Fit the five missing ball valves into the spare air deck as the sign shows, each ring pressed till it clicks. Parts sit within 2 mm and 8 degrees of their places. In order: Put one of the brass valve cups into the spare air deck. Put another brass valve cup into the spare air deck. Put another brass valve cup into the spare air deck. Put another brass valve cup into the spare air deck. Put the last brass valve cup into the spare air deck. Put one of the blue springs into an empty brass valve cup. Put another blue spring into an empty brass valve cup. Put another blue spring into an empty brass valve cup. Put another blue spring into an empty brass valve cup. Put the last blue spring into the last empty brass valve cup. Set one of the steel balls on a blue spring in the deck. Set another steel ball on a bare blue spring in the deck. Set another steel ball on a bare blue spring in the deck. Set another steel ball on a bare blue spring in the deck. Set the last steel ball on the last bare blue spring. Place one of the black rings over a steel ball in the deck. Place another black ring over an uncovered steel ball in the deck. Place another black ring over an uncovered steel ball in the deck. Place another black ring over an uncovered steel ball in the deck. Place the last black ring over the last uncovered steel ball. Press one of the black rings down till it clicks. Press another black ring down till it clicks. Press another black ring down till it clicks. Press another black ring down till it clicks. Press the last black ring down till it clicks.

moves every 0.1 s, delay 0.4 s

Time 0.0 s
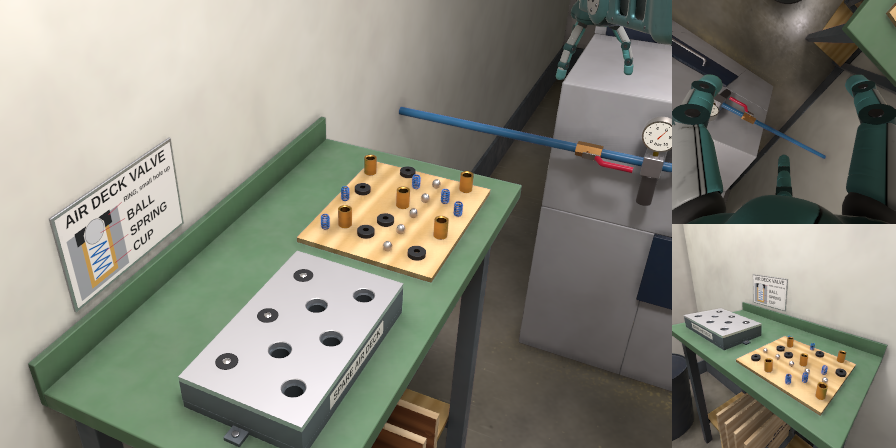C535 R633658628500600500408500539148t500416653i573542653m427542653e621604569

hold
R495502502502501501500t500506500i495497500m505497500
R486506505504503503500t500512500i490494500m510494500
R475510508507505506500t500511500i490494500m510494500
R466512510509506508500t500509500i491495500m509495500
R460513511510508509500t500506500i491495500m509495500
R456513511511510510500t500505500i491495500m509495500
R455512510511512511500t500505500i491495500m509495500
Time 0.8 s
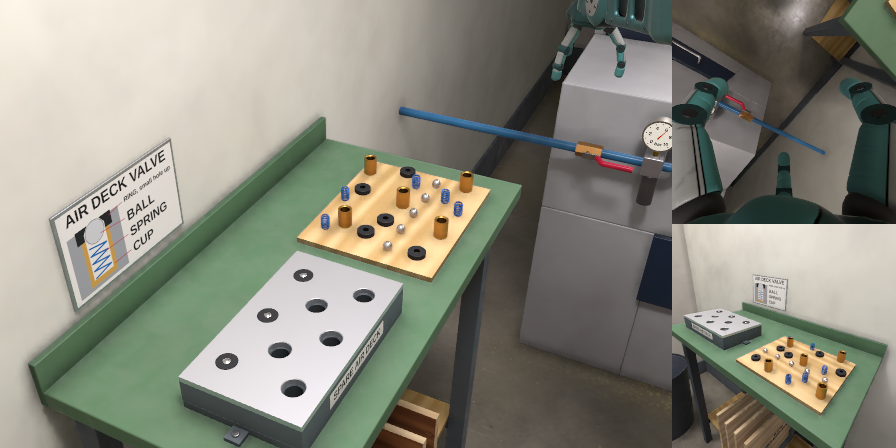C535 R626661631494600508410491544128t500428653i562536653m438536653e619605568

R455510508510513512500t500507500i491495500m509495500
R456508506509513512500t500508500i491495500m509495500
R456507504508513512500t500508500i490494500m510494500
R457506501507514511500t500508500i490494500m510494500
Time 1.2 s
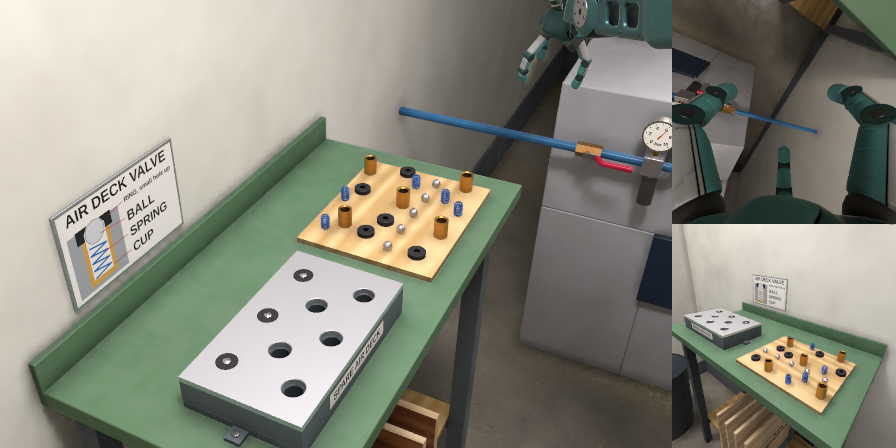C535 R609666635484596523419474552109t500434653i553531653m447531653e614610566

R458505499506515511500t500508500i490494500m510494500
R460504497505515511500t500508500i489494500m511494500
R461503495503516511500t500509500i489494500m511494500
R462502493502516511500t500512500i489494500m511494500
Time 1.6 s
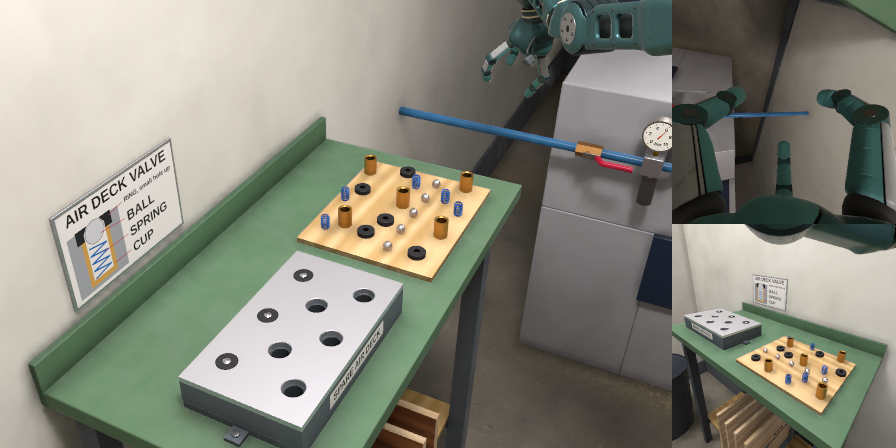C535 R590669638475589538436455563085t500444653i542524653m458524653e608616563

R464502490502516511500t500512500i495497500m505497500
R466502487501516510500t500513499i495497499m505497499
R467502485499517510500t500513499i496498499m504498499
R468502482498517509500t500505499i492495498m508495498
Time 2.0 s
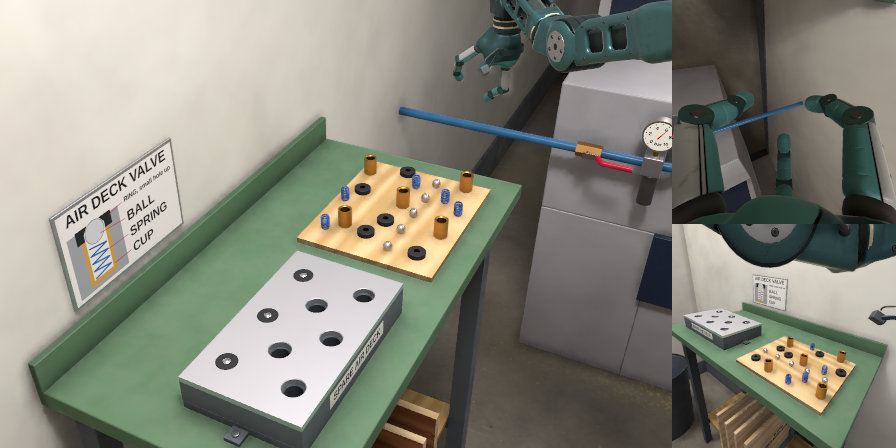C535 R573670636472582549460443572058t500456653i529517653m471517653e602622558

R470502480497517509500t500513495i479488491m521488491
R471502477496517509500t500503500i500500501m500500501
R473502475495517508500t500509498i492496497m508496497
R474502472495517507500t500497503i510506504m490506504
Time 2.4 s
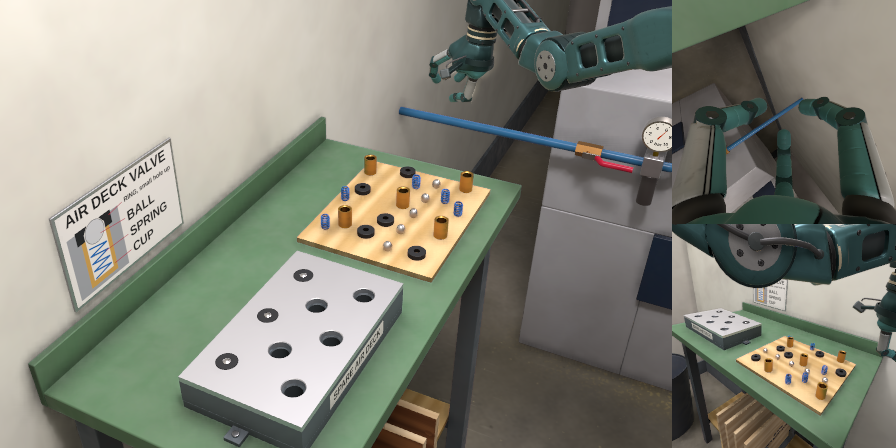C535 R557671629475579556491440580036t500470652i521512651m479512651e597628552

R476502470494517507500
R477502467493517507500
R479502465492516506500
R481502462491516506500
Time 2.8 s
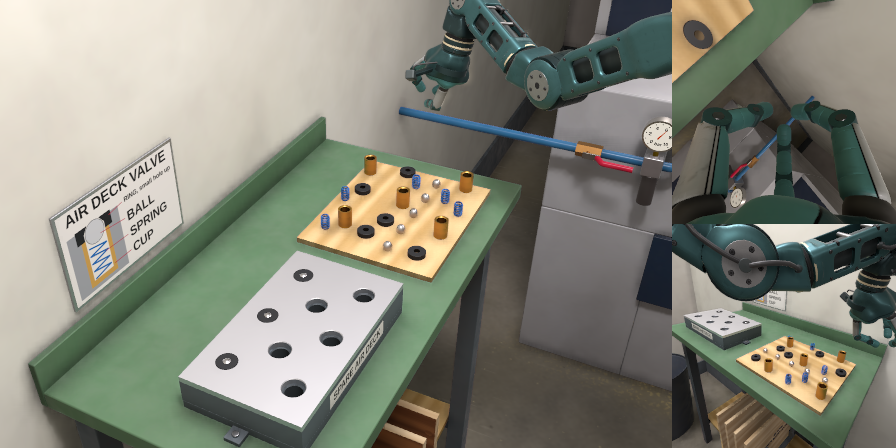C535 R547672620479580557515445582022t500478651i515509650m485509650e593634546

R483502460491516505500
R485502458490516504500
R486501457490516504500
R488500455489516503500
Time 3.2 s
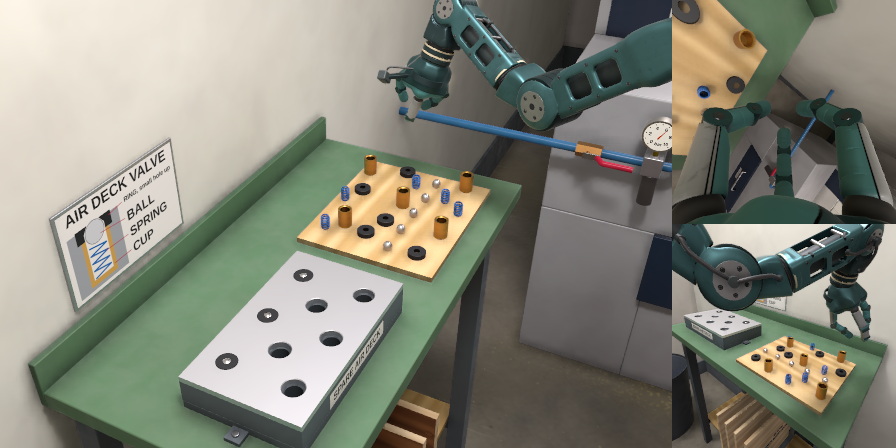C535 R538673605485584552540457581036t500474653i523513652m477513652e589639538

R489500453489516503500
R491500452489516502500
R493499451488516502500
R495498449488516502500
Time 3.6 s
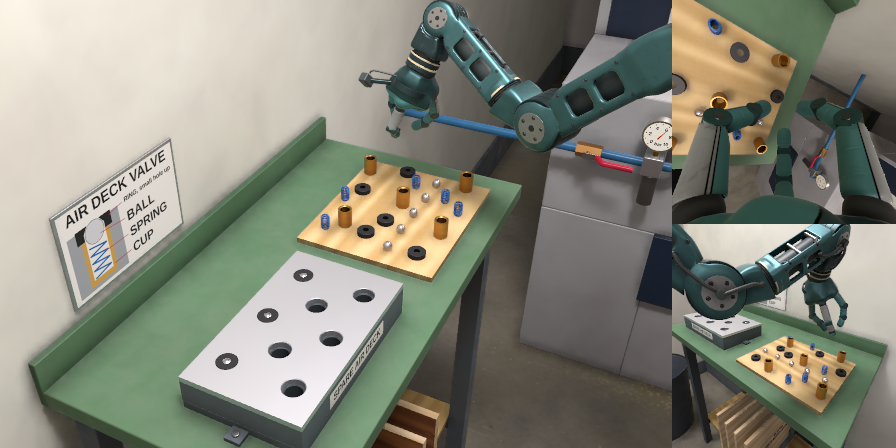C535 R532673586491590542560471574036t500474653i523513652m477513652e587644530

R497498448487515501500
R498497448487515501500
R500495448487515501500
R501495451488514500500
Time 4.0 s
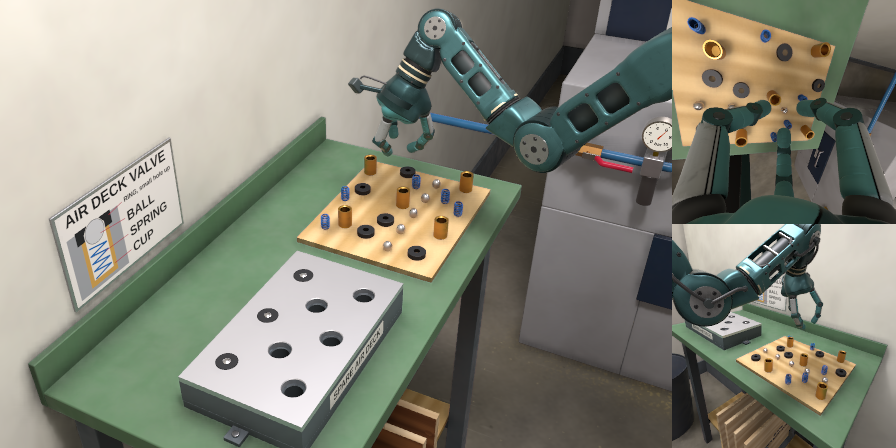C535 R528673562497596526579486560036t500474653i523513652m477513652e586649522

R502495455488513500500
R502495464490510500500
R502497474493507500500
R501498485496504500500
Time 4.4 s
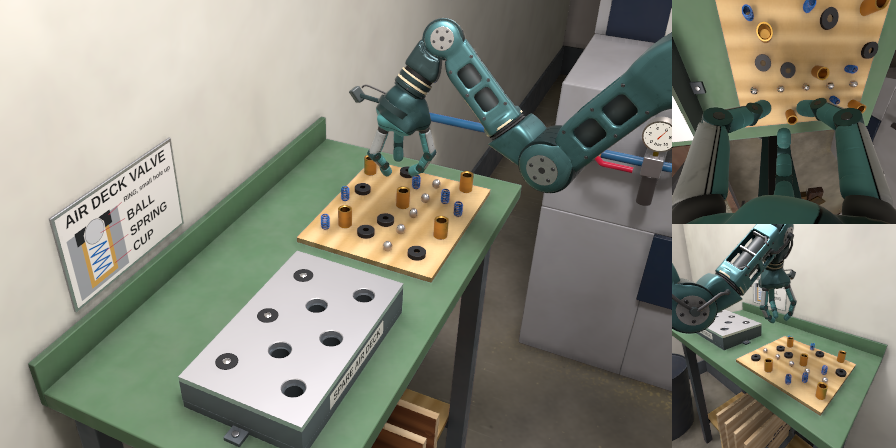C535 R528671540500600509590496544036t500474653i523513652m477513652e587653514

R501499494
hold
hold
hold
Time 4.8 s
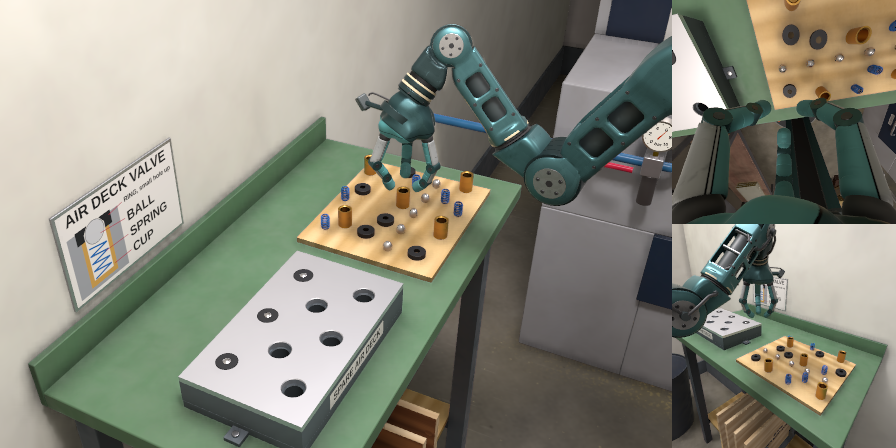C535 R529670530500600501593500536036t500474653i523513652m477513652e588655510

B505500500
B518500500
B532500500
B538500500
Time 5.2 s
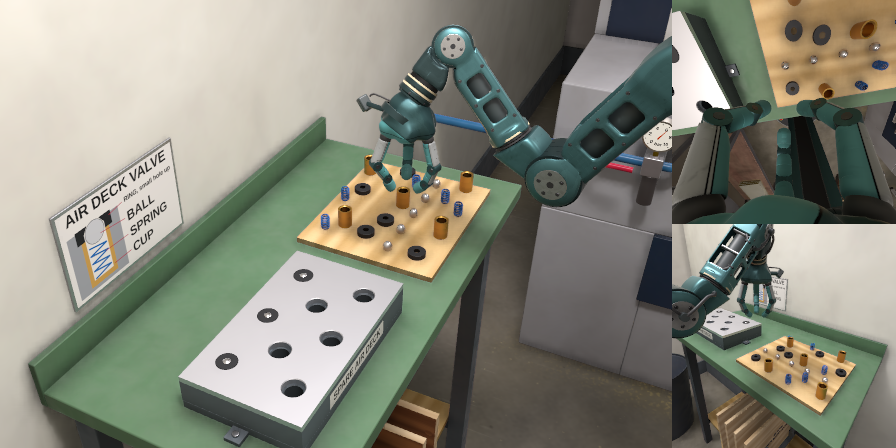C535 R529670530500600500593500535036t500474653i523513652m477513652e588655510

B532500500
B517500500
hold
hold
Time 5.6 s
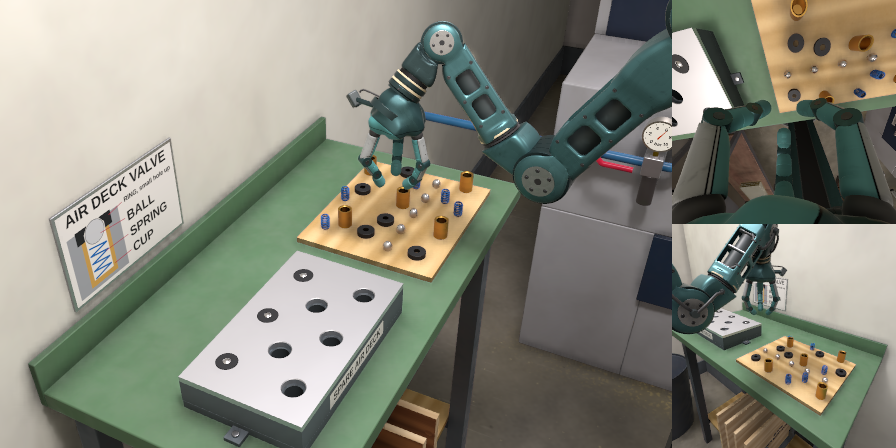C535 R517670535500600500593500536036t500474653i523513652m477513652e578655514

hold
hold
hold
hold
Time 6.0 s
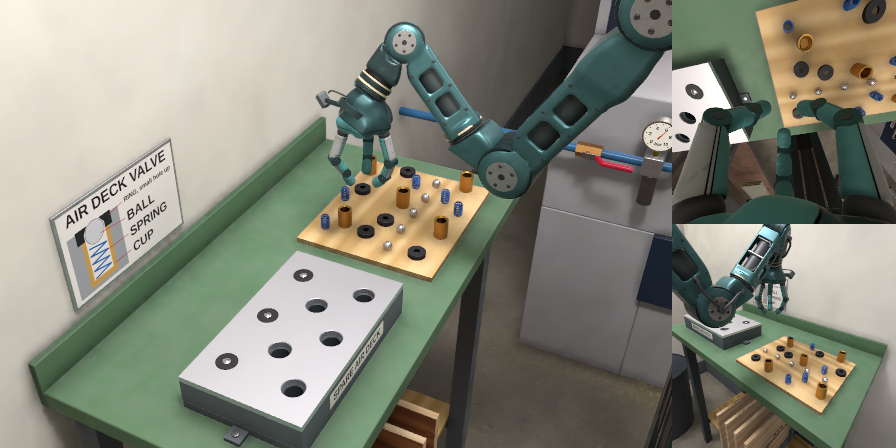C535 R514670536500600500593500536036t500474653i523513652m477513652e574655516

hold
hold
hold
hold
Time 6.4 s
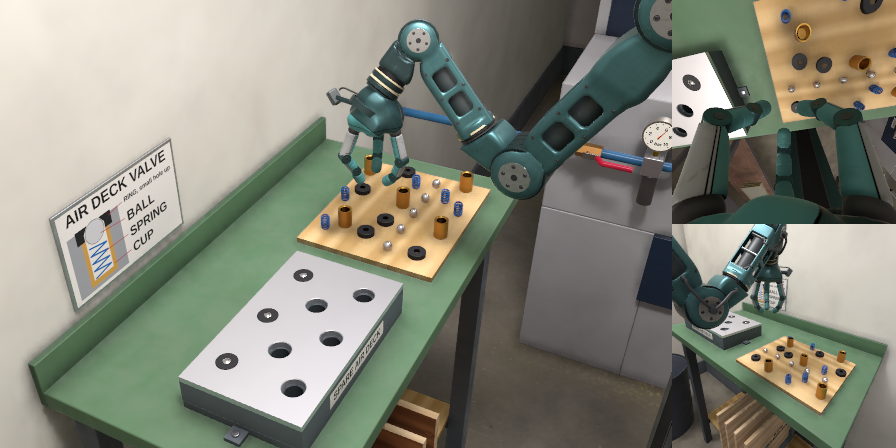C535 R514670536500600500593500536036t500474653i523513652m477513652e574655516

R495508507500497500500
R489517516500494500500
R487524523500490499500
R486527527500487500500
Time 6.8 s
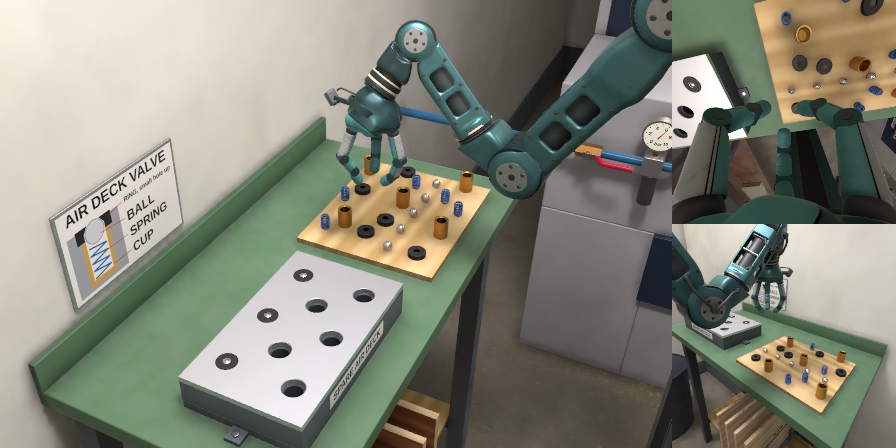C535 R516669536499600500593500536036t500474653i523513652m477513652e574655516

R486529529500486501500
R486531528500486501500
R487531525500486500500
R489529521500486500500
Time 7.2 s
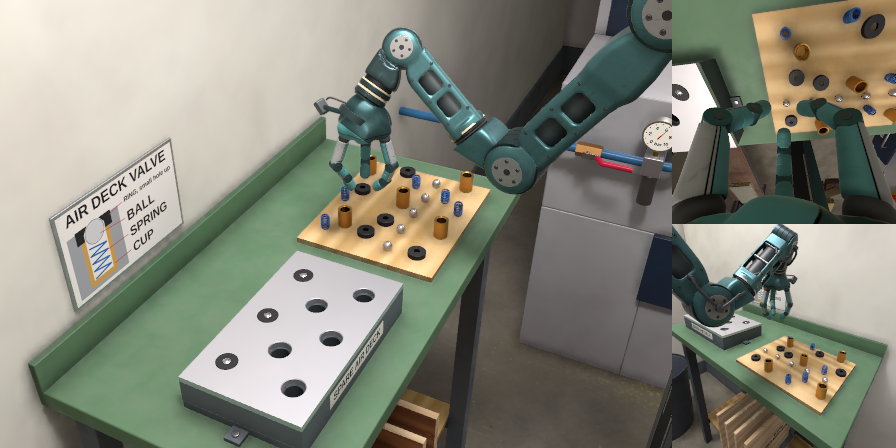C535 R510680546500600500586500550036t500474653i523513652m477513652e573653520

R492524513500487501500
R496517506501489501500
R500509502
R501503500500498500500
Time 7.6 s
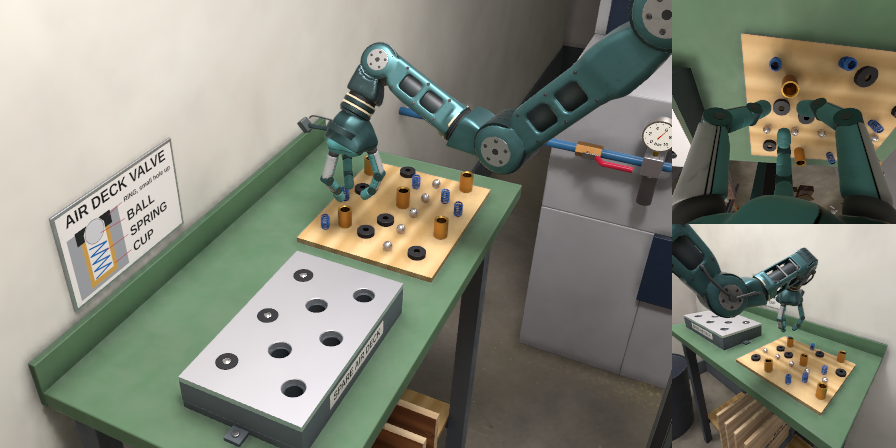C535 R505691555501600499576500565036t500474653i523513652m477513652e569647527

hold
R500500500500500500500
hold
R499505500
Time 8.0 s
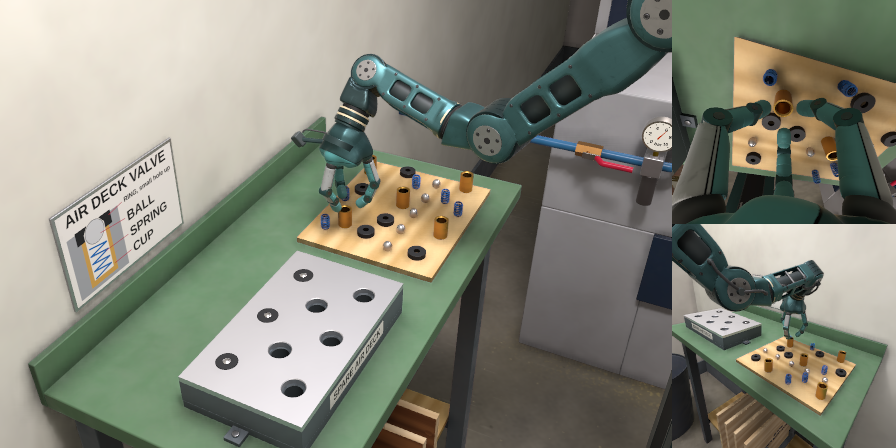C535 R504696557500600500569500572036t500474653i523513652m477513652e567645528

R498509500
R498510500
R498509500t500503500i498499500m502499500
R499507500t500506500i496498500m504498500
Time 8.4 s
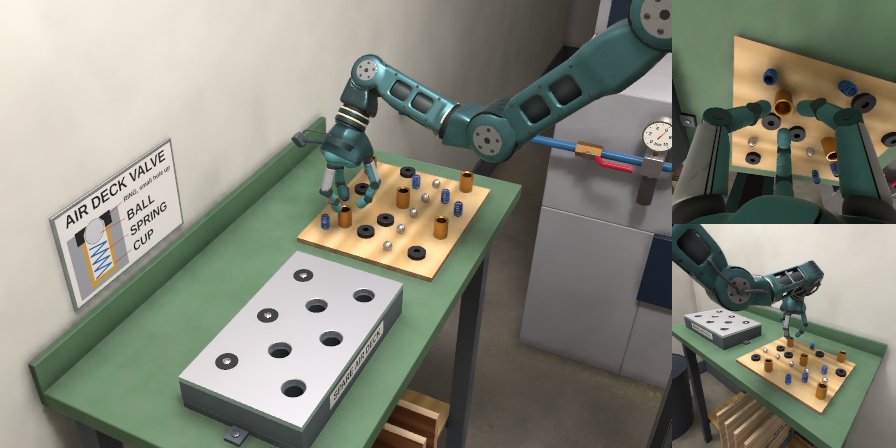C535 R504697557500600500569500572036t500474653i523513652m477513652e567645528

R500504500
R500502500t500506500i496498500m504498500
Rt500506500i496498500m504498500
Rt500506500i496498500m504498500
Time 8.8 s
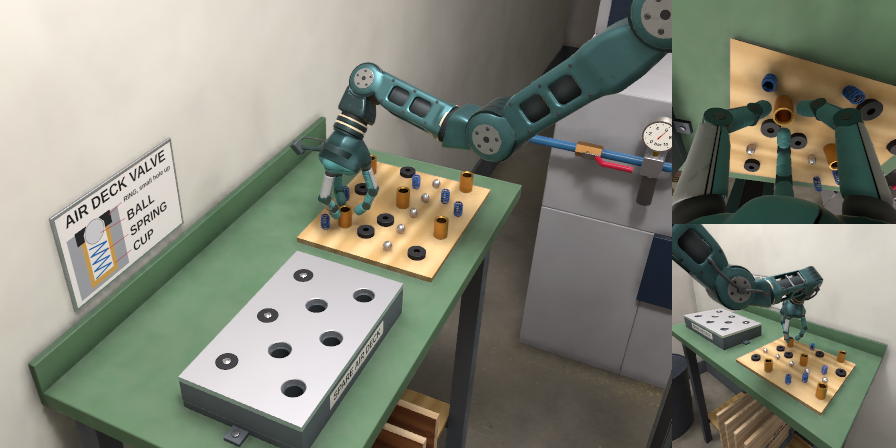C535 R503701557500600500569500572032t500476653i521512652m479512652e567645528

Rt500502499i498499499m502499499
R500499500t500505497i494496497m506496497
R500492500t500508495i490494494m510494494
R500482499t500509495i489494494m511494494
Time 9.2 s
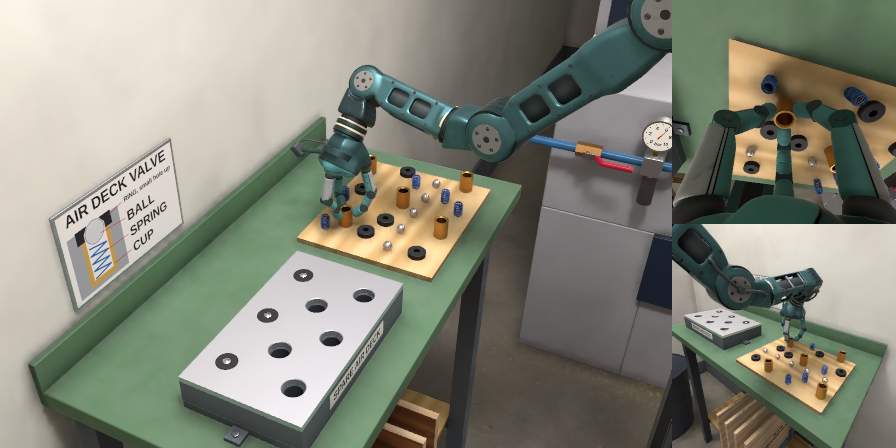C535 R503701557500600500569500572024t500482653i518511653m482511653e567645528

R499470493t500508496
R498464484m510494495
R496468469
R493477455
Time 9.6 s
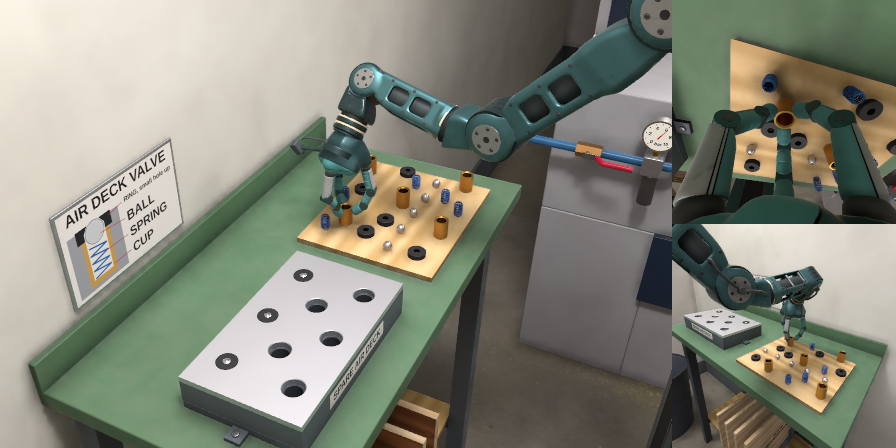C535 R503696557500600500569500572022t500482652i517510652m483510652e567645528

R492487448
R492494445
R492498445500499500500
R491499446
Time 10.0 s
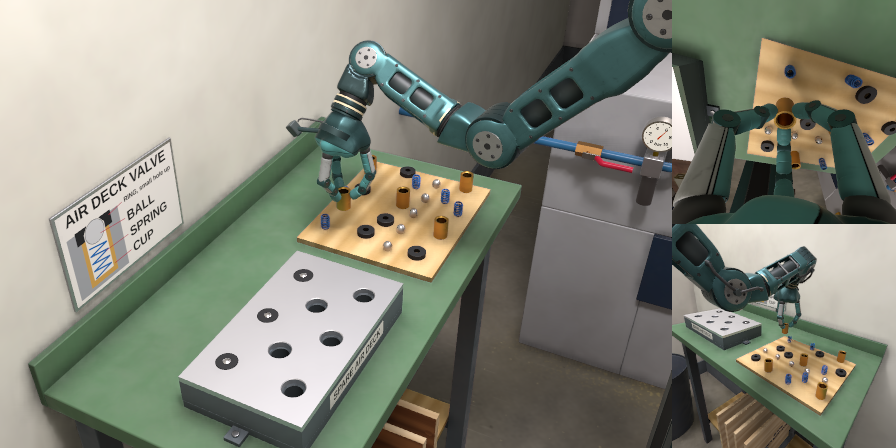C535 R501685545500600500569500572022t500482652i517510652m483510652e566647523

R492500446
R492500445
R492500445499499500500
R491500445
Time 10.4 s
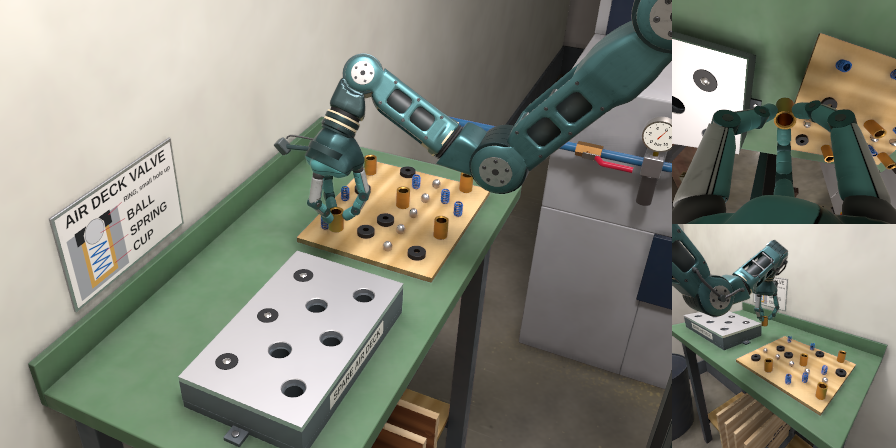C535 R498684522500600501568500573022t500482652i517510652m483510652e566652511

R491500446
R492500446
R492499446
R492499446500499500500
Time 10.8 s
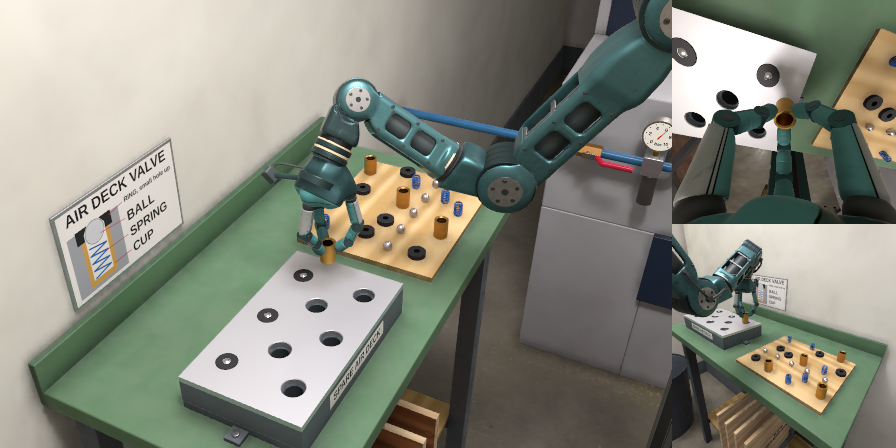C535 R493684495500600500568500574022t500482652i517510652m483510652e565653501

R492499445
R492500445
R492500446
R492500447
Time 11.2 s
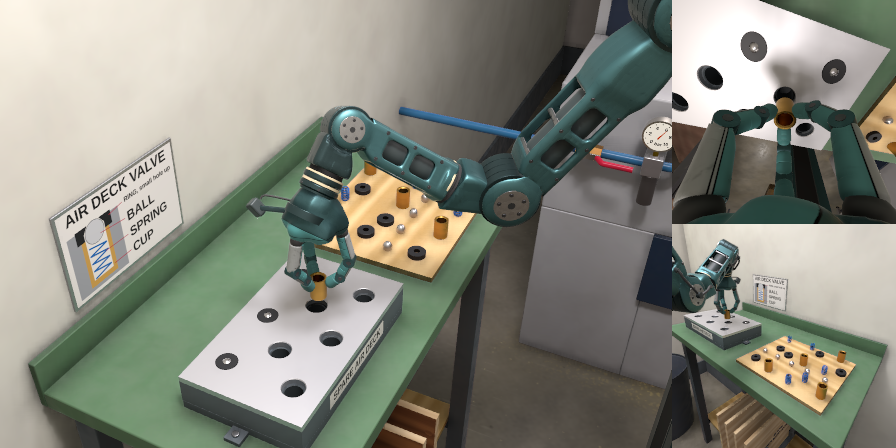C535 R490684475500600500567500574022t500482652i517510652m483510652e563652490

R492500450499499501500
R493501455
R496505468
R497507480
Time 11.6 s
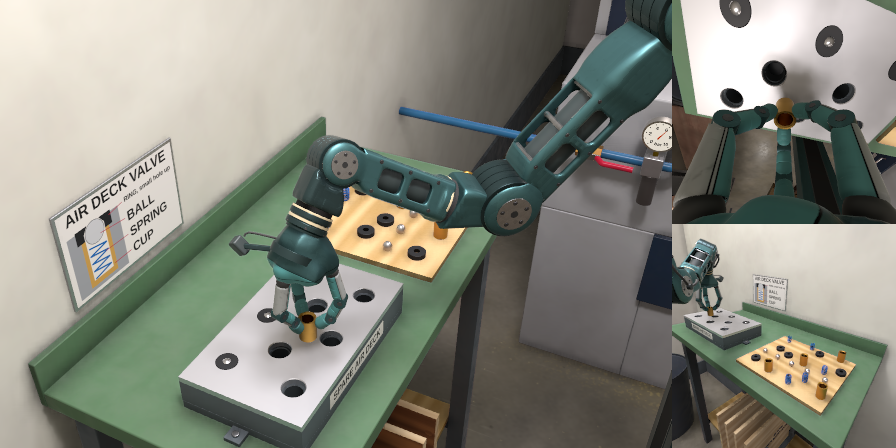C535 R486684449501600500567499574022t500482652i517510652m483510652e559648479

R499505491
hold
hold
hold
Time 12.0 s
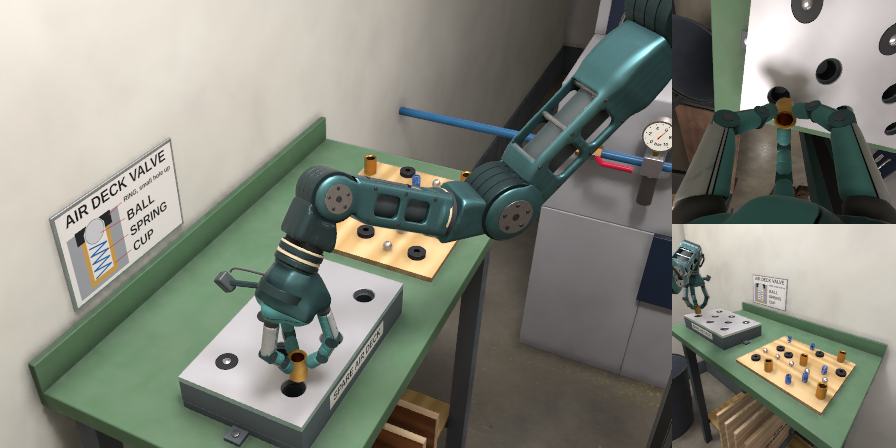C535 R484686437500600500566500575022t500482652i517510652m483510652e556644472

hold
hold
R498505500
R496510501
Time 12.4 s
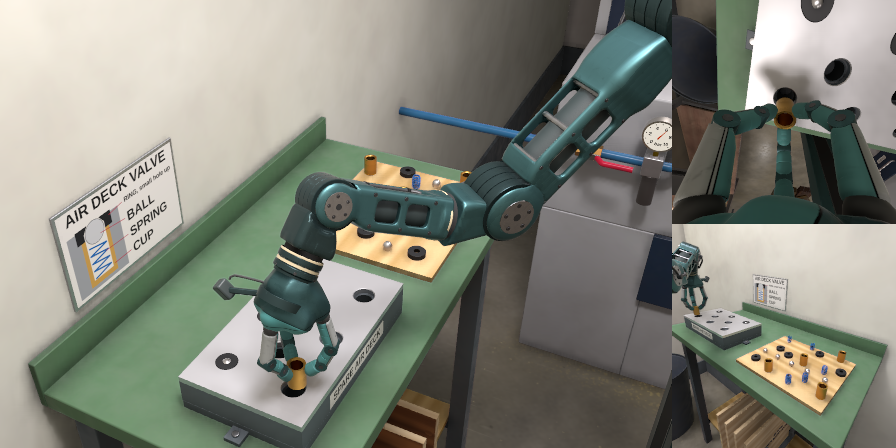C535 R484686437500600500566500575022t500482652i517510652m483510652e556644472

R496513501
R497514501t500506498i492496497m508496497
R498513501t500502499i497499499m503498499
R500510500t500499500i501500500m499500500
R501506500t500499500i501501500m499501500
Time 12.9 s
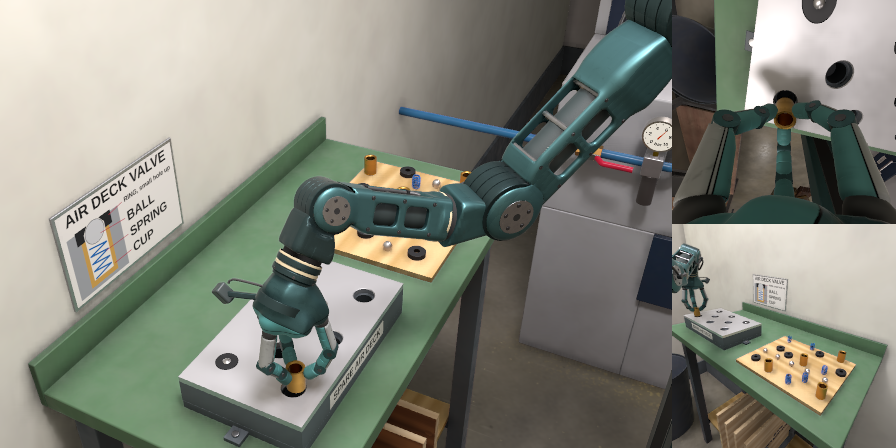C535 R483689437500600500566500575022t500482652i517510652m483510652e556643472

Rt500498500i501501500m499501500
Rt500498500i502501500m498501500
Rt500494500i504502500m496502500
R500500500
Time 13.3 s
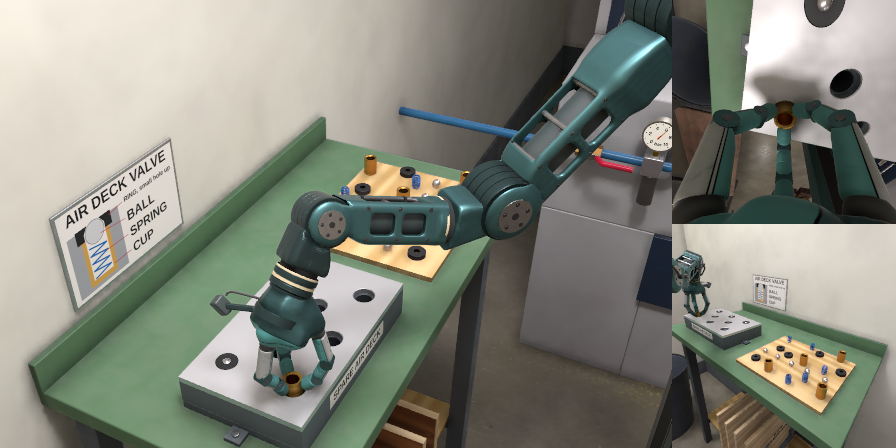C535 R483694437500600500566500575025t500481652i519511652m481511652e556644472

Rt500496500
R501499501t500498500
R504492508
R510486517
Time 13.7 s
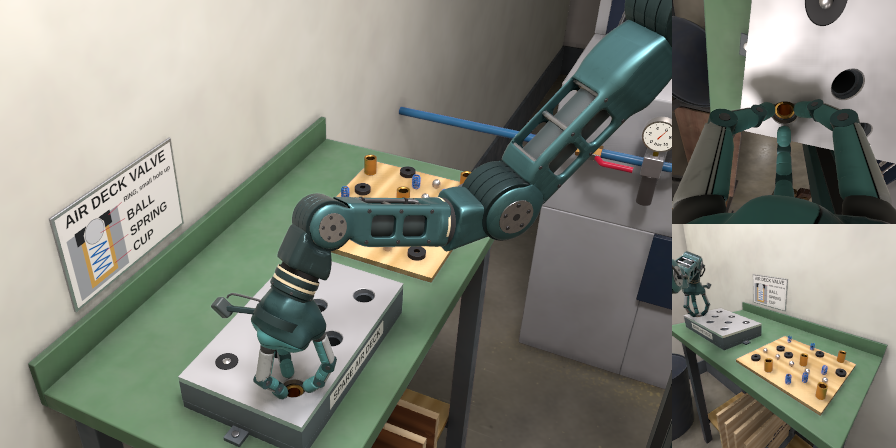C535 R483694437500600500566500575034t500475653i522513652m478513652e556644472

R519488531500505500500
R526495543500510500500
R530499550500512499500
R530500551501513499500
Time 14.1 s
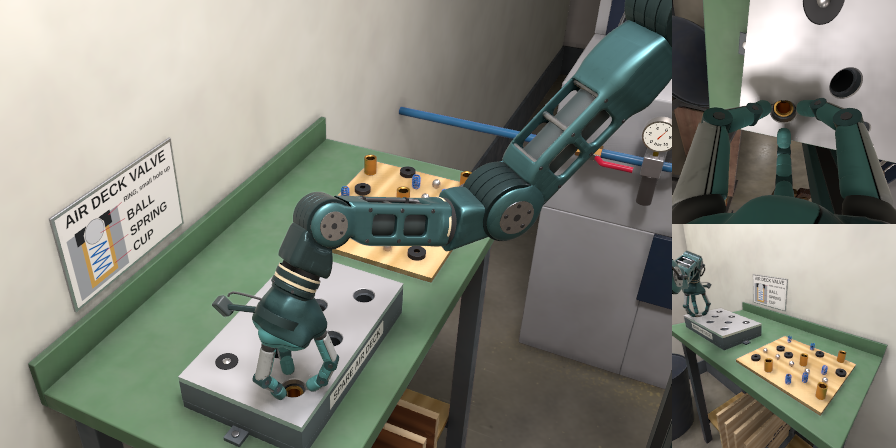C535 R484691440500600500566501575036t500474653i523513652m477513652e558646474

R530501550501515499500
R530501549501515499500
R529501549500515499500
R529501549500514500500
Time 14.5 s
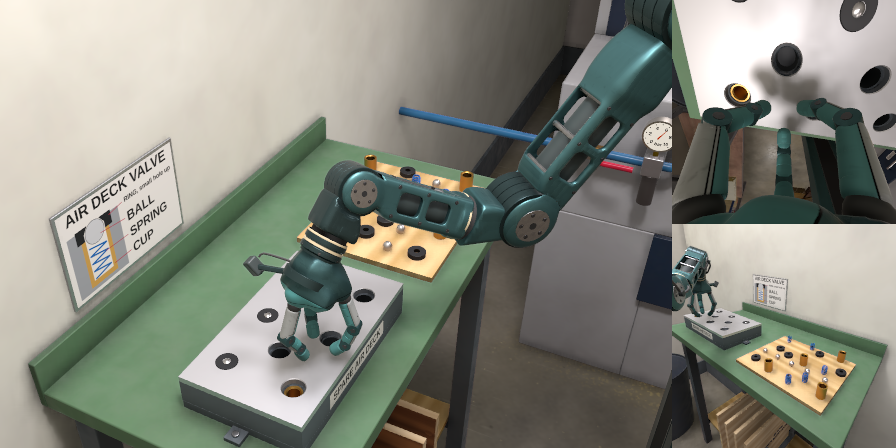C535 R495690457499600499576501565036t500474653i523513652m477513652e571656484

R530501550501514499500
R530500550501514499500
R529500549501515499500
R529500549501515500500
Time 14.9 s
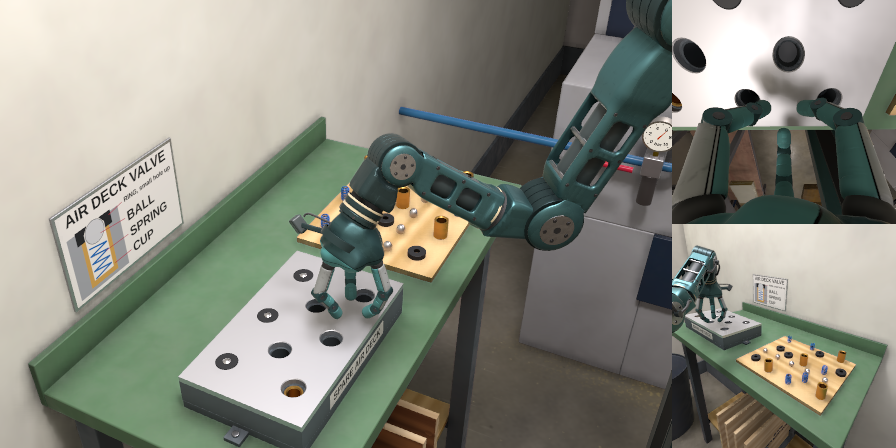C535 R507690478499600499588501547036t500474653i523513652m477513652e584663491

R529500549501514500500
R529500549500514499500
R529501549500514499500
R529501549501514499500
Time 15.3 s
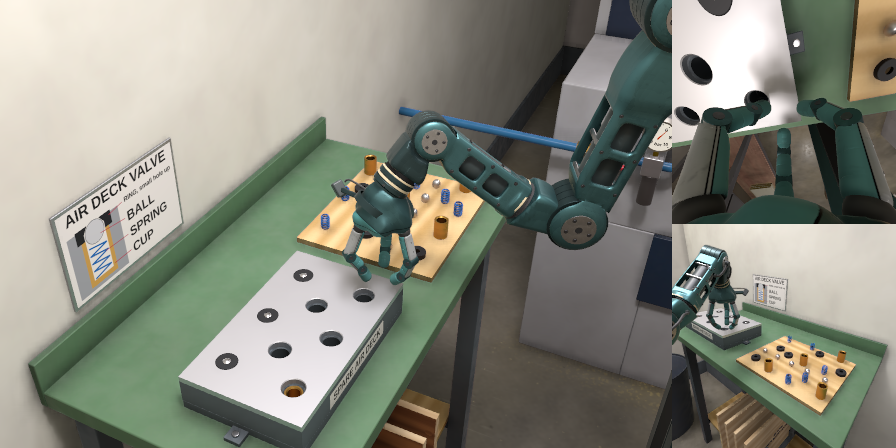C535 R522690501499600500597501525036t500474653i523513652m477513652e595666495

R529501549501514500500
R529502549501515500500
R528505547501515499500
R525509542501514499500
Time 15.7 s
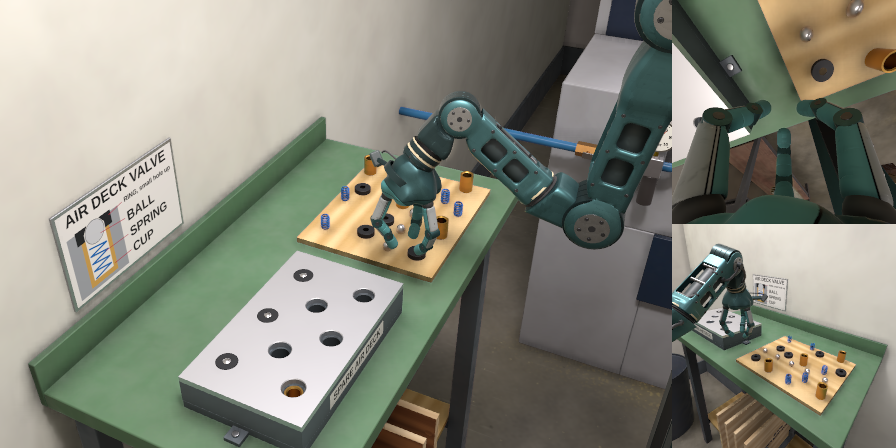C535 R535690522500600499600500504036t500474653i523513652m477513652e603667497

R518512531501510499500
R511514519501507499500
R504510508
hold
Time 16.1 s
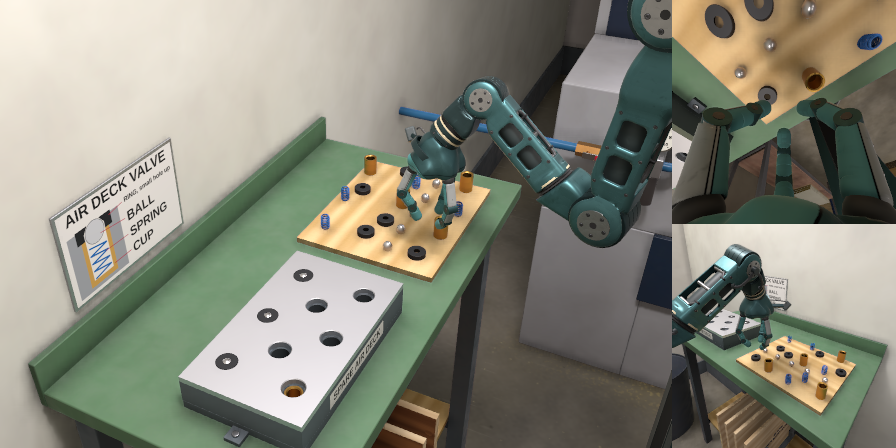C535 R547692541499600500598500483036t500474653i523513652m477513652e605667498

hold
hold
hold
hold
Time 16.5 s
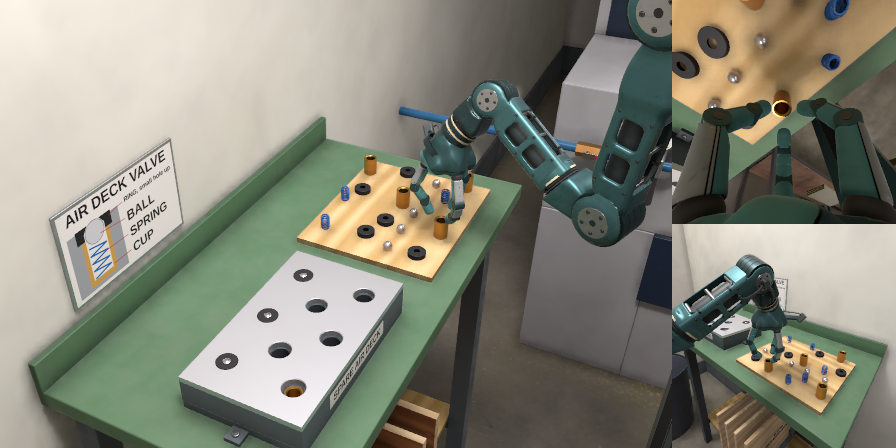C535 R550696546500600500597500476036t500474653i523513652m477513652e606667498

R499506500
R498511500t500503500i498499500m502499500
R499512500t500505500i496498500m504498500
R499510500t500505500m504498500
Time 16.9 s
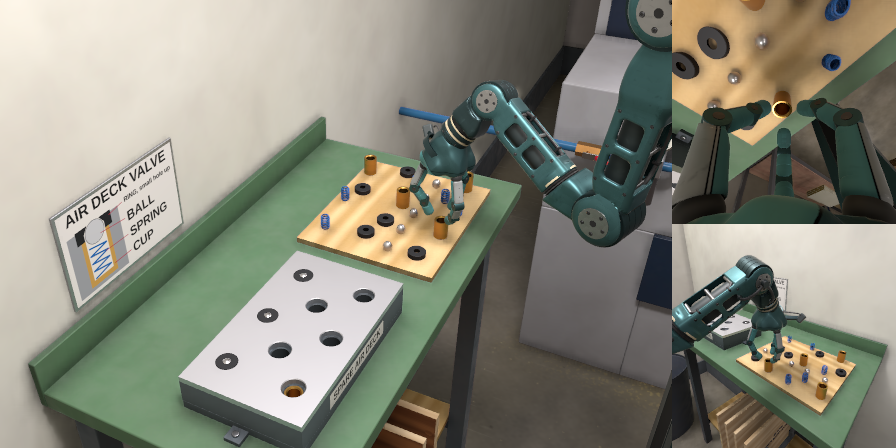C535 R549696546500600500597500477036t500474653i523513652m477513652e606667498

R500507500t500505500i496498500m504498500
Rt500505500i496498500m504498500
Rt500505500i496498500m504497500
Rt500501499i499499499m501499499
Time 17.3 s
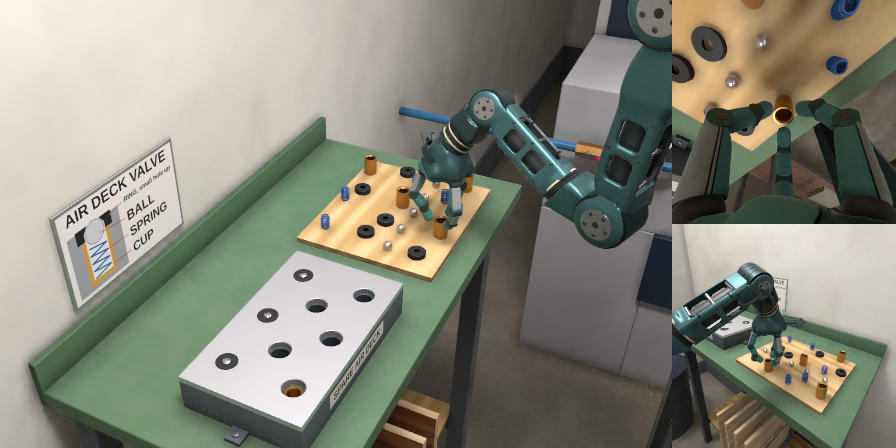C535 R549701546500600500597500477029t500478653i520512652m480512652e607667497

Rt500504498i495497497m505497497
Rt500507496i491495495m509495495
R500499500t500509496i489494495m512493495
R500491500m511494495
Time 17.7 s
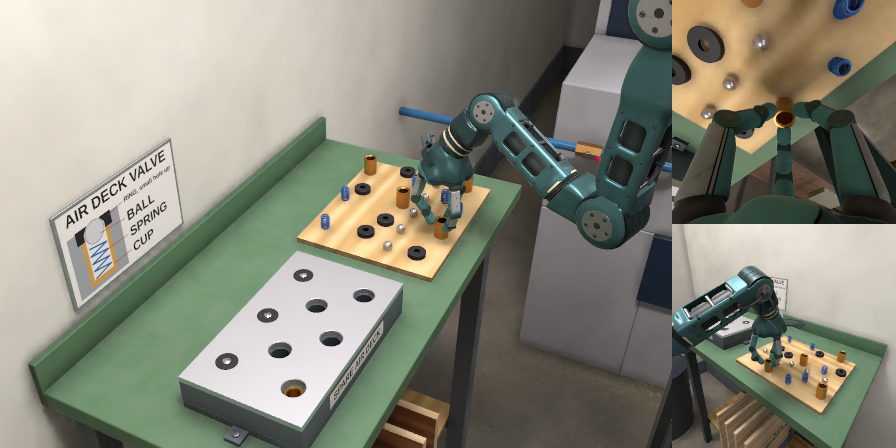C535 R549701546500600500597500477024t500481653i518510653m482511653e608667497

R499481499
R494469493
R488463485
R479468473500495500500
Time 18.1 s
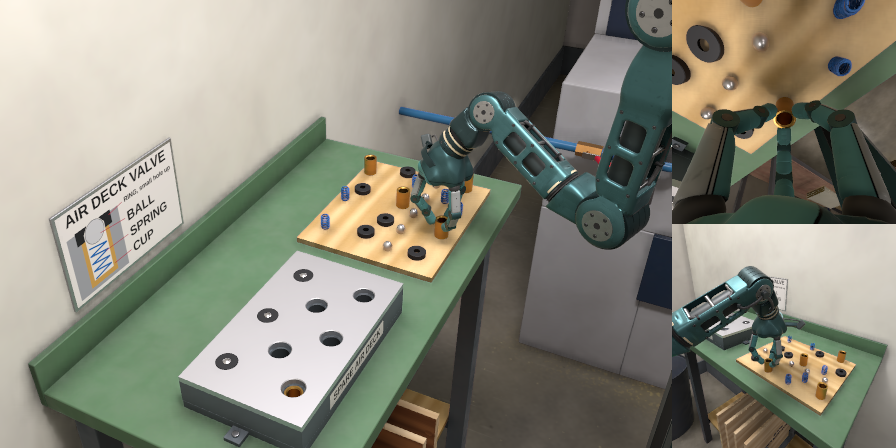C535 R549700546500600500597500477022t500482652i517510652m483510652e607667497

R471477463499491500500
R467488457499488500500
R465495455500487500500
R465499455500486500500
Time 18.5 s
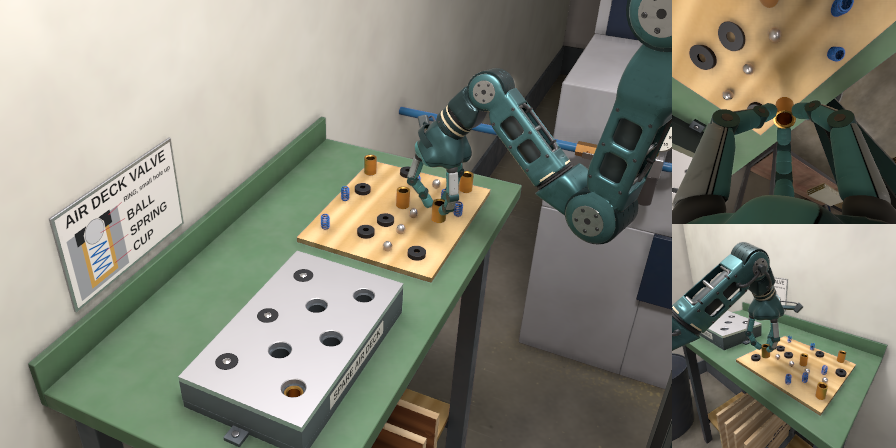C535 R543686538500600501598500481022t500482652i517510652m483510652e602666500

R465499455499486500500
R465500455499486501500
R465500455499486501500
R465500456499487501500
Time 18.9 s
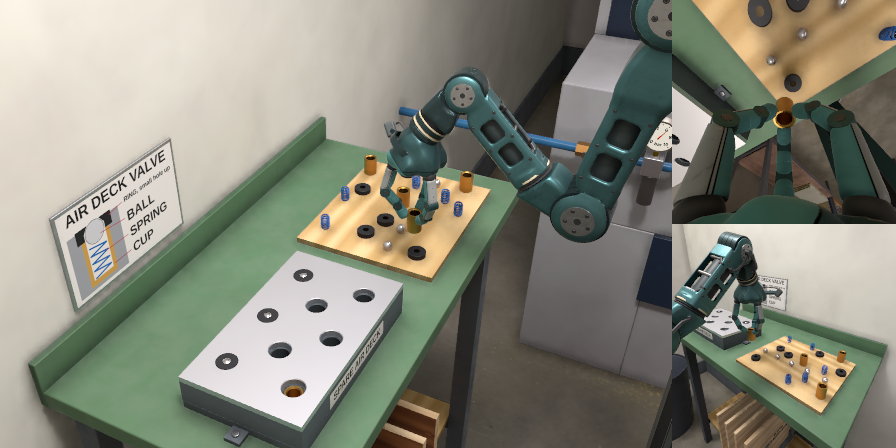C535 R528683519501600501600499500022t500482652i517510652m483510652e595665499

R465500456499487500500
R465500455499486500500
R465499455500486501500
R465499455500487501500
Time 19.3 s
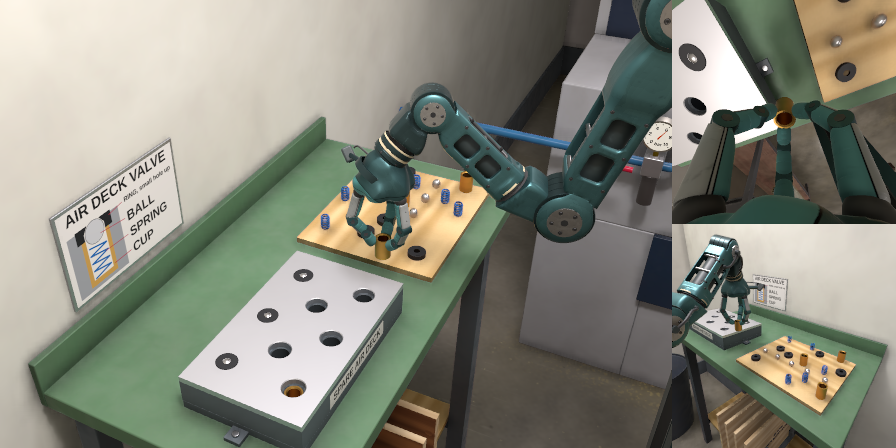C535 R513683500500600500598500520022t500482652i517510652m483510652e585663497

R465500455499486501500
R465500456499486501500
R465499456499487501500
R467500459499487500500
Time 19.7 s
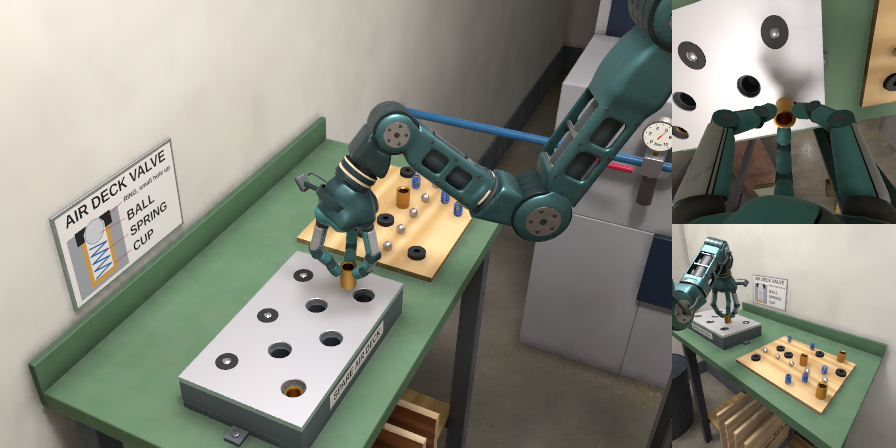C535 R497683481501600501592499539022t500482652i517510652m483510652e573658491

R471502464500487500500
R478505473500489501500
R486507483499493501500
R494505493499497501500
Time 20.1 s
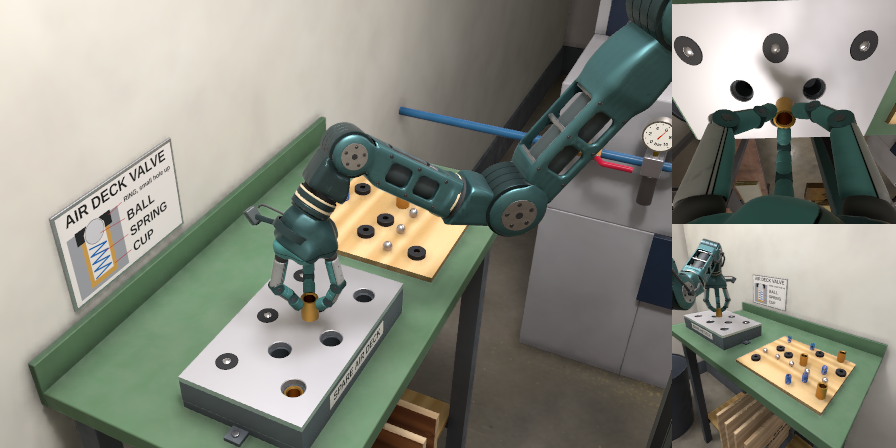C535 R483684463501600500582499557022t500482652i517510652m483510652e560649484

hold
Rt500507497i492495496m509495495
Rt500505498i494496498m507495497
Ri494496497
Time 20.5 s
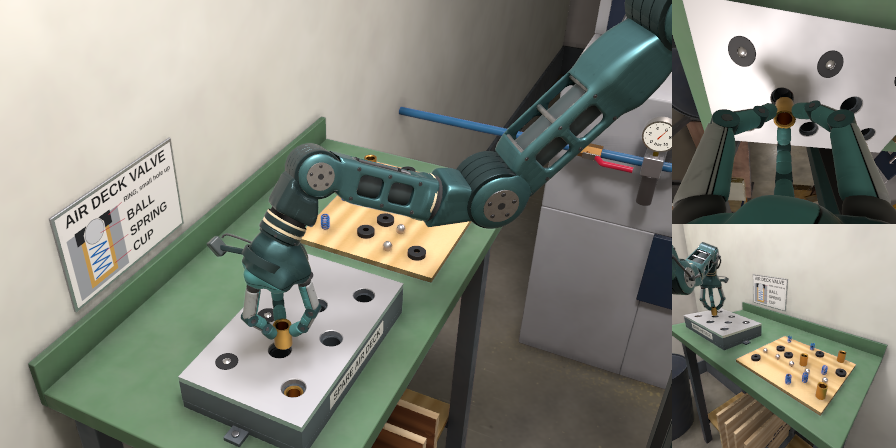C535 R478686456501600500577499564022t500482652i517510652m483510652e554644480

hold
R499503500
R498508500
R497512500
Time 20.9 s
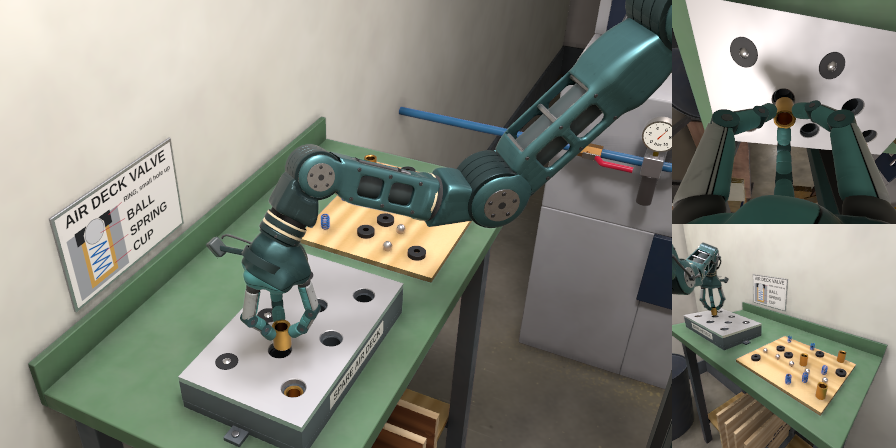C535 R478686456500600500577500564023t500482652i517510652m482510652e554644480

R497514500
R498513500t500503499i497498499m504498498
R499511501t500500499i499500500m501500500
R500508501t500499500i501500500m499500500
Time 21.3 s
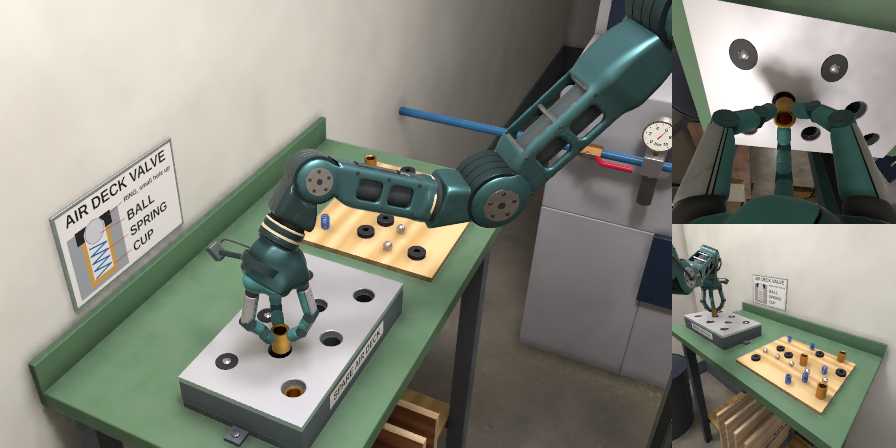C535 R477689456500600500577500564023t500481652i517510652m482510652e554644481

R500505500t500498500i501501500m499501500
Rt500498500i502501500m498501500
Rt500497500i502501500m498501500
Rt500495500i504502500m496502500
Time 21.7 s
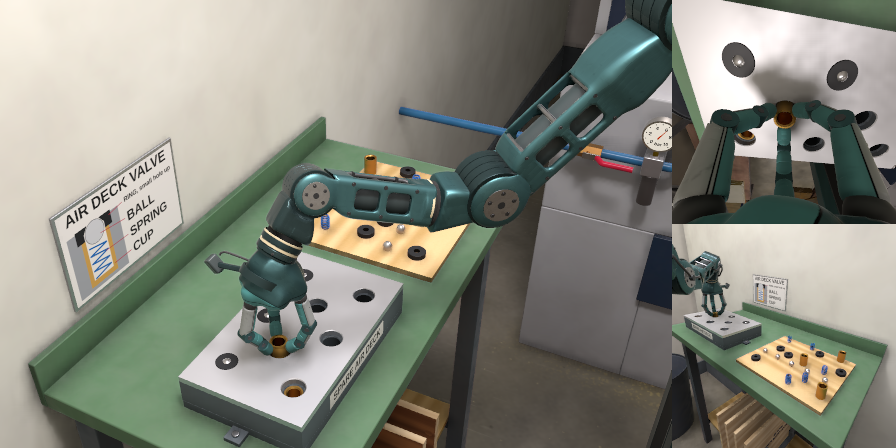C535 R477694456500600500577500564026t500480652i518511653m481511653e554644481

hold
Rt500497500
R502496504
R505488510
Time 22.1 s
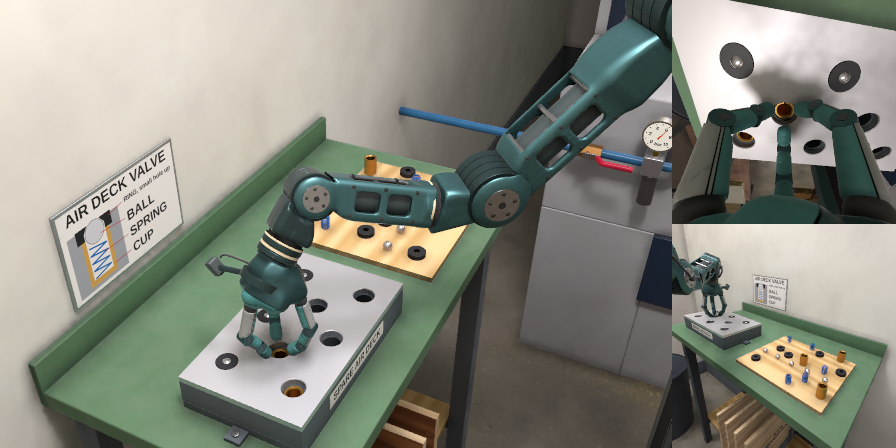C535 R476694456500600500577500564031t500477652i520512652m479512653e554644481

R511486522500501500500
R518492536500503500500
R523498546500505499500
R523499549500507499500
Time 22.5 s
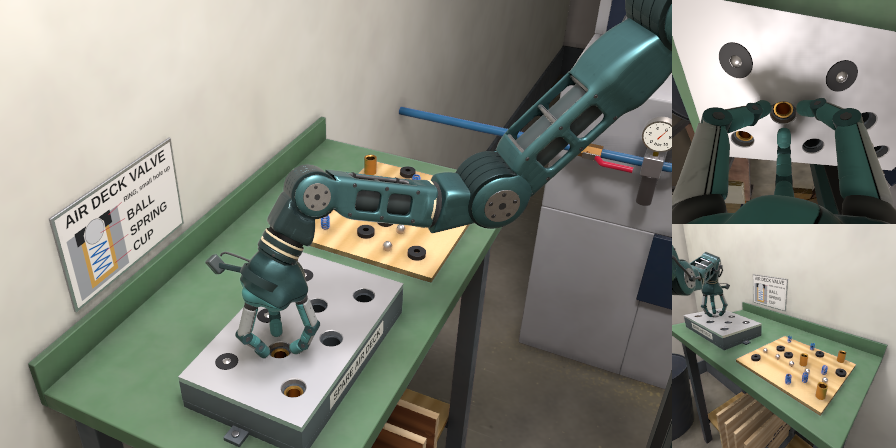C535 R478691459500600500577500564036t500474652i523513652m477513653e555645482

R523500549500507500500
R523501548500507500500
R523500548501508499500
R523500548501508499500
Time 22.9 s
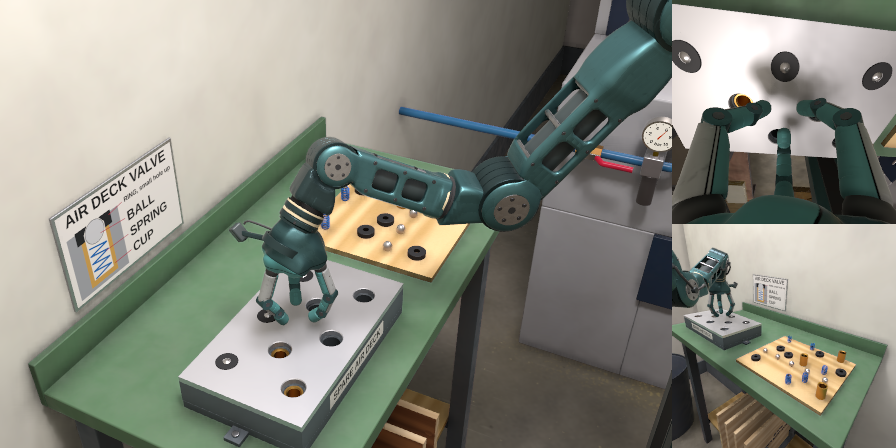C535 R486690475500600500581500558036t500474652i523513652m477513653e563652489

R523500548500508499500
R523500549500508500500
R523500549500507500500
R523501548501507499500
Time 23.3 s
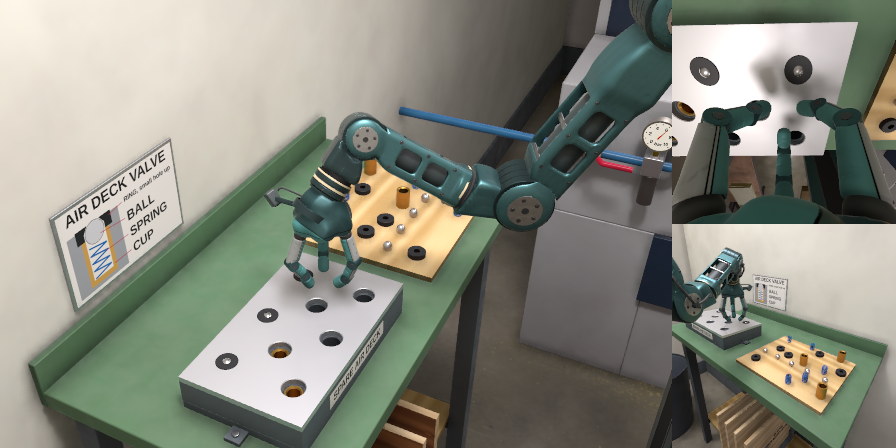C535 R496690496500600500587500549036t500474652i523513652m477513653e572657497

R522500548501508499500
R523500548501508500500
R523500548500508500500
R523500548500507499500
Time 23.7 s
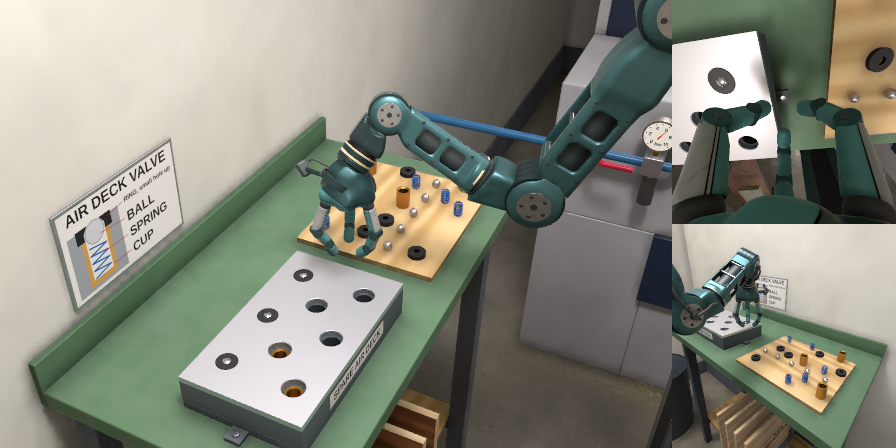C535 R506690517500600500592501539036t500474652i523513652m477513653e579660504

R523500549501507499500
R523500548501508500500
R522501548500508500500
R522502548500508500500
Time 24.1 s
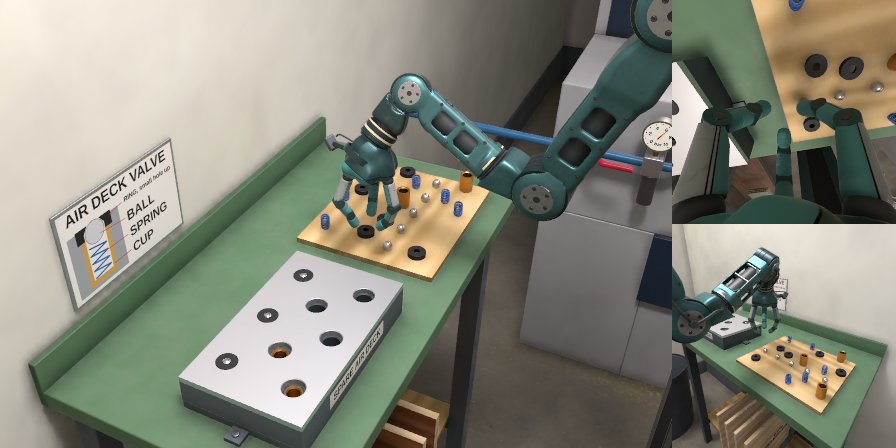C535 R516690537500600499596500528036t500474652i523513652m477513653e584660510

R522504546501508499500
R521506543501507500500
R517510535500506500500
R511513523500505500500
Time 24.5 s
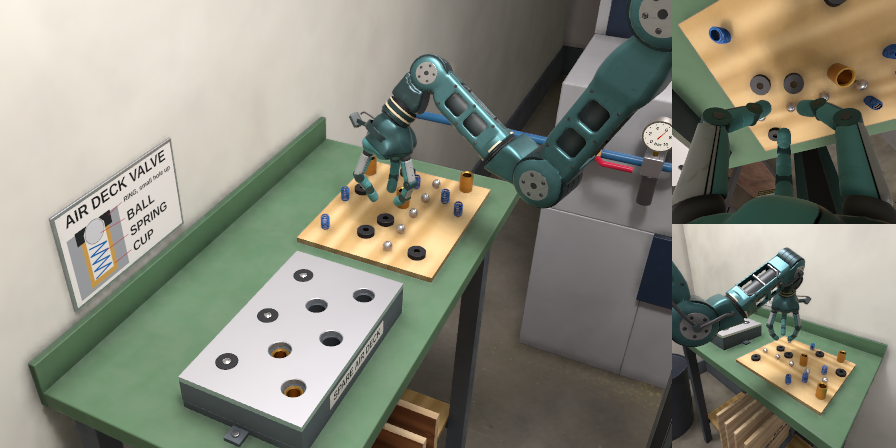C535 R527691560500600500599500515036t500474652i523513652m477513653e586659518

R505511511
R501506503
hold
hold
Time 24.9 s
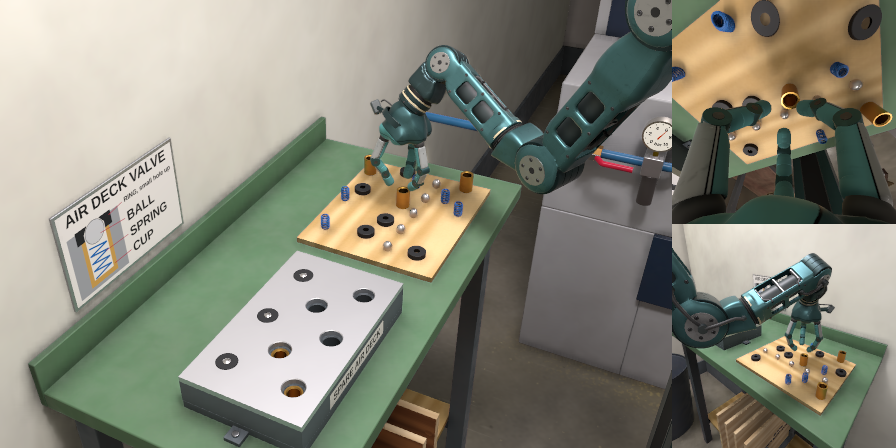C535 R534695573500600499600500507036t500474652i523513652m477513653e588658524

hold
R499506500
R498511500t500503500i498499500m503498500
R498513500t500505500i496497500m505497500
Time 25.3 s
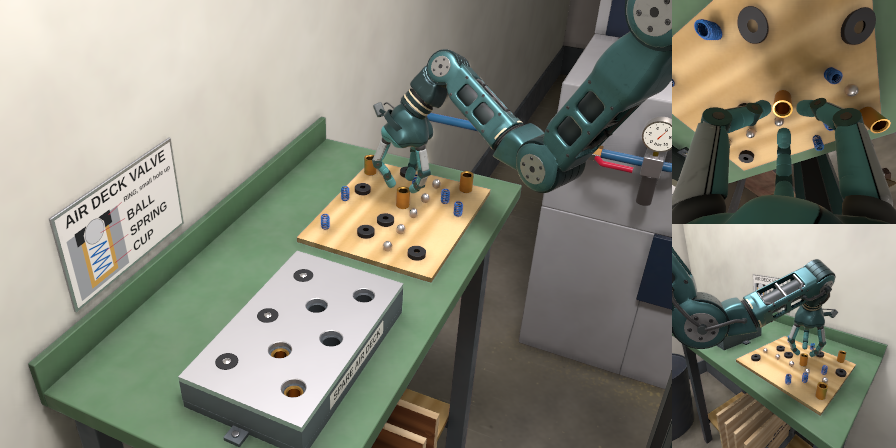C535 R534696573500600500600500507036t500474652i523513652m477513653e589658524

R499510500t500505500
R500506500t500505500i496497500m505497500
R500503500t500505500i495497500m505497500
Rt500502500i498499500m502499500
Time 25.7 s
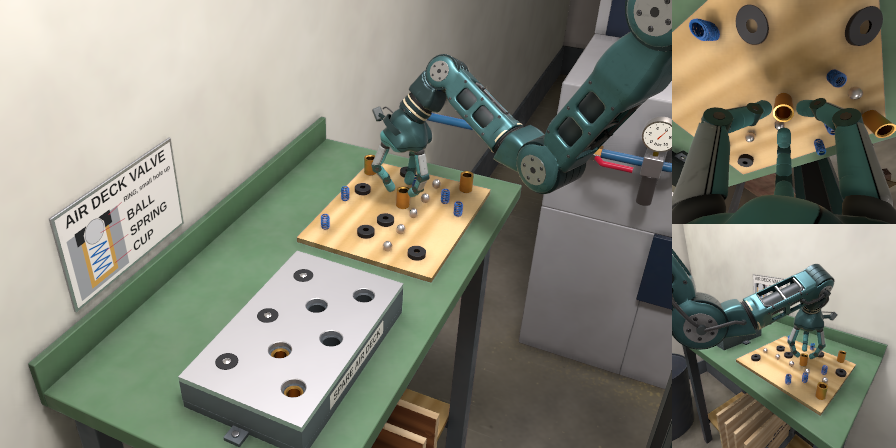C535 R533700573500600500600500507030t500477652i520512653m480511653e589658523

Rt500503499i496498498m504497498
Rt500506497i492495495m509495495
Rt500509496i489493494m511493494
R500499500t500508496
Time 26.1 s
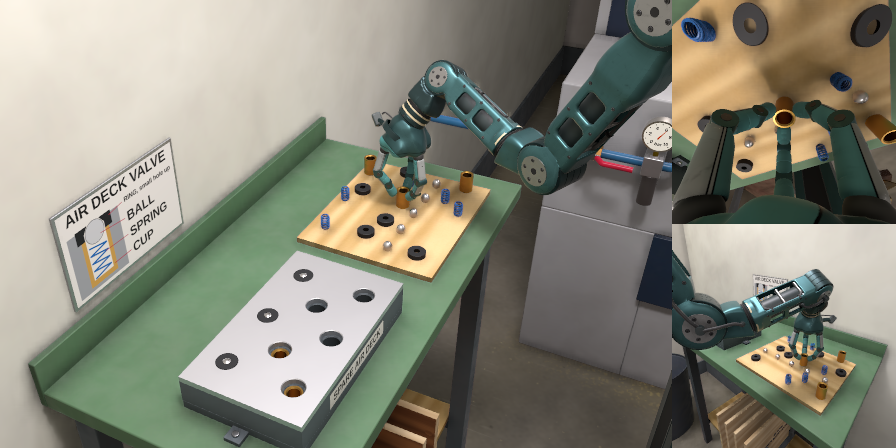C535 R533701573500600500600500507024t500480653i518510653m483510653e589658523

R500492500
R500483499
R498471494
R496464487
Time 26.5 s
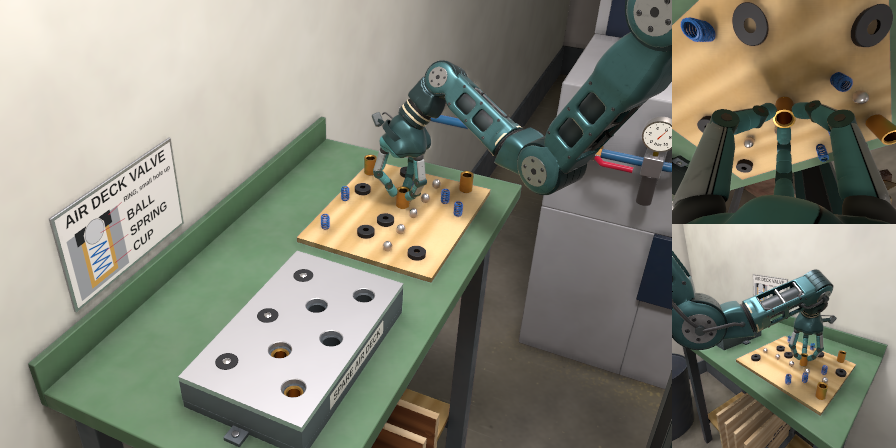C535 R533701573500600500600500507022t500481652i517510652m484509652e589658523

R491467473500498500500
R487476460500495500500
R485486452500493499500
R484493449500492499500
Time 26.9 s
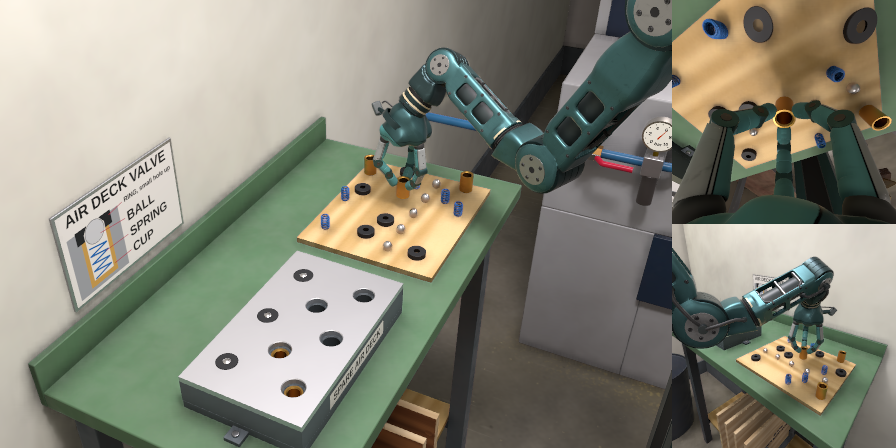C535 R532691571500600500600500507022t500481652i517510652m484509652e588658523

R484498448499491500500
R484499449499491500500
R485500450499491500500
R484500450500491500500
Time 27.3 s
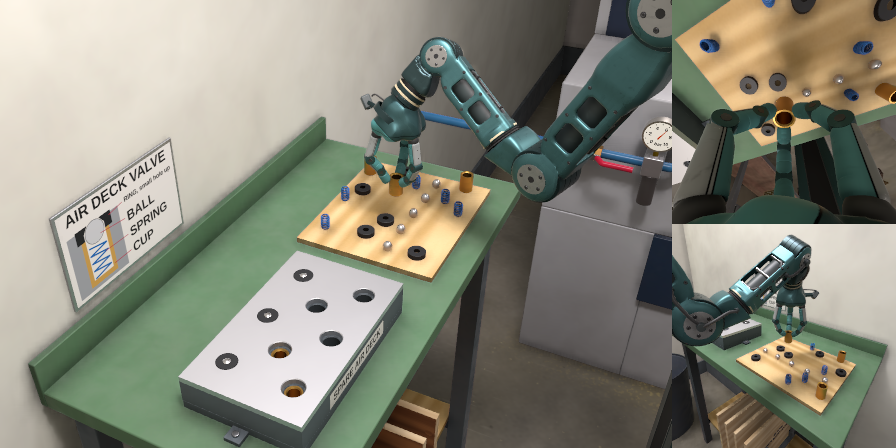C535 R526683552500600501599500516022t500481652i517510652m484509652e585659516

R484500449500491500500
R484500449499491500500
R484500449499491501500
R484500449499491501500
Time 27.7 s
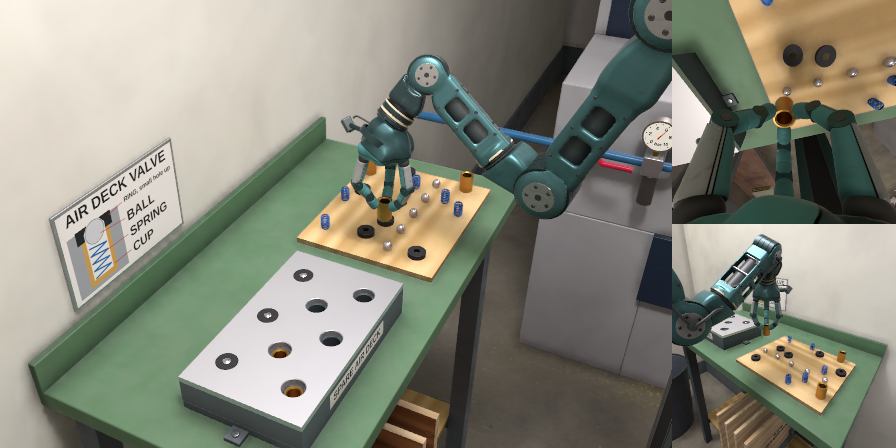C535 R519683530500600501596500529022t500481652i517510652m484509652e584661508

R484499449499491500500
R484499450500491500500
R484500450500491500500
R484500449499491500500
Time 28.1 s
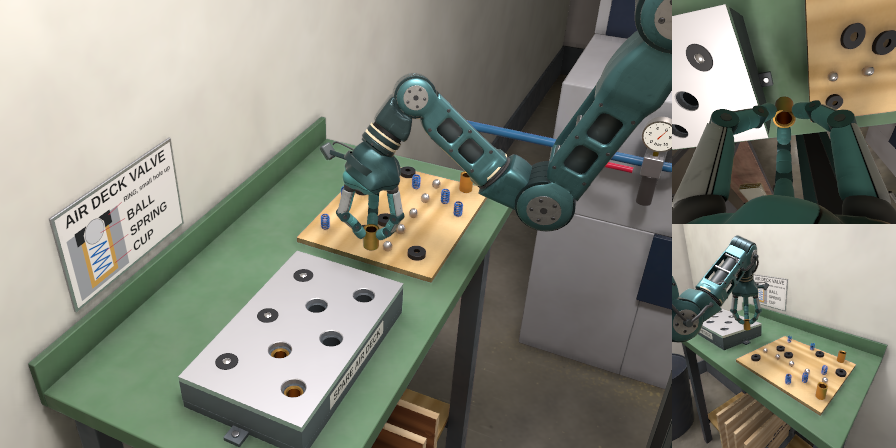C535 R512683508500600500591500542022t500481652i517510652m484509652e582661501

R484499449499491500500
R484500450500491501500
R485501454500491501500
R488502460499492500500
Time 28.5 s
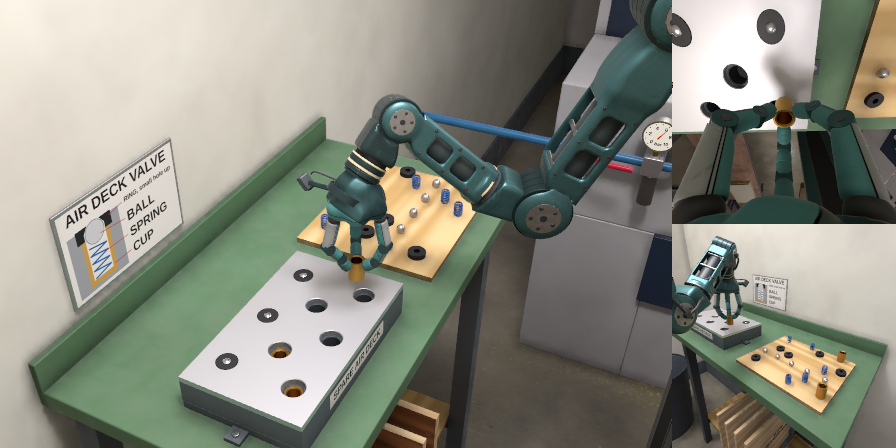C535 R505683487501600500585499553022t500481652i517510652m484509652e576659494

R491504470499494500500
R494506481499496501500
R497505491
hold
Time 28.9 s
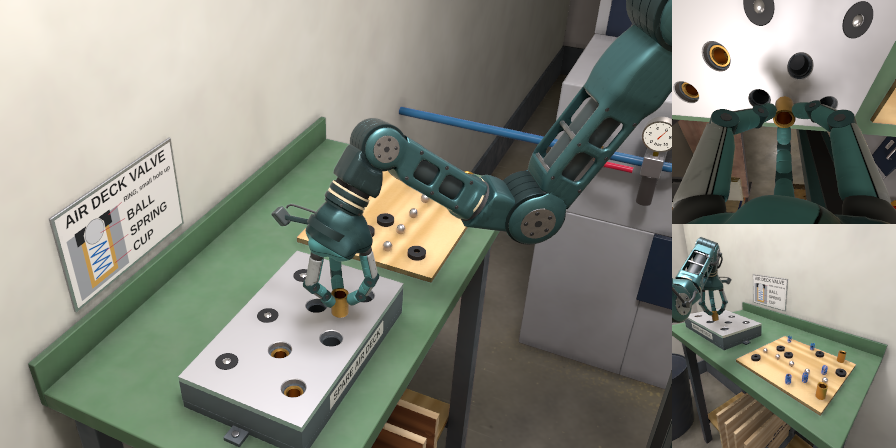C535 R499684467500600501577499564022t500481652i517510652m484509652e570656486

hold
hold
hold
R500505500
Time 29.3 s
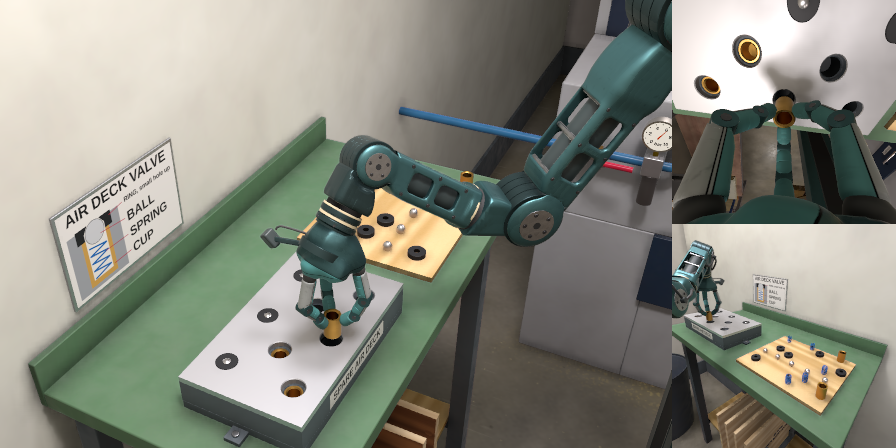C535 R497686462500600500575500567022t500481652i517510652m484509652e569656484

R499511501
R499515501
R499515500500499500500t500506498i493495497m508495496
R500513500t500502499i497498499m503498499
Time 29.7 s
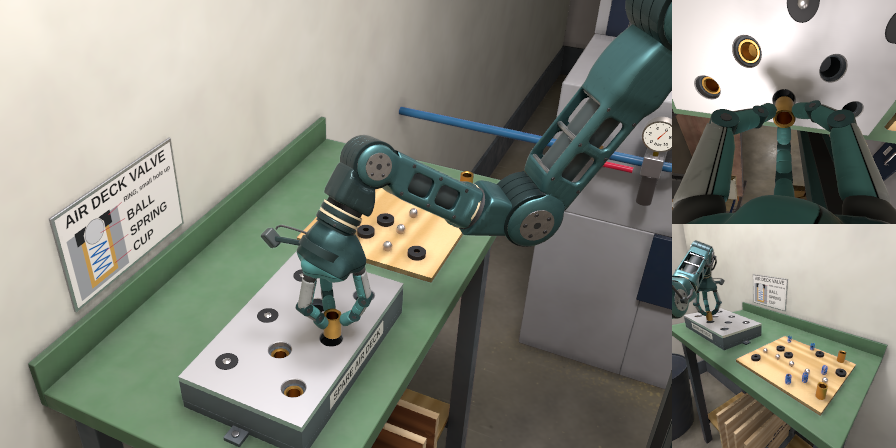C535 R497687462500600500575500567022t500481652i517510652m484509652e570656485

R500510500500500500500t500499500i501500500m499500500
R500506500t500499500i501501500m499501500
Rt500498500i502501500m499501500
R500500500t500498500m498501500
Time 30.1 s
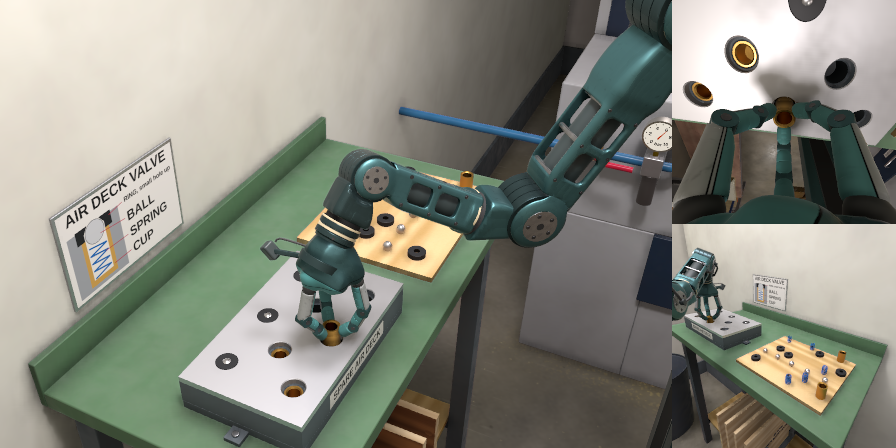C535 R496693462500600500574500567023t500480652i518510652m483510653e571657485

Rt500495500i504502500m495503500
hold
hold
R501492508
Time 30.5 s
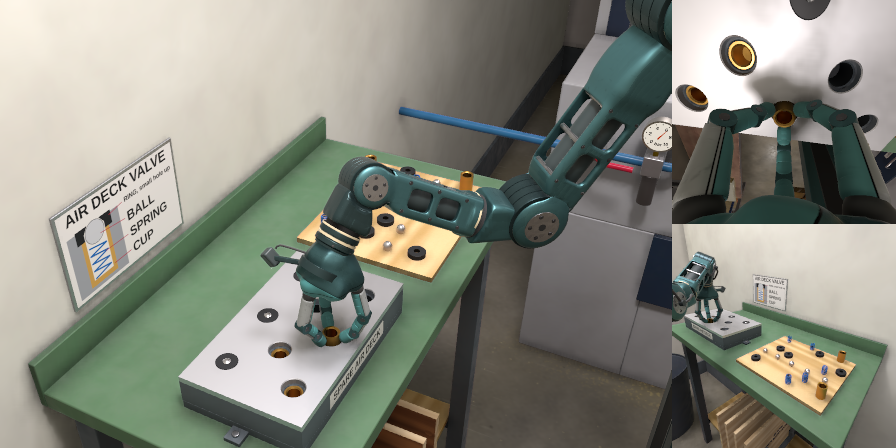C535 R496694462500600500574500567028t500478652i520511653m481511653e571657485

R503486519
R505488535500503500500
R507495548500506500500
R508498554500509500500
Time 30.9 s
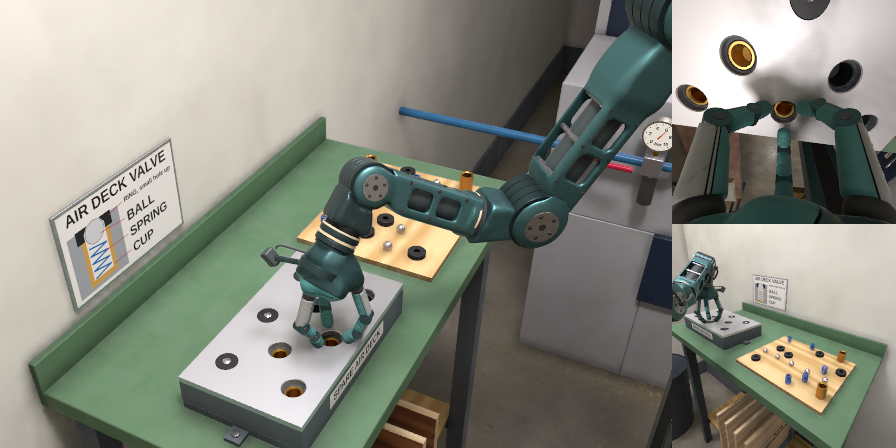C535 R497693463500600500574500567036t500474652i523513653m477513653e571657485

R508500555500510499500
R508500555500511499500
R508500554501512500500
R508500554501512500500
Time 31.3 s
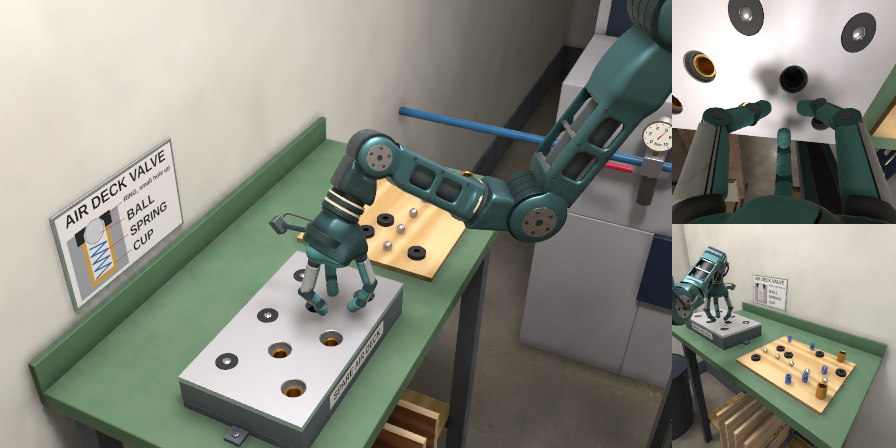C535 R500690484499600500580501559036t500474652i523513653m477513653e574659492

R508500554501511500500
R508500555500511500500
R508500555500512500500
R508500555501512499500
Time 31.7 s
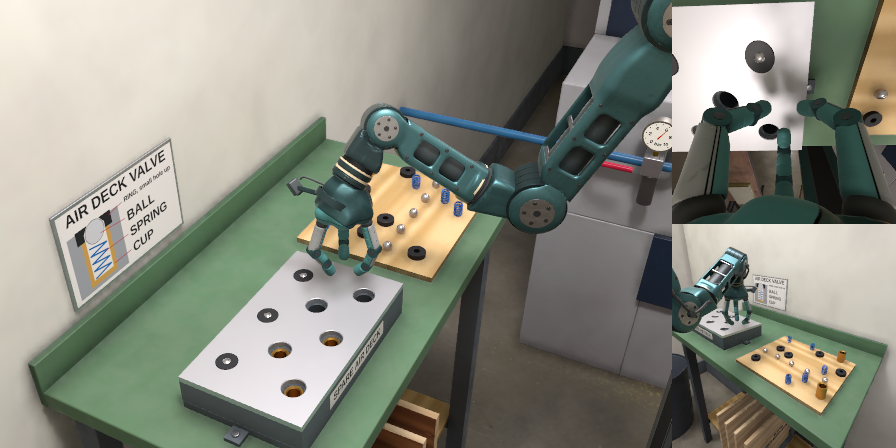C535 R503690507500600500589500545036t500474652i523513653m477513653e577660500

R507500554501511500500
R507500554501511500500
R508500555501512500500
R508500555501512500500
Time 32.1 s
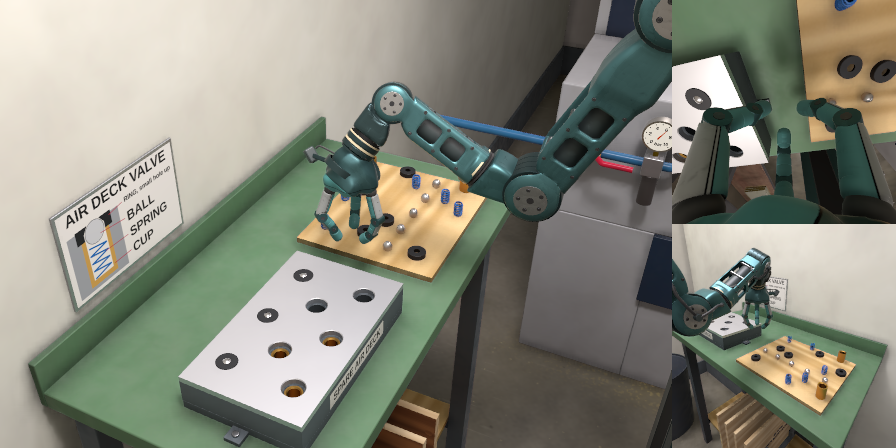C535 R507690528500600499595500531036t500474652i523513653m477513653e578659508

R508500555500511500500
R508500554500511500500
R507499554501511500500
R507500554501512500500
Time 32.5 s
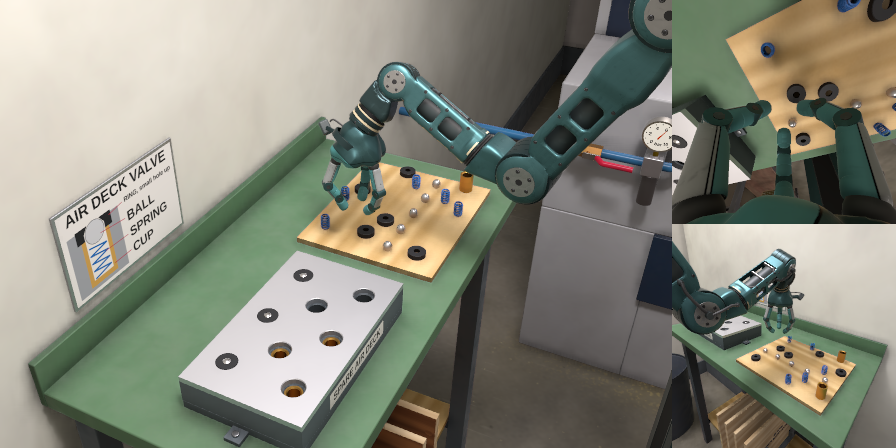C535 R510690554500600500599500512036t500474652i523513653m477513653e577656517

R508500554501512500500
R508501554501511500500
R508502554501511500500
R508505552500511500500
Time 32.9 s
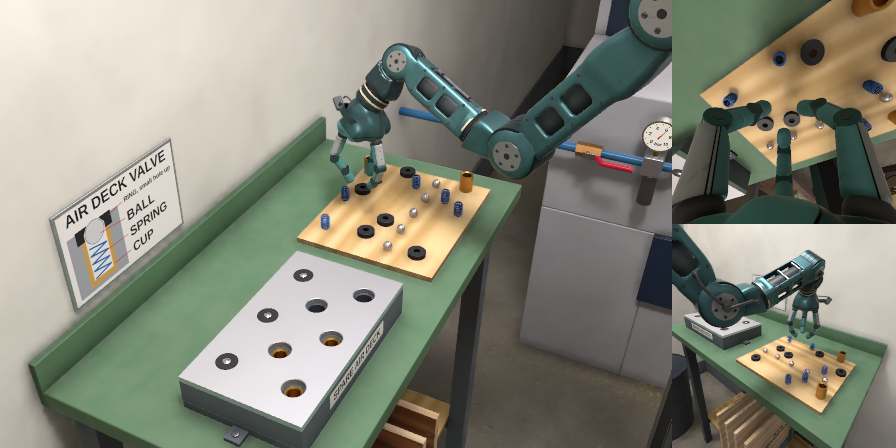C535 R513690574500600500600500498036t500474652i523513653m477513653e576650529

R507508546500511500500
R504511533501508500500
R502513519501505500500
R501509507
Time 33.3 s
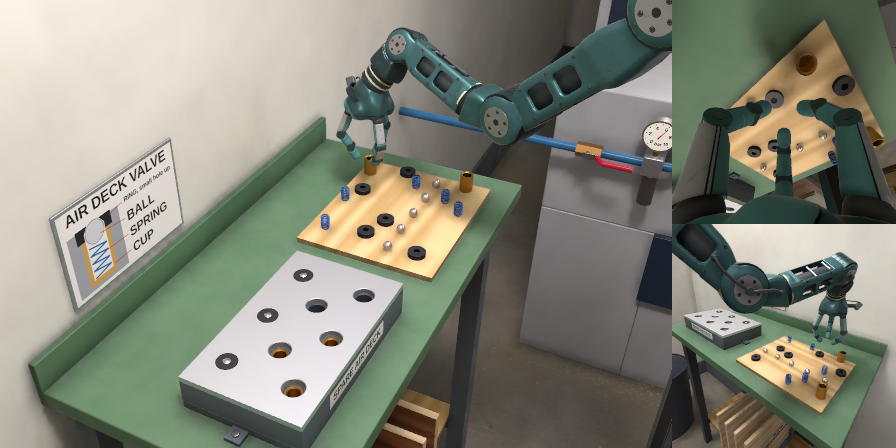C535 R518692600500600499598499479036t500474652i523513653m477513653e574640542

R500503501501501501500
hold
hold
hold
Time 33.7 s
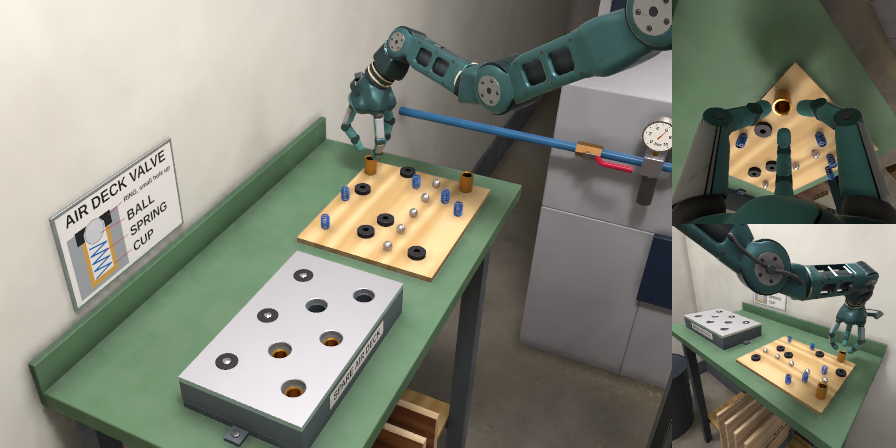C535 R519696607501600499596499473036t500474652i523513653m477513653e573633548

hold
R499500500
R499500500
hold
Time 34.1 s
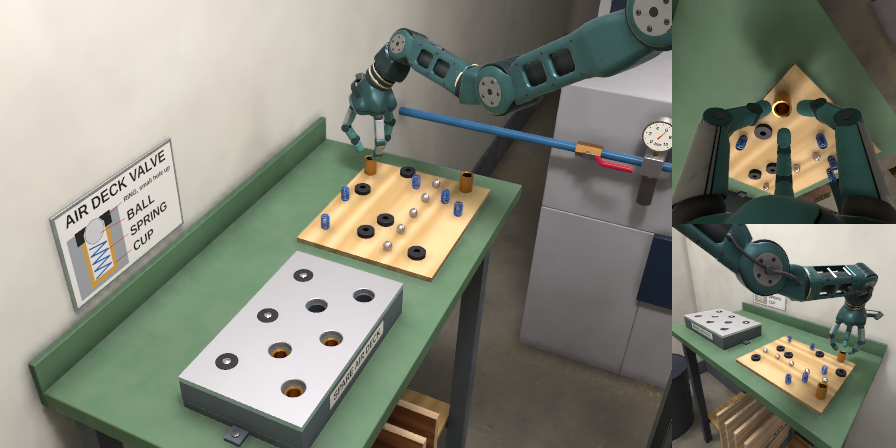C535 R519696607500600500596500472036t500474652i523513653m477513653e573634548

hold
R499506500
R498512500t500503500i497498500m503498500
R498512500t500505500i495497500m505497500
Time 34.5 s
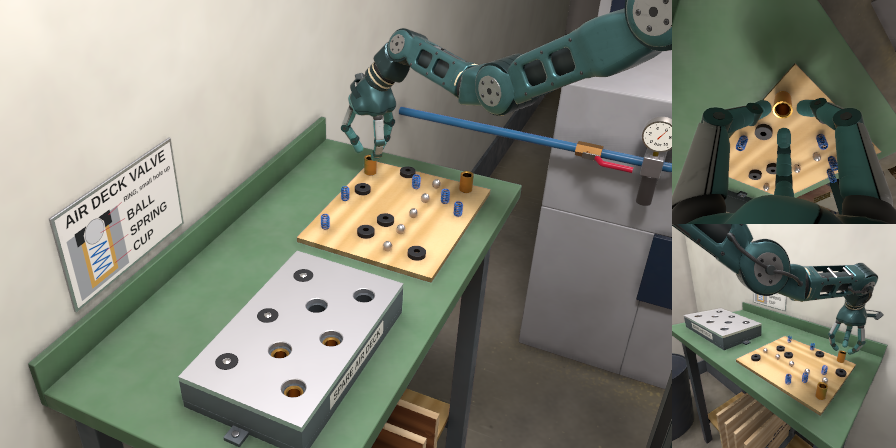C535 R518696607500600500596500472036t500474652i523513653m477513653e573634548

R499510500t500505500
R500506500t500505500i495497500m505497500
R500503500t500505500i495497500m505497500
Rt500505500i499500500m501499500
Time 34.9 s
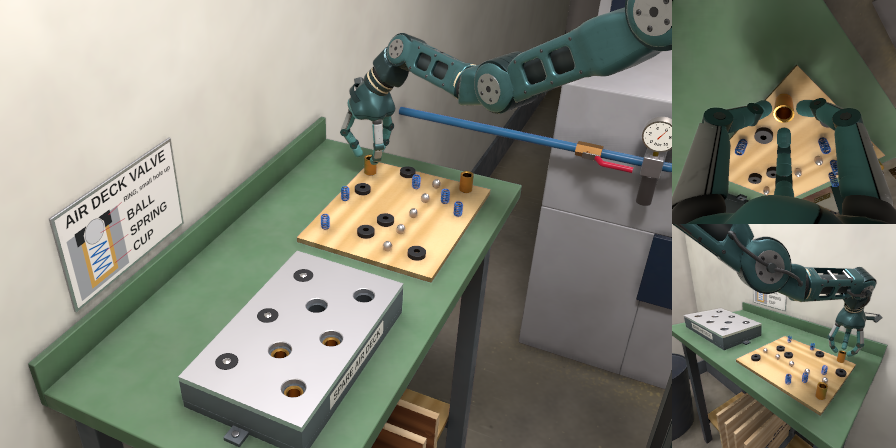C535 R518700607500600500596500472031t500476652i521512653m479512653e572633549

Rt500502499i496498498m504498498
Rt500505497i492495495m509495495
Rt500508495i488493493m513493493
R500499500i488493494
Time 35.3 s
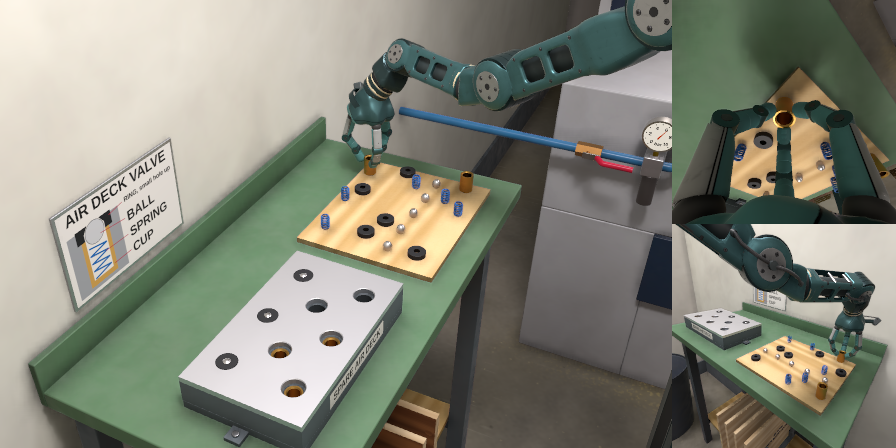C535 R518701607500600500596500472024t500481653i518510653m482510654e572632549

R500492500i489494495
R500482499t500508497
R499471494
R498465486
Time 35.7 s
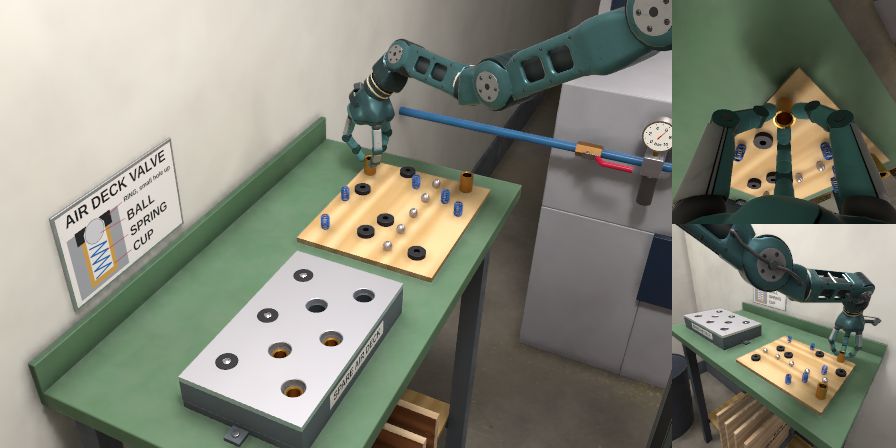C535 R518701607500600500596500472022t500481652i517510652m483510652e572632549

R494467471500498500500
R492476458500495499500
R490486450500492499500
R489493448499491500500
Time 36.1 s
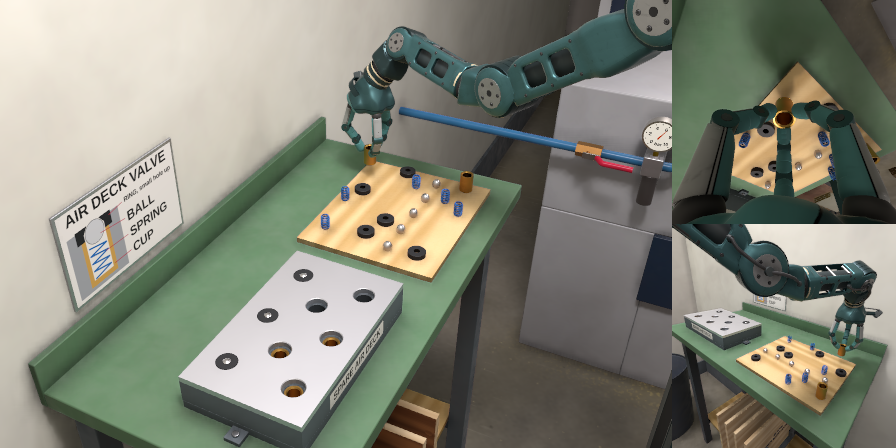C535 R517691605499600500596501472022t500481652i517510652m483510652e573636546

R488497447499490500500
R488499448500489500500
R489500448500489500500
R490500448499489500500
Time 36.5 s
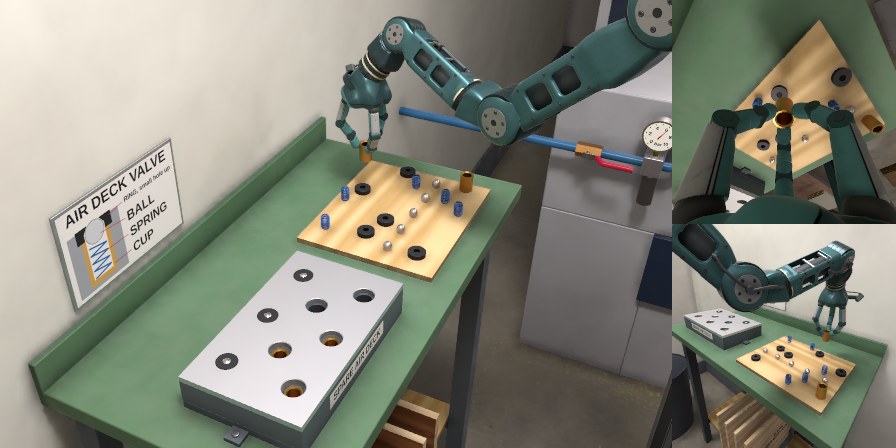C535 R513683582500600500599500484022t500481652i517510652m483510652e573645535

R489500448499489500500
R489500448499490500500
R489500447499490499500
R489500448500489500500
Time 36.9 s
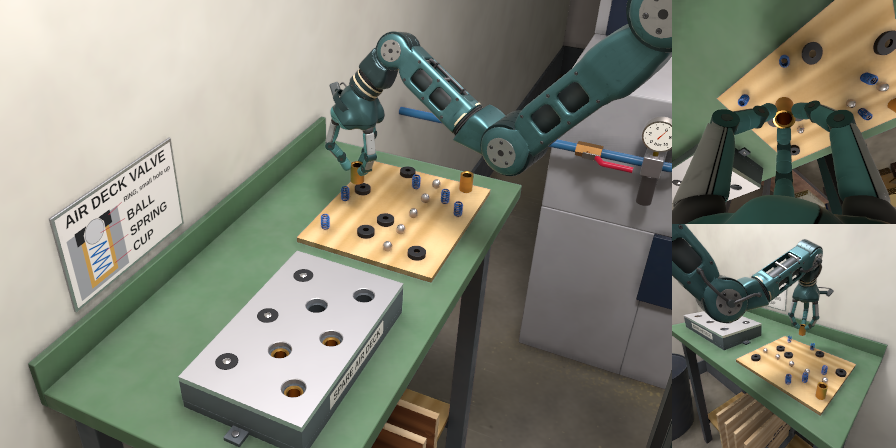C535 R508683560499600501600501500022t500481652i517510652m483510652e573652523

R489500448500489500500
R490500448499490500500
R489499448499490500500
R489500448500489500500
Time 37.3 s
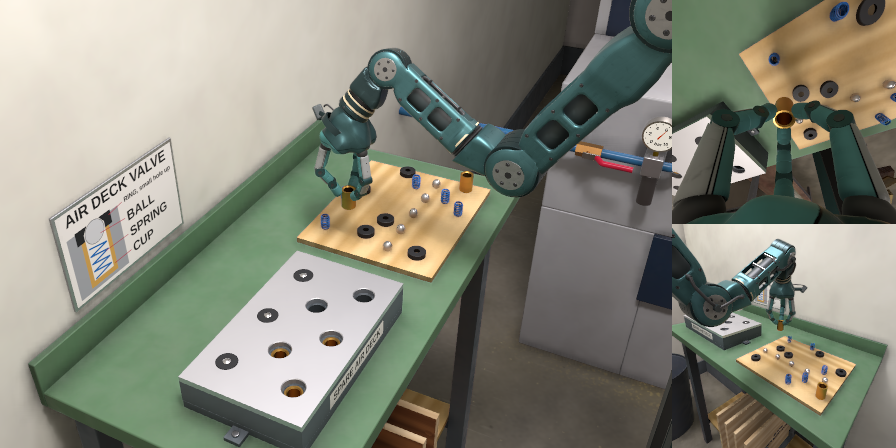C535 R503683540500600501599500514022t500481652i517510652m483510652e573655514

R489500447500489500500
R489500448499490500500
R489499448499490500500
R490500449499489500500
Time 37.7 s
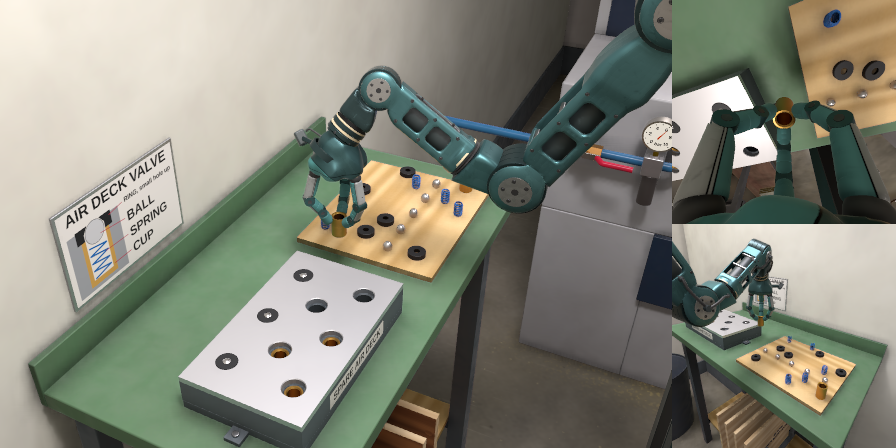C535 R499683518500600501596500529022t500481652i517510652m483510652e571656505

R490501452500489500500
R491502458500490500500
R494504469499493500500
R497507481499495501500
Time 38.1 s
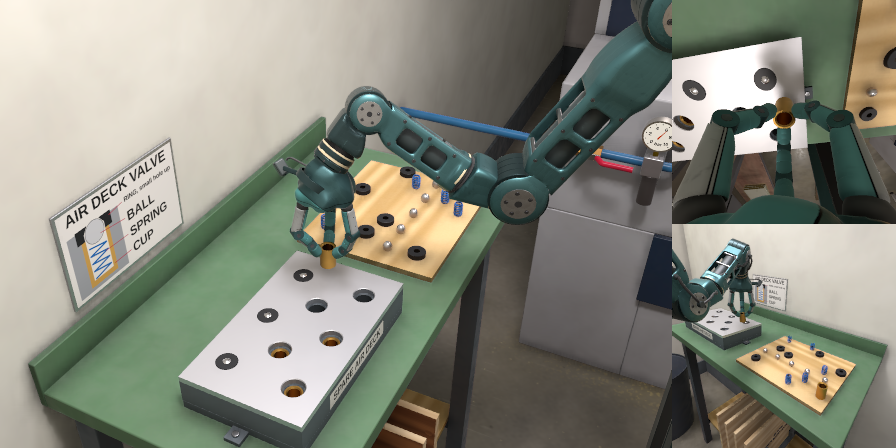C535 R494683496500600500590500543022t500481652i517510652m483510652e568655497

R498505492
hold
R500499500
hold
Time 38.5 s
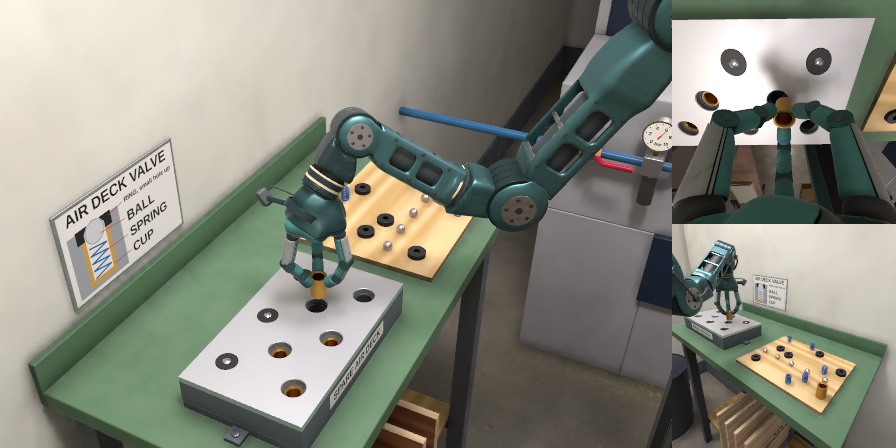C535 R491685482500600500585500553022t500481652i517510652m483510652e566654492

hold
hold
R500506501
R499511501
R499514500
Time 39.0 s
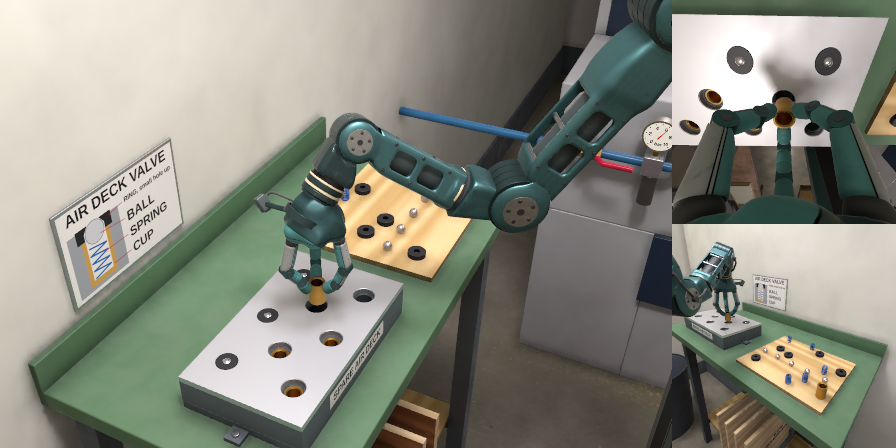C535 R491686481500600500584500554022t500481652i517510652m483510652e567654492

R499514500t500506497i492495496m509495496
R499513500t500502499i497498499m503498499
R499510500t500499500i501500500m499500500
R500506500t500499500i501501500m499501500
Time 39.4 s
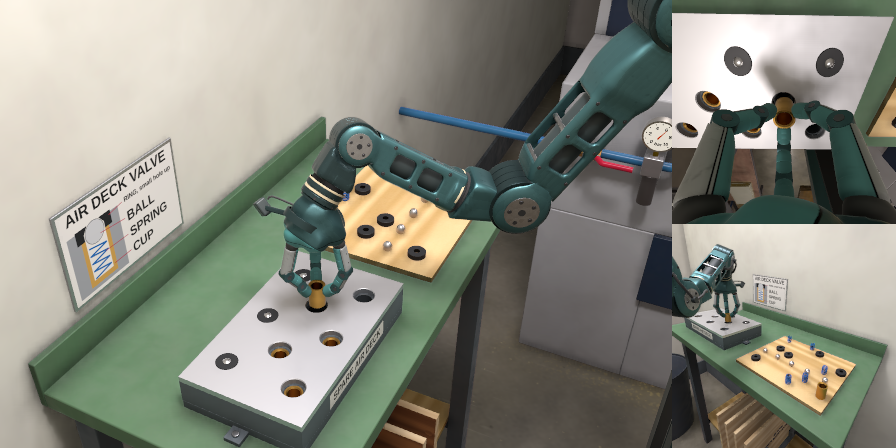C535 R490690482500600500584500554022t500481652i517510652m483510652e567655492

R500503500500500500500t500498500i502501500m499501500
Rt500498500m498501500
Rt500495500i504502500m495503500
Rt500495500
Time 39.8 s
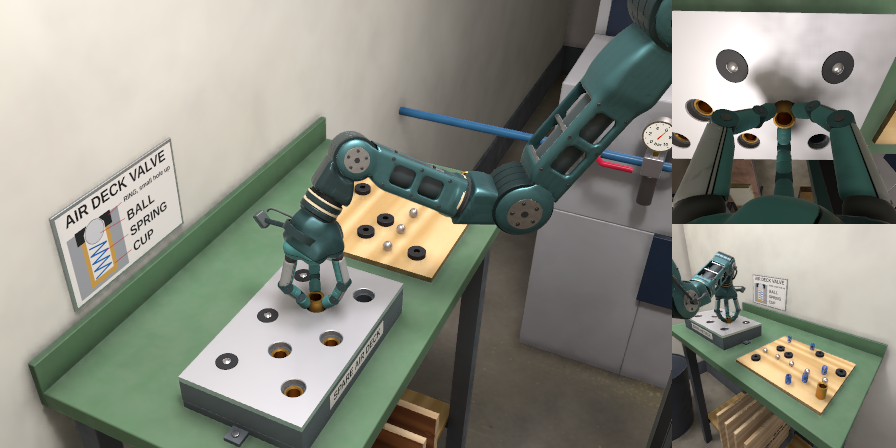C535 R490694481500600500584500554025t500480652i518510653m482510653e568655492

Ri503502500m497502500
R501499501
R505492506
R510486514500501500500
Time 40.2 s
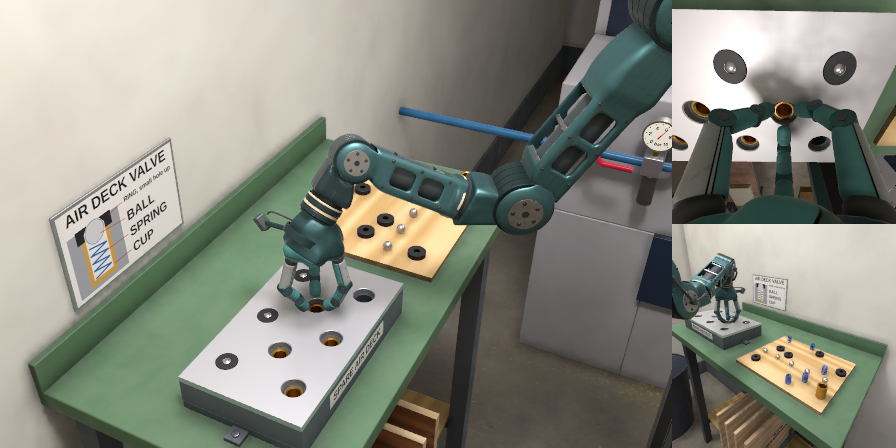C535 R490694481500600500584500554033t500475652i521512653m478513653e568655492

R519488527500504500500
R528495538500507499500
R532499544500509499500
R532500545500511500500
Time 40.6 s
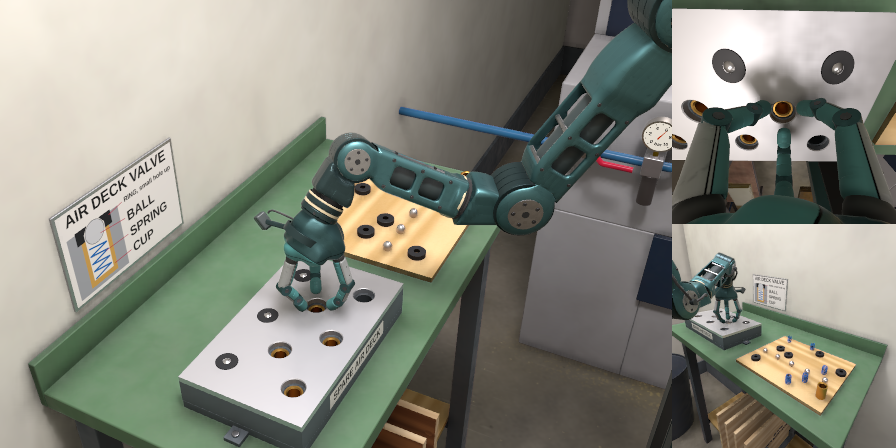C535 R491692483500600500584500554036t500474652i523513653m477513653e569656493

R532500544500512500500
R531500543500512499500
R531500543501511499500
R531500544501511499500
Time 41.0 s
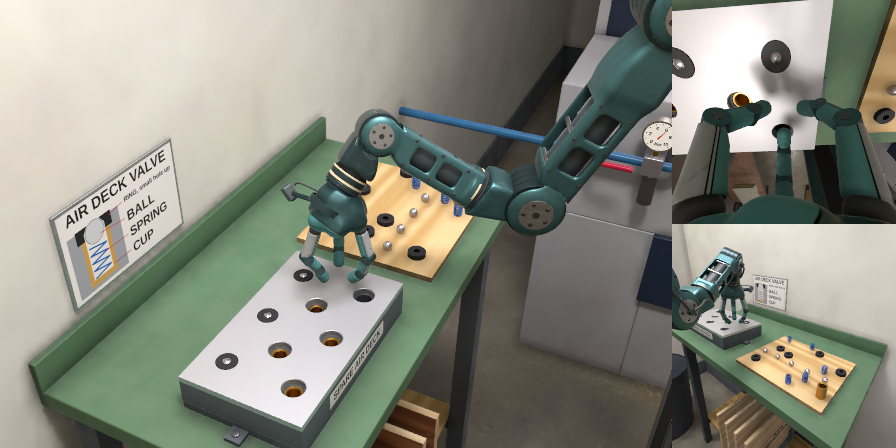C535 R505690501499600500591501542036t500474652i523513653m477513653e580661498

R532501544500512499500
R531500544500512500500
R531500544501512500500
R531500544501512499500
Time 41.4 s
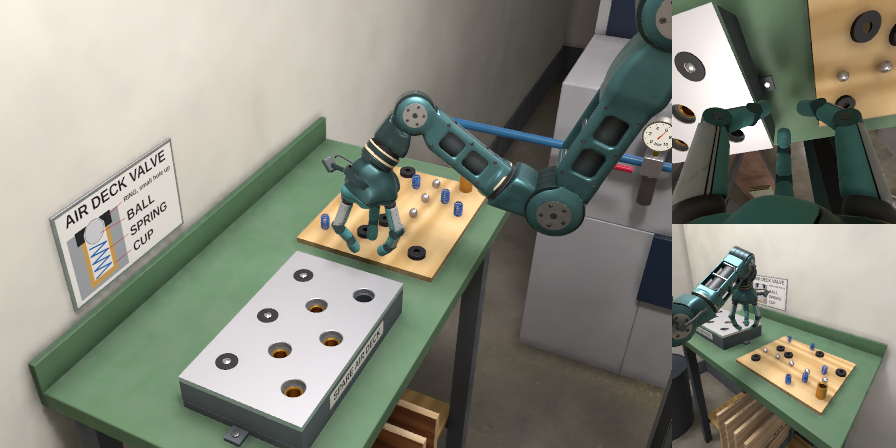C535 R518690520500600500597500526036t500474652i523513653m477513653e589664502

R531500544501512499500
R531500544501511499500
R532500543500511500500
R531500544500512500500
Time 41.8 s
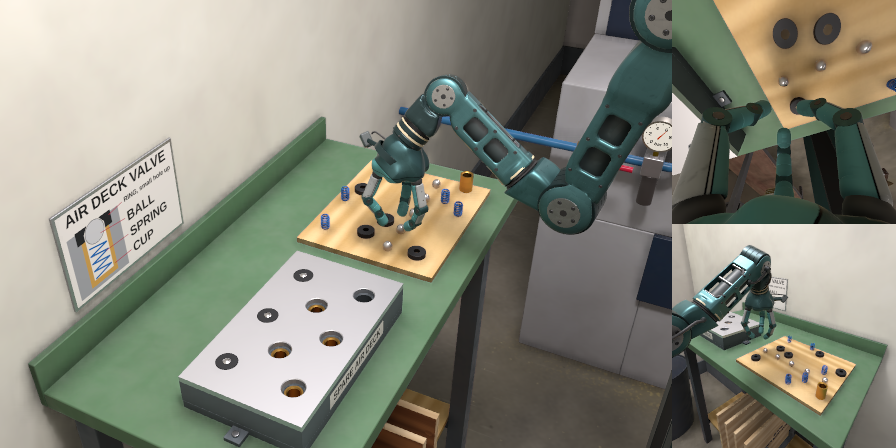C535 R532690539499600500600501508036t500474652i523513653m477513653e595665505

R531500544501512499500
R531501544501512499500
R531502543501512499500
R531503543500512500500
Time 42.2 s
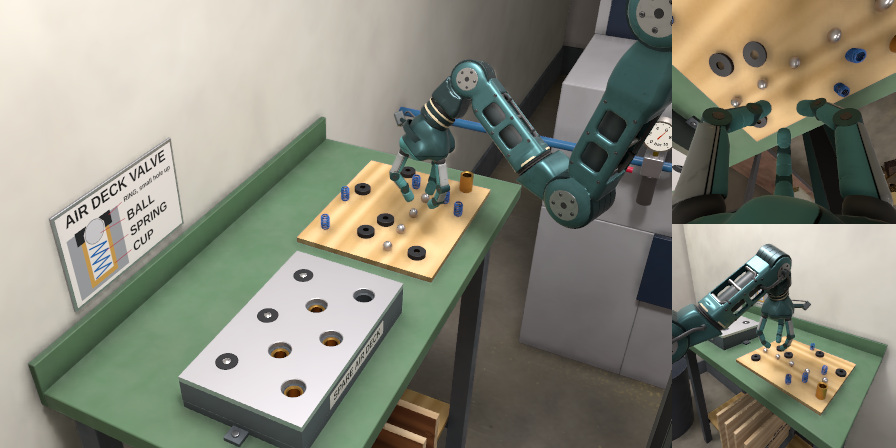C535 R545690557499600499600501491036t500474652i523513653m477513653e598664510

R529505541500512500500
R526508537501511500500
R519511526501508499500
R511513515501505499500
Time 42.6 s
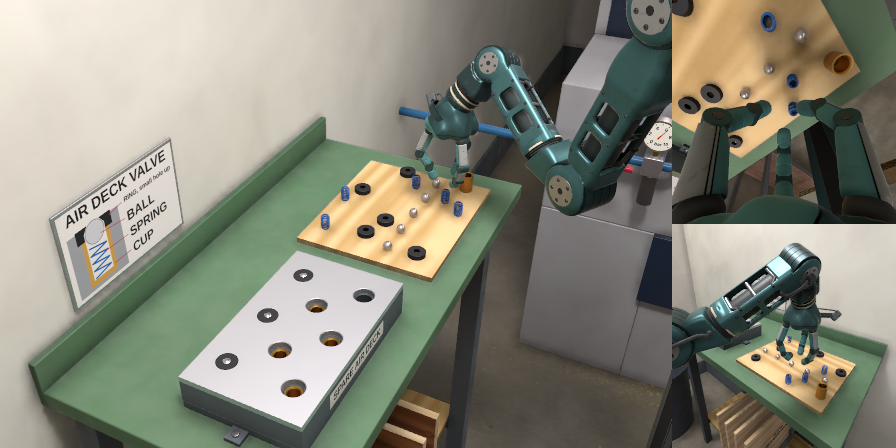C535 R557691573500600500597500476036t500474652i523513653m477513653e600663517

R504509506501503500500
R501503501
hold
hold
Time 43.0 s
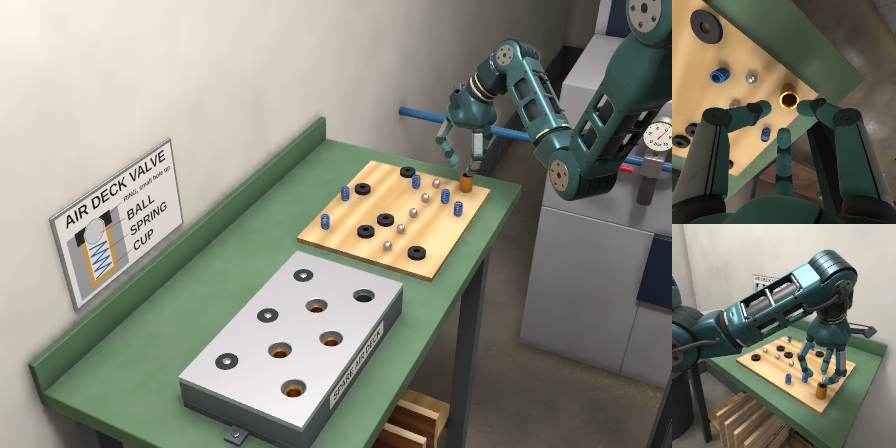C535 R567694587500600499593500463036t500474652i523513653m477513653e602661522

R499506500
R498512500t500502500i497498500m503498500
R499513499t500505500i495497500m505497500
R500510499
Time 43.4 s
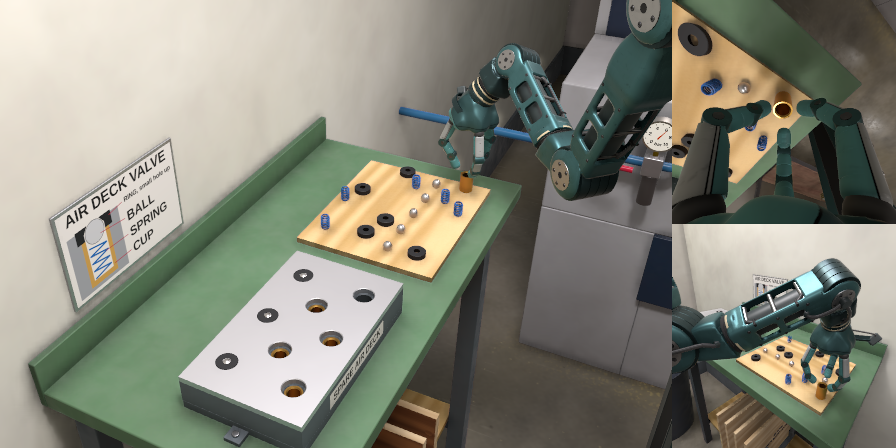C535 R568696588500600500592500461036t500474652i523513653m477513653e603661522

R500506500t500505500i495497500m505497500
R500503500t500505500i495497500m505497500
Rt500502500i499500500m501500500
Rt500502498i496497497m505497497
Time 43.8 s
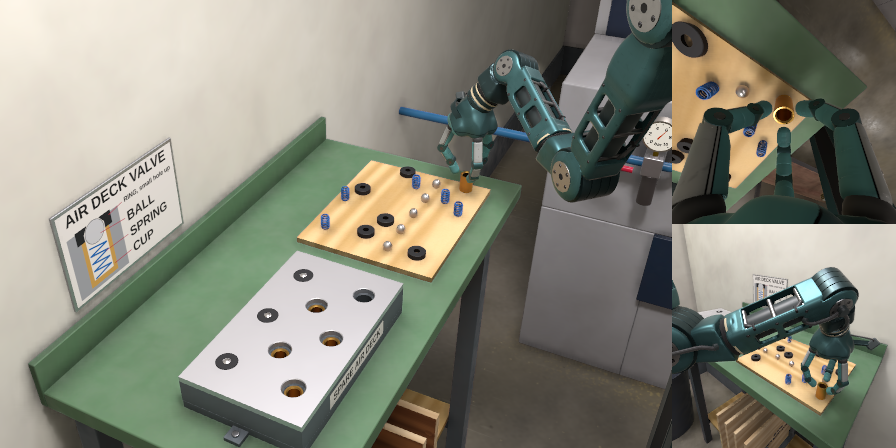C535 R567700588500600500592500461029t500477652i520511653m480511653e603662520

Rt500506497i491495495m509495495
Rt500508496i488493494m512493494
R500499500i489494495m511494495
R500491500
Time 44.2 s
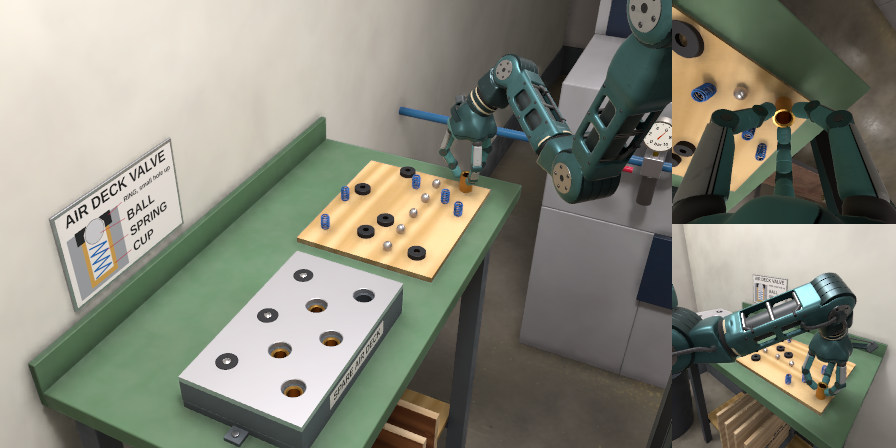C535 R567701588500600500592501461024t500480653i517510653m483510653e603662520

R499481499
R495469493
R491462484500499500500
R483467470500495500500
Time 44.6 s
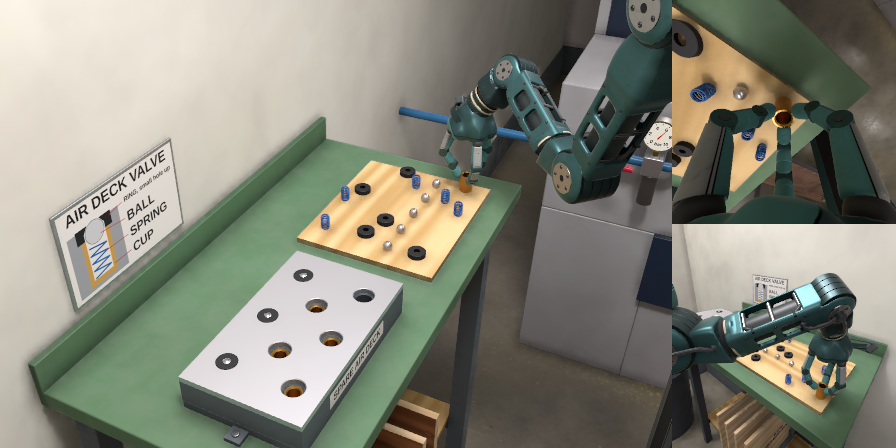C535 R567700588500600500592500461022t500480652i516509652m483510652e603662520

R477477458499491499500
R473488451499488499500
R472495450499487500500
R472499450499486500500
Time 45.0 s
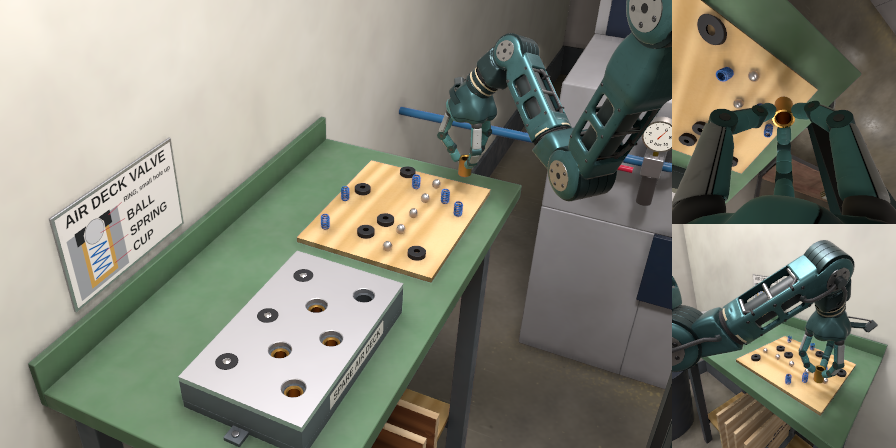C535 R562685579500600501594501465022t500480652i516509652m483510652e601662520

R472500450500486500500
R472500450500487501500
R472500450499487501500
R472500450499486500500
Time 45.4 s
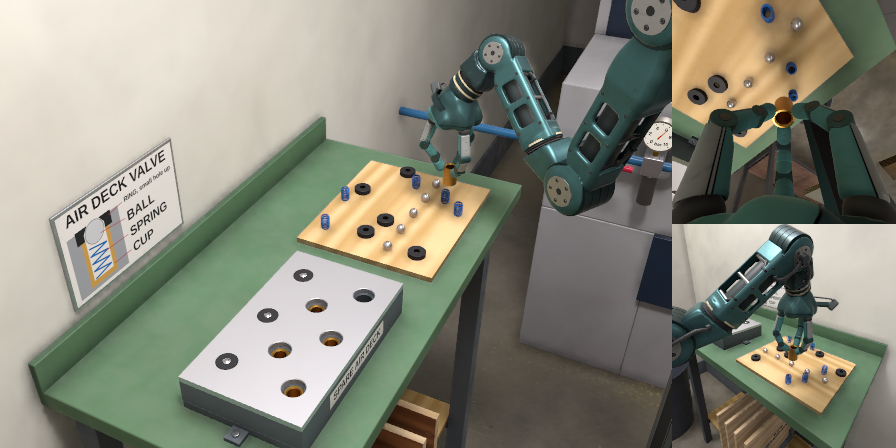C535 R552683560500600500598500482022t500480652i516509652m483510652e598664512

R472500450499486500500
R472500450499487501500
R472500450499487501500
R472500450499486500500
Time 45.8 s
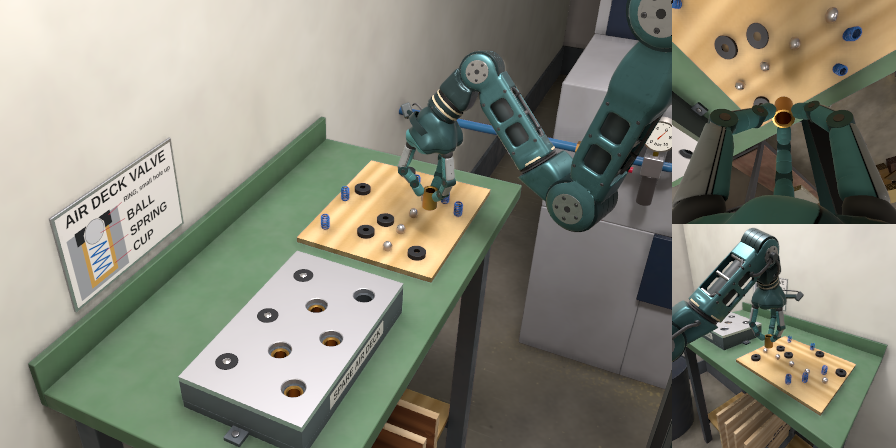C535 R540683539500600501600499502022t500480652i516509652m483510652e597665504

R472499450499486500500
R472500451499487501500
R471500451500487501500
R474501454500487500500
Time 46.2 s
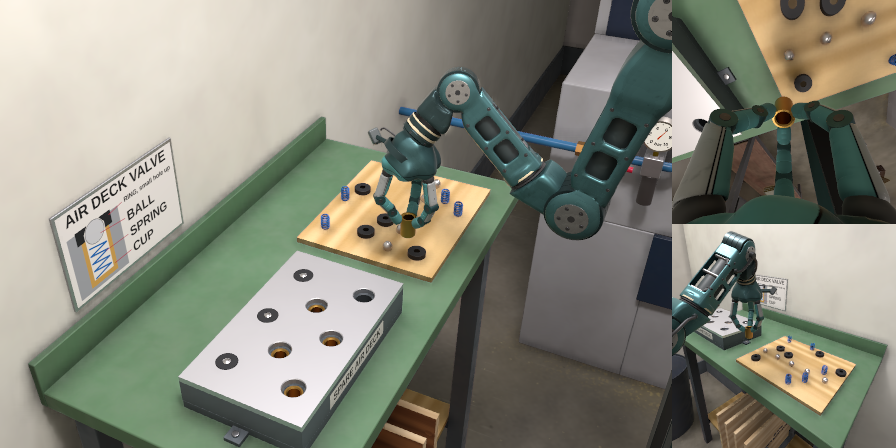C535 R526683515501600500597499524022t500480652i516509652m483510652e593665500

R477501458499487500500
R483504469499490501500
R489507481499493501500
R495505492
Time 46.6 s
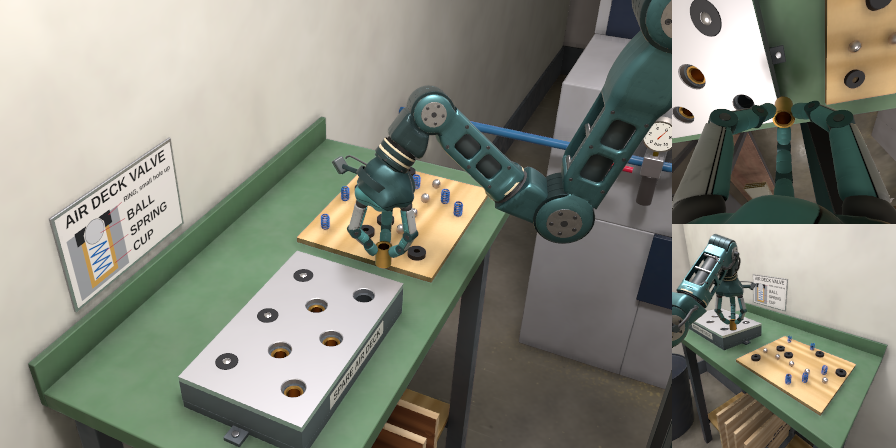C535 R514684495501600501591499542022t500480652i516509652m483510652e585663496

hold
R500500500
hold
R500501500
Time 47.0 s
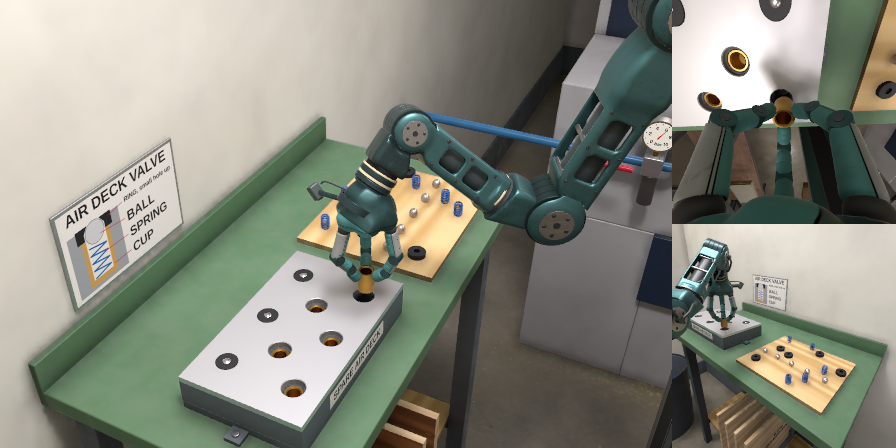C535 R510686487500600500587500550022t500480652i516509652m483510652e582662494

R500505501
R500511501
R499514501
R499514500t500506498i492495496m508495496
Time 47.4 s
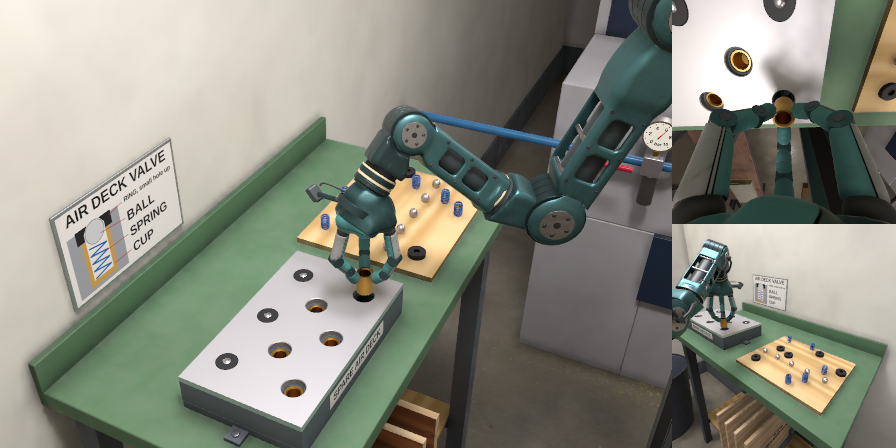C535 R510686487500600500587500550022t500480652i516509652m483510652e582662494

R499512500t500502499i497498499m503498499
R500510500t500499500i501500500m499500500
R500506500t500499500i501501500m499501500
R500503500t500498500i502501500m499501500
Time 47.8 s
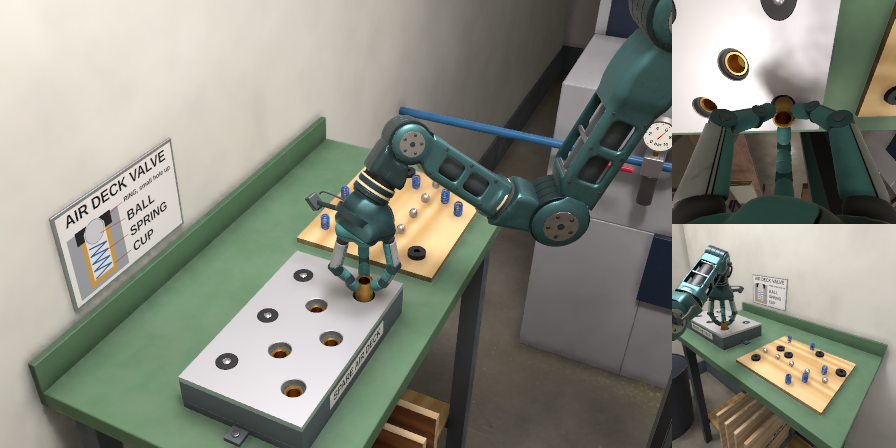C535 R510692487500600500587500550022t500480652i516510652m483510652e584663494

Rt500498500m498501500
Rt500496500i504502500m496502500
Ri504502500m496502500
Rt500497500m497502500
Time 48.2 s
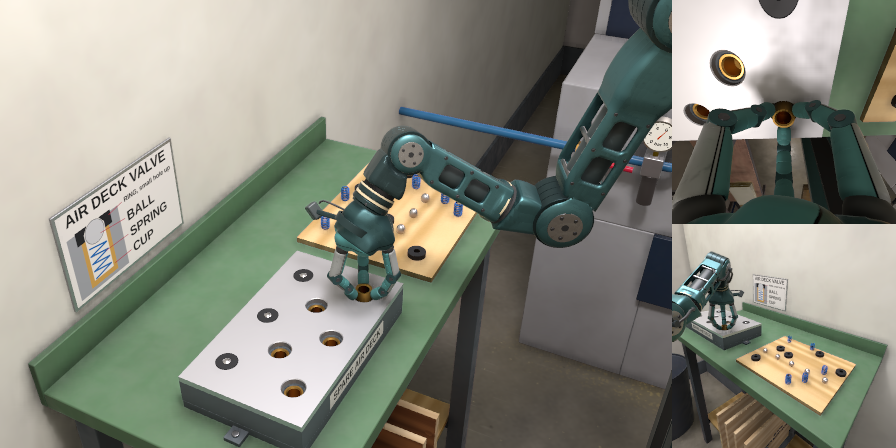C535 R510694487500600500587500550027t500478652i519511653m482511653e585663493

R500499501t500502500i498499500m502499500
R499492507i496498499m504498499
R496486515t500506498i492495497m508495497
R492488530t500499500i499500500m501500500
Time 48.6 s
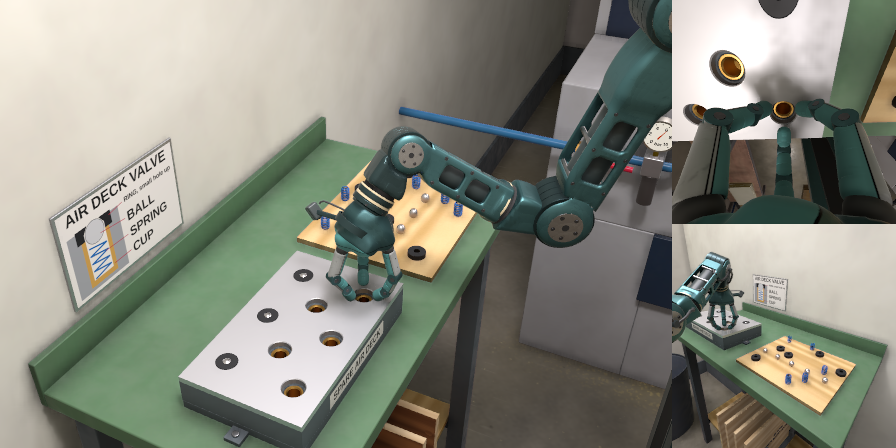C535 R510694487500600500587500550035t500474652i522513653m478513653e585663493

R489495544t500502499i497498499m503498499
R488499551t500499501i503501501m498501501
R488500551i499499500m501499500
R488500551t500503499i495497498m505497498
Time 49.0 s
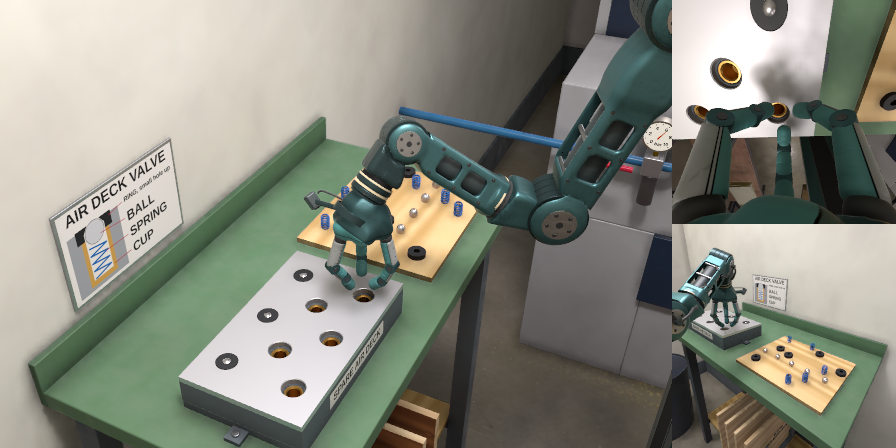C535 R507690497500600500587500550025t500478651i517510651m483510651e582662496

R488500551t500508497i490494496m510494496
R488499550t500500501i503502501m497502501
R488500550
R487502551
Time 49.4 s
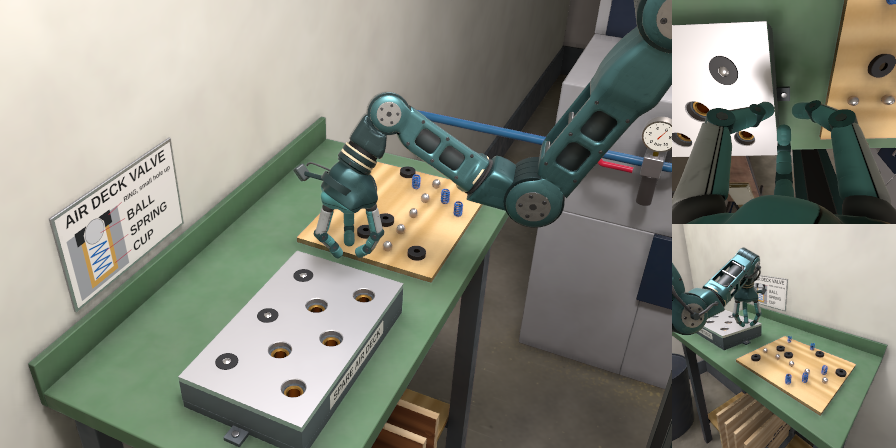C535 R503690516500600500587500550023t500478652i516509651m484509651e576658505

R488504550
R489508546501501500500
R491513539
R494516526
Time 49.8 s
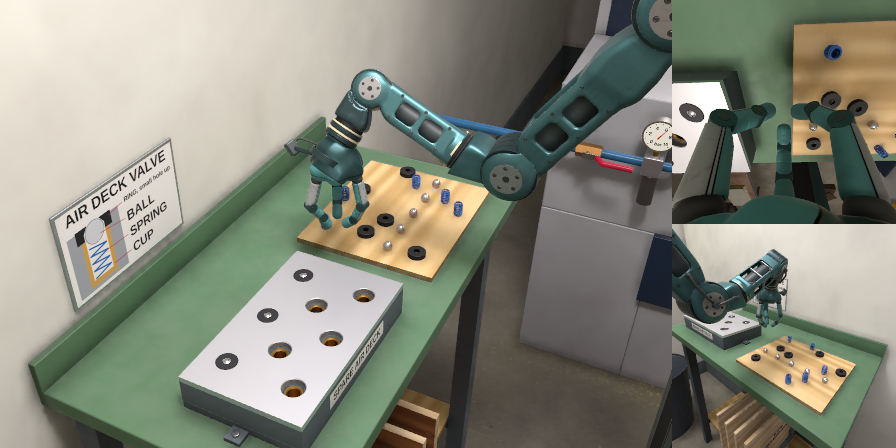C535 R498690537500600499587500550025t500479652i518510652m482510652e569652516

R497517513
R499511504
hold
hold
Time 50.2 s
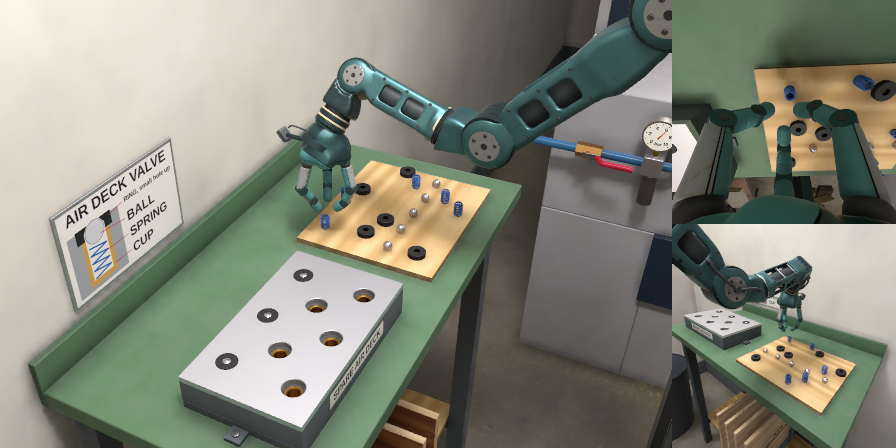C535 R494695554500600500587500549027t500478653i519511652m481511652e564644525

hold
hold
R498507500
R497514500t500503500i499499501m502499501
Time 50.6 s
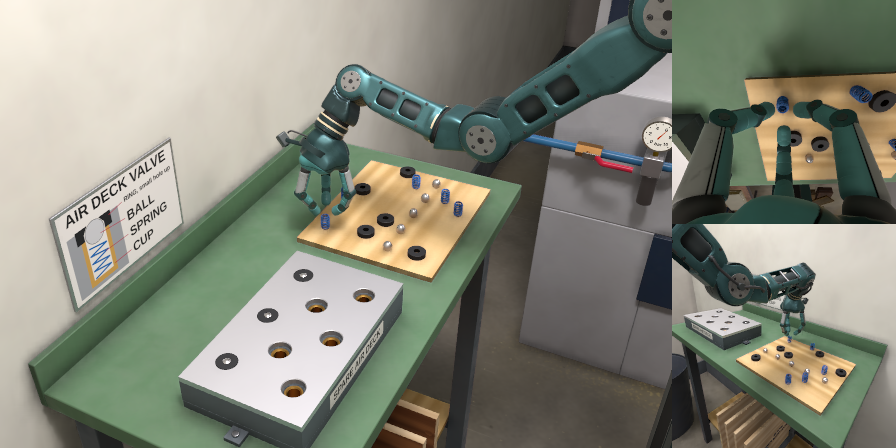C535 R494698555500600500587500549027t500478653i519511652m481511652e563644526

R498514500t500505500i497498501m503498501
R499511500t500505500i496498500m504498500
R500507500t500505500i495497500m505497500
R500504499t500505500i495497500m505497500
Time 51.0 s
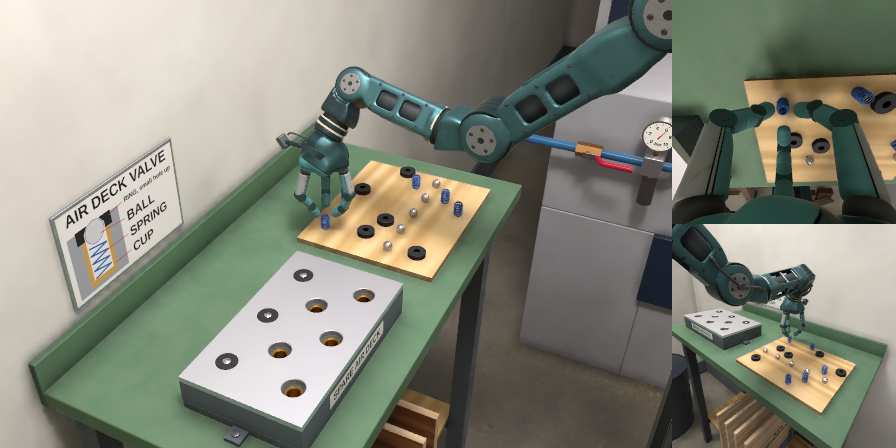C535 R493702555500600500587500549025t500480653i519511653m482511653e563644526

Rt500505500i495497500m505497500
Rt500501499i498499499m502499499
Rt500504497i494497496m506496496
Rt500506496i492495495m509495495
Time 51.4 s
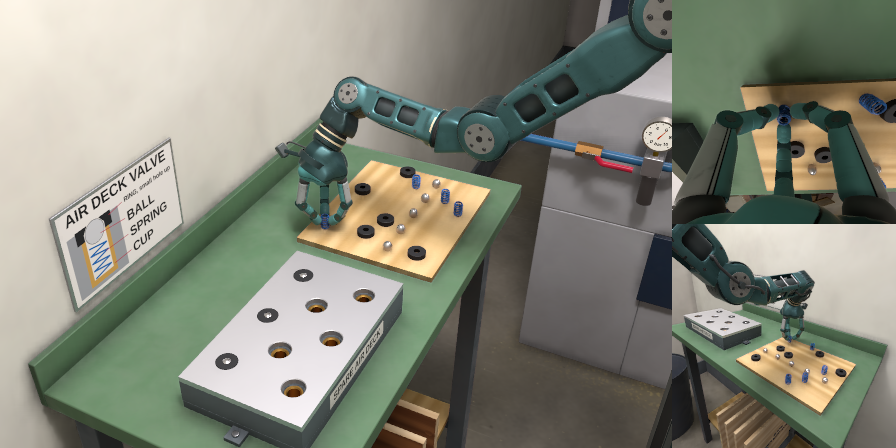C535 R493704555500600500587500549015t500485653i514508653m486508653e563643526

Ri493496496m508495496
hold
R500496500t500504499i496497498m505497498
R500488500m505497497
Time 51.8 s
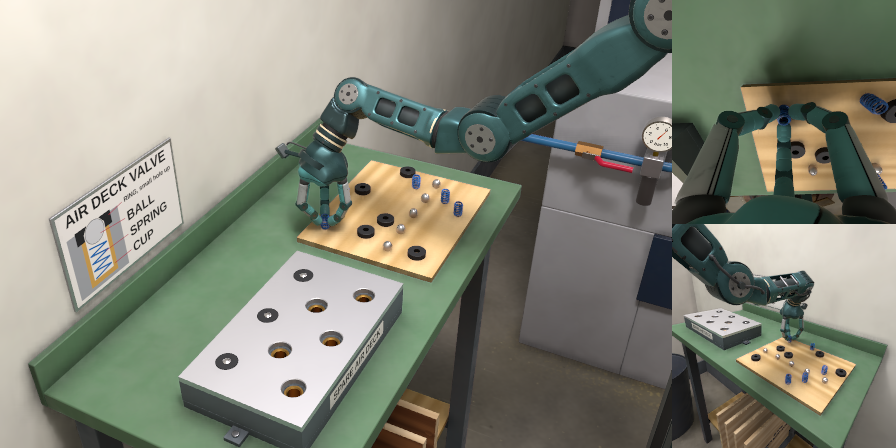C535 R493704555500600500587500549013t500486652i513507652m487508653e563643526

R500476497
R500466491t500505498
R499465479
R497471464500499500500m506496497
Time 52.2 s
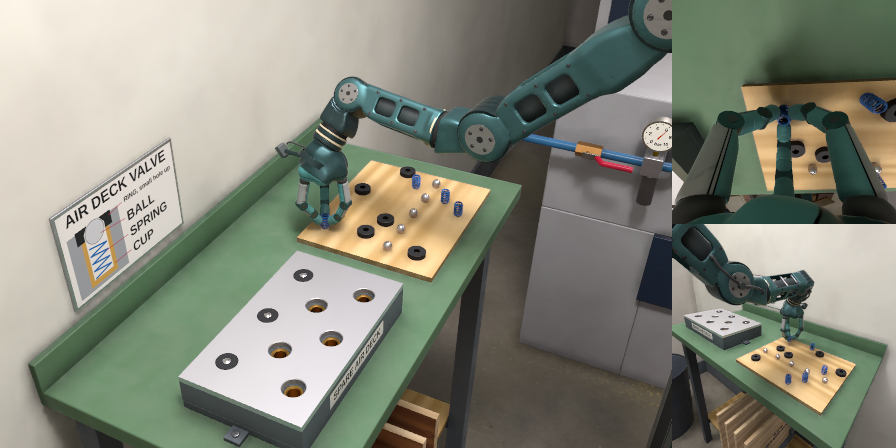C535 R493702555500600500587500549014t500485653i513508652m486508653e563644526

R496481453500497500500t500506497i494496497m507496497
R496491448499496500500m507495497
R496497446499496499500i495497497m506496497
R496499446500496499500t500504498i496497498m505496497
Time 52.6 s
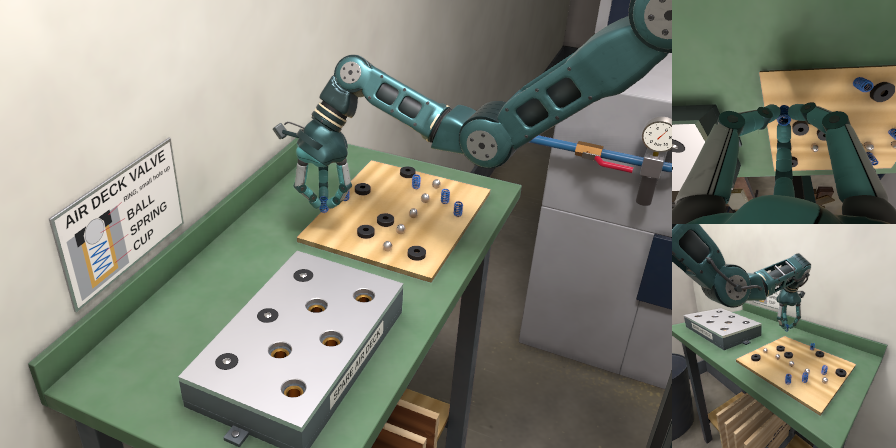C535 R492688544499600501587500550014t500486653i513508652m486508652e563646521

R496500446500496500500m505496497
R496500447500497500500
R496500446499497500500m505496498
R495500446499496500500
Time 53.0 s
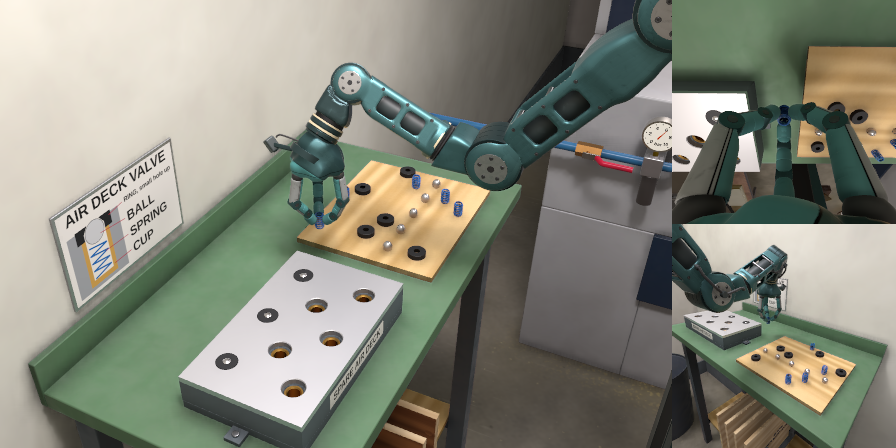C535 R491686524500600500584500555014t500486652i513508652m486508653e564650511

R496500446499496500500
R496500446500496500500
R496500447500496500500
R496500447500496500500
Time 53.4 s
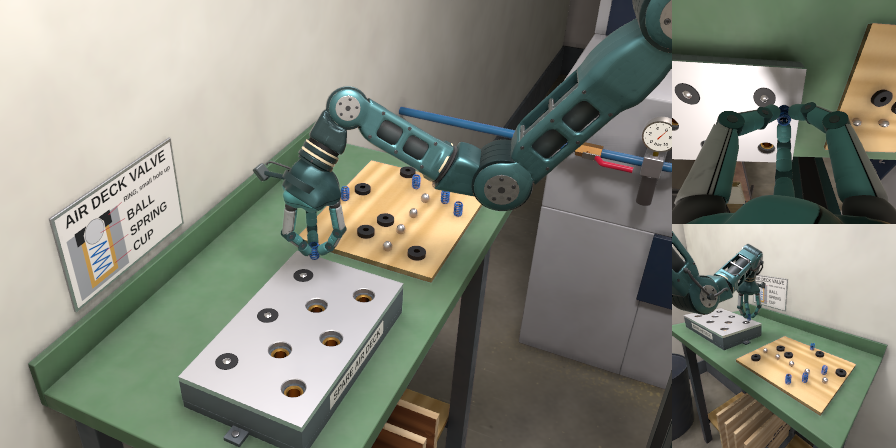C535 R489686501500600500581500559014t500486652i513508652m486508653e564652501

R496500446499496500500
R496499446499496501500
R496499447500496501500
R496500447500496500500
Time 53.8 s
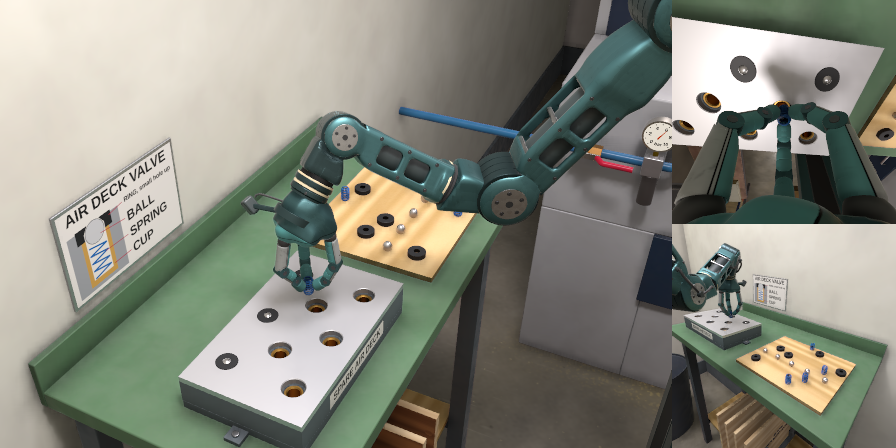C535 R487687478500600501577499564014t500486652i513508652m486508653e562651491

R496500449499496500500
R497501453499496500500
R497504462500497500500t500505498i495497498m506495497
R498506474500498501500i496497498m505496497
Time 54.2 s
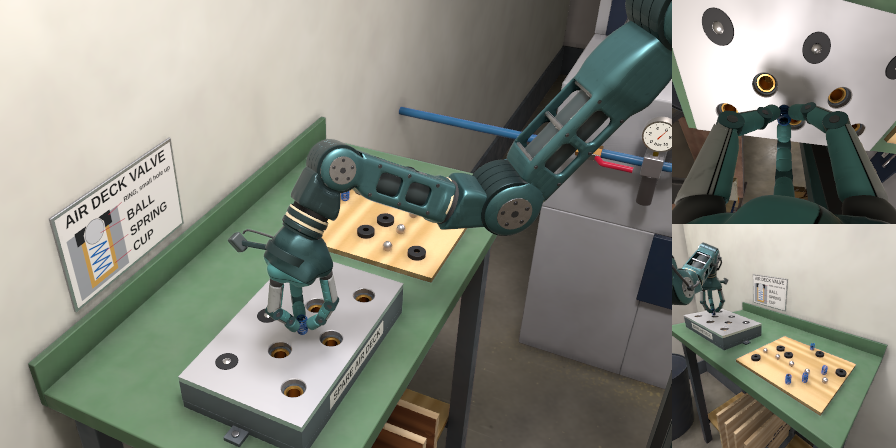C535 R485686455500600500573500568014t500486652i513508652m486508653e559648481

R499506486
R500503495
hold
hold
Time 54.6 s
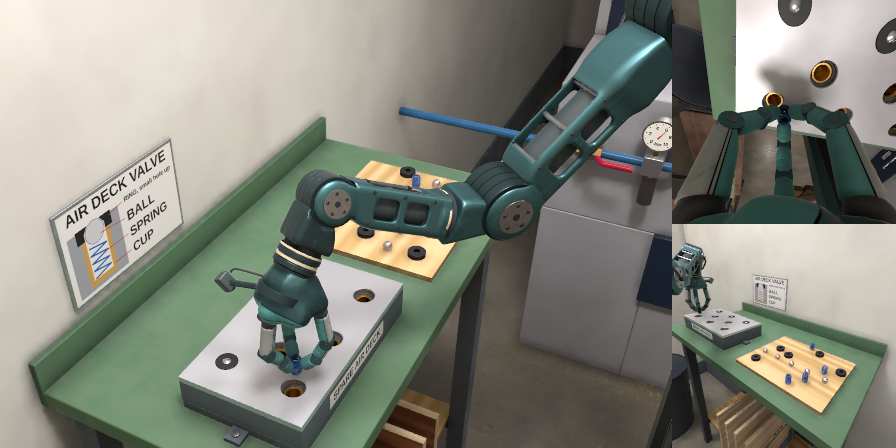C535 R483688438500600500570500571014t500486652i513508652m486508653e557644473

Ri496497498m505496497
R499501500i496497498m505496497
R498506500i496497498m505496497
R498511500t500503498i497498498m504497498
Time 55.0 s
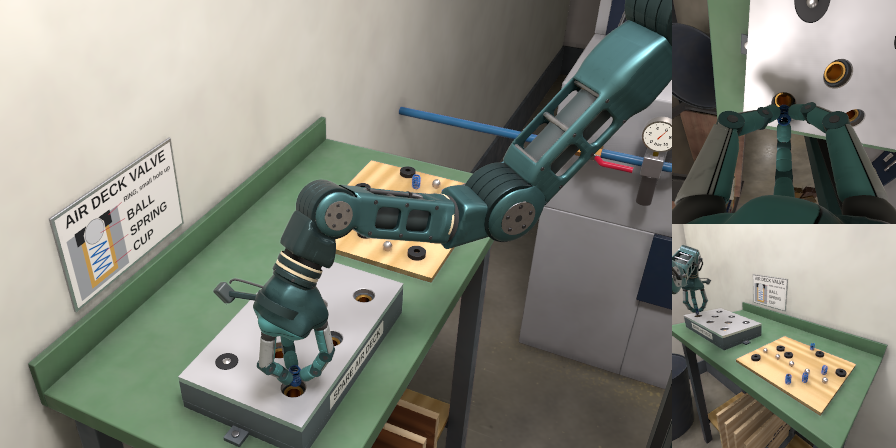C535 R483689437500600500570500571014t500486652i513508652m486508653e557644472

R499512500t500501500i499499500m501499500
R499510500t500499500i501500500m499500500
R500506500t500499500i501501500m499501500
R500503500t500498500i502501500m498501500
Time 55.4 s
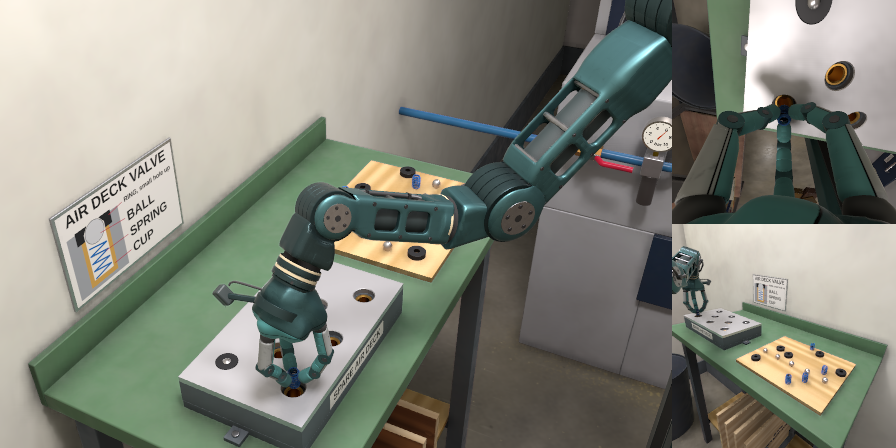C535 R483691437500600500570500571014t500486652i513508652m486508652e557644472

Rt500498500i502501500m498501500
Rt500494500i505503500m496503500
Ri504502500
hold
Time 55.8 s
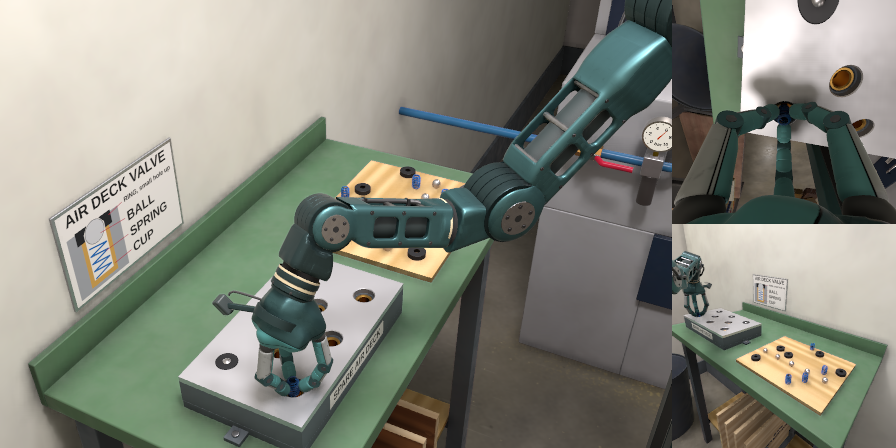C535 R483694437500600500570500571017t500484653i515509653m485509653e557644472

R501499502
R502492508
R503486518
R504488533500501500500
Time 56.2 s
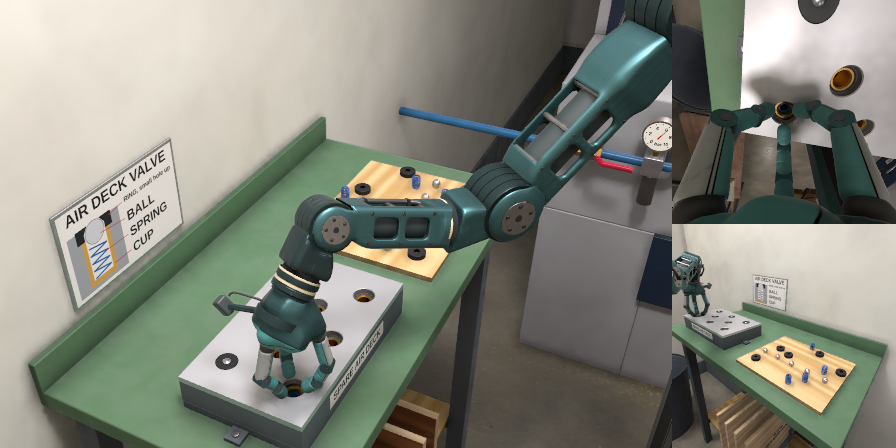C535 R483694437500600500570500571027t500478653i519511653m481511653e557644472

R507495548500502499500
R508499554500503499500
R507500555500504500500
R507500555500505500500
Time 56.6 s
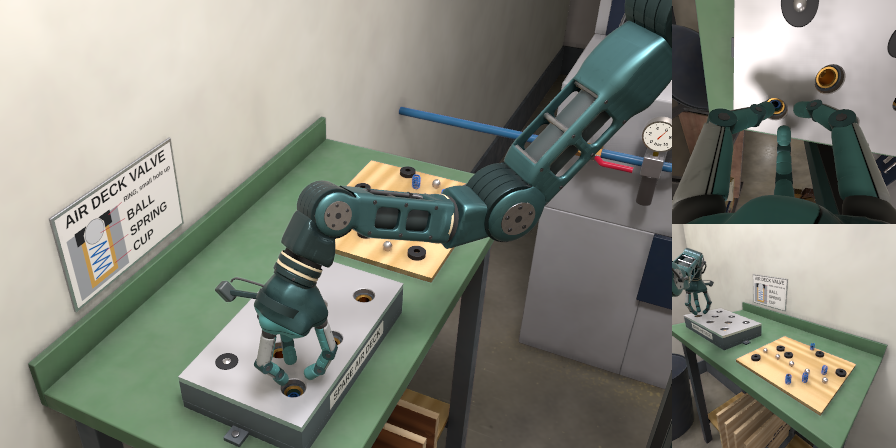C535 R484690445499600500570500571028t500478653i519511653m481511653e558647476

R508500555500505499500
R508500554501504499500
R508500554501504500500
R508501554500505500500
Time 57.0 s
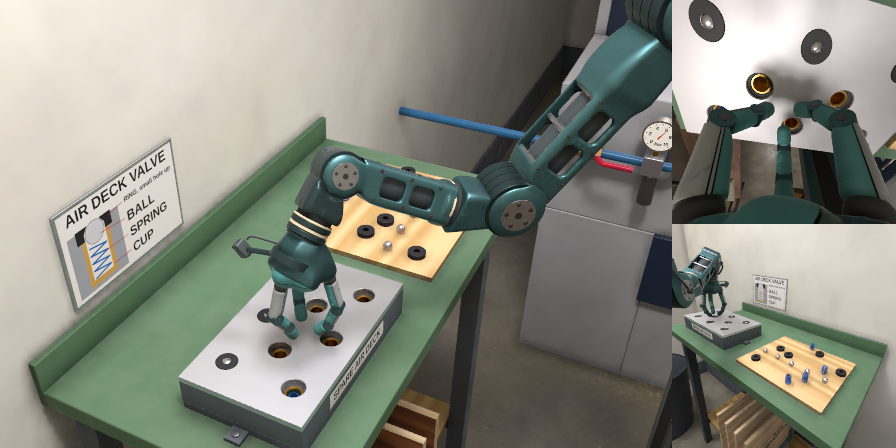C535 R488690471499600499575501566028t500478653i519511653m481511653e563652487

R507500555500505500500
R507500555501504499500
R508500554501504499500
R508500554500504500500
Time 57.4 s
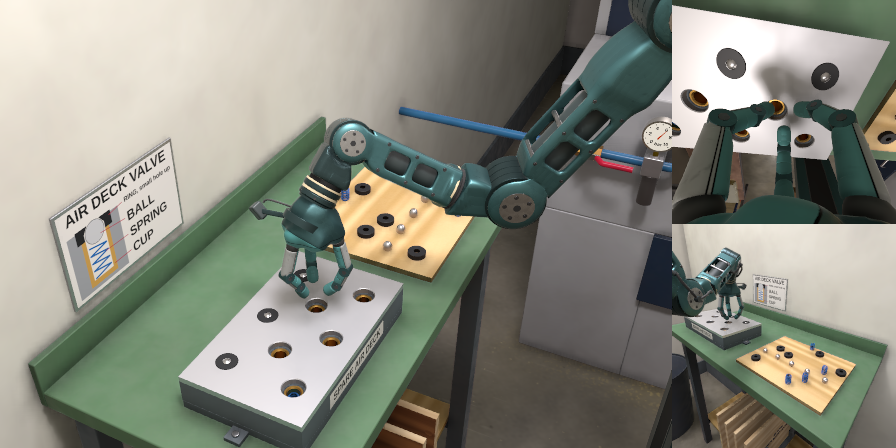C535 R491690494499600499579501561028t500478653i519511653m481511653e567655496

R507500554500505500500
R507500554500505500500
R508499555501505500500
R508500555501504500500
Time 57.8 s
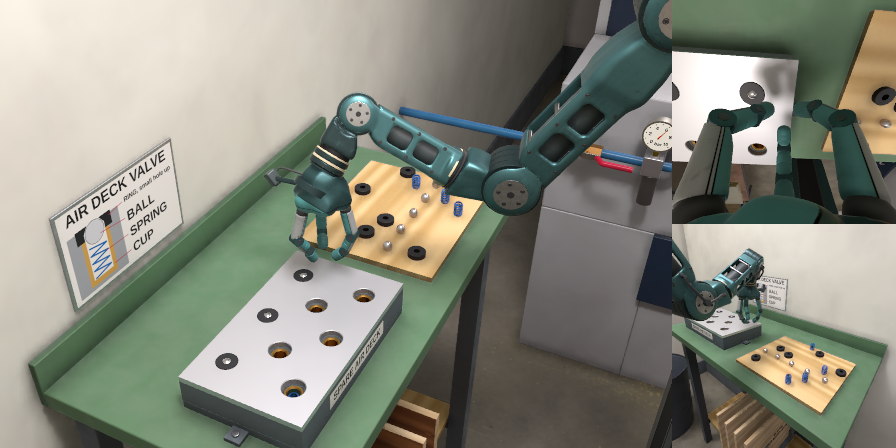C535 R495690517500600499583501556028t500478653i519511653m481511653e569654506

R508500554500504500500
R508500554500504500500
R507501554501505500500
R507502555501505500500
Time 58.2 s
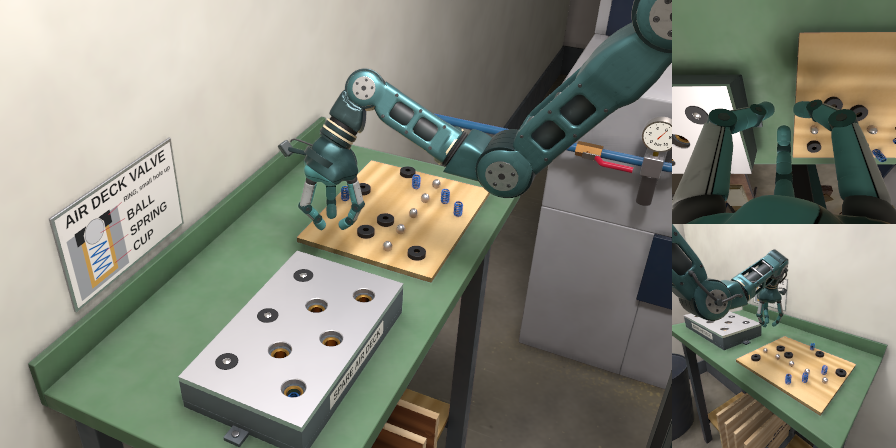C535 R498690540500600500586500550028t500478653i519511653m481511653e568652516

R508504554500504500500
R507508550500504500500
R506512544501505500500
R504516530
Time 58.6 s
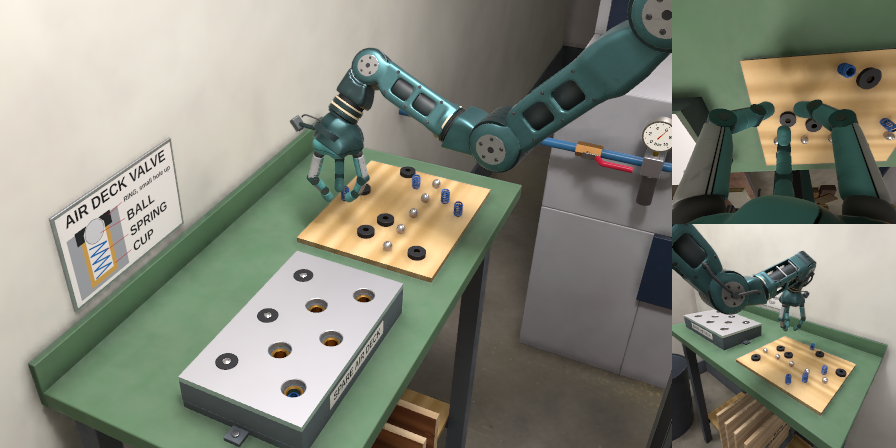C535 R501691560500600500589500545028t500478653i519511653m481511653e568646528

R503517516501502500500
R501511506
hold
hold
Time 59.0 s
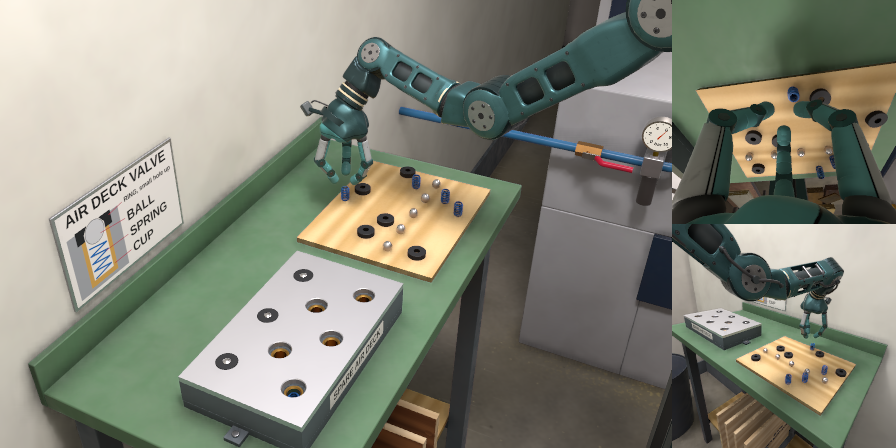C535 R504695579500600500592500540028t500478653i519511653m481511653e566638539

hold
R499507499
R498514499t500503500i497498500m503498500
R498514500t500506500i495497500m505497500
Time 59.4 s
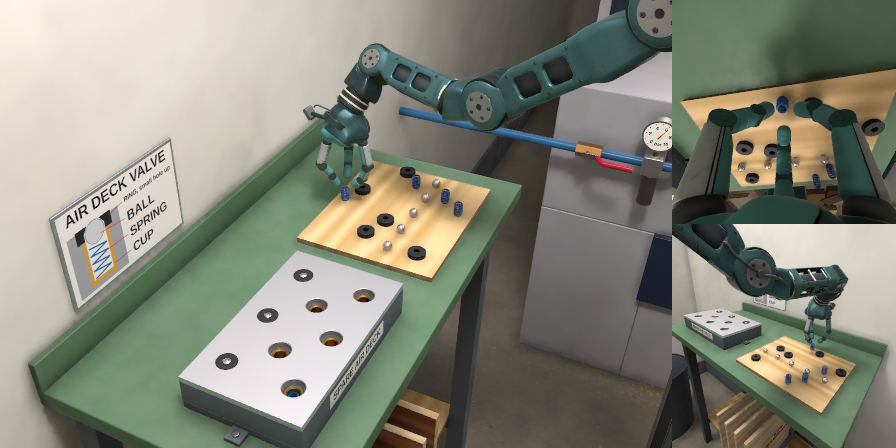C535 R504698580500600500592500539028t500478653i519511653m481511653e566637540

R499511500
R500507500t500506500i495497500m505497500
R500504500t500506500i495497500m505497500
Rt500503500i495497500m505497500
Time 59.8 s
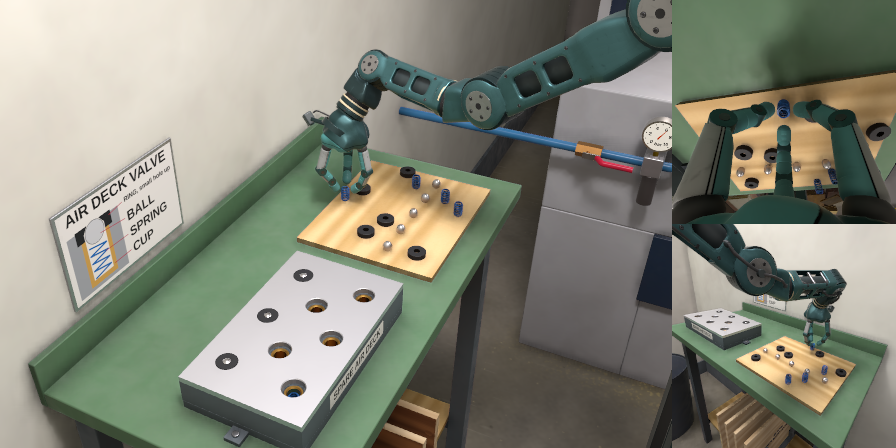C535 R504703580500600500592500539021t500482653i516509653m484509653e565636540

Rt500503498i495497497m505497497
Rt500506496i492495494m508495494
Rm508496495
Ri492496496m507496496
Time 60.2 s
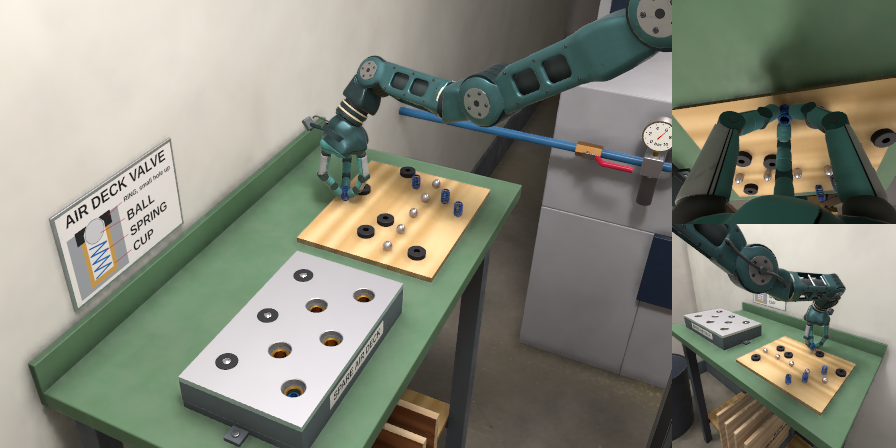C535 R504704580500600500592500539014t500485654i513508654m486508654e565635540

Rt500505498
hold
R501500499
hold
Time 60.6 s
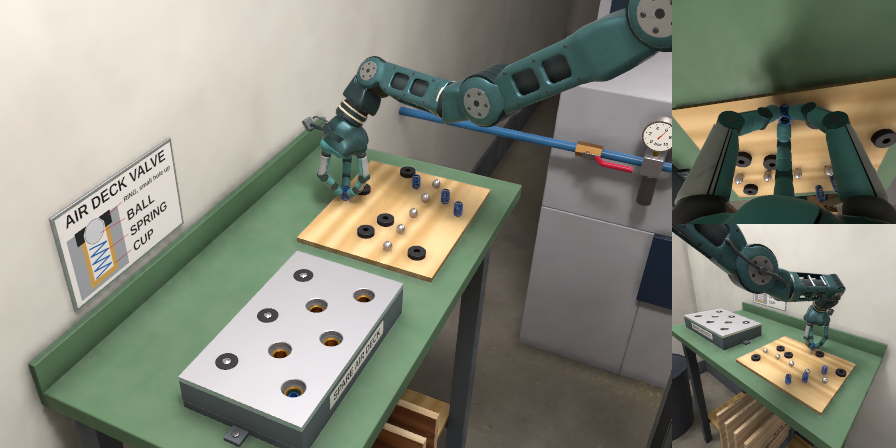C535 R504704580500600500592500539013t500486652i513508652m487507652e565635540

hold
hold
R500491500
R500480499
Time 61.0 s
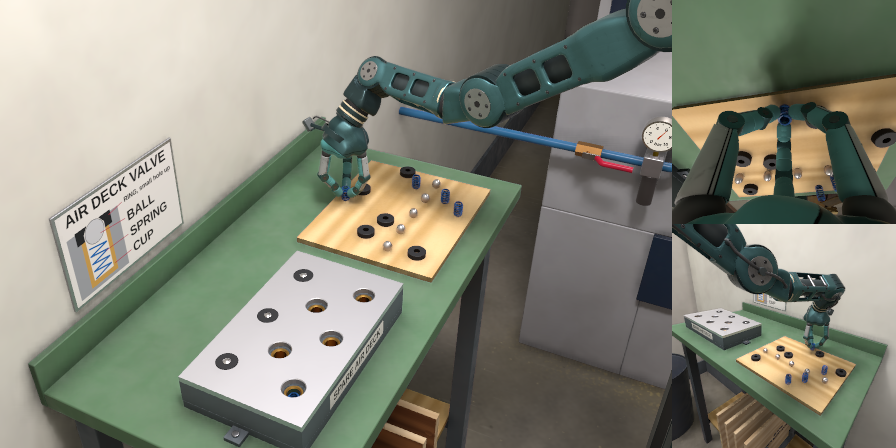C535 R504704580500600500592500539013t500486652i513508653m487507652e565636540

R498468493
R497462483
R494468467500499500500
R491478453500498500500
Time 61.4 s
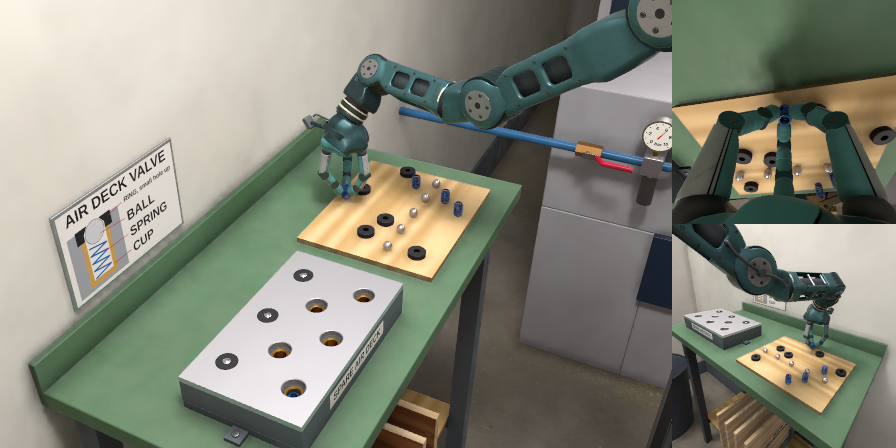C535 R504699580500600500592500539013t500486652i513508653m487507652e566637539

R489488446499497499500
R488495444499497499500
R488499444500497500500
R489501444500497500500
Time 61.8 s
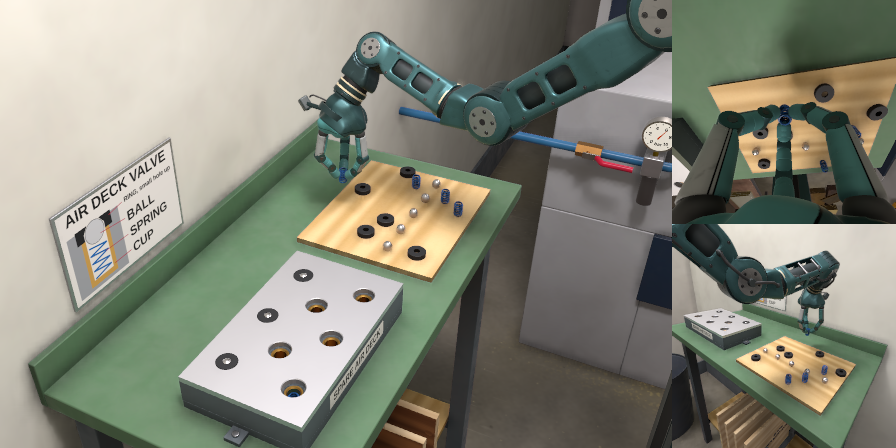C535 R501687565499600501591500541013t500486652i513508653m487507652e567643532

R489500444499496500500
R489500444499496500500
R488500444500497500500
R488501444500497500500
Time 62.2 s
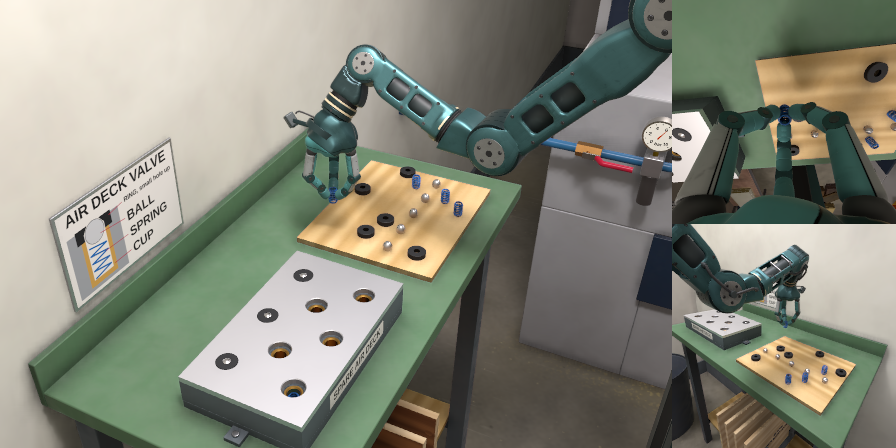C535 R496686544500600501590500544013t500486652i513508653m487507652e566649519

R488500444499497500500
R489500444499496500500
R489500444500496500500
R490500444500497500500i492495496m507497497
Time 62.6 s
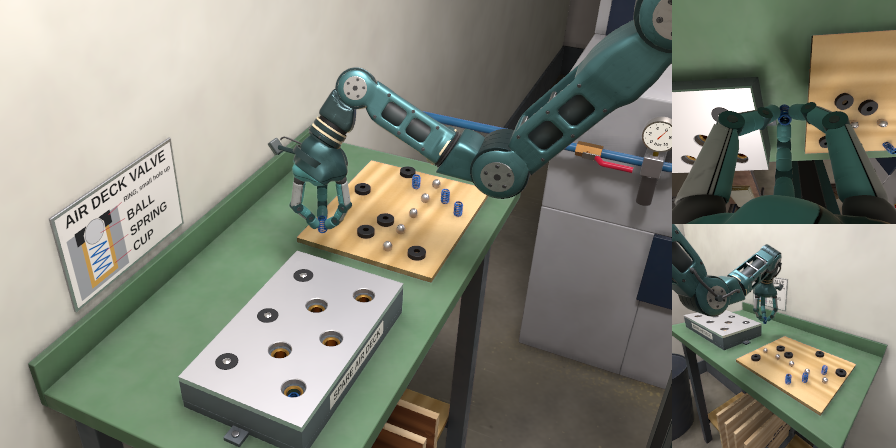C535 R491686520500600501587500549013t500486652i513508653m487507652e565652508

R489499444499497500500
R489500445499497500500
R488500445500496501500
R489500445500496501500
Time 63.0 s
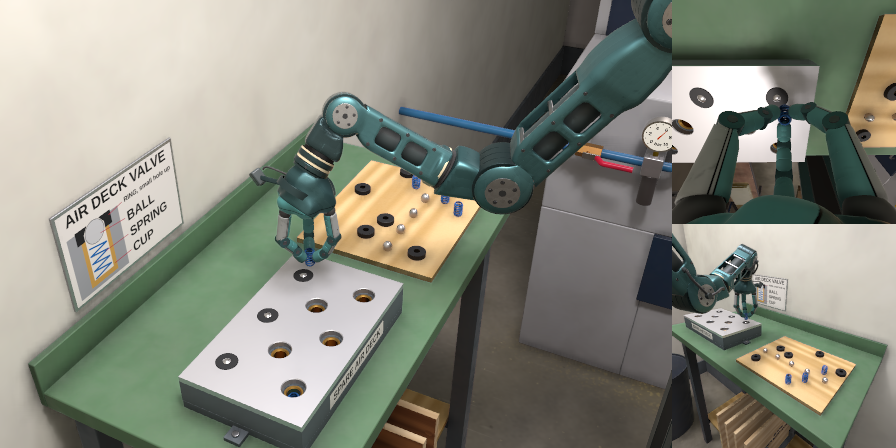C535 R486686496500600500585500553013t500486652i513508653m487507652e563652498

R490500448500497500500
R491502454499497500500
R493505466i492495496m507497497
R496507479500498501500m507498497
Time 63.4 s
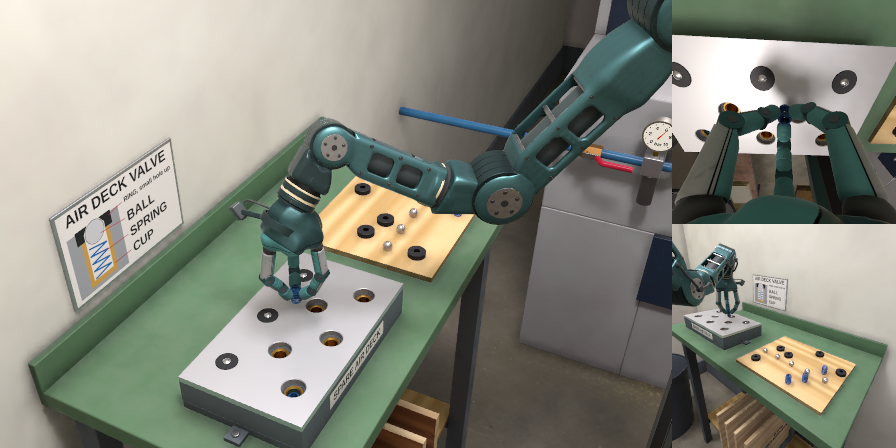C535 R481686472500600500582500558013t500486652i513508653m487507652e558649488

R498505490500499501500m507498497
Rm507498497
Rm507498497
Rm507498497
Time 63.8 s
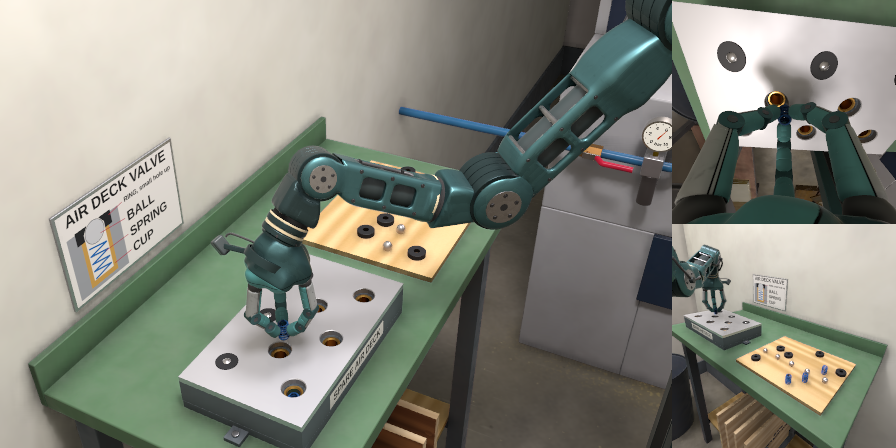C535 R478688457500600500580500561013t500486652i513508653m487507652e555645481

Rm507498497
Rm507498497
R499503500m507498497
R498509500m507498497
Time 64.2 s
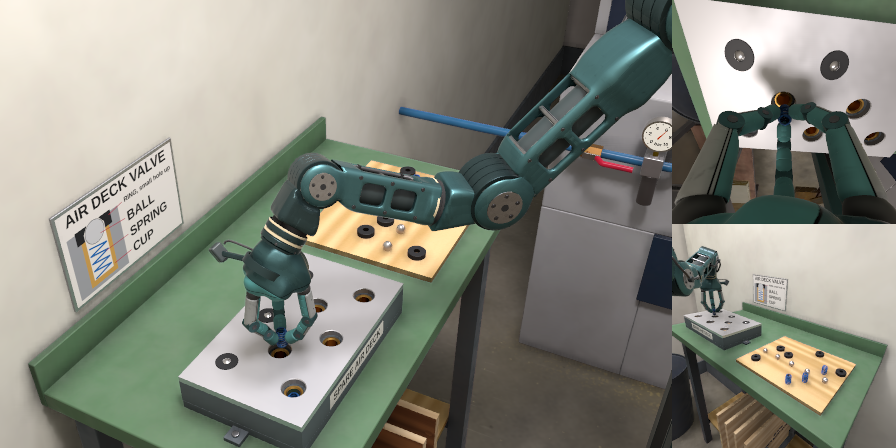C535 R478689456500600500579500561013t500486652i513508653m487507652e555645480

R498512499t500502499i496497498m503499499
R499511500t500499500i499500500m501500500
R499508500i501500500m499500500
R500505500t500499500i502501500m499501500
Rt500498500m498501500
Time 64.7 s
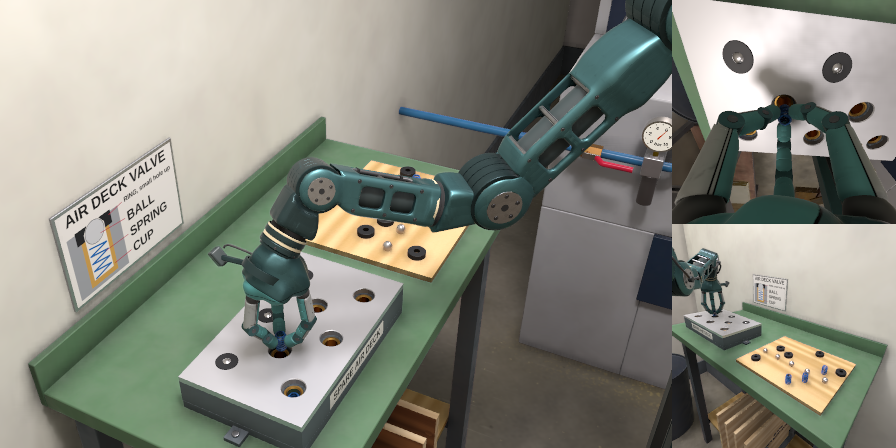C535 R477693456500600500579500561014t500485652i513508653m487508653e555645480

Rt500497500i502501500m497501500
Rt500494500i504502500m496503500
hold
hold
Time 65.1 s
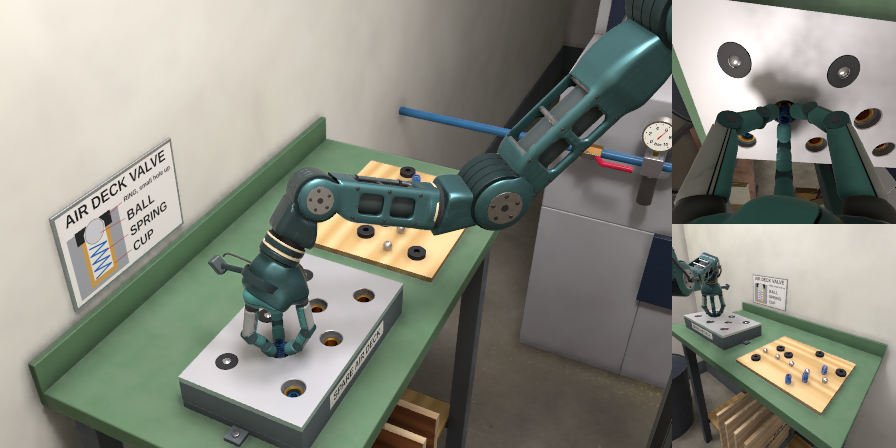C535 R477694456500600500579500561017t500484653i515509653m485508653e555645480

R505492507
R512485516
R521487529500504499500
R530494539500507499500
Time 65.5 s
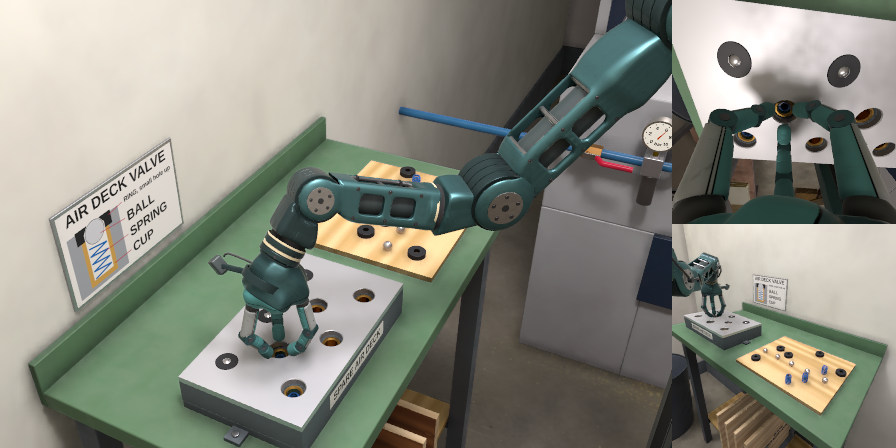C535 R477694456500600500579500561027t500478653i519511653m482511653e556645480

R534499545500510500500
R534500545500511500500
R534501545500512499500
R534501545501512499500
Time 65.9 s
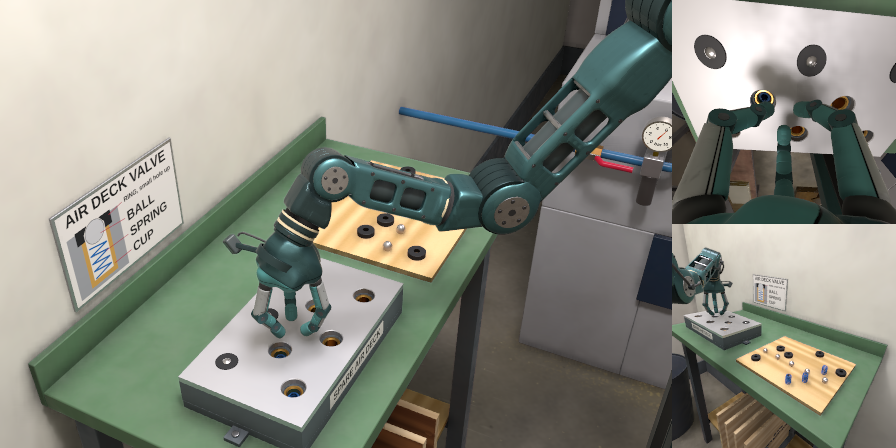C535 R487690469500600500583500555027t500478653i519511653m481511653e563652486

R534501545501513499500
R534500545500513499500
R534500545500512499500
R534500545501512500500
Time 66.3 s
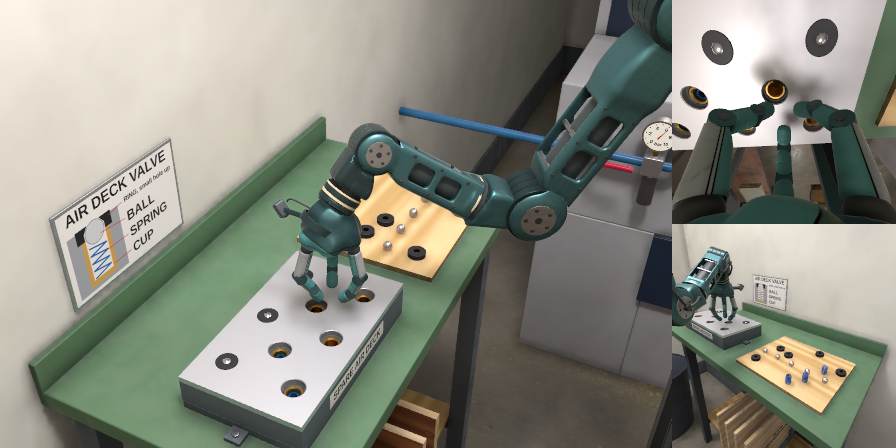C535 R500690486499600500591501542027t500478653i519511653m481511653e577660493

R534500545501512500500
R534500545500512499500
R533501545500512499500
R533501544501512499500
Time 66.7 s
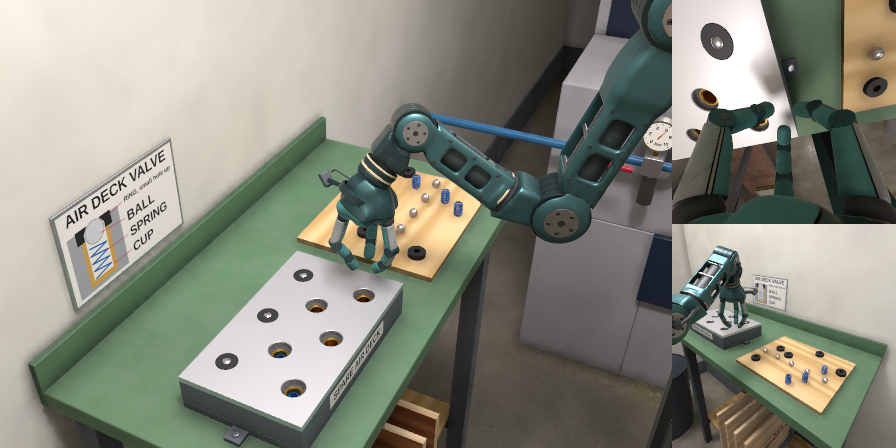C535 R515690505499600500597501524027t500478653i519511653m481511653e589664497

R534500545501512499500
R534500545501512499500
R534500545501512499500
R533501544500512500500
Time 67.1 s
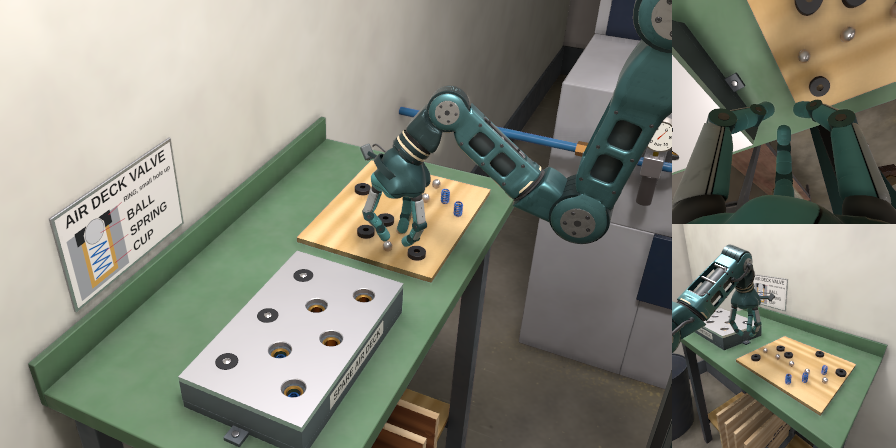C535 R531690526500600500600500504027t500478653i519511653m481511653e598666499

R533502545500512500500
R533505544501512499500
R531509542501512499500
R528512537501512499500
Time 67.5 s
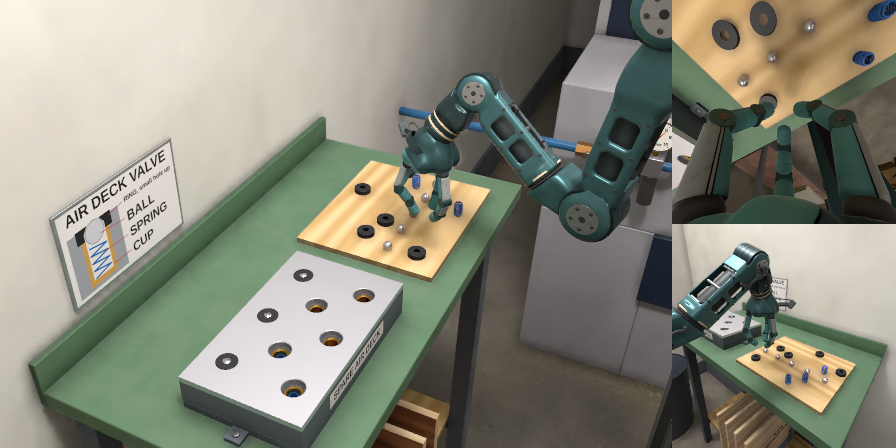C535 R546690545499600499599501487027t500478653i519511653m481511653e602666501

R520516526501509500500
R510517514501505500500
R504512504
R501504501500501499500
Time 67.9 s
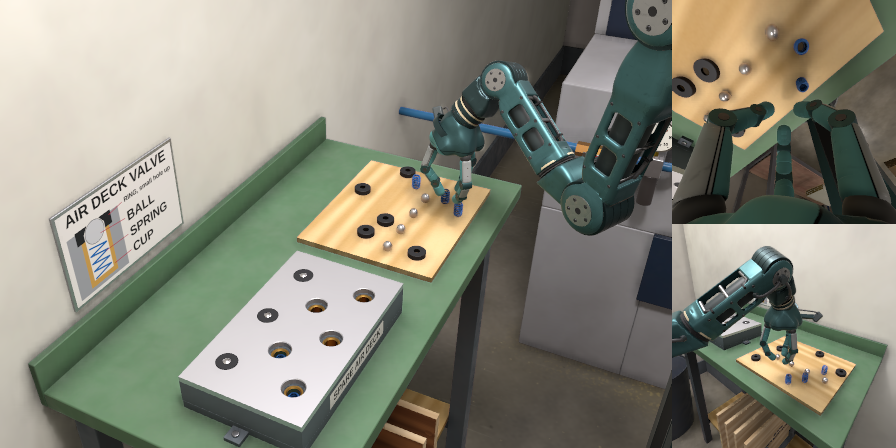C535 R559694562500600500595500469028t500478653i519511653m481511653e604666505

hold
hold
R499506499
R498512499
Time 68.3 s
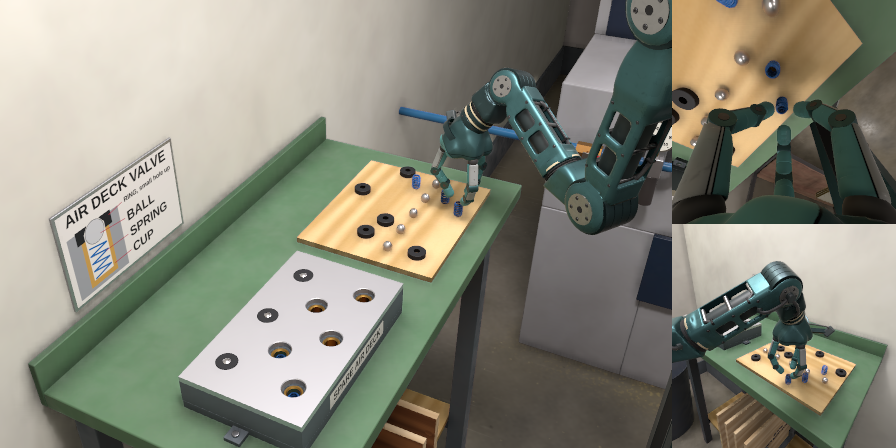C535 R561698564500600500594500466028t500478653i519511653m481511653e605666504

R498514499
R499511500t500503500i496498500m504498500
R499508500t500505500i495497500m505497500
R499505501t500505500i494497500m506497500
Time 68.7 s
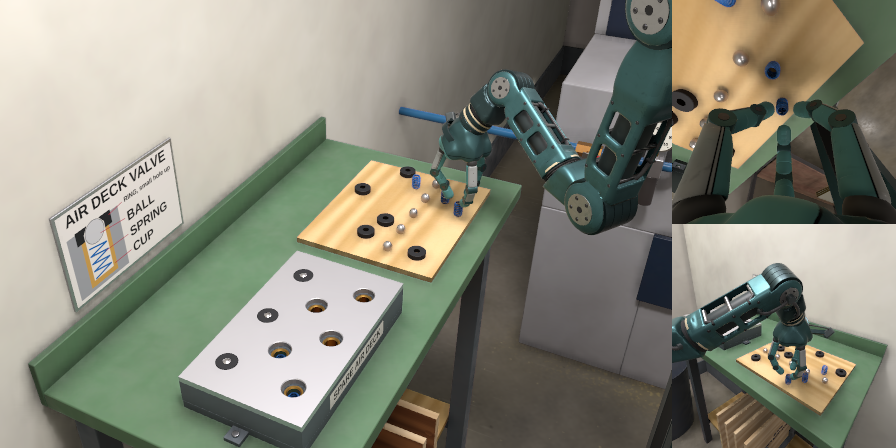C535 R560701564500600500594500466028t500478653i519511653m481511653e605666504

R500502500t500505500i494497499m506497499
Rt500505500i494497499m506497499
Rt500501500i498499499m502499499
R500500500t500504498i494497497m506497497
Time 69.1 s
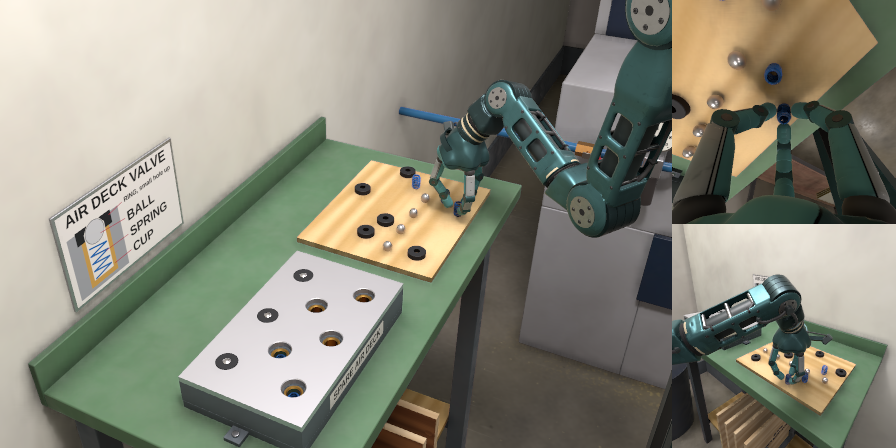C535 R560704564500600500594500466017t500483653i514508653m486508653e606666503

R500499500t500506497i491495495m509495495
R500492500t500506497
R499482499
R496471495m508496496
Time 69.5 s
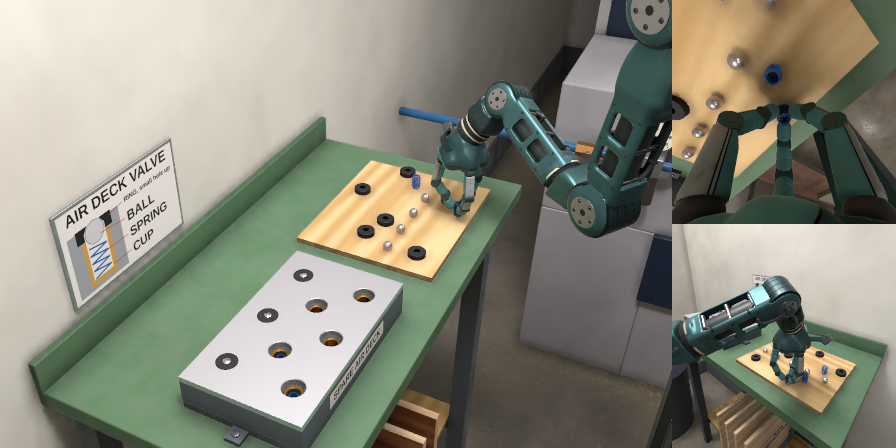C535 R560704564500600500594500466014t500484653i513508653m487507653e606666503

R493464488500499500500
R485467475500496500500
R478476463500493500500
R473487456500489500500
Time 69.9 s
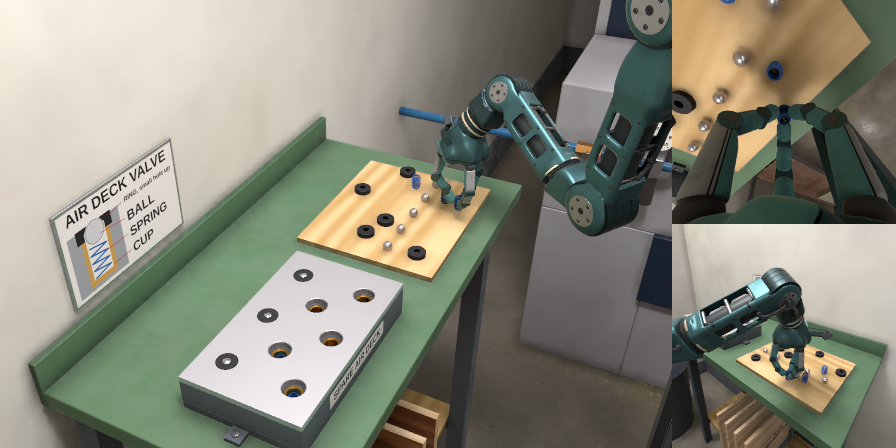C535 R559697563500600500594500466013t500485652i513507653m487507653e605666504

R472494454499487500500
R472498453499486500500
R472500453499486500500
R472500453500486501500
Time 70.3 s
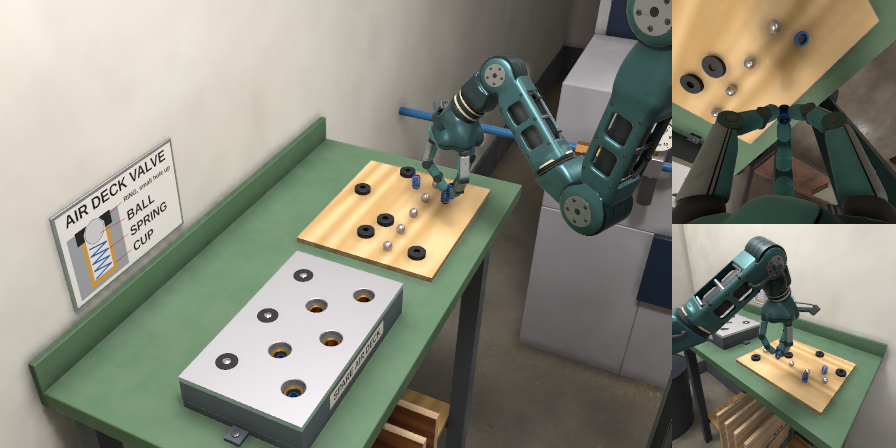C535 R549686547500600501598500478013t500485652i513507653m487507653e603666503

R472500454499486501500
R472500454499486500500
R471500454499486500500
R471500453499486501500
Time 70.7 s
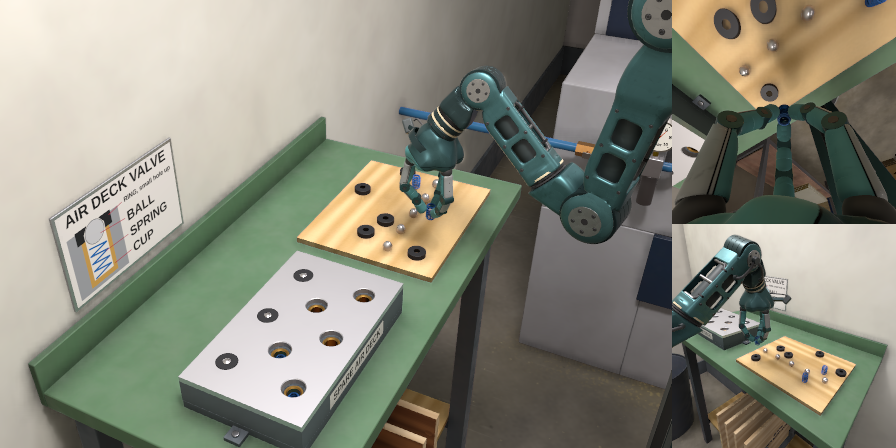C535 R537686527500600501600500499013t500485652i513507653m487507653e601666499

R471500453499486501500
R472500454500486500500
R472500454500486500500
R472500454499487501500
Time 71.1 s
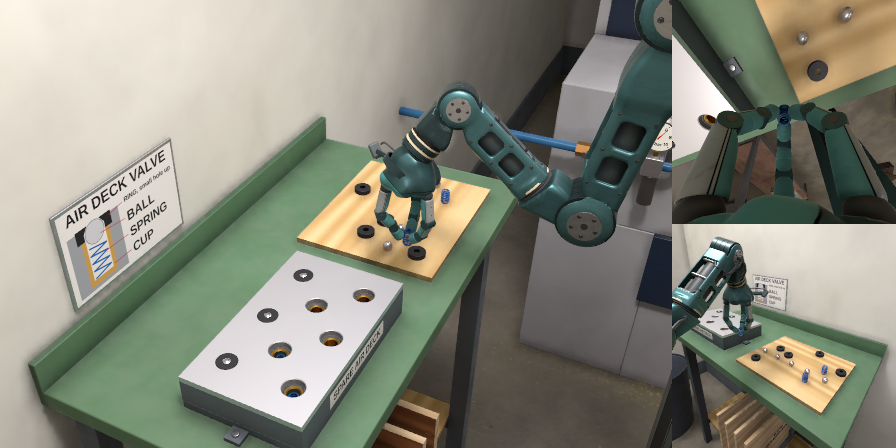C535 R525686507500600500598500519013t500485652i513507653m487507653e596666497

R472500453499487501500
R472500453499486500500
R472500454499486500500
R474500458499486501500
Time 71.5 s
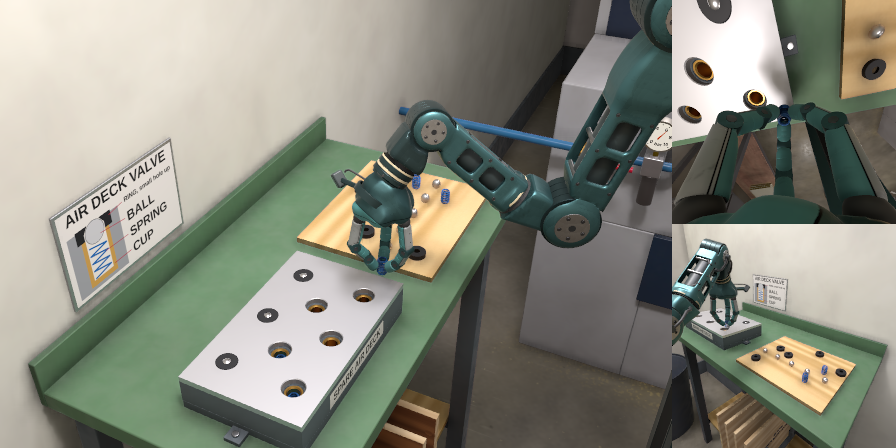C535 R514686490500600501593499537013t500485652i513507653m487507653e587663493

R477502463499487501500
R483505472499490501500
R490507483500493500500
R496505492
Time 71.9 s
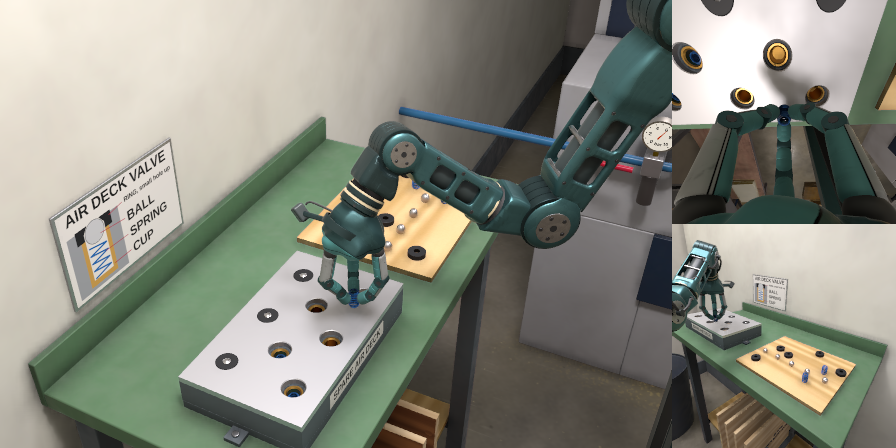C535 R503686471500600500584499555013t500485652i513507653m487507653e575659488

hold
R500500500499500501500
hold
hold
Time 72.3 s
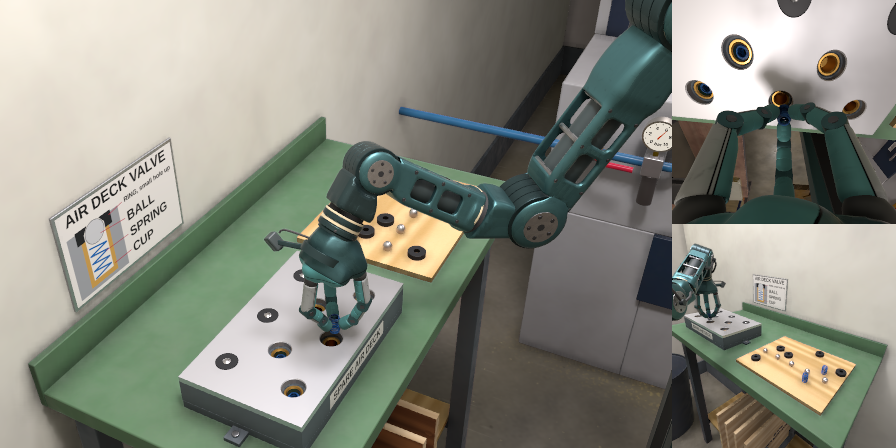C535 R497689462500600501577499564013t500485652i513507653m487507653e570656484

R498506501
R497512501t500504498i494497497m506497497
R498513501t500501499i498499499m502499499
R499509500t500499500i501500500m499500500
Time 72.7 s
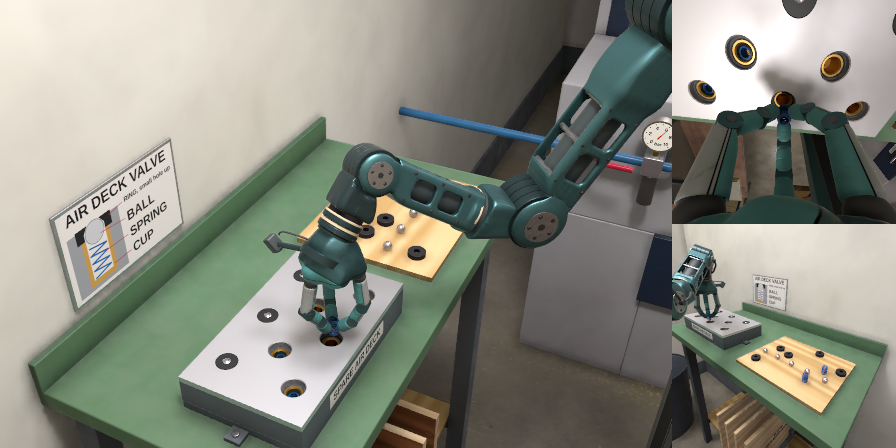C535 R497689462500600500577500564013t500485652i513507653m487507653e571656485

R500506500t500499500i501501500m499501500
R500503500t500498500i502501500m498501500
Rt500498500i502501500m498501500
R500500500t500495500i505503500m495503500
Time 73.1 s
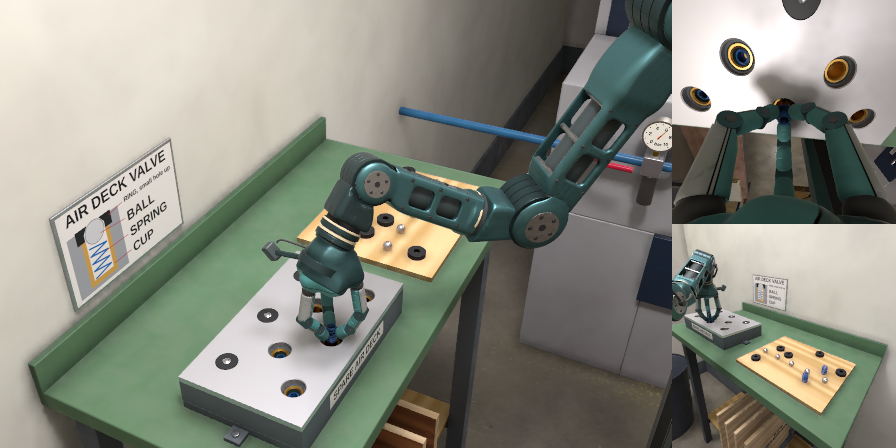C535 R496693462500600500577500564015t500484652i514508653m487508653e572657485

hold
hold
R504492507i501501500
R508485515500501500500
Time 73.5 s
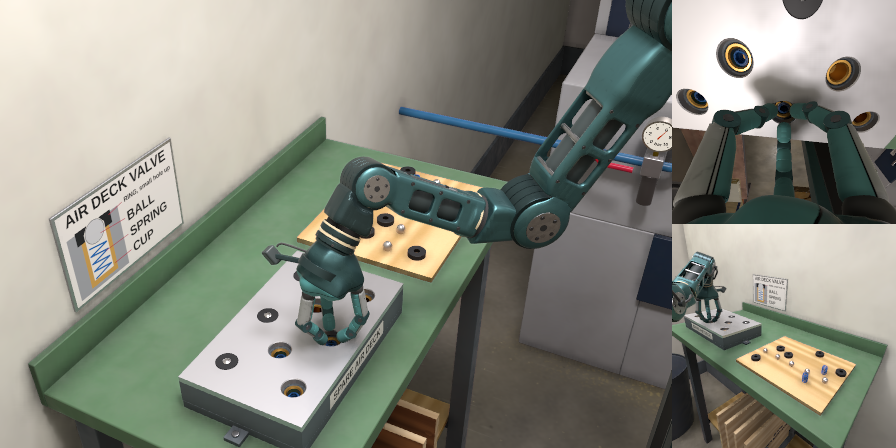C535 R496694462500600500577500564021t500481653i516509653m484509653e572657485

R514487529500505500500m500500499
R521495541500509499500
R524499547500512499500
R525500548500514500500
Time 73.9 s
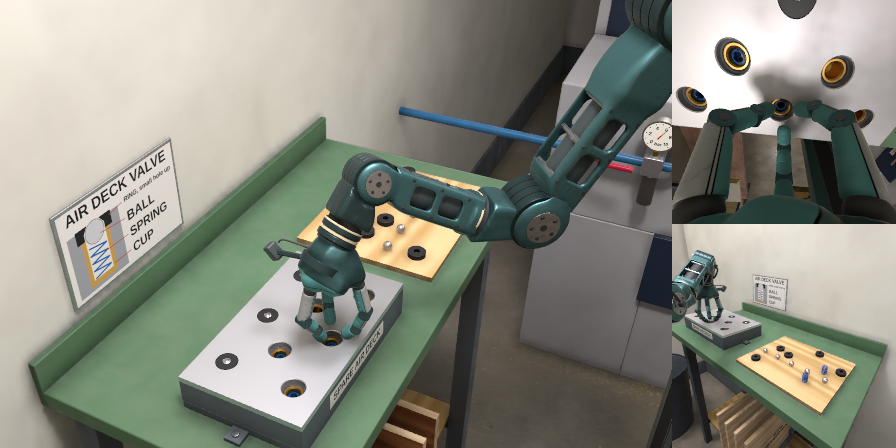C535 R498691465499600500577501563028t500478653i519511653m481511653e573658486

R525500548501516500500
R524500547501516499500
R524500547501516499500
R524500547500515500500
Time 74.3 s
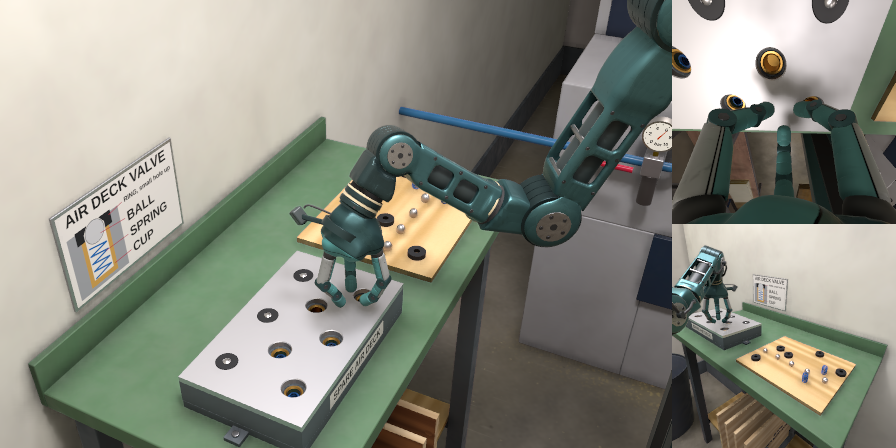C535 R507690484499600499587501550027t500478653i519511653m481511652e582662492

R524500547500515500500
R524500548501516499500
R524501547501516499500
R524500547501516500500
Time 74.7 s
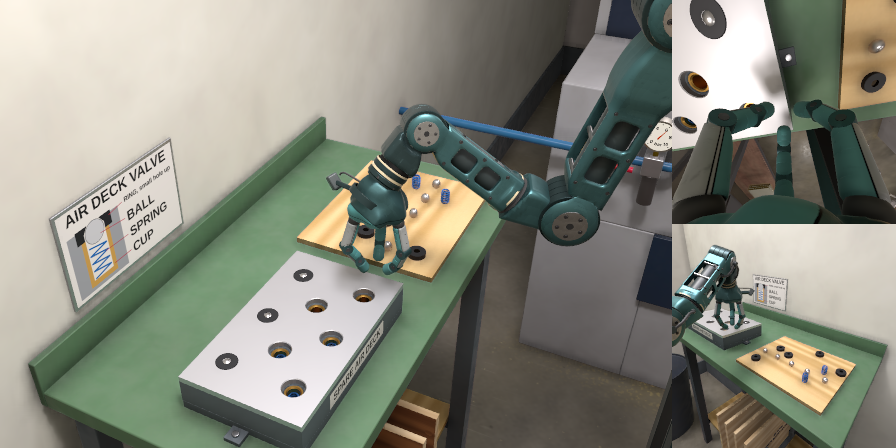C535 R518690504499600499596501528027t500478653i519511653m481511652e591665497

R524500547501515500500
R524500547501515499500
R524500547500515499500
R524500548500516500500
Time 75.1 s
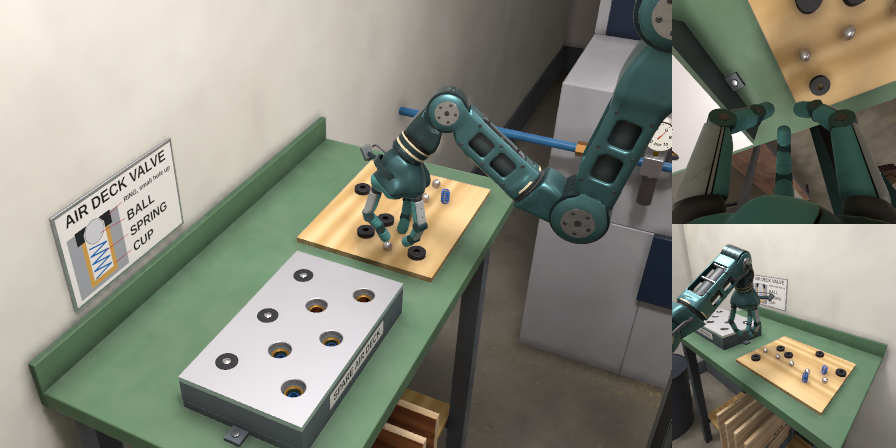C535 R529690524499600500600501505027t500478653i519511653m481511652e597666499

R524501548501516500500
R524501547501516499500
R524502547501515499500
R523504547501515500500
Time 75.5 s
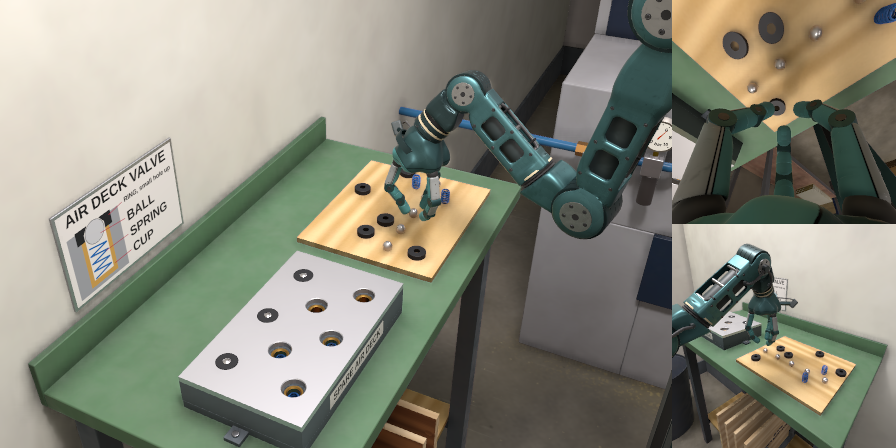C535 R539690544499600499598500482027t500478653i519511653m481511652e599665503

R522509543501515500500
R519513538501515500500
R513516526500512499500
R507516514501507499500
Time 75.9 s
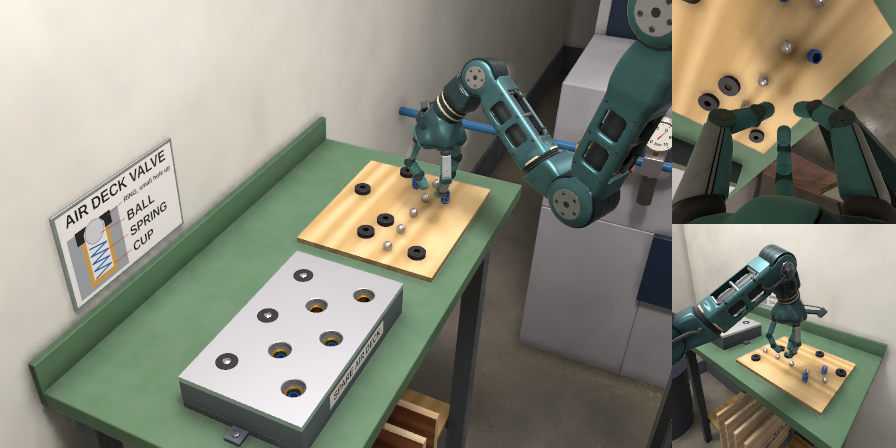C535 R550691564500600500592500460027t500478653i519511653m481511652e599664510

R502510504501503500500
R500504500
hold
hold
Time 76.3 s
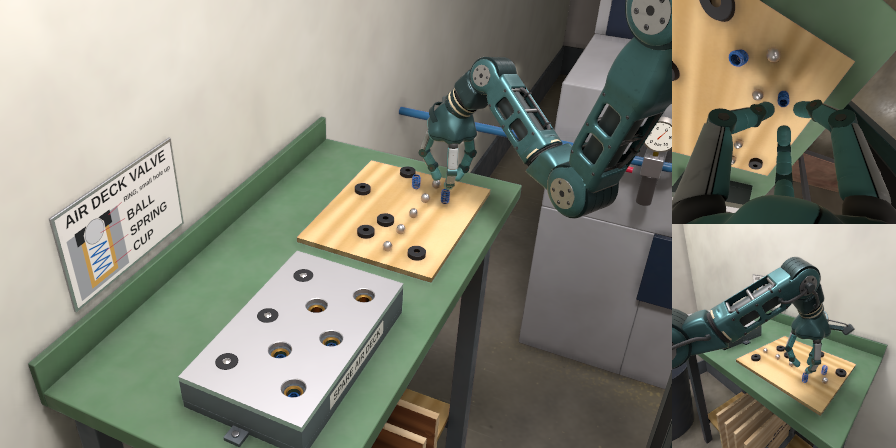C535 R556697576500600500584500445027t500478653i519511653m481511652e600664513

R499507500
R498514500t500503500i496498499m502499500
R499515500t500505500i495497499m504498500
R500511499t500505500i495497500
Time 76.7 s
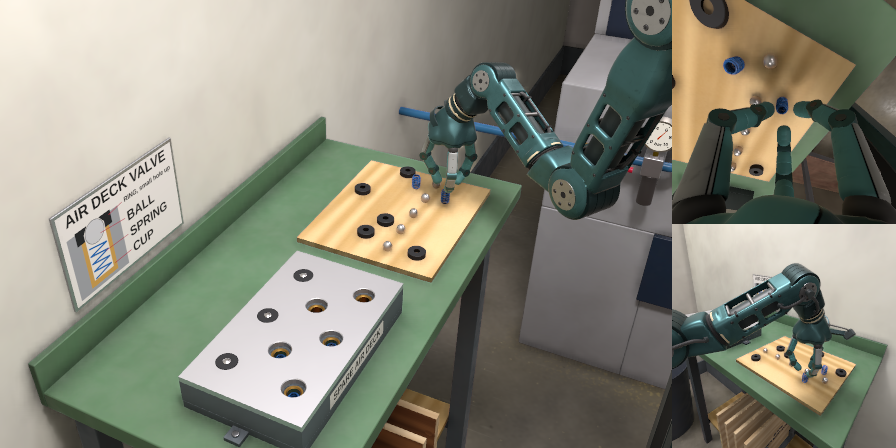C535 R556698576500600500583500445027t500478653i519511653m481511652e600664512

R500507499t500505500i496498500m504498500
R500504500t500505500i496498500m504498500
Rt500505500i495497500m504498500
Rt500502499i497498498m502499499
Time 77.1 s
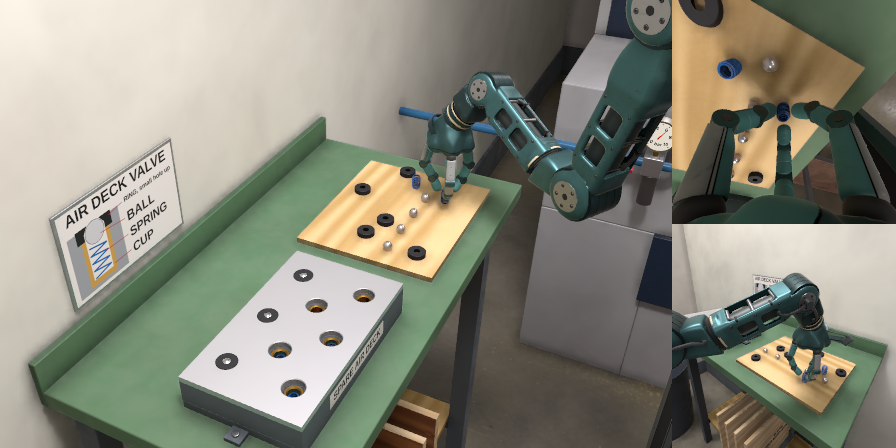C535 R555704576500600500583500445018t500483653i515508653m484509652e601664511

Rt500505497i493496495m506496496
Ri493496495m507496496
hold
Rm506497497
R500495500
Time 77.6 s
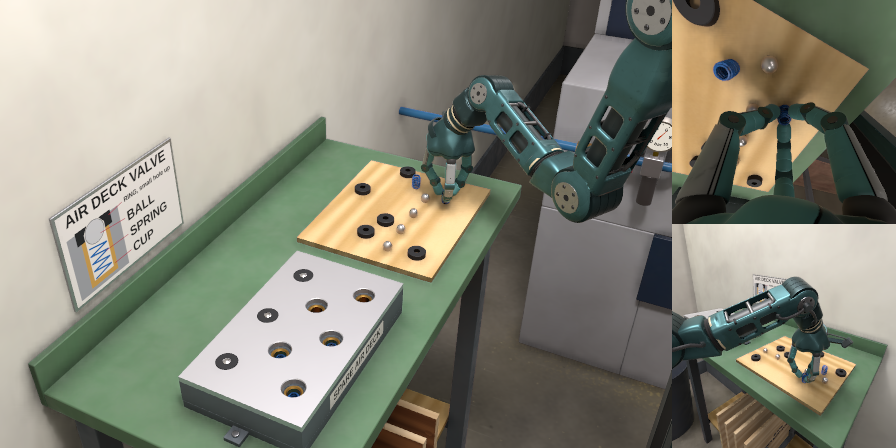C535 R555704576500600500583500445014t500485653i513507652m486508652e601664511

R500486500
R497475497
R493465490
R486464479500497500500
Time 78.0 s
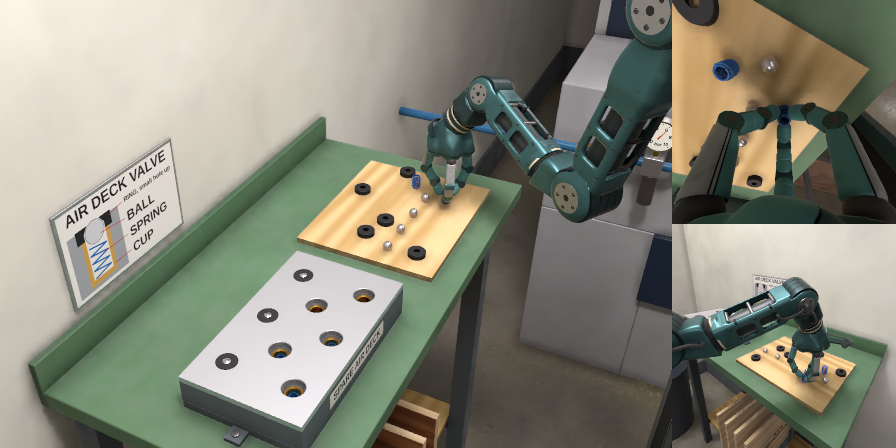C535 R555704576500600500583500445014t500486652i513507652m486508652e601664511

R478472466500492500500
R472483457499488499500
R469492453499485499500
R468497453500484500500
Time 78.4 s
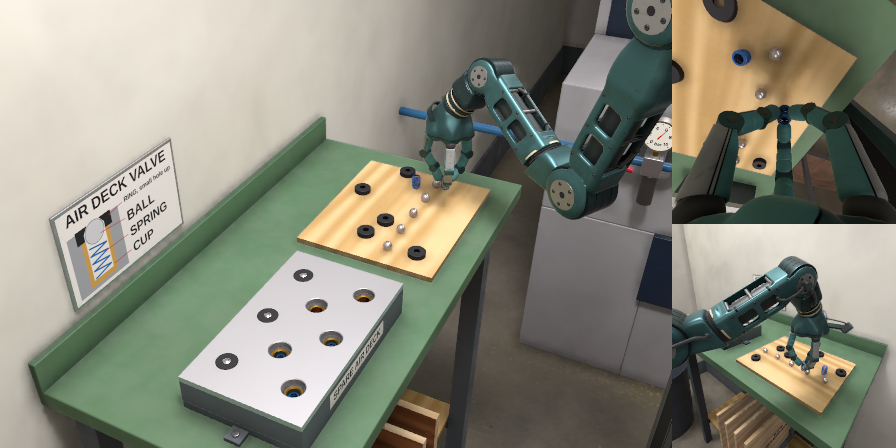C535 R551689570499600501585501447013t500486652i513507652m486508652e599664512

R468500453500483501500
R469500453499483500500
R469500452499484500500
R469500452499484500500
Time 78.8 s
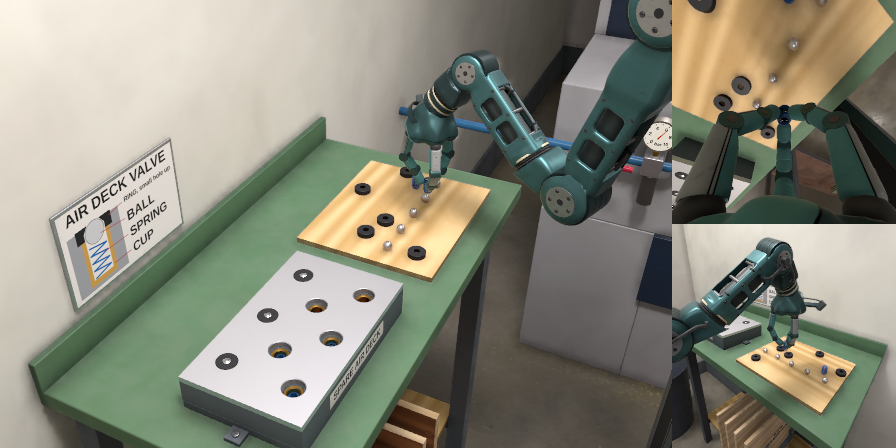C535 R538686550500600501594500467013t500486652i513507652m486508652e596664508

R469500453499484501500
R468500453499484501500
R468500453499484501500
R469500453499484500500
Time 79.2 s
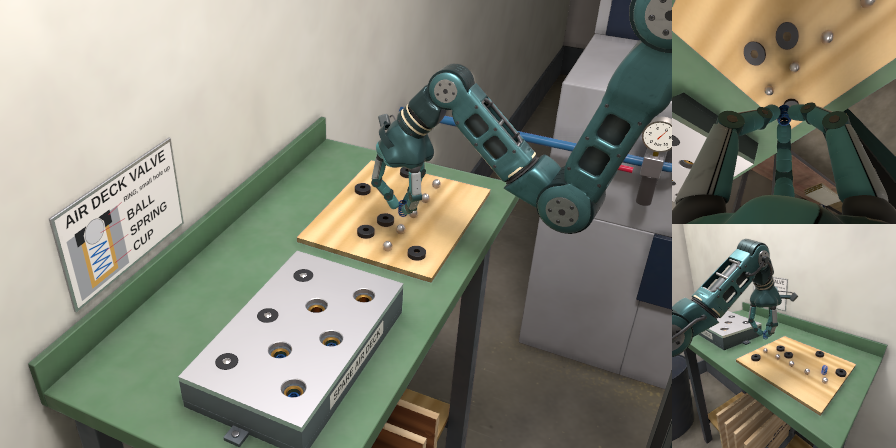C535 R524686530501600501600499491013t500486652i513507652m486508652e592664503

R469500453500484500500
R469500452500484501500
R468499452499484501500
R470500455499484500500
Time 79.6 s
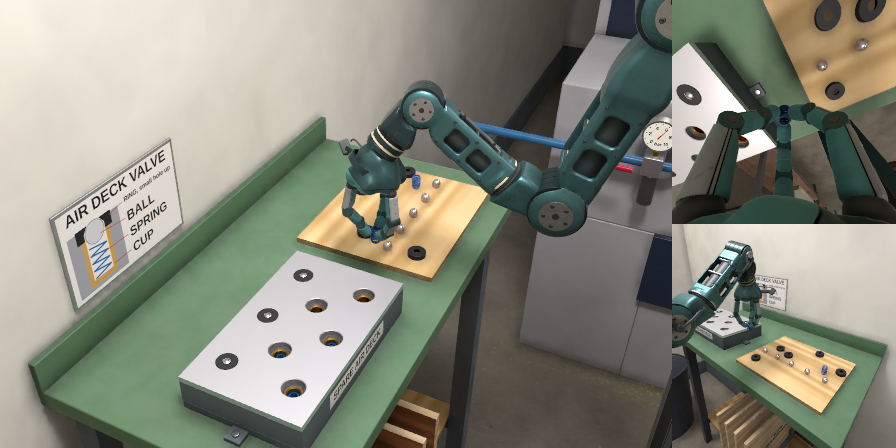C535 R512686513500600500599500512013t500486652i513507652m486508652e584662500

R472501458499484500500
R478503466499486501500
R484506476499489501500
R492507487500494501500
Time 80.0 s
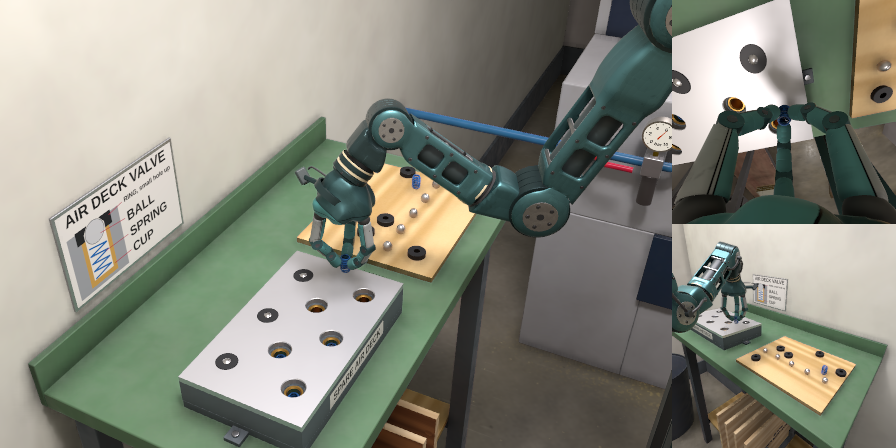C535 R499686493501600500594499535013t500486652i513507652m486508652e574658495

Rt500505497i494497497
R500500500
R500500501499500500500
hold
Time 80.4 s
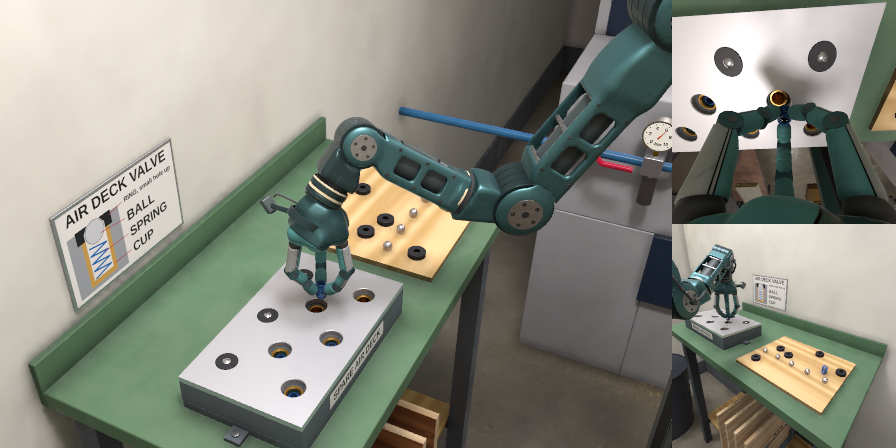C535 R491689481500600501587500550013t500486652i513507652m486508652e568655491

hold
R498506500
R496511500t500504499i495497498m504498498
R497512501t500501499i498499499m502499499
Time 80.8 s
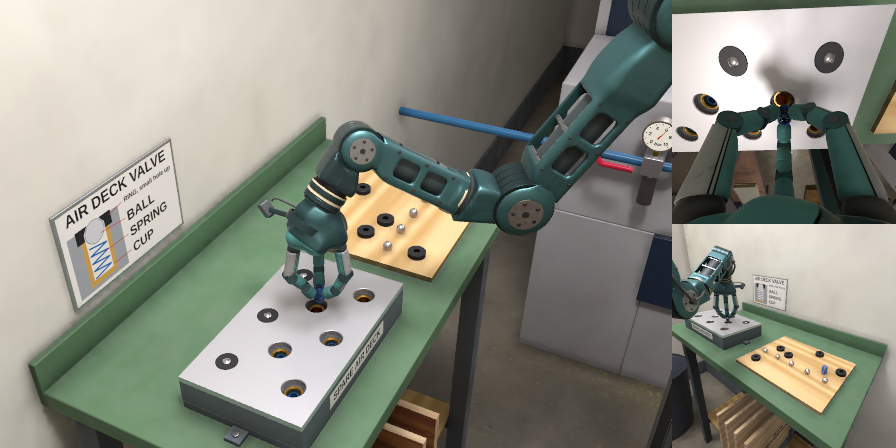C535 R492689481500600500587500550013t500486652i513507652m486508652e568655491

R499510501t500499500i501500500m499500500
R500507500t500499500i501501500m499501500
R500503500t500498500i502501500m498501500
Rt500498500i502501500m498501500
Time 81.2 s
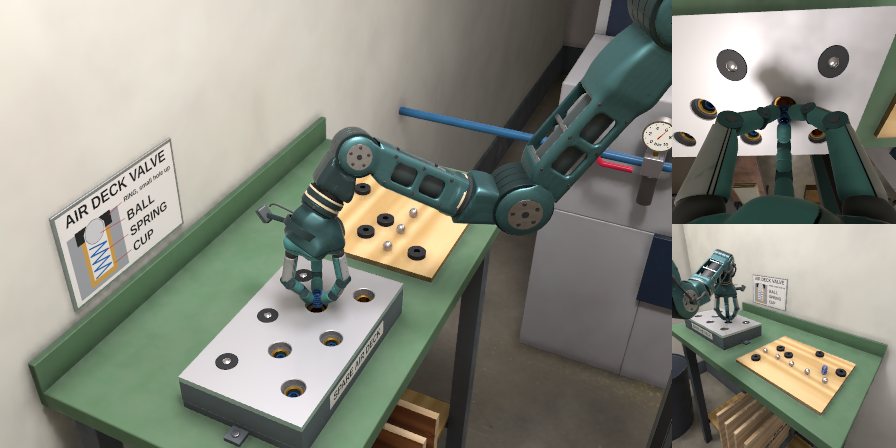C535 R490693482500600500587500550015t500485652i513508652m486508652e568655492

Rt500496500i503502500m497502500
Rt500496500i504502500
hold
R501499501t500498500
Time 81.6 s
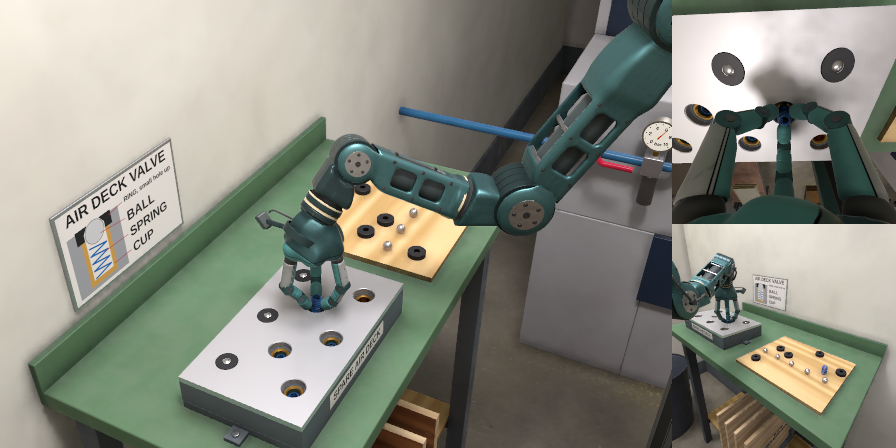C535 R490694482500600500587500550019t500483652i515509652m484509652e569656492

R504492507
R507486516
R514488530500502500500m499500500
R520495543500503500500
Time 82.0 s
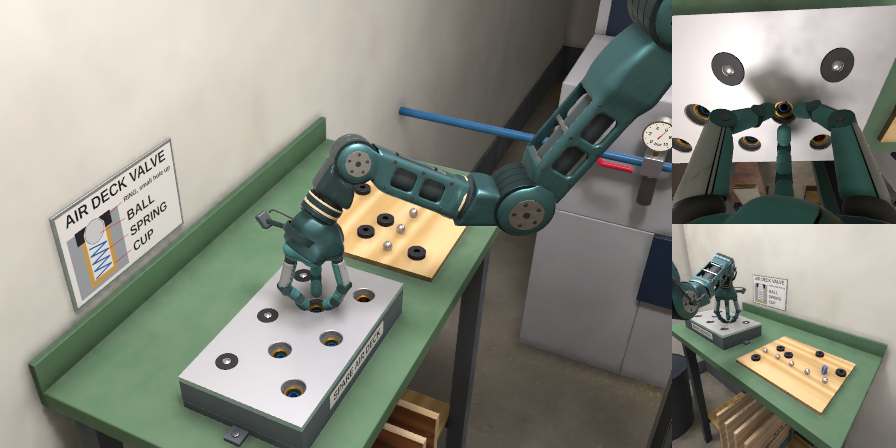C535 R490694482500600500587500550026t500479652i519511652m482511652e569656492

R524499549500504500500
R524500550500505499500
R523500550501505499500
R522500550501505500500
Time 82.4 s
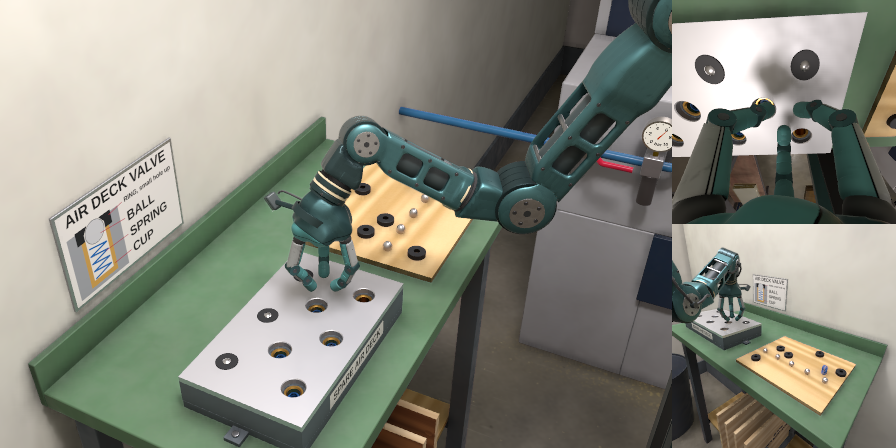C535 R497690496499600500588501547027t500478652i519511652m481511652e572658496

R523500550500505500500
R523500550500506499500
R523500550500505499500
R523500550501505500500
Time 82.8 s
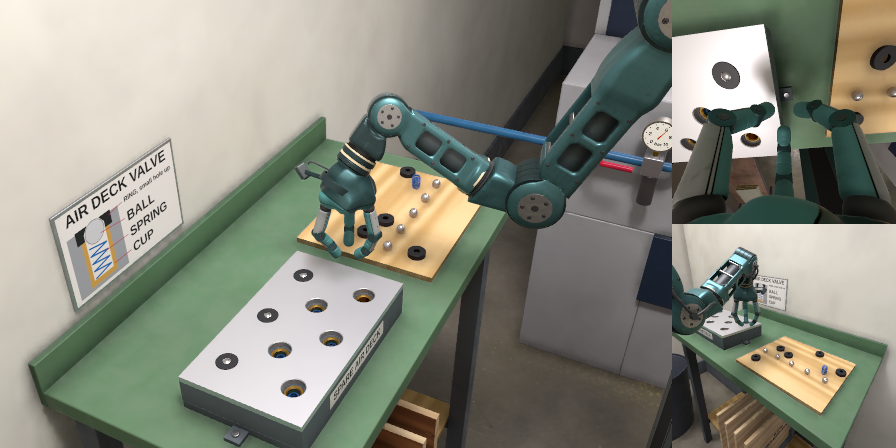C535 R506690515499600500591501541027t500478652i519511652m481511652e579660503

R523500550501505500500
R523500549500505499500
R523500549500505499500
R523500550501505500500
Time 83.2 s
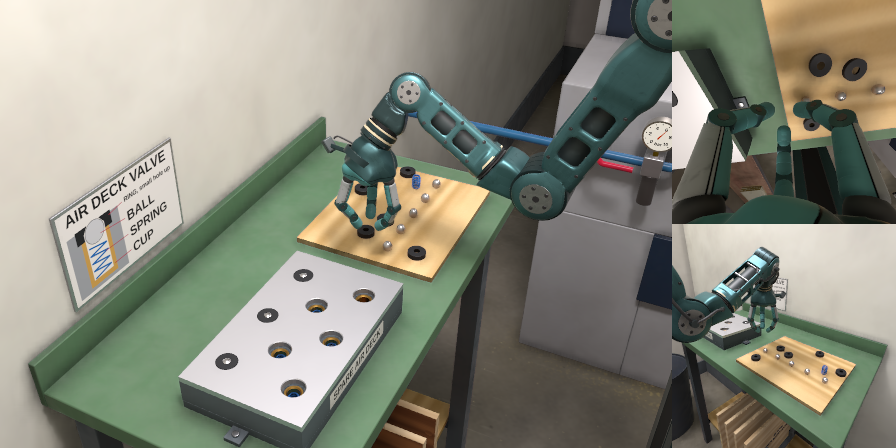C535 R516690536499600500594501534027t500478652i519511652m481511652e583660510

R523500550501505500500
R523501550500506500500
R523503549500506500500
R523505549501505499500
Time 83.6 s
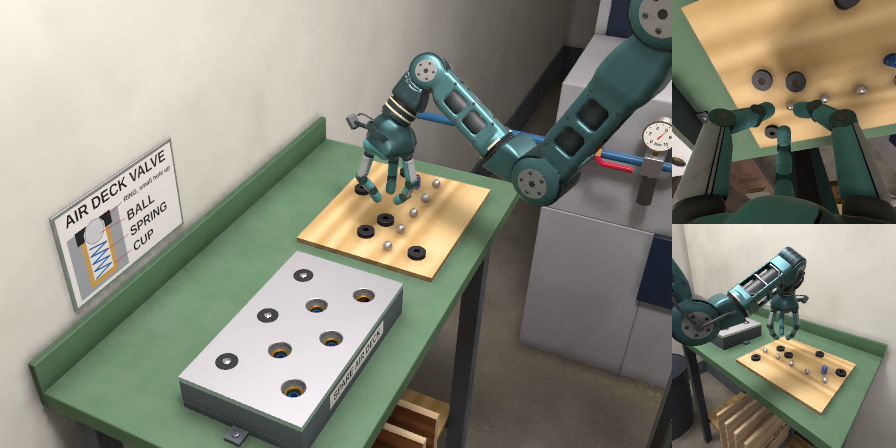C535 R526690557500600500596500527027t500478652i519511652m481511652e586659519

R521508546501505499500
R518512541501505500500
R513516528501504500500
R507516514
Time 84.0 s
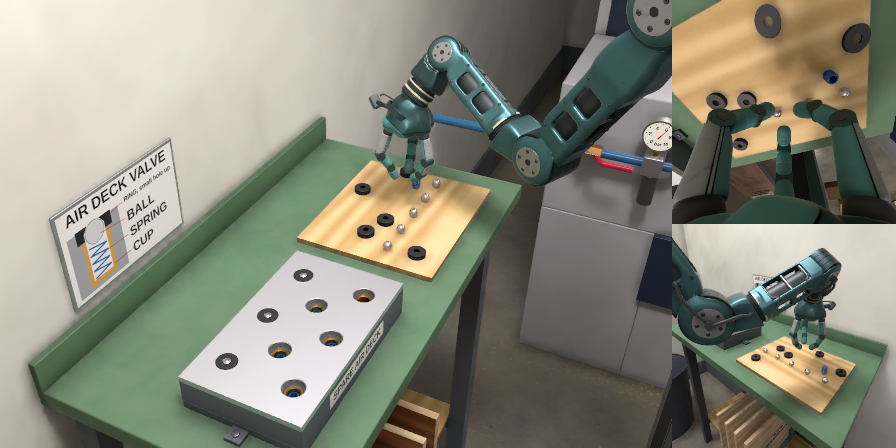C535 R538691581500600500598500518027t500478652i519511652m481511652e588655529

R503511505500501500500
hold
hold
hold
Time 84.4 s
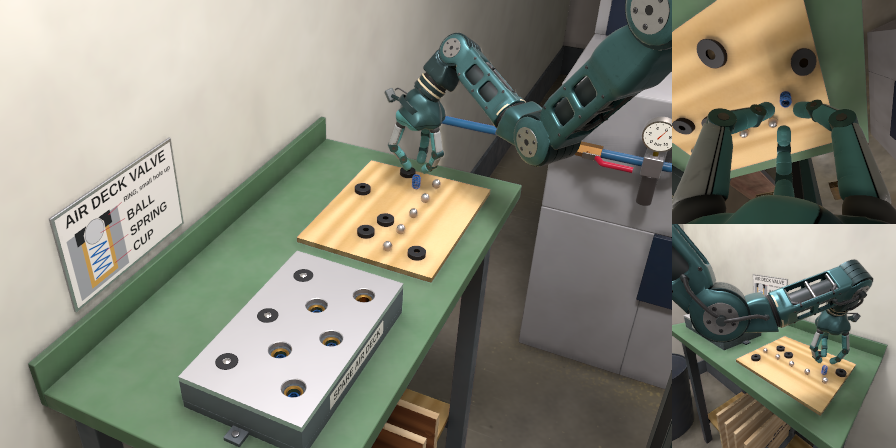C535 R542698591500600500599500514027t500478652i519511652m481511652e589652535

R498506499
R497512500
R497514499
R498511500t500502500i498499500m502499500
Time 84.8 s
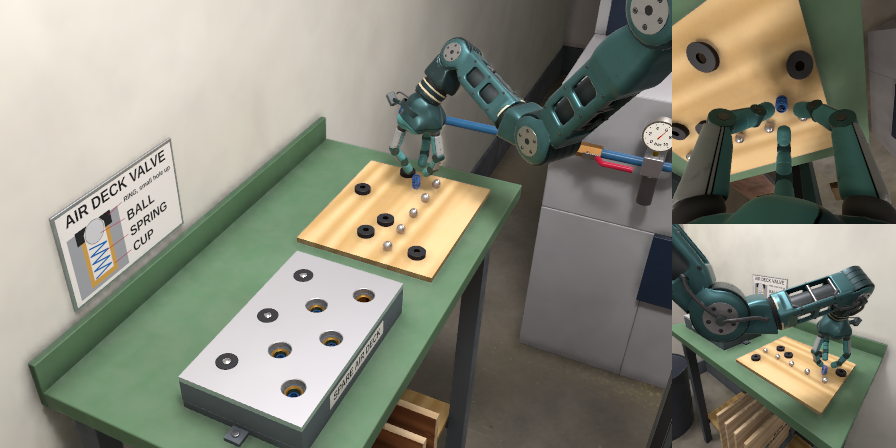C535 R542698591500600500599500513027t500478652i519511652m481511652e590652536

R500508500t500504500i496498500m504498500
R500505500t500504500i496498500
Rt500504500i496497500m504498500
Rt500504500i496497500m504498500
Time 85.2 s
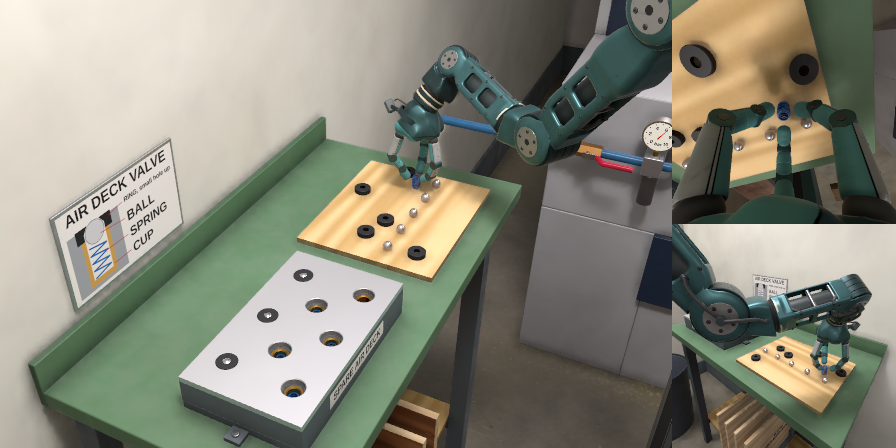C535 R541704591500600500599500513025t500479652i518510652m482511652e589652535

Rt500504500i496497500m504498500
Rt500499500i499500500m502499500
R500498500t500502499i496497498m504498498
R501492500t500505497i493496495m507496496
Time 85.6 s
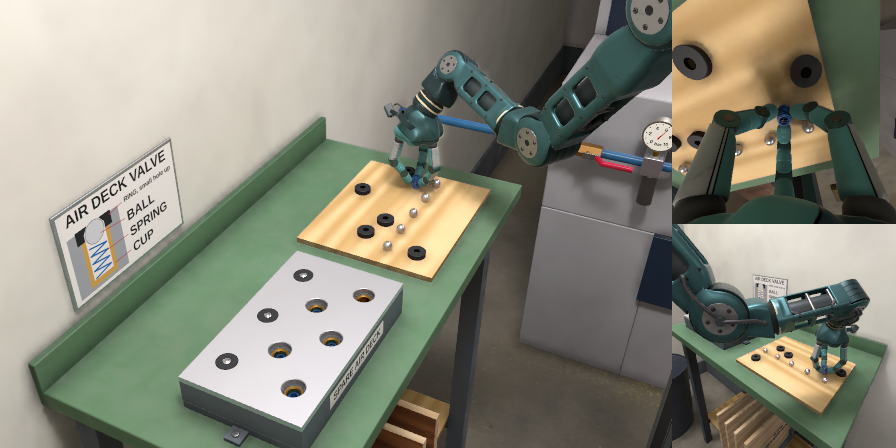C535 R541705591500600500599500513016t500484652i514508653m486508652e589652535

R500482499i493496496
R498471494t500506498
R496464486
R492468472500498500500
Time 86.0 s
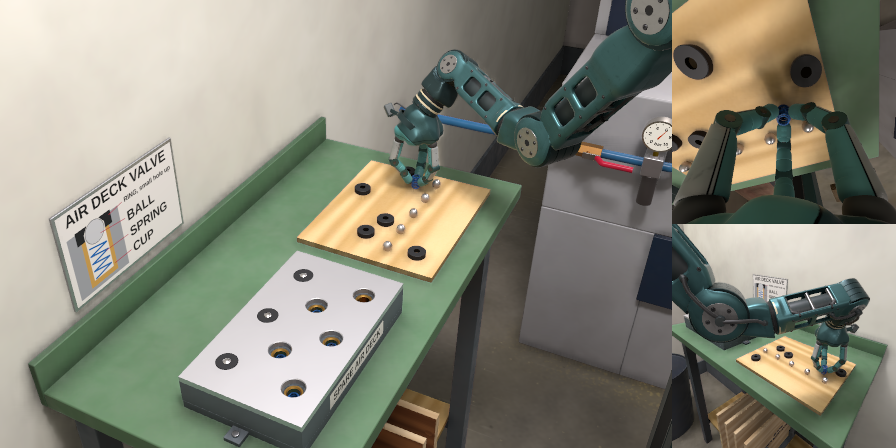C535 R542703591500600500599500513014t500484652i513507652m487508652e589652535

R488476459500496500500
R486486450500495499500
R485494448500495499500
R485499447499494500500
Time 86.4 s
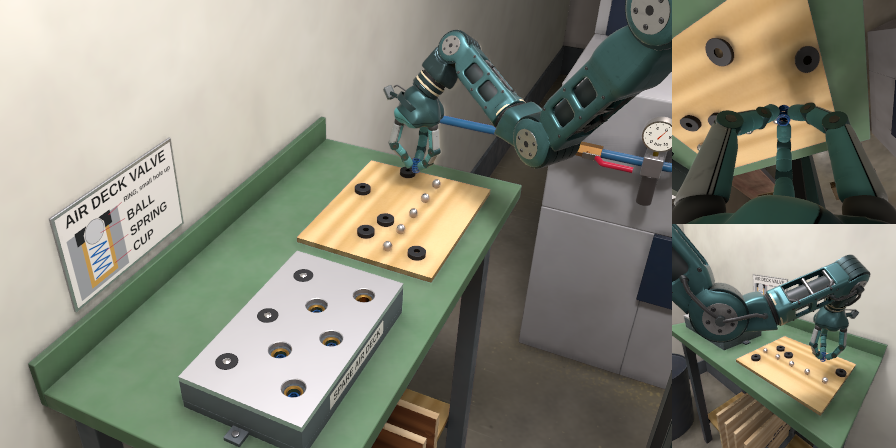C535 R539689582499600500599500515013t500485652i512507652m487507652e588653533

R484500448499494500500
R485500448499494500500
R485500448499494500500
R485500447499495500500
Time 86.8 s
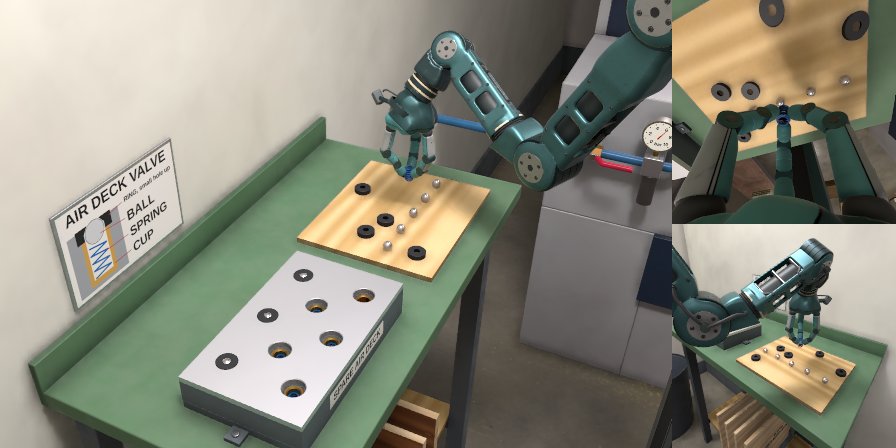C535 R533686563500600501598500522013t500485652i512507652m487507652e588658521

R485500447500495500500
R485500448500494501500
R485500448499494500500
R485500448499494500500
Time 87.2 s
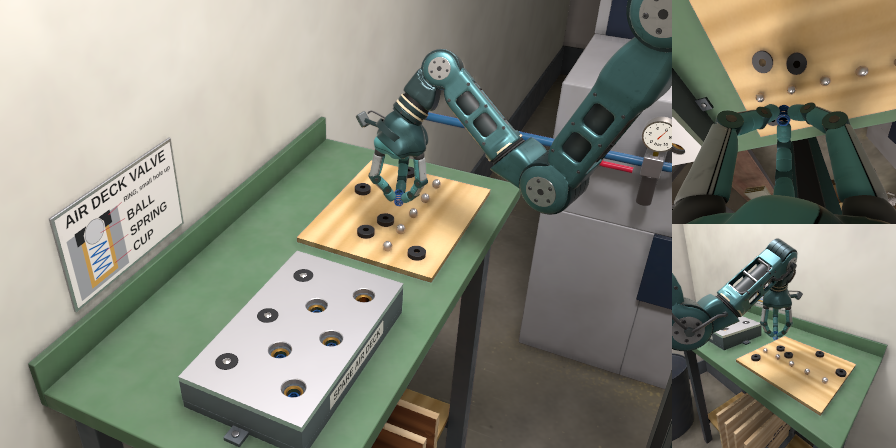C535 R527686541500600500595500530013t500485652i512507652m487507652e588662511

R485500448499494500500
R485500448499495500500
R485500449500495501500
R486501452500494501500
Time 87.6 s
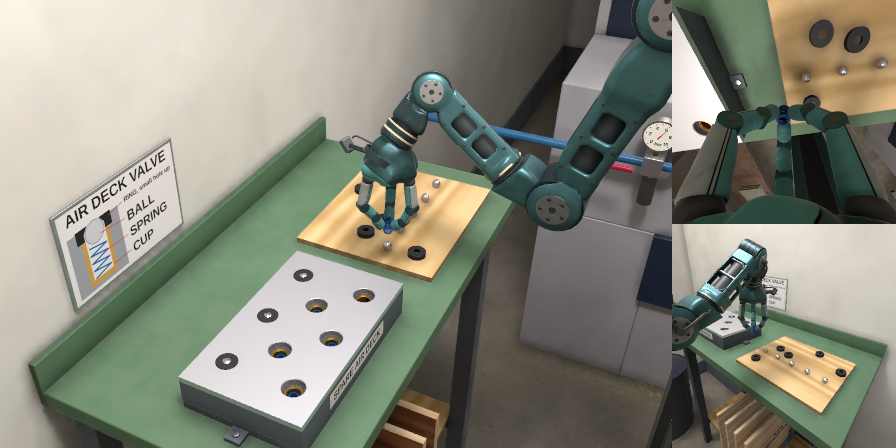C535 R519686516500600501592500540013t500485652i512507652m487507652e588663503

R488502458499494500500
R491505469499496500500t500506497i495496497m505495497
R494507480499497500500i495496498m505495497
R497506491i495495498m505495497
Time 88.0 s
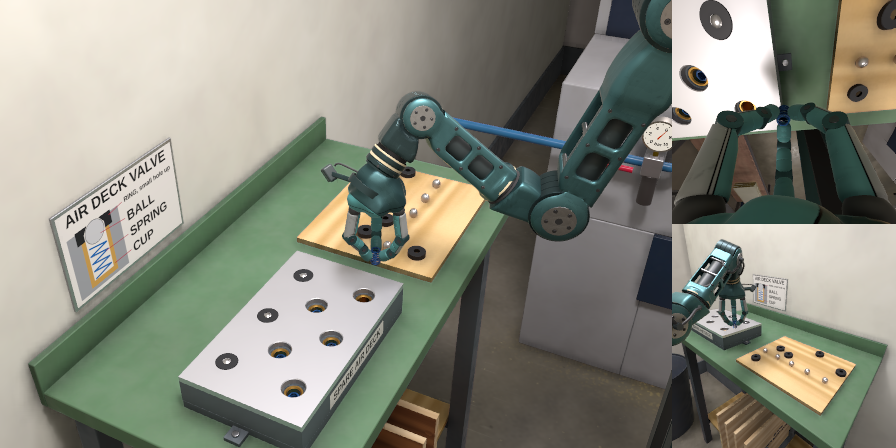C535 R513686495500600501588500547013t500485652i512507652m487507652e585663496

Ri494495497m505495497
R500500501500500501500i494495497m505495497
Ri494495497m505495497
R500501500i494495497m505495497
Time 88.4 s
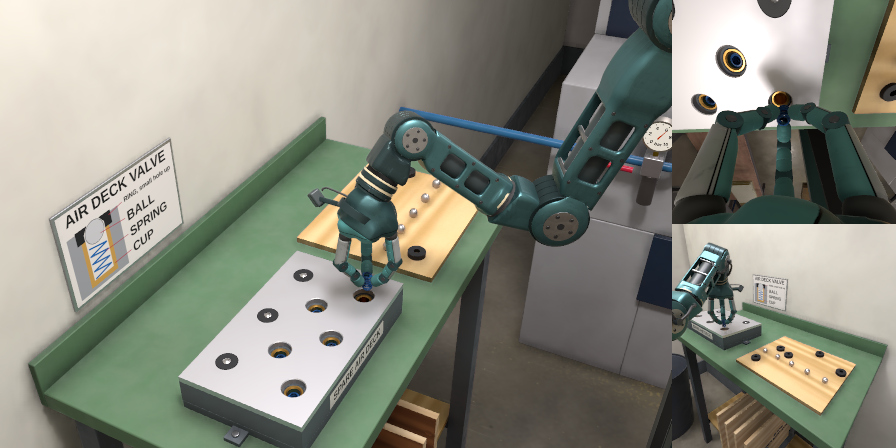C535 R511689487500600500586500550013t500485652i513507653m487507652e584662493

R499506500i494495497m505495497
R498511501t500504498i496496498m504496498
R498512501t500501499i499499499m501499499
R499510500t500499500i501500500m499500500
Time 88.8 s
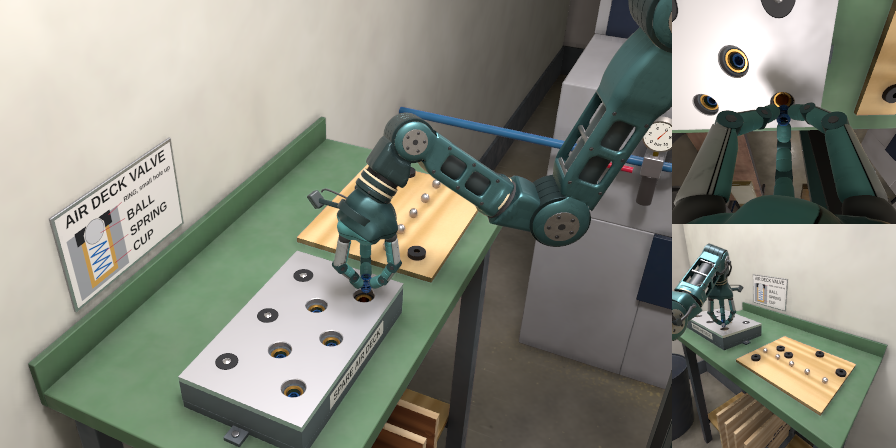C535 R510689487500600500586500550013t500485652i513507653m487507652e584663494

R500507500t500499500i501501500m499501500
R500503500t500498500i502501500m498501500
Rt500498500i502501500m498501500
Rt500495500i505503500m496502500
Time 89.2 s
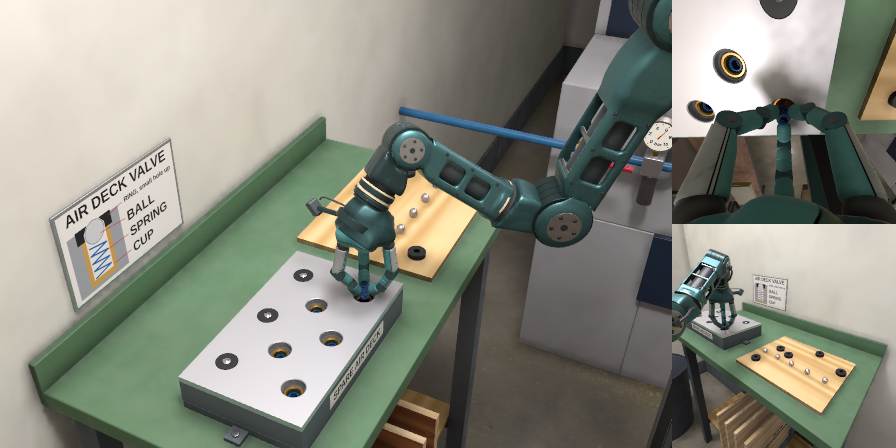C535 R510693487500600500586500550015t500484652i513508653m486508652e585663493

Rt500496500
hold
hold
R500496500
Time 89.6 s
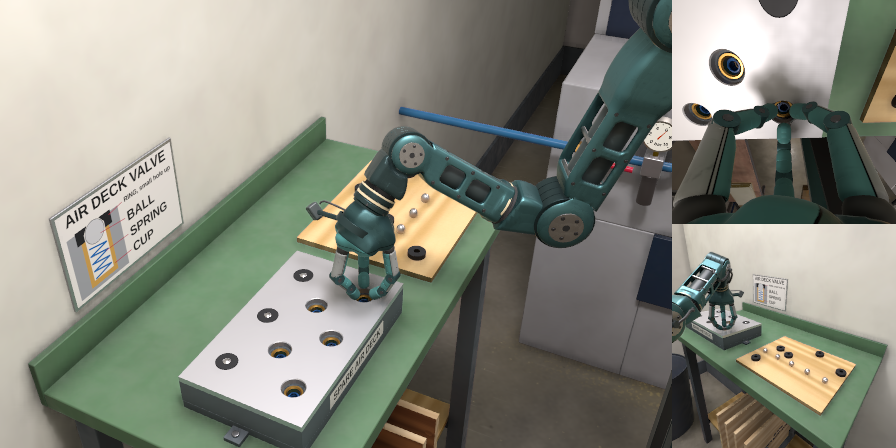C535 R510694487500600500586500550023t500480652i517510653m483510652e586663493

R500491500
R500488500
R500490500m499500500
R500494500
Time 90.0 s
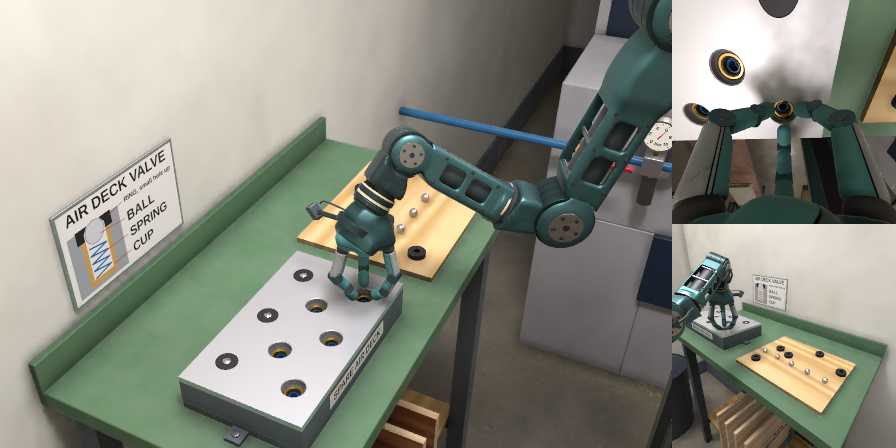C535 R510693487500600500586500550027t500478652i519511653m482511652e586663493

hold
hold
hold
Rt500497501i503502500m497502501
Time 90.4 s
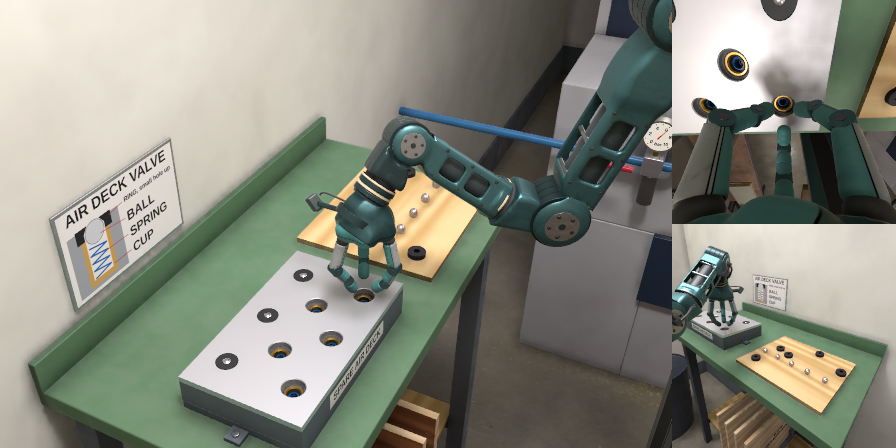C535 R510690487500600500586500550027t500478652i519511653m481511652e584663494

Rt500482505i515509504m484509505
Rt500460505i534520504m465520505
Rt500448500i546526500m455526500
Rt500457495i539523495m461522495
hold
Rt500490497i510506497
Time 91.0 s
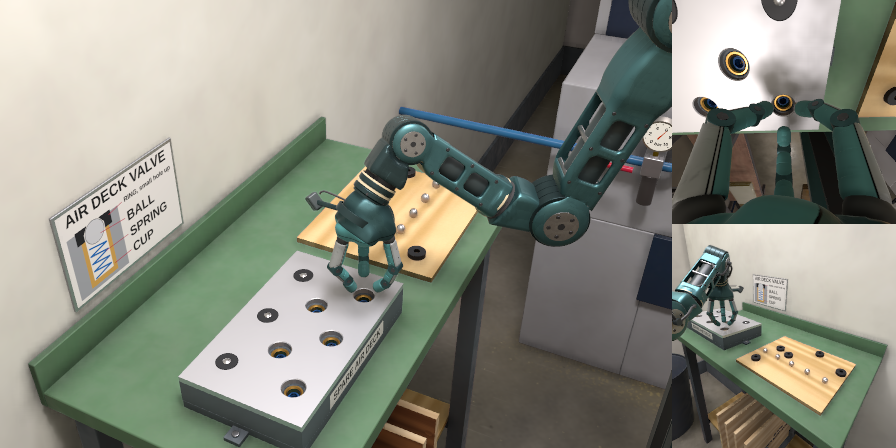C535 R510690487500600500586500550063t500459657i534520657m466520657e584662494

Rt500497499
hold
R500500501t500503500i498499500m501499500
R501500504t500515500i493496500m506497500
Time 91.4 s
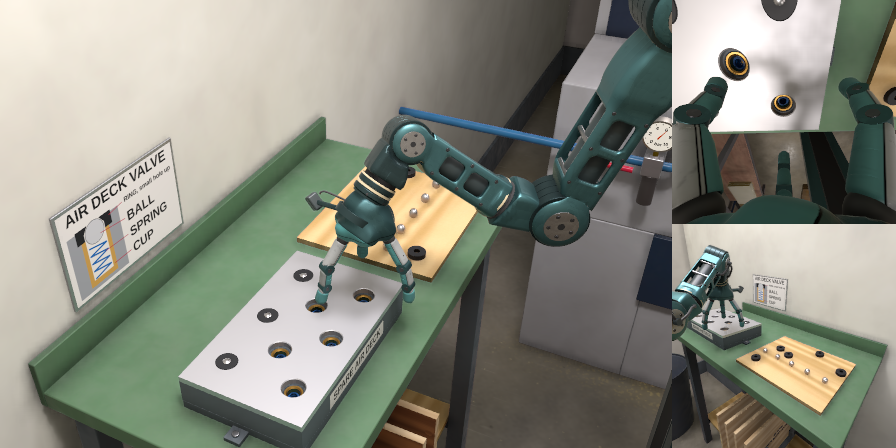C535 R510690487500600500586500550148t500416653i572542653m428542653e584662494

R503500509t500513500i490494500m510494500
R504501514500503500500t500509500i491495500m509495500
R505501518500506500500t500505500i491495500m509495500
R506502522500509500500t500504500i491495500m509495500
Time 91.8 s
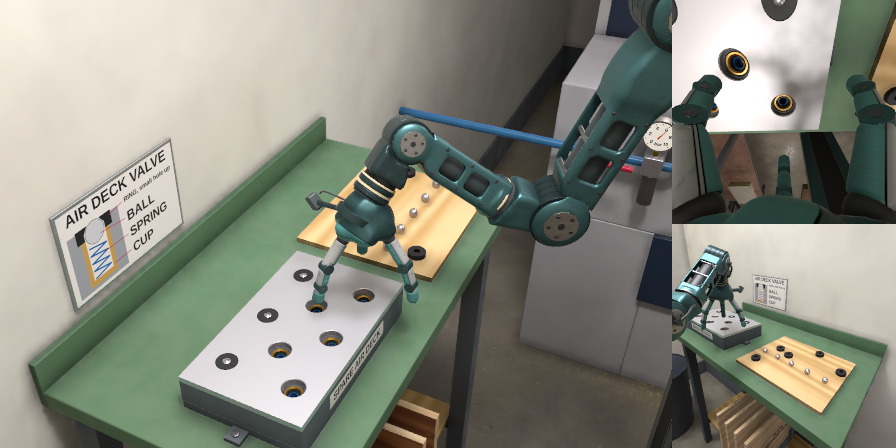C535 R510690488500600500586500550148t500418653i572541653m428541653e584663494

R507502525500510500500t500504500i491495500m509495500
R507501526500510500500t500505500i491495500m509495500
R508501526500510499500t500507500i491495500m509495500
R508502527500510499500t500508500i491495500m510494500
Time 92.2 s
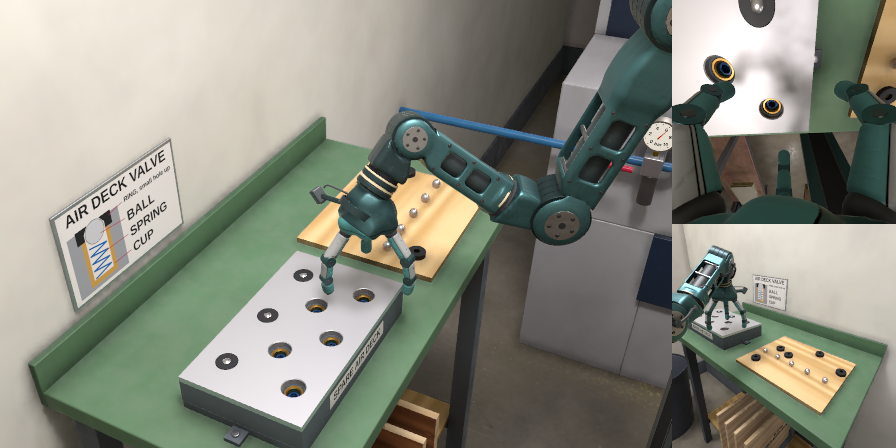C535 R512690494500600500589500545121t500432653i560534653m440535653e586663496

R507502527501510500500t500508500i491495500m510494500
R507502526501510500500t500508499i490494498m510494498
R507502526500510500500t500508500i490494494m510494493
R508502527500510500500t500508500i490494489m510494488
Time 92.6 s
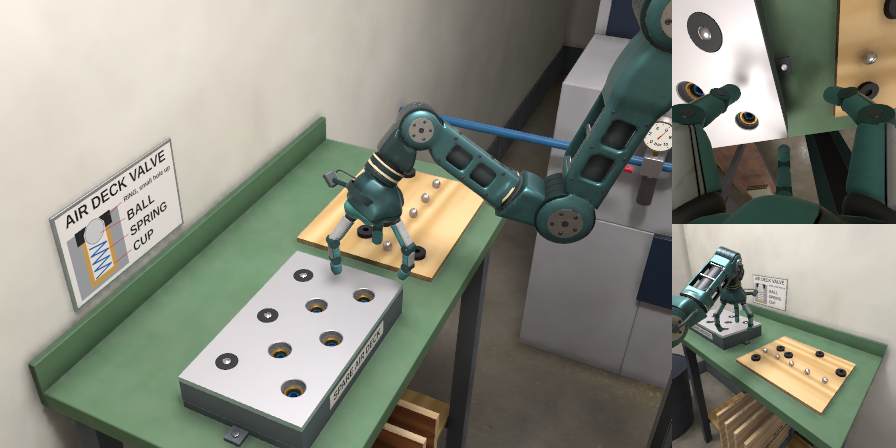C535 R515691507500600499596500529096t500440653i547527653m453527653e589664498

R508503527501510500500t500510498i489494486m511494486
R507505526501510500500t500512491i490494489m510494490
R507507525500510500500t500512488i491495494m509495495
R507509524500510500500t500512487i491495498m508495499
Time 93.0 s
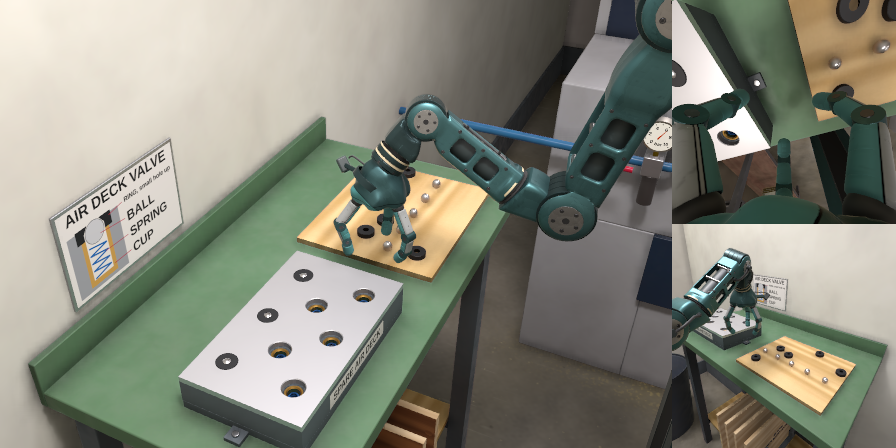C535 R518692516500600499599500517073t500449653i536521649m465520648e591664500

R506511523500511500500t500511492i495497500m505497500
R505514519501511500500t500508496i496498500m504498500
R504516515501510500500t500506499
R503516509500510500500t500504500
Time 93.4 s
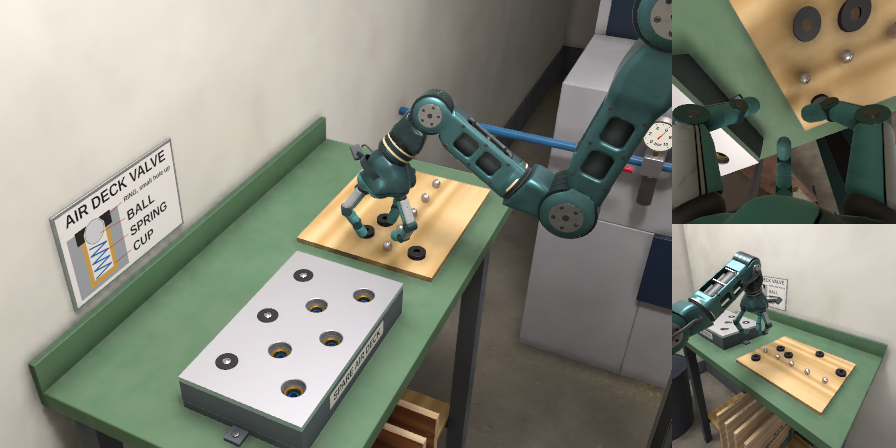C535 R521694528500600500600500502044t500464643i524514636m477513637e593665502

R501515505500510500500t500504500
R500512503501508500500t500504499i499499499m501499499
R500509501501505500500t500505498i496498498m504498498
R500505500500503500500t500500499i499500500m501500500
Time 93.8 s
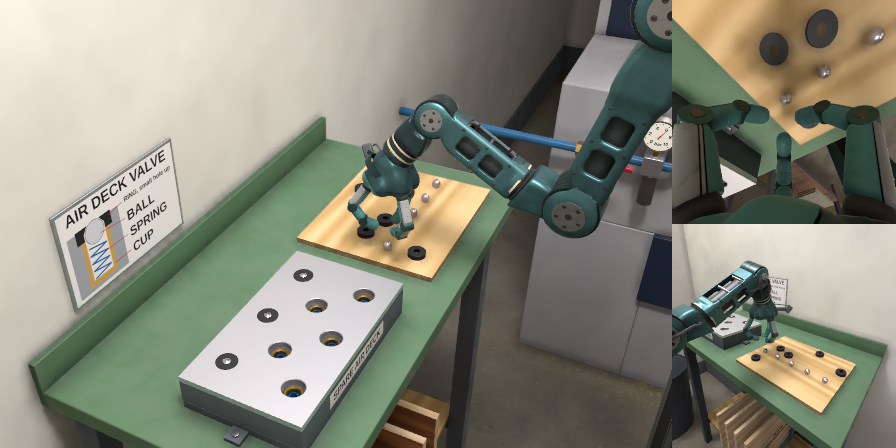C535 R524701535500600500599500484029t500475637i519511636m481511637e595665502

Rt500500501m499501501
hold
R500500500
hold
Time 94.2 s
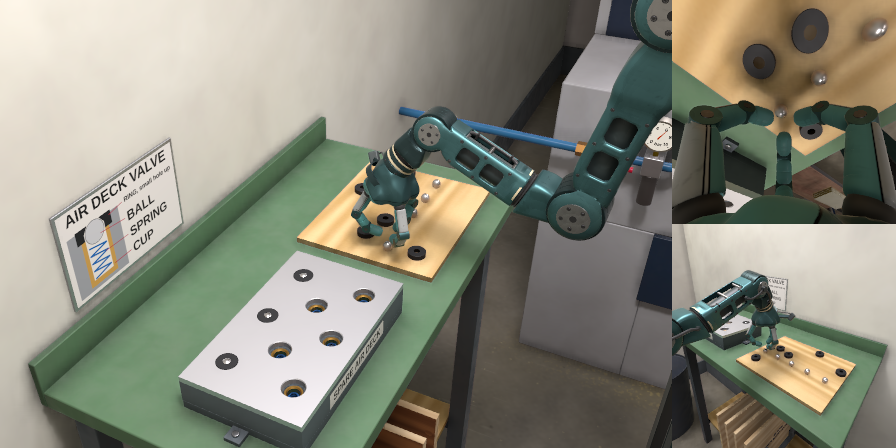C535 R524705536500600500597500476023t500480635i517510635m484509635e596665501

R499506500
R498512500
R498514500
R499512499t500502500i499499501m502499500
R500509499t500505500i496498501m504497500
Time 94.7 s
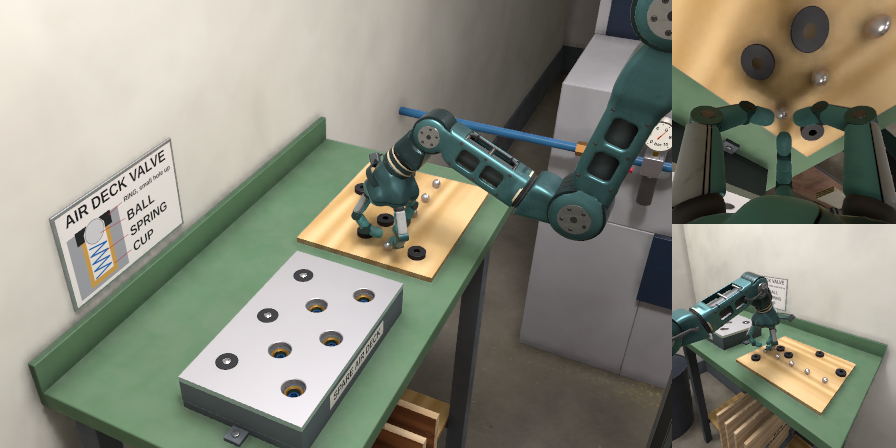C535 R524705536500600500597500475025t500479637i518510636m482511637e596665501

R500506500t500505500i496498500
R500503500t500505500i495497500m505497500
Rt500499500i495497500m505497500
Rt500500499i499499499m501499499
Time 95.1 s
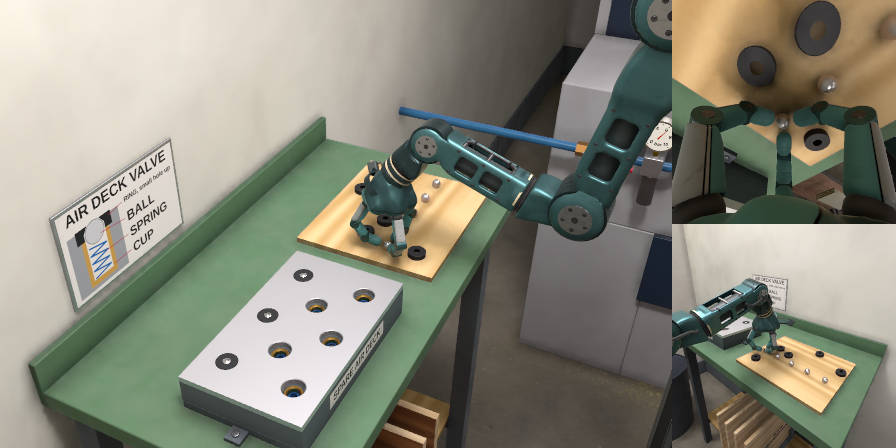C535 R523711536500600500597500476022t500481637i517510637m483510637e597665500

Rt500503497i496498496m504498496
Rt500506496i493496494m507496494
R500496500t500507496i492495494m508495494
R500489500t500506497
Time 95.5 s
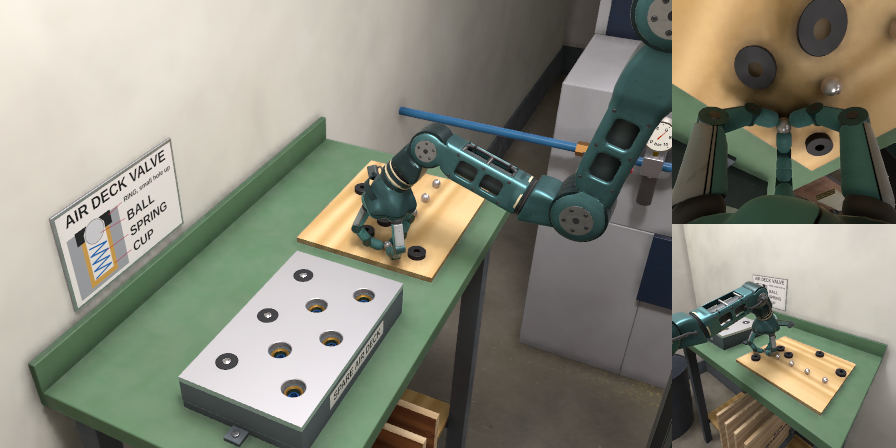C535 R523712536500600500597500476016t500483637i513508638m486508638e597665500

R499480500t500505497
R499473498
R496469491500498500500
R493468482500496500500
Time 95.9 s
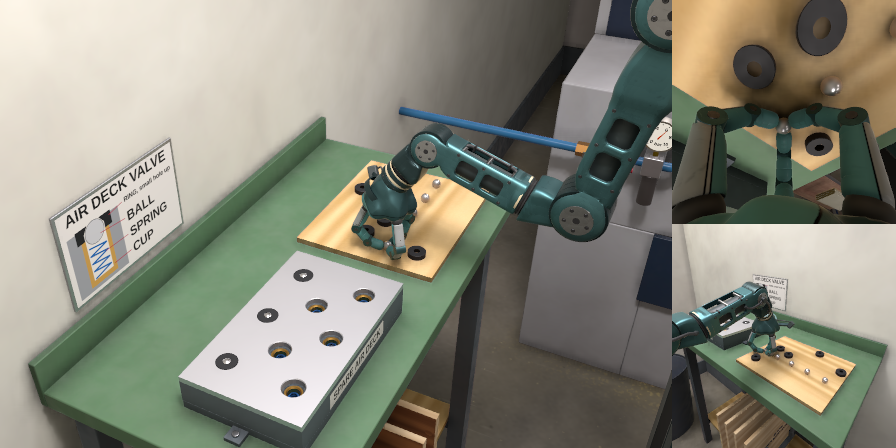C535 R523710536500600500597500476014t500484636i513507636m487508636e597665500

R489474472500491500500
R486482465500485500500
R485489461500482500500
R485494460500482499500
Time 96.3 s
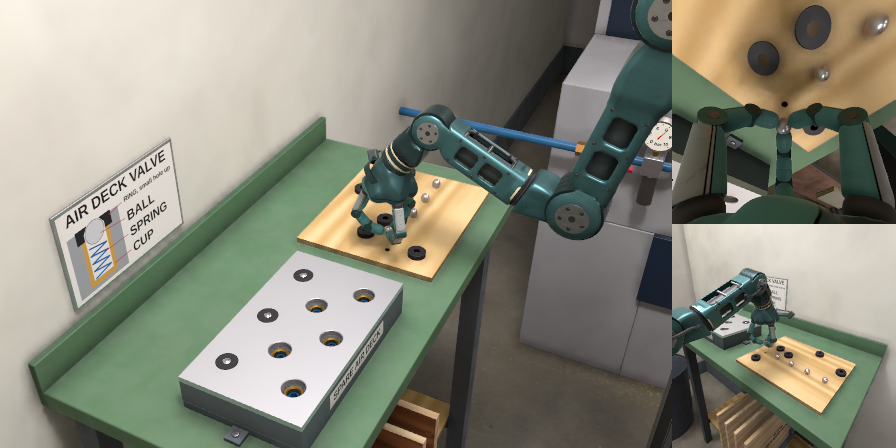C535 R521698532500600500598500478014t500484636i513507636m487508636e594665501

R484498460499482499500
R484500460499482500500
R484500460499482501500
R485500459499482500500
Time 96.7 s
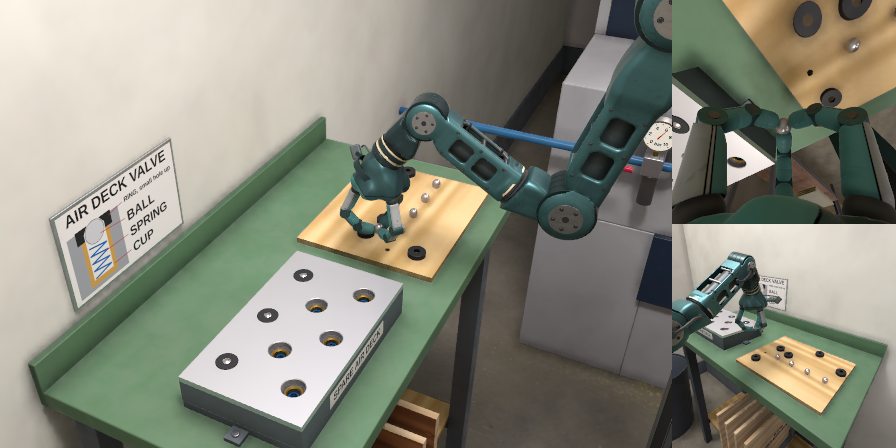C535 R515692516500600501600500502014t500484636i513507636m487508636e589664499

R485499459500482500500
R485500460500482500500
R484500460499482500500
R484500460499482500500
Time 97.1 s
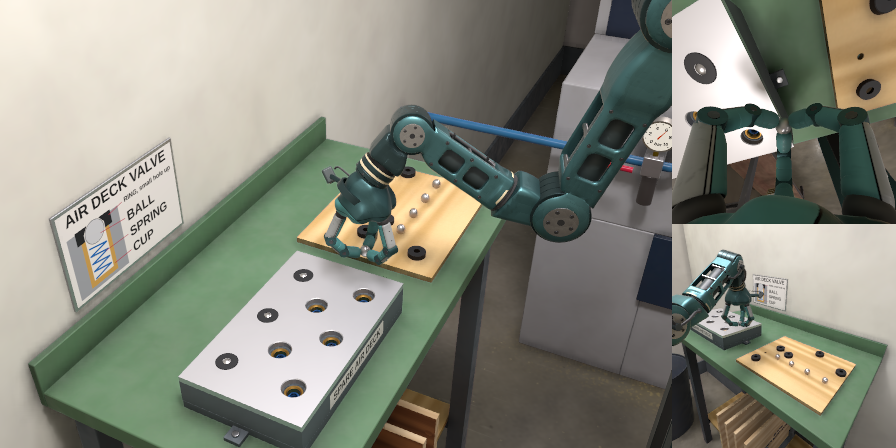C535 R509692501500600500597500525014t500484636i513507636m487508636e584663496

R484500459499482501500
R484500459499482501500
R485499459500485500500
R485499460500489500500
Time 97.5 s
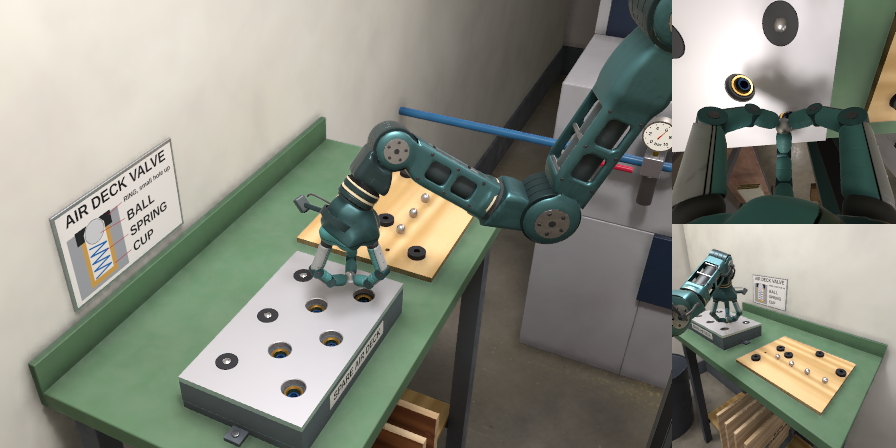C535 R502692484501600500587499550014t500484636i513507636m487508636e577660492

R484500460499494500500
R484500460
R485500460
R486500461500500501500
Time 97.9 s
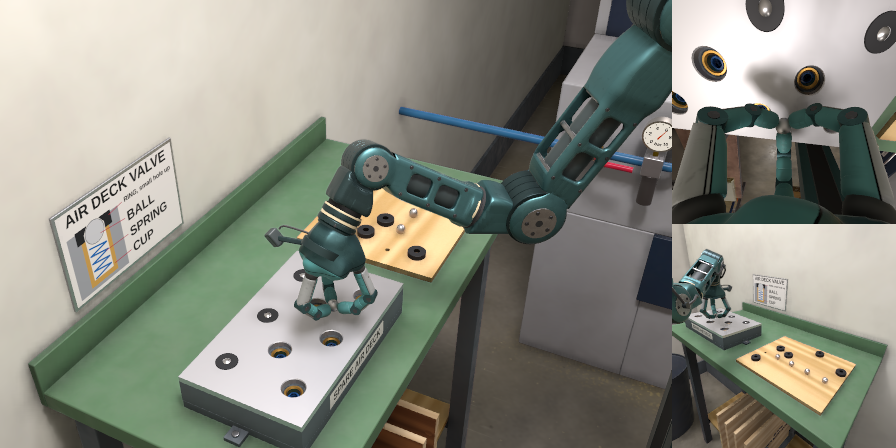C535 R496692467500600501572499569014t500484636i513507636m487508636e569656486

R487501465
R489502471
R492504479
R495506487
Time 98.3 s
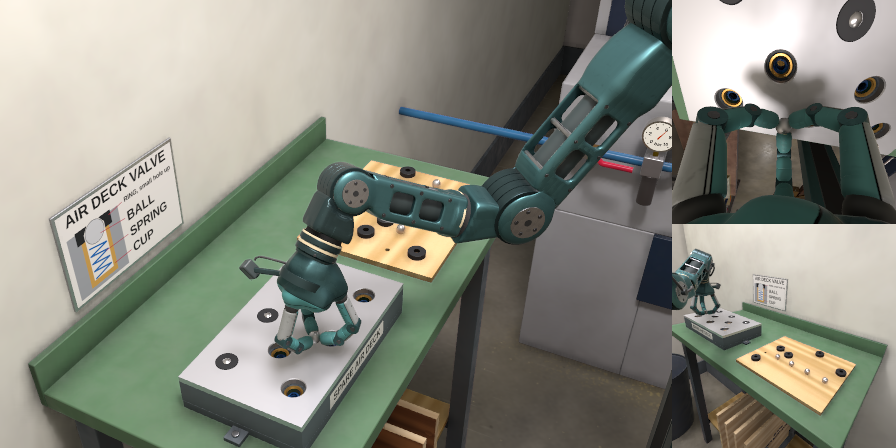C535 R488692448501600500570499571014t500484636i513507636m487508636e562650478

R497505494
Rt500505498i493495495m507494495
Ri493495495m507494495
Ri493495494m507494494
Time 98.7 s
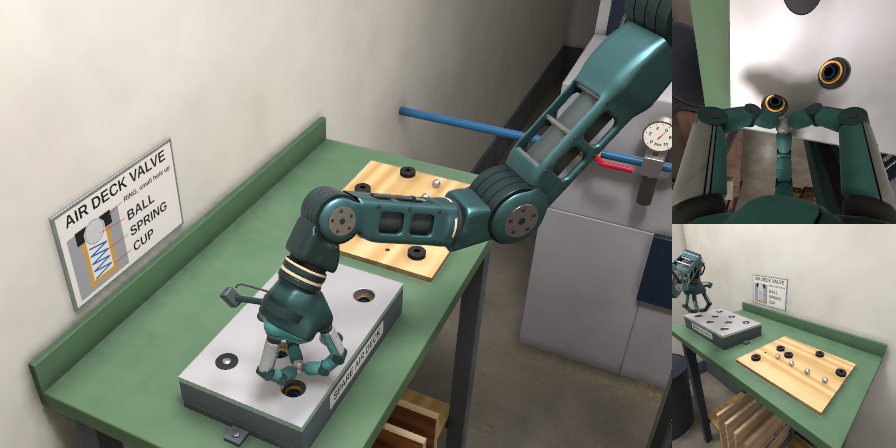C535 R484694438500600500570499571014t500484636i513507636m487508636e558645473

Ri493495494m507494494
R499503500t500505497i493495495m507494495
R498508501t500504498i494495496m506495496
R498509501t500502499i497498498m503498498
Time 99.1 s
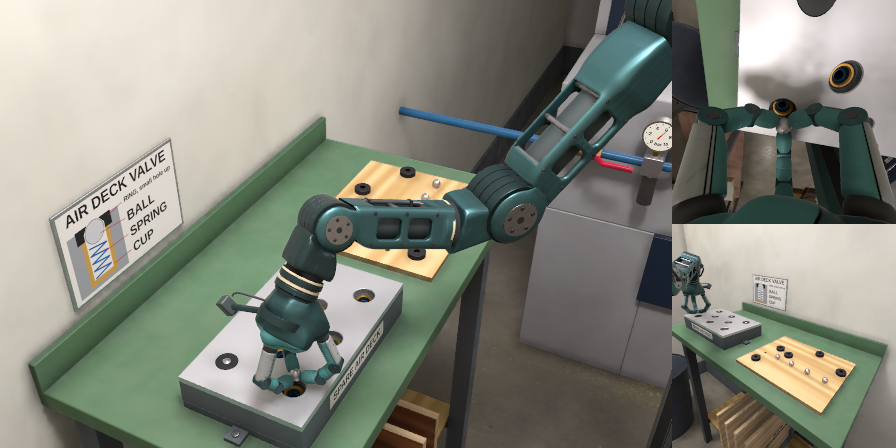C535 R484695437500600500570500571014t500484636i513507636m487508636e558645472

R499508501t500499500i501500500m500500499
R500505500t500499500m499500500
Rt500498500i501501500m499501500
Rt500498500i502501500m498501500
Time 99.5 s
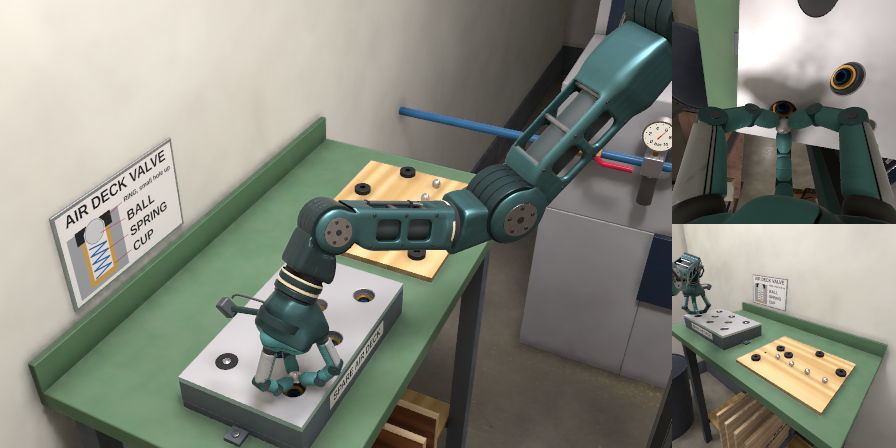C535 R483697438500600500570500571014t500484636i513507636m487508636e558645473

R500500500t500496499i503502499m497502499
hold
Rt500498500i502501500m498501500
Rm499501501
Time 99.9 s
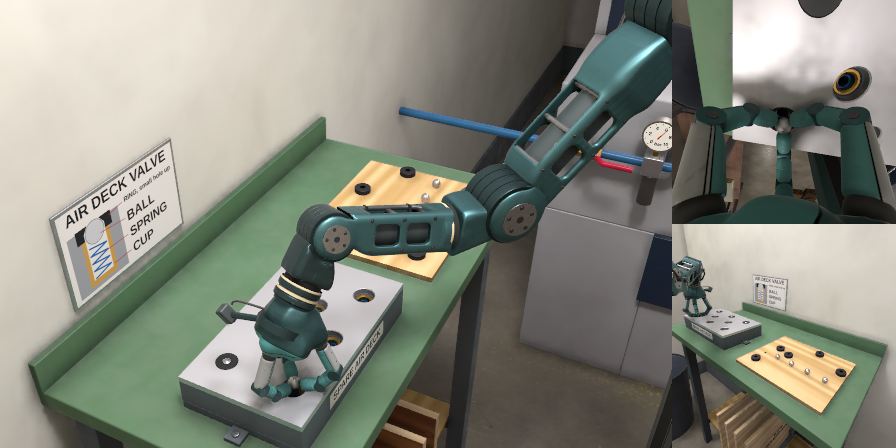C535 R483698438500600500570500571018t500482637i515508636m485509636e558645473

R501497503i501501501
R504489510
R509486521500501500500
R515490536500503500500
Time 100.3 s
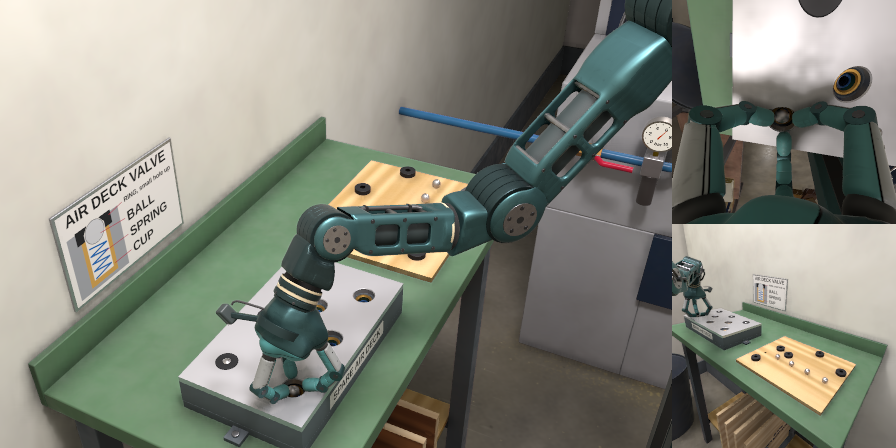C535 R483699438500600500570500571025t500479636i517510636m483510635e558645473

R520496548500504499500
R522499552500505499500
R522500552500505500500
R522501552500505500500
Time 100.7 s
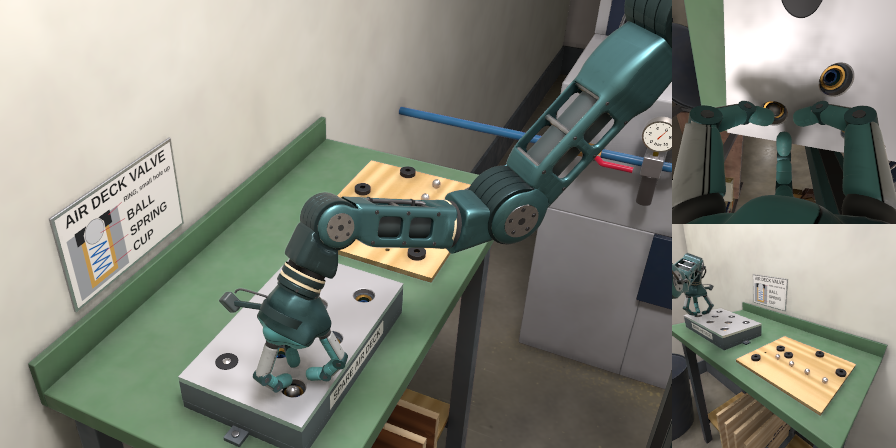C535 R486694444499600500571500571025t500478636i518510636m482510636e562650477

R521500552501505499500
R521500551501506499500
R521500551500506499500
R521501552500505500500
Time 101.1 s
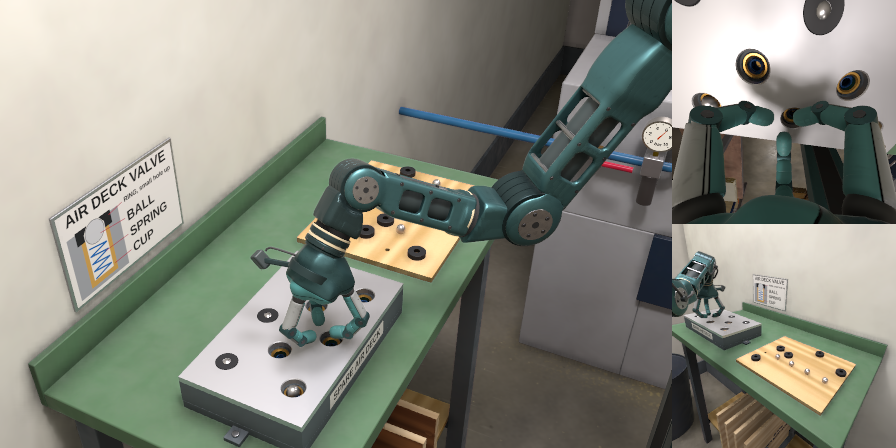C535 R496694468499600499576501565026t500478636i518510636m482510636e572658488

R521500552501505500500
R521500552501505499500
R521500551501506499500
R521500551500506500500
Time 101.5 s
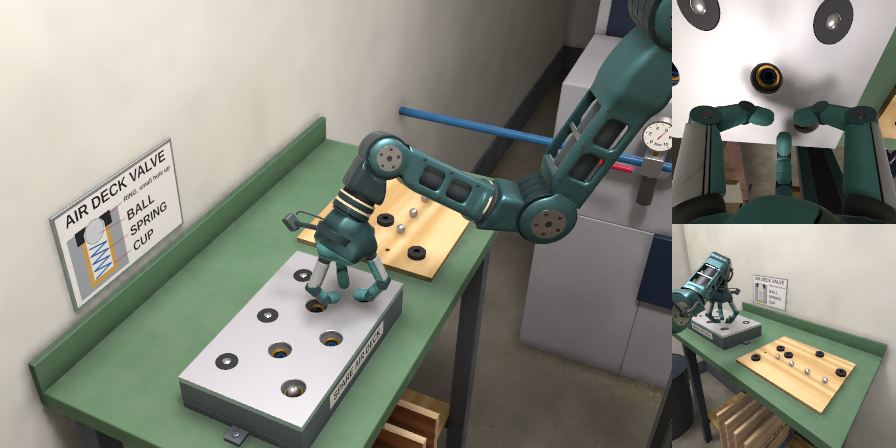C535 R504694487500600499581501559026t500478636i518510636m482510636e581661495

R522501551500505500500
R521501552501505499500
R521502552501506499500
R521504552501506499500
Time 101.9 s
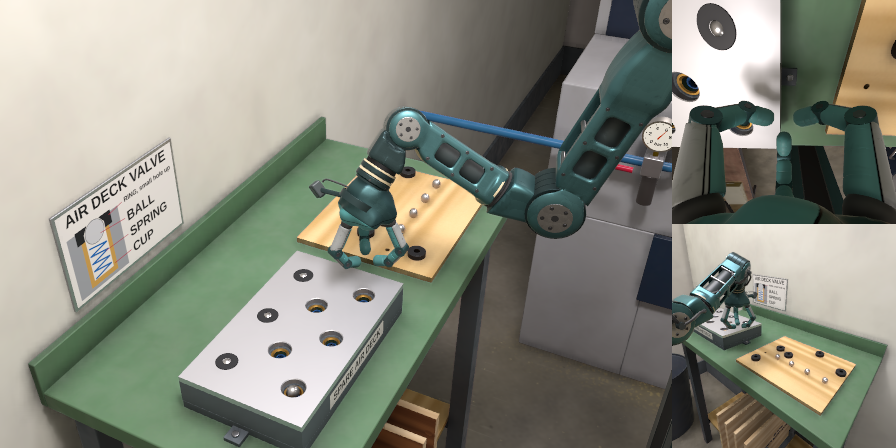C535 R515694512499600499586501551026t500478636i518510636m482510636e587663501

R520509550501505500500
R518515545500505500500
R515520536500505500500
R509521521501504499500
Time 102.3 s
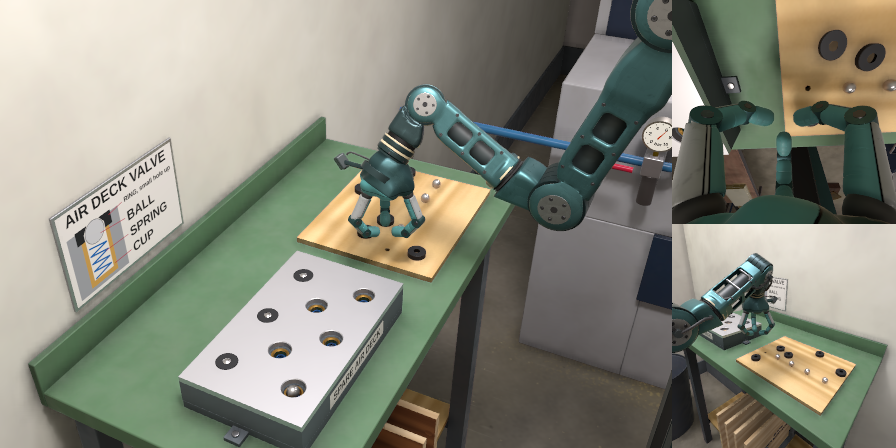C535 R523695531500600500589500545026t500478636i518510636m482510636e590663507

R504518509
R502510502501501500500
hold
hold
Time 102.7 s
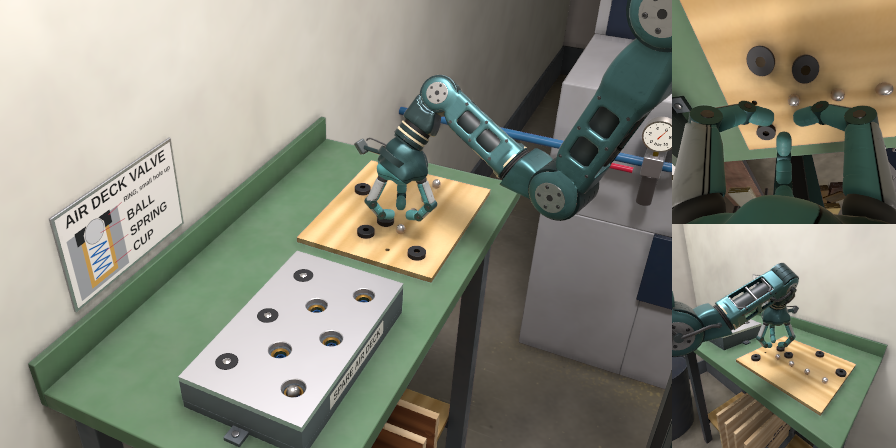C535 R530701549500600499592501539026t500478636i518510636m482510636e592663511

R499500500
hold
hold
hold
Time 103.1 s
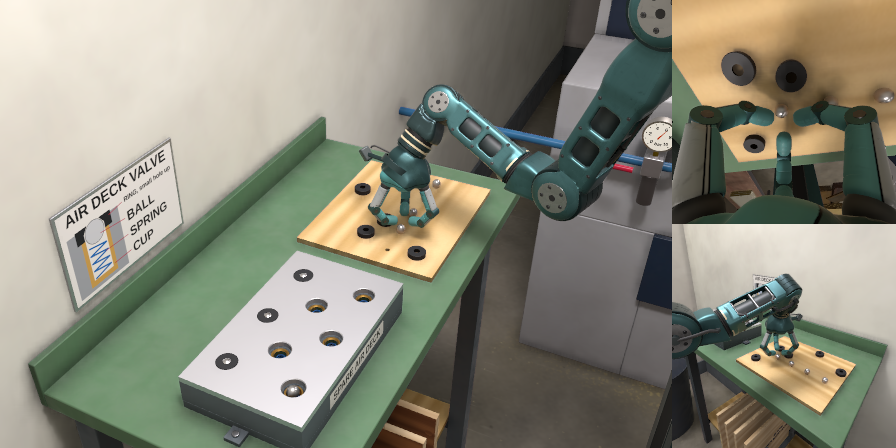C535 R531705550500600500593500537026t500478636i518510636m482510636e593663511

R498506499
R497512499
R498515499
R499512500t500503500i498499500m502499500
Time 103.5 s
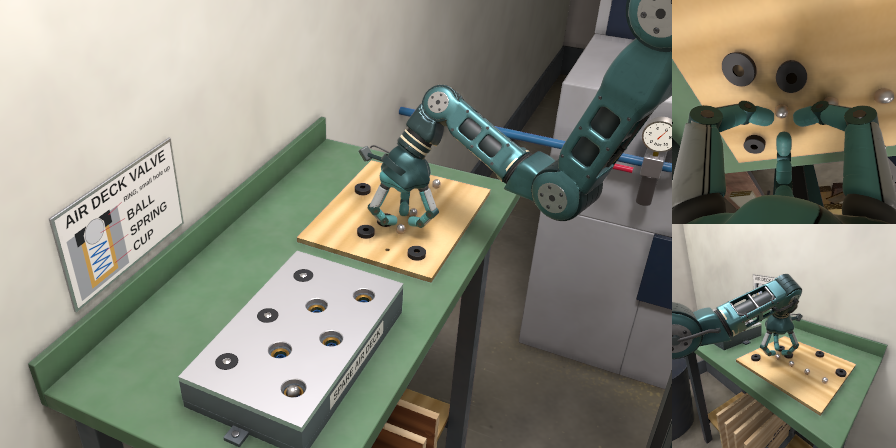C535 R531705550500600500593500537026t500478636i518510636m482510636e593663511

R500509500t500505500i496498500m504498500
R500505500t500505500
Rt500504500i496498500m504498500
Rt500504500i496498500m504498500
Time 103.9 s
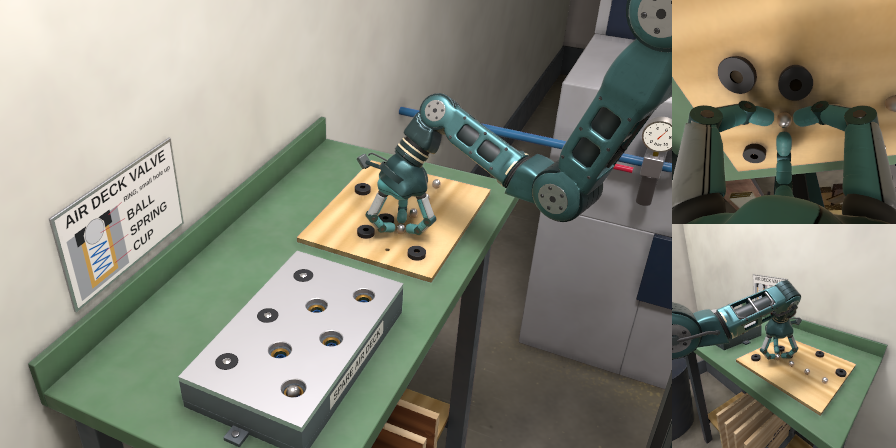C535 R530711550500600500593500537023t500480636i517510636m483510636e593663510

R500500500t500500499i498499499m501499499
Rt500502497i495497496m504497496
R500500500t500505496i492496494m507496494
R500492500m508496494
R500482499m507496495
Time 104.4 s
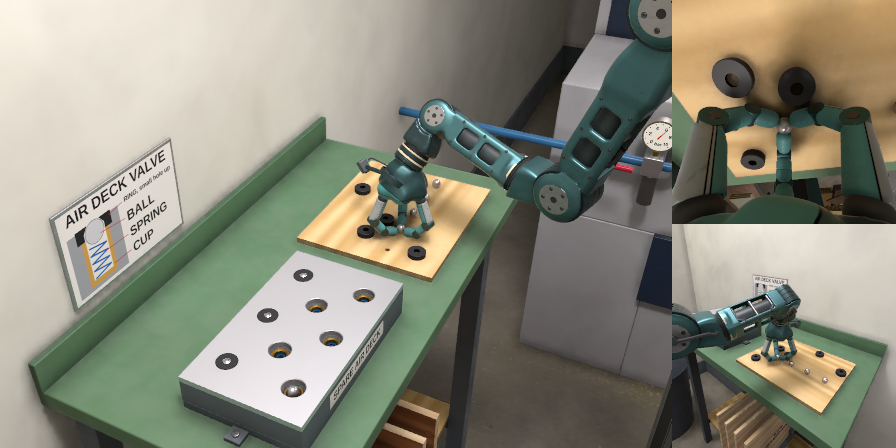C535 R530712550500600500593500537016t500484637i514508637m486508637e593663510

R498470496m507496496
R494462490i493496495
R487464478500499500500
R480473465499497500500
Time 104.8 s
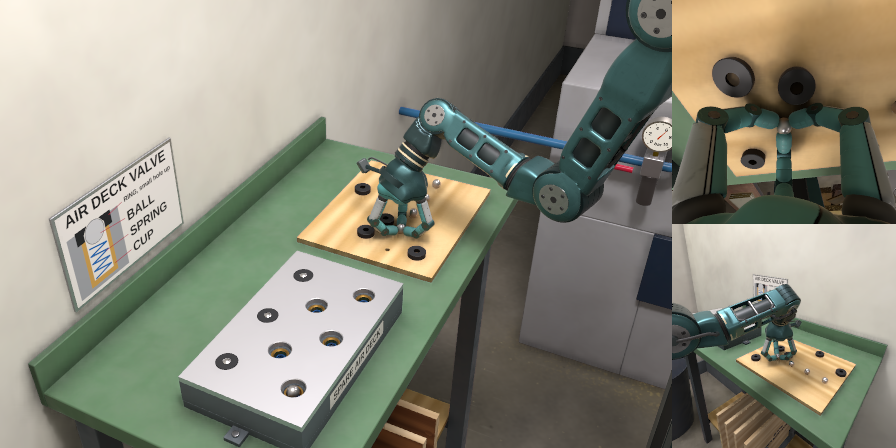C535 R530708550500600500593500537014t500485635i513508636m487508635e593663510

R476483456499496499500
R474491453500496499500
R474497452500496500500
R474500452500496501500
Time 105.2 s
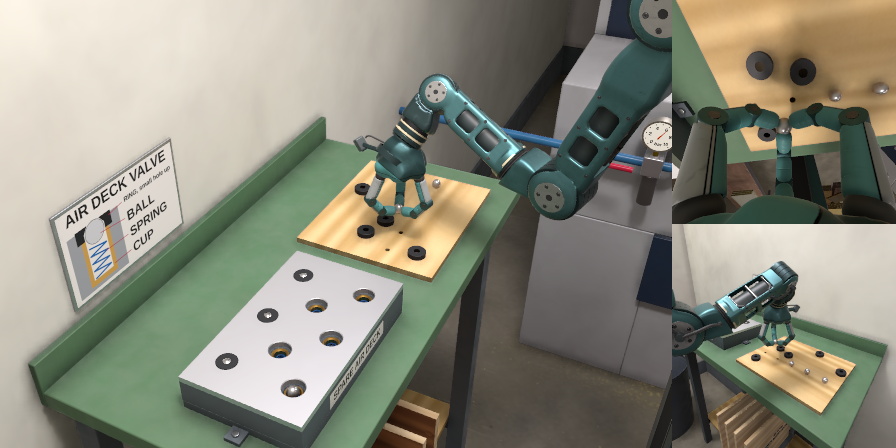C535 R526695543499600500592500538014t500485636i513508636m487508635e589662510

R474500452499496501500
R474500452499496500500
R474500453500496500500
R474500453500496501500
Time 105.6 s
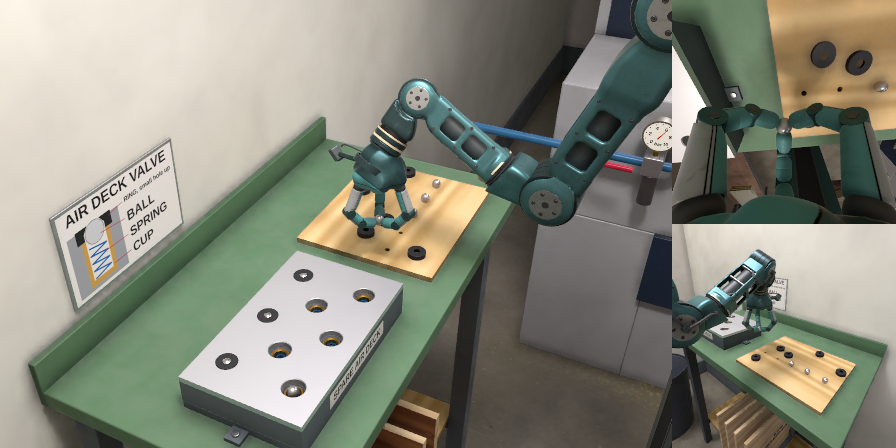C535 R515692523500600501590499544014t500485636i513508636m487508635e584662504

R474500452499496501500
R474500452499496500500
R474499452500496500500
R474499452500496501500
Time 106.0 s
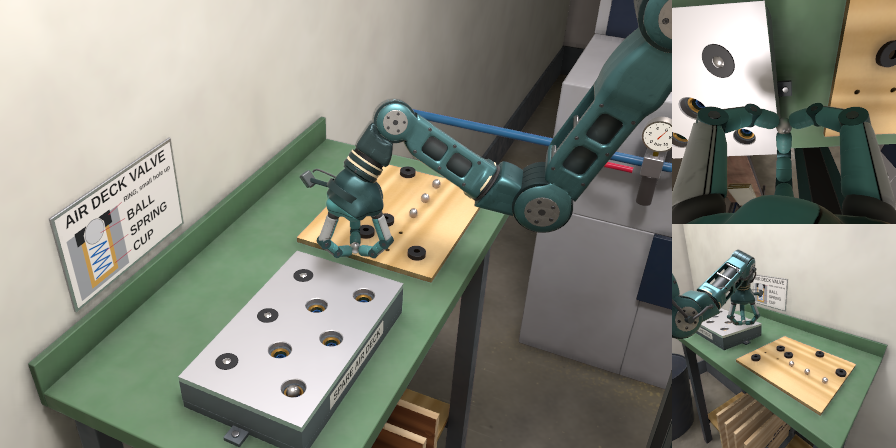C535 R502692500500600501587499550014t500485636i513508635m487508635e578660498

R474500452500496501500
R474500453499496501500
R476500457499497501500
R479502462500497500500
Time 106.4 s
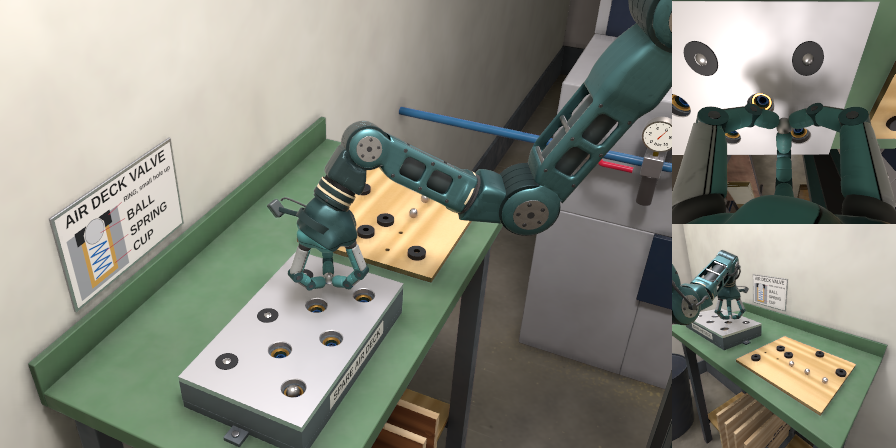C535 R491692480500600501584499555014t500485636i513508635m487508635e568655491

R485505472500497500500
R490507482
R496505492499499501500
hold
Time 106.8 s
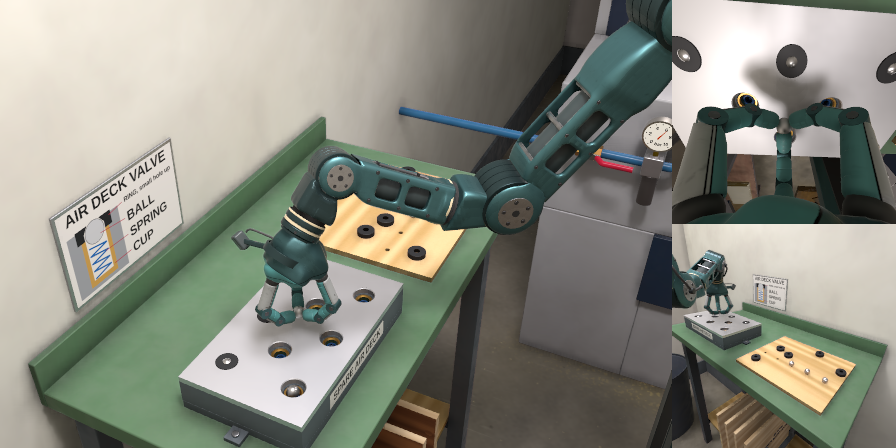C535 R482692463500600500581500558014t500485636i513508635m487508635e558648483

R500500501
hold
hold
R498504500
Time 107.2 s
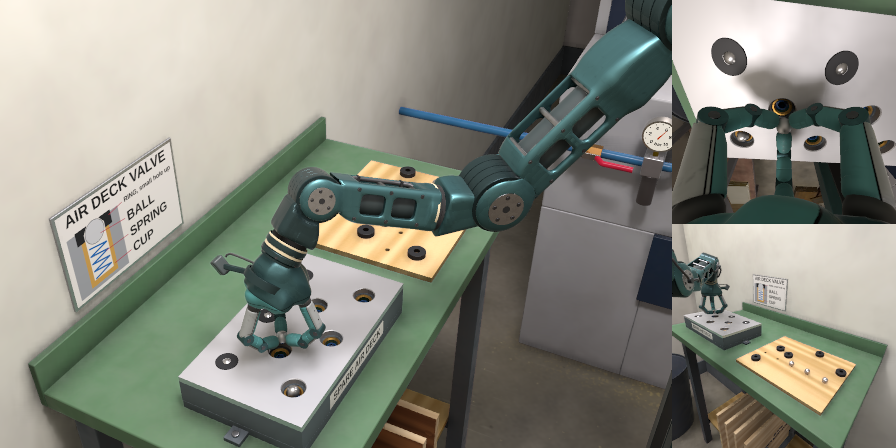C535 R478694456500600500580500561014t500485636i513508635m487508635e556646481

R496509500t500503498i495496496m505497497
R497509501t500501499i498499499m502499499
R499507501t500499500i501500500m499500500
R500505500t500499500
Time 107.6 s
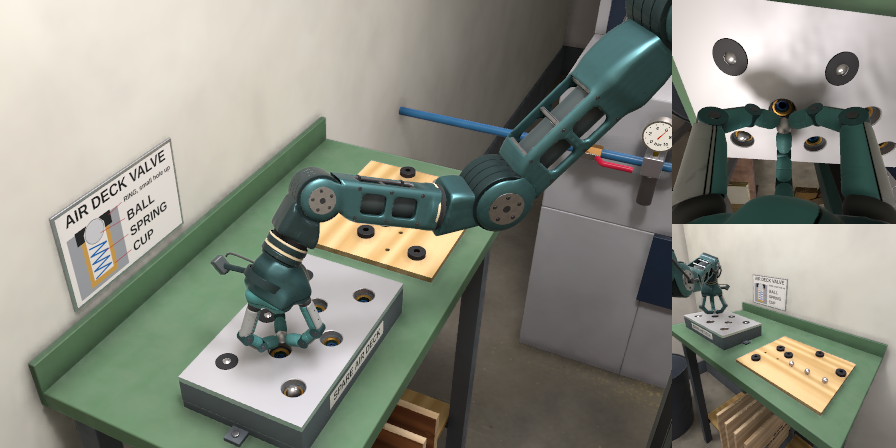C535 R478695456500600500580500561014t500485636i513508635m487508635e556646481

Rt500498500i501501500m499501500
Rt500498500i502501500m498501500
Rt500497500i503502500m497502500
hold
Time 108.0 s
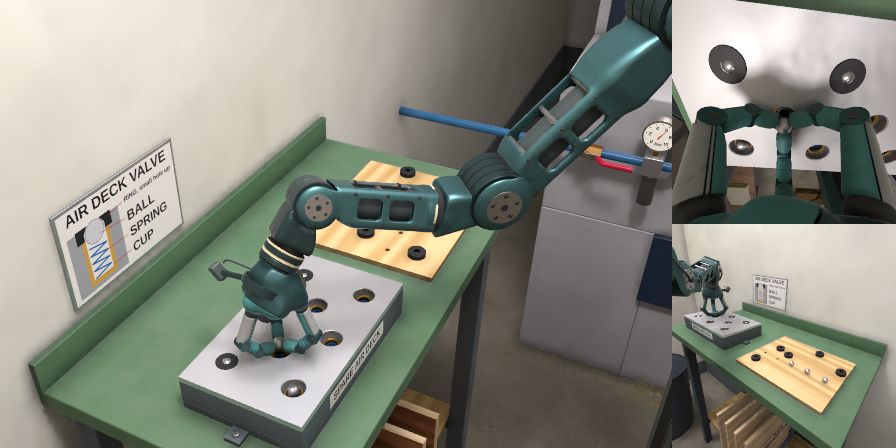C535 R477698457500600500580500561017t500483636i514508636m486508636e555645481

Rt500498500
R501499502
R504492507
R509485516
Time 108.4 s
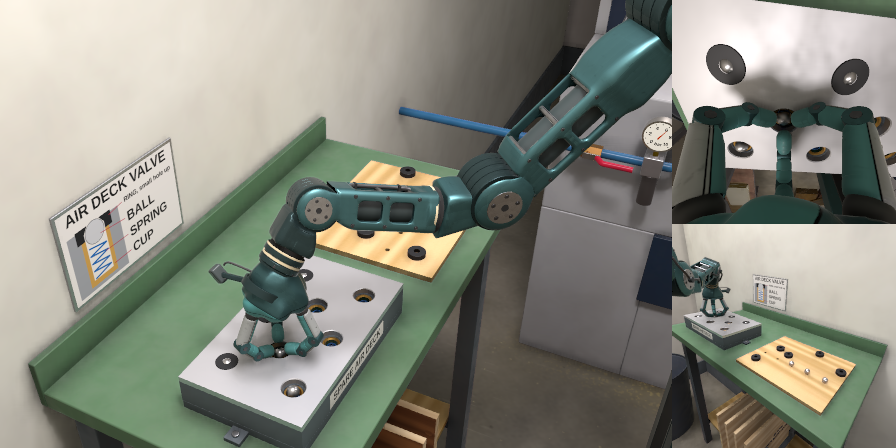C535 R477699456500600500580500561022t500481636i517510636m483510636e555645481

R517487530500504500500
R524495543500509500500
R528499550500512500500
R529500550500512499500
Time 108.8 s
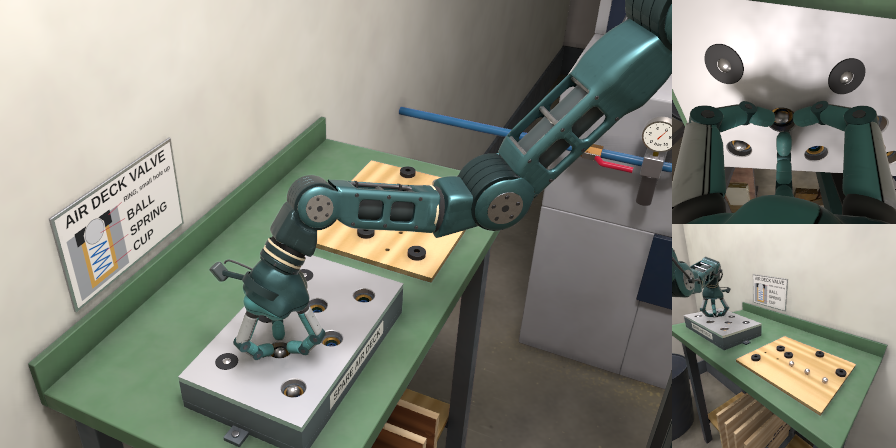C535 R478696458500600500580500561025t500479636i518510636m482510636e557647482

R528500549500513499500
R527501549501513499500
R527501549501513499500
R528500549501513499500
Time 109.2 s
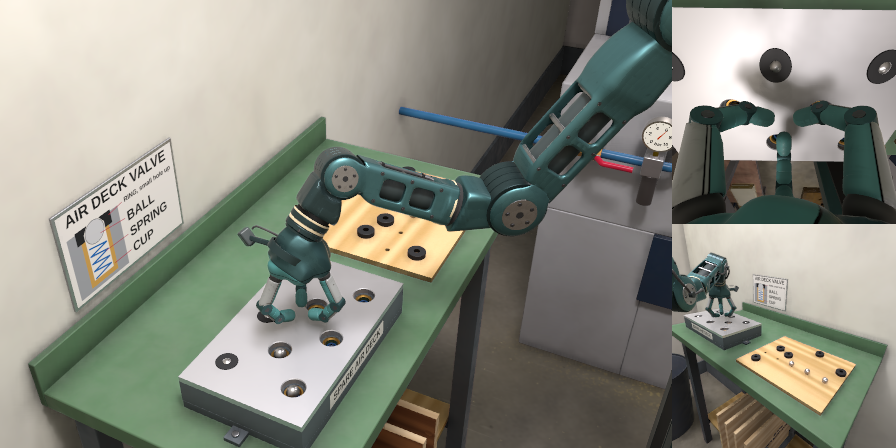C535 R490694479499600499588501548025t500479636i518510636m482510636e569656490

R528500549500513500500
R528500549500513500500
R527500550501513500500
R527500550501513499500
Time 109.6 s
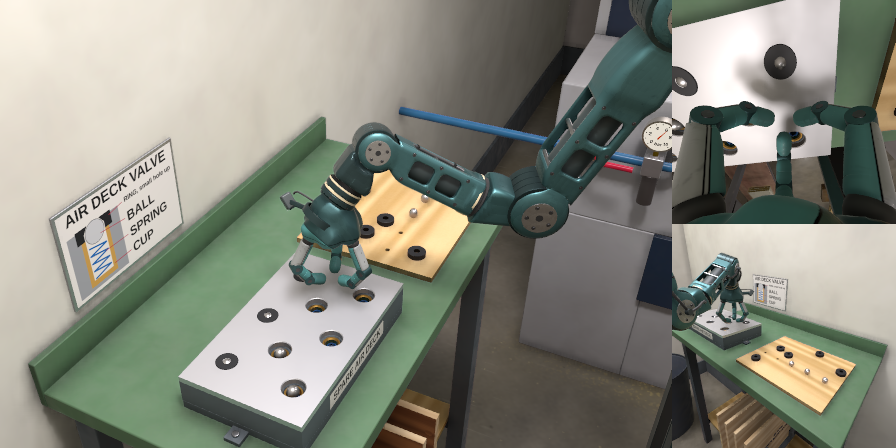C535 R500694497500600500595500532025t500479636i518510636m482510636e579661497

R528501549501513499500
R527500549501513500500
R528501549500513499500
R528501549500513499500
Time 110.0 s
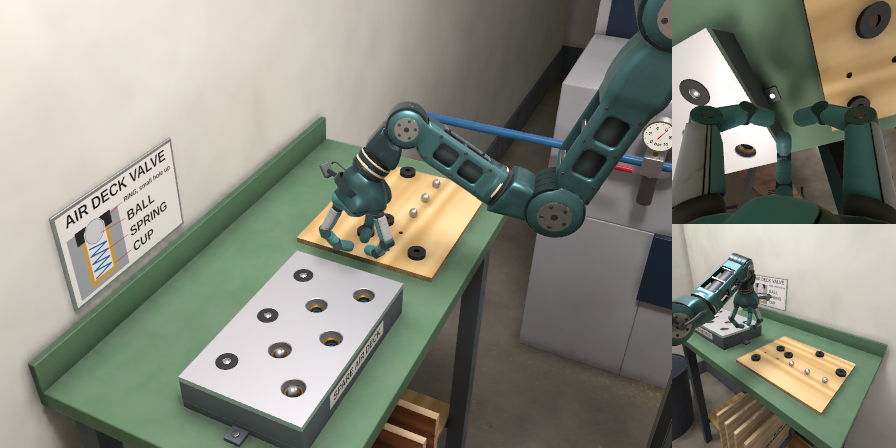C535 R512694518499600500599501513025t500479636i518510636m482510636e588663501

R527504549501513500500
R526507548501513500500
R525513544501513499500
R522518538501512499500
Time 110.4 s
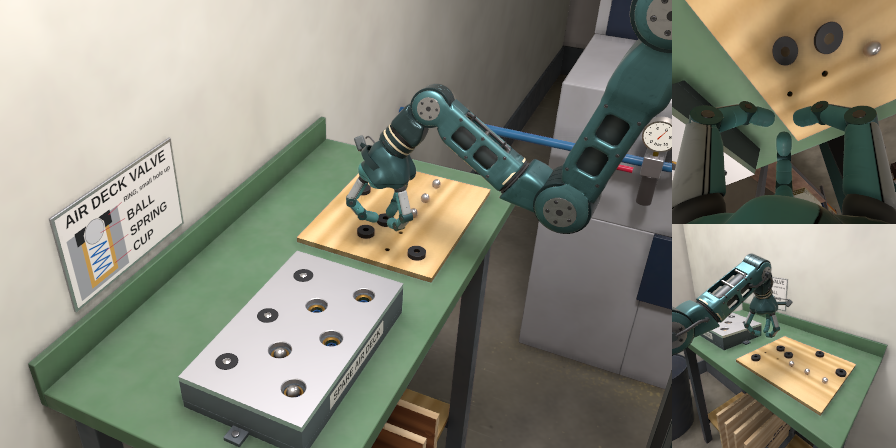C535 R526694542500600499600500492025t500479636i518510636m482510636e593664506

R514521525501510500500
R507520513500507500500
R502513504
R500505500
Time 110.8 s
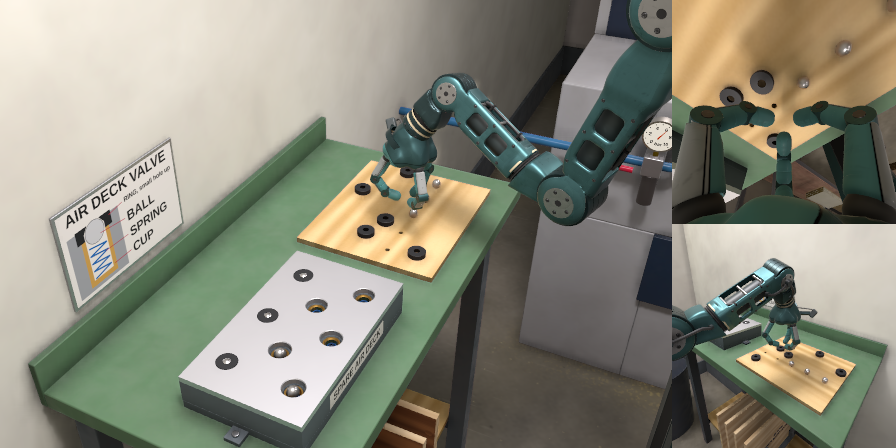C535 R536698559500600500597500475025t500479636i518510636m482510636e596664510

R499501499501500500500
hold
R500500500
R499506500
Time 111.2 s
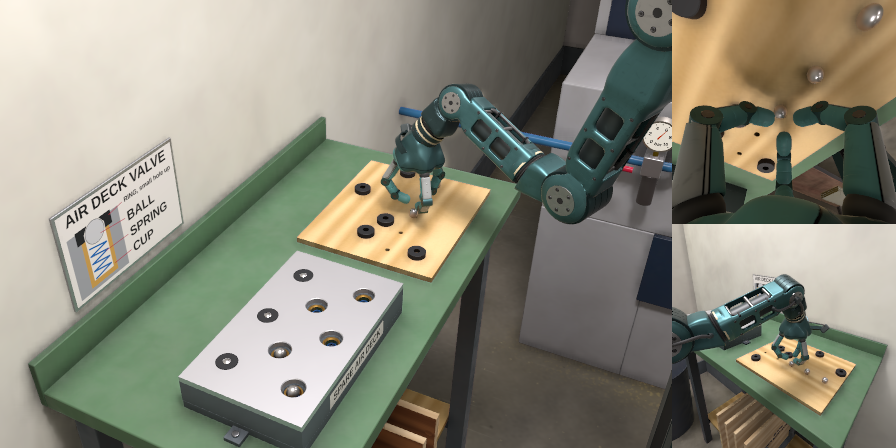C535 R539705564500600499594500467025t500479636i518510636m482510636e597664510

R497512499
R497514499
R499512500t500503500i498499500m502499500
R500509500t500505500i496498500m504498500
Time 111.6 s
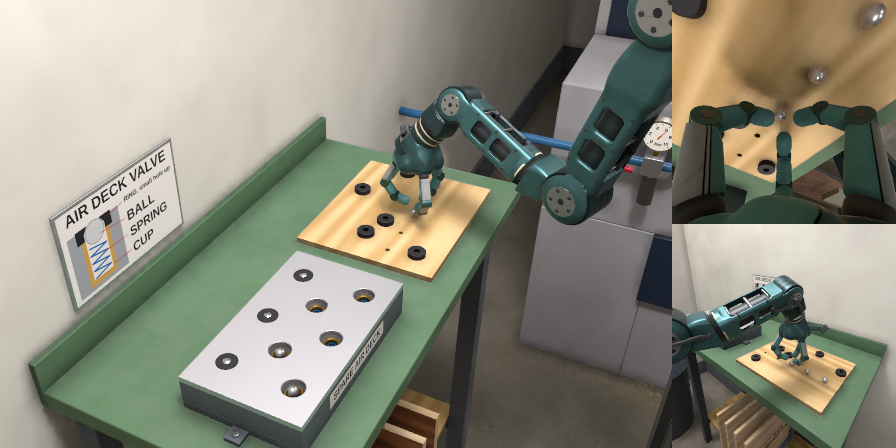C535 R538706564500600500594500467025t500479636i518510636m482510636e597664509

R500506500
Rt500504500i496498500m504498500
Rt500498500i496498500m500500501
Rt500499500i499499500m501500500
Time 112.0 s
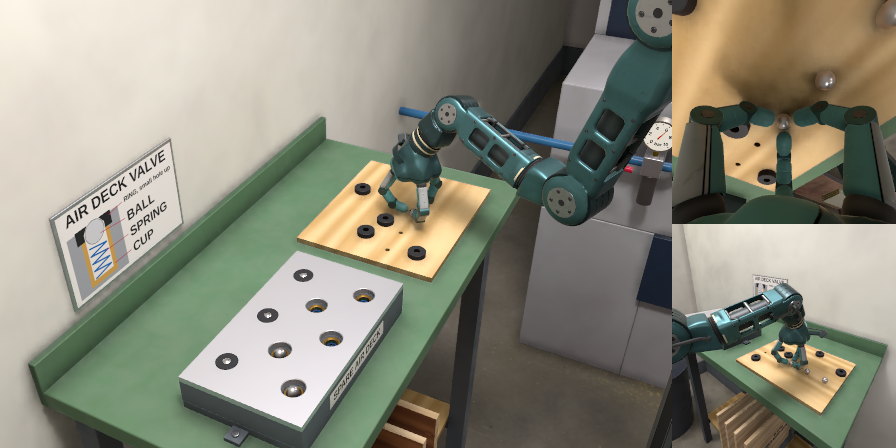C535 R538711564500600500594500467023t500481636i517510636m483510636e597664509

Rt500502498i497498497m504498497
R500499500t500503499
R500492500i497498497
R499482499t500503499i496498498m504497498
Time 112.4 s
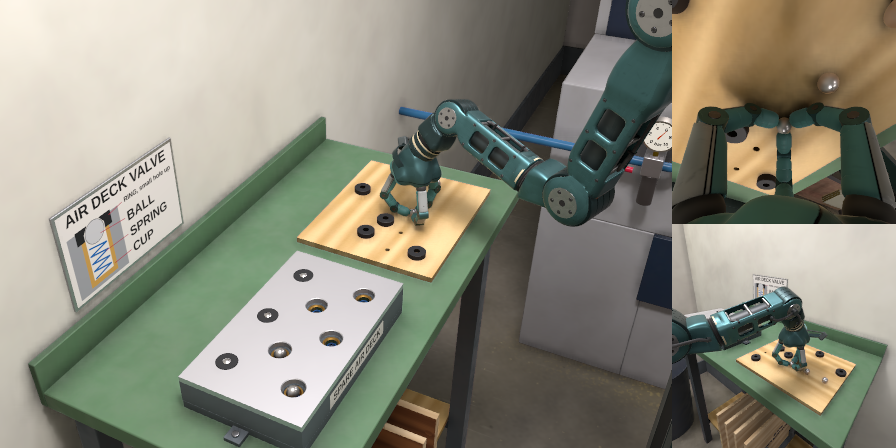C535 R538712564500600500594500467017t500483636i514508637m485509637e597664509

R498469495t500503498i495497497m505497497
R496461488500499500500
R490464475500495500500t500503498m506497497
R484473462500490500500t500504498i494497496m506496496
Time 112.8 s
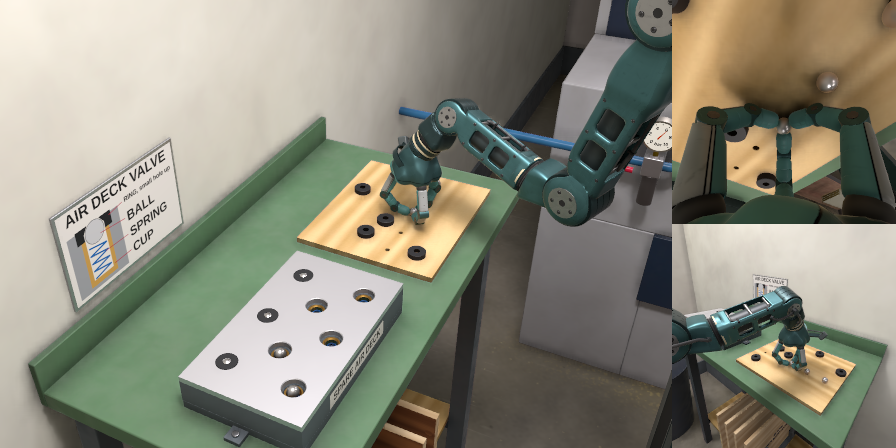C535 R537708563500600500594500467015t500484636i513508636m486508636e597664509

R481484452500487500500t500504497m507496495
R480492449499485500500t500505497i493496495
R480497448499485499500m507496495
R481499449499485500500i493496496
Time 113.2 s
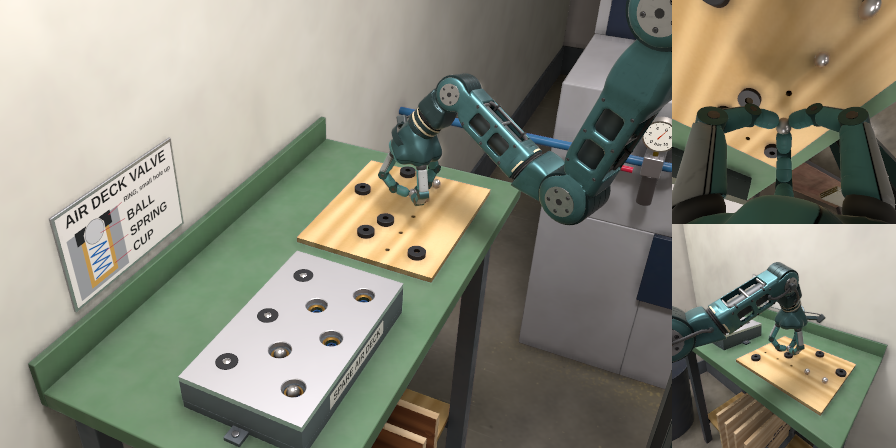C535 R534694554500600501597501474015t500484635i513508636m486508636e595664508

R480501449499485500500
R480500448499485500500
R480500448500485500500
R480500448500485501500
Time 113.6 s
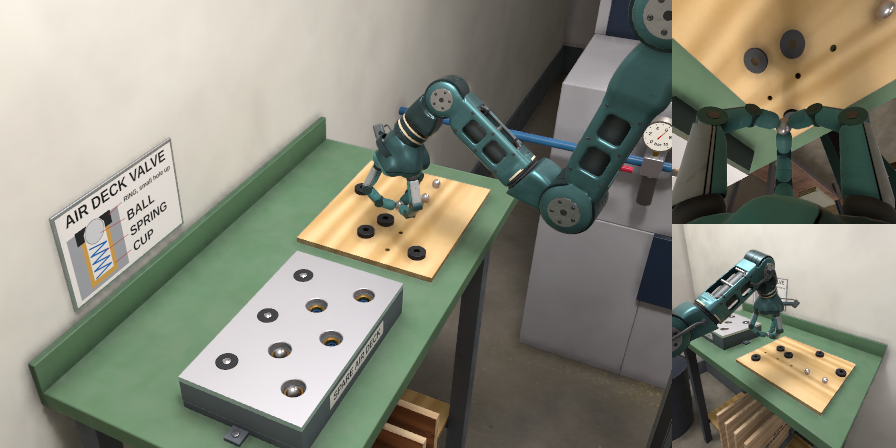C535 R526692534500600501600500493014t500485635i513507635m486508635e594665502

R479500449499485501500
R480500449499485500500
R480500449499485500500
R480500449499486500500
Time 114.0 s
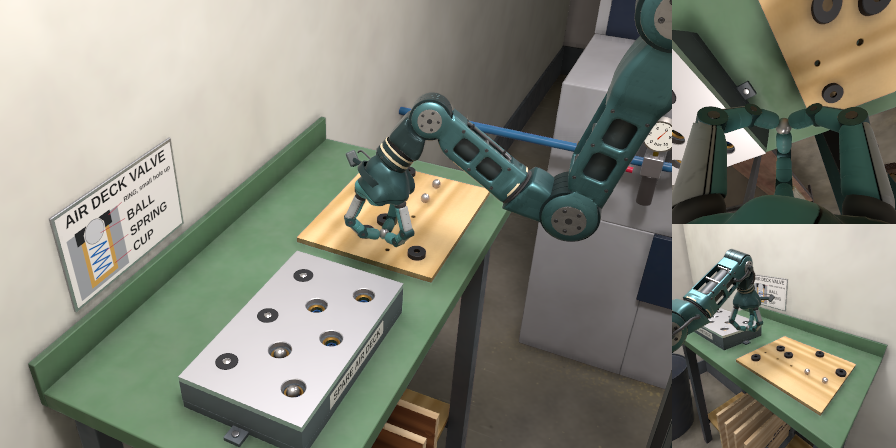C535 R516692510500600501598500518014t500485635i513507635m486508635e590664498

R480499448499485500500
R480500449499485500500
R482501452499485501500
R484502458499486501500
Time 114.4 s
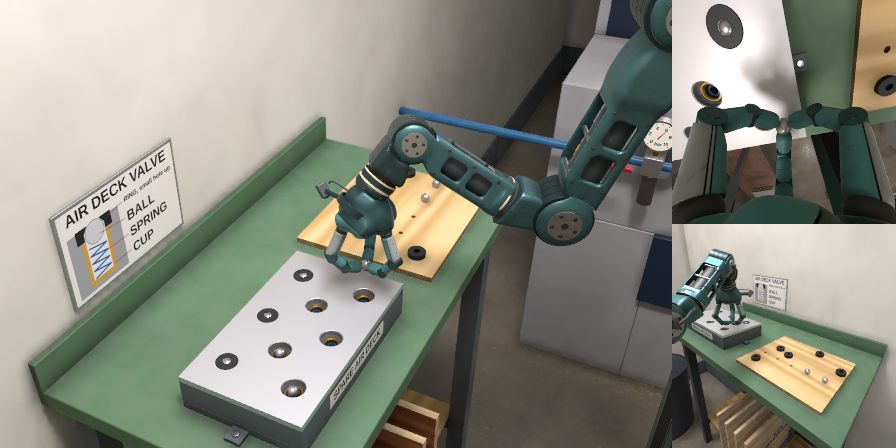C535 R507692488500600501592499539014t500485635i513507635m486508635e583662493

R488504469499489500500
R492506481500493500500
R497505491500496501500t500504498i495497497m506497497
Rt500503498i496498498m505498498
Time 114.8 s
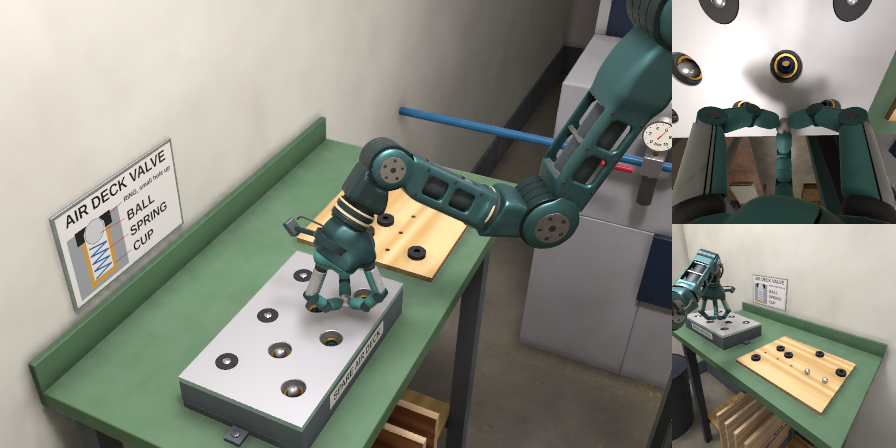C535 R500692470500600500583500556014t500485635i513507635m486508635e575659487

Rm505498498
Rm505498497
R500501500m505498497
R498505500
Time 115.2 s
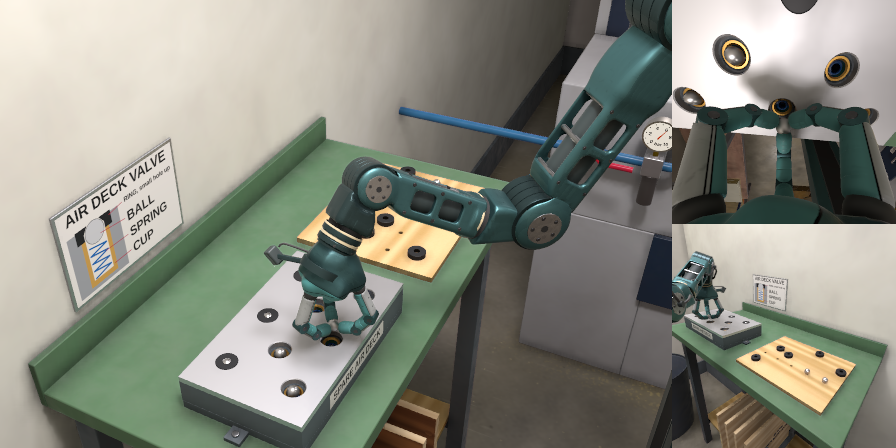C535 R497695462500600501577500564014t500485635i513507636m486508636e573657485

R496509500t500502499i497499498m504498498
R497509501t500501499i499499499m502499499
R499507501t500499500i501500500m499500500
R500504500t500499500m499501500
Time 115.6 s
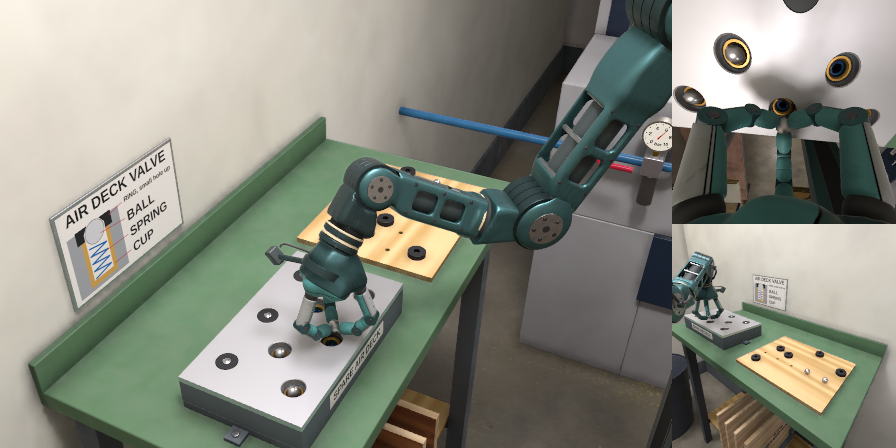C535 R497695462500600500577500564015t500484635i513508636m486508636e573657485

R500502500t500498500i501501500m498501500
Rt500497500i502501500m498501500
Rt500497500i503502500m497502500
Ri503502500m498501500
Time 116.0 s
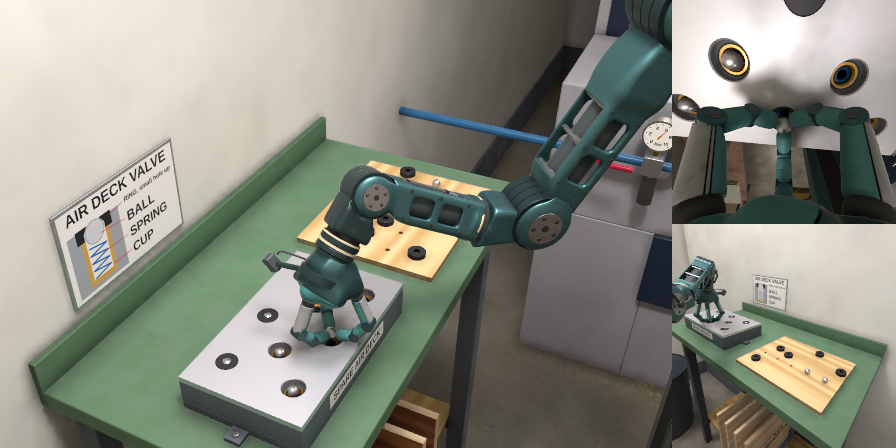C535 R496698462500600500577500564017t500483636i514508636m485509636e573657485

hold
R501499501t500499501
R504492508
R508485517
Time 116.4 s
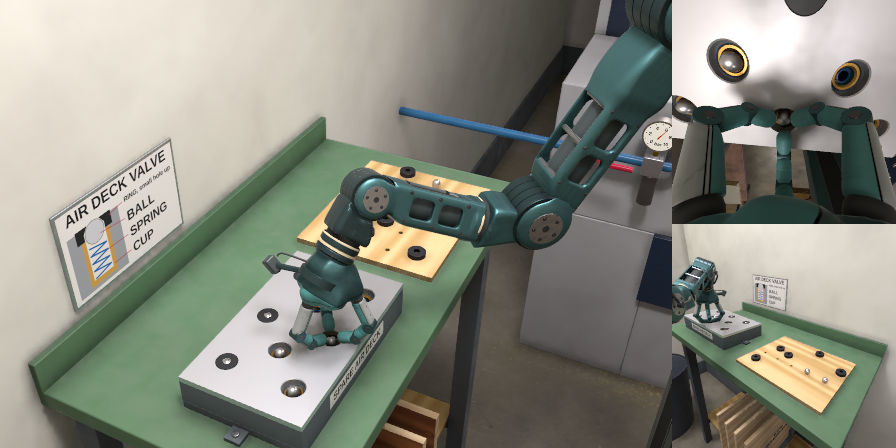C535 R496699462500600500577500564024t500480636i517510636m482510636e573658485

R513487533500501500500
R519494546500503500500
R522499553500504499500
R523500553500504499500
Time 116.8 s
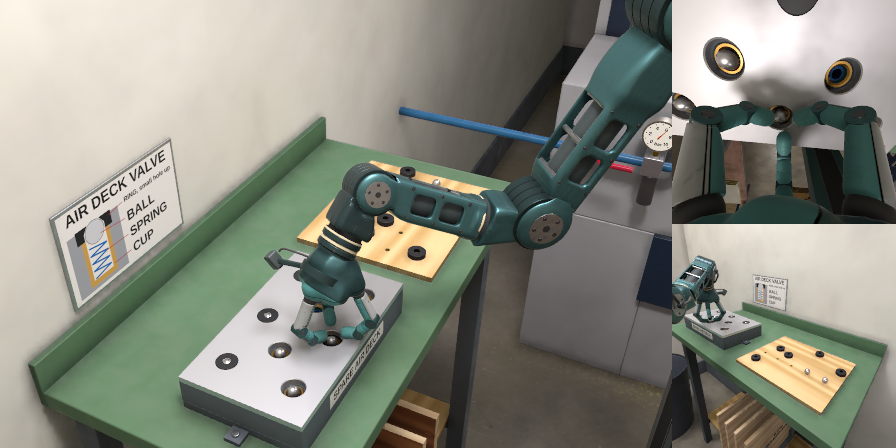C535 R498695467499600500577500564025t500479637i518510636m482510636e574658486

R522500553500503500500
R522501552500503500500
R522501552501504499500
R522500553501504499500
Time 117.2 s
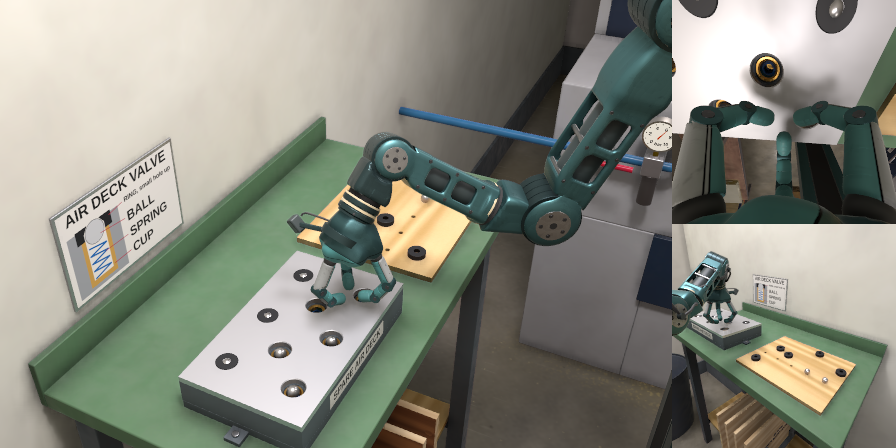C535 R508694489500600500581501559025t500479637i518510636m482510636e582662494

R522499553500504500500
R522500553500504500500
R522500552501504499500
R522500553501504499500
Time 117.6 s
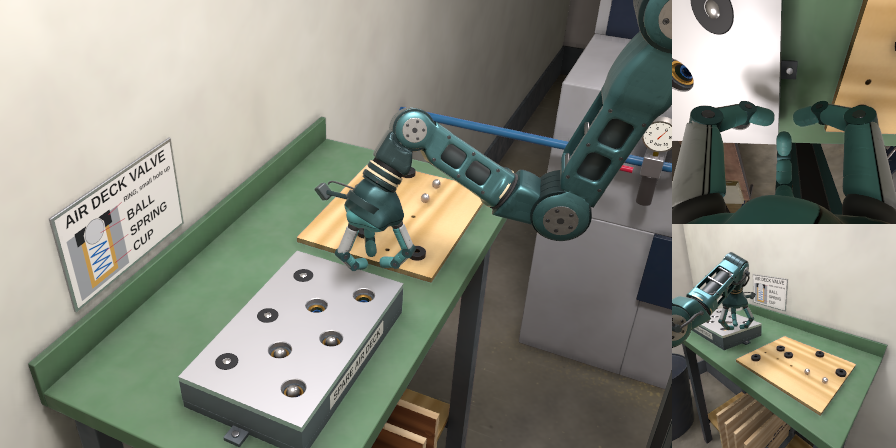C535 R516694509500600500583500555025t500479637i518510636m482510636e588664500

R522500553501504499500
R522501552500504500500
R522501553500504500500
R522501553501504499500
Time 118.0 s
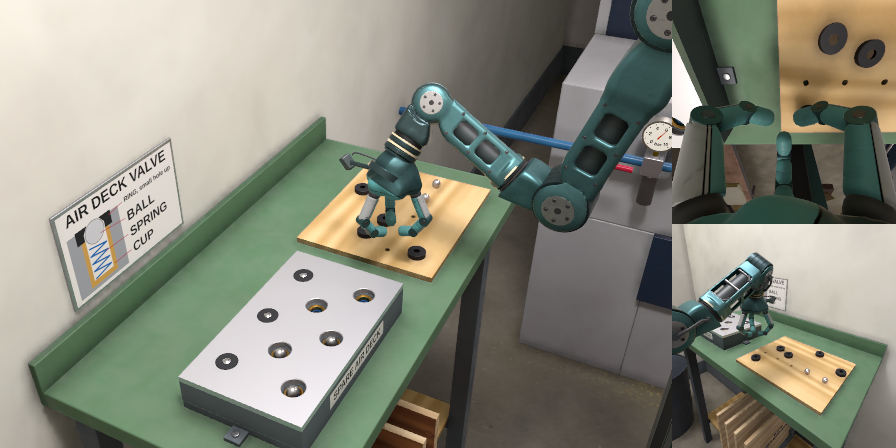C535 R527694534499600500587501550025t500479637i518510636m482510636e591663506

R522503553501504499500
R522507551501504500500
R520513547501504500500
R517518541501503500500
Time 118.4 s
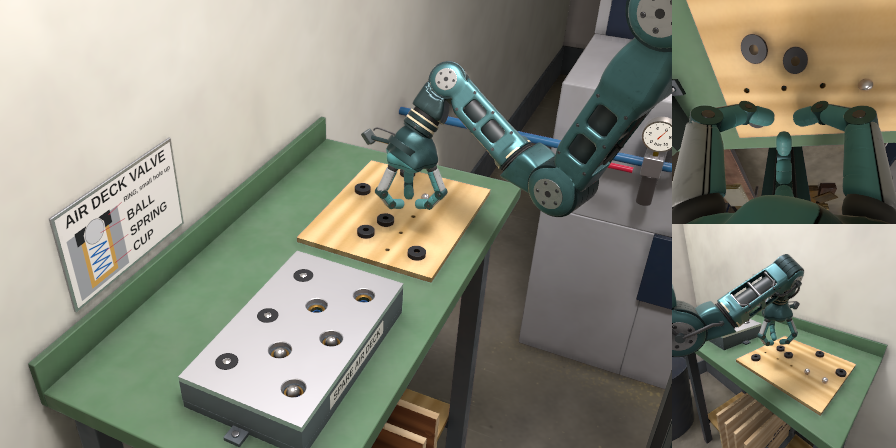C535 R536694554499600500589501545025t500479637i518510636m482510636e592661515

R511521528500502499500
R505520514500502500500
R502513504
hold
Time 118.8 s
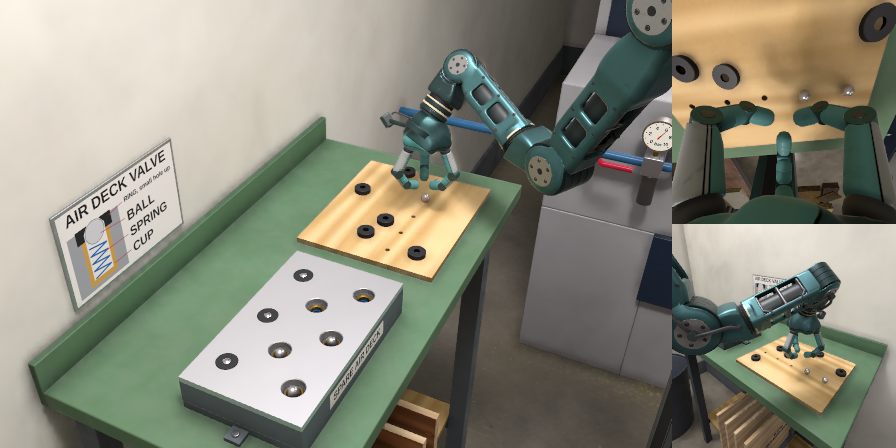C535 R545701575500600500592501540025t500479637i518510636m482510636e593658525

R500500499
hold
R499501500
R498507500
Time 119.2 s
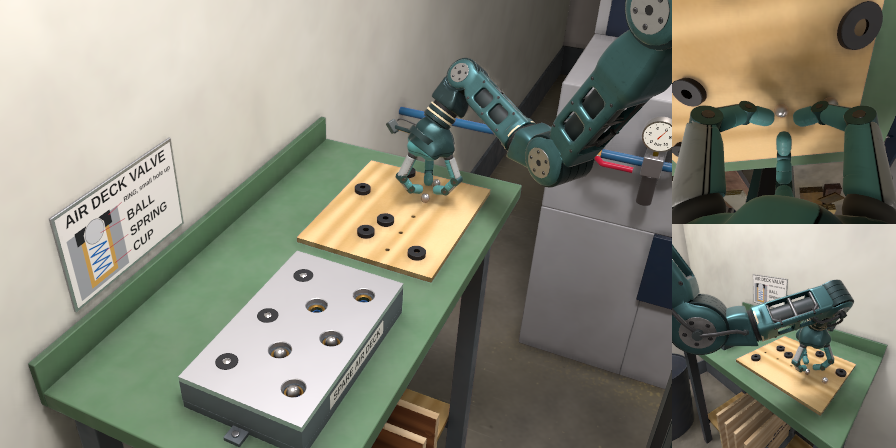C535 R546705577500600499592501539025t500479637i518510636m482510636e593658527

R497512499
R497514499
R498512499t500503500i498499500m502499500
R500508500t500506500i496498500m504497500
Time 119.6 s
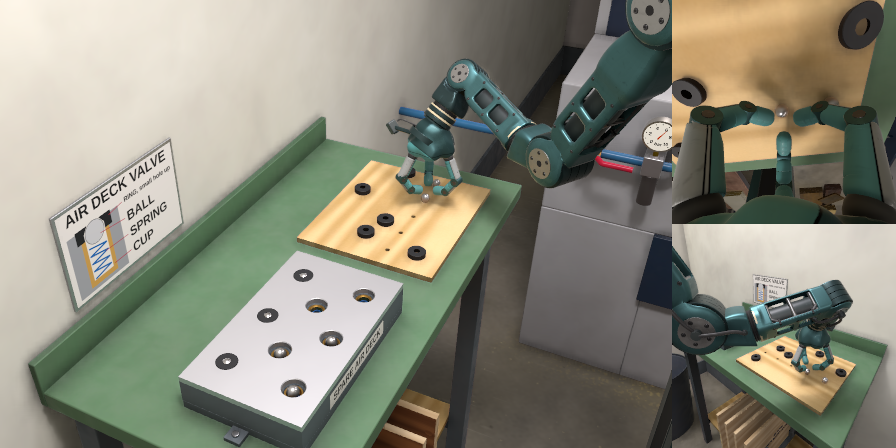C535 R546706577499600500592501539025t500479637i518510636m482510636e593658527

R500505500i496498500
R500503500t500505500i496498500m504497500
Rt500499500i498499500m504497500
Rt500501498i497498498m503498498
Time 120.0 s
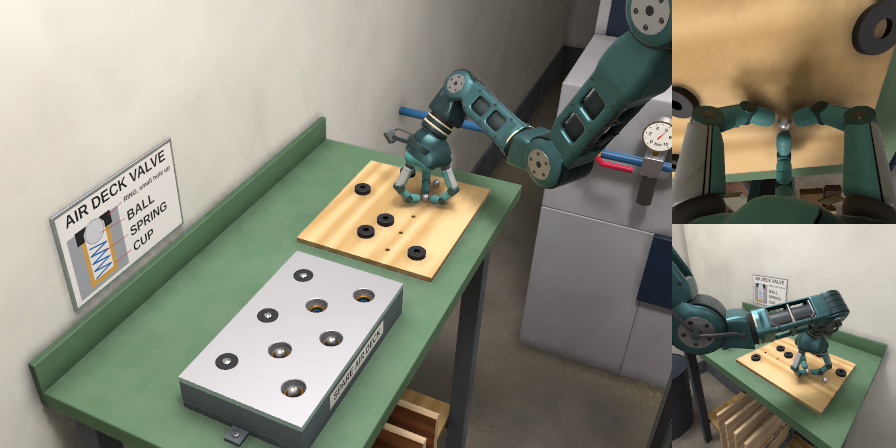C535 R545711577500600500592500539019t500483637i516509636m485509637e593658526

Rt500504496i494497495m506497495
R500499500t500507496i492495494m508495494
R500491500
R499481499t500505497m507496495
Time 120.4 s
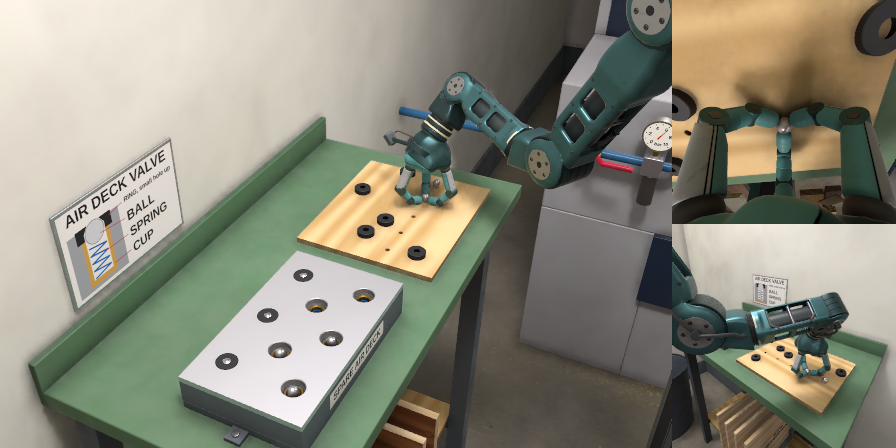C535 R545712577499600500592501539016t500483637i514508637m487508637e593658526

R497469495
R494462489
R487465476
R480473463500499499500
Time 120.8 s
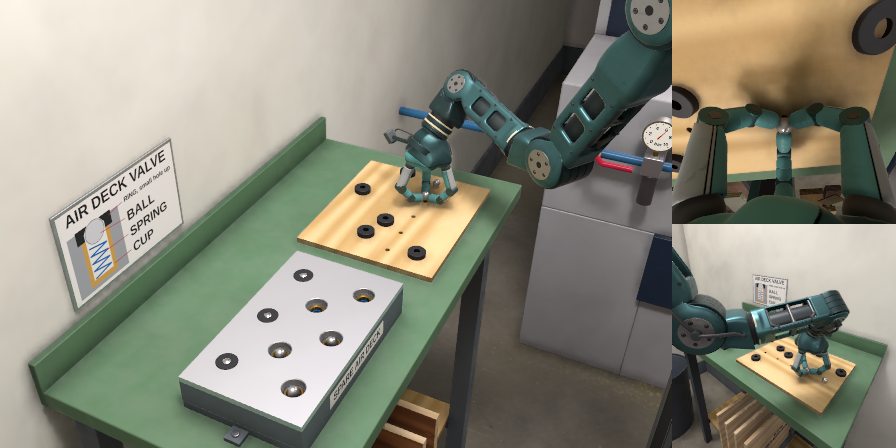C535 R545708577499600500592501539014t500485636i514508635m487507636e593658526

R475484454500498499500
R474492451500498500500
R473497451499498500500
R473500451499498500500
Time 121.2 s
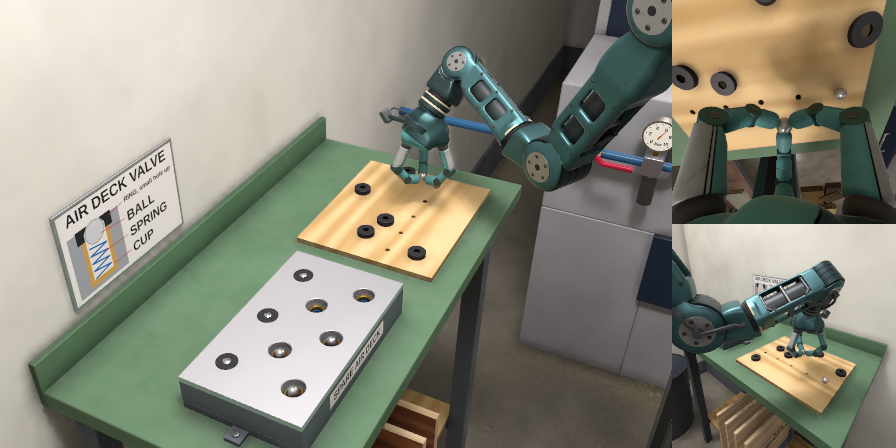C535 R540694568500600500592500539014t500485636i514508635m487507636e591659523

R473500452
R474500452500498501500
R473500451
R473501450499498500500
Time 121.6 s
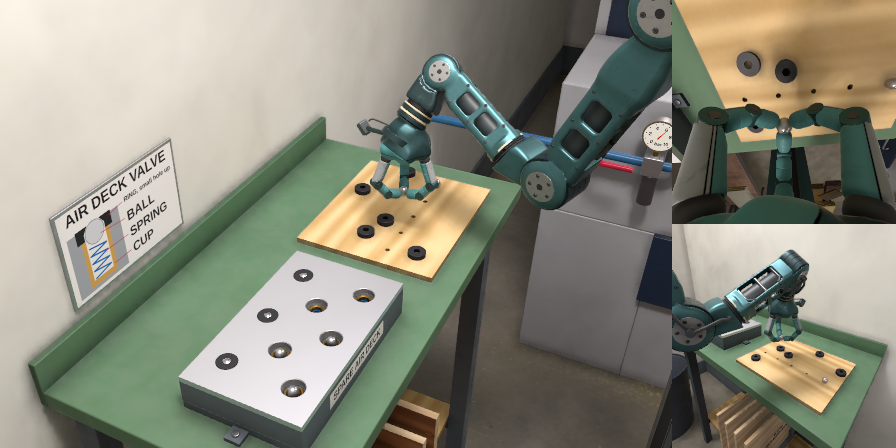C535 R528692547500600500591500542014t500485636i514508635m487507636e588661514

R473500451499498500500
R473499452500498500500
R474500452500498501500
R474500451500498501500
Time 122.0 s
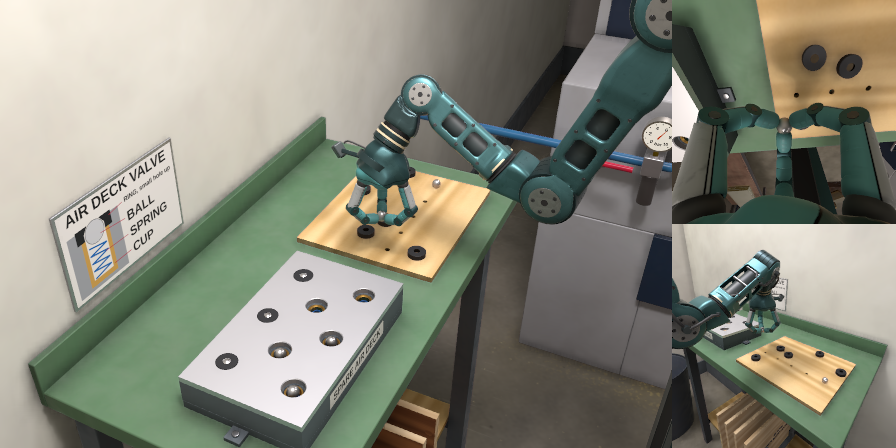C535 R515692524500600500589500545014t500485636i514508635m487507636e585662506

R474500451
R473499452499498500500
R475500455
R478502460500498501500
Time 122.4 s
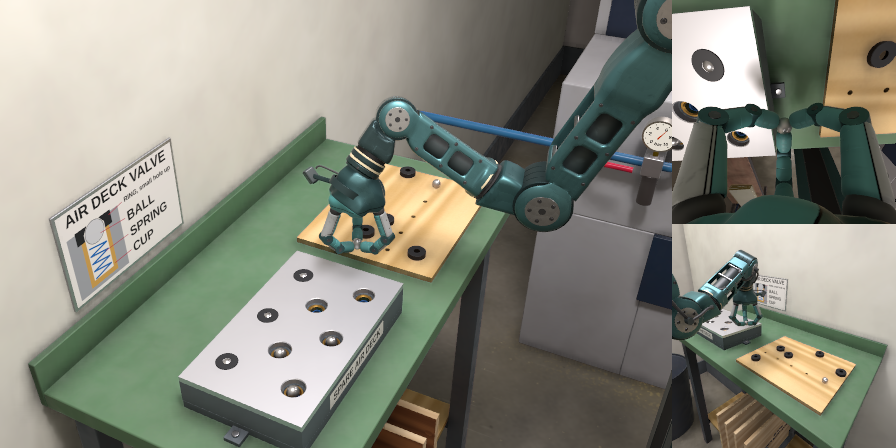C535 R504692503500600501588499547014t500485636i514508635m487507636e579661500

R484505471
R490507481499499501500
R496505491
hold
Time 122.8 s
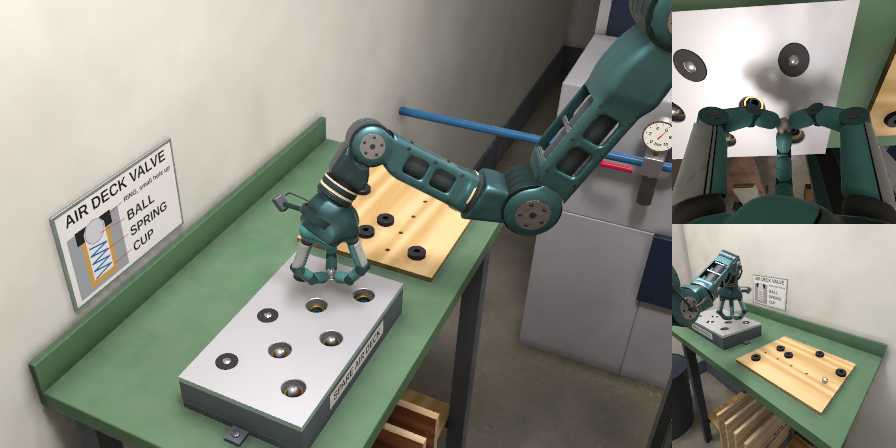C535 R493693485500600501587499549014t500485636i514508635m487507636e571657493

hold
hold
hold
hold
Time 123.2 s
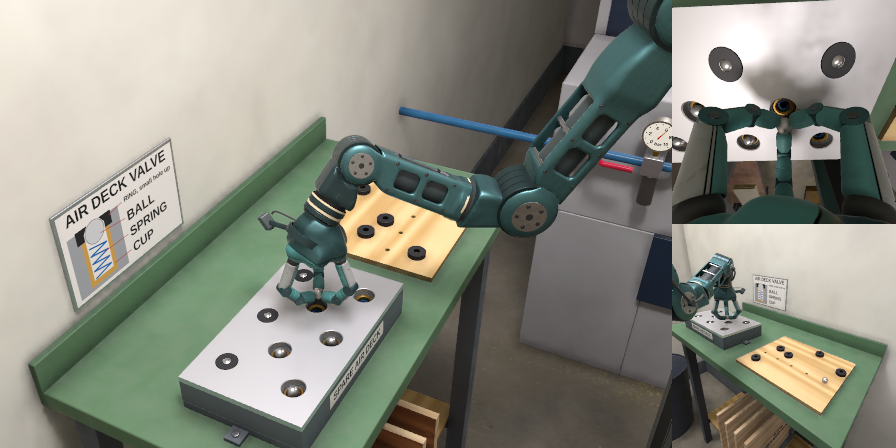C535 R491695481500600500587500550014t500485636i514508635m487507636e570656491

R498504500
R496509500t500503498i495496497m506496496
R496509500t500501500i498499499m502499499
R498507500t500499500i501500500m499500500
R500505500t500499500m499501500
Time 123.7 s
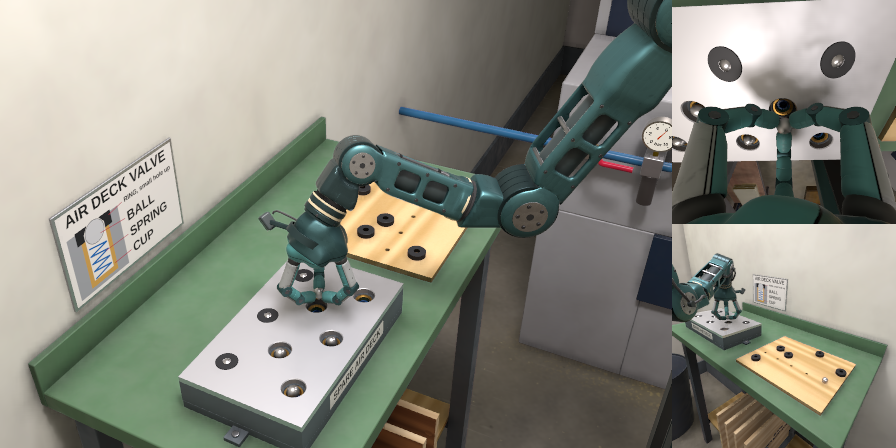C535 R491695481500600500587501550014t500485636i514508635m487507636e570656491

Rt500498499i501501499m499501499
Rt500498499i502501499m498501499
Rt500497500i503502500m497502500
R500500500
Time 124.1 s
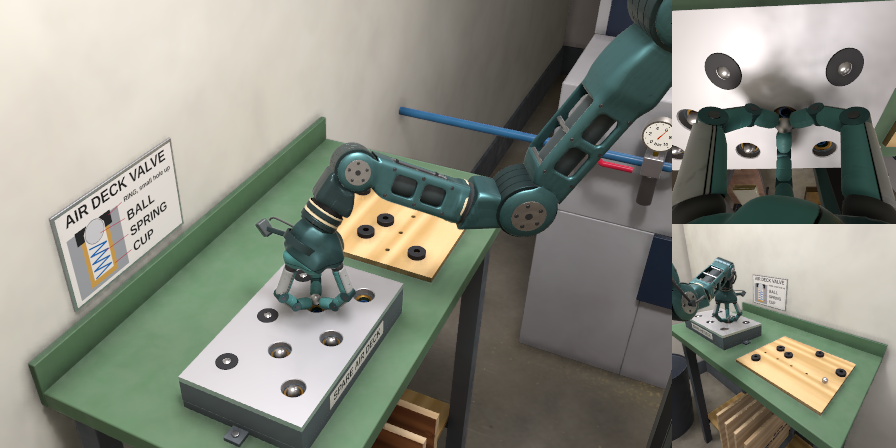C535 R490698481500600500587500550017t500484636i515509636m486508636e570656491

Rt500498501
hold
Rm499501500
R502495503t500499500i500500501
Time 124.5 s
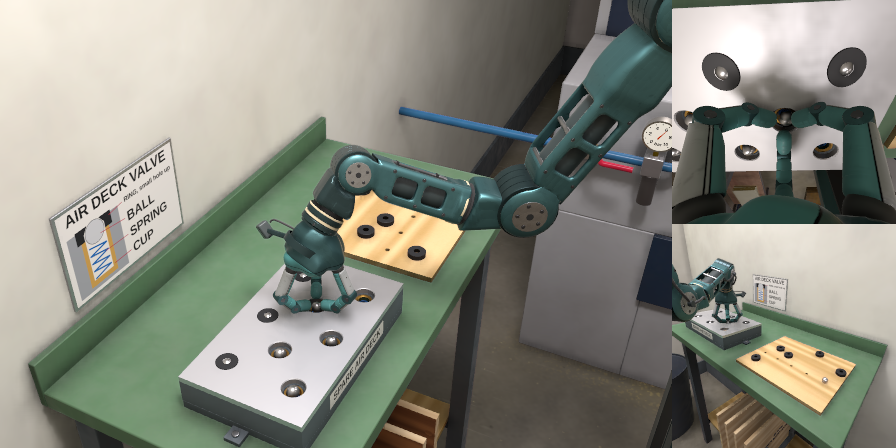C535 R490699481500600500587501550022t500481636i517510635m484509636e570656491

R505488509
R511486521500501500500
R519491535500502500500
R525497544500504499500
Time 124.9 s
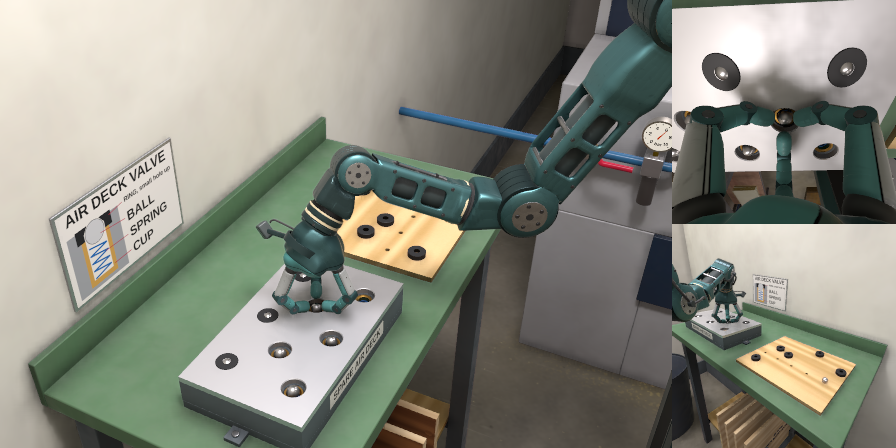C535 R491698482500600500587500550025t500479636i518510636m482510636e570656492

R527500547500505499500
R526500546500505500500
R526500546501506500500
R526500546501506499500
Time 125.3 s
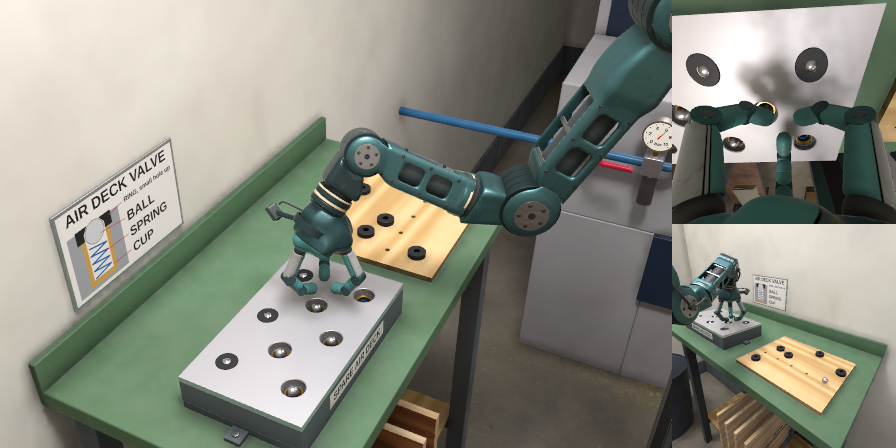C535 R498694495500600500588500547026t500479636i518510637m482511636e575659496

R526500546500506499500
R526500547500506499500
R526500547501506500500
R526500547501505500500
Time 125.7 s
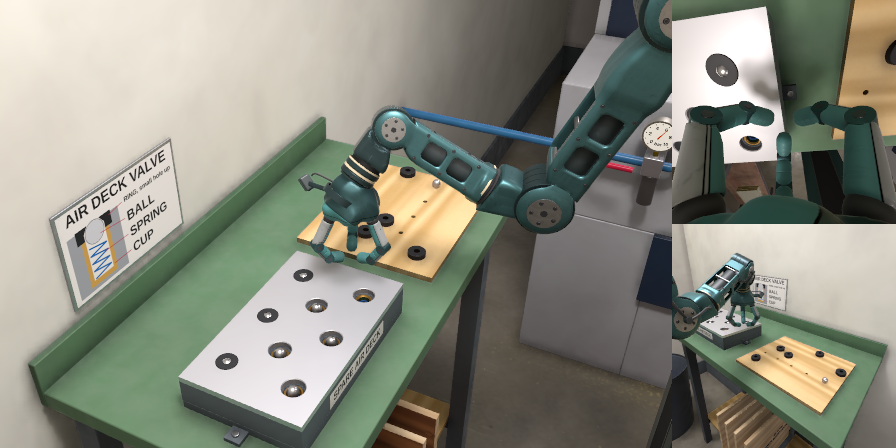C535 R508694512499600500591501540026t500479636i518510637m482511636e583662502

R526500546500505499500
R526500546500506499500
R526500546501506500500
R526500547501506500500
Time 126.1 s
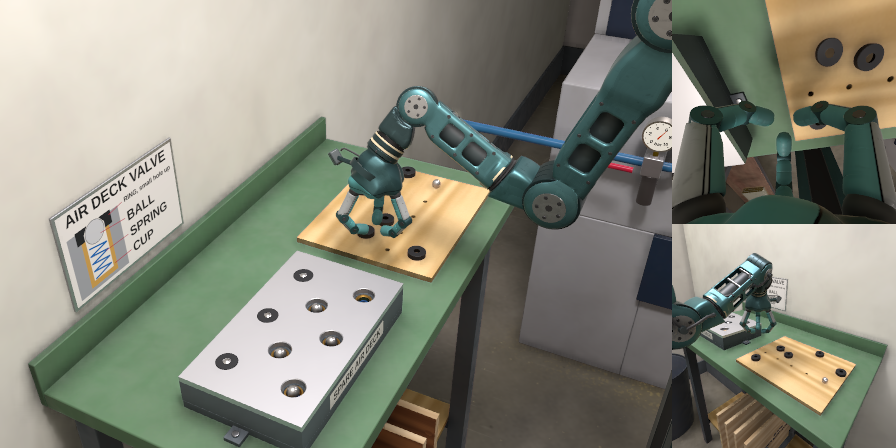C535 R519694532499600500595501532026t500479636i518510637m482511636e589663507

R526500547500506499500
R526500546500505499500
R526501546501505500500
R525503546501506500500
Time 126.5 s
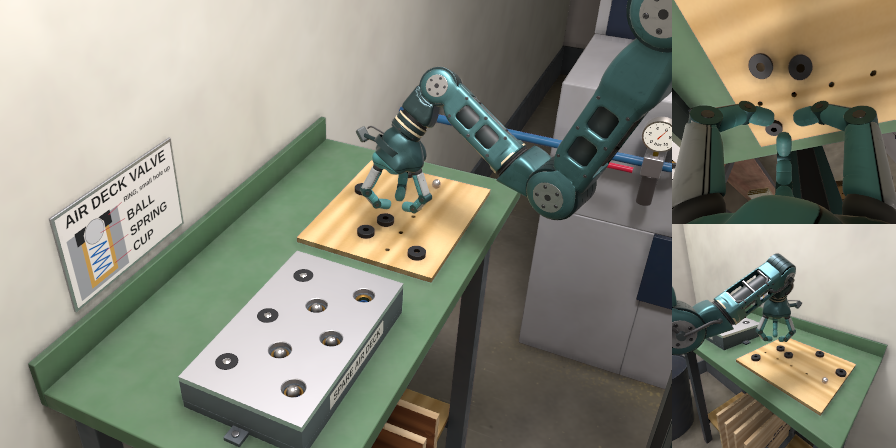C535 R532694554499600500597501523026t500479636i518510637m482511636e591662514

R525506546500506500500
R524511544500506500500
R522516539501506500500
R516520528501505499500
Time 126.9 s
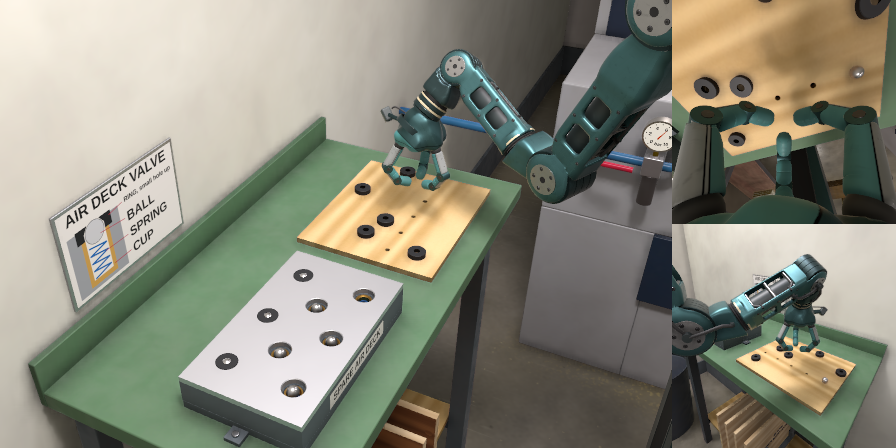C535 R542694571499600500599501516026t500479636i518510637m482511636e593659523

R509520516501503499500
R503516506
R501508501501501500500
hold
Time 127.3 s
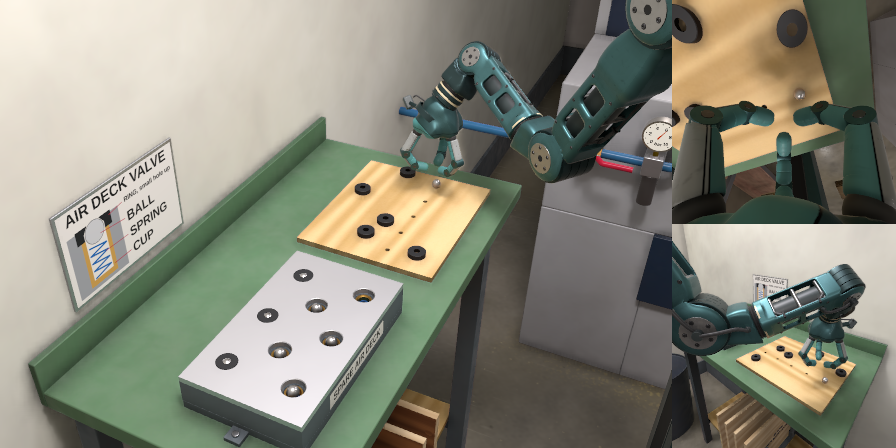C535 R552700588499600499600501508026t500479636i518510637m482511636e595656531

hold
hold
R498506500
R496513499
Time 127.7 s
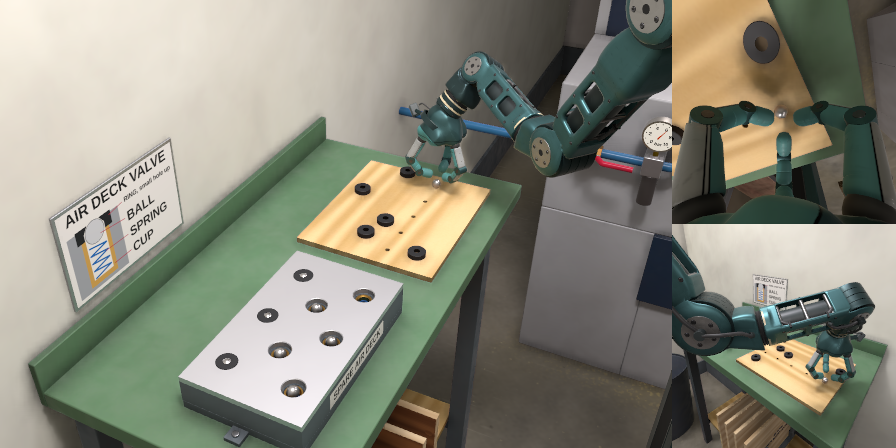C535 R553705591500600500600500505026t500479636i518510637m482511636e596656531

R497514499
R499512500t500503500i497499500m502499500
R500509500t500505500i496497500m504498500
R500505500t500505500i495497500
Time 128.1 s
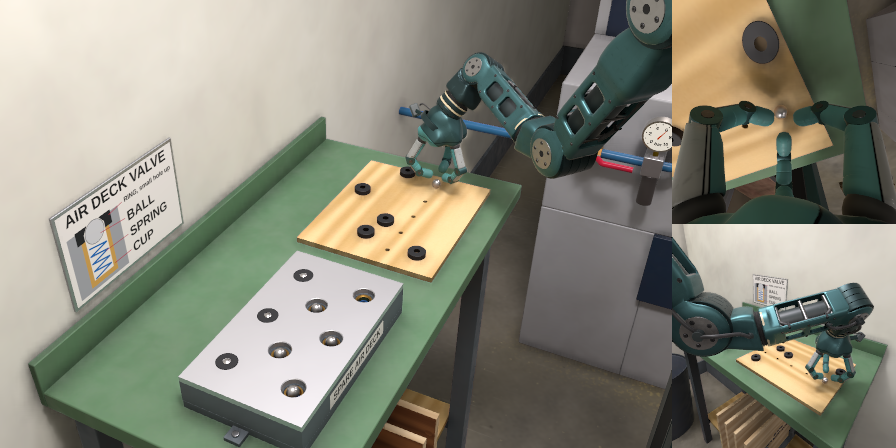C535 R553708591500600500600500505026t500479636i518510637m482511636e595656531

Rt500504500i495497500m504498500
R500501500t500499500i498499500m504498500
Rt500499500m500500501
Rt500502498i496498497m503498498
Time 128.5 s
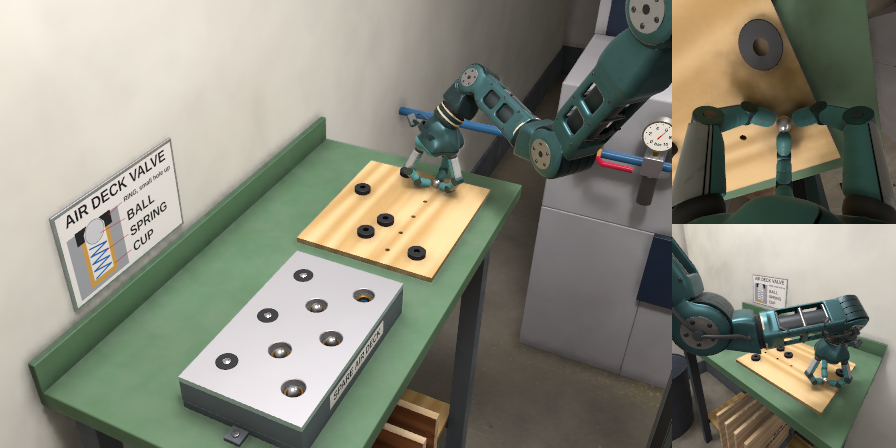C535 R552712591500600500600500505020t500482636i515509637m484509636e595656531

R500499500t500505497i493496495m506497496
R500492500t500506497i492495495m507496495
R499481499t500504498i494496496m505497496
R498468494
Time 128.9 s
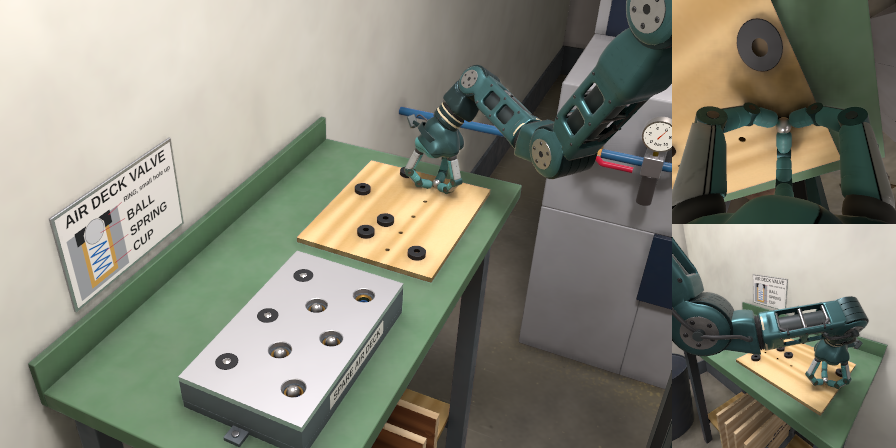C535 R552712591500600500600500505017t500482636i514508637m486508637e595656531

R495461487
R490465473500498500500i494496496
R484473459499495500500t500504498m506496496
R481484451499494500500t500505497i492495495m507496495
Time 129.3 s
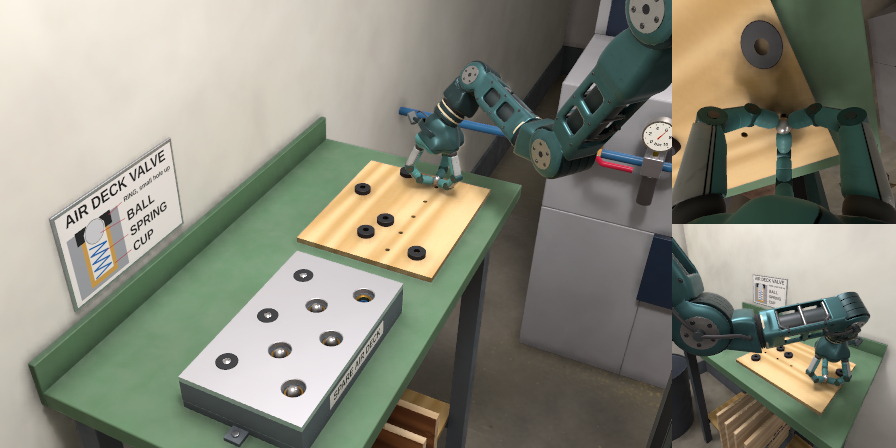C535 R552706591500600500600500505014t500484636i513507636m487508636e595656531

R479493448500494500500i492495494
R479498447499494500500
R479500447499494500500i494496495m506496496
R480500448499494500500i493495495m507496495
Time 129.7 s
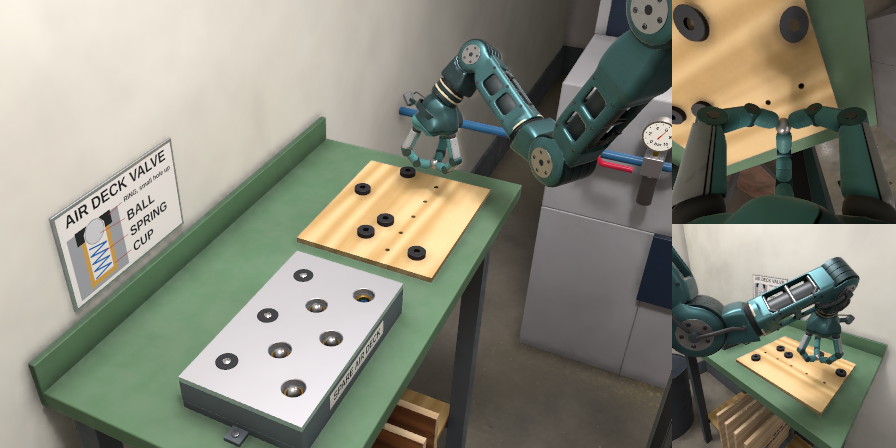C535 R546692575500600501599500511014t500484636i513507636m487508636e594659523

R480500448500494500500t500504498i494496496m506496496
R479500447500493500500t500503498i495496497m504497497
R479501447499493500500i495496497m504497497
R479500447499494500500m504497497
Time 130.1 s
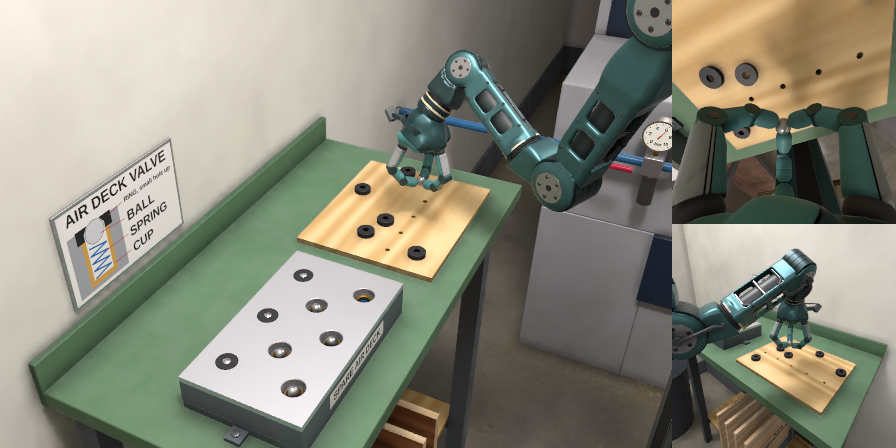C535 R537692553500600500598500519014t500484636i513507636m487508635e594663512

R480500447499494500500t500504498i494496496m505496496
R480500448499494501500i493495495m506496496
R480500448499494501500t500503498i495496496m504497497
R479500448500494500500i495496496m504497497
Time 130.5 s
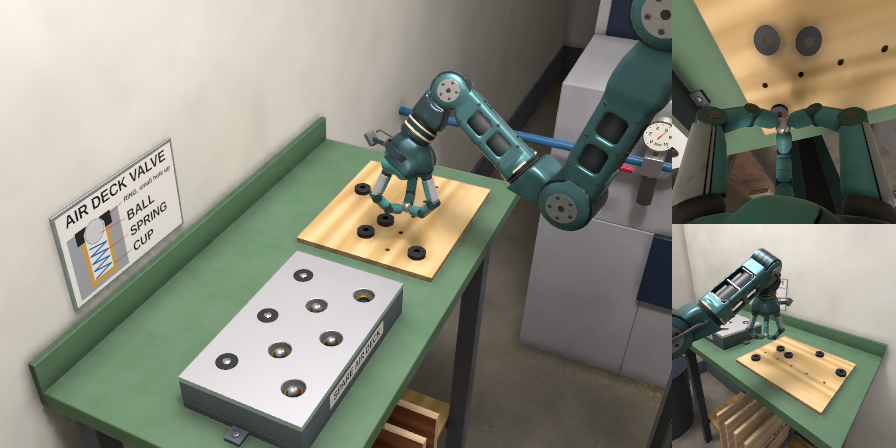C535 R529692533500600501596500528015t500484636i513507636m486508636e594665503

R479500448500494500500t500504498i494495496m505496497
R481500451499494501500t500505497i493495495m506495495
R483502457499494501500t500504498i494495496m505496496
R488505469499495500500t500505497i493495495m506495495
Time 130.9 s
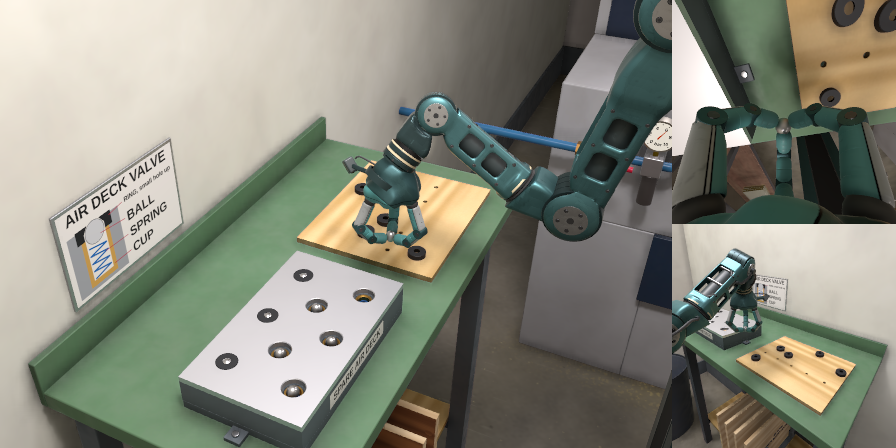C535 R520692511500600500593500536014t500484636i513507636m486508635e592665498

R492507480499496500500t500503498i495496496m504496497
R497505490i495496496m504496497
R499502497i495496496m504496497
Ri495496496m504496497
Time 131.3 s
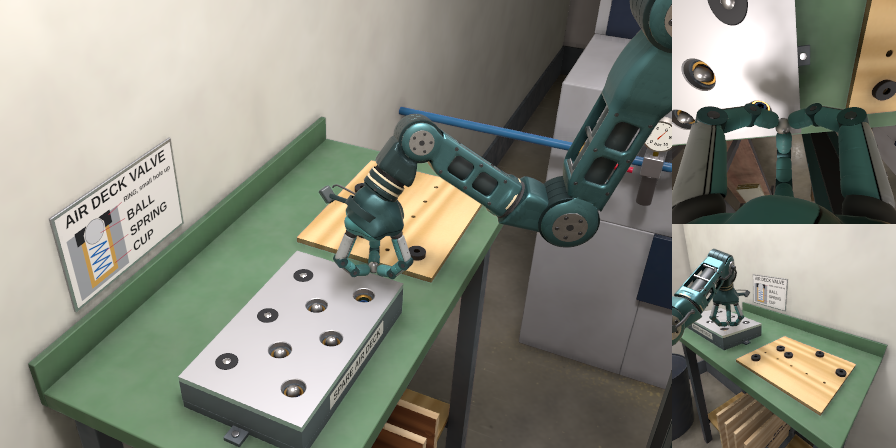C535 R512693490500600500589500545014t500484636i513507636m487508635e587664494

Ri495496496m504496497
R500500501i495496496m504496497
R498504501i495496496m504496497
R496508502t500503499i496497498m503497498
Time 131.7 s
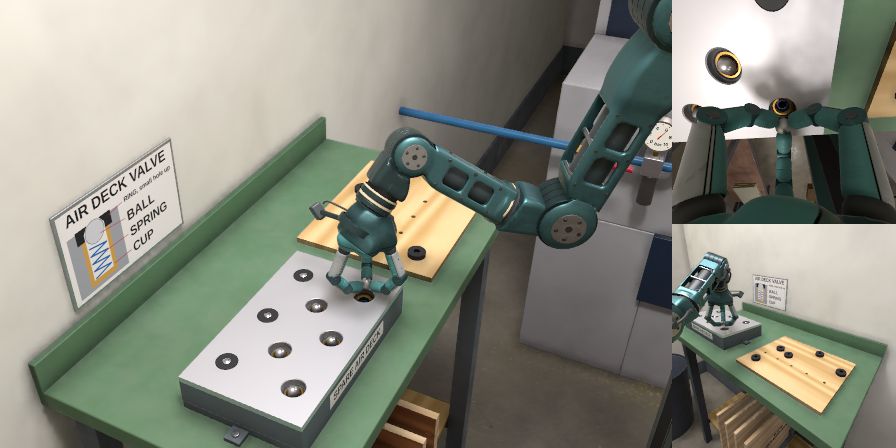C535 R511695487500600500589500546014t500484636i513507636m487508635e587663493

R496509502t500501499i499499499m501499499
R498508501t500499500i501500500m499500500
Rt500499500
R500502500t500498500i501501500m499501500
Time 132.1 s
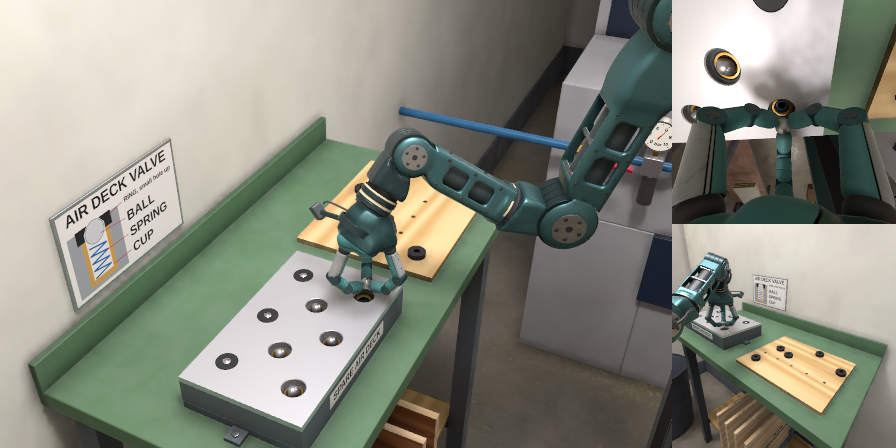C535 R510696487500600500589500547014t500484636i513507636m487508635e587663493

Rt500497500i502501500m498501500
Rt500497499i503502499m497502499
Rt500498500i504502500m498501500
hold
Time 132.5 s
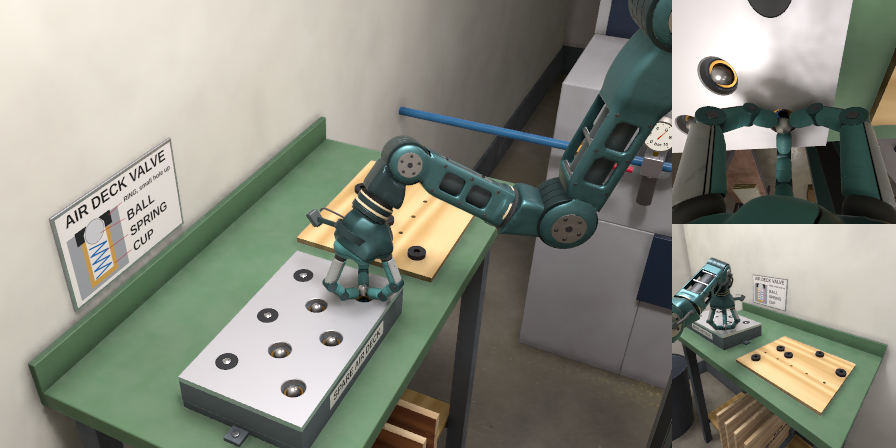C535 R509698488500600500589500546017t500482636i514508637m485509636e587663493

R501499500t500498501i503502500m497501501
R504492504500501500500t500492501i507504500m493504501
R507486511i507504500m492504501
R514488524500502500500t500494500
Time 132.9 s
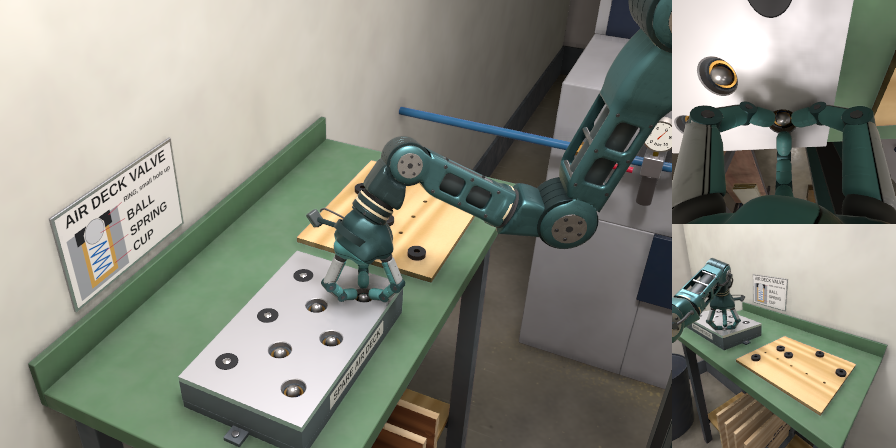C535 R509699488500600500589500546024t500479636i518510636m483510636e587664493

R522494536500503500500
R526498542500504500500
R527500542501504500500
R527501542501504500500
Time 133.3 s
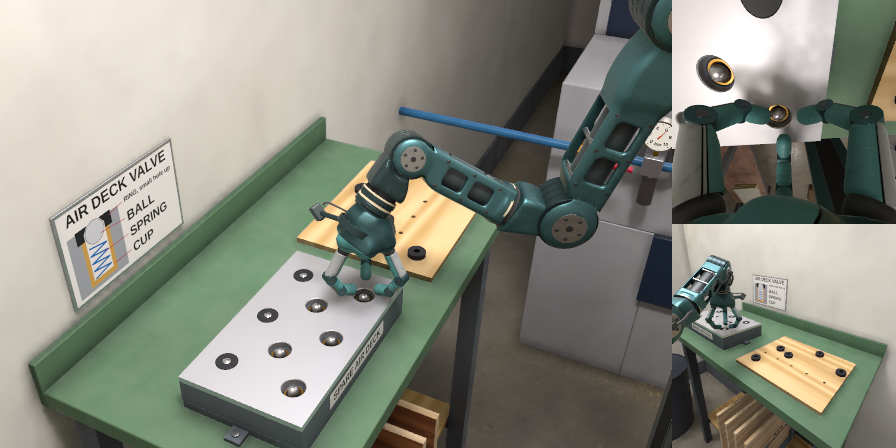C535 R513694493500600500589500545040t500472637i524514636m476514637e588664495

R526502542500504499500
R525506541500504499500
R524510540501504499500
R521518534501504500500
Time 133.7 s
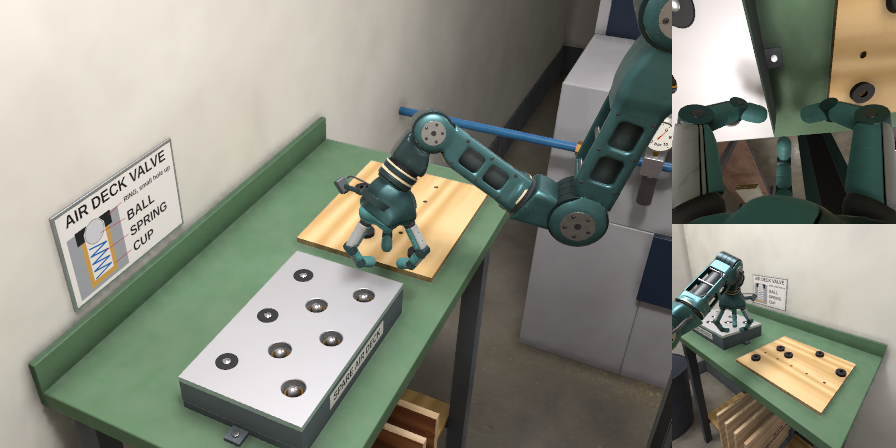C535 R524694511499600500592501540042t500471636i525515637m475515637e597666498

R517524526500504500500
R510524515500504499500
R504520506501503500500
R500511501
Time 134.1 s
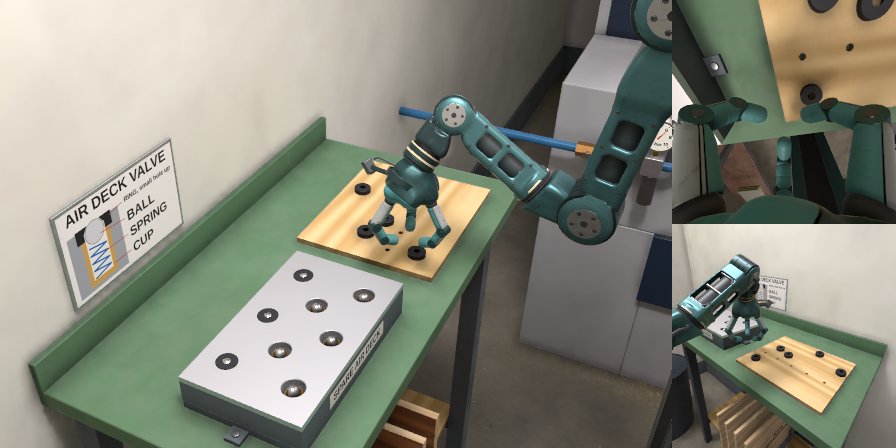C535 R533697525500600500594500535042t500471636i525515637m475515637e602666499

R500504500
hold
hold
R498505500
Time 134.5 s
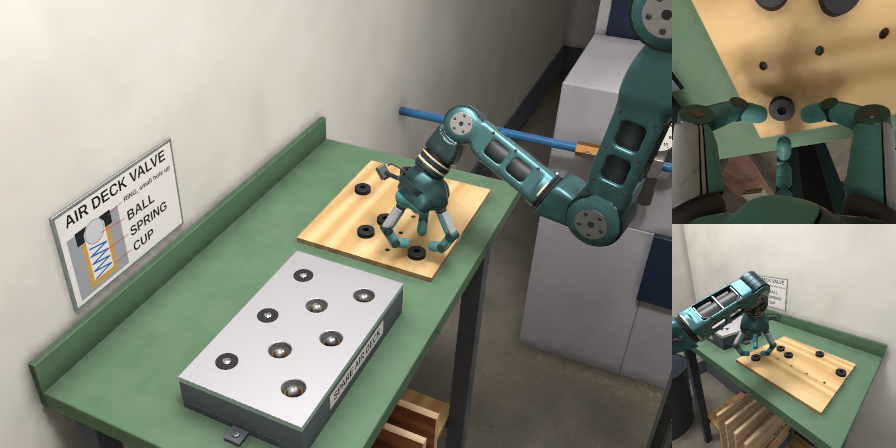C535 R537707531499600500595501530042t500471636i525515637m475515637e605667498

R497510499
R497511499
R498509500t500505500i498499500m503498500
R499506500t500507500i496497500m505497500
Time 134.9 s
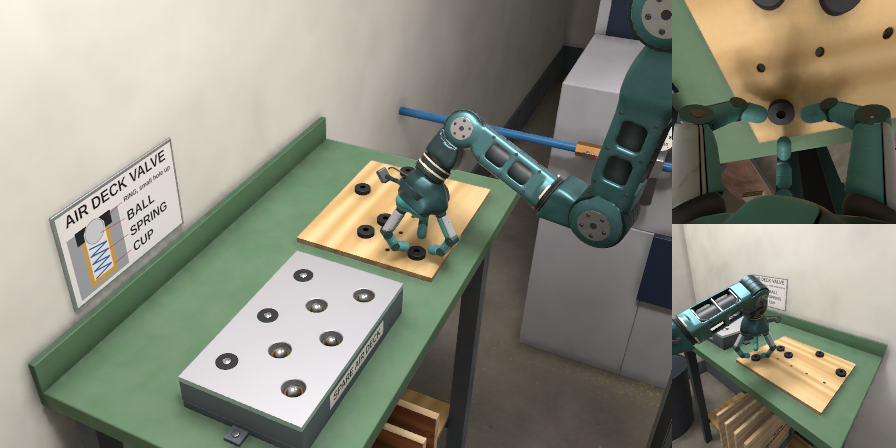C535 R537708531500600500595500530042t500471636i525515637m475515637e605667497

R500503500
Ri496497500m505497500
Rt500502500i496497500m505497500
Rt500499499i498499499m502499498
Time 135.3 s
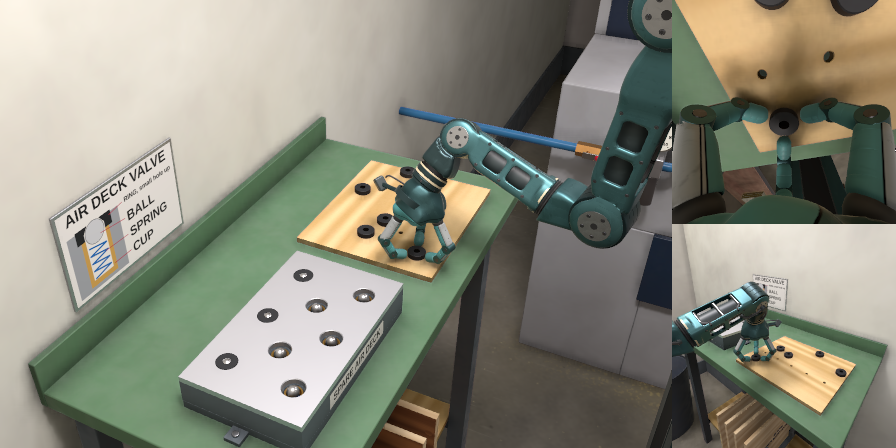C535 R536711531500600500595500530036t500475637i524514637m477513637e605667497

R500501500t500502497i495497496m506497495
R500500500t500505496i491495493m509495493
R500492500t500506497i490494494m510494494
R500482499i491495495m509495495
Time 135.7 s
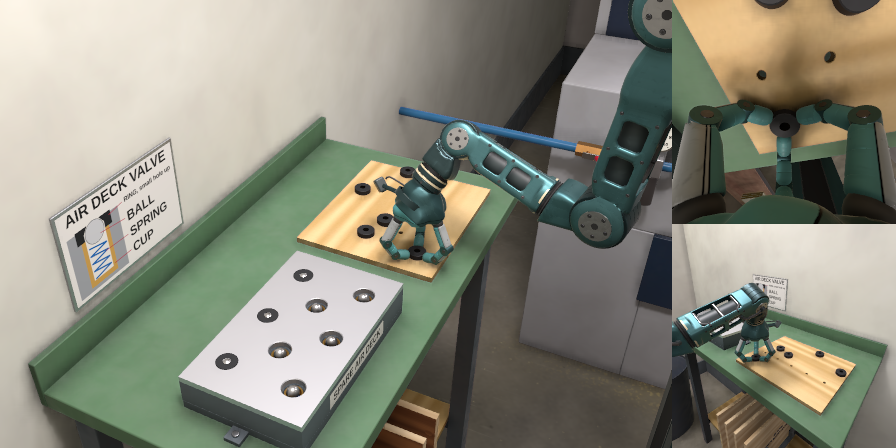C535 R536712531499600500595500530031t500476636i521512637m480512637e605667497

R497470495
R493463488
R486466476500498499500
R480473464500495499500
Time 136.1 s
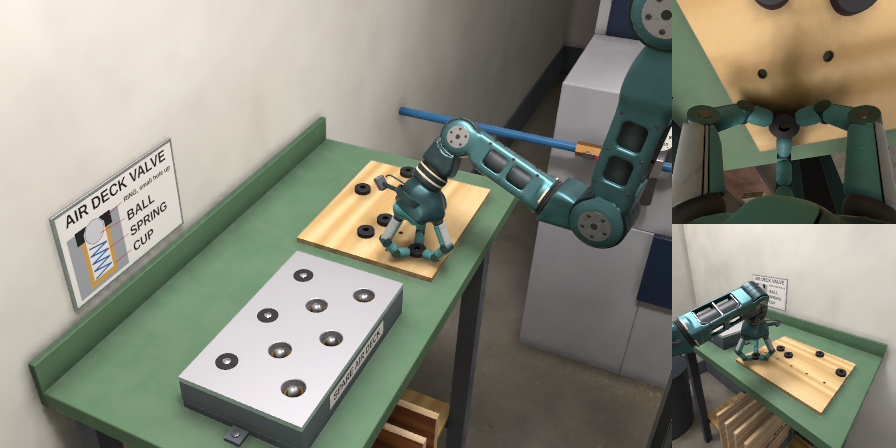C535 R536708531499600500595501530028t500477635i520511635m481511635e605667497

R476484456500493500500
R474492453499493500500
R474497452499493500500
R474499452499493500500
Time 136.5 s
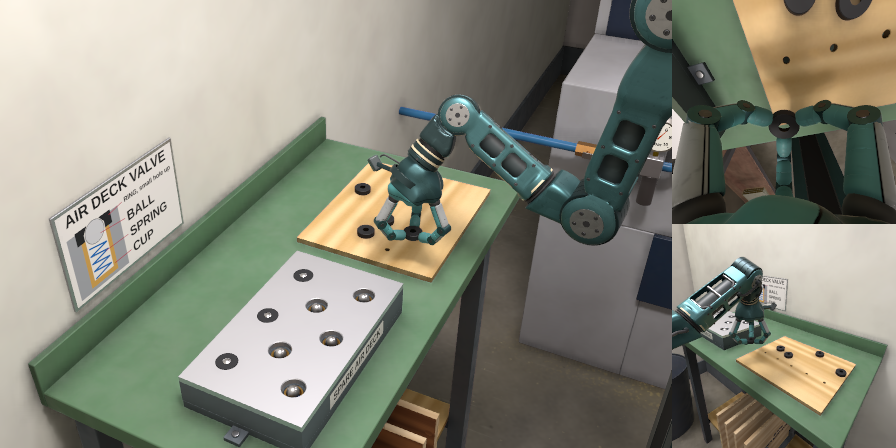C535 R531695521500600501594500533028t500477635i520511635m481511635e599666499

R474500452500493500500
R474500453500493501500
R474500453499493501500
R474500452499493500500
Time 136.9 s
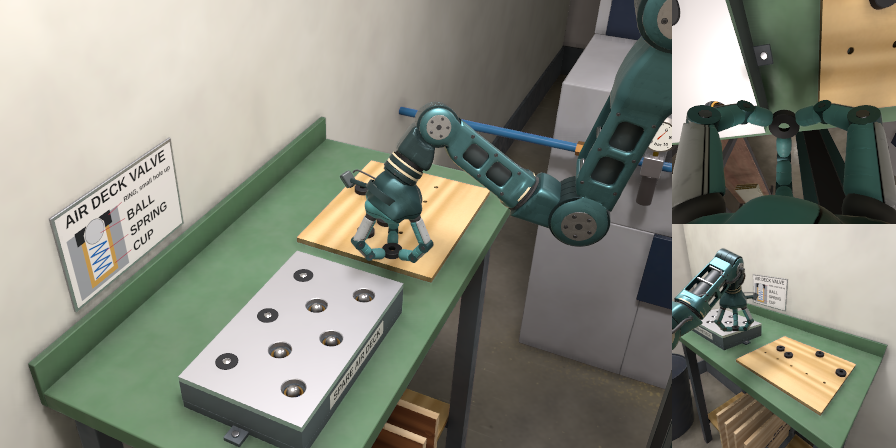C535 R518692499501600500590499544028t500477635i520511635m481511635e593665496

R474500452499493500500
R474500452499493501500t500505497i492494495m508494495
R474500452499492501500i492494495m508494495
R474499453500492501500i492494495m508494495
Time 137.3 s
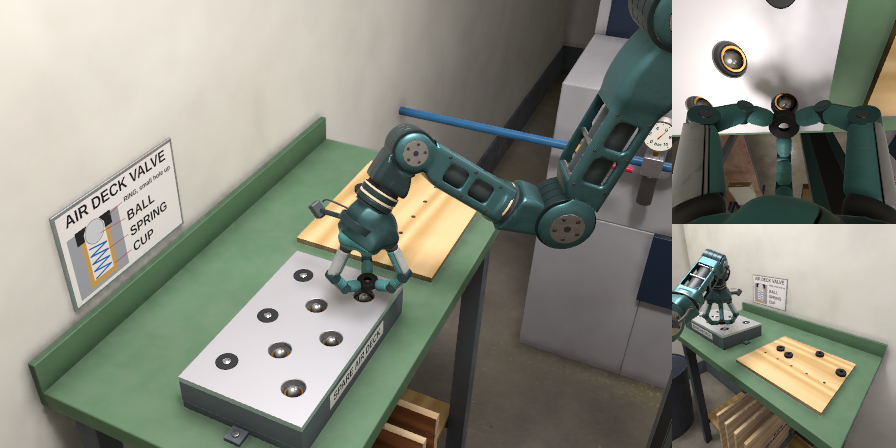C535 R507692478501600501585499553028t500477635i520511635m481511635e583662491

R474499453500493501500i492494495m508494495
R475500453499493500500i492493495m508494495
R477501456499493500500i492493495m508494495
R479502462499493501500i492493495m508494495
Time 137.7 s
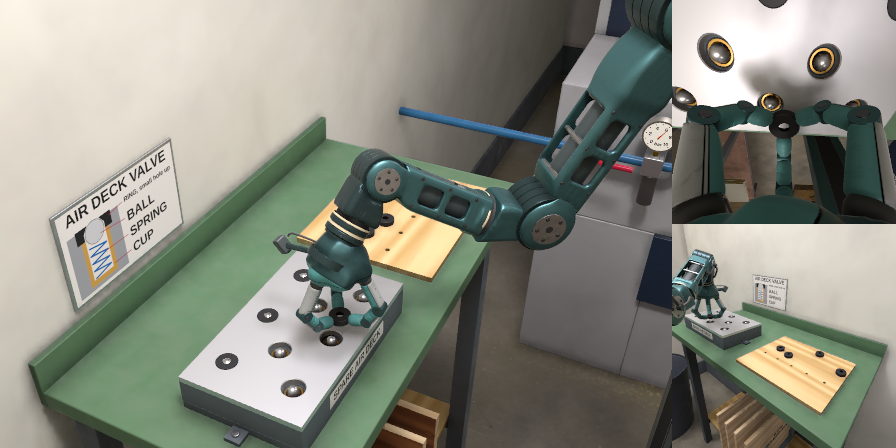C535 R495692458500600501578499562028t500478635i520511635m481511635e572657484

R484505472500495501500i492493495m508494495
R490507483500497501500i492493495m508494495
R496505492i492493495m508493495
R499501498499499500500i492493495m508493495
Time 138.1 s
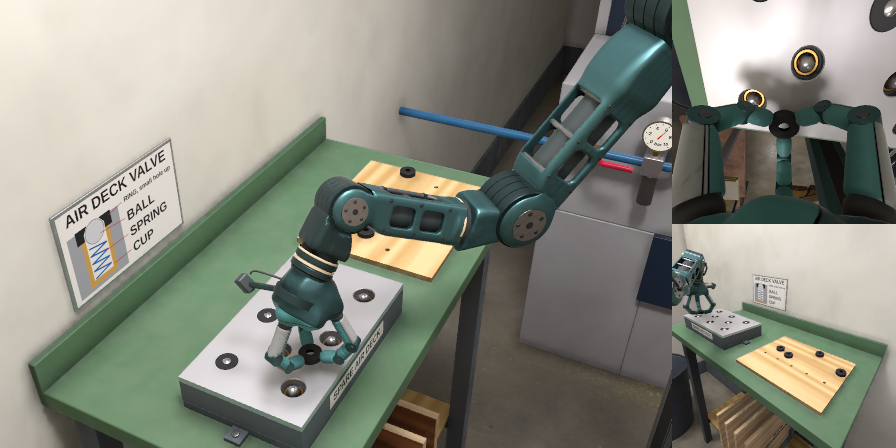C535 R487693442500600500572499569028t500478635i520511635m481511635e561648475

Ri492493495m508493495
Ri492493495m508493495
Ri492493495m507493495
Ri492493495m507493495
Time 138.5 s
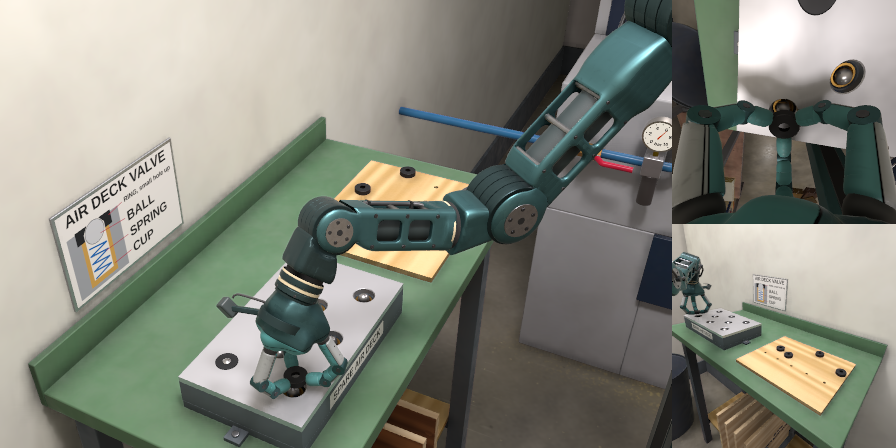C535 R484695437500600500570500571028t500478635i520511635m481511635e558645472

R499502500i492493495m507493495
R498506500i492493495m507493496
R497508500t500503499i496496498m504496498
R498508500t500499500i499500500m501500500
R499505500i501500500m499500500
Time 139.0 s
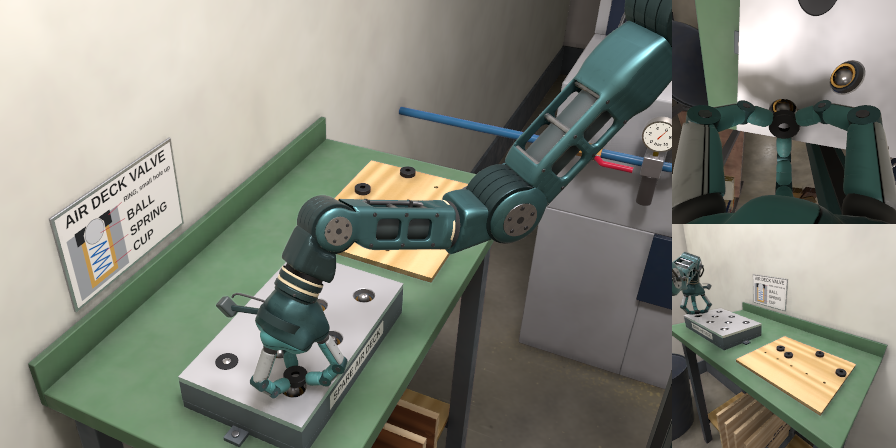C535 R484695437500600500570500571028t500478635i520511635m481511635e558645472

R500503500t500498500i501501500m499501500
Rt500498499i502501499m498501499
Rt500497499i502501499m498501499
Rt500497500i503502499m497502499
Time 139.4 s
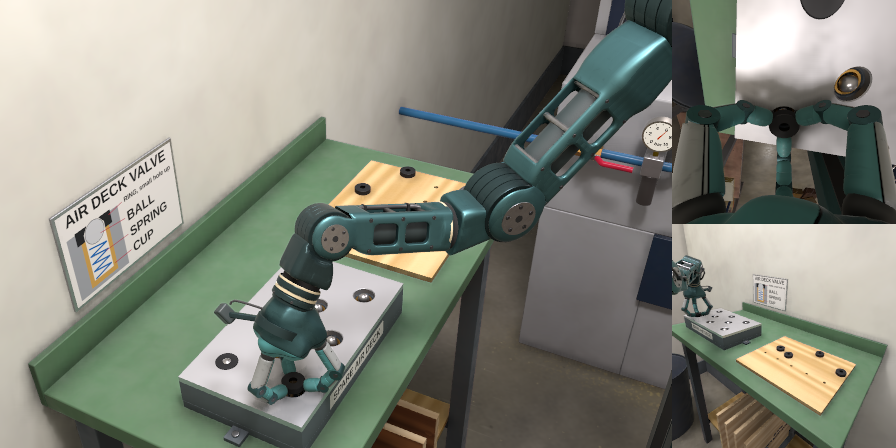C535 R483698437500600500570500571031t500476635i521512636m480512636e557645472

Ri502501500m497502500
Rt500498501i502501501
R501495503m498501501
R503487510t500499501
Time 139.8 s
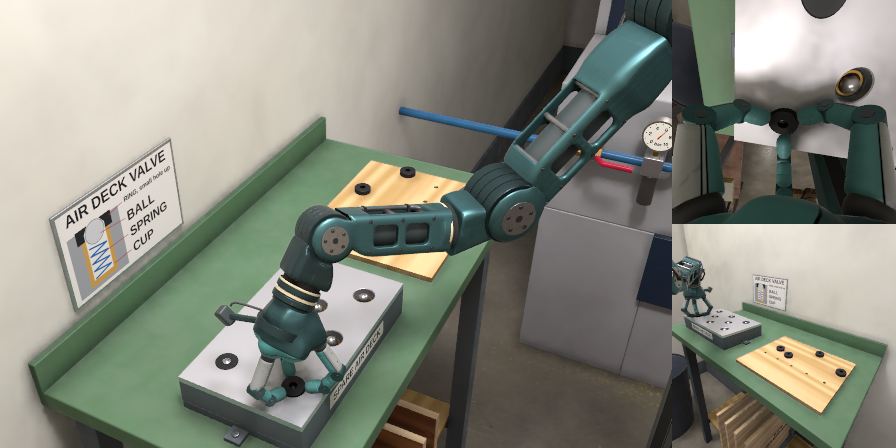C535 R483699437500600500570500571036t500473635i523513635m478513635e557645472

R506486523500501500500
R511491539500502500500
R514497550500502500500
R514499554500503500500
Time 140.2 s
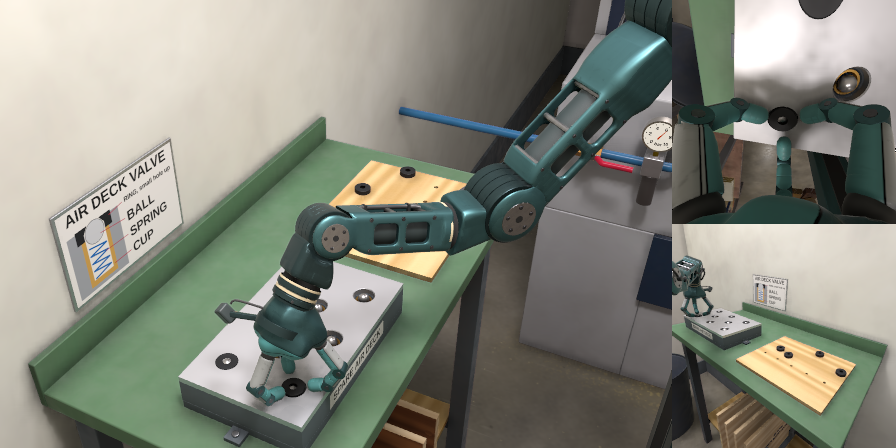C535 R483696439500600500570500572041t500471636i525514636m475514636e558645473

R514500553500503500500
R514501552501503499500
R514501552501503499500
R514500552500503499500
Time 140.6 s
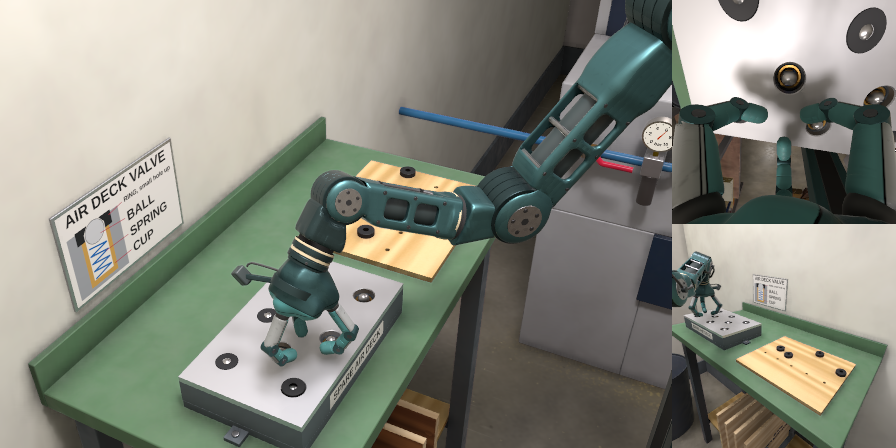C535 R489694458499600500572501569041t500471636i525514636m475514636e565652483

R514500552500503500500
R514500552500503500500
R514500553501503499500
R514500553501503499500
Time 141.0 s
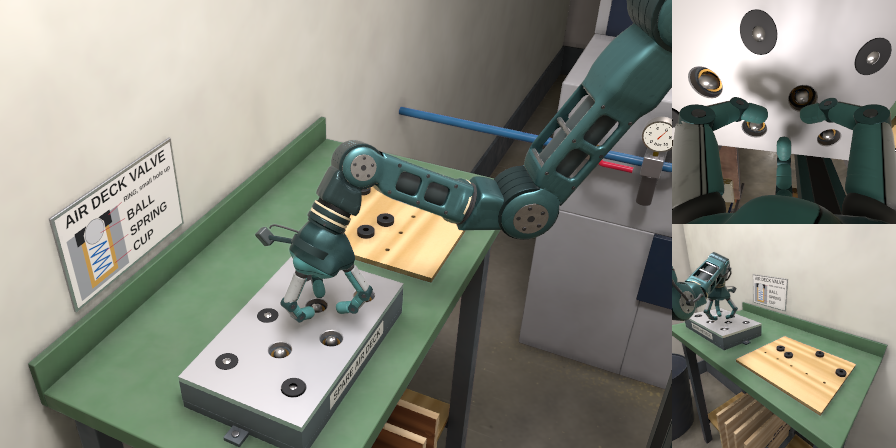C535 R496694483500600499576501565041t500471636i525514636m475514636e571657492

R514500552500503500500
R514500552500503500500
R514501552501503500500
R514501552501503499500
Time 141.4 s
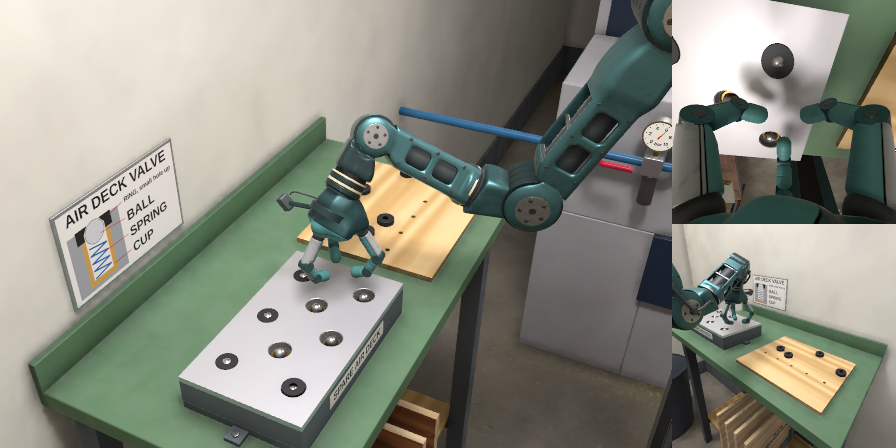C535 R502694505500600500578500562041t500471636i525514636m475514636e576659500

R514503552500503499500
R514506551500503500500
R513513548501503500500
R511520542501504500500
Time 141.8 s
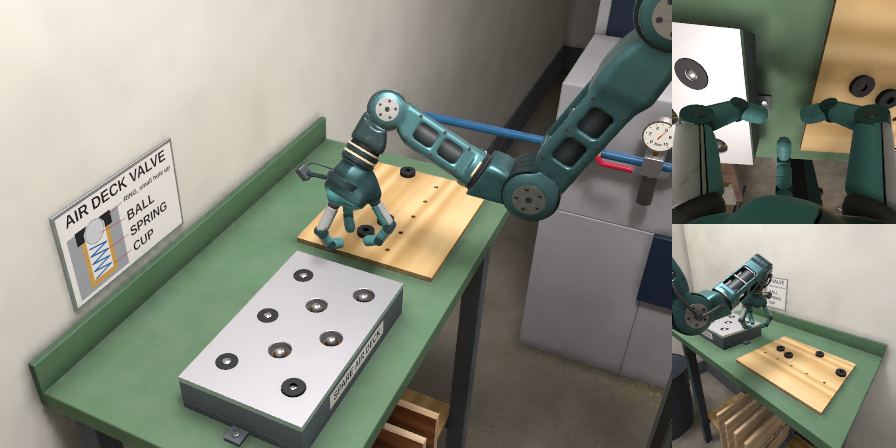C535 R507694524500600500581500559041t500471636i525514636m475514636e578659508

R508524530
R504524515501502500500
R501517505
R501508501
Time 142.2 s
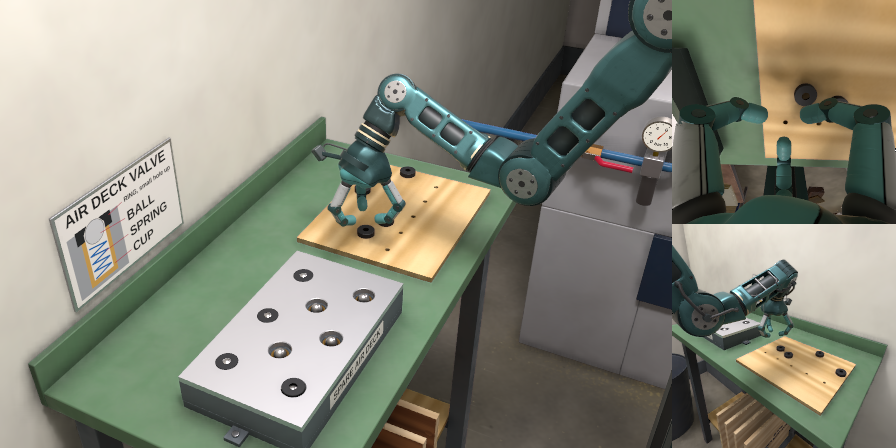C535 R514701546500600499584500554041t500471636i525514636m475514636e579657516

R500502500500500500500
hold
hold
R498504500
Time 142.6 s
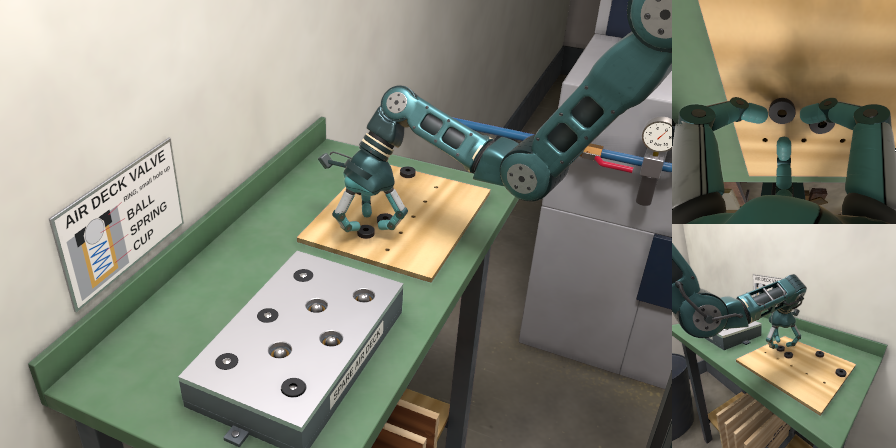C535 R514707549500600500585500553041t500471636i525514636m475514636e580657517

R496509499
R497511499
R498509500t500503500i498499500m502499500
R499506500t500506500i496498500m504498500
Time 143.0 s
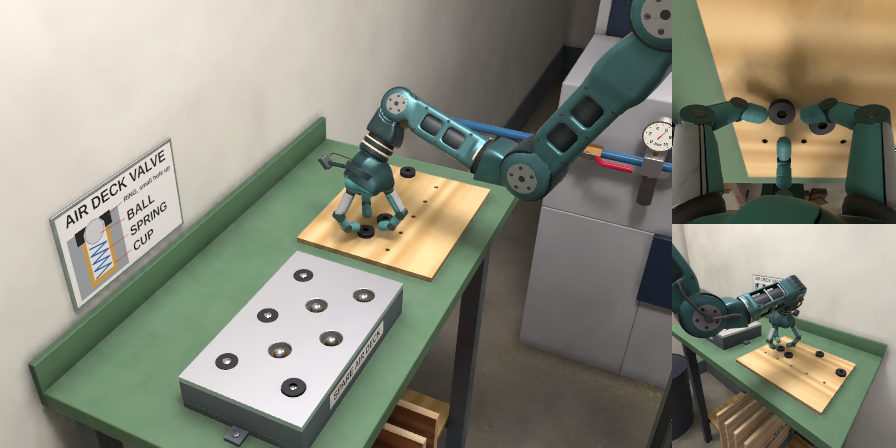C535 R514708549500600500585500553041t500471636i525514636m475514636e580657517

R500504500
Ri496498500m504498500
Rt500502500i496498500m504498500
Rt500502500i496498500m501499500
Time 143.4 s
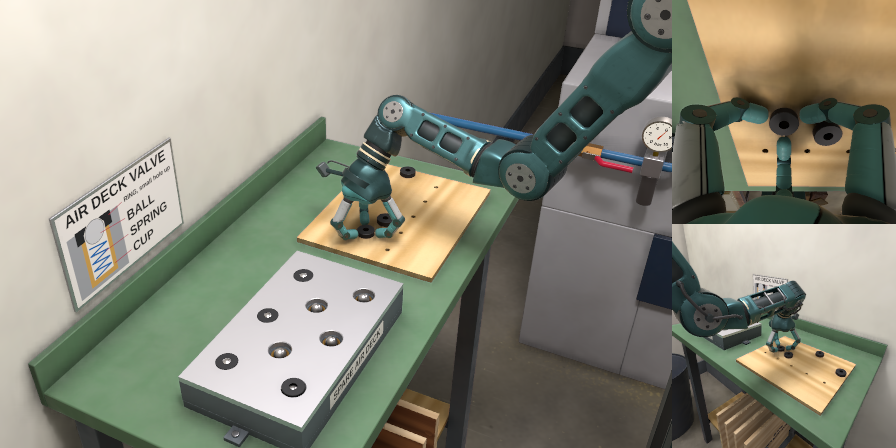C535 R513712549500600500585500553035t500475636i523513636m477513636e580657517

Rt500500499i498499499m502499499
R500499500t500502497i495497496m506496496
R500491500t500505496i491495493m510494493
R499481499t500506497
R497470494i492495495m509495495
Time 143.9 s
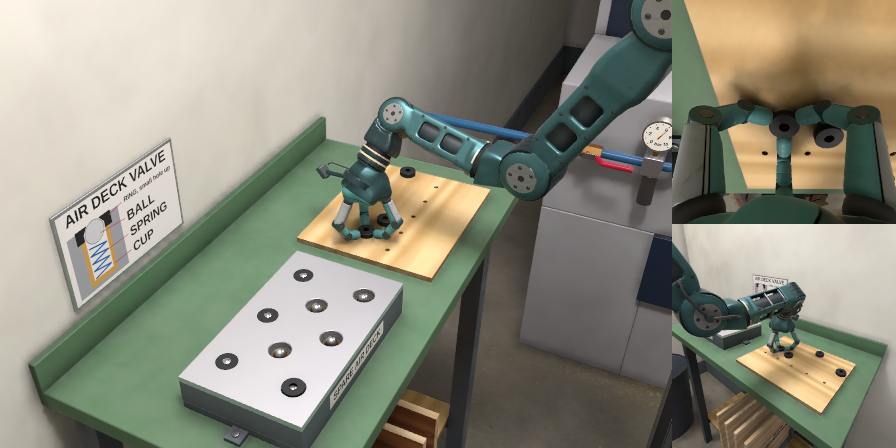C535 R513712549500600500585500553030t500477636i520512636m479512637e580657517

R495463485
R490465471
R485474459500499500500
R482485451
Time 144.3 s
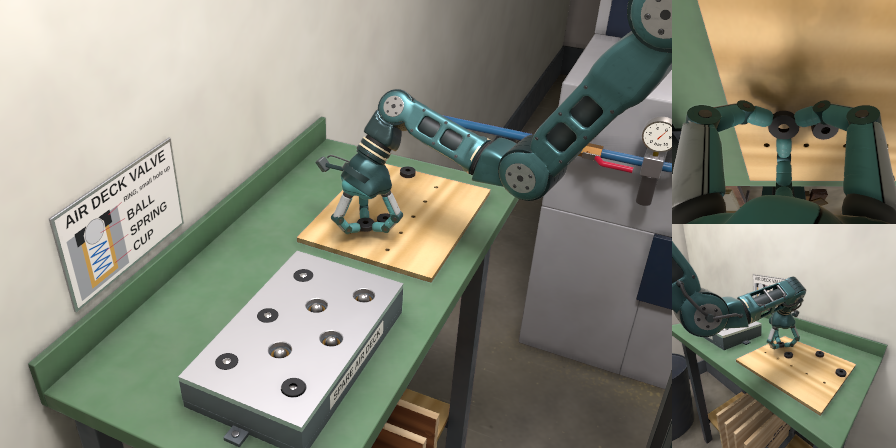C535 R513705548500600500585500553028t500478635i519511635m481511635e579657517

R481493448500498499500
R481498448
R480500448499499500500
R481500448499499501500
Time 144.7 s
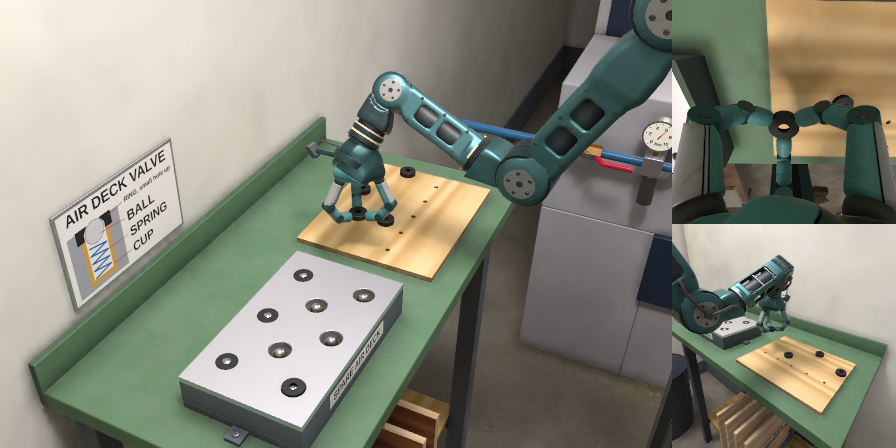C535 R507693532499600500584500554028t500478635i519511635m481511635e576657512

R481500448500498501500
R481500448500498500500
R480500447
R480500447499499501500
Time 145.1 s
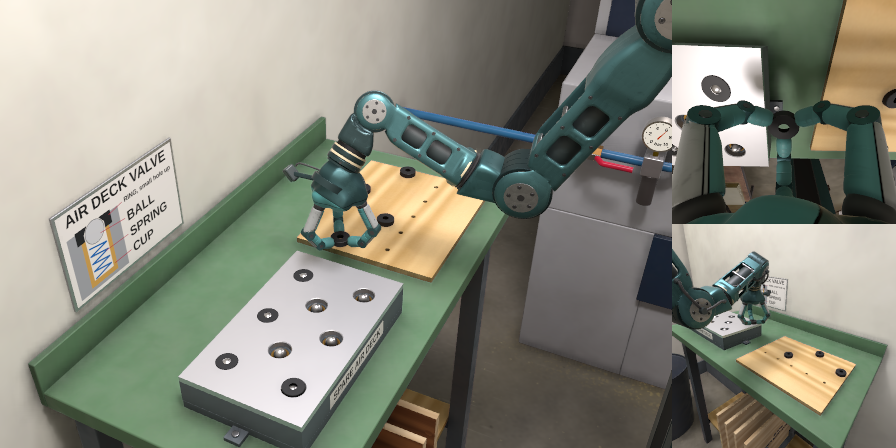C535 R497692507500600500583500556028t500478635i519511635m481511635e573657503

R481500448499498501500
R481500448
R481499449500499500500
R482500452500499500500
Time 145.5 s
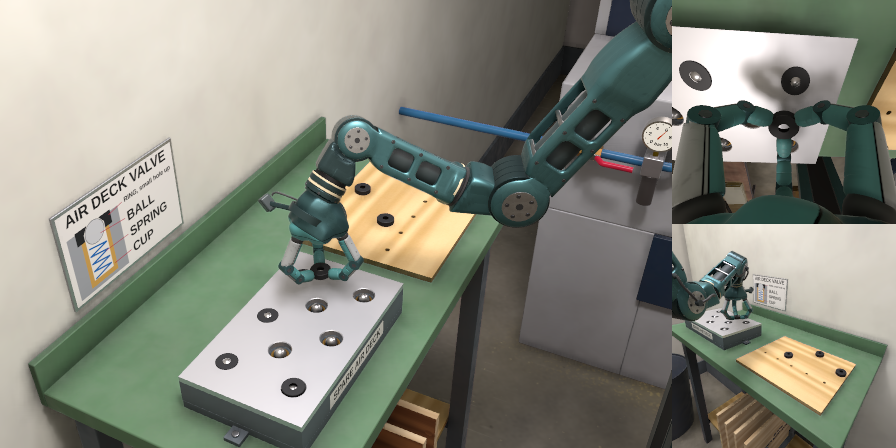C535 R489693485500600500582500558028t500478635i519511635m481511635e567655495

R484502457500498501500
R489505468
R493507480i492494495m508494495
R497505491i492494495m508494495
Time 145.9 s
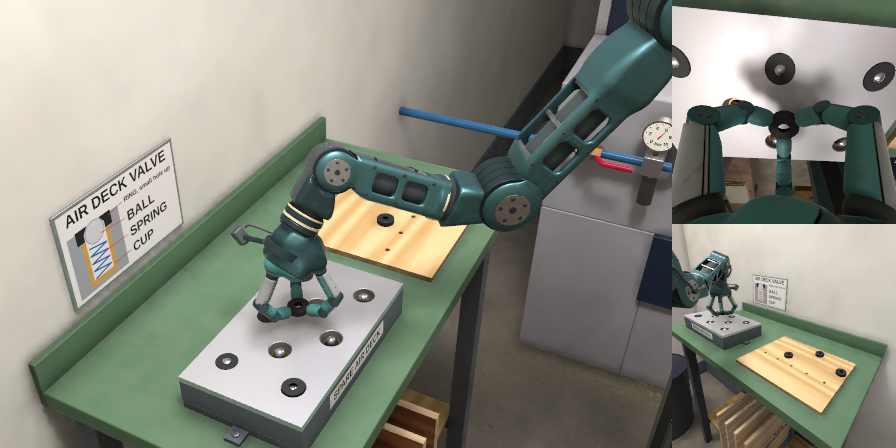C535 R482693466501600500580499559028t500478635i519511635m481511635e559649485

Ri493494495m508494495
Ri493494495m508494495
Ri493494496m508494496
R500501501i493494496m508494496
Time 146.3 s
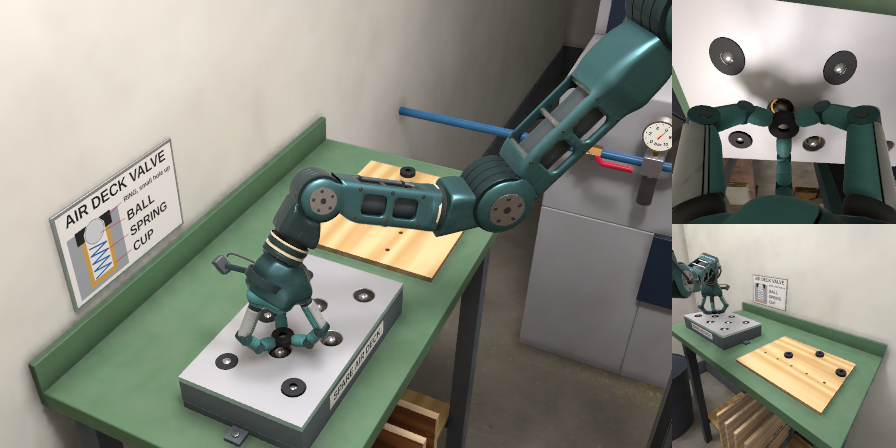C535 R478695456500600501580500560028t500478635i519511635m481511635e556646480

R498504501i493494495m508494495
R496508501t500504498i494495497m506495497
R496508500t500501499i498498499m502498499
R499507500t500499500i501500500m499500500
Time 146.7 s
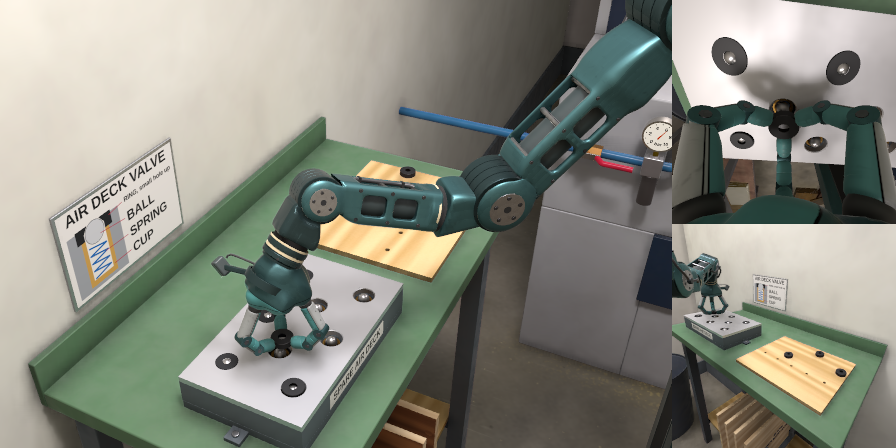C535 R478695456500600500580500560028t500478635i519511635m481511635e556646480

R500504500t500499500
Rt500498500i501501500m499501500
R500500500t500497500i502501500m498501500
Rt500496500i504502500m497502500
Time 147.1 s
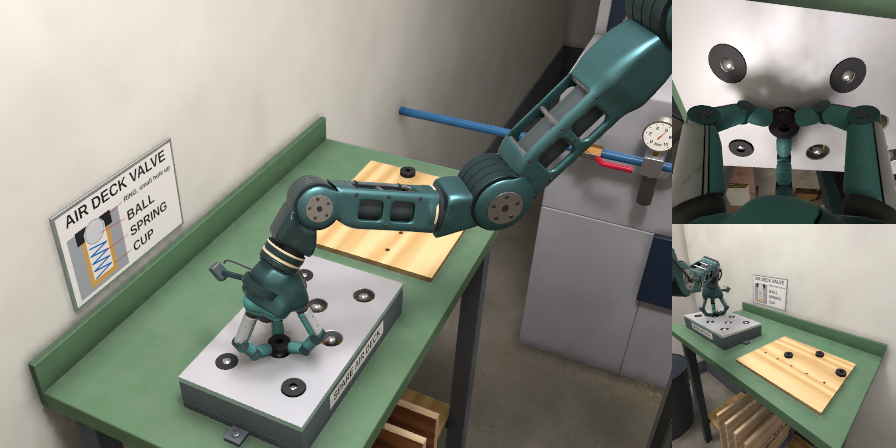C535 R477698456500600500580500560031t500477635i520512636m479512636e556645480

Rm497502499
Rm498501500
R501499501t500499500m498501500
R504492508t500499501i501500501
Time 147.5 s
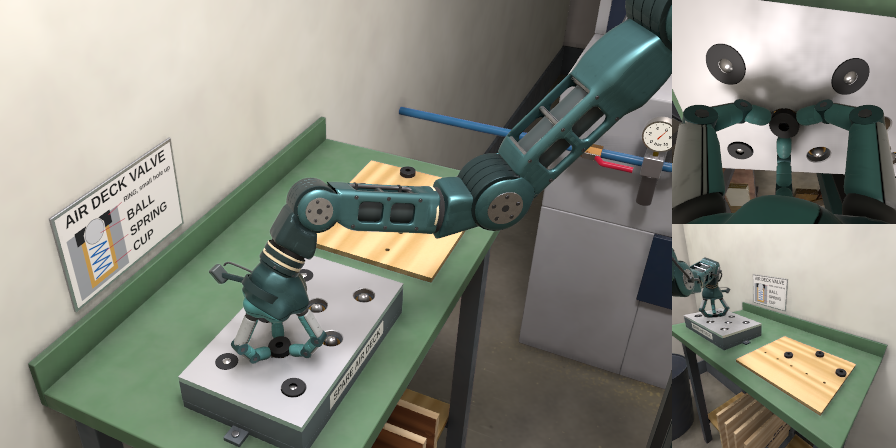C535 R477699456500600500580500560037t500473635i523513636m477513636e556645480

R508485517t500499501
R514487532500501500500
R521494545500502500500
R524499553500503499500
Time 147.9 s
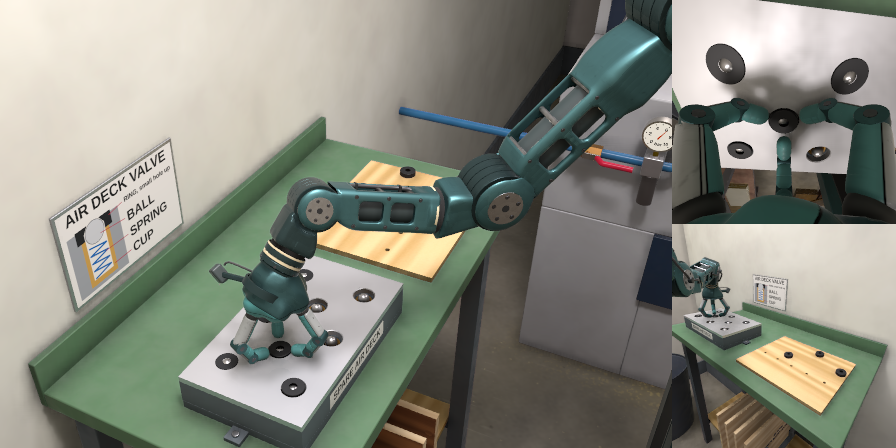C535 R477697458500600500580500560040t500472636i525514636m475514636e556646481

R524500554500504499500
R524500553500504499500
R524501552500504500500
R523501552500504500500
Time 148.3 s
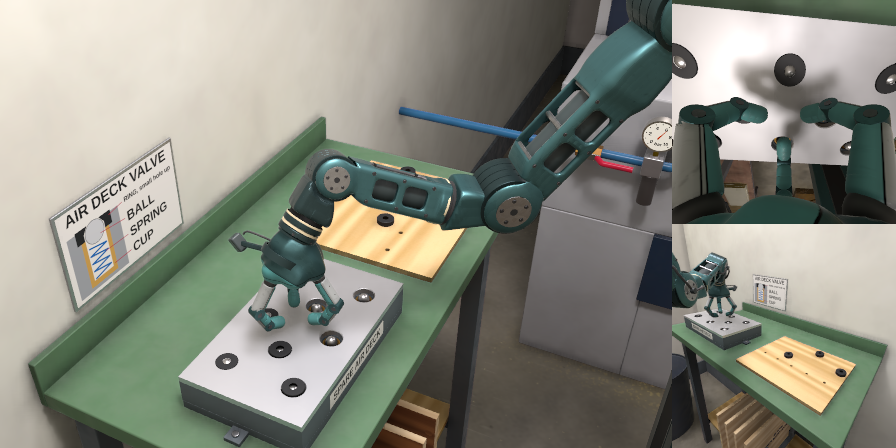C535 R485694475499600500581500558042t500471636i525514637m475515636e564653489

R524500552500503499500
R524500552501503499500
R523500552501504499500
R523500552500504499500
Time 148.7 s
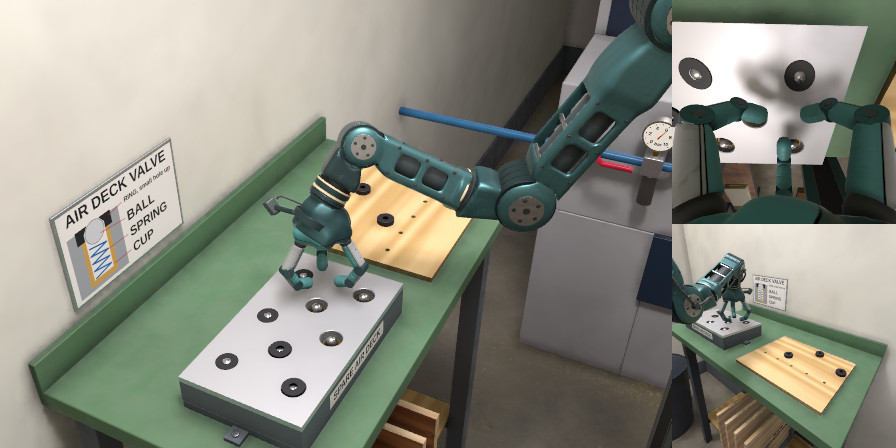C535 R496694497499600499585501553042t500471636i525514637m475515636e573658498

R523500552500504500500
R524501552501504500500
R524502552501503499500
R524505552500503499500
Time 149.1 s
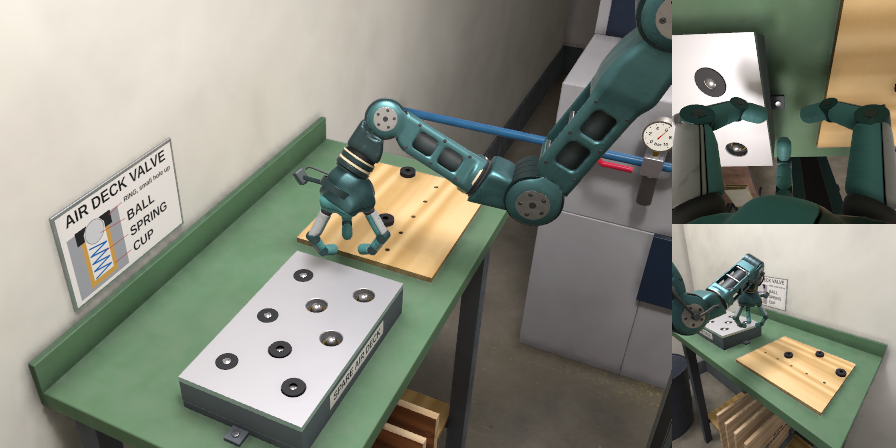C535 R507694522500600499588501548042t500471636i525514637m475515636e579660505

R523509551500504500500
R520516547501504500500
R517522540501504500500
R512524525
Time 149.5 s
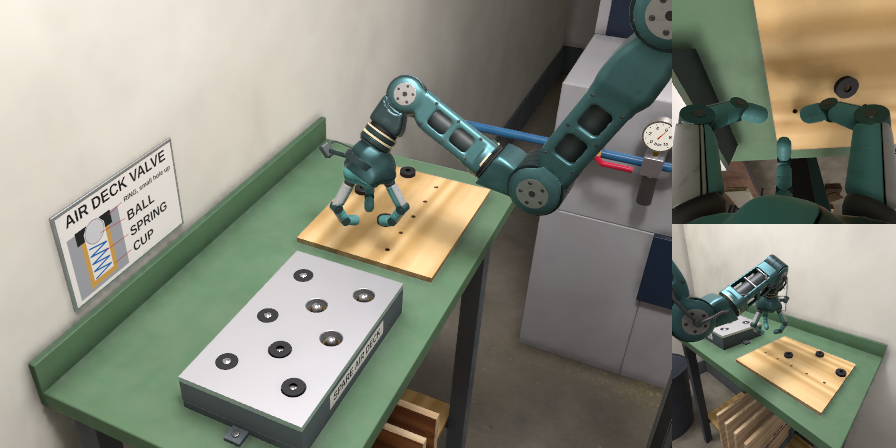C535 R516695541500600499590500544042t500471636i525514637m475515636e583659513

R506522511501502500500
R501514503
hold
hold
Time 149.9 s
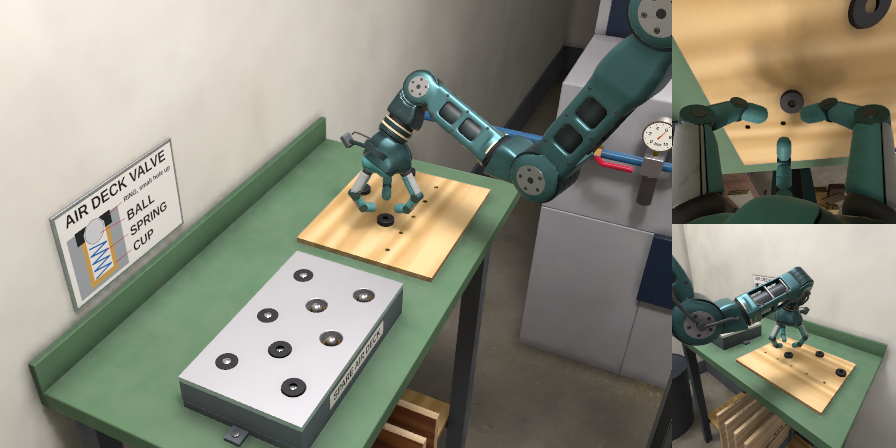C535 R524704558499600500592501539042t500471636i525514637m475515636e586659519

hold
hold
R499505500
R497509500
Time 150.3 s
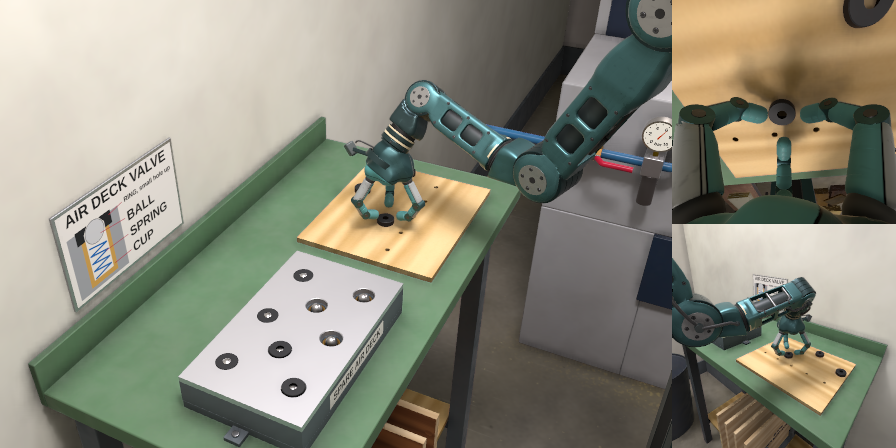C535 R524707559500600500592500539042t500471636i525514637m475515636e586659518

R497510500
R498509500t500503500i497499500m502499500
R499507500t500506500i496497500m504498500
R500504500i496497500
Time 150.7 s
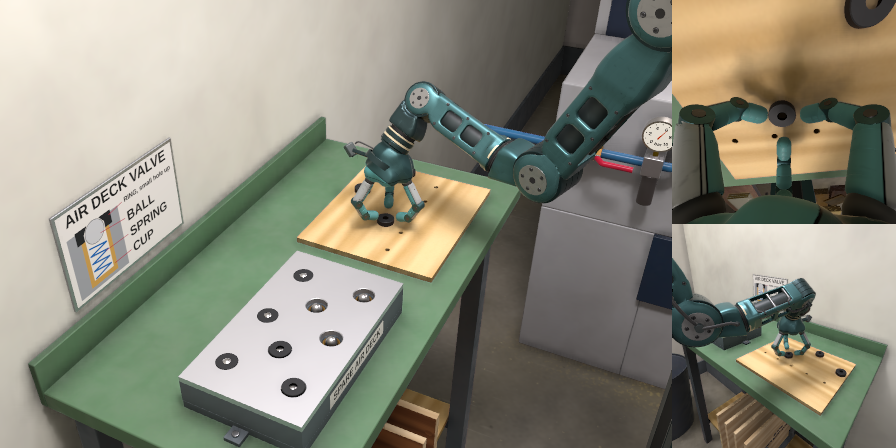C535 R524709559500600500592500538042t500471636i525514637m475515636e586659518

Ri496497500m504498501
Rt500502500i496497500m504498500
Rt500499500i499500500m500500501
R500501500t500501498i496498497m503498497
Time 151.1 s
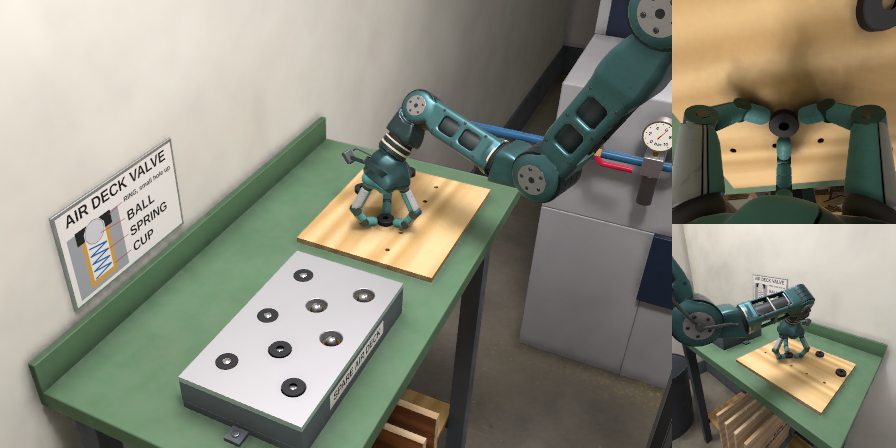C535 R523712559500600500592500539033t500476636i522512637m478513636e586659518

R500500500t500504497i493496495m507496495
R500492500t500507496i490494493m510494493
R500481498t500506497m509495495
R498469493i491495495
R496462485
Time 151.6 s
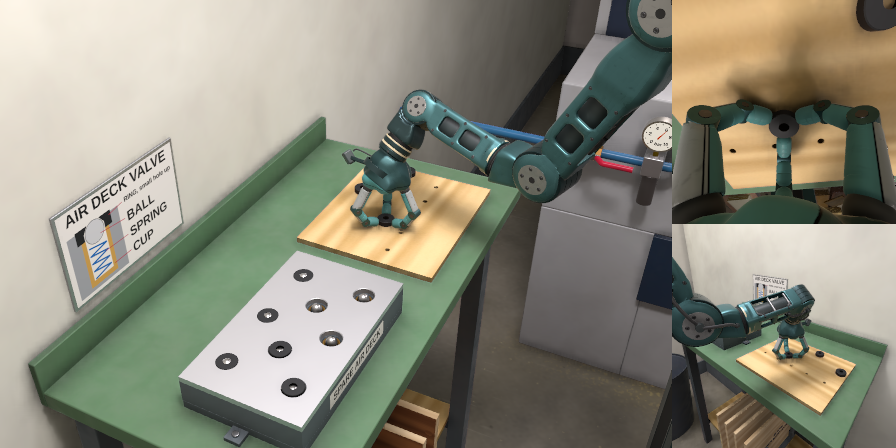C535 R523712559500600500592500538029t500477635i519511636m480512635e586659518

R492465470499498499500
R489474457499496499500
R487485449500495500500
R486493446500495500500
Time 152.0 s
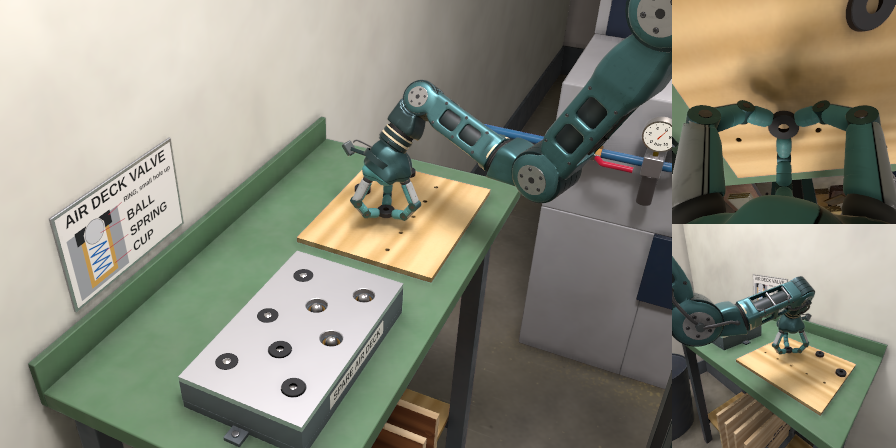C535 R522700556499600501592500538028t500478635i519511635m480511635e585659518

R486498445499495500500
R485500446499496500500
R486501446500496500500
R486500446500495500500
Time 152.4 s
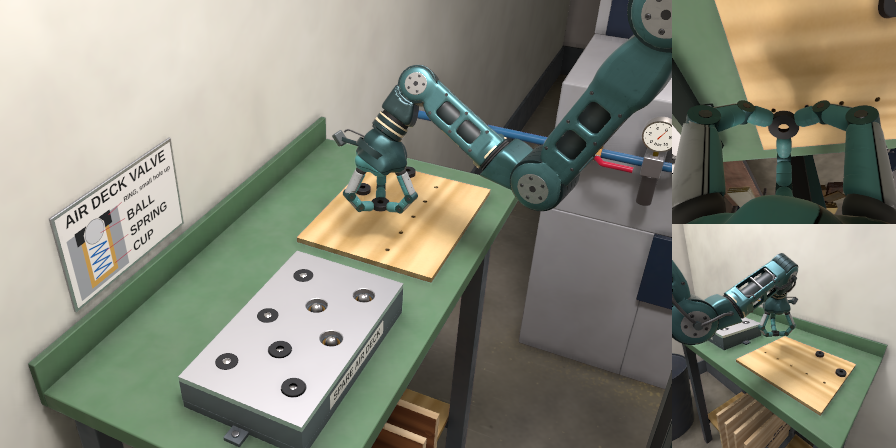C535 R518693539500600501590500544028t500478635i519511635m480511635e584661510

R486500446499495500500
R486500446499495500500
R486500446500495500500
R485500445500496501500
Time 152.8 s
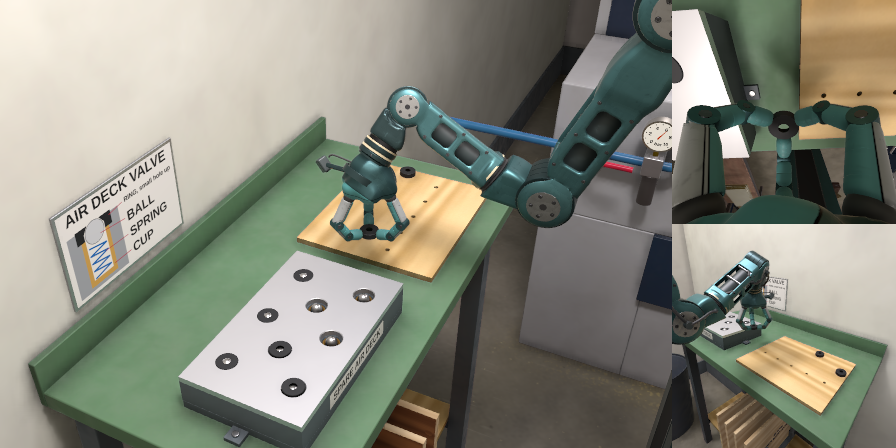C535 R511692512500600501586499550028t500478635i519511635m480511635e583662502

R485500445499496501500
R486500446499495500500
R487500450499495500500
R489502456499496500500
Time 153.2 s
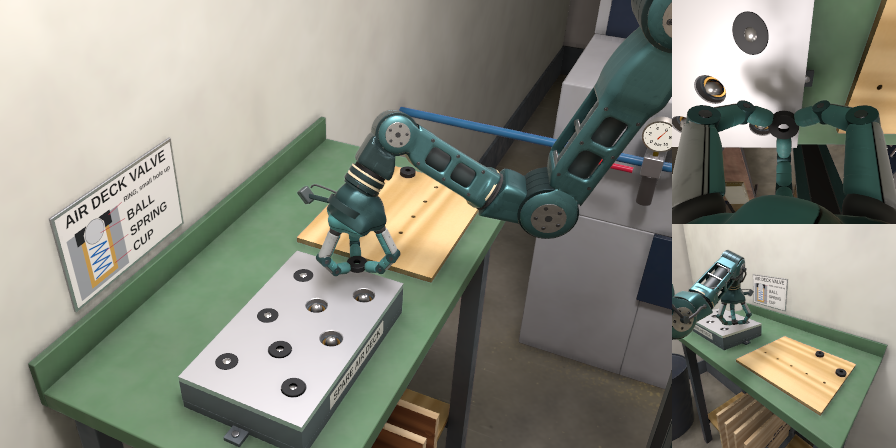C535 R505693489500600501583499556028t500478635i519511635m480511635e580661494

R492505467499496501500
R495507479500497501500
R498505491
R499502498
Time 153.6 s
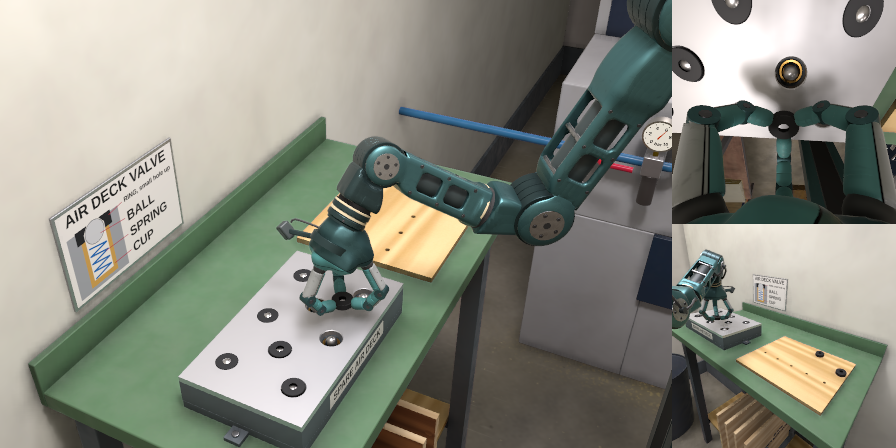C535 R499693470500600500579499561028t500478635i519511635m480511635e574658487

hold
hold
R498504500i492494495m508494496
R496508500t500504498i494495496m506495496
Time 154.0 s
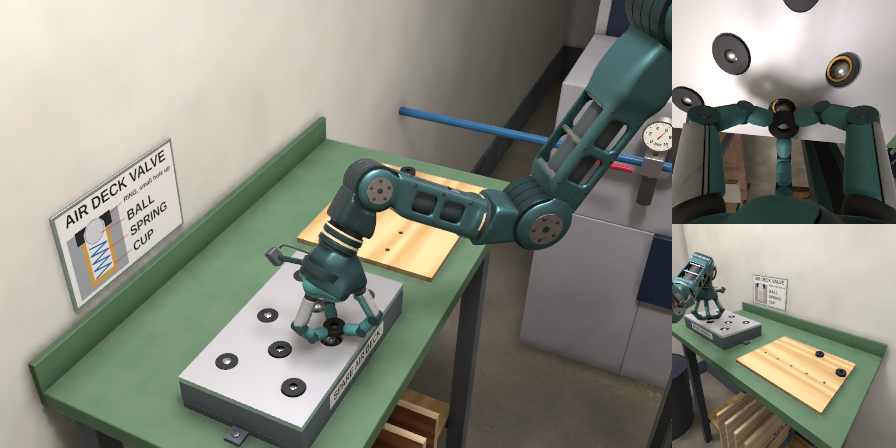C535 R497695462500600501577500564028t500478635i519511635m480511635e573657485

R496508501t500501499i498498499m502498499
R498506501t500499500i501500500m499500500
R500504501t500499500
Rt500498500i501501500m498501500
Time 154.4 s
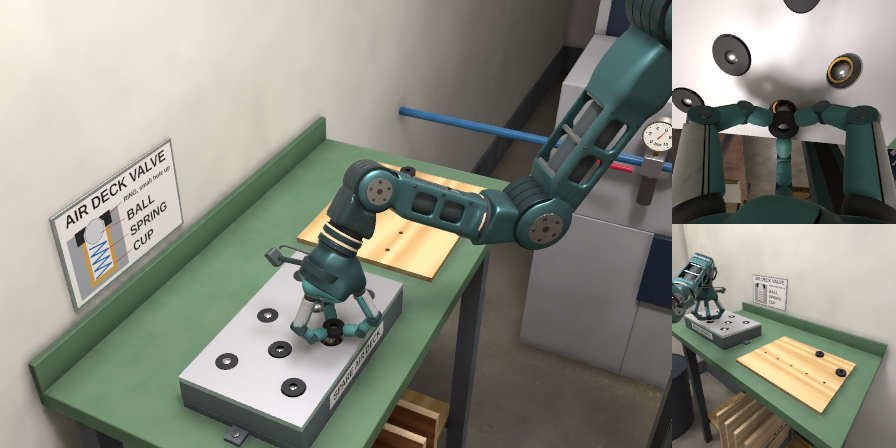C535 R496697462500600500577500564028t500478635i519511635m480511635e573657485

R500501500t500498500i502501500
Rt500496500i503502500m497502500
Ri503502500
Ri503502500
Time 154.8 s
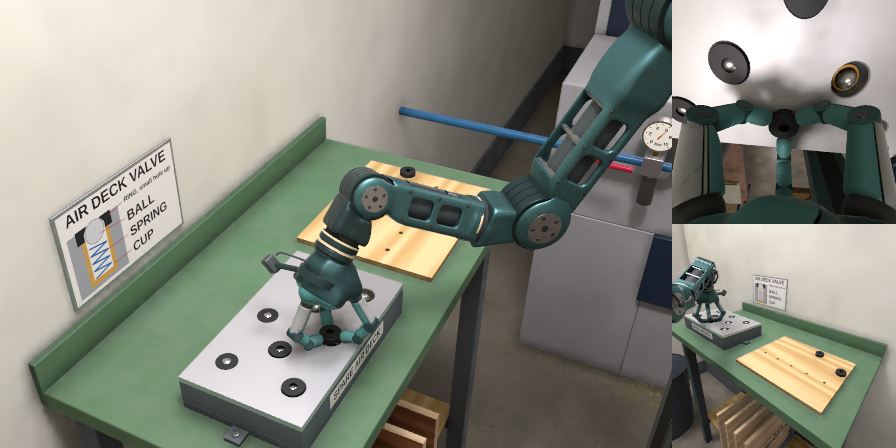C535 R496699462500600500577500564032t500476635i520512636m478512636e573657485

R501498501t500499501
R502491507t500499501
R502485516m499500501
R504488532500502500500
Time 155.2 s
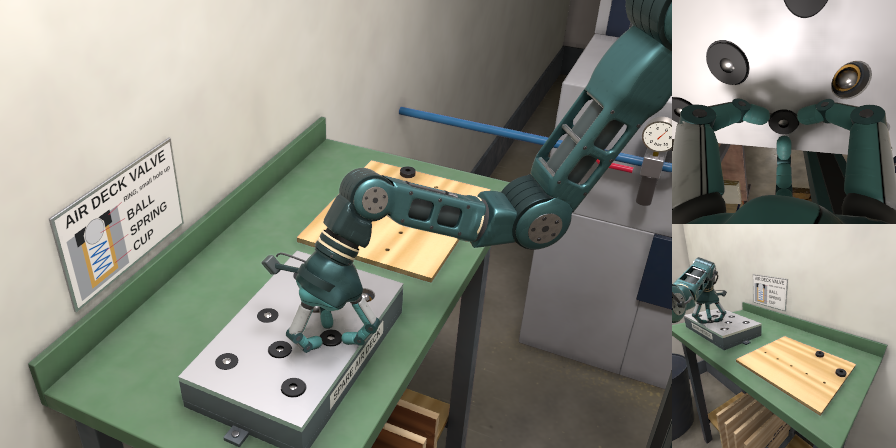C535 R496699462500600500577500564038t500472635i523513636m476514636e573657485

R506494545500504500500
R507499553500505499500
R507500554500505499500
R508500554500506500500
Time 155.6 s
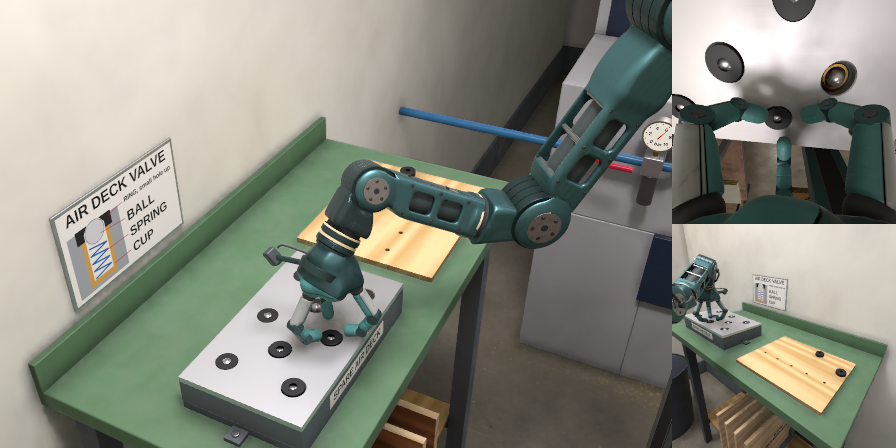C535 R496695467499600500577500563041t500471636i525514636m475514636e573658488

R507500553500506500500
R507500553501506500500
R507500553501506500500
R507500553500506500500
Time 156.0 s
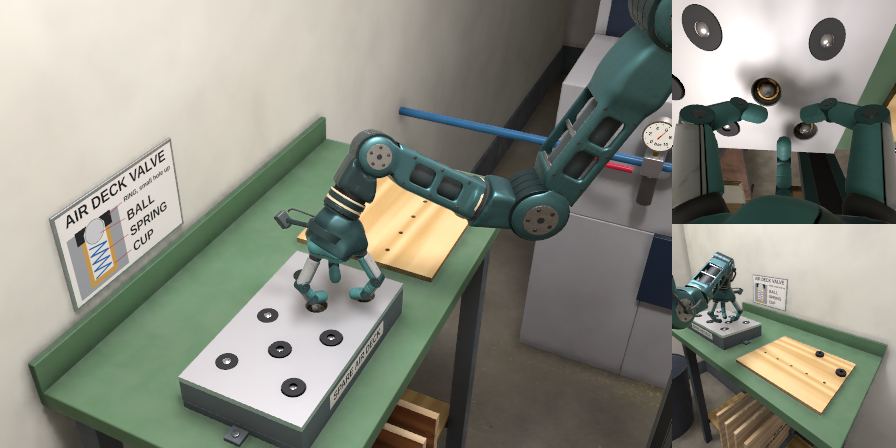C535 R500694492500600499583501556041t500471636i525514636m475514637e577660496

R507500553500506499500
R507500553501507500500
R507500553501507500500
R507500553500506500500
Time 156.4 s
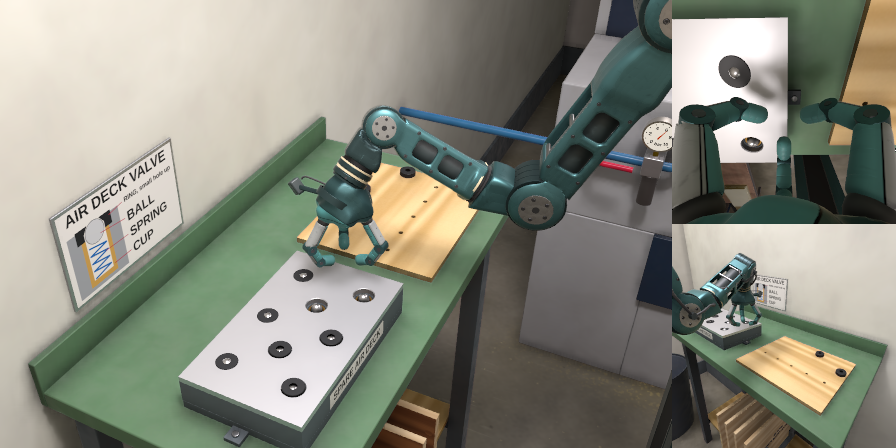C535 R504694515499600499587501549041t500471636i525514636m475514637e578659504

R507499553500506500500
R508500553501506500500
R507500553501506500500
R507501553501506500500
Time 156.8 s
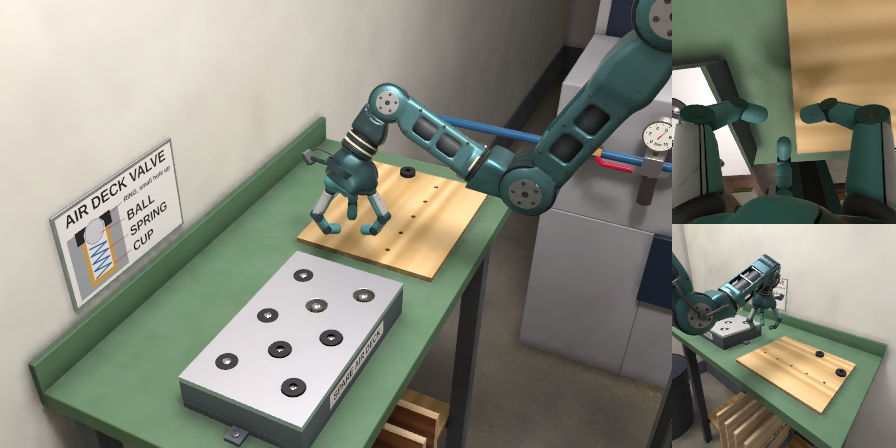C535 R506694534500600500591500541041t500471636i525514636m475514637e577657513

R507502553500506500500
R507505553500506500500
R507509551501506500500
R506517546501506500500
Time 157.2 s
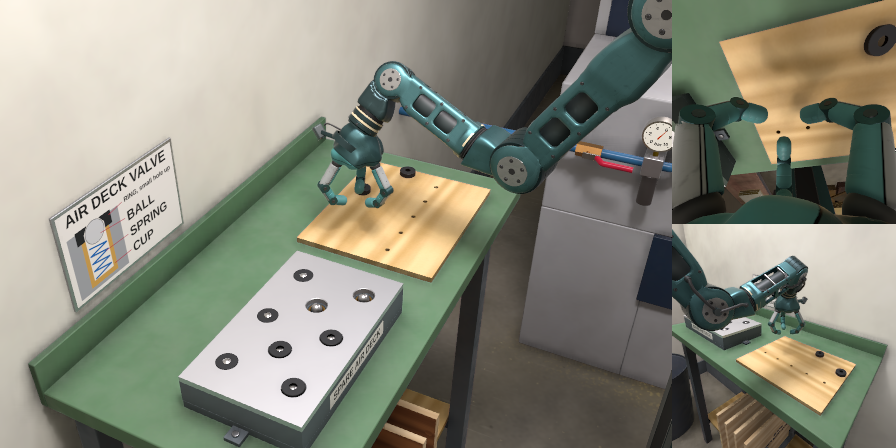C535 R510694560500600500595500532041t500471636i525514636m475514637e575652524

R505522538501506500500
R503523523501505500500
R501521510501503500500
R500513502
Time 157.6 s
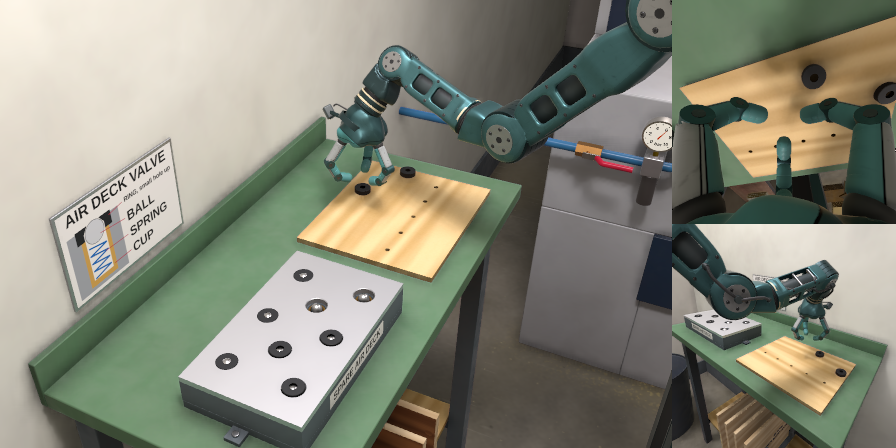C535 R513697579500600500597500524041t500471636i525514636m475514637e574645536

hold
hold
R498505499
R497510500
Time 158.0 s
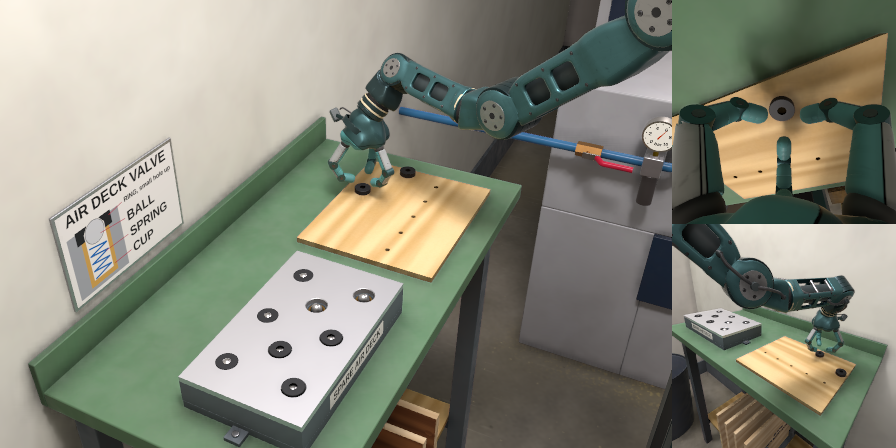C535 R514707588500600500598500519041t500471636i525514636m475514637e573641540

R497511500
R498509500t500503500i498499500m503498500
R499506499t500505500i496498500m505497500
R500504499t500505500
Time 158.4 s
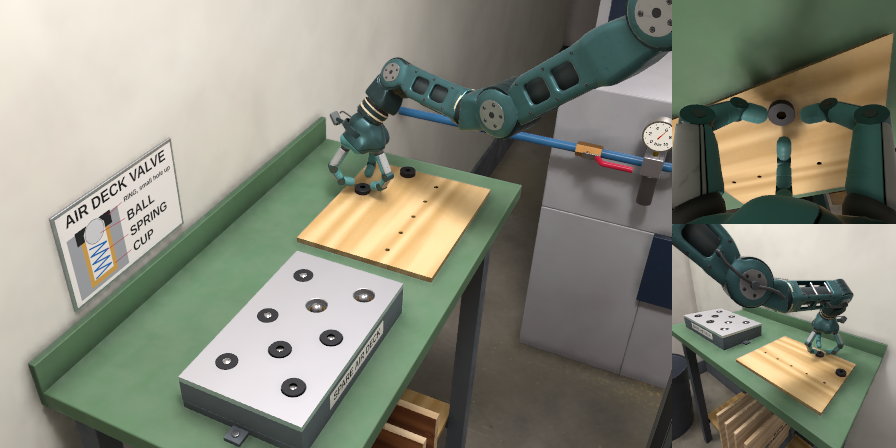C535 R514709588500600500598500519041t500471636i525514636m475514637e572640541

Rt500504500i496498500m505497499
Rt500503500i496498500m505497500
Rt500499499i499499499m502499499
Rt500502498i495497497m505497497
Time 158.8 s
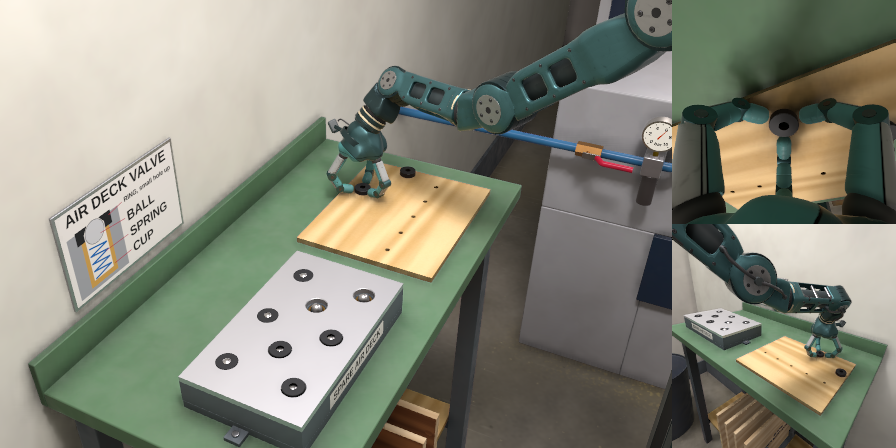C535 R513712588500600500598500519033t500475636i522513636m479512637e571639541

R500499500t500505496i491495494m509495493
R500492500t500506496i490494494m510494493
R500482499i491495495m509495494
R499470494
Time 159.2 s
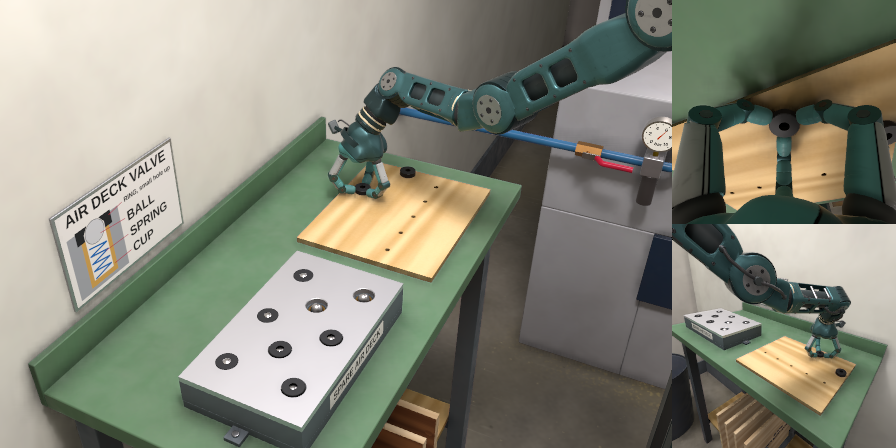C535 R513712588500600500598500519031t500476636i521512636m481511637e571639541

R497463486t500505498
R494465472500499500500
R492473459500497500500
R490484449499495499500
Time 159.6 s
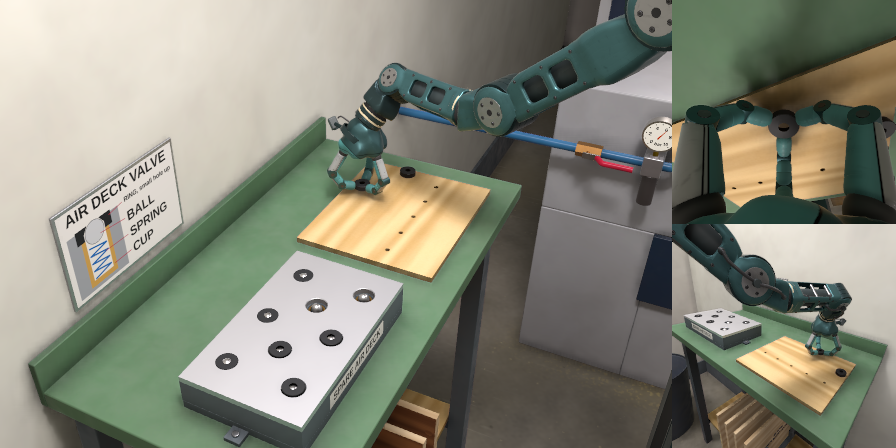C535 R513707587500600500598500519029t500477635i520511635m481511635e572642539

R490493446499495499500
R489498446500495500500
R489500446500495500500
R490500447499495500500
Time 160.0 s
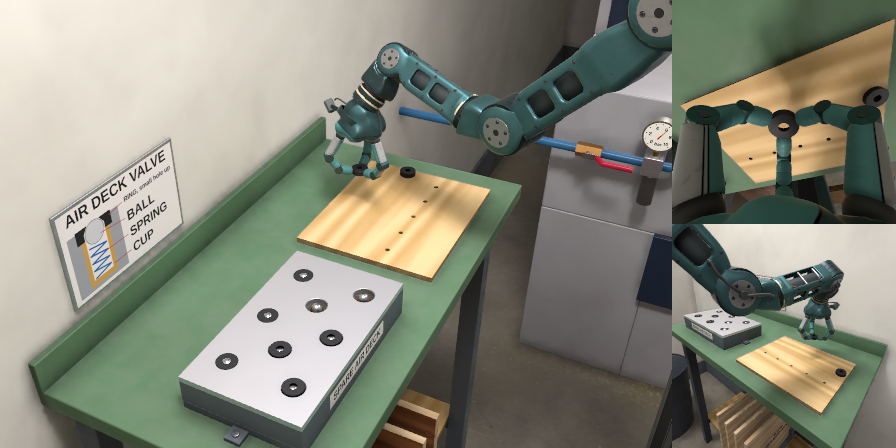C535 R510693571500600500597500522028t500477635i520511635m481511635e573648530

R490500446499495500500
R490500446499495500500
R489500446500495500500
R489500446500495500500
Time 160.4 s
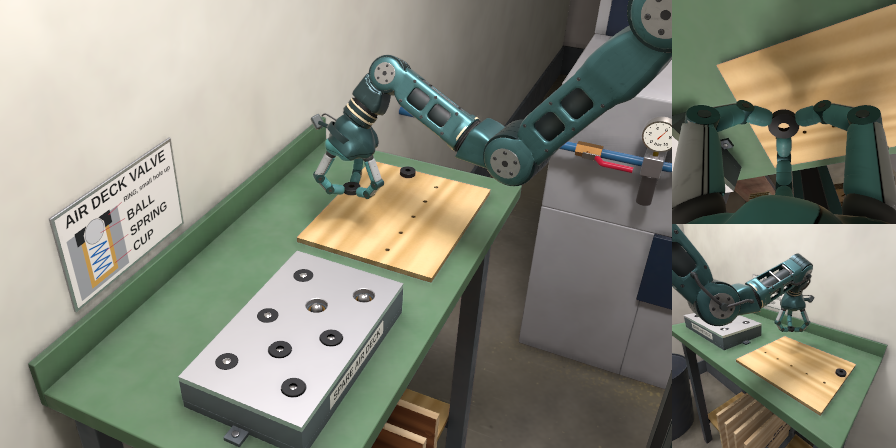C535 R505692548500600501596500530028t500477635i520511635m481511635e574654518

R489500446499495500500
R489500447499495500500
R490500447500495500500
R490500446500495500500
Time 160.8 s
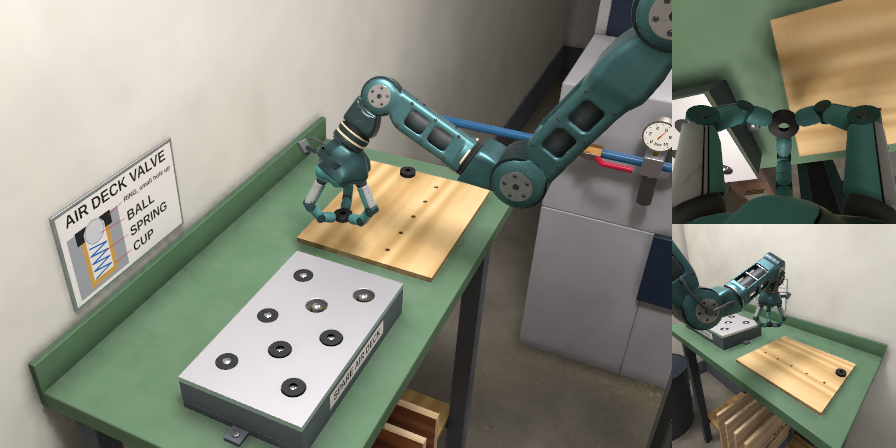C535 R501692528500600501593500536028t500477635i520511635m481511635e574657508

R490500446499495500500i492494495m508494495
R491501450499496500500i492494495m508494495
R491502457500496500500i492494495m508494495
R493505468500496501500i492494495m508494495
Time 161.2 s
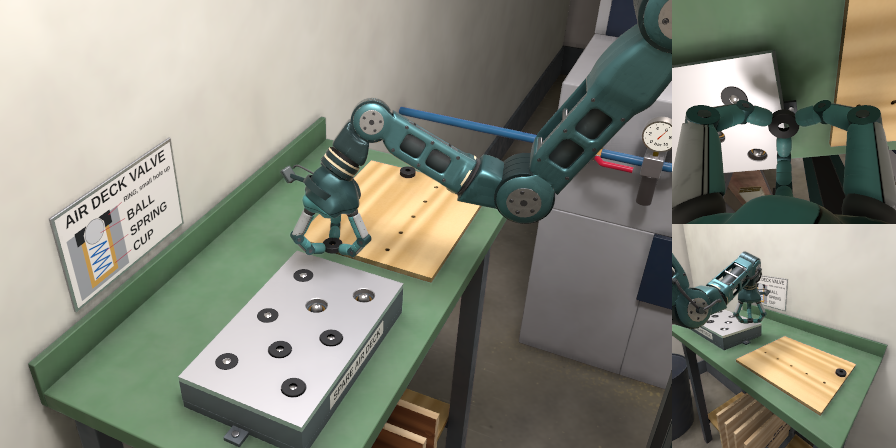C535 R496692502500600501590500543028t500477635i520511635m481511635e573657499

R496507480499497501500i492494495m508494496
R499506491i492494495m508494496
Ri492494495m508494495
R500500500500500500500i492494495m508494495
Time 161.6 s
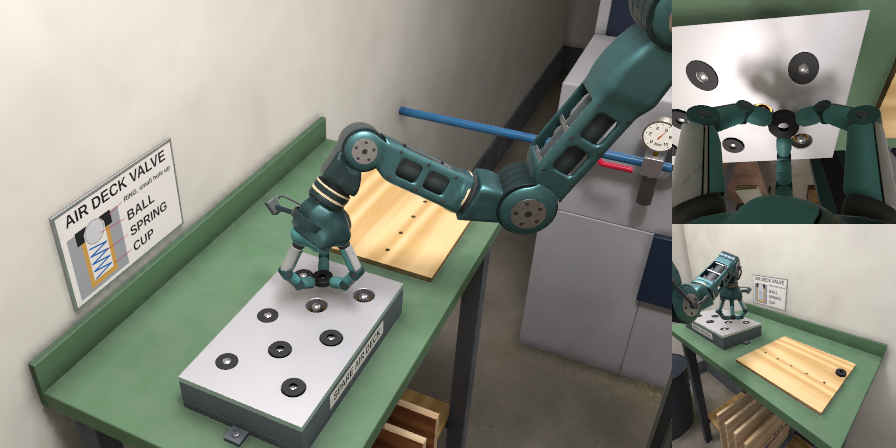C535 R492693485500600501588499548028t500477635i520511635m481511635e570656492

Ri492493495m508494495
R500501500i492493495m508494495
R499504500i492493495m508494495
R497508500t500504498i494495496m506495496
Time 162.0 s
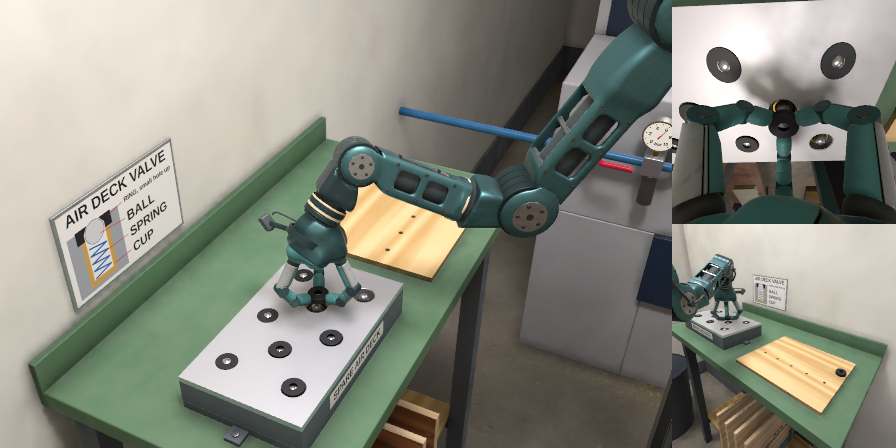C535 R491695481500600500587500550028t500477635i520511635m481511636e570656491

R498508501t500501499i498498499m502498499
R499506501t500499500i501500500m499500500
R500504500t500499500
R500502500t500498500i501501500m499501500
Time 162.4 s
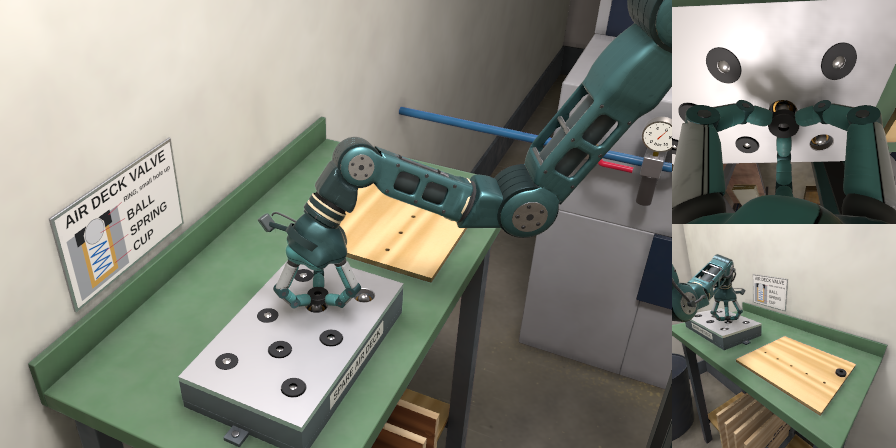C535 R491696481500600500587500550028t500477635i520511635m481511636e570656491

Rt500497500i502501500m498501500
Rt500496500i504502500m497502500
hold
Ri502501500m497502500
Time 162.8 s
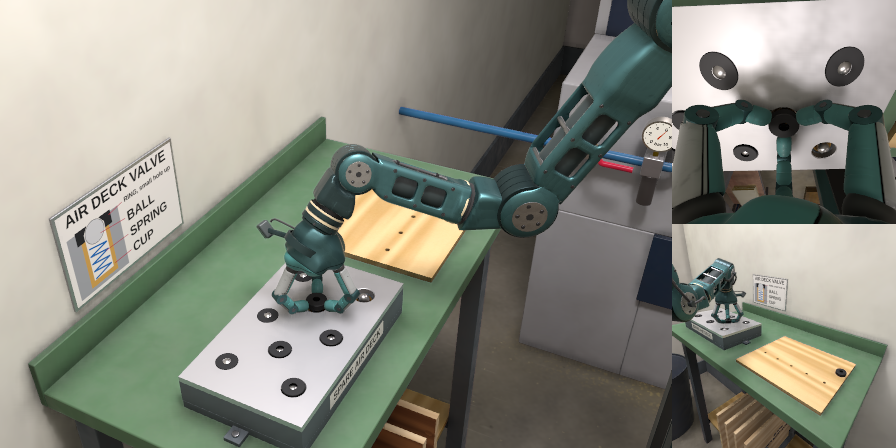C535 R491699481500600500587500550032t500475635i521512636m480512636e570656491

R500499501t500499501
R503491507m498501500
R506484516i500500501
R512488531500501500500
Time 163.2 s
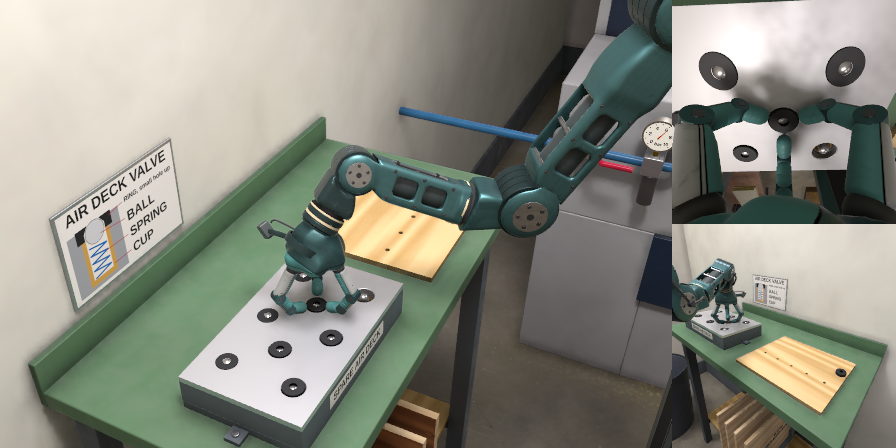C535 R491699482500600500587500550040t500471635i525514636m477513636e570656491

R517495545500502500500
R521499552500504499500
R521500553500504499500
R520500552500504500500
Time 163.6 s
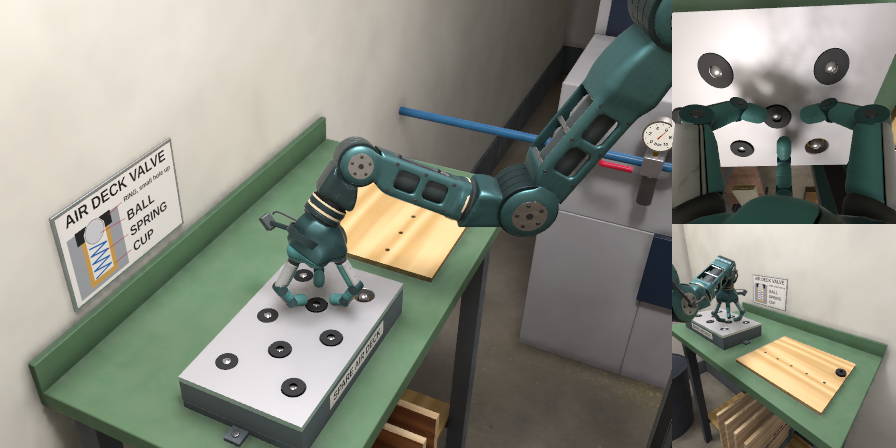C535 R492695486500600500587500550041t500471636i525514636m475514636e572657494

R520500552500504500500
R520500551501504500500
R520500552501504499500
R520500552500504499500
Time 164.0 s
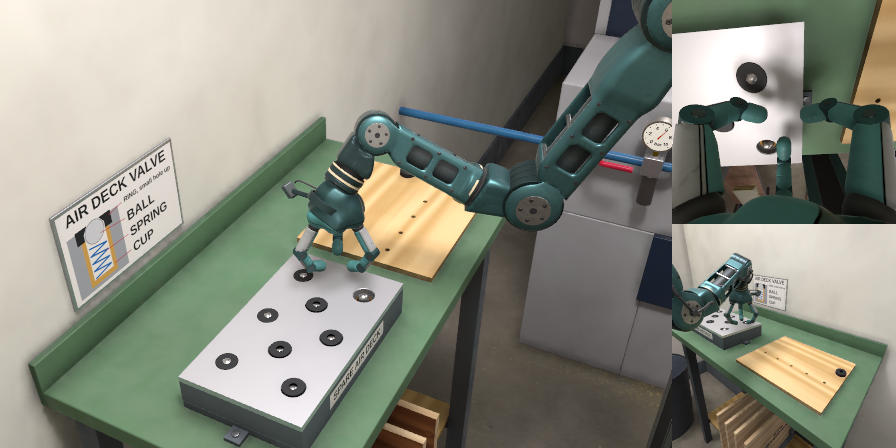C535 R501694508500600500589500545041t500471636i525514637m475514637e578660502

R520500553500504500500
R520500552500505500500
R519500552501505500500
R519500552501504499500
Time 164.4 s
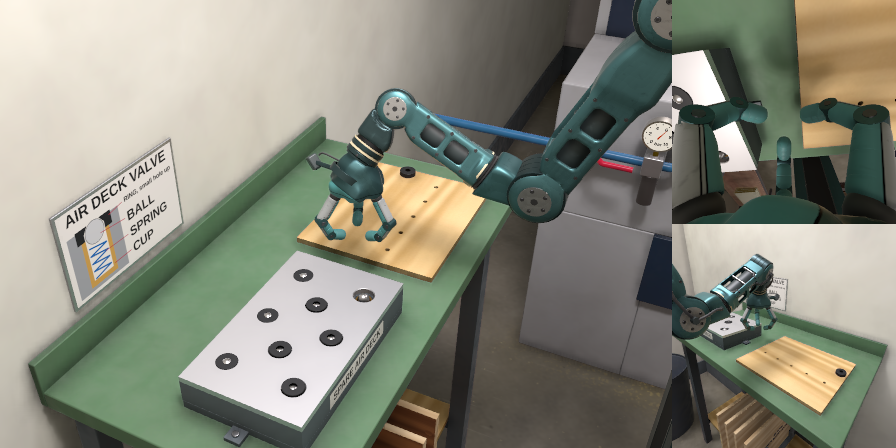C535 R511694532500600500592500539041t500471636i525514637m475514637e581660509

R520500552500504499500
R520499552500504500500
R520500552501504500500
R520501552501504500500
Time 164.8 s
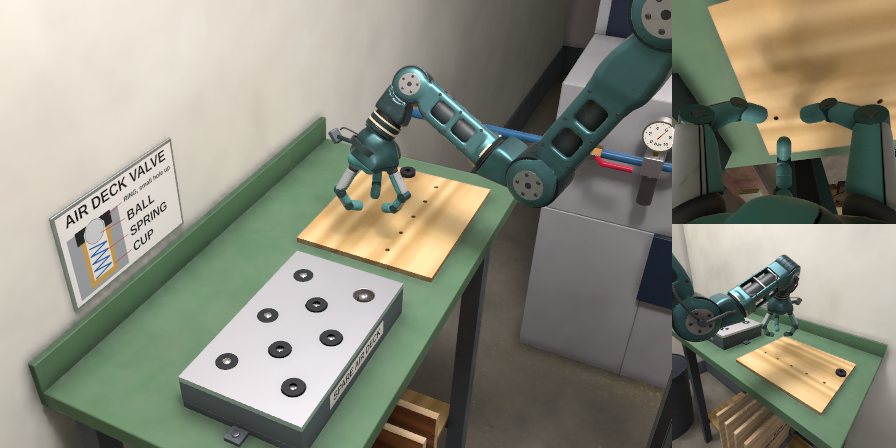C535 R520694555500600500594500533041t500471636i525514637m475514637e583658519

R520502552501504500500
R520505551500504500500
R519509550500504500500
R517516546501505500500
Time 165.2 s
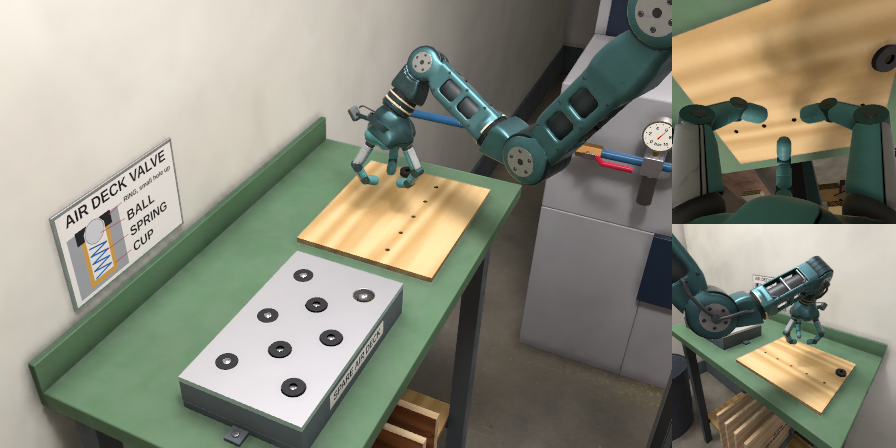C535 R528694577500600500596500527041t500471636i525514637m475514637e583653530

R515521538501505500500
R510524523
R504522511501502500500
R501514502
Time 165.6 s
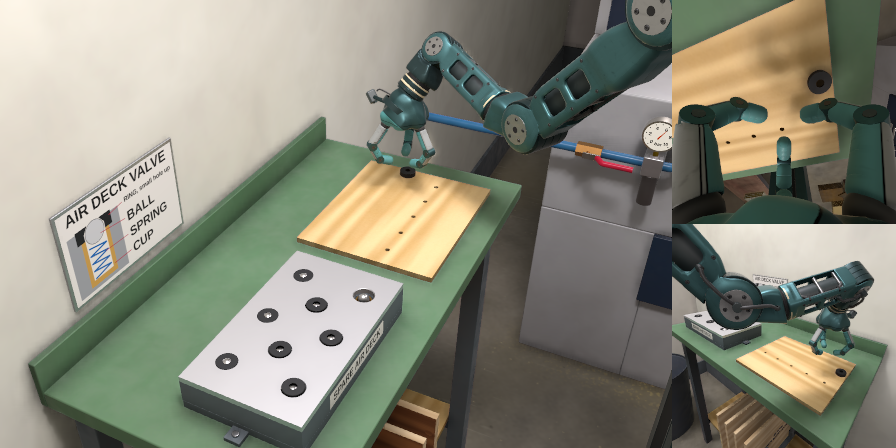C535 R536697596499600499598501522041t500471636i525514637m475515637e585645544

hold
R500500499
hold
R500501500
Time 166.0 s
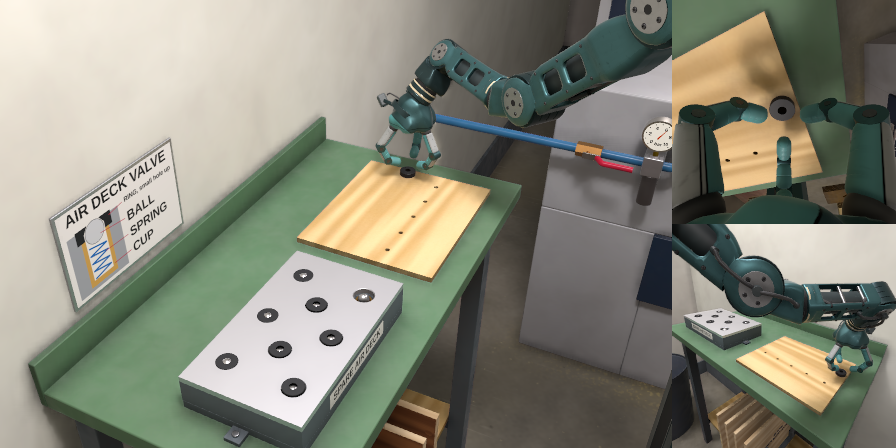C535 R539707605500600500598500517041t500471636i525514637m475515637e585640549

R498505500
R496509500
R496510500
R498509499t500503500i497498500m502499500
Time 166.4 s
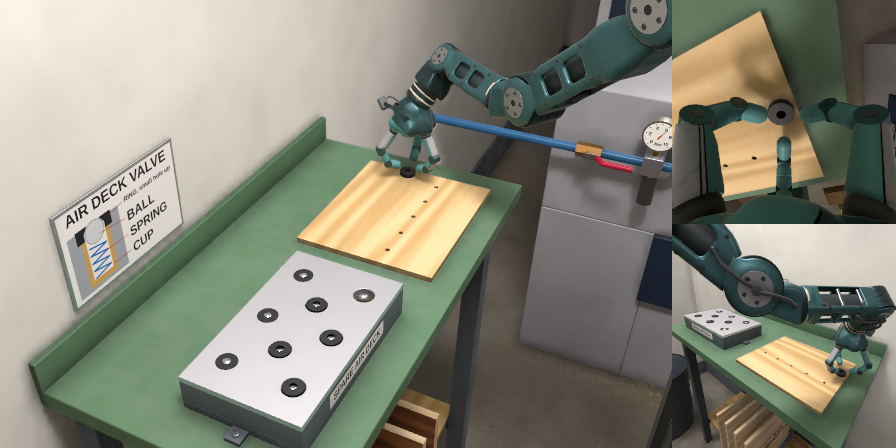C535 R539707605500600500598500517041t500471636i525514637m475515637e585641548

R500506500t500506500i495497500m504497500
R500504500
Rt500504500i495497500m504497500
Ri495497500m504497500
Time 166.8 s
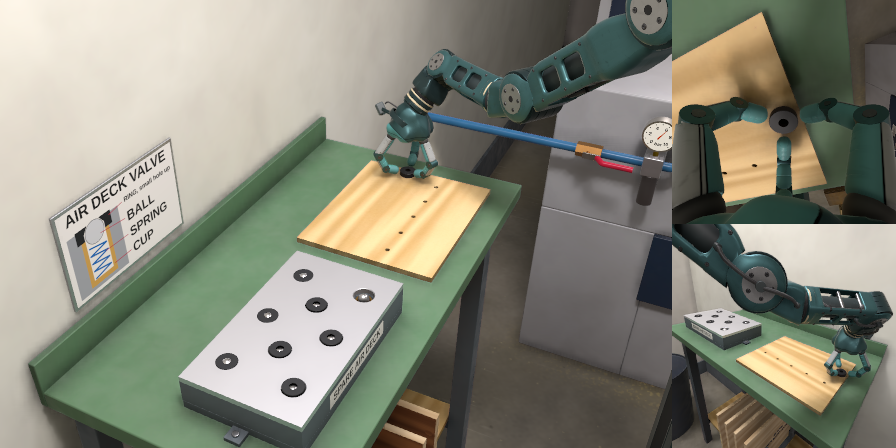C535 R538711604500600500598500518039t500472636i523514637m476514636e584639549

Rt500498500i499499499m501499499
Rt500501498i495497496m505497497
Rt500505496i492495494m508495494
Rt500507496i490494493m510494493
R500495500t500504499i494496497m506496497
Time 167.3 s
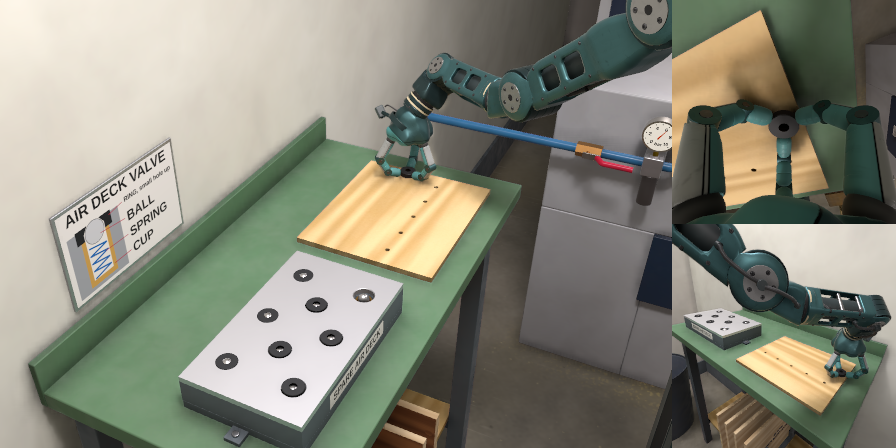C535 R538712605499600500598500518031t500476637i520511637m479512637e584639550

R500487500t500503499
R500476497
R498466491
R495464479500499499500i494496496m506496496
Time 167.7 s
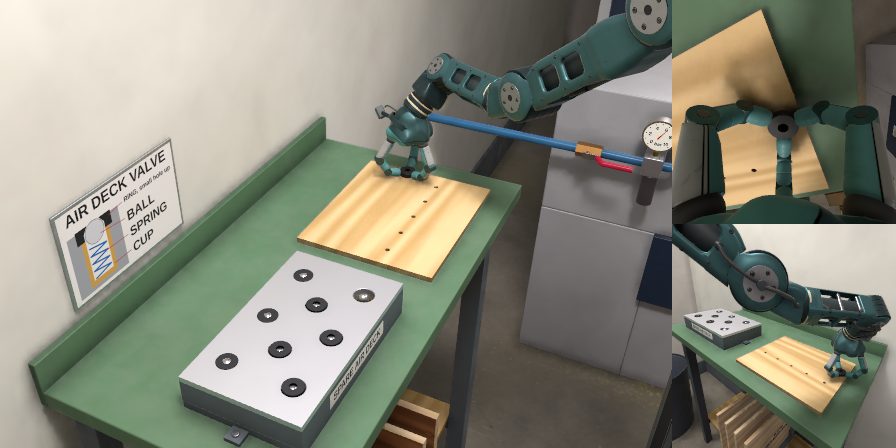C535 R538712604500600500598500518028t500477635i519511635m481511635e584639549

R492469464500498499500t500505497i493495495m507495495
R490479453499497500500i492494495m508494495
R488489447499496500500t500506497i491494495m509494495
R487496446499496500500i491494495m508494495
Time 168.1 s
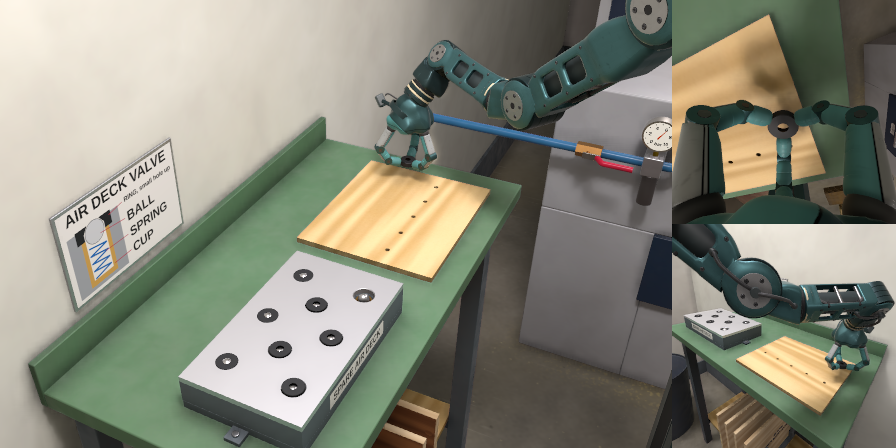C535 R537699601500600501598500518029t500477636i519511636m480511636e585644545

R488499446499496500500t500505497i491494495m508494495
R488500446500496500500m508494495
R488500446500496499500
R488500446499496499500t500504498i493495496m507495496
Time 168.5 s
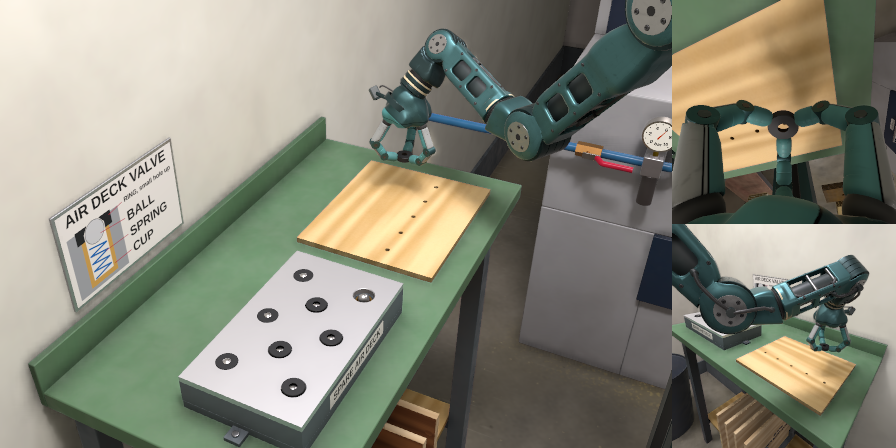C535 R533693582500600501597500522028t500477635i519511636m481511635e585653531

R488500446499496500500t500503499i495496497m505496497
R488501446499496500500i495496497m505496497
R488501447499496500500i495495496m505496497
R488500447500496500500i495495496m505496497
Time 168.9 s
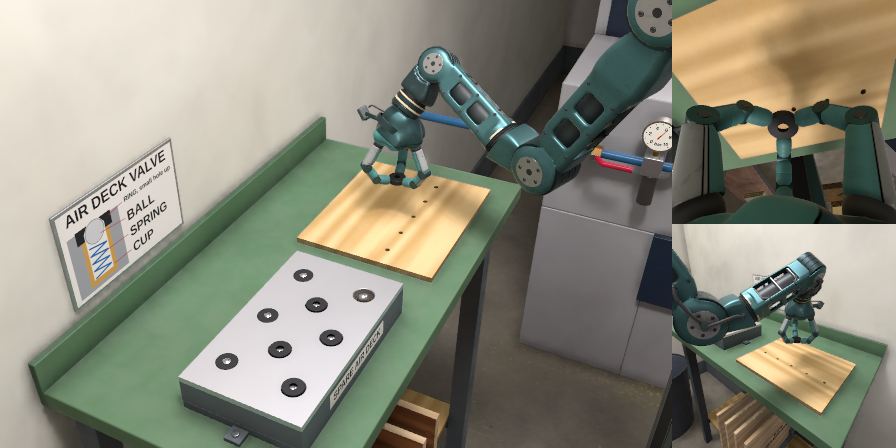C535 R527692557500600501596500529028t500477635i518511636m481511635e587659518

R488500447500496500500i495495496m505495497
R488500447499496500500i495495497m505495497
R488500446499496501500i495495497m505495497
R487500446499496501500i495495497m505495497
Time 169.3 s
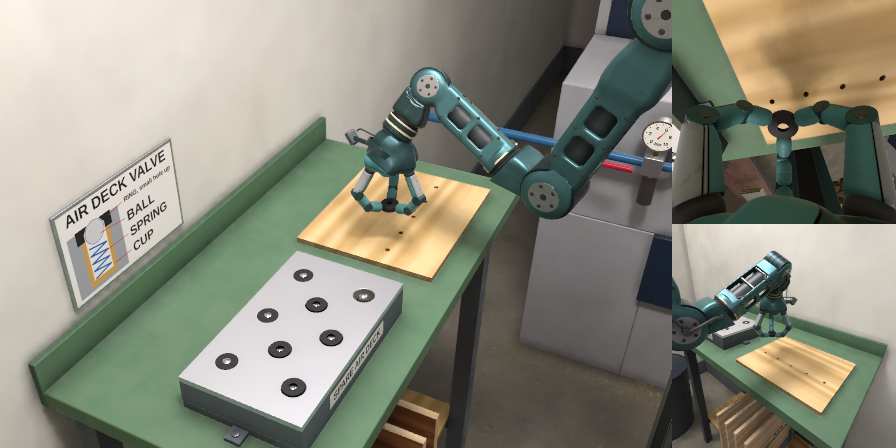C535 R522693537500600500594500534029t500477636i519511636m480511636e588663507

R488500446499496500500i495495497m505495497
R488500449500496500500i495495497m505495497
R489501453500496500500i495495497m505495497
R491504462499496500500i495495497m505495497
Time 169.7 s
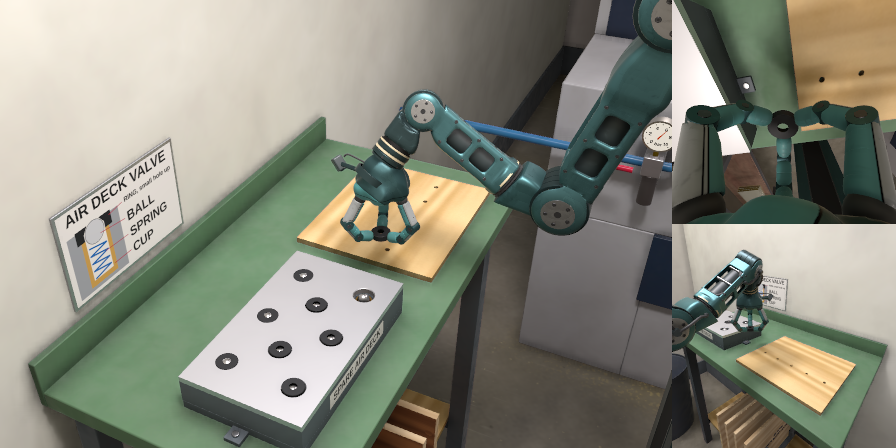C535 R517692514500600500592500539029t500477636i519511636m480511636e589664499

R494507474i495495497m505495497
R497506486i495495497m505495497
R499503495500499501500i495495497m505495497
Rt500504498i495495497m505495497
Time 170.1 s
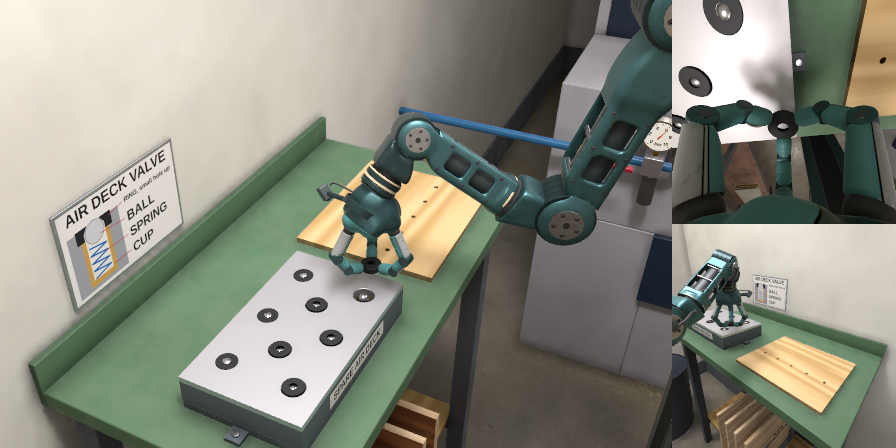C535 R512693493500600501590499544029t500477636i519511636m480511636e587663494

Ri495495497m505495497
Ri495495497m505495497
R499503500i495495496m505495497
R498507501i495495496m504495497
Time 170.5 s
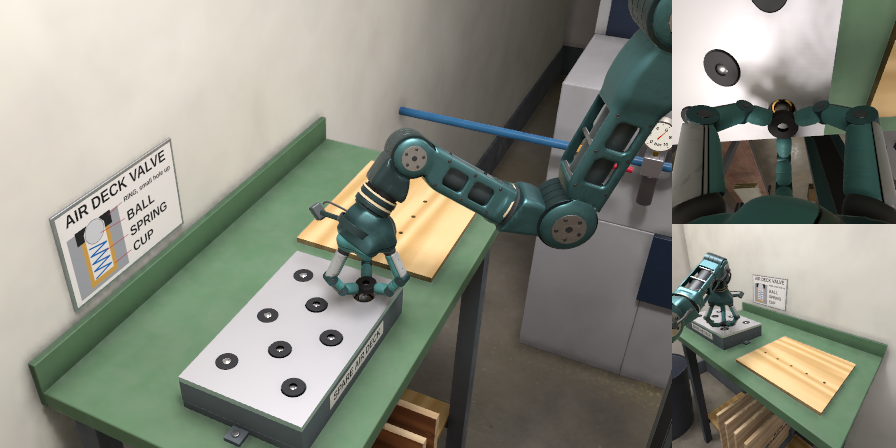C535 R511695487500600500589500546029t500477636i519511636m480511636e587664493

R497508501t500502499i497497499m502497499
R498507501t500501500i500500501m501500500
R499505500t500499500i501500500m499500500
R500504500t500498500i501501500m499501500
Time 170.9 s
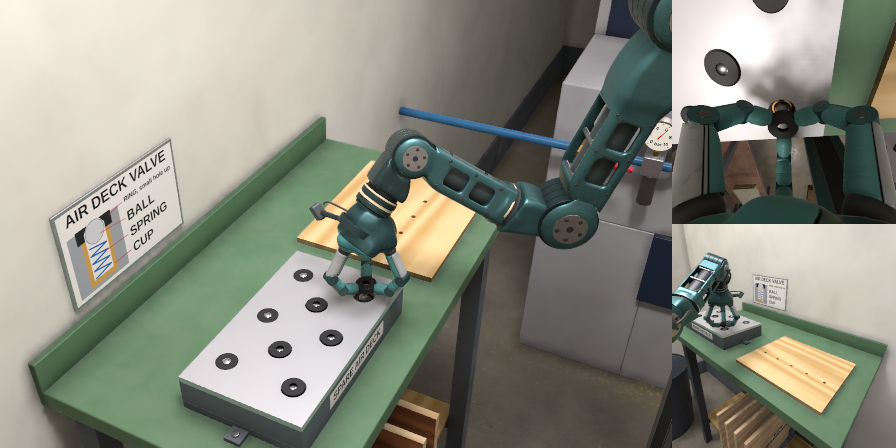C535 R510696487500600500589500546029t500477636i519511636m480511636e587664493

Rt500497499i502501499m498501499
Rt500497499i502501499m498501499
Rt500497500i504502500m497502500
Ri504502500
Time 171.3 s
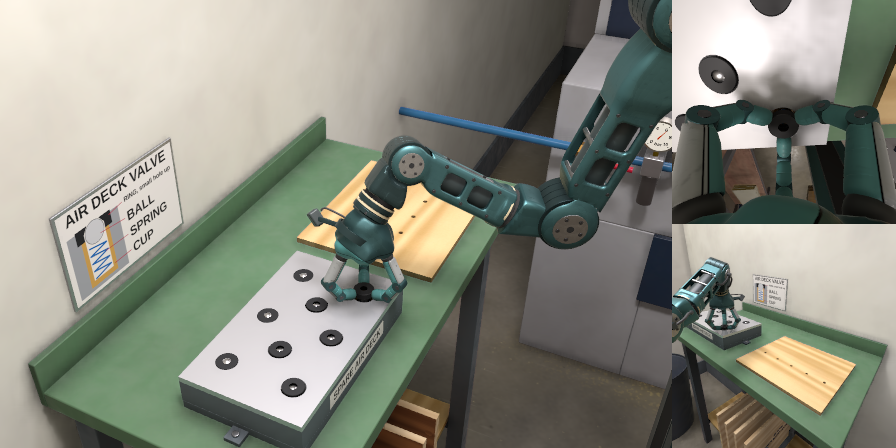C535 R510699488500600500589500546032t500475636i520512637m479512636e587664493

Rt500498501
R500497500t500499501
R500492500
R500490500t500507500i495497500m504497500
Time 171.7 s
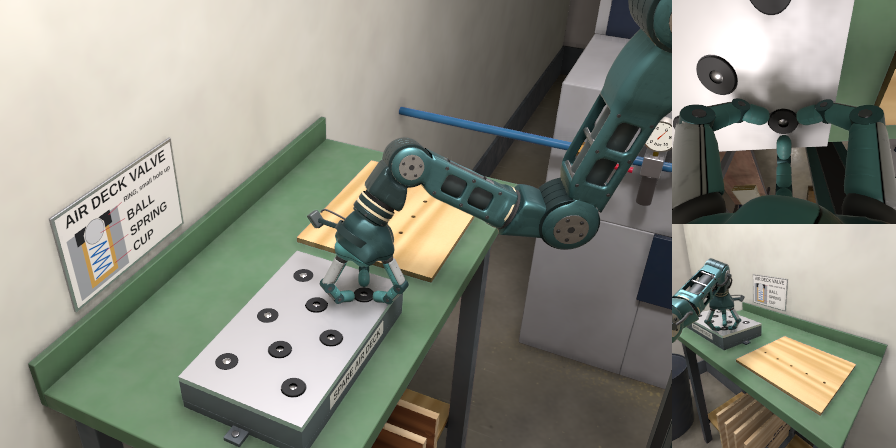C535 R510699488500600500589500546038t500472635i523513636m477514636e588664493

R500492500t500513500i490494500m509495500
R500495500t500512500i490494500m510494500
Rt500499499i498499499m502499499
R500500500t500503496i492495494m508495494
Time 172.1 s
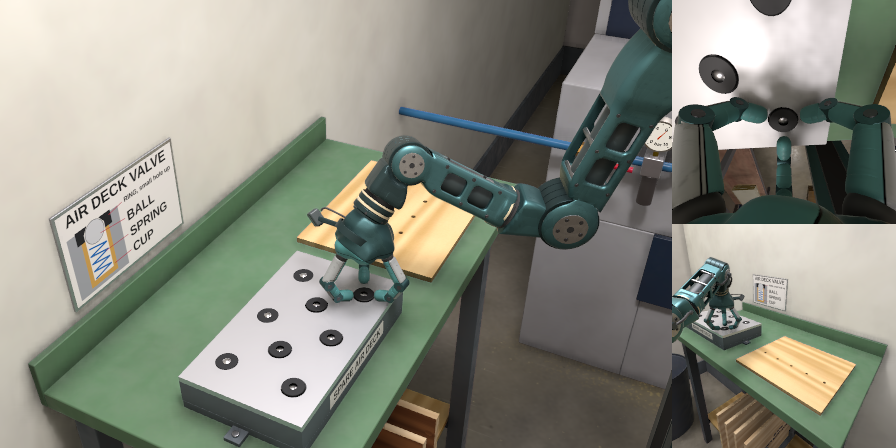C535 R510696488499600500589500546039t500472636i524514636m476514636e587663493

R500501500t500501500i496498500m503498500
R500502500i498499502
R500502500t500502502i499499503m501499503
Rt500504501i497498501m503498501
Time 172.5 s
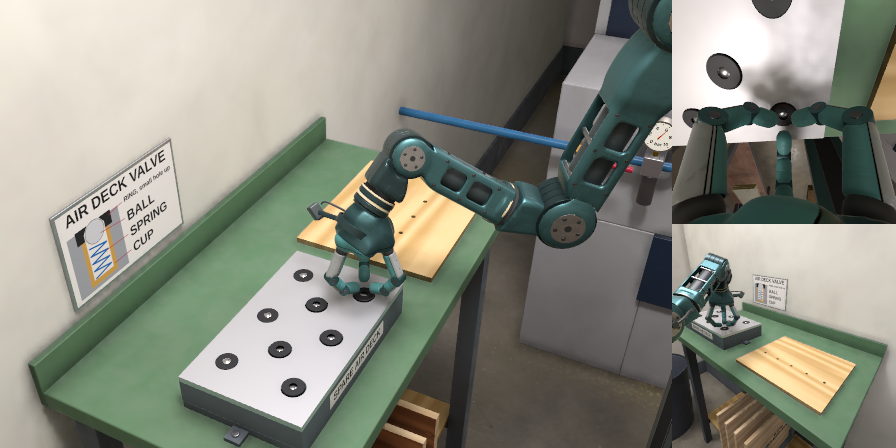C535 R510695488500600500589500546021t500480635i516509635m484509635e586663493

Ri496498500
Rt500505500i496497500m504498500
Rt500505500i496497500m504498500
Rt500505500i496497500m504498500
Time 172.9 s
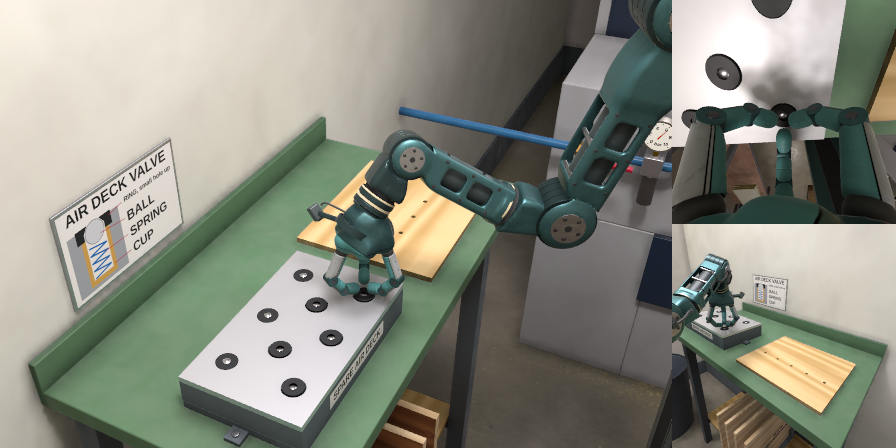C535 R510696488500600500589500546013t500484636i512507636m488507636e586663493

R500501500t500505500i496497500m504498500
R501502500t500505500m504498500
R502504499t500503498i495497497m504498497
R502505499t500503497m504497497
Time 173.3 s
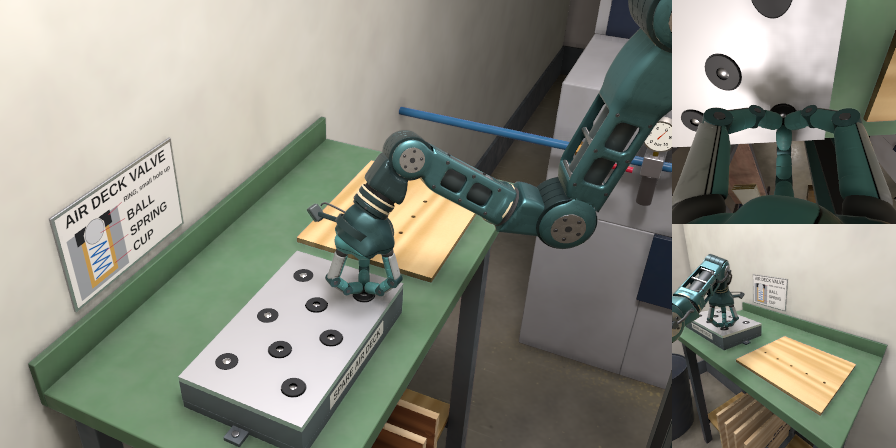C535 R510696488500600500589500546002t500490636i508504637m492505636e586663493

R501507500t500504497
R500509500
R500510500i495497497
R500513500500500499500t500506497i492495495m507496496
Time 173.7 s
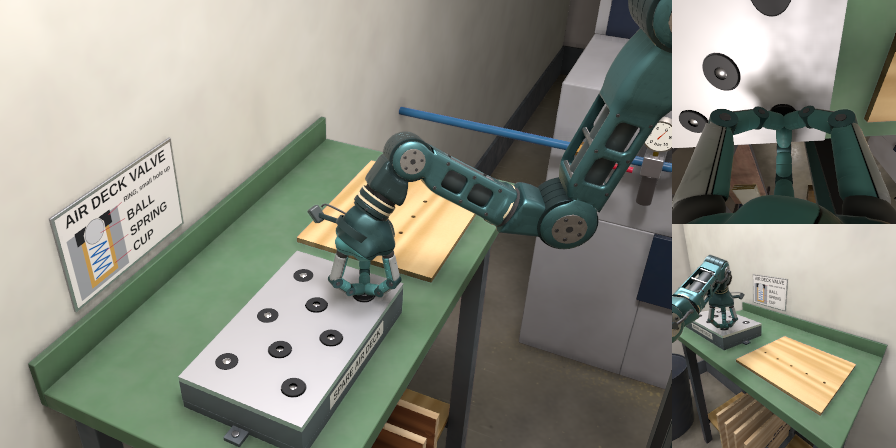C535 R510697487500600500589500546000t500492638i507504638m493504637e587664493

R500516500t500512491i483490485m516491486
R500516500t500518485i476486475m523487476
Rt500519484i475485474m524486475
Rt500518485
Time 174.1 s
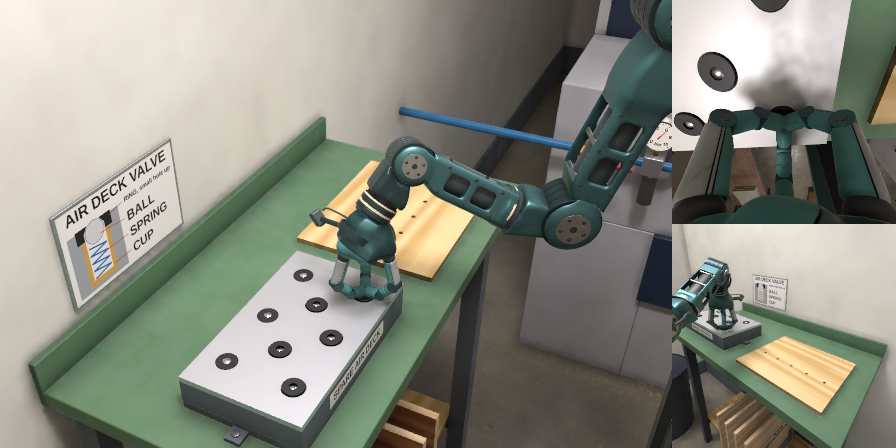C535 R510698487498600500589501546000t500493636i506504637m494504636e588664493

hold
R500513499
R500505499
R499496499
R490489496t500518485
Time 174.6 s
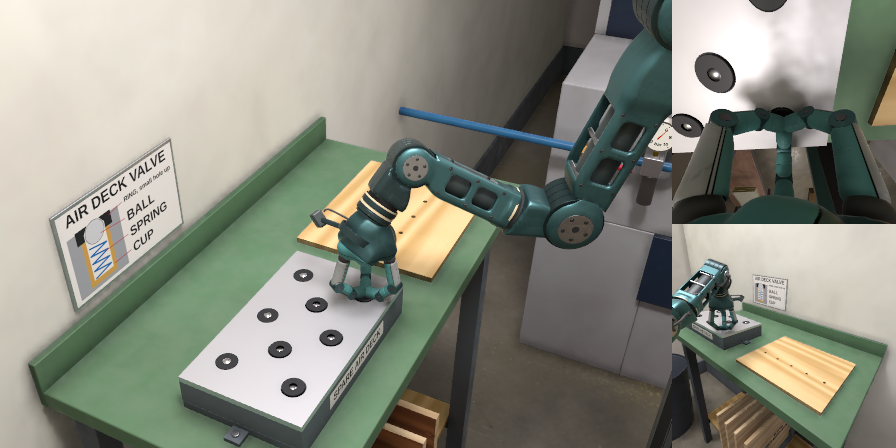C535 R510699488498600500589501546000t500494635i506503635m494504635e588664493

R480485493500499500500t500516487i478487478m522488479
R468489489500498500500t500512490i482490483m517490484
R460496487500498500500t500508493i487492488m512493489
R463503489499498500500t500504496i492495493m507496494
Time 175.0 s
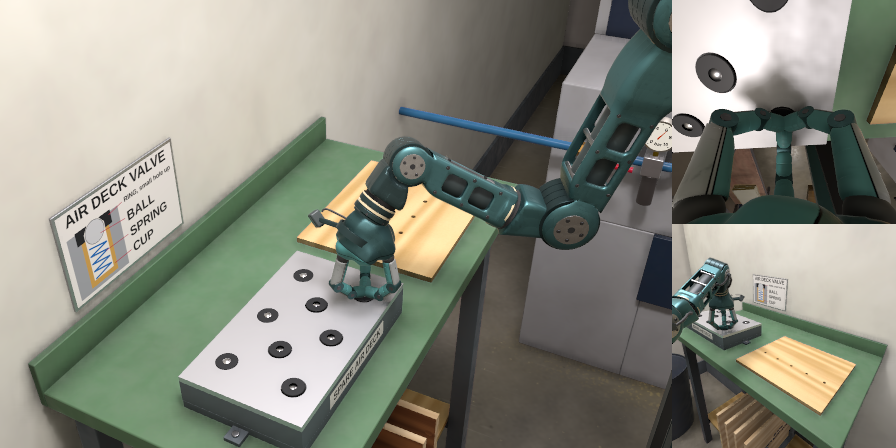C535 R508697487500600500589500546000t500494636i506503636m494503636e586663493

R475509493499498501500t500499499i498499498m502499498
R488511497500499501500m501499499
R497509499t500500499
R501509500
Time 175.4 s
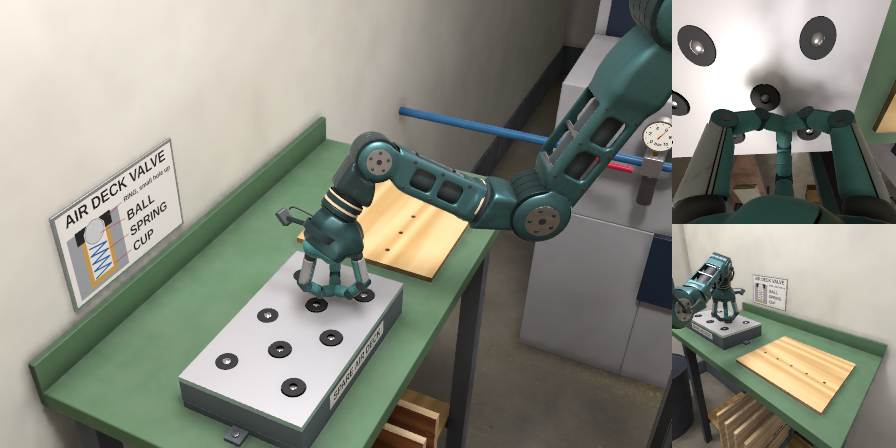C535 R494695482501600500587499549000t500493636i506503636m494504636e572657492

R502511500
R502514500t500504498i494496496m505497497
R502517500t500511492i485491487m515492488
R502518500t500518487i477487478m522487479
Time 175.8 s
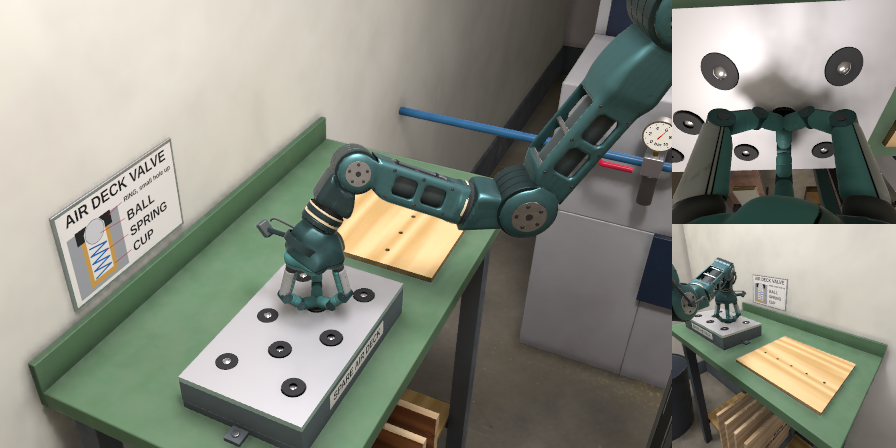C535 R491698482499600500587500550000t500491636i507504636m493504636e570656491

Rt500518486i476486476m523487477
hold
Rm524486478
R502515500i475486477
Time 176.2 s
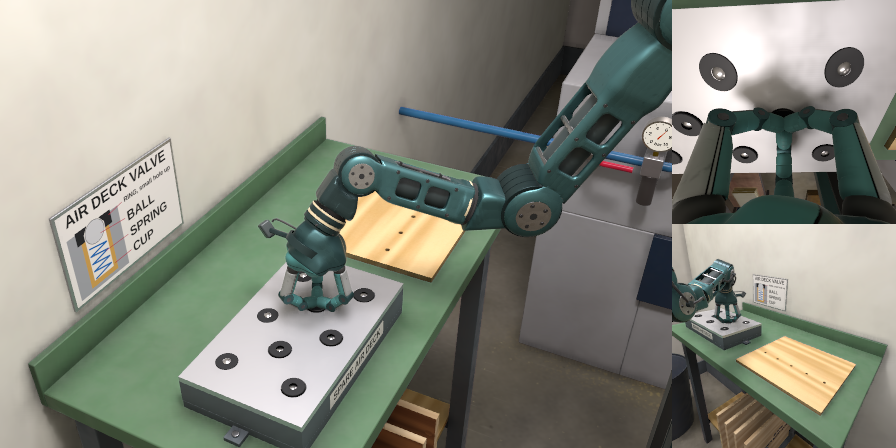C535 R491699482498600500587502550000t500493634i506504634m494504634e570657491

R502506500t500518487
R502495498i475485476m524486477
R504489490500497498500t500518485
R507485480500495500500i475485473m524486474
R512489471500494500500
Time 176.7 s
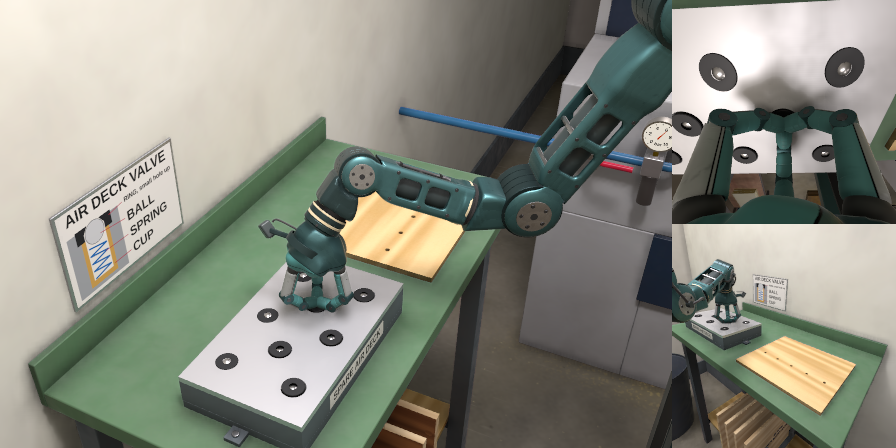C535 R491699482498600500587502550000t500494634i506504635m494504635e570657491

R509496479500496500500
hold
R499501500t500517485i476486475m523487476
Rt500513488i480489480m519489481
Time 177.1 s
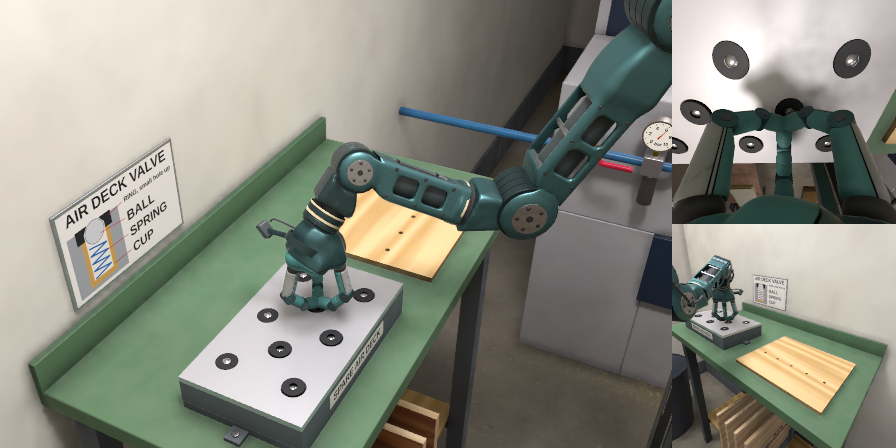C535 R493694474500600501584500555000t500494636i506503636m494503636e571657489

Rt500509492i485491486m514492487
Rt500505495i490494491m509495492
Rt500501497i495497495m504498496
R502500494500499500500t500499499i498499498m501499498
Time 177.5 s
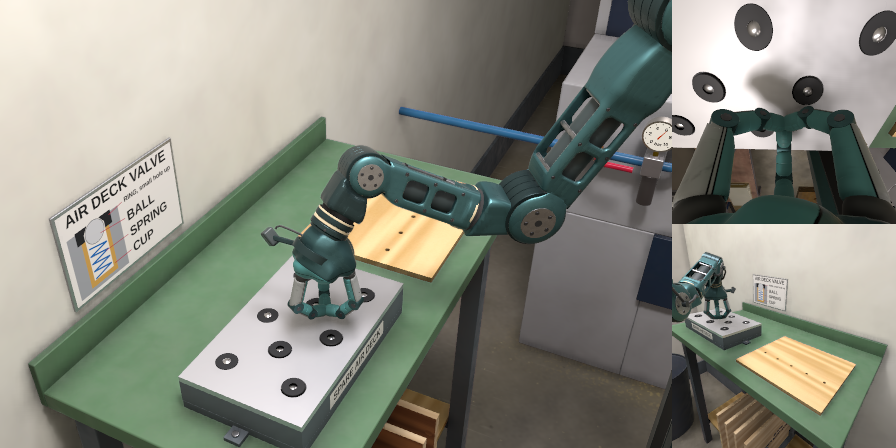C535 R494694472500600501583500556000t500494636i506503637m494503636e571657488

R505500482500496500500m501499499
R507503475500494500500i498499498
R506508478500493500500
R504511486500494500500
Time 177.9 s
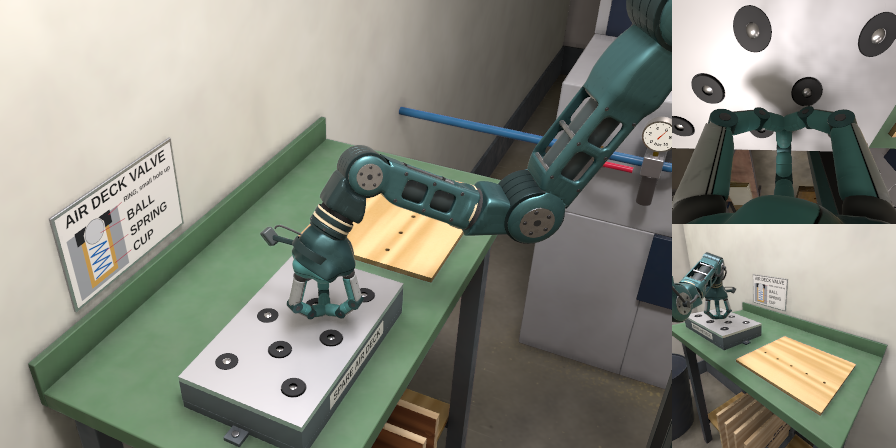C535 R494694471500600500583500556000t500492636i506504636m493504636e571657488

R502511494
R501510499
R500510500
R501513500t500508495i489494492m510494492
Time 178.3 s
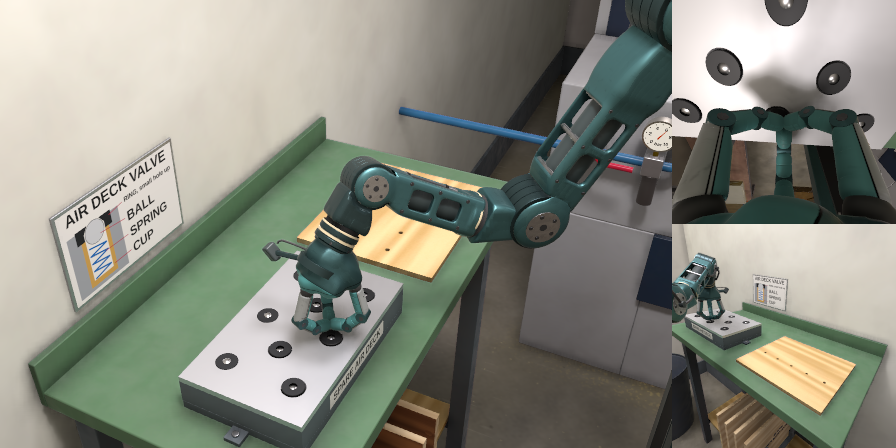C535 R496697463500600501577500563000t500491636i507504636m493504636e573657485

R501517500t500515489i481489482m518489483
R501518500t500518486i476486476m523487477
hold
R501517499t500517487i476486477
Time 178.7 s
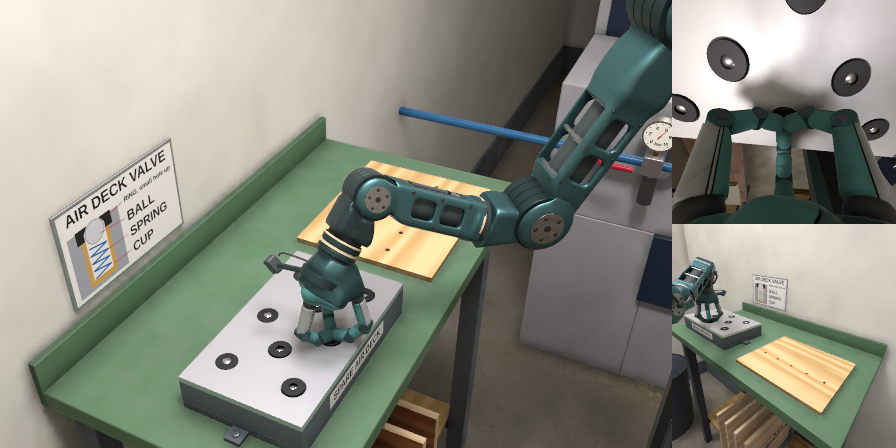C535 R496699462499600500577501564000t500492635i507504635m493504635e573658485

hold
Rt500498503i501501503m499501503
R500512499t500502503i497499503m502499503
R500502499t500502503
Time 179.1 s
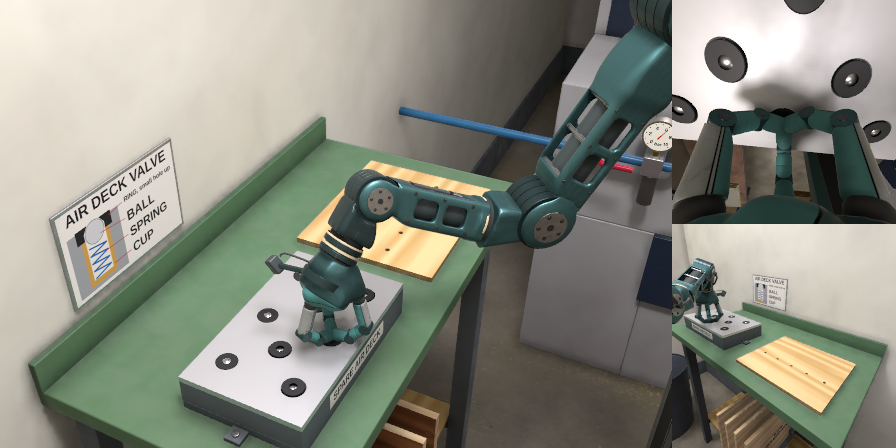C535 R496699462498600500577502564000t500494633i506504634m494504634e573658485

R496493498
R486489495t500504497i493496495m506496496
R473488492t500513489i482490483m517490484
R462492489t500520482i475486472m524486473
R461499488t500520482i475485471m525486473
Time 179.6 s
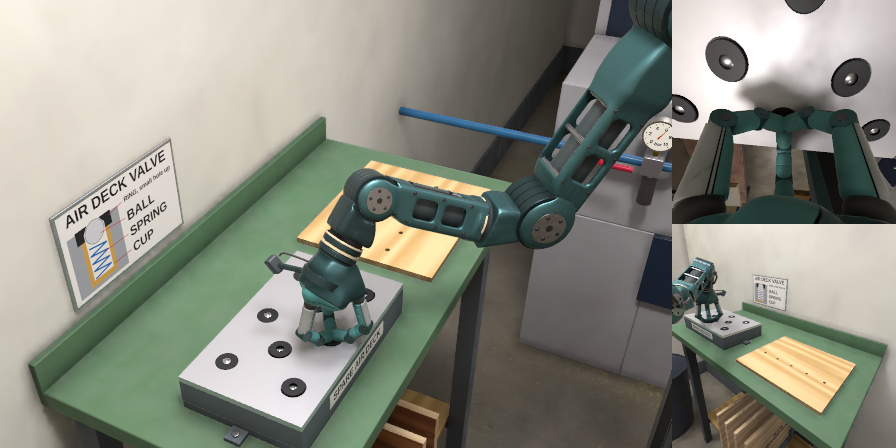C535 R497698462499600501577500564000t500493637i507504638m493504637e572657485

R470506490i475486472
R482510494
R492511498t500518484i477487474m523487475
R499510500t500514487i481489480m519489481
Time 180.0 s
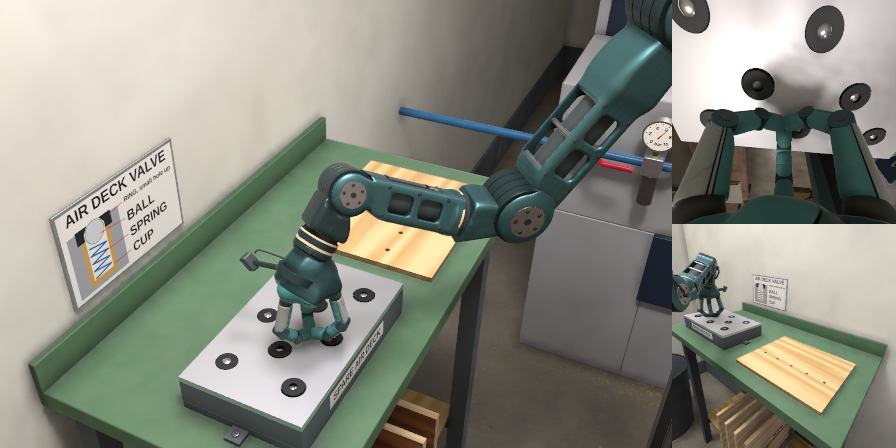C535 R482695458500600501577499564000t500494636i506503637m494503636e559648482

R502511501t500510491i485492486m514492486
R502516501m514492487
R502520501t500517485i478487476m522487477
R502522501t500519485i476486475m524486476
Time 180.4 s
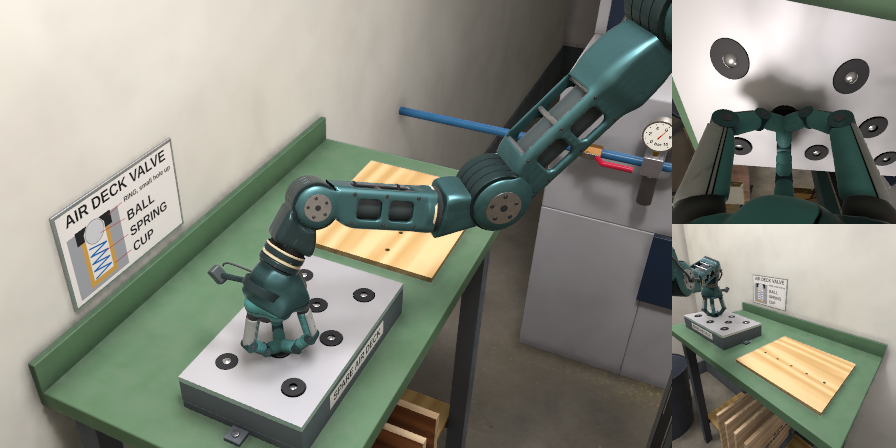C535 R477698456500600500577500564000t500494636i506503637m494503636e555645481

hold
hold
R501509501
R502497499500499497500
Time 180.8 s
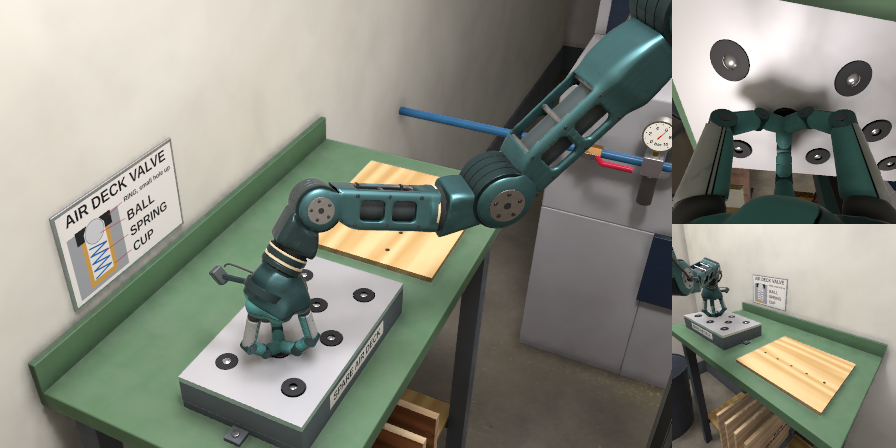C535 R477699456498600500577502564000t500494635i506503635m494504635e555645481

R504490491500498498500m524486475
R508486480500497500500t500519483i475486473
R514489466500496500500t500519483m524486474
R517496458500495500500
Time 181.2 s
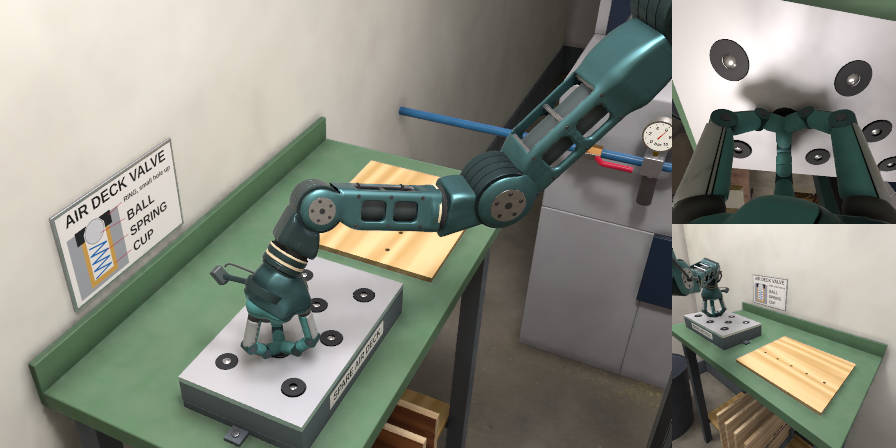C535 R477699456499600500577501564000t500494635i506503636m494503636e555645481

R512504464500495500500
R505510477500496500500
R501512490500497500500t500517484i477487475m522487476
R500511498t500514488i481489481m518489482
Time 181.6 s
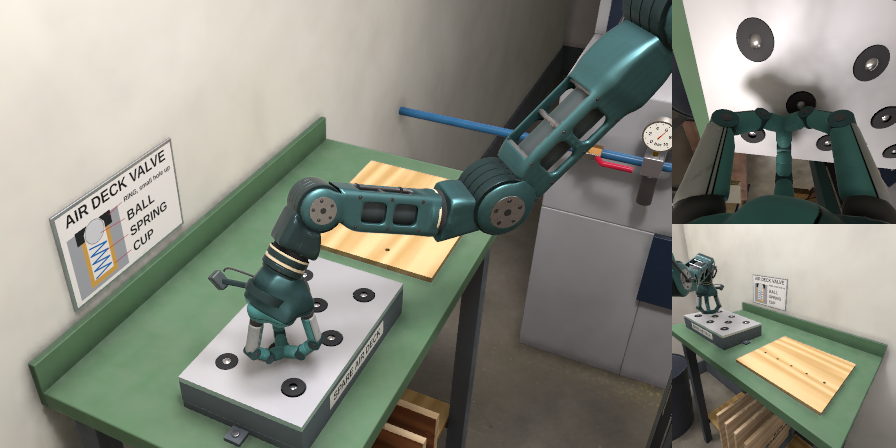C535 R481695446500600500574500568000t500494636i506503636m494503636e557645475

R501511502t500510491i486492486m514492487
R502514502t500511491i485491486m515491486
R501518502t500517485i477487476m522487477
R501521502t500518484i476486474m524486475
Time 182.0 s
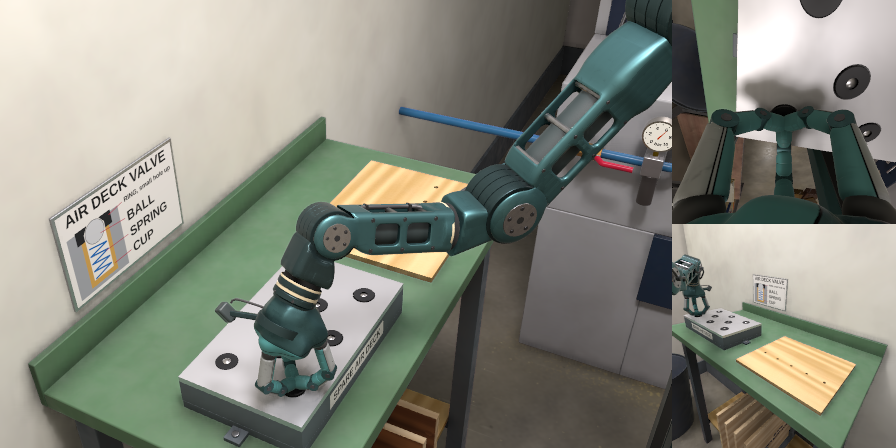C535 R483698437500600501570500572000t500494636i506503636m494503636e557645472

R501522502i476486475
Rm524486476
Rt500519485
hold
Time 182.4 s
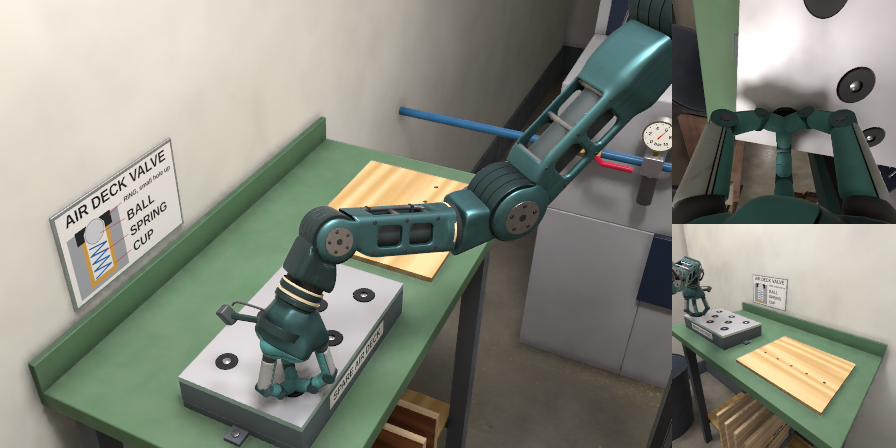C535 R483699437498600500570502572000t500494635i506503635m494504635e557644472

R501519502
R501507502
R501493502i476486476
R501480502t500510493i485491488m515492488
R501468503t500489505i508505505m492505505
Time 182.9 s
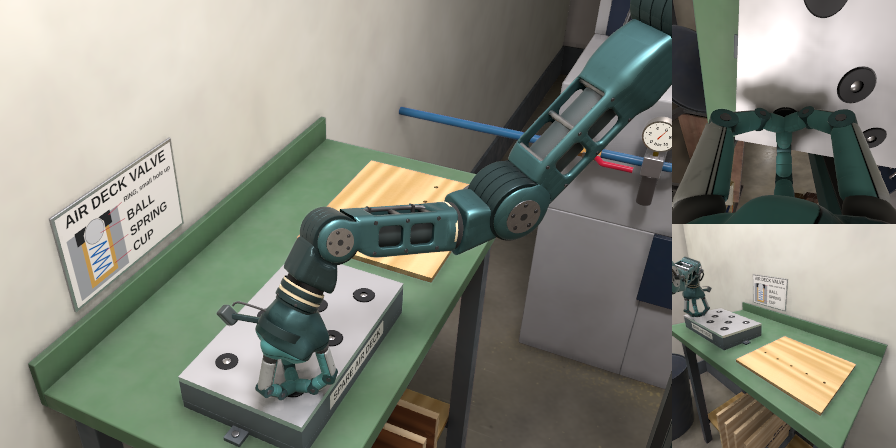C535 R483699437498600500570502572000t500494635i506503635m494504635e557644472

R509461508t500474510i527515510m473515510
R516459514500501500500t500472510i529516510m471516511
R523468523t500477506
R529479531500501499500
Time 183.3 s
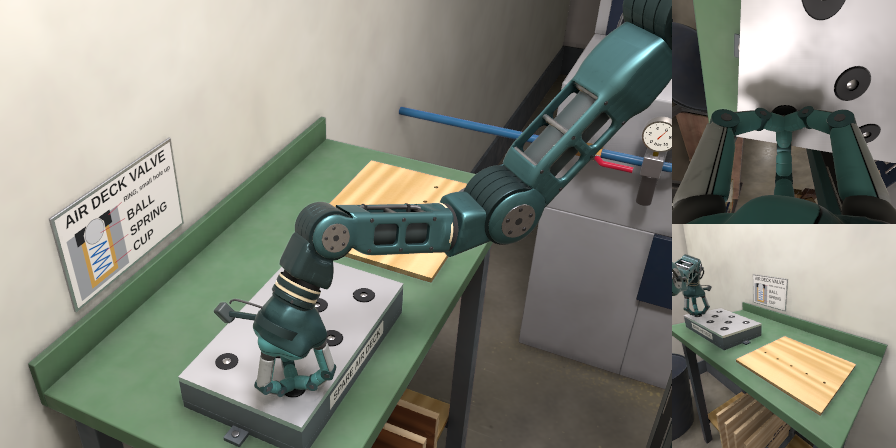C535 R483694437500600501570500572000t500494636i506503637m494503636e557645472

R533487535500501499500t500495500m497502500
R536489536500501499500
R536489536t500498500
R534490534500501499500
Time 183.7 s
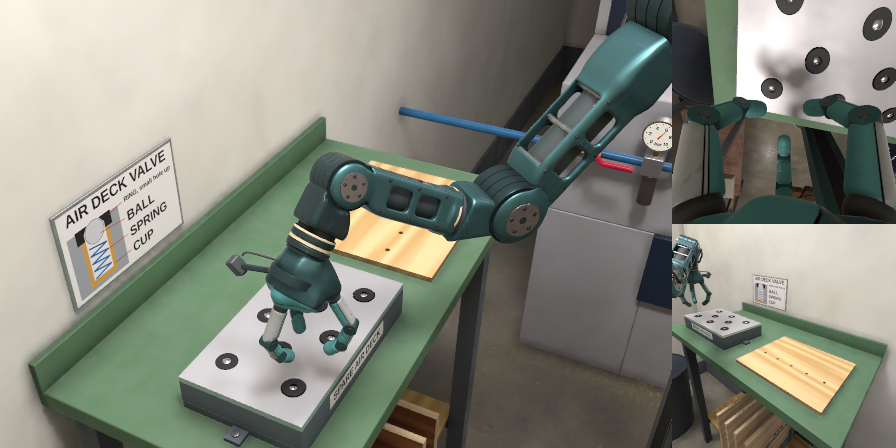C535 R491679444499600500570501571058t500464647i533519647m467519647e562649476

R529492529
R523494524501501499500
R517496518501501499500
R512497512
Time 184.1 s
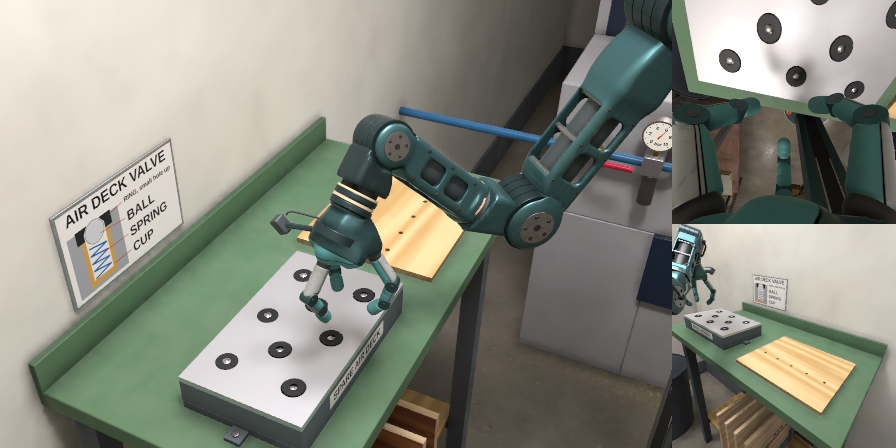C535 R505674459499600500571501570063t500460647i535520647m465520647e571656484

R506498506
hold
R500500500
hold
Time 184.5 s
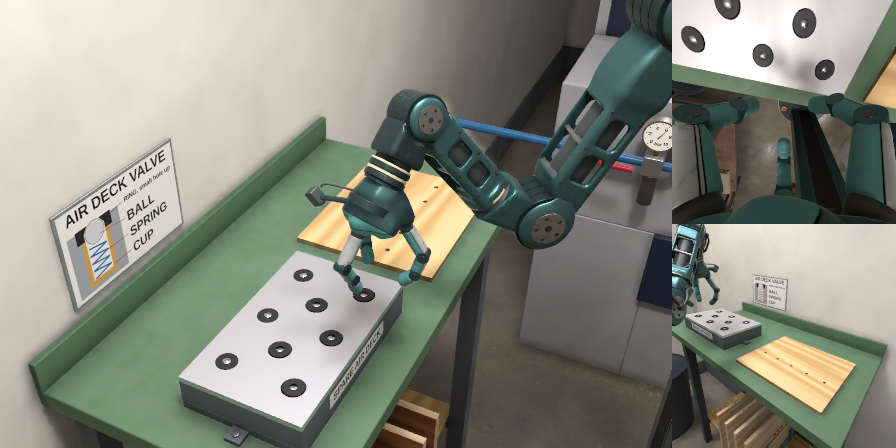C535 R514671468499600500572501569064t500460647i535520647m465520647e575659487

hold
hold
hold
hold
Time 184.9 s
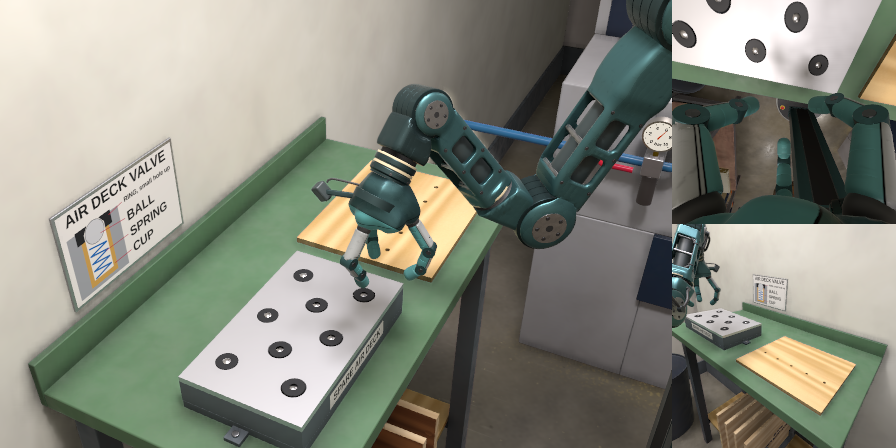C535 R515671469500600500572500569064t500460647i535520647m465520647e575659487

hold
hold
hold
hold
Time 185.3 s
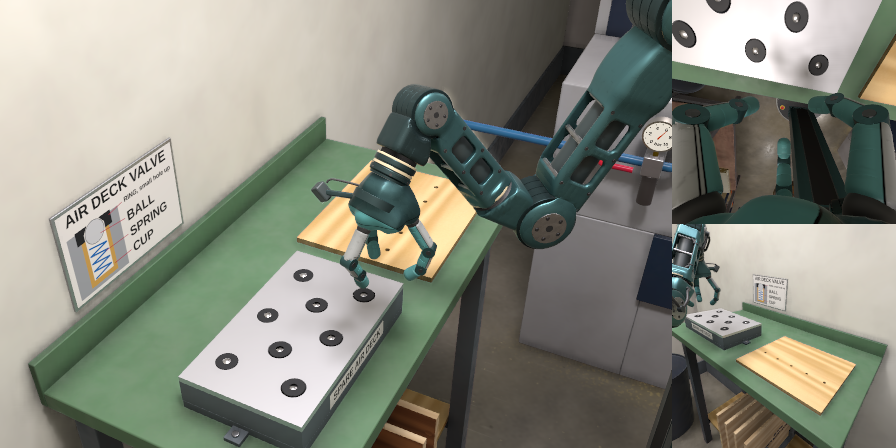C535 R516671469500600500572500569064t500460647i535520647m465520647e575659487

hold
hold
hold
hold
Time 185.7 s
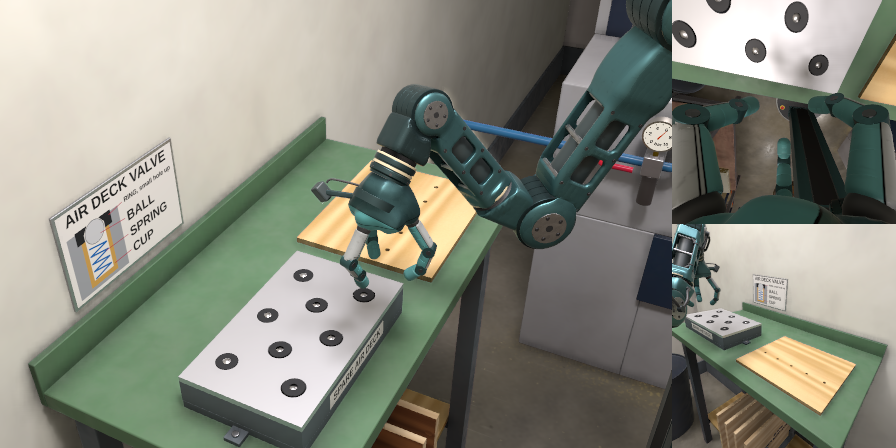C535 R515671469500600500572500569064t500460647i535520647m465520647e575659487

done
